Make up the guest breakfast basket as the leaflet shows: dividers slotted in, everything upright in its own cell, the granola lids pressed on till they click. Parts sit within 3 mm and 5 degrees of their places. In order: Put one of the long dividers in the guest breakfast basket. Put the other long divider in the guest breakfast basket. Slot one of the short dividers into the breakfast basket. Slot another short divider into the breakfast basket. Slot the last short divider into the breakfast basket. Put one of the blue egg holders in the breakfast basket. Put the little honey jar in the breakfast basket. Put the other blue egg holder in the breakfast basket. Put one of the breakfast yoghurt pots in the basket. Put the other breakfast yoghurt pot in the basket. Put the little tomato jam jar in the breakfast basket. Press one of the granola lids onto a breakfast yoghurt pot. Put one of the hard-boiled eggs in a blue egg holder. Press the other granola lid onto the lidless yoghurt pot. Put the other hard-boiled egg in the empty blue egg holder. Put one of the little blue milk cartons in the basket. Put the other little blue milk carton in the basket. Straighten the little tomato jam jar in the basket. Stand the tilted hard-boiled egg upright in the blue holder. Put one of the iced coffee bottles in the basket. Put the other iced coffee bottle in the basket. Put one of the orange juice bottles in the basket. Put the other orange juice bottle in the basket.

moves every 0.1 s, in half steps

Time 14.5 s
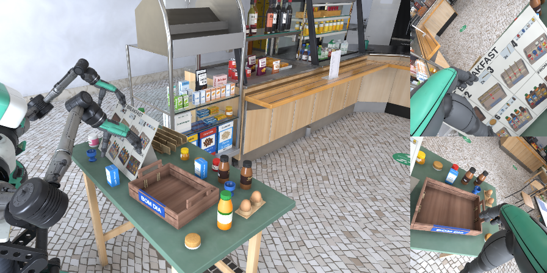C526 R430628481500600500592500539096t515488623i521606624m504606625r487607622l472604602e406615393 L390630596501600500408500461096t515512623i521394624m504394625r487393622l472396602e302634601

hold
R499494498 L497494499
R497480499e500494504 L497480499e505492497
R494464499e500484507 L497462499e509482495
R494448499501500497500e498470508 L496448498501500497500e511470491
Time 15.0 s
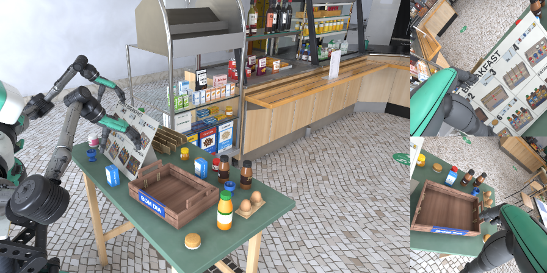C526 R429623481500600501592500539096t515488623i521606624m504606625r487607622l472604602e406613394 L390625596501600500408501461096t515512623i521394624m504394625r488393622l472396602e303632601

R496444498e495464508 L496444498e511464491
R500444500e493458507 L499444498e511460491
R500456500e492462503 L500456500e506462491
R503458501e492462503 L500460500e504464491
R500454500e491458501 L503454501e504458491
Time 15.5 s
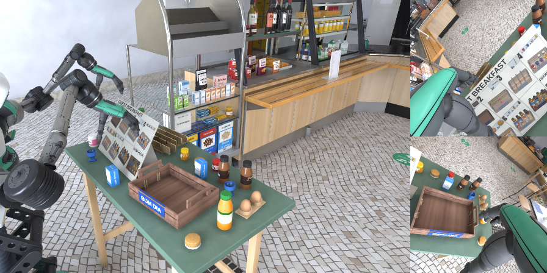C526 R429610481501600501592499539096t515488623i521606624m504606625r487607622l472604602e404603395 L389612595502600500408501461096t515512623i521394624m504394625r488393622l472396602e305623598

R500456500e491458501 L500454500e502456492
R500458500e492460503 L500456500e505460492
R501464502e494464501 L500462500e503466493
R501466502e494468501 L503468501e505470492
R503464501e494466501 L503466501e506468491
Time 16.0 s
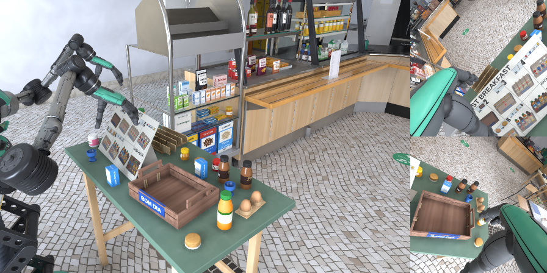C526 R429600481501600501592499539096t515488623i521606624m504606625r487607622l472604602e402594396 L390602596501600500408501461096t515512623i521394624m504394625r488393622l472396602e306613596

R502462499501500502500e494464501 L503464501e506468491
R502474499e494470499 L500474500501500502500e502472492
L500490500e503488493
R501498502
hold
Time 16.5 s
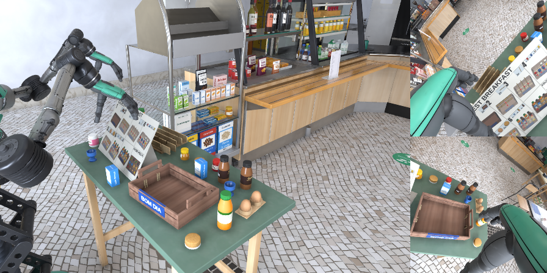C526 R430596481500600501592500539096t515488623i521606624m504606625r487607622l472604602e401588395 L390598596501600500408501461096t515512623i521394624m504394625r487393622l472396602e307609595

hold
hold
L499498498
L497494502497498502500
L496486512495494508500
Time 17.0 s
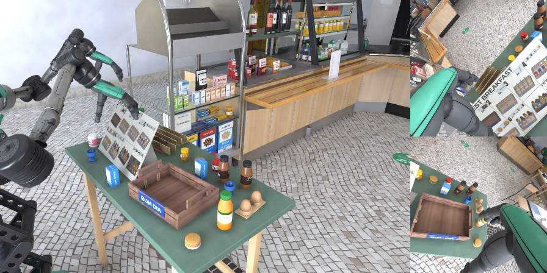C526 R430596481500600501592500539096t515488623i521606624m504606625r487607622l472604602e401588396 L390598596500600499408499460096t515512623i521394624m504394625r488393622l472396602e307609595

L492474526492488514500e516462499
L490466537489484521500e516440499
L485458544486480523500e521430496
L485456547484480524500e527430490
L485456547485480526500e525424487
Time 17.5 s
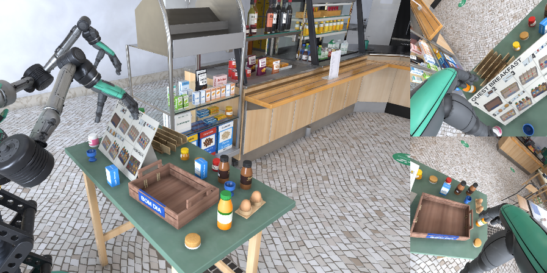C526 R430596481500600501592500539096t515488623i521606624m504606625r487607622l472604602e401588396 L386589606482597486417477448096t515512623i521394624m504394625r487393622l472396602e312595594

L486458546485480526500e518410480
L485460544484480524500e513400475
L485462544485480521500e519404467
L486462539487484517500e527414460
L488474531492488514500e531438459
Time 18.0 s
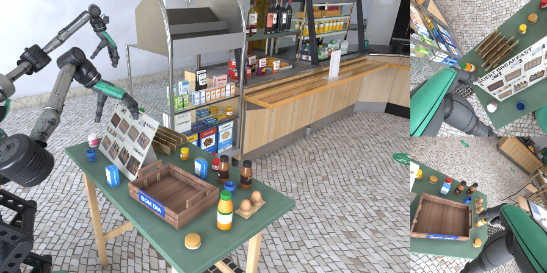C526 R430596481500600501592500539096t515488623i521606624m504606625r487607622l472604602e401588396 L382579616467589470433455441096t515512623i521394624m504394625r487393622l472396602e318573586

L491480520495492508500e525460468
hold
L498498504500498500500
hold
hold
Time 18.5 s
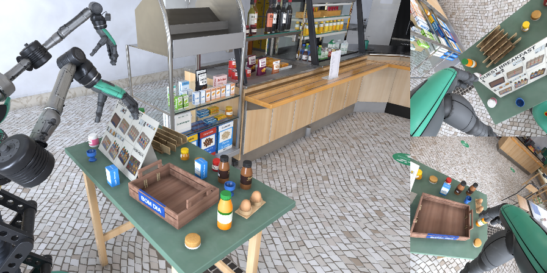C526 R430596481500600501592500539096t515488623i521606624m504606625r487607622l472604602e401588396 L381578617466588467436453440096t515512623i521394624m504394625r488393622l472396602e321568582

hold
R498500501
R496502509503500505500
R489504521510498508500
R482506535516498514500
R473510547520498518500e503502505 L500498500
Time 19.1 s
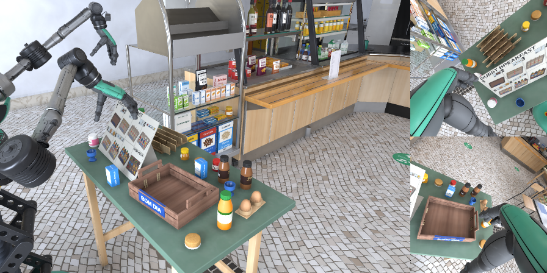C526 R428597485495600507592502540096t515488623i521606624m504606625r487607622l472604602e402589397 L381578617466588467436453440096t515512623i521394624m504394625r488393622l472396602e321568582

R466510559526500526500e504498510
R457506567532500532500e505504511
R447502575537502541500e507510515
R440498582540504550500e507510519
R433490589544506560500e507510519
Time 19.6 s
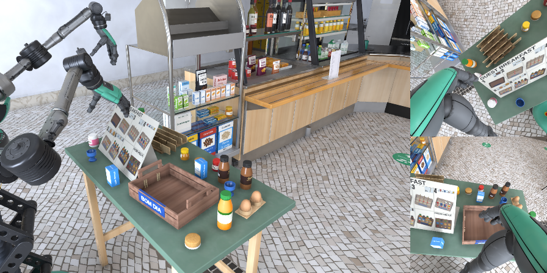C526 R415598504466588533589518542096t515488623i521606624m504606625r487607622l472604602e403590401 L381578617466588467436453440096t515512623i521394624m504394625r488393622l472396602e321568582

R426478593545510569500e508508524
R423466592545514580500e509516525
R426448590543516593500e508514528
R433434586541520604500e508518528
R449422581538522615500e507516531
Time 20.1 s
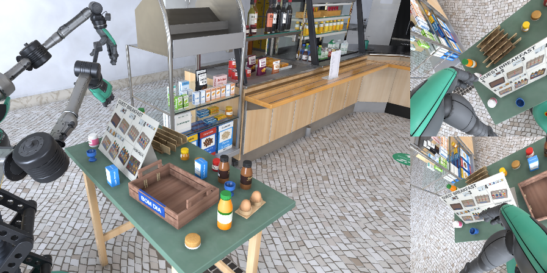C526 R396586528429529564566559547096t515488623i521606624m504606625r487607622l472604602e405593408 L381577617466588467435453440096t515512623i521394624m504394625r487393622l472396602e321567582

R467416577533524625500e507524531
R495412571526526637500e506518532
R519418566521526647500e505522535
R550430561514526656500e504524537
R569454558510524661500e504524540
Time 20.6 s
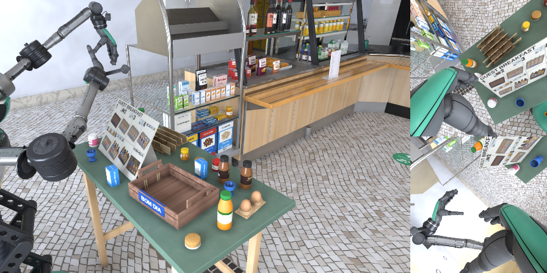C526 R397562546467442574485581557096t515488623i521606624m504606625r487607622l472604602e407598417 L381577617466588467435453440096t515512623i521394624m504394625r487393622l472396602e321567582

R577482560505520659500e502518541
R563508564501518654500
R532532567497516643500
R494552570492516632500e495474557
R466568566489516620500e492458559
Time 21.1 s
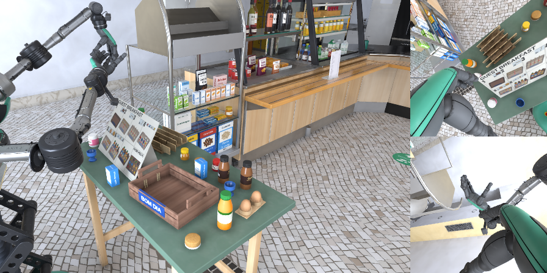C526 R413565562555458572426514565096t515488623i521606624m504606625r487607622l472604602e407598429 L382578617466588467436453440096t515512623i521394624m504394625r488393622l472396602e321568582

R449582555488520611500e487448560
R451594539490526605500e484448557
R468594524493536606500e479446558
R499580510498550612500e475446558
R531550500506560616500e472452553 Le496498500
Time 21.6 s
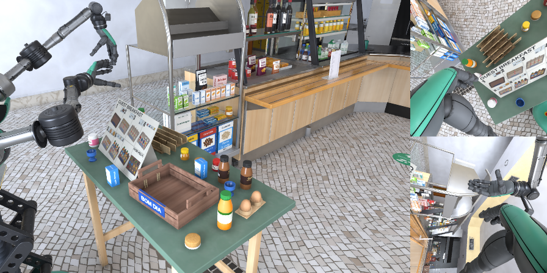C526 R406590571579529553461458582096t515488623i521606624m504606625r487607622l472604602e402586444 L381578617466588467436453440096t515512623i521394624m504394625r488393622l472396602e321568582

R546516495514564614500e474460545
R544502492516562610500e477472538
R529490489519558606500e478474533
R512488488518554602500e478476530
R493490488516550598500e480482529
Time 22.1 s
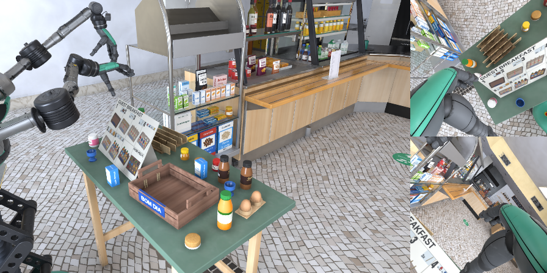C526 R413594568541586529551452571096t515488623i521606624m504606625r487607622l472604602e397578453 L382578617466588467436453440096t515512623i521394624m504394625r488393622l472396602e321567582

R477488489511546594500e480486529
R463488490508544589500e479484527
R457488487502540583500e480484524
R456488482496536578500e481482519
R466492476490532567500e482480513
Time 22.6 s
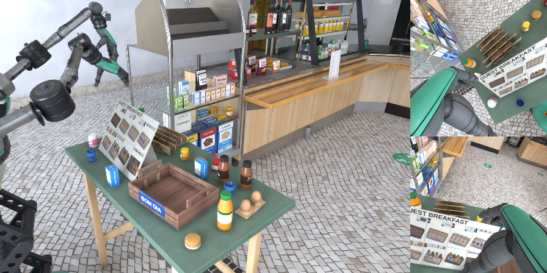C526 R402592565480593530591506541096t515488623i521606624m504606625r487607622l472604602e392575459 L381578617466588467436453440096t515512623i521394624m504394625r488393622l472396602e321567582

R487504463480528555500e486486511
R515520444469522541500e490486504
R546532427462516526500e496484498
R565534420461510513500e498482489
R565530422465506505500e502488487
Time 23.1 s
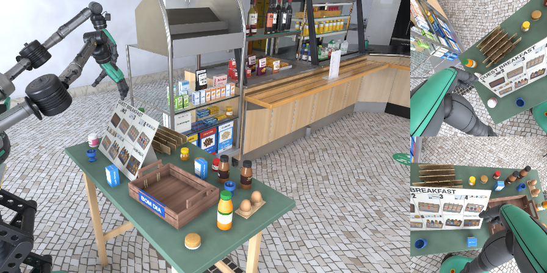C526 R406596550455588514589542516096t515488623i521606624m504606625r487607622l472604602e390571459 L381577617466588467436453440096t515512623i521394624m504394625r488393622l472396602e321567582

R554522431471504502500e502492487
R544514442478502502500e504494491
R533508454482502502500e501494494
R524506466487502501500e500496496
R514504477491500501500
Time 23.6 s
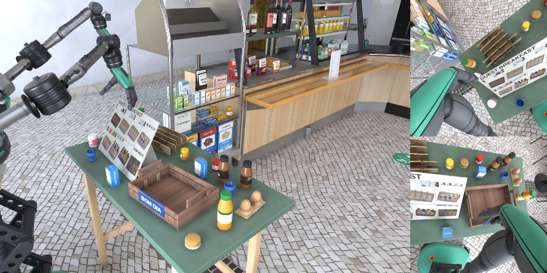C526 R416600536453588499588547506096t515488623i521606624m504606625r487607622l472604602e391569456 L381578617466588467436453440096t515512623i521394624m504394625r488393622l472396602e321567582

R507500489
R502500496
hold
hold
hold
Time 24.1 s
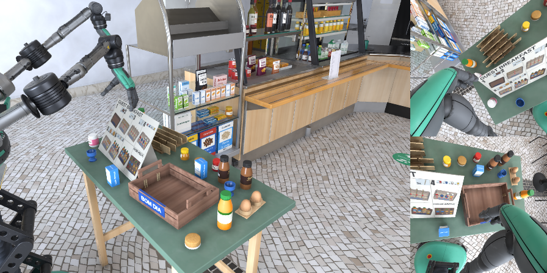C526 R417600535453588498588547505096t515488623i521606624m504606625r487607622l472604602e391569456 L381577617466588467436453440096t515512623i521394624m504394625r487393622l472396602e321567582

B501498501
B502492503
B505483507
B508474511
B511465515
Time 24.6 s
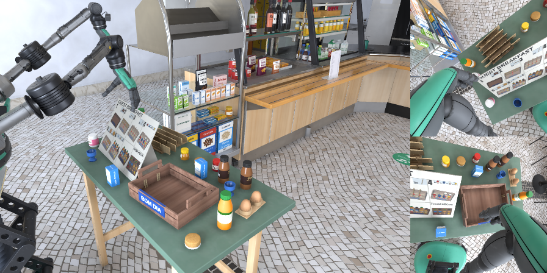C526 R420600532454588496588547507096t515488623i521606624m504606625r487607622l472604602e395569453 L382578614467588466437453438096t515512623i521394624m504394625r487393622l472396602e323567578

L506498491501500502500 B513457518
B516450521
L502498496 B518444524
B520438527
B521433528
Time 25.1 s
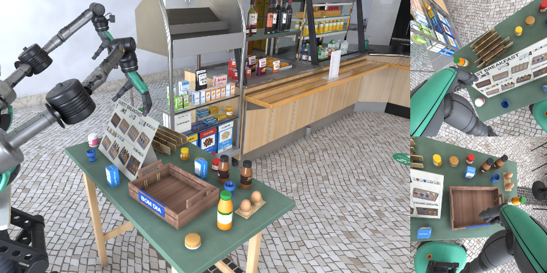C526 R434600519454588493587547514096t515488623i521606624m504606625r487607622l472604602e414569440 L390578598469588464442453433096t515512623i521394624m504394625r487393622l472396602e333567558

B523430529
B523428530
B524428531
B523429531
B523431530
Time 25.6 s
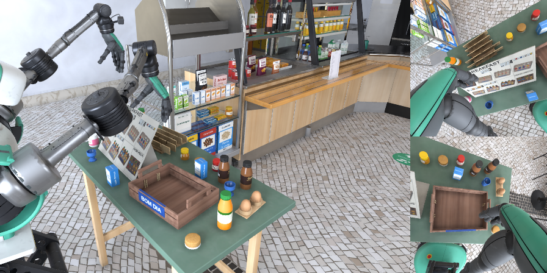C526 R454600504455588488585547523096t515488623i521606624m504606625r487607622l472604602e442569424 L402577578473588461450453428096t515512623i521394624m504394625r487393622l472396602e349567533

B521433528
B520437526
B518443524
B516449522
B514456518
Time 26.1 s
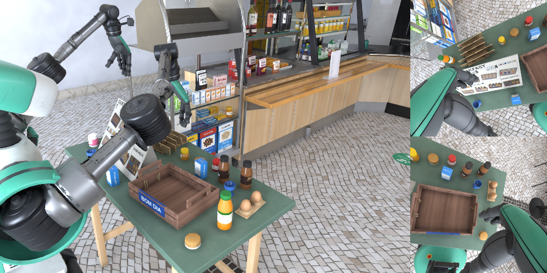C526 R471600494456588484583547531096t515488623i521606624m504606625r487607622l472604602e467569413 L413577563476588459456453424096t515512623i521394624m504394625r488393622l472396602e364567513

B511464515
B508474511
B505483508
B503492504
B501496503
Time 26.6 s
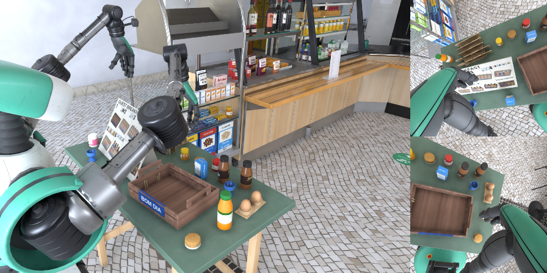C526 R477600491456588483582547533096t515488623i521606624m504606625r487607622l472604602e477569409 L417577558478588458458453422096t515512623i521394624m504394625r488393622l472396602e371567506

B500495504
B500490508
B500486512
B500481516
B500476520
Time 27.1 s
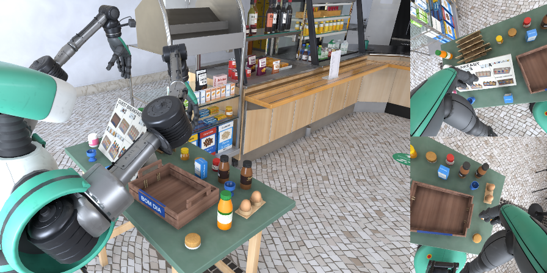C526 R477600490457588481581547536096t515488623i521606624m504606625r487607622l472604602e480569408 L415578554480588457461453421096t515512623i521394624m504394625r488393622l472396602e371567501

B500472525
B501469529
B501464532
B501460535
B501456539
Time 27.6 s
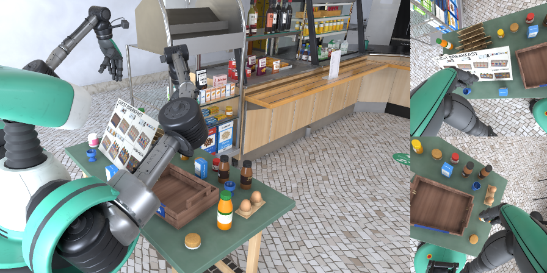C526 R478600486460588476576547545096t515488623i521606624m504606625r487607622l472604602e490569405 L409578544484588455470453417096t515512623i521394624m504394625r487393622l472396602e372567486

B502452542
B502448545
B503445548
B503442551
B503439553
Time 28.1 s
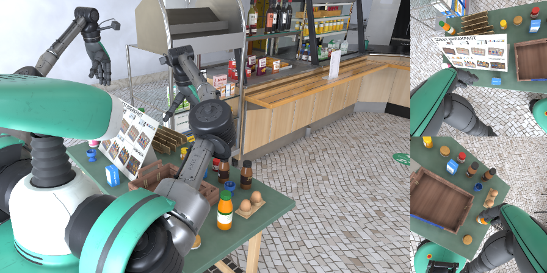C526 R482600481464588470568547557096t515488623i521606624m504606625r487607622l472604602e506569402 L404578526492588453484453413096t515512623i521394624m504394625r487393622l472396602e376567464

B503437555
B504434558
B504432560
B504430562
B504428563
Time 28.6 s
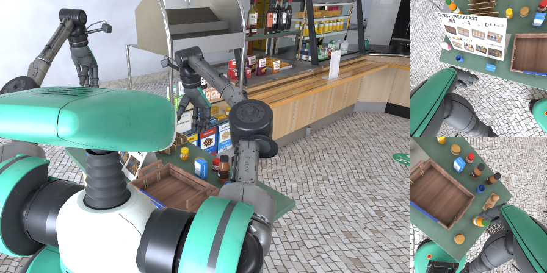C526 R487600474471588463555547569096t515488623i521606624m504606625r487607622l472604602e526569403 L402577503502588453502453412096t515512623i521394624m504394625r487393622l472396602e387567437

B504426564
B504426565
B504425566
B505424567
B505424567
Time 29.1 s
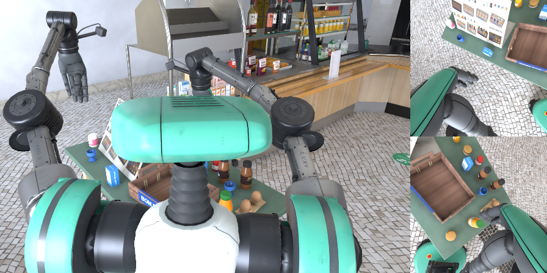C526 R495600469480588458537547580096t515488623i521606624m504606625r487607622l472604602e549569408 L405577477512588454522453415096t515512623i521394624m504394625r487393622l472396602e405567410

B505424567
B504424566
B504424566
B504425566
B505426565
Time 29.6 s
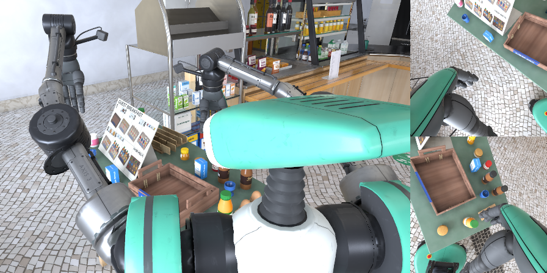C526 R503600465490588454518547587096t515488623i521606624m504606625r487607622l472604602e570569419 L414577453523588459541453422096t515512623i521394624m504394625r487393622l472396602e430567387

B505427564
B504429562
B503431561
B504433559
B504435557
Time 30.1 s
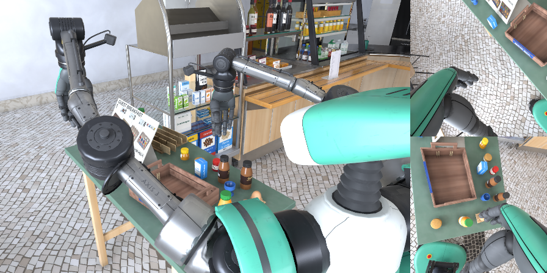C526 R512600464500588453499547588096t515488623i521606624m504606625r487607622l472604602e587569433 L427577433531588464557453433096t515512623i521394624m504394625r487393622l472396602e457567372

B503438554
B502441552
B502444550
B502447547
B502450543
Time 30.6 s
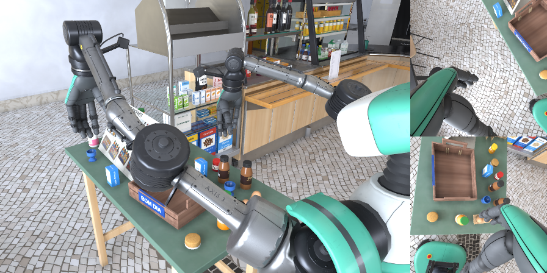C526 R518600464508588454484547587096t515488623i521606624m504606625r487607622l472604602e598569447 L441577419537588470568453444096t515512623i521394624m504394625r487393622l472396602e481567364

B502453540
B502458537
B501462534
B501466530
B501469527
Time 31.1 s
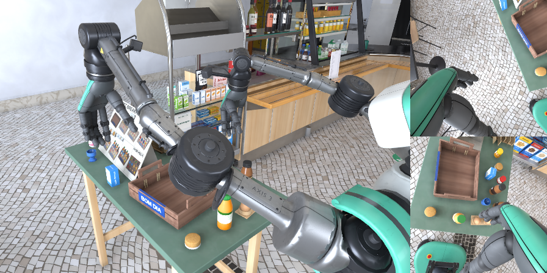C526 R523600466514588455474547584096t515488623i521606624m504606625r487607622l472604602e605569458 L451577411540588475574453452096t515512623i521394624m504394625r487393622l472396602e499567361

B501474523
B500478519
B500483514
B500488511
B500493507
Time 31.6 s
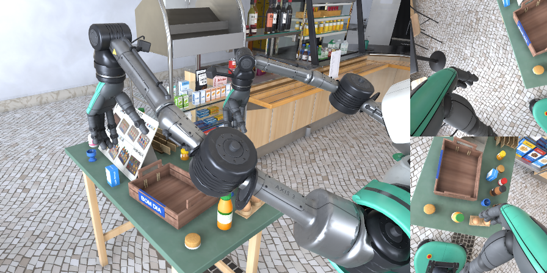C526 R525600466516588456469547583096t515488623i521606624m504606625r487607622l472604602e607569464 L457577408541588477577453457096t515512623i521394624m504394625r488393622l472396602e508567361

B500496503
B500497502
B500494505
B500490510
B500485514
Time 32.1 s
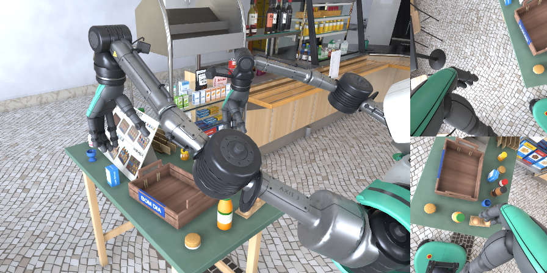C526 R525600466517588456467547582096t515488623i521606624m504606625r487607622l472604602e608569466 L458578406542588478577453458096t515512623i521394624m504394625r487393622l472396602e511567360

B500481518
B501475522
B501471526
B501467530
B501464534
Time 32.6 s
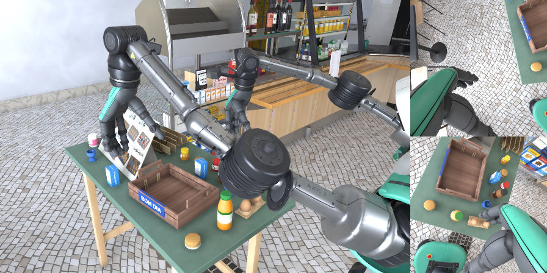C526 R528600467521588458460547579096t515488623i521606624m504606625r487607622l472604602e610569473 L467578401544588482581453465096t515512623i521394624m504394625r488393622l472396602e522567360

B502459538
B502455542
B502451545
B502448548
B502445551
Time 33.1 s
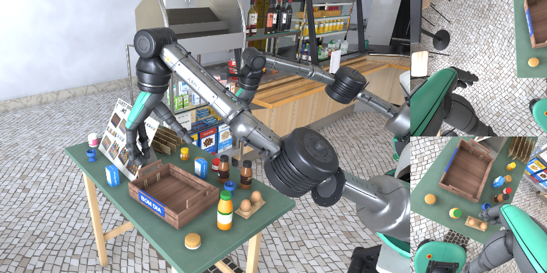C526 R533600469527588462449547572096t515488623i521606624m504606625r487607622l472604602e613569487 L482578394546588489585453478096t515512623i521394624m504394625r487393622l472396602e542567362

B503442554
B503439557
B503436559
B503433561
B504431563
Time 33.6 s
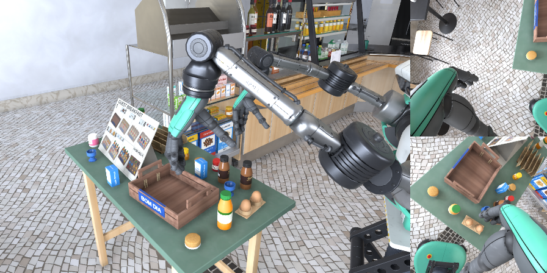C526 R539600472534588468435547560096t515488623i521606624m504606625r487607622l472604602e613569506 L504578389547588498588453495096t515512623i521394624m504394625r488393622l472396602e568567369

B505429565
B505428567
B505427568
B504426569
B504424570
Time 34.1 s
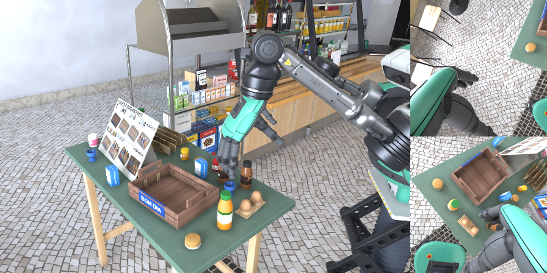C526 R544600477541588477423547543096t515488623i521606624m504606625r487607622l472604602e609569527 L529578388546588509587453516096t515512623i521394624m504394625r488393622l472396602e596567384

B505424571
B505424571
B505424570
B505424570
B505424569
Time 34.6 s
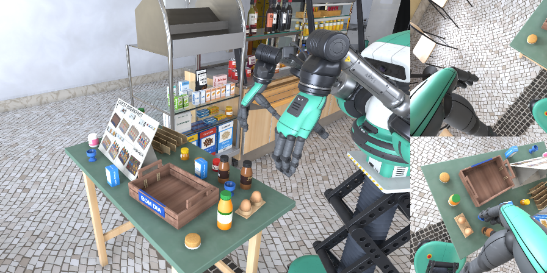C526 R548600484545588488415547523096t515488623i521606624m504606625r487607622l472604602e599569548 L556577394543588520580453537096t515512623i521394624m504394625r487393622l472396602e622567406

B504425569
B504426568
B505428567
B504430565
B504432563
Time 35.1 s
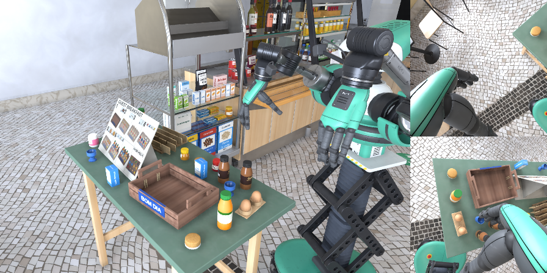C526 R550600491547588498412547502096t515488623i521606624m504606625r487607622l472604602e585569565 L579577406537588529569453554096t515512623i521394624m504394625r488393622l472396602e640567433

B504434561
B504436559
B503439557
B503442554
B503445551
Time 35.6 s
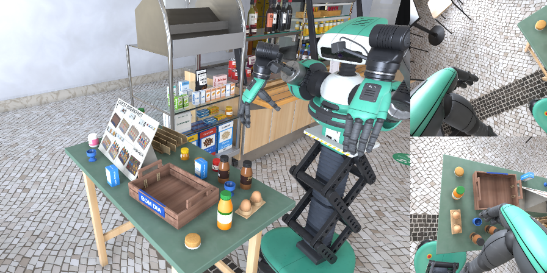C526 R551600497546588508413547485096t515488623i521606624m504606625r487607622l472604602e569569577 L596577419530588536557453567096t515512623i521394624m504394625r487393622l472396602e651567458

B502448547
B501452544
B501455541
B502459538
B502463534
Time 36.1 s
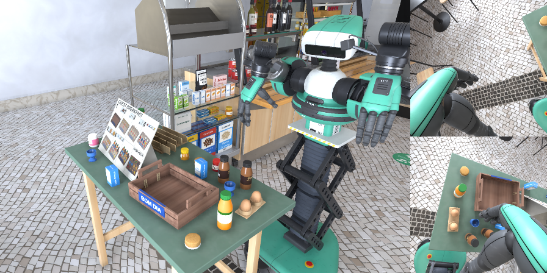C526 R550600502545588514416547472096t515488623i521606624m504606625r487607622l472604602e557569584 L606577431525588540547453575096t515512623i521394624m504394625r487393622l472396602e655567479

B501468530
B500472526
B500476522
B501480518
B500485514
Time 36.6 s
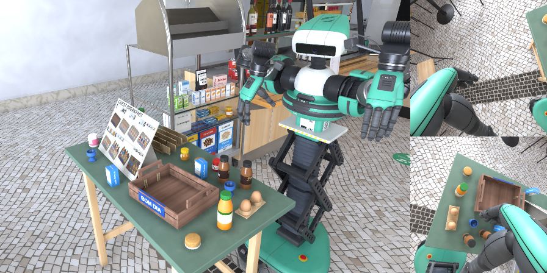C526 R550600505543588518419547466096t515488623i521606624m504606625r487607622l472604602e549569587 L611577439521588542541453578096t515512623i521394624m504394625r488393622l472396602e656567491

B500490510
B500495505
B501495506
B503488518
B506477536
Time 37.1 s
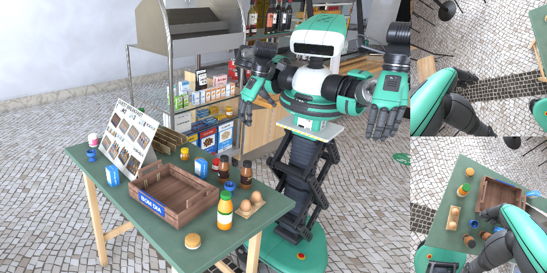C526 R552600503542588520420547462096t515488623i521606624m504606625r487607622l472604602e546569587 L616578439519588543537453580096t515512623i521394624m504394625r487393622l472396602e657567495

B510467552
B512460561
B513459564
B511463558
B508472544
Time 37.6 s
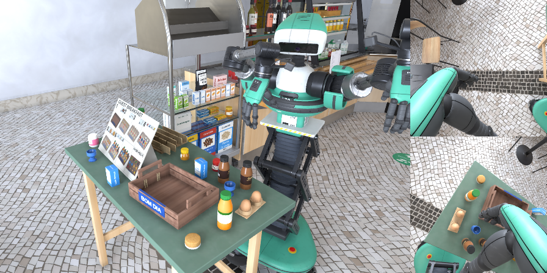C526 R554600499538588528429547447096t515488623i521606624m504606625r487607622l472604602e534569579 L629577450511588546520453586096t515512623i521394624m504394625r488393622l472396602e661567510

B505484526
hold
hold
hold
hold
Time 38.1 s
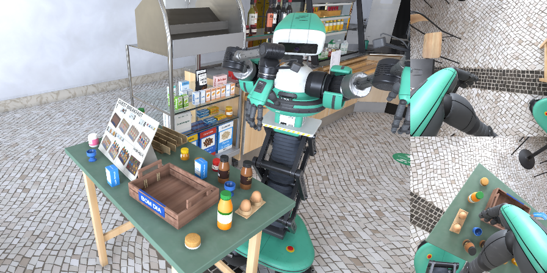C526 R556600497537588529431547445096t515488623i521606624m504606625r487607622l472604602e532569576 L633578450509588547518453586096t515512623i521394624m504394625r487393622l472396602e662567514

hold
hold
hold
hold
hold
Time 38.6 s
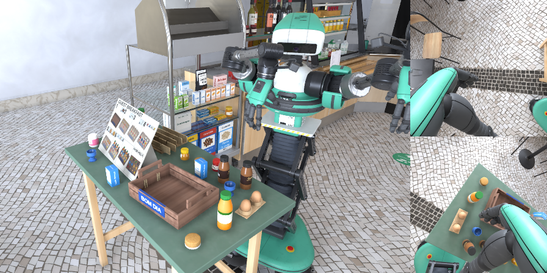C526 R556600497537588529431547445096t515488623i521606624m504606625r487607622l472604602e532569576 L633578450509588546518453586096t515512623i521394624m504394625r487393622l472396602e661567514

hold
hold
Rr500498500
Ri501500500m501500500r500475500l501490505
Ri502500500m502500500r501445484l504460505
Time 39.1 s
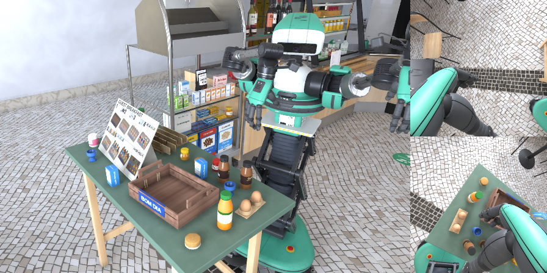C526 R556600497537588529431547445096t515488623i522606624m504606625r487592622l472599605e532569576 L632577450509588546518453586096t515512623i521394624m504394625r488393622l472396602e661567514

Rr502440459l507437484
Ri502500500r502460446l506447458
Rl502474457
Rl501496471
hold
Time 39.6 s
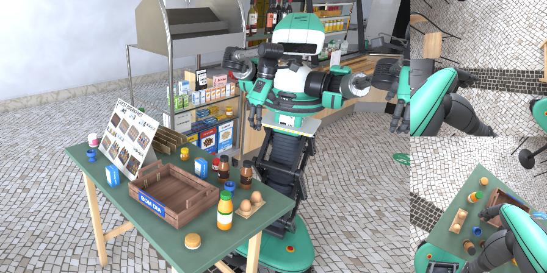C526 R556600497537588529431547445096t515488623i524605624m506606625r490540567l478539563e532569576 L632577450509588546518453586096t515512623i521394624m504394625r487393622l472396602e661567514

R496502505t500503501i500494501m500497500r500500498l501500495 L497502502500502500500
R484510519498500501500t500509501i500488501m500491500 L480510505498510501500
R466518540497498502500t500511501i500486501m500488500 L458520512495518503500
R446528561496498505500t500511500i500488500m500488500 L436532518491526505500
R434536576496498505500t500511500i500489500m500488500 L420540523490534506500
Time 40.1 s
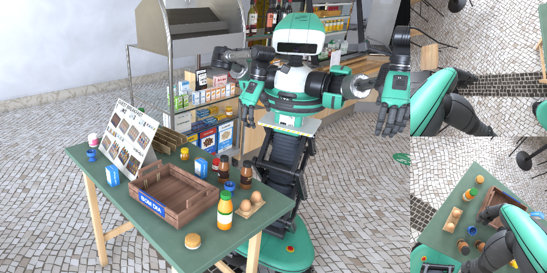C526 R548605506534590527430544443076t515500624i524589626m506593625r490540566l479539560e520570583 L624583452513590541531457585096t515512623i521394624m504394625r487393622l472396602e665571513

R428540582496498505500t500513500i500489500m500488500e404512581 L414544525491538508500
R428540585496498505500t500514500i500489500m500488500e413514587 L411544524491538508500
R428540585495496508500t500512500i500488500m500488500e424516590 L413544523491538508500
R429540584495496508500t500511500i500488500m500488500e432522591 L413546523491538508500
R428540582497496507500t500510500i500487500m500488500e442524592 L413546523491538508500
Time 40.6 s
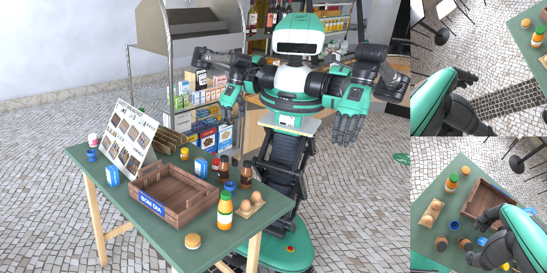C526 R530615527529593523429537439040t515518624i524571626m506574625r490540566l479539560e498574605 L602594458520594528560466573096t515512623i521394624m504394625r487393622l472396602e665578510

R428540582496498505500t500509500i500489500m500488500e448530598 L413546523492538510500
R428542582496498505500t500510500i500494500m501489500e456534600 L414546525492538510500
R428540582497498507500t500509500i500496500m501495500e464536602 L416546524492538510500
R428540582497498507500t500504500m500496500e474534606 L414546525493538511500
R431540583495496508500t500504500 L415546522493538511500
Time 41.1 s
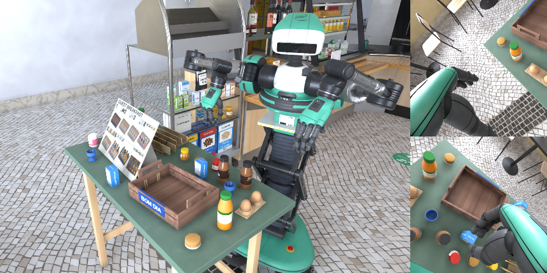C526 R512626547524595520429531437018t515530624i524562626m506563626r490540566l479539560e488583630 L580606463520597515583476550096t515512623i521394624m504394625r488393622l472396602e659583508

R431540583495496508500t500506499i499496499m500495499l500501499 L415546522494538513500
R429540584495498508500t500502500i500500499m500499500 L417546521496536512500e462524495
R428540582494498506500i500501500m500501500 L417546521496536512500e455520495
R428540582494498506500l501500500 L416546524496538512500e451522497
R428542582496496505500 L418548523498538513500e449530501
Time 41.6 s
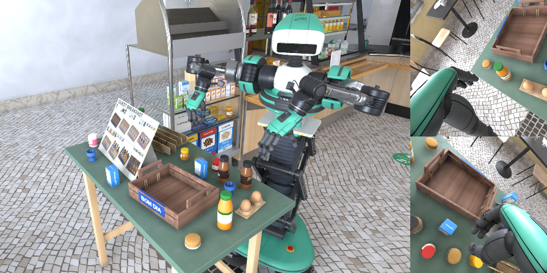C526 R494636568518597515429523434015t515532624i524562626m506562625r490540566l479539559e489594658 L559618469514599505597486521096t515512623i521394624m504394625r488393622l472396602e648589507

R430538581495496508500 L417544521498538513500e442526505
R430540581495498508500 L417546521498538513500
R431542583494498506500 L418548523497538514500
R428540582494498506500e558538582 L421544521497536514500
R428540582494498506500 L427540519497532511500
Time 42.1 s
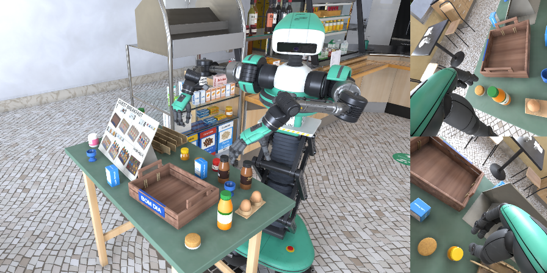C526 R476647588512599511430517431015t515532624i524562626m506562625r490540566l479539559e501603682 L538629474504600501599496489096t515512623i521394624m504394625r488393622l472396602e632596509

R428540582494498506500 L443532514498524508500
R428540582494498506500 L461520510500518507500
R428540582495498508500e550518542 L483510503
R430540581495498508500e546518537 L496504500
R430540581494498506500e541522529 L499498498498500501500
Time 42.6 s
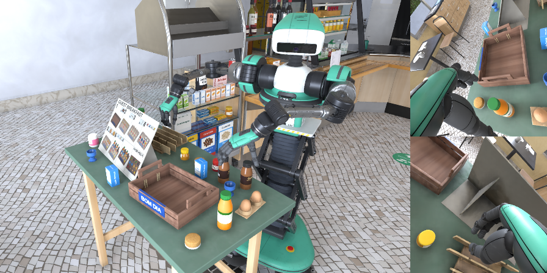C526 R458657609507600507430510429015t515532624i524562626m506562625r490540566l479539559e514609695 L531633475500600501598500478096t515512623i521394624m504394625r487393622l472396602e621598513

R428542582494498506500 L500498500
R427540583493498507500 L500498500
R428542582493498507500
R432538580494498506500e513514506
R436536572495498508500e508518502
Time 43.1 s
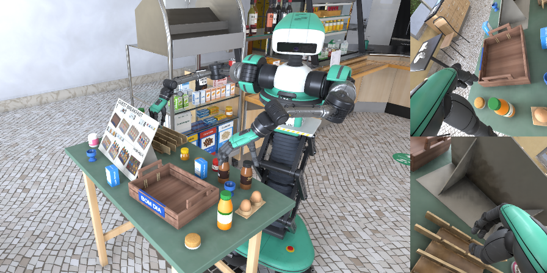C526 R440668629502600501432503427015t515532624i524562626m506562625r490540566l479539559e520612698 L531633475500600500598500478096t515512623i521394624m504394625r488393622l472396602e622598513

R452528556497498507500
R467518537498498504500
R484508519
hold
hold
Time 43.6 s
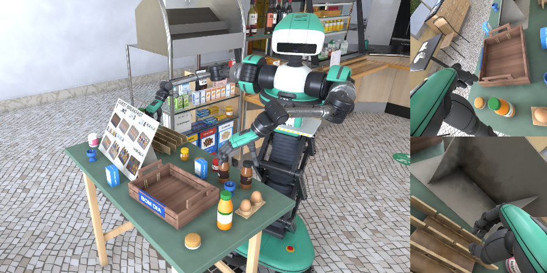C526 R434671636500600500432500426015t515532624i524562626m506562625r490540566l479539559e520614698 L531633475500600500598500478096t515512623i521394624m504394625r487393622l472396602e622598513

hold
hold
R503516501
R503536501500502500500
R504554502
R503560501e497512495
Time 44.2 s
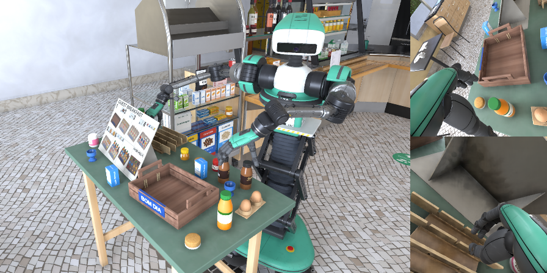C526 R434677636500600500432500427015t515532624i524562626m506562625r490540566l479539559e520614698 L531633475500600500598500478096t515512623i521394624m504394625r488393622l472396602e622598513

R503558501
R500552500
R501542502
R503530501
R503514501
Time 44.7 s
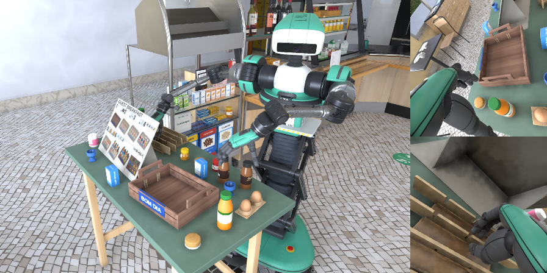C526 R435690636500600500432500427015t515532624i524562626m506562625r490540566l479539559e518616696 L531633475500600500598500478096t515512623i521394624m504394625r488393622l472396602e622598513

R500504500
R500500500
hold
hold
Rt500506500i500494500m500495500
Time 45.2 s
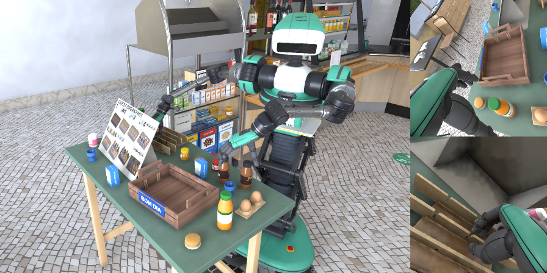C526 R435690636500600500432500427015t515532624i524562626m506562625r490540566l479539559e518616696 L531633475500600500598500478096t515512623i521394624m504394625r487393622l472396602e622598513

hold
Ri500494500m500495500
Rt500505500i500494500m500495500
Rt500505500i500494500m500495500
Rt499500500i500498500m500495500
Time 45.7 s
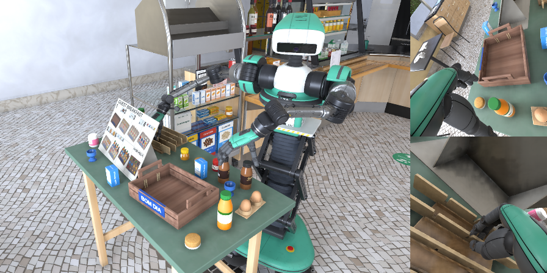C526 R434690636500600500432500427003t515538625i524555627m506555626r490540566l479539559e518616696 L531633475500600500598500478096t515512623i521394624m504394625r488393622l472396602e622598513

Rt500504498i499496498m500499499
Rt501510497i498495498m500498498r500500499l500500499
Rt501515495i498494497m500497497r500500497l500500497
Rm500496497
R500486500i499492497m499494497r500500497
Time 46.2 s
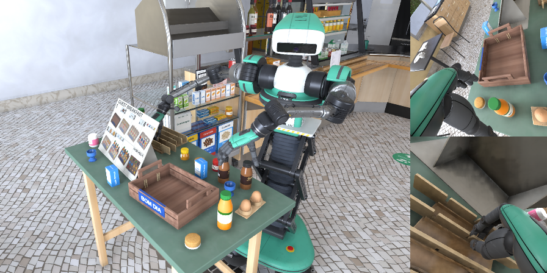C526 R435690636500600500432500427001t515539625i524555626m507555625r490540563l479539557e518616696 L531633475500600500598500478096t515512623i521394624m504394625r487393622l472396602e622598513

R500460500r500500497l501501498
R502430499m499494498l501501498e514494510
R502404499r500500497l501501498e515490512
R508392490r500501497l500500498e515488512
R521394473500498500500e507486507
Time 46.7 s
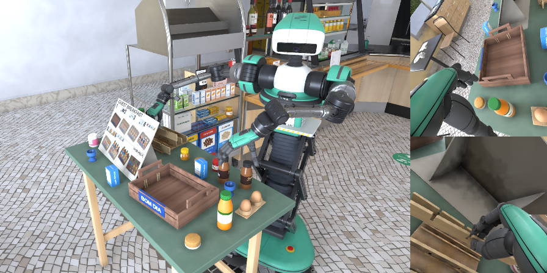C526 R435673636500600500432500427000t515539625i525554626m506555626r490540559l479540554e521614699 L531633475500600500598500478096t515512623i521394624m504394625r487393622l472396602e622598513

R538412451500496500500t502513496r500501497l500500498e507486507
R555442429502494499500e498490501
R567472414502494499500e493496497
R571490406500494500500r500501499l500501499
R574502407500494500500
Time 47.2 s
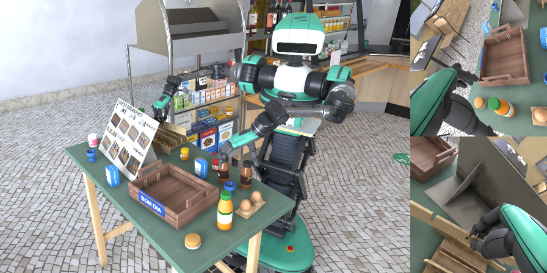C526 R448660618499600501435500424000t515539625i525553626m506555626r490541557l478541552e521611699 L531633475500600500598500478096t515512623i521394624m504394625r488393622l472396602e621598513

R574504407499492498500
R570502405499492498500e465490477
R565504403499492498500e455496465
R557502399500494500500
R550502394498494501500
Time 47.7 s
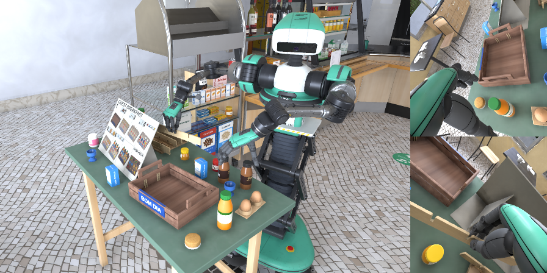C526 R465660594500600501439500420000t515539625i525553626m506555626r490542556l478541551e511608692 L531633475500600500598500478096t515512623i521394624m504394625r488393622l472396602e622598513

R543504391498492501500
R534504387500492500500
R524504386500492500500
R516504385500494500500
R508502384497494499500
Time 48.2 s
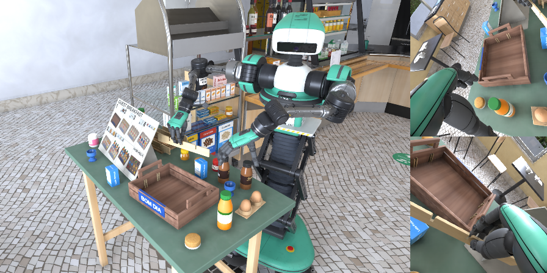C526 R472662565499600501445500417000t515539625i525553626m506555626r490542556l478541551e493600670 L531633475500600500598500478096t515512623i521394624m504394625r488393622l472396602e622598513

R501502384498494501500
R497502384498494501500
R494502384498492501500
R493502387498494501500e489482387
R493502389498494501500e498484391
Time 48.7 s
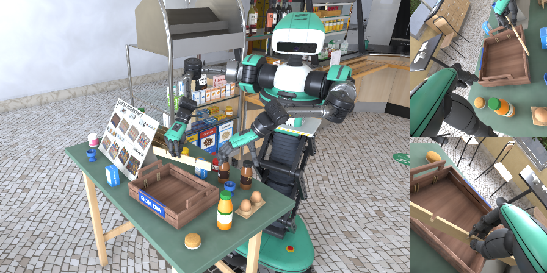C526 R472663536499600501450500414000t515539625i525553626m506555626r490542556l478541551e486595641 L531633475500600500598500478096t515512623i521394624m504394625r488393622l472396602e622598513

R493500405498496501500t503513495r500501499e505488405
R494498429498496501500
R495498458
R497498483
hold
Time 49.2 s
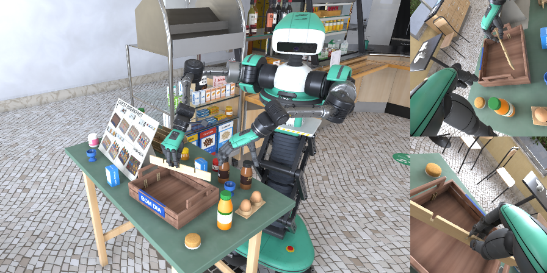C526 R471663520499600501452500412000t515539625i525553626m506555625r490543556l478541551e487594624 L531633475500600500598500478096t515512623i521394624m504394625r488393622l472396602e622598513

hold
hold
hold
hold
R499504503496502500500
R500508504492506498500
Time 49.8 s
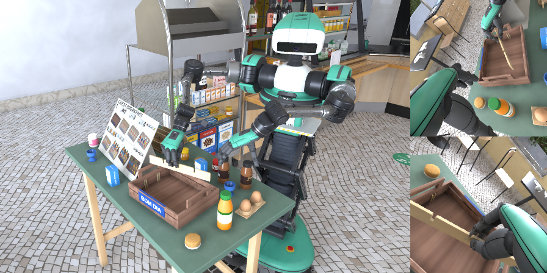C526 R471664521499600498451498413000t515539624i525553626m506555625r490543556l478541551e487594625 L531633475500600500598500478096t515512623i521394624m504394625r488393622l472396602e622598513

R500518504492508498500
R499526503492506498500
R499542503496504500500
R501552502
R503556501500502500500
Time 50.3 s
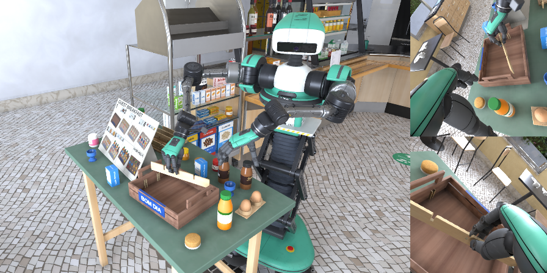C526 R471673521499600494448495415000t515539624i525553626m506555625r490543556l478541551e487598626 L531633475500600500598500478096t515512623i521394624m504394625r487393622l472396602e622598513

R501552502500504500500
R501534502500508500500
R501516502500510500500
R501502502498508501500
hold
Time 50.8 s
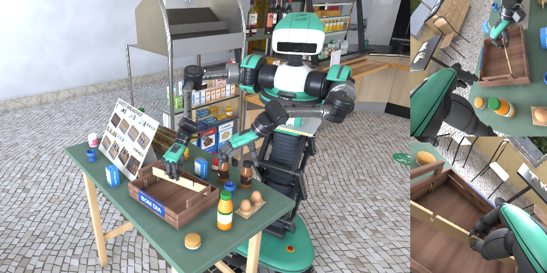C526 R471679521499600494443494418000t515539624i525553626m506555625r490543556l478541551e487601624 L531633475500600500598500478096t515512623i521394624m504394625r488393622l472396602e622598513

Ri497492497m500494497
hold
hold
R500500500500506500500e500496493
R501500502500510500500e500494493
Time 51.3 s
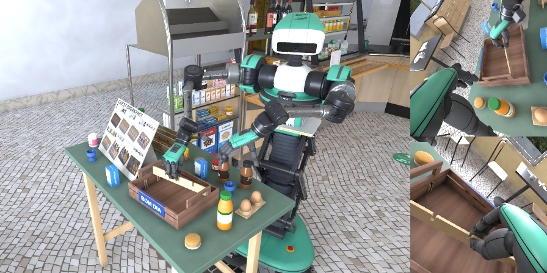C526 R471679521498600494441494420000t515539625i524553626m507554625r490543556l478541551e487601624 L531633475500600500598500478096t515512623i521394624m504394625r487393622l472396602e622598513

R503500501500512500500
R503500501500514500500
R504500502500514500500
R504502502500514500500
R502502503500514500500
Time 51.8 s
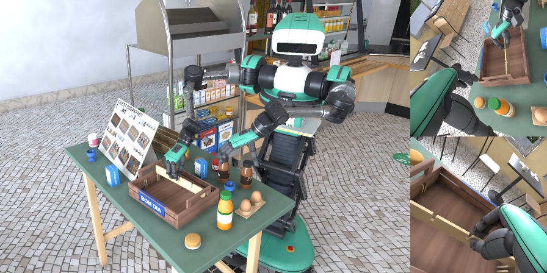C526 R472680522498600494431494427000t515539625i524553626m507554625r490543556l478541551e487601622 L531633475500600500598500478096t515512623i521394624m504394625r488393622l472396602e622598513

R501502502500512500500
hold
hold
hold
hold
R500500500502498499500
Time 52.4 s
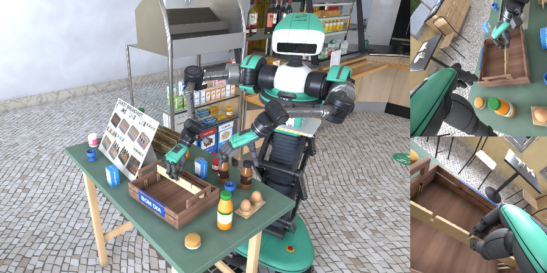C526 R472680522498600494429494430000t515539625i524553626m507554625r490543556l478541551e487601622 L531633475500600500598500478096t515512623i521394624m504394625r487393622l472396602e622598513

R500504500
R500508500
R500510500
R498508501
hold
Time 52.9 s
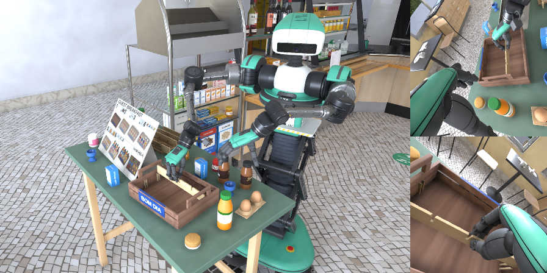C526 R472682522498600495429495429000t516538625i524553626m507554625r490543556l478541551e488602621 L531633475500600500598500478096t515512623i521394624m504394625r488393622l472396602e622598513

hold
hold
R502500499
hold
hold
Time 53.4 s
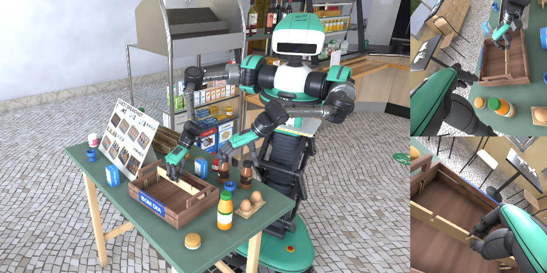C526 R472682522498600495429495430000t516538625i524553626m507554625r490543556l478541551e488602621 L531633475500600500598500478096t515512623i521394624m504394625r488393622l472396602e622598513

R499500503
hold
R501502502
hold
Ri498493498
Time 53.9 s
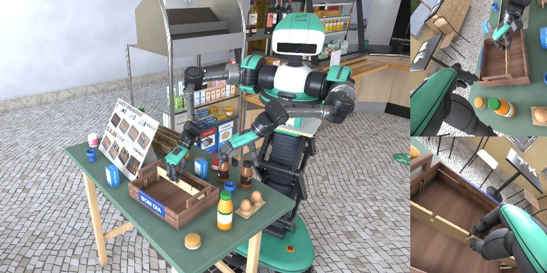C526 R472683522498600495429495429000t516538625i524553626m507554625r490543556l478541551e488602621 L531633475500600500598500478096t515512623i521394624m504394625r488393622l472396602e622598513

hold
hold
R502504499
R502508499
R500510500
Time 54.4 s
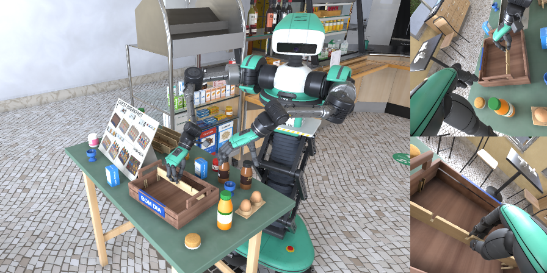C526 R472684522498600495429495430000t516538625i523553626m507554625r490543556l478541551e488603621 L531633475500600500598500478096t515512623i521394624m504394625r488393622l472396602e622598513

R498510501
R500510500
R502512499
R500512500
R499512503
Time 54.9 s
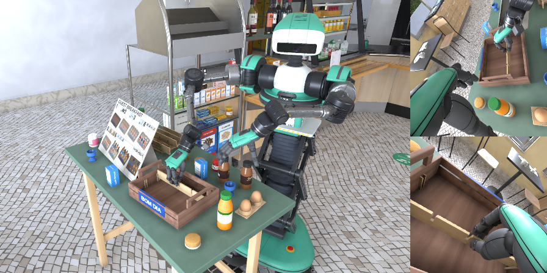C526 R472687522498600495429495429000t516539625i523553626m507554625r490543556l478541551e488604620 L531633475500600500598500478096t515512623i521394624m504394625r488393622l472396602e622598513

R501510502
R502510499
R500510500
R498510501
R499512503
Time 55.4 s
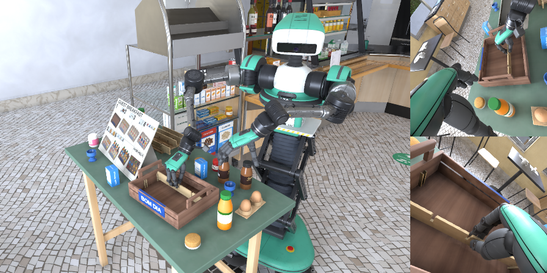C526 R472690522498600495429495429000t516538625i523553626m507554625r490543556l478541551e488606619 L531633475500600500598500478096t515512623i521394624m504394625r488393622l472396602e622598513

R500512500
R502508499
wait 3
Rt501507498i500497499m500497499
Rt501500500i500499500m500499500
Rt500499500i500501500m500501500
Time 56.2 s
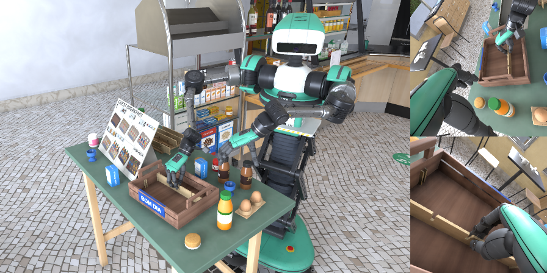C526 R472691522498600494429495430002t515538625i524554626m507555625r490543556l478541551e488606619 L531633475500600500598500478096t515512623i521394624m504394625r487393622l472396602e622598513

Rt500498500i499502500m500502500
Rt500498500i500503500m500503500
Rt500498500i500503500m500503500
Rt500495500i500508500m500506500r500499504l500499501
Rt500496500i500506499l501498505
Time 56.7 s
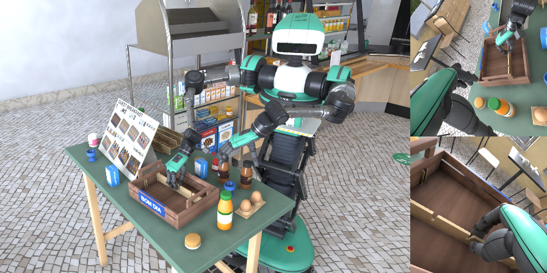C526 R472691522498600495429495429009t515534625i523558626m507559625r490542556l478541551e488607619 L531633475500600500598500478096t515512623i521394624m504394625r488393622l472396602e622598513

Rr500498507l500499504
Rl500499503
Rr500500504l500500502
Rr500500502
Rr500500502l501500502
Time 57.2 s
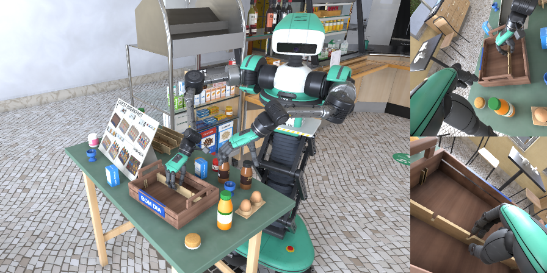C526 R472691522498600495429495429016t515531625i523562625m507562625r490541564l479539557e488607619 L531633475500600500598500478096t515512623i521394624m504394625r488393622l472396602e622598513

hold
Rt500501500r500500502l500500502
Ri500499500l500500502
hold
R501494502
R501472502e498482504
R500446504e494470518
R500422523e489462540
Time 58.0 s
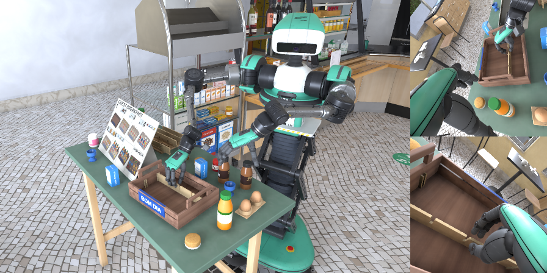C526 R472686522498600494429495429015t515532625i523561625m507562625r490541566l478539559e488603620 L531633475500600500598500478096t515512623i521394624m504394625r487393622l472396602e622598513

R500418549e487464569
R500436580e488474594
R499466604502498499500e494488612
R492488620503498498500
R480494620
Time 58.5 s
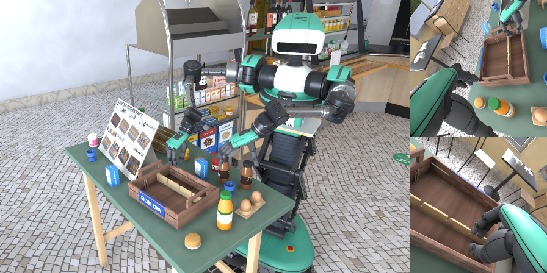C526 R471673542498600495430495429015t515532625i523561625m507562625r490541566l478539559e486599643 L531633475500600500598500478096t515512623i521394624m504394625r487393622l472396602e621598513

R468496616
R456498612503498498500
R449498607
R443498606
R440498605503500501500
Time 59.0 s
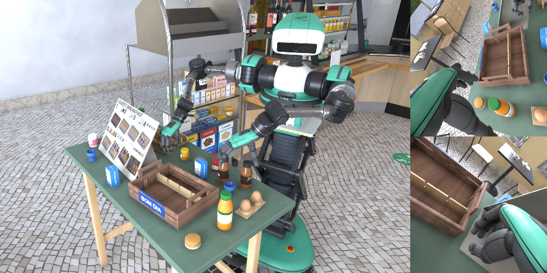C526 R461672570499600496430497428015t515532625i523561625m507562625r490541566l478539559e494602670 L531633475500600500598500478096t515512623i521394624m504394625r488393622l472396602e622598513

R439498606
R439496603503498501500e547516565
R439498603502498499500
R441496602502498499500
R440498605
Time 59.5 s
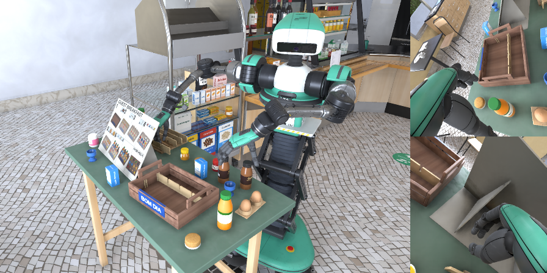C526 R446672596500600498431498428015t515532625i523561625m507562625r490541566l478539559e505605686 L531633475500600500598500478096t515512623i521394624m504394625r488393622l472396602e622598513

R439496603503500501500e532506532
R439498603e527510525
R442498600503498501500e520512518
R446498595e515510512
R457498576
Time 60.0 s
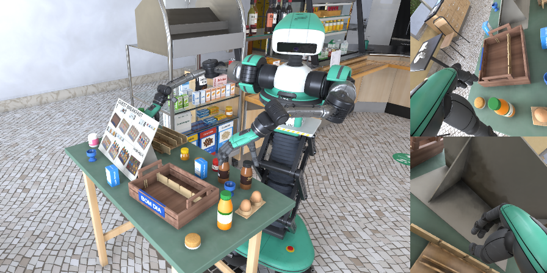C526 R431672622500600499432499427015t515532625i523561625m507562625r490541566l478539559e511607692 L531633475500600500598500478096t515512623i521394624m504394625r488393622l472396602e622598513

R471498551502500499500
R485498526
hold
hold
R500500500
hold
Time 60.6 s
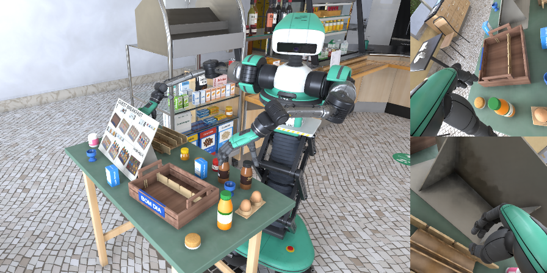C526 R427671629500600500432500427015t515532625i523561625m507562625r490541566l478539559e512607693 L531633475500600500598500478096t515512623i521394624m504394625r488393622l472396602e622598513

R501510502
R503526501
R503544501
R500558500
R500562500
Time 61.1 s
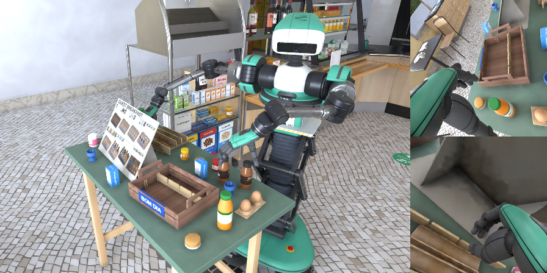C526 R428679629500600500432500427015t515532625i523561625m507562625r490541566l478539559e510607692 L531633475500600500598500478096t515512623i521394624m504394625r488393622l472396602e622598513

R501558502
R503546501e492508491
R501534502
R500520500
R500510500
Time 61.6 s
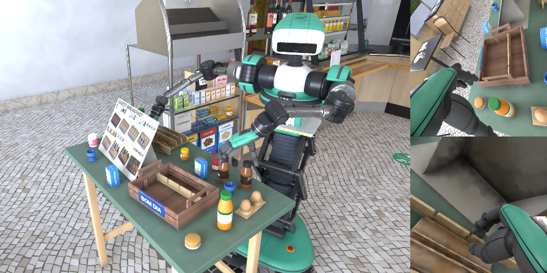C526 R428690629500600500432500427015t515532625i523561625m507562625r490541566l478539559e508608689 L531633475500600500598500478096t515512623i521394624m504394625r488393622l472396602e622598513

hold
hold
hold
Rt500506500i500495500m499494500
hold
Rt500506500i500495500
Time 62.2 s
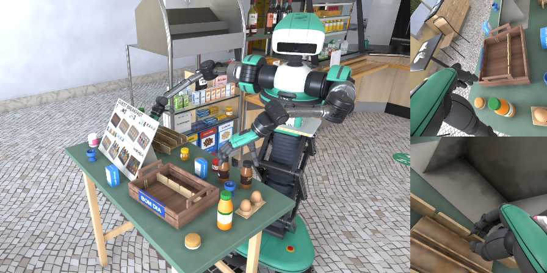C526 R428691629500600500432500427006t515537625i524557626m506557626r490541566l478539559e508608689 L531633475500600500598500478096t515512623i521394624m504394625r488393622l472396602e622598513

Rt500506500i500494500m500494500
Rt500506500i500494500m500495500
Rt500503499i500498499m500499499
Rt500508497i499498498m500498498r500500499
Rt501513495i499496498m500497497r500500497l501500498
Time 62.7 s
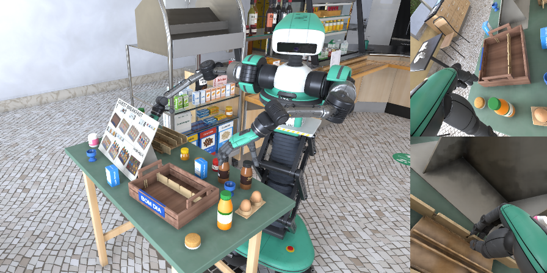C526 R428691629500600500432500427002t515539625i524556626m506556626r490541566l478539559e508608689 L531633475500600500598500478096t515512623i521394624m504394625r488393622l472396602e622598513

Rt501515495i499494498m500494497
Rt501513495r500500497l501500497
R500484500t501512496i498493497r500500497
R500458500l500500498
R502426499r500500497l500500498
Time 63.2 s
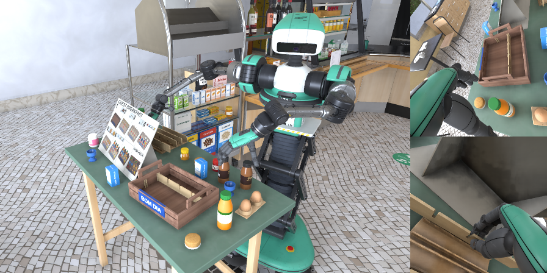C526 R428685629500600500432500427000t515540625i524555625m507556625r490541561l479540556e509608690 L531633475500600500598500478096t515512623i521394624m504394625r488393622l472396602e622598513

R502400496
R513390490r500500497l500501498e522498520
R528390473500498500500e520500518
R549410453500496500500r500501497l500501498
R569440434
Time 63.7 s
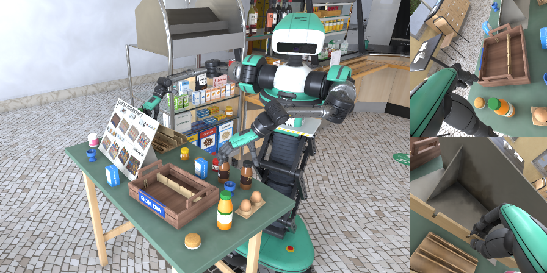C526 R434661622499600500433500426000t515540625i524555625m507555625r491541558l479541553e514607695 L531633475500600500598500478096t515512623i521394624m504394625r488393622l472396602e621598513

R584470422502494499500
R590486418r499501499l500501498e499494503
R590494418499494498500e493498497
R589496416499494498500e486498492
R589496416499492498500e479494485
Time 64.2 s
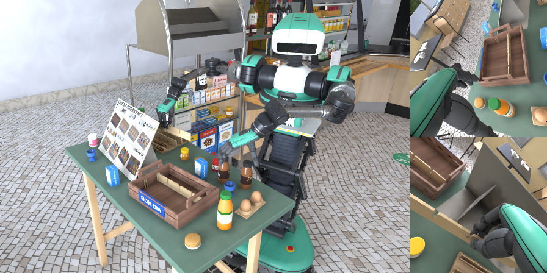C526 R456658602499600500436500423000t515540625i524555625m507555625r490542556l478542551e514605695 L531633475500600500598500478096t515512623i521394624m504394625r488393622l472396602e622598513

R589498416e473494479
R589498416500494500500e466494472
R589496416500494500500e460494461
R582494412499494498500e451490448
R573496405499494498500e441486428
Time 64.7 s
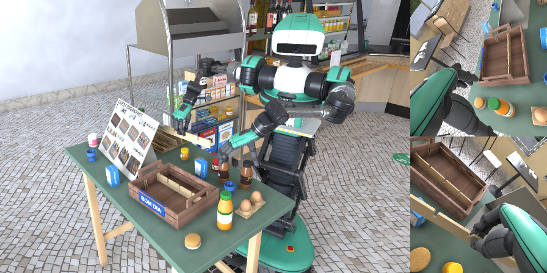C526 R478657580500600500440500420000t515540625i524555625m507555625r490542556l478542551e505603686 L531633475500600500598500478096t515512623i521394624m504394625r487393622l472396602e622598513

R558496396499492498500e433484410
R539496389500492500500e435482395
R516496385500492500500e441482386
R493494382498494501500e452478381
R473494385498494501500
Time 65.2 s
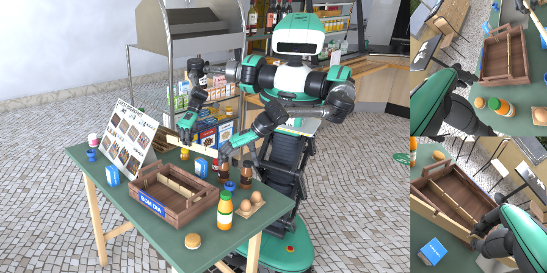C526 R483656552500600500445500416000t515540625i524555625m507555625r490542556l478542551e489599660 L531633475500600500598500478096t515512623i521394624m504394625r487393622l472396602e622598513

R455494389498494501500
R445494393497494499500
R438494395497494499500
R436494396498494501500t502513495i499494498r500501499
R435494395e509494393
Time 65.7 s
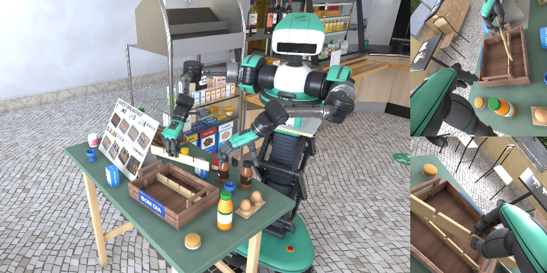C526 R469655525501600501450501414000t515540625i524555625m507556625r490543556l478542551e486596633 L531633475500600500598500478096t515512623i521394624m504394625r488393622l472396602e622598513

R438502400497496502500
R441516409497496502500
R453536432498496501500
R471542461
R485536488
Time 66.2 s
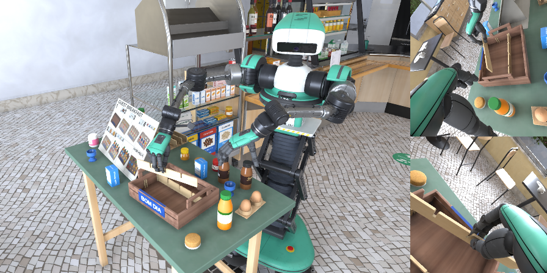C526 R459662507501600500452501412000t516540624i524556626m507556625r490543556l478542551e491600611 L531633475500600500598500478096t515512623i521394624m504394625r488393622l472396602e622598513

R494518501
hold
hold
R498498501499500503500
hold
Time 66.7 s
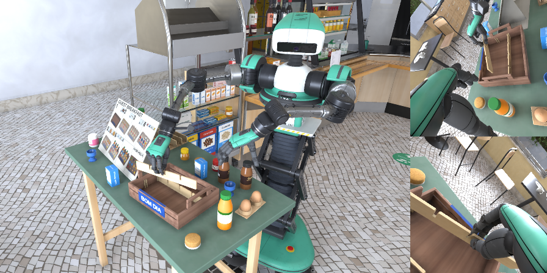C526 R459663507499600499452499412000t516540624i524556626m507556625r490543556l478542551e491601610 L531633475500600500598500478096t515512623i521394624m504394625r488393622l472396602e622598513

hold
hold
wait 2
R499498503
hold
Rt502512496
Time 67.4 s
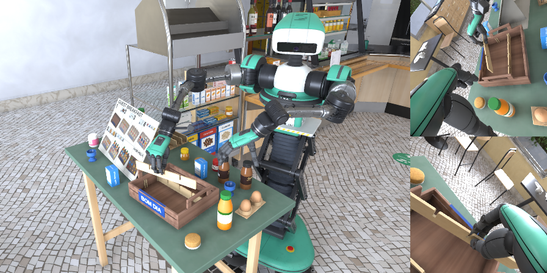C526 R458663508499600499452499412000t516540624i524556626m507556625r490543556l478542551e491601611 L531633475500600500598500478096t515512623i521394624m504394625r488393622l472396602e621598513

hold
hold
R503516501497500499500
R505534504494498501500
R505552504
R502558503e501518494
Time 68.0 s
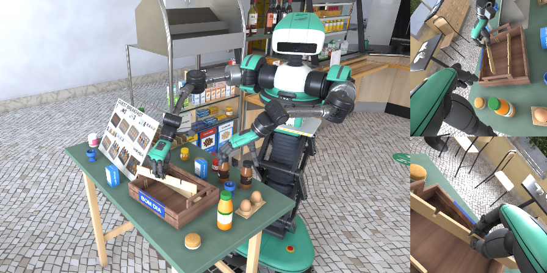C526 R459670508499600497453496412000t516540624i524556626m507555625r490543556l478542551e491604612 L531633475500600500598500478096t515512623i521394624m504394625r488393622l472396602e622598513

R503558501500502500500e505516485
R502552499500504500500
R502532499499508498500
R501516502500510500500
R501504502498508501500
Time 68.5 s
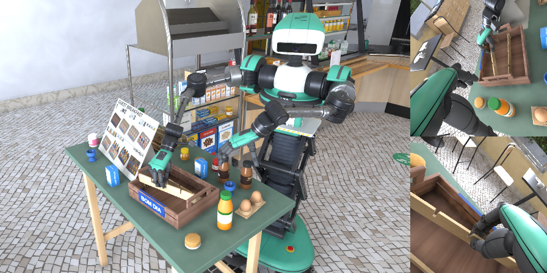C526 R459680508499600497448497415000t516540624i524556626m507555625r490543556l478542551e492607609 L531633475500600500598500478096t515512623i521394624m504394625r488393622l472396602e622598513

R501500502
hold
hold
hold
R501500502500508500500
R502500503502514499500
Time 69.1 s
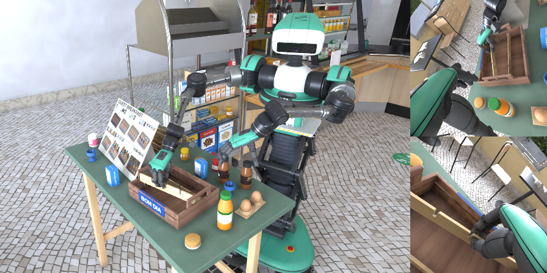C526 R459680508498600496445496417000t516540624i524556626m507555625r490543556l478542551e492607610 L531633475500600500598500478096t515512623i521394624m504394625r488393622l472396602e622598513

R504502502502518499500
R503502501500518500500
R501502502500516500500
R501500502500514500500
R501500502500510500500
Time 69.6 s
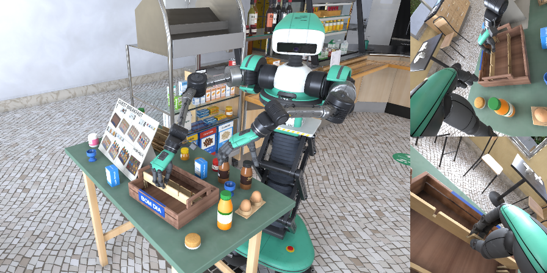C526 R460680509498600497434497425000t516540624i524556626m507555625r490543556l478542551e492607609 L531633475500600500598500478096t515512623i521394624m504394625r488393622l472396602e622598513

hold
hold
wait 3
R501500502
R501502502
R501506502
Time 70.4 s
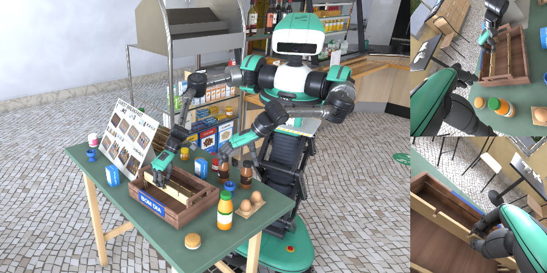C526 R460681509498600497433496426000t516540624i524556626m507555625r490543556l478542551e492607609 L531633475500600500598500478096t515512623i521394624m504394625r488393622l472396602e622598513

R500508500
R500508500
hold
hold
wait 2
R502504499
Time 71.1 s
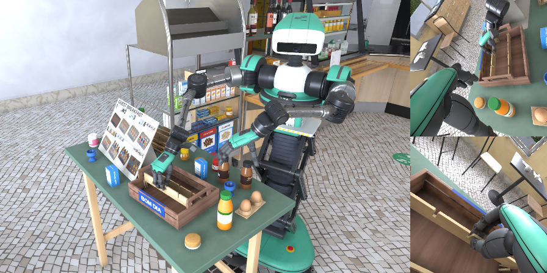C526 R460682509498600497433496426000t516540624i524556626m507555625r490543556l478542551e492608608 L531633475500600500598500478096t515512623i521394624m504394625r488393622l472396602e622598513

R502508499
R500510500
R499510503
R501510502
R502510499
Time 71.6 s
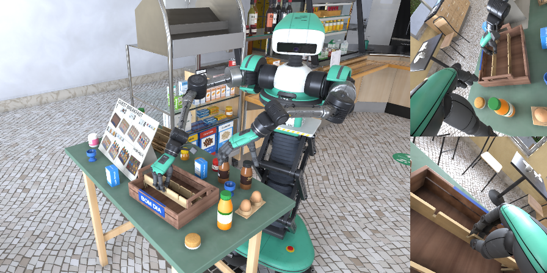C526 R460685509498600497433496426000t516540624i524556626m507555625r490543556l478542551e493609608 L531633475500600500598500478096t515512623i521394624m504394625r488393622l472396602e622598513

R502510499
R499510503
R500510500
R502510499
R502510499
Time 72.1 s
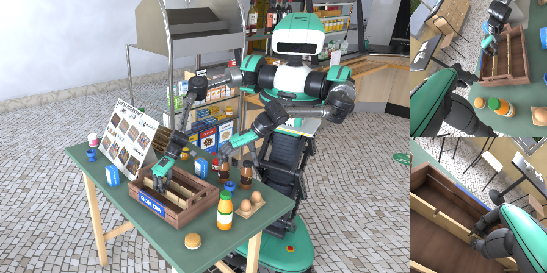C526 R460688509498600497433497426000t516540625i524556626m507555625r490543556l478542551e493610607 L531633475500600500598500478096t515512623i521394624m504394625r488393622l472396602e622598513

R499510503
R501510502
R502510499
R502510499
R500510500e502498496
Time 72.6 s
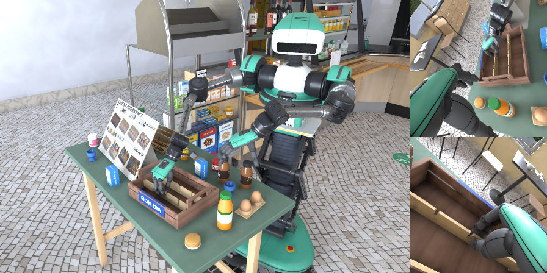C526 R460691509498600497433497426000t516540624i524556626m507555625r490543556l478542551e494612606 L531633475500600500598500478096t515512623i521394624m504394625r488393622l472396602e622598513

hold
hold
hold
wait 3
R500502500
hold
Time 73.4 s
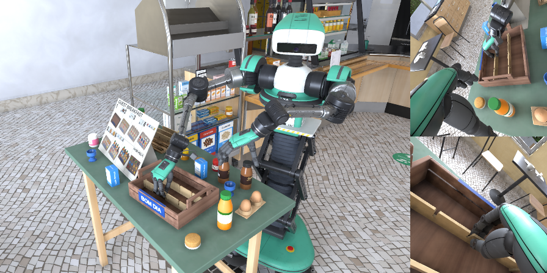C526 R460691509498600497433496426000t516540624i524556626m507555625r490543556l478542551e494611606 L531633475500600500598500478096t515512623i521394624m504394625r488393622l472396602e622598513

hold
Rt502509497i499495498m499495498
Rt501503499i500498499m500498499
Rt500499500i500501500m500501500
Rt500499500i500502500m500502500
Rt500498500i500502500m500502500
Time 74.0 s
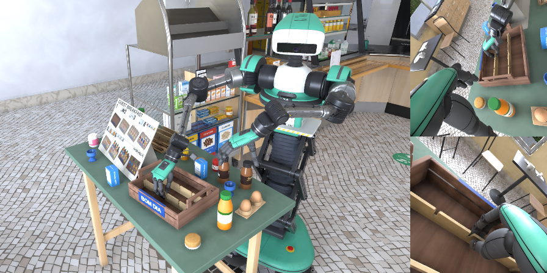C526 R460691509498600497433496426004t516538625i524557626m506557625r490543556l478542551e494611606 L531633475500600500598500478096t515512623i521394624m504394625r488393622l472396602e622598513

Rt500498500i500503500m500503500
Rt500494500i500505500m500505500r500499501l500499501
Rm500504500r500499502
Rr500499505l500499504
Rt499498500r500499504l501499504
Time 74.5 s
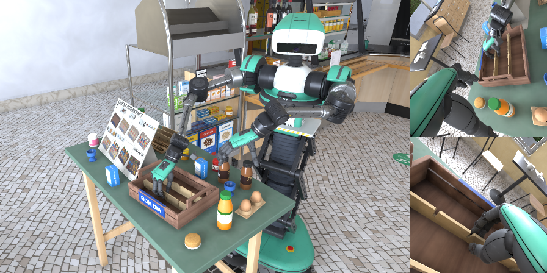C526 R460691509498600497433496426015t516532625i524562625m507562625r490542559l478541553e494612606 L531633475500600500598500478096t515512623i521394624m504394625r488393622l472396602e622598513

Rr500499507l501499506
hold
Rr500499505l500499504
Rr500500502l500500502
Ri499499500
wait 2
Li501500500r500508501l500501501
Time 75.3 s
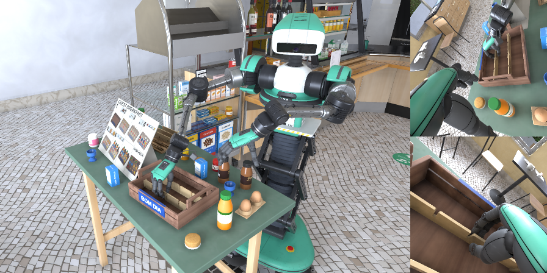C526 R460691509498600497433496426015t515532625i523561626m507562625r490541566l478539559e494611606 L531633475500600500598500478096t515512623i521394624m504394625r488393622l472396602e622598513

Li502500500m501500500r500538496l502520507
Lm502500500r502563471l505552499
Li502500500r502555450l507563472
Lr502529451l505543453
Lr501506474l502516460
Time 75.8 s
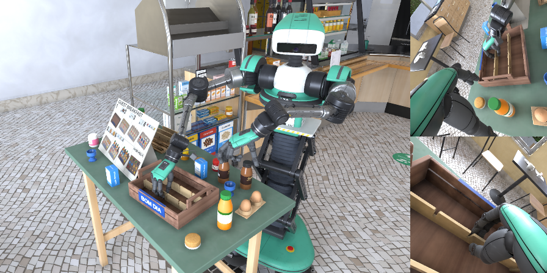C526 R460691509498600497433496426015t515532625i523561625m507562625r490541566l478539559e494611606 L531633475500600500598500478096t515512623i524395624m506394625r490460577l479461580e622598513

Ll500500483
Lr501500498l501500497
R501486502 L500486500t500495501i500509501m500506500r500499496l501499497
R501462502 L500464500t500489501i500514501m500511500
R505436516498496501500 L501450502t500489501i500514500m500512500r500500498
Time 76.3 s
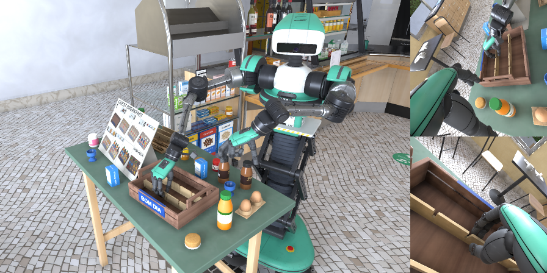C526 R460689509498600497433496426015t515532625i523561625m507562625r490541566l478539559e493610607 L531630475500600500598500478091t515507624i524403626m506399625r490460567l479461561e621597513

R510420543500492500500 L499450503t500487500i500511500m500512500l500500499
R515418570502490499500 L501464502t500488500i500512500m500512500
R518420586502488499500e471456605 L499480503t500487500i500513500m500512500
R519426592502486499500e480460611 Lt500487500i500512500m500512500
R520426593502486499500 Lt500488500i500512500m500512500
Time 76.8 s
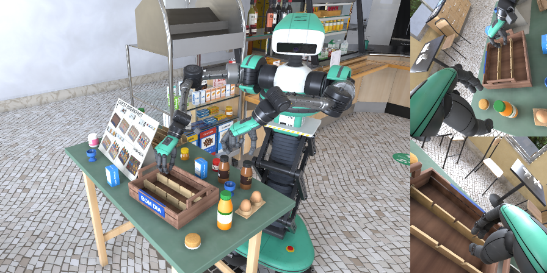C526 R463669525498600496440496420015t515532625i523561625m507562625r490541566l478539559e486600629 L531623475500600500598500478053t515488624i524422625m506418625r490460566l479461560e619593515

R522428592502486496500 Lt500490500i500512500m500512500
R522428592502486496500 Lt500491500i500512500m500512500
R519426592503484498500 Lt500491500i500505500m500512500
R519426592502484499500 Lt500490500i500505500m500505500
R520426593502486499500 Lt500494500m500505500
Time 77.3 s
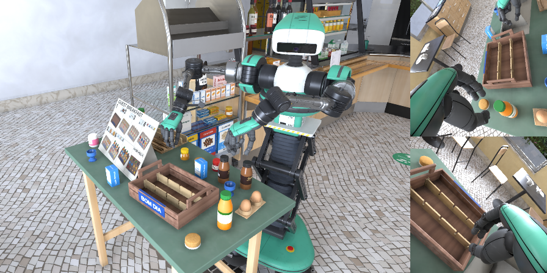C526 R468651548499600497450497413015t515532625i523561625m507562625r490541566l478539559e488597655 L531623475500600500598500478023t515474624i524436625m506435625r490460566l479461560e619593515

R520428593503486498500 Lt500496500
R520428593503486498500 Lt500498499i500502499m500503499
R519426592503486498500 Lt501487496i499507498m500507497r500499498l500500498
R519426592503486498500 Lt500498500i500501500m500501500r500500499l500500499
R520426593503484498500e541522559 Lt501491498i499504499m500504499r500500498l500500498
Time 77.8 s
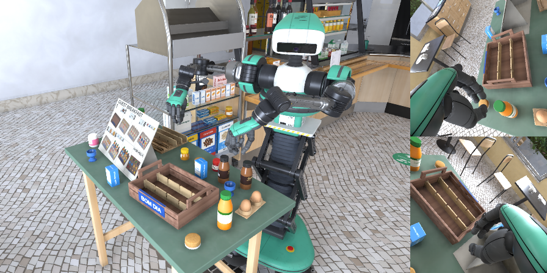C526 R473634571499600498460498408015t515532625i523561625m507562625r490541566l478539559e497600677 L531623475500600500598500478006t516463622i523442624m506441624r490460565l479461559e619593515

R521428591503484498500e539530551 Lt501488496i499505498m500506498r500500497l501500497
R520430586503486498500 Lt499504501i500497501m500498501r500500501l500500501
R516440575502488499500
R511456556502492499500 Lr500500502l500500502
R508472535502494499500 Lr500500501l500500501
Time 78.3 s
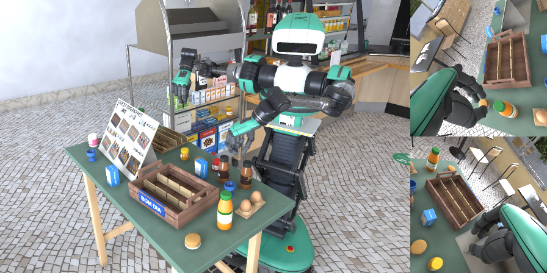C526 R478618591500600499470499405015t515532625i523561625m507562625r490541566l478539559e506607687 L531623475500600500598500478013t515467624i523439625m506439625r490460566l478461559e619593515

hold
hold
R500500500502500499500
hold
hold
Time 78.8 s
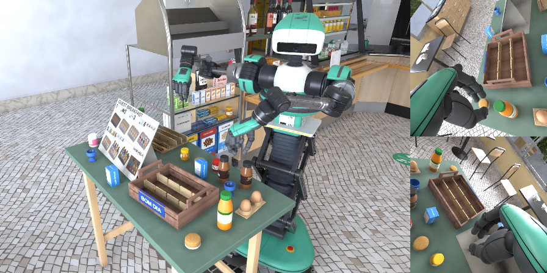C526 R478617592500600500471500404015t515532625i523561625m507562625r490541566l478539559e506607687 L531623475500600500598500478014t515468624i523439626m506439625r490460566l478461560e619593515

B500499496
B501497488
B501495477
B501494468
B501492459
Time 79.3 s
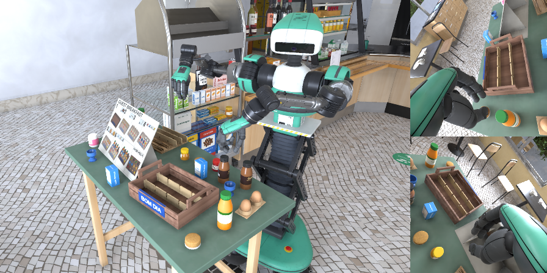C526 R476617600500600500466500406015t515532625i523561625m507562625r490541566l478539559e509607694 L522623480500600500596500473015t515468624i523439626m506439625r490460566l478461560e612593515

B502490451
B502488443
R498500501 B502487435
B502485429
B503484423
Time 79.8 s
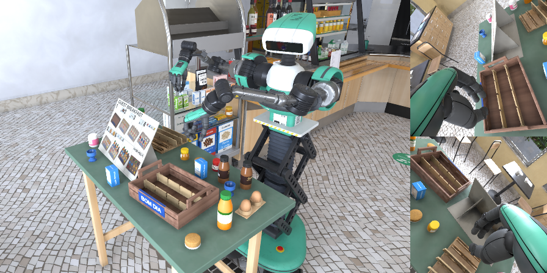C526 R470617630500600500448500415015t515532625i523561625m507562625r490541566l478539559e521607715 L491623503500600500589500454015t515468624i523439626m506439625r490460566l478461560e586593519

B503483419
B503483415
B502482413
B502482411
B502482411
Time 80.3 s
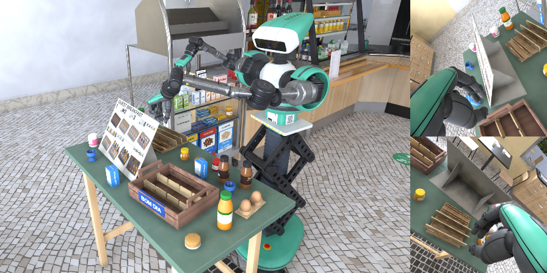C526 R473617674500600500425500434015t515532625i523561625m507562625r490541566l478539559e547607741 L456623547500600500571500430015t515468624i523439626m506439625r490460566l478461560e552593534

B503482411
B503482413
B503483416
B502484421
B502485426
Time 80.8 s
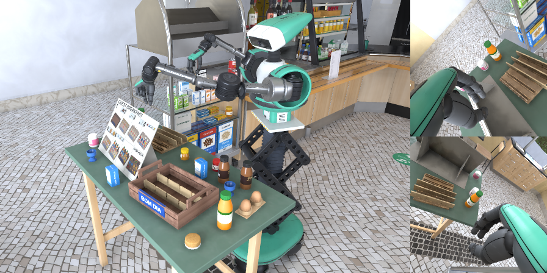C526 R489617716500600500409500459015t515532625i523561625m507562625r490541566l478539559e579607758 L435623599500600500548500412015t515468624i523439626m506439625r490460566l478461560e523593559

B502486432
B502487438
B502489446
B502491454
B502493463
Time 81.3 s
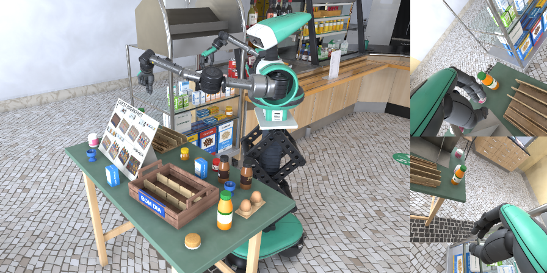C526 R507617742500600500402500478015t515532625i523561625m507562625r490541566l478539559e603607763 L430623639500600500529500404015t515468624i523439626m506439625r490460566l478461560e508593580

B501494472
B501496482
hold
hold
hold
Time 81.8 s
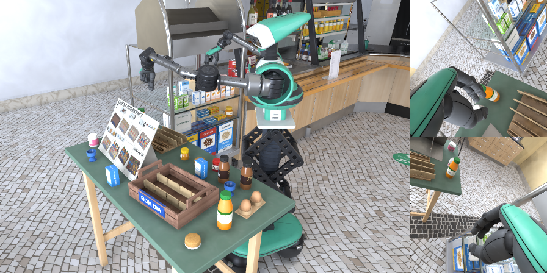C526 R513617748500600500401500484015t515532625i523561625m507562625r490541566l478539559e610607764 L430623649500600500523500403015t515468624i523439626m506439625r490460566l478461560e504593587

hold
hold
hold
L502506499500490500500
L505514497500480500500
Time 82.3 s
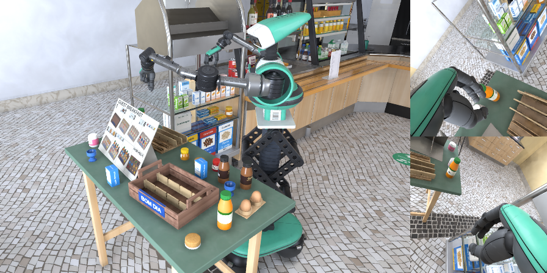C526 R513617748500600500401500484015t515532625i523561625m507562625r490541566l478539559e610607764 L430623649500600500525500403015t515468624i523439626m506439625r490460566l478461560e504593586

L507524493500470500500
L509530492500464500500
L510532494500460500500
L511532495500458500500
L511532495500458500500
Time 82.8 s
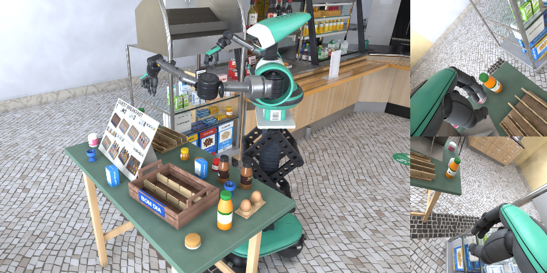C526 R513617747500600500401500484015t515532625i523561625m507562625r490541566l478539559e610607764 L432630648500600500553500415015t515468624i523439626m506439625r490460566l478461560e505598572

L510532494500458500500
L509530492500458500500e505496474
L509530495500458500500e505494481
L509530495500458500500e503496486
L511532495500458500500e504500488
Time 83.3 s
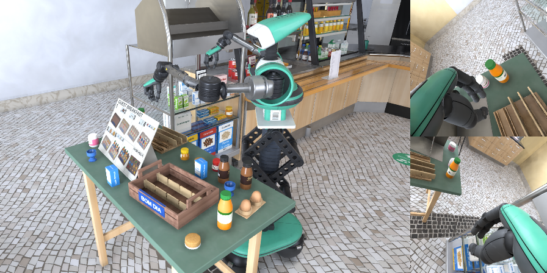C526 R513617747500600500401500484015t515532625i523561625m507562625r490541566l478539559e610607764 L435638646500600500580500440015t515468624i523439626m506439625r490460566l478461560e507598565

L510532494500458500500
L510532494500460500500
L510534494500458500500
L510532494500458500500
L510532496500458500500
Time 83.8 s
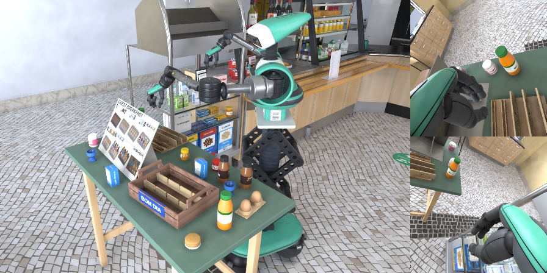C526 R513617747500600500401500484015t515532625i523561625m507562625r490541566l478539559e610607764 L437647644500600500596500472015t515468624i523439626m506439625r490460566l478461560e507599565

L509532495500458500500
L511532495497458499500e495502519
L510532494497458499500
L511530495500460500500
L510532494500458500500
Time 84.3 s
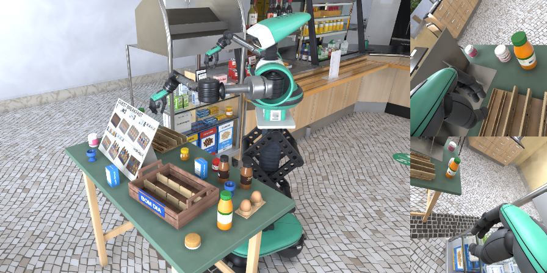C526 R513617747500600500401500484015t515532625i523561625m507562625r490541566l478539559e610607764 L439655643500600500600500508015t515468624i523439626m506439625r490460566l478461560e506601569

L510532494500458500500
L509534495498458501500
L509532495498460501500
L510532494499460498500e497512533
L510532494499458498500e498512534
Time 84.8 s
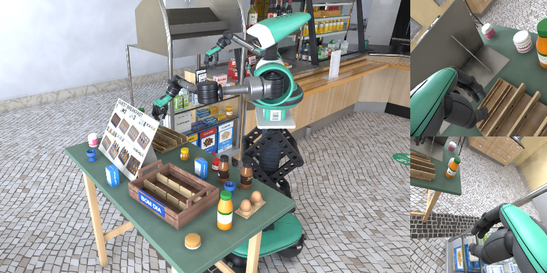C526 R513617747500600500401500484015t515532625i523561625m507562625r490541566l478539559e610607764 L442663642500600500590500543015t515468624i523439626m506439625r490460566l478461560e505605576

L511532495500458500500e499514536
L511532495500460500500
L509528495498464501500
L507522496497470499500
L505516497500478500500
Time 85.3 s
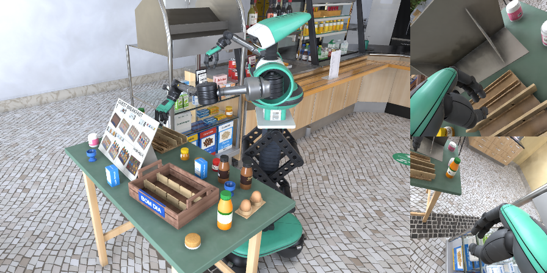C526 R513617747500600500401500484015t515532625i523561625m507562625r490541566l478539559e610607764 L444670640500600500572500570015t515468624i523439626m506439625r490460566l478461560e505609585

hold
L502502499500496500500
hold
hold
hold
L500518500
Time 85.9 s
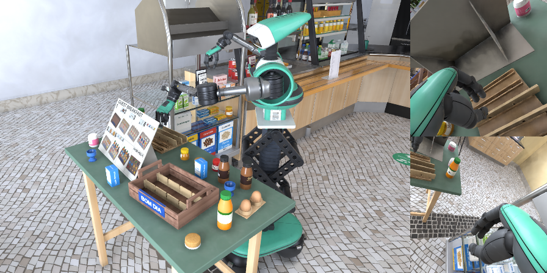C526 R513617747500600500401500484015t515532625i523561625m507562625r490541566l478539559e610607764 L444671640500600500568500574015t515468624i523439626m506439625r490460566l478461560e505610586

L501538502
L501556502
L499560503
L501560502
L501554502
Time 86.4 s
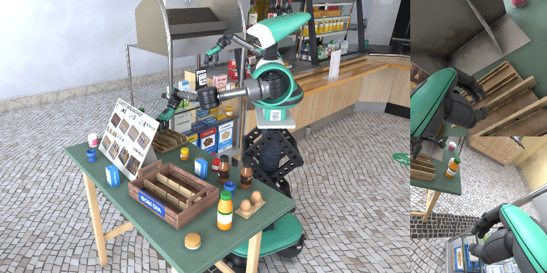C526 R513617747500600500401500484015t515532625i523561625m507562625r490541566l478539559e610607764 L444684641500600500568500573015t515468624i523439626m506439625r490460566l478461560e506617589

L502542499e504514507
L502530499
L500514500
hold
hold
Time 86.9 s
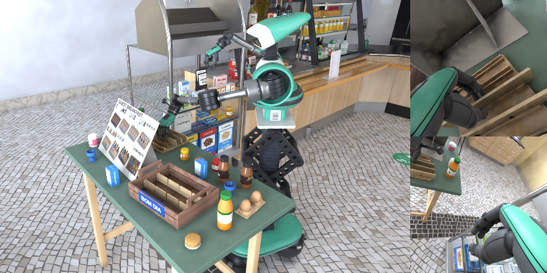C526 R513617747500600500401500484015t515532625i523561625m507562625r490541566l478539559e610607764 L444691641500600500568500573015t515468624i523439626m506439625r490460566l478461560e507619590

hold
Lt500495500i500506500m500505500
hold
Li500506500m500505500
Lt500496500i500506499m500505499
Lt500496500i500506500m500505500
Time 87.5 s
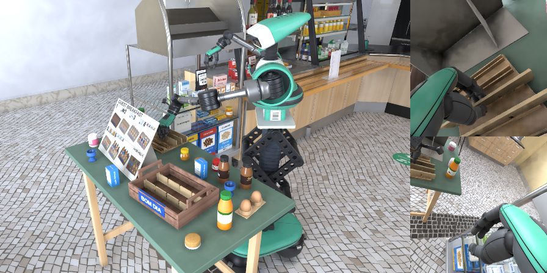C526 R513617747500600500401500484015t515532625i523561625m507562625r490541566l478539559e610607764 L444691641500600500568500573003t515463624i524446626m506445625r490460566l478461560e507619590

Lt501500500i500501500m500505500
Lt501497499i499502499m500500499
Lt501493497i499504497m500501498r500500499l501500499
Lt501487495i499504497m500502497r500500497l501500497
Lt501487496m500504498
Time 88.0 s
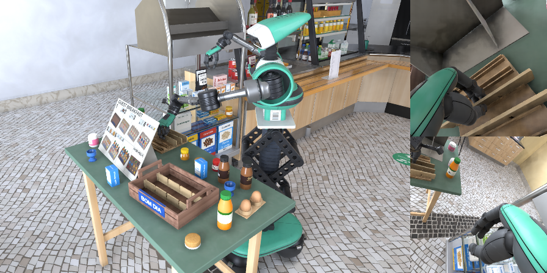C526 R513617747500600500401500484015t515532625i523561625m507562625r490541566l478539559e610607764 L444691641500600500568500574001t515462624i524446626m506446624r490460564l479461558e507619590

L500486500i498506497m500505498r500500497
L500460500t501490497i498507497r500500497l501500498
L501430494500502500500l501499498
L506406487502504499500i499507498r500500497l501499498
L517408466502512499500r500500497l500500498e492450430
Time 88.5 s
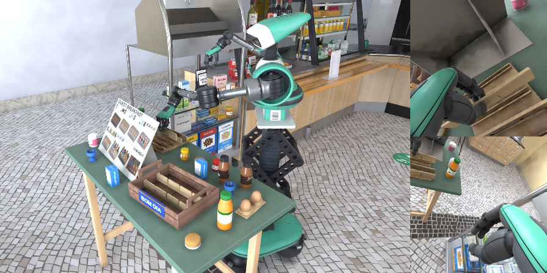C526 R513617748500600500401500484015t515532625i523561625m507562625r490541566l478539559e610607764 L445676639500600501569500572001t515462624i524446626m506446625r491460560l480460555e505614586

L532428438500522500500
L543458410499530498500r500499497l500500498
L549484397499534498500
L551498393499536498500e547484363
L554504394499536498500r499499499l500499499e560484369
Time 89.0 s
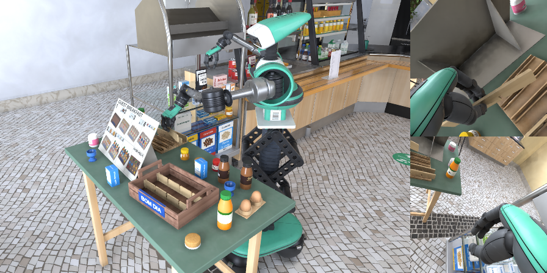C526 R513617747500600500401500484015t515532625i523561625m507562625r490541566l478539559e610607764 L456669616500600500586501551001t515462624i524447626m506446625r491459557l479460552e511607555

L551502393501536497500e575484374
L548504391501536497500e590486379
L539504389500536500500m499506497r500498499l500499499
L531504387500536500500
L523504385499538498500
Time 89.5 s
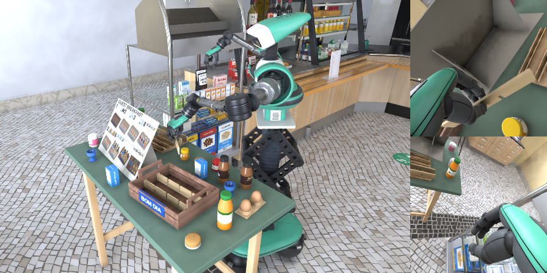C526 R513617747500600500401500484015t515532625i523561625m507562625r490541566l478539559e610607764 L466670589500600499598500521000t515462624i524447626m506446625r490457556l478458551e533604526

L512504382499538498500
L503504383502538499500
L493502382502538499500
L486502382500538500500
L478504384500536500500
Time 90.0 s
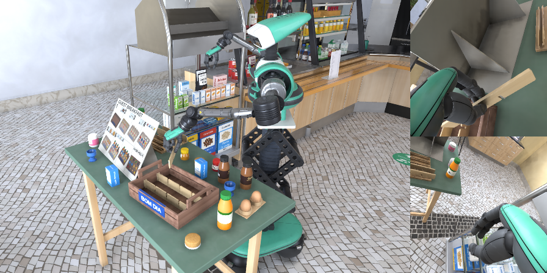C526 R513617747500600500401500484015t515532625i523561625m507562625r490541566l478539559e610607764 L465671560501600499599499489000t515462624i524447626m506446625r490457556l478458551e558602514

L472504386500536500500
L469504385500536500500
L468502388498536501500
L471502393500534500500
L476502411501530502500
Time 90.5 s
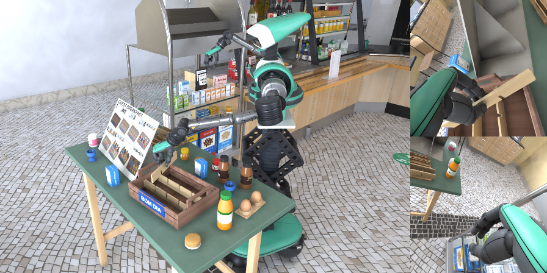C526 R513617747500600500401500484015t515532625i523561625m507562625r490541566l478539559e610607764 L458672532501600499592499460000t515462624i524447626m506446625r490457556l478458551e560602513

L481500434501522502500
L489500460499514503500
hold
L500500496498502501500
hold
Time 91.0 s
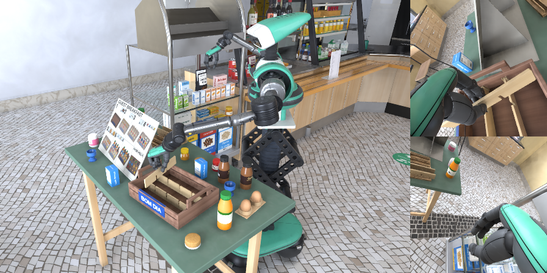C526 R513617747500600500401500484015t515532625i523561625m507562625r490541566l478539559e610607764 L456672524499600499588500453000t515462624i524447626m506446625r490457556l478458551e557602514

hold
L500508504499498503500
L500518507500496507500
L501536506500498507500
L501542502500504504500
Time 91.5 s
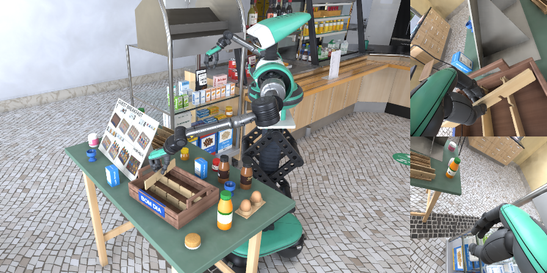C526 R513617747500600500401500484015t515532625i523561625m507562625r490541566l478539559e610607764 L455677526496600499589503454000t515462624i524447626m506446625r490457556l478458551e557603514

L503536501498510501500
L500518500500516500500
L500506500500518500500
L500500500500516500500e488494503
L501500502500516500500
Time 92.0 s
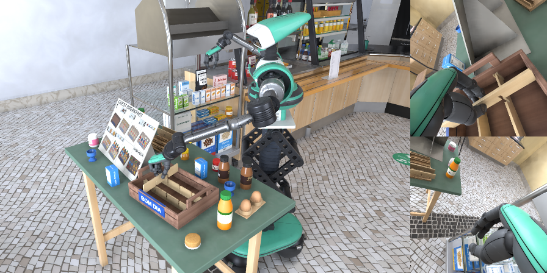C526 R513617747500600500401500484015t515532625i523561625m507562625r490541566l478539559e610607764 L456681526495600499582503443000t515462624i524447626m506446625r490457556l478458551e554604515

L500498500500516500500t501491497
L502502499500516500500
L500500500500512500500
L500500500500508500500
hold
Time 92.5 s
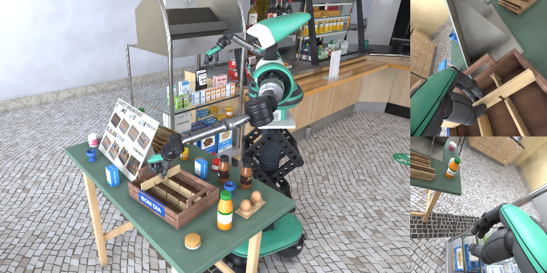C526 R513617747500600500401500484015t515532625i523561625m507562625r490541566l478539559e610607764 L456681525495600499575503434001t515462624i524447626m506446625r490457556l478458551e552604516

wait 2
L500500500
L498502501502498499500
L498506501
L500510500
L499512498
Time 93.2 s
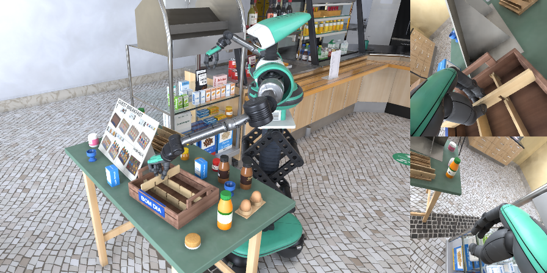C526 R513617747500600500401500484015t515532625i523561625m507562625r490541566l478539559e610607764 L455682526496600500576503435001t515462624i524447626m506446625r490457556l478458551e551604516

L499512498
L501510502
L502512503
L501512502
L499512498
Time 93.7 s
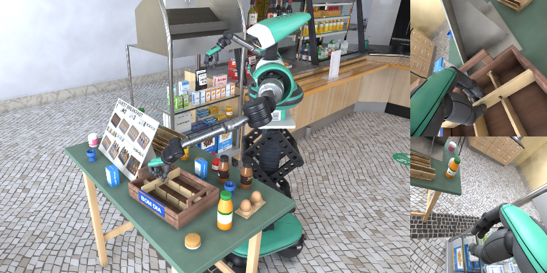C526 R513617747500600500401500484015t515532625i523561625m507562625r490541566l478539559e610607764 L455685526496600500576503435001t515462624i524447626m506446625r490457556l478458551e550605517

L500510500
L503510501
L503510501
L500510500
L500508500
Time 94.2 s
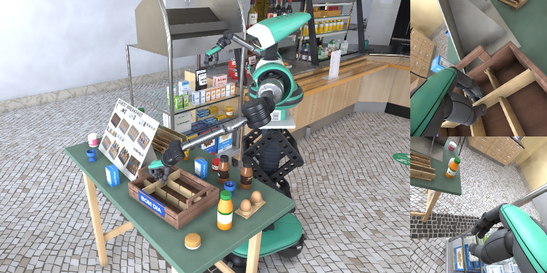C526 R513617747500600500401500484015t515532625i523561625m507562625r490541566l478539559e610607764 L456688526496600500576503435001t515462624i524447626m506446625r490457556l478458551e549606517

hold
hold
L500498500
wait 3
L498498501
hold
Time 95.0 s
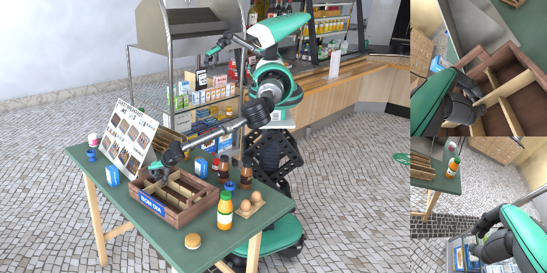C526 R513617747500600500401500484015t515532625i523561625m507562625r490541566l478539559e610607764 L455689526496600500576503435001t515462624i524447626m506446625r490457556l478458551e549606517

hold
hold
L499504498
L499508498
L500512500
L502512503
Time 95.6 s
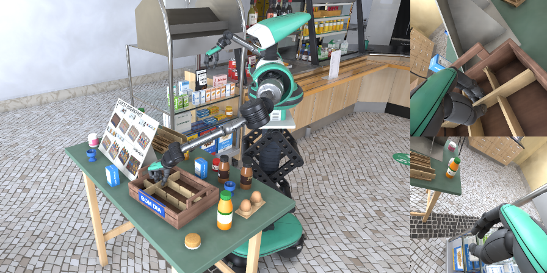C526 R513617747500600500401500484015t515532625i523561625m507562625r490541566l478539559e610607764 L455690526496600500576503435001t515462624i524447626m506446625r490457556l478458551e548607518

L502512503
L500510500
L499506498
hold
hold
Lt500493498i499505498m500504498
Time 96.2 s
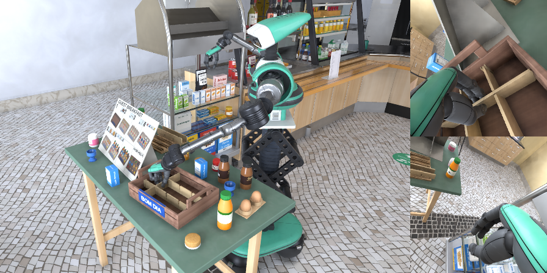C526 R513617747500600500401500484015t515532625i523561625m507562625r490541566l478539559e610607764 L455692526496600500576503435001t515462624i524447626m506446625r490457556l478458551e548608518

Lt500498499i500502499m500501499
Lt500501500i500499500m500499500
Lt500501500i500498500
Lt500501500i500498500m500498500
Lt500502500i500497500m500497500
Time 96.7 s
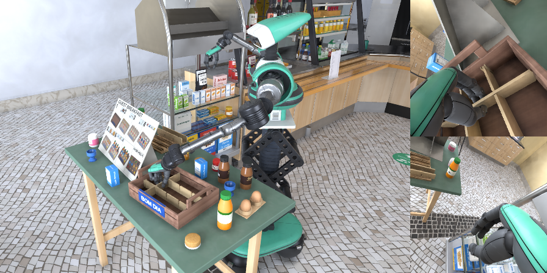C526 R513617747500600500401500484015t515532625i523561625m507562625r490541566l478539559e610607764 L455692526496600500576503435005t515464624i524445626m506444625r490457556l478458551e548608518

Lt500505500i500494500m500495500r500501501l500501501
Li500493500m500495500r500501502
Lt500502500r500502506l500502505
Lm500498501r500501504l500501504
Lr500503504
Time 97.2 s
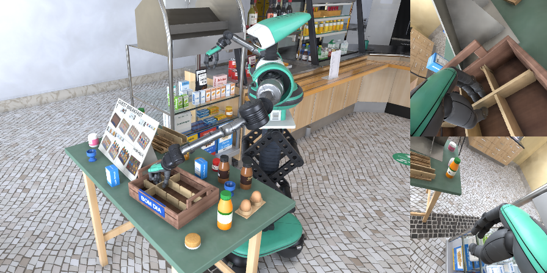C526 R513617747500600500401500484015t515532625i523561625m507562625r490541566l478539559e610607764 L455692526496600500576503435015t514468624i524438626m506439625r490459561l478460555e548608518

Lr500502503l501501503
Lr500501503l501501503
Lr500500502
Lr500500502l500500502
Lr500499502
L501486502
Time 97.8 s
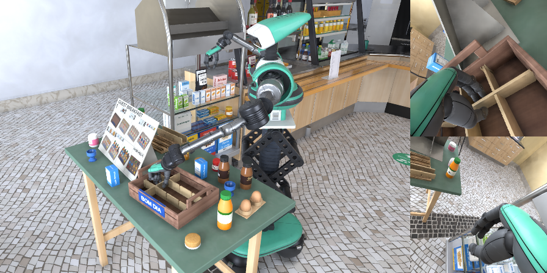C526 R513617747500600500401500484015t515532625i523561625m507562625r490541566l478539559e610607764 L455692526496600500576503435015t515468624i524438626m506439626r490460565l478461559e548608518

L501460502
L508434509500496500500
L520416528500490500500
L537424552499478498500
L555450577499468498500
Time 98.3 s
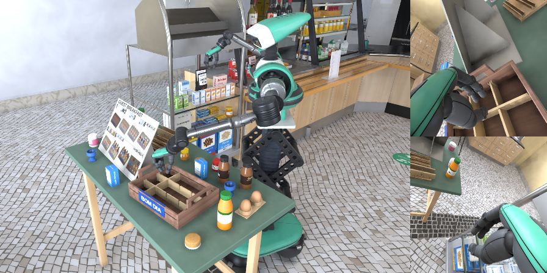C526 R513617747500600500401500484015t515532625i523561625m507562625r490541566l478539559e610607764 L461676533496600499582503443015t514468624i524438626m506439626r490460566l478461559e558603514

L559478595499462498500
L551490602502460499500
L534494608502460499500
L515496611502458499500
L496496615502458499500
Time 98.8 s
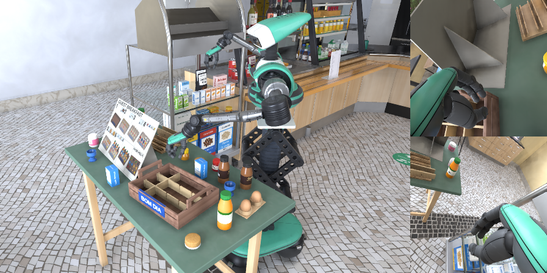C526 R513617747500600500401500484015t515532625i523561625m507562625r490541566l478539559e610607764 L470674559497600498597502474015t514468624i524438626m506439626r490460566l478461559e566601512

L483496617502458499500
L475496616500458500500e394506530
L472496618501458502500e384508544
L471496617501458502500e379510559
L475500619502458499500e378516576
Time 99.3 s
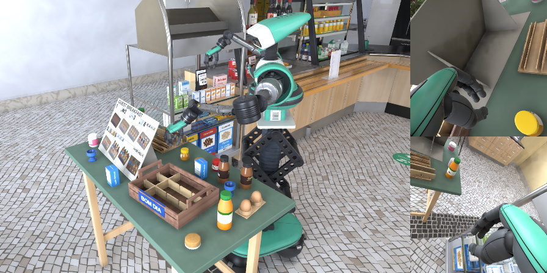C526 R513617747500600500401500484015t515532625i523561625m507562625r490541566l478539559e610607764 L464673588498600499600502510015t514468624i524438626m506439626r490460566l478461559e541604521

L474498617502458499500e381514590
L475496619502458499500e388514604
L477498618500458500500e400518616
L474496617500460500500e411518630
L474496617500460500500e428518634
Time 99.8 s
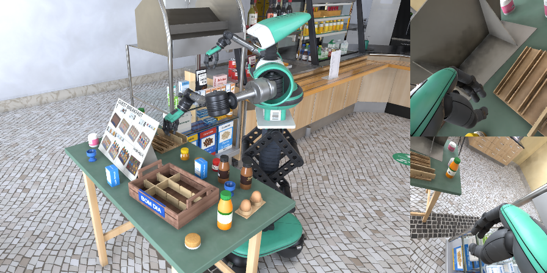C526 R513617747500600500401500484015t515532625i523561625m507562625r490541566l478539559e610607764 L457672617499600499590501544015t514468624i524438626m506439626r490460566l478461559e515608547

L477498618502460499500e442518642
L478498617502460499500e457518644
L476498614500462500500e473514646
L480500597500468500500
L486496572500476500500
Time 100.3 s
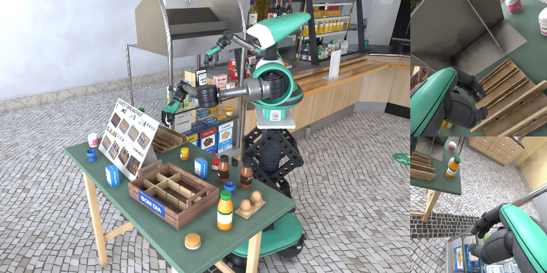C526 R513617748500600500401500484015t515532625i523561625m507562625r490541566l478539559e610607764 L452672645500600500571500570015t514468624i524438626m506439626r490460566l478461559e505612583

L493498542501486502500
L497498518501494502500
hold
hold
hold
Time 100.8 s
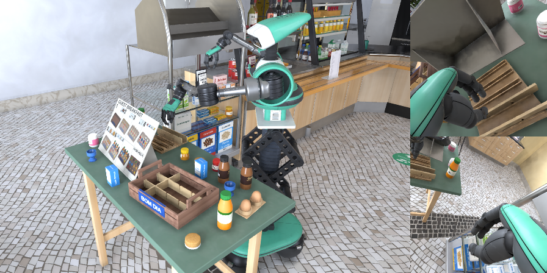C526 R513617747500600500401500484015t515532625i523561625m507562625r490541566l478539559e610607764 L452672648500600500568500573015t514468624i524438626m506439626r490460566l478461559e505613590

L499526498
L498554497
L498576497
L499574498e508530514
L502564499e508522514
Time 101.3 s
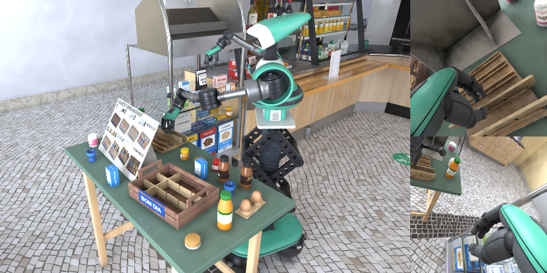C526 R513617747500600500401500484015t515532625i523561625m507562625r490541566l478539559e610607764 L451686648500600500568500573015t514468624i524438626m506439626r490460566l478461559e507618592

L503546501
L500522500
L500508500
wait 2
Lt501496500i500506500m500506500
hold
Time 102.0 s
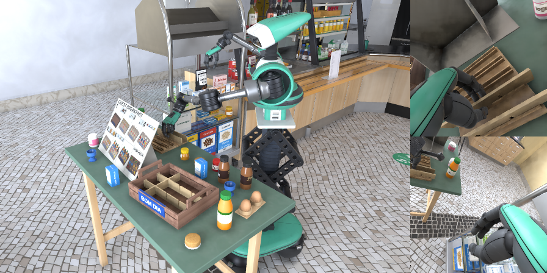C526 R513617747500600500401500484015t515532625i523561625m507562625r490541566l478539559e610607764 L451691648500600500568500573013t515467624i524438626m506439626r490460566l478461559e508621594

Lt500496501i499506500m500506500
Lt500496500i499506499m500506499
Lt500496500i500506500m500506500
Lt500496500i500505500m500501500
Lt500494498i500501499m500501498
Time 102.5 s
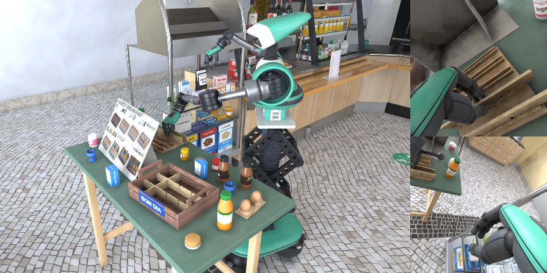C526 R513617747500600500401500484015t515532625i523561625m507562625r490541566l478539559e610607764 L451690648500600500568500573002t515464625i524447626m506447626r490460566l478461559e508621594

Lt501489496i499502498m500503497r500500498l501499498
Lt501487495i498504497m500506497r500500497
Ll501499497
L500486500i498506497m499507497r500500497
L500460500i499506498r500500497l500500498
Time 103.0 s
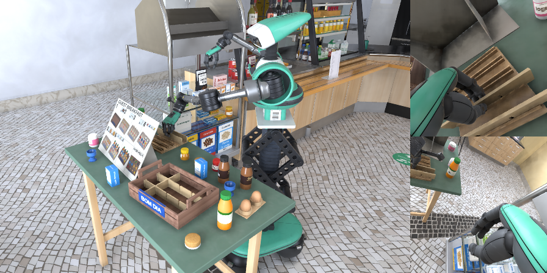C526 R513617747500600500401500484015t515532625i523561625m507562625r490541566l478539559e610607764 L451690648500600500568500573001t515462624i523446625m507446625r490460563l479460556e508620594

L501430494l500500498
L502406485500504500500r500500497l500500498
L505406462500510500500
L510428428500520500500r500499497l500499498e493458398
L513460400501528497500e505466372
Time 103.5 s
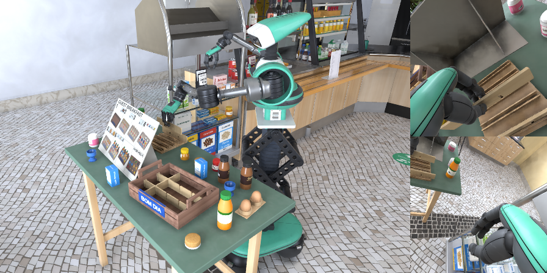C526 R513617748500600500401500484015t515532625i523561625m507562625r490541566l478539559e610607764 L452671641499600500573501568000t515462624i524446625m506446625r491460559l479460554e505612580

L516486385501532497500e521476360
L517500379499532498500r499499498l500499498e539488361
L517504379499532498500e552488367
L516504382499534498500e563486374
L517504383500534500500e575484381
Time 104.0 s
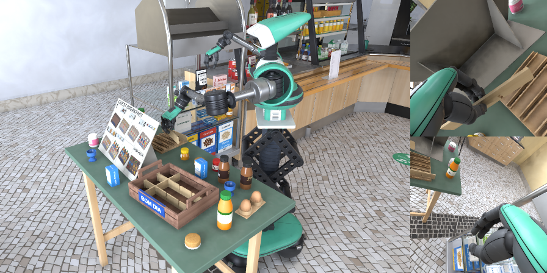C526 R513617747500600500401500484015t515532625i523561625m507562625r490541566l478539559e610607764 L456669612500600500589500545000t515462624i524446625m506446625r490458556l478458551e515607547

L517504383500534500500t502489497r500498499e584486392
L516502382500532500500
L516502382500532500500
L518504381500532500500
L516504382499534498500
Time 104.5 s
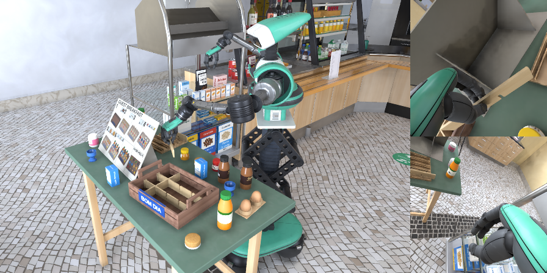C526 R513617747500600500401500484015t515532625i523561625m507562625r490541566l478539559e610607764 L460671582500600500598500518001t515462625i524446625m506447625r490457555l478458551e539604522

L516504382499534498500
L517504383500532500500
L516504382500532500500
L516502382500532500500
L516502382500534500500
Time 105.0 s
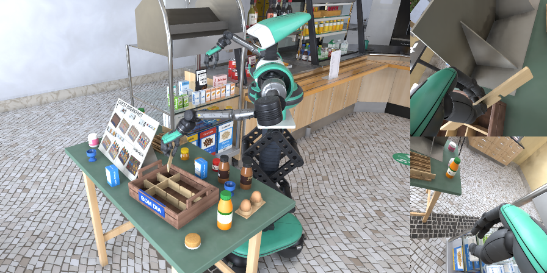C526 R513617747500600500401500484015t515532625i523561625m507562625r490541566l478539559e610607764 L464672553500600499599500490001t515462625i524446625m506447625r490457555l478458551e562602513

L516504382500534500500
L516504382500534500500
L516502385500534500500
L516502389500532500500
L515502406500528500500
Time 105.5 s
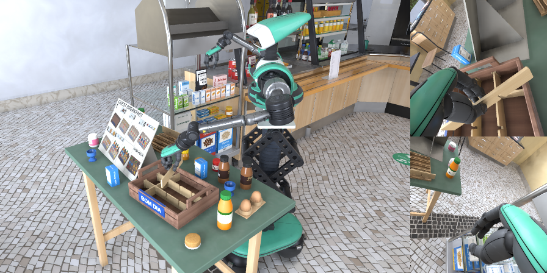C526 R513617747500600500401500484015t515532625i523561625m507562625r490541566l478539559e610607764 L468672523500600499593500463001t515462625i524446625m506447625r490457555l478458551e570600511

L511502430500522500500
L505502459500514500500
L501500483
hold
hold
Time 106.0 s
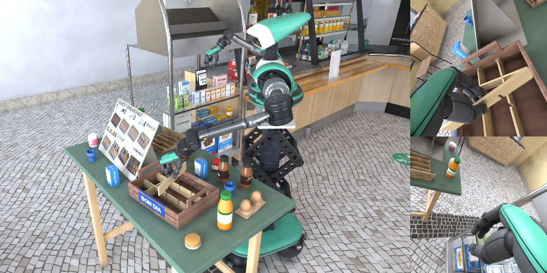C526 R513617747500600500401500484015t515532625i523561625m507562625r490541566l478539559e610607764 L469673513500600499588500453001t515462625i524446625m506447625r490457555l478458551e569601512

hold
L502510499499504503500
L501522497498508504500
L500534500498510504500
L498536501499512503500
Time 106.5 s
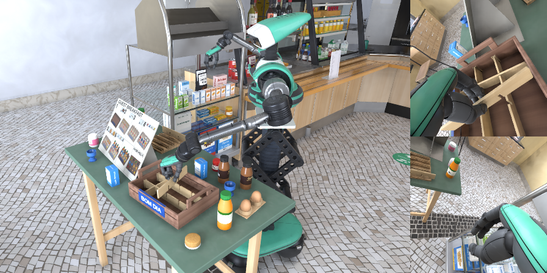C526 R513617747500600500401500484015t515532625i523561625m507562625r490541566l478539559e610607764 L469678513497600498586501448001t515462625i524446625m506447625r490457555l478458551e568601512

L498528501501514502500
L502514499500516500500
L501504502500516500500
L501500502500516500500
L500500500500516500500
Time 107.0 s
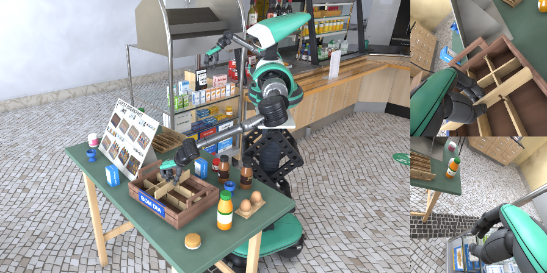C526 R513617747500600500401500484015t515532625i523561625m507562625r490541566l478539559e610607764 L469681513497600499578502437001t515462625i524446625m506447625r490457555l478458551e564602512

L500500500500516500500
L500500500500514500500
L500500500500512500500t500489496i498507497m500505498
hold
hold
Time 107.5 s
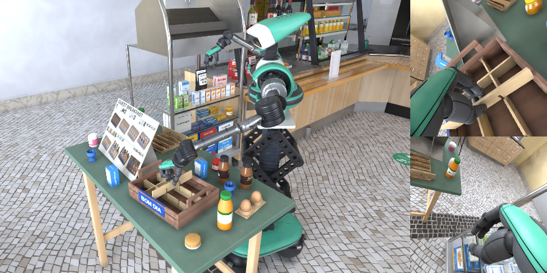C526 R513617747500600500401500484015t515532625i523561625m507562625r490541566l478539559e610607764 L469681513497600499571502430000t515462624i523446625m506446626r490457555l478458551e561603513

hold
L500500500498498501500
L498500501499496503500
L500500500499496503500
hold
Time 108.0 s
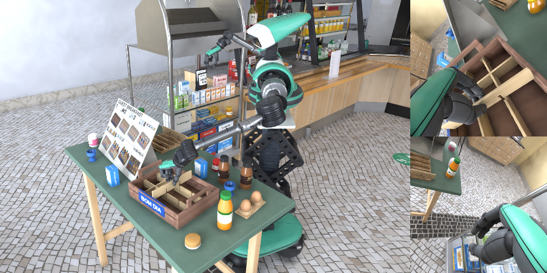C526 R513617747500600500401500484015t515532625i523561625m507562625r490541566l478539559e610607764 L469681513495600498573502432000t515462624i523447625m506446626r490457555l478458551e562603513

hold
hold
L500500500498498501500
L500502500
L501506502499498503500
L500510500
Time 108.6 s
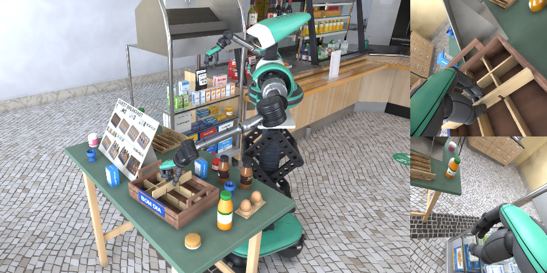C526 R513617747500600500401500484015t515532625i523561625m507562625r490541566l478539559e610607764 L469682513494600498574503432000t515462624i523447625m506446626r490457555l478458551e563603513

L500512500
L497512499
L500512500
L502512503
L501510502
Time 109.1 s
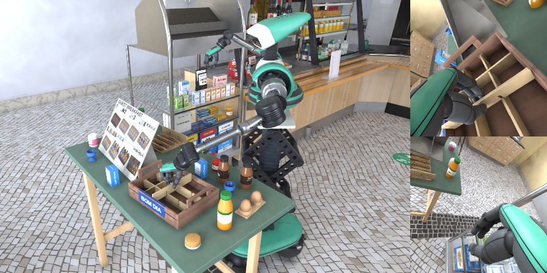C526 R513617747500600500401500484015t515532625i523561625m507562625r490541566l478539559e610607764 L469685513494600498574503433000t515462624i523447625m506446626r490457555l478458551e562603513

L499510498
L499512498
L504514502t502489496i499505498m500506497
L504512502
L500510500
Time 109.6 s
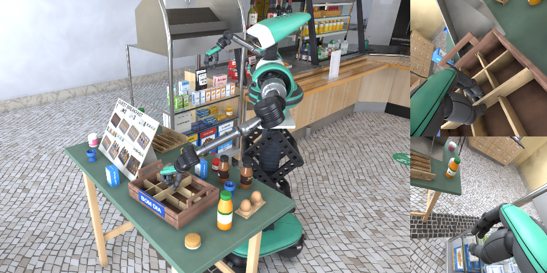C526 R513617747500600500401500484015t515532625i523561625m507562625r490541566l478539559e610607764 L469688514494600498574503433001t515462624i523446625m507447626r490457555l478458551e561604513

hold
hold
hold
L500504500
L503508501
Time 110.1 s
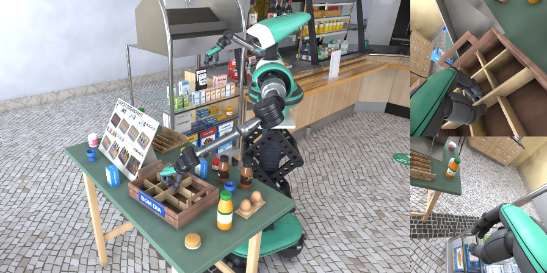C526 R513617747500600500401500484015t515532625i523561625m507562625r490541566l478539559e610607764 L469689514494600498574503432001t515462624i523446625m507447625r490457555l478458551e560604513

L500512500
L498512497
L499512498
L500510500
L501506502
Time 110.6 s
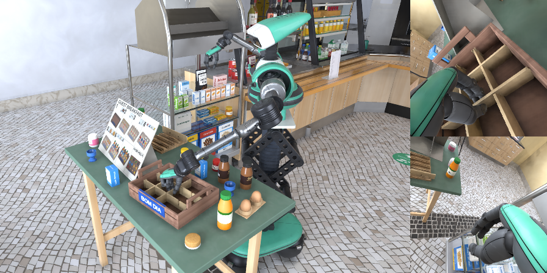C526 R513617747500600500401500484015t515532625i523561625m507562625r490541566l478539559e610607764 L469692513494600498574503432000t515462624i523446625m507447625r490457555l478458551e559605514

hold
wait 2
Lt501494498i500503499m499503498
Lt500501500i500501500m500501500
Li500499500m500499500
Lt500501500i500498500m500498500
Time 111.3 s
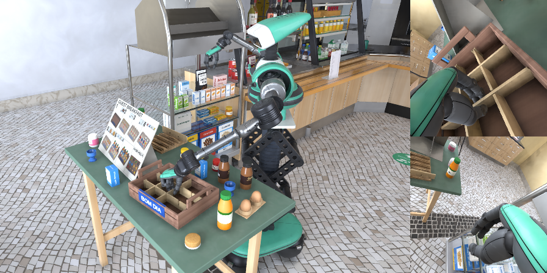C526 R513617747500600500401500484015t515532625i523561625m507562625r490541566l478539559e610607764 L469692513494600498574503432003t515464624i524446625m507446626r490457555l478458551e559605514

Lt500502500i500497500m500497500
Lt500503500i500497500m500497500
Lt500505500i500495500m500493500r500502504l500501503
Lt500503500i500495500r500501503
Lr500502507l501502506
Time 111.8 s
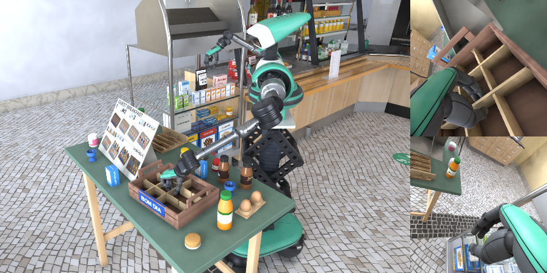C526 R513617747500600500401500484015t515532625i523561625m507562625r490541566l478539559e610607764 L469692513494600498574503432014t515468624i524440625m507438625r490458559l478459553e559605514

Lr500501504l500501503
Ll500500503
Lr500500502l500500502
Lm499501500r500500502
Lr500500502
Lr500500502l500500501
L500496500r500500502
L500474500
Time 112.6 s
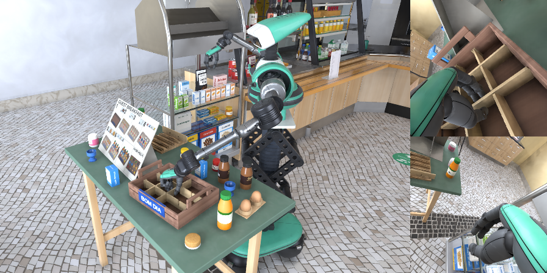C526 R513617747500600500401500484015t515532625i523561625m507562625r490541566l478539559e610607764 L469692513494600498574503432015t515468624i524439625m506439625r490459565l478460558e559605514

L500446504
L499422524500492500500l501501501
L497418549501484497500
L494440581501474497500
L491470604501468497500
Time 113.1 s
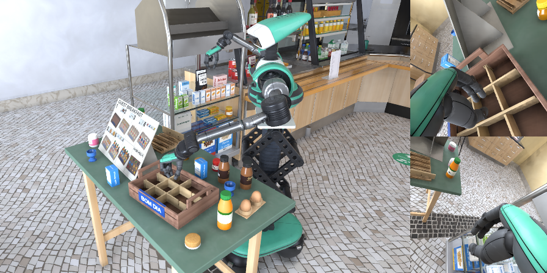C526 R513617747500600500401500484015t515532625i523561625m507562625r490541566l478539559e610607764 L468676522495600497580502440015t515468624i524439625m506439625r490459566l479461560e567601512

L491492618502462499500
L489496622502462499500
L491498623502462499500
L490496621502462499500
L489496620500460500500
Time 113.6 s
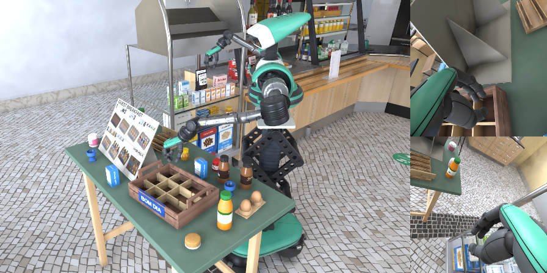C526 R513617747500600500401500484015t515532625i523561625m507562625r490541566l478539559e610607764 L467675552498600497595501468015t515468624i524439625m506439625r490459566l479461560e564602512

L488496621501460502500
L489496620501460502500e420514523
L488496618503460501500
L488494618500460500500
L492498620502462499500
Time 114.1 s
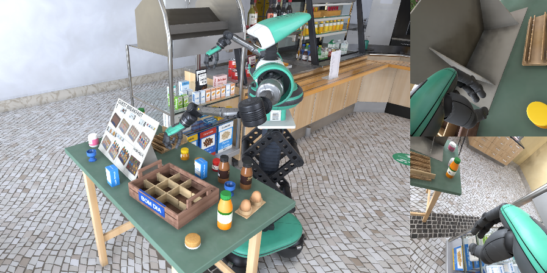C526 R513617747500600500401500484015t515532625i523561625m507562625r490541566l478539559e610607764 L464674582499600497600502501015t515468624i524439625m506439625r490459566l479461560e543606520

L490496621500462500500
L489498620502462499500
L490498621502462499500e400524604
L492498620500462500500e411520614
L492496620500462500500e421520624
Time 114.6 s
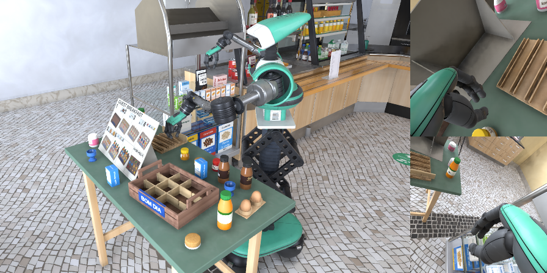C526 R513617747500600500401500484015t515532625i523561625m507562625r490541566l478539559e610607764 L462674612500600498594501534015t515468624i524439625m506439625r490459566l479461560e518613543

L492496620501462502500e436522632
L492498620501462502500e449520638
L492496620500462500500e464518643
L492498616502464499500e477514641
L494498607502468499500e492510635
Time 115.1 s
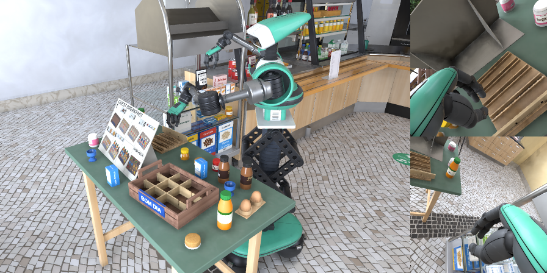C526 R513617747500600500401500484015t515532625i523561625m507562625r490541566l478539559e610607764 L460673642501600499578500563015t515468624i524439625m506439625r490459566l479461560e507617578

L494496586501474502500e500504610
L497496560501482502500e505500580
L497500530501490502500
hold
hold
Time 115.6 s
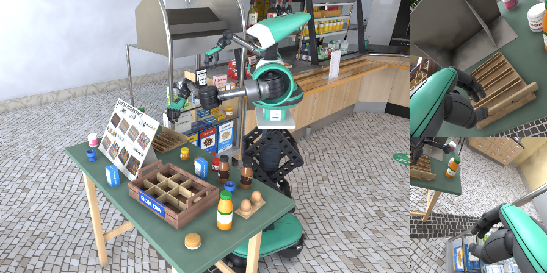C526 R513617748500600500401500484015t515532625i523561625m507562625r490541566l478539559e610607764 L459673656500600499568500573015t515468624i524439625m506439625r490459566l479461560e507618595

hold
hold
L498524501
L497550499
L499572498
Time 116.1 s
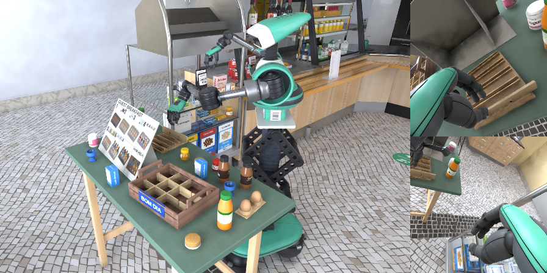C526 R513617747500600500401500484015t515532625i523561625m507562625r490541566l478539559e610607764 L458677656500600500568500573015t515468624i524439625m506439625r490459566l479461560e508620595

L499574498
L500562500
L500544500501500502500
L500522500
hold
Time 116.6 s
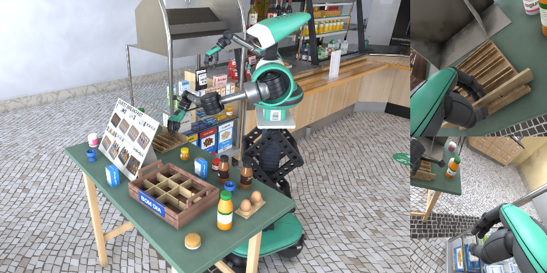C526 R513617747500600500401500484015t515532625i523561625m507562625r490541566l478539559e610607764 L458691655500600500568500573015t515468624i524439625m506439625r490459566l479461560e510626597

hold
hold
Lt500495500i500504500m500505500
hold
Lt500495500i500504500m500505500
Lt500495500i500504500m500505500
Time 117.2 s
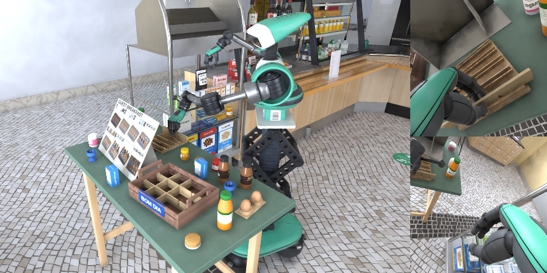C526 R513617747500600500401500484015t515532625i523561625m507562625r490541566l478539559e610607764 L458691655500600500568500573005t515463624i524442625m506444626r490459566l479461560e510626597

Lt500496500i500504500m500505500
Lt500495500i500505500m500503500
Lt500500499i500505500m500500499
Lt500496498i500501499m500503498
Lt501491497i499502499m500505498r500500499l500500499
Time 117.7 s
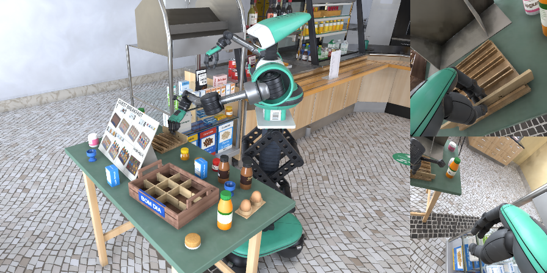C526 R513617747500600500401500484015t515532625i523561625m507562625r490541566l478539559e610607764 L458691655500600500568500573002t515463625i524446626m506446625r490459566l479461560e510626597

Lt501486496i498503498m500507498r500500497l500500497
L500486500t501486496i498505498m500506497l501500497
L500462500t501488496m499507497r500500497e490478492
L501432494r500500497l501499497e484466482
L502406487500502500500e483458468
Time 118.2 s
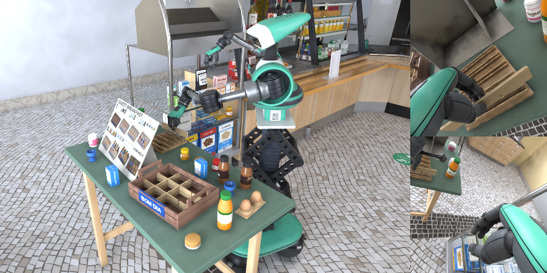C526 R513617748500600500401500484015t515532625i523561625m507562625r490541566l478539559e610607764 L458682655499600500568500573000t515461624i523445625m506446626r490459562l479460555e509623596

L507406465502508499500r500500497e483462442
L512426432500516500500r500500497l500500498e488466404
L514458402499524498500
L517484386499528498500m500506497r500499497l500500498
L519500382499528498500
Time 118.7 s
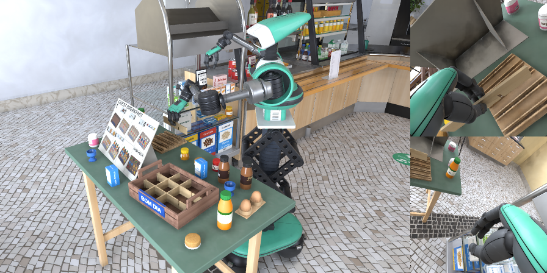C526 R513617747500600500401500484015t515532625i523561625m507562625r490541566l478539559e610607764 L461669635499600501580500560000t515461624i523445625m506446626r490459558l479460552e507616572

L520506384499528498500
L520504384499528498500r499499499l500499499e550482372
L520504384499528498500e562478377
L520502384500528500500e576476380
L518504385500528500500e587478390
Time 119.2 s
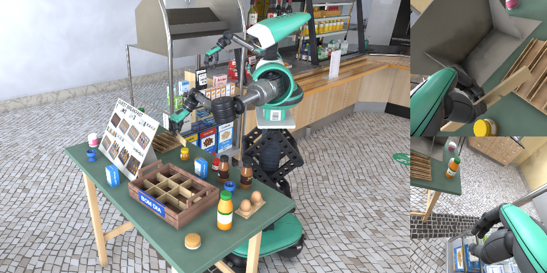C526 R513617747500600500401500484015t515532625i523561625m507562625r490541566l478539559e610607764 L466670606500600500592500539000t515461624i523445625m506446626r490458557l478459551e521612540

L518504385500528500500r500499499l500499499e596476401
L518502385500528500500
L520504384500528500500
L520504384500528500500
L520504384499528498500
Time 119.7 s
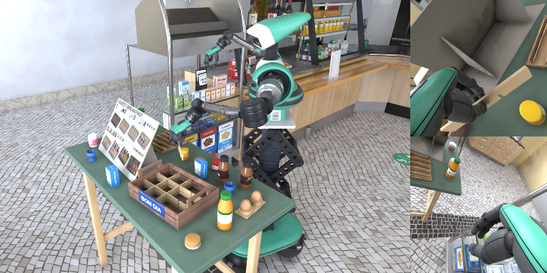C526 R513617747500600500401500484015t515532625i523561625m507562625r490541566l478539559e610607764 L471671577499600500599501515000t515461624i523445625m506446626r490457556l478458550e547606518

L517502383500528500500
L517502383500528500500
L518504385500528500500
L518502385500528500500
L520504384500528500500
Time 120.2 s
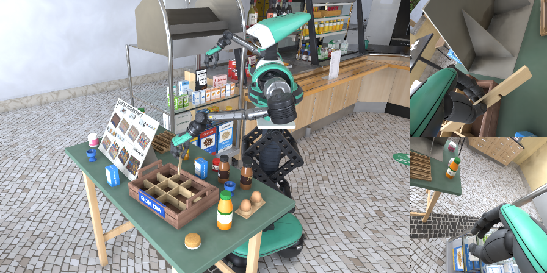C526 R513617747500600500401500484015t515532625i523561625m507562625r490541566l478539559e610607764 L475672548500600500600500491000t515461624i523445625m506446626r490457556l478458550e572599511

L519504382500528500500e557490498
L518504385500528500500
L517502386500528500500
L518504385500530500500
L518502388500528500500
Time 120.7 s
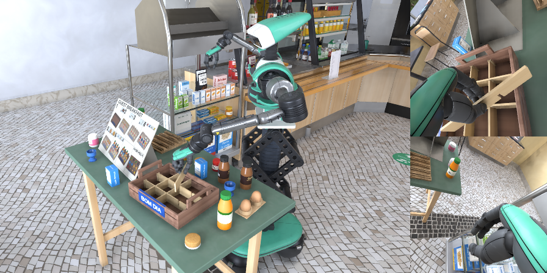C526 R513617747500600500401500484015t515532625i523561625m507562625r490541566l478539559e610607764 L480673519499600500595501467000t515461624i523445625m506446626r490457556l478458550e581597511

L518502392500528500500t500489496
L515504411500524500500
L510502433500518500500
L505500459500512500500
L503500482
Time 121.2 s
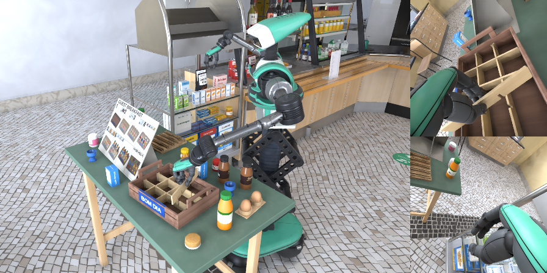C526 R513617747500600500401500484015t515532625i523561625m507562625r490541566l478539559e610607764 L483674501499600500588501453000t515461624i523445625m506446626r490457556l478458550e578599511

L502500496
L501498502498500501500
hold
hold
L500506500499504503500
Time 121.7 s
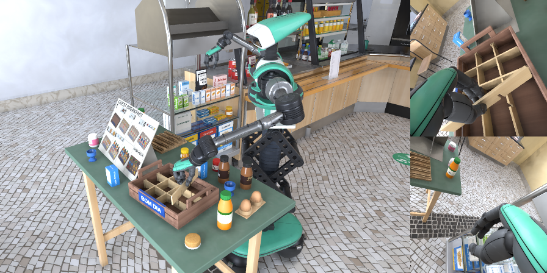C526 R513617747500600500401500484015t515532625i523561625m507562625r490541566l478539559e610607764 L483674501499600500588501453000t515461624i523445625m506446626r490457556l478458550e579599511

L501512497500508504500
L501526497501510506500
L502534499501510506500
L500530500500514504500
L498516501498516501500
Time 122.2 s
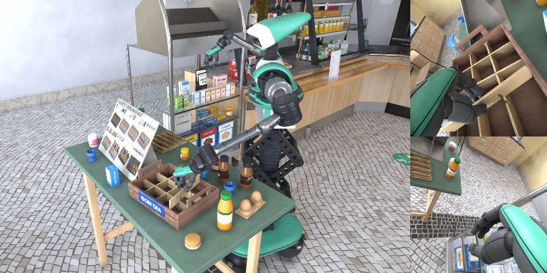C526 R513617747500600500401500484015t515532625i523561625m507562625r490541566l478539559e610607764 L483680501494600500583505444000t515461624i523445625m506446626r490457556l478458550e576601511

L498504501500518500500
L500500500500518500500
L500500500500518500500
L502502499500516500500
L500502500500514500500
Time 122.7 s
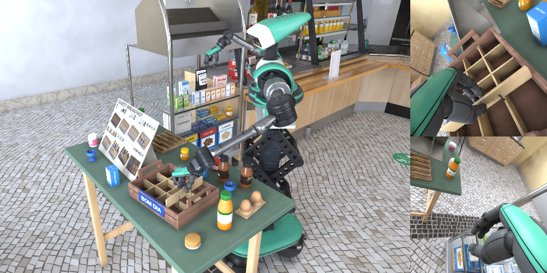C526 R513617747500600500401500484015t515532625i523561625m507562625r490541566l478539559e610607764 L483681501495600501573505432000t515461624i523445625m506446626r490457556l478458550e572601511

L500500500500512500500
L500500500500508500500
hold
hold
hold
L500504500
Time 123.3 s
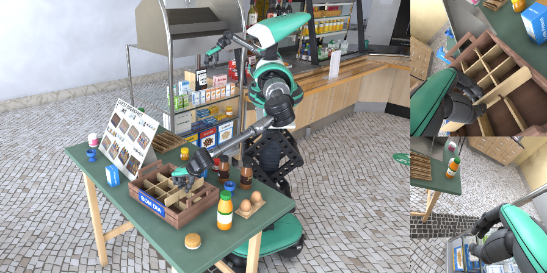C526 R513617747500600500401500484015t515532625i523561625m507562625r490541566l478539559e610607764 L483681501495600501570505429000t515461624i523445625m506446626r490457556l478458550e570602512

L501512502502502499500
L503514501
L503514501
L500512500
L497512499
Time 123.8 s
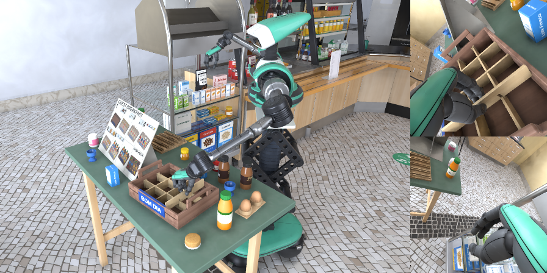C526 R513617747500600500401500484015t515532625i523561625m507562625r490541566l478539559e610607764 L483684501495600502570505428000t515461624i523445625m506446626r490457556l478458550e568602512

L500510500
L501510502
L501510502
L499512498
L499512498
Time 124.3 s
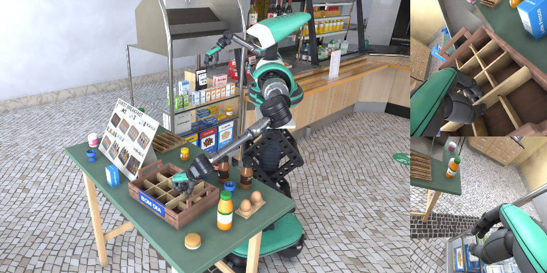C526 R513617747500600500401500484015t515532625i523561625m507562625r490541566l478539559e610607764 L483687501495600502570505428000t515461624i523445625m506446626r490457556l478458550e566603512

L500512500
hold
hold
Lt499489497
hold
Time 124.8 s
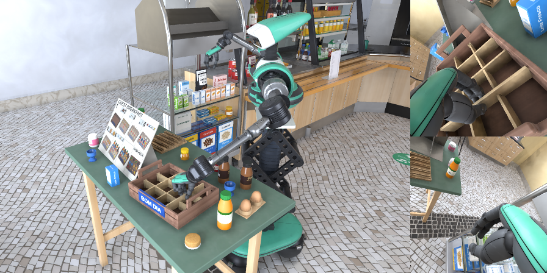C526 R513617747500600500401500484015t515532625i523561625m507562625r490541566l478539559e610607764 L483688501495600502570505428001t514461625i523445625m506446626r490457556l478458550e566603512

hold
L499504498
L499508498498498501500
L501510502
L502508503
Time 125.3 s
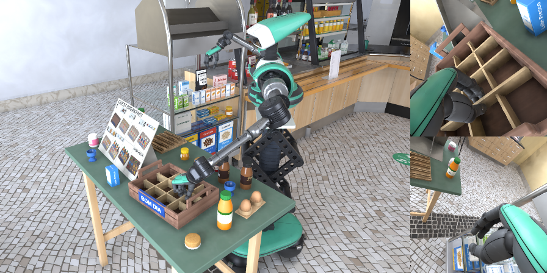C526 R513617747500600500401500484015t515532625i523561625m507562625r490541566l478539559e610607764 L483690501495600501570505429001t514461625i523445625m506446626r490457556l478458550e565603512

L501508502
L499508498
L499510498
L500510500
hold
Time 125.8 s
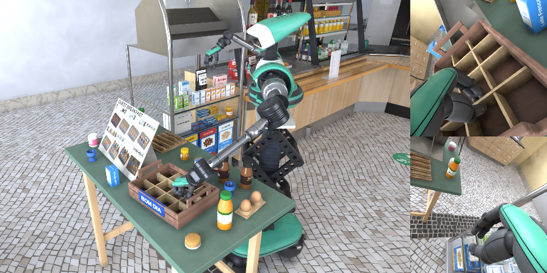C526 R513617747500600500401500484015t515532625i523561625m507562625r490541566l478539559e610607764 L482692501494600501570505429000t514461625i523445625m506446626r490457556l478458550e564604512

hold
Lt500492497i500504498m500505498
Lt500497499i500501499m500502499
Lt500501500i500499500m500499500
Lt500501500i499499500
Lt500502500i500498500m500498500
Lt500502500i500497500m500497500
Lt500506500i500494501m500493500r500501502l500501501
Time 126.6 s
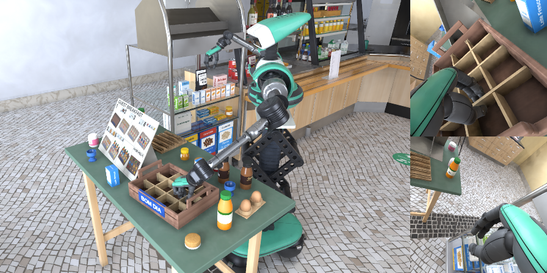C526 R513617747500600500401500484015t515532625i523561625m507562625r490541566l478539559e610607764 L483692501495600501570505429007t514464625i523442625m506443626r490457556l478458550e564604512

Ll501503503
Lt501504499i500497500m500496499r500502506l500501504
Lt501501499r500501504l501502504
Lt501500500l501501505
Li501500500r500500502l501501504
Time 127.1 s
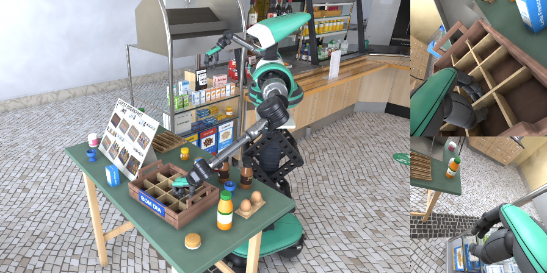C526 R513617747500600500401500484015t515532625i523561625m507562625r490541566l478539559e610607764 L482692501495600501570505429015t515469624i523438625m506438625r490459561l479461556e564604512

Lr500500502l500500503
Lr500500502l500500502
Lr500500502
Lr500500502
Lr500500502
hold
L500486500t500505500i500494500m500495500
L500460500t500511500i500489500m500489500
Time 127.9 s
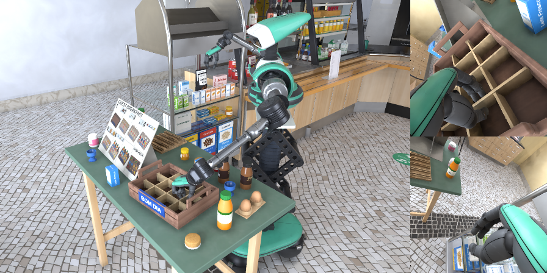C526 R513617747500600500401500484015t515532625i523561625m507562625r490541566l478539559e610607764 L482691501495600501570505429020t515471625i524436625m506436625r490459565l479461559e565604512

L503428501t500515500i500484500m500484500
L506402501500502500500t500518500i500483500m500482500
L525398510500508500500t500515500i500485500m500485500e560490494
L555414520501516497500m500491500e572496495
L584446533500524496500
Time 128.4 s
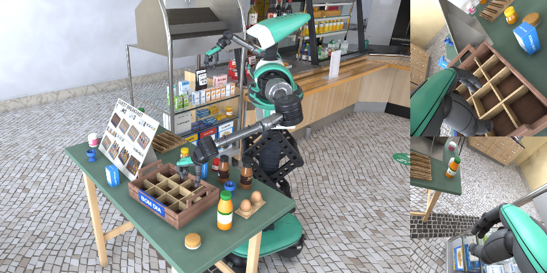C526 R513617747500600500401500484015t515532625i523561625m507562625r490541566l478539559e610607764 L490669503495600501565504424063t515492625i524414626m506414625r490459565l479461559e578601511

L601474541500528496500
L612498544500532496500
L613504545501534494500
L610506545501534494500
L607506544500532496500
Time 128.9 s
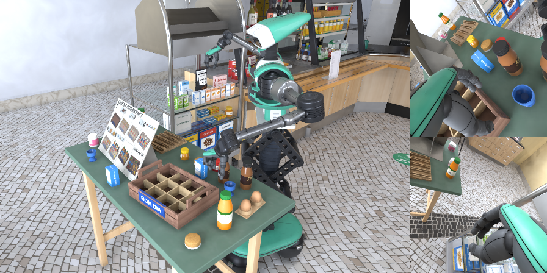C526 R513617747500600500401500484015t515532625i523561625m507562625r490541566l478539559e610607764 L517668514498600500542501409064t515493625i524414625m506414625r490459565l479461559e599599514

L594506538501526497500
L570504530501520497500
L542504519502514496500
L520502509
hold
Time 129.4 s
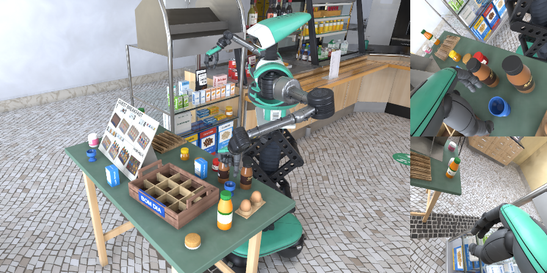C526 R513617747500600500401500484015t515532625i523561625m507562625r490541566l478539559e610607764 L529669519500600500530500405064t515493625i524414625m506414625r490459565l479461559e609596518

hold
L500500500500500500500
L500502500
L499518503
L497536507
L496556509e487514494
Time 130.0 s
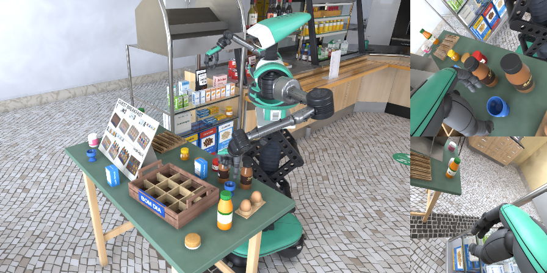C526 R513617747500600500401500484015t515532625i523561625m507562625r490541566l478539559e610607764 L529672520500600500530500405064t515493625i524414625m506414625r490459565l479461559e608597518

L495564510e480516491
L497564507e480514491
L498554504e480508491
L502544499e484506493
L500530500e488506496
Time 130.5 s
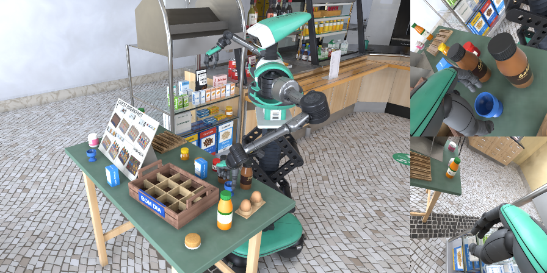C526 R513617747500600500401500484015t515532625i523561625m507562625r490541566l478539559e610606764 L529687521500600500530500405064t515493625i524414625m506414625r490459565l479461559e603600516

L500516500e497506499
hold
hold
hold
hold
Lt500496500i500505500m500505500
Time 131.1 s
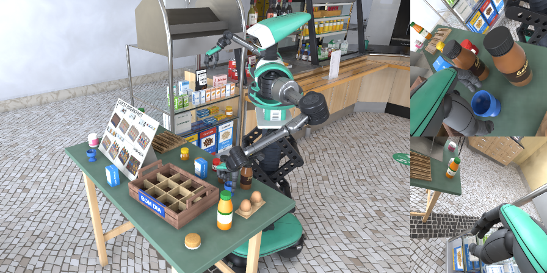C526 R513617747500600500401500484015t515532625i523561625m507562625r490541566l478539559e610607764 L529689521500600500530500405064t515493625i524414625m506414625r490459565l479461559e602600516

hold
Lm500505500
Lt500497500i500505500m500505500
Lt500497500i500505500m500505500
Lt500497500i500505500m500505500
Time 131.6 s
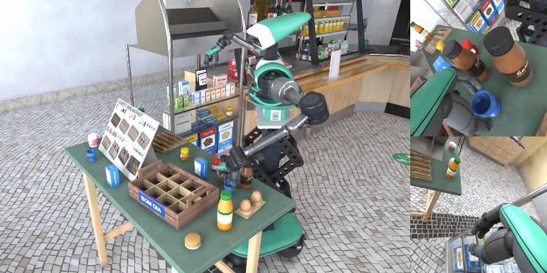C526 R513617747500600500401500484015t515532625i523561625m507562625r490541566l478539559e610607764 L528689521500600500530500405052t515488625i524421626m506421625r490459565l479461559e602600516

Lt500496500i500505500m500505500
Lt500496500i500505500m500505500
Lt500496500i500506500m500505500
Lt500495500i500506500m500505500
Lt500498500i499501500m500501500
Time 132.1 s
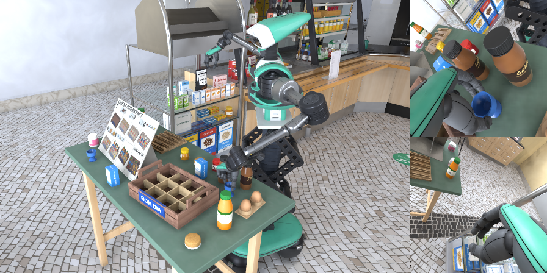C526 R513617747500600500401500484015t515532625i523561625m507562625r490541566l478539559e610607764 L528689521500600500530500405042t515485625i524427626m506428625r490459565l479461559e602600516

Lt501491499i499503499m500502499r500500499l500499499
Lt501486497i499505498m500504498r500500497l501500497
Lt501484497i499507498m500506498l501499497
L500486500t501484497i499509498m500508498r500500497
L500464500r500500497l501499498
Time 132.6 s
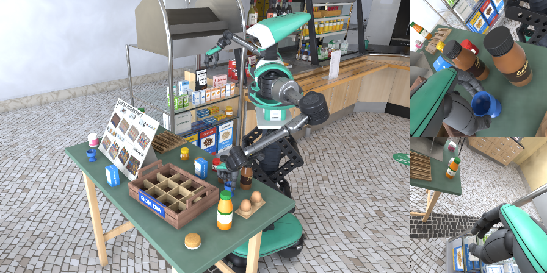C526 R513617747500600500401500484015t515532625i523561625m507562625r490541566l478539559e610607764 L528688521500600500530500405040t515483624i524427625m506428625r490459562l479460556e603600516

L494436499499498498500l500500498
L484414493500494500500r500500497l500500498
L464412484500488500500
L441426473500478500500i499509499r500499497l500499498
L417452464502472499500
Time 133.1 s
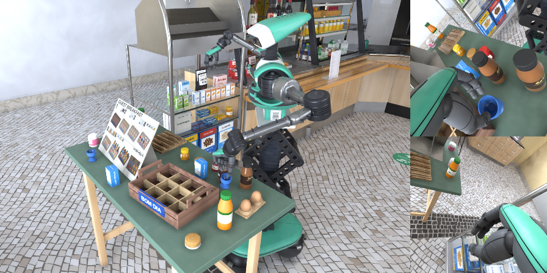C526 R513617748500600500401500484015t515532625i523561625m507562625r490541566l478539559e610607764 L522670518500600500538500408024t516473623i523434624m506433624r490459559l479460553e604598516

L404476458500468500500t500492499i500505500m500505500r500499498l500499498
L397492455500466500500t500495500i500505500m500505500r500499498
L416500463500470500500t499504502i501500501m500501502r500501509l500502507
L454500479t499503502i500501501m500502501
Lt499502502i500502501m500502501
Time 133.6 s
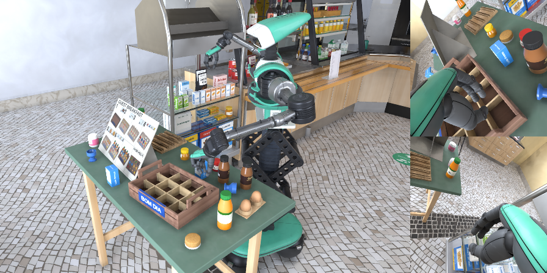C526 R512617747500600500401500484015t515532625i523561625m507562625r490541566l478539559e610607764 L502667510501600501559500419016t515469623i524438625m506438625r490460564l478461557e590599512

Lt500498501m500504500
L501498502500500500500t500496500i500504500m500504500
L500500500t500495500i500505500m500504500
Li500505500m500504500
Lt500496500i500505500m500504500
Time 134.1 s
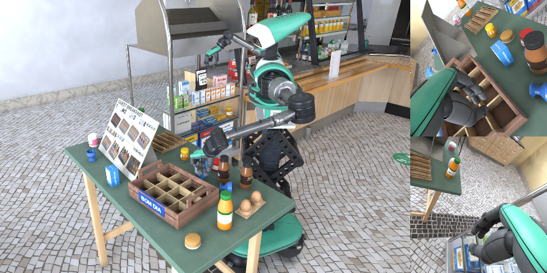C526 R513617747500600500401500484015t515532625i523561625m507562625r490541566l478539559e610607764 L502667510501600501559500419005t515464624i523444626m506444625r490460566l478461559e590599512

Lt500496500i500505500m500504500
Lt500496500i500504500m500504500
L503488501500502500500t500506500i500491500m500492500
L507466503499504503500t500513500i500485499m500485500
L518466510500514507500t500518500i501479500m500481500
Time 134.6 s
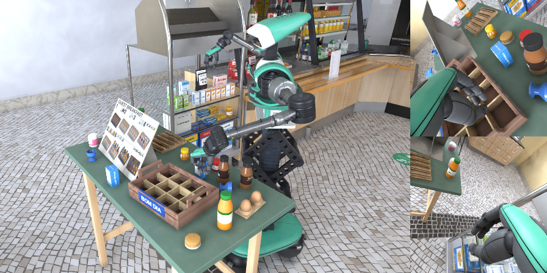C526 R513617747500600500401500484015t515532625i523561625m507562625r490541566l478539559e610607764 L502664510500600501558501419010t515466624i524441625m506441625r490460566l478461559e591598512

L536490520500526512500t500519500i500482500m500481500
L549514526500534514500t500519500i500481500m500481500
L553524528501536516500t500517500i500483500m500483500
L553524528502538518500
L553526528503538517500
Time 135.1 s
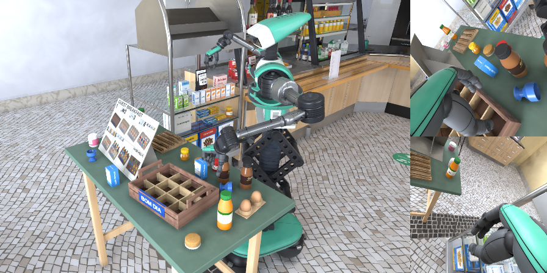C526 R513617747500600500401500484015t515532625i523561625m507562625r490541566l478539559e610607764 L513666516487599502534506406064t515492624i524413626m506413625r490460566l478461559e600599515

L555526527503538517500
L554526526505538516500
L551524525505538516500
L549522526507536515500
L543520520506530513500
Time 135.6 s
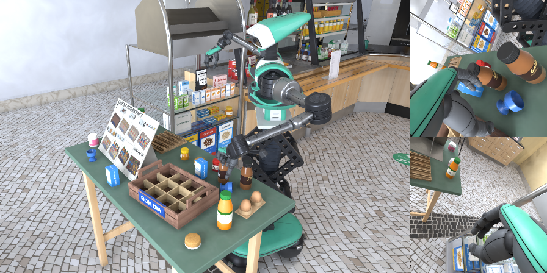C526 R513617747500600500401500484015t515532625i523561625m507562625r490541566l478539559e610607764 L525672523475596512500512401068t515495624i524412626m506412625r490460566l478461559e608601518

L533516515505524509500
L518510510503514505500
L508504505501506502500
hold
hold
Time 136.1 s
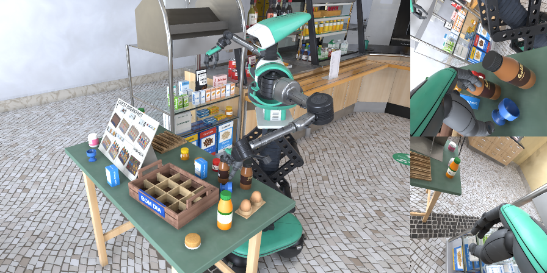C526 R513617747500600500401500484015t515532625i523561625m507562625r490541566l478539559e610607764 L530674525472595517488514402068t515495624i524412626m506412625r490460566l478461559e609602519

hold
hold
L502500499
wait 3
L497520499500502500500
L496540498500504500500
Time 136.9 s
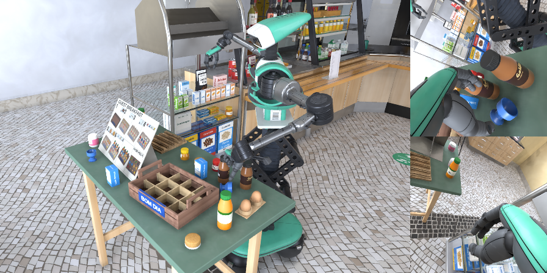C526 R513617747500600500401500484015t515532625i523561625m507562625r490541566l478539559e610607764 L530677525472595517488514402068t515495624i524412626m506412625r490460566l478461559e609602518

L497554499
L497558499500502500500
L500560500
L500558500
L500546500e482514494
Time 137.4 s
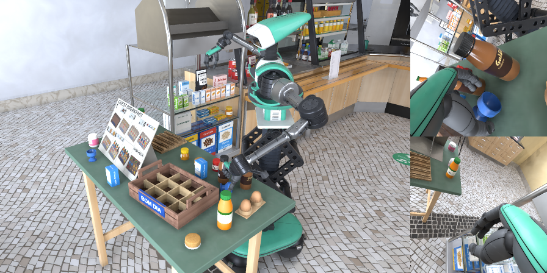C526 R513617747500600500401500484015t515532625i523561625m507562625r490541566l478539559e610607764 L529691525473595517486514402068t515495624i524412626m506412625r490460566l478461559e602605516

L500534500e488512496
L502518499e493506497
Le496500498
hold
hold
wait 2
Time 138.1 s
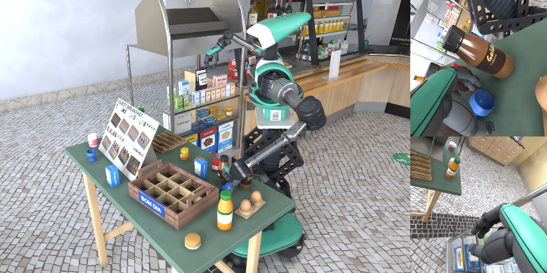C526 R513617747500600500401500484015t515532625i523561625m507562625r490541566l478539559e610607764 L530695525473595517486514402068t515494624i524412626m506412625r490460566l478461559e601606515

Lt500496500i500502500m500503500
Lt500494500i500504500m500505500
hold
Lt500495500i500504500m500505500
Lt500496500i500505500m500505500
Lt500496500m500505500
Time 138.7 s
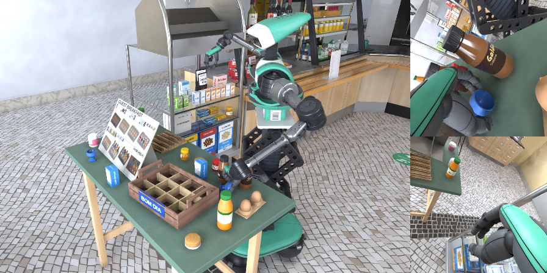C526 R513617747500600500401500484015t515532625i523561625m507562625r490541566l478539559e610607764 L530695525473595517486514402053t516487624i524418626m506420625r490460566l478461559e601606515

Lt499496500i500505500m500505500
Lt499496500i500505500m500505500
Lt500496500i500505500m500505500
Lt500496500i500506500m500504500
Lt500501500i500506500m500499500
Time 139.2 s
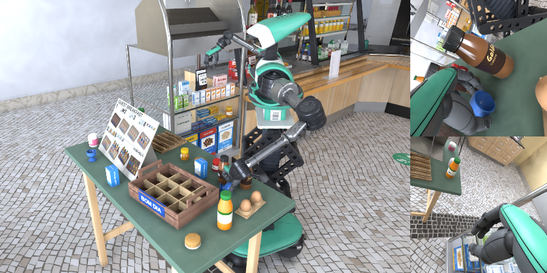C526 R513617747500600500401500484015t515532625i523561625m507562625r490541566l478539559e610607764 L530694525473595517486514402044t515484625i524424626m506425625r490460566l478461559e601606515

Lt501494499i499503499m500502499r500500499
Lt501486498i499505499m500505499r500500497l501499498
Lt502478496i499507498m500509498
Lt501481496m500508498r500500497l501499497
Lt501481496i499511498m500510497r500500497
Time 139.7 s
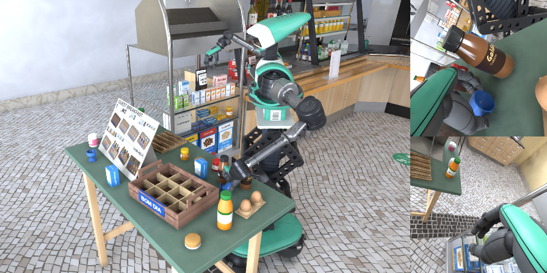C526 R513617747500600500401500484015t515532625i523561625m507562625r490541566l478539559e610607764 L530695525473595517486514402041t515481624i524425625m506426625r490459563l479460557e601606515

Ll500500498
Lm500510498r500500497l500500498
Lr500500497l500500498
hold
L500486500r500499497l500499498
L498460501
L498430501
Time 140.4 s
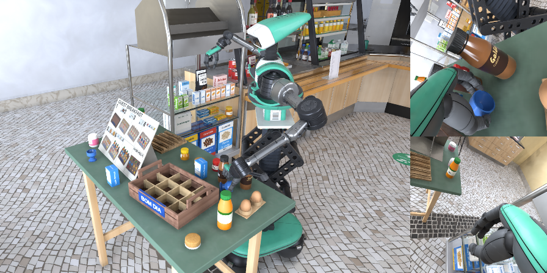C526 R513617747500600500401500484015t515532625i523561625m507562625r490541566l478539559e610607764 L529691525473595517486514402041t515482624i524425625m506426625r490459558l479459553e602605516

L501404502t502481496r499499498l500499498
L495390503501498497500
L485384507503492493500e522488510
L468404513507484489500
L453436519509474485500
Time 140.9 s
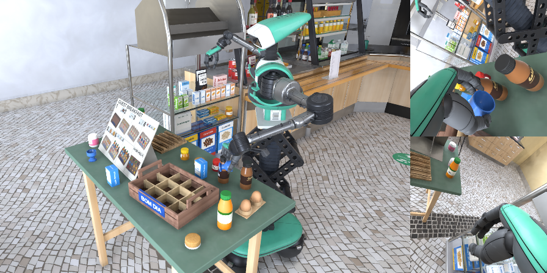C526 R513617747500600500401500484015t515532625i523561625m507562625r490541566l478539559e610607764 L527666526475595517492515402041t515482624i524425625m506426625r490458556l478458551e609601518

L444470523510468482500
L439492523511466479500
L439504523511466479500
L439508523510466482500
L441508522510464482500
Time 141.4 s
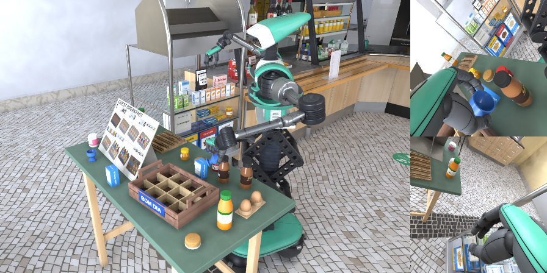C526 R513617747500600500401500484015t515532625i523561625m507562625r490541566l478539559e610607764 L513663532487597520523523405041t515482624i524425625m506426625r490458556l478458551e599600514

L442508524510464482500
L443508521509466480500
L441508522509466480500
L441508522509466480500
L441508522508464483500
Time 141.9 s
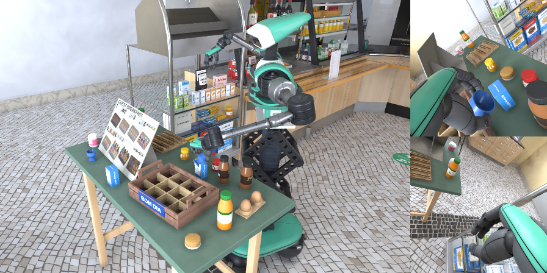C526 R513617747500600500401500484015t515532625i523561625m507562625r490541566l478539559e610607764 L499665538498596526554523419041t515482624i524425625m506426625r490458556l478458551e589600512

L443508521508464483500
L443508521510466482500
L444508523510466482500
L446510524510466482500
L453510527511464484500
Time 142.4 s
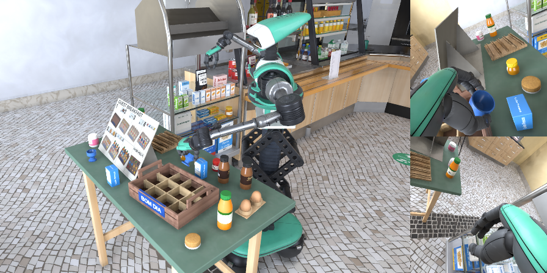C526 R513617747500600500401500484015t515532625i523561625m507562625r490541566l478539559e610607764 L485668544505594535578518441041t515482624i524426625m506426625r490458556l478458551e578600511

L460510530512464485500
L470508535513464487500
L479508539515464491500
L487508543517464494500
L497510544518464496500
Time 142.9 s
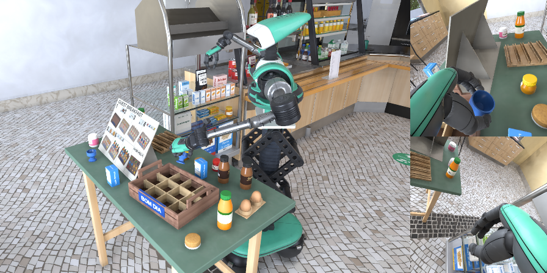C526 R513617747500600500401500484015t515532625i523561625m507562625r490541566l478539559e610607764 L477670554502588548594515470041t515482624i524426625m506426625r490458556l478458551e575600511

L505510546521466499500
L514510550522466501500
L521510553521466503500i499509499m500510497r500499500
L526510554521466503500
L528512556521466503500
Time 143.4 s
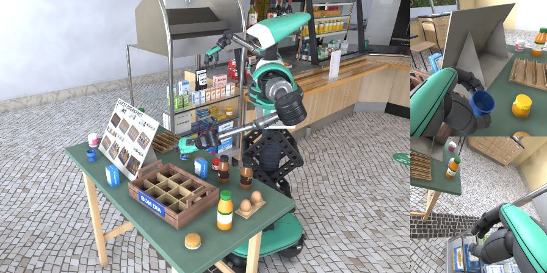C526 R513617747500600500401500484015t515532625i523561625m507562625r490541566l478539559e610607764 L480672567485578561598518502041t515481624i524426626m506426625r490457556l478458551e580600511

L528510556521466503500e525526503
L526510557522466505500e514524503
L527510559522466505500e494512501
L527512559522466505500e467506499
L526508557522466505500e441498499
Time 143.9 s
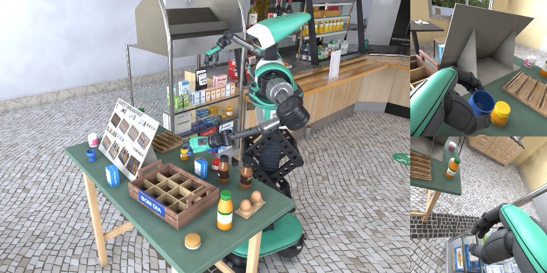C526 R513616747500600500401500484015t515532625i523561625m507562625r490541566l478539559e610607764 L486674581463564567592518534040t515482624i525426626m506426625r490457556l478458551e581604511

L526512557522466505500e417504502
L525510560521466503500
L525512560521466503500e391528518
L526512557521466503500e390546531
L526512557522466505500e400568540
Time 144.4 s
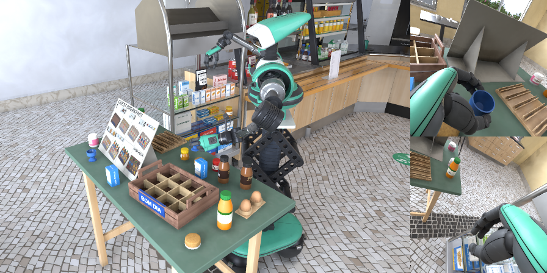C526 R513617747500600500401500484015t515532625i523561625m507562625r490541566l478539559e610607764 L492677595442550564578511562041t515482624i525426626m506426625r490457556l478458551e557609515

L523510556519468505500e411576550
L521510548518472503500
L514506538514478503500
L509504523508486502500
hold
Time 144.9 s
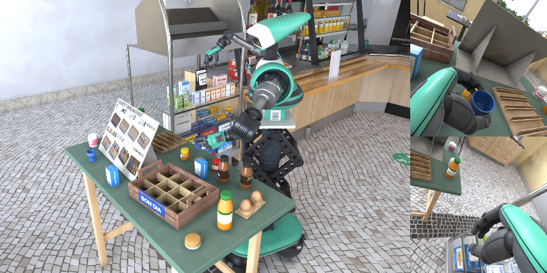C526 R513617747500600500401500484015t515532625i523561625m507562625r490541566l478539559e610607764 L496678606427540556562504578041t515482624i525426626m506426625r490457556l478458551e542624526

hold
hold
L497510499495500496500
L494522501492500491500
L494536501494500490500
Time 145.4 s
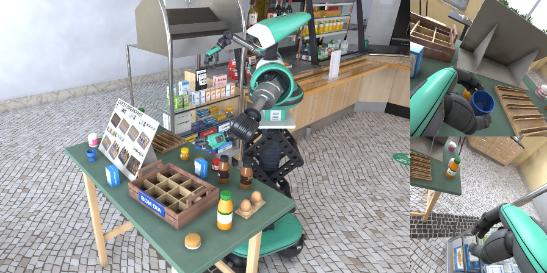C526 R513617747500600500401500484015t515532625i523561625m507562625r490541566l478539559e610607764 L496680606428543555562504578041t515482624i525426626m506426625r490457556l478458551e541625526

L496546500495500491500
L500544500e502524511
L500534500e507522507
L502524499
L500516500m500511496
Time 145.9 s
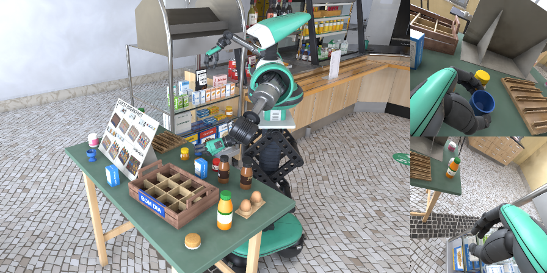C526 R513617747500600500401500484015t515532625i523561625m507562625r490541566l478539559e610607764 L495690606430547554562503578041t515482624i525426626m506426625r490457556l478458551e541630528

L500510500
hold
hold
hold
L502502499
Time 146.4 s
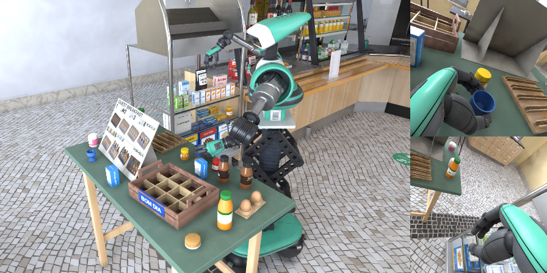C526 R513617747500600500401500484015t515532625i523561625m507562625r490541566l478539559e610607764 L495691606430547554562503578040t516482624i525426626m506426625r490457556l478458551e541630529

L500504500
L500504500
Lt499481496
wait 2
Lt499491499i499504500m500505499
Lt501500500i500500501m500501500
Lt500501500i500499500m500499500
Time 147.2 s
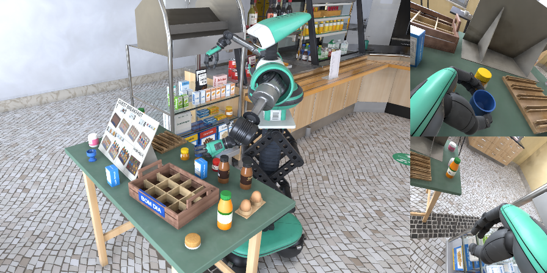C526 R513617747500600500401500484015t515532625i523561625m507562625r490541566l478539559e610607764 L495692606430547554562503578043t517483624i525425626m507426625r490457556l478458551e541630529

Lt500502500i500499500m500499500
L500500500t499502500i500498499m500498500
Lt499502500i500497500m500497500
Lt499508500i500491499m500491500r500500503l500501503
Lt499509500i499490500m500489500r500501504
Lt499507500r500502507l501502506
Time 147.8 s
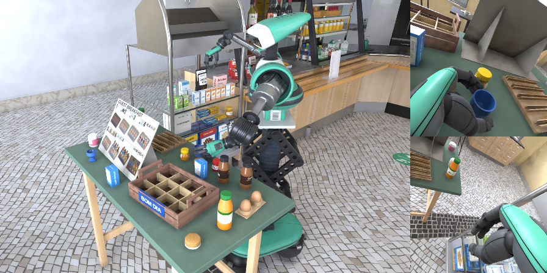C526 R513617747500600500401500484015t515532625i523561625m507562625r490541566l478539559e610607764 L495692606430547554562503578058t516490624i525416625m507417625r490458558l478459553e541630529

Lt499503500l500501504
Lt499501500r500500504l500500503
Lr500500502l500500502
Lr500500502
hold
L500498500l501500501
Lr500501501
hold
L500498500l500501501
hold
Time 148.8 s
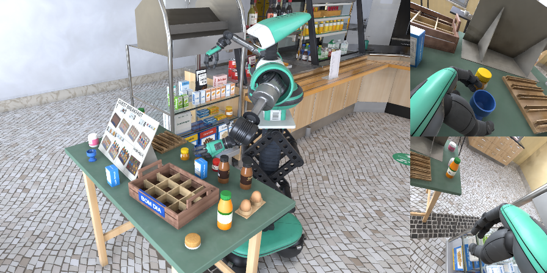C526 R513617747500600500401500484015t515532625i523561625m507562625r490541566l478539559e610607764 L495691606430547554562503578066t515494624i524413626m507413625r490460566l479461559e541630529

hold
hold
L500472500
L499444498
L498416489496508500500
L498410478492516498500
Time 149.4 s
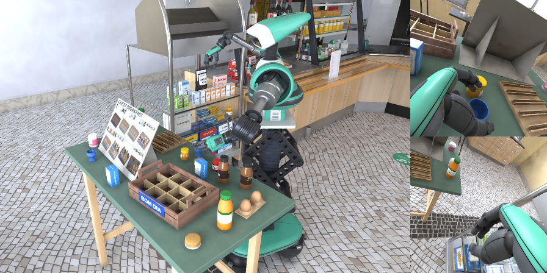C526 R513617747500600500401500484015t515532625i523561625m507562625r490541566l478539559e610607764 L495682605431548554563504577066t515494624i524413626m507413625r490460566l478461560e543625525

L498432466488526496500
L495468458485534495500
L495490454483538496500
L494494452482538494500
L497494453484538493500
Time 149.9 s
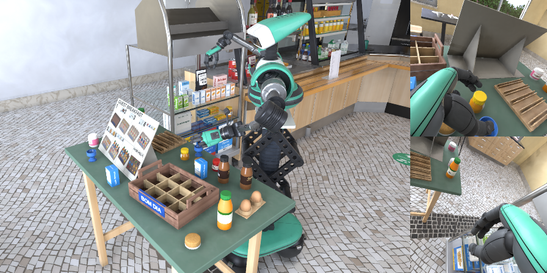C526 R513617747500600500401500484015t515532625i523561625m507562625r490541566l478539559e610607764 L495673596449558564582510556066t515494624i524413626m507413625r490460566l478461560e565606512

L497496453484538493500
L497496453482538494500
L495496454482538494500
L494496452482538494500
L495496454484538493500
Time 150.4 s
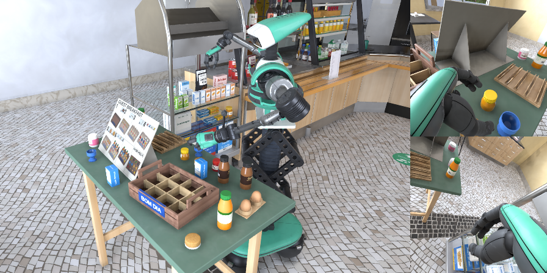C526 R513617747500600500401500484015t515532625i523561625m507562625r490541566l478539559e610607764 L494672585474570567596511525066t515494624i524413626m507413625r490460566l478461560e582596511

L496496455484538493500
L495496458482538494500
L495496461482538494500
L495496465482538494500
L496496474482538497500
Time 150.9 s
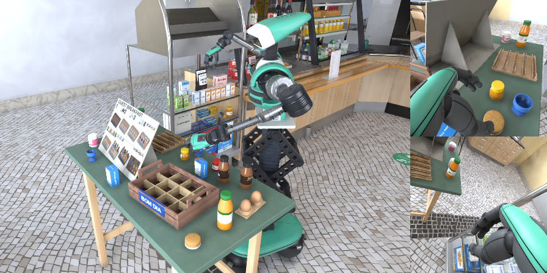C526 R513617747500600500401500484015t515532625i523561625m507562625r490541566l478539559e610607764 L494672574499580560599508491066t515494624i524413626m507413625r490460566l478461560e583591512

L497496483484538501500
L497496495485538502500
L497496502484538505500
L498496513484538508500
L498496523485538509500
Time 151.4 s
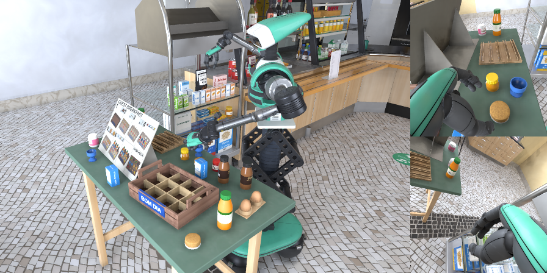C526 R513617747500600500401500484015t515532625i523561625m507562625r490541566l478539559e610607764 L494671572514588545591507458066t515494624i524413626m507413625r490460566l478461560e578594511

L499496533487538510500
L501496539488536512500
L501496544488536512500
L501496547488538515500
L500496549488538515500
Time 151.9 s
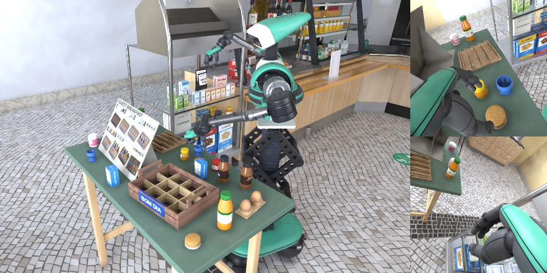C526 R513617747500600500401500484015t515532625i523561625m507562625r490541566l478539559e610607764 L494671582517594530572509431066t515494624i524413626m507413625r490460566l478461560e570598512

L502496548488538515500
L502496548490536514500
L501496547490536514500
L501496547490538514500
L502496548488538515500
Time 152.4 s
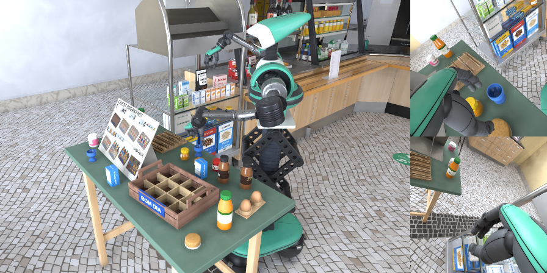C526 R513617747500600500401500484015t515532625i523561625m507562625r490541566l478539559e610607764 L494670593512598515544508411066t515494624i524413626m507413625r490460566l478461560e560603513

L502498548488538515500
L503498547490536514500
L504496545490536514500
L503496543490534514500
L502498534492526510500
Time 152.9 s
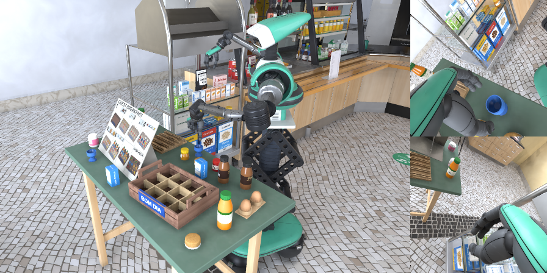C526 R513617747500600500401500484015t515532625i523561625m507562625r490541566l478539559e610607764 L495670604503600503513502401066t515494624i524413626m507413625r490460566l478461560e549609517

L500498523495518508500
L500498512498510504500
hold
hold
hold
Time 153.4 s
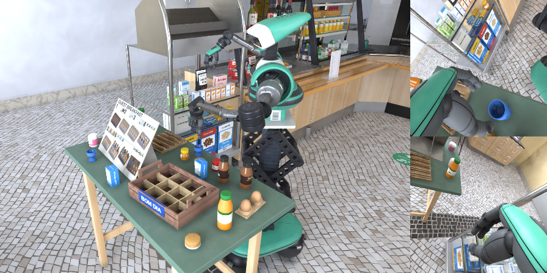C526 R513617747500600500401500484015t515532625i523561625m507562625r490541566l478539559e610607764 L495670607500600500505500400066t515494624i524413626m507413625r490460566l478461560e546611519

L500526500t500498500m500501500
L497554499t500492500i500502500m500504500r500499499l500499499
L497576499t500498500i500499500m500501500r500499500l501500500
L497576499t500501500i500501500e489518509
L500564500r500500501
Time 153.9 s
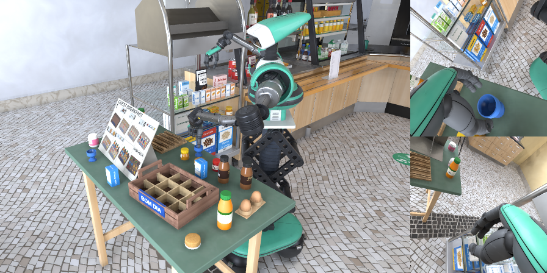C526 R513617747500600500401500484015t515532625i523561625m507562625r490541566l478539559e610607764 L494684607500600500505500400062t515491624i524413626m507415625r490459566l479461560e545615521

L499544498
L502524499
hold
hold
hold
Lt500495500i500504500m500505501
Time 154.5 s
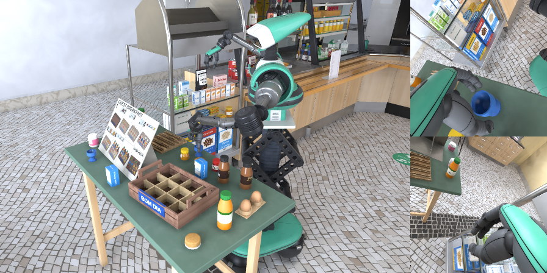C526 R513617747500600500401500484015t515532625i523561625m507562625r490541566l478539559e610607764 L494689607500600500505500400063t515492624i524414626m507414625r490460566l479461560e544616521

hold
Lm500505500
Lt500496500i500504500m500505500
Lt500496500i500504500m500506500
Lt500496500i500505500
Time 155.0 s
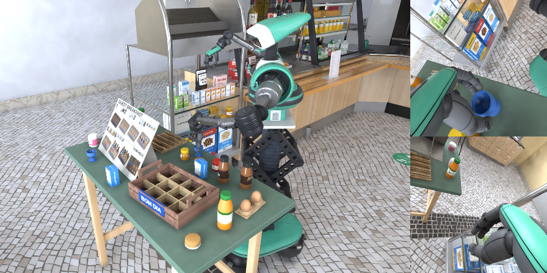C526 R513617747500600500401500484015t515532625i523561625m507562625r490541566l478539559e610607764 L494689607500600500505500400048t515485624i524421626m507423626r490460566l479461560e544616521

Lt500496500i500505500m500505500
Lt500496500i500506500m500506500
Lt500496500i500506500m500506500
Lt500501500i500506500m500500499
Lt500495499i500502499m500502499
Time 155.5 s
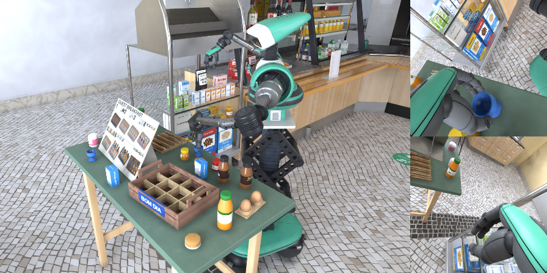C526 R513617747500600500401500484015t515532625i523561625m507562625r490541566l478539559e610607764 L494688607500600500505500400043t515485625i524427626m507427626r490460566l479461560e544616521

Lt500489498i499504499m500504498r500500497l500500498
Lt501482497i499505498m499507498l500500497
Lt501484498i499507499r500500497l501500497
L500486500i499508499m500508498r500500497l501500497
L500464500r500500497
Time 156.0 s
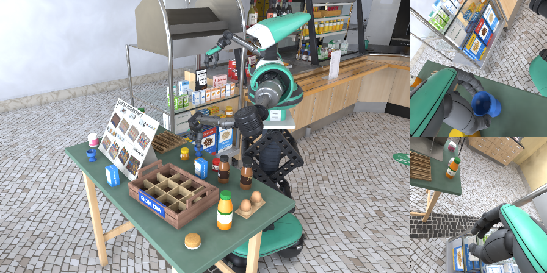C526 R513617747500600500401500484015t515532625i523561625m507562625r490541566l478539559e610607764 L494687607500600500505500400040t515482624i524426626m506427625r490460562l480461556e544616521

L499436494500498500500l500500497
L495412484500494500500r500500497
L489410460500490500500
L482424433500482500500r500499497l500499498
L478450410499476498500
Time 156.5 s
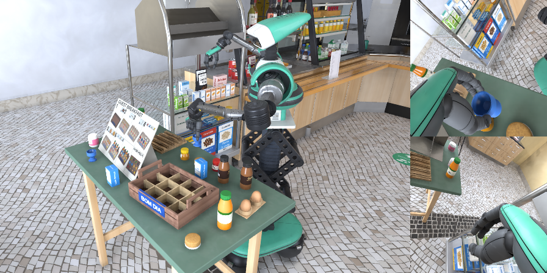C526 R513617747500600500401500484015t515532625i523561625m507562625r490541566l478539559e610607764 L492668597499600500514500401040t515483625i524427626m507428625r490459558l479461553e551608517

L474476396499474498500
L472494390500472500500r499499498l500499499
L470500391500472500500
L470500391500472500500
L470500391500472500500
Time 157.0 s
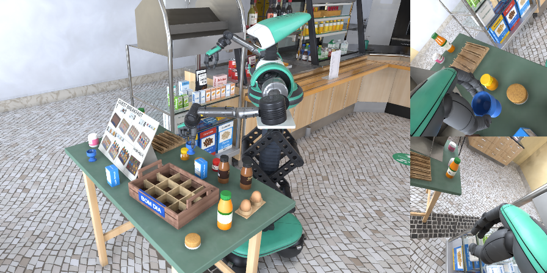C526 R513617747500600500401500484015t515532625i523561625m507562625r490541566l478539559e610607764 L484666570500600501537501407040t515483625i524427626m507428625r490458556l478459551e564601512

L472500390500470500500t502485497r500498499l500499499
L472500390500470500500
L472500390497472499500
L472500390497472499500
L470500391498472501500
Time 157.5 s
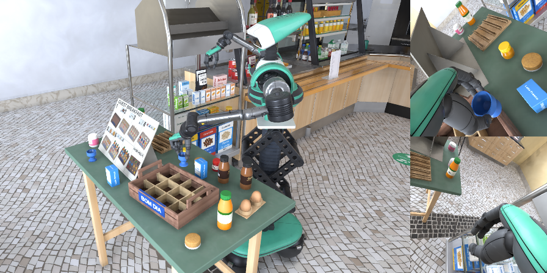C526 R513617747500600500401500484015t515532625i523561625m507562625r490541566l478539559e610607764 L477666543500600500559500420040t516482624i524427626m507428625r490457556l478458550e569597512

L470500391500470500500
L472500390500470500500
L473500392498472501500
L471500393498472501500
L470500391498472501500
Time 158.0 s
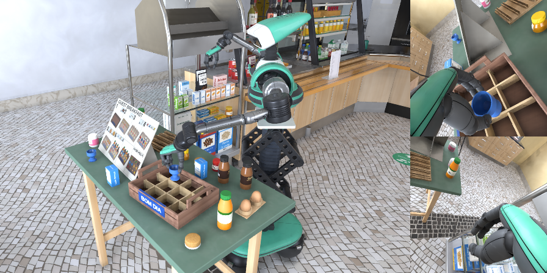C526 R513617747500600500401500484015t515532625i523561625m507562625r490541566l478539559e610607764 L470667516500600501578500437040t516482624i524427626m507428625r490457556l478458550e567599512

L471502393498472501500
L475502398498472501500
L478500415498476501500
L483498435498482501500
L490500461498490501500
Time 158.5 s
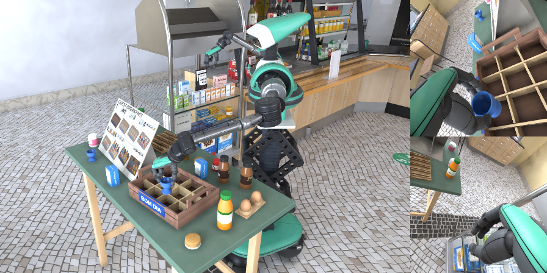C526 R513617747500600500401500484015t515532625i523561625m507562625r490541566l478539559e610607764 L464667494499600501589501453040t516482624i524427626m507428625r490457556l478458550e560603513

L495500484
L498500497
hold
hold
L497520502499500498500
L495542503
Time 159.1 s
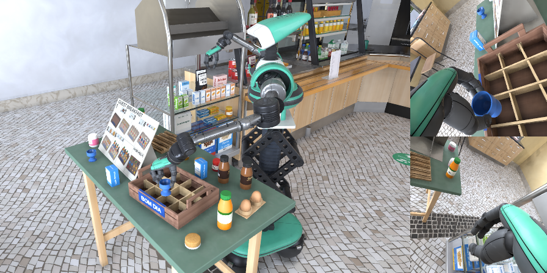C526 R513617747500600500401500484015t515532625i523561625m507562625r490541566l478539559e610607764 L464668493499600500589501454040t516482624i524427626m507428625r490457556l478458550e558604514

L495564503
L496572500t500485497
L498566501
L500552500
L500536500
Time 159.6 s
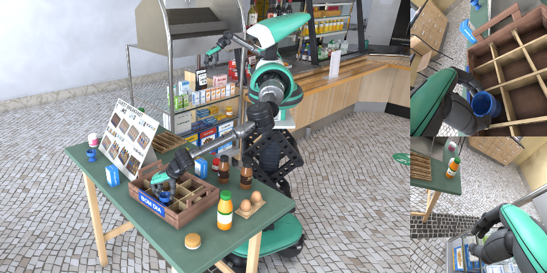C526 R513617747500600500401500484015t515532625i523561625m507562625r490541566l478539559e610607764 L463684493500600500589500454040t515482624i524427626m507428625r490457556l478458550e553610516

L500526500
L500512500
hold
L502502499499500498500
hold
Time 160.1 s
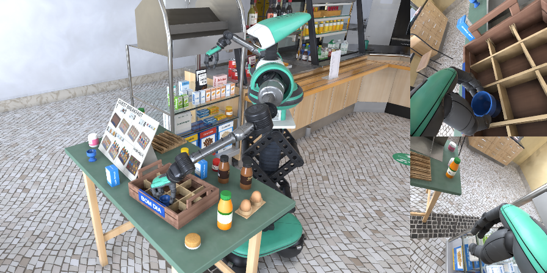C526 R513617747500600500401500484015t515532625i523561625m507562625r490541566l478539559e610607764 L463687493500600500589500454040t515482624i524427626m507428625r490457556l478458550e552612517

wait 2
Lt501492499i500504499m500504499
L500500500t499500500i500501500m500501500
Lt500501500i500499500m500499500
L500498500t500501500i500498500m500498500
L500496500t500502500i500497500m500497500
L500494500t500503500i500497500m500497500
L500494500t500507500i500492500m500492500r500502504l500501503
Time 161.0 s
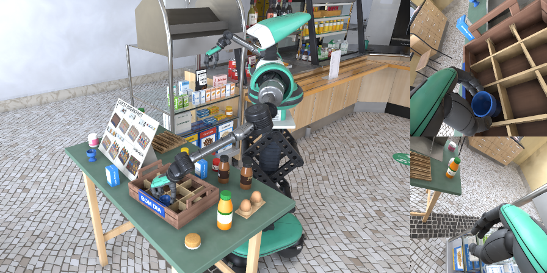C526 R513617747500600500401500484015t515532625i523561625m507562625r490541566l478539559e610607764 L463686493501600499589499454047t515486624i524424626m507424625r490457556l478458550e552611516

Lt500504500
L500496500t500502500i500496500r500502507l501502506
L500498500t500499500r500500504l501501503
Lr500500504
Lr500500502l500500502
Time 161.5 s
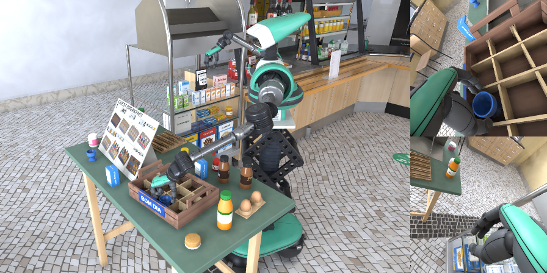C526 R513617747500600500401500484015t515532625i523561625m507562625r490541566l478539559e610607764 L463686493500600499589499454056t515489624i524418626m507417625r490459563l478460556e553611516

Lr500500502
R487500494500496500500t500495500i500505500m500505500 L501486502r500500502
R463502485503488501500t500490500i500511500m500510500 L502460503l500500502
R433506476506478501500t500485500i500516500m500515500 L509434518500498500500
R408508465507470503500t500482500i500518500m500517500 L522422543r500501501
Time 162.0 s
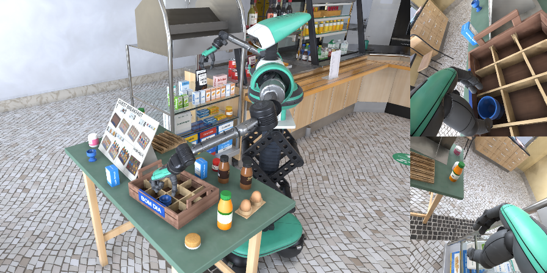C526 R504617744500600502404500474038t515521625i523574626m507574625r490541566l478539559e604604766 L464677496500600499589499455056t515489624i524418626m507417625r490459565l478461559e556607515

R394508458508464505500 L536416565502496499500l501500501
R388508456508462505500 L542414572502496499500
R388508456507462507500 L542412575503496501500
R387510457507462507500 L542414575503496501500
R387510457507462507500e393466479 L542414575502496499500e563456503
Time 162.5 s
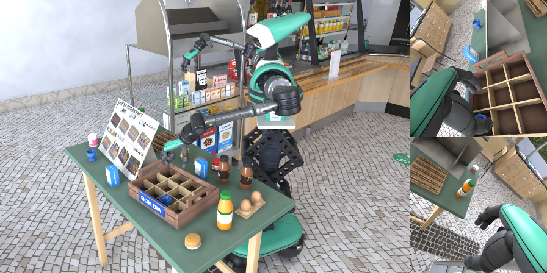C526 R476620734495600508417500444059t515510625i523583625m507583625r490541566l478539559e578594767 L474656514500600500591500458056t515489624i524418626m507417625r490460566l479461560e575592512

R387508457507462507500e391468469 L541414574502496499500e558462506
R387506457508462509500e390474460 L539414575502496499500e555466509
R387510457507462507500e390482448 L541414574502496499500
R387508457505464509500 L541414574502496499500
R390508460505464509500 L541414574502494499500
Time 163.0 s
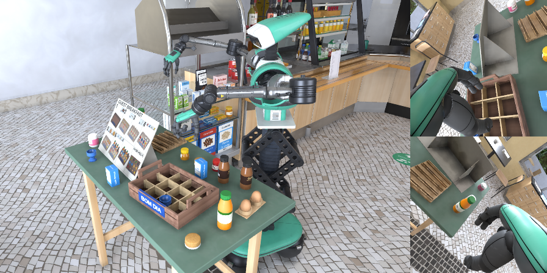C526 R447622723487599510439500421059t515510625i523583625m507583625r490541566l478539559e549588755 L485634532500600500592500462056t515489624i524418626m507417625r490460566l479461560e589583514

R407506464505470509500 L541416574
R429504473504476507500 L539418570500496500500
R458502486501486506500 L535428561
R481500495 L527444547502498499500
L518466529
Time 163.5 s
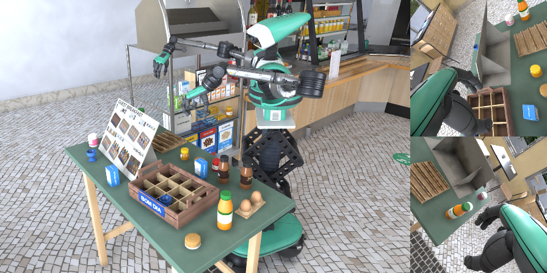C526 R434623718482598509451500413059t515510625i523583625m507583625r490541566l478539559e534589742 L493617547500600499594500465056t515489624i524418626m507417625r490460566l479461560e596578517

R500498500501500502500
L501496502
hold
hold
hold
hold
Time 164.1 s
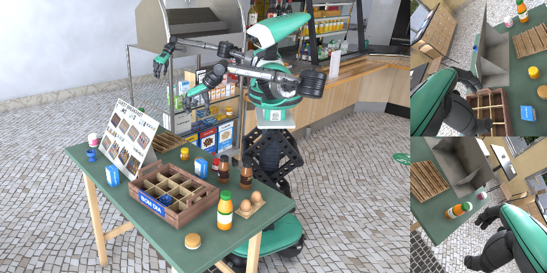C526 R434623718481598510452500413059t515510625i523583625m507583625r490541566l478539559e534589742 L494616548500600500593500464056t515489624i524418626m507417625r490460566l479461560e596578517

R501498502 L501498502
hold
R500498500
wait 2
B499501503
B497504510
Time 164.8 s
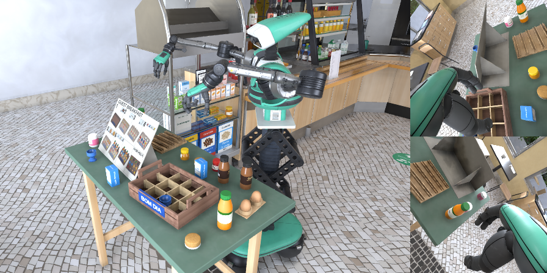C526 R434622718481598510452500412059t515510625i523583625m507583625r490541566l478539559e534589742 L494616548500600500594500465056t515489624i524418626m507417625r490460566l479461560e597578517

L500500500 B494508522
B490513534
B486517545
B483521555
B480524564
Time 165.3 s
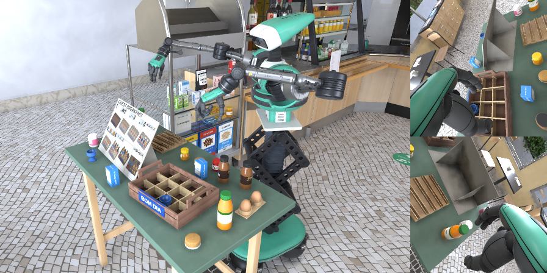C526 R430623691480598507463500407059t515510625i523583625m507583625r490541566l478539559e526589727 L510616529500600500597500477056t515489624i524418626m507417625r490460566l479461560e617578512

B478527572
B475529578
B474531583
B473532585
B473531586
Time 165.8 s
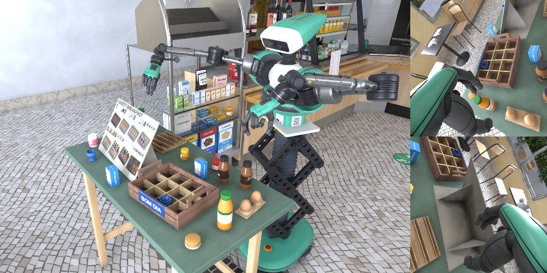C526 R434623631479598502489500401059t515510625i523583625m507583625r490541566l478539559e516589691 L555616497500600500600500504056t515489624i524418626m507417625r490460566l479461560e661578508

B473531584
B475530581
B477528575
B478525569
B481523561
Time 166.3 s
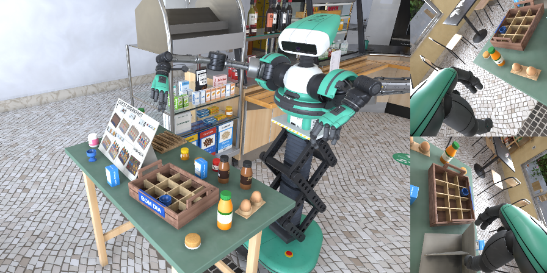C526 R454622574479598497517500401059t515510625i523583625m507583625r490541566l478539559e517589655 L606616478500600500595500530056t515489624i524418626m507417625r490460566l479461560e706578518

B484520552
B488515541
B491511529
B496506517
B498503506
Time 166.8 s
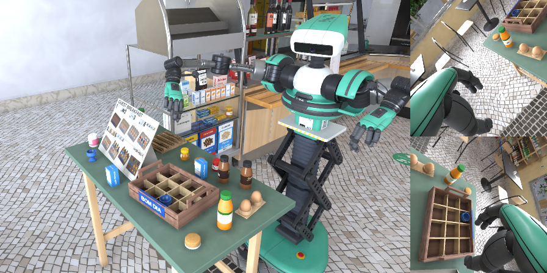C526 R469622549480598494529500404059t515510625i523584625m507583625r490541566l478539559e520589638 L633616474500600500590500543056t515489624i524418626m507417625r490460566l479461560e726578527

B500503498
B500506494
B501509491
B500512489
B500516485
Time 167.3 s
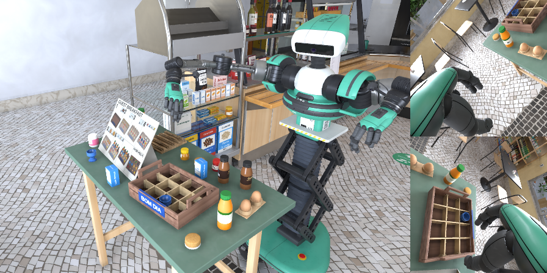C526 R469622550480598494527500404059t515510625i523584625m507583625r490541566l478539559e523589637 L632616472500600500591500541056t515489624i524418626m507417625r490460566l479461560e726578522

B500519483
B501523479
B501526477
B501529474
B501532472
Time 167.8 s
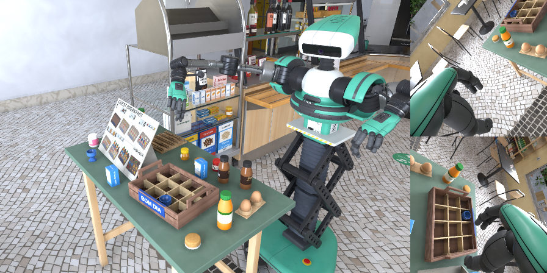C526 R473623553480598495520500402059t515510625i523584625m507583625r490541566l478539559e533589636 L629616463500600500594500534056t515489624i524418626m507417625r490460566l479461560e727578506

B501535469
B501538466
B501540464
B501543461
B502546459
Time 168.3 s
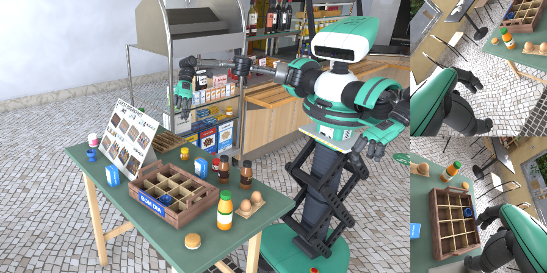C526 R479622557479598498509500400059t515510625i523584625m507583625r490541566l478539559e549589633 L624616449500600500597500523056t515489624i524418626m507417625r490460566l479461560e726578481

B502549457
B502551455
B502552453
B503554451
B503556450
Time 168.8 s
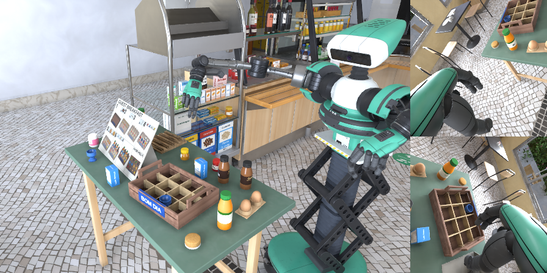C526 R489622562479598501493500400059t515510625i523584625m507583625r490541566l478539559e569589625 L614616432500600500600500507056t515489624i524418626m507417625r490460566l479461560e720578447

B502559448
B502560447
B503561446
B504562445
B503564444
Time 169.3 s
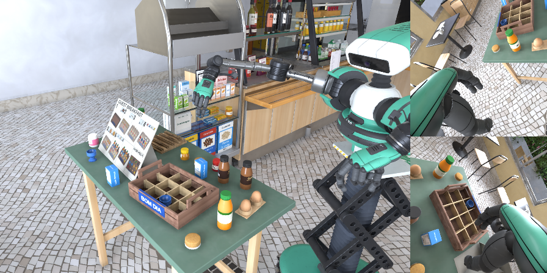C526 R500622565479598505474500403059t515510625i523584625m507583625r490541566l478539559e591589612 L600616414500600500599500488056t515489624i524418626m507417625r490460566l479461560e706578409

B503564443
B503565442
B504565441
B503566441
B504566442
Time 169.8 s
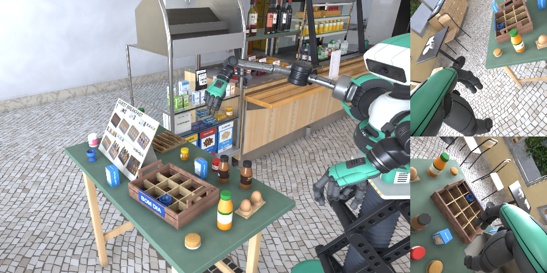C526 R513622566481598509455500410059t515510625i523584625m507583625r490541566l478539559e611589594 L580616398500600500595500469056t515489624i524418626m507417625r490460566l479461560e684578372

B503566442
B504565442
B503565442
B504565442
B503564443
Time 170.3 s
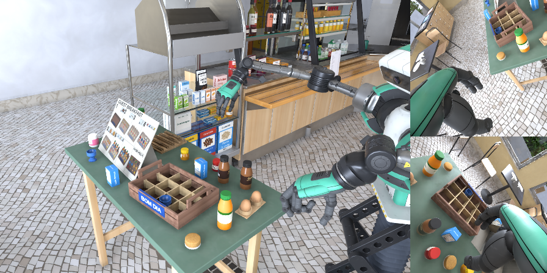C526 R526622564483598513438500421059t515510625i523584625m507583625r490541566l478539559e628589572 L557616386500600500587500450056t515489624i524418626m507417625r490460566l479461560e654578339

B503563444
B503562445
B503561446
B503559447
B503557449
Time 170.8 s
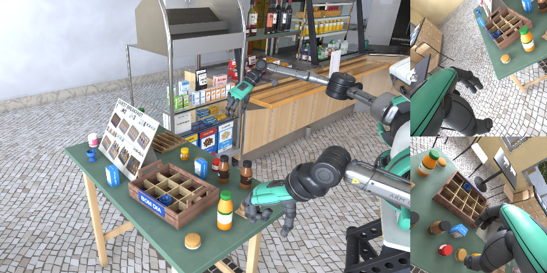C526 R537622560486598516424500434059t515510625i523584625m507583625r490541566l478539559e639589548 L534616379500600500576500434056t515489624i524418626m507417625r490460566l479461560e620578315

B503556450
B502554452
B502552454
B502550456
B502548458
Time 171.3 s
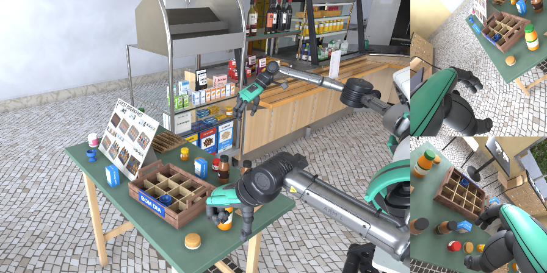C526 R546622554489598518415500448059t515510625i523584625m507583625r490541566l478539559e645589526 L514616377500600500564500423056t515489624i524418626m507417625r490460566l479461560e588578300

B502545460
B502542462
B501539464
B501537467
B501534470
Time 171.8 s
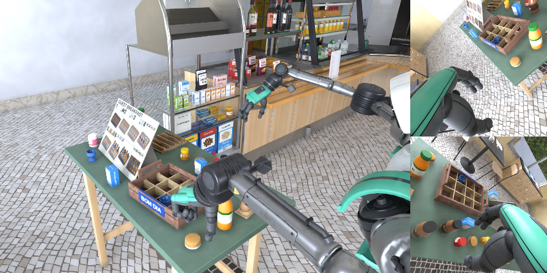C526 R553622550491598519409500459059t515510625i523584625m507583625r490541566l478539559e647589509 L497616378500600500553500415056t515489624i524418626m507417625r490460566l479461560e561578291

B501531473
B500527476
B500525478
B500521481
B501518484
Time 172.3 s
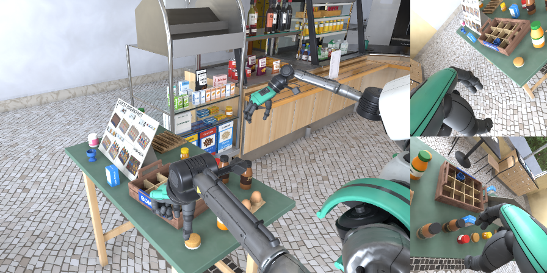C526 R557622546493598520405500467059t515510625i523584625m507583625r490541566l478539559e647589497 L487616379500600500546500411056t515489624i524418626m507417625r490460566l479461560e543578288

B500515487
B500512489
B500508493
B500504496
B500502498
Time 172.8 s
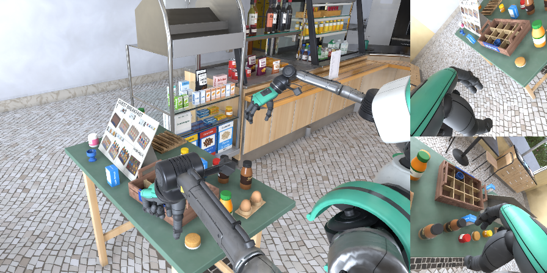C526 R558622544494598520404500470059t515510625i523584625m507583625r490541566l478539559e647589493 L483616380500600500543500410056t515489624i524418626m507417625r490460566l479461560e536578287

B500503497
B500506495
B500509492
B500513489
B500517485
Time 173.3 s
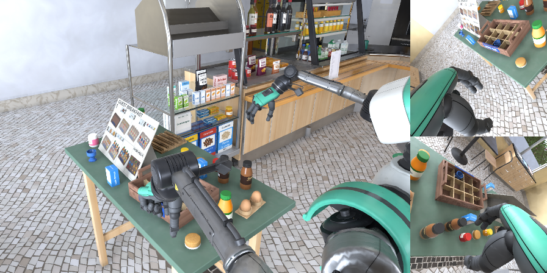C526 R559622544494598520404500472059t515510625i523584625m507583625r490541566l478539559e646589490 L481616381500600500541500409056t515489624i524418626m507417625r490460566l479461560e531578287

B500520482
B501523479
B501527476
B501531472
B501534469
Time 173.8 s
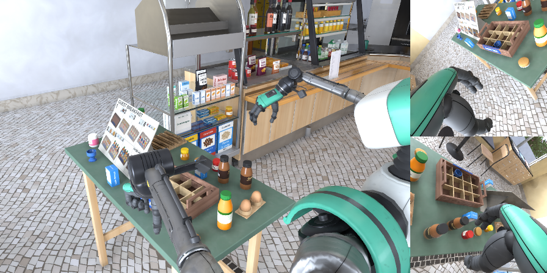C526 R563623540495598520402500480059t515510625i523584625m507583625r490541566l478539559e645589480 L472616384500600500534500406056t515489624i524418626m507417625r490460566l479461560e515578286

B501536467
B501539464
B501542462
B502546459
B502548457
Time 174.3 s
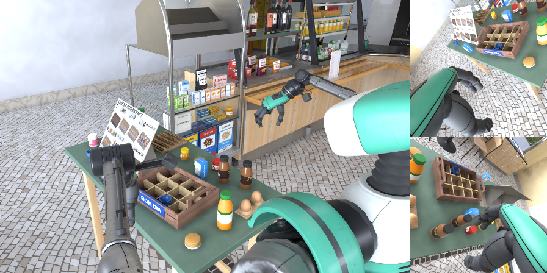C526 R567622533498598521400499493059t515510625i523584625m507583625r490541566l478539559e642589463 L458616390500600500522500402056t515489624i524418626m507417625r490460566l479461560e488578287

B502550454
B502552452
B503555450
B503557449
B503559447
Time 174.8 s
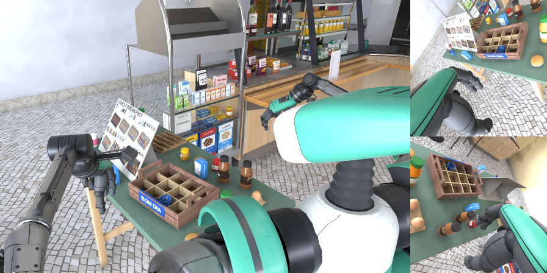C526 R572622524501598521400500509059t515510625i523584625m507583625r490541566l478539559e634589442 L440616401500600500505500400056t515489624i524418626m507417625r490460566l479461560e452578294

B503560445
B503562444
B503563443
B503565442
B504565441
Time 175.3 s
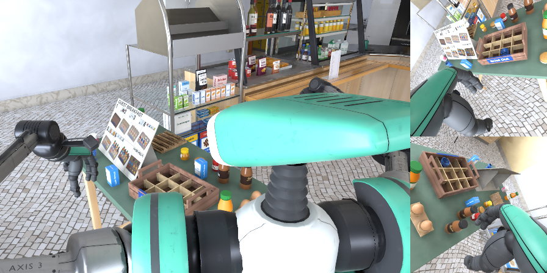C526 R576622511506598520404500529059t515510625i523584625m507583625r490541566l478539559e620589419 L422616417500600500485500401056t515489624i524418626m507417625r490460566l479461560e413578310

B504566440
B504567439
B503568439
B503567439
B504567439
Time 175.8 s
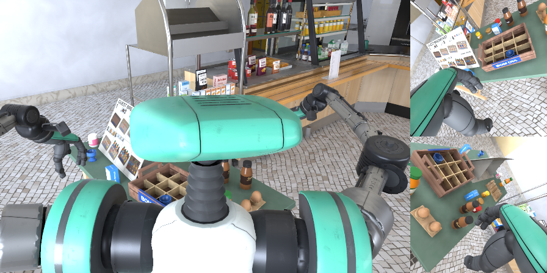C526 R576622498510598519412500548059t515510625i523584625m507583625r490541566l478539559e601589399 L406616438500600500465500406056t515489624i524418626m507417625r490460566l479461560e376578335

B504567439
B504567439
B503566440
B504566441
B503565442
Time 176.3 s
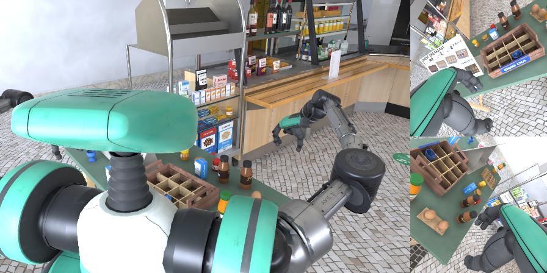C526 R575622485514598516424500565059t515510625i523584625m507583625r490541566l478539559e578589382 L396616462500600500446500416056t515489624i524418626m507417625r490460566l479461560e344578368

B504564442
B503562443
B503561445
B502559446
B503557448
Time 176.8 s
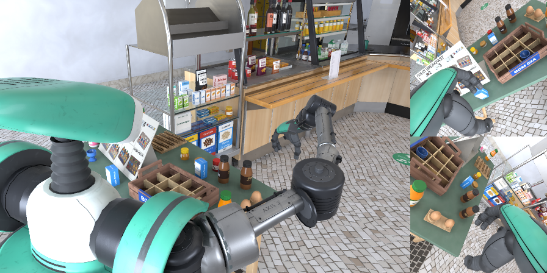C526 R570622473516598513439500579059t515510625i523584625m507583625r490541566l478539559e553589372 L390616485500600500431500428056t515489624i524418626m507417625r490460566l479461560e322578403

B503555450
B503554452
B502551453
B502549456
B501546459
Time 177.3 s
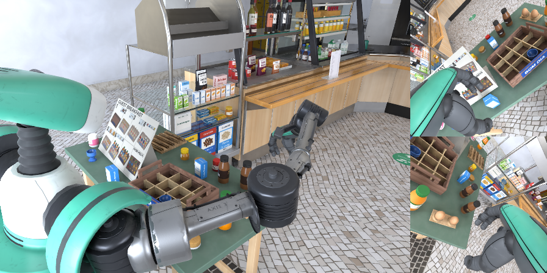C526 R565622464518598510453500588059t515510625i523584625m507583625r490541566l478539559e532589367 L390616506500600500420500441056t515489624i524418626m507417625r490460566l479461560e308578436

B502544461
B501540463
B501537466
B501534469
B501532472
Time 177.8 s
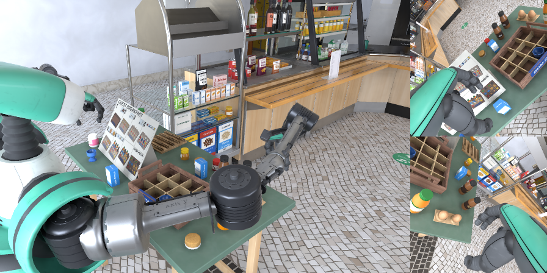C526 R560622458520598508464500593059t515510625i523584625m507583625r490541566l478539559e515589366 L391616521500600500413500451056t515489624i524418626m507417625r490460566l479461560e302578462

B501528474
B500525477
B501521481
B500518484
B501514487
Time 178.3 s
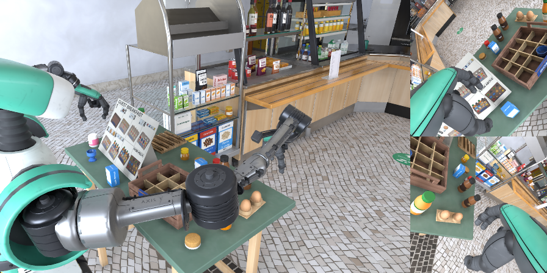C526 R557622454520598506471500596059t515510625i523584625m507583625r490541566l478539559e505589366 L393616531500600500409500458056t515489624i524418626m507417625r490460566l479461560e300578479

B500511490
B500507494
B500504497
B501504500
B503509503
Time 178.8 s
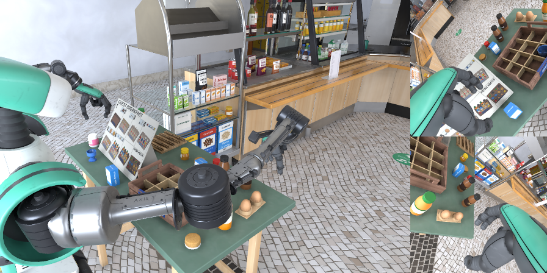C526 R556622453520598506473500596059t515510625i523584625m507583625r490541566l478539559e502589367 L394616533500600500408500460056t515489624i524418626m507417625r490460566l479461560e299578483

B506517506
B509527509
B512535512
B514543515
B517550518
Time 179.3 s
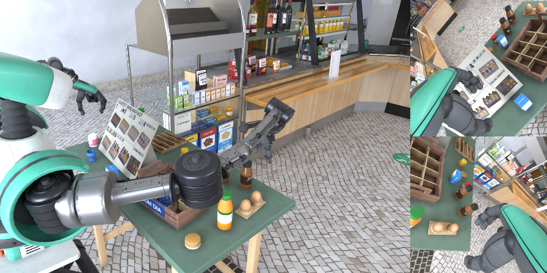C526 R549622473520598507470499595059t515510625i523584625m507583625r490541566l478539559e498589384 L384616547500600500410500457056t515489624i524418626m507417625r490460566l479461560e291578494

B519557520
B521562522
B522566523
B523569524
B523572525
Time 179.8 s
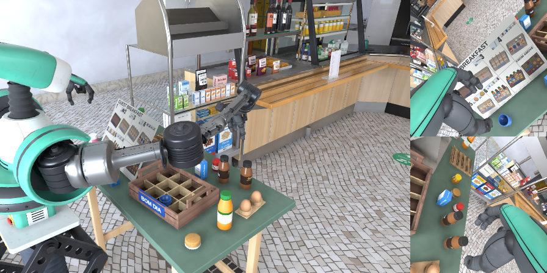C526 R531623516519598508463500593059t515510625i523584625m507583625r490541566l478539559e487589423 L361616577500600500413500450056t515489624i524418626m507417625r490460566l479461560e273578517

B523573525
B523572525
B523570524
B523568524
B522564522
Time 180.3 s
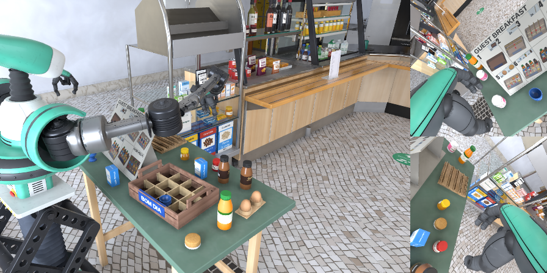C526 R506622562519598510455500589059t515510625i523584625m507583625r490541566l478539559e470589466 L332616609500600500418500443056t515489624i524418626m507417625r490460566l479461560e249578541

B520559521
B517553519
B515547516
B513539513
B511531511
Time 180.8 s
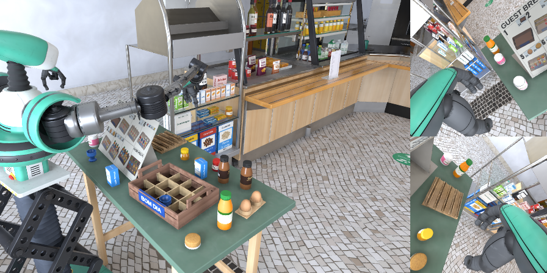C526 R486622594518598511450500586059t515510625i523584625m507583625r490541566l478539559e456589496 L309617630500600500422500438056t515489624i524418626m507417625r490460566l479461560e231578557

B508522508
B505513504
hold
hold
hold
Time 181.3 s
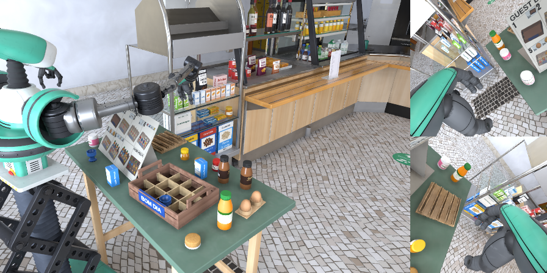C526 R481622602518598511448500586059t515510625i523584625m507583625r490541566l478539559e453589504 L304616635500600500423500437056t515489624i524418626m507417625r490460566l479461560e226578561

hold
hold
R489524497
R484552489500498500500
R480584482500496500500
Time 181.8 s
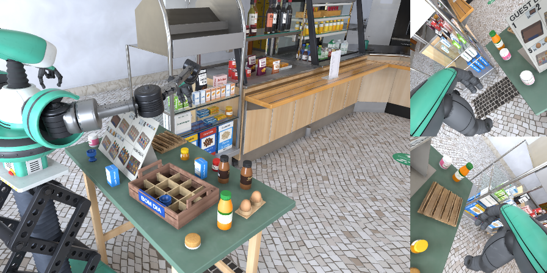C526 R480627601518598511448500585059t515510625i523584625m507583625r490541566l478539559e454591501 L304617635500600500423500437056t515489624i524418626m507417625r490460566l479461560e226578561

R477600481500496500500
R483614487e509538476
R490616495e505538492
R497614499e500540500
R500610500e498544504
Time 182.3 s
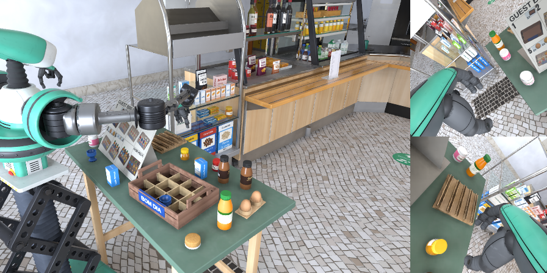C526 R477654599518598511446500584059t515510625i523584625m507583625r490541566l478539559e456601496 L304616635500600500423500437056t515489624i524418626m507417625r490460566l479461560e226578561

R502586499
R499560498
R500528500
hold
hold
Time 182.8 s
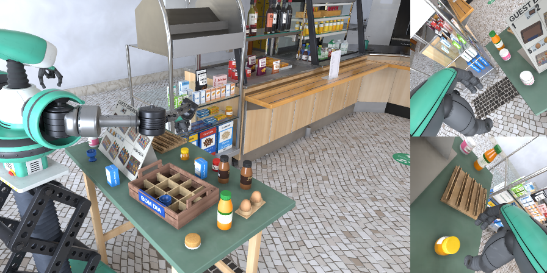C526 R477668599518598511446500584059t515510625i523584625m507583625r490541566l478539559e455607497 L304616635500600500423500437056t515489624i524418626m507417625r490460566l479461560e226578561

hold
hold
R500526493
R502552487500498500500
R502576487498498501500
R502576492
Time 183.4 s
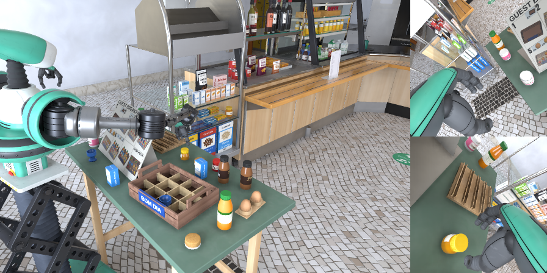C526 R477677597518598511446500584059t515510625i523584625m507583625r490541566l478539559e455611497 L304616635500600500423500437056t515489624i524418626m507417625r490460566l479461560e226578561

R500566496e492526510
R499546498e494516509
R500522500
hold
hold
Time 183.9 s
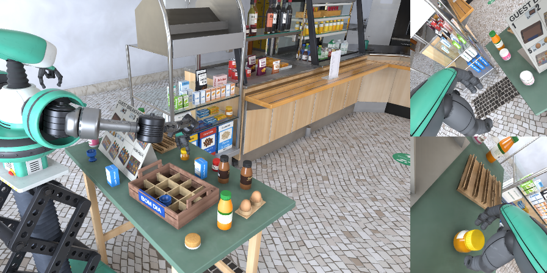C526 R477687596517598511445501584059t515510625i523584625m507583625r490541566l478539559e453615499 L304616635500600500423500437056t515489624i524418626m507417625r490460566l479461560e226578561

hold
hold
hold
R499498503
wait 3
Rt500503500i500497500m500497500
Rt500505500i500495500m500495500
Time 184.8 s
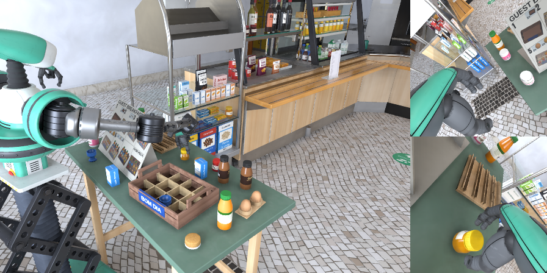C526 R477687596518598511446500584056t515511625i523582625m507582625r490541566l478539559e453615499 L304616635500600500423500437056t515489624i524418626m507417625r490460566l479461560e226578561

Rm500495500
Rt500504500i500495500m500495500
Rt500504500i500495500m500495500
Rt500504500i500495500m500495500
Rt500504500i500495500m500495500
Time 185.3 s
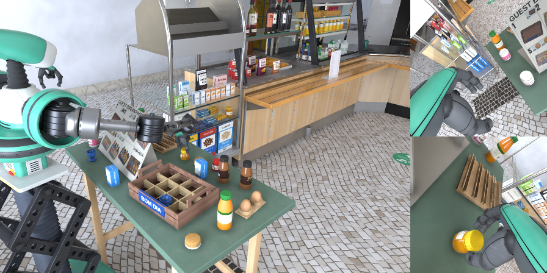C526 R477687596518598511446500584042t515517625i523574626m507574625r490541566l478539559e453615499 L304616635500600500423500437056t515489624i524418626m507417625r490460566l479461560e226578561

Rt500505500i500495500m500495500
Rt500505500i500495500m500495500
Rt500505500i500495500m499500500
Rt500501500i500495500m500501500
Rt500504499i500498499m500497499
Rt501510498i500496499m500494499r500500499l501500499
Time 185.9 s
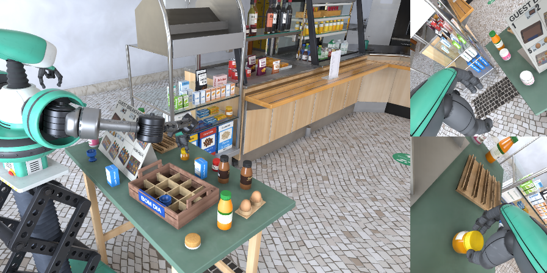C526 R477687597518598511445500584035t515521625i524569626m506572626r490541566l478539559e453615499 L304616635500600500423500437056t515489624i524418626m507417625r490460566l479461560e226578561

Rt501512497m500494498r500500497l501500497
R500496500t501513497i499494499m500494498
R499474498m500493498r500500497
R500446493i499493498r500500497l500500498
R502426468500504500500t501513497l500500498
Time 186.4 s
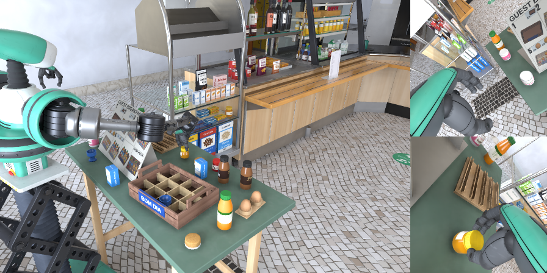C526 R477682596518598511446500584032t515523624i524569626m506571625r490540562l479540556e454613498 L304616635500600500423500437056t515489624i524418626m507417625r490460566l479461560e226578561

R501424436500508500500t501514497i499493498m500492498r500500497l500500498
R500442406500512500500t501517496i499492498m500492497r500500497l500501498e518458388
R500462390500514500500t501518496m500491497l500501498e508466380
R499478381499516503500r500501498l500501498e496476376
R501482380499516503500r500501498l500501498e485480377
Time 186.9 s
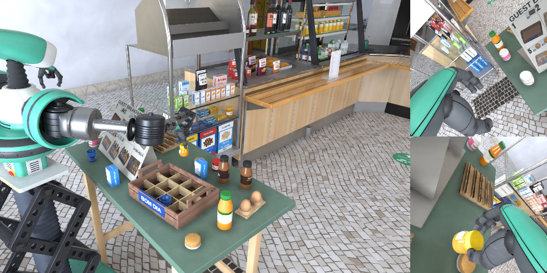C526 R477669574519598510454500589032t515523624i524568625m507570625r490541558l478541553e457604471 L304616635500600500423500437056t515489624i524418626m507417625r490460566l479461560e226578561

R501484380498516501500
R501482380498516501500
R501480380498516501500r499501499
R501482380498516501500
R501482380498516501500
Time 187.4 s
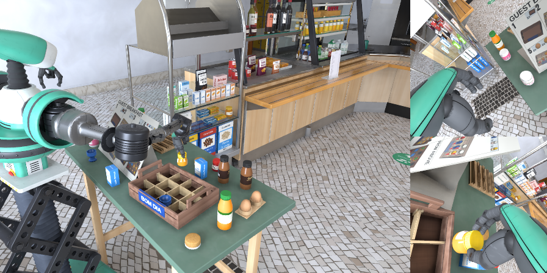C526 R477665544520598507467500595032t515523624i524568625m507570625r490542556l478541551e448601443 L304616635500600500423500437056t515489624i524418626m507417625r490460566l479461560e226578561

R501482380498514501500
R501482380498514501500
R501482380498516501500
R502482379498516501500
R502482379498516501500
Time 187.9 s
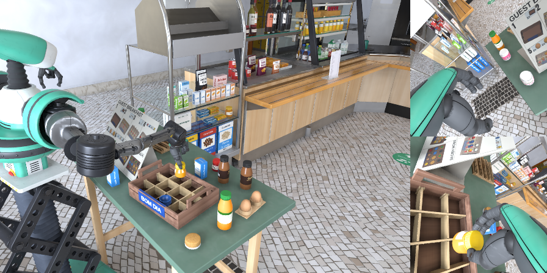C526 R477661514521598504480500598032t515523624i524568625m507570625r490542556l478541551e428599421 L304616635500600500423500437056t515489624i524418626m507417625r490460566l479461560e226578561

R502482379498516501500e411500444
R502484381498516501500e412506453
R503498387498514501500
R502516400498512501500
R501530433498508501500
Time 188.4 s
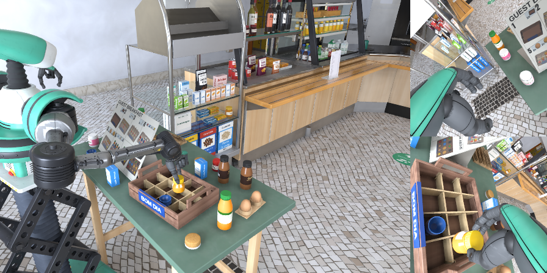C526 R478659486521598501493500600032t515523624i524568625m507570625r490542556l478541551e408600410 L304616635500600500423500437056t515489624i524418626m507417625r490460566l479461560e226578561

R502538468
R500528493
hold
hold
R499498498
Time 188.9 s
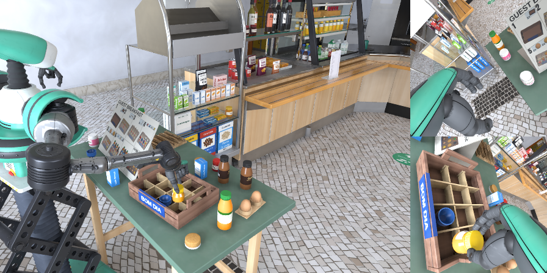C526 R478665482520598500494501600032t515523624i524568625m507570625r490542556l478541551e406600410 L304616635500600500423500437056t515489624i524418626m507417625r490460566l479461560e226578561

hold
R499510498
R500532496
R499556494
R499570494
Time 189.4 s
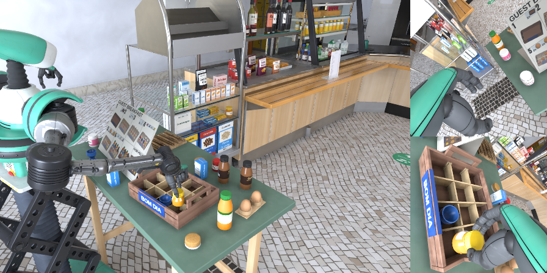C526 R477671481520598500494501600032t515523624i524568625m507570625r490542556l478541551e407601410 L304616635500600500423500437056t515489624i524418626m507417625r490460566l479461560e226578561

R498572497
R497562499
R498548501
R500534500
R500520500
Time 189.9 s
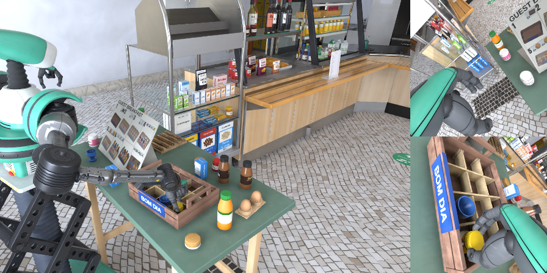C526 R477685481520598500494501600032t515523624i524568625m507570625r490542556l478541551e410604411 L304616635500600500423500437056t515489624i524418626m507417625r490460566l479461560e226578561

R500508500500502500500
hold
R500504500
hold
Rt502513497i499494499m499493498r500501500
Rt501504499i500498499m500498499
R500502500t500499500i500501500m500501500r500499500
Rt500499500i500502500r500499500
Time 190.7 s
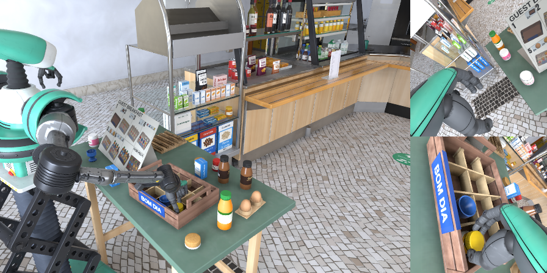C526 R477686481521598500495501600034t515521624i524569625m506571625r490542556l478541551e411604411 L304616635500600500423500437056t515489624i524418626m507417625r490460566l479461560e226578561

R500498500t500499500i500502500m500502500
R499496498t500498500i500503500m500503500
R499492498t500495500i500506500m500506500r500500501l500499501
R500494500t500494500i500507500m500506500r500500502l500499504
R500496500t500496500r500499506l500499503
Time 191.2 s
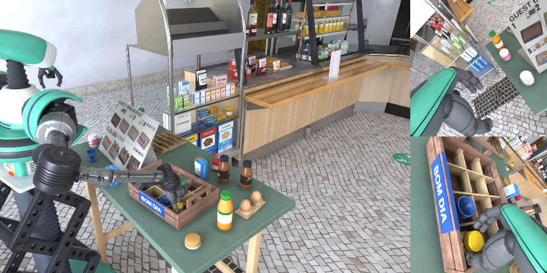C526 R477685481520598500495501600046t515515624i524576625m506577625r490541558l478540553e410603411 L304616635500600500423500437056t515489624i524418626m507417625r490460566l479461560e226578561

Ri500503500r500499505l501499506
hold
Rr500500502l501499504
Rr500500502l500500502
Rr500500502
R500486500r500500502l500500501e494506499
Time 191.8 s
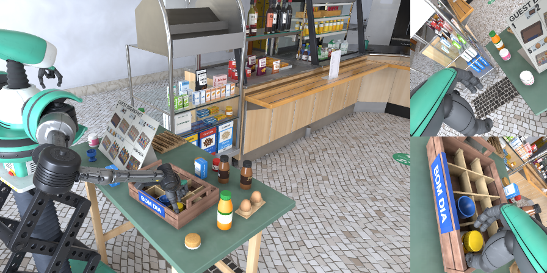C526 R477685481520598500495501600049t515515624i524578625m506578625r490540564l478539559e410603411 L304616635500600500423500437056t515489624i524418626m507417625r490460566l479461560e226578561

R500460500r500500502
R501428502
R500402500
R494388509t500501500
R485388526500498500500
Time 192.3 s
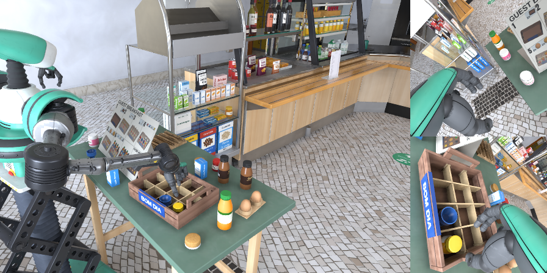C526 R476664482521598500495501600048t515515624i524578625m506578625r490540566l478539560e405600409 L304616635500600500423500437056t515489624i524418626m507417625r490460566l479461560e226578561

R471404548499496503500
R458428573499496506500
R446456592499496506500e530490510
R440476601500494504500
R438486602500494504500
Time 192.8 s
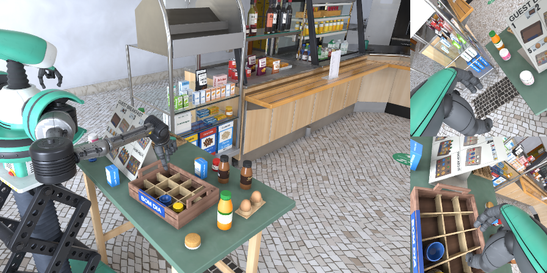C526 R464650502518598500491501600048t515515624i524578625m506578625r490540566l478539560e410596411 L304616635500600500423500437056t515489624i524418626m507417625r490460566l479461560e226578561

R437490603500496504500
R437490603500496504500
R437490603500494504500
R437490603501494506500
R436490601503494505500
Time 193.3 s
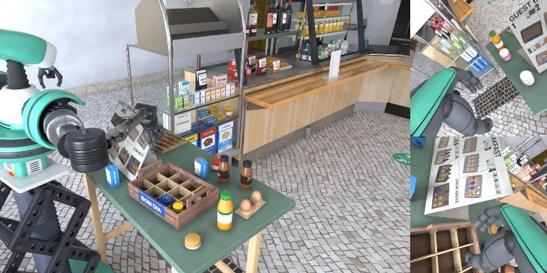C526 R449647528513599500486501599048t515515624i524578625m506578625r490540566l478539560e428594421 L304616635500600500423500437056t515489624i524418626m507417625r490460566l479461560e226578561

R433490598502496503500
R429488594500496504500
R422488591500496504500
R417488587500494504500
R411490581500494504500
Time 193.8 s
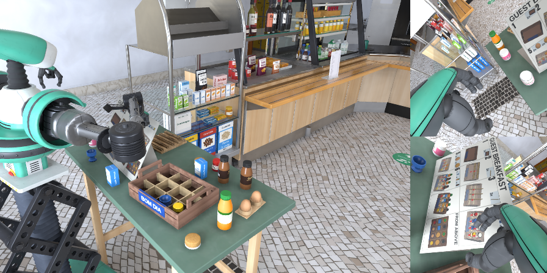C526 R429645551510600501482501598048t515515624i524578625m506578625r490540566l478539560e447599442 L304616635500600500423500437056t515489624i524418626m507417625r490460566l479461560e226578561

R408490576500494504500e552516611
R402490570500494504500e543508615
R401488564500496504500
R396490560500496504500
R396488557500496504500
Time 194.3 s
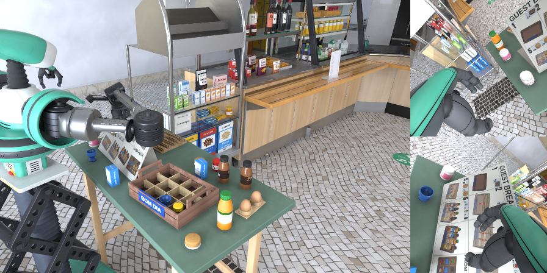C526 R404642568506600501478501598048t515515624i524578625m506578625r490540566l478539560e457602472 L304616635500600500423500437056t515489624i524418626m507417625r490460566l479461560e226578561

R395488555500494504500
R395490555500494504500
R394490556500494504500e476496628
R394490556500496504500e465492623
R394494556500496504500e455494617
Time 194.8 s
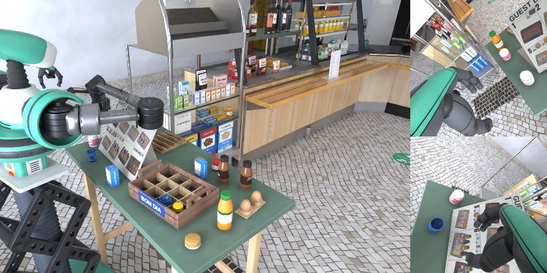C526 R378640582503600500474501596048t515515624i524578625m506578625r490540566l478539560e453603505 L304616635500600500423500437056t515489624i524418626m507417625r490460566l479461560e226578561

R395504555500494504500e447504608
R409532547500494504500e449518585
R432568535e459536556
R460598520e476548526
R485610507502500503500e489556502
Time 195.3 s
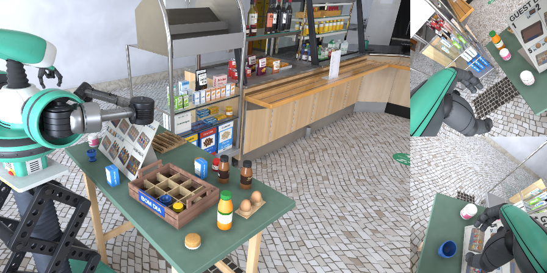C526 R360654592501600500471501596048t515515624i524578625m506578625r490540566l478539560e441608525 L304616635500600500423500437056t515489624i524418626m507417625r490460566l479461560e226578561

R498600501
R503576498
R501548497
R502522499
hold
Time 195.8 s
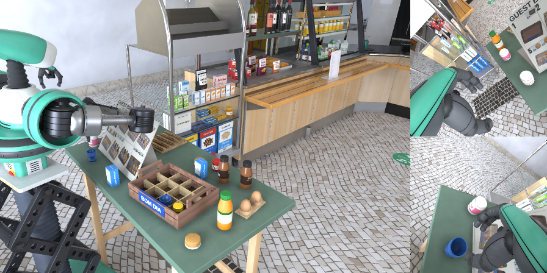C526 R360668592500600500471500596048t515515624i524578625m506578625r490540566l478539560e441617523 L304616635500600500423500437056t515489624i524418626m507417625r490460566l479461560e226578561

R502500499
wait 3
R500512500t500494500i500506500m500506500
R500526500t500492500i500508500m500508500
R499542498499498498500
R498550497
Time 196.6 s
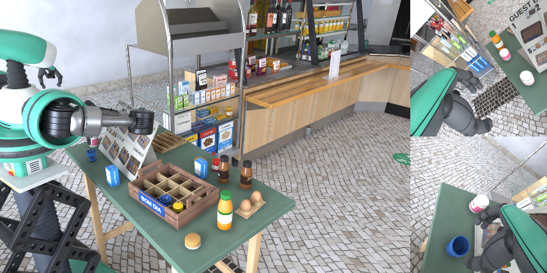C526 R360673592500600500470500596062t514509624i524585625m506585625r490540566l478539560e440619523 L304616635500600500423500437056t515489624i524418626m507417625r490460566l479461560e226578561

R499554498e493520497
R499552498e493520497
R500544500e493518497
R499538498e495520496
R500528500e496514498
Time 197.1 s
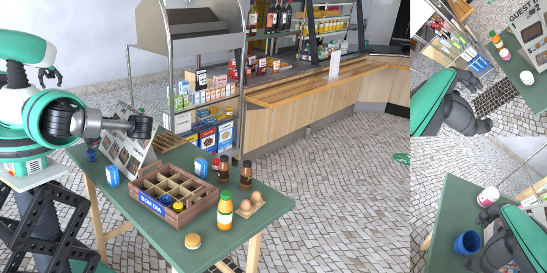C526 R360685591501600500470500595064t514508624i524586625m506586625r490540566l478539560e439624522 L304616635500600500423500437056t515489624i524418626m507417625r490460566l479461560e226578561

R499522498
R500512500
hold
hold
hold
Rt501506500i500494500m500495500
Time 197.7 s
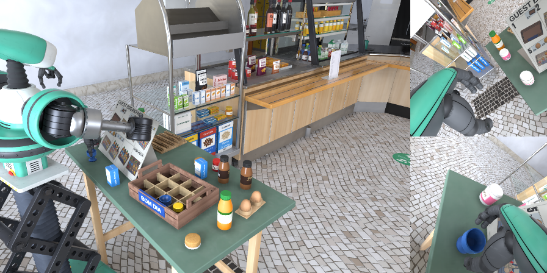C526 R360688591500600500470500595063t514508624i524586625m506586625r490540566l478539560e438626522 L304616635500600500423500437056t515489624i524418626m507417625r490460566l479461560e226578561

hold
Rt500506500m500495500
Rt500505500i500495500m500495500
Rt500504500i500495500m500495500
Rt500504500i500495500m500495500
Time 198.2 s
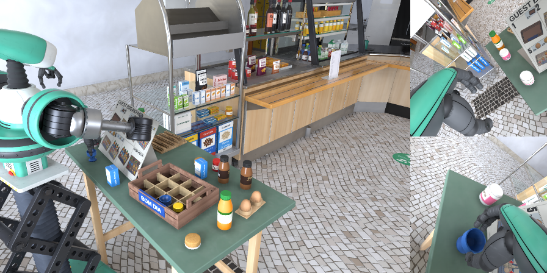C526 R360688591500600500470500595046t515516624i524577625m506578625r490540566l478539560e438626522 L304616635500600500423500437056t515489624i524418626m507417625r490460566l479461560e226578561

Rt500504500i500496500m500495500
Rt500504500i500496500m500495500
Rt500499500i500496500m500498500
Rt500503500i499500500
Rt500509499i499498500m500497499r500500498l501500498
Rt501516497i499496499m500495498r500500497
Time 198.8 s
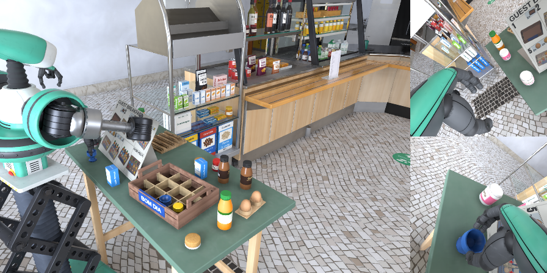C526 R360688591500600500470500595042t515518624i523574625m506575625r490540565l479539559e438626522 L304616635500600500423500437056t515489624i524418626m507417625r490460566l479461560e226578561

R502486499i500494499m500494498l501500497
R502462499t501515497i500492499m500492498r500500497
R513436490500498500500m500491498r500500497l501500497
R527422472500492500500
R550428452500488500500r500500497l500500498
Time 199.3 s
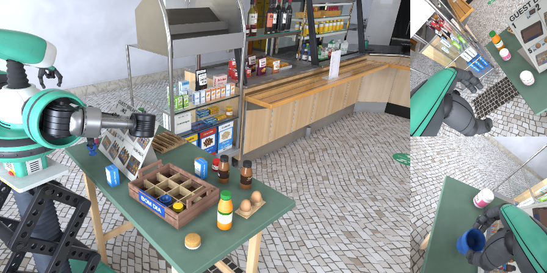C526 R363675588500600500467500594040t515519624i524573625m507575625r490540561l479539555e442621520 L304616635500600500423500437056t515489624i524418626m507417625r490460566l479461560e226578561

R569448434500482500500l500500498e561450415
R582468423500480500500e562452391
R584476420497480499500r500501498l500501498
R583476421497480499500
R583476421498478501500
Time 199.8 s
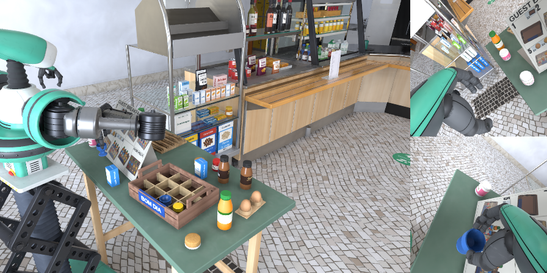C526 R383667569501600500452500588040t515519624i524573625m507575625r490541558l479540552e456610493 L304616635500600500423500437056t515489624i524418626m507417625r490460566l479461560e226578561

R584476422498478501500m499492498r500501498l500501499
R585476421498478501500
R585476421499478498500
R583476421499478498500r499502499l500501499
R583476421497478499500
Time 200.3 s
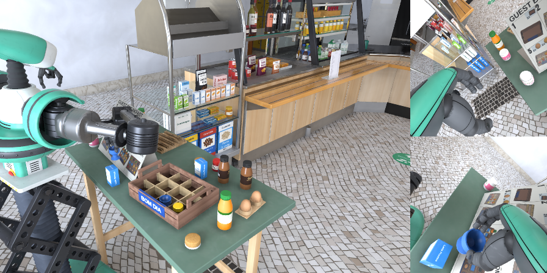C526 R404661549501600501437500577040t515519624i524573625m506575625r490542556l478542551e454603458 L304616635500600500423500437056t515489624i524418626m507417625r490460566l479461560e226578561

R584476422498480501500
R586478423498480501500
R585478421498478501500
R585476421497478499500
R585476421497478499500e459500445
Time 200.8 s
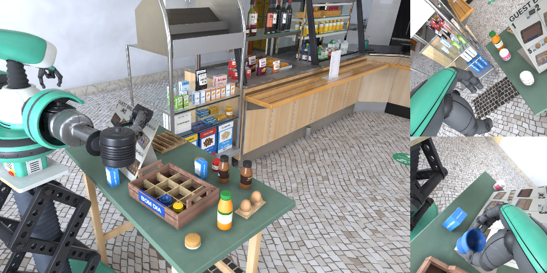C526 R425655530501600501424500565040t515519624i524573625m506575625r490543556l478542551e442599435 L304616635500600500423500437056t515489624i524418626m507417625r490460566l479461560e226578561

R588476422497480499500e463506455
R587478420498480501500
R585484421497478499500
R584500422497478499500
R572528434497482499500
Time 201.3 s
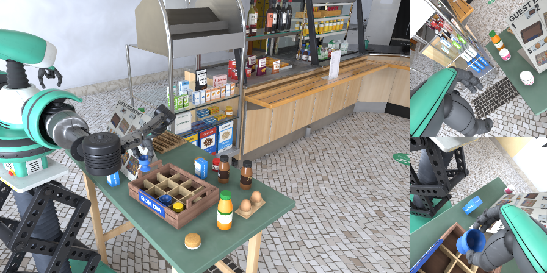C526 R445652510501600501414500550040t515519624i524573625m506575625r490543556l478542551e434600426 L304616635500600500423500437056t515489624i524418626m507417625r490460566l479461560e226578561

R552562451498488501500
R530576472497492499500
R513566487
R503542498
R500520500
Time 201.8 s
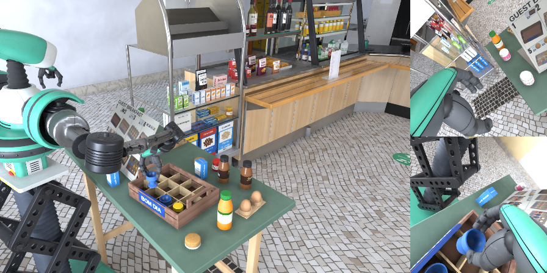C526 R451666505501600499411501546040t515519624i524573625m506575625r490543556l478542551e435600427 L304616635500600500423500437056t515489624i524418626m507417625r490460566l479461560e226578561

R500504500500500500500
hold
hold
R500520500501500502500
R503544501499500503500
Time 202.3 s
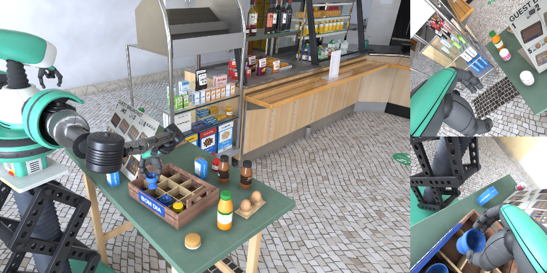C526 R451669505500600500411500546040t515519624i524573625m506575625r490543556l478542551e435600427 L304616635500600500423500437056t515489624i524418626m507417625r490460566l479461560e226578561

R503566501500500504500
R503570501
R502564499
R502552499
R500536500
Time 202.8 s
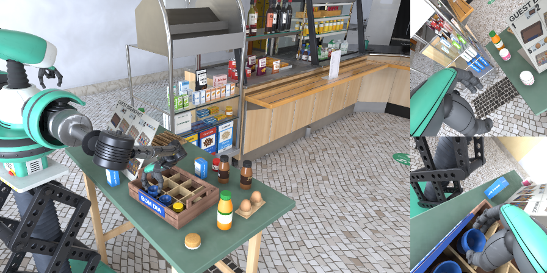C526 R451685505498600500411498546040t515519624i524573625m506575625r490543556l478542551e440600432 L304616635500600500423500437056t515489624i524418626m507417625r490460566l479461560e226578561

R499526498
R500514500
R499506498
hold
hold
Rt501511499i499494499m500494499
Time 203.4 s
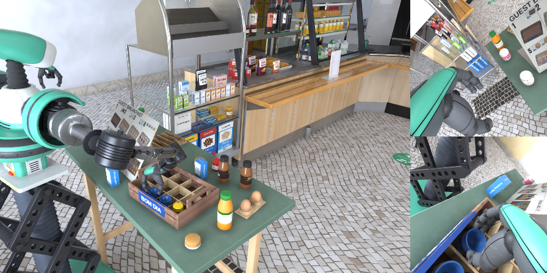C526 R451686505499600500411499546040t515519624i524573625m506574625r490543556l478542551e441601433 L304616635500600500423500437056t515489624i524418626m507417625r490460566l479461560e226578561

R500502500t500504500i500498500m500498500
R500500500t500499500i500501500m500501500
R502500499t500499500i500502500
R501498497t500498500i500502500m500502500
R499494498t500498500i500502500m500502500
Rt500495500i500507500m500506500r500499501l500499501
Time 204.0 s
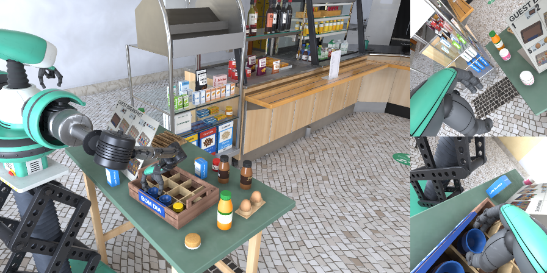C526 R451686505498600500411499546046t515516624i524576626m506577625r490543556l478542551e440601432 L304616635500600500423500437056t515489624i524418626m507417625r490460566l479461560e226578561

Rt500495500m500506500r500499502
Rm500504500r500498506l501498505
Rr500499504l501499503
Rr501498504l501499506
Rr500499505
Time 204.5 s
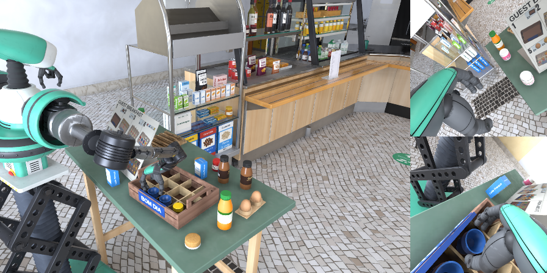C526 R451686505498600500411499546056t515511624i524582626m506582625r490540561l478540556e440600432 L304616635500600500423500437056t515489624i524418626m507417625r490460566l479461560e226578561

R500498500l501499504
R500484500r500501503l500500502 L511506503500502500500t500506500i500494500m500495500
R503460501500502500500r500500502e488502484 L530518510500506500500t500507500i500493500m500493500
R505442504500512500500r500500501e481504477 L553534521500512500500
R510438508500524500500 L573548530500518500500
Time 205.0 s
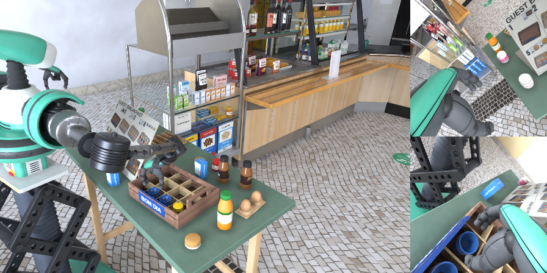C526 R452677506499600500414499551056t515511624i524582626m506582625r490540566l478540559e438601430 L311621637500600500419500441069t515495624i524411626m507411625r490460566l479461560e228580567

R513438513500534500500 L587554533500520500500
R516440514498540501500 L592558535500520500500
R516440514498540501500 L594558534502520499500
R516440514500540500500 L594558534502520499500
R516440514500540500500 L594558534502520499500
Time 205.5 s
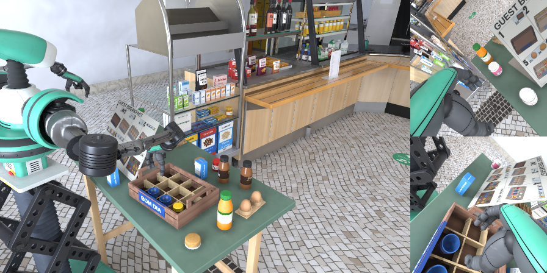C526 R455662509499600500436499576056t515511624i524582626m506582625r490540566l478540559e432600424 L334635646500600499410499456069t515495624i524411626m507411625r490460566l479461560e239598592

R515440512500540500500 L592558535502520499500
R515440512499540498500 L592558535502522499500
R516440514499540498500 L594558534502522499500e592566549
R517440513500540500500 L594558534502522499500
R516442514500540500500e486502490 L595558535503520501500
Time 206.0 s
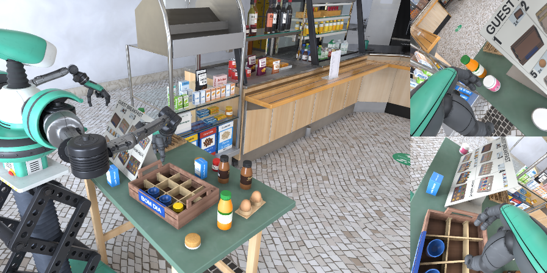C526 R459647512499600500466499594056t515511624i524582626m506582625r490540566l478540559e427599420 L357650654500600499404500474070t515495624i524411626m507411625r490460566l479461560e261618607

R515442512500540500500e491504494 L593560536503520501500
R515440512500540500500 L592558535502520499500
R516436514502540499500 L589552534503520498500
R515444512499540498500 L585558532502520499500
R516442514499540498500 L574546529502516499500
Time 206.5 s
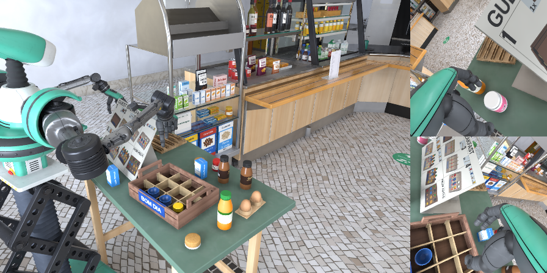C526 R463632515500600500500500600056t515511624i524582626m506582625r490540566l478540559e426598419 L380664663500600498400500491070t515495624i524411626m507411625r490460566l479461560e288626612

R516440514500540500500 L558534521502512499500
R514440515500538500500 L534520514504508500500
R512442512500536500500
R511452510500532500500 L502500503
R509464506500524500500 L498498501
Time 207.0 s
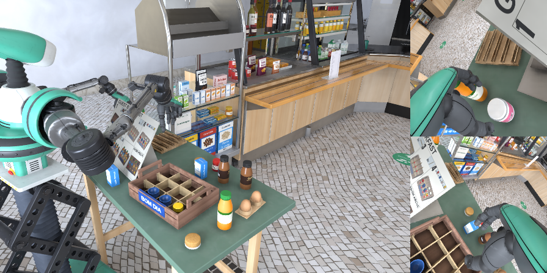C526 R467618519500600501531500595056t515511624i524582626m506582625r490540566l478540559e429596421 L386668665500600500400500495070t515495624i524411626m507411625r490460566l479461560e299626612

R505478504499516498500
R504490502
hold
R500500500
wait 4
R499500498 L499500503
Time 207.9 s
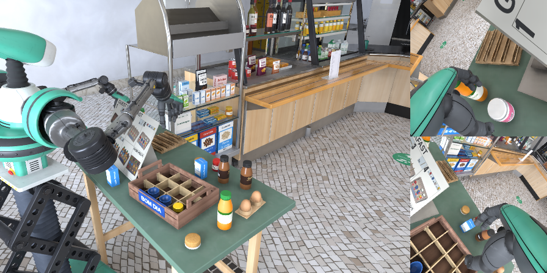C526 R467616519500600500535500594056t515511624i524582626m506582625r490540566l478540559e430596422 L386668665500600500400500495070t515495624i524411626m507411625r490460566l479461560e299626612

hold
hold
hold
L499524498
R500500500 L498552497
L498574497
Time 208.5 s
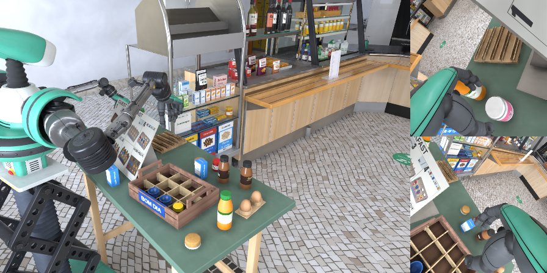C526 R467616519500600500535500594056t515511624i524582626m506582625r490540566l478540559e430596422 L386672665500600500400500495070t515495624i524411626m507411625r490460566l479461560e299627611

L501574497
L502562499
L500546500
L499524498
hold
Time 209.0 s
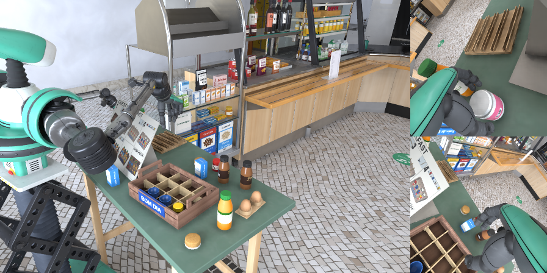C526 R467617519500600500535500594056t515511624i524582626m506582625r490540566l478540559e430596422 L386686665500600500400500495070t515495624i524411626m507411625r490460566l479461560e302632609

L498498501
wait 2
Lt500494500i500503500m500505500
hold
Lt500494500i500504500m500505500
Lt500495500i500504500m500505500
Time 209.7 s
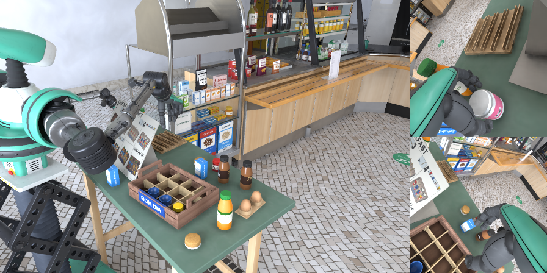C526 R467617519500600500535500594056t515511624i524582626m506582625r490540566l478540559e430596422 L386686665500600500400500495061t515490624i524414626m507415625r490460566l479461560e302632609

Lt500496500i500504500m500505500
Lt500496500i500504500m500505500
Lt500496500i500505500m500505500
Lt500496500i500505500m499500500
Lt500501500i500505500m500499500
Li500501500m500501500
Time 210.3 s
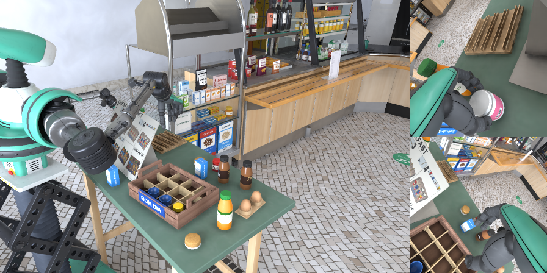C526 R467617519500600500535500594056t515511624i524582626m506582625r490540566l478540559e430596422 L386686665500600500400500495051t515486624i524421626m506420626r490460566l479461560e302632609

Lt501494499i499503499m500505499r500500499l500500499
L500500500t501485498i499506499m500508498r500500497l500500497
Lt501481498i499509499m500509498
Lt501483498r500500497
L500488500t501482497i499510498m500509498r500500497l501499498
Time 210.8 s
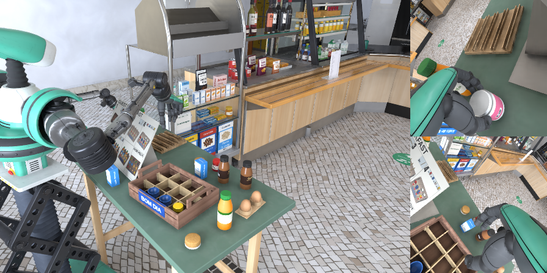C526 R467617519500600500535500594056t515511624i524582626m506582625r490540566l478540559e430596422 L386686665500600500400500495047t515484624i524422625m506422625r490460563l479460557e302632609

L500468500l501499498
L501438502i499509499r500500497l501499498
L500414500r500500497l500500498e483474518
L500404500e485468518
L499406498t500483497r500499497l500500498e492468517
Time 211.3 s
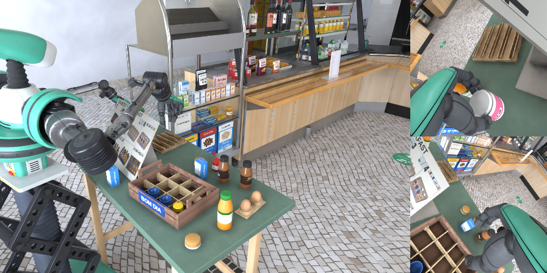C526 R467617519500600500535500594056t515511624i524582626m506582625r490540566l478540559e430597422 L386671665500600501400500495047t515484624i524422625m506422625r490460559l479460554e299628612

L502416499e497470511
L502438499
L500464500r500499499l500499499
L500482500
hold
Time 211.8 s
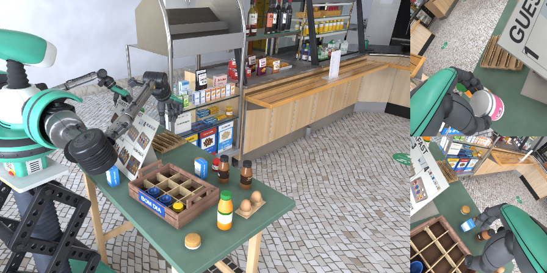C526 R467617519500600500535500594056t515511624i524582626m506582625r490540566l478540559e430597422 L386658665500600500400500495047t515484624i524422626m506422625r490459557l478459552e298623614

Lr499499499l500499499
hold
hold
B501495497
B502485492
B503474486
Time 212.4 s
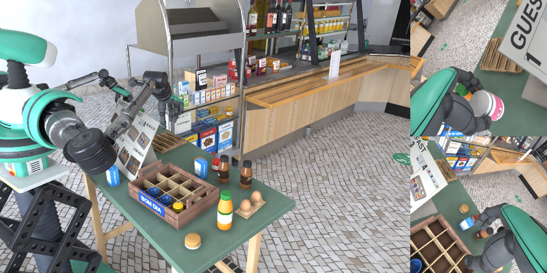C526 R469616516501600500536500593056t515511624i524582626m506582625r490540566l478540559e431597421 L390658663500600500400500497047t515484624i524422626m506422625r490458556l478458551e302623613

B504464481
B505455477
L505496497500500500500 B505447473
B505442470
B505439468
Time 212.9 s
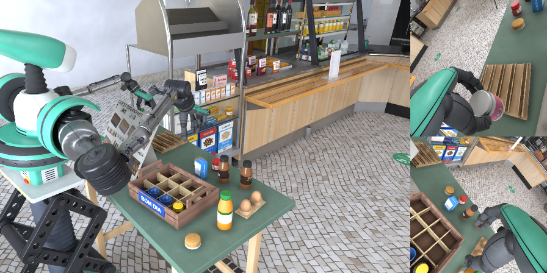C526 R492616491500600500545500590056t515511624i524582626m506582625r490540566l478540559e444597401 L426658644500600500400500506047t514484624i524422626m506422625r490458556l478458551e330623603

B506438467
L501498497 B506439468
B506443470
B505448473
B504456476
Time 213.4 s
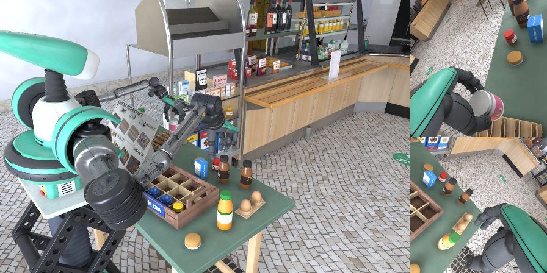C526 R515617459500600500554500584056t515511624i524582626m506582625r490540566l478540559e457597375 L465658619500600500401500516047t515484624i524422626m506422625r490458556l478458551e366623588

B504465482
B503476487
B502486493
hold
hold
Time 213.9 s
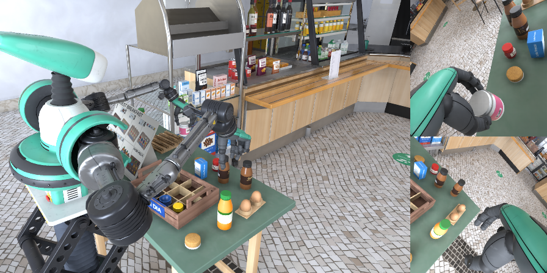C526 R520617449500600500556500583056t515511624i524582626m506582625r490540566l478540559e461597364 L476658610500600500402500519047t515484624i524422626m506422625r490458556l478458551e379623581

hold
hold
hold
hold
hold
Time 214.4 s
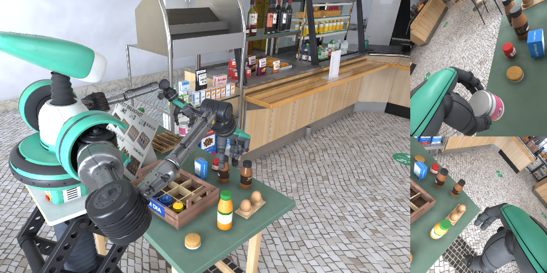C526 R520617449500600500556500583056t515511624i524582626m506582625r490540566l478540559e461597364 L476658610500600500402500519047t515484624i524422626m506422625r490458556l478458551e379623581

hold
L501498476500496500500
L506498445500490500500
L510498414500484500500
L511498397500480500500
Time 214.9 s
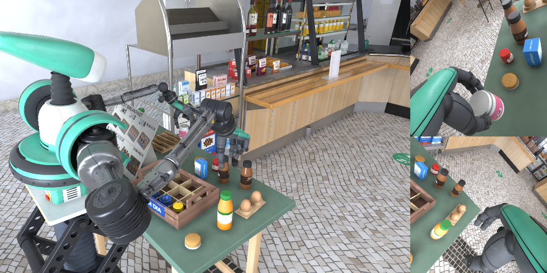C526 R520617449500600500556500583056t515511624i524582626m506582625r490540566l478540559e461597365 L477658599500600500401500511047t514484624i524422626m506422625r490458556l478458551e375625581

L514498386500478500500
L515498383500478500500
L515498383498478501500
L513498381498478501500
L515498383500478500500
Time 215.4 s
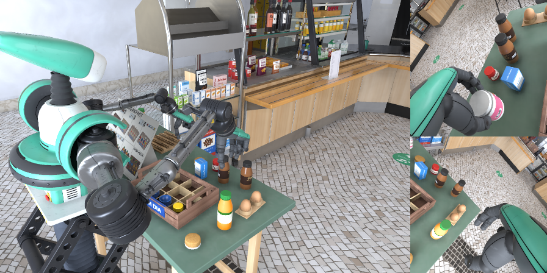C526 R520617449500600500556500583056t515511624i524582626m506582625r490540566l478540559e461597365 L480658569500600500400500492047t514484624i524422626m506422625r490458556l478458551e374630580

L515496383500478500500
L515496383498478501500e547512478
L513498381498478501500e554512474
L515498383500478500500e562512467
L515498383500478500500e568514458
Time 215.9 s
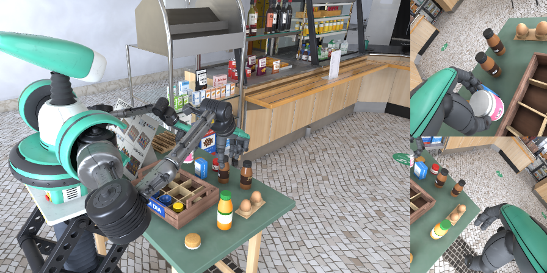C526 R520617449500600500556500583056t515511624i524582626m506582625r490540566l478540559e461597365 L484658540500600500404500473047t514484624i524422626m506422625r490458556l478458551e386634573

L515496383500478500500e574512449
L513498381501478502500e577510443
L515498383501478502500e577506434
L513498384500478500500e575504428
L513498388500478500500e569500422
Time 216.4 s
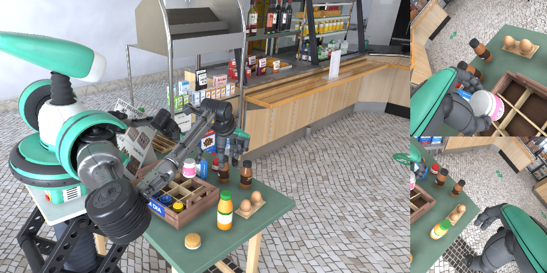C526 R520617449500600500556500583056t515511624i524582626m506582625r490540566l478540559e461596365 L487657511500600500411500455047t514484624i524422626m506422625r490458556l478458551e404636558

L512500394500480500500e566488428
L510496417500486500500e553472449
L506498442500490500500e538468470
L502496473500494500500e521478485
L499498491
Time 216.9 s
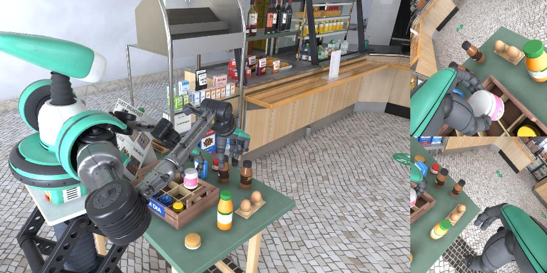C526 R520617449500600500556500583056t515511624i524582626m506582625r490540566l478540559e461597365 L489657495500600500416500446047t514484624i524422626m506422625r490458556l478458551e416631547

hold
hold
hold
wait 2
L502498499
hold
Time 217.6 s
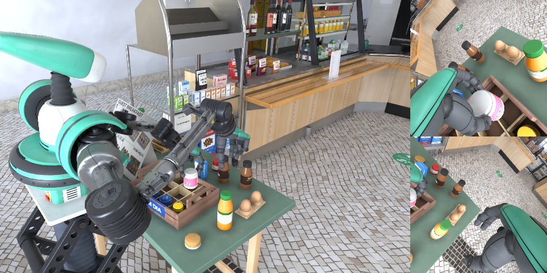C526 R520617449500600500556500583056t515511624i524582626m506582625r490540566l478540559e461597365 L489657495500600500416500446047t514484624i524422626m506422625r490458556l478458551e416631547

hold
hold
L501520497e500496504
L504542495e499490510
L504564495497500499500e498486513
L503570498e496496509
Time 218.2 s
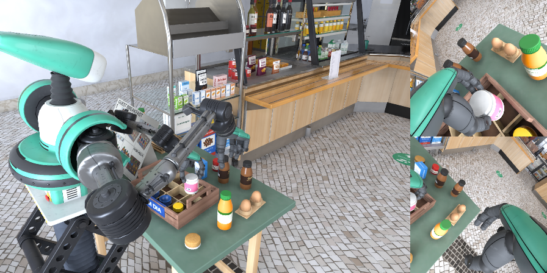C526 R520616449500600500556500583056t515511624i524582626m506582625r490540566l478540559e461597364 L490665494500600500416500446047t514484624i524422626m506422625r490458556l478458551e416629548

L500578500e492512503
L498578501e491524496
L499564498e490526495
L499550498500500500500e488530491
L499536498
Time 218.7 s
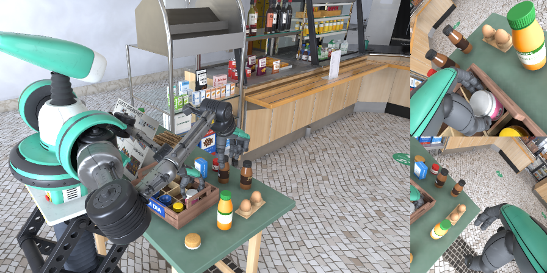C526 R520617449500600500556500583056t515511624i524582626m506582625r490540566l478540559e461597365 L490682494500600499416499446047t514484624i524422626m506422625r490458556l478458551e414634547

L498524501
L500512500
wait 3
L498504501t501491499i500504499m500504499
L498502501t500499500i500499500m500500501
Lt500501500m500499500
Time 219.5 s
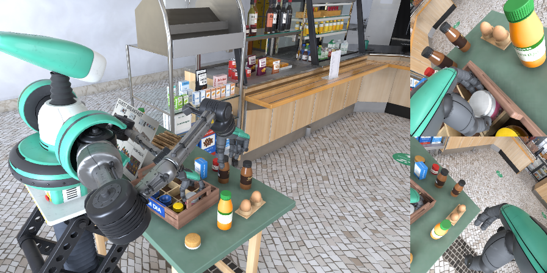C526 R520617449500600500556500583056t515511624i524582626m506582625r490540566l478540559e461597364 L490685494500600499416499446049t514486624i524422625m506421625r490458556l478458551e413636547

L500500500t500501500i500498500m500498500
L500498500t500502500i500498500m500498500
L500494500t500502500i500497500m500497500
L500494500t500506500i500494500m500494500r500500503l501502502
Lt501505500m500495500r500501504l500501502
Lr500502507l500501504
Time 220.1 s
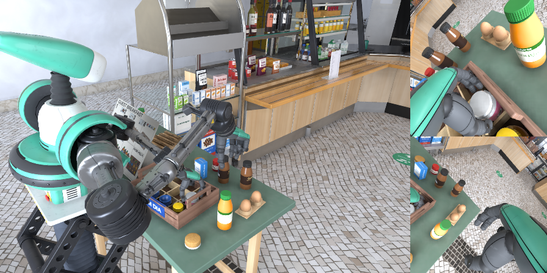C526 R520617449500600500556500583056t515511624i524582626m506582625r490540566l478540559e461597364 L490684494500600499416499446061t514491624i524416625m506415625r490458558l478459552e413636547

L500498500t501501500l500501503
Lr500500504l501502505
Lr500500502
Lr500500502l501501503
L497484499r500500502
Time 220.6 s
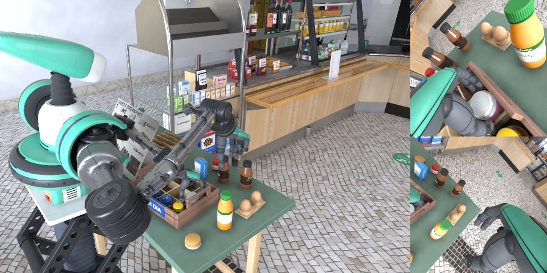C526 R520617449500600500556500583056t515511624i524582626m506582625r490540566l478540559e461597364 L490684494500600499416499446063t515492624i524415625m506414625r490460564l479461558e413636547

L497460499l500500502
L499430506l500500501e511472510
L500406512e519440523
L492396526e516414542
L486400546e500420554
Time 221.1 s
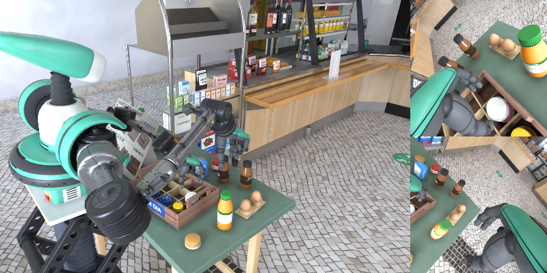C526 R520617449500600500556500583056t515511624i524582626m506582625r490540566l478540559e461597364 L490666496500600499416500446063t515492624i524415625m506414625r490459566l478461560e416625551

L478414570e477446561
L473430590e458468568
L470444601e446478569
L468454604e437480569
L466456605
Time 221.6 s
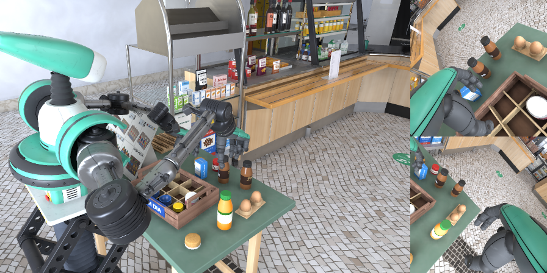C526 R520617449500600500556500583056t515511624i524582626m506582625r490540566l478540559e461597364 L483649517500600499416499446063t515492624i524415625m506414625r490459566l478461560e406616568

L464458605
L460458602
L453460599
L445464597e411480546
L436466594
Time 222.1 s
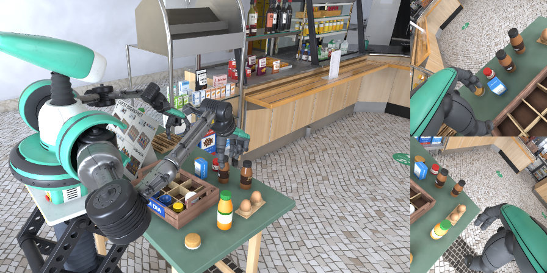C526 R520617449500600500556500583056t515511624i524582626m506582625r490540566l478540559e461597365 L472639543500600499416499446063t515492624i524415625m506414625r490459566l478461560e385612582

L430468588
L422470583
L416474578
L411476574
L408480568501500502500
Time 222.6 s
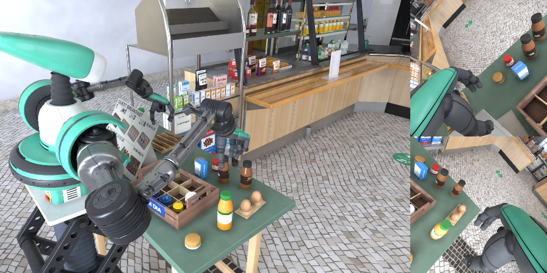C526 R520617449500600500556500583056t515511624i524582626m506582625r490540566l478540559e461597365 L453632563500600499416500446063t515492624i524415625m506414625r490459566l478461560e358609588

L403480564
L402482563
L402482563
L402482563
L402480563
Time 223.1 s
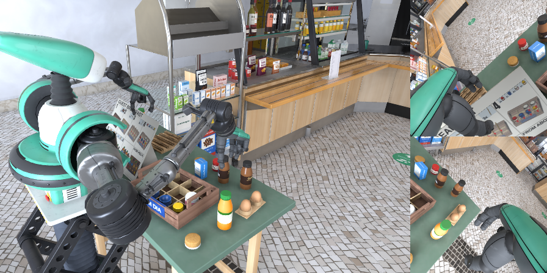C526 R520617449500600500556500583056t515511624i524582626m506582625r490540566l478540559e461597365 L428628580500600499416500446063t515492624i524415625m506414625r490459566l478461560e326602581

L402480563
L402482563
L402482563
L402482563
L402480563e442482430
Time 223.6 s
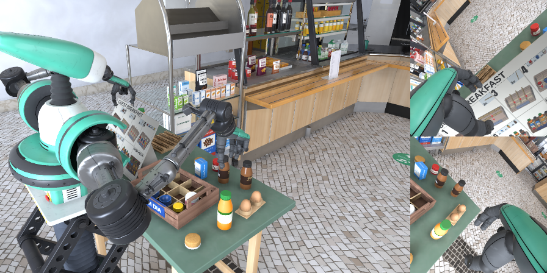C526 R520617449500600500556500583056t515511624i524582626m506582625r490540566l478540559e461597365 L404623595500600499416500446063t515492624i524415625m506414625r490459566l478461560e302591562

L402482563
L402482563
L402482563
L402482563
L402482563
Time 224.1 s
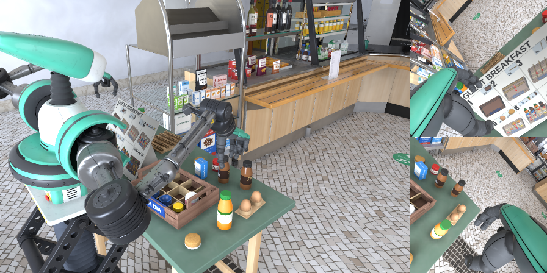C526 R520617449500600500556500583056t515511624i524582626m506582625r490540566l478540559e461597364 L379619611500600499416500446063t515492624i524415625m506414625r490459566l478461560e294589549

L402482563
L402482563
L404492562
L406508561503500501500
L421540551
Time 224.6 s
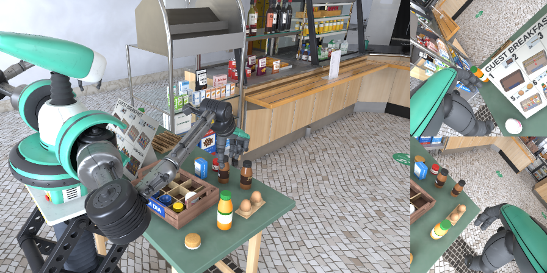C526 R520617449500600500556500583056t515511624i524582626m506582625r490540566l478540559e461597364 L355617627500600500416500446063t515492624i524415625m506414625r490459566l478461560e292590546

L448574534
L473602517
L490614506500500500500
L498616501
L502616499
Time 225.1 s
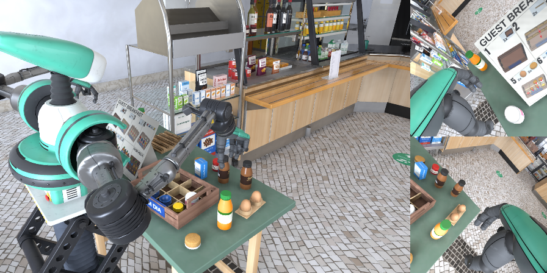C526 R520617449500600500556500583056t515511624i524582626m506582625r490540566l478540559e461597364 L348641632501600500416500446063t515492624i524415625m506414625r490459566l478461560e291592545

L501614497e500518504
L499610498
L500594500
L500570500
L500542500
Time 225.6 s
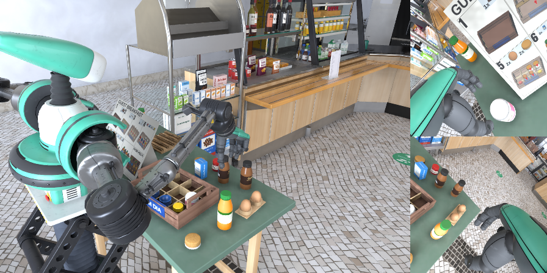C526 R520616449500600500556500583056t515511624i524582626m506582625r490540566l478540559e461597365 L348666632500600500416500446063t515492624i524415625m506414625r490459566l478461560e292596547

L500518500
hold
hold
L502516499t500502500i500497500m500497500
L502536499t500503500i500496500m500496500
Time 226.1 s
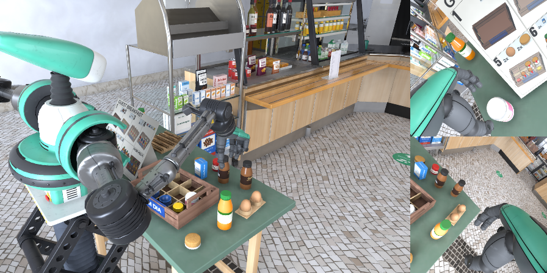C526 R520617449500600500556500583056t515511624i524582626m506582625r490540566l478540559e461597365 L348670631500600500416500446065t515493624i524413625m506413625r490459566l478461560e293596548

L502554499t500503500m500497500
L501558502
L501558502
L500552500
L499542498
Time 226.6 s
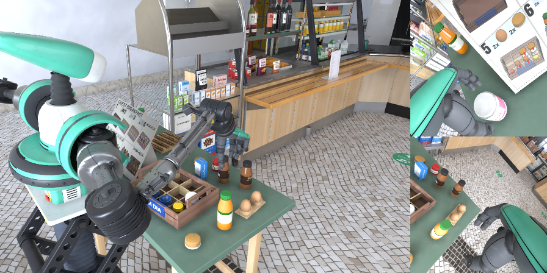C526 R520617449500600500556500583056t515511624i524582626m506582625r490540566l478540559e461597365 L348684632500600500416500446069t515495624i524411625m506411625r490459566l478461560e295599552

L499528498
L502514499
hold
hold
hold
L498502501t500494500i500505500m500505500
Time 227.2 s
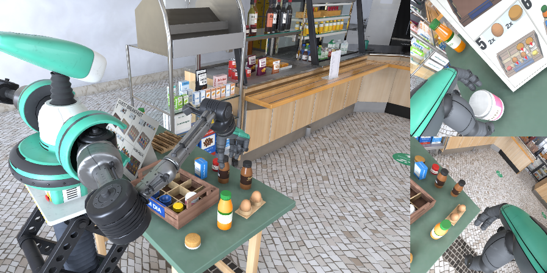C526 R520617449500600500556500583056t515511624i524582626m506582625r490540566l478540559e461597365 L348687631500600500416500446069t515495624i524411625m506411625r490459566l478461560e295600553

L497504502
Lt500494500i500505500m500505500
Lt500495500i500505500m500505500
Lt500496500i500505500m500505500
Lt500496500i500505500m500505500
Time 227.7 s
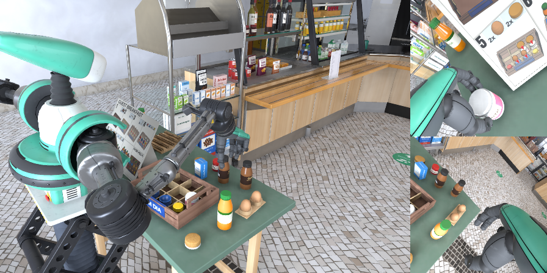C526 R520617449500600500556500583056t515511624i524582626m506582625r490540566l478540559e461597365 L348687632500600500416500446053t515487624i524419625m506419625r490459566l478461560e296600554

Lt500496500i500505500m500505500
Lt500496500i500505500m500505500
Lt499500500i500501500m500501500
Lt500493499i499502499m500502499r500500499l500500499
Lt501486498i499505499m500505498r500500497l501500497
Lt502481497i499508499m500508498
Lt501483497r500500497l501499497
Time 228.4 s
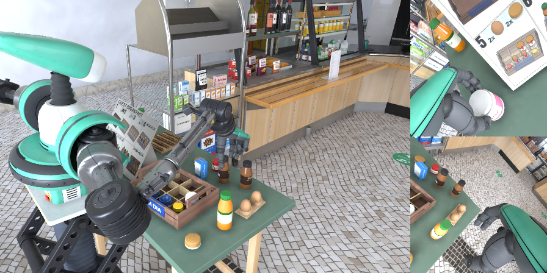C526 R520617449500600500556500583056t515511624i524582626m506582625r490540566l478540559e461597365 L348687632500600500416500446048t515484624i524422625m506422625r490459564l479461557e296600554

Lt501483497i499510499m500509498r500500497l501499497
hold
L500494500r500500497l500500498
L500472500r500499497l500500498
L500446500
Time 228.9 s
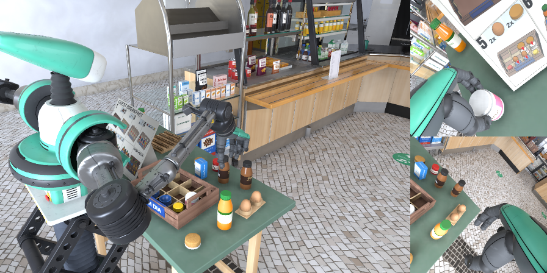C526 R520617449500600500556500583056t515511624i524582626m506582625r490540566l478540559e461597365 L348686632500600500416500446047t515484624i524422625m506422625r490459560l479460554e295599553

L500416500
L502394499i499509499r500499498l500499498
L502382499
L500380500e490488480
L500382500498500501500r500499499l500499499
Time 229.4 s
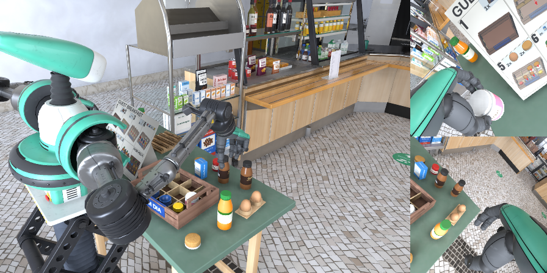C526 R520617449500600500556500583056t515511624i524582626m506582625r490540566l478540559e461597365 L348660632500600500416500446047t515484624i524422625m506422625r490458557l478459551e292595546

L501380502
L501382502
L503382501
L509384492
L519388481
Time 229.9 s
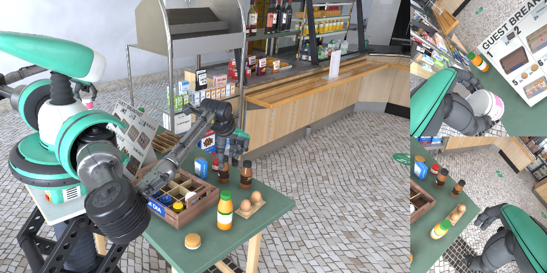C526 R520617449500600500556500583056t515511624i524582626m506582625r490540566l478540559e461596364 L349631631500600500416500446047t515484624i524422625m506422625r490457556l478458551e292592545

L538406462
L560428444
L573456429
L581478422e494500487
L583492418
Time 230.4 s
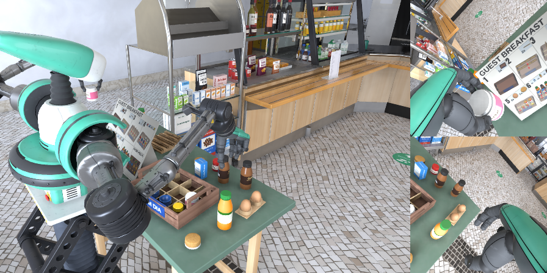C526 R520617449500600500556500583056t515511624i524582626m506582625r490540566l478540559e461596364 L363615617500600500416500446047t515484624i524422625m506422625r490457556l478458551e291589543

L586494419
L586496419
L586496419
L583496418
L583494418
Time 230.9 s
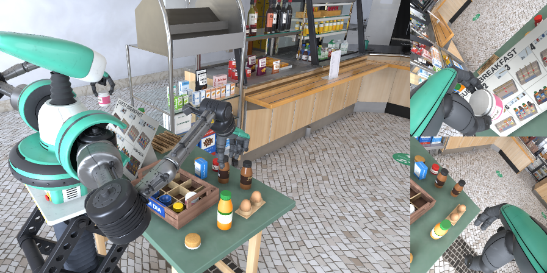C526 R520617449500600500556500583056t515511624i524582626m506582625r490540566l478540559e461596364 L384614596500600500416500446047t515484624i524422625m506422625r490457556l478458551e292588545

L583496418
L584496420e536508565
L586496419e552518583
L586496419
L586496419
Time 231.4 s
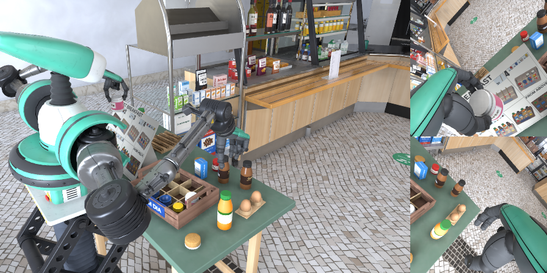C526 R520617449500600500556500583056t515511624i524582626m506582625r490540566l478540559e461597365 L405613576500600500416500446047t515484624i524422625m506422625r490457556l478458551e303590563

L584494420
L585494417e663564611
L585496417
L587494416
L587496416e666496533
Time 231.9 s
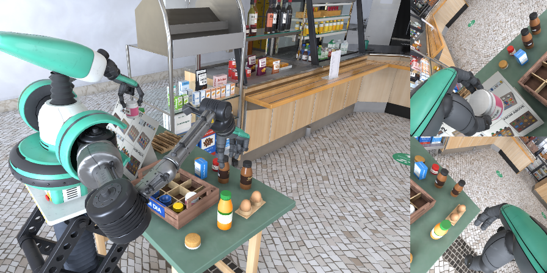C526 R520616450500600500556500583056t515511624i524582626m506582625r490540566l478540559e461597365 L426612556500600500416500446047t515484624i524422625m506422625r490457556l478458551e343603586

L586494414e642458513
L584494415e619432499
L582496416e611428485
Re500500500 L585496417e604428474
L585494417e600432464
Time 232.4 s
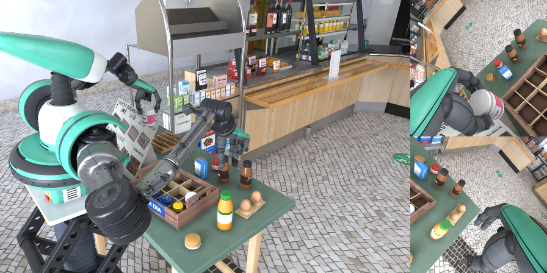C526 R520616449500600500556500583056t515511624i524582626m506582625r490540566l478540559e461597364 L447612535499600500416499446047t515484624i524422625m506422625r490457556l478458551e375588585

L585496417
L585494417
L583498418
L581512422
L575534428498500497500
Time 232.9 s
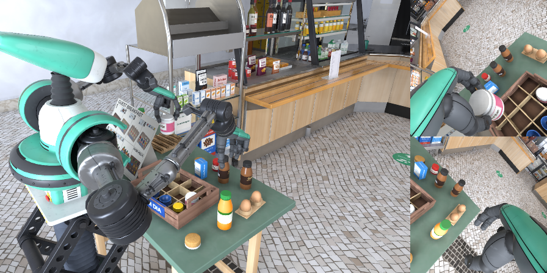C526 R520617449500600500556500583056t515511624i524582626m506582625r490540566l478540559e461597365 L468612514499600501416500446047t515484624i524422625m506422625r490457556l478458551e401580571

L553568446
L532594468
L513612487
L505616497
L500618500
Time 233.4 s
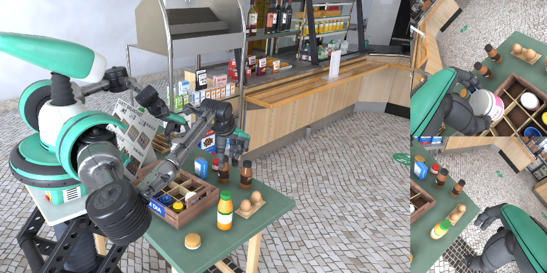C526 R520617449500600500556500583056t515511624i524582626m506582625r490540566l478540559e461597365 L477635506500600500416500446047t515484624i524422625m506422625r490457556l478458551e410590566

L498616501
L497612499
L497604499e500546500
L500582500e502532496
L500558500e502520496
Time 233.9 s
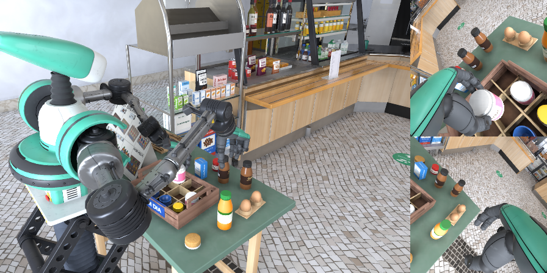C526 R520616449500600500556500583056t515511624i524582626m506582625r490540566l478540559e461597364 L477661506500600500416500446047t515484624i524422625m506422625r490457556l478458551e410603566

L497530499
hold
hold
L500498500
hold
L500510500
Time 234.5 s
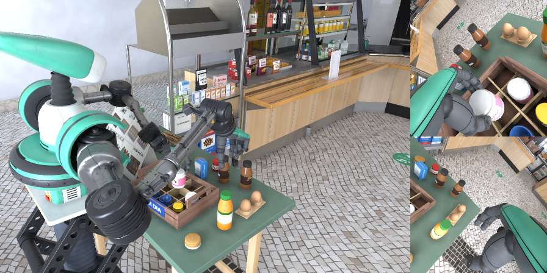C526 R520617449500600500556500583056t515511624i524582626m506582625r490540566l478540559e461597365 L476665506501600500416500446047t515484624i524422625m506422625r490457556l478458551e411604566

L498530501
L498554501499500498500
L498568501
L500568500
L500558500e502524492
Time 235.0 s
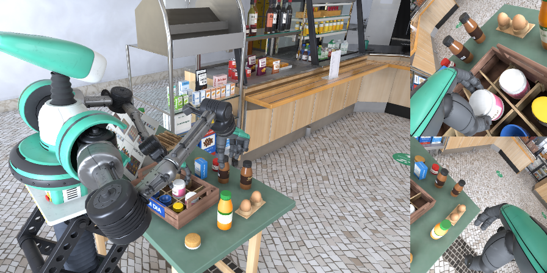C526 R520617449500600500556500583056t515511624i524582626m506582625r490540566l478540559e461597365 L476680506501600499416500446047t515484624i524422625m506422625r490457556l478458551e410611565

L500544500t502483498e501516494
L500530500e500512496
L498520501e501510497
hold
hold
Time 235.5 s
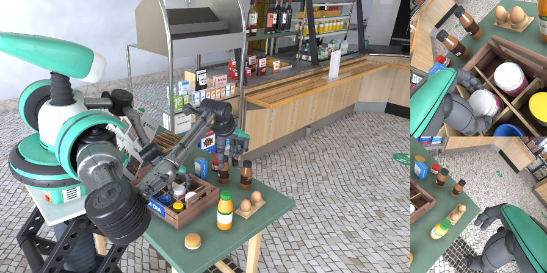C526 R520617449500600500556500583056t515511624i524582626m506582625r490540566l478540559e461597365 L476685507501600499416501446047t516484624i524422625m506422625r490457556l478458551e411614564

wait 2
Lt501487498i499507499m500506499
Lt500495500i500502500m500502500
Lt500501500i500499500m500499500
Lt500501500i500499500m500499500
Lt500502500i500498500m500498500
Lt500502500i500498500m500498500
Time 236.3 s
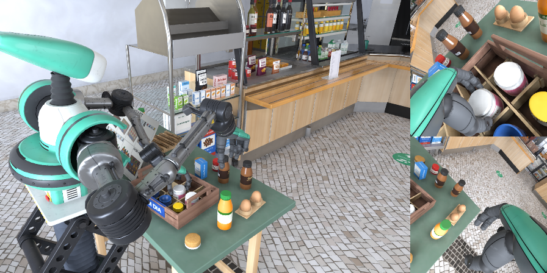C526 R520617449500600500556500583056t515511624i524582626m506582625r490540566l478540559e461597365 L476686507501600499416501446052t515487624i524420625m506420625r490457556l478458551e411614564

Lt500506500i500494500m500494500r500501501l500501501
Lt500506500r500502504
Lt500504500r500501504l500501504
Lr500501507l501501504
L500498500l501501506
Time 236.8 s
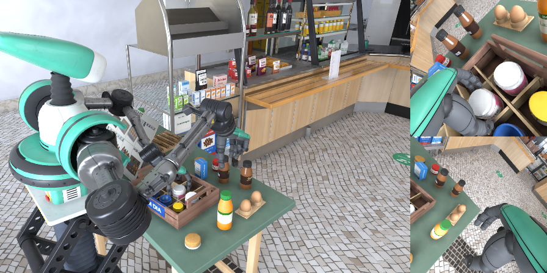C526 R520617449500600500556500583056t515511624i524582626m506582625r490540566l478540559e461597365 L476686507501600499416501446063t515492624i524415625m506415625r490459562l478460555e411614564

Lr500501505
L500496500l500501504
L500494500l500500502
L500492500
hold
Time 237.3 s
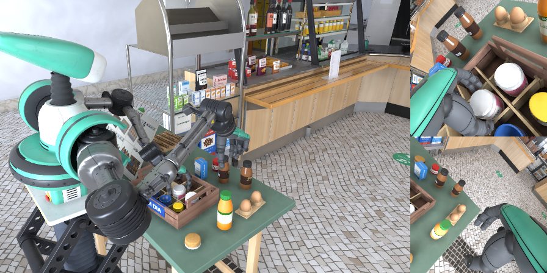C526 R520617449500600500556500583056t515511624i524582626m506582625r490540566l478540559e461597365 L476685506501600499416501446063t515492624i524415625m506415625r490460566l478461559e411614564

hold
hold
R499510524t500499500i499501500m500501500 L500472500
R498522553500502500500 L500442500
R497534582i500501500 L500410500e497456511
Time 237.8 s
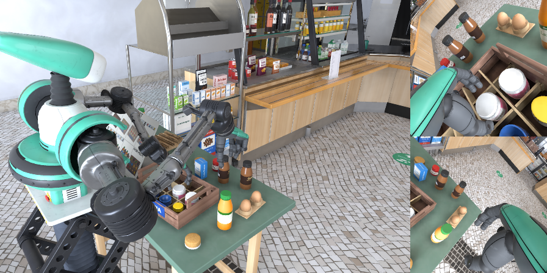C526 R520619456500600500557500582057t515511624i523583626m506583625r490540566l478540559e464596366 L476677506501600499416501446063t515492624i524415625m506415625r490460566l479461559e410611565

R496542599500504500500 L499394503e497446511
R495546609 L496384512e487440520
R494548612502504499500 L489388528500502500500e475446527
R495544614502504499500 L479400553e452452544
R495548614502504499500 L466420575e430462555
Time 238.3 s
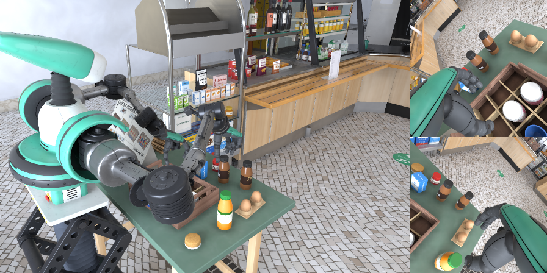C526 R519631483500600500559500581058t515510624i524583626m506583625r490540566l478540559e483598380 L473651513502600499415501447063t515492624i524415625m506415625r490460566l479461559e405598571

R495546614502504499500 L459440594501502502500
R495546614502504499500 L454458604501504502500
R497546613499504498500 L454468608
R497546613499504498500 L452472609e385492543
R496548611502504499500 L451472608501502502500e382490533
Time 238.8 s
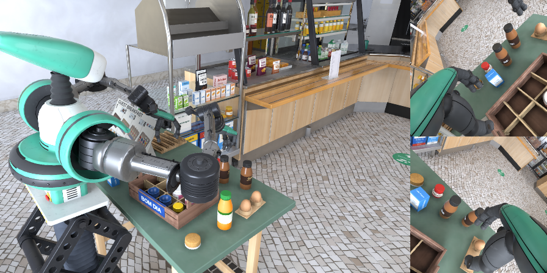C526 R518643511499600499562501579058t515510624i524583626m506583625r490540566l478540559e498604404 L462641540502600499414501448063t515492624i524415625m506415625r490460566l479461559e380594585

R496548611502504499500 L448472605501504502500
R496546611502506499500 L444470603500504500500
R497546613 L438472597
R497548613502504499500e504520608 L431470594500502500500
R498548612501504497500 L425468588501504502500
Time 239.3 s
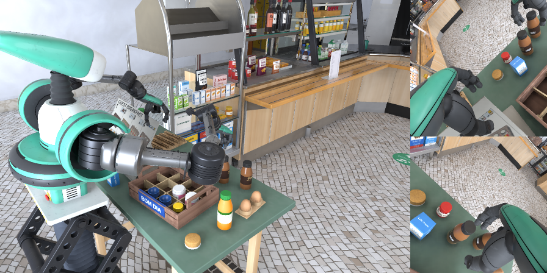C526 R517655539499600499564501577058t515510624i524583626m506583625r490540566l478540559e503610432 L447634565502600500413501451063t515492624i524415625m506415625r490460566l479461559e349595587

R498546612501504497500 L417470582
R498544612502504499500 L411468576499504503500
R496544608502504499500 L407470570
R497542601502504499500 L403470564500502500500
R498534581 L400472559500502500500
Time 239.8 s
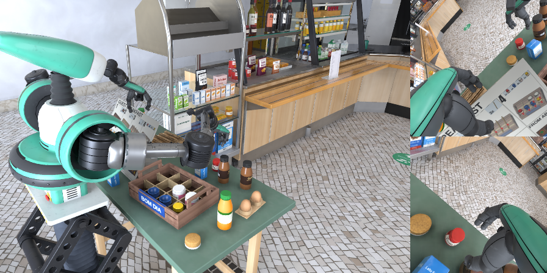C526 R516666566499600499566502575058t515510624i524583626m506583625r490540566l478540559e496615460 L424626583501600500412501453063t515492624i524415625m506415625r490460566l479461559e321597578

R500524557502504496500 L398470556501504502500
R502512529 L396470553e423516440
L396470553e435522441
L401472552498502501500
L408474550498504501500
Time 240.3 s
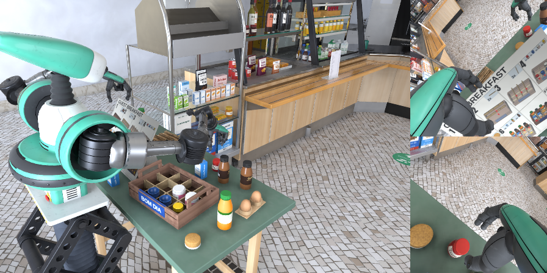C526 R516668571500600500567500574058t515510624i524583626m506583625r490540566l478540559e491616468 L399619596501600500411501455063t515492624i524415625m506415625r490460566l479461559e302601563

L425480539
L447486528501502502500
L473492514
L491496505
hold
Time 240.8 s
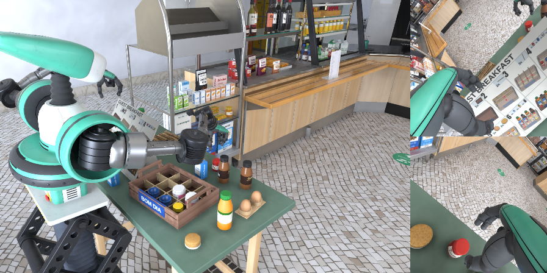C526 R516668571501600500567500574058t515510624i524583626m506583625r490540566l478540559e491616468 L389617601501600500410500457063t515492624i524415625m506415625r490460566l479461559e298602557

hold
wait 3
R502498499
hold
hold
hold
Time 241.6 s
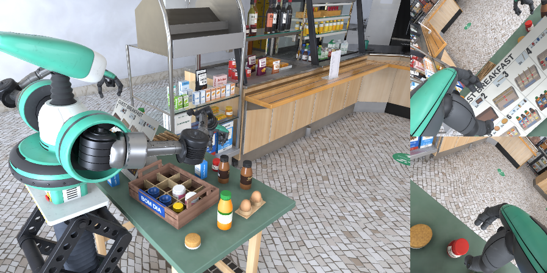C526 R517668571500600500567500574058t515510624i524583626m506583625r490540566l478540559e492616468 L389617601500600500410500456063t515492624i524415625m506415625r490460566l479461559e298602557

R503526498e498504501
R507554496499500503500
R507576493 L500500500
R504576495
R501564497
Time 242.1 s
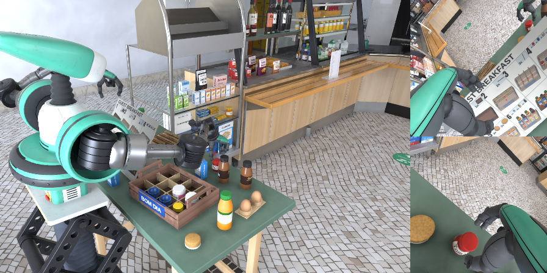C526 R518683570499600499567501574058t515510624i524583626m506583625r490540566l478540559e490621468 L389617601500600500410500456063t515492624i524415625m506415625r490460566l479461559e298602557

R500546500
R500524500
hold
hold
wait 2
Rt500505500i500495500m500495500
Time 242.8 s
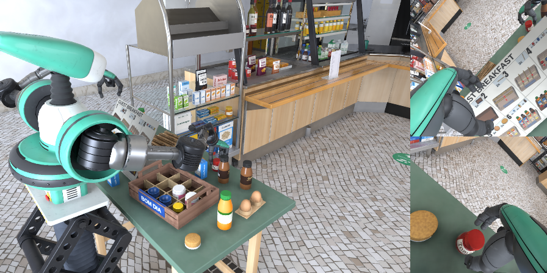C526 R518687570499600500567501574058t515510624i524583626m506583625r490540566l478540559e488623469 L389617601500600500410500456063t515492624i524415625m506415625r490460566l479461559e298602557

hold
Rt500505500i500495500m500495500
Rt500504500i500495500m500495500
Rt500504500i500495500m500495500
Rt500504500i500495500m500495500
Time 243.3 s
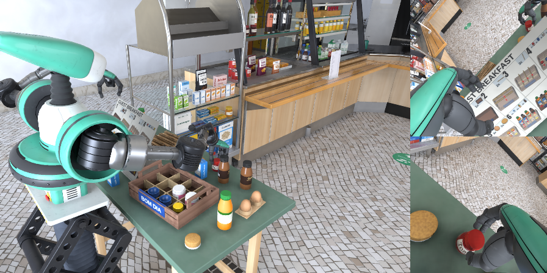C526 R518687570499600500567501574042t515517624i524574626m506574625r490540566l478540559e488623469 L389617601500600500410500456063t515492624i524415625m506415625r490460566l479461559e298602557

Rt500504500i500494500m500495500
Rt500504500i500494500m500495500
Rt500504500i500494500m500495500
Rt500504500i500499500m500498500
Rt501506499i499497499m500498499
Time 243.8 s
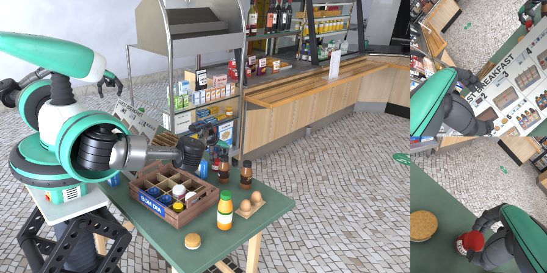C526 R518687570499600500567501574034t515521625i524570626m506570626r490540566l478540559e488623469 L389617601500600500410500456063t515492624i524415625m506415625r490460566l479461559e298602557

Rt501512497i499494498m500495498r500500497l501500498
Rt501517496i499490497m500492497
Ri499491498r500500497l501500497
R500486500t501517497i499490498m500491498r500500497
R500462500r500500497l501500498
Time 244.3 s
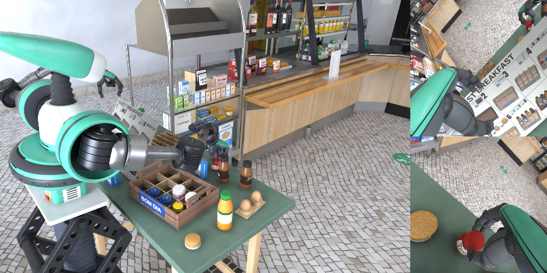C526 R518686570499600500567501574032t515522624i524568625m506569625r490540562l479540556e488623469 L389617601500600500410500456063t515492624i524415625m506415625r490460566l479461559e298602557

R502432499t502517496r500500497l500500498e518468491
R502408499e520458490
R494394494500502500500m500492497r500501497l500500498e522454486
R480392487500504500500e522456482
R457410472500510500500r500501498l500501498
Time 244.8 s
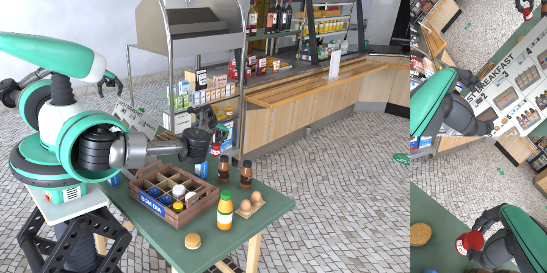C526 R515663569500600500569500572032t515522624i524568626m506569625r490540558l479540553e493614465 L389617601500600500410500456063t515492624i524415625m506415625r490460566l479461559e298602557

R435436456500518500500
R416468444498524501500r500501498l500501498
R408492439498526501500
R406506439498526501500e507506481
R406512436498526501500r499502499l500501499e504506488
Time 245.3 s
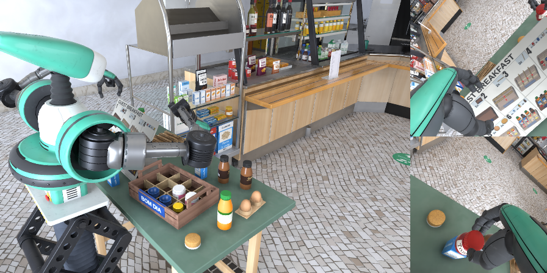C526 R494658555500600501582499557032t515522624i524568626m506569625r490541556l478541551e497613457 L389617601500600500410500456063t515492624i524415625m506415625r490460566l479461559e298602557

R406512436498526501500e500510496
R404514437497526502500e495516503
R404514437497528502500e490520514
R404514437497528502500e487524520
R403514438498526501500e486512527
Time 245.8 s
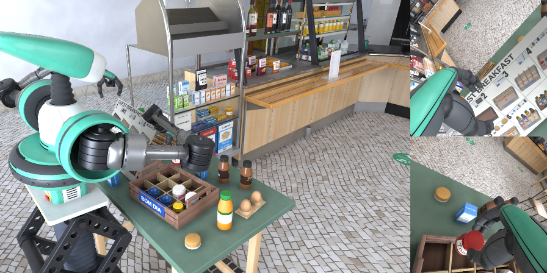C526 R471661539500600501593500536032t515522624i524568626m506569625r490543556l478542551e496616458 L389617601500600500410500456063t515492624i524415625m506415625r490460566l479461559e298602557

R403514438498526501500e487488536
R404512437498526501500e483468546
R404512437497526502500e479464553
R407512437497526502500e471460560
R411512440496526500500e467454565
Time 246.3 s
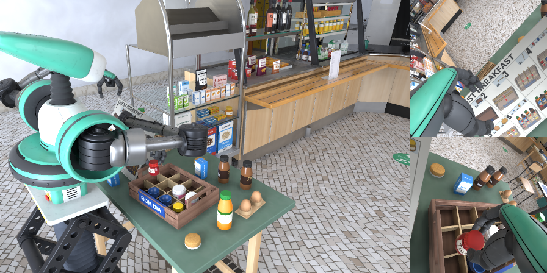C526 R448664524499600501599500515032t515522624i525568626m506569625r490543556l478542551e492610469 L389617601500600500410500456063t515492624i524415625m506415625r490460566l479461559e298602557

R426510449497522499500e464454560
R444508462497516499500e470466547
R465504477498510501500e480478529
R484502489e490490514
hold
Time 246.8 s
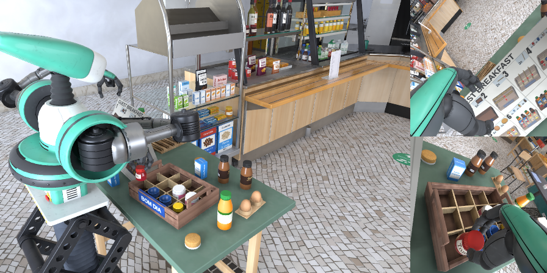C526 R438665517500600501600500505032t515522624i525568626m506569625r490543556l478542551e486603479 L389617601500600500410500456063t515492624i524415625m506415625r490460566l479461559e298602557

hold
hold
R499522503498500501500e496494505
R501544506497500502500e492490510
R501564506e490504511
R500570504499500503500e491522508
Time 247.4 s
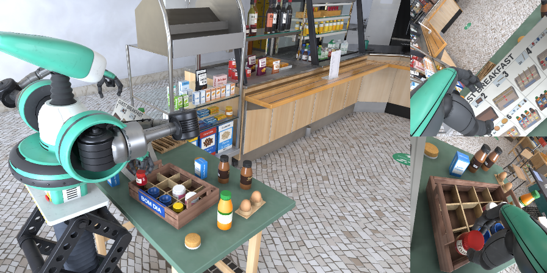C526 R438673518499600499600501505032t515522624i525568626m506569625r490543556l478542551e484602480 L389617601500600500410500456063t515492624i524415625m506415625r490460566l479461559e298602557

R498564501e491528505
R500552500e491524505
R500536500
R499528498
R500512500
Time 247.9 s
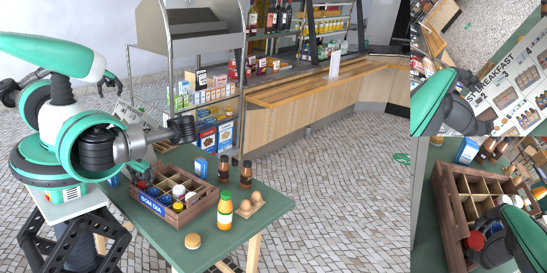C526 R438686519498600499600502505032t515522624i524568626m506569625r490543556l478542551e483608481 L389617601500600500410500456063t515492624i524415625m506415625r490460566l479461559e298602557

hold
hold
R500498500
R500492500
R503492501
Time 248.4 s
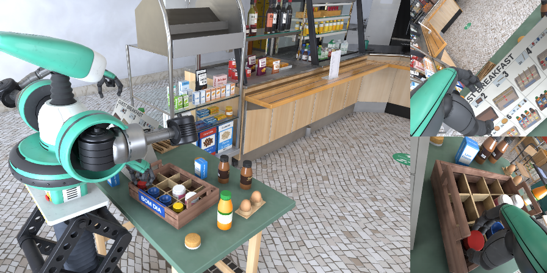C526 R438685519498600499600502505032t515522624i524568625m506569625r490543556l478542551e483608481 L389617601500600500410500456063t515492624i524415625m506415625r490460566l479461559e298602557

R504496500
R503502498
R502506499
hold
hold
hold
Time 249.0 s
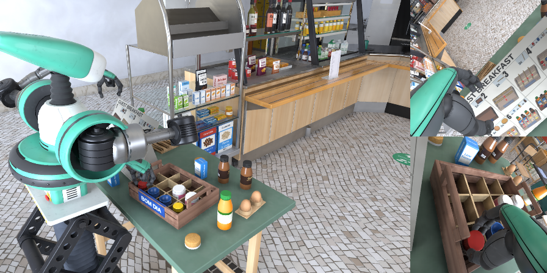C526 R438686519498600499600502505032t515522624i524568625m506569625r490543556l478542551e483608481 L389617601500600500410500456063t515492624i524415625m506415625r490460566l479461559e298602557

Rt502513498i499494499m499494498
Rt501504499i500498499m500498499
R500498500t500499500i500501500m500501500
Rt500499500i500501500
R500496500t500499500i500502500m500502500
R500494500t500498500i500502500m500503500
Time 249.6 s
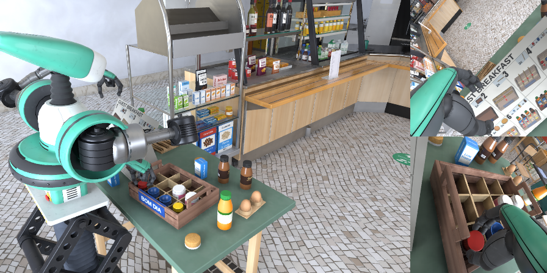C526 R438685519498600499600502505036t515520624i525570626m506570625r490543556l478542551e483608481 L389617601500600500410500456063t515492624i524415625m506415625r490460566l479461559e298602557

R500494500t500495500i500507500m500507500r500499501l500499501
R500496500t500494500i499508500m500507500r500499502
Rt500496500r500498506l501498505
Rt500499500r500499504l501499503
Rt500501500r500497505l501499506
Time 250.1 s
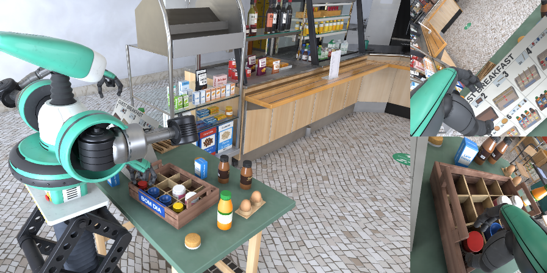C526 R438684519498600499600502505049t515514624i524578625m506578625r490541560l478540555e483608481 L389617601500600500410500456063t515492624i524415625m506415625r490460566l479461559e298602557

Rr500498504
Rl501499504
R502486499l500500502
R502464499r500501501
R505436504500498500500r500501501l500500501
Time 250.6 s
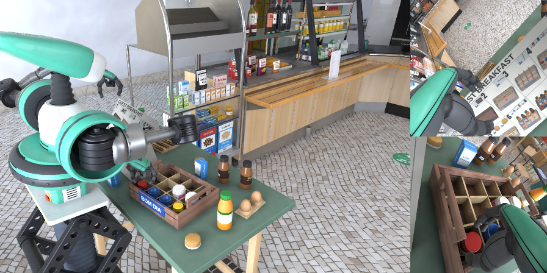C526 R439681519498600499600502505048t515515624i524578625m506578625r490539565l478539559e484606480 L389617601500600500410500456063t515492624i524415625m506415625r490460566l479461559e298602557

R510416513500494500500r500501501e513450490
R525412529500488500500r500501501
R542426549499478498500
R560450566501470497500
R569478577502464499500
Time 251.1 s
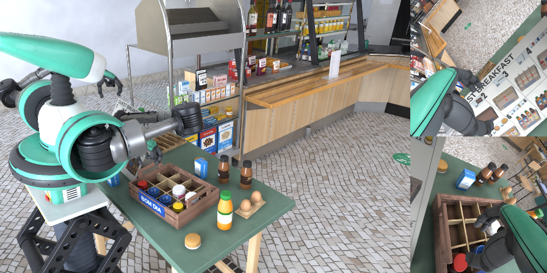C526 R446663527499600499598501519048t515515624i524578625m506578625r490540566l478539560e488594475 L389617601500600500410500456063t515492624i524415625m506415625r490460566l479461559e298602557

R572496582503462501500e519478470
R573504584502462499500e516484473
R573504584502462499500e510490482
R573506584502462499500
R575508583503462501500
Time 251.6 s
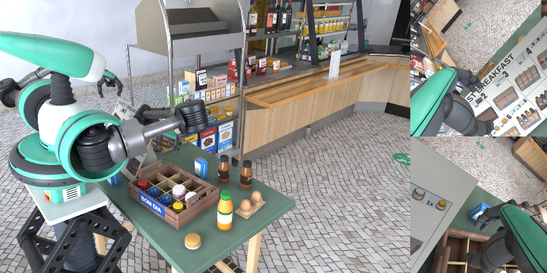C526 R464663548499600498587501549048t515515624i524578625m506578625r490540566l478539560e492591470 L389617601500600500410500456063t515492624i524415625m506415625r490460566l479461559e298602557

R576508585503462501500
R573508584503460501500e502512499
R573508584504460500500e497512507
R573506584504462500500e492518514
R573506584504462500500e485524526
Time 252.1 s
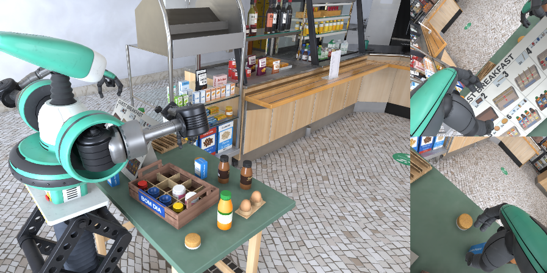C526 R483664569500600499566501575048t515515624i524578625m506578625r490540566l478539560e491595471 L389617601500600500410500456063t515492624i524415625m506415625r490460566l479461559e298602557

R568516580504464500500
R560532571504468500500
R543548551502478499500
R524548527502488499500
R506538510
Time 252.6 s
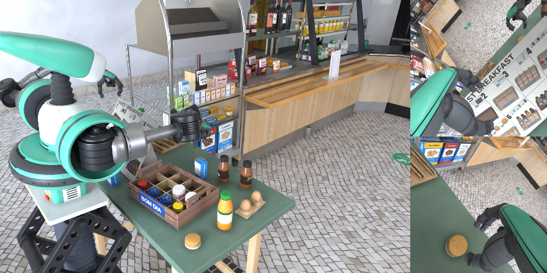C526 R496671584500600499547501588048t515515624i524578625m506578625r490540566l478539560e485604479 L389617601500600500410500456063t515492624i524415625m506415625r490460566l479461559e298602557

hold
hold
R499502498
hold
hold
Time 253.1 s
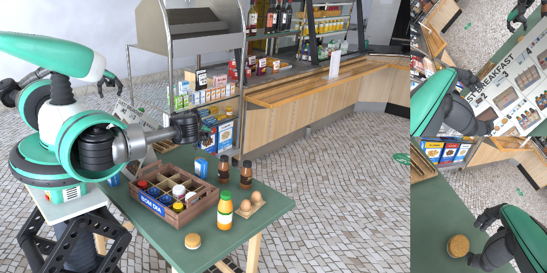C526 R496674584500600500546500589048t515515624i524578625m506578625r490540566l478539560e485606479 L389617601500600500410500456063t515492624i524415625m506415625r490460566l479461559e298602557

hold
R500506500t500495500i500505500m500506500
R500516500t500489500i500511500m500511500
R503524501t500489500i500511500m500511500
R503528501t500492500
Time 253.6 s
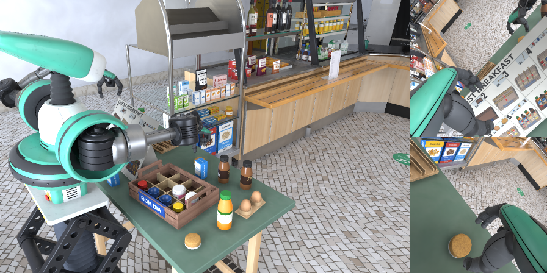C526 R497678584500600500546500589068t515505624i524589626m506589625r490540566l478539560e484607480 L389617601500600500410500456063t515492624i524415625m506415625r490460566l479461559e298602557

R503534501
R501538502
R503536501
R500536500
R502534499
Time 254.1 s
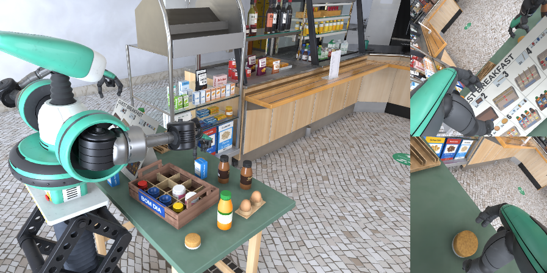C526 R497687584500600500546500589072t515503624i524590626m506590625r490540566l478539560e482613481 L389617601500600500410500456063t515492624i524415625m506415625r490460566l479461559e298602557

R500534500e490514506
R500528500e491510505
R500526500e491512505
R500520500e492512503
R500518500e492510503
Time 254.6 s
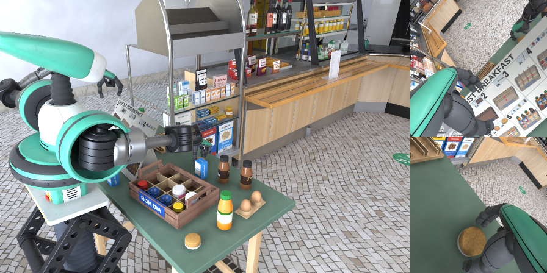C526 R497694584500600500546500589072t515503624i524590626m506590625r490540566l478539560e479616483 L389617601500600500410500456063t515492624i524415625m506415625r490460566l479461559e298602557

R500514500
R500512500
hold
R500502500
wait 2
Rt500505500i500496500m500495500
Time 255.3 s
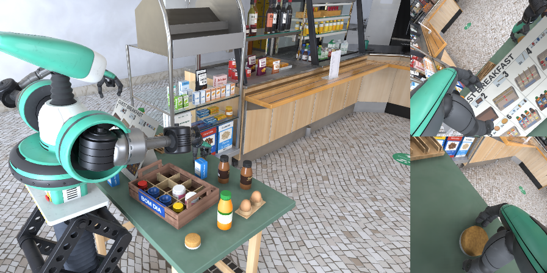C526 R497696584500600500546500589072t515503624i524590626m506590625r490540566l478539560e478618483 L389617601500600500410500456063t515492624i524415625m506415625r490460566l479461559e298602557

hold
Rt500505500i500496500m500495500
Rt500504500i500495500m500495500
Rt500504500m500495500
Rt500504500i500495500m500495500
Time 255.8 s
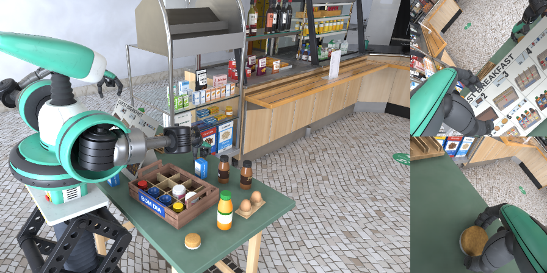C526 R497696584500600500546500589058t515510624i524583626m506582625r490540566l478539560e478618483 L389617601500600500410500456063t515492624i524415625m506415625r490460566l479461559e298602557

Rt500504500i500495500m500495500
Rt500504500i500495500m500495500
Rt500504500i500495500m500495500
Rt500504500i500495500m500498500
Rt500499500i500495500m500500499
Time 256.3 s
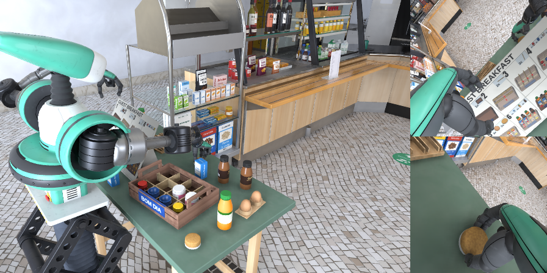C526 R497696584500600500546500589049t515513625i524577626m506577626r490540566l478539560e478618483 L389617601500600500410500456063t515492624i524415625m506415625r490460566l479461559e298602557

Rt500503500i500499500m500498500
Rt501511499i499496499m500494499r500500498l501500498
Rt501520497i499493498m500491498r500500497l501500497
R499488498t502522496i499491498m500490497
R497464495501498502500t501522496i499489498m500489497r500500497l501500497
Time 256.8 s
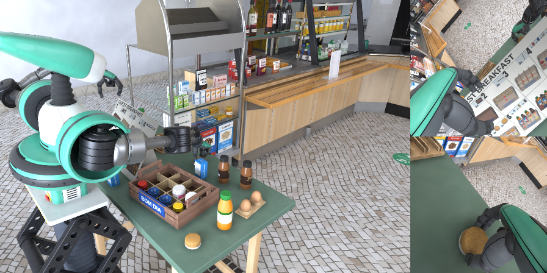C526 R497695584500600500546500589046t515515624i524575625m506576625r490540563l479539557e479617483 L389617601500600500410500456063t515492624i524415625m506415625r490460566l479461559e298602557

R486448478501490502500r500500497
R465446451500478500500l501500498
R448454424500468500500r500500497l500500498e570448424
R439456413500464500500
R440458410500462500500r500501497l500500498
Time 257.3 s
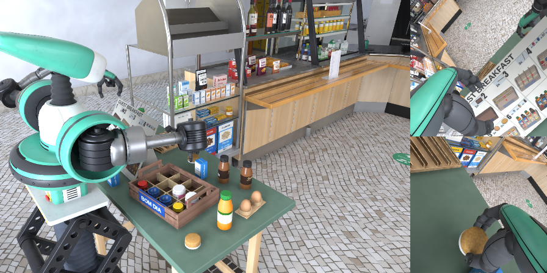C526 R488683572501600501529499596046t515515624i524575625m507576625r490540559l479539554e493607468 L389617601500600500410500456063t515492624i524415625m506415625r490460566l479461559e298602557

R441458409498460501500
R449458407498460501500r500501498l500501498e536462417
R457458404498460501500e530462416
R467458401498460501500e524464413
R476460397497460502500r499501499l500501499e519472406
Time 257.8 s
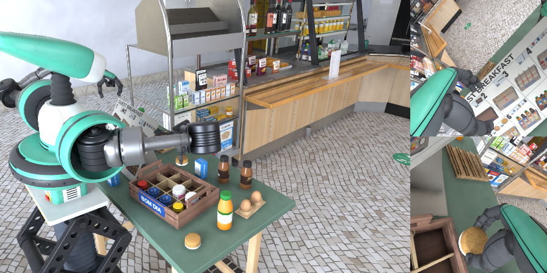C526 R476673548501600501496499600046t515515624i524575625m507576625r490541557l479540552e502598447 L389617601500600500410500456063t515492624i524415625m506415625r490460566l479461559e298602557

R488456397499460503500e512474401
R496462394498460501500
R503460395498460501500t502521496r500502499l500501499
R506462393498462501500
R510472398498464501500
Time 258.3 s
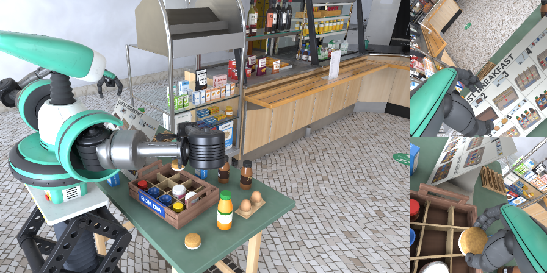C526 R475663522501600501463500593046t515515624i524575625m507576625r490543556l478542551e502594420 L389617601500600500410500456063t515492624i524415625m506415625r490460566l479461559e298602557

R509490405498466501500
R507512428498472501500
R504528460498484501500
R500532486
R501518497498498501500
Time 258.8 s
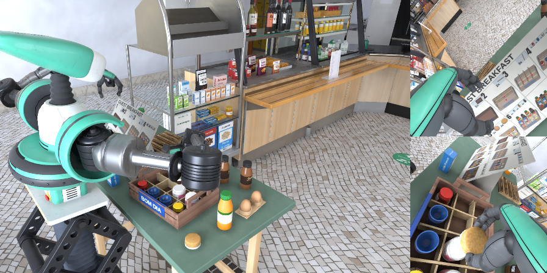C526 R476666507501600501447500585046t515515624i524575625m507576625r490543556l478542550e499598407 L389617601500600500410500456063t515492624i524415625m506415625r490460566l479461559e298602557

hold
hold
hold
R502522499500500496500t502531492i499485497m499484495r500500501l501500501
R502542499497500492500t503538489i498481496m499480493e505504511
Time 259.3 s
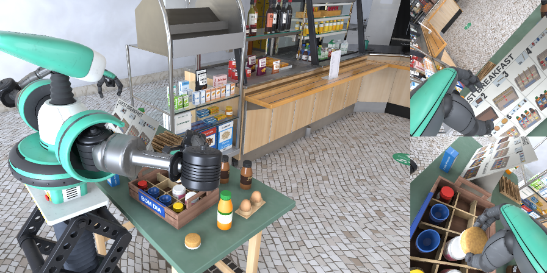C526 R477668507502600500446500584046t515515624i524575625m506576625r490543556l478542551e499599407 L389617601500600500410500456063t515492624i524415625m506415625r490460566l479461559e298602557

R501552497t503539488i498480496m499479493e505504516
R502542499r500500499
R502526499t503539488i498480495
R499510498
R499500498501500497500t502532492i498484497m500483495l500500499
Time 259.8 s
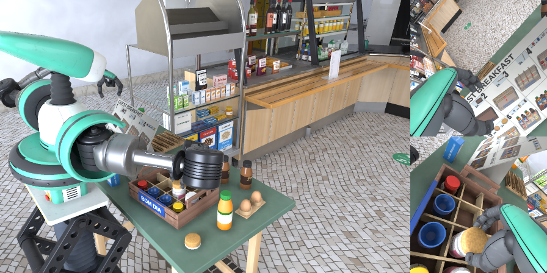C526 R477677507504600499446503584045t515516624i524574625m506575625r490543556l478542551e500600410 L389617601500600500410500456063t515492624i524415625m506415625r490460566l479461559e298602557

Rt502528493i498486497m500485495
hold
hold
R498510501499500503500
R499518503
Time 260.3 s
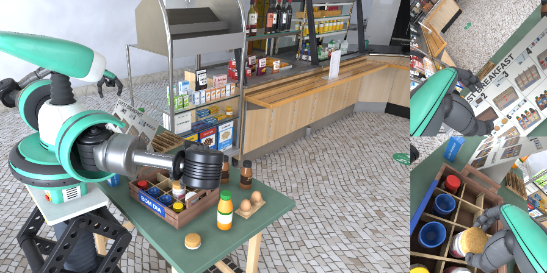C526 R477678507504600499446503584045t515515624i524575626m506575625r490543555l478542550e500600410 L389617601500600500410500456063t515492624i524415625m506415625r490460566l479461559e298602557

R499524503
R501524502t502533492i498484497m500483495
R499526498t502537490i498483496m500482494
R501530497t503541488i498482496m499481494
R502530499498500501500i498481495
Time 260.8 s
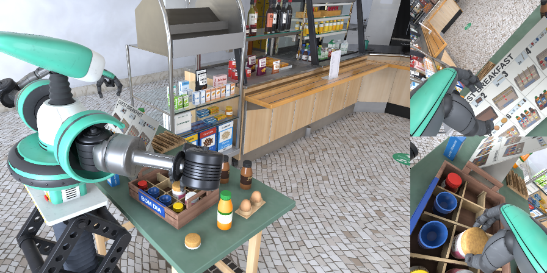C526 R477680507504600500447502584045t515514624i524573625m506574624r490543555l478542550e501601411 L389616601500600500410501456063t515492624i524415625m506415625r490460566l479461559e298602557

hold
hold
hold
R502512496
R502498496
R503486498
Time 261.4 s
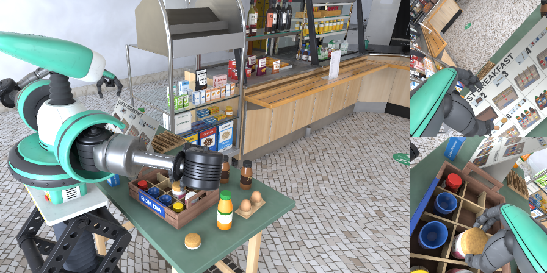C526 R477680507504600499446503584045t515514624i524573625m505574625r490543555l478542550e501602411 L389617601500600500410500456063t515492624i524415625m506415625r490460566l479461559e298602557

R502476499
R500478500t503537490i498483496m500483495
Rt502529493i498487497m501486496
hold
R500498500t503533492i498485497m500484495
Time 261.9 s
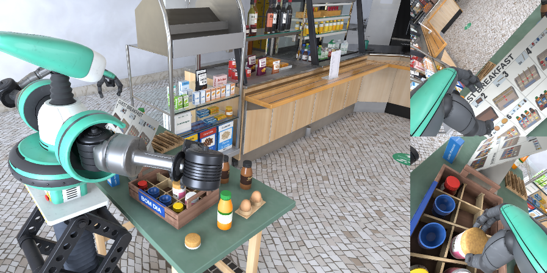C526 R477677507504600499446503584045t515514624i524573625m506574625r490543555l478542550e500601410 L389616601500600500410500456063t515492624i524415625m506415625r490460566l479461559e298602557

Rt503537490i498483496m499482494
R500502500t504541488i498481495m499481493
R499508503
R498514504t503540488
R498516501m500480493
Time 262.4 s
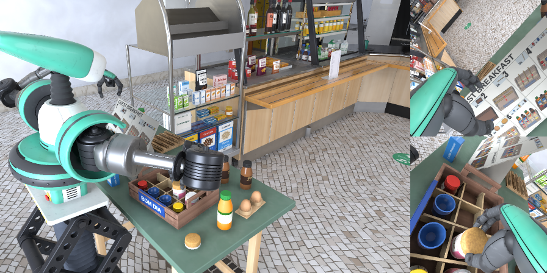C526 R477678507503600499446503584045t515515624i524573625m505574625r490543555l478542550e501601411 L389617601500600500410500456063t515492624i524415625m506415625r490460566l479461559e298602557

R500512500502500499500
R500506500
hold
hold
hold
R500502500t502531493i499486497m500485495
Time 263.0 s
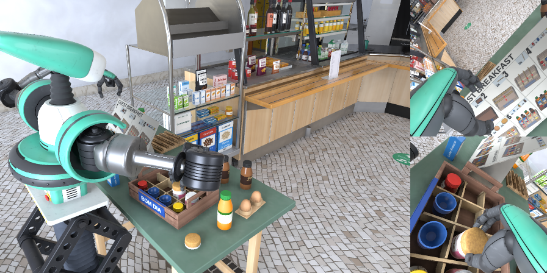C526 R477680508504600500446502584045t515514624i524573625m505574625r490543555l478542550e501602411 L389617601500600500410500456063t515492624i524415625m506415625r490460566l479461559e298602557

R500500500t500511499i500495499m500495499
Rt500499500i500501500m500501500
R500498500t500499500
Rt500499500i499502500m500502500
Rt500499500i500503500m500502500
Rt500496499i500506500m500506500r500499501l500499501
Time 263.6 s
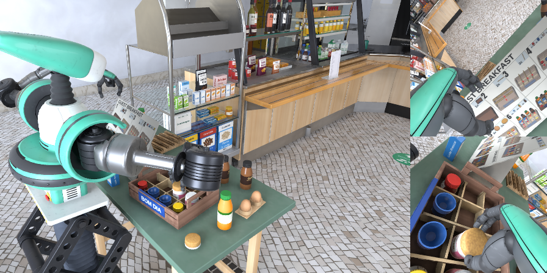C526 R477680508504600500446502584051t515511625i524576625m505576625r490543555l478542550e501602411 L389617601500600500410500456063t515492624i524415625m506415625r490460566l479461559e298602557

Rt500492499i500511500m500511500r500499502l501497503
Rt500495500m501509500r500499505l500499504
Rt500498500r500499504l501498504
Rt500501500r500498506l501499505
R500486500t500502500r500500504l501499504e501488497
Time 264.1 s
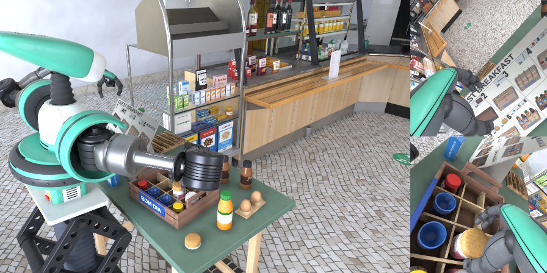C526 R477680508504600500446502584066t515505624i524586625m506587625r490541561l479539556e501602411 L389617601500600500410500456063t515492624i524415625m506415625r490460566l479461559e298602557

R500462500r500500503l500500503
R513438499499502498500r500500502
R537424498500508500500r500500502l500500502
R567438498498514501500
R596470499499518503500r500499502
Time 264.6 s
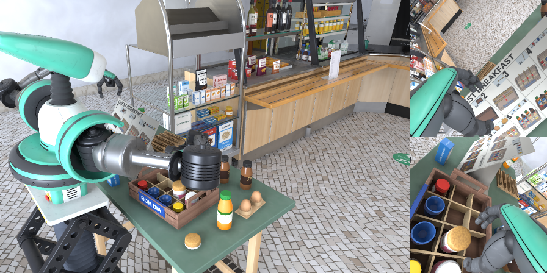C526 R483666507504600499451503587065t515507624i524586625m506587625r490541565l479539559e499598406 L389617601500600500410500456063t515492624i524415625m506415625r490460566l479461559e298602557

R612498499499520503500r500499501
R617510498501522502500e500498500
R617510498500522500500e503500508
R617510498500522500500e506504517
R616512497500522500500e506508517
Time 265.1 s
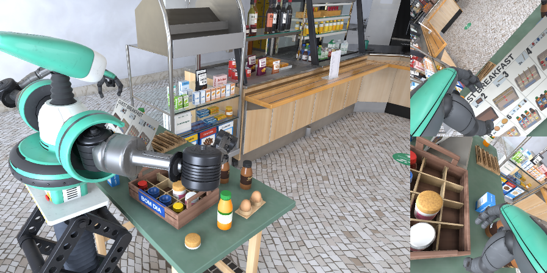C526 R512667507502600499467502594065t515507624i524586625m506587625r490540566l479539560e499598407 L389617601500600500410500456063t515492624i524415625m506415625r490460566l479461559e298602557

R616512497500522500500e508508524
R617510498500522500500e509512530
R617510498503522501500e511508540
R612512499503520501500e510512543 Le499502503
R609508498502520499500
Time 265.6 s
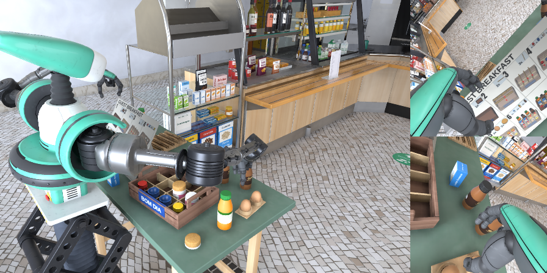C526 R541669506500600500485500599065t515507624i524586625m506587625r490540566l479539560e502600416 L389616601500600500410500456063t515492624i524415625m506415625r490460566l479461559e298602557

R592512497500518500500
R571504501500514500500
R542504500499508498500
R519502500
hold
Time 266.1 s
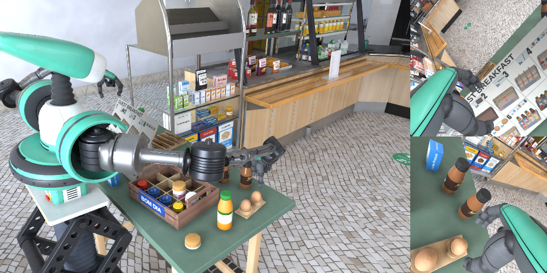C526 R556671506500600500495500600065t515507624i524586625m506587625r490540566l479539560e503604425 L389617601500600500410500456063t515492624i524415625m506415625r490460566l479461559e298603557

hold
hold
R500518500t500504500i500497500m500497500
R500536500502502499500t500506500l500500499
R500554500t501517499i500491500m500492499r500500498l500501498
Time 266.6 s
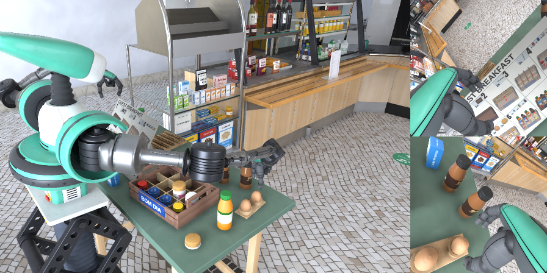C526 R556674506500600500496500600060t515509624i524584625m506585625r490540566l479539560e503606425 L389617601500600500410500456063t515492624i524415625m506415625r490460566l479461559e298603557

R501558502t500504500i500498500m500498500r499500500l501500500
R500560500t500497500i500501500
R500554500m500503500r500500501l500500501e497522518
R500542500i500502500
R500530500m500501500
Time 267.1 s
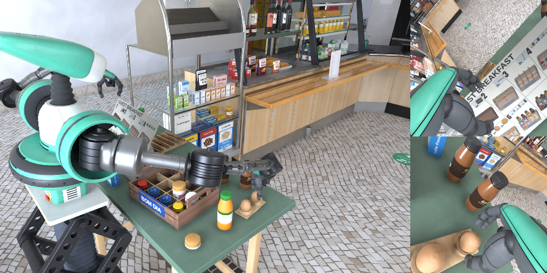C526 R557688506500600500496500600058t515511624i524583625m506583625r490540566l478539560e502612429 L389616601500600500410500456063t515492624i524415625m506415625r490460566l479461559e298602557

R499516498
hold
hold
hold
R500500500t500506500i500495500m500495500
hold
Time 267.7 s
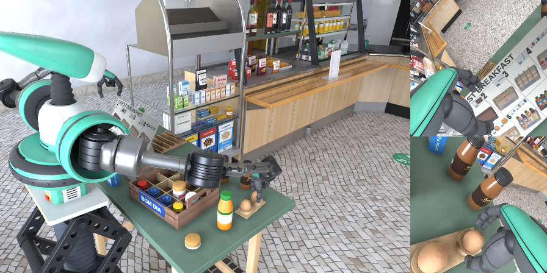C526 R557690506501600500496500600057t515511624i524583625m506583625r490540566l478539560e502613429 L389617601500600500410500456063t515492624i524415625m506415625r490460566l479461559e298602557

Ri500495500m500495500
Rt500504500i500495500m500495500
Rt500504500i500495500m500495500
Ri500495500m500495500
Rt500503500i500495500m500495500
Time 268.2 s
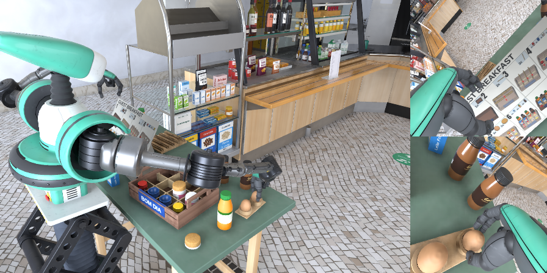C526 R557690506501600500496500600041t515519624i524574625m506574625r490540566l478539560e502613429 L389617601500600500410500456063t515492624i524415625m506415625r490460566l479461559e298602557

Rt500504500i500495500m500495500
Ri500495500m500495500
Rt500504500i500495500m500495500
Rt500499500i500495500m501500500
Rt500501500i500499500m500499500
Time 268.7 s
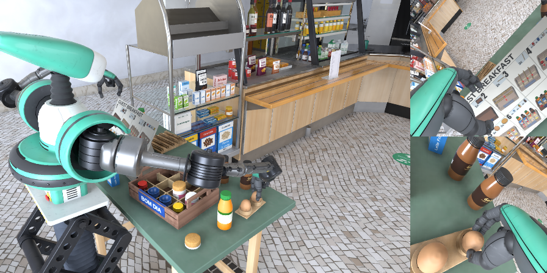C526 R557690506501600500496500600033t515521624i524568626m506569626r490540566l478539560e502613429 L389617601500600500410500456063t515492624i524415625m506415625r490460566l479461559e298602557

Rt500507499i500499499m500497499r500500499l501500499
Rt501513498i499497499m499495498r500500497l501500497
R500486500t501510498
R500460500t501509498i499495499m500495498r500500497
R500430500m500494499r500500497l501500498
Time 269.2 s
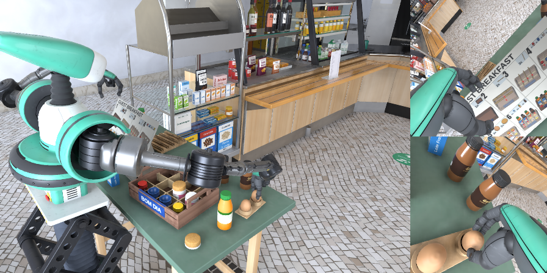C526 R556687506500600500496500600031t515523624i523568625m506569625r490540563l479539557e502611428 L389617601500600500410500456063t515492624i524415625m506415625r490460566l479461559e298602557

R500406500l501501498
R500406500t500510499r500500497l501501498e505456481
R500424500t500511498i500495499r500500497l500500498e502462487
R499456498l500500498e501474494
R500480500i499494499m500494498r500501497l500500498e501490497
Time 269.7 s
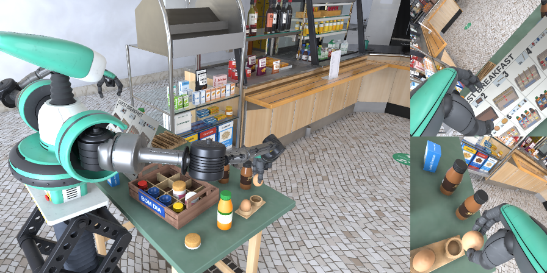C526 R557668506501600501496500600031t515522624i524568625m506568626r490540559l479540554e503602424 L389616601500600500410500456063t515492624i524415625m506415625r490460566l479461559e298602557

R500496500t500511498l500501498
Rt500512498
Rr499501499
Rr499501499l500501499 B499500500
Rt501513497 B493502500
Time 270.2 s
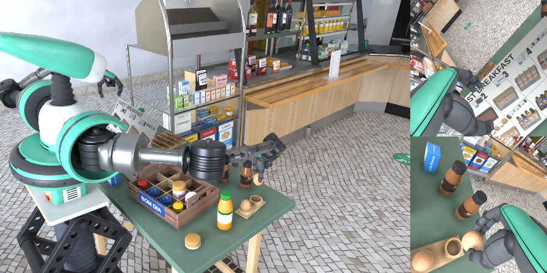C526 R557667506500600500496500600031t515523625i523568626m506568626r490541557l479541552e503602423 L389617601500600500410500456063t515492624i524415625m506415625r490460566l479461559e298603557

Rm500493497r500502499 B481507500
B468513500
B457517501
B450520501
B447520501
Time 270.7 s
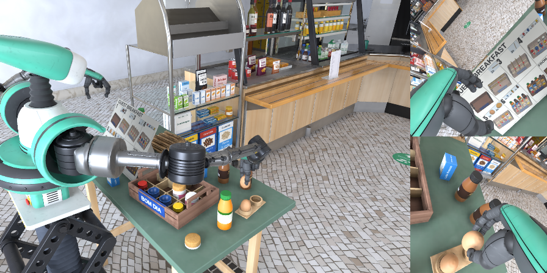C526 R540667500500600500496500600030t515523624i523568626m506568625r490543556l478542551e487602418 L372617595500600500410500456063t515492624i524415625m506415625r490460566l479461559e282603551

B450520500
B457516500
B467513500
B481507501
hold
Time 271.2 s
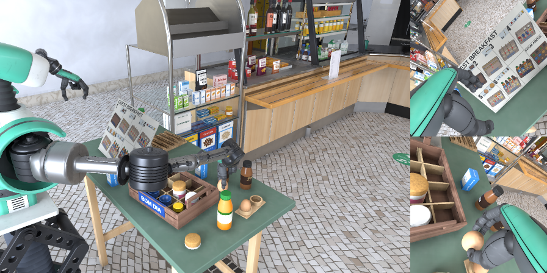C526 R520667493501600501496499600030t515523624i523568626m506568625r490543556l478542551e467602411 L352616588501600500410501456063t515492624i524415625m506415625r490460566l479461559e262603544

hold
hold
hold
hold
hold
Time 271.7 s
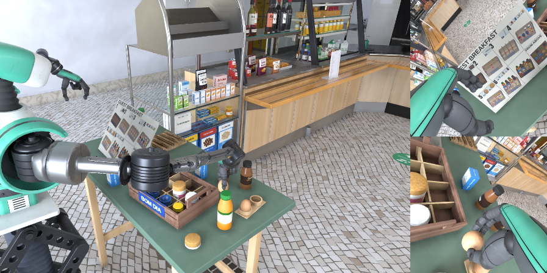C526 R520668493500600500496500600030t515523624i523568626m506568625r490543556l478542551e467602411 L353617588500600500410500456063t515492624i524415625m506415625r490460566l479461559e262603544

hold
hold
hold
hold
R488476500
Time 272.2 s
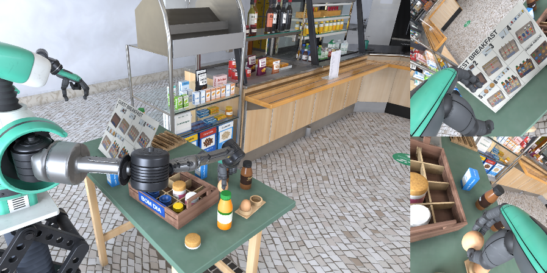C526 R521668494500600500496500600030t515523624i523568626m506568625r490543556l478542551e467602411 L353617589500600500410500456063t515492624i524415625m506415625r490460566l479461559e262603544

R472458503500498500500
R441458511500494500500
R410478514500490500500t500513497i499493498m500494498
R390492516500486500500
R384496518498486501500e493484469
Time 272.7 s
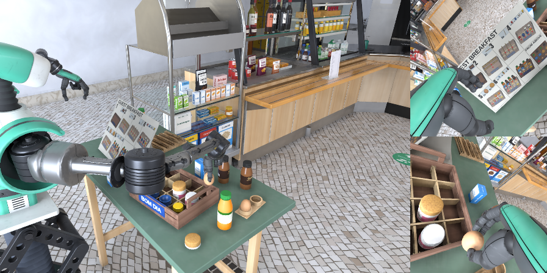C526 R504661496501600500490500599030t515523624i523567625m506568625r490543556l478542551e466598402 L353617588500600500410500456063t515492624i524415625m506415625r490460566l479461559e262603544

R385496519498488501500e493486474
R385496519501488502500e495488480
R384500518501488502500e496492486
R385494519501486502500e498486497
R384496518498486501500
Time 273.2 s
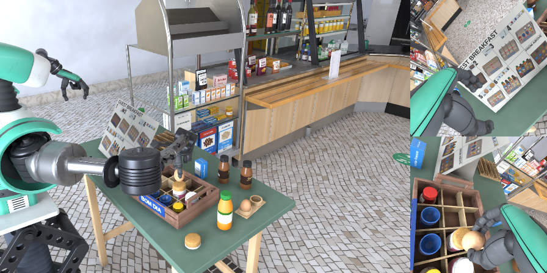C526 R475660501501600500479500598030t514523624i523567625m506568625r490543556l478542551e465595398 L353616589500600500410500456063t515492624i524415625m506415625r490460566l479461559e262603544

R386500517498486501500
R395512516500488500500
R411528515501490502500
R443540510
R474540504
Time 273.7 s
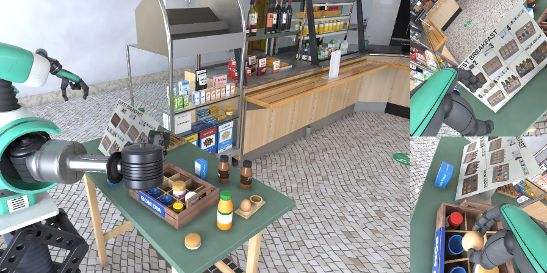C526 R452665505501600500470500595030t514523624i523567625m506568625r490543556l478542551e466595402 L353617589500600500410500456063t515492624i524415625m506415625r490460566l479461559e262603544

R494528499
R500510500500500500500
hold
R500498500
hold
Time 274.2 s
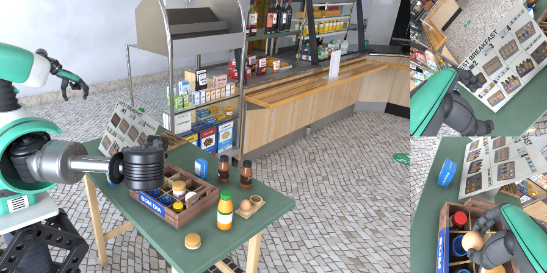C526 R451669505501600500470500595030t514523624i523567625m506568625r490543556l478542551e466596403 L353617588500600500410500456063t515492624i524415625m506415625r490460566l479461559e262603544

R500512500
R502532503503500501500e502508511
R502550503e503512517
R502554503
R500550500
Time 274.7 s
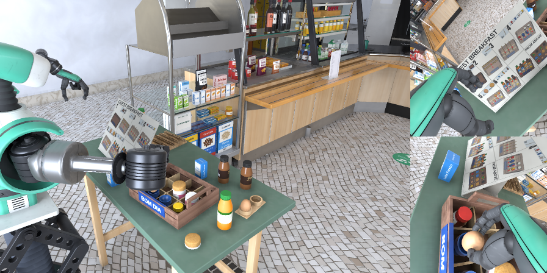C526 R452678506500600501470499595030t514523624i523567625m506568625r490543556l478542551e466598405 L353617588500600500410500456063t515492624i524415625m506415625r490460566l479461559e262603544

R500534500
R499522498
hold
hold
hold
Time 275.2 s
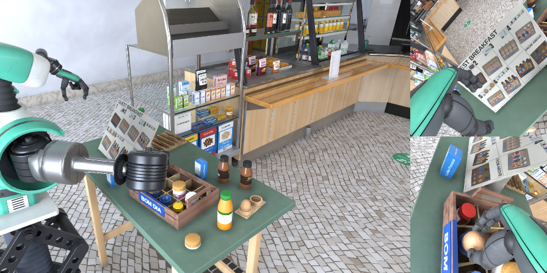C526 R451682506500600501470499595030t514522624i523567625m506568625r490543556l478542551e467600407 L353617588500600500410500456063t515492624i524415625m506415625r490460566l479461559e262603544

R500502500
Rt501510498i500496499m500496499
Rt500503500i500499500m500499500
Rt500499500i500501500m500501500
Ri500501500m500501500
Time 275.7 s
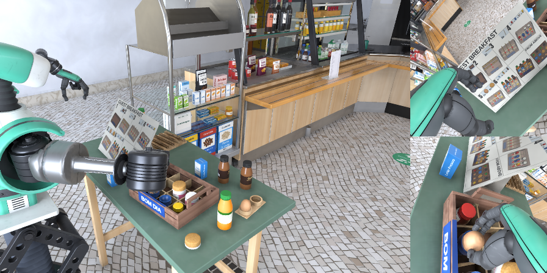C526 R451682506500600501470499595033t514521624i524568625m506569626r490543556l478542551e467600407 L353617588500600500410500456063t515492624i524415625m506415625r490460566l479461559e262603544

Rt500498500i500502500m500502500
Rt500498500i500502500m500502500
Rt500494500i500507500m500507500r500499501l500499501
Rt501493500i500510500m500509500r500499502l501497503
Rt501495500i500508500r500498506l500498505
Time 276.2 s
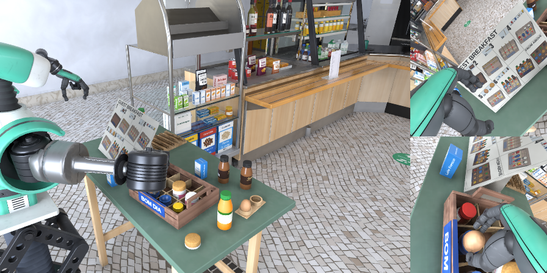C526 R451682506500600501470499595048t514515624i524577625m506578626r490542557l479540553e467600407 L353617588500600500410500456063t515492624i524415625m506415625r490460566l479461559e262603544

Rt501498500r500499504
Rm500501500r500497504
Rr500498503l501500502
Rr500499503
Rr500500502l501500502
Rl500500502
Rr500501502
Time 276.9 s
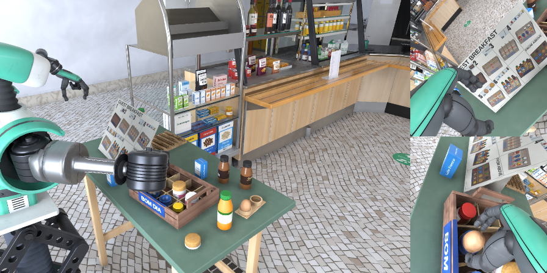C526 R451682506500600501470499595051t515514624i524579625m506580626r490539565l479539559e467600407 L353617588500600500410500456063t515492624i524415625m506415625r490460566l479461559e262603544

Rl500500502
hold
R500486500t500495500i500506500m500505500
R500464500t500489500i500511500m500511500
R506436494500502500500t500490500
R515416482500504500500e491470459
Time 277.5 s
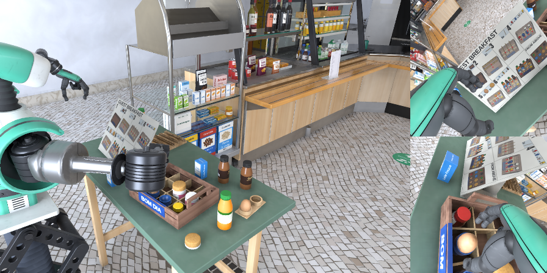C526 R452674505500600501471499596070t515505625i524589625m506590626r490540566l479539560e466598404 L353617589500600500410500456063t515492624i524415625m506415625r490460566l479461559e262603544

R529422459500510500500e483474435
R546450434500518500500e475488417
R559478417498522501500
R566494410498524501500
R568500409498524501500
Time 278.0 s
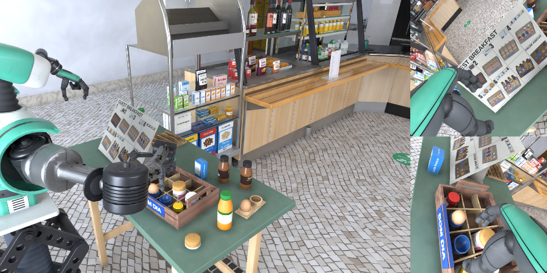C526 R465664487501600502487499599072t515503624i524590625m506591626r490540566l479539560e459597384 L353617588500600500410500456063t515492624i524415625m506415625r490460566l479461559e262603544

R566504410498524501500
R566504410498524501500
R566502410497526499500
R568502409497526499500
R568502409497524499500
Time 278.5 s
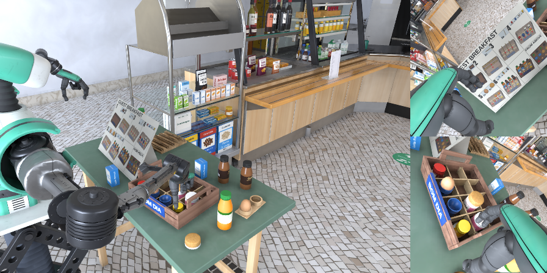C526 R482665464500600501509499600072t515503624i524590625m506591626r490540566l479539560e446602367 L353617588500600500410500456063t515492624i524415625m506415625r490460566l479461559e262603544

R564512413498522501500
R554528424498520501500
R541540444500516500500
R522544470
R508536490
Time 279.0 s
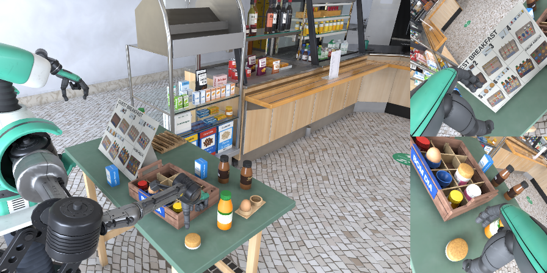C526 R492673450500600501521499598072t515503624i524590625m506591626r490540566l479539560e440604361 L353617588500600500410500456063t515492624i524415625m506415625r490460566l479461559e262603544

hold
hold
hold
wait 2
R501520497
R504542495498502501500
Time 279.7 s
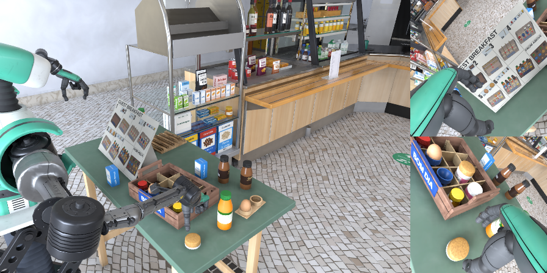C526 R492675450500600501521499598072t515503624i524590625m506591626r490540566l479539560e440604361 L353617588500600500410500456063t515492624i524415625m506415625r490460566l479461559e262603544

R506562494
R505568497
R502568496
R501560497
R502546499
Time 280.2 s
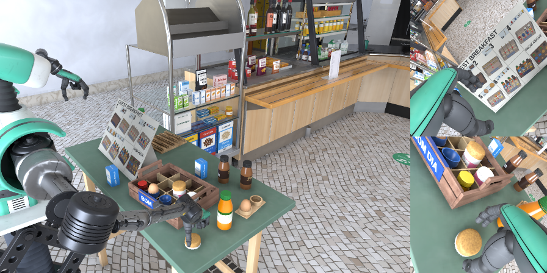C526 R493692449499600500522501598072t515503624i524590625m506591626r490540566l479539560e445604366 L353617588500600500410500456063t515492624i524415625m506415625r490460566l479461559e262603544

R500534500
R500518500
hold
hold
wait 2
Rt500503500i500497500m500497500
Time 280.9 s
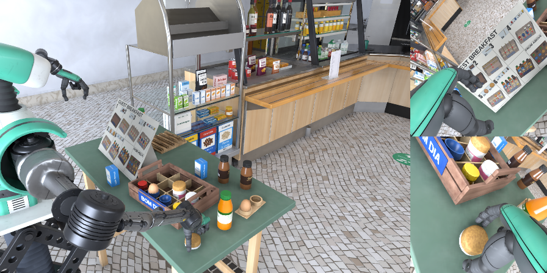C526 R493696449500600500522500598072t515503624i524590625m506591626r490540566l479539560e447604368 L353617588500600500410500456063t515492624i524415625m506415625r490460566l479461559e262603544

Rt500505500i500495500m500495500
hold
Rt500505500i500495500m500495500
Rt500504500i500495500m500495500
Rt500504500i500495500m500495500
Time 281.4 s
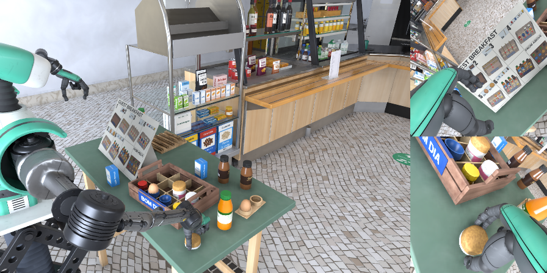C526 R493696449500600500522500598058t515510624i524582625m506583626r490540566l479539560e447604368 L353617588500600500410500456063t515492624i524415625m506415625r490460566l479461559e262603544

Rt500504500i500495500m500495500
Rt500504500i500495500m500495500
Rt500504500i500495500m500494500
Rt500504500i500495500m500494500
Rt500499500i500499500m500499500
Rt500508499i500497499m500497498r500500499l500500499
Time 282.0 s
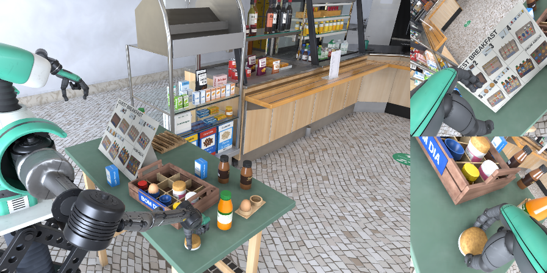C526 R493696449500600500522500598049t515513625i524576626m506577626r490540566l479539560e447604368 L353617588500600500410500456063t515492624i524415625m506415625r490460566l479461559e262603544

Rt501516498i499494499m500494498r500500497l501500497
Rt501522496i499491498m500491497
R500496500r500500497
R500472500t501521496i499489498m500489497r500500497l501500497
R501444502
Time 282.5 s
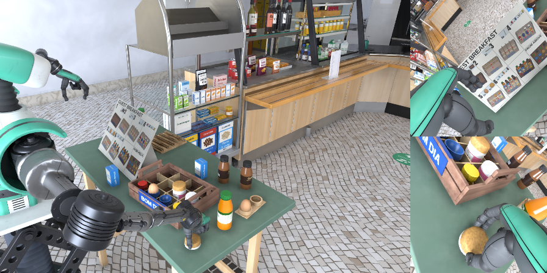C526 R493695449500600499522501598046t515516624i524576625m506577625r490540562l479539556e446604367 L353617588500600500410500456063t515492624i524415625m506415625r490460566l479461559e262603544

R500412507r500500497
R499396517500502500500r500500497l500500498
R498400546499508498500
R497416575500512500500
R494438600498516501500t502520497r499501498l500501498
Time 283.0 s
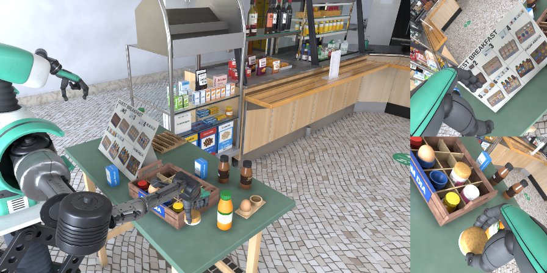C526 R492672457500600500527500596046t515515624i524576625m506576625r491540559l479539553e445603365 L353616588500600500410500456063t515492624i524415625m506415625r490460566l479461559e262603544

R496452611498518501500
R492458616500518500500e561478573
R493462615500518500500
R493474610500518500500t502521496r500502499l500501499
R493494599500518500500
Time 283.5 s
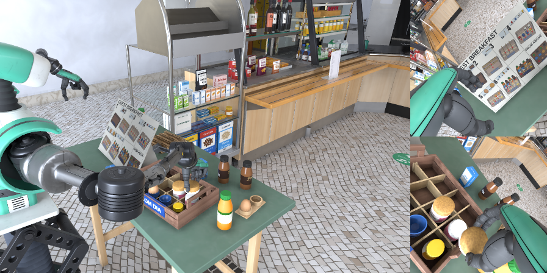C526 R491662485500600499541501591046t515515624i524575625m506576625r490541557l479541552e459598383 L353617588500600500410500456063t515492624i524415625m506415625r490460566l479461559e262603544

R495518564
R497534530502506499500
R499530506
R500512500
hold
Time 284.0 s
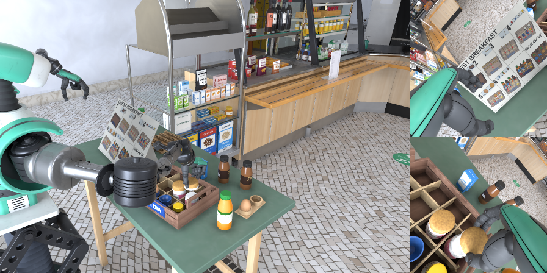C526 R491667494500600499546501589046t515515624i524575625m506576625r490542556l478541551e463598392 L353617588500600500410500456063t515492624i524415625m506415625r490460566l479461559e262603544

hold
hold
R500520500498500501500t503531492i498484497m500485496r500501500
R501540502t504538489i498481496m500481495
R501550502498500501500t504539488i498480495m500480494
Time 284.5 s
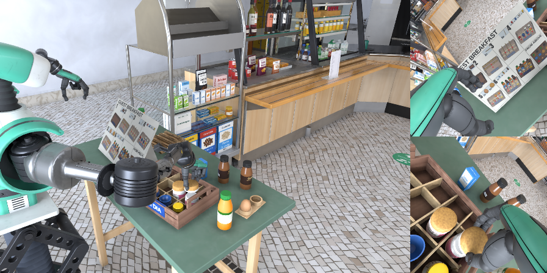C526 R491670494500600498546502589045t515516624i524575625m506576625r490543556l478541551e463599393 L353617588500600500410500456063t515492624i524415625m506415625r490460566l479461559e262603544

R501542502t504539488i498479495e505506516
R500524500
hold
hold
hold
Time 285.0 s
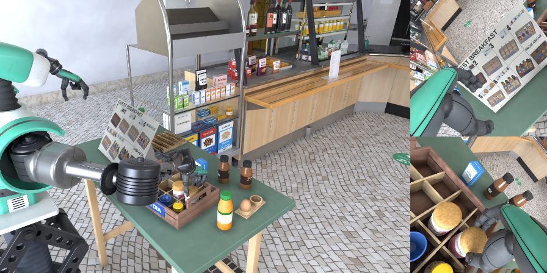C526 R491676494499600498546502589045t515516624i525574625m506576625r490543556l478541551e464600395 L353617588500600500410500456063t515492624i524415625m506415625r490460566l479461559e262602544

R500500500
R500504500
R501514502
R501520502
R500524500
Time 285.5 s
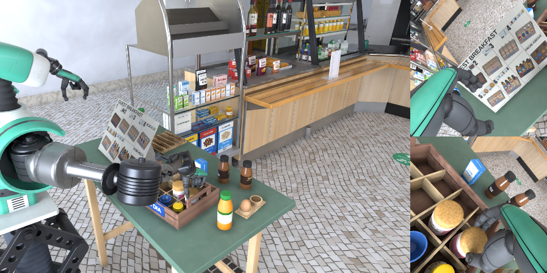C526 R491679495499600498546502589045t515516624i525574625m506575625r490543556l478541551e464601396 L353617588500600500410500456063t515492624i524415625m506415625r490460566l479461559e262602544

R500524500
R499528498498500501500
R499532498t505540487i497481495
Rt504540487
hold
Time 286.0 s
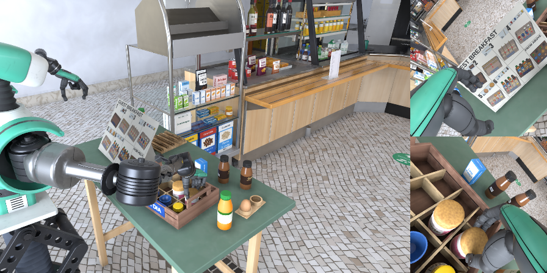C526 R491680495500600499546501589045t514514624i524573625m506574625r490543556l478541551e464602396 L352617588500600500410501456063t515492624i524415625m506415625r490460566l479461559e262602544

R500528496
hold
hold
R500532496
R500534496
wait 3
R500518496
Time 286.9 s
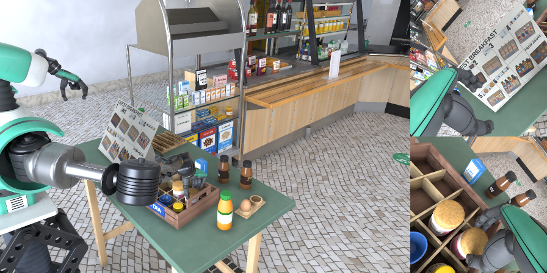C526 R491680495500600499546501589045t514514624i524573625m506574624r490543556l478541551e464602397 L352616588500600500410501456063t515492624i524415625m506415625r490460566l479461559e262602544

R500500496
R500486496
R501476497
R499476498
R497486499
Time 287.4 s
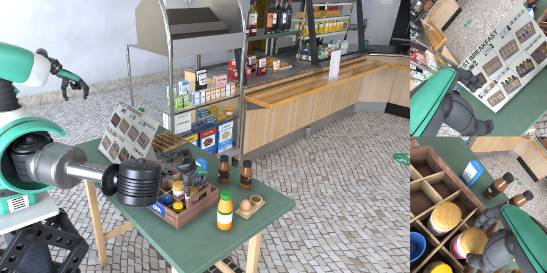C526 R491676494499600498546502589045t514515624i524573625m506575625r490543556l478541551e464601395 L353616588500600500410500456063t515492624i524415625m506415625r490460566l479461559e262603544

hold
hold
hold
R500498500
hold
hold
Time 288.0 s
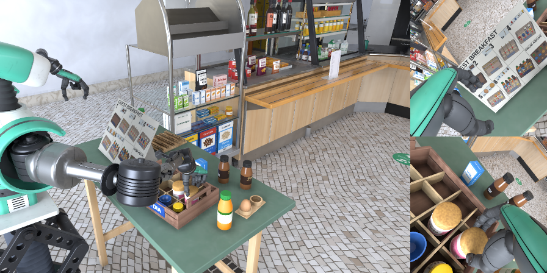C526 R491676495499600498546502589045t514515624i524573625m506575625r490543556l478541551e464601395 L353617588500600500410500456063t515492624i524415625m506415625r490460566l479461559e262602544

R500504500
R499512503
R499516503
R498516501
hold
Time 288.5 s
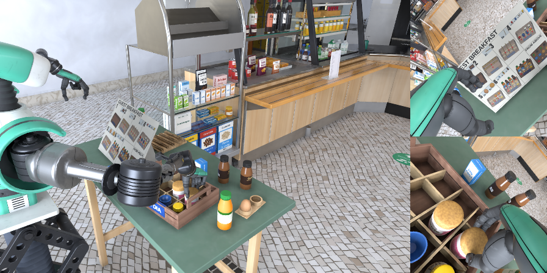C526 R491679495499600498546502589045t514515624i524573625m506575625r490543556l478541551e464602396 L353617588500600500410500456063t515492624i524415625m506415625r490460566l479461559e262602544

hold
hold
R500500500
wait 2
R500502500t503533492i498485497m500484495
Rt501513498i499494499m500494498
R500500500t500499500i500501500m500501500
Rt500499500i500501500m500501500
Rt500499500i500502500m500502500
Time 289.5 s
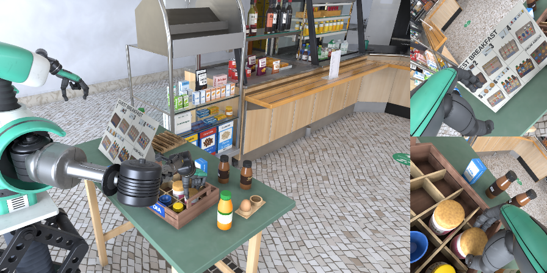C526 R491679495499600498546502589049t514512624i524575625m506576625r490543556l478541551e464602396 L353617588500600500410500456063t515492624i524415625m506415625r490460566l479461559e262602544

Rt500499500i500502500m500502500
Rt500496500i500505500m500505500r500500501l500500501
Rt501492500i500510500m500510500r500498503l500499503
Ri500510500r500497504
Rt501497500r500498507l501498506
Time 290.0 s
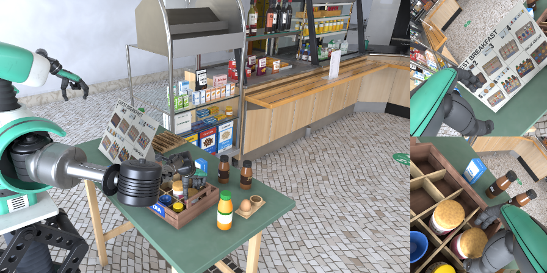C526 R491679495499600498546502589067t515504624i524585625m506586625r490541560l478540554e464602396 L353617588500600500410500456063t515492624i524415625m506415625r490460566l479461559e262602544

Rt500501500l500500504
Rr500500504l500500503
Rr500500502l500500502
Rt500501500r500500502
hold
R500498500l501500501
Re501492502
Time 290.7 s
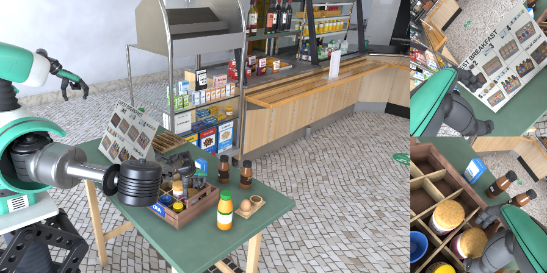C526 R491679495499600498546502589066t515506624i524587625m506587625r490540566l479539559e464602396 L353617588500600500410500456063t515492624i524415625m506415625r490460566l479461559e262602544

hold
hold
hold
hold
R499476498
R503450498
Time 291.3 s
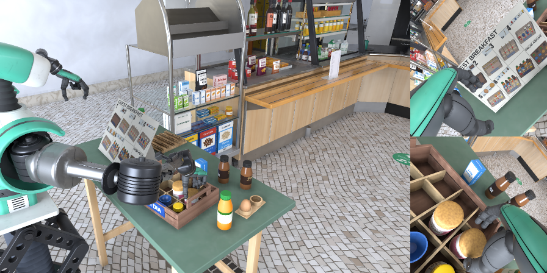C526 R491676495499600498546502589066t515506624i524587625m506587625r490540566l479540559e464601396 L353617588500600500410500456063t515492624i524415625m506415625r490460566l479461559e262603544

R523428500501504497500
R546428498499506498500
R577456495500510500500
R598486496501514502500
R609512494501516502500
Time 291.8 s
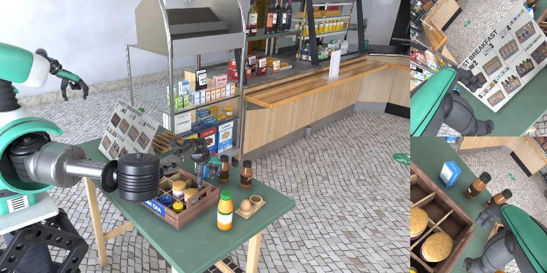C526 R507666494499600498553502585066t515506624i524587625m506587625r490540566l479540559e464598396 L353617588500600500410500456063t515492624i524415625m506415625r490460566l479461559e262603544

R612514494502516499500e511502540
R611518493501516497500
R611516493501516497500
R603516492502516499500
R597514494503514498500
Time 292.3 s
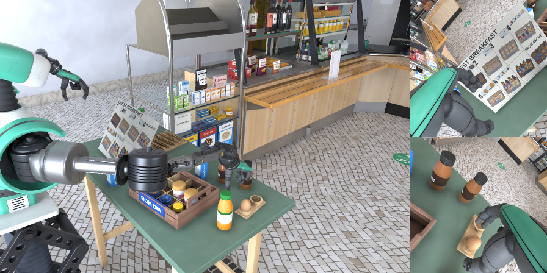C526 R534669492498600499564501577066t515506624i524587625m506587625r490540566l479540559e467601409 L353617588500600500410500456063t515492624i524415625m506415625r490460566l479461559e262603544

R577512495502512496500
R554510497501508497500
R527504498
R511500498
R502500499
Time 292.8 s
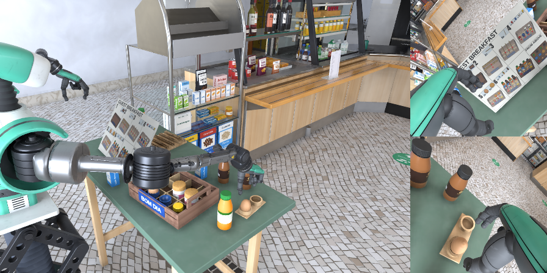C526 R543671491499600500567500574066t515506624i524587625m506587625r490540566l479540559e467605417 L353617589500600500410500456063t515492624i524415625m506415625r490460566l479461559e262603544

hold
hold
hold
R503526501499502498500t500504500i500496500m500497500
R503552501t500506500i499497500m500498500
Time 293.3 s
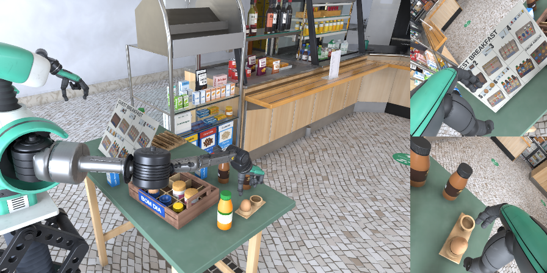C526 R544674491500600500568500573063t515508624i524585625m506586625r490540566l479540559e467605418 L353617588500600500410500456063t515492624i524415625m506415625r490460566l479461559e262603544

R501574502t501517499i499491500m500492499r500500498l500500499
R503574501t500504500i500498500m500498500r500499500l500499500
R500564500t500497500i500501500r500500501
R500546500i500503500r500500501l500500501
R500524500e498508513
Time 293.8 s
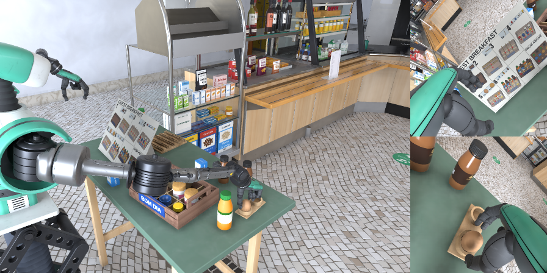C526 R544689492500600500568500573057t515511624i523583625m506583625r490540566l479539559e466614423 L353617588500600500410500456063t515492624i524415625m506415625r490460566l479461559e262603544

hold
hold
hold
hold
R498496501t500506500i500495500m500495500
R497494502
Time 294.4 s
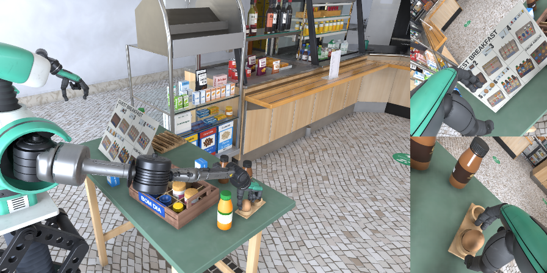C526 R544690492500600500568500573054t515512624i523581625m506581625r490540566l479539560e466614424 L353617588500600500410500456063t515492624i524415625m506415625r490460566l479461559e262603544

R497496502t500506500i500495500m500495500
Rt500504500i500495500m500495500
Rt500504500i500495500m500495500
Rm500495500
Rt500503500i500496500m500495500
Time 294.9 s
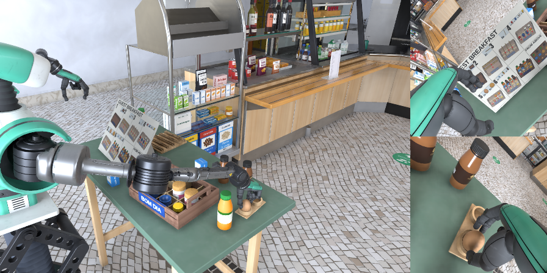C526 R544689492501600500568500573040t515519624i523574625m506573625r490540566l479539560e466613423 L353617588500600500410500456063t515492624i524415625m506415625r490460566l479461559e262603544

Rt500503500i500496500m500495500
Rt500503500i500496500m500495500
Rt500504500i500496500m500495500
Ri500496500m500501500
Rt500499500i500496500m500501500
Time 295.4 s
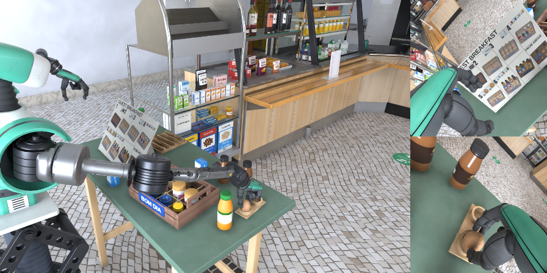C526 R543689492501600500568500573033t515521624i523569625m506569625r490540566l479539560e466613423 L353617588500600500410500456063t515492624i524415625m506415625r490460566l479461559e262603544

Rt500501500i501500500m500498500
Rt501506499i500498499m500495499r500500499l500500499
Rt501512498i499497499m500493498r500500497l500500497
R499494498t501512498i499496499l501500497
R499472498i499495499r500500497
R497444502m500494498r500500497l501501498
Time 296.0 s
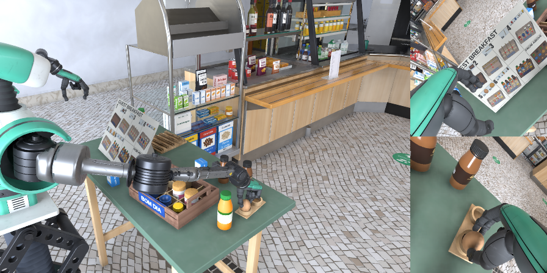C526 R543688492500600500568500573031t515522624i523568625m506568625r490540563l479539557e466612422 L353617588500600500410500456063t515492624i524415625m506415625r490460566l479461559e262603544

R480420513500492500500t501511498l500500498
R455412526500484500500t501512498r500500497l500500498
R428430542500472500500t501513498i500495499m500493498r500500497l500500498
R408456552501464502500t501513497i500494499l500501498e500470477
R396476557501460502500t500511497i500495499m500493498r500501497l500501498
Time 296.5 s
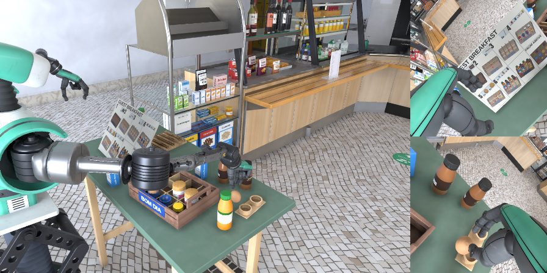C526 R531671499501600500555500584015t516533623i523563624m506562624r490540559l479540553e467603414 L353617588500600500410500456063t515492624i524415625m506415625r490460566l479461559e262603544

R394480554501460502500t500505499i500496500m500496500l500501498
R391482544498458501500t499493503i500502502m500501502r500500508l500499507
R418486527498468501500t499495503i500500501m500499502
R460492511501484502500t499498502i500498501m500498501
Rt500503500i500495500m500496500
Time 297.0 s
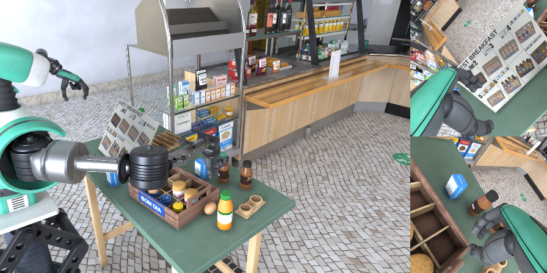C526 R510667508501600500530500596015t515531624i523562625m506560625r491540566l479539559e467601411 L353617588500600500410500456063t515492624i524415625m506415625r490460566l479461559e262602544

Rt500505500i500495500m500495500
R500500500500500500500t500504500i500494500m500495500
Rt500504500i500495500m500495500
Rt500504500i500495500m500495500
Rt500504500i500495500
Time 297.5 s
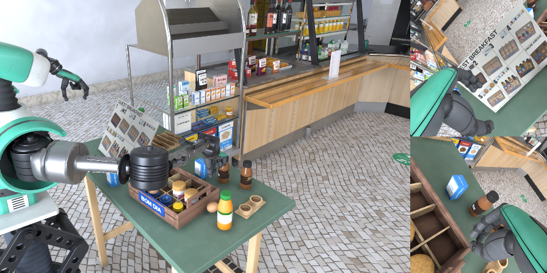C526 R510667508501600500530500596001t515537624i524554626m507552625r490540566l479539560e467601411 L353617588500600500410500456063t515492624i524415625m506415625r490460566l479461559e262602544

Rt500504500
Rt500504500
R500498500
R500482500t499495501i501508502m500507501
R502460499t499479502i502522503m501518502
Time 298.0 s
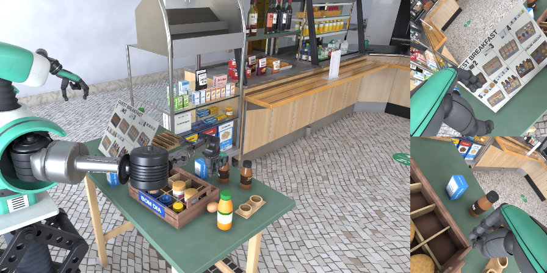C526 R510666508501600500530500596000t515540625i524552626m507552626r490540566l479539560e467601411 L353617588500600500410500456063t515492624i524415625m506415625r490460566l479461559e262602544

R501450490498508501500t500466500i502537500m500534500
R502456480498518504500t500468499i499530499m499527500
R504486469497528507500i498519497m499521498
R506522464496532509500i498509498m500511499
R504548460496534509500i500504498m500506499
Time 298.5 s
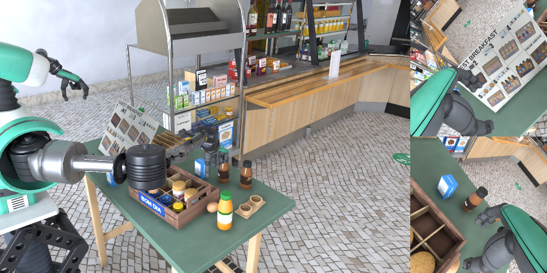C526 R510660503497600499545503589069t515504625i524588627m506588626r490540566l479539560e466598406 L353617588500600500410500456063t515492624i524415625m506415625r490460566l479461559e262602544

R505552462496534509500i500502499
R506550464497532507500e497504483
R505544466497530507500e497502488
R502534473499524506500e497504488
R501526478499518506500e499504494
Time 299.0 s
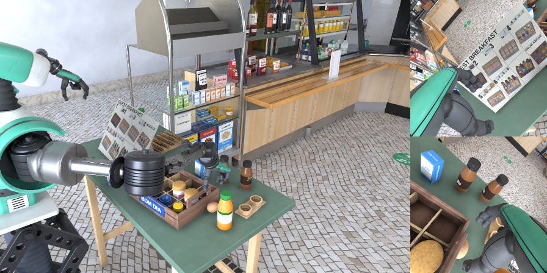C526 R511672494490599499567508574073t515503625i524590625m506590625r490540566l479539560e466599402 L353616588500600500410500456063t515492624i524415625m506415625r490460566l479461559e262602544

R502516487499510503500
hold
hold
hold
R501518502499494498500
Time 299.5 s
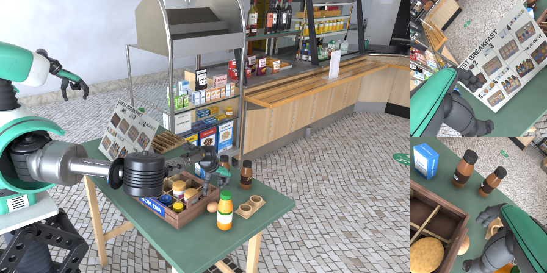C526 R512674493489599499570509571073t515503625i524590626m506590625r490540566l479539560e466600402 L353617588500600500410500456063t515492624i524415625m506415625r490460566l479461559e262602544

R502538503499490498500
R501556502500492500500
R501558502
R500560500
R500558500
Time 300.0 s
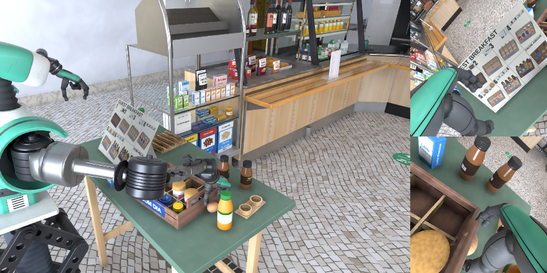C526 R512688493489599498566509574073t515503625i524590626m506590625r490540566l479539560e466605405 L353617588500600500410500456063t515492624i524415625m506415625r490460566l479461559e262602544

R499548498
R499536498
R500520500
hold
hold
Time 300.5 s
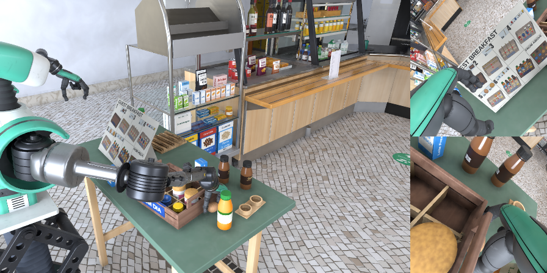C526 R512695493489599498566509574073t515503625i524590626m506590625r490540566l479539560e466608408 L353617588500600500410500456063t515492624i524415625m506415625r490460566l479461559e262602544

hold
Rt500504500i500496500m500495500
hold
Rt500504500i500496500m500495500
Rt500504500i500495500m500495500
Rt500504500m500495500
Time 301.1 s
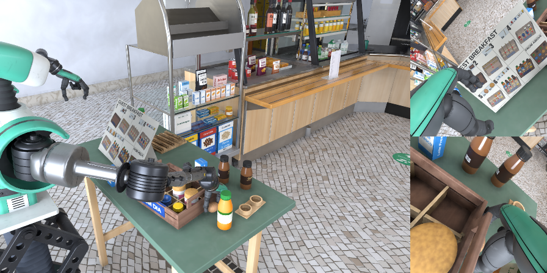C526 R512694493489599498566509574061t515508625i524584626m506583625r490540566l479539560e466608408 L353617588500600500410500456063t515492624i524415625m506415625r490460566l479461559e262602544

Rt500504500i500495500m500495500
Rt500504500i500495500m500495500
Rt500504500i500495500m500495500
Rt500504500i500495500m500495500
Rt500504500i500495500m500495500
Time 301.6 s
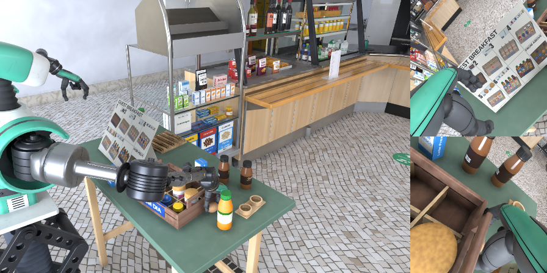C526 R512694493489599498566509574050t515512625i524577626m506577626r490540566l479539560e466608408 L353617588500600500410500456063t515492624i524415625m506415625r490460566l479461559e262602544

Rt500499500i500495500m500500499
Rt500501500i500499500m500499500
Rt500507499i500498499m500497499r500500499l500500499
Rt501513499i500497499m500494499r500500497l500500497
Rt501515498i499494499m500493498l501500497
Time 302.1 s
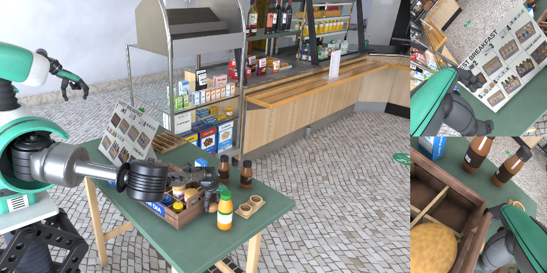C526 R512694493489599498566509574048t515513624i524576625m506576625r490540565l478539558e466608408 L353617588500600500410500456063t515492624i524415625m506415625r490460566l479461559e262602544

Rr500500497
Rt501514498i499493499m500492498r500500497l501501498
Rl501500498
Rr500500497l500500498
Rr499500497l500500498
hold
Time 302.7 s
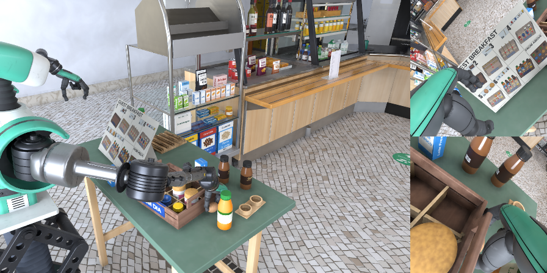C526 R512694493489599498566509574047t515514624i524576625m506576625r490540560l479540555e466608408 L353617588500600500410500456063t515492624i524415625m506415625r490460566l479461559e262602544

R500496500r500501497l500501498e501490502
R502478499497500495500
R504456500492500491500
R506440499486500485500r499501498l500501498
R501438494482500483500
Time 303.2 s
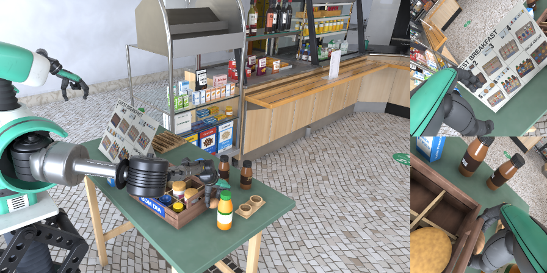C526 R513688493495600493567509574047t515514624i524576625m506576625r490541557l479541552e466604407 L353617588500600500410500456063t515492624i524415625m506415625r490460566l479461559e262602544

R485446479485500483500
R469458461487500487500r500502499
R449476440492500491500
R437490428
R431500423498502501500
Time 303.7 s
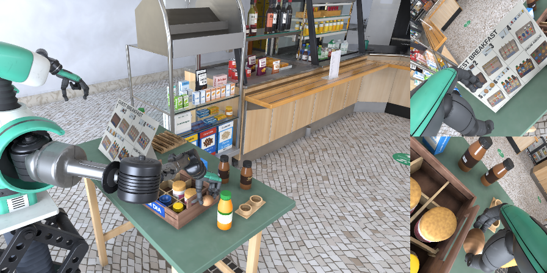C526 R504679482506599484568508573047t515514624i524576625m506576625r490543556l478542551e463600394 L353617589500600500410500456063t515492624i524415625m506415625r490460566l479461559e262602544

R436502427499506503500
R455506443502516503500
R478510464504524502500
R495512477505528504500e496498493
R499512484505528504500
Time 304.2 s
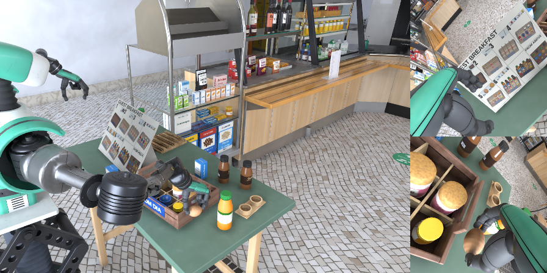C526 R495680469502599487578507562047t515514624i524576625m506576625r490543556l478542551e458601382 L353617588500600500410500456063t515492624i524415625m506415625r490460566l479461559e262602544

R502512485504528502500
R501512483504530502500
R501510483506530501500
R501510483506530501500
R499510484506528501500
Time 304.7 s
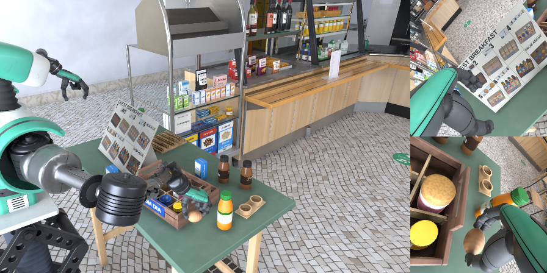C526 R495683465497600491591506541047t515514624i524576625m506576625r490543556l478542551e457602381 L353617588500600500410500456063t515492624i524415625m506415625r490460566l479461559e262602544

R499510484506528501500
R499512484504528502500
R500512486504528502500
R501510483506530501500
R501510483506530501500
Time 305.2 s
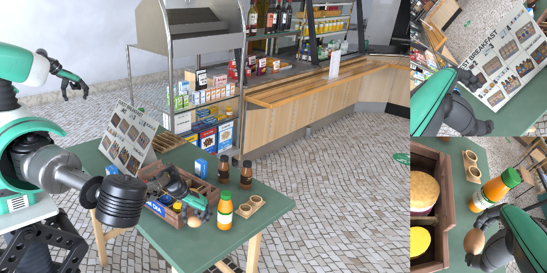C526 R495686462494600497598506517047t515514624i524576625m506576625r490543556l478542551e457603381 L353617588500600500410500456063t515492624i524415625m506415625r490460566l479461559e262602544

R501510483506528501500
R499510484504528502500
R499510484506530501500
R500510486506530501500
R499512484506528501500
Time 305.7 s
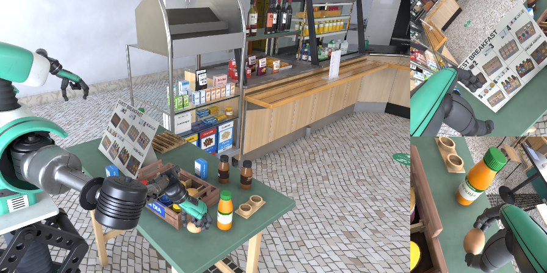C526 R495689458493600504599507492047t515514624i524576625m506576625r490543556l478542551e457604381 L353617588500600500410500456063t515492624i524415625m506415625r490460566l479461559e262602544

R499512484504528502500
R500508486504524502500
R501506490503518501500
hold
hold
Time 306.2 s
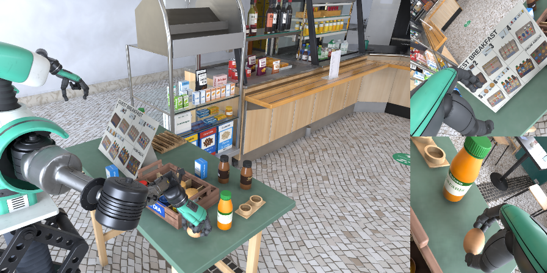C526 R495691455494599508596508475047t515514624i524576625m506576625r490543556l478542551e457605381 L353617588500600500410500456063t515492624i524415625m506415625r490460566l479461559e262602544

R500498500500500500500
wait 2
R500504500
R500510500
R499512498
R500512500
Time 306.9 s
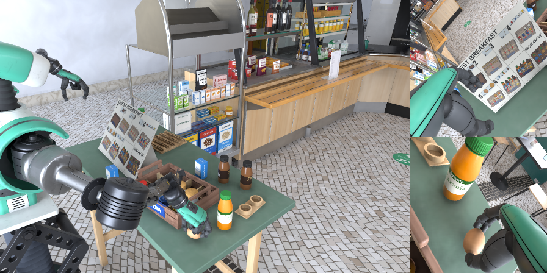C526 R495693455493599508596508475047t515514624i524576625m506576625r490543556l478542551e457605382 L353617588500600500410500456063t515492624i524415625m506415625r490460566l479461559e262602544

R500510500e504496507
R500510500
R500504500
hold
hold
R500500500t500510499i499495500m500494499
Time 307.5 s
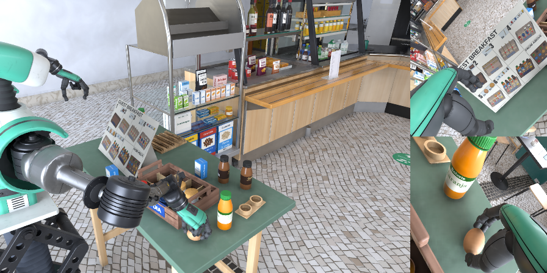C526 R495695455494599508596508475047t515514624i524576625m506576625r490543556l478542551e458605383 L353617588500600500410500456063t515492624i524415625m506415625r490460566l479461559e262602544

Rt500503500i500498500m500498500
Rt500499500i500501500m500501500
Rt500499500i500501500m500501500
R500502500t500498500i500502500m500502500
Rt500498500i500503500m500503500
Rt500495500i500507500m500508500r500499501l500499501
Rt500493500i500509500m500509500r500499502
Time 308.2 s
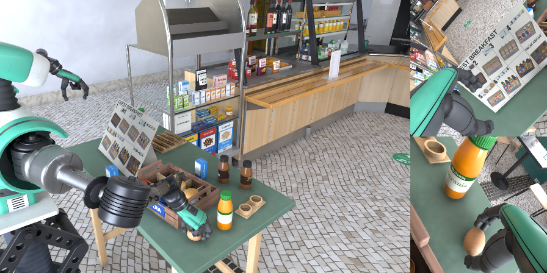C526 R495695455494599508596508475058t515509624i524582626m506582625r490543556l478541551e458605383 L353617588500600500410500456063t515492624i524415625m506415625r490460566l479461559e262602544

Rt500496500r500498506l501498505
Rr500499504l501499504
Rr500499507
Rl501498503
Rr500499505l501499503
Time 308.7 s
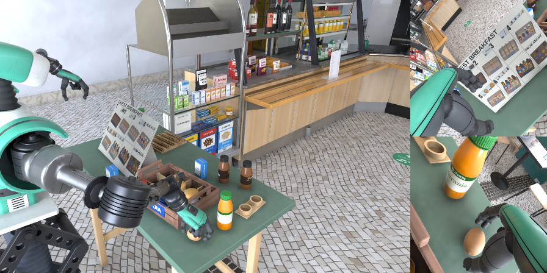C526 R495695455494599508596508475066t515506624i524587625m506587625r490541564l479539557e458605383 L353617588500600500410500456063t515492624i524415625m506415625r490460566l479461559e262602544

Rr500500502
Rr500500501
Rl500500501
Rl500500501
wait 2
R500472500t500502500m500499500
R500450500503498501500t500507500i500497500m500497500r500500499
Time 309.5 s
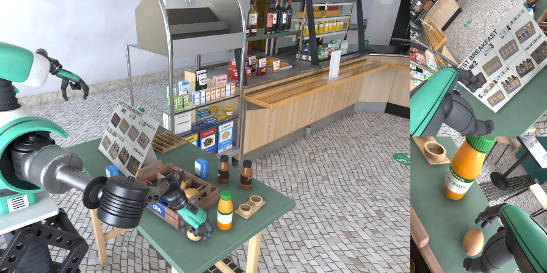C526 R495692455494599508596508475065t515507624i524587625m506587625r490540566l479539559e458605382 L353617589500600500410500456063t515492624i524415625m506415625r490460566l479461559e262602544

R500446500507488500500t500503500i500498500m500498500r500500501
R501462497513474502500t500503500m500498500r500499500
R502476496517466501500t500499500i500499500r500500501
R502486496519464500500
R502492496519464500500
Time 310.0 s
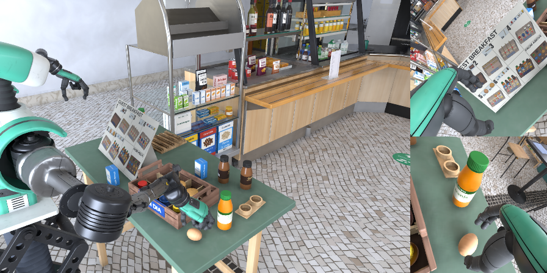C526 R495684455490598518599511500060t515510624i524584625m506584625r490540566l479539559e450603371 L353617588500600500410500456063t515492624i524415625m506415625r490460566l479461559e262602544

R503492498522464501500
R503490498520466502500
R502490496520466502500
R502492496520464502500
R505492497521464503500
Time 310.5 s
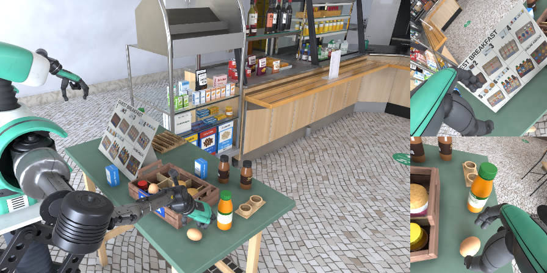C526 R495682454481593530594509532060t515510624i524584625m506584625r490540566l479539559e443602364 L353617588500600500410500456063t515492624i524415625m506415625r490460566l479461559e262602544

R505492497519464505500
R505492497518464506500
R506492499516464507500
R506492499517464508500
R504492500518464510500
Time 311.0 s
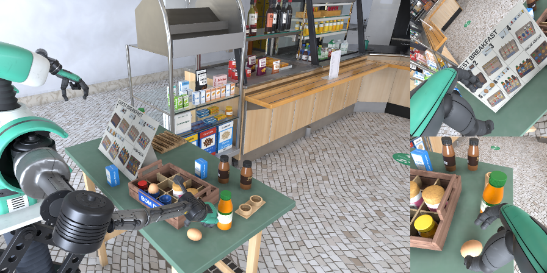C526 R496680454465587535579508560060t515510624i524584625m506584625r490540566l479539559e443602364 L353617588500600500410500456063t515492624i524415625m506415625r490460566l479461559e262602544

R504492500516464511500
R504492502515462512500
R506492501515462512500
R506492501514464515500
R506492501514464515500
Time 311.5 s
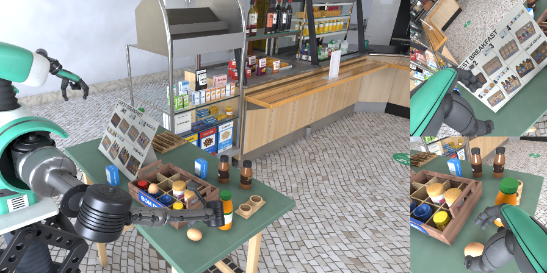C526 R497678454445578531556506583060t515510624i524584625m506584625r490540566l479539559e451603372 L353617588500600500410500456063t515492624i524415625m506415625r490460566l479461559e262602544

R504492502514464515500
R504492502513464513500
R506492501511466514500
R506494501510468513500
R504496502509474511500e519528549
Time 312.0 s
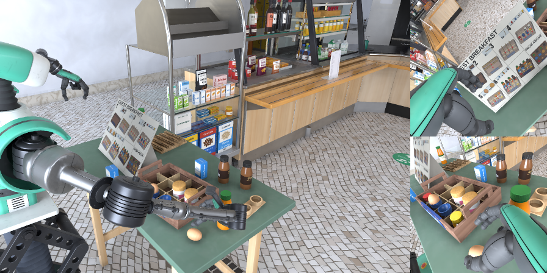C526 R497676454429568520528501596060t515510624i524584625m506584625r490540566l479539559e460607386 L353617588500600500410500456063t515492624i524415625m506415625r490460566l479461559e262602544

R501498502507482507500
R500500500503490505500
hold
hold
hold
R499518498499506498500
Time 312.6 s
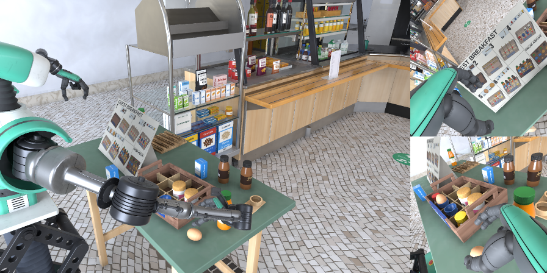C526 R497676454426565517522500597060t515510624i524584625m506584625r490540566l479539559e461611391 L353617588500600500410500456063t515492624i524415625m506415625r490460566l479461559e262602544

R501538497499508498500e492520495
R500554496500508500500e496534505
R499560498500504500500e496540517
R500560500e499542524
R500556500e498542527
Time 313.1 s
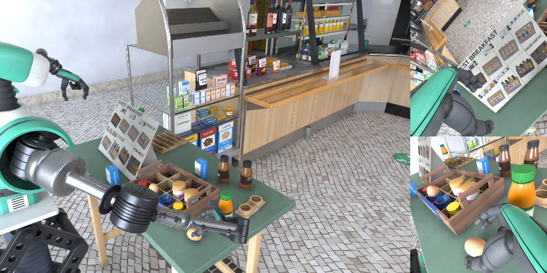C526 R497688454427566520527500596060t515510624i524584625m506584625r490540566l479539559e461618394 L353616588500600500410500456063t515492624i524415625m506415625r490460566l479461559e262602544

R500546500
R498534501
R498518501
hold
hold
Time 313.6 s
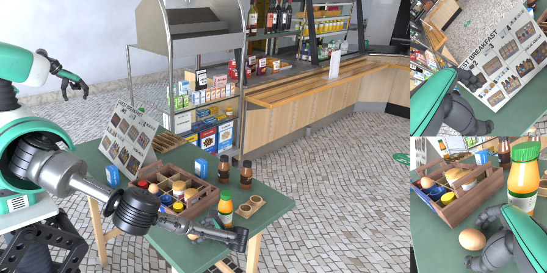C526 R497695454428566520527500596060t515510624i524584625m506584625r490540566l479539559e460624398 L353617588500600500410500456063t515492624i524415625m506415625r490460566l479461559e262602544

hold
Rt500505500i500495500m500495500
hold
Rt500505500i500495500m500495500
Rt500504500i500495500m500495500
Rt500504500i500495500m500495500
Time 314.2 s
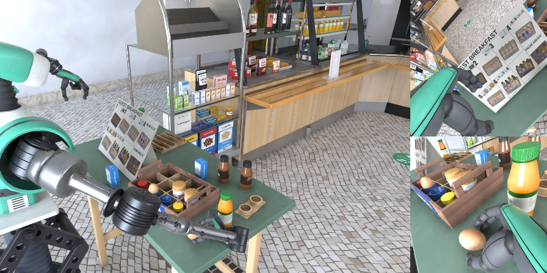C526 R497695454428566520527500596049t515515624i524578626m506578625r490540566l479539559e460624398 L353617588500600500410500456063t515492624i524415625m506415625r490460566l479461559e262602544

Rt500504500i500495500m500495500
Rt500504500i500494500m500495500
Rt500504500i500495500m500495500
Rt500504500i500494500m500495500
Rt500504500i500494500m500495500
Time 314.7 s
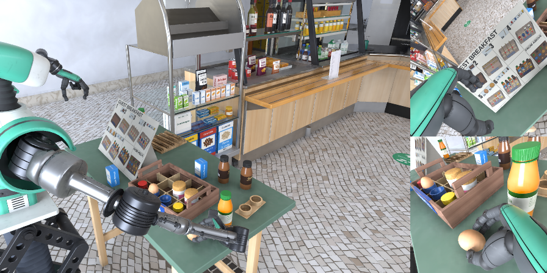C526 R497695454428566520527500596035t515520624i524570626m506570625r490540566l479539559e460624398 L353617588500600500410500456063t515492624i524415625m506415625r490460566l479461559e262602544

Rt500499500i500499500m500495500
R500500500m500494500
Rt500506499i499496499m500498499r500500499
Rt501514497i499493498m500497498r500500497l500501498
Rt501519496i499491498m500496497l501500497
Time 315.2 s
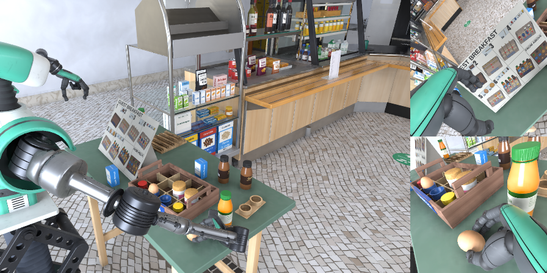C526 R497695454428566520527500596032t515520624i524568625m506567625r490540565l479539559e460624398 L353617588500600500410500456063t515492624i524415625m506415625r490460566l479461559e262602544

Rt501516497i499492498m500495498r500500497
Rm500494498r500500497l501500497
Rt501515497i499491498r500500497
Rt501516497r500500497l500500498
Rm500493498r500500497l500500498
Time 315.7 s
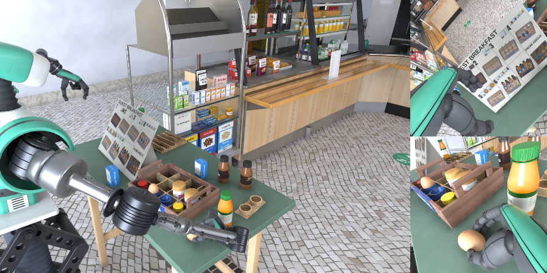C526 R497695454428566520527500596031t515522624i524568625m506567625r491540560l479539554e460624398 L353617588500600500410500456063t515492624i524415625m506415625r490460566l479461559e262602544

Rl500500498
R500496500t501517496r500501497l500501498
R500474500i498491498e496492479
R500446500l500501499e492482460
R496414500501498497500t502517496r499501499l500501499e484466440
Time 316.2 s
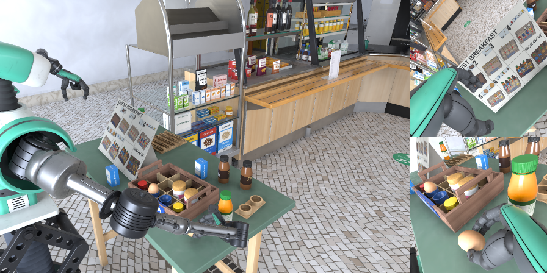C526 R497689454428566520527500596026t515525624i523566625m506566625r491541557l479540552e460622394 L353617589500600500410500456063t515492624i524415625m506415625r490460566l479461559e262602544

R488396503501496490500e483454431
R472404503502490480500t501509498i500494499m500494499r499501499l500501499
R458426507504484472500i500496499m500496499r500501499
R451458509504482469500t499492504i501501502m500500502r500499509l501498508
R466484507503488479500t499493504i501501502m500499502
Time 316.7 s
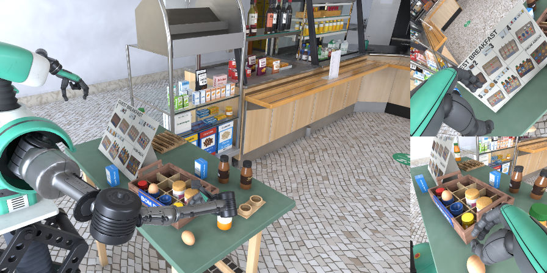C526 R489671455441579514516494599007t516536622i523558624m506558624r490541561l479540555e454610378 L353617588500600500410500456063t515492624i524415625m506415625r490460566l479461559e262602544

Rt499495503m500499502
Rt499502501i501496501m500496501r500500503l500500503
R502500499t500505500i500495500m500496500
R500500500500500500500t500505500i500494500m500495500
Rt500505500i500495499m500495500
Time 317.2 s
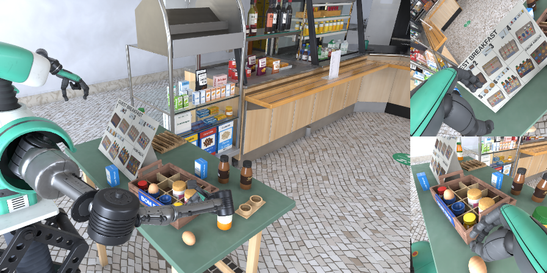C526 R489672455442580514515494599001t515538624i524553626m506553625r490540566l479539560e453609376 L353617588500600500410500456063t515492624i524415625m506415625r490460566l479461559e262602544

Rt500504500
R500496500t500497500i500506500m500506500
R500486500t500490500i500514501m500513500
R500476500t500485500i500515501m500517500
Rt500482500i500517500m500518500
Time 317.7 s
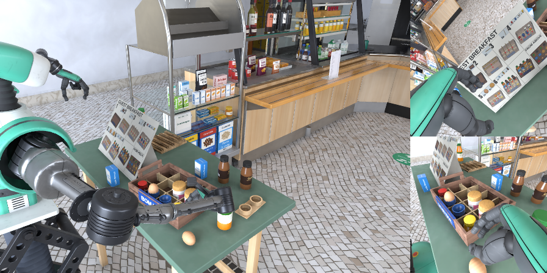C526 R489669455442580514515494599021t515529624i524565626m506565625r490540566l479539560e453609376 L353617588500600500410500456063t515492624i524415625m506415625r490460566l479461559e262602544

R500492500t500482500i500518499m500518500
Rt500483500i500518500m500517500
Ri500512500
hold
hold
Rt500499500 B500500499
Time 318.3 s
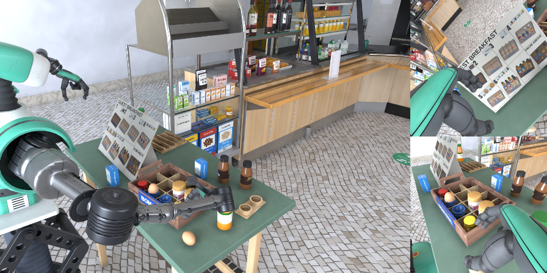C526 R489668455442580514515494599060t515509625i524584626m506585625r490540566l479539560e453608375 L353617588500600500410500456063t515492624i524415625m506415625r490460566l479461559e262602544

B500500492
B500500478
B500500460
B500500446
B500500435
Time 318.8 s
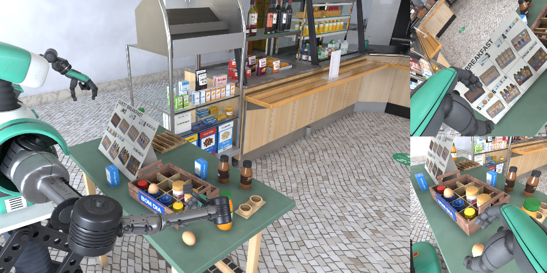C526 R488668442443580519524494597061t515509625i524584626m506585625r490540566l479539560e445608366 L366617588500600500406500465063t515492624i524415625m506415625r490460566l479461559e271602553

B500500428
B500500424
B500500426
B500500432
B500500443
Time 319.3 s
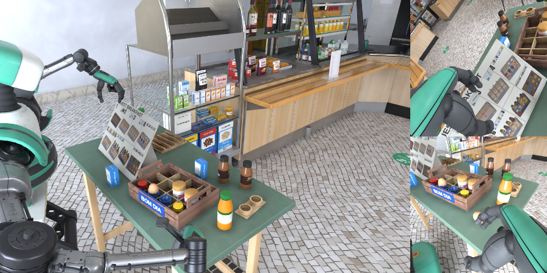C526 R481668409450580533548494588061t515509625i524584626m506585625r490540566l479539560e420608346 L398617580500600500401500489063t515492624i524415625m506415625r490460566l479461559e297602570

B500500457
B500500474
hold
hold
hold
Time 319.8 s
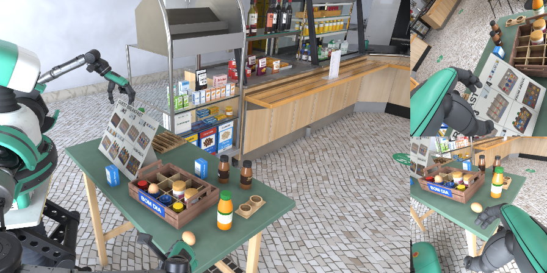C526 R476668399453580537555493583061t515509625i524584626m506585625r490540566l479539560e410608341 L408617576500600500400500498063t515492624i524415625m506415625r490460566l479461559e307602574

hold
R506502522502504503500
R512506546504508507500
R520510575504512510500
R527512589505516511500
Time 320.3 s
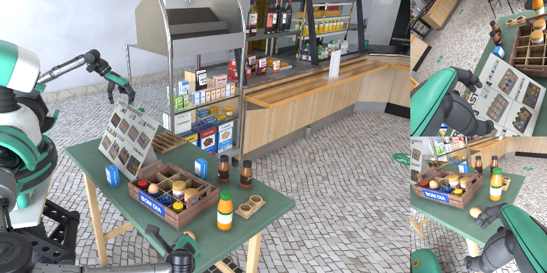C526 R479670409451577541560495580061t515509625i524584626m506585625r490540566l479539560e413611343 L408617576500600500400500498063t515492624i524415625m506415625r490460566l479461559e307602574

R529512600506518513500
R530514601507520515500
R528514603508518514500
R528514603507518512500
R528514598507518512500e535522542
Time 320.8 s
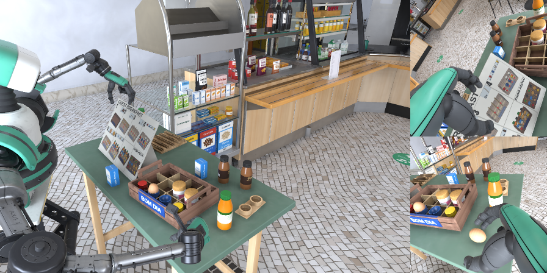C526 R486673435450568553572498570061t515509625i524584626m506585625r490540566l479539560e423619352 L408617576500600500400500498063t515492624i524415625m506415625r490460566l479461559e307602574

R525512590506518510500e534518540
R520508570505514509500e525514534
R513506548503510505500
R508502524
R503502508
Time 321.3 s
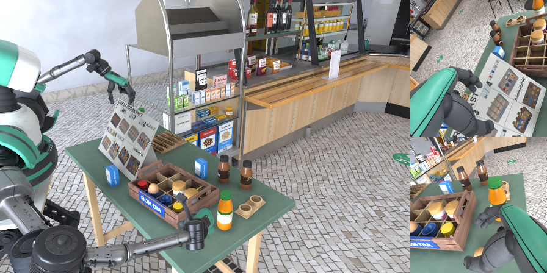C526 R490675449451563560577500563061t515509625i524584626m506585625r490540566l479539560e429622360 L408617576500600500400500498063t515492624i524415625m506415625r490460566l479461559e307602574

hold
hold
R500514496501508502500
R499532494503516501500
R499550494502516499500
R500558496500510500500
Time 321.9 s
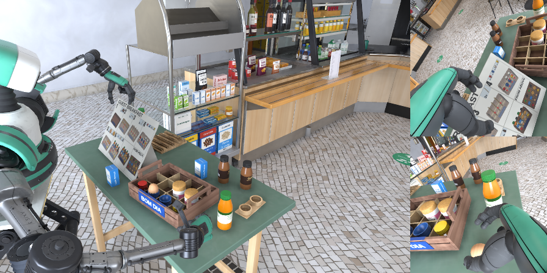C526 R490681448456563564582499557061t515509625i524584626m506585625r490540566l479539560e427624359 L408617576500600500400500498063t515492624i524415625m506415625r490460566l479461559e307602574

R501564497
R500562500500502500500
R500552500
R500536500
R498520501
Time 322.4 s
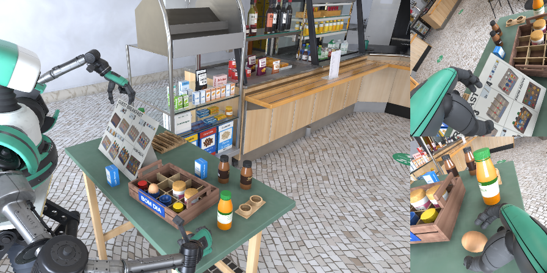C526 R491694448457563565583500556061t515509625i524584626m506585625r490540566l479539560e426631363 L408617576500600500400500498063t515492624i524415625m506415625r490460566l479461559e307602574

hold
R500500500
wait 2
Rt500505500i500496500m500495500
hold
Ri500496500m500495500
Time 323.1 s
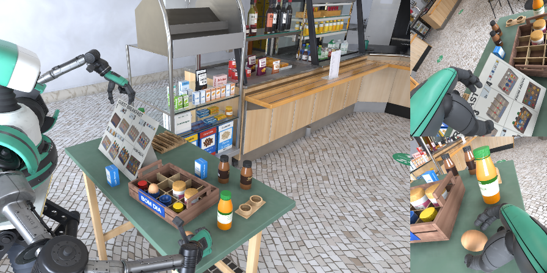C526 R491695448457563565583500555053t515513625i524581626m506581625r490540566l479539560e426632363 L408617576500600500400500498063t515492624i524415625m506415625r490460566l479461559e307602574

Rt500504500i500495500m500495500
Rt500504500i500495500m500495500
Rt500504500i500495500m500495500
Rt500504500i500494500m500495500
Rt500504500i500494500m500495500
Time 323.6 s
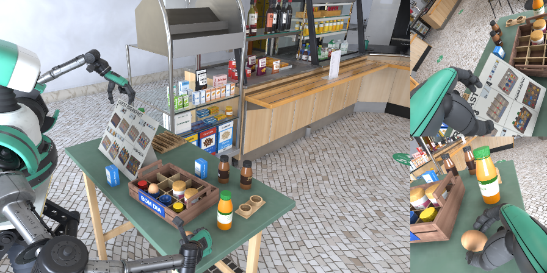C526 R491695448457563565583500555041t515518625i524574626m506573625r490540566l479539560e426632363 L408617576500600500400500498063t515492624i524415625m506415625r490460566l479461559e307602574

Rt500504500i500494500m500495500
Rt500504500i500494500m500495500
Rt500505500i500494500m500495500
Rt499500500i500494500m500499500
Rt500503499i500498499m500498499
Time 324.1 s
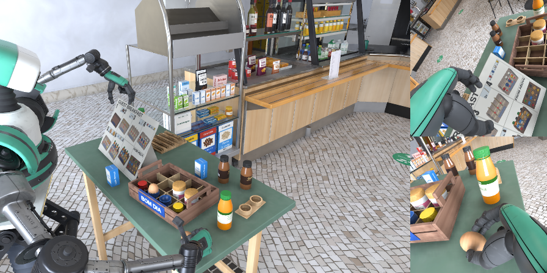C526 R491695448457563565583500555033t515520625i524566626m506569626r490540566l479539560e426632363 L408617576500600500400500498063t515492624i524415625m506415625r490460566l479461559e307602574

Rt500508498i499497498m500496498r500500499l500500499
Rt501514497i499496498m500495498r500500497l500500497
Rt501511498i499496499m500496499l501500497
Rr500500497
Rr500500497l501501497
Ri499495499
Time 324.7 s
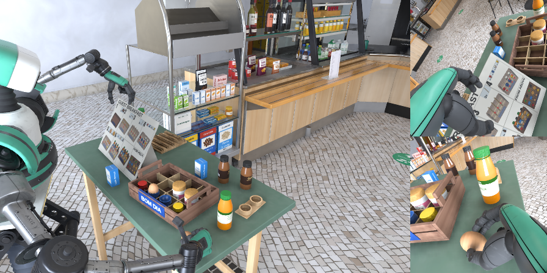C526 R491695448457563565583500555031t515522624i524567625m506569625r490540562l479540556e426632363 L408617576500600500400500498063t515492624i524415625m506415625r490460566l479461559e307602574

hold
Rr500500497l500500498
R500498500
R500488500
R500478500r500501498l500501498
R500472500
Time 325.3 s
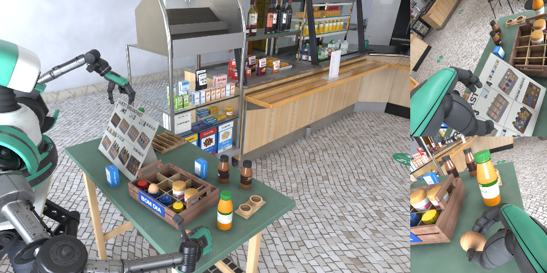C526 R491692448457563565583500555031t515522624i524567625m506569625r490541558l479540552e426631362 L408617576500600500400500498063t515492624i524415625m506415625r490460566l479461559e307602574

R500474500
R500482500r500501499l500501499
hold
hold
Rm500495498r499501499
hold
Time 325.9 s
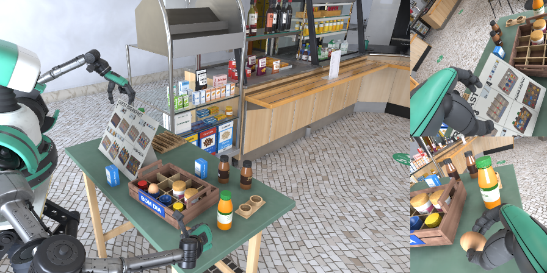C526 R491689448457563565583500555031t515522624i524567625m506569625r490542557l478542551e426629361 L408617576500600500400500498063t515492624i524415625m506415625r490460566l479461559e307602574

R494496501498496497500
R487492506495490491500
R479488508493484485500
R470486512490478480500
R463482513487476475500
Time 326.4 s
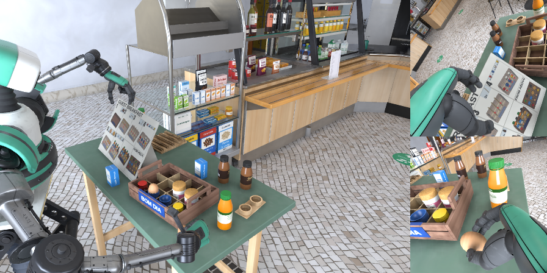C526 R487688449457569558577495563031t515522624i524567625m507568625r490543556l478542551e426627360 L408617576500600500400500498063t515492624i524415625m506415625r490460566l479461559e307602574

R463480513486474473500
R462480511487474475500t500511498
R461480513487472475500t500512498i500494499m499495499
R460480515487472475500t501514497m499494498
R462480514486472473500
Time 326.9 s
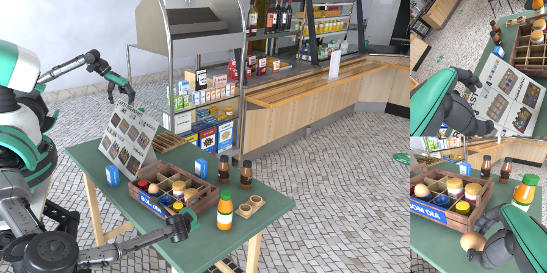C526 R478683452463584539559489580031t515522624i524566626m506569625r490543556l478542551e426622357 L408617576500600500400500498063t515492624i524415625m506415625r490460566l479461559e307602574

R461482513486474473500i499493498m500492497
R462480514487474475500t501512498i499494498m500493498
R459482514487472475500t501514497i499493498
R459482514487472475500
R462482514487472475500t501510498i499496499m500495498
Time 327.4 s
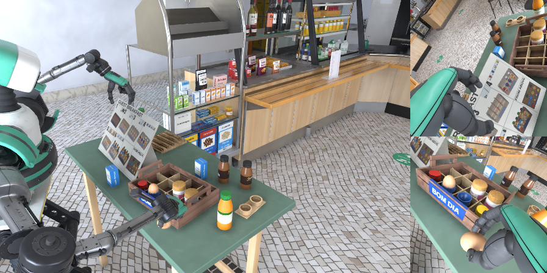C526 R468680455477595521536488593030t515522624i524566625m506568625r490543556l478542551e426618355 L408617576500600500400500498063t515492624i524415625m506415625r490460566l479461559e307602574

R463482516489474474500t501512498
R465482519490474473500t501510498
R469482522493472474500m500495499
R474482523495472473500
R478482525499472472500e510490508
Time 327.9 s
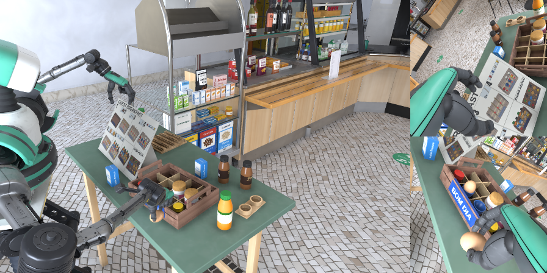C526 R461676459496599510510491599031t515522624i524566625m506568625r490543556l478542551e427616356 L408617576500600500400500498063t515492624i524415625m506415625r490460566l479461559e307602574

R482484528501472471500
R488482531505472471500
R493484530506474472500
R497484533509474473500
R500486535512474474500
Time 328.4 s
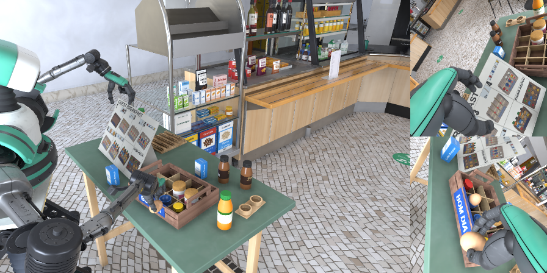C526 R459671467518597515484488598031t515522624i524566625m506568625r490543556l478542551e429616358 L408617576500600500400500498063t515492624i524415625m506415625r490460566l479461559e307602574

R502486534514474473500
R502484534514474473500t501512498i499495499m500494498
R502484534512474474500t501510498m500495498
R503486536512474474500
R505488535512474474500t501511498m500494498
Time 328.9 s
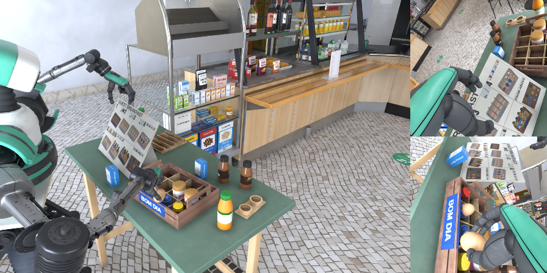C526 R460668476535589531459485590031t516522624i524566625m506568625r490543556l478542551e431618361 L408617576500600500400500498063t515492624i524415625m506415625r490460566l479461559e307602574

R504486533514472473500t500510498m500495498
R504486533514472473500t500511498
R505486535512474474500
R505488535512474474500t500510498m500495499
R504494533512474474500
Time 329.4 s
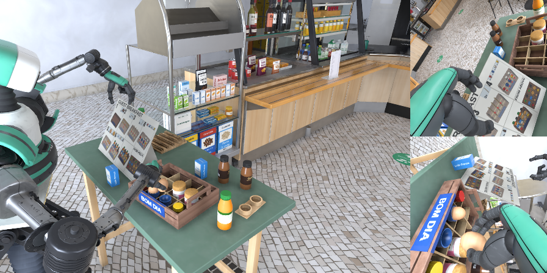C526 R462664486544575549436488576031t515522624i524566625m506568625r490543556l478542551e433622366 L408617576500600500400500498063t515492624i524415625m506415625r490460566l479461559e307602574

R505510530512476474500t501511498
R503528524509482480500t501510498e503522520
R501538513505490490500
R502534503
R500520500
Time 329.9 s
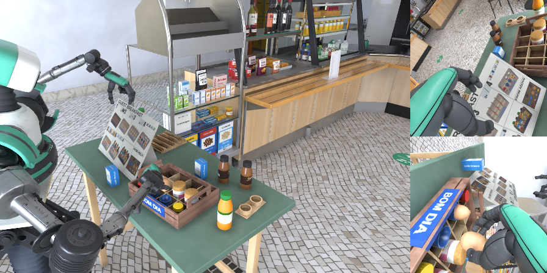C526 R463670491546566559425493566031t516522624i524566625m506568626r490543556l478542551e433627370 L408617576500600500400500498063t515492624i524415625m506415625r490460566l479461559e307602574

hold
hold
hold
R499516498499496498500
R499532498498494497500
R499540498
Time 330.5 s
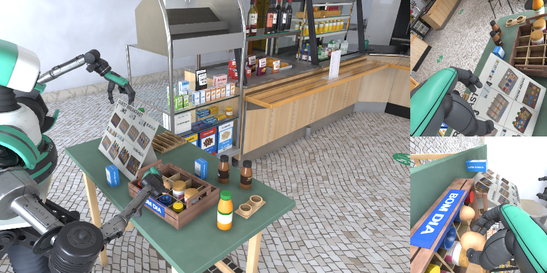C526 R463674491546566560424494565031t516522624i524566625m506568626r490543556l478542551e433629370 L408617576500600500400500498063t515492624i524415625m506415625r490460566l479461559e307602574

R499534498499496498500
R500528500
R500522500
R500518500
R499516498
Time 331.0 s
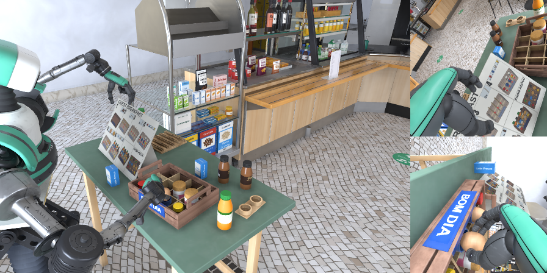C526 R463681491545566560423495563031t516522624i524566625m506568626r490543556l478542551e432632372 L408617576500600500400500498063t515492624i524415625m506415625r490460566l479461559e307602574

hold
R500502500
hold
hold
R500502500t499510498m500495498
R500504500
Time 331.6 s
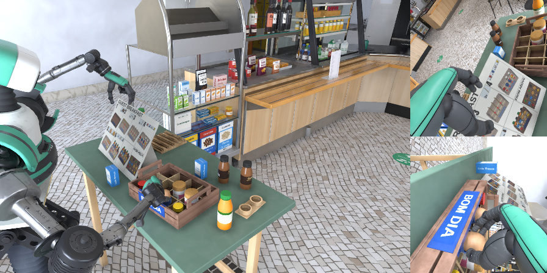C526 R463682491545566560423495563031t515522624i524566625m506568626r490543556l478542551e431633372 L408617576500600500400500498063t515492624i524415625m506415625r490460566l479461559e307602574

hold
hold
hold
R500500500t500505499i500498499m500497499
Rt501500500i500500501m500499500
Rt500499500i500501500m500501500
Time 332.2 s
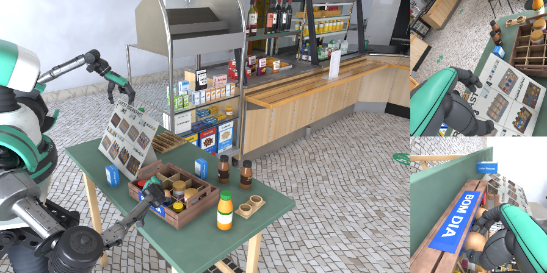C526 R463683491545566560423495563032t515520624i524567626m506569626r490543556l478542551e431633372 L408617576500600500400500498063t515492624i524415625m506415625r490460566l479461559e307602574

Rt500499500i500502500m500502500
Rt499498500i500502500m500503500
Rt500497500i500503500m500503500
Rt500492500i500511500m500509500r500500503l500499503
Rt500495500r500499504
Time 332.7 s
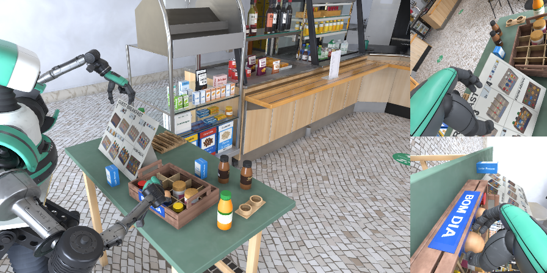C526 R463683491545566560423495563044t515515624i524574626m506575626r490542558l478541552e431633372 L408617576500600500400500498063t515492624i524415625m506415625r490460566l479461559e307602574

Rr500498507l501498506
hold
Rr500501503l500500503
Rr500500502l500500502
Rr500500502l500500502
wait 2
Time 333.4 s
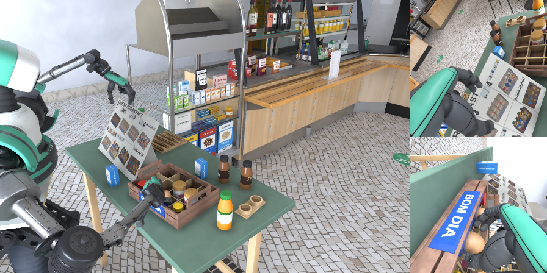C526 R463683491545566560423495563051t515514624i524579626m506579626r490541565l478539559e431633372 L408617576500600500400500498063t515492624i524415625m506415625r490460566l479461559e307602574

R500472500r500499501 L521506492503496501500t500499500i500501500
R500446496498502501500e512468488 L545512482503492501500t500494500i499503500m500503500
R500428477496512505500e508450467 L574520471504486502500t500498500m500502500
R500434455495522510500e497444450 L591526465506482501500t500496500m500502500
R500442439494530513500 L600528460507480500500t500490500i500506500m500505500r500500498l500500498
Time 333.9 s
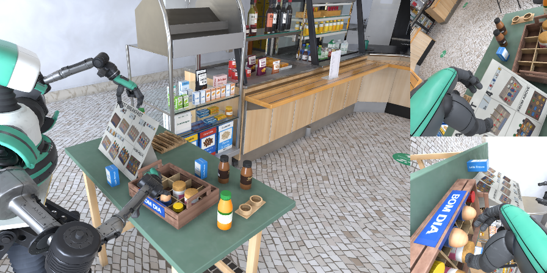C526 R463671487548568555428494569051t515514624i524579626m506579626r490540566l478539559e432625366 L421620572499600502401499489057t515489624i523417625m506417625r490460566l479461559e318599579

R500452432493536516500 L600528457507480500500t500497500i500502500m500501500r499500500l501500500
R500458427492538517500 L601528458507480500500t500501500i501500500r500500501l500500501
R500458427492538517500 L601530458507480500500i500498500m500499500
R501458429492538517500 L604530459507480500500
R501460429492538517500 L604528459507480500500e627490492
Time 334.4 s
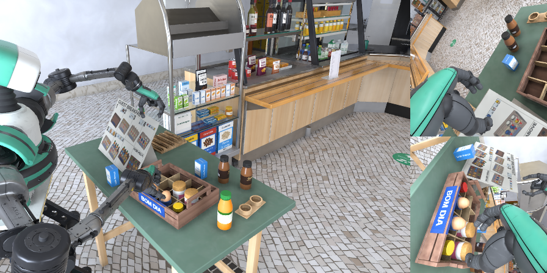C526 R463660468552578535454491589051t515514624i524579626m506579626r490540566l478539559e424614352 L446627562496600507404499472054t515487625i524419625m506418625r490460566l478461560e347596584

R502460428492538517500 L602530460507480500500e621490482
R502460428492536517500 L602530463509478499500e619490471
R502458428492536517500 L603536469507478500500e620502461
R501462429493538519500 L603544476508480502500e613508454
R502460428494538518500 L600552487508480502500e606514446
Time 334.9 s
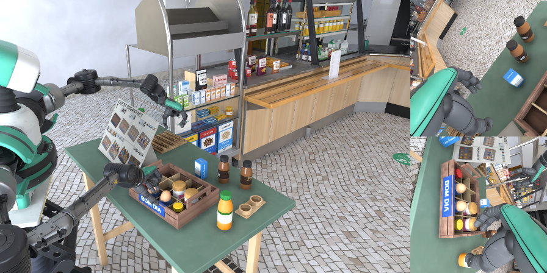C526 R463651449548587513487493599051t515514624i524579626m506579626r490540566l478539559e413605342 L471637553492599512410499456054t515488625i523419625m506418625r490460566l478461560e377596576

R505456429496538517500 L599552497507478500500e595512441
R503460425497538518500 L594562508506478501500e588520436
R503460425499538517500 L588566514507480500500e582522431
R505458424501538516500 L574574513507484500500
R506460426503538517500 L557576512506488501500
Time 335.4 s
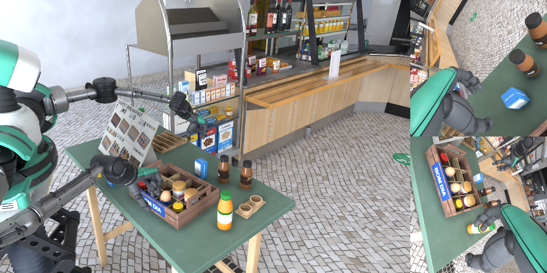C526 R464640429537593498521494598051t515514624i524579626m506579626r490540566l478539559e399598335 L494652554488598515419499441054t515488625i523419625m506418625r490460566l478461560e398600560

R503462425506538517500 L533568508503492501500
R503460425506538517500 L515550505
R503460425505538516500 L502528503
R503458425507538515500e452494494 L499510503
R505460424508538516500
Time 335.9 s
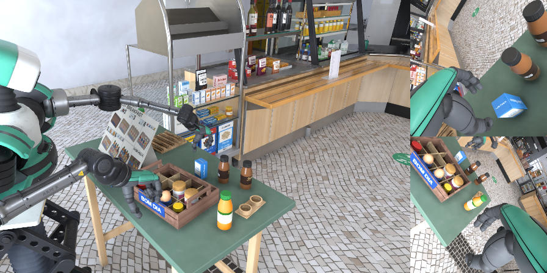C526 R464630410522597494552493585051t515514624i524579626m506579626r490540566l478539559e384594332 L499663555487598516421500438054t515488625i523419625m506418625r490460566l478461560e403605554

R505460424508538516500
R507462423508538516500
R505462424508536516500
R506462426507536515500
R505464431507534515500
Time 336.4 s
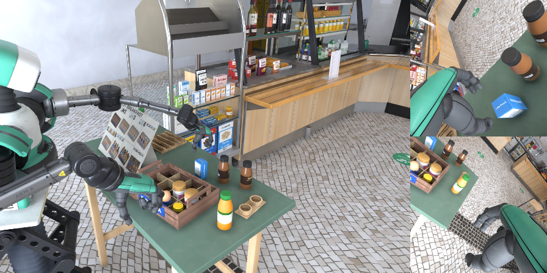C526 R464621391507600498577496564051t515514624i524579626m506579626r490540566l478539559e375593331 L499663555487598516421500438054t515488625i523419625m506418625r490460566l478461560e403605554

R504470446505528511500
R502480461503518508500
R502490480500510504500
R500496493
hold
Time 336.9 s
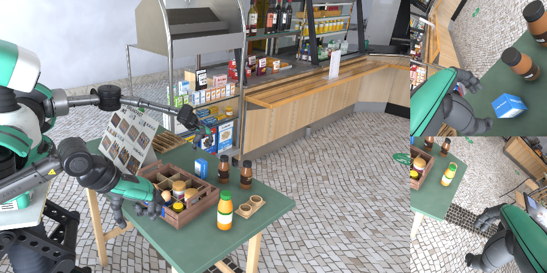C526 R464616383500600500586500551051t515514624i524579626m506579626r490540566l478539559e373592331 L499663555487598516421500438054t515488625i523419625m506418625r490460566l478461560e402605554

hold
hold
L500518500
L501536497502498499500
L501556497
L501560497
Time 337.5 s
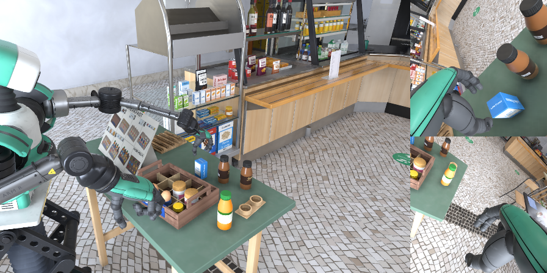C526 R464616383500600500586500551051t515514624i524579626m506579626r490540566l478539559e373592331 L499669555487598517422500438054t515488625i523419625m506418625r490460566l478461560e403608553

L499562498500498500500
L500554500e506518487
L500542500
L500530500
L500516500
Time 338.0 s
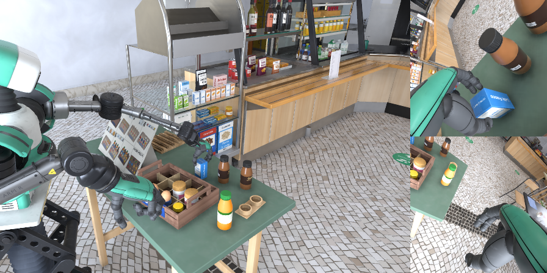C526 R465616383500600500586500551051t515514624i524579626m506579626r490540566l478539559e373592331 L499681555487598517422500437054t515488625i523419625m506418625r490460566l478461560e404613550

hold
hold
hold
Lt500495500i500505500m500505500
hold
Lt500495500i500505500m500505500
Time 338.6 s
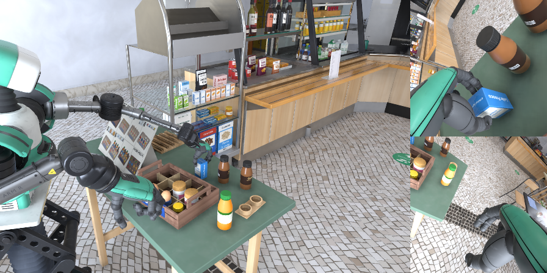C526 R465616383500600500586500551051t515514624i524579626m506579626r490540566l478539559e374592331 L499682555487598517422500437046t515484625i523423625m506423625r490460566l478461560e404614550

Lt500496500i500505500m500505500
Lt500496500i500505500m500505500
Lt500496500i500505500m500505500
Lt499496500i500505500m500505500
Lt499496500i500501500m500505500
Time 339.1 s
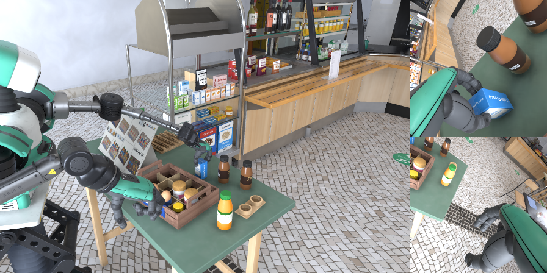C526 R465616383500600500586500551051t515514624i524579626m506579626r490540566l478539559e374592331 L499682555487598517422501437037t515480625i523429626m506428625r490460566l478461560e404614550

Lt500495499i500502499m500501499r500500499
Lt501487497i500505499m500504498r500500497l501500498
Lt502480495i499509498m500508497
Lt502480495i499510498m499509497r500500497l501500497
L500484500i499511498m499511497r500500497l501500497
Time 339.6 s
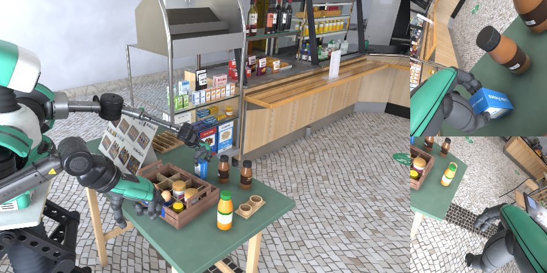C526 R465616383500600500586500551051t515514624i524579626m506579626r490540566l478539559e374592331 L499682555487598517422500437034t515477624i524429625m506428625r490460563l479461557e404614550

L500460500r500500497
L499430498r500500497l500500498
L491406494t501480495r500500497l500500498
L475404475500498500500
L452422452500494500500r500499497l500499498e478460533
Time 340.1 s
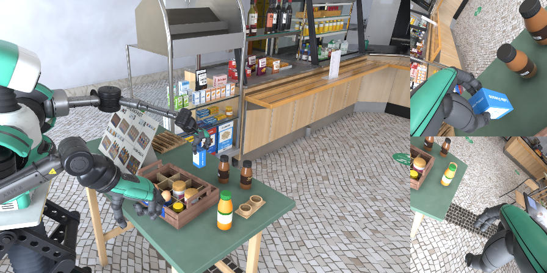C526 R465616383500600500586500551051t515514624i524579626m506579626r490540566l478539559e374592331 L496664552488598517423501436034t516478624i524429625m506429625r491460559l479460554e402607555

Re502506499 L434456431498492501500e480472529
L423480421498490501500e483486522
L418500417499490503500r499499499l500499498e488500515
L417502415499490503500e494502506
L418504417499490503500e498504501
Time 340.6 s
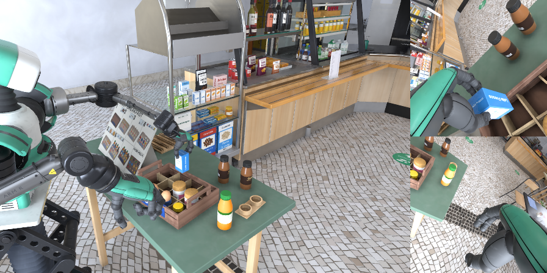C526 R465616383500600500586500551051t515514624i524579626m506579626r490540566l478539559e374593331 L476660532487598515428501430034t516478624i524429625m506429625r490459557l478459551e397603560

L422502419499490503500r500499499l500499499e504506495
L434502431499490503500e506506494
L450502446
L468502468501496502500
hold
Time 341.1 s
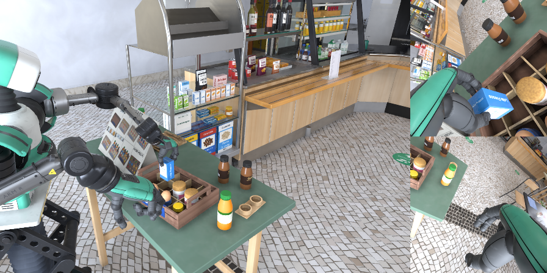C526 R465616383500600500586500551051t515514624i524579626m506579626r490540566l478539559e374593331 L464660519486598515432501426034t516478624i524429625m506429625r490458556l478458551e398605559

L495500496
hold
L499500498498500501500
L500502500
L502520499
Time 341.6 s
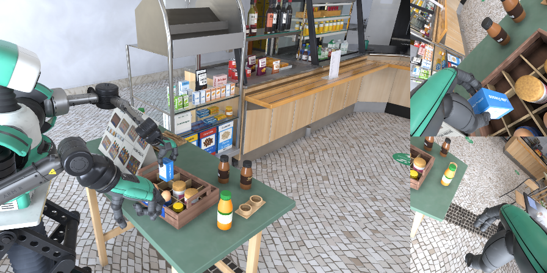C526 R465616383500600500586500551051t515514624i524579626m506579626r490540566l478539559e374593331 L463661519485598514432500426034t516478624i524429625m506429625r490458556l478458551e399605559

L501542497
L500564496502500499500
L501570497
L499564498e502524492
L500550500e501516494
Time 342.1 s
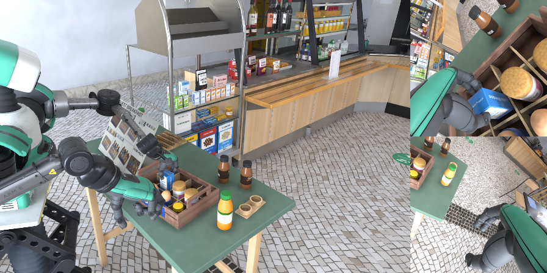C526 R465616383500600500586500551051t515514624i524579626m506579626r490540566l478539559e374593331 L464676518485598515432501426034t516478624i524429625m506429625r490458556l478458551e399612557

L500536500e501512494
L497526499
L498512501
hold
hold
hold
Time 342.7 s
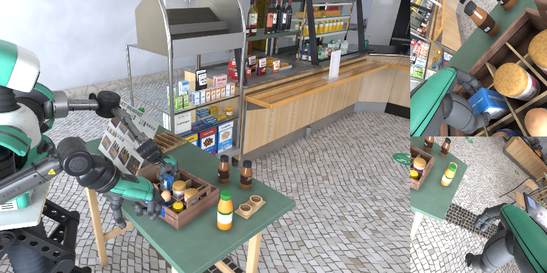C526 R464616383500600500586500551051t515514624i524579626m506579626r490540566l478539559e374593331 L464680518486598515432501426034t515478624i524429625m506429625r490458556l478458551e399613556

L500500500
L498494501
L499494503
L500496504
L500500504
L499504503
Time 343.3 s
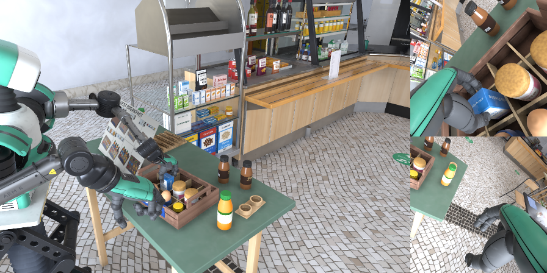C526 R465616383500600500586500551051t515514624i524579626m506579626r490540566l478539559e374593331 L464680519485598515432501426034t515478624i524429625m506429625r490458556l478458551e399613557

L500504500
hold
Lt503480495i498511497m500510497r500499500
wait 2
Lt501490498i500506499m500505499
Lt499500500i501500500m499500500r500501500
Lt500501500i501499500m500499500
Lt500501500i500498500m500498500
Lt500502500i500498500m500498500
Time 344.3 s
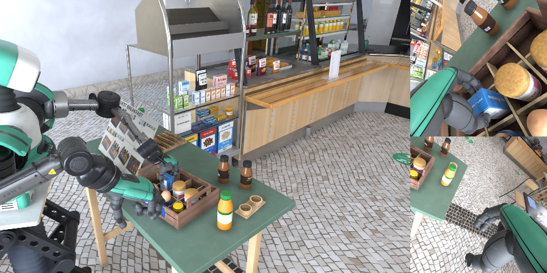C526 R465616383500600500586500551051t515514624i524579626m506579626r490540566l478539559e374593331 L464681519486598515432501426037t515480624i524428625m506427625r490458556l478458551e399614557

Lt500502500i500497500m500497500
Lt500504500i500495500m500496500r500500503l500502503
Li500496500r500501503
Lr500501507l501502506
Ll500500504
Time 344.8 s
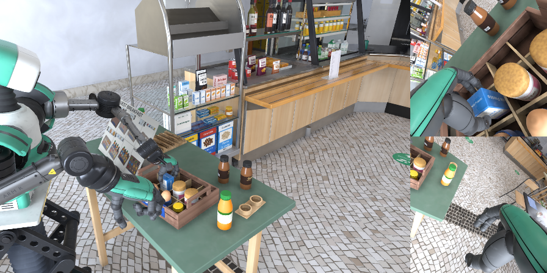C526 R465616383500600500586500551051t515514624i524579626m506579626r490540566l478539559e374593331 L464681519485598515432501426046t514484624i524422625m506423625r490459561l478460555e399614557

Ll501500503
Lr500501503l500500502
L498498501r500500502
Lr500500502l500500502
L500498500l500500501
hold
Ll501501501
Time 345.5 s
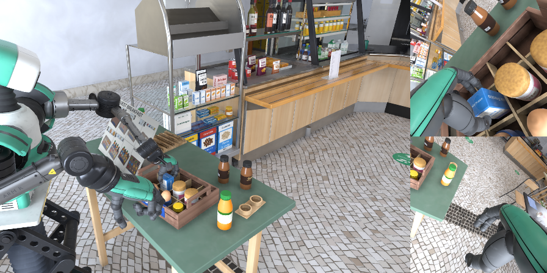C526 R465616383500600500586500551051t515514624i524579626m506579626r490540566l478539559e374593331 L464680519485598515432501426046t515484624i524422625m506423625r490460566l479461559e399613557

hold
hold
R497506525t500498500i500503500m500503500 L498474501
R493514554503498501500 L496446505500502500500
R487522586504498502500 L478426525497510499500
R485526601504498502500 L456426546496518498500e439456568
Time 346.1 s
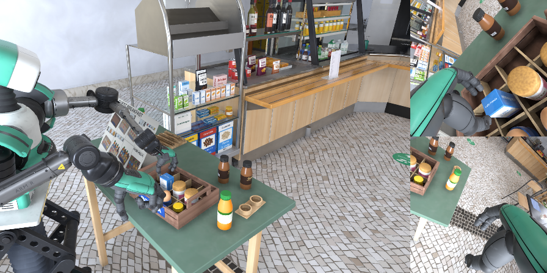C526 R463620395499600501585500552055t515512624i524582626m506582626r490540566l478539559e377592331 L461670522487598515429501429046t515484624i524422625m506423625r490460566l479461560e397610560

R483528614504496502500 L440428563493524497500
R483528617504496502500 L433430567493528497500
R483530617504496502500 L433432570493528497500
R483530614504498502500 L433432570493528497500
R485530613506498501500 L433432570493528497500
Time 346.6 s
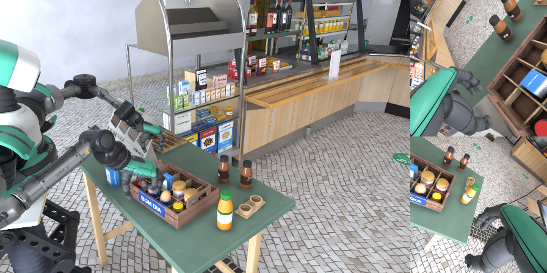C526 R459627424497600504584501554055t515512624i524582626m506582626r490540566l478539559e397596334 L445653538494599512415501448047t515484624i524422625m506423625r490460566l479461560e369601579

R485530613506498501500 L433430570494528499500
R483530614506496501500 L433432570493528500500
R482528612504496502500e603530568 L433432570493528500500
R480530611504496502500e596530575 L433432570492528498500
R475530612504498502500e589530584 L433432570492528498500
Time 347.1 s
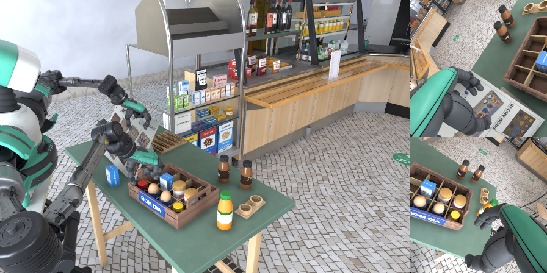C526 R455635452494600507582501557055t515512624i524582626m506582626r490540566l478539559e423604349 L428636555498600507404500470047t515484624i524422625m506423625r490460566l479461560e332598583

R467532610507498503500 L434432572492528498500
R463528608506498501500 L434432572493528500500e408516470
R456530605506496501500 L436434568493528500500e431520472
R451530603504496502500 L440438563493526500500
R444530600504496502500 L454452552494520501500
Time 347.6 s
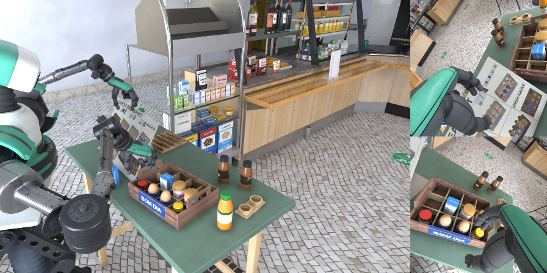C526 R444643479491599511581501559055t515512624i524582626m506582626r490540566l478539559e440612373 L412619572501600502400501493047t515484624i524422625m506423625r490460566l479461560e310602576

R440532596504498502500 L468468536496514500500
R436530594507498503500e524524603 L483482518498508501500
R433528593507498503500e515520604
R431528590504496502500e507520606
R429528591504496502500e498522607
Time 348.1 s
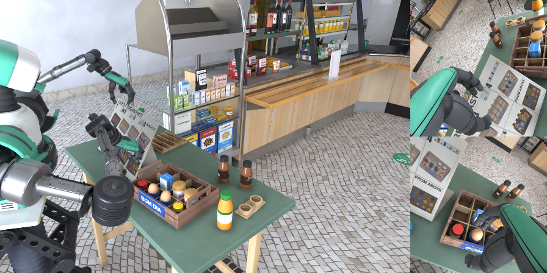C526 R428650503489598514579501561055t515512624i524582626m506582626r490540566l478539559e446618400 L409616575500600501400500498047t515484624i524422625m506423625r490460566l479461560e308602575

R429532591504498502500e491522604
R429530591507498503500e483520602
R429530591507496503500
R431528590
R434526588504498502500
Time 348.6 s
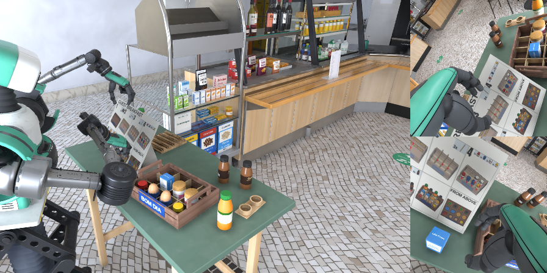C526 R410658526487598516578500563055t515512624i524582626m506582626r490540566l478539559e441623426 L409616575500600500400500498047t515484624i524422625m506423625r490460566l479461560e308603575

R437526581505498504500
R450522564e467508560 L500500500
R465514545
R484506524
hold
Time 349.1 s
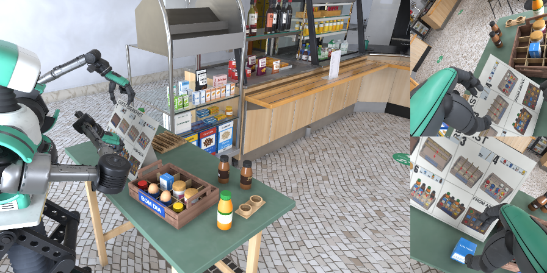C526 R401662539485597518577500564055t515512624i524582626m506582626r490540566l478539559e433625441 L409616575500600500400500498047t515484624i524422625m506423625r490460566l479461560e308602575

R502500499
hold
hold
R500518500
R500538500503500501500
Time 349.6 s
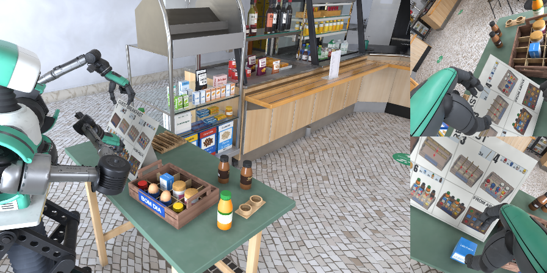C526 R401665539485597518577500564055t515512624i524582626m506582626r490540566l478539559e433626441 L409616575500600500400500498047t515484624i524422625m506423625r490460566l479461560e308602575

R499556498
R499560498e482548485
R500560500e473562484
R500554500e471560483
R499544498e477544486
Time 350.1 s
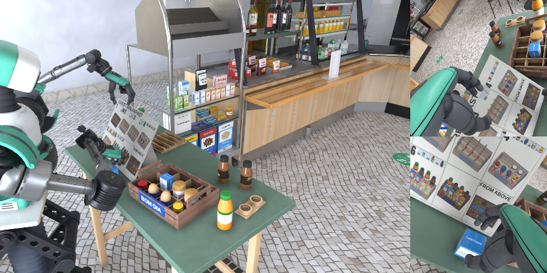C526 R401679539484597519577500564055t515512624i524582626m506582626r490540566l478539559e428638437 L409616575500600500400500498047t515484624i524422625m506423625r490460566l479461560e308602575

R500530500e482530490
R502516499
hold
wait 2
Rt500506500i500495500m500495500
hold
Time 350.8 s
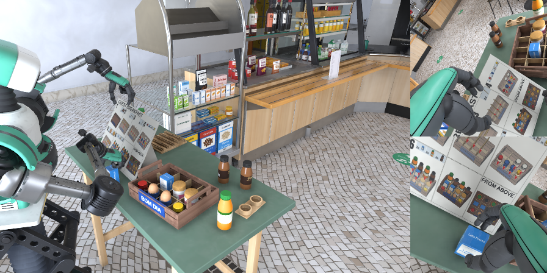C526 R401682539485597519577500564054t515513624i524581626m506581626r490540566l478539559e426641436 L409616575500600500400500498047t515484624i524422625m506423625r490460566l479461560e308602575

Ri500495500m500495500
Rt500504500i500494500m500494500
Rt500504500i500494500m500495500
Ri500494500m500494500
Rt500504500i499494500m500494500
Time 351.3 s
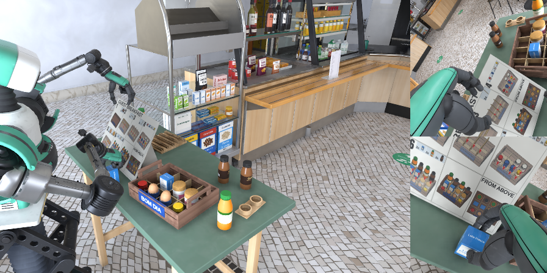C526 R401682539485597519577500564038t515520624i524572626m506573626r490540566l478539559e426641436 L409616575500600500400500498047t515484624i524422625m506423625r490460566l479461560e308602575

Rt500499500i499499500m500497500
Rt501507499i499496499m500497499r500500499
Rt501516497i499493498m500495497r500500497l501500498
Rt502522495i499490498m500492497
Rr500500497l501501497
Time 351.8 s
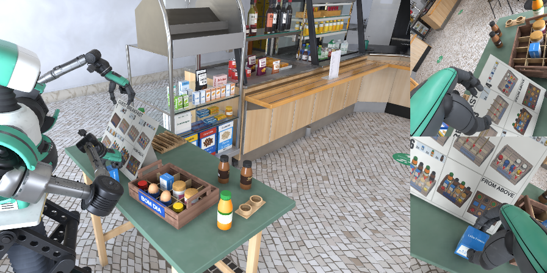C526 R401682539485597519577500564034t515522624i523571626m507571625r490540563l479540557e426641436 L409616575500600500400500498047t515484624i524422625m506423625r490460566l479461560e308602575

R500486500t502521495i499489497m499490497r500500497
R500464500l501500498
R500432500r500500497l500500498
R500406500l500500498e516466518
R504392500e531434520
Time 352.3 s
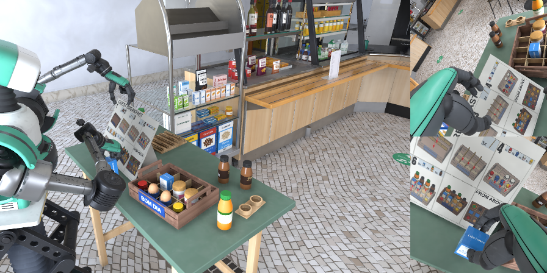C526 R401668539485597519577500564034t515522624i523570625m506570625r490540560l479540554e428638437 L409617575500600500400500498047t515484624i524422625m506423625r490460566l479461560e308602575

R512390497i499489498r500501497l500501498e545402519
R536406494500498500500e554388500
R570436487497494499500e557392470
R597466482497492499500t501520495r500501499l500501498e553408446
R611488481498492501500e541442437
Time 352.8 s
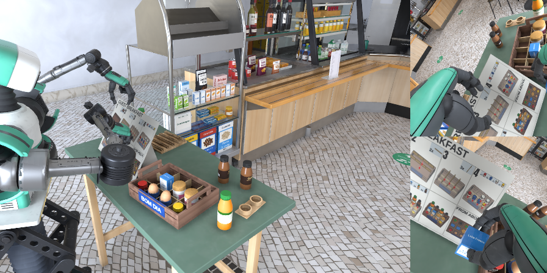C526 R415651536484597518575500567034t515522624i524570626m506570625r490541557l478542552e440613435 L409616575500600500400500498047t515484624i524422625m506423625r490460566l479461560e308602575

R612504480500492500500e529480437
R613508482500490500500r500501499e521498442
R611508481500490500500e515502448
R606508481500492500500e511502458
R589506485500494500500e507500470
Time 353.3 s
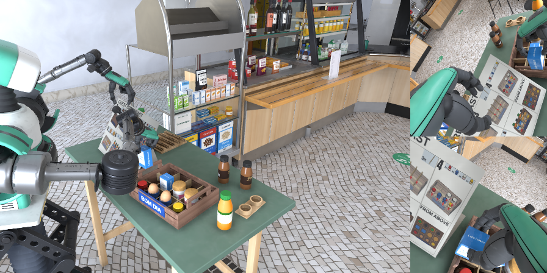C526 R443653531483597516569500572034t514522624i524570626m506570625r490542556l478542551e445611421 L409616575500600500400500498047t515484624i524422625m506423625r490460566l479461560e308602575

R566504489501496497500
R541500494501496497500
hold
R502500499500500500500
hold
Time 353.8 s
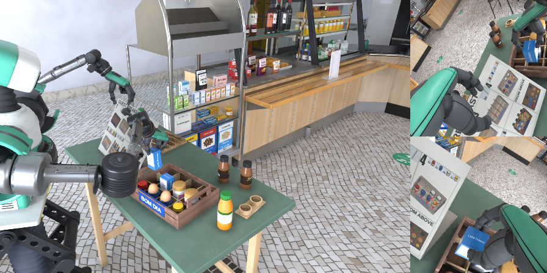C526 R450653530483597516568500573034t514522624i524570626m506570625r490542556l478542551e446611418 L409616575500600500400500498047t515484624i524422625m506423625r490460566l479461560e308602575

R500498500
R500502500
R504518502502500503500
R505540504501500506500
R505560504501500506500
R503570505502500503500
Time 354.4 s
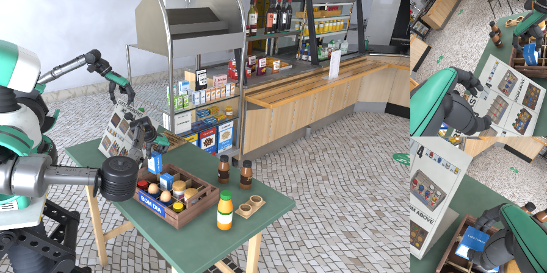C526 R451660531480597516568501574034t514522624i524570626m506570625r490542556l478542551e445615419 L409616575500600500400500498047t515484624i524422625m506423625r490460566l479461560e308602575

R501574502
R500574500501502502500e491530501
R499562498
R500548500
R500532500
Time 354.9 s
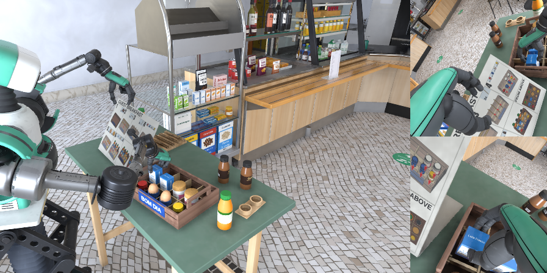C526 R451677531479596517568502573034t514522624i524570626m506570625r490542556l478542551e443623419 L409616575500600500400500498047t515484624i524422625m506423625r490460566l479461560e308602575

R500524500
R500512500
hold
hold
hold
R499500498
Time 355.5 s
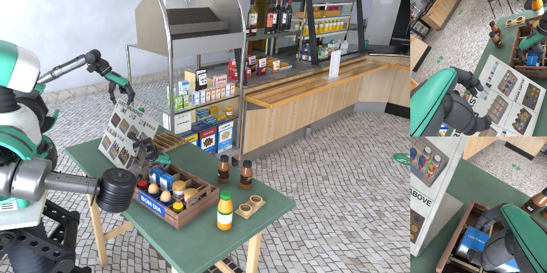C526 R451680531479596518568501573034t514521624i524570626m506570625r490542556l478542551e442624419 L409616575500600500400500498047t515484624i524422625m506423625r490460566l479461560e308602575

R498494497
R491494494500494500500
R484494489500490500500
R486500490
R494504494
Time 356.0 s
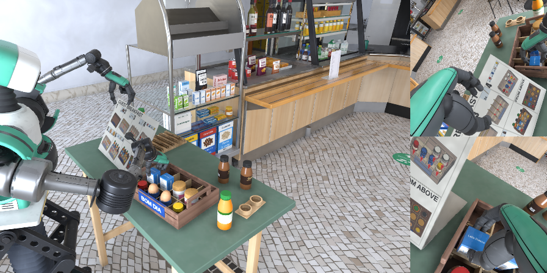C526 R449679530479596516565502576034t514521624i524570626m506570625r490542556l478542551e443624418 L409616575500600500400500498047t515484624i524422625m506423625r490460566l479461560e308602575

hold
R501502502
hold
R500502500
hold
R500500500
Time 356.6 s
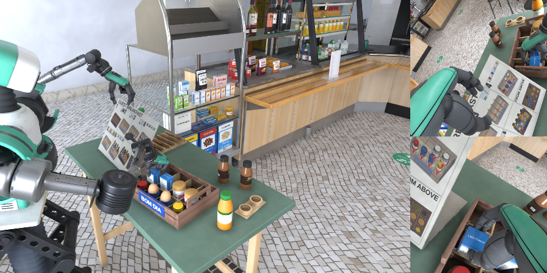C526 R449680530478596516565502576034t514521624i524570626m506570625r490542556l478542551e443624418 L409616575500600500400500498047t515484624i524422625m506423625r490460566l479461560e308602575

R500494500
R493492497500496500500
R480494494500490500500
R476498491500488500500
R482506494
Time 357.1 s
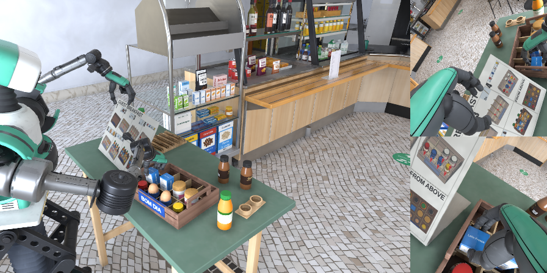C526 R447678529478596516561501579034t514522624i523571626m506571625r490542556l478542551e443624416 L410617575500600500400500498047t515484624i524422625m506423625r490460566l479461560e308602575

R490510495
hold
hold
hold
R488500496e503492501
R488494496
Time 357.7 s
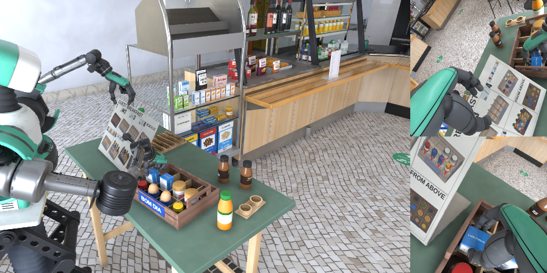C526 R447679529478596516561500579034t515523624i523572626m506572625r490542556l478542551e443624416 L410617575500600500400500498047t515484624i524422625m506423625r490460566l479461560e308602575

R482494490498494501500
R475498487498488501500
R477504489
R482510494t501519495i499486496m500489498r499501500
R488510496
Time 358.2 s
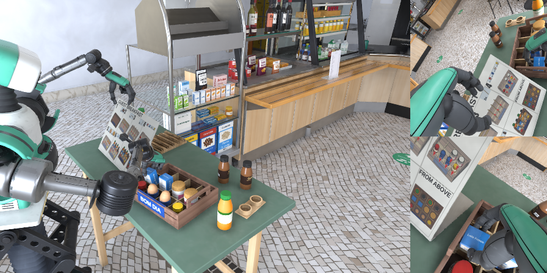C526 R445678528479596516557499582035t515523624i523572626m506572625r490542556l478542551e444623415 L410616575500600500400500498047t515484624i524422625m506423625r490460566l479461560e308602575

hold
hold
R488506496t500509498i500493499m500494499
R488502496t501500500i500500501m500499500
R488500496t500499500i500501500m500501500
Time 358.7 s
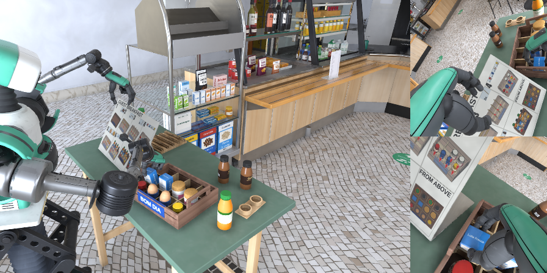C526 R444678528478596515557500582036t514522624i524573626m506573625r489543556l478542551e444623415 L410617575500600500400500498047t515484624i524422625m506423625r490460566l479461560e308602575

Rt500498500i500501500m500501500
Rt500498500i500501500m500501500
Rt500498500i500502500m500502500
R498498501t500495500i500503500m500504500r500498503l501498503
Rt500496500i500503499m500504500r501497504l500499503
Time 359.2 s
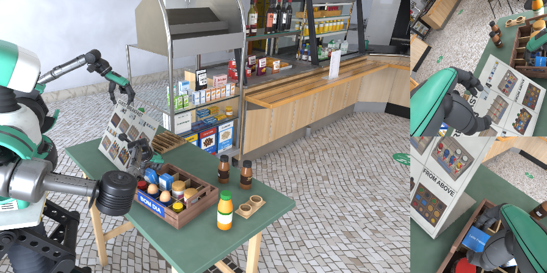C526 R443678527477596514557501582044t514519624i524577626m506577625r489542557l478542551e444623415 L409616575500600500400500498047t515484624i524422625m506423625r490460566l479461560e308602575

R500498500m501502500r501498506l501498506
Rm501499500l500499504
Ri500499500r500500503
Rt501506500i500495500m500495500r500500504l500499504
Rt501505500m500495500
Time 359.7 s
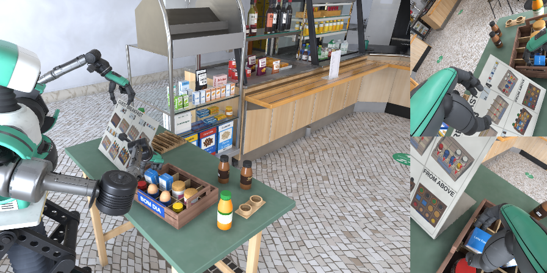C526 R443678527477596514557501582047t515516624i524578625m507578625r490540563l478539557e444623415 L409616575500600500400500498047t515484624i524422625m506423625r490460566l479461560e308602575

Rt500505500i500495500m499500500
Rt500504500i500501500m500502500
Rt500504500
Rt500504500
Rt500504500
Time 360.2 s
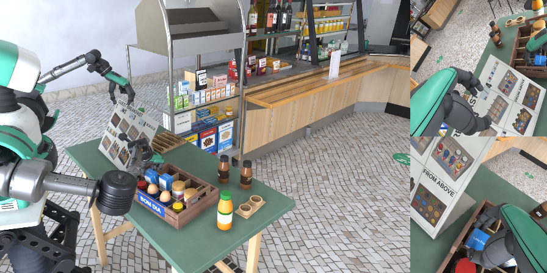C526 R443678527477596514557501582039t515523625i524577625m506578625r490540566l478539560e444623415 L409616575500600500400500498047t515484624i524422625m506423625r490460566l479461560e308602575

Rt500500499m500499500
Rt501506499i500496500m500495499r500500499l501500499
Rt501513497i499492499m500492498r500500497l501500497
Rt501517496i499490499m500491498
Rt501515496i499492499m499493498r500500497
Rt500510498i500495500r500500497l501500497
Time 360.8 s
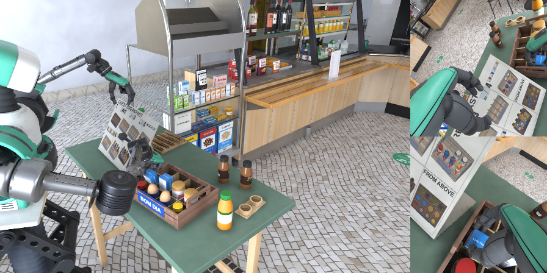C526 R443677527477596514557501582029t516529623i523573625m506573625r491540563l479539557e444623415 L409616575500600500400500498047t515484624i524422625m506423625r490460566l479461560e308602575

Rt500510498i500494499m500495499
Rt500511497m500494499r500500497
Rt500513497i499493499m500493499l500501498
Rt500515496i499492499r499501498
Rt501516495m500492498
R500498500t501518494i499490498m500491497r499501498l500501499
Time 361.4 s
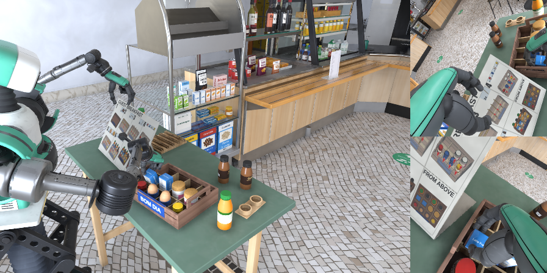C526 R443677527477596514557501582028t516529624i523573625m506572625r490541559l479540553e444623415 L409616575500600500400500498047t515484624i524422625m506423625r490460566l479461560e308602575

R496494498
R476494484500506500500
R457496472500510500500t502519494r500501498l500501498
R460504473498510501500
R479510485498504501500t500501500i501500500m499496500r500501499
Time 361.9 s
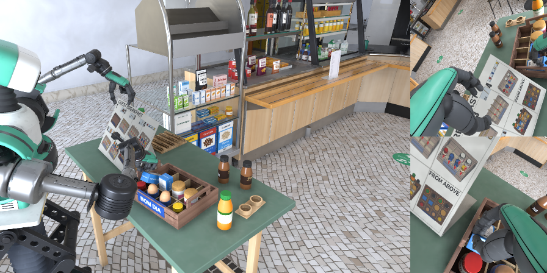C526 R438675524479596516561500579005t517547618i522563623m507571623r490542556l478541551e444624412 L409616575500600500400500498047t515484624i524422625m506423625r490460566l479461560e308602575

Rt498490504i501504501m499497501r500501501l500500501
Rt498487504i501506501m499498501r500500502l501499502
Rr500500503l501499503
Rt500496501r500499503l501499503
hold
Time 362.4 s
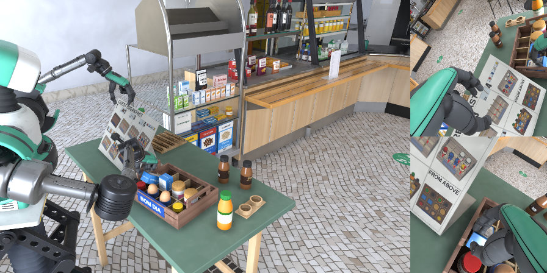C526 R438676524480596517561499579022t515534623i523569624m506573624r490541560l479540554e444624411 L410616575500600500400500498047t515484624i524422625m506423625r490460566l479461560e308602575

R498500501500500500500r500500502
Rr500500501l500500501
hold
hold
hold
hold
hold
hold
hold
hold
hold
hold
R499502498
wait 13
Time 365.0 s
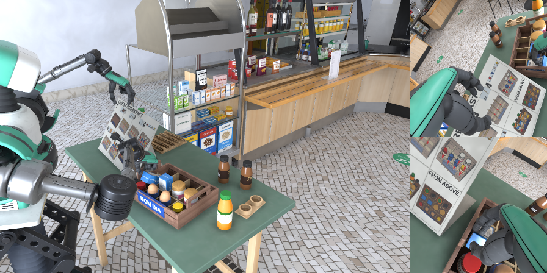C526 R438675524480597517561499579021t516535623i523569624m506571625r490541561l479540556e444624411 L409616575500600500400500498047t515484624i524422625m506423625r490460566l479461560e308602575

R503496501498502501500t500497501i500502501m500499500r500500501
R508492502t499486502i500509501m500508501r500500502l500500502
R514488503499504498500t499474502i500518501m500516501r500499503
R514486503499504498500t500472501i500518500m500518500r500499503
R514486503499504498500r500499503l500500502
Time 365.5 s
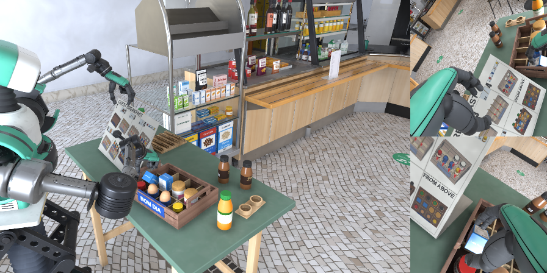C526 R440673524481597516563500578063t515509625i523587626m506587625r490540564l478540557e444623412 L409616575500600500400500498047t515484624i524422625m506423625r490460566l479461560e308602575

R514486503498504501500r500500502
R514486503498504501500i500502500
R515486505499504498500l501499501
R515486505499504498500
R512488504499504498500
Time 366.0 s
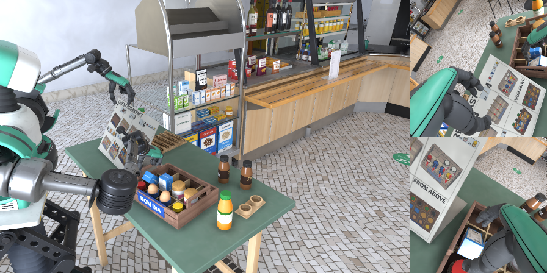C526 R444670525481597516566500575073t515503625i524590625m506590625r490540566l479539560e444621413 L409616575500600500400500498047t515484624i524422625m506423625r490460566l479461560e308602575

hold
hold
hold
R510504508
R522512517
R528518523
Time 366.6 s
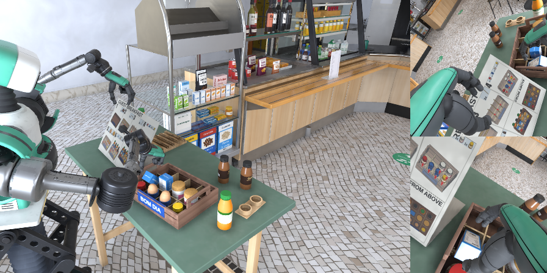C526 R447670527482597516566500575073t515503625i524590625m506590625r490540566l479539560e444621415 L409616575500600500400500498047t515484624i524422625m506423625r490460566l479461560e308602575

R524520520
R516520514
R509520506
R505516504
R506510506
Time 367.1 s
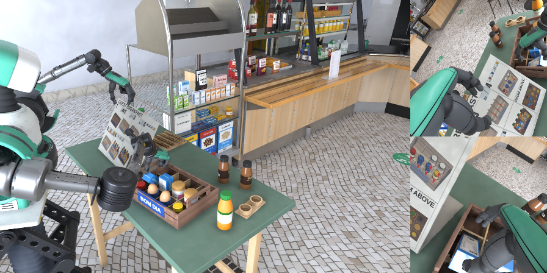C526 R450675530482597516566500575073t515503625i523590625m506590625r490540566l479539560e443623419 L409616575500600500400500498047t515484624i524422625m506423625r490460566l479461560e308602575

R506508506
R506506506
R504502507
R506498506e501492506
R507494507
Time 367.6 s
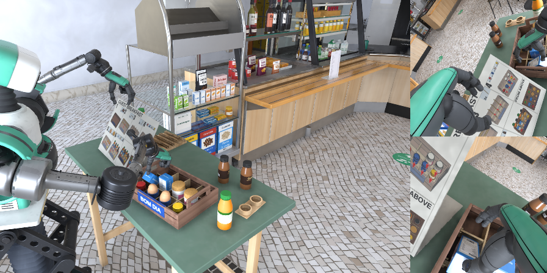C526 R452677532482597516566500575073t515503625i523590625m506590625r490540566l479539560e443623420 L409616575500600500400500498047t515484624i524422625m506423625r490460566l479461560e308602575

R509494511
R510494513501500502500
R512494512
R513494513t500502500
R512496516
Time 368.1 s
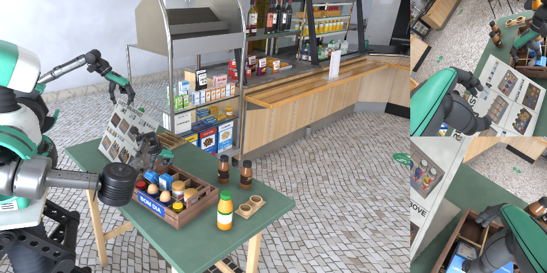C526 R454675535481597516566501575074t515502624i523590625m506590625r490540566l479539560e442622423 L409616575500600500400500498047t515484624i524422625m506423625r490460566l479461560e308602575

R515498517t499503500
R515498517
R516500518t499503500
R516502518
R515504517t499503500
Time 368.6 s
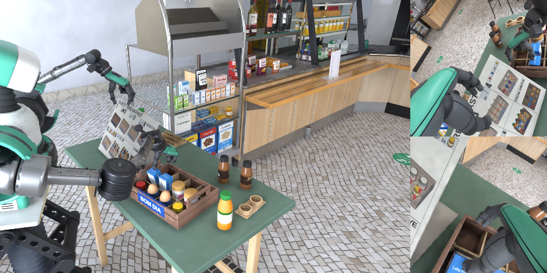C526 R458675539481597516566501575073t515503624i523590625m506590625r490540566l479539560e441621428 L409616575500600500400500498047t515484624i524422625m506423625r490460566l479461560e308602575

R514506515
R510506513
R507504507
hold
Rt500499500
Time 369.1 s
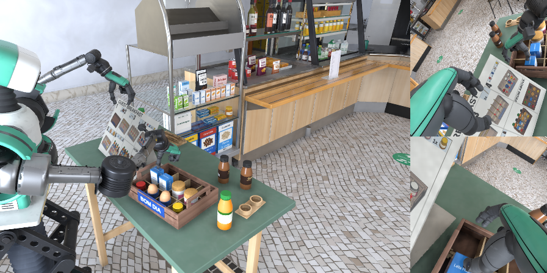C526 R460675542481597516566501575070t515506624i523590625m506590625r490540566l479539560e440621431 L409616575500600500400500498047t515484624i524422625m506423625r490460566l479461560e308602575

R500502500
Rt500498500
Rt500497500
R494498494t500504500i500495500m500495500
R484488482
R473484467501500497500i500495500m500495500
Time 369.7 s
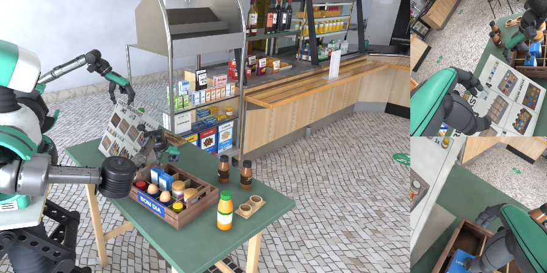C526 R459675541481597516566501575064t515508624i523587625m506587625r490540566l479539560e440621430 L409617575500600500400500498047t515484624i524422625m506423625r490460566l479461560e308602575

R463490455t500501500i500499500m500499500e518496449
R465506458t500508500i500496500m500496500r500500499l500500499e512502455
R478520471500500500500t500502500i500499500m500499500r499500500l500499500e505508471
R490530487t500509500i500495500m500495500r500500499l500500499
R495534496t500497500i501500500m501500500r500500501l500500501
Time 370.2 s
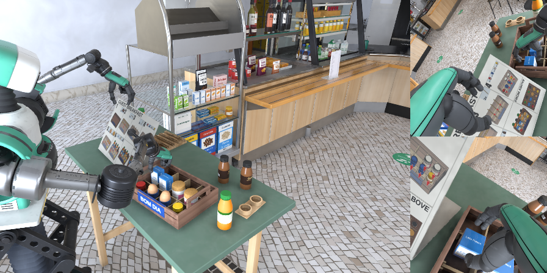C526 R453677533483597516566499575055t515514624i523583625m506583625r490540566l479539559e443622421 L409616575500600500400500498047t515484624i524422625m506423625r490460566l479461560e308603575

R500526500m501500500
Ri500502500m500502500
R500502500
hold
hold
Rt500503500i500497500m500497500
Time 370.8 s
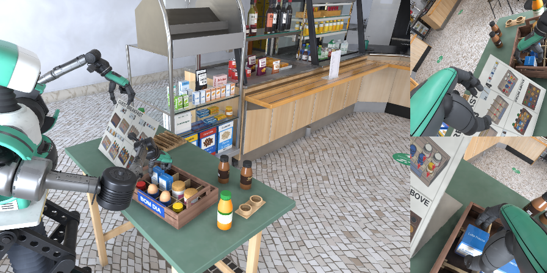C526 R453680533483597516566499575058t515511624i524584625m506584625r490540566l479539560e442624421 L409616575500600500400500498047t515484624i524422625m506423625r490460566l479461560e308603575

Rt500505500i500495500m500495500
Rt500505500
Rt500505500i500495500m500495500
Rt500504500i500495500m500495500
Rt500504500i500495500m500495500
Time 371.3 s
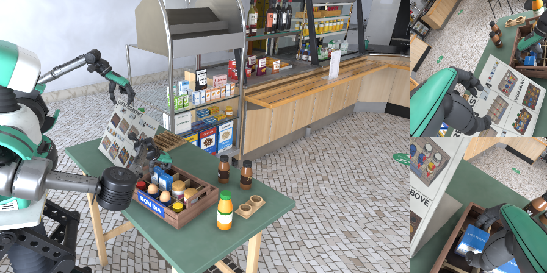C526 R453680533483597516566499575044t515517624i524576625m506576625r490540566l479539560e442624421 L409616575500600500400500498047t515484624i524422625m506423625r490460566l479461560e308602575

Rt500504500i500495500m500495500
Rt500504500i500495500m500495500
Rt500504500i500495500m500495500
Rt500501500i500499500m501500500
Rt500507499i500497499m500498499r500500499l500500499
Rt501515497i499494499m500494498r500500497l501500497
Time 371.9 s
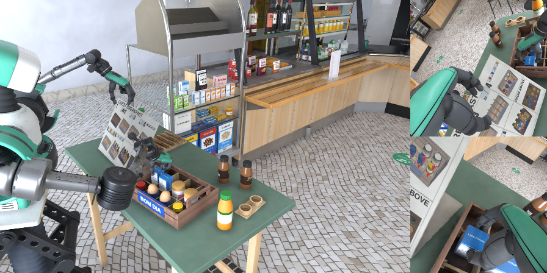C526 R453680533483597516566499575037t515520625i524572626m507572625r490540566l479539560e442624421 L409616575500600500400500498047t515484624i524422625m506423625r490460566l479461560e308603575

Rt501521495i499490498m499490497
Rr500500497
Rt501520495i499488497m499489497r500500497l501500497
Rr500500497
Rt502520495r500500497
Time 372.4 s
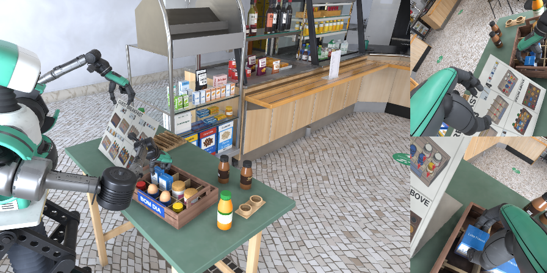C526 R453680533483597516566499575034t515522624i524571625m506571625r490540561l480539555e442624421 L409616575500600500400500498047t515484624i524422625m506423625r490460566l479461560e308603575

Rr500500497l500500498
hold
R499496498r500501497l500500498
R497496495
R492494491
R488496488r499501499l500501499
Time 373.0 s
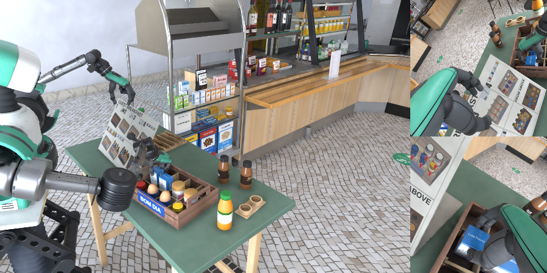C526 R452680532483597516566499575034t515522624i524571625m506571625r491541557l479539552e442624420 L409616575500600500400500498047t515484624i524422625m506423625r490460566l479461560e308603575

R487498487
R489500490
R494504494r500501499l500501499
hold
R500504500
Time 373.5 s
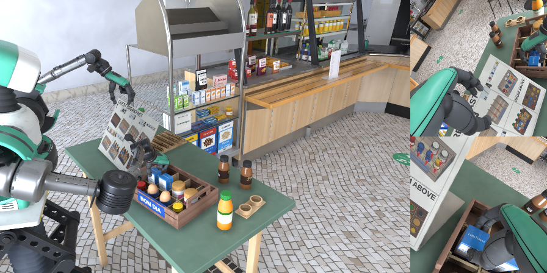C526 R450680530483597516566499575034t515522624i524571625m506571625r490542556l478541551e442625418 L409616575500600500400500498047t515484624i524422625m506423625r490460566l479461560e308602575

Rr500502499l500501500
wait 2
R500504500t501510498i499494499m500495499r500499500
Rt499500500i500499500m500499500l500499500
R499502498t500499500i500501500m500501500
Rt500499500i500502500m500502500
Rt500499500i500502500m500502500
Rt500497500i500503500m500503500
Rt500496500i500505500m500505500r500499502l500500502
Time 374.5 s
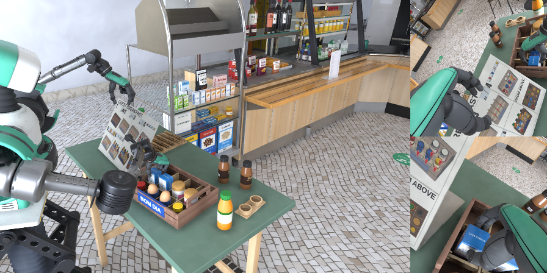C526 R450681530482597516566499575040t515519624i524574625m506574625r490542556l478541551e442625418 L409616575500600500400500498047t515484624i524422625m506423625r490460566l479461560e308603575

Ri500504500m500504500r500498506l501499503
Ri500502500l501498504
Rl501499505
Rr500500502
Rr500500502l500500503
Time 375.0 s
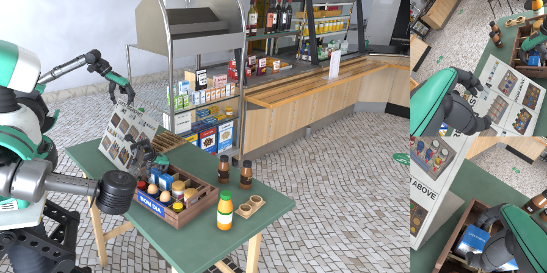C526 R450681530483597516566499575047t515516624i524578625m506578625r490540562l478539557e442625418 L409616575500600500400500498047t515484624i524422625m506423625r490460566l479461560e308603575

Rr500500502
Rr500500502l500500502
R500498500r500500502
Rr500500502l501500501
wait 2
R500474500
R499450498500504500500
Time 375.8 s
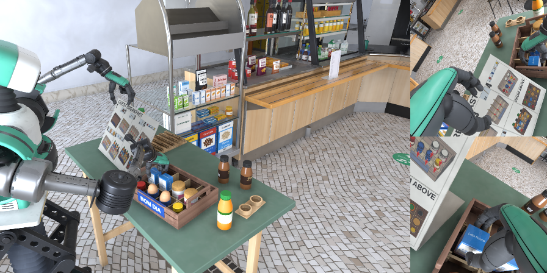C526 R450679530482597516566499575047t515516624i524577625m506578625r490540566l479539559e443624418 L409616575500600500400500498047t515484624i524422625m506423625r490460566l479461560e308603575

R492446491496516498500e509472499
R482462483491528496500e506476506
R477476479490536495500e501484513
R477484479488538496500e498492520
R477490479489540497500e497494525
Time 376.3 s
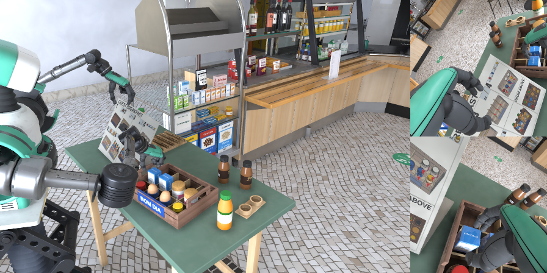C526 R446670526489598514582501558047t515516624i524577625m506578625r490540566l479539559e444620420 L409616575500600500400500498047t515484624i524422625m506423625r490460566l479461560e308602575

R477490479489540497500
R477490479488540496500
R477488479486540497500
R476490480486540500500
R477490479487538501500
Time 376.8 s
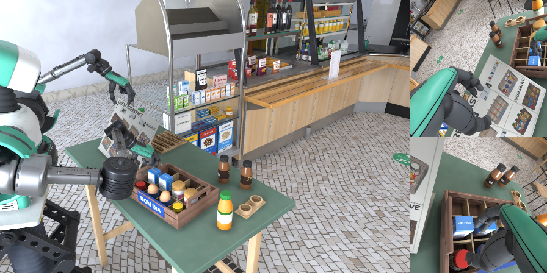C526 R441667520495600507596503526047t515516624i524577625m506578625r490540566l479539559e442619427 L409616575500600500400500498047t515484624i524422625m506423625r490460566l479461560e308603575

R478490480488538500500
R481490481488536500500e486496534
R483494484490528499500e490490530
R488496488493520500500e495486522
Re497490514
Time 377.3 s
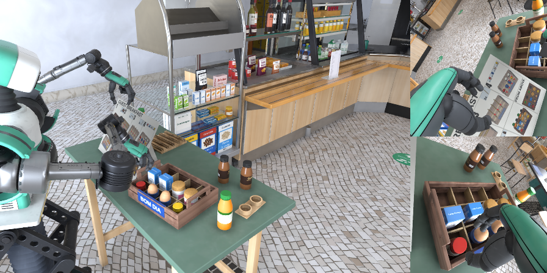C526 R437666516496600501600504499047t515516624i524577625m506578625r490540566l479539559e439618434 L409617575500600500400500498047t515484624i524422625m506423625r490460566l479461560e308603575

R499498498498504501500
hold
hold
hold
R500522500499500498500
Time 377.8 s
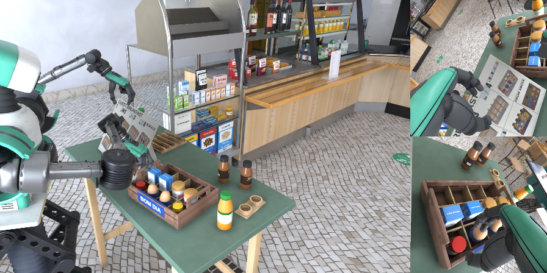C526 R437666516496600500600504497047t515516624i524577625m506578625r490540566l479539559e439617435 L409616575500600500400500498047t515484624i524422625m506423625r490460566l479461560e308603575

R501546502
R501564502
R501566502
R498560501
R498548501
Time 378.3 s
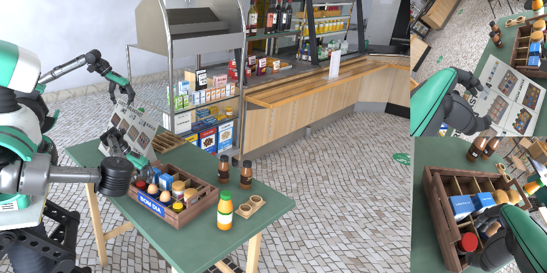C526 R437681516496600499600504497047t515516624i524577625m506578625r490540566l479539559e437624435 L409616575500600500400500498047t515484624i524422625m506423625r490460566l479461560e308603575

R497534499e489526497
R499526498e488528496
R501514497500502500500
hold
R500500500
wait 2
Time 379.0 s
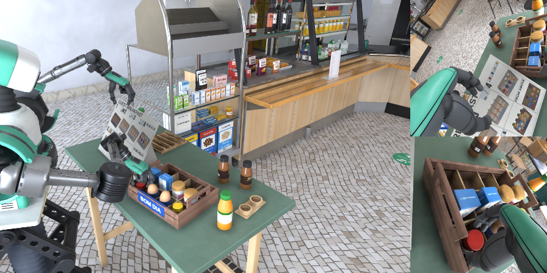C526 R437685516496600500600504497047t515516624i524577625m506578625r490540566l479539559e435628435 L409616575500600500400500498047t515484624i524422625m506423625r490460566l479461560e308602575

Rt500505500i500495500m500495500
hold
Rt500505500i500495500m500495500
Rt500504500i500495500m500495500
Rt500504500i500495500m500495500
Rt500501500i500497500m500495500
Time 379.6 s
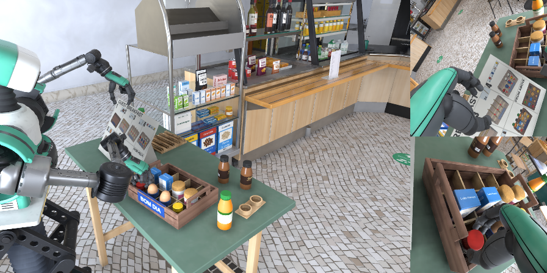C526 R437685516496600500600504497035t515521625i524571626m506571626r490540566l479539559e435628435 L409616575500600500400500498047t515484624i524422625m506423625r490460566l479461560e308602575

Rt500504499m500498499
Rt500511498i499495499m500496498r500501498l500500498
Rt501517496i499493498m500494497r500500497
Rt501512497i499494498m500495498l501500497
Rt501513497i499493498m500494498r500500497
Rr500500497l501501497
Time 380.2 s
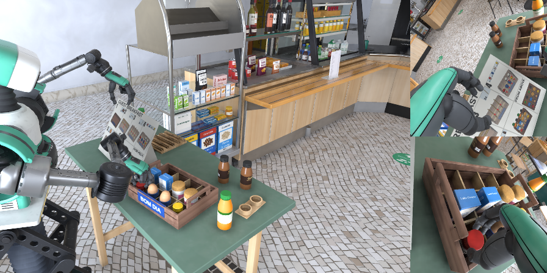C526 R437685516496600500600504497033t515523624i524570625m506570625r490540563l479539557e435628435 L409616575500600500400500498047t515484624i524422625m506423625r490460566l479461560e308602575

R500498500
Rr500500497l500500498
Rl500500498
Rt501514497m500493498r500501497l500500498
R500496500i499492498l500501498
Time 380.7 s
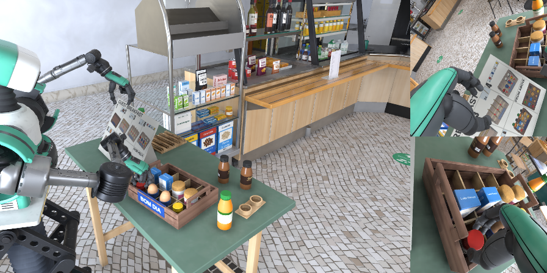C526 R437685516496600500600504497032t515523624i524570625m506570625r491540559l479540553e435628435 L409616575500600500400500498047t515484624i524422625m506423625r490460566l479461560e308602575

hold
R502496503r499501499l500501499
R506498506
R506502506
R502506503r500501499l500501499
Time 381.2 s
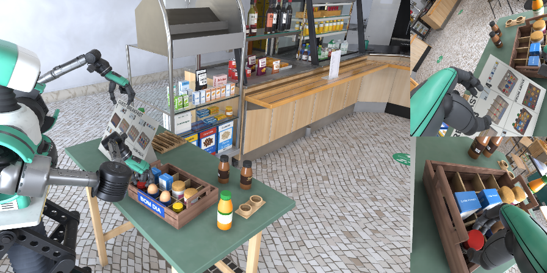C526 R438685517496600500600504496032t515523624i524570625m506570625r490542557l479541552e435628435 L409616575500600500400500498047t515484624i524422625m506423625r490460566l479461560e308602575

R500506500
Rt501515497m500493498r500501499
R499502498t502517496i499491498m500492497
Rt502518496
hold
Rt501509498i499495499m500496499
Rt499500500i499500500m500500501
Rt500499500i500501500m500501500
Rt500498500i500502500m500502500
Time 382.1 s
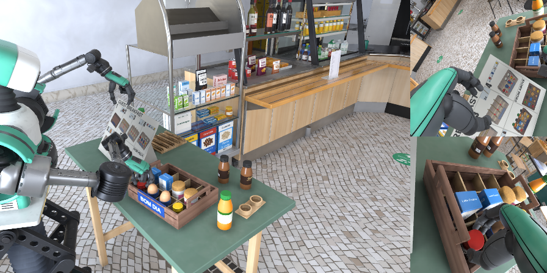C526 R438686517497600500600503497035t515521624i524571625m506570625r490543556l478542551e435628435 L409616575500600500400500498047t515484624i524422625m506423625r490460566l479461560e308602575

Rt500498500i500502500m500502500
Rt500497500i500503500m500503500
Rt500496500i500505500m500505500r500500503l501498502
R500498500m500505500r500499504l500499503
Rr500498507l501498506
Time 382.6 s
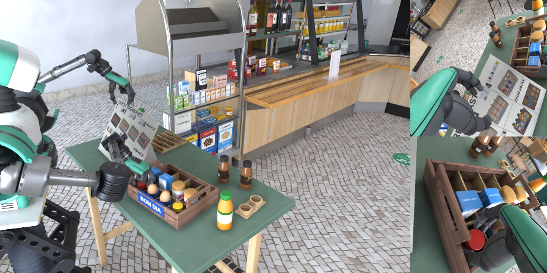C526 R437686517496600500600504497044t515517624i524576625m506576625r490542558l479541553e435628435 L409616575500600500400500498047t515484624i524422625m506423625r490460566l479461560e308602575

Rl500500504
Rr500500504l500499502
Rr500500502l500500502
R500498500r500500502
R500496500
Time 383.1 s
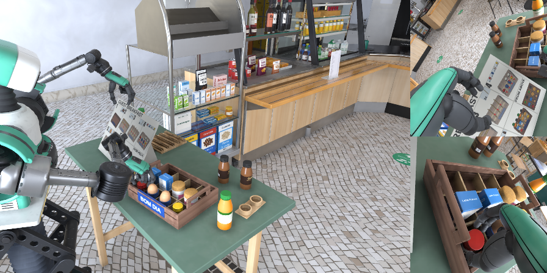C526 R437686517496600500600504497046t515516624i524577625m506577625r490541565l478540558e435628435 L409616575500600500400500498047t515484624i524422625m506423625r490460566l479461560e308602575

Rr500500502l500500501
R500496500
hold
Rl501499501
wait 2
R501474497
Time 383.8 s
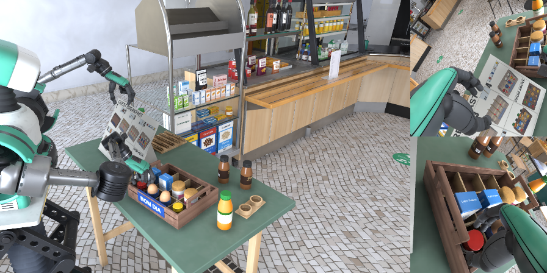C526 R437685517496600500600504497046t515516624i524577625m506577625r490541566l479539559e435628435 L409616575500600500400500498047t515484624i524422625m506423625r490460566l479461560e308602575

R505448497500498500500
R521426492502488499500
R539424483500480500500
R559442473499470498500e540458443
R570466469500464500500e537462427
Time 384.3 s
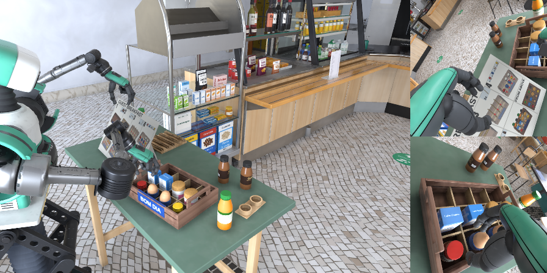C526 R444670514497600499600503509046t515516624i524577625m506577625r490541566l479539559e441621428 L409616575500600500400500498047t515484624i524422625m506423625r490460566l479461560e308602575

R575482465502460499500
R575482465502460499500
R575484465502460499500
R573484466502460499500
R576486467502462499500
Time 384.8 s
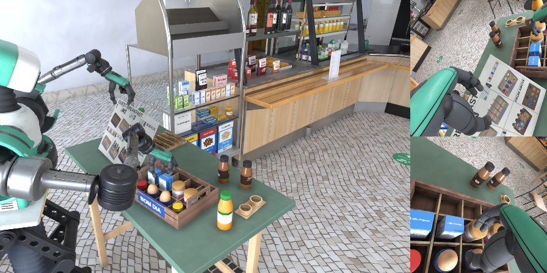C526 R463666506498600499590502543046t515516624i524577625m506577625r490541566l479539559e446616409 L409616575500600500400500498047t515484624i524422625m506423625r490460566l479461560e308602575

R576486467502462499500
R576484467502462499500
R573484466502460499500
R572484467502462499500e499484461
R567488468502464499500
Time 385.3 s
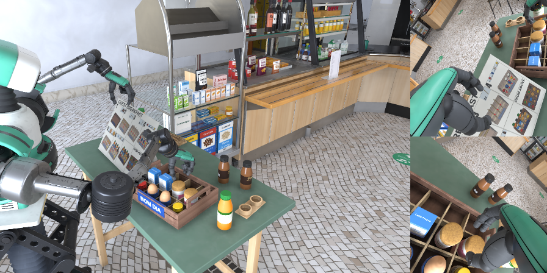C526 R482662497499600499571502570046t515516624i524577625m506577625r490541566l479539559e447612397 L409616575500600500400500498047t515484624i524422625m506423625r490460566l479461560e308602575

R554490476502472499500
R537492484502480499500
R518494491
R507498496
hold
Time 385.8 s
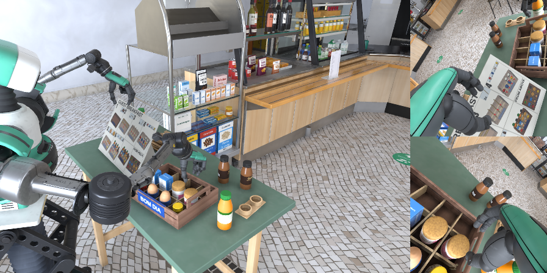C526 R490660494499600500560501580046t515516624i524577625m506577625r490541566l479539559e446611394 L409616575500600500400500498047t515484624i524422625m506423625r490460566l479461560e308602575

hold
hold
R494500499500490500500t500497500i499503500m500503500
R490500499501482502500
R485500498502472503500m500502500
R481502500500466504500t500499500
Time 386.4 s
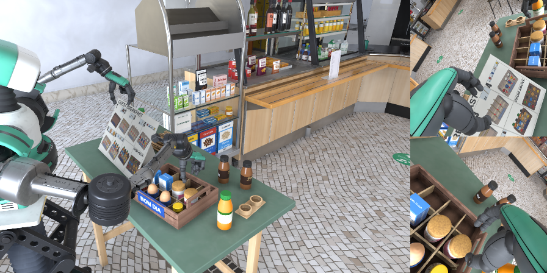C526 R488661494498600500551501586051t515514624i523580625m506580625r490541566l479539559e446612393 L409616575500600500400500498047t515484624i524422625m506423625r490460566l479461560e308602575

R478502499500462504500
R477502500501460506500 L500500500
R476502499503460505500
R477500500503460505500
R478502499500462504500
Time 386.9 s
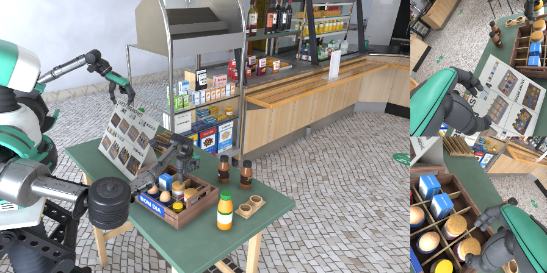C526 R482661493494600500519501598051t515514624i523580625m506580625r490541566l479539559e446615394 L409616575500600500400500498047t515484624i524422625m506423625r490460566l479461560e308602575

R478502499500462504500e502504515
R477502500500460504500e502502518
R477502500500460504500
R478500499500460504500
R478502499499462506500
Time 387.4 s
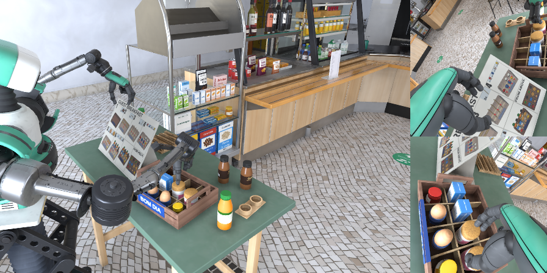C526 R477662493491600498485501599051t515514624i523580625m506580625r490541566l479539559e446616399 L409616575500600500400500498047t515484624i524422625m506423625r490460566l479461560e308602575

R478502499499462506500
R477504500499462506500
R477504500499460506500
R477502500498460504500
R478502502498460504500
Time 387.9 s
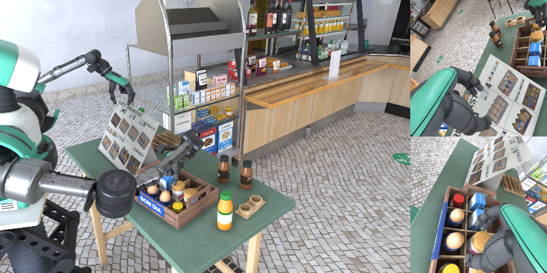C526 R471663493488599493453500588051t515514624i523580625m506580625r490541566l479539559e446617407 L409617575500600500400500498047t515484624i524422625m506423625r490460566l479461560e308602575

R478502502498462504500
R477502500496464505500
R478500499498466504500
R484500501498472504500
R488500500499480503500
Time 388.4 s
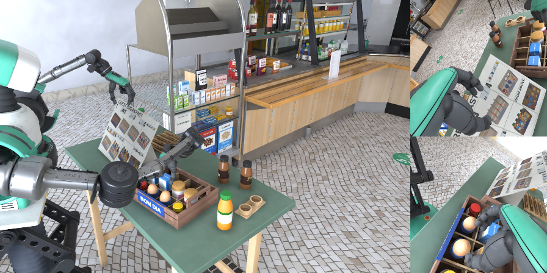C526 R466663493488598488428500570051t515514624i523580625m506580625r490541566l479539559e445617416 L409617575500600500400500498047t515484624i524422625m506423625r490460566l479461560e308602575

R494500499498490501500
R499500498
R500500500
Re502492499
hold
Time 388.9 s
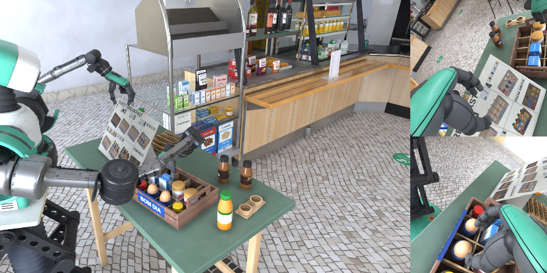C526 R465663493488598486425500567051t515514624i523580625m506580625r490541566l479539559e445616418 L409616575500600500400500498047t515484624i524422625m506423625r490460566l479461560e308602575

hold
hold
hold
R500524500
R498548501502500499500
R498566501
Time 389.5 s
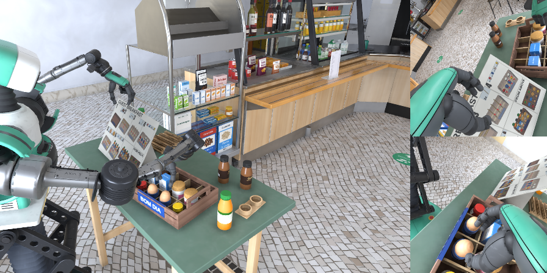C526 R465668493488598487425500567051t515514624i523580625m506580625r490541566l479539559e444618418 L409616575500600500400500498047t515484624i524422625m506423625r490460566l479461560e308602575

R499564503502498499500
R501558502
R500548500
R499534498
R499526498
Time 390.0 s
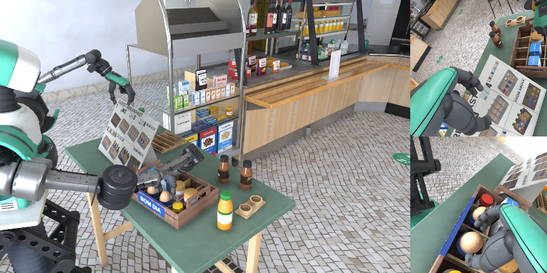C526 R465681494488598487425499566051t515514624i523580625m506580625r490541566l479539559e442623421 L409617575500600500400500498047t515484624i524422625m506423625r490460566l479461560e308602575

R500514500
hold
hold
hold
Rt500505500i500495500m500495500
R500496500
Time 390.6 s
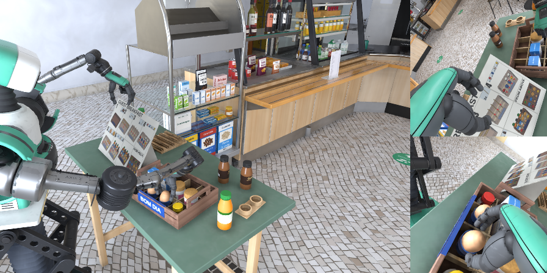C526 R465683494488599487425500566050t515514624i523579625m506579625r490541566l479539559e442624421 L409617575500600500400500498047t515484624i524422625m506423625r490460566l479461560e308602575

Rt500505500m500495500
Rt500504500i500495500m500495500
Rt500504500m500495500
Ri500496500m500495500
Rt500504500i500496500m500495500
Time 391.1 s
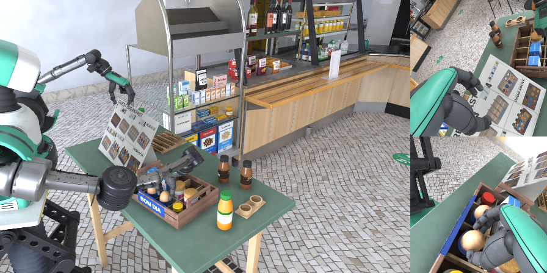C526 R465683494488599487425500566036t515521624i523572625m506571625r490541566l479539559e442624421 L409617575500600500400500498047t515484624i524422625m506423625r490460566l479461560e308602575

Rt500499500i500496500m500499500
Ri500496500
Rt500501500i501500500m500499500
R500498500t500507499i500499500m500497499r500500499
R499496498504500495500t501511498i500498499m500495498r500500497l500500498
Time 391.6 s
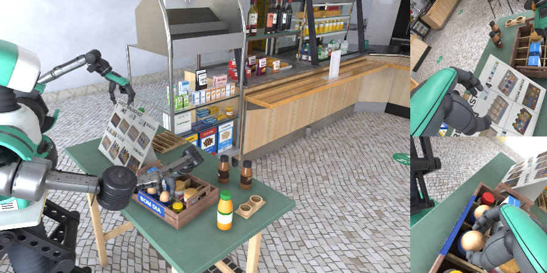C526 R465682494488599487425500566034t515520624i524569625m506570626r490541566l479539559e442624421 L409617575500600500400500498047t515484624i524422625m506423625r490460566l479461560e308602575

R497494495513500490500t501508499m500496499
R495496491519500486500t500508499i499497499m500495499r500500497l501500497e509506435
R495496491523500484500t500508499r500500497
R496498493523500484500t500509498i499496499r500500497l501501497
R494498494523500484500m500495498r500500497
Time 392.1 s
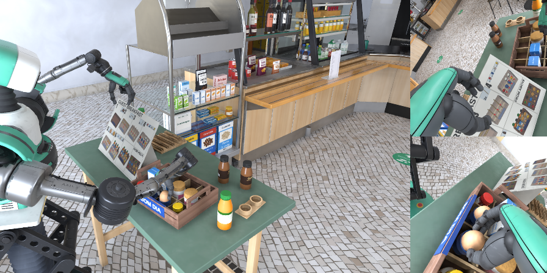C526 R464682493500600502425499566033t515522624i523569625m506569626r490540562l479539556e443626408 L409616575500600500400500498047t515484624i524422625m506423625r490460566l479461560e308602575

R494500494523502484500r500500497l500500498
R493500493523502484500t500509498m500494498l500500498
R496502493518500487500t500510498r500501497l500500498
R498502497
R500504500i500496499l500501499
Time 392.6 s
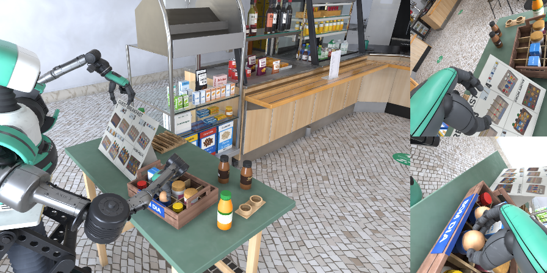C526 R464682492513598517425498566032t515522624i523569625m506569625r491541558l479540552e442629396 L409616575500600500400500498047t515484624i524422625m506423625r490460566l479461560e308602575

Rr499501498l500501499
R500504500t500511498
hold
Rt501511498i499496499m500494498r500501499l500501499
hold
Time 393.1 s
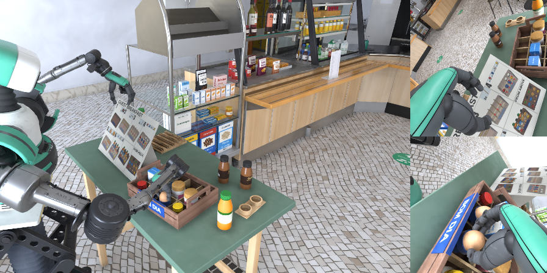C526 R464683492512598517425498566032t515522624i524568625m506569625r490542556l478541551e442629397 L409616575500600500400500498047t515484624i524422625m506423625r490460566l479461560e308602575

R500500500
hold
R500502500
hold
hold
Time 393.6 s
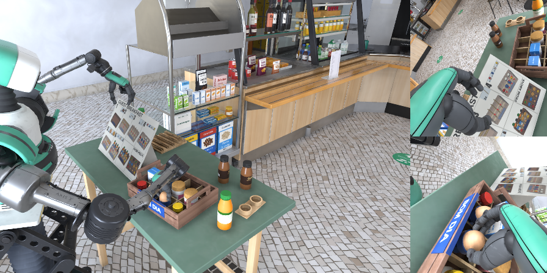C526 R464683492512598517425498566032t515522624i523568625m506569625r490543556l478542551e442629397 L409616575500600500400500498047t515484624i524422625m506423625r490460566l479461560e308602575

Rt500506499i500498500m500497499
Rt501500500i500500501m500499500
R500502500t500499500i500501500m500501500
Rt500498500i500502500m500502500
Rt500498500i500502499m500503500
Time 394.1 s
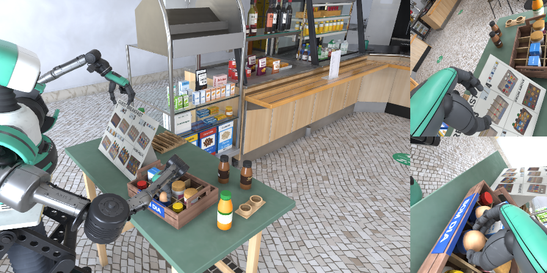C526 R464683492512598517425498566036t515520624i523570625m506571625r490543556l478542551e442629397 L409617575500600500400500498047t515484624i524422625m506423625r490460566l479461560e308602575

Rt500497500i500503500m500503500
Rt500493500i500507500m500508500r500500503l500499503
Rt500495500i500507501r500499503
Rt500497500i500506500r500498507l501498506
Rr500499504l500499503
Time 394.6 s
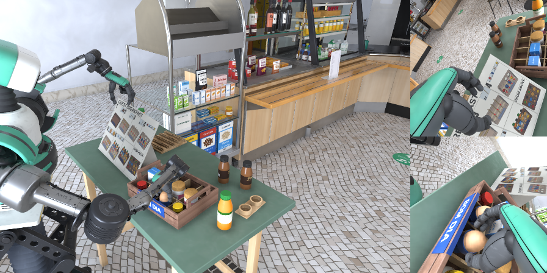C526 R464683492512598517425498566050t515514624i523578625m506579625r490541561l478540555e441629397 L409616575500600500400500498047t515484624i524422625m506423625r490460566l479461560e308602575

Rr500499503
Rr500500502l500500502
hold
Rr500500502
Rr500500502l501500502
Rr500500502
hold
R500496500
R500478500
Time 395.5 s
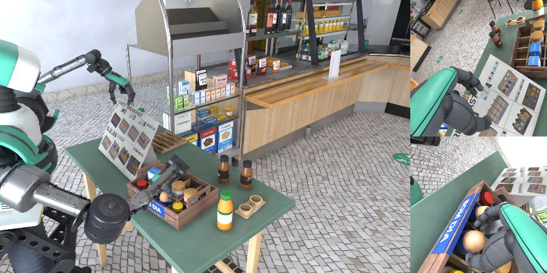C526 R464683492512598517425498566050t515514624i523579625m506579625r490541566l479540559e442629397 L409617575500600500400500498047t515484624i524422625m506423625r490460566l479461560e308602575

R500456500
R503444501498504501500
R504444502498510504500e510472494
R509458504496522505500
R512476504495530508500
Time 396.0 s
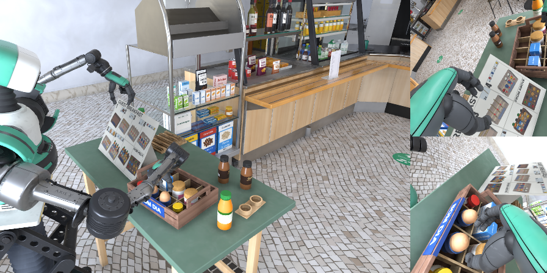C526 R465671493512598514432498573050t515514624i523579625m506579625r490541566l479540559e443624395 L409617575500600500400500498047t515484624i524422625m506423625r490460566l479461560e308602575

R515486505494534509500
R515486505493536511500
R516484507494536509500
R515486505494536509500
R515486505494536509500
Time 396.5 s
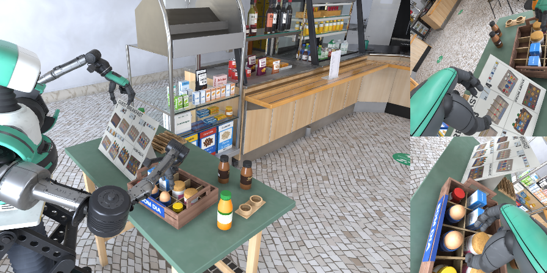C526 R469668494506600506458498591050t515514624i523579625m506579625r490541566l479540559e444622395 L409616575500600500400500498047t515484624i524422625m506423625r490460566l479461560e308602575

R513486506495536510500
R514486508494534509500
R513486506494530509500e506482501
R511490503494524506500
R508492502498516504500
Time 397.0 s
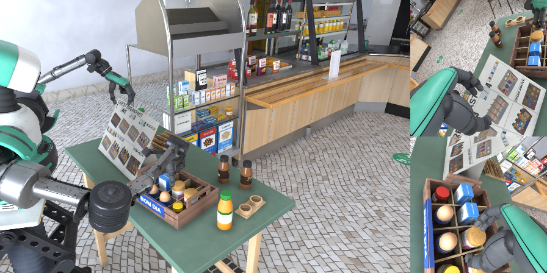C526 R472665495500600500483500599050t515514624i523579625m506579625r490541566l479540559e445618395 L409617575500600500400500498047t515484624i524422625m506423625r490460566l479461560e308603575

R503496501499508503500
hold
R500500500
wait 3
R513496480499506498500t500497500i500503500m500503500
R532490457499512498500t500496500i500504500m500504500
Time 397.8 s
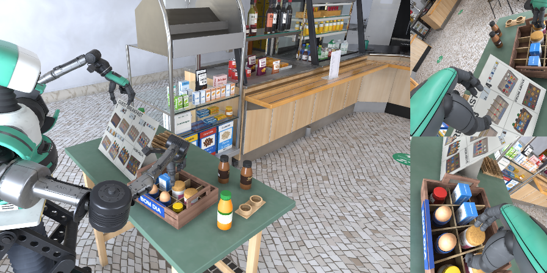C526 R473664494499600499486500599051t515514624i523579625m506580625r490541566l479540559e445618394 L409617575500600500400500498047t515484624i524422625m506423625r490460566l479461560e308603575

R551484431500518500500
R559482417500522500500
R565482408500526500500e487484437
R567480407500526500500e486482443
R570480407500526500500e486482450
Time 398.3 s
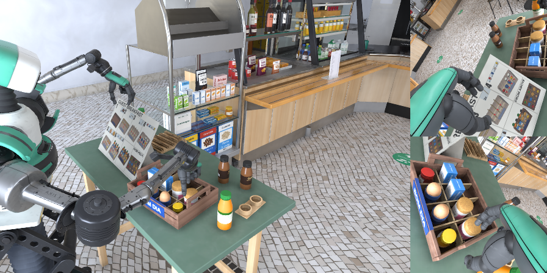C526 R487660474499600500505500600058t515510624i523583625m506583625r490541566l479540559e442615380 L409616575500600500400500498047t515484624i524422625m506423625r490460566l479461560e308603575

R568480409498524501500
R570480407498526501500
R569480406500526500500
R569480406499526498500
R567480407499524498500
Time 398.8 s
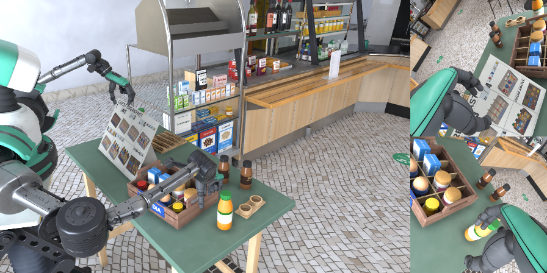C526 R504655450499600500527500596058t515510624i523583625m506583625r490541566l479540559e439612371 L409617575500600500400500498047t515484624i524422625m506423625r490460566l479461560e308602575

R568480409499526498500e497482483
R568480409500526500500e497482488
R570480407498526501500e500484496
R569480406498526501500e503486501
R566480410499524498500
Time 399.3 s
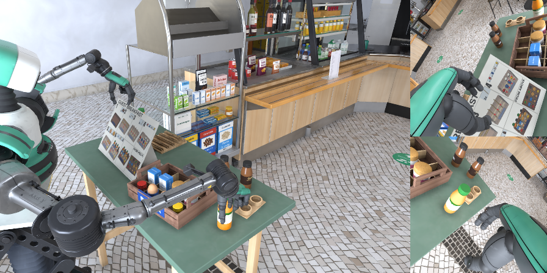C526 R521650427498600500548501588058t515510624i523583625m506583625r490541566l479540559e438609368 L409617575500600500400500498047t515484624i524422625m506423625r490460566l479461560e308602575

R560480418499522498500
R547486436499518498500
R534490456499514498500
R519494477
hold
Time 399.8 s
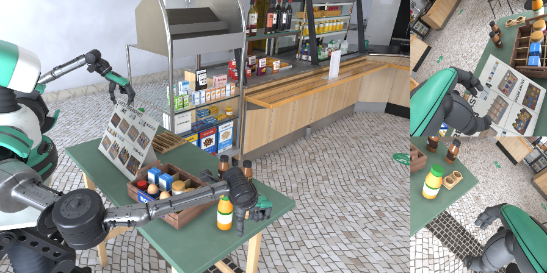C526 R532647412499600500560500580058t515510624i523583625m506583625r490541566l479540559e440607371 L409616575500600500400500498047t515484624i524422625m506423625r490460566l479461560e308603575

hold
hold
hold
B500501501
B502507508
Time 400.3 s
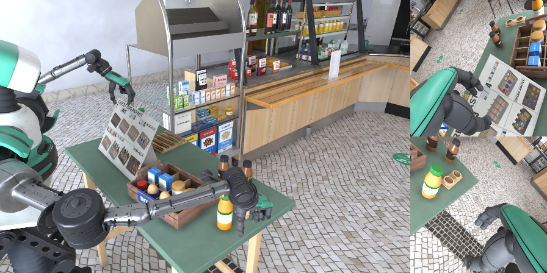C526 R532647413500600500560500580058t515510624i523583625m506583625r490541566l479540559e440607371 L409616575500600501400500498047t515484624i524422625m506423625r490460566l479461560e308603575

B506518522
B510531539
R500498514 B513543554
B516553565
B517560572
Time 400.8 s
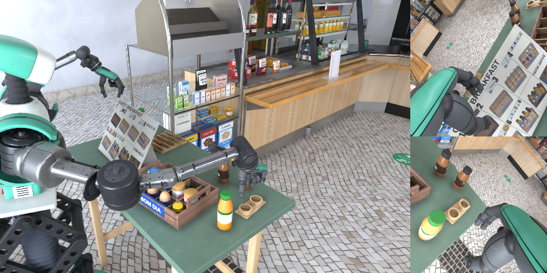C526 R537647464499600500545500589058t515510624i523583625m506583625r490541566l479540559e451607401 L388616603500600501402500481047t515484624i524422625m506423625r490460566l479461560e292603584

B517562576
B516561575
R495496496500500500500 B516556570
B514549560
B512538548
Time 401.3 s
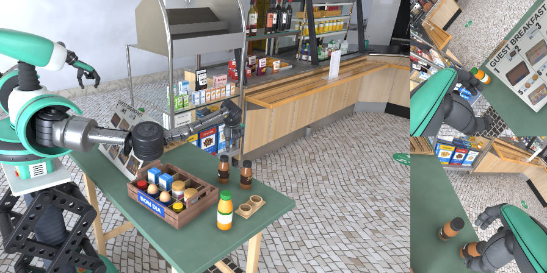C526 R527647536500600499523501597058t515510624i523583625m506583625r490541566l479540559e459607457 L350617637500600500409500459047t515484624i524422625m506423625r490460566l479461560e260603595

B508525531
R504500491 B504512515
hold
hold
hold
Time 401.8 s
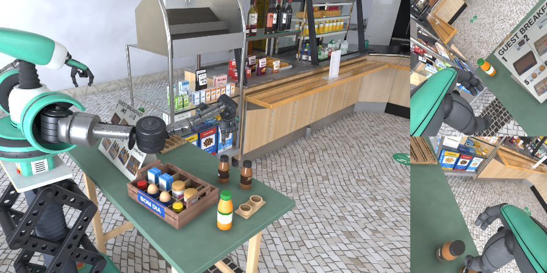C526 R524647546499600500519500598058t515510624i523583625m506583625r490541566l479540559e459607470 L343616640500600501411500455047t515484624i524422625m506423625r490460566l479461560e252603597

hold
hold
hold
hold
hold
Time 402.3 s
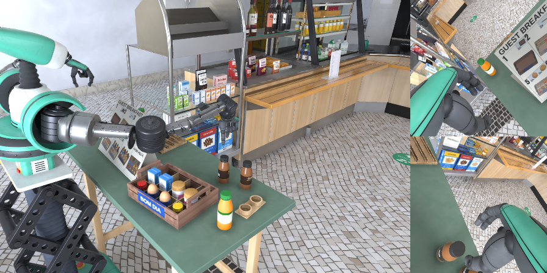C526 R524647547499600499519501598058t515510624i523583625m506583625r490541566l479540559e459607470 L343616641500600500411500455047t515484624i524422625m506423625r490460566l479461560e252603597

R501508494
R503518493
R505522492502502499500
R505516492
R503508493
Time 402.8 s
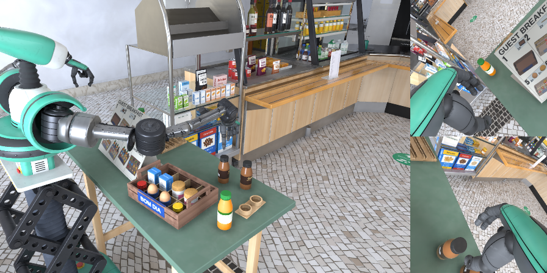C526 R525651545500600500520500598058t515510624i523583625m506583625r490541566l479540559e458608468 L343617641500600500411500455047t515484624i524422625m506423625r490460566l479461560e252603597

hold
hold
hold
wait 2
R498500501
hold
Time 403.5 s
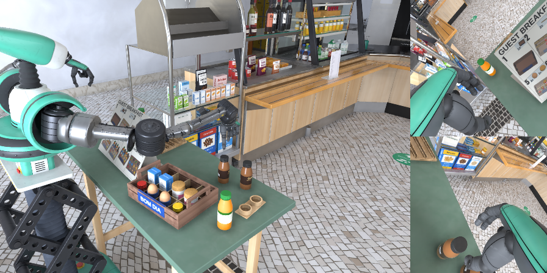C526 R525651545500600500520500598058t515510624i523583625m506583625r490541566l479540559e458608468 L343616641500600500411500455047t515484624i524422625m506423625r490460566l479461560e252603597

hold
hold
R499526503
R498552504
R498572504
R498572501
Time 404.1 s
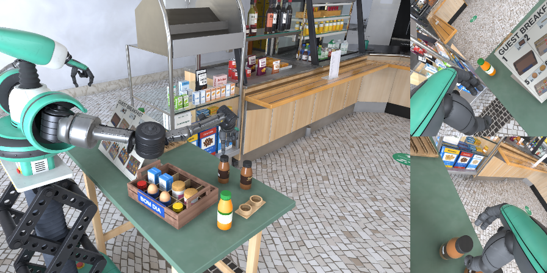C526 R524659546500600500520500598058t515510624i523583625m506583625r490541566l479540559e458612469 L343617641500600500411500455047t515484624i524422625m506423625r490460566l479461560e252603597

R500564500
R500546500
R500522500
hold
hold
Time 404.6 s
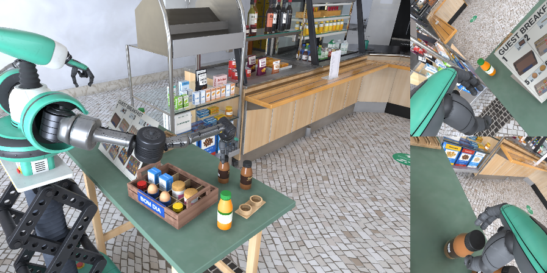C526 R524669546500600500520500598058t515510624i523583625m506583625r490541566l479540559e457616470 L343616641500600500411500455047t515484624i524422625m506423625r490460566l479461560e252603597

hold
Rt500504500i500497500m500497500
Rt500506500i500494500m500495500
Rt500506500m500495500
Rt500505500i500495500m500495500
Rt500504500i500495500m500495500
Rt500504500m500495500
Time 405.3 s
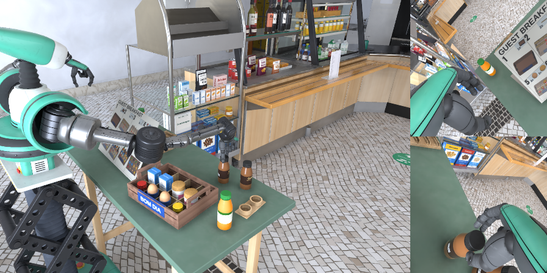C526 R524669546500600500520500598044t515517624i523576625m506576625r490541566l479540559e457616470 L343616641500600500411500455047t515484624i524422625m506423625r490460566l479461560e252603597

Rt500503500i500496500m500495500
Rt500504500i500496500m500495500
Rt500504500m500495500
Rt500504500i500496500m500495500
Rt500499500i500496500m500500499
Rm500500499
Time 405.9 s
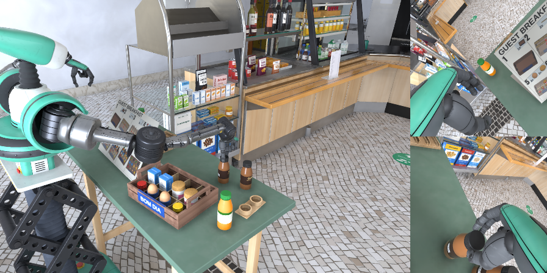C526 R524669546500600500520500598034t515521624i524569625m506570626r490541566l479540559e457616470 L343617641500600500411500455047t515484624i524422625m506423625r490460566l479461560e252603597

Rt501511498m500494498r500500499
Rt502524494i499493498m499488497r500500497l500500497
R500496500t502521495i499494498m500490497
R496476498t501520495i499492498m500489497r500500497
R488454496t501521494i499491497m500489496r500500497l501501498
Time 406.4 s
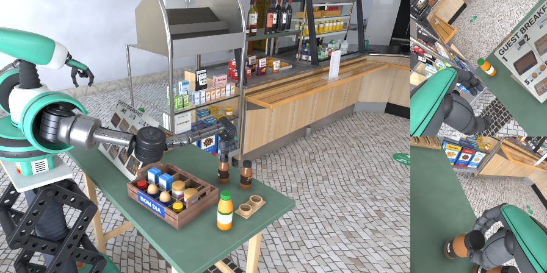C526 R524668546500600500520500598031t515523624i524569625m506569625r490541563l479540556e457616469 L343617641500600500411500455047t515484624i524422625m506423625r490460566l479461560e252603597

R458440489500494500500t502524493i499489497m499487495l501501498e501474445
R425442481500488500500t502527492i498488497m499486495r500500497l501501498
R402448471498484501500t503530490i498487496m499484494l500500498
R397450470498484501500r500501497l500500498
R397452470499484503500t502529490l500500498
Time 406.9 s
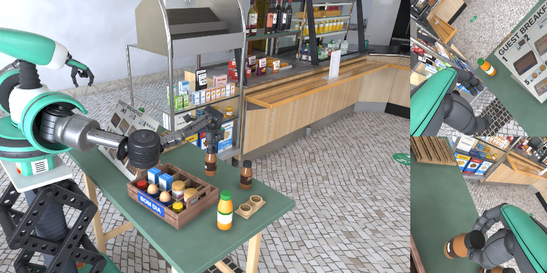C526 R507655541501600499511501599030t516524624i523568625m505569625r490541559l479540553e455610451 L343616641500600500411500455047t515484624i524422625m506423625r490460566l479461560e252603597

R398450472501484502500r500501498l500501498
R400452472501484502500
R400454472499484503500r499501498
R403470473499486503500
R413490476499488503500
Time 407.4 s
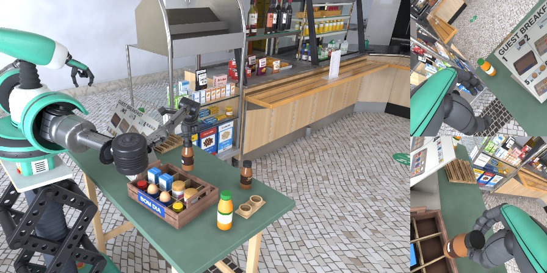C526 R482645534501600500498500600030t516524624i523568625m505569625r490542556l478541551e449605435 L343616641500600500411500455047t515484624i524422625m506423625r490460566l479461560e252603597

R443514484499492503500
R474528492
R494524499
R500510500501498502500
hold
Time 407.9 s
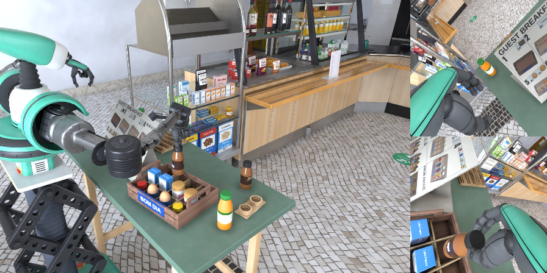C526 R475650532499600500494500600030t516524624i523568625m505569625r490542556l478542551e446605431 L343617641500600500411500455047t515484624i524422625m506423625r490460566l479461560e252603597

hold
hold
R498516501499500498500
R499538503500500496500
R498560504
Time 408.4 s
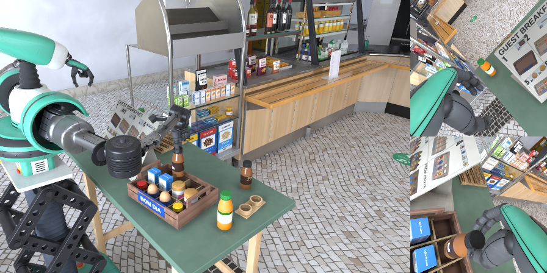C526 R475653532500600500494500600030t516524624i523568625m505569625r490542556l478542551e446605431 L343616641500600500411500455047t515484624i524422625m506423625r490460566l479461560e252603597

R499566503t501529490r500501500
R498560501
R499548498
R499534498
R500522500
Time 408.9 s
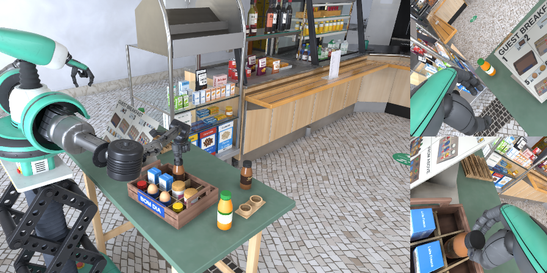C526 R475667532501600500494500600030t515524624i523568625m505569625r490543556l478542551e447608432 L343616641500600500411500455047t515484624i524422625m506423625r490460566l479461560e252603597

R498510501
hold
hold
hold
Rt500515496i499493498m501492497
R500502500t500501500i500500501m500499500
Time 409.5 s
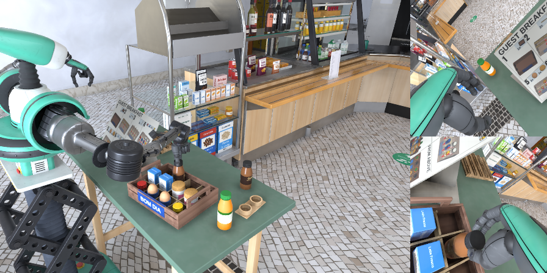C526 R474668533502600500494500600030t515523624i523568625m506569625r490543556l478542551e447608432 L343617641500600500411500455047t515484624i524422625m506423625r490460566l479461560e252603597

Rt500499500i500501500m500501500
R500500500t500499500i500502500m499502500
Rt500499500i500502500m500502500
Rt500498500i500503500m500503500
R500498500t500492500i500509500m500508500r500498503l500499502
Rt500492500i500508500m501508500r500497504l500498505
R500498500t500495500r500498506l500499504
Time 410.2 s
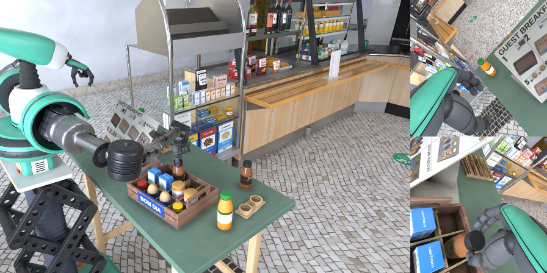C526 R475668533501600500494500600047t515515624i524577625m505577625r490541559l478540553e447608432 L343616641500600500411500455047t515484624i524422625m506423625r490460566l479461560e252603597

Rr500500504
Rr500500503l500500502
R502486499t500496500i500505500m500504500r500500502
R502460499500502500500r500500502e499482494
R523448500500510500500t500497500r500500502l501500502
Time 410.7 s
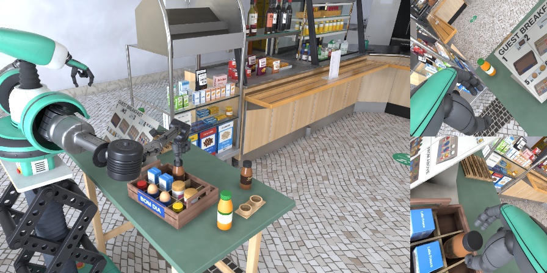C526 R475664533501600500494500600056t515511624i524582625m506582625r490540564l478540557e447607432 L343616641500600500411500455047t515484624i524422625m506423625r490460566l479461560e252603597

R558456502500524500500r500500502
R586476503500534500500r500500502
R599484504500540500500
R601488503500542500500l500499501
R603488502500542500500
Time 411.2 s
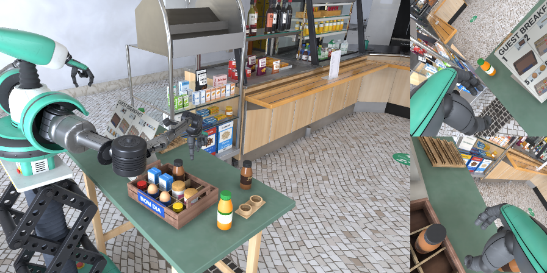C526 R494657533500600499522500598058t515510624i524583625m506583625r490540566l479540559e449607436 L343617641500600500411500455047t515484624i524422625m506423625r490460566l479461560e252603597

R603488502500542500500
R601488503500542500500
R601488503501542497500
R603488502501542497500
R603488502501542497500
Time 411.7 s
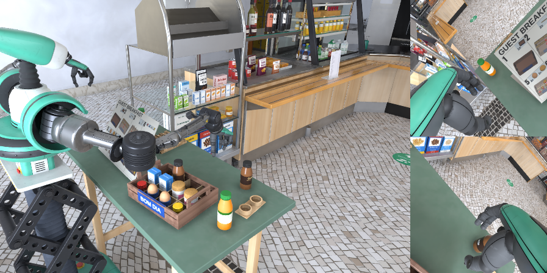C526 R519654534500600500555500584058t515510624i524583625m506583625r490540566l478539560e454609448 L343616641500600501411500455047t515484624i524422625m506423625r490460566l479461560e252603597

R601488503499542498500
R598488503499540498500
R596490504499540498500
R584492502501534497500
R563494503501526497500
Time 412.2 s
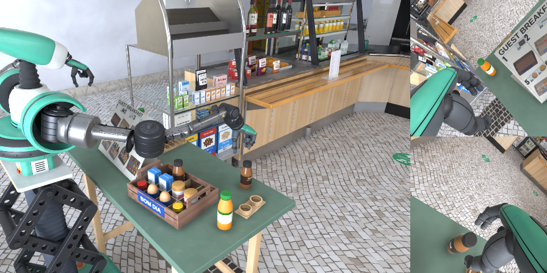C526 R543652534499600500579501561058t515510624i524583625m506583625r490540566l478539560e458608467 L343616641500600501411500455047t515484624i524422625m506423625r490460566l479461560e252603597

R540496501501516497500
R519496500
hold
R500500500499500498500
R500500500
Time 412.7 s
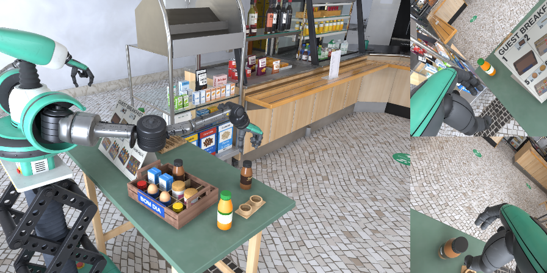C526 R548651534500600501584500555058t515510624i524583625m506583625r490540566l478539560e459607473 L343616641500600500411500455047t515484624i524422625m506423625r490460566l479461560e252603597

R500504500
R501526502e498502501
R501552502499502498500
R503570501
R503576501
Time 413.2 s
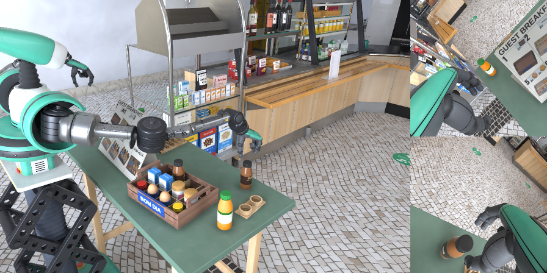C526 R548660534500600500584500554058t515510624i524583625m506583625r490540566l478539560e458609474 L343616641500600500411500455047t515484624i524422625m506423625r490460566l479461560e252603597

R501564502
R499546503
R500522500
hold
hold
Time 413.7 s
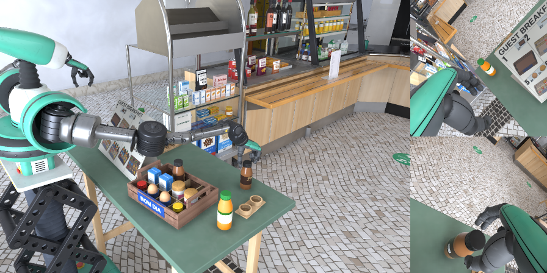C526 R549670535500600500584500554058t515510624i524583625m506583625r490540566l478539560e458614476 L343616641500600500411500455047t515484624i524422625m506423625r490460566l479461560e252603597

Rt500503500i500497500m500497500
Rt500505500i500495500m500495500
Ri500495500
Rt500505500i500495500m500495500
Rt500504500i500495500m500495500
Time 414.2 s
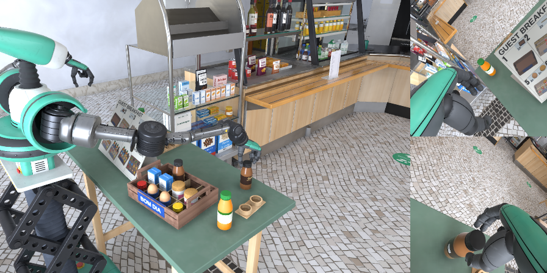C526 R549670535500600500584500554047t515516624i524577625m506577625r490540566l478539560e458614476 L343616641500600500411500455047t515484624i524422625m506423625r490460566l479461560e252603597

Rt500504500i500495500m500495500
Rt500504500i500496500m500495500
Rt500504500i500496500m500495500
Rt500504500i500496500m500495500
Rt500504500i500496500m500495500
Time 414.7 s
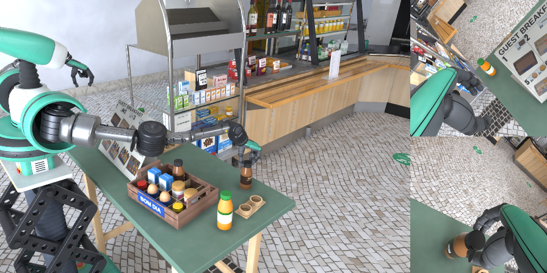C526 R549670535501600500584500554035t515521624i524571625m506570625r490540566l478539560e458614476 L343616641500600500411500455047t515484624i524422625m506423625r490460566l479461560e252603597

Rt500504500i500496500m501500500
Rt500499500i500496500m500501500
Rt500502499i500501500m500498499
Rt501513497i499495499m499492498r500500499l501500499
Rt502525493i499490497m499487496r500500497l501500497
Rt502527492i499487496m499486495
R499496498t502527492i499487496r500500497
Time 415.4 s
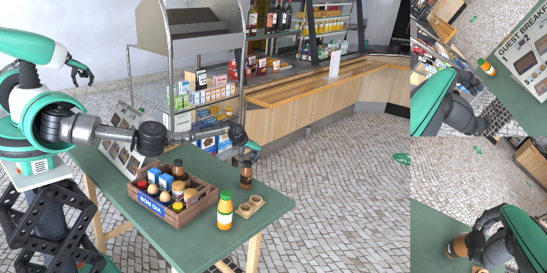C526 R549670535501600500584500554030t515524624i524568625m506569625r490540563l479539557e458614476 L343616641500600500411500455047t515484624i524422625m506423625r490460566l479461560e252603597

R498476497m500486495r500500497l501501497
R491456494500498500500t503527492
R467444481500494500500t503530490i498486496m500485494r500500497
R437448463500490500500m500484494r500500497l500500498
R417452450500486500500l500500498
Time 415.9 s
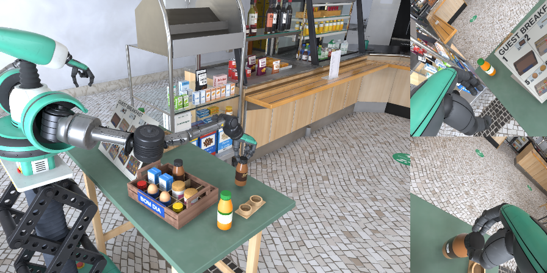C526 R541660530501600499581499558029t516524624i524566624m505570626r490540559l479540554e458611463 L343617641500600500411500455047t515484624i524422625m506423625r490460566l479461560e252603597

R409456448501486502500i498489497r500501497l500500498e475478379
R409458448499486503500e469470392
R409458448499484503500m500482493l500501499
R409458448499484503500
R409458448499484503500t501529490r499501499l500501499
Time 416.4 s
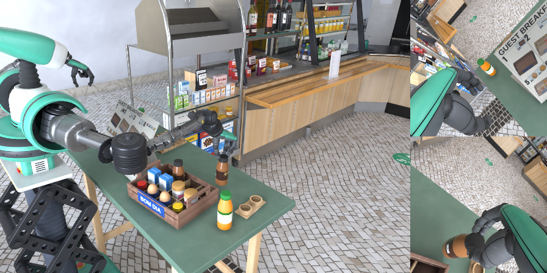C526 R518650517501600499573499568027t516525624i524564624m506570626r490541557l479541552e449605436 L343617641500600500411500455047t515484624i524422625m506423625r490460566l479461560e252602597

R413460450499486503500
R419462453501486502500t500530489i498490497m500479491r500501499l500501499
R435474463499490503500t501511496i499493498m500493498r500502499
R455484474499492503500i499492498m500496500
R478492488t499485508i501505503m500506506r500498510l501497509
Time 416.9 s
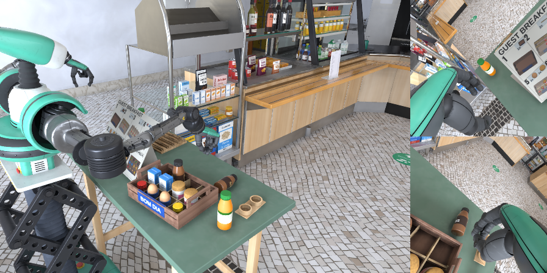C526 R502643508501600499567499574000t517549618i523556623m506553621r490543556l478542551e438598421 L343616641500600500411500455047t515484624i524422625m506423625r490460566l479461560e252602597

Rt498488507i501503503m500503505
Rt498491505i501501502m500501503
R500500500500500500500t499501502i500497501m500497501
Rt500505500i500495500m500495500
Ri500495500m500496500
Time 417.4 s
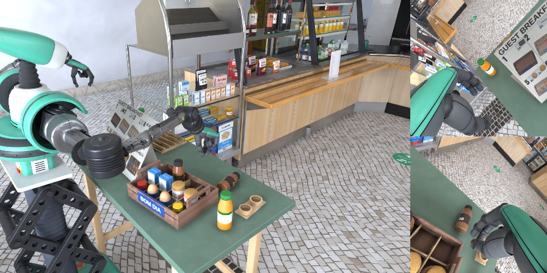C526 R502643508501600500567500574000t515541624i524556626m506553625r490540566l479539560e438598420 L343616641500600500411500455047t515484624i524422625m506423625r490460566l479461560e252602597

Rt500498500i500499500m500502500
R500510500t500491500i500506500m500509500
R500520500t500485500i500513500m500515500
R500520500t500482500i500516500m500518500
Rt500481500i500518500m500518500
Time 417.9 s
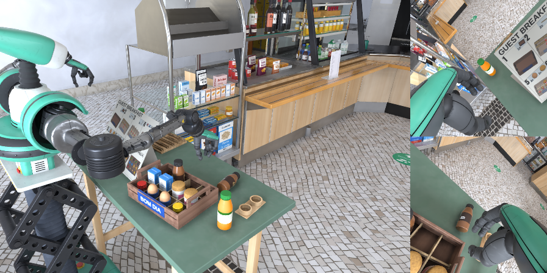C526 R502646508501600499567500574028t515526625i524568626m506569625r490540566l479539560e438598420 L343616641500600500411500455047t515484624i524422625m506423625r490460566l479461560e252602597

R500502500t500481500i500518500m500518500
Rt500481500i500519500m500518500
Rt500486500m500513500
hold
hold
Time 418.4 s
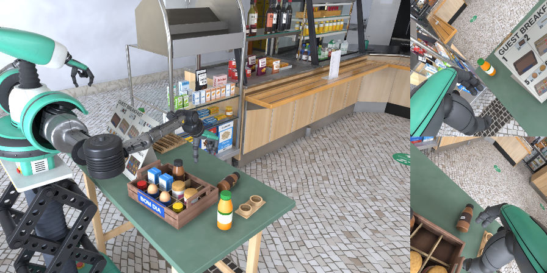C526 R502647508501600499567500574072t515503625i524590626m506590625r490540566l479539560e438598420 L343616641500600500411500455047t515484624i524422625m506423625r490460566l479461560e252602597

hold
R501500497
hold
hold
hold
B502500499
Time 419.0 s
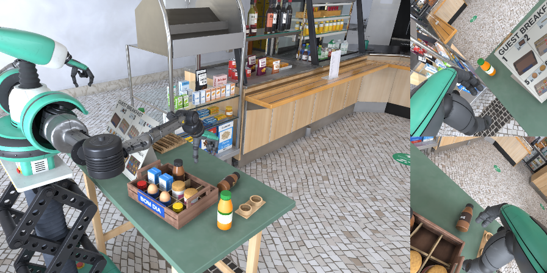C526 R502647507501600499567500574072t515503625i524590626m506590625r490540566l479539560e437598420 L343616641500600500411500455047t515484624i524422625m506423625r490460566l479461560e252602597

B508499497
B516497494
B520496493
R508504505 B517497494
hold
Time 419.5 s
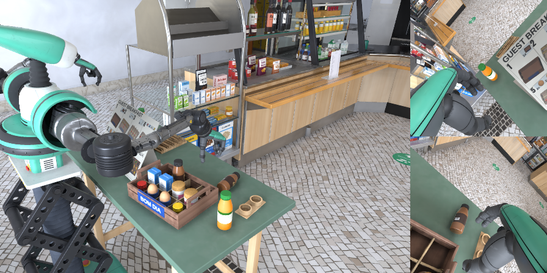C526 R509647509500600499568500573072t515503625i524590626m506590625r490540566l479539560e442598422 L353617645499600500410500457047t515484624i524422625m506423625r490460566l479461560e260602602

hold
hold
hold
hold
hold
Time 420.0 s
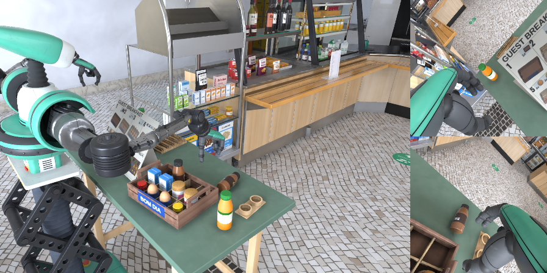C526 R508646508501600500568500573072t515503625i524590626m506590625r490540566l479539560e442598422 L351616645500600501410500457047t515484624i524422625m506423625r490460566l479461560e260602602

hold
hold
hold
hold
R506504506500508500500
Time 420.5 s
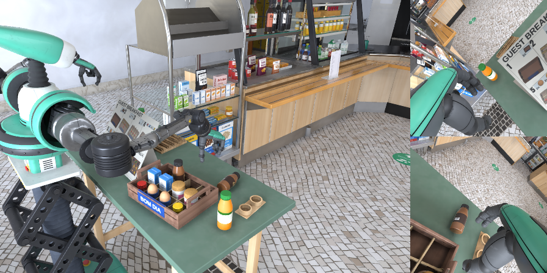C526 R508646508501600500568500573072t515503625i524590626m506590625r490540566l479539560e442598422 L351616645500600501410500457047t515484624i524422625m506423625r490460566l479461560e260602602

R513512513498518501500
R515520521497528499500
R517522524496534498500
R517522524496536498500
R520522525498538497500
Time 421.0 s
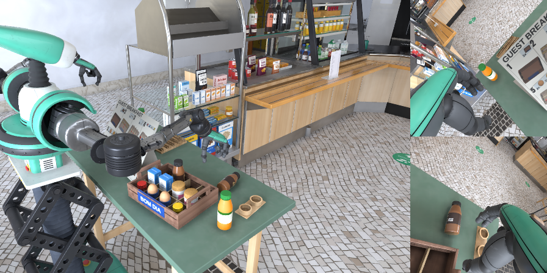C526 R512651514501600497585501553072t515503625i524590626m506590625r490540566l479539560e447601428 L352616645500600500410500457047t515484624i524422625m506423625r490460566l479461560e260602602

R521524527498538497500
R521524527496538498500
R521524527497538499500
R521524527497540499500
R521524527496540498500
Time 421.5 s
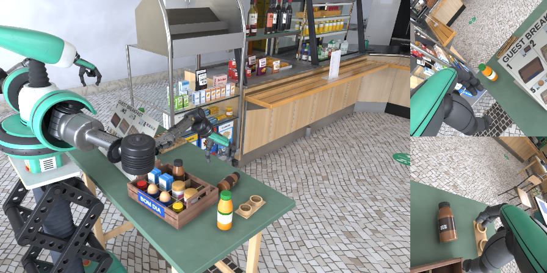C526 R518658520500600495598501521072t515503625i524590626m506590625r490540566l479539560e455607439 L352616645500600501410500457047t515484624i524422625m506423625r490460566l479461560e260602602

R521524527496538498500
R521524527497538499500
R521524527497538499500
R521524527496538500500e520514567
R521524527496538500500
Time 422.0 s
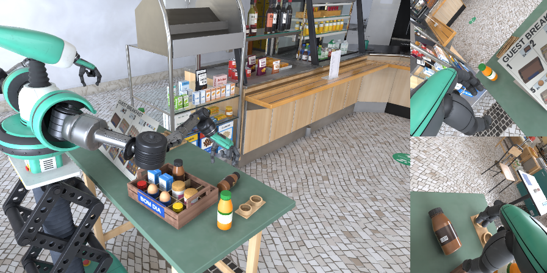C526 R523664527498600492599501488072t515503625i524590626m506590625r490540566l479539560e460613454 L352617645500600501410500457047t515484624i524422625m506423625r490460566l479461560e260603602

R523522526497538499500
R521524527497538499500
R523524526497538499500
R521524527496538500500
R520522525496536500500
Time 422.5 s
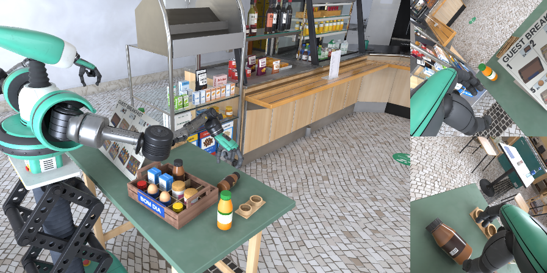C526 R529670533494599491590501456072t515503625i524590626m506590625r490540566l479539560e463616474 L352616645500600501410500457047t515484624i524422625m506423625r490460566l479461560e260603602

R517522524497534499500
R516516518497526499500
R510510513499518498500
R506504506499510498500
hold
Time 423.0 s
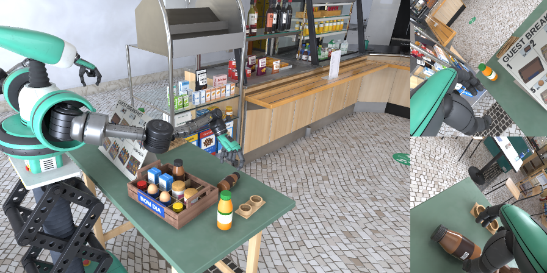C526 R531673537493599490581500441072t515503625i524590626m506590625r490540566l479539560e461617489 L352617645500600500410500457047t515484624i524422625m506423625r490460566l479461560e260603602

hold
hold
R500520500
R503540501
R503556501
R503558501
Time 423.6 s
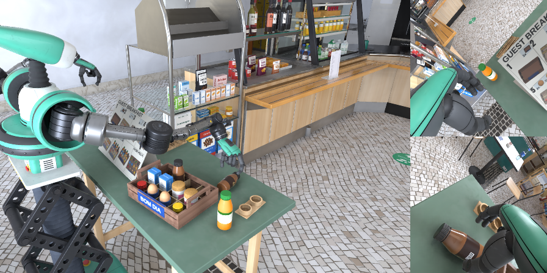C526 R532679537493599490581500441072t515503625i524590626m506590625r490540566l479539560e460620491 L352617645500600500410500457047t515484624i524422625m506423625r490460566l479461560e260603602

R500560500
R500556500
R498546501
R500534500
R500518500
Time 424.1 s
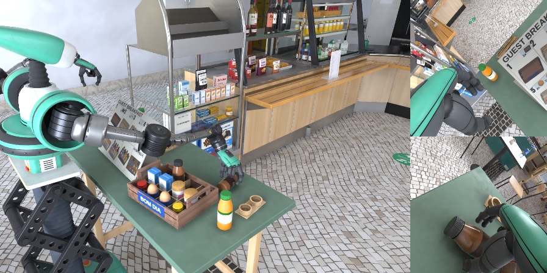C526 R532692537493599490581500441072t515503625i524590626m506590625r490540566l479539560e457625495 L352616645500600500410500457047t515484624i524422625m506423625r490460566l479461560e260603602

hold
hold
hold
Rt500502500i500498500m500497500
Rt500504500i500496500m500495500
Rt500504500
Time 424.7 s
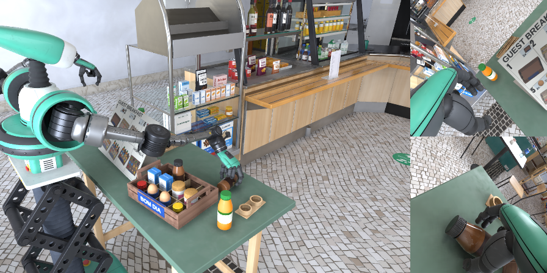C526 R532693537493599490581500441067t515505625i524587626m506587625r490540566l479539560e457625496 L352617645500600500410500457047t515484624i524422625m506423625r490460566l479461560e260603602

Rt500504500i500496500m500495500
Rt500504500i500496500m500495500
Rt500504500i500496500m500495500
Rt500504500i500496500m500495500
Rt500504500i500495500m500495500
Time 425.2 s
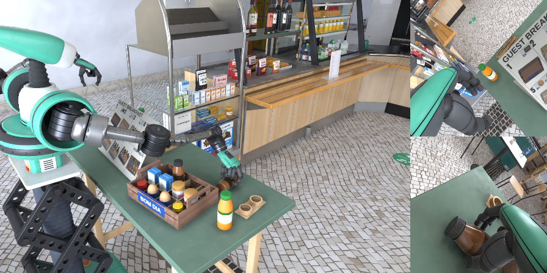C526 R532693537493599490581500441055t515511625i524581626m506579625r490540566l479539560e457625496 L352616645500600500410500457047t515484624i524422625m506423625r490460566l479461560e260603602

Rt500504500i500495500m500495500
Rt500504500i500495500m500495500
Rt500499500i500495500m500501500
Ri500494500
Rt500501500i500499500m500499500
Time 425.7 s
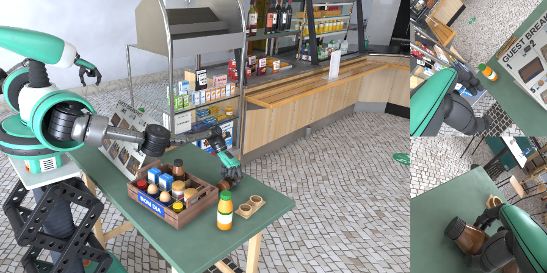C526 R532693537493599490581500441050t515511625i524575626m506578626r490540566l479539560e457625495 L352616645500600500410500457047t515484624i524422625m506423625r490460566l479461560e260603602

Rt501515498i499493499m500491498r500500499l500501499
R500500500501500502500t502530494i499487497m500484496r500500497l500500497
Rt503540489i498480495m500481494l501500497
Rt503538489m500481493r500500497l501500497
Rt503539488i498479494m499479493r500500497l501501497
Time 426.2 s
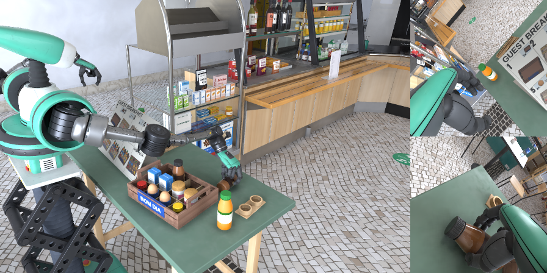C526 R532693537492599490581500441045t515515624i524574625m507575625r490540563l479539556e457625496 L352616645500600500410500457047t515484624i524422625m506423625r490460566l479461560e260603602

hold
Rr500500497l500500498
Rt504539488r500500497l500500498
hold
R498494501
R500486500m500480493r500501498l500501498
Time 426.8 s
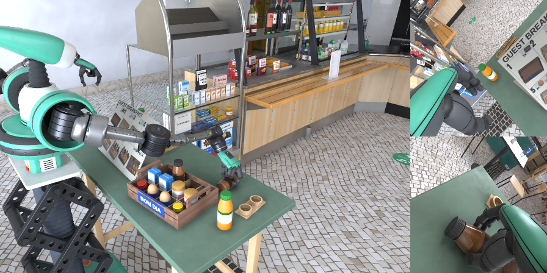C526 R532693537492599490581500441045t515515624i524574625m506575625r490540559l479540553e457625496 L352617645500600500410500457047t515484624i524422625m506423625r490460566l479461560e260603602

R500476500
R502472499e508484490
R500470500r499501499l500501499e506484491
R500472500e505486492
R497478499
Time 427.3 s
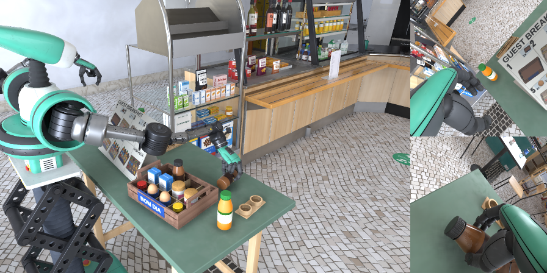C526 R532687537493599491581500441045t515515624i525574625m507575625r490542556l478541551e459622493 L352616645500600500410500457047t515484624i524422625m506423625r490460566l479461560e260602602

Rr500502499
hold
hold
R500472500
R500442500
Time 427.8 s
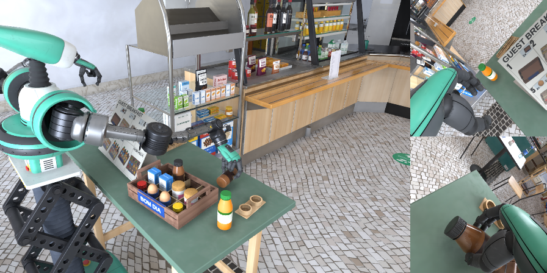C526 R532683537493599491581500441045t515515624i525574625m507575625r490543556l478541551e459621492 L352617645500600500410500457047t515484624i524422625m506423625r490460566l479461560e260603602

R502410499
R498394497
R495384489505498497500
R490388476510496494500e515460422
R482410452521492489500
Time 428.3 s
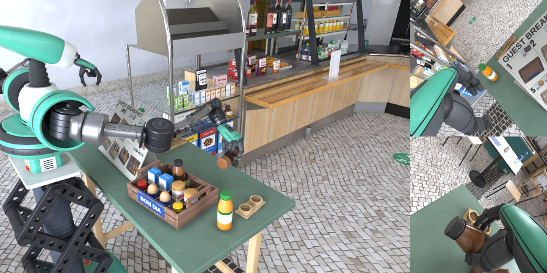C526 R531658534496600495582500443045t515515624i525574625m507575625r490543556l478541551e463613482 L352617645500600500410500457047t515484624i524422625m506423625r490460566l479461560e260603602

R473436434529490487500
R469462423533488484500
R467476424533486484500
R466486427533486484500
R467488428534488483500
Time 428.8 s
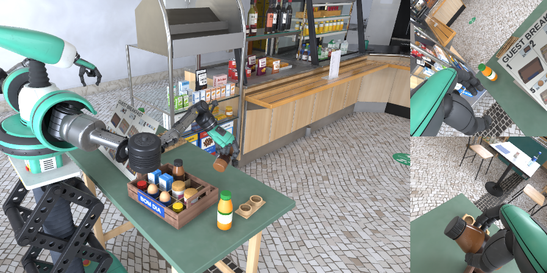C526 R524650517510597523588502452045t515515624i525573625m507575625r490543556l478541551e458610446 L352616645500600500410500457047t515484624i524422625m506423625r490460566l479461560e260603602

R467488428534488483500
R468488426535486485500
R468488426535486485500
R468488426537486487500
R469490427537488487500
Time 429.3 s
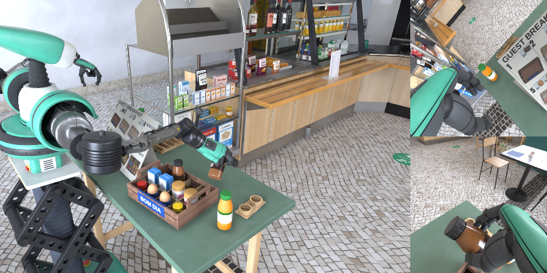C526 R517647500519583552593502463045t515515624i525573625m507575625r490543556l478541551e437594418 L352616645500600500410500457047t515484624i524422625m506423625r490460566l479461560e260603602

R471490426538488489500e401444443
R471490426536488490500
R473488425538486489500
R472490428537486491500
R472492428538488493500
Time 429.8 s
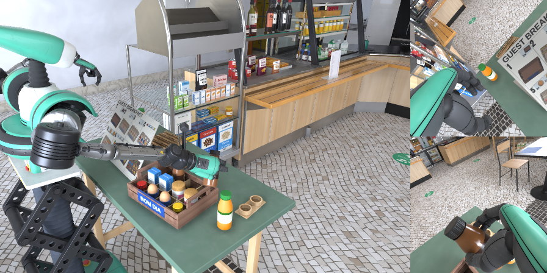C526 R510644483518561577597503475045t515515624i525573625m507575625r490543556l478541551e415584407 L352616645500600500410500457047t515484624i524422625m506423625r490460566l479461560e260603602

R473492430538488493500
R475492429537488491500
R473492430537486491500
R473494430538486493500e482506494
R474504431538486493500e494520494
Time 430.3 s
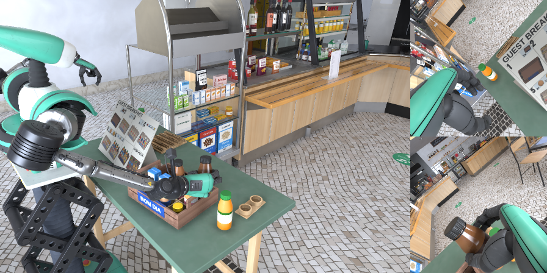C526 R503642466512532594599502486045t515515624i525573625m507575625r490543556l478541551e405583405 L352616645500600500410500457047t515484624i524422625m506423625r490460566l479461560e260602602

R476520435538488493500
R480556449529490494500
R486588466518492496500
R493606485511496498500t506540488i497480495
R500602496
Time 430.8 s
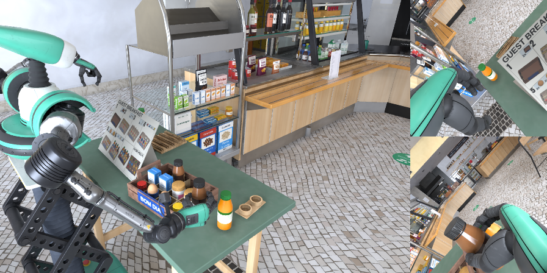C526 R499660457507513599600500493045t515515624i524573625m507575625r490543556l478541551e413594405 L352616645500600500410500457047t515484624i524422625m506423625r490460566l479461560e260602602

R500580500
R498556501
R498528501
hold
hold
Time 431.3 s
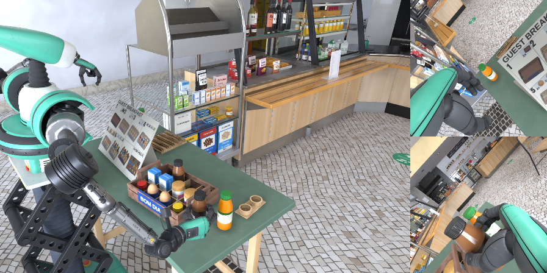C526 R499670457507513599600500493045t516515625i524574625m506574625r490543556l478541551e421600408 L352616645500600500410500457047t515484624i524422625m506423625r490460566l479461560e260602602

hold
R498524501e526506512
R498548501e555514527
R501556502e568518538
R503548501e562518539
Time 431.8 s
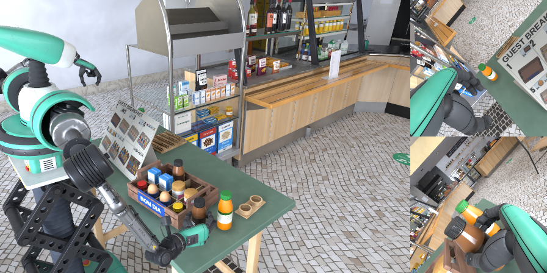C526 R499678457507513599600500493045t516515625i524574625m506574625r490543556l478541551e429602412 L352617645500600500410500457047t515484624i524422625m506423625r490460566l479461560e260603602

R500536500
R498524501
R498510501
hold
R499500498t503540488
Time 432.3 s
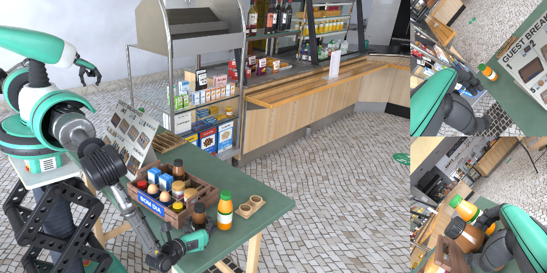C526 R499683457507513599600500493045t516515625i524574625m506574625r490543556l478541551e437605418 L352616645500600500410500457047t515484624i524422625m506423625r490460566l479461560e260603602

hold
hold
R500502500
R500504500
R498506501
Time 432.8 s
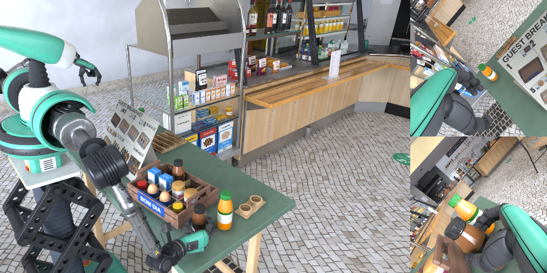C526 R499684457507513599600499493045t515515624i524574625m506575625r490543556l478541551e437605418 L352616645500600500410500457047t515484624i524422625m506423625r490460566l479461560e260603602

R498504501
R498504501
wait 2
Rt501521496i499490498m499490497
Rt499500500i499500500m500499500
Rt500499500i500501500m500501500
R499500503t500499500i500502500m500501500
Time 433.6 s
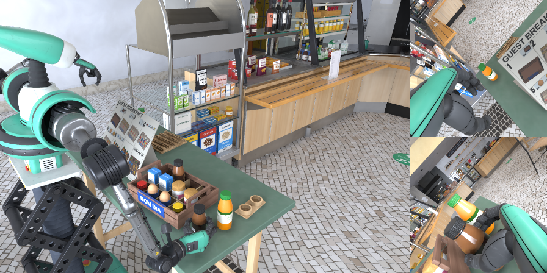C526 R499684457507513599600499493048t516512625i524575625m507576625r490543556l478541551e438606419 L352616645500600500410500457047t515484624i524422625m506423625r490460566l479461560e260603602

Rt500499500i500502500m500502500
Rt500498500i500502500m500502500
R500498500t499494500i500507500m500509500r500498504l500500502e505500504
Rt499491500i500512500m500513500r500499503l500499503e505500504
Rt499493500m500510500r500498507l501498506
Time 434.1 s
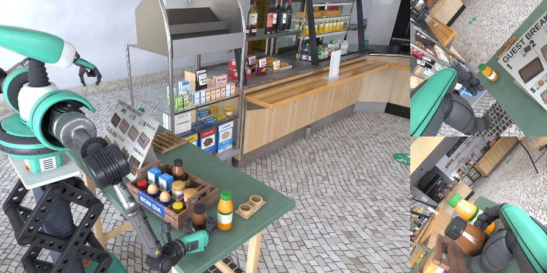C526 R499684457507513599600499493062t515507625i524583626m507584626r490542558l478541552e438605419 L352616645500600501410500457047t515484624i524422625m506423625r490460566l479461560e260602602

Rt500497500r500500504l500499503
Rr500500504
Rr500500502l500500502
Rr500500502
Rr500500502
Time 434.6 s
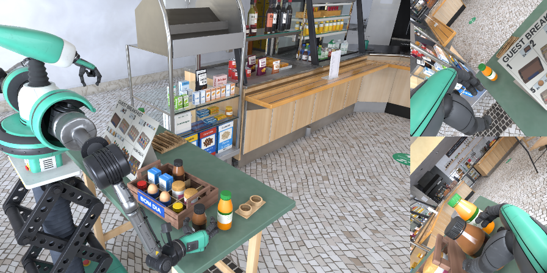C526 R499684457507513599600500493070t515504625i524589625m507589626r490541564l478540557e438605419 L352616645500600500410500457047t515484624i524422625m506423625r490460566l479461560e260602602

Rr500500502l500500502
R500488500r500499501
R500468500r500499501
R500446500l501500501
R499434498
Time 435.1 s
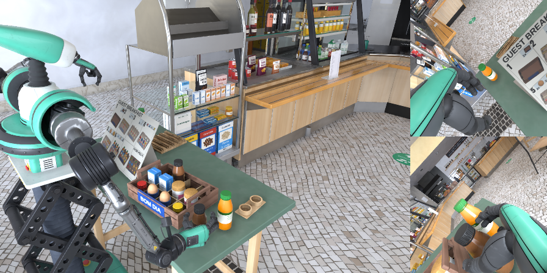C526 R499677457507513599600500493070t515504625i524589625m507589626r490540566l478540559e432602414 L352616645500600500410500457047t515484624i524422625m506423625r490460566l479461560e260602602

R499424498e452452471
R500416500
R499408503
R501400502
R500400500
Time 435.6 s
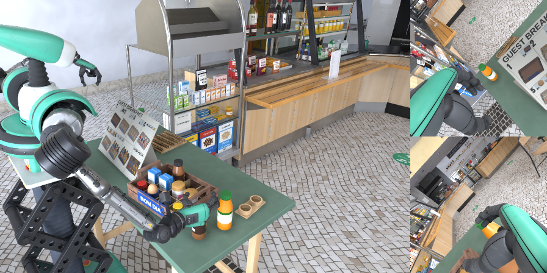C526 R499655457507514599600500493070t515504625i524589625m507589626r490540566l479540559e418590407 L352617645500600500410500457047t515484624i524422625m506423625r490460566l479461560e260602602

R499406498
R500422500
R500442500
R501464502
hold
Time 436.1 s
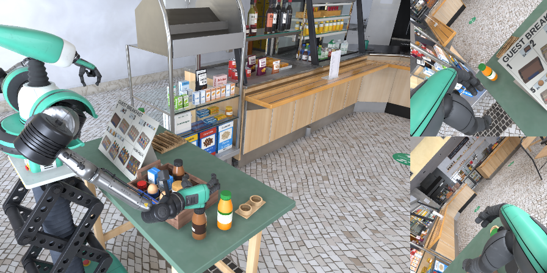C526 R499639457507513599600500493070t515504625i524589625m507589626r490540566l479540559e409580406 L352617645500600500410500457047t515484624i524422625m506423625r490460566l479461560e260602602

hold
hold
R502500499499500498500
R507500503496500498500
R514500510492504495500
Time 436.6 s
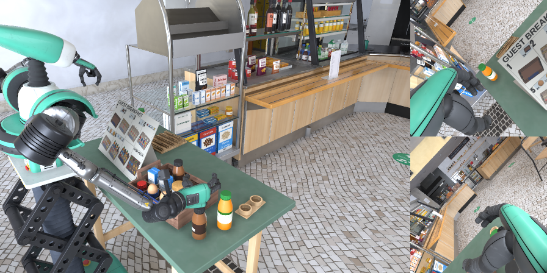C526 R500639458507515599600499493070t515504625i524589625m507589626r490540566l479540559e410580406 L352616645500600500410500457047t515484624i524422625m506423625r490460566l479461560e260602602

R523502519486506492500
R532504525479510489500
R538504528474512488500
R542502530467514488500
R545500526459514488500
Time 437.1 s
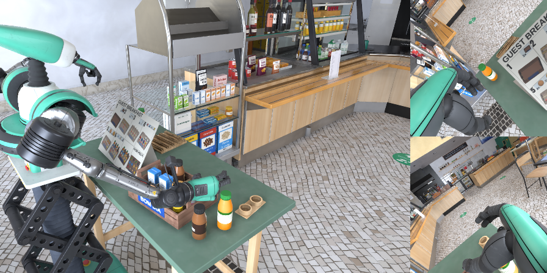C526 R509641464519534592598487485070t515504625i524589625m507589626r490540566l479540559e410582406 L352616645500600500410500457047t515484624i524422625m506423625r490460566l479461560e260602602

R544498525455514488500
R538496523449512489500
R529496524446510493500
R518496522442504498500
R507494515442500501500e499506498
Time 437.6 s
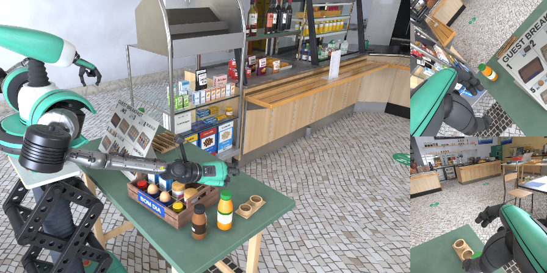C526 R517642468527570566596474487070t515504625i524589625m507589626r490540566l479540559e410585405 L352616645500600500410500457047t515484624i524422625m506423625r490460566l479461560e260602602

R495492503439498505500e493510497
R482488490443496510500e487518494
R471488480445492513500e488510496
R463486478448488515500e491510496
R456488478451484516500e488510496
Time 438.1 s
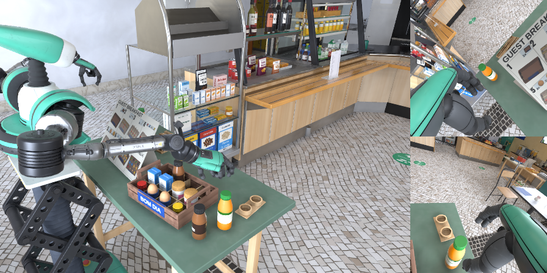C526 R510640464516595528598482504070t515504625i524589625m507589626r490540566l479540559e407588404 L352616645500600500410500457047t515484624i524422625m506423625r490460566l479461560e260602602

R454486479457484517500e491510496
R455488481464484518500e491508496
R459486483472484515500e494506499
R464490487477486512500e494506499
R473492491482488509500e500506500
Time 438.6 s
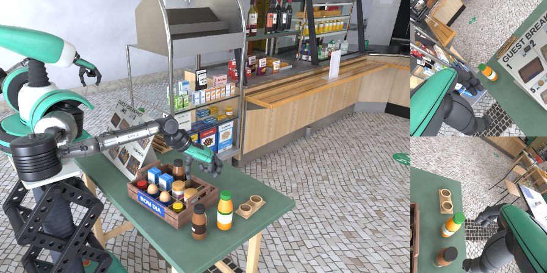C526 R499637459502600503598497520070t515504625i524589625m507589625r490540566l479540559e404590403 L352616645500600500410500457047t515484624i524422625m506423625r490460566l479461560e260602602

R484496493490492506500
hold
R499500498
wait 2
R500510500500494500500t500504500i499495500m500495500
R500522500500484500500
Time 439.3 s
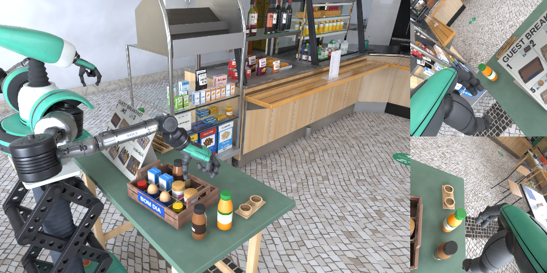C526 R498637458500600500597500524069t515504625i524588625m507589626r490540566l479540559e404590403 L352616645500600500410500457047t515484624i524422625m506423625r490460566l479461560e260602602

R500538500500474500500t500504500m500495500
R502544499500470500500t500504500i500498500
R500548500500468500500t500508500i500496500m500496499r500500499
R500544500500470500500t500501500i500499500m500499500r500499500
R500536500500474500500t500505500i500497500m500497500r500499500
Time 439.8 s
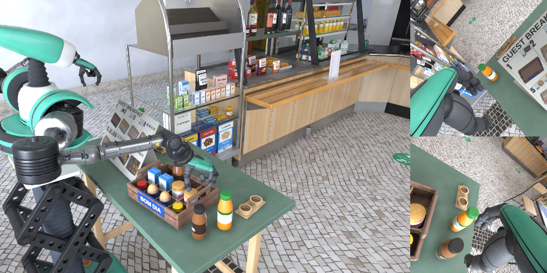C526 R498648458500600500588500547055t515512625i523582625m507582625r490540566l479540559e405592403 L352616645500600500410500457047t515484624i524422625m506423625r490460566l479461560e260602602

R500524500500482500500t500498500i500502500m500501500r500500501
R500512500
hold
hold
hold
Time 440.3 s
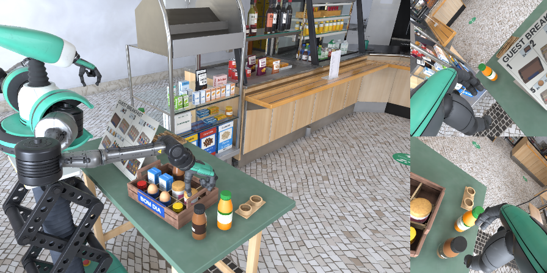C526 R498651458500600500584500554058t515511625i523584625m507583625r490540566l479540560e405592403 L352616645500600500410500457047t515484624i524422625m506423625r490460566l479461560e260602602

R499524503
R500552504500498500500
R500572504e515510502
R499574503
R499562503
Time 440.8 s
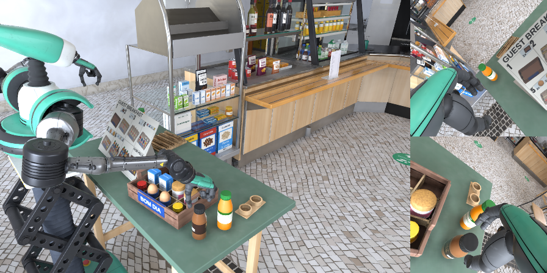C526 R498665459500600500583500555058t515511625i523584625m507583625r490540566l479540560e408594404 L352616645500600500410500457047t515484624i524422625m506423625r490460566l479461560e260602602

R500546500
R500522500
R498508501
hold
hold
hold
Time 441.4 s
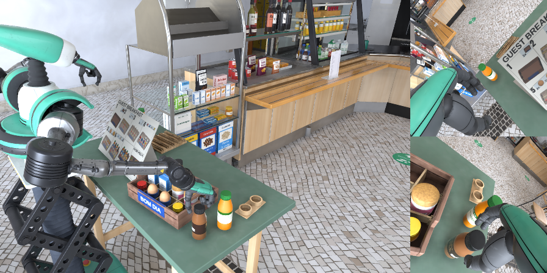C526 R498670459500600500584500555058t515511625i523584625m507583625r490540566l479540560e410594404 L352616645500600500410500457047t515484624i524422625m506423625r490460566l479461560e260602602

Rt500505500i500495500m500495500
hold
Rm500495500
Rt500504500i500495500m500495500
Rt500504500i500495500m500495500
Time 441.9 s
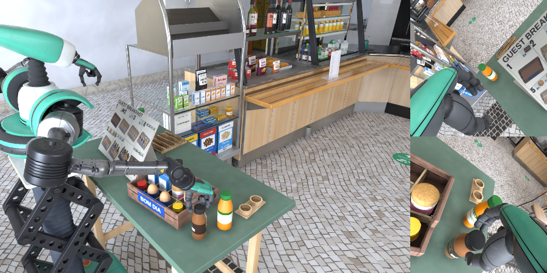C526 R498670459500600500584500555046t515516625i523577625m507576625r490540566l479540560e410594404 L352616645500600500410500457047t515484624i524422625m506423625r490460566l479461560e260602602

Rt500504500i500495500m500495500
Rt500504500i500495500m500495500
Rt500505500i500495500m500495500
Ri500495500m500495500
Rt499505500i500495500m500501500
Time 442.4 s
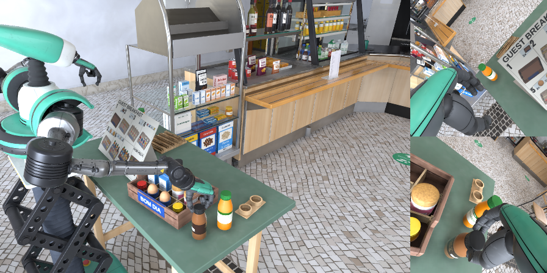C526 R498670459500600500584500555034t515521625i523569626m507570625r490540566l479540560e410594404 L352616645500600500410500457047t515484624i524422625m506423625r490460566l479461560e260602602

Rt499500500i500495500
Rt500506499i500497499m500497499r500500499
Rt501517496i499492498m499490498r500500497l500500498
Rt502520495i499492497m499490497
R500486500t502522494i499490497m499490497r500500497l501500497
R500460500t502522493i499489497m500489496r500500497
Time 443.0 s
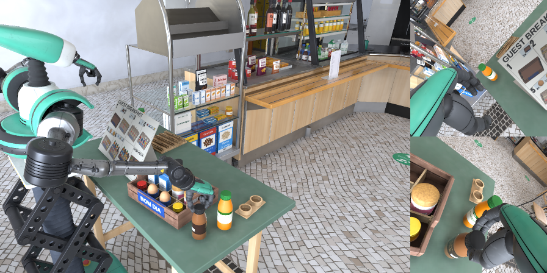C526 R498669459500600500584500555031t515524624i524568625m506569625r490540564l479540557e410594404 L352616645500600500410500457047t515484624i524422625m506423625r490460566l479461560e260602602

R502426499t502523493r500500497l501500498
R500396500t502526491i498487496m500487495r500500497l500500498e475500494
R500384507t503529491i498485496m500485495r500500497l500500498
R501382521500498500500t503530489m499485494l500500498
R505400546500492500500r500501497l500501498
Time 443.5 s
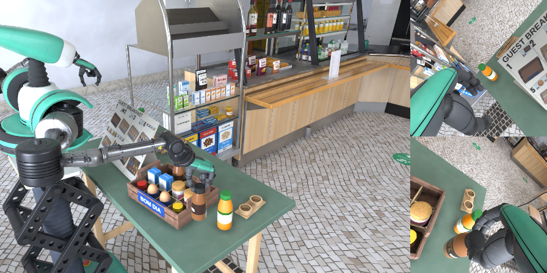C526 R498646460500600500583500555030t515524624i524568625m506569625r490540559l479540554e406593403 L352616645500600500410500457047t515484624i524422625m506423625r490460566l479461560e260602602

R507430580498488501500l500501498
R510462607499484503500
R510480619500482500500
R508488620500482500500t502529490i497484495r499501499l500501499
R508492620500482500500
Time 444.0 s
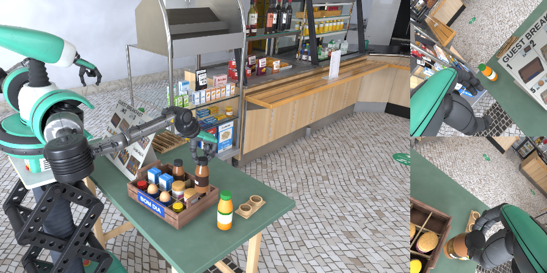C526 R500636485500600499575501566029t516525624i524568625m505569625r490541557l479541552e423593409 L352616645500600500410500457047t515484624i524422625m506423625r490460566l479461560e260602602

R508500615500482500500
R507514606500484500500r500502499l500500499
R505528580500488500500
R501538544502494499500
R500534514
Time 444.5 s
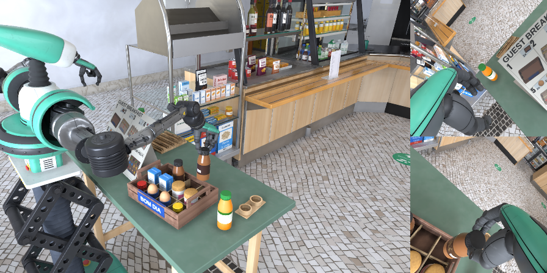C526 R502640508499600499567502574029t516525624i523568625m505569625r490543556l478542551e439597420 L352617645500600500410500457047t515484624i524422625m506423625r490460566l479461560e260602602

R497518499
hold
hold
hold
R500522500502500499500
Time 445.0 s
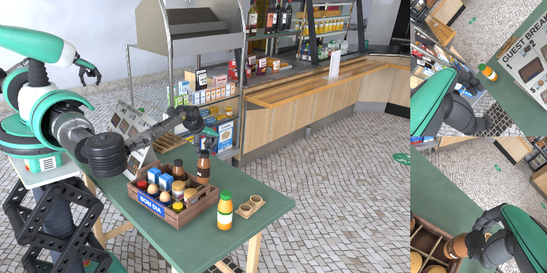C526 R502643508500600499567501574029t516525624i523568625m505569625r490543556l478542551e439597420 L352616645500600500410500457047t515484624i524422625m506423625r490460566l479461560e260602602

R498550501502500496500
R497574499
R497580499503500498500
R497578499
R498568501
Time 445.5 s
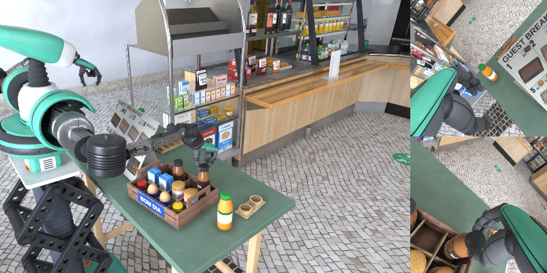C526 R502660508501600501567498574029t516525624i523568625m505569625r490543556l478542551e439598420 L352616645500600500410500457047t515484624i524422625m506423625r490460566l479461560e260602602

R500550500
R500534500
R499514498
hold
Rt501529490m501484494
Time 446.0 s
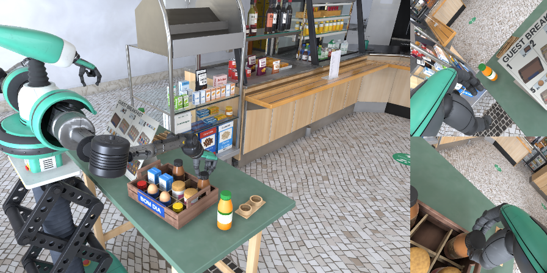C526 R502668508502600501567498574029t516525624i523568625m505569625r490543556l478542551e440598420 L352616645500600500410500457047t515484624i524422625m506423625r490460566l479461560e260602602

R500502500
hold
R500504500t500515496i499492498m500492497
Rt501500500i499500500m499500500
R499502498t500499500i500501500m499501500
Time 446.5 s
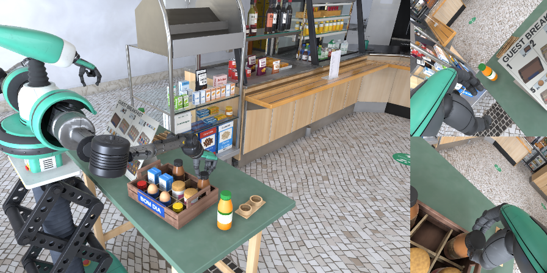C526 R502668508502600501567498574031t515524624i524568625m506570625r490543556l478542551e440599421 L352617645500600500410500457047t515484624i524422625m506423625r490460566l479461560e260602602

Rt500499500i500502500m499501500
Rt500499500i500502500m500502500
Rt500498500i500503500m500502500
Rt500491500i500509500m500509500r500498504l500499503
Ri500509500m501509500r500499503
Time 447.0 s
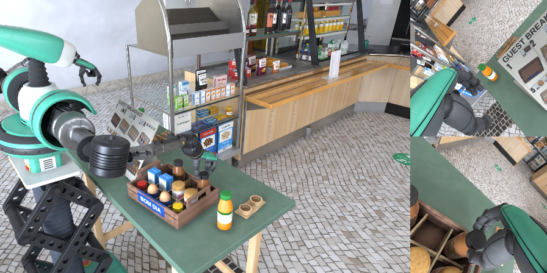C526 R502668508501600501567498574039t515520624i524574626m505574625r490543556l478541551e440599421 L352617645500600500410500457047t515484624i524422625m506423625r490460566l479461560e260602602

Rt500494500i500506500m501506500r500498507l501498506
Rm501501500
Rr500500504l500500503
Rm500499500r500500502l500500502
Rr500500502l500500502
Rl501499502
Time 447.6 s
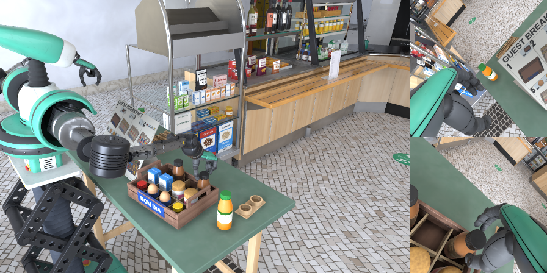C526 R502668508502600501567498574051t515514624i524580626m506580625r490541565l479539559e440599421 L352616645500600500410500457047t515484624i524422625m506423625r490460566l479461560e260602602

R500498500r500500502
Rr500499501
R500498500
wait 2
R500476500t500496500i500504500m500504500
R502454496500498500500
R515444472500494500500t500497500
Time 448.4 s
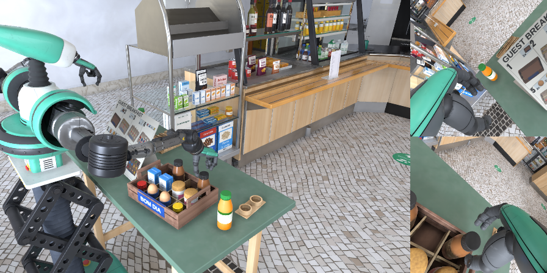C526 R502662508502600501566498575057t515511624i524583626m506583625r490540566l479539559e440598420 L352616645500600500410500457047t515484624i524422625m506423625r490460566l479461560e260602602

R531448443498488501500e478492480
R542454420498484501500e476496480
R547462412498482501500
R547466409499482503500
R547468409499480503500
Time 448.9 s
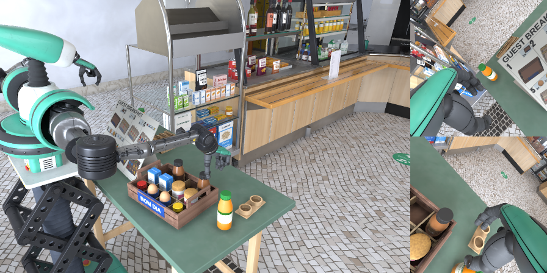C526 R512652487500600500556500583058t515511624i524583626m506583625r490540566l479539559e434596416 L352616645500600500410500457047t515484624i524422625m506423625r490460566l479461560e260602602

R544466416500480500500
R541470423498484501500
R533476440498488501500
R523484457498490501500
R511492479
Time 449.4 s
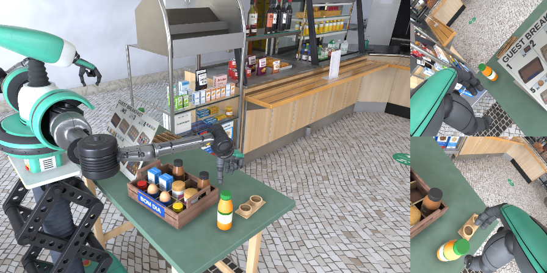C526 R521646472499600500545500589058t515511624i524583626m506583625r490540566l479539559e435596416 L352616645500600500410500457047t515484624i524422625m506423625r490460566l479461560e260602602

R505496492
hold
hold
hold
R501526502
R502554503
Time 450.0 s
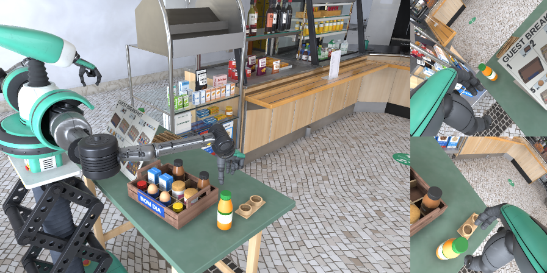C526 R521647471500600500545500589058t515511624i524583626m506584625r490540566l479539559e436597417 L352616645500600500410500457047t515484624i524422625m506423625r490460566l479461560e260602602

R502574503
R501576502501500497500
R500564500
R499546498
R500522500
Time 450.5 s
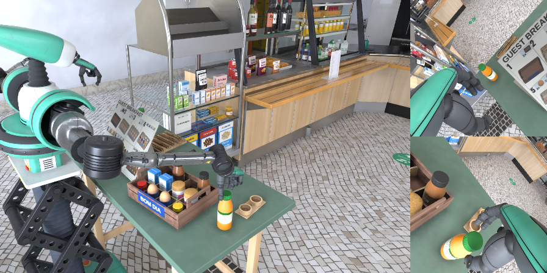C526 R521663472500600500545500589058t515511624i524583626m506584625r490540566l479539559e437598418 L352616645500600500410500457047t515484624i524422625m506423625r490460566l479461560e260602602

R500508500
hold
hold
Rt500504500i500497500m500497500
Rt500506500i500495500m500495500
Rm500495500
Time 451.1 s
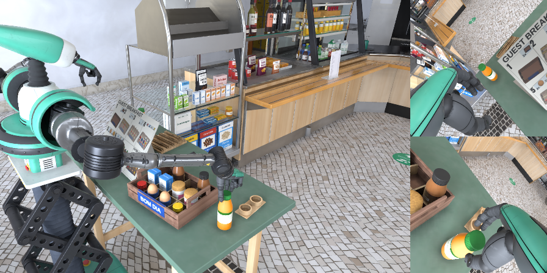C526 R521665472501600500545500589051t515514624i524580626m506580625r490540566l479539559e437598418 L352616645500600500410500457047t515484624i524422625m506423625r490460566l479461560e260602602

Rt500505500i500495500m500495500
Rt500504500i500495500m500495500
Ri500495500m500495500
Rt500503500i500494500m500495500
Rt500504500i500494500m500495500
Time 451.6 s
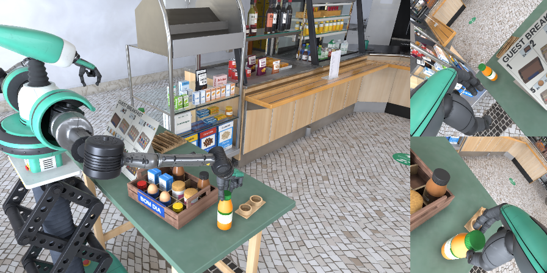C526 R521664472501600500545500589038t515519624i524572626m506573625r490540566l479539559e437598418 L352616645500600500410500457047t515484624i524422625m506423625r490460566l479461560e260602602

Ri500494500m500495500
Rt500504500i500494500m500495500
Rt500499500i500499500m500499500
Rt500511498i499495499m500495498r500500499l500500499
Rt502524494i499490497m500490496r500500497l500500498
Rt503532489i498485495m499486494l501500497
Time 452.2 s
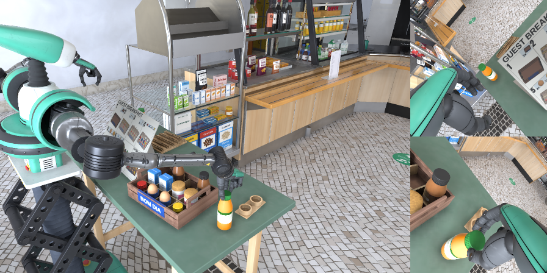C526 R521665472501600500545500589031t515523624i524568626m506569625r490540564l479539558e437598418 L352616645500600500410500457047t515484624i524422625m506423625r490460566l479461560e260602602

R500496500t503530490i498485495r500500497
R500472500t503530490i498483495m499484494r500500497l501501497
R498444501i498483495r500500497
R495412508r500500497l500500498
R487394517r500500497l500500498
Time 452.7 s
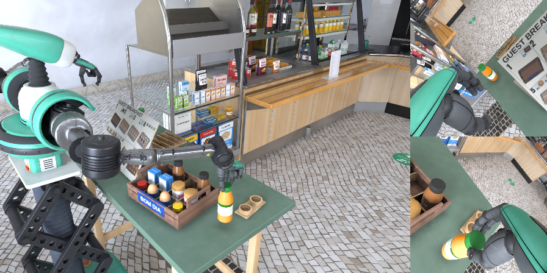C526 R521653473501600500545500589029t516524624i524567625m505568625r490540560l479539554e436597417 L352616645500600500410500457047t515484624i524422625m506423625r490460566l479461560e260602602

R474390537
R463402554
R451420573t502531489r500501498l500501498e499502498
R444434581e504506502
R440442589
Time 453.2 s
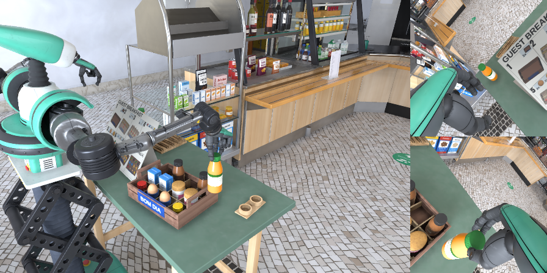C526 R510632488501600500545500589029t515524624i524567625m505569625r490541557l479540551e435596416 L352617645500600500410500457047t515484624i524422625m506423625r490460566l479461560e260602602

R439444587r499501499l500501499
R439446587
R439448587
R438454590r500502499l500501500
R440470589498500501500
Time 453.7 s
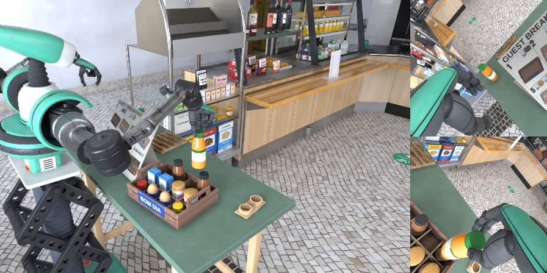C526 R495620511501600500545500589029t515524624i524567625m505569625r490542556l478542551e440596420 L352616645500600501410500457047t515484624i524422625m506423625r490460566l479461560e260602602

R451516573
R463564551
R480596524
R493600507
R499582498503500501500
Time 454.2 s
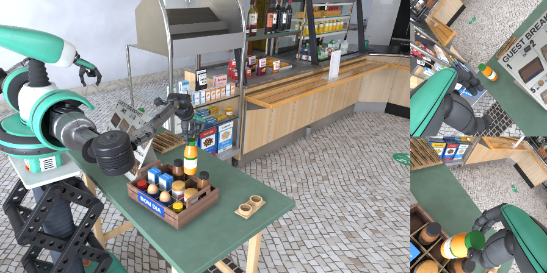C526 R489638520500600499545501589029t515524624i524567625m505569625r490543556l478542551e443598423 L352616645500600500410500457047t515484624i524422625m506423625r490460566l479461560e260602602

R499556498
R499528498
hold
hold
hold
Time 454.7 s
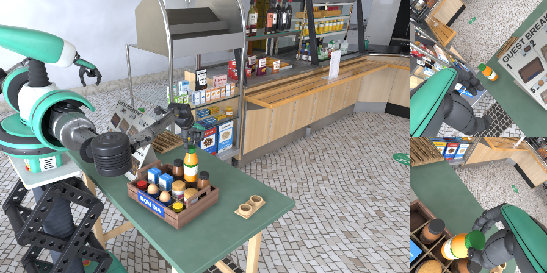C526 R489644520500600500545500589029t515524624i524567625m505569625r490543556l478542551e442598422 L352616645500600500410500457047t515484624i524422625m506423625r490460566l479461560e260602602

R498516501
R497538502
R495560503
R497564502
R498560501
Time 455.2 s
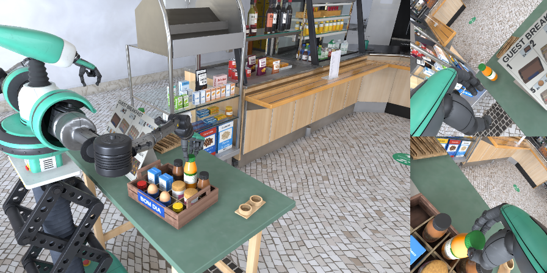C526 R488656520500600500545500589029t515524624i524567625m505569625r490543556l478542551e442599422 L352617645500600500410500457047t515484624i524422625m506423625r490460566l479461560e260602602

R500548500502500499500
R500534500
R499524498
R497510499
R497504499
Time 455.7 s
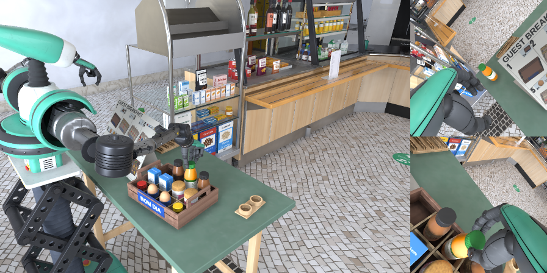C526 R488663520501600500545499589029t515524624i524567625m505569625r490543556l478542551e443600423 L352616645500600500410500457047t515484624i524422625m506423625r490460566l479461560e260602602

hold
hold
Rt501516496i498491498m501492498
Rt500499500i500499500m500499500
R499502498i500501500m500501500
Rt500499500i500502500m499502500
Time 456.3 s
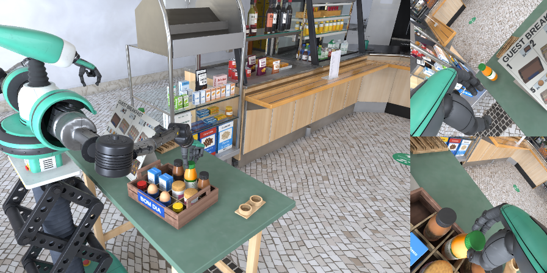C526 R488663520501600500545499589033t515521624i525568626m505570625r490543556l478542551e443600423 L352617645500600500410500457047t515484624i524422625m506423625r490460566l479461560e260602602

Rt500499500i500502500m500502500
R500500500t500498500i500503500m500503500
R500498500t500493500i500509500m500508500r500499504l501498502
Rt500493500i499510500m501509500l500499503
Ri499507500m501506500r500498507l501498506
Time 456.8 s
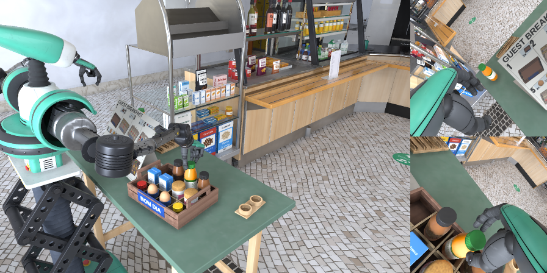C526 R488663520500600500545500589049t515515624i524578626m506579626r490542559l478541553e443600423 L352616645500600500410500457047t515484624i524422625m506423625r490460566l479461560e260602602

Rl500499503
Rr500500504
R500486500m500499500r500500502l501499503 L511506507t500505500i500495500m500494500
R500464500r500500502l501499503 L530516519500502500500t500506500i500494500
R497438488500502500500 L556530534500504500500i500495500
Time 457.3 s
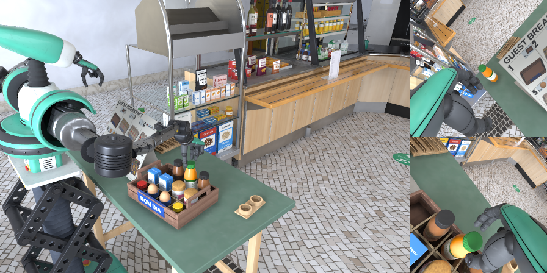C526 R488658520500600500545500589051t515514624i524579626m506579626r490541565l479539558e442599423 L356618647500600500409500457056t514488624i524418625m506418625r490460566l479461560e261601604

R493418469500504500500r500500502l500500502 L576540547500506500500
R488408451498508501500r500499501e458480462 L590546555500506500500
R485406441498508501500e449484459 L594548557502508499500
R484408437498508501500e448490462 L595550559502508499500
R483408435498508501500 L594550557502506499500
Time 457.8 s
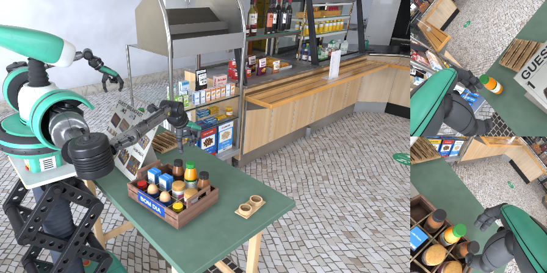C526 R485636507501600500551500586051t515514624i524579626m506579626r490540566l479539560e432595414 L378630661499600499407499463058t514490624i524417625m506417625r490460566l479461560e277597619

R484408437499510503500 L595550559502506499500
R484414440499510503500 L595550559502506499500
R487426449498508501500 L594550557502506499500
R492444460498506501500 L590548555502506499500e596502530
R497466476 L579540548503506498500
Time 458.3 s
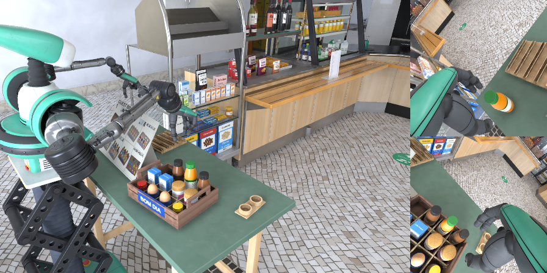C526 R481618495500600500557500582051t515514624i524579626m506579626r490540566l479539560e422594409 L401643675499600499405499468058t514490624i524417625m506417625r490460566l479461560e301598630

R498484489 L561528538
L537518522502502499500
L516506511
hold
hold
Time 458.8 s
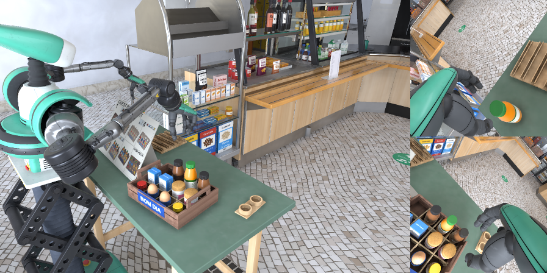C526 R481616494500600500557501582051t515514624i524579626m506579626r490540566l479539560e422594408 L408646679499600500405499470058t514490624i524417625m506417625r490460566l479461560e312598632

hold
hold
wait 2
R503500501 L499498503
hold
hold
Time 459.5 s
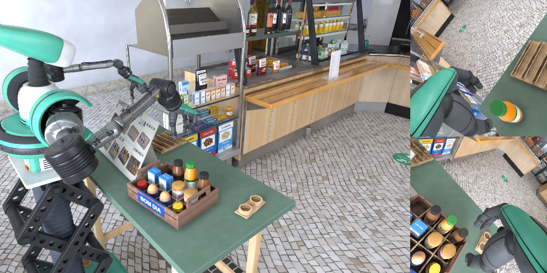C526 R481617494500600500556501583051t515514624i524579626m506579626r490540566l479539560e422593409 L408646679500600500405500470058t514490624i524417625m506417625r490460566l479461560e311598632

hold
L501526497499500498500
L501554494
L500576496
L500576500
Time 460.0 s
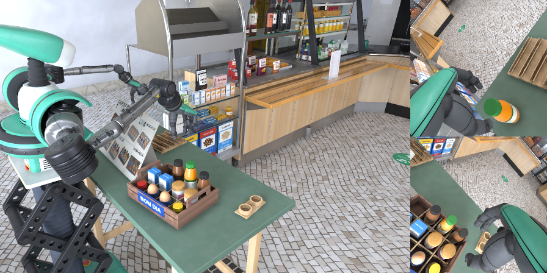C526 R481617494500600500557501582051t515514624i524579626m506579626r490540566l479539560e422593409 L408654678500600500405500470058t514490624i524417625m506417625r490460566l479461560e311601631

L500566500
L500548500
R499498498 L499524498502500499500
hold
hold
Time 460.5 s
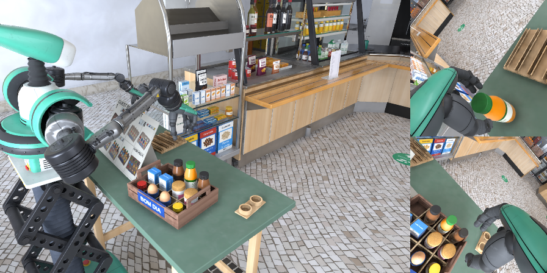C526 R481616494500600500557501582051t515514624i524579626m506579626r490540566l479539560e422593409 L408665678501600500405501470058t514490624i524417625m506417625r490460566l479461560e312605631

hold
hold
Lt501494500i500505500m500505500
hold
Lt500494500i500505500m500505500
Lt500496500i500505500m500505500
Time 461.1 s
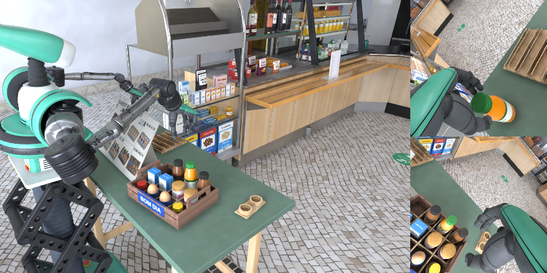C526 R481616494500600500557501582051t515514624i524579626m506579626r490540566l479539560e422593409 L408665678501600500405501470047t515484624i524422625m506422625r490460566l479461560e312605631

Lt500496500i500505500m500505500
Li500505500m500505500
Lt500496500i500505500m500505500
Lt500496500i500505500m500505500
Lt500496500i500505500m500505500
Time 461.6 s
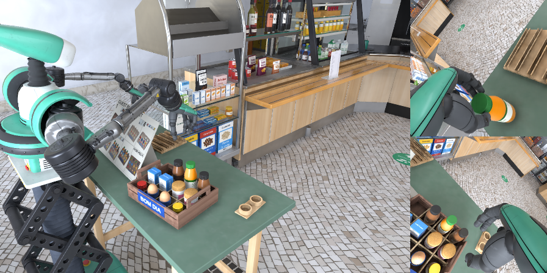C526 R481616494500600500557501582051t515514624i524579626m506579626r490540566l479539560e422593409 L408665678501600500405501470034t515479624i524429626m506429626r490460566l479461560e312605631

Lt500496500i500506500m500506500
L500500500t500499500i500501500m500501500
Lt501488498i499505499m500505498r500500499l500500499
Lt502476493i499510496m500510495r500500497l500500497
Lt503468489i498515495m500515494
L500486500r500500497
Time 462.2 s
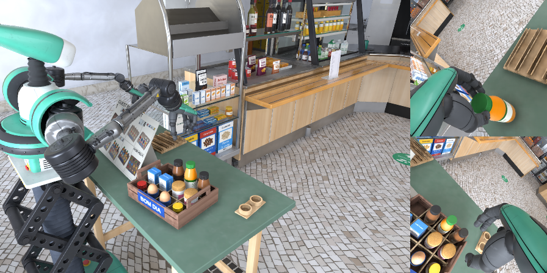C526 R481616494500600499557501582051t515514624i524579626m506579626r490540566l479539560e422593409 L408665678500600500405500470029t516476624i524432625m506431625r490460563l479461557e312605631

L500460500i498516496m500516494r500500497l501499497e499480503
L502424499
L502394499r500500497
L505382490r499500497l500500498
L515384472
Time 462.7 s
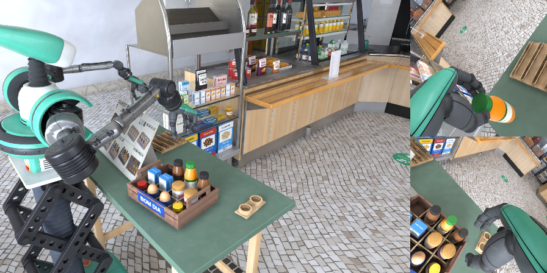C526 R481616494500600499557501582051t515514624i524579626m506579626r490540566l479539560e422594409 L408644677501600500405501470029t516476624i525432626m507431625r490460559l479460554e311599631

L527406445i497516495r500499497l500500498
L540434421e510472501
L549464404e512478500
L553484396r499499499l500499499e519484500
Re500500500 L554496394e524490501
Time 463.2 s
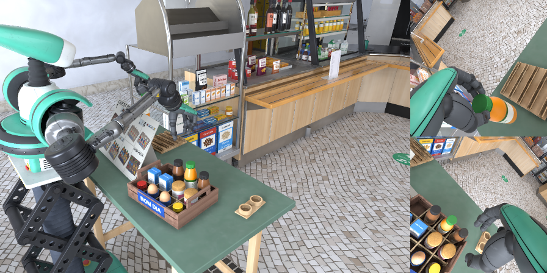C526 R481616494500600499557501582051t515514624i524579626m506579626r490540566l479539560e422593409 L419632656500600500405500470029t516476624i524434625m507430626r490459557l479459552e313593631

L556500393e529492501
L554504394t502470489i498513496m499518493r500498499l500499499e540494501
L557496394e547492499
L556496393e550490497
L553500392e558490495
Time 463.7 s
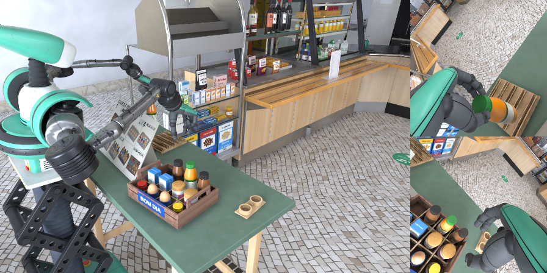C526 R481617494500600499557501582051t515514624i524579626m506579626r490540566l479539560e422594409 L433633629500600500405500470028t516476624i525434625m507430626r490457556l478458551e323591631

L553498392e565486491
L554500394e572486486
L554500394e574488483
L554498394e573486478
L554498394e581490471
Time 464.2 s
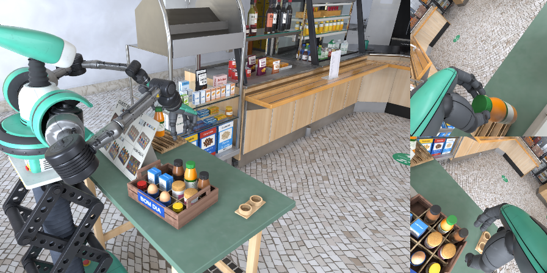C526 R481617494500600499557501582051t515514624i524579626m506579626r490540566l479539560e422594409 L447634603500600500405500470028t516476624i525434625m507430626r490457556l478458551e341588628

L554498394e578488466
Re500500500 L554500394499500498500e581492459
L554496394e583490451
L551504393e583494444
Re500500500 L554496394
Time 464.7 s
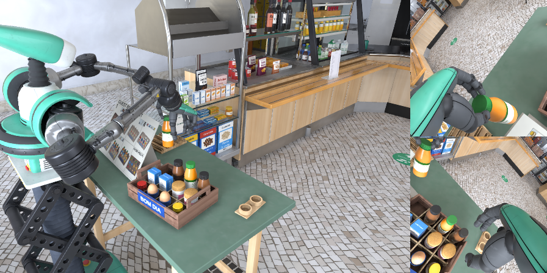C526 R481616494500600499557501582051t515514624i524579626m506579626r490540566l479539560e422594409 L460634576501600500405500470028t516476624i525434625m507430626r490457556l478458551e362586617

L552498395
L549504392
L531500394e558492431
L498506398
L470510417
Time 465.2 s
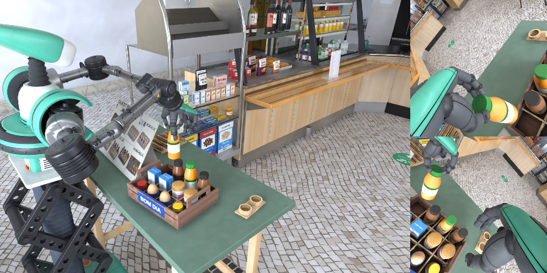C526 R482617494500600500557501582051t515514624i524579626m506579626r490540566l479539560e422593409 L467636550501600500405501470028t516476624i525434625m507430626r490457556l478458551e378585600

L459512445
L467506473
hold
hold
R500500500
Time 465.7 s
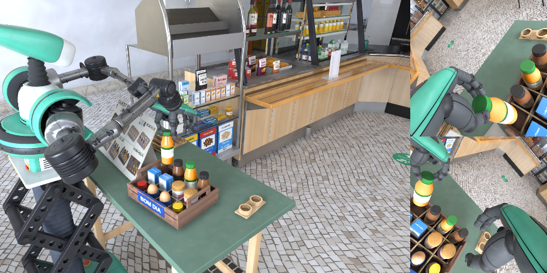C526 R481617494500600499557501582051t515514624i524579626m506579626r490540566l479539560e422593409 L462638545501600500405501470028t516476624i525434625m507430626r490457556l478458551e378586600

L499496498
hold
hold
L497496499
hold
hold
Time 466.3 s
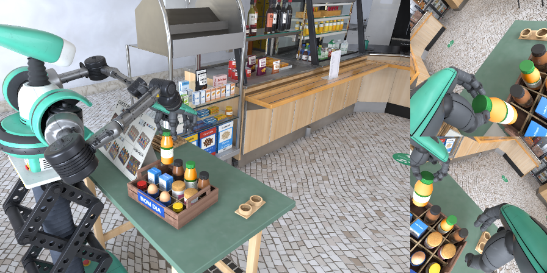C526 R481617494500600499557501582051t515514624i524579626m506579626r490540566l479539560e422593408 L462638544501600500405501470028t516476624i525434625m507430626r490457556l478458551e378585600

hold
L498522497504500500500
L497550495507500500500
L496576493507500500500e514544492
L498582497504500500500e511572498
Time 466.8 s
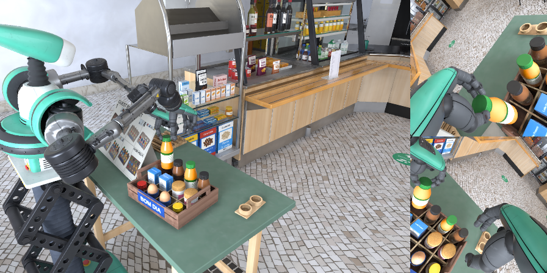C526 R481617494500600499557501582051t515514624i524579626m506579626r490540566l479539560e422593409 L462646544501600503405502470028t516476624i525434625m507430626r490457556l478458551e380589599

L499582498e506588501
L498570501e500588500
L497552499e497564499
L497536499e498544497
L499516498
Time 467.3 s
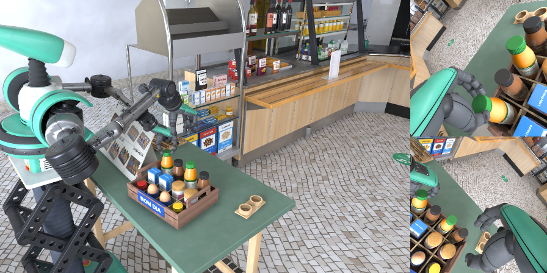C526 R481617494500600499557501582051t515514624i524579626m506579626r490540566l479539560e422594409 L461662544501600504405502470028t516476624i525434625m507431626r490457556l478458551e380607599

hold
hold
hold
hold
L499506503t501484496i499506498m499509497
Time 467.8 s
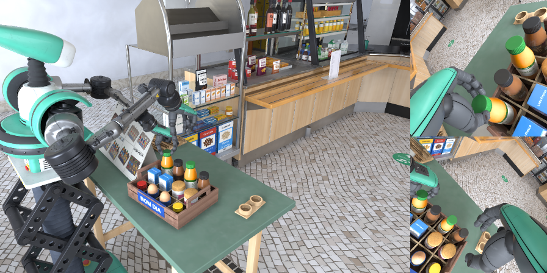C526 R481617494500600500557501582051t515514624i524579626m506579626r490540566l479539560e422594409 L461662543502600504405503470028t516476624i525435625m507431625r490457556l478458551e380608598

L499502503t501500500i500500501m500501500
Lt500501500i500499500m500499500
L500500500t500501500i500498500m501498500
Lt500501500i500498500m500498500
L500498500t500502500i500497500m500497500
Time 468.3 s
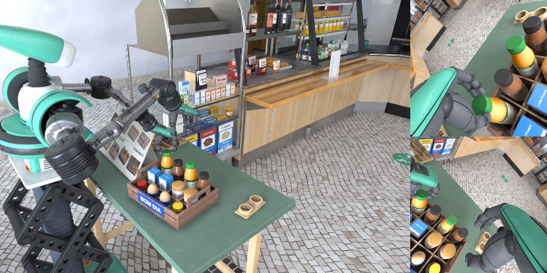C526 R481617494500600500557501582051t515514624i524579626m506579626r490540566l479539560e422594409 L461662544501600504405502470034t516479624i525432625m507428626r490457556l478458551e380608599

Lt499507500i500491500m500492500r500502504l500501503
Lt499508500i499489500
Lt499505500r500502507l501502506
Lr500500504l500501503
Lr500500504
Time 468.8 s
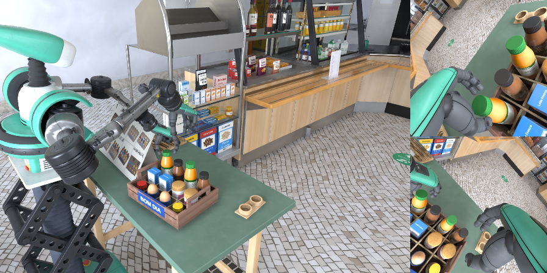C526 R481617494500600500557501582051t515514624i524579626m506579626r490540566l479539560e422594409 L461662544501600504405502470050t515486624i524421625m507421626r490459563l478460556e380608599

Lr500500502l500500502
Lr500500502
Lr500500502
Ll501500502
Lr500501501
Lr500501501
hold
Ll500501501
L500486500
L500460500
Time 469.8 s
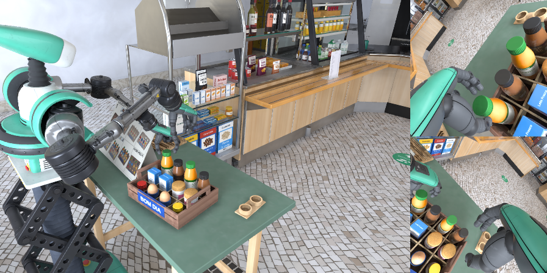C526 R481617494500600500557501582051t515514624i524579626m506579626r490540566l479539560e422594409 L461660544501600504405502470050t515486624i524421625m507421626r490460566l479461560e380608599

L494434494
L481416481
L460424459498500501500e506462494
L440444434e509470488
L426466419497498502500e513476480
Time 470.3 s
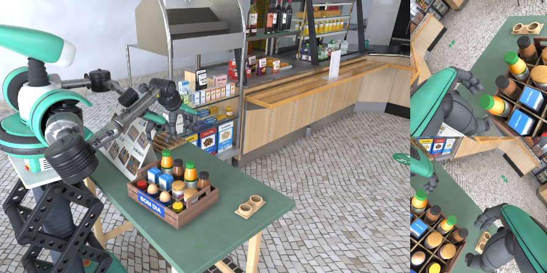C526 R481616494500600500557501582051t515514624i524579626m506579626r490540566l479539560e422594409 L453644534501600503405502470050t515486624i524421625m507421626r490460566l479461560e381600598

L420474413e516464473
L422474416497498502500e518458465
L424474420497498502500e515436460
L435478430e511430460
L450486446e508446464
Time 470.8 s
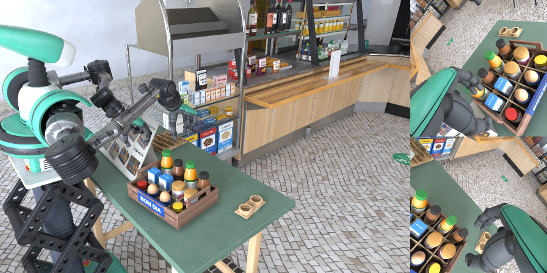C526 R481617494500600500557501582051t515514624i524579626m506579626r490540566l479539560e422594409 L435638515501600501405501468050t515486624i524421625m507421626r490460566l479461560e384588590

L471492468e505474478
L488496488
L497498499498500501500
hold
hold
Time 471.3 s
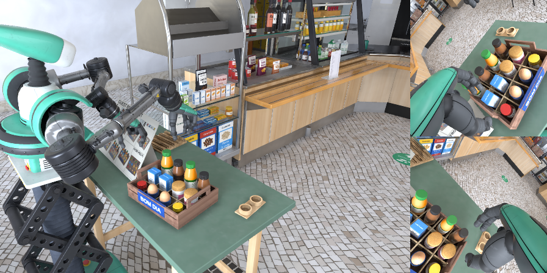C526 R481617494500600499557501582051t515514624i524579626m506579626r490540566l479539560e422594409 L432637512500600500405500468050t515486624i524421625m507421626r490460566l479461560e385584587

hold
hold
hold
hold
hold
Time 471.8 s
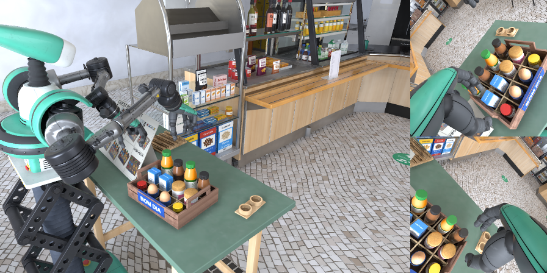C526 R481617494500600500557501582051t515514624i524579626m506579626r490540566l479539560e422594409 L432637512500600500405500468050t515486624i524421625m507421626r490460566l479461560e385584587

hold
hold
hold
hold
hold
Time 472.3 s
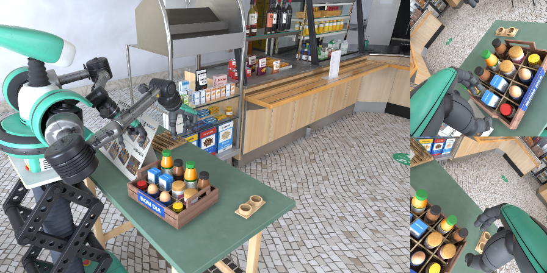C526 R481617494500600500557501582051t515514624i524579626m506579626r490540566l479539560e422594409 L432637512500600500405500468050t515486624i524421625m507421626r490460566l479461560e385584587

done
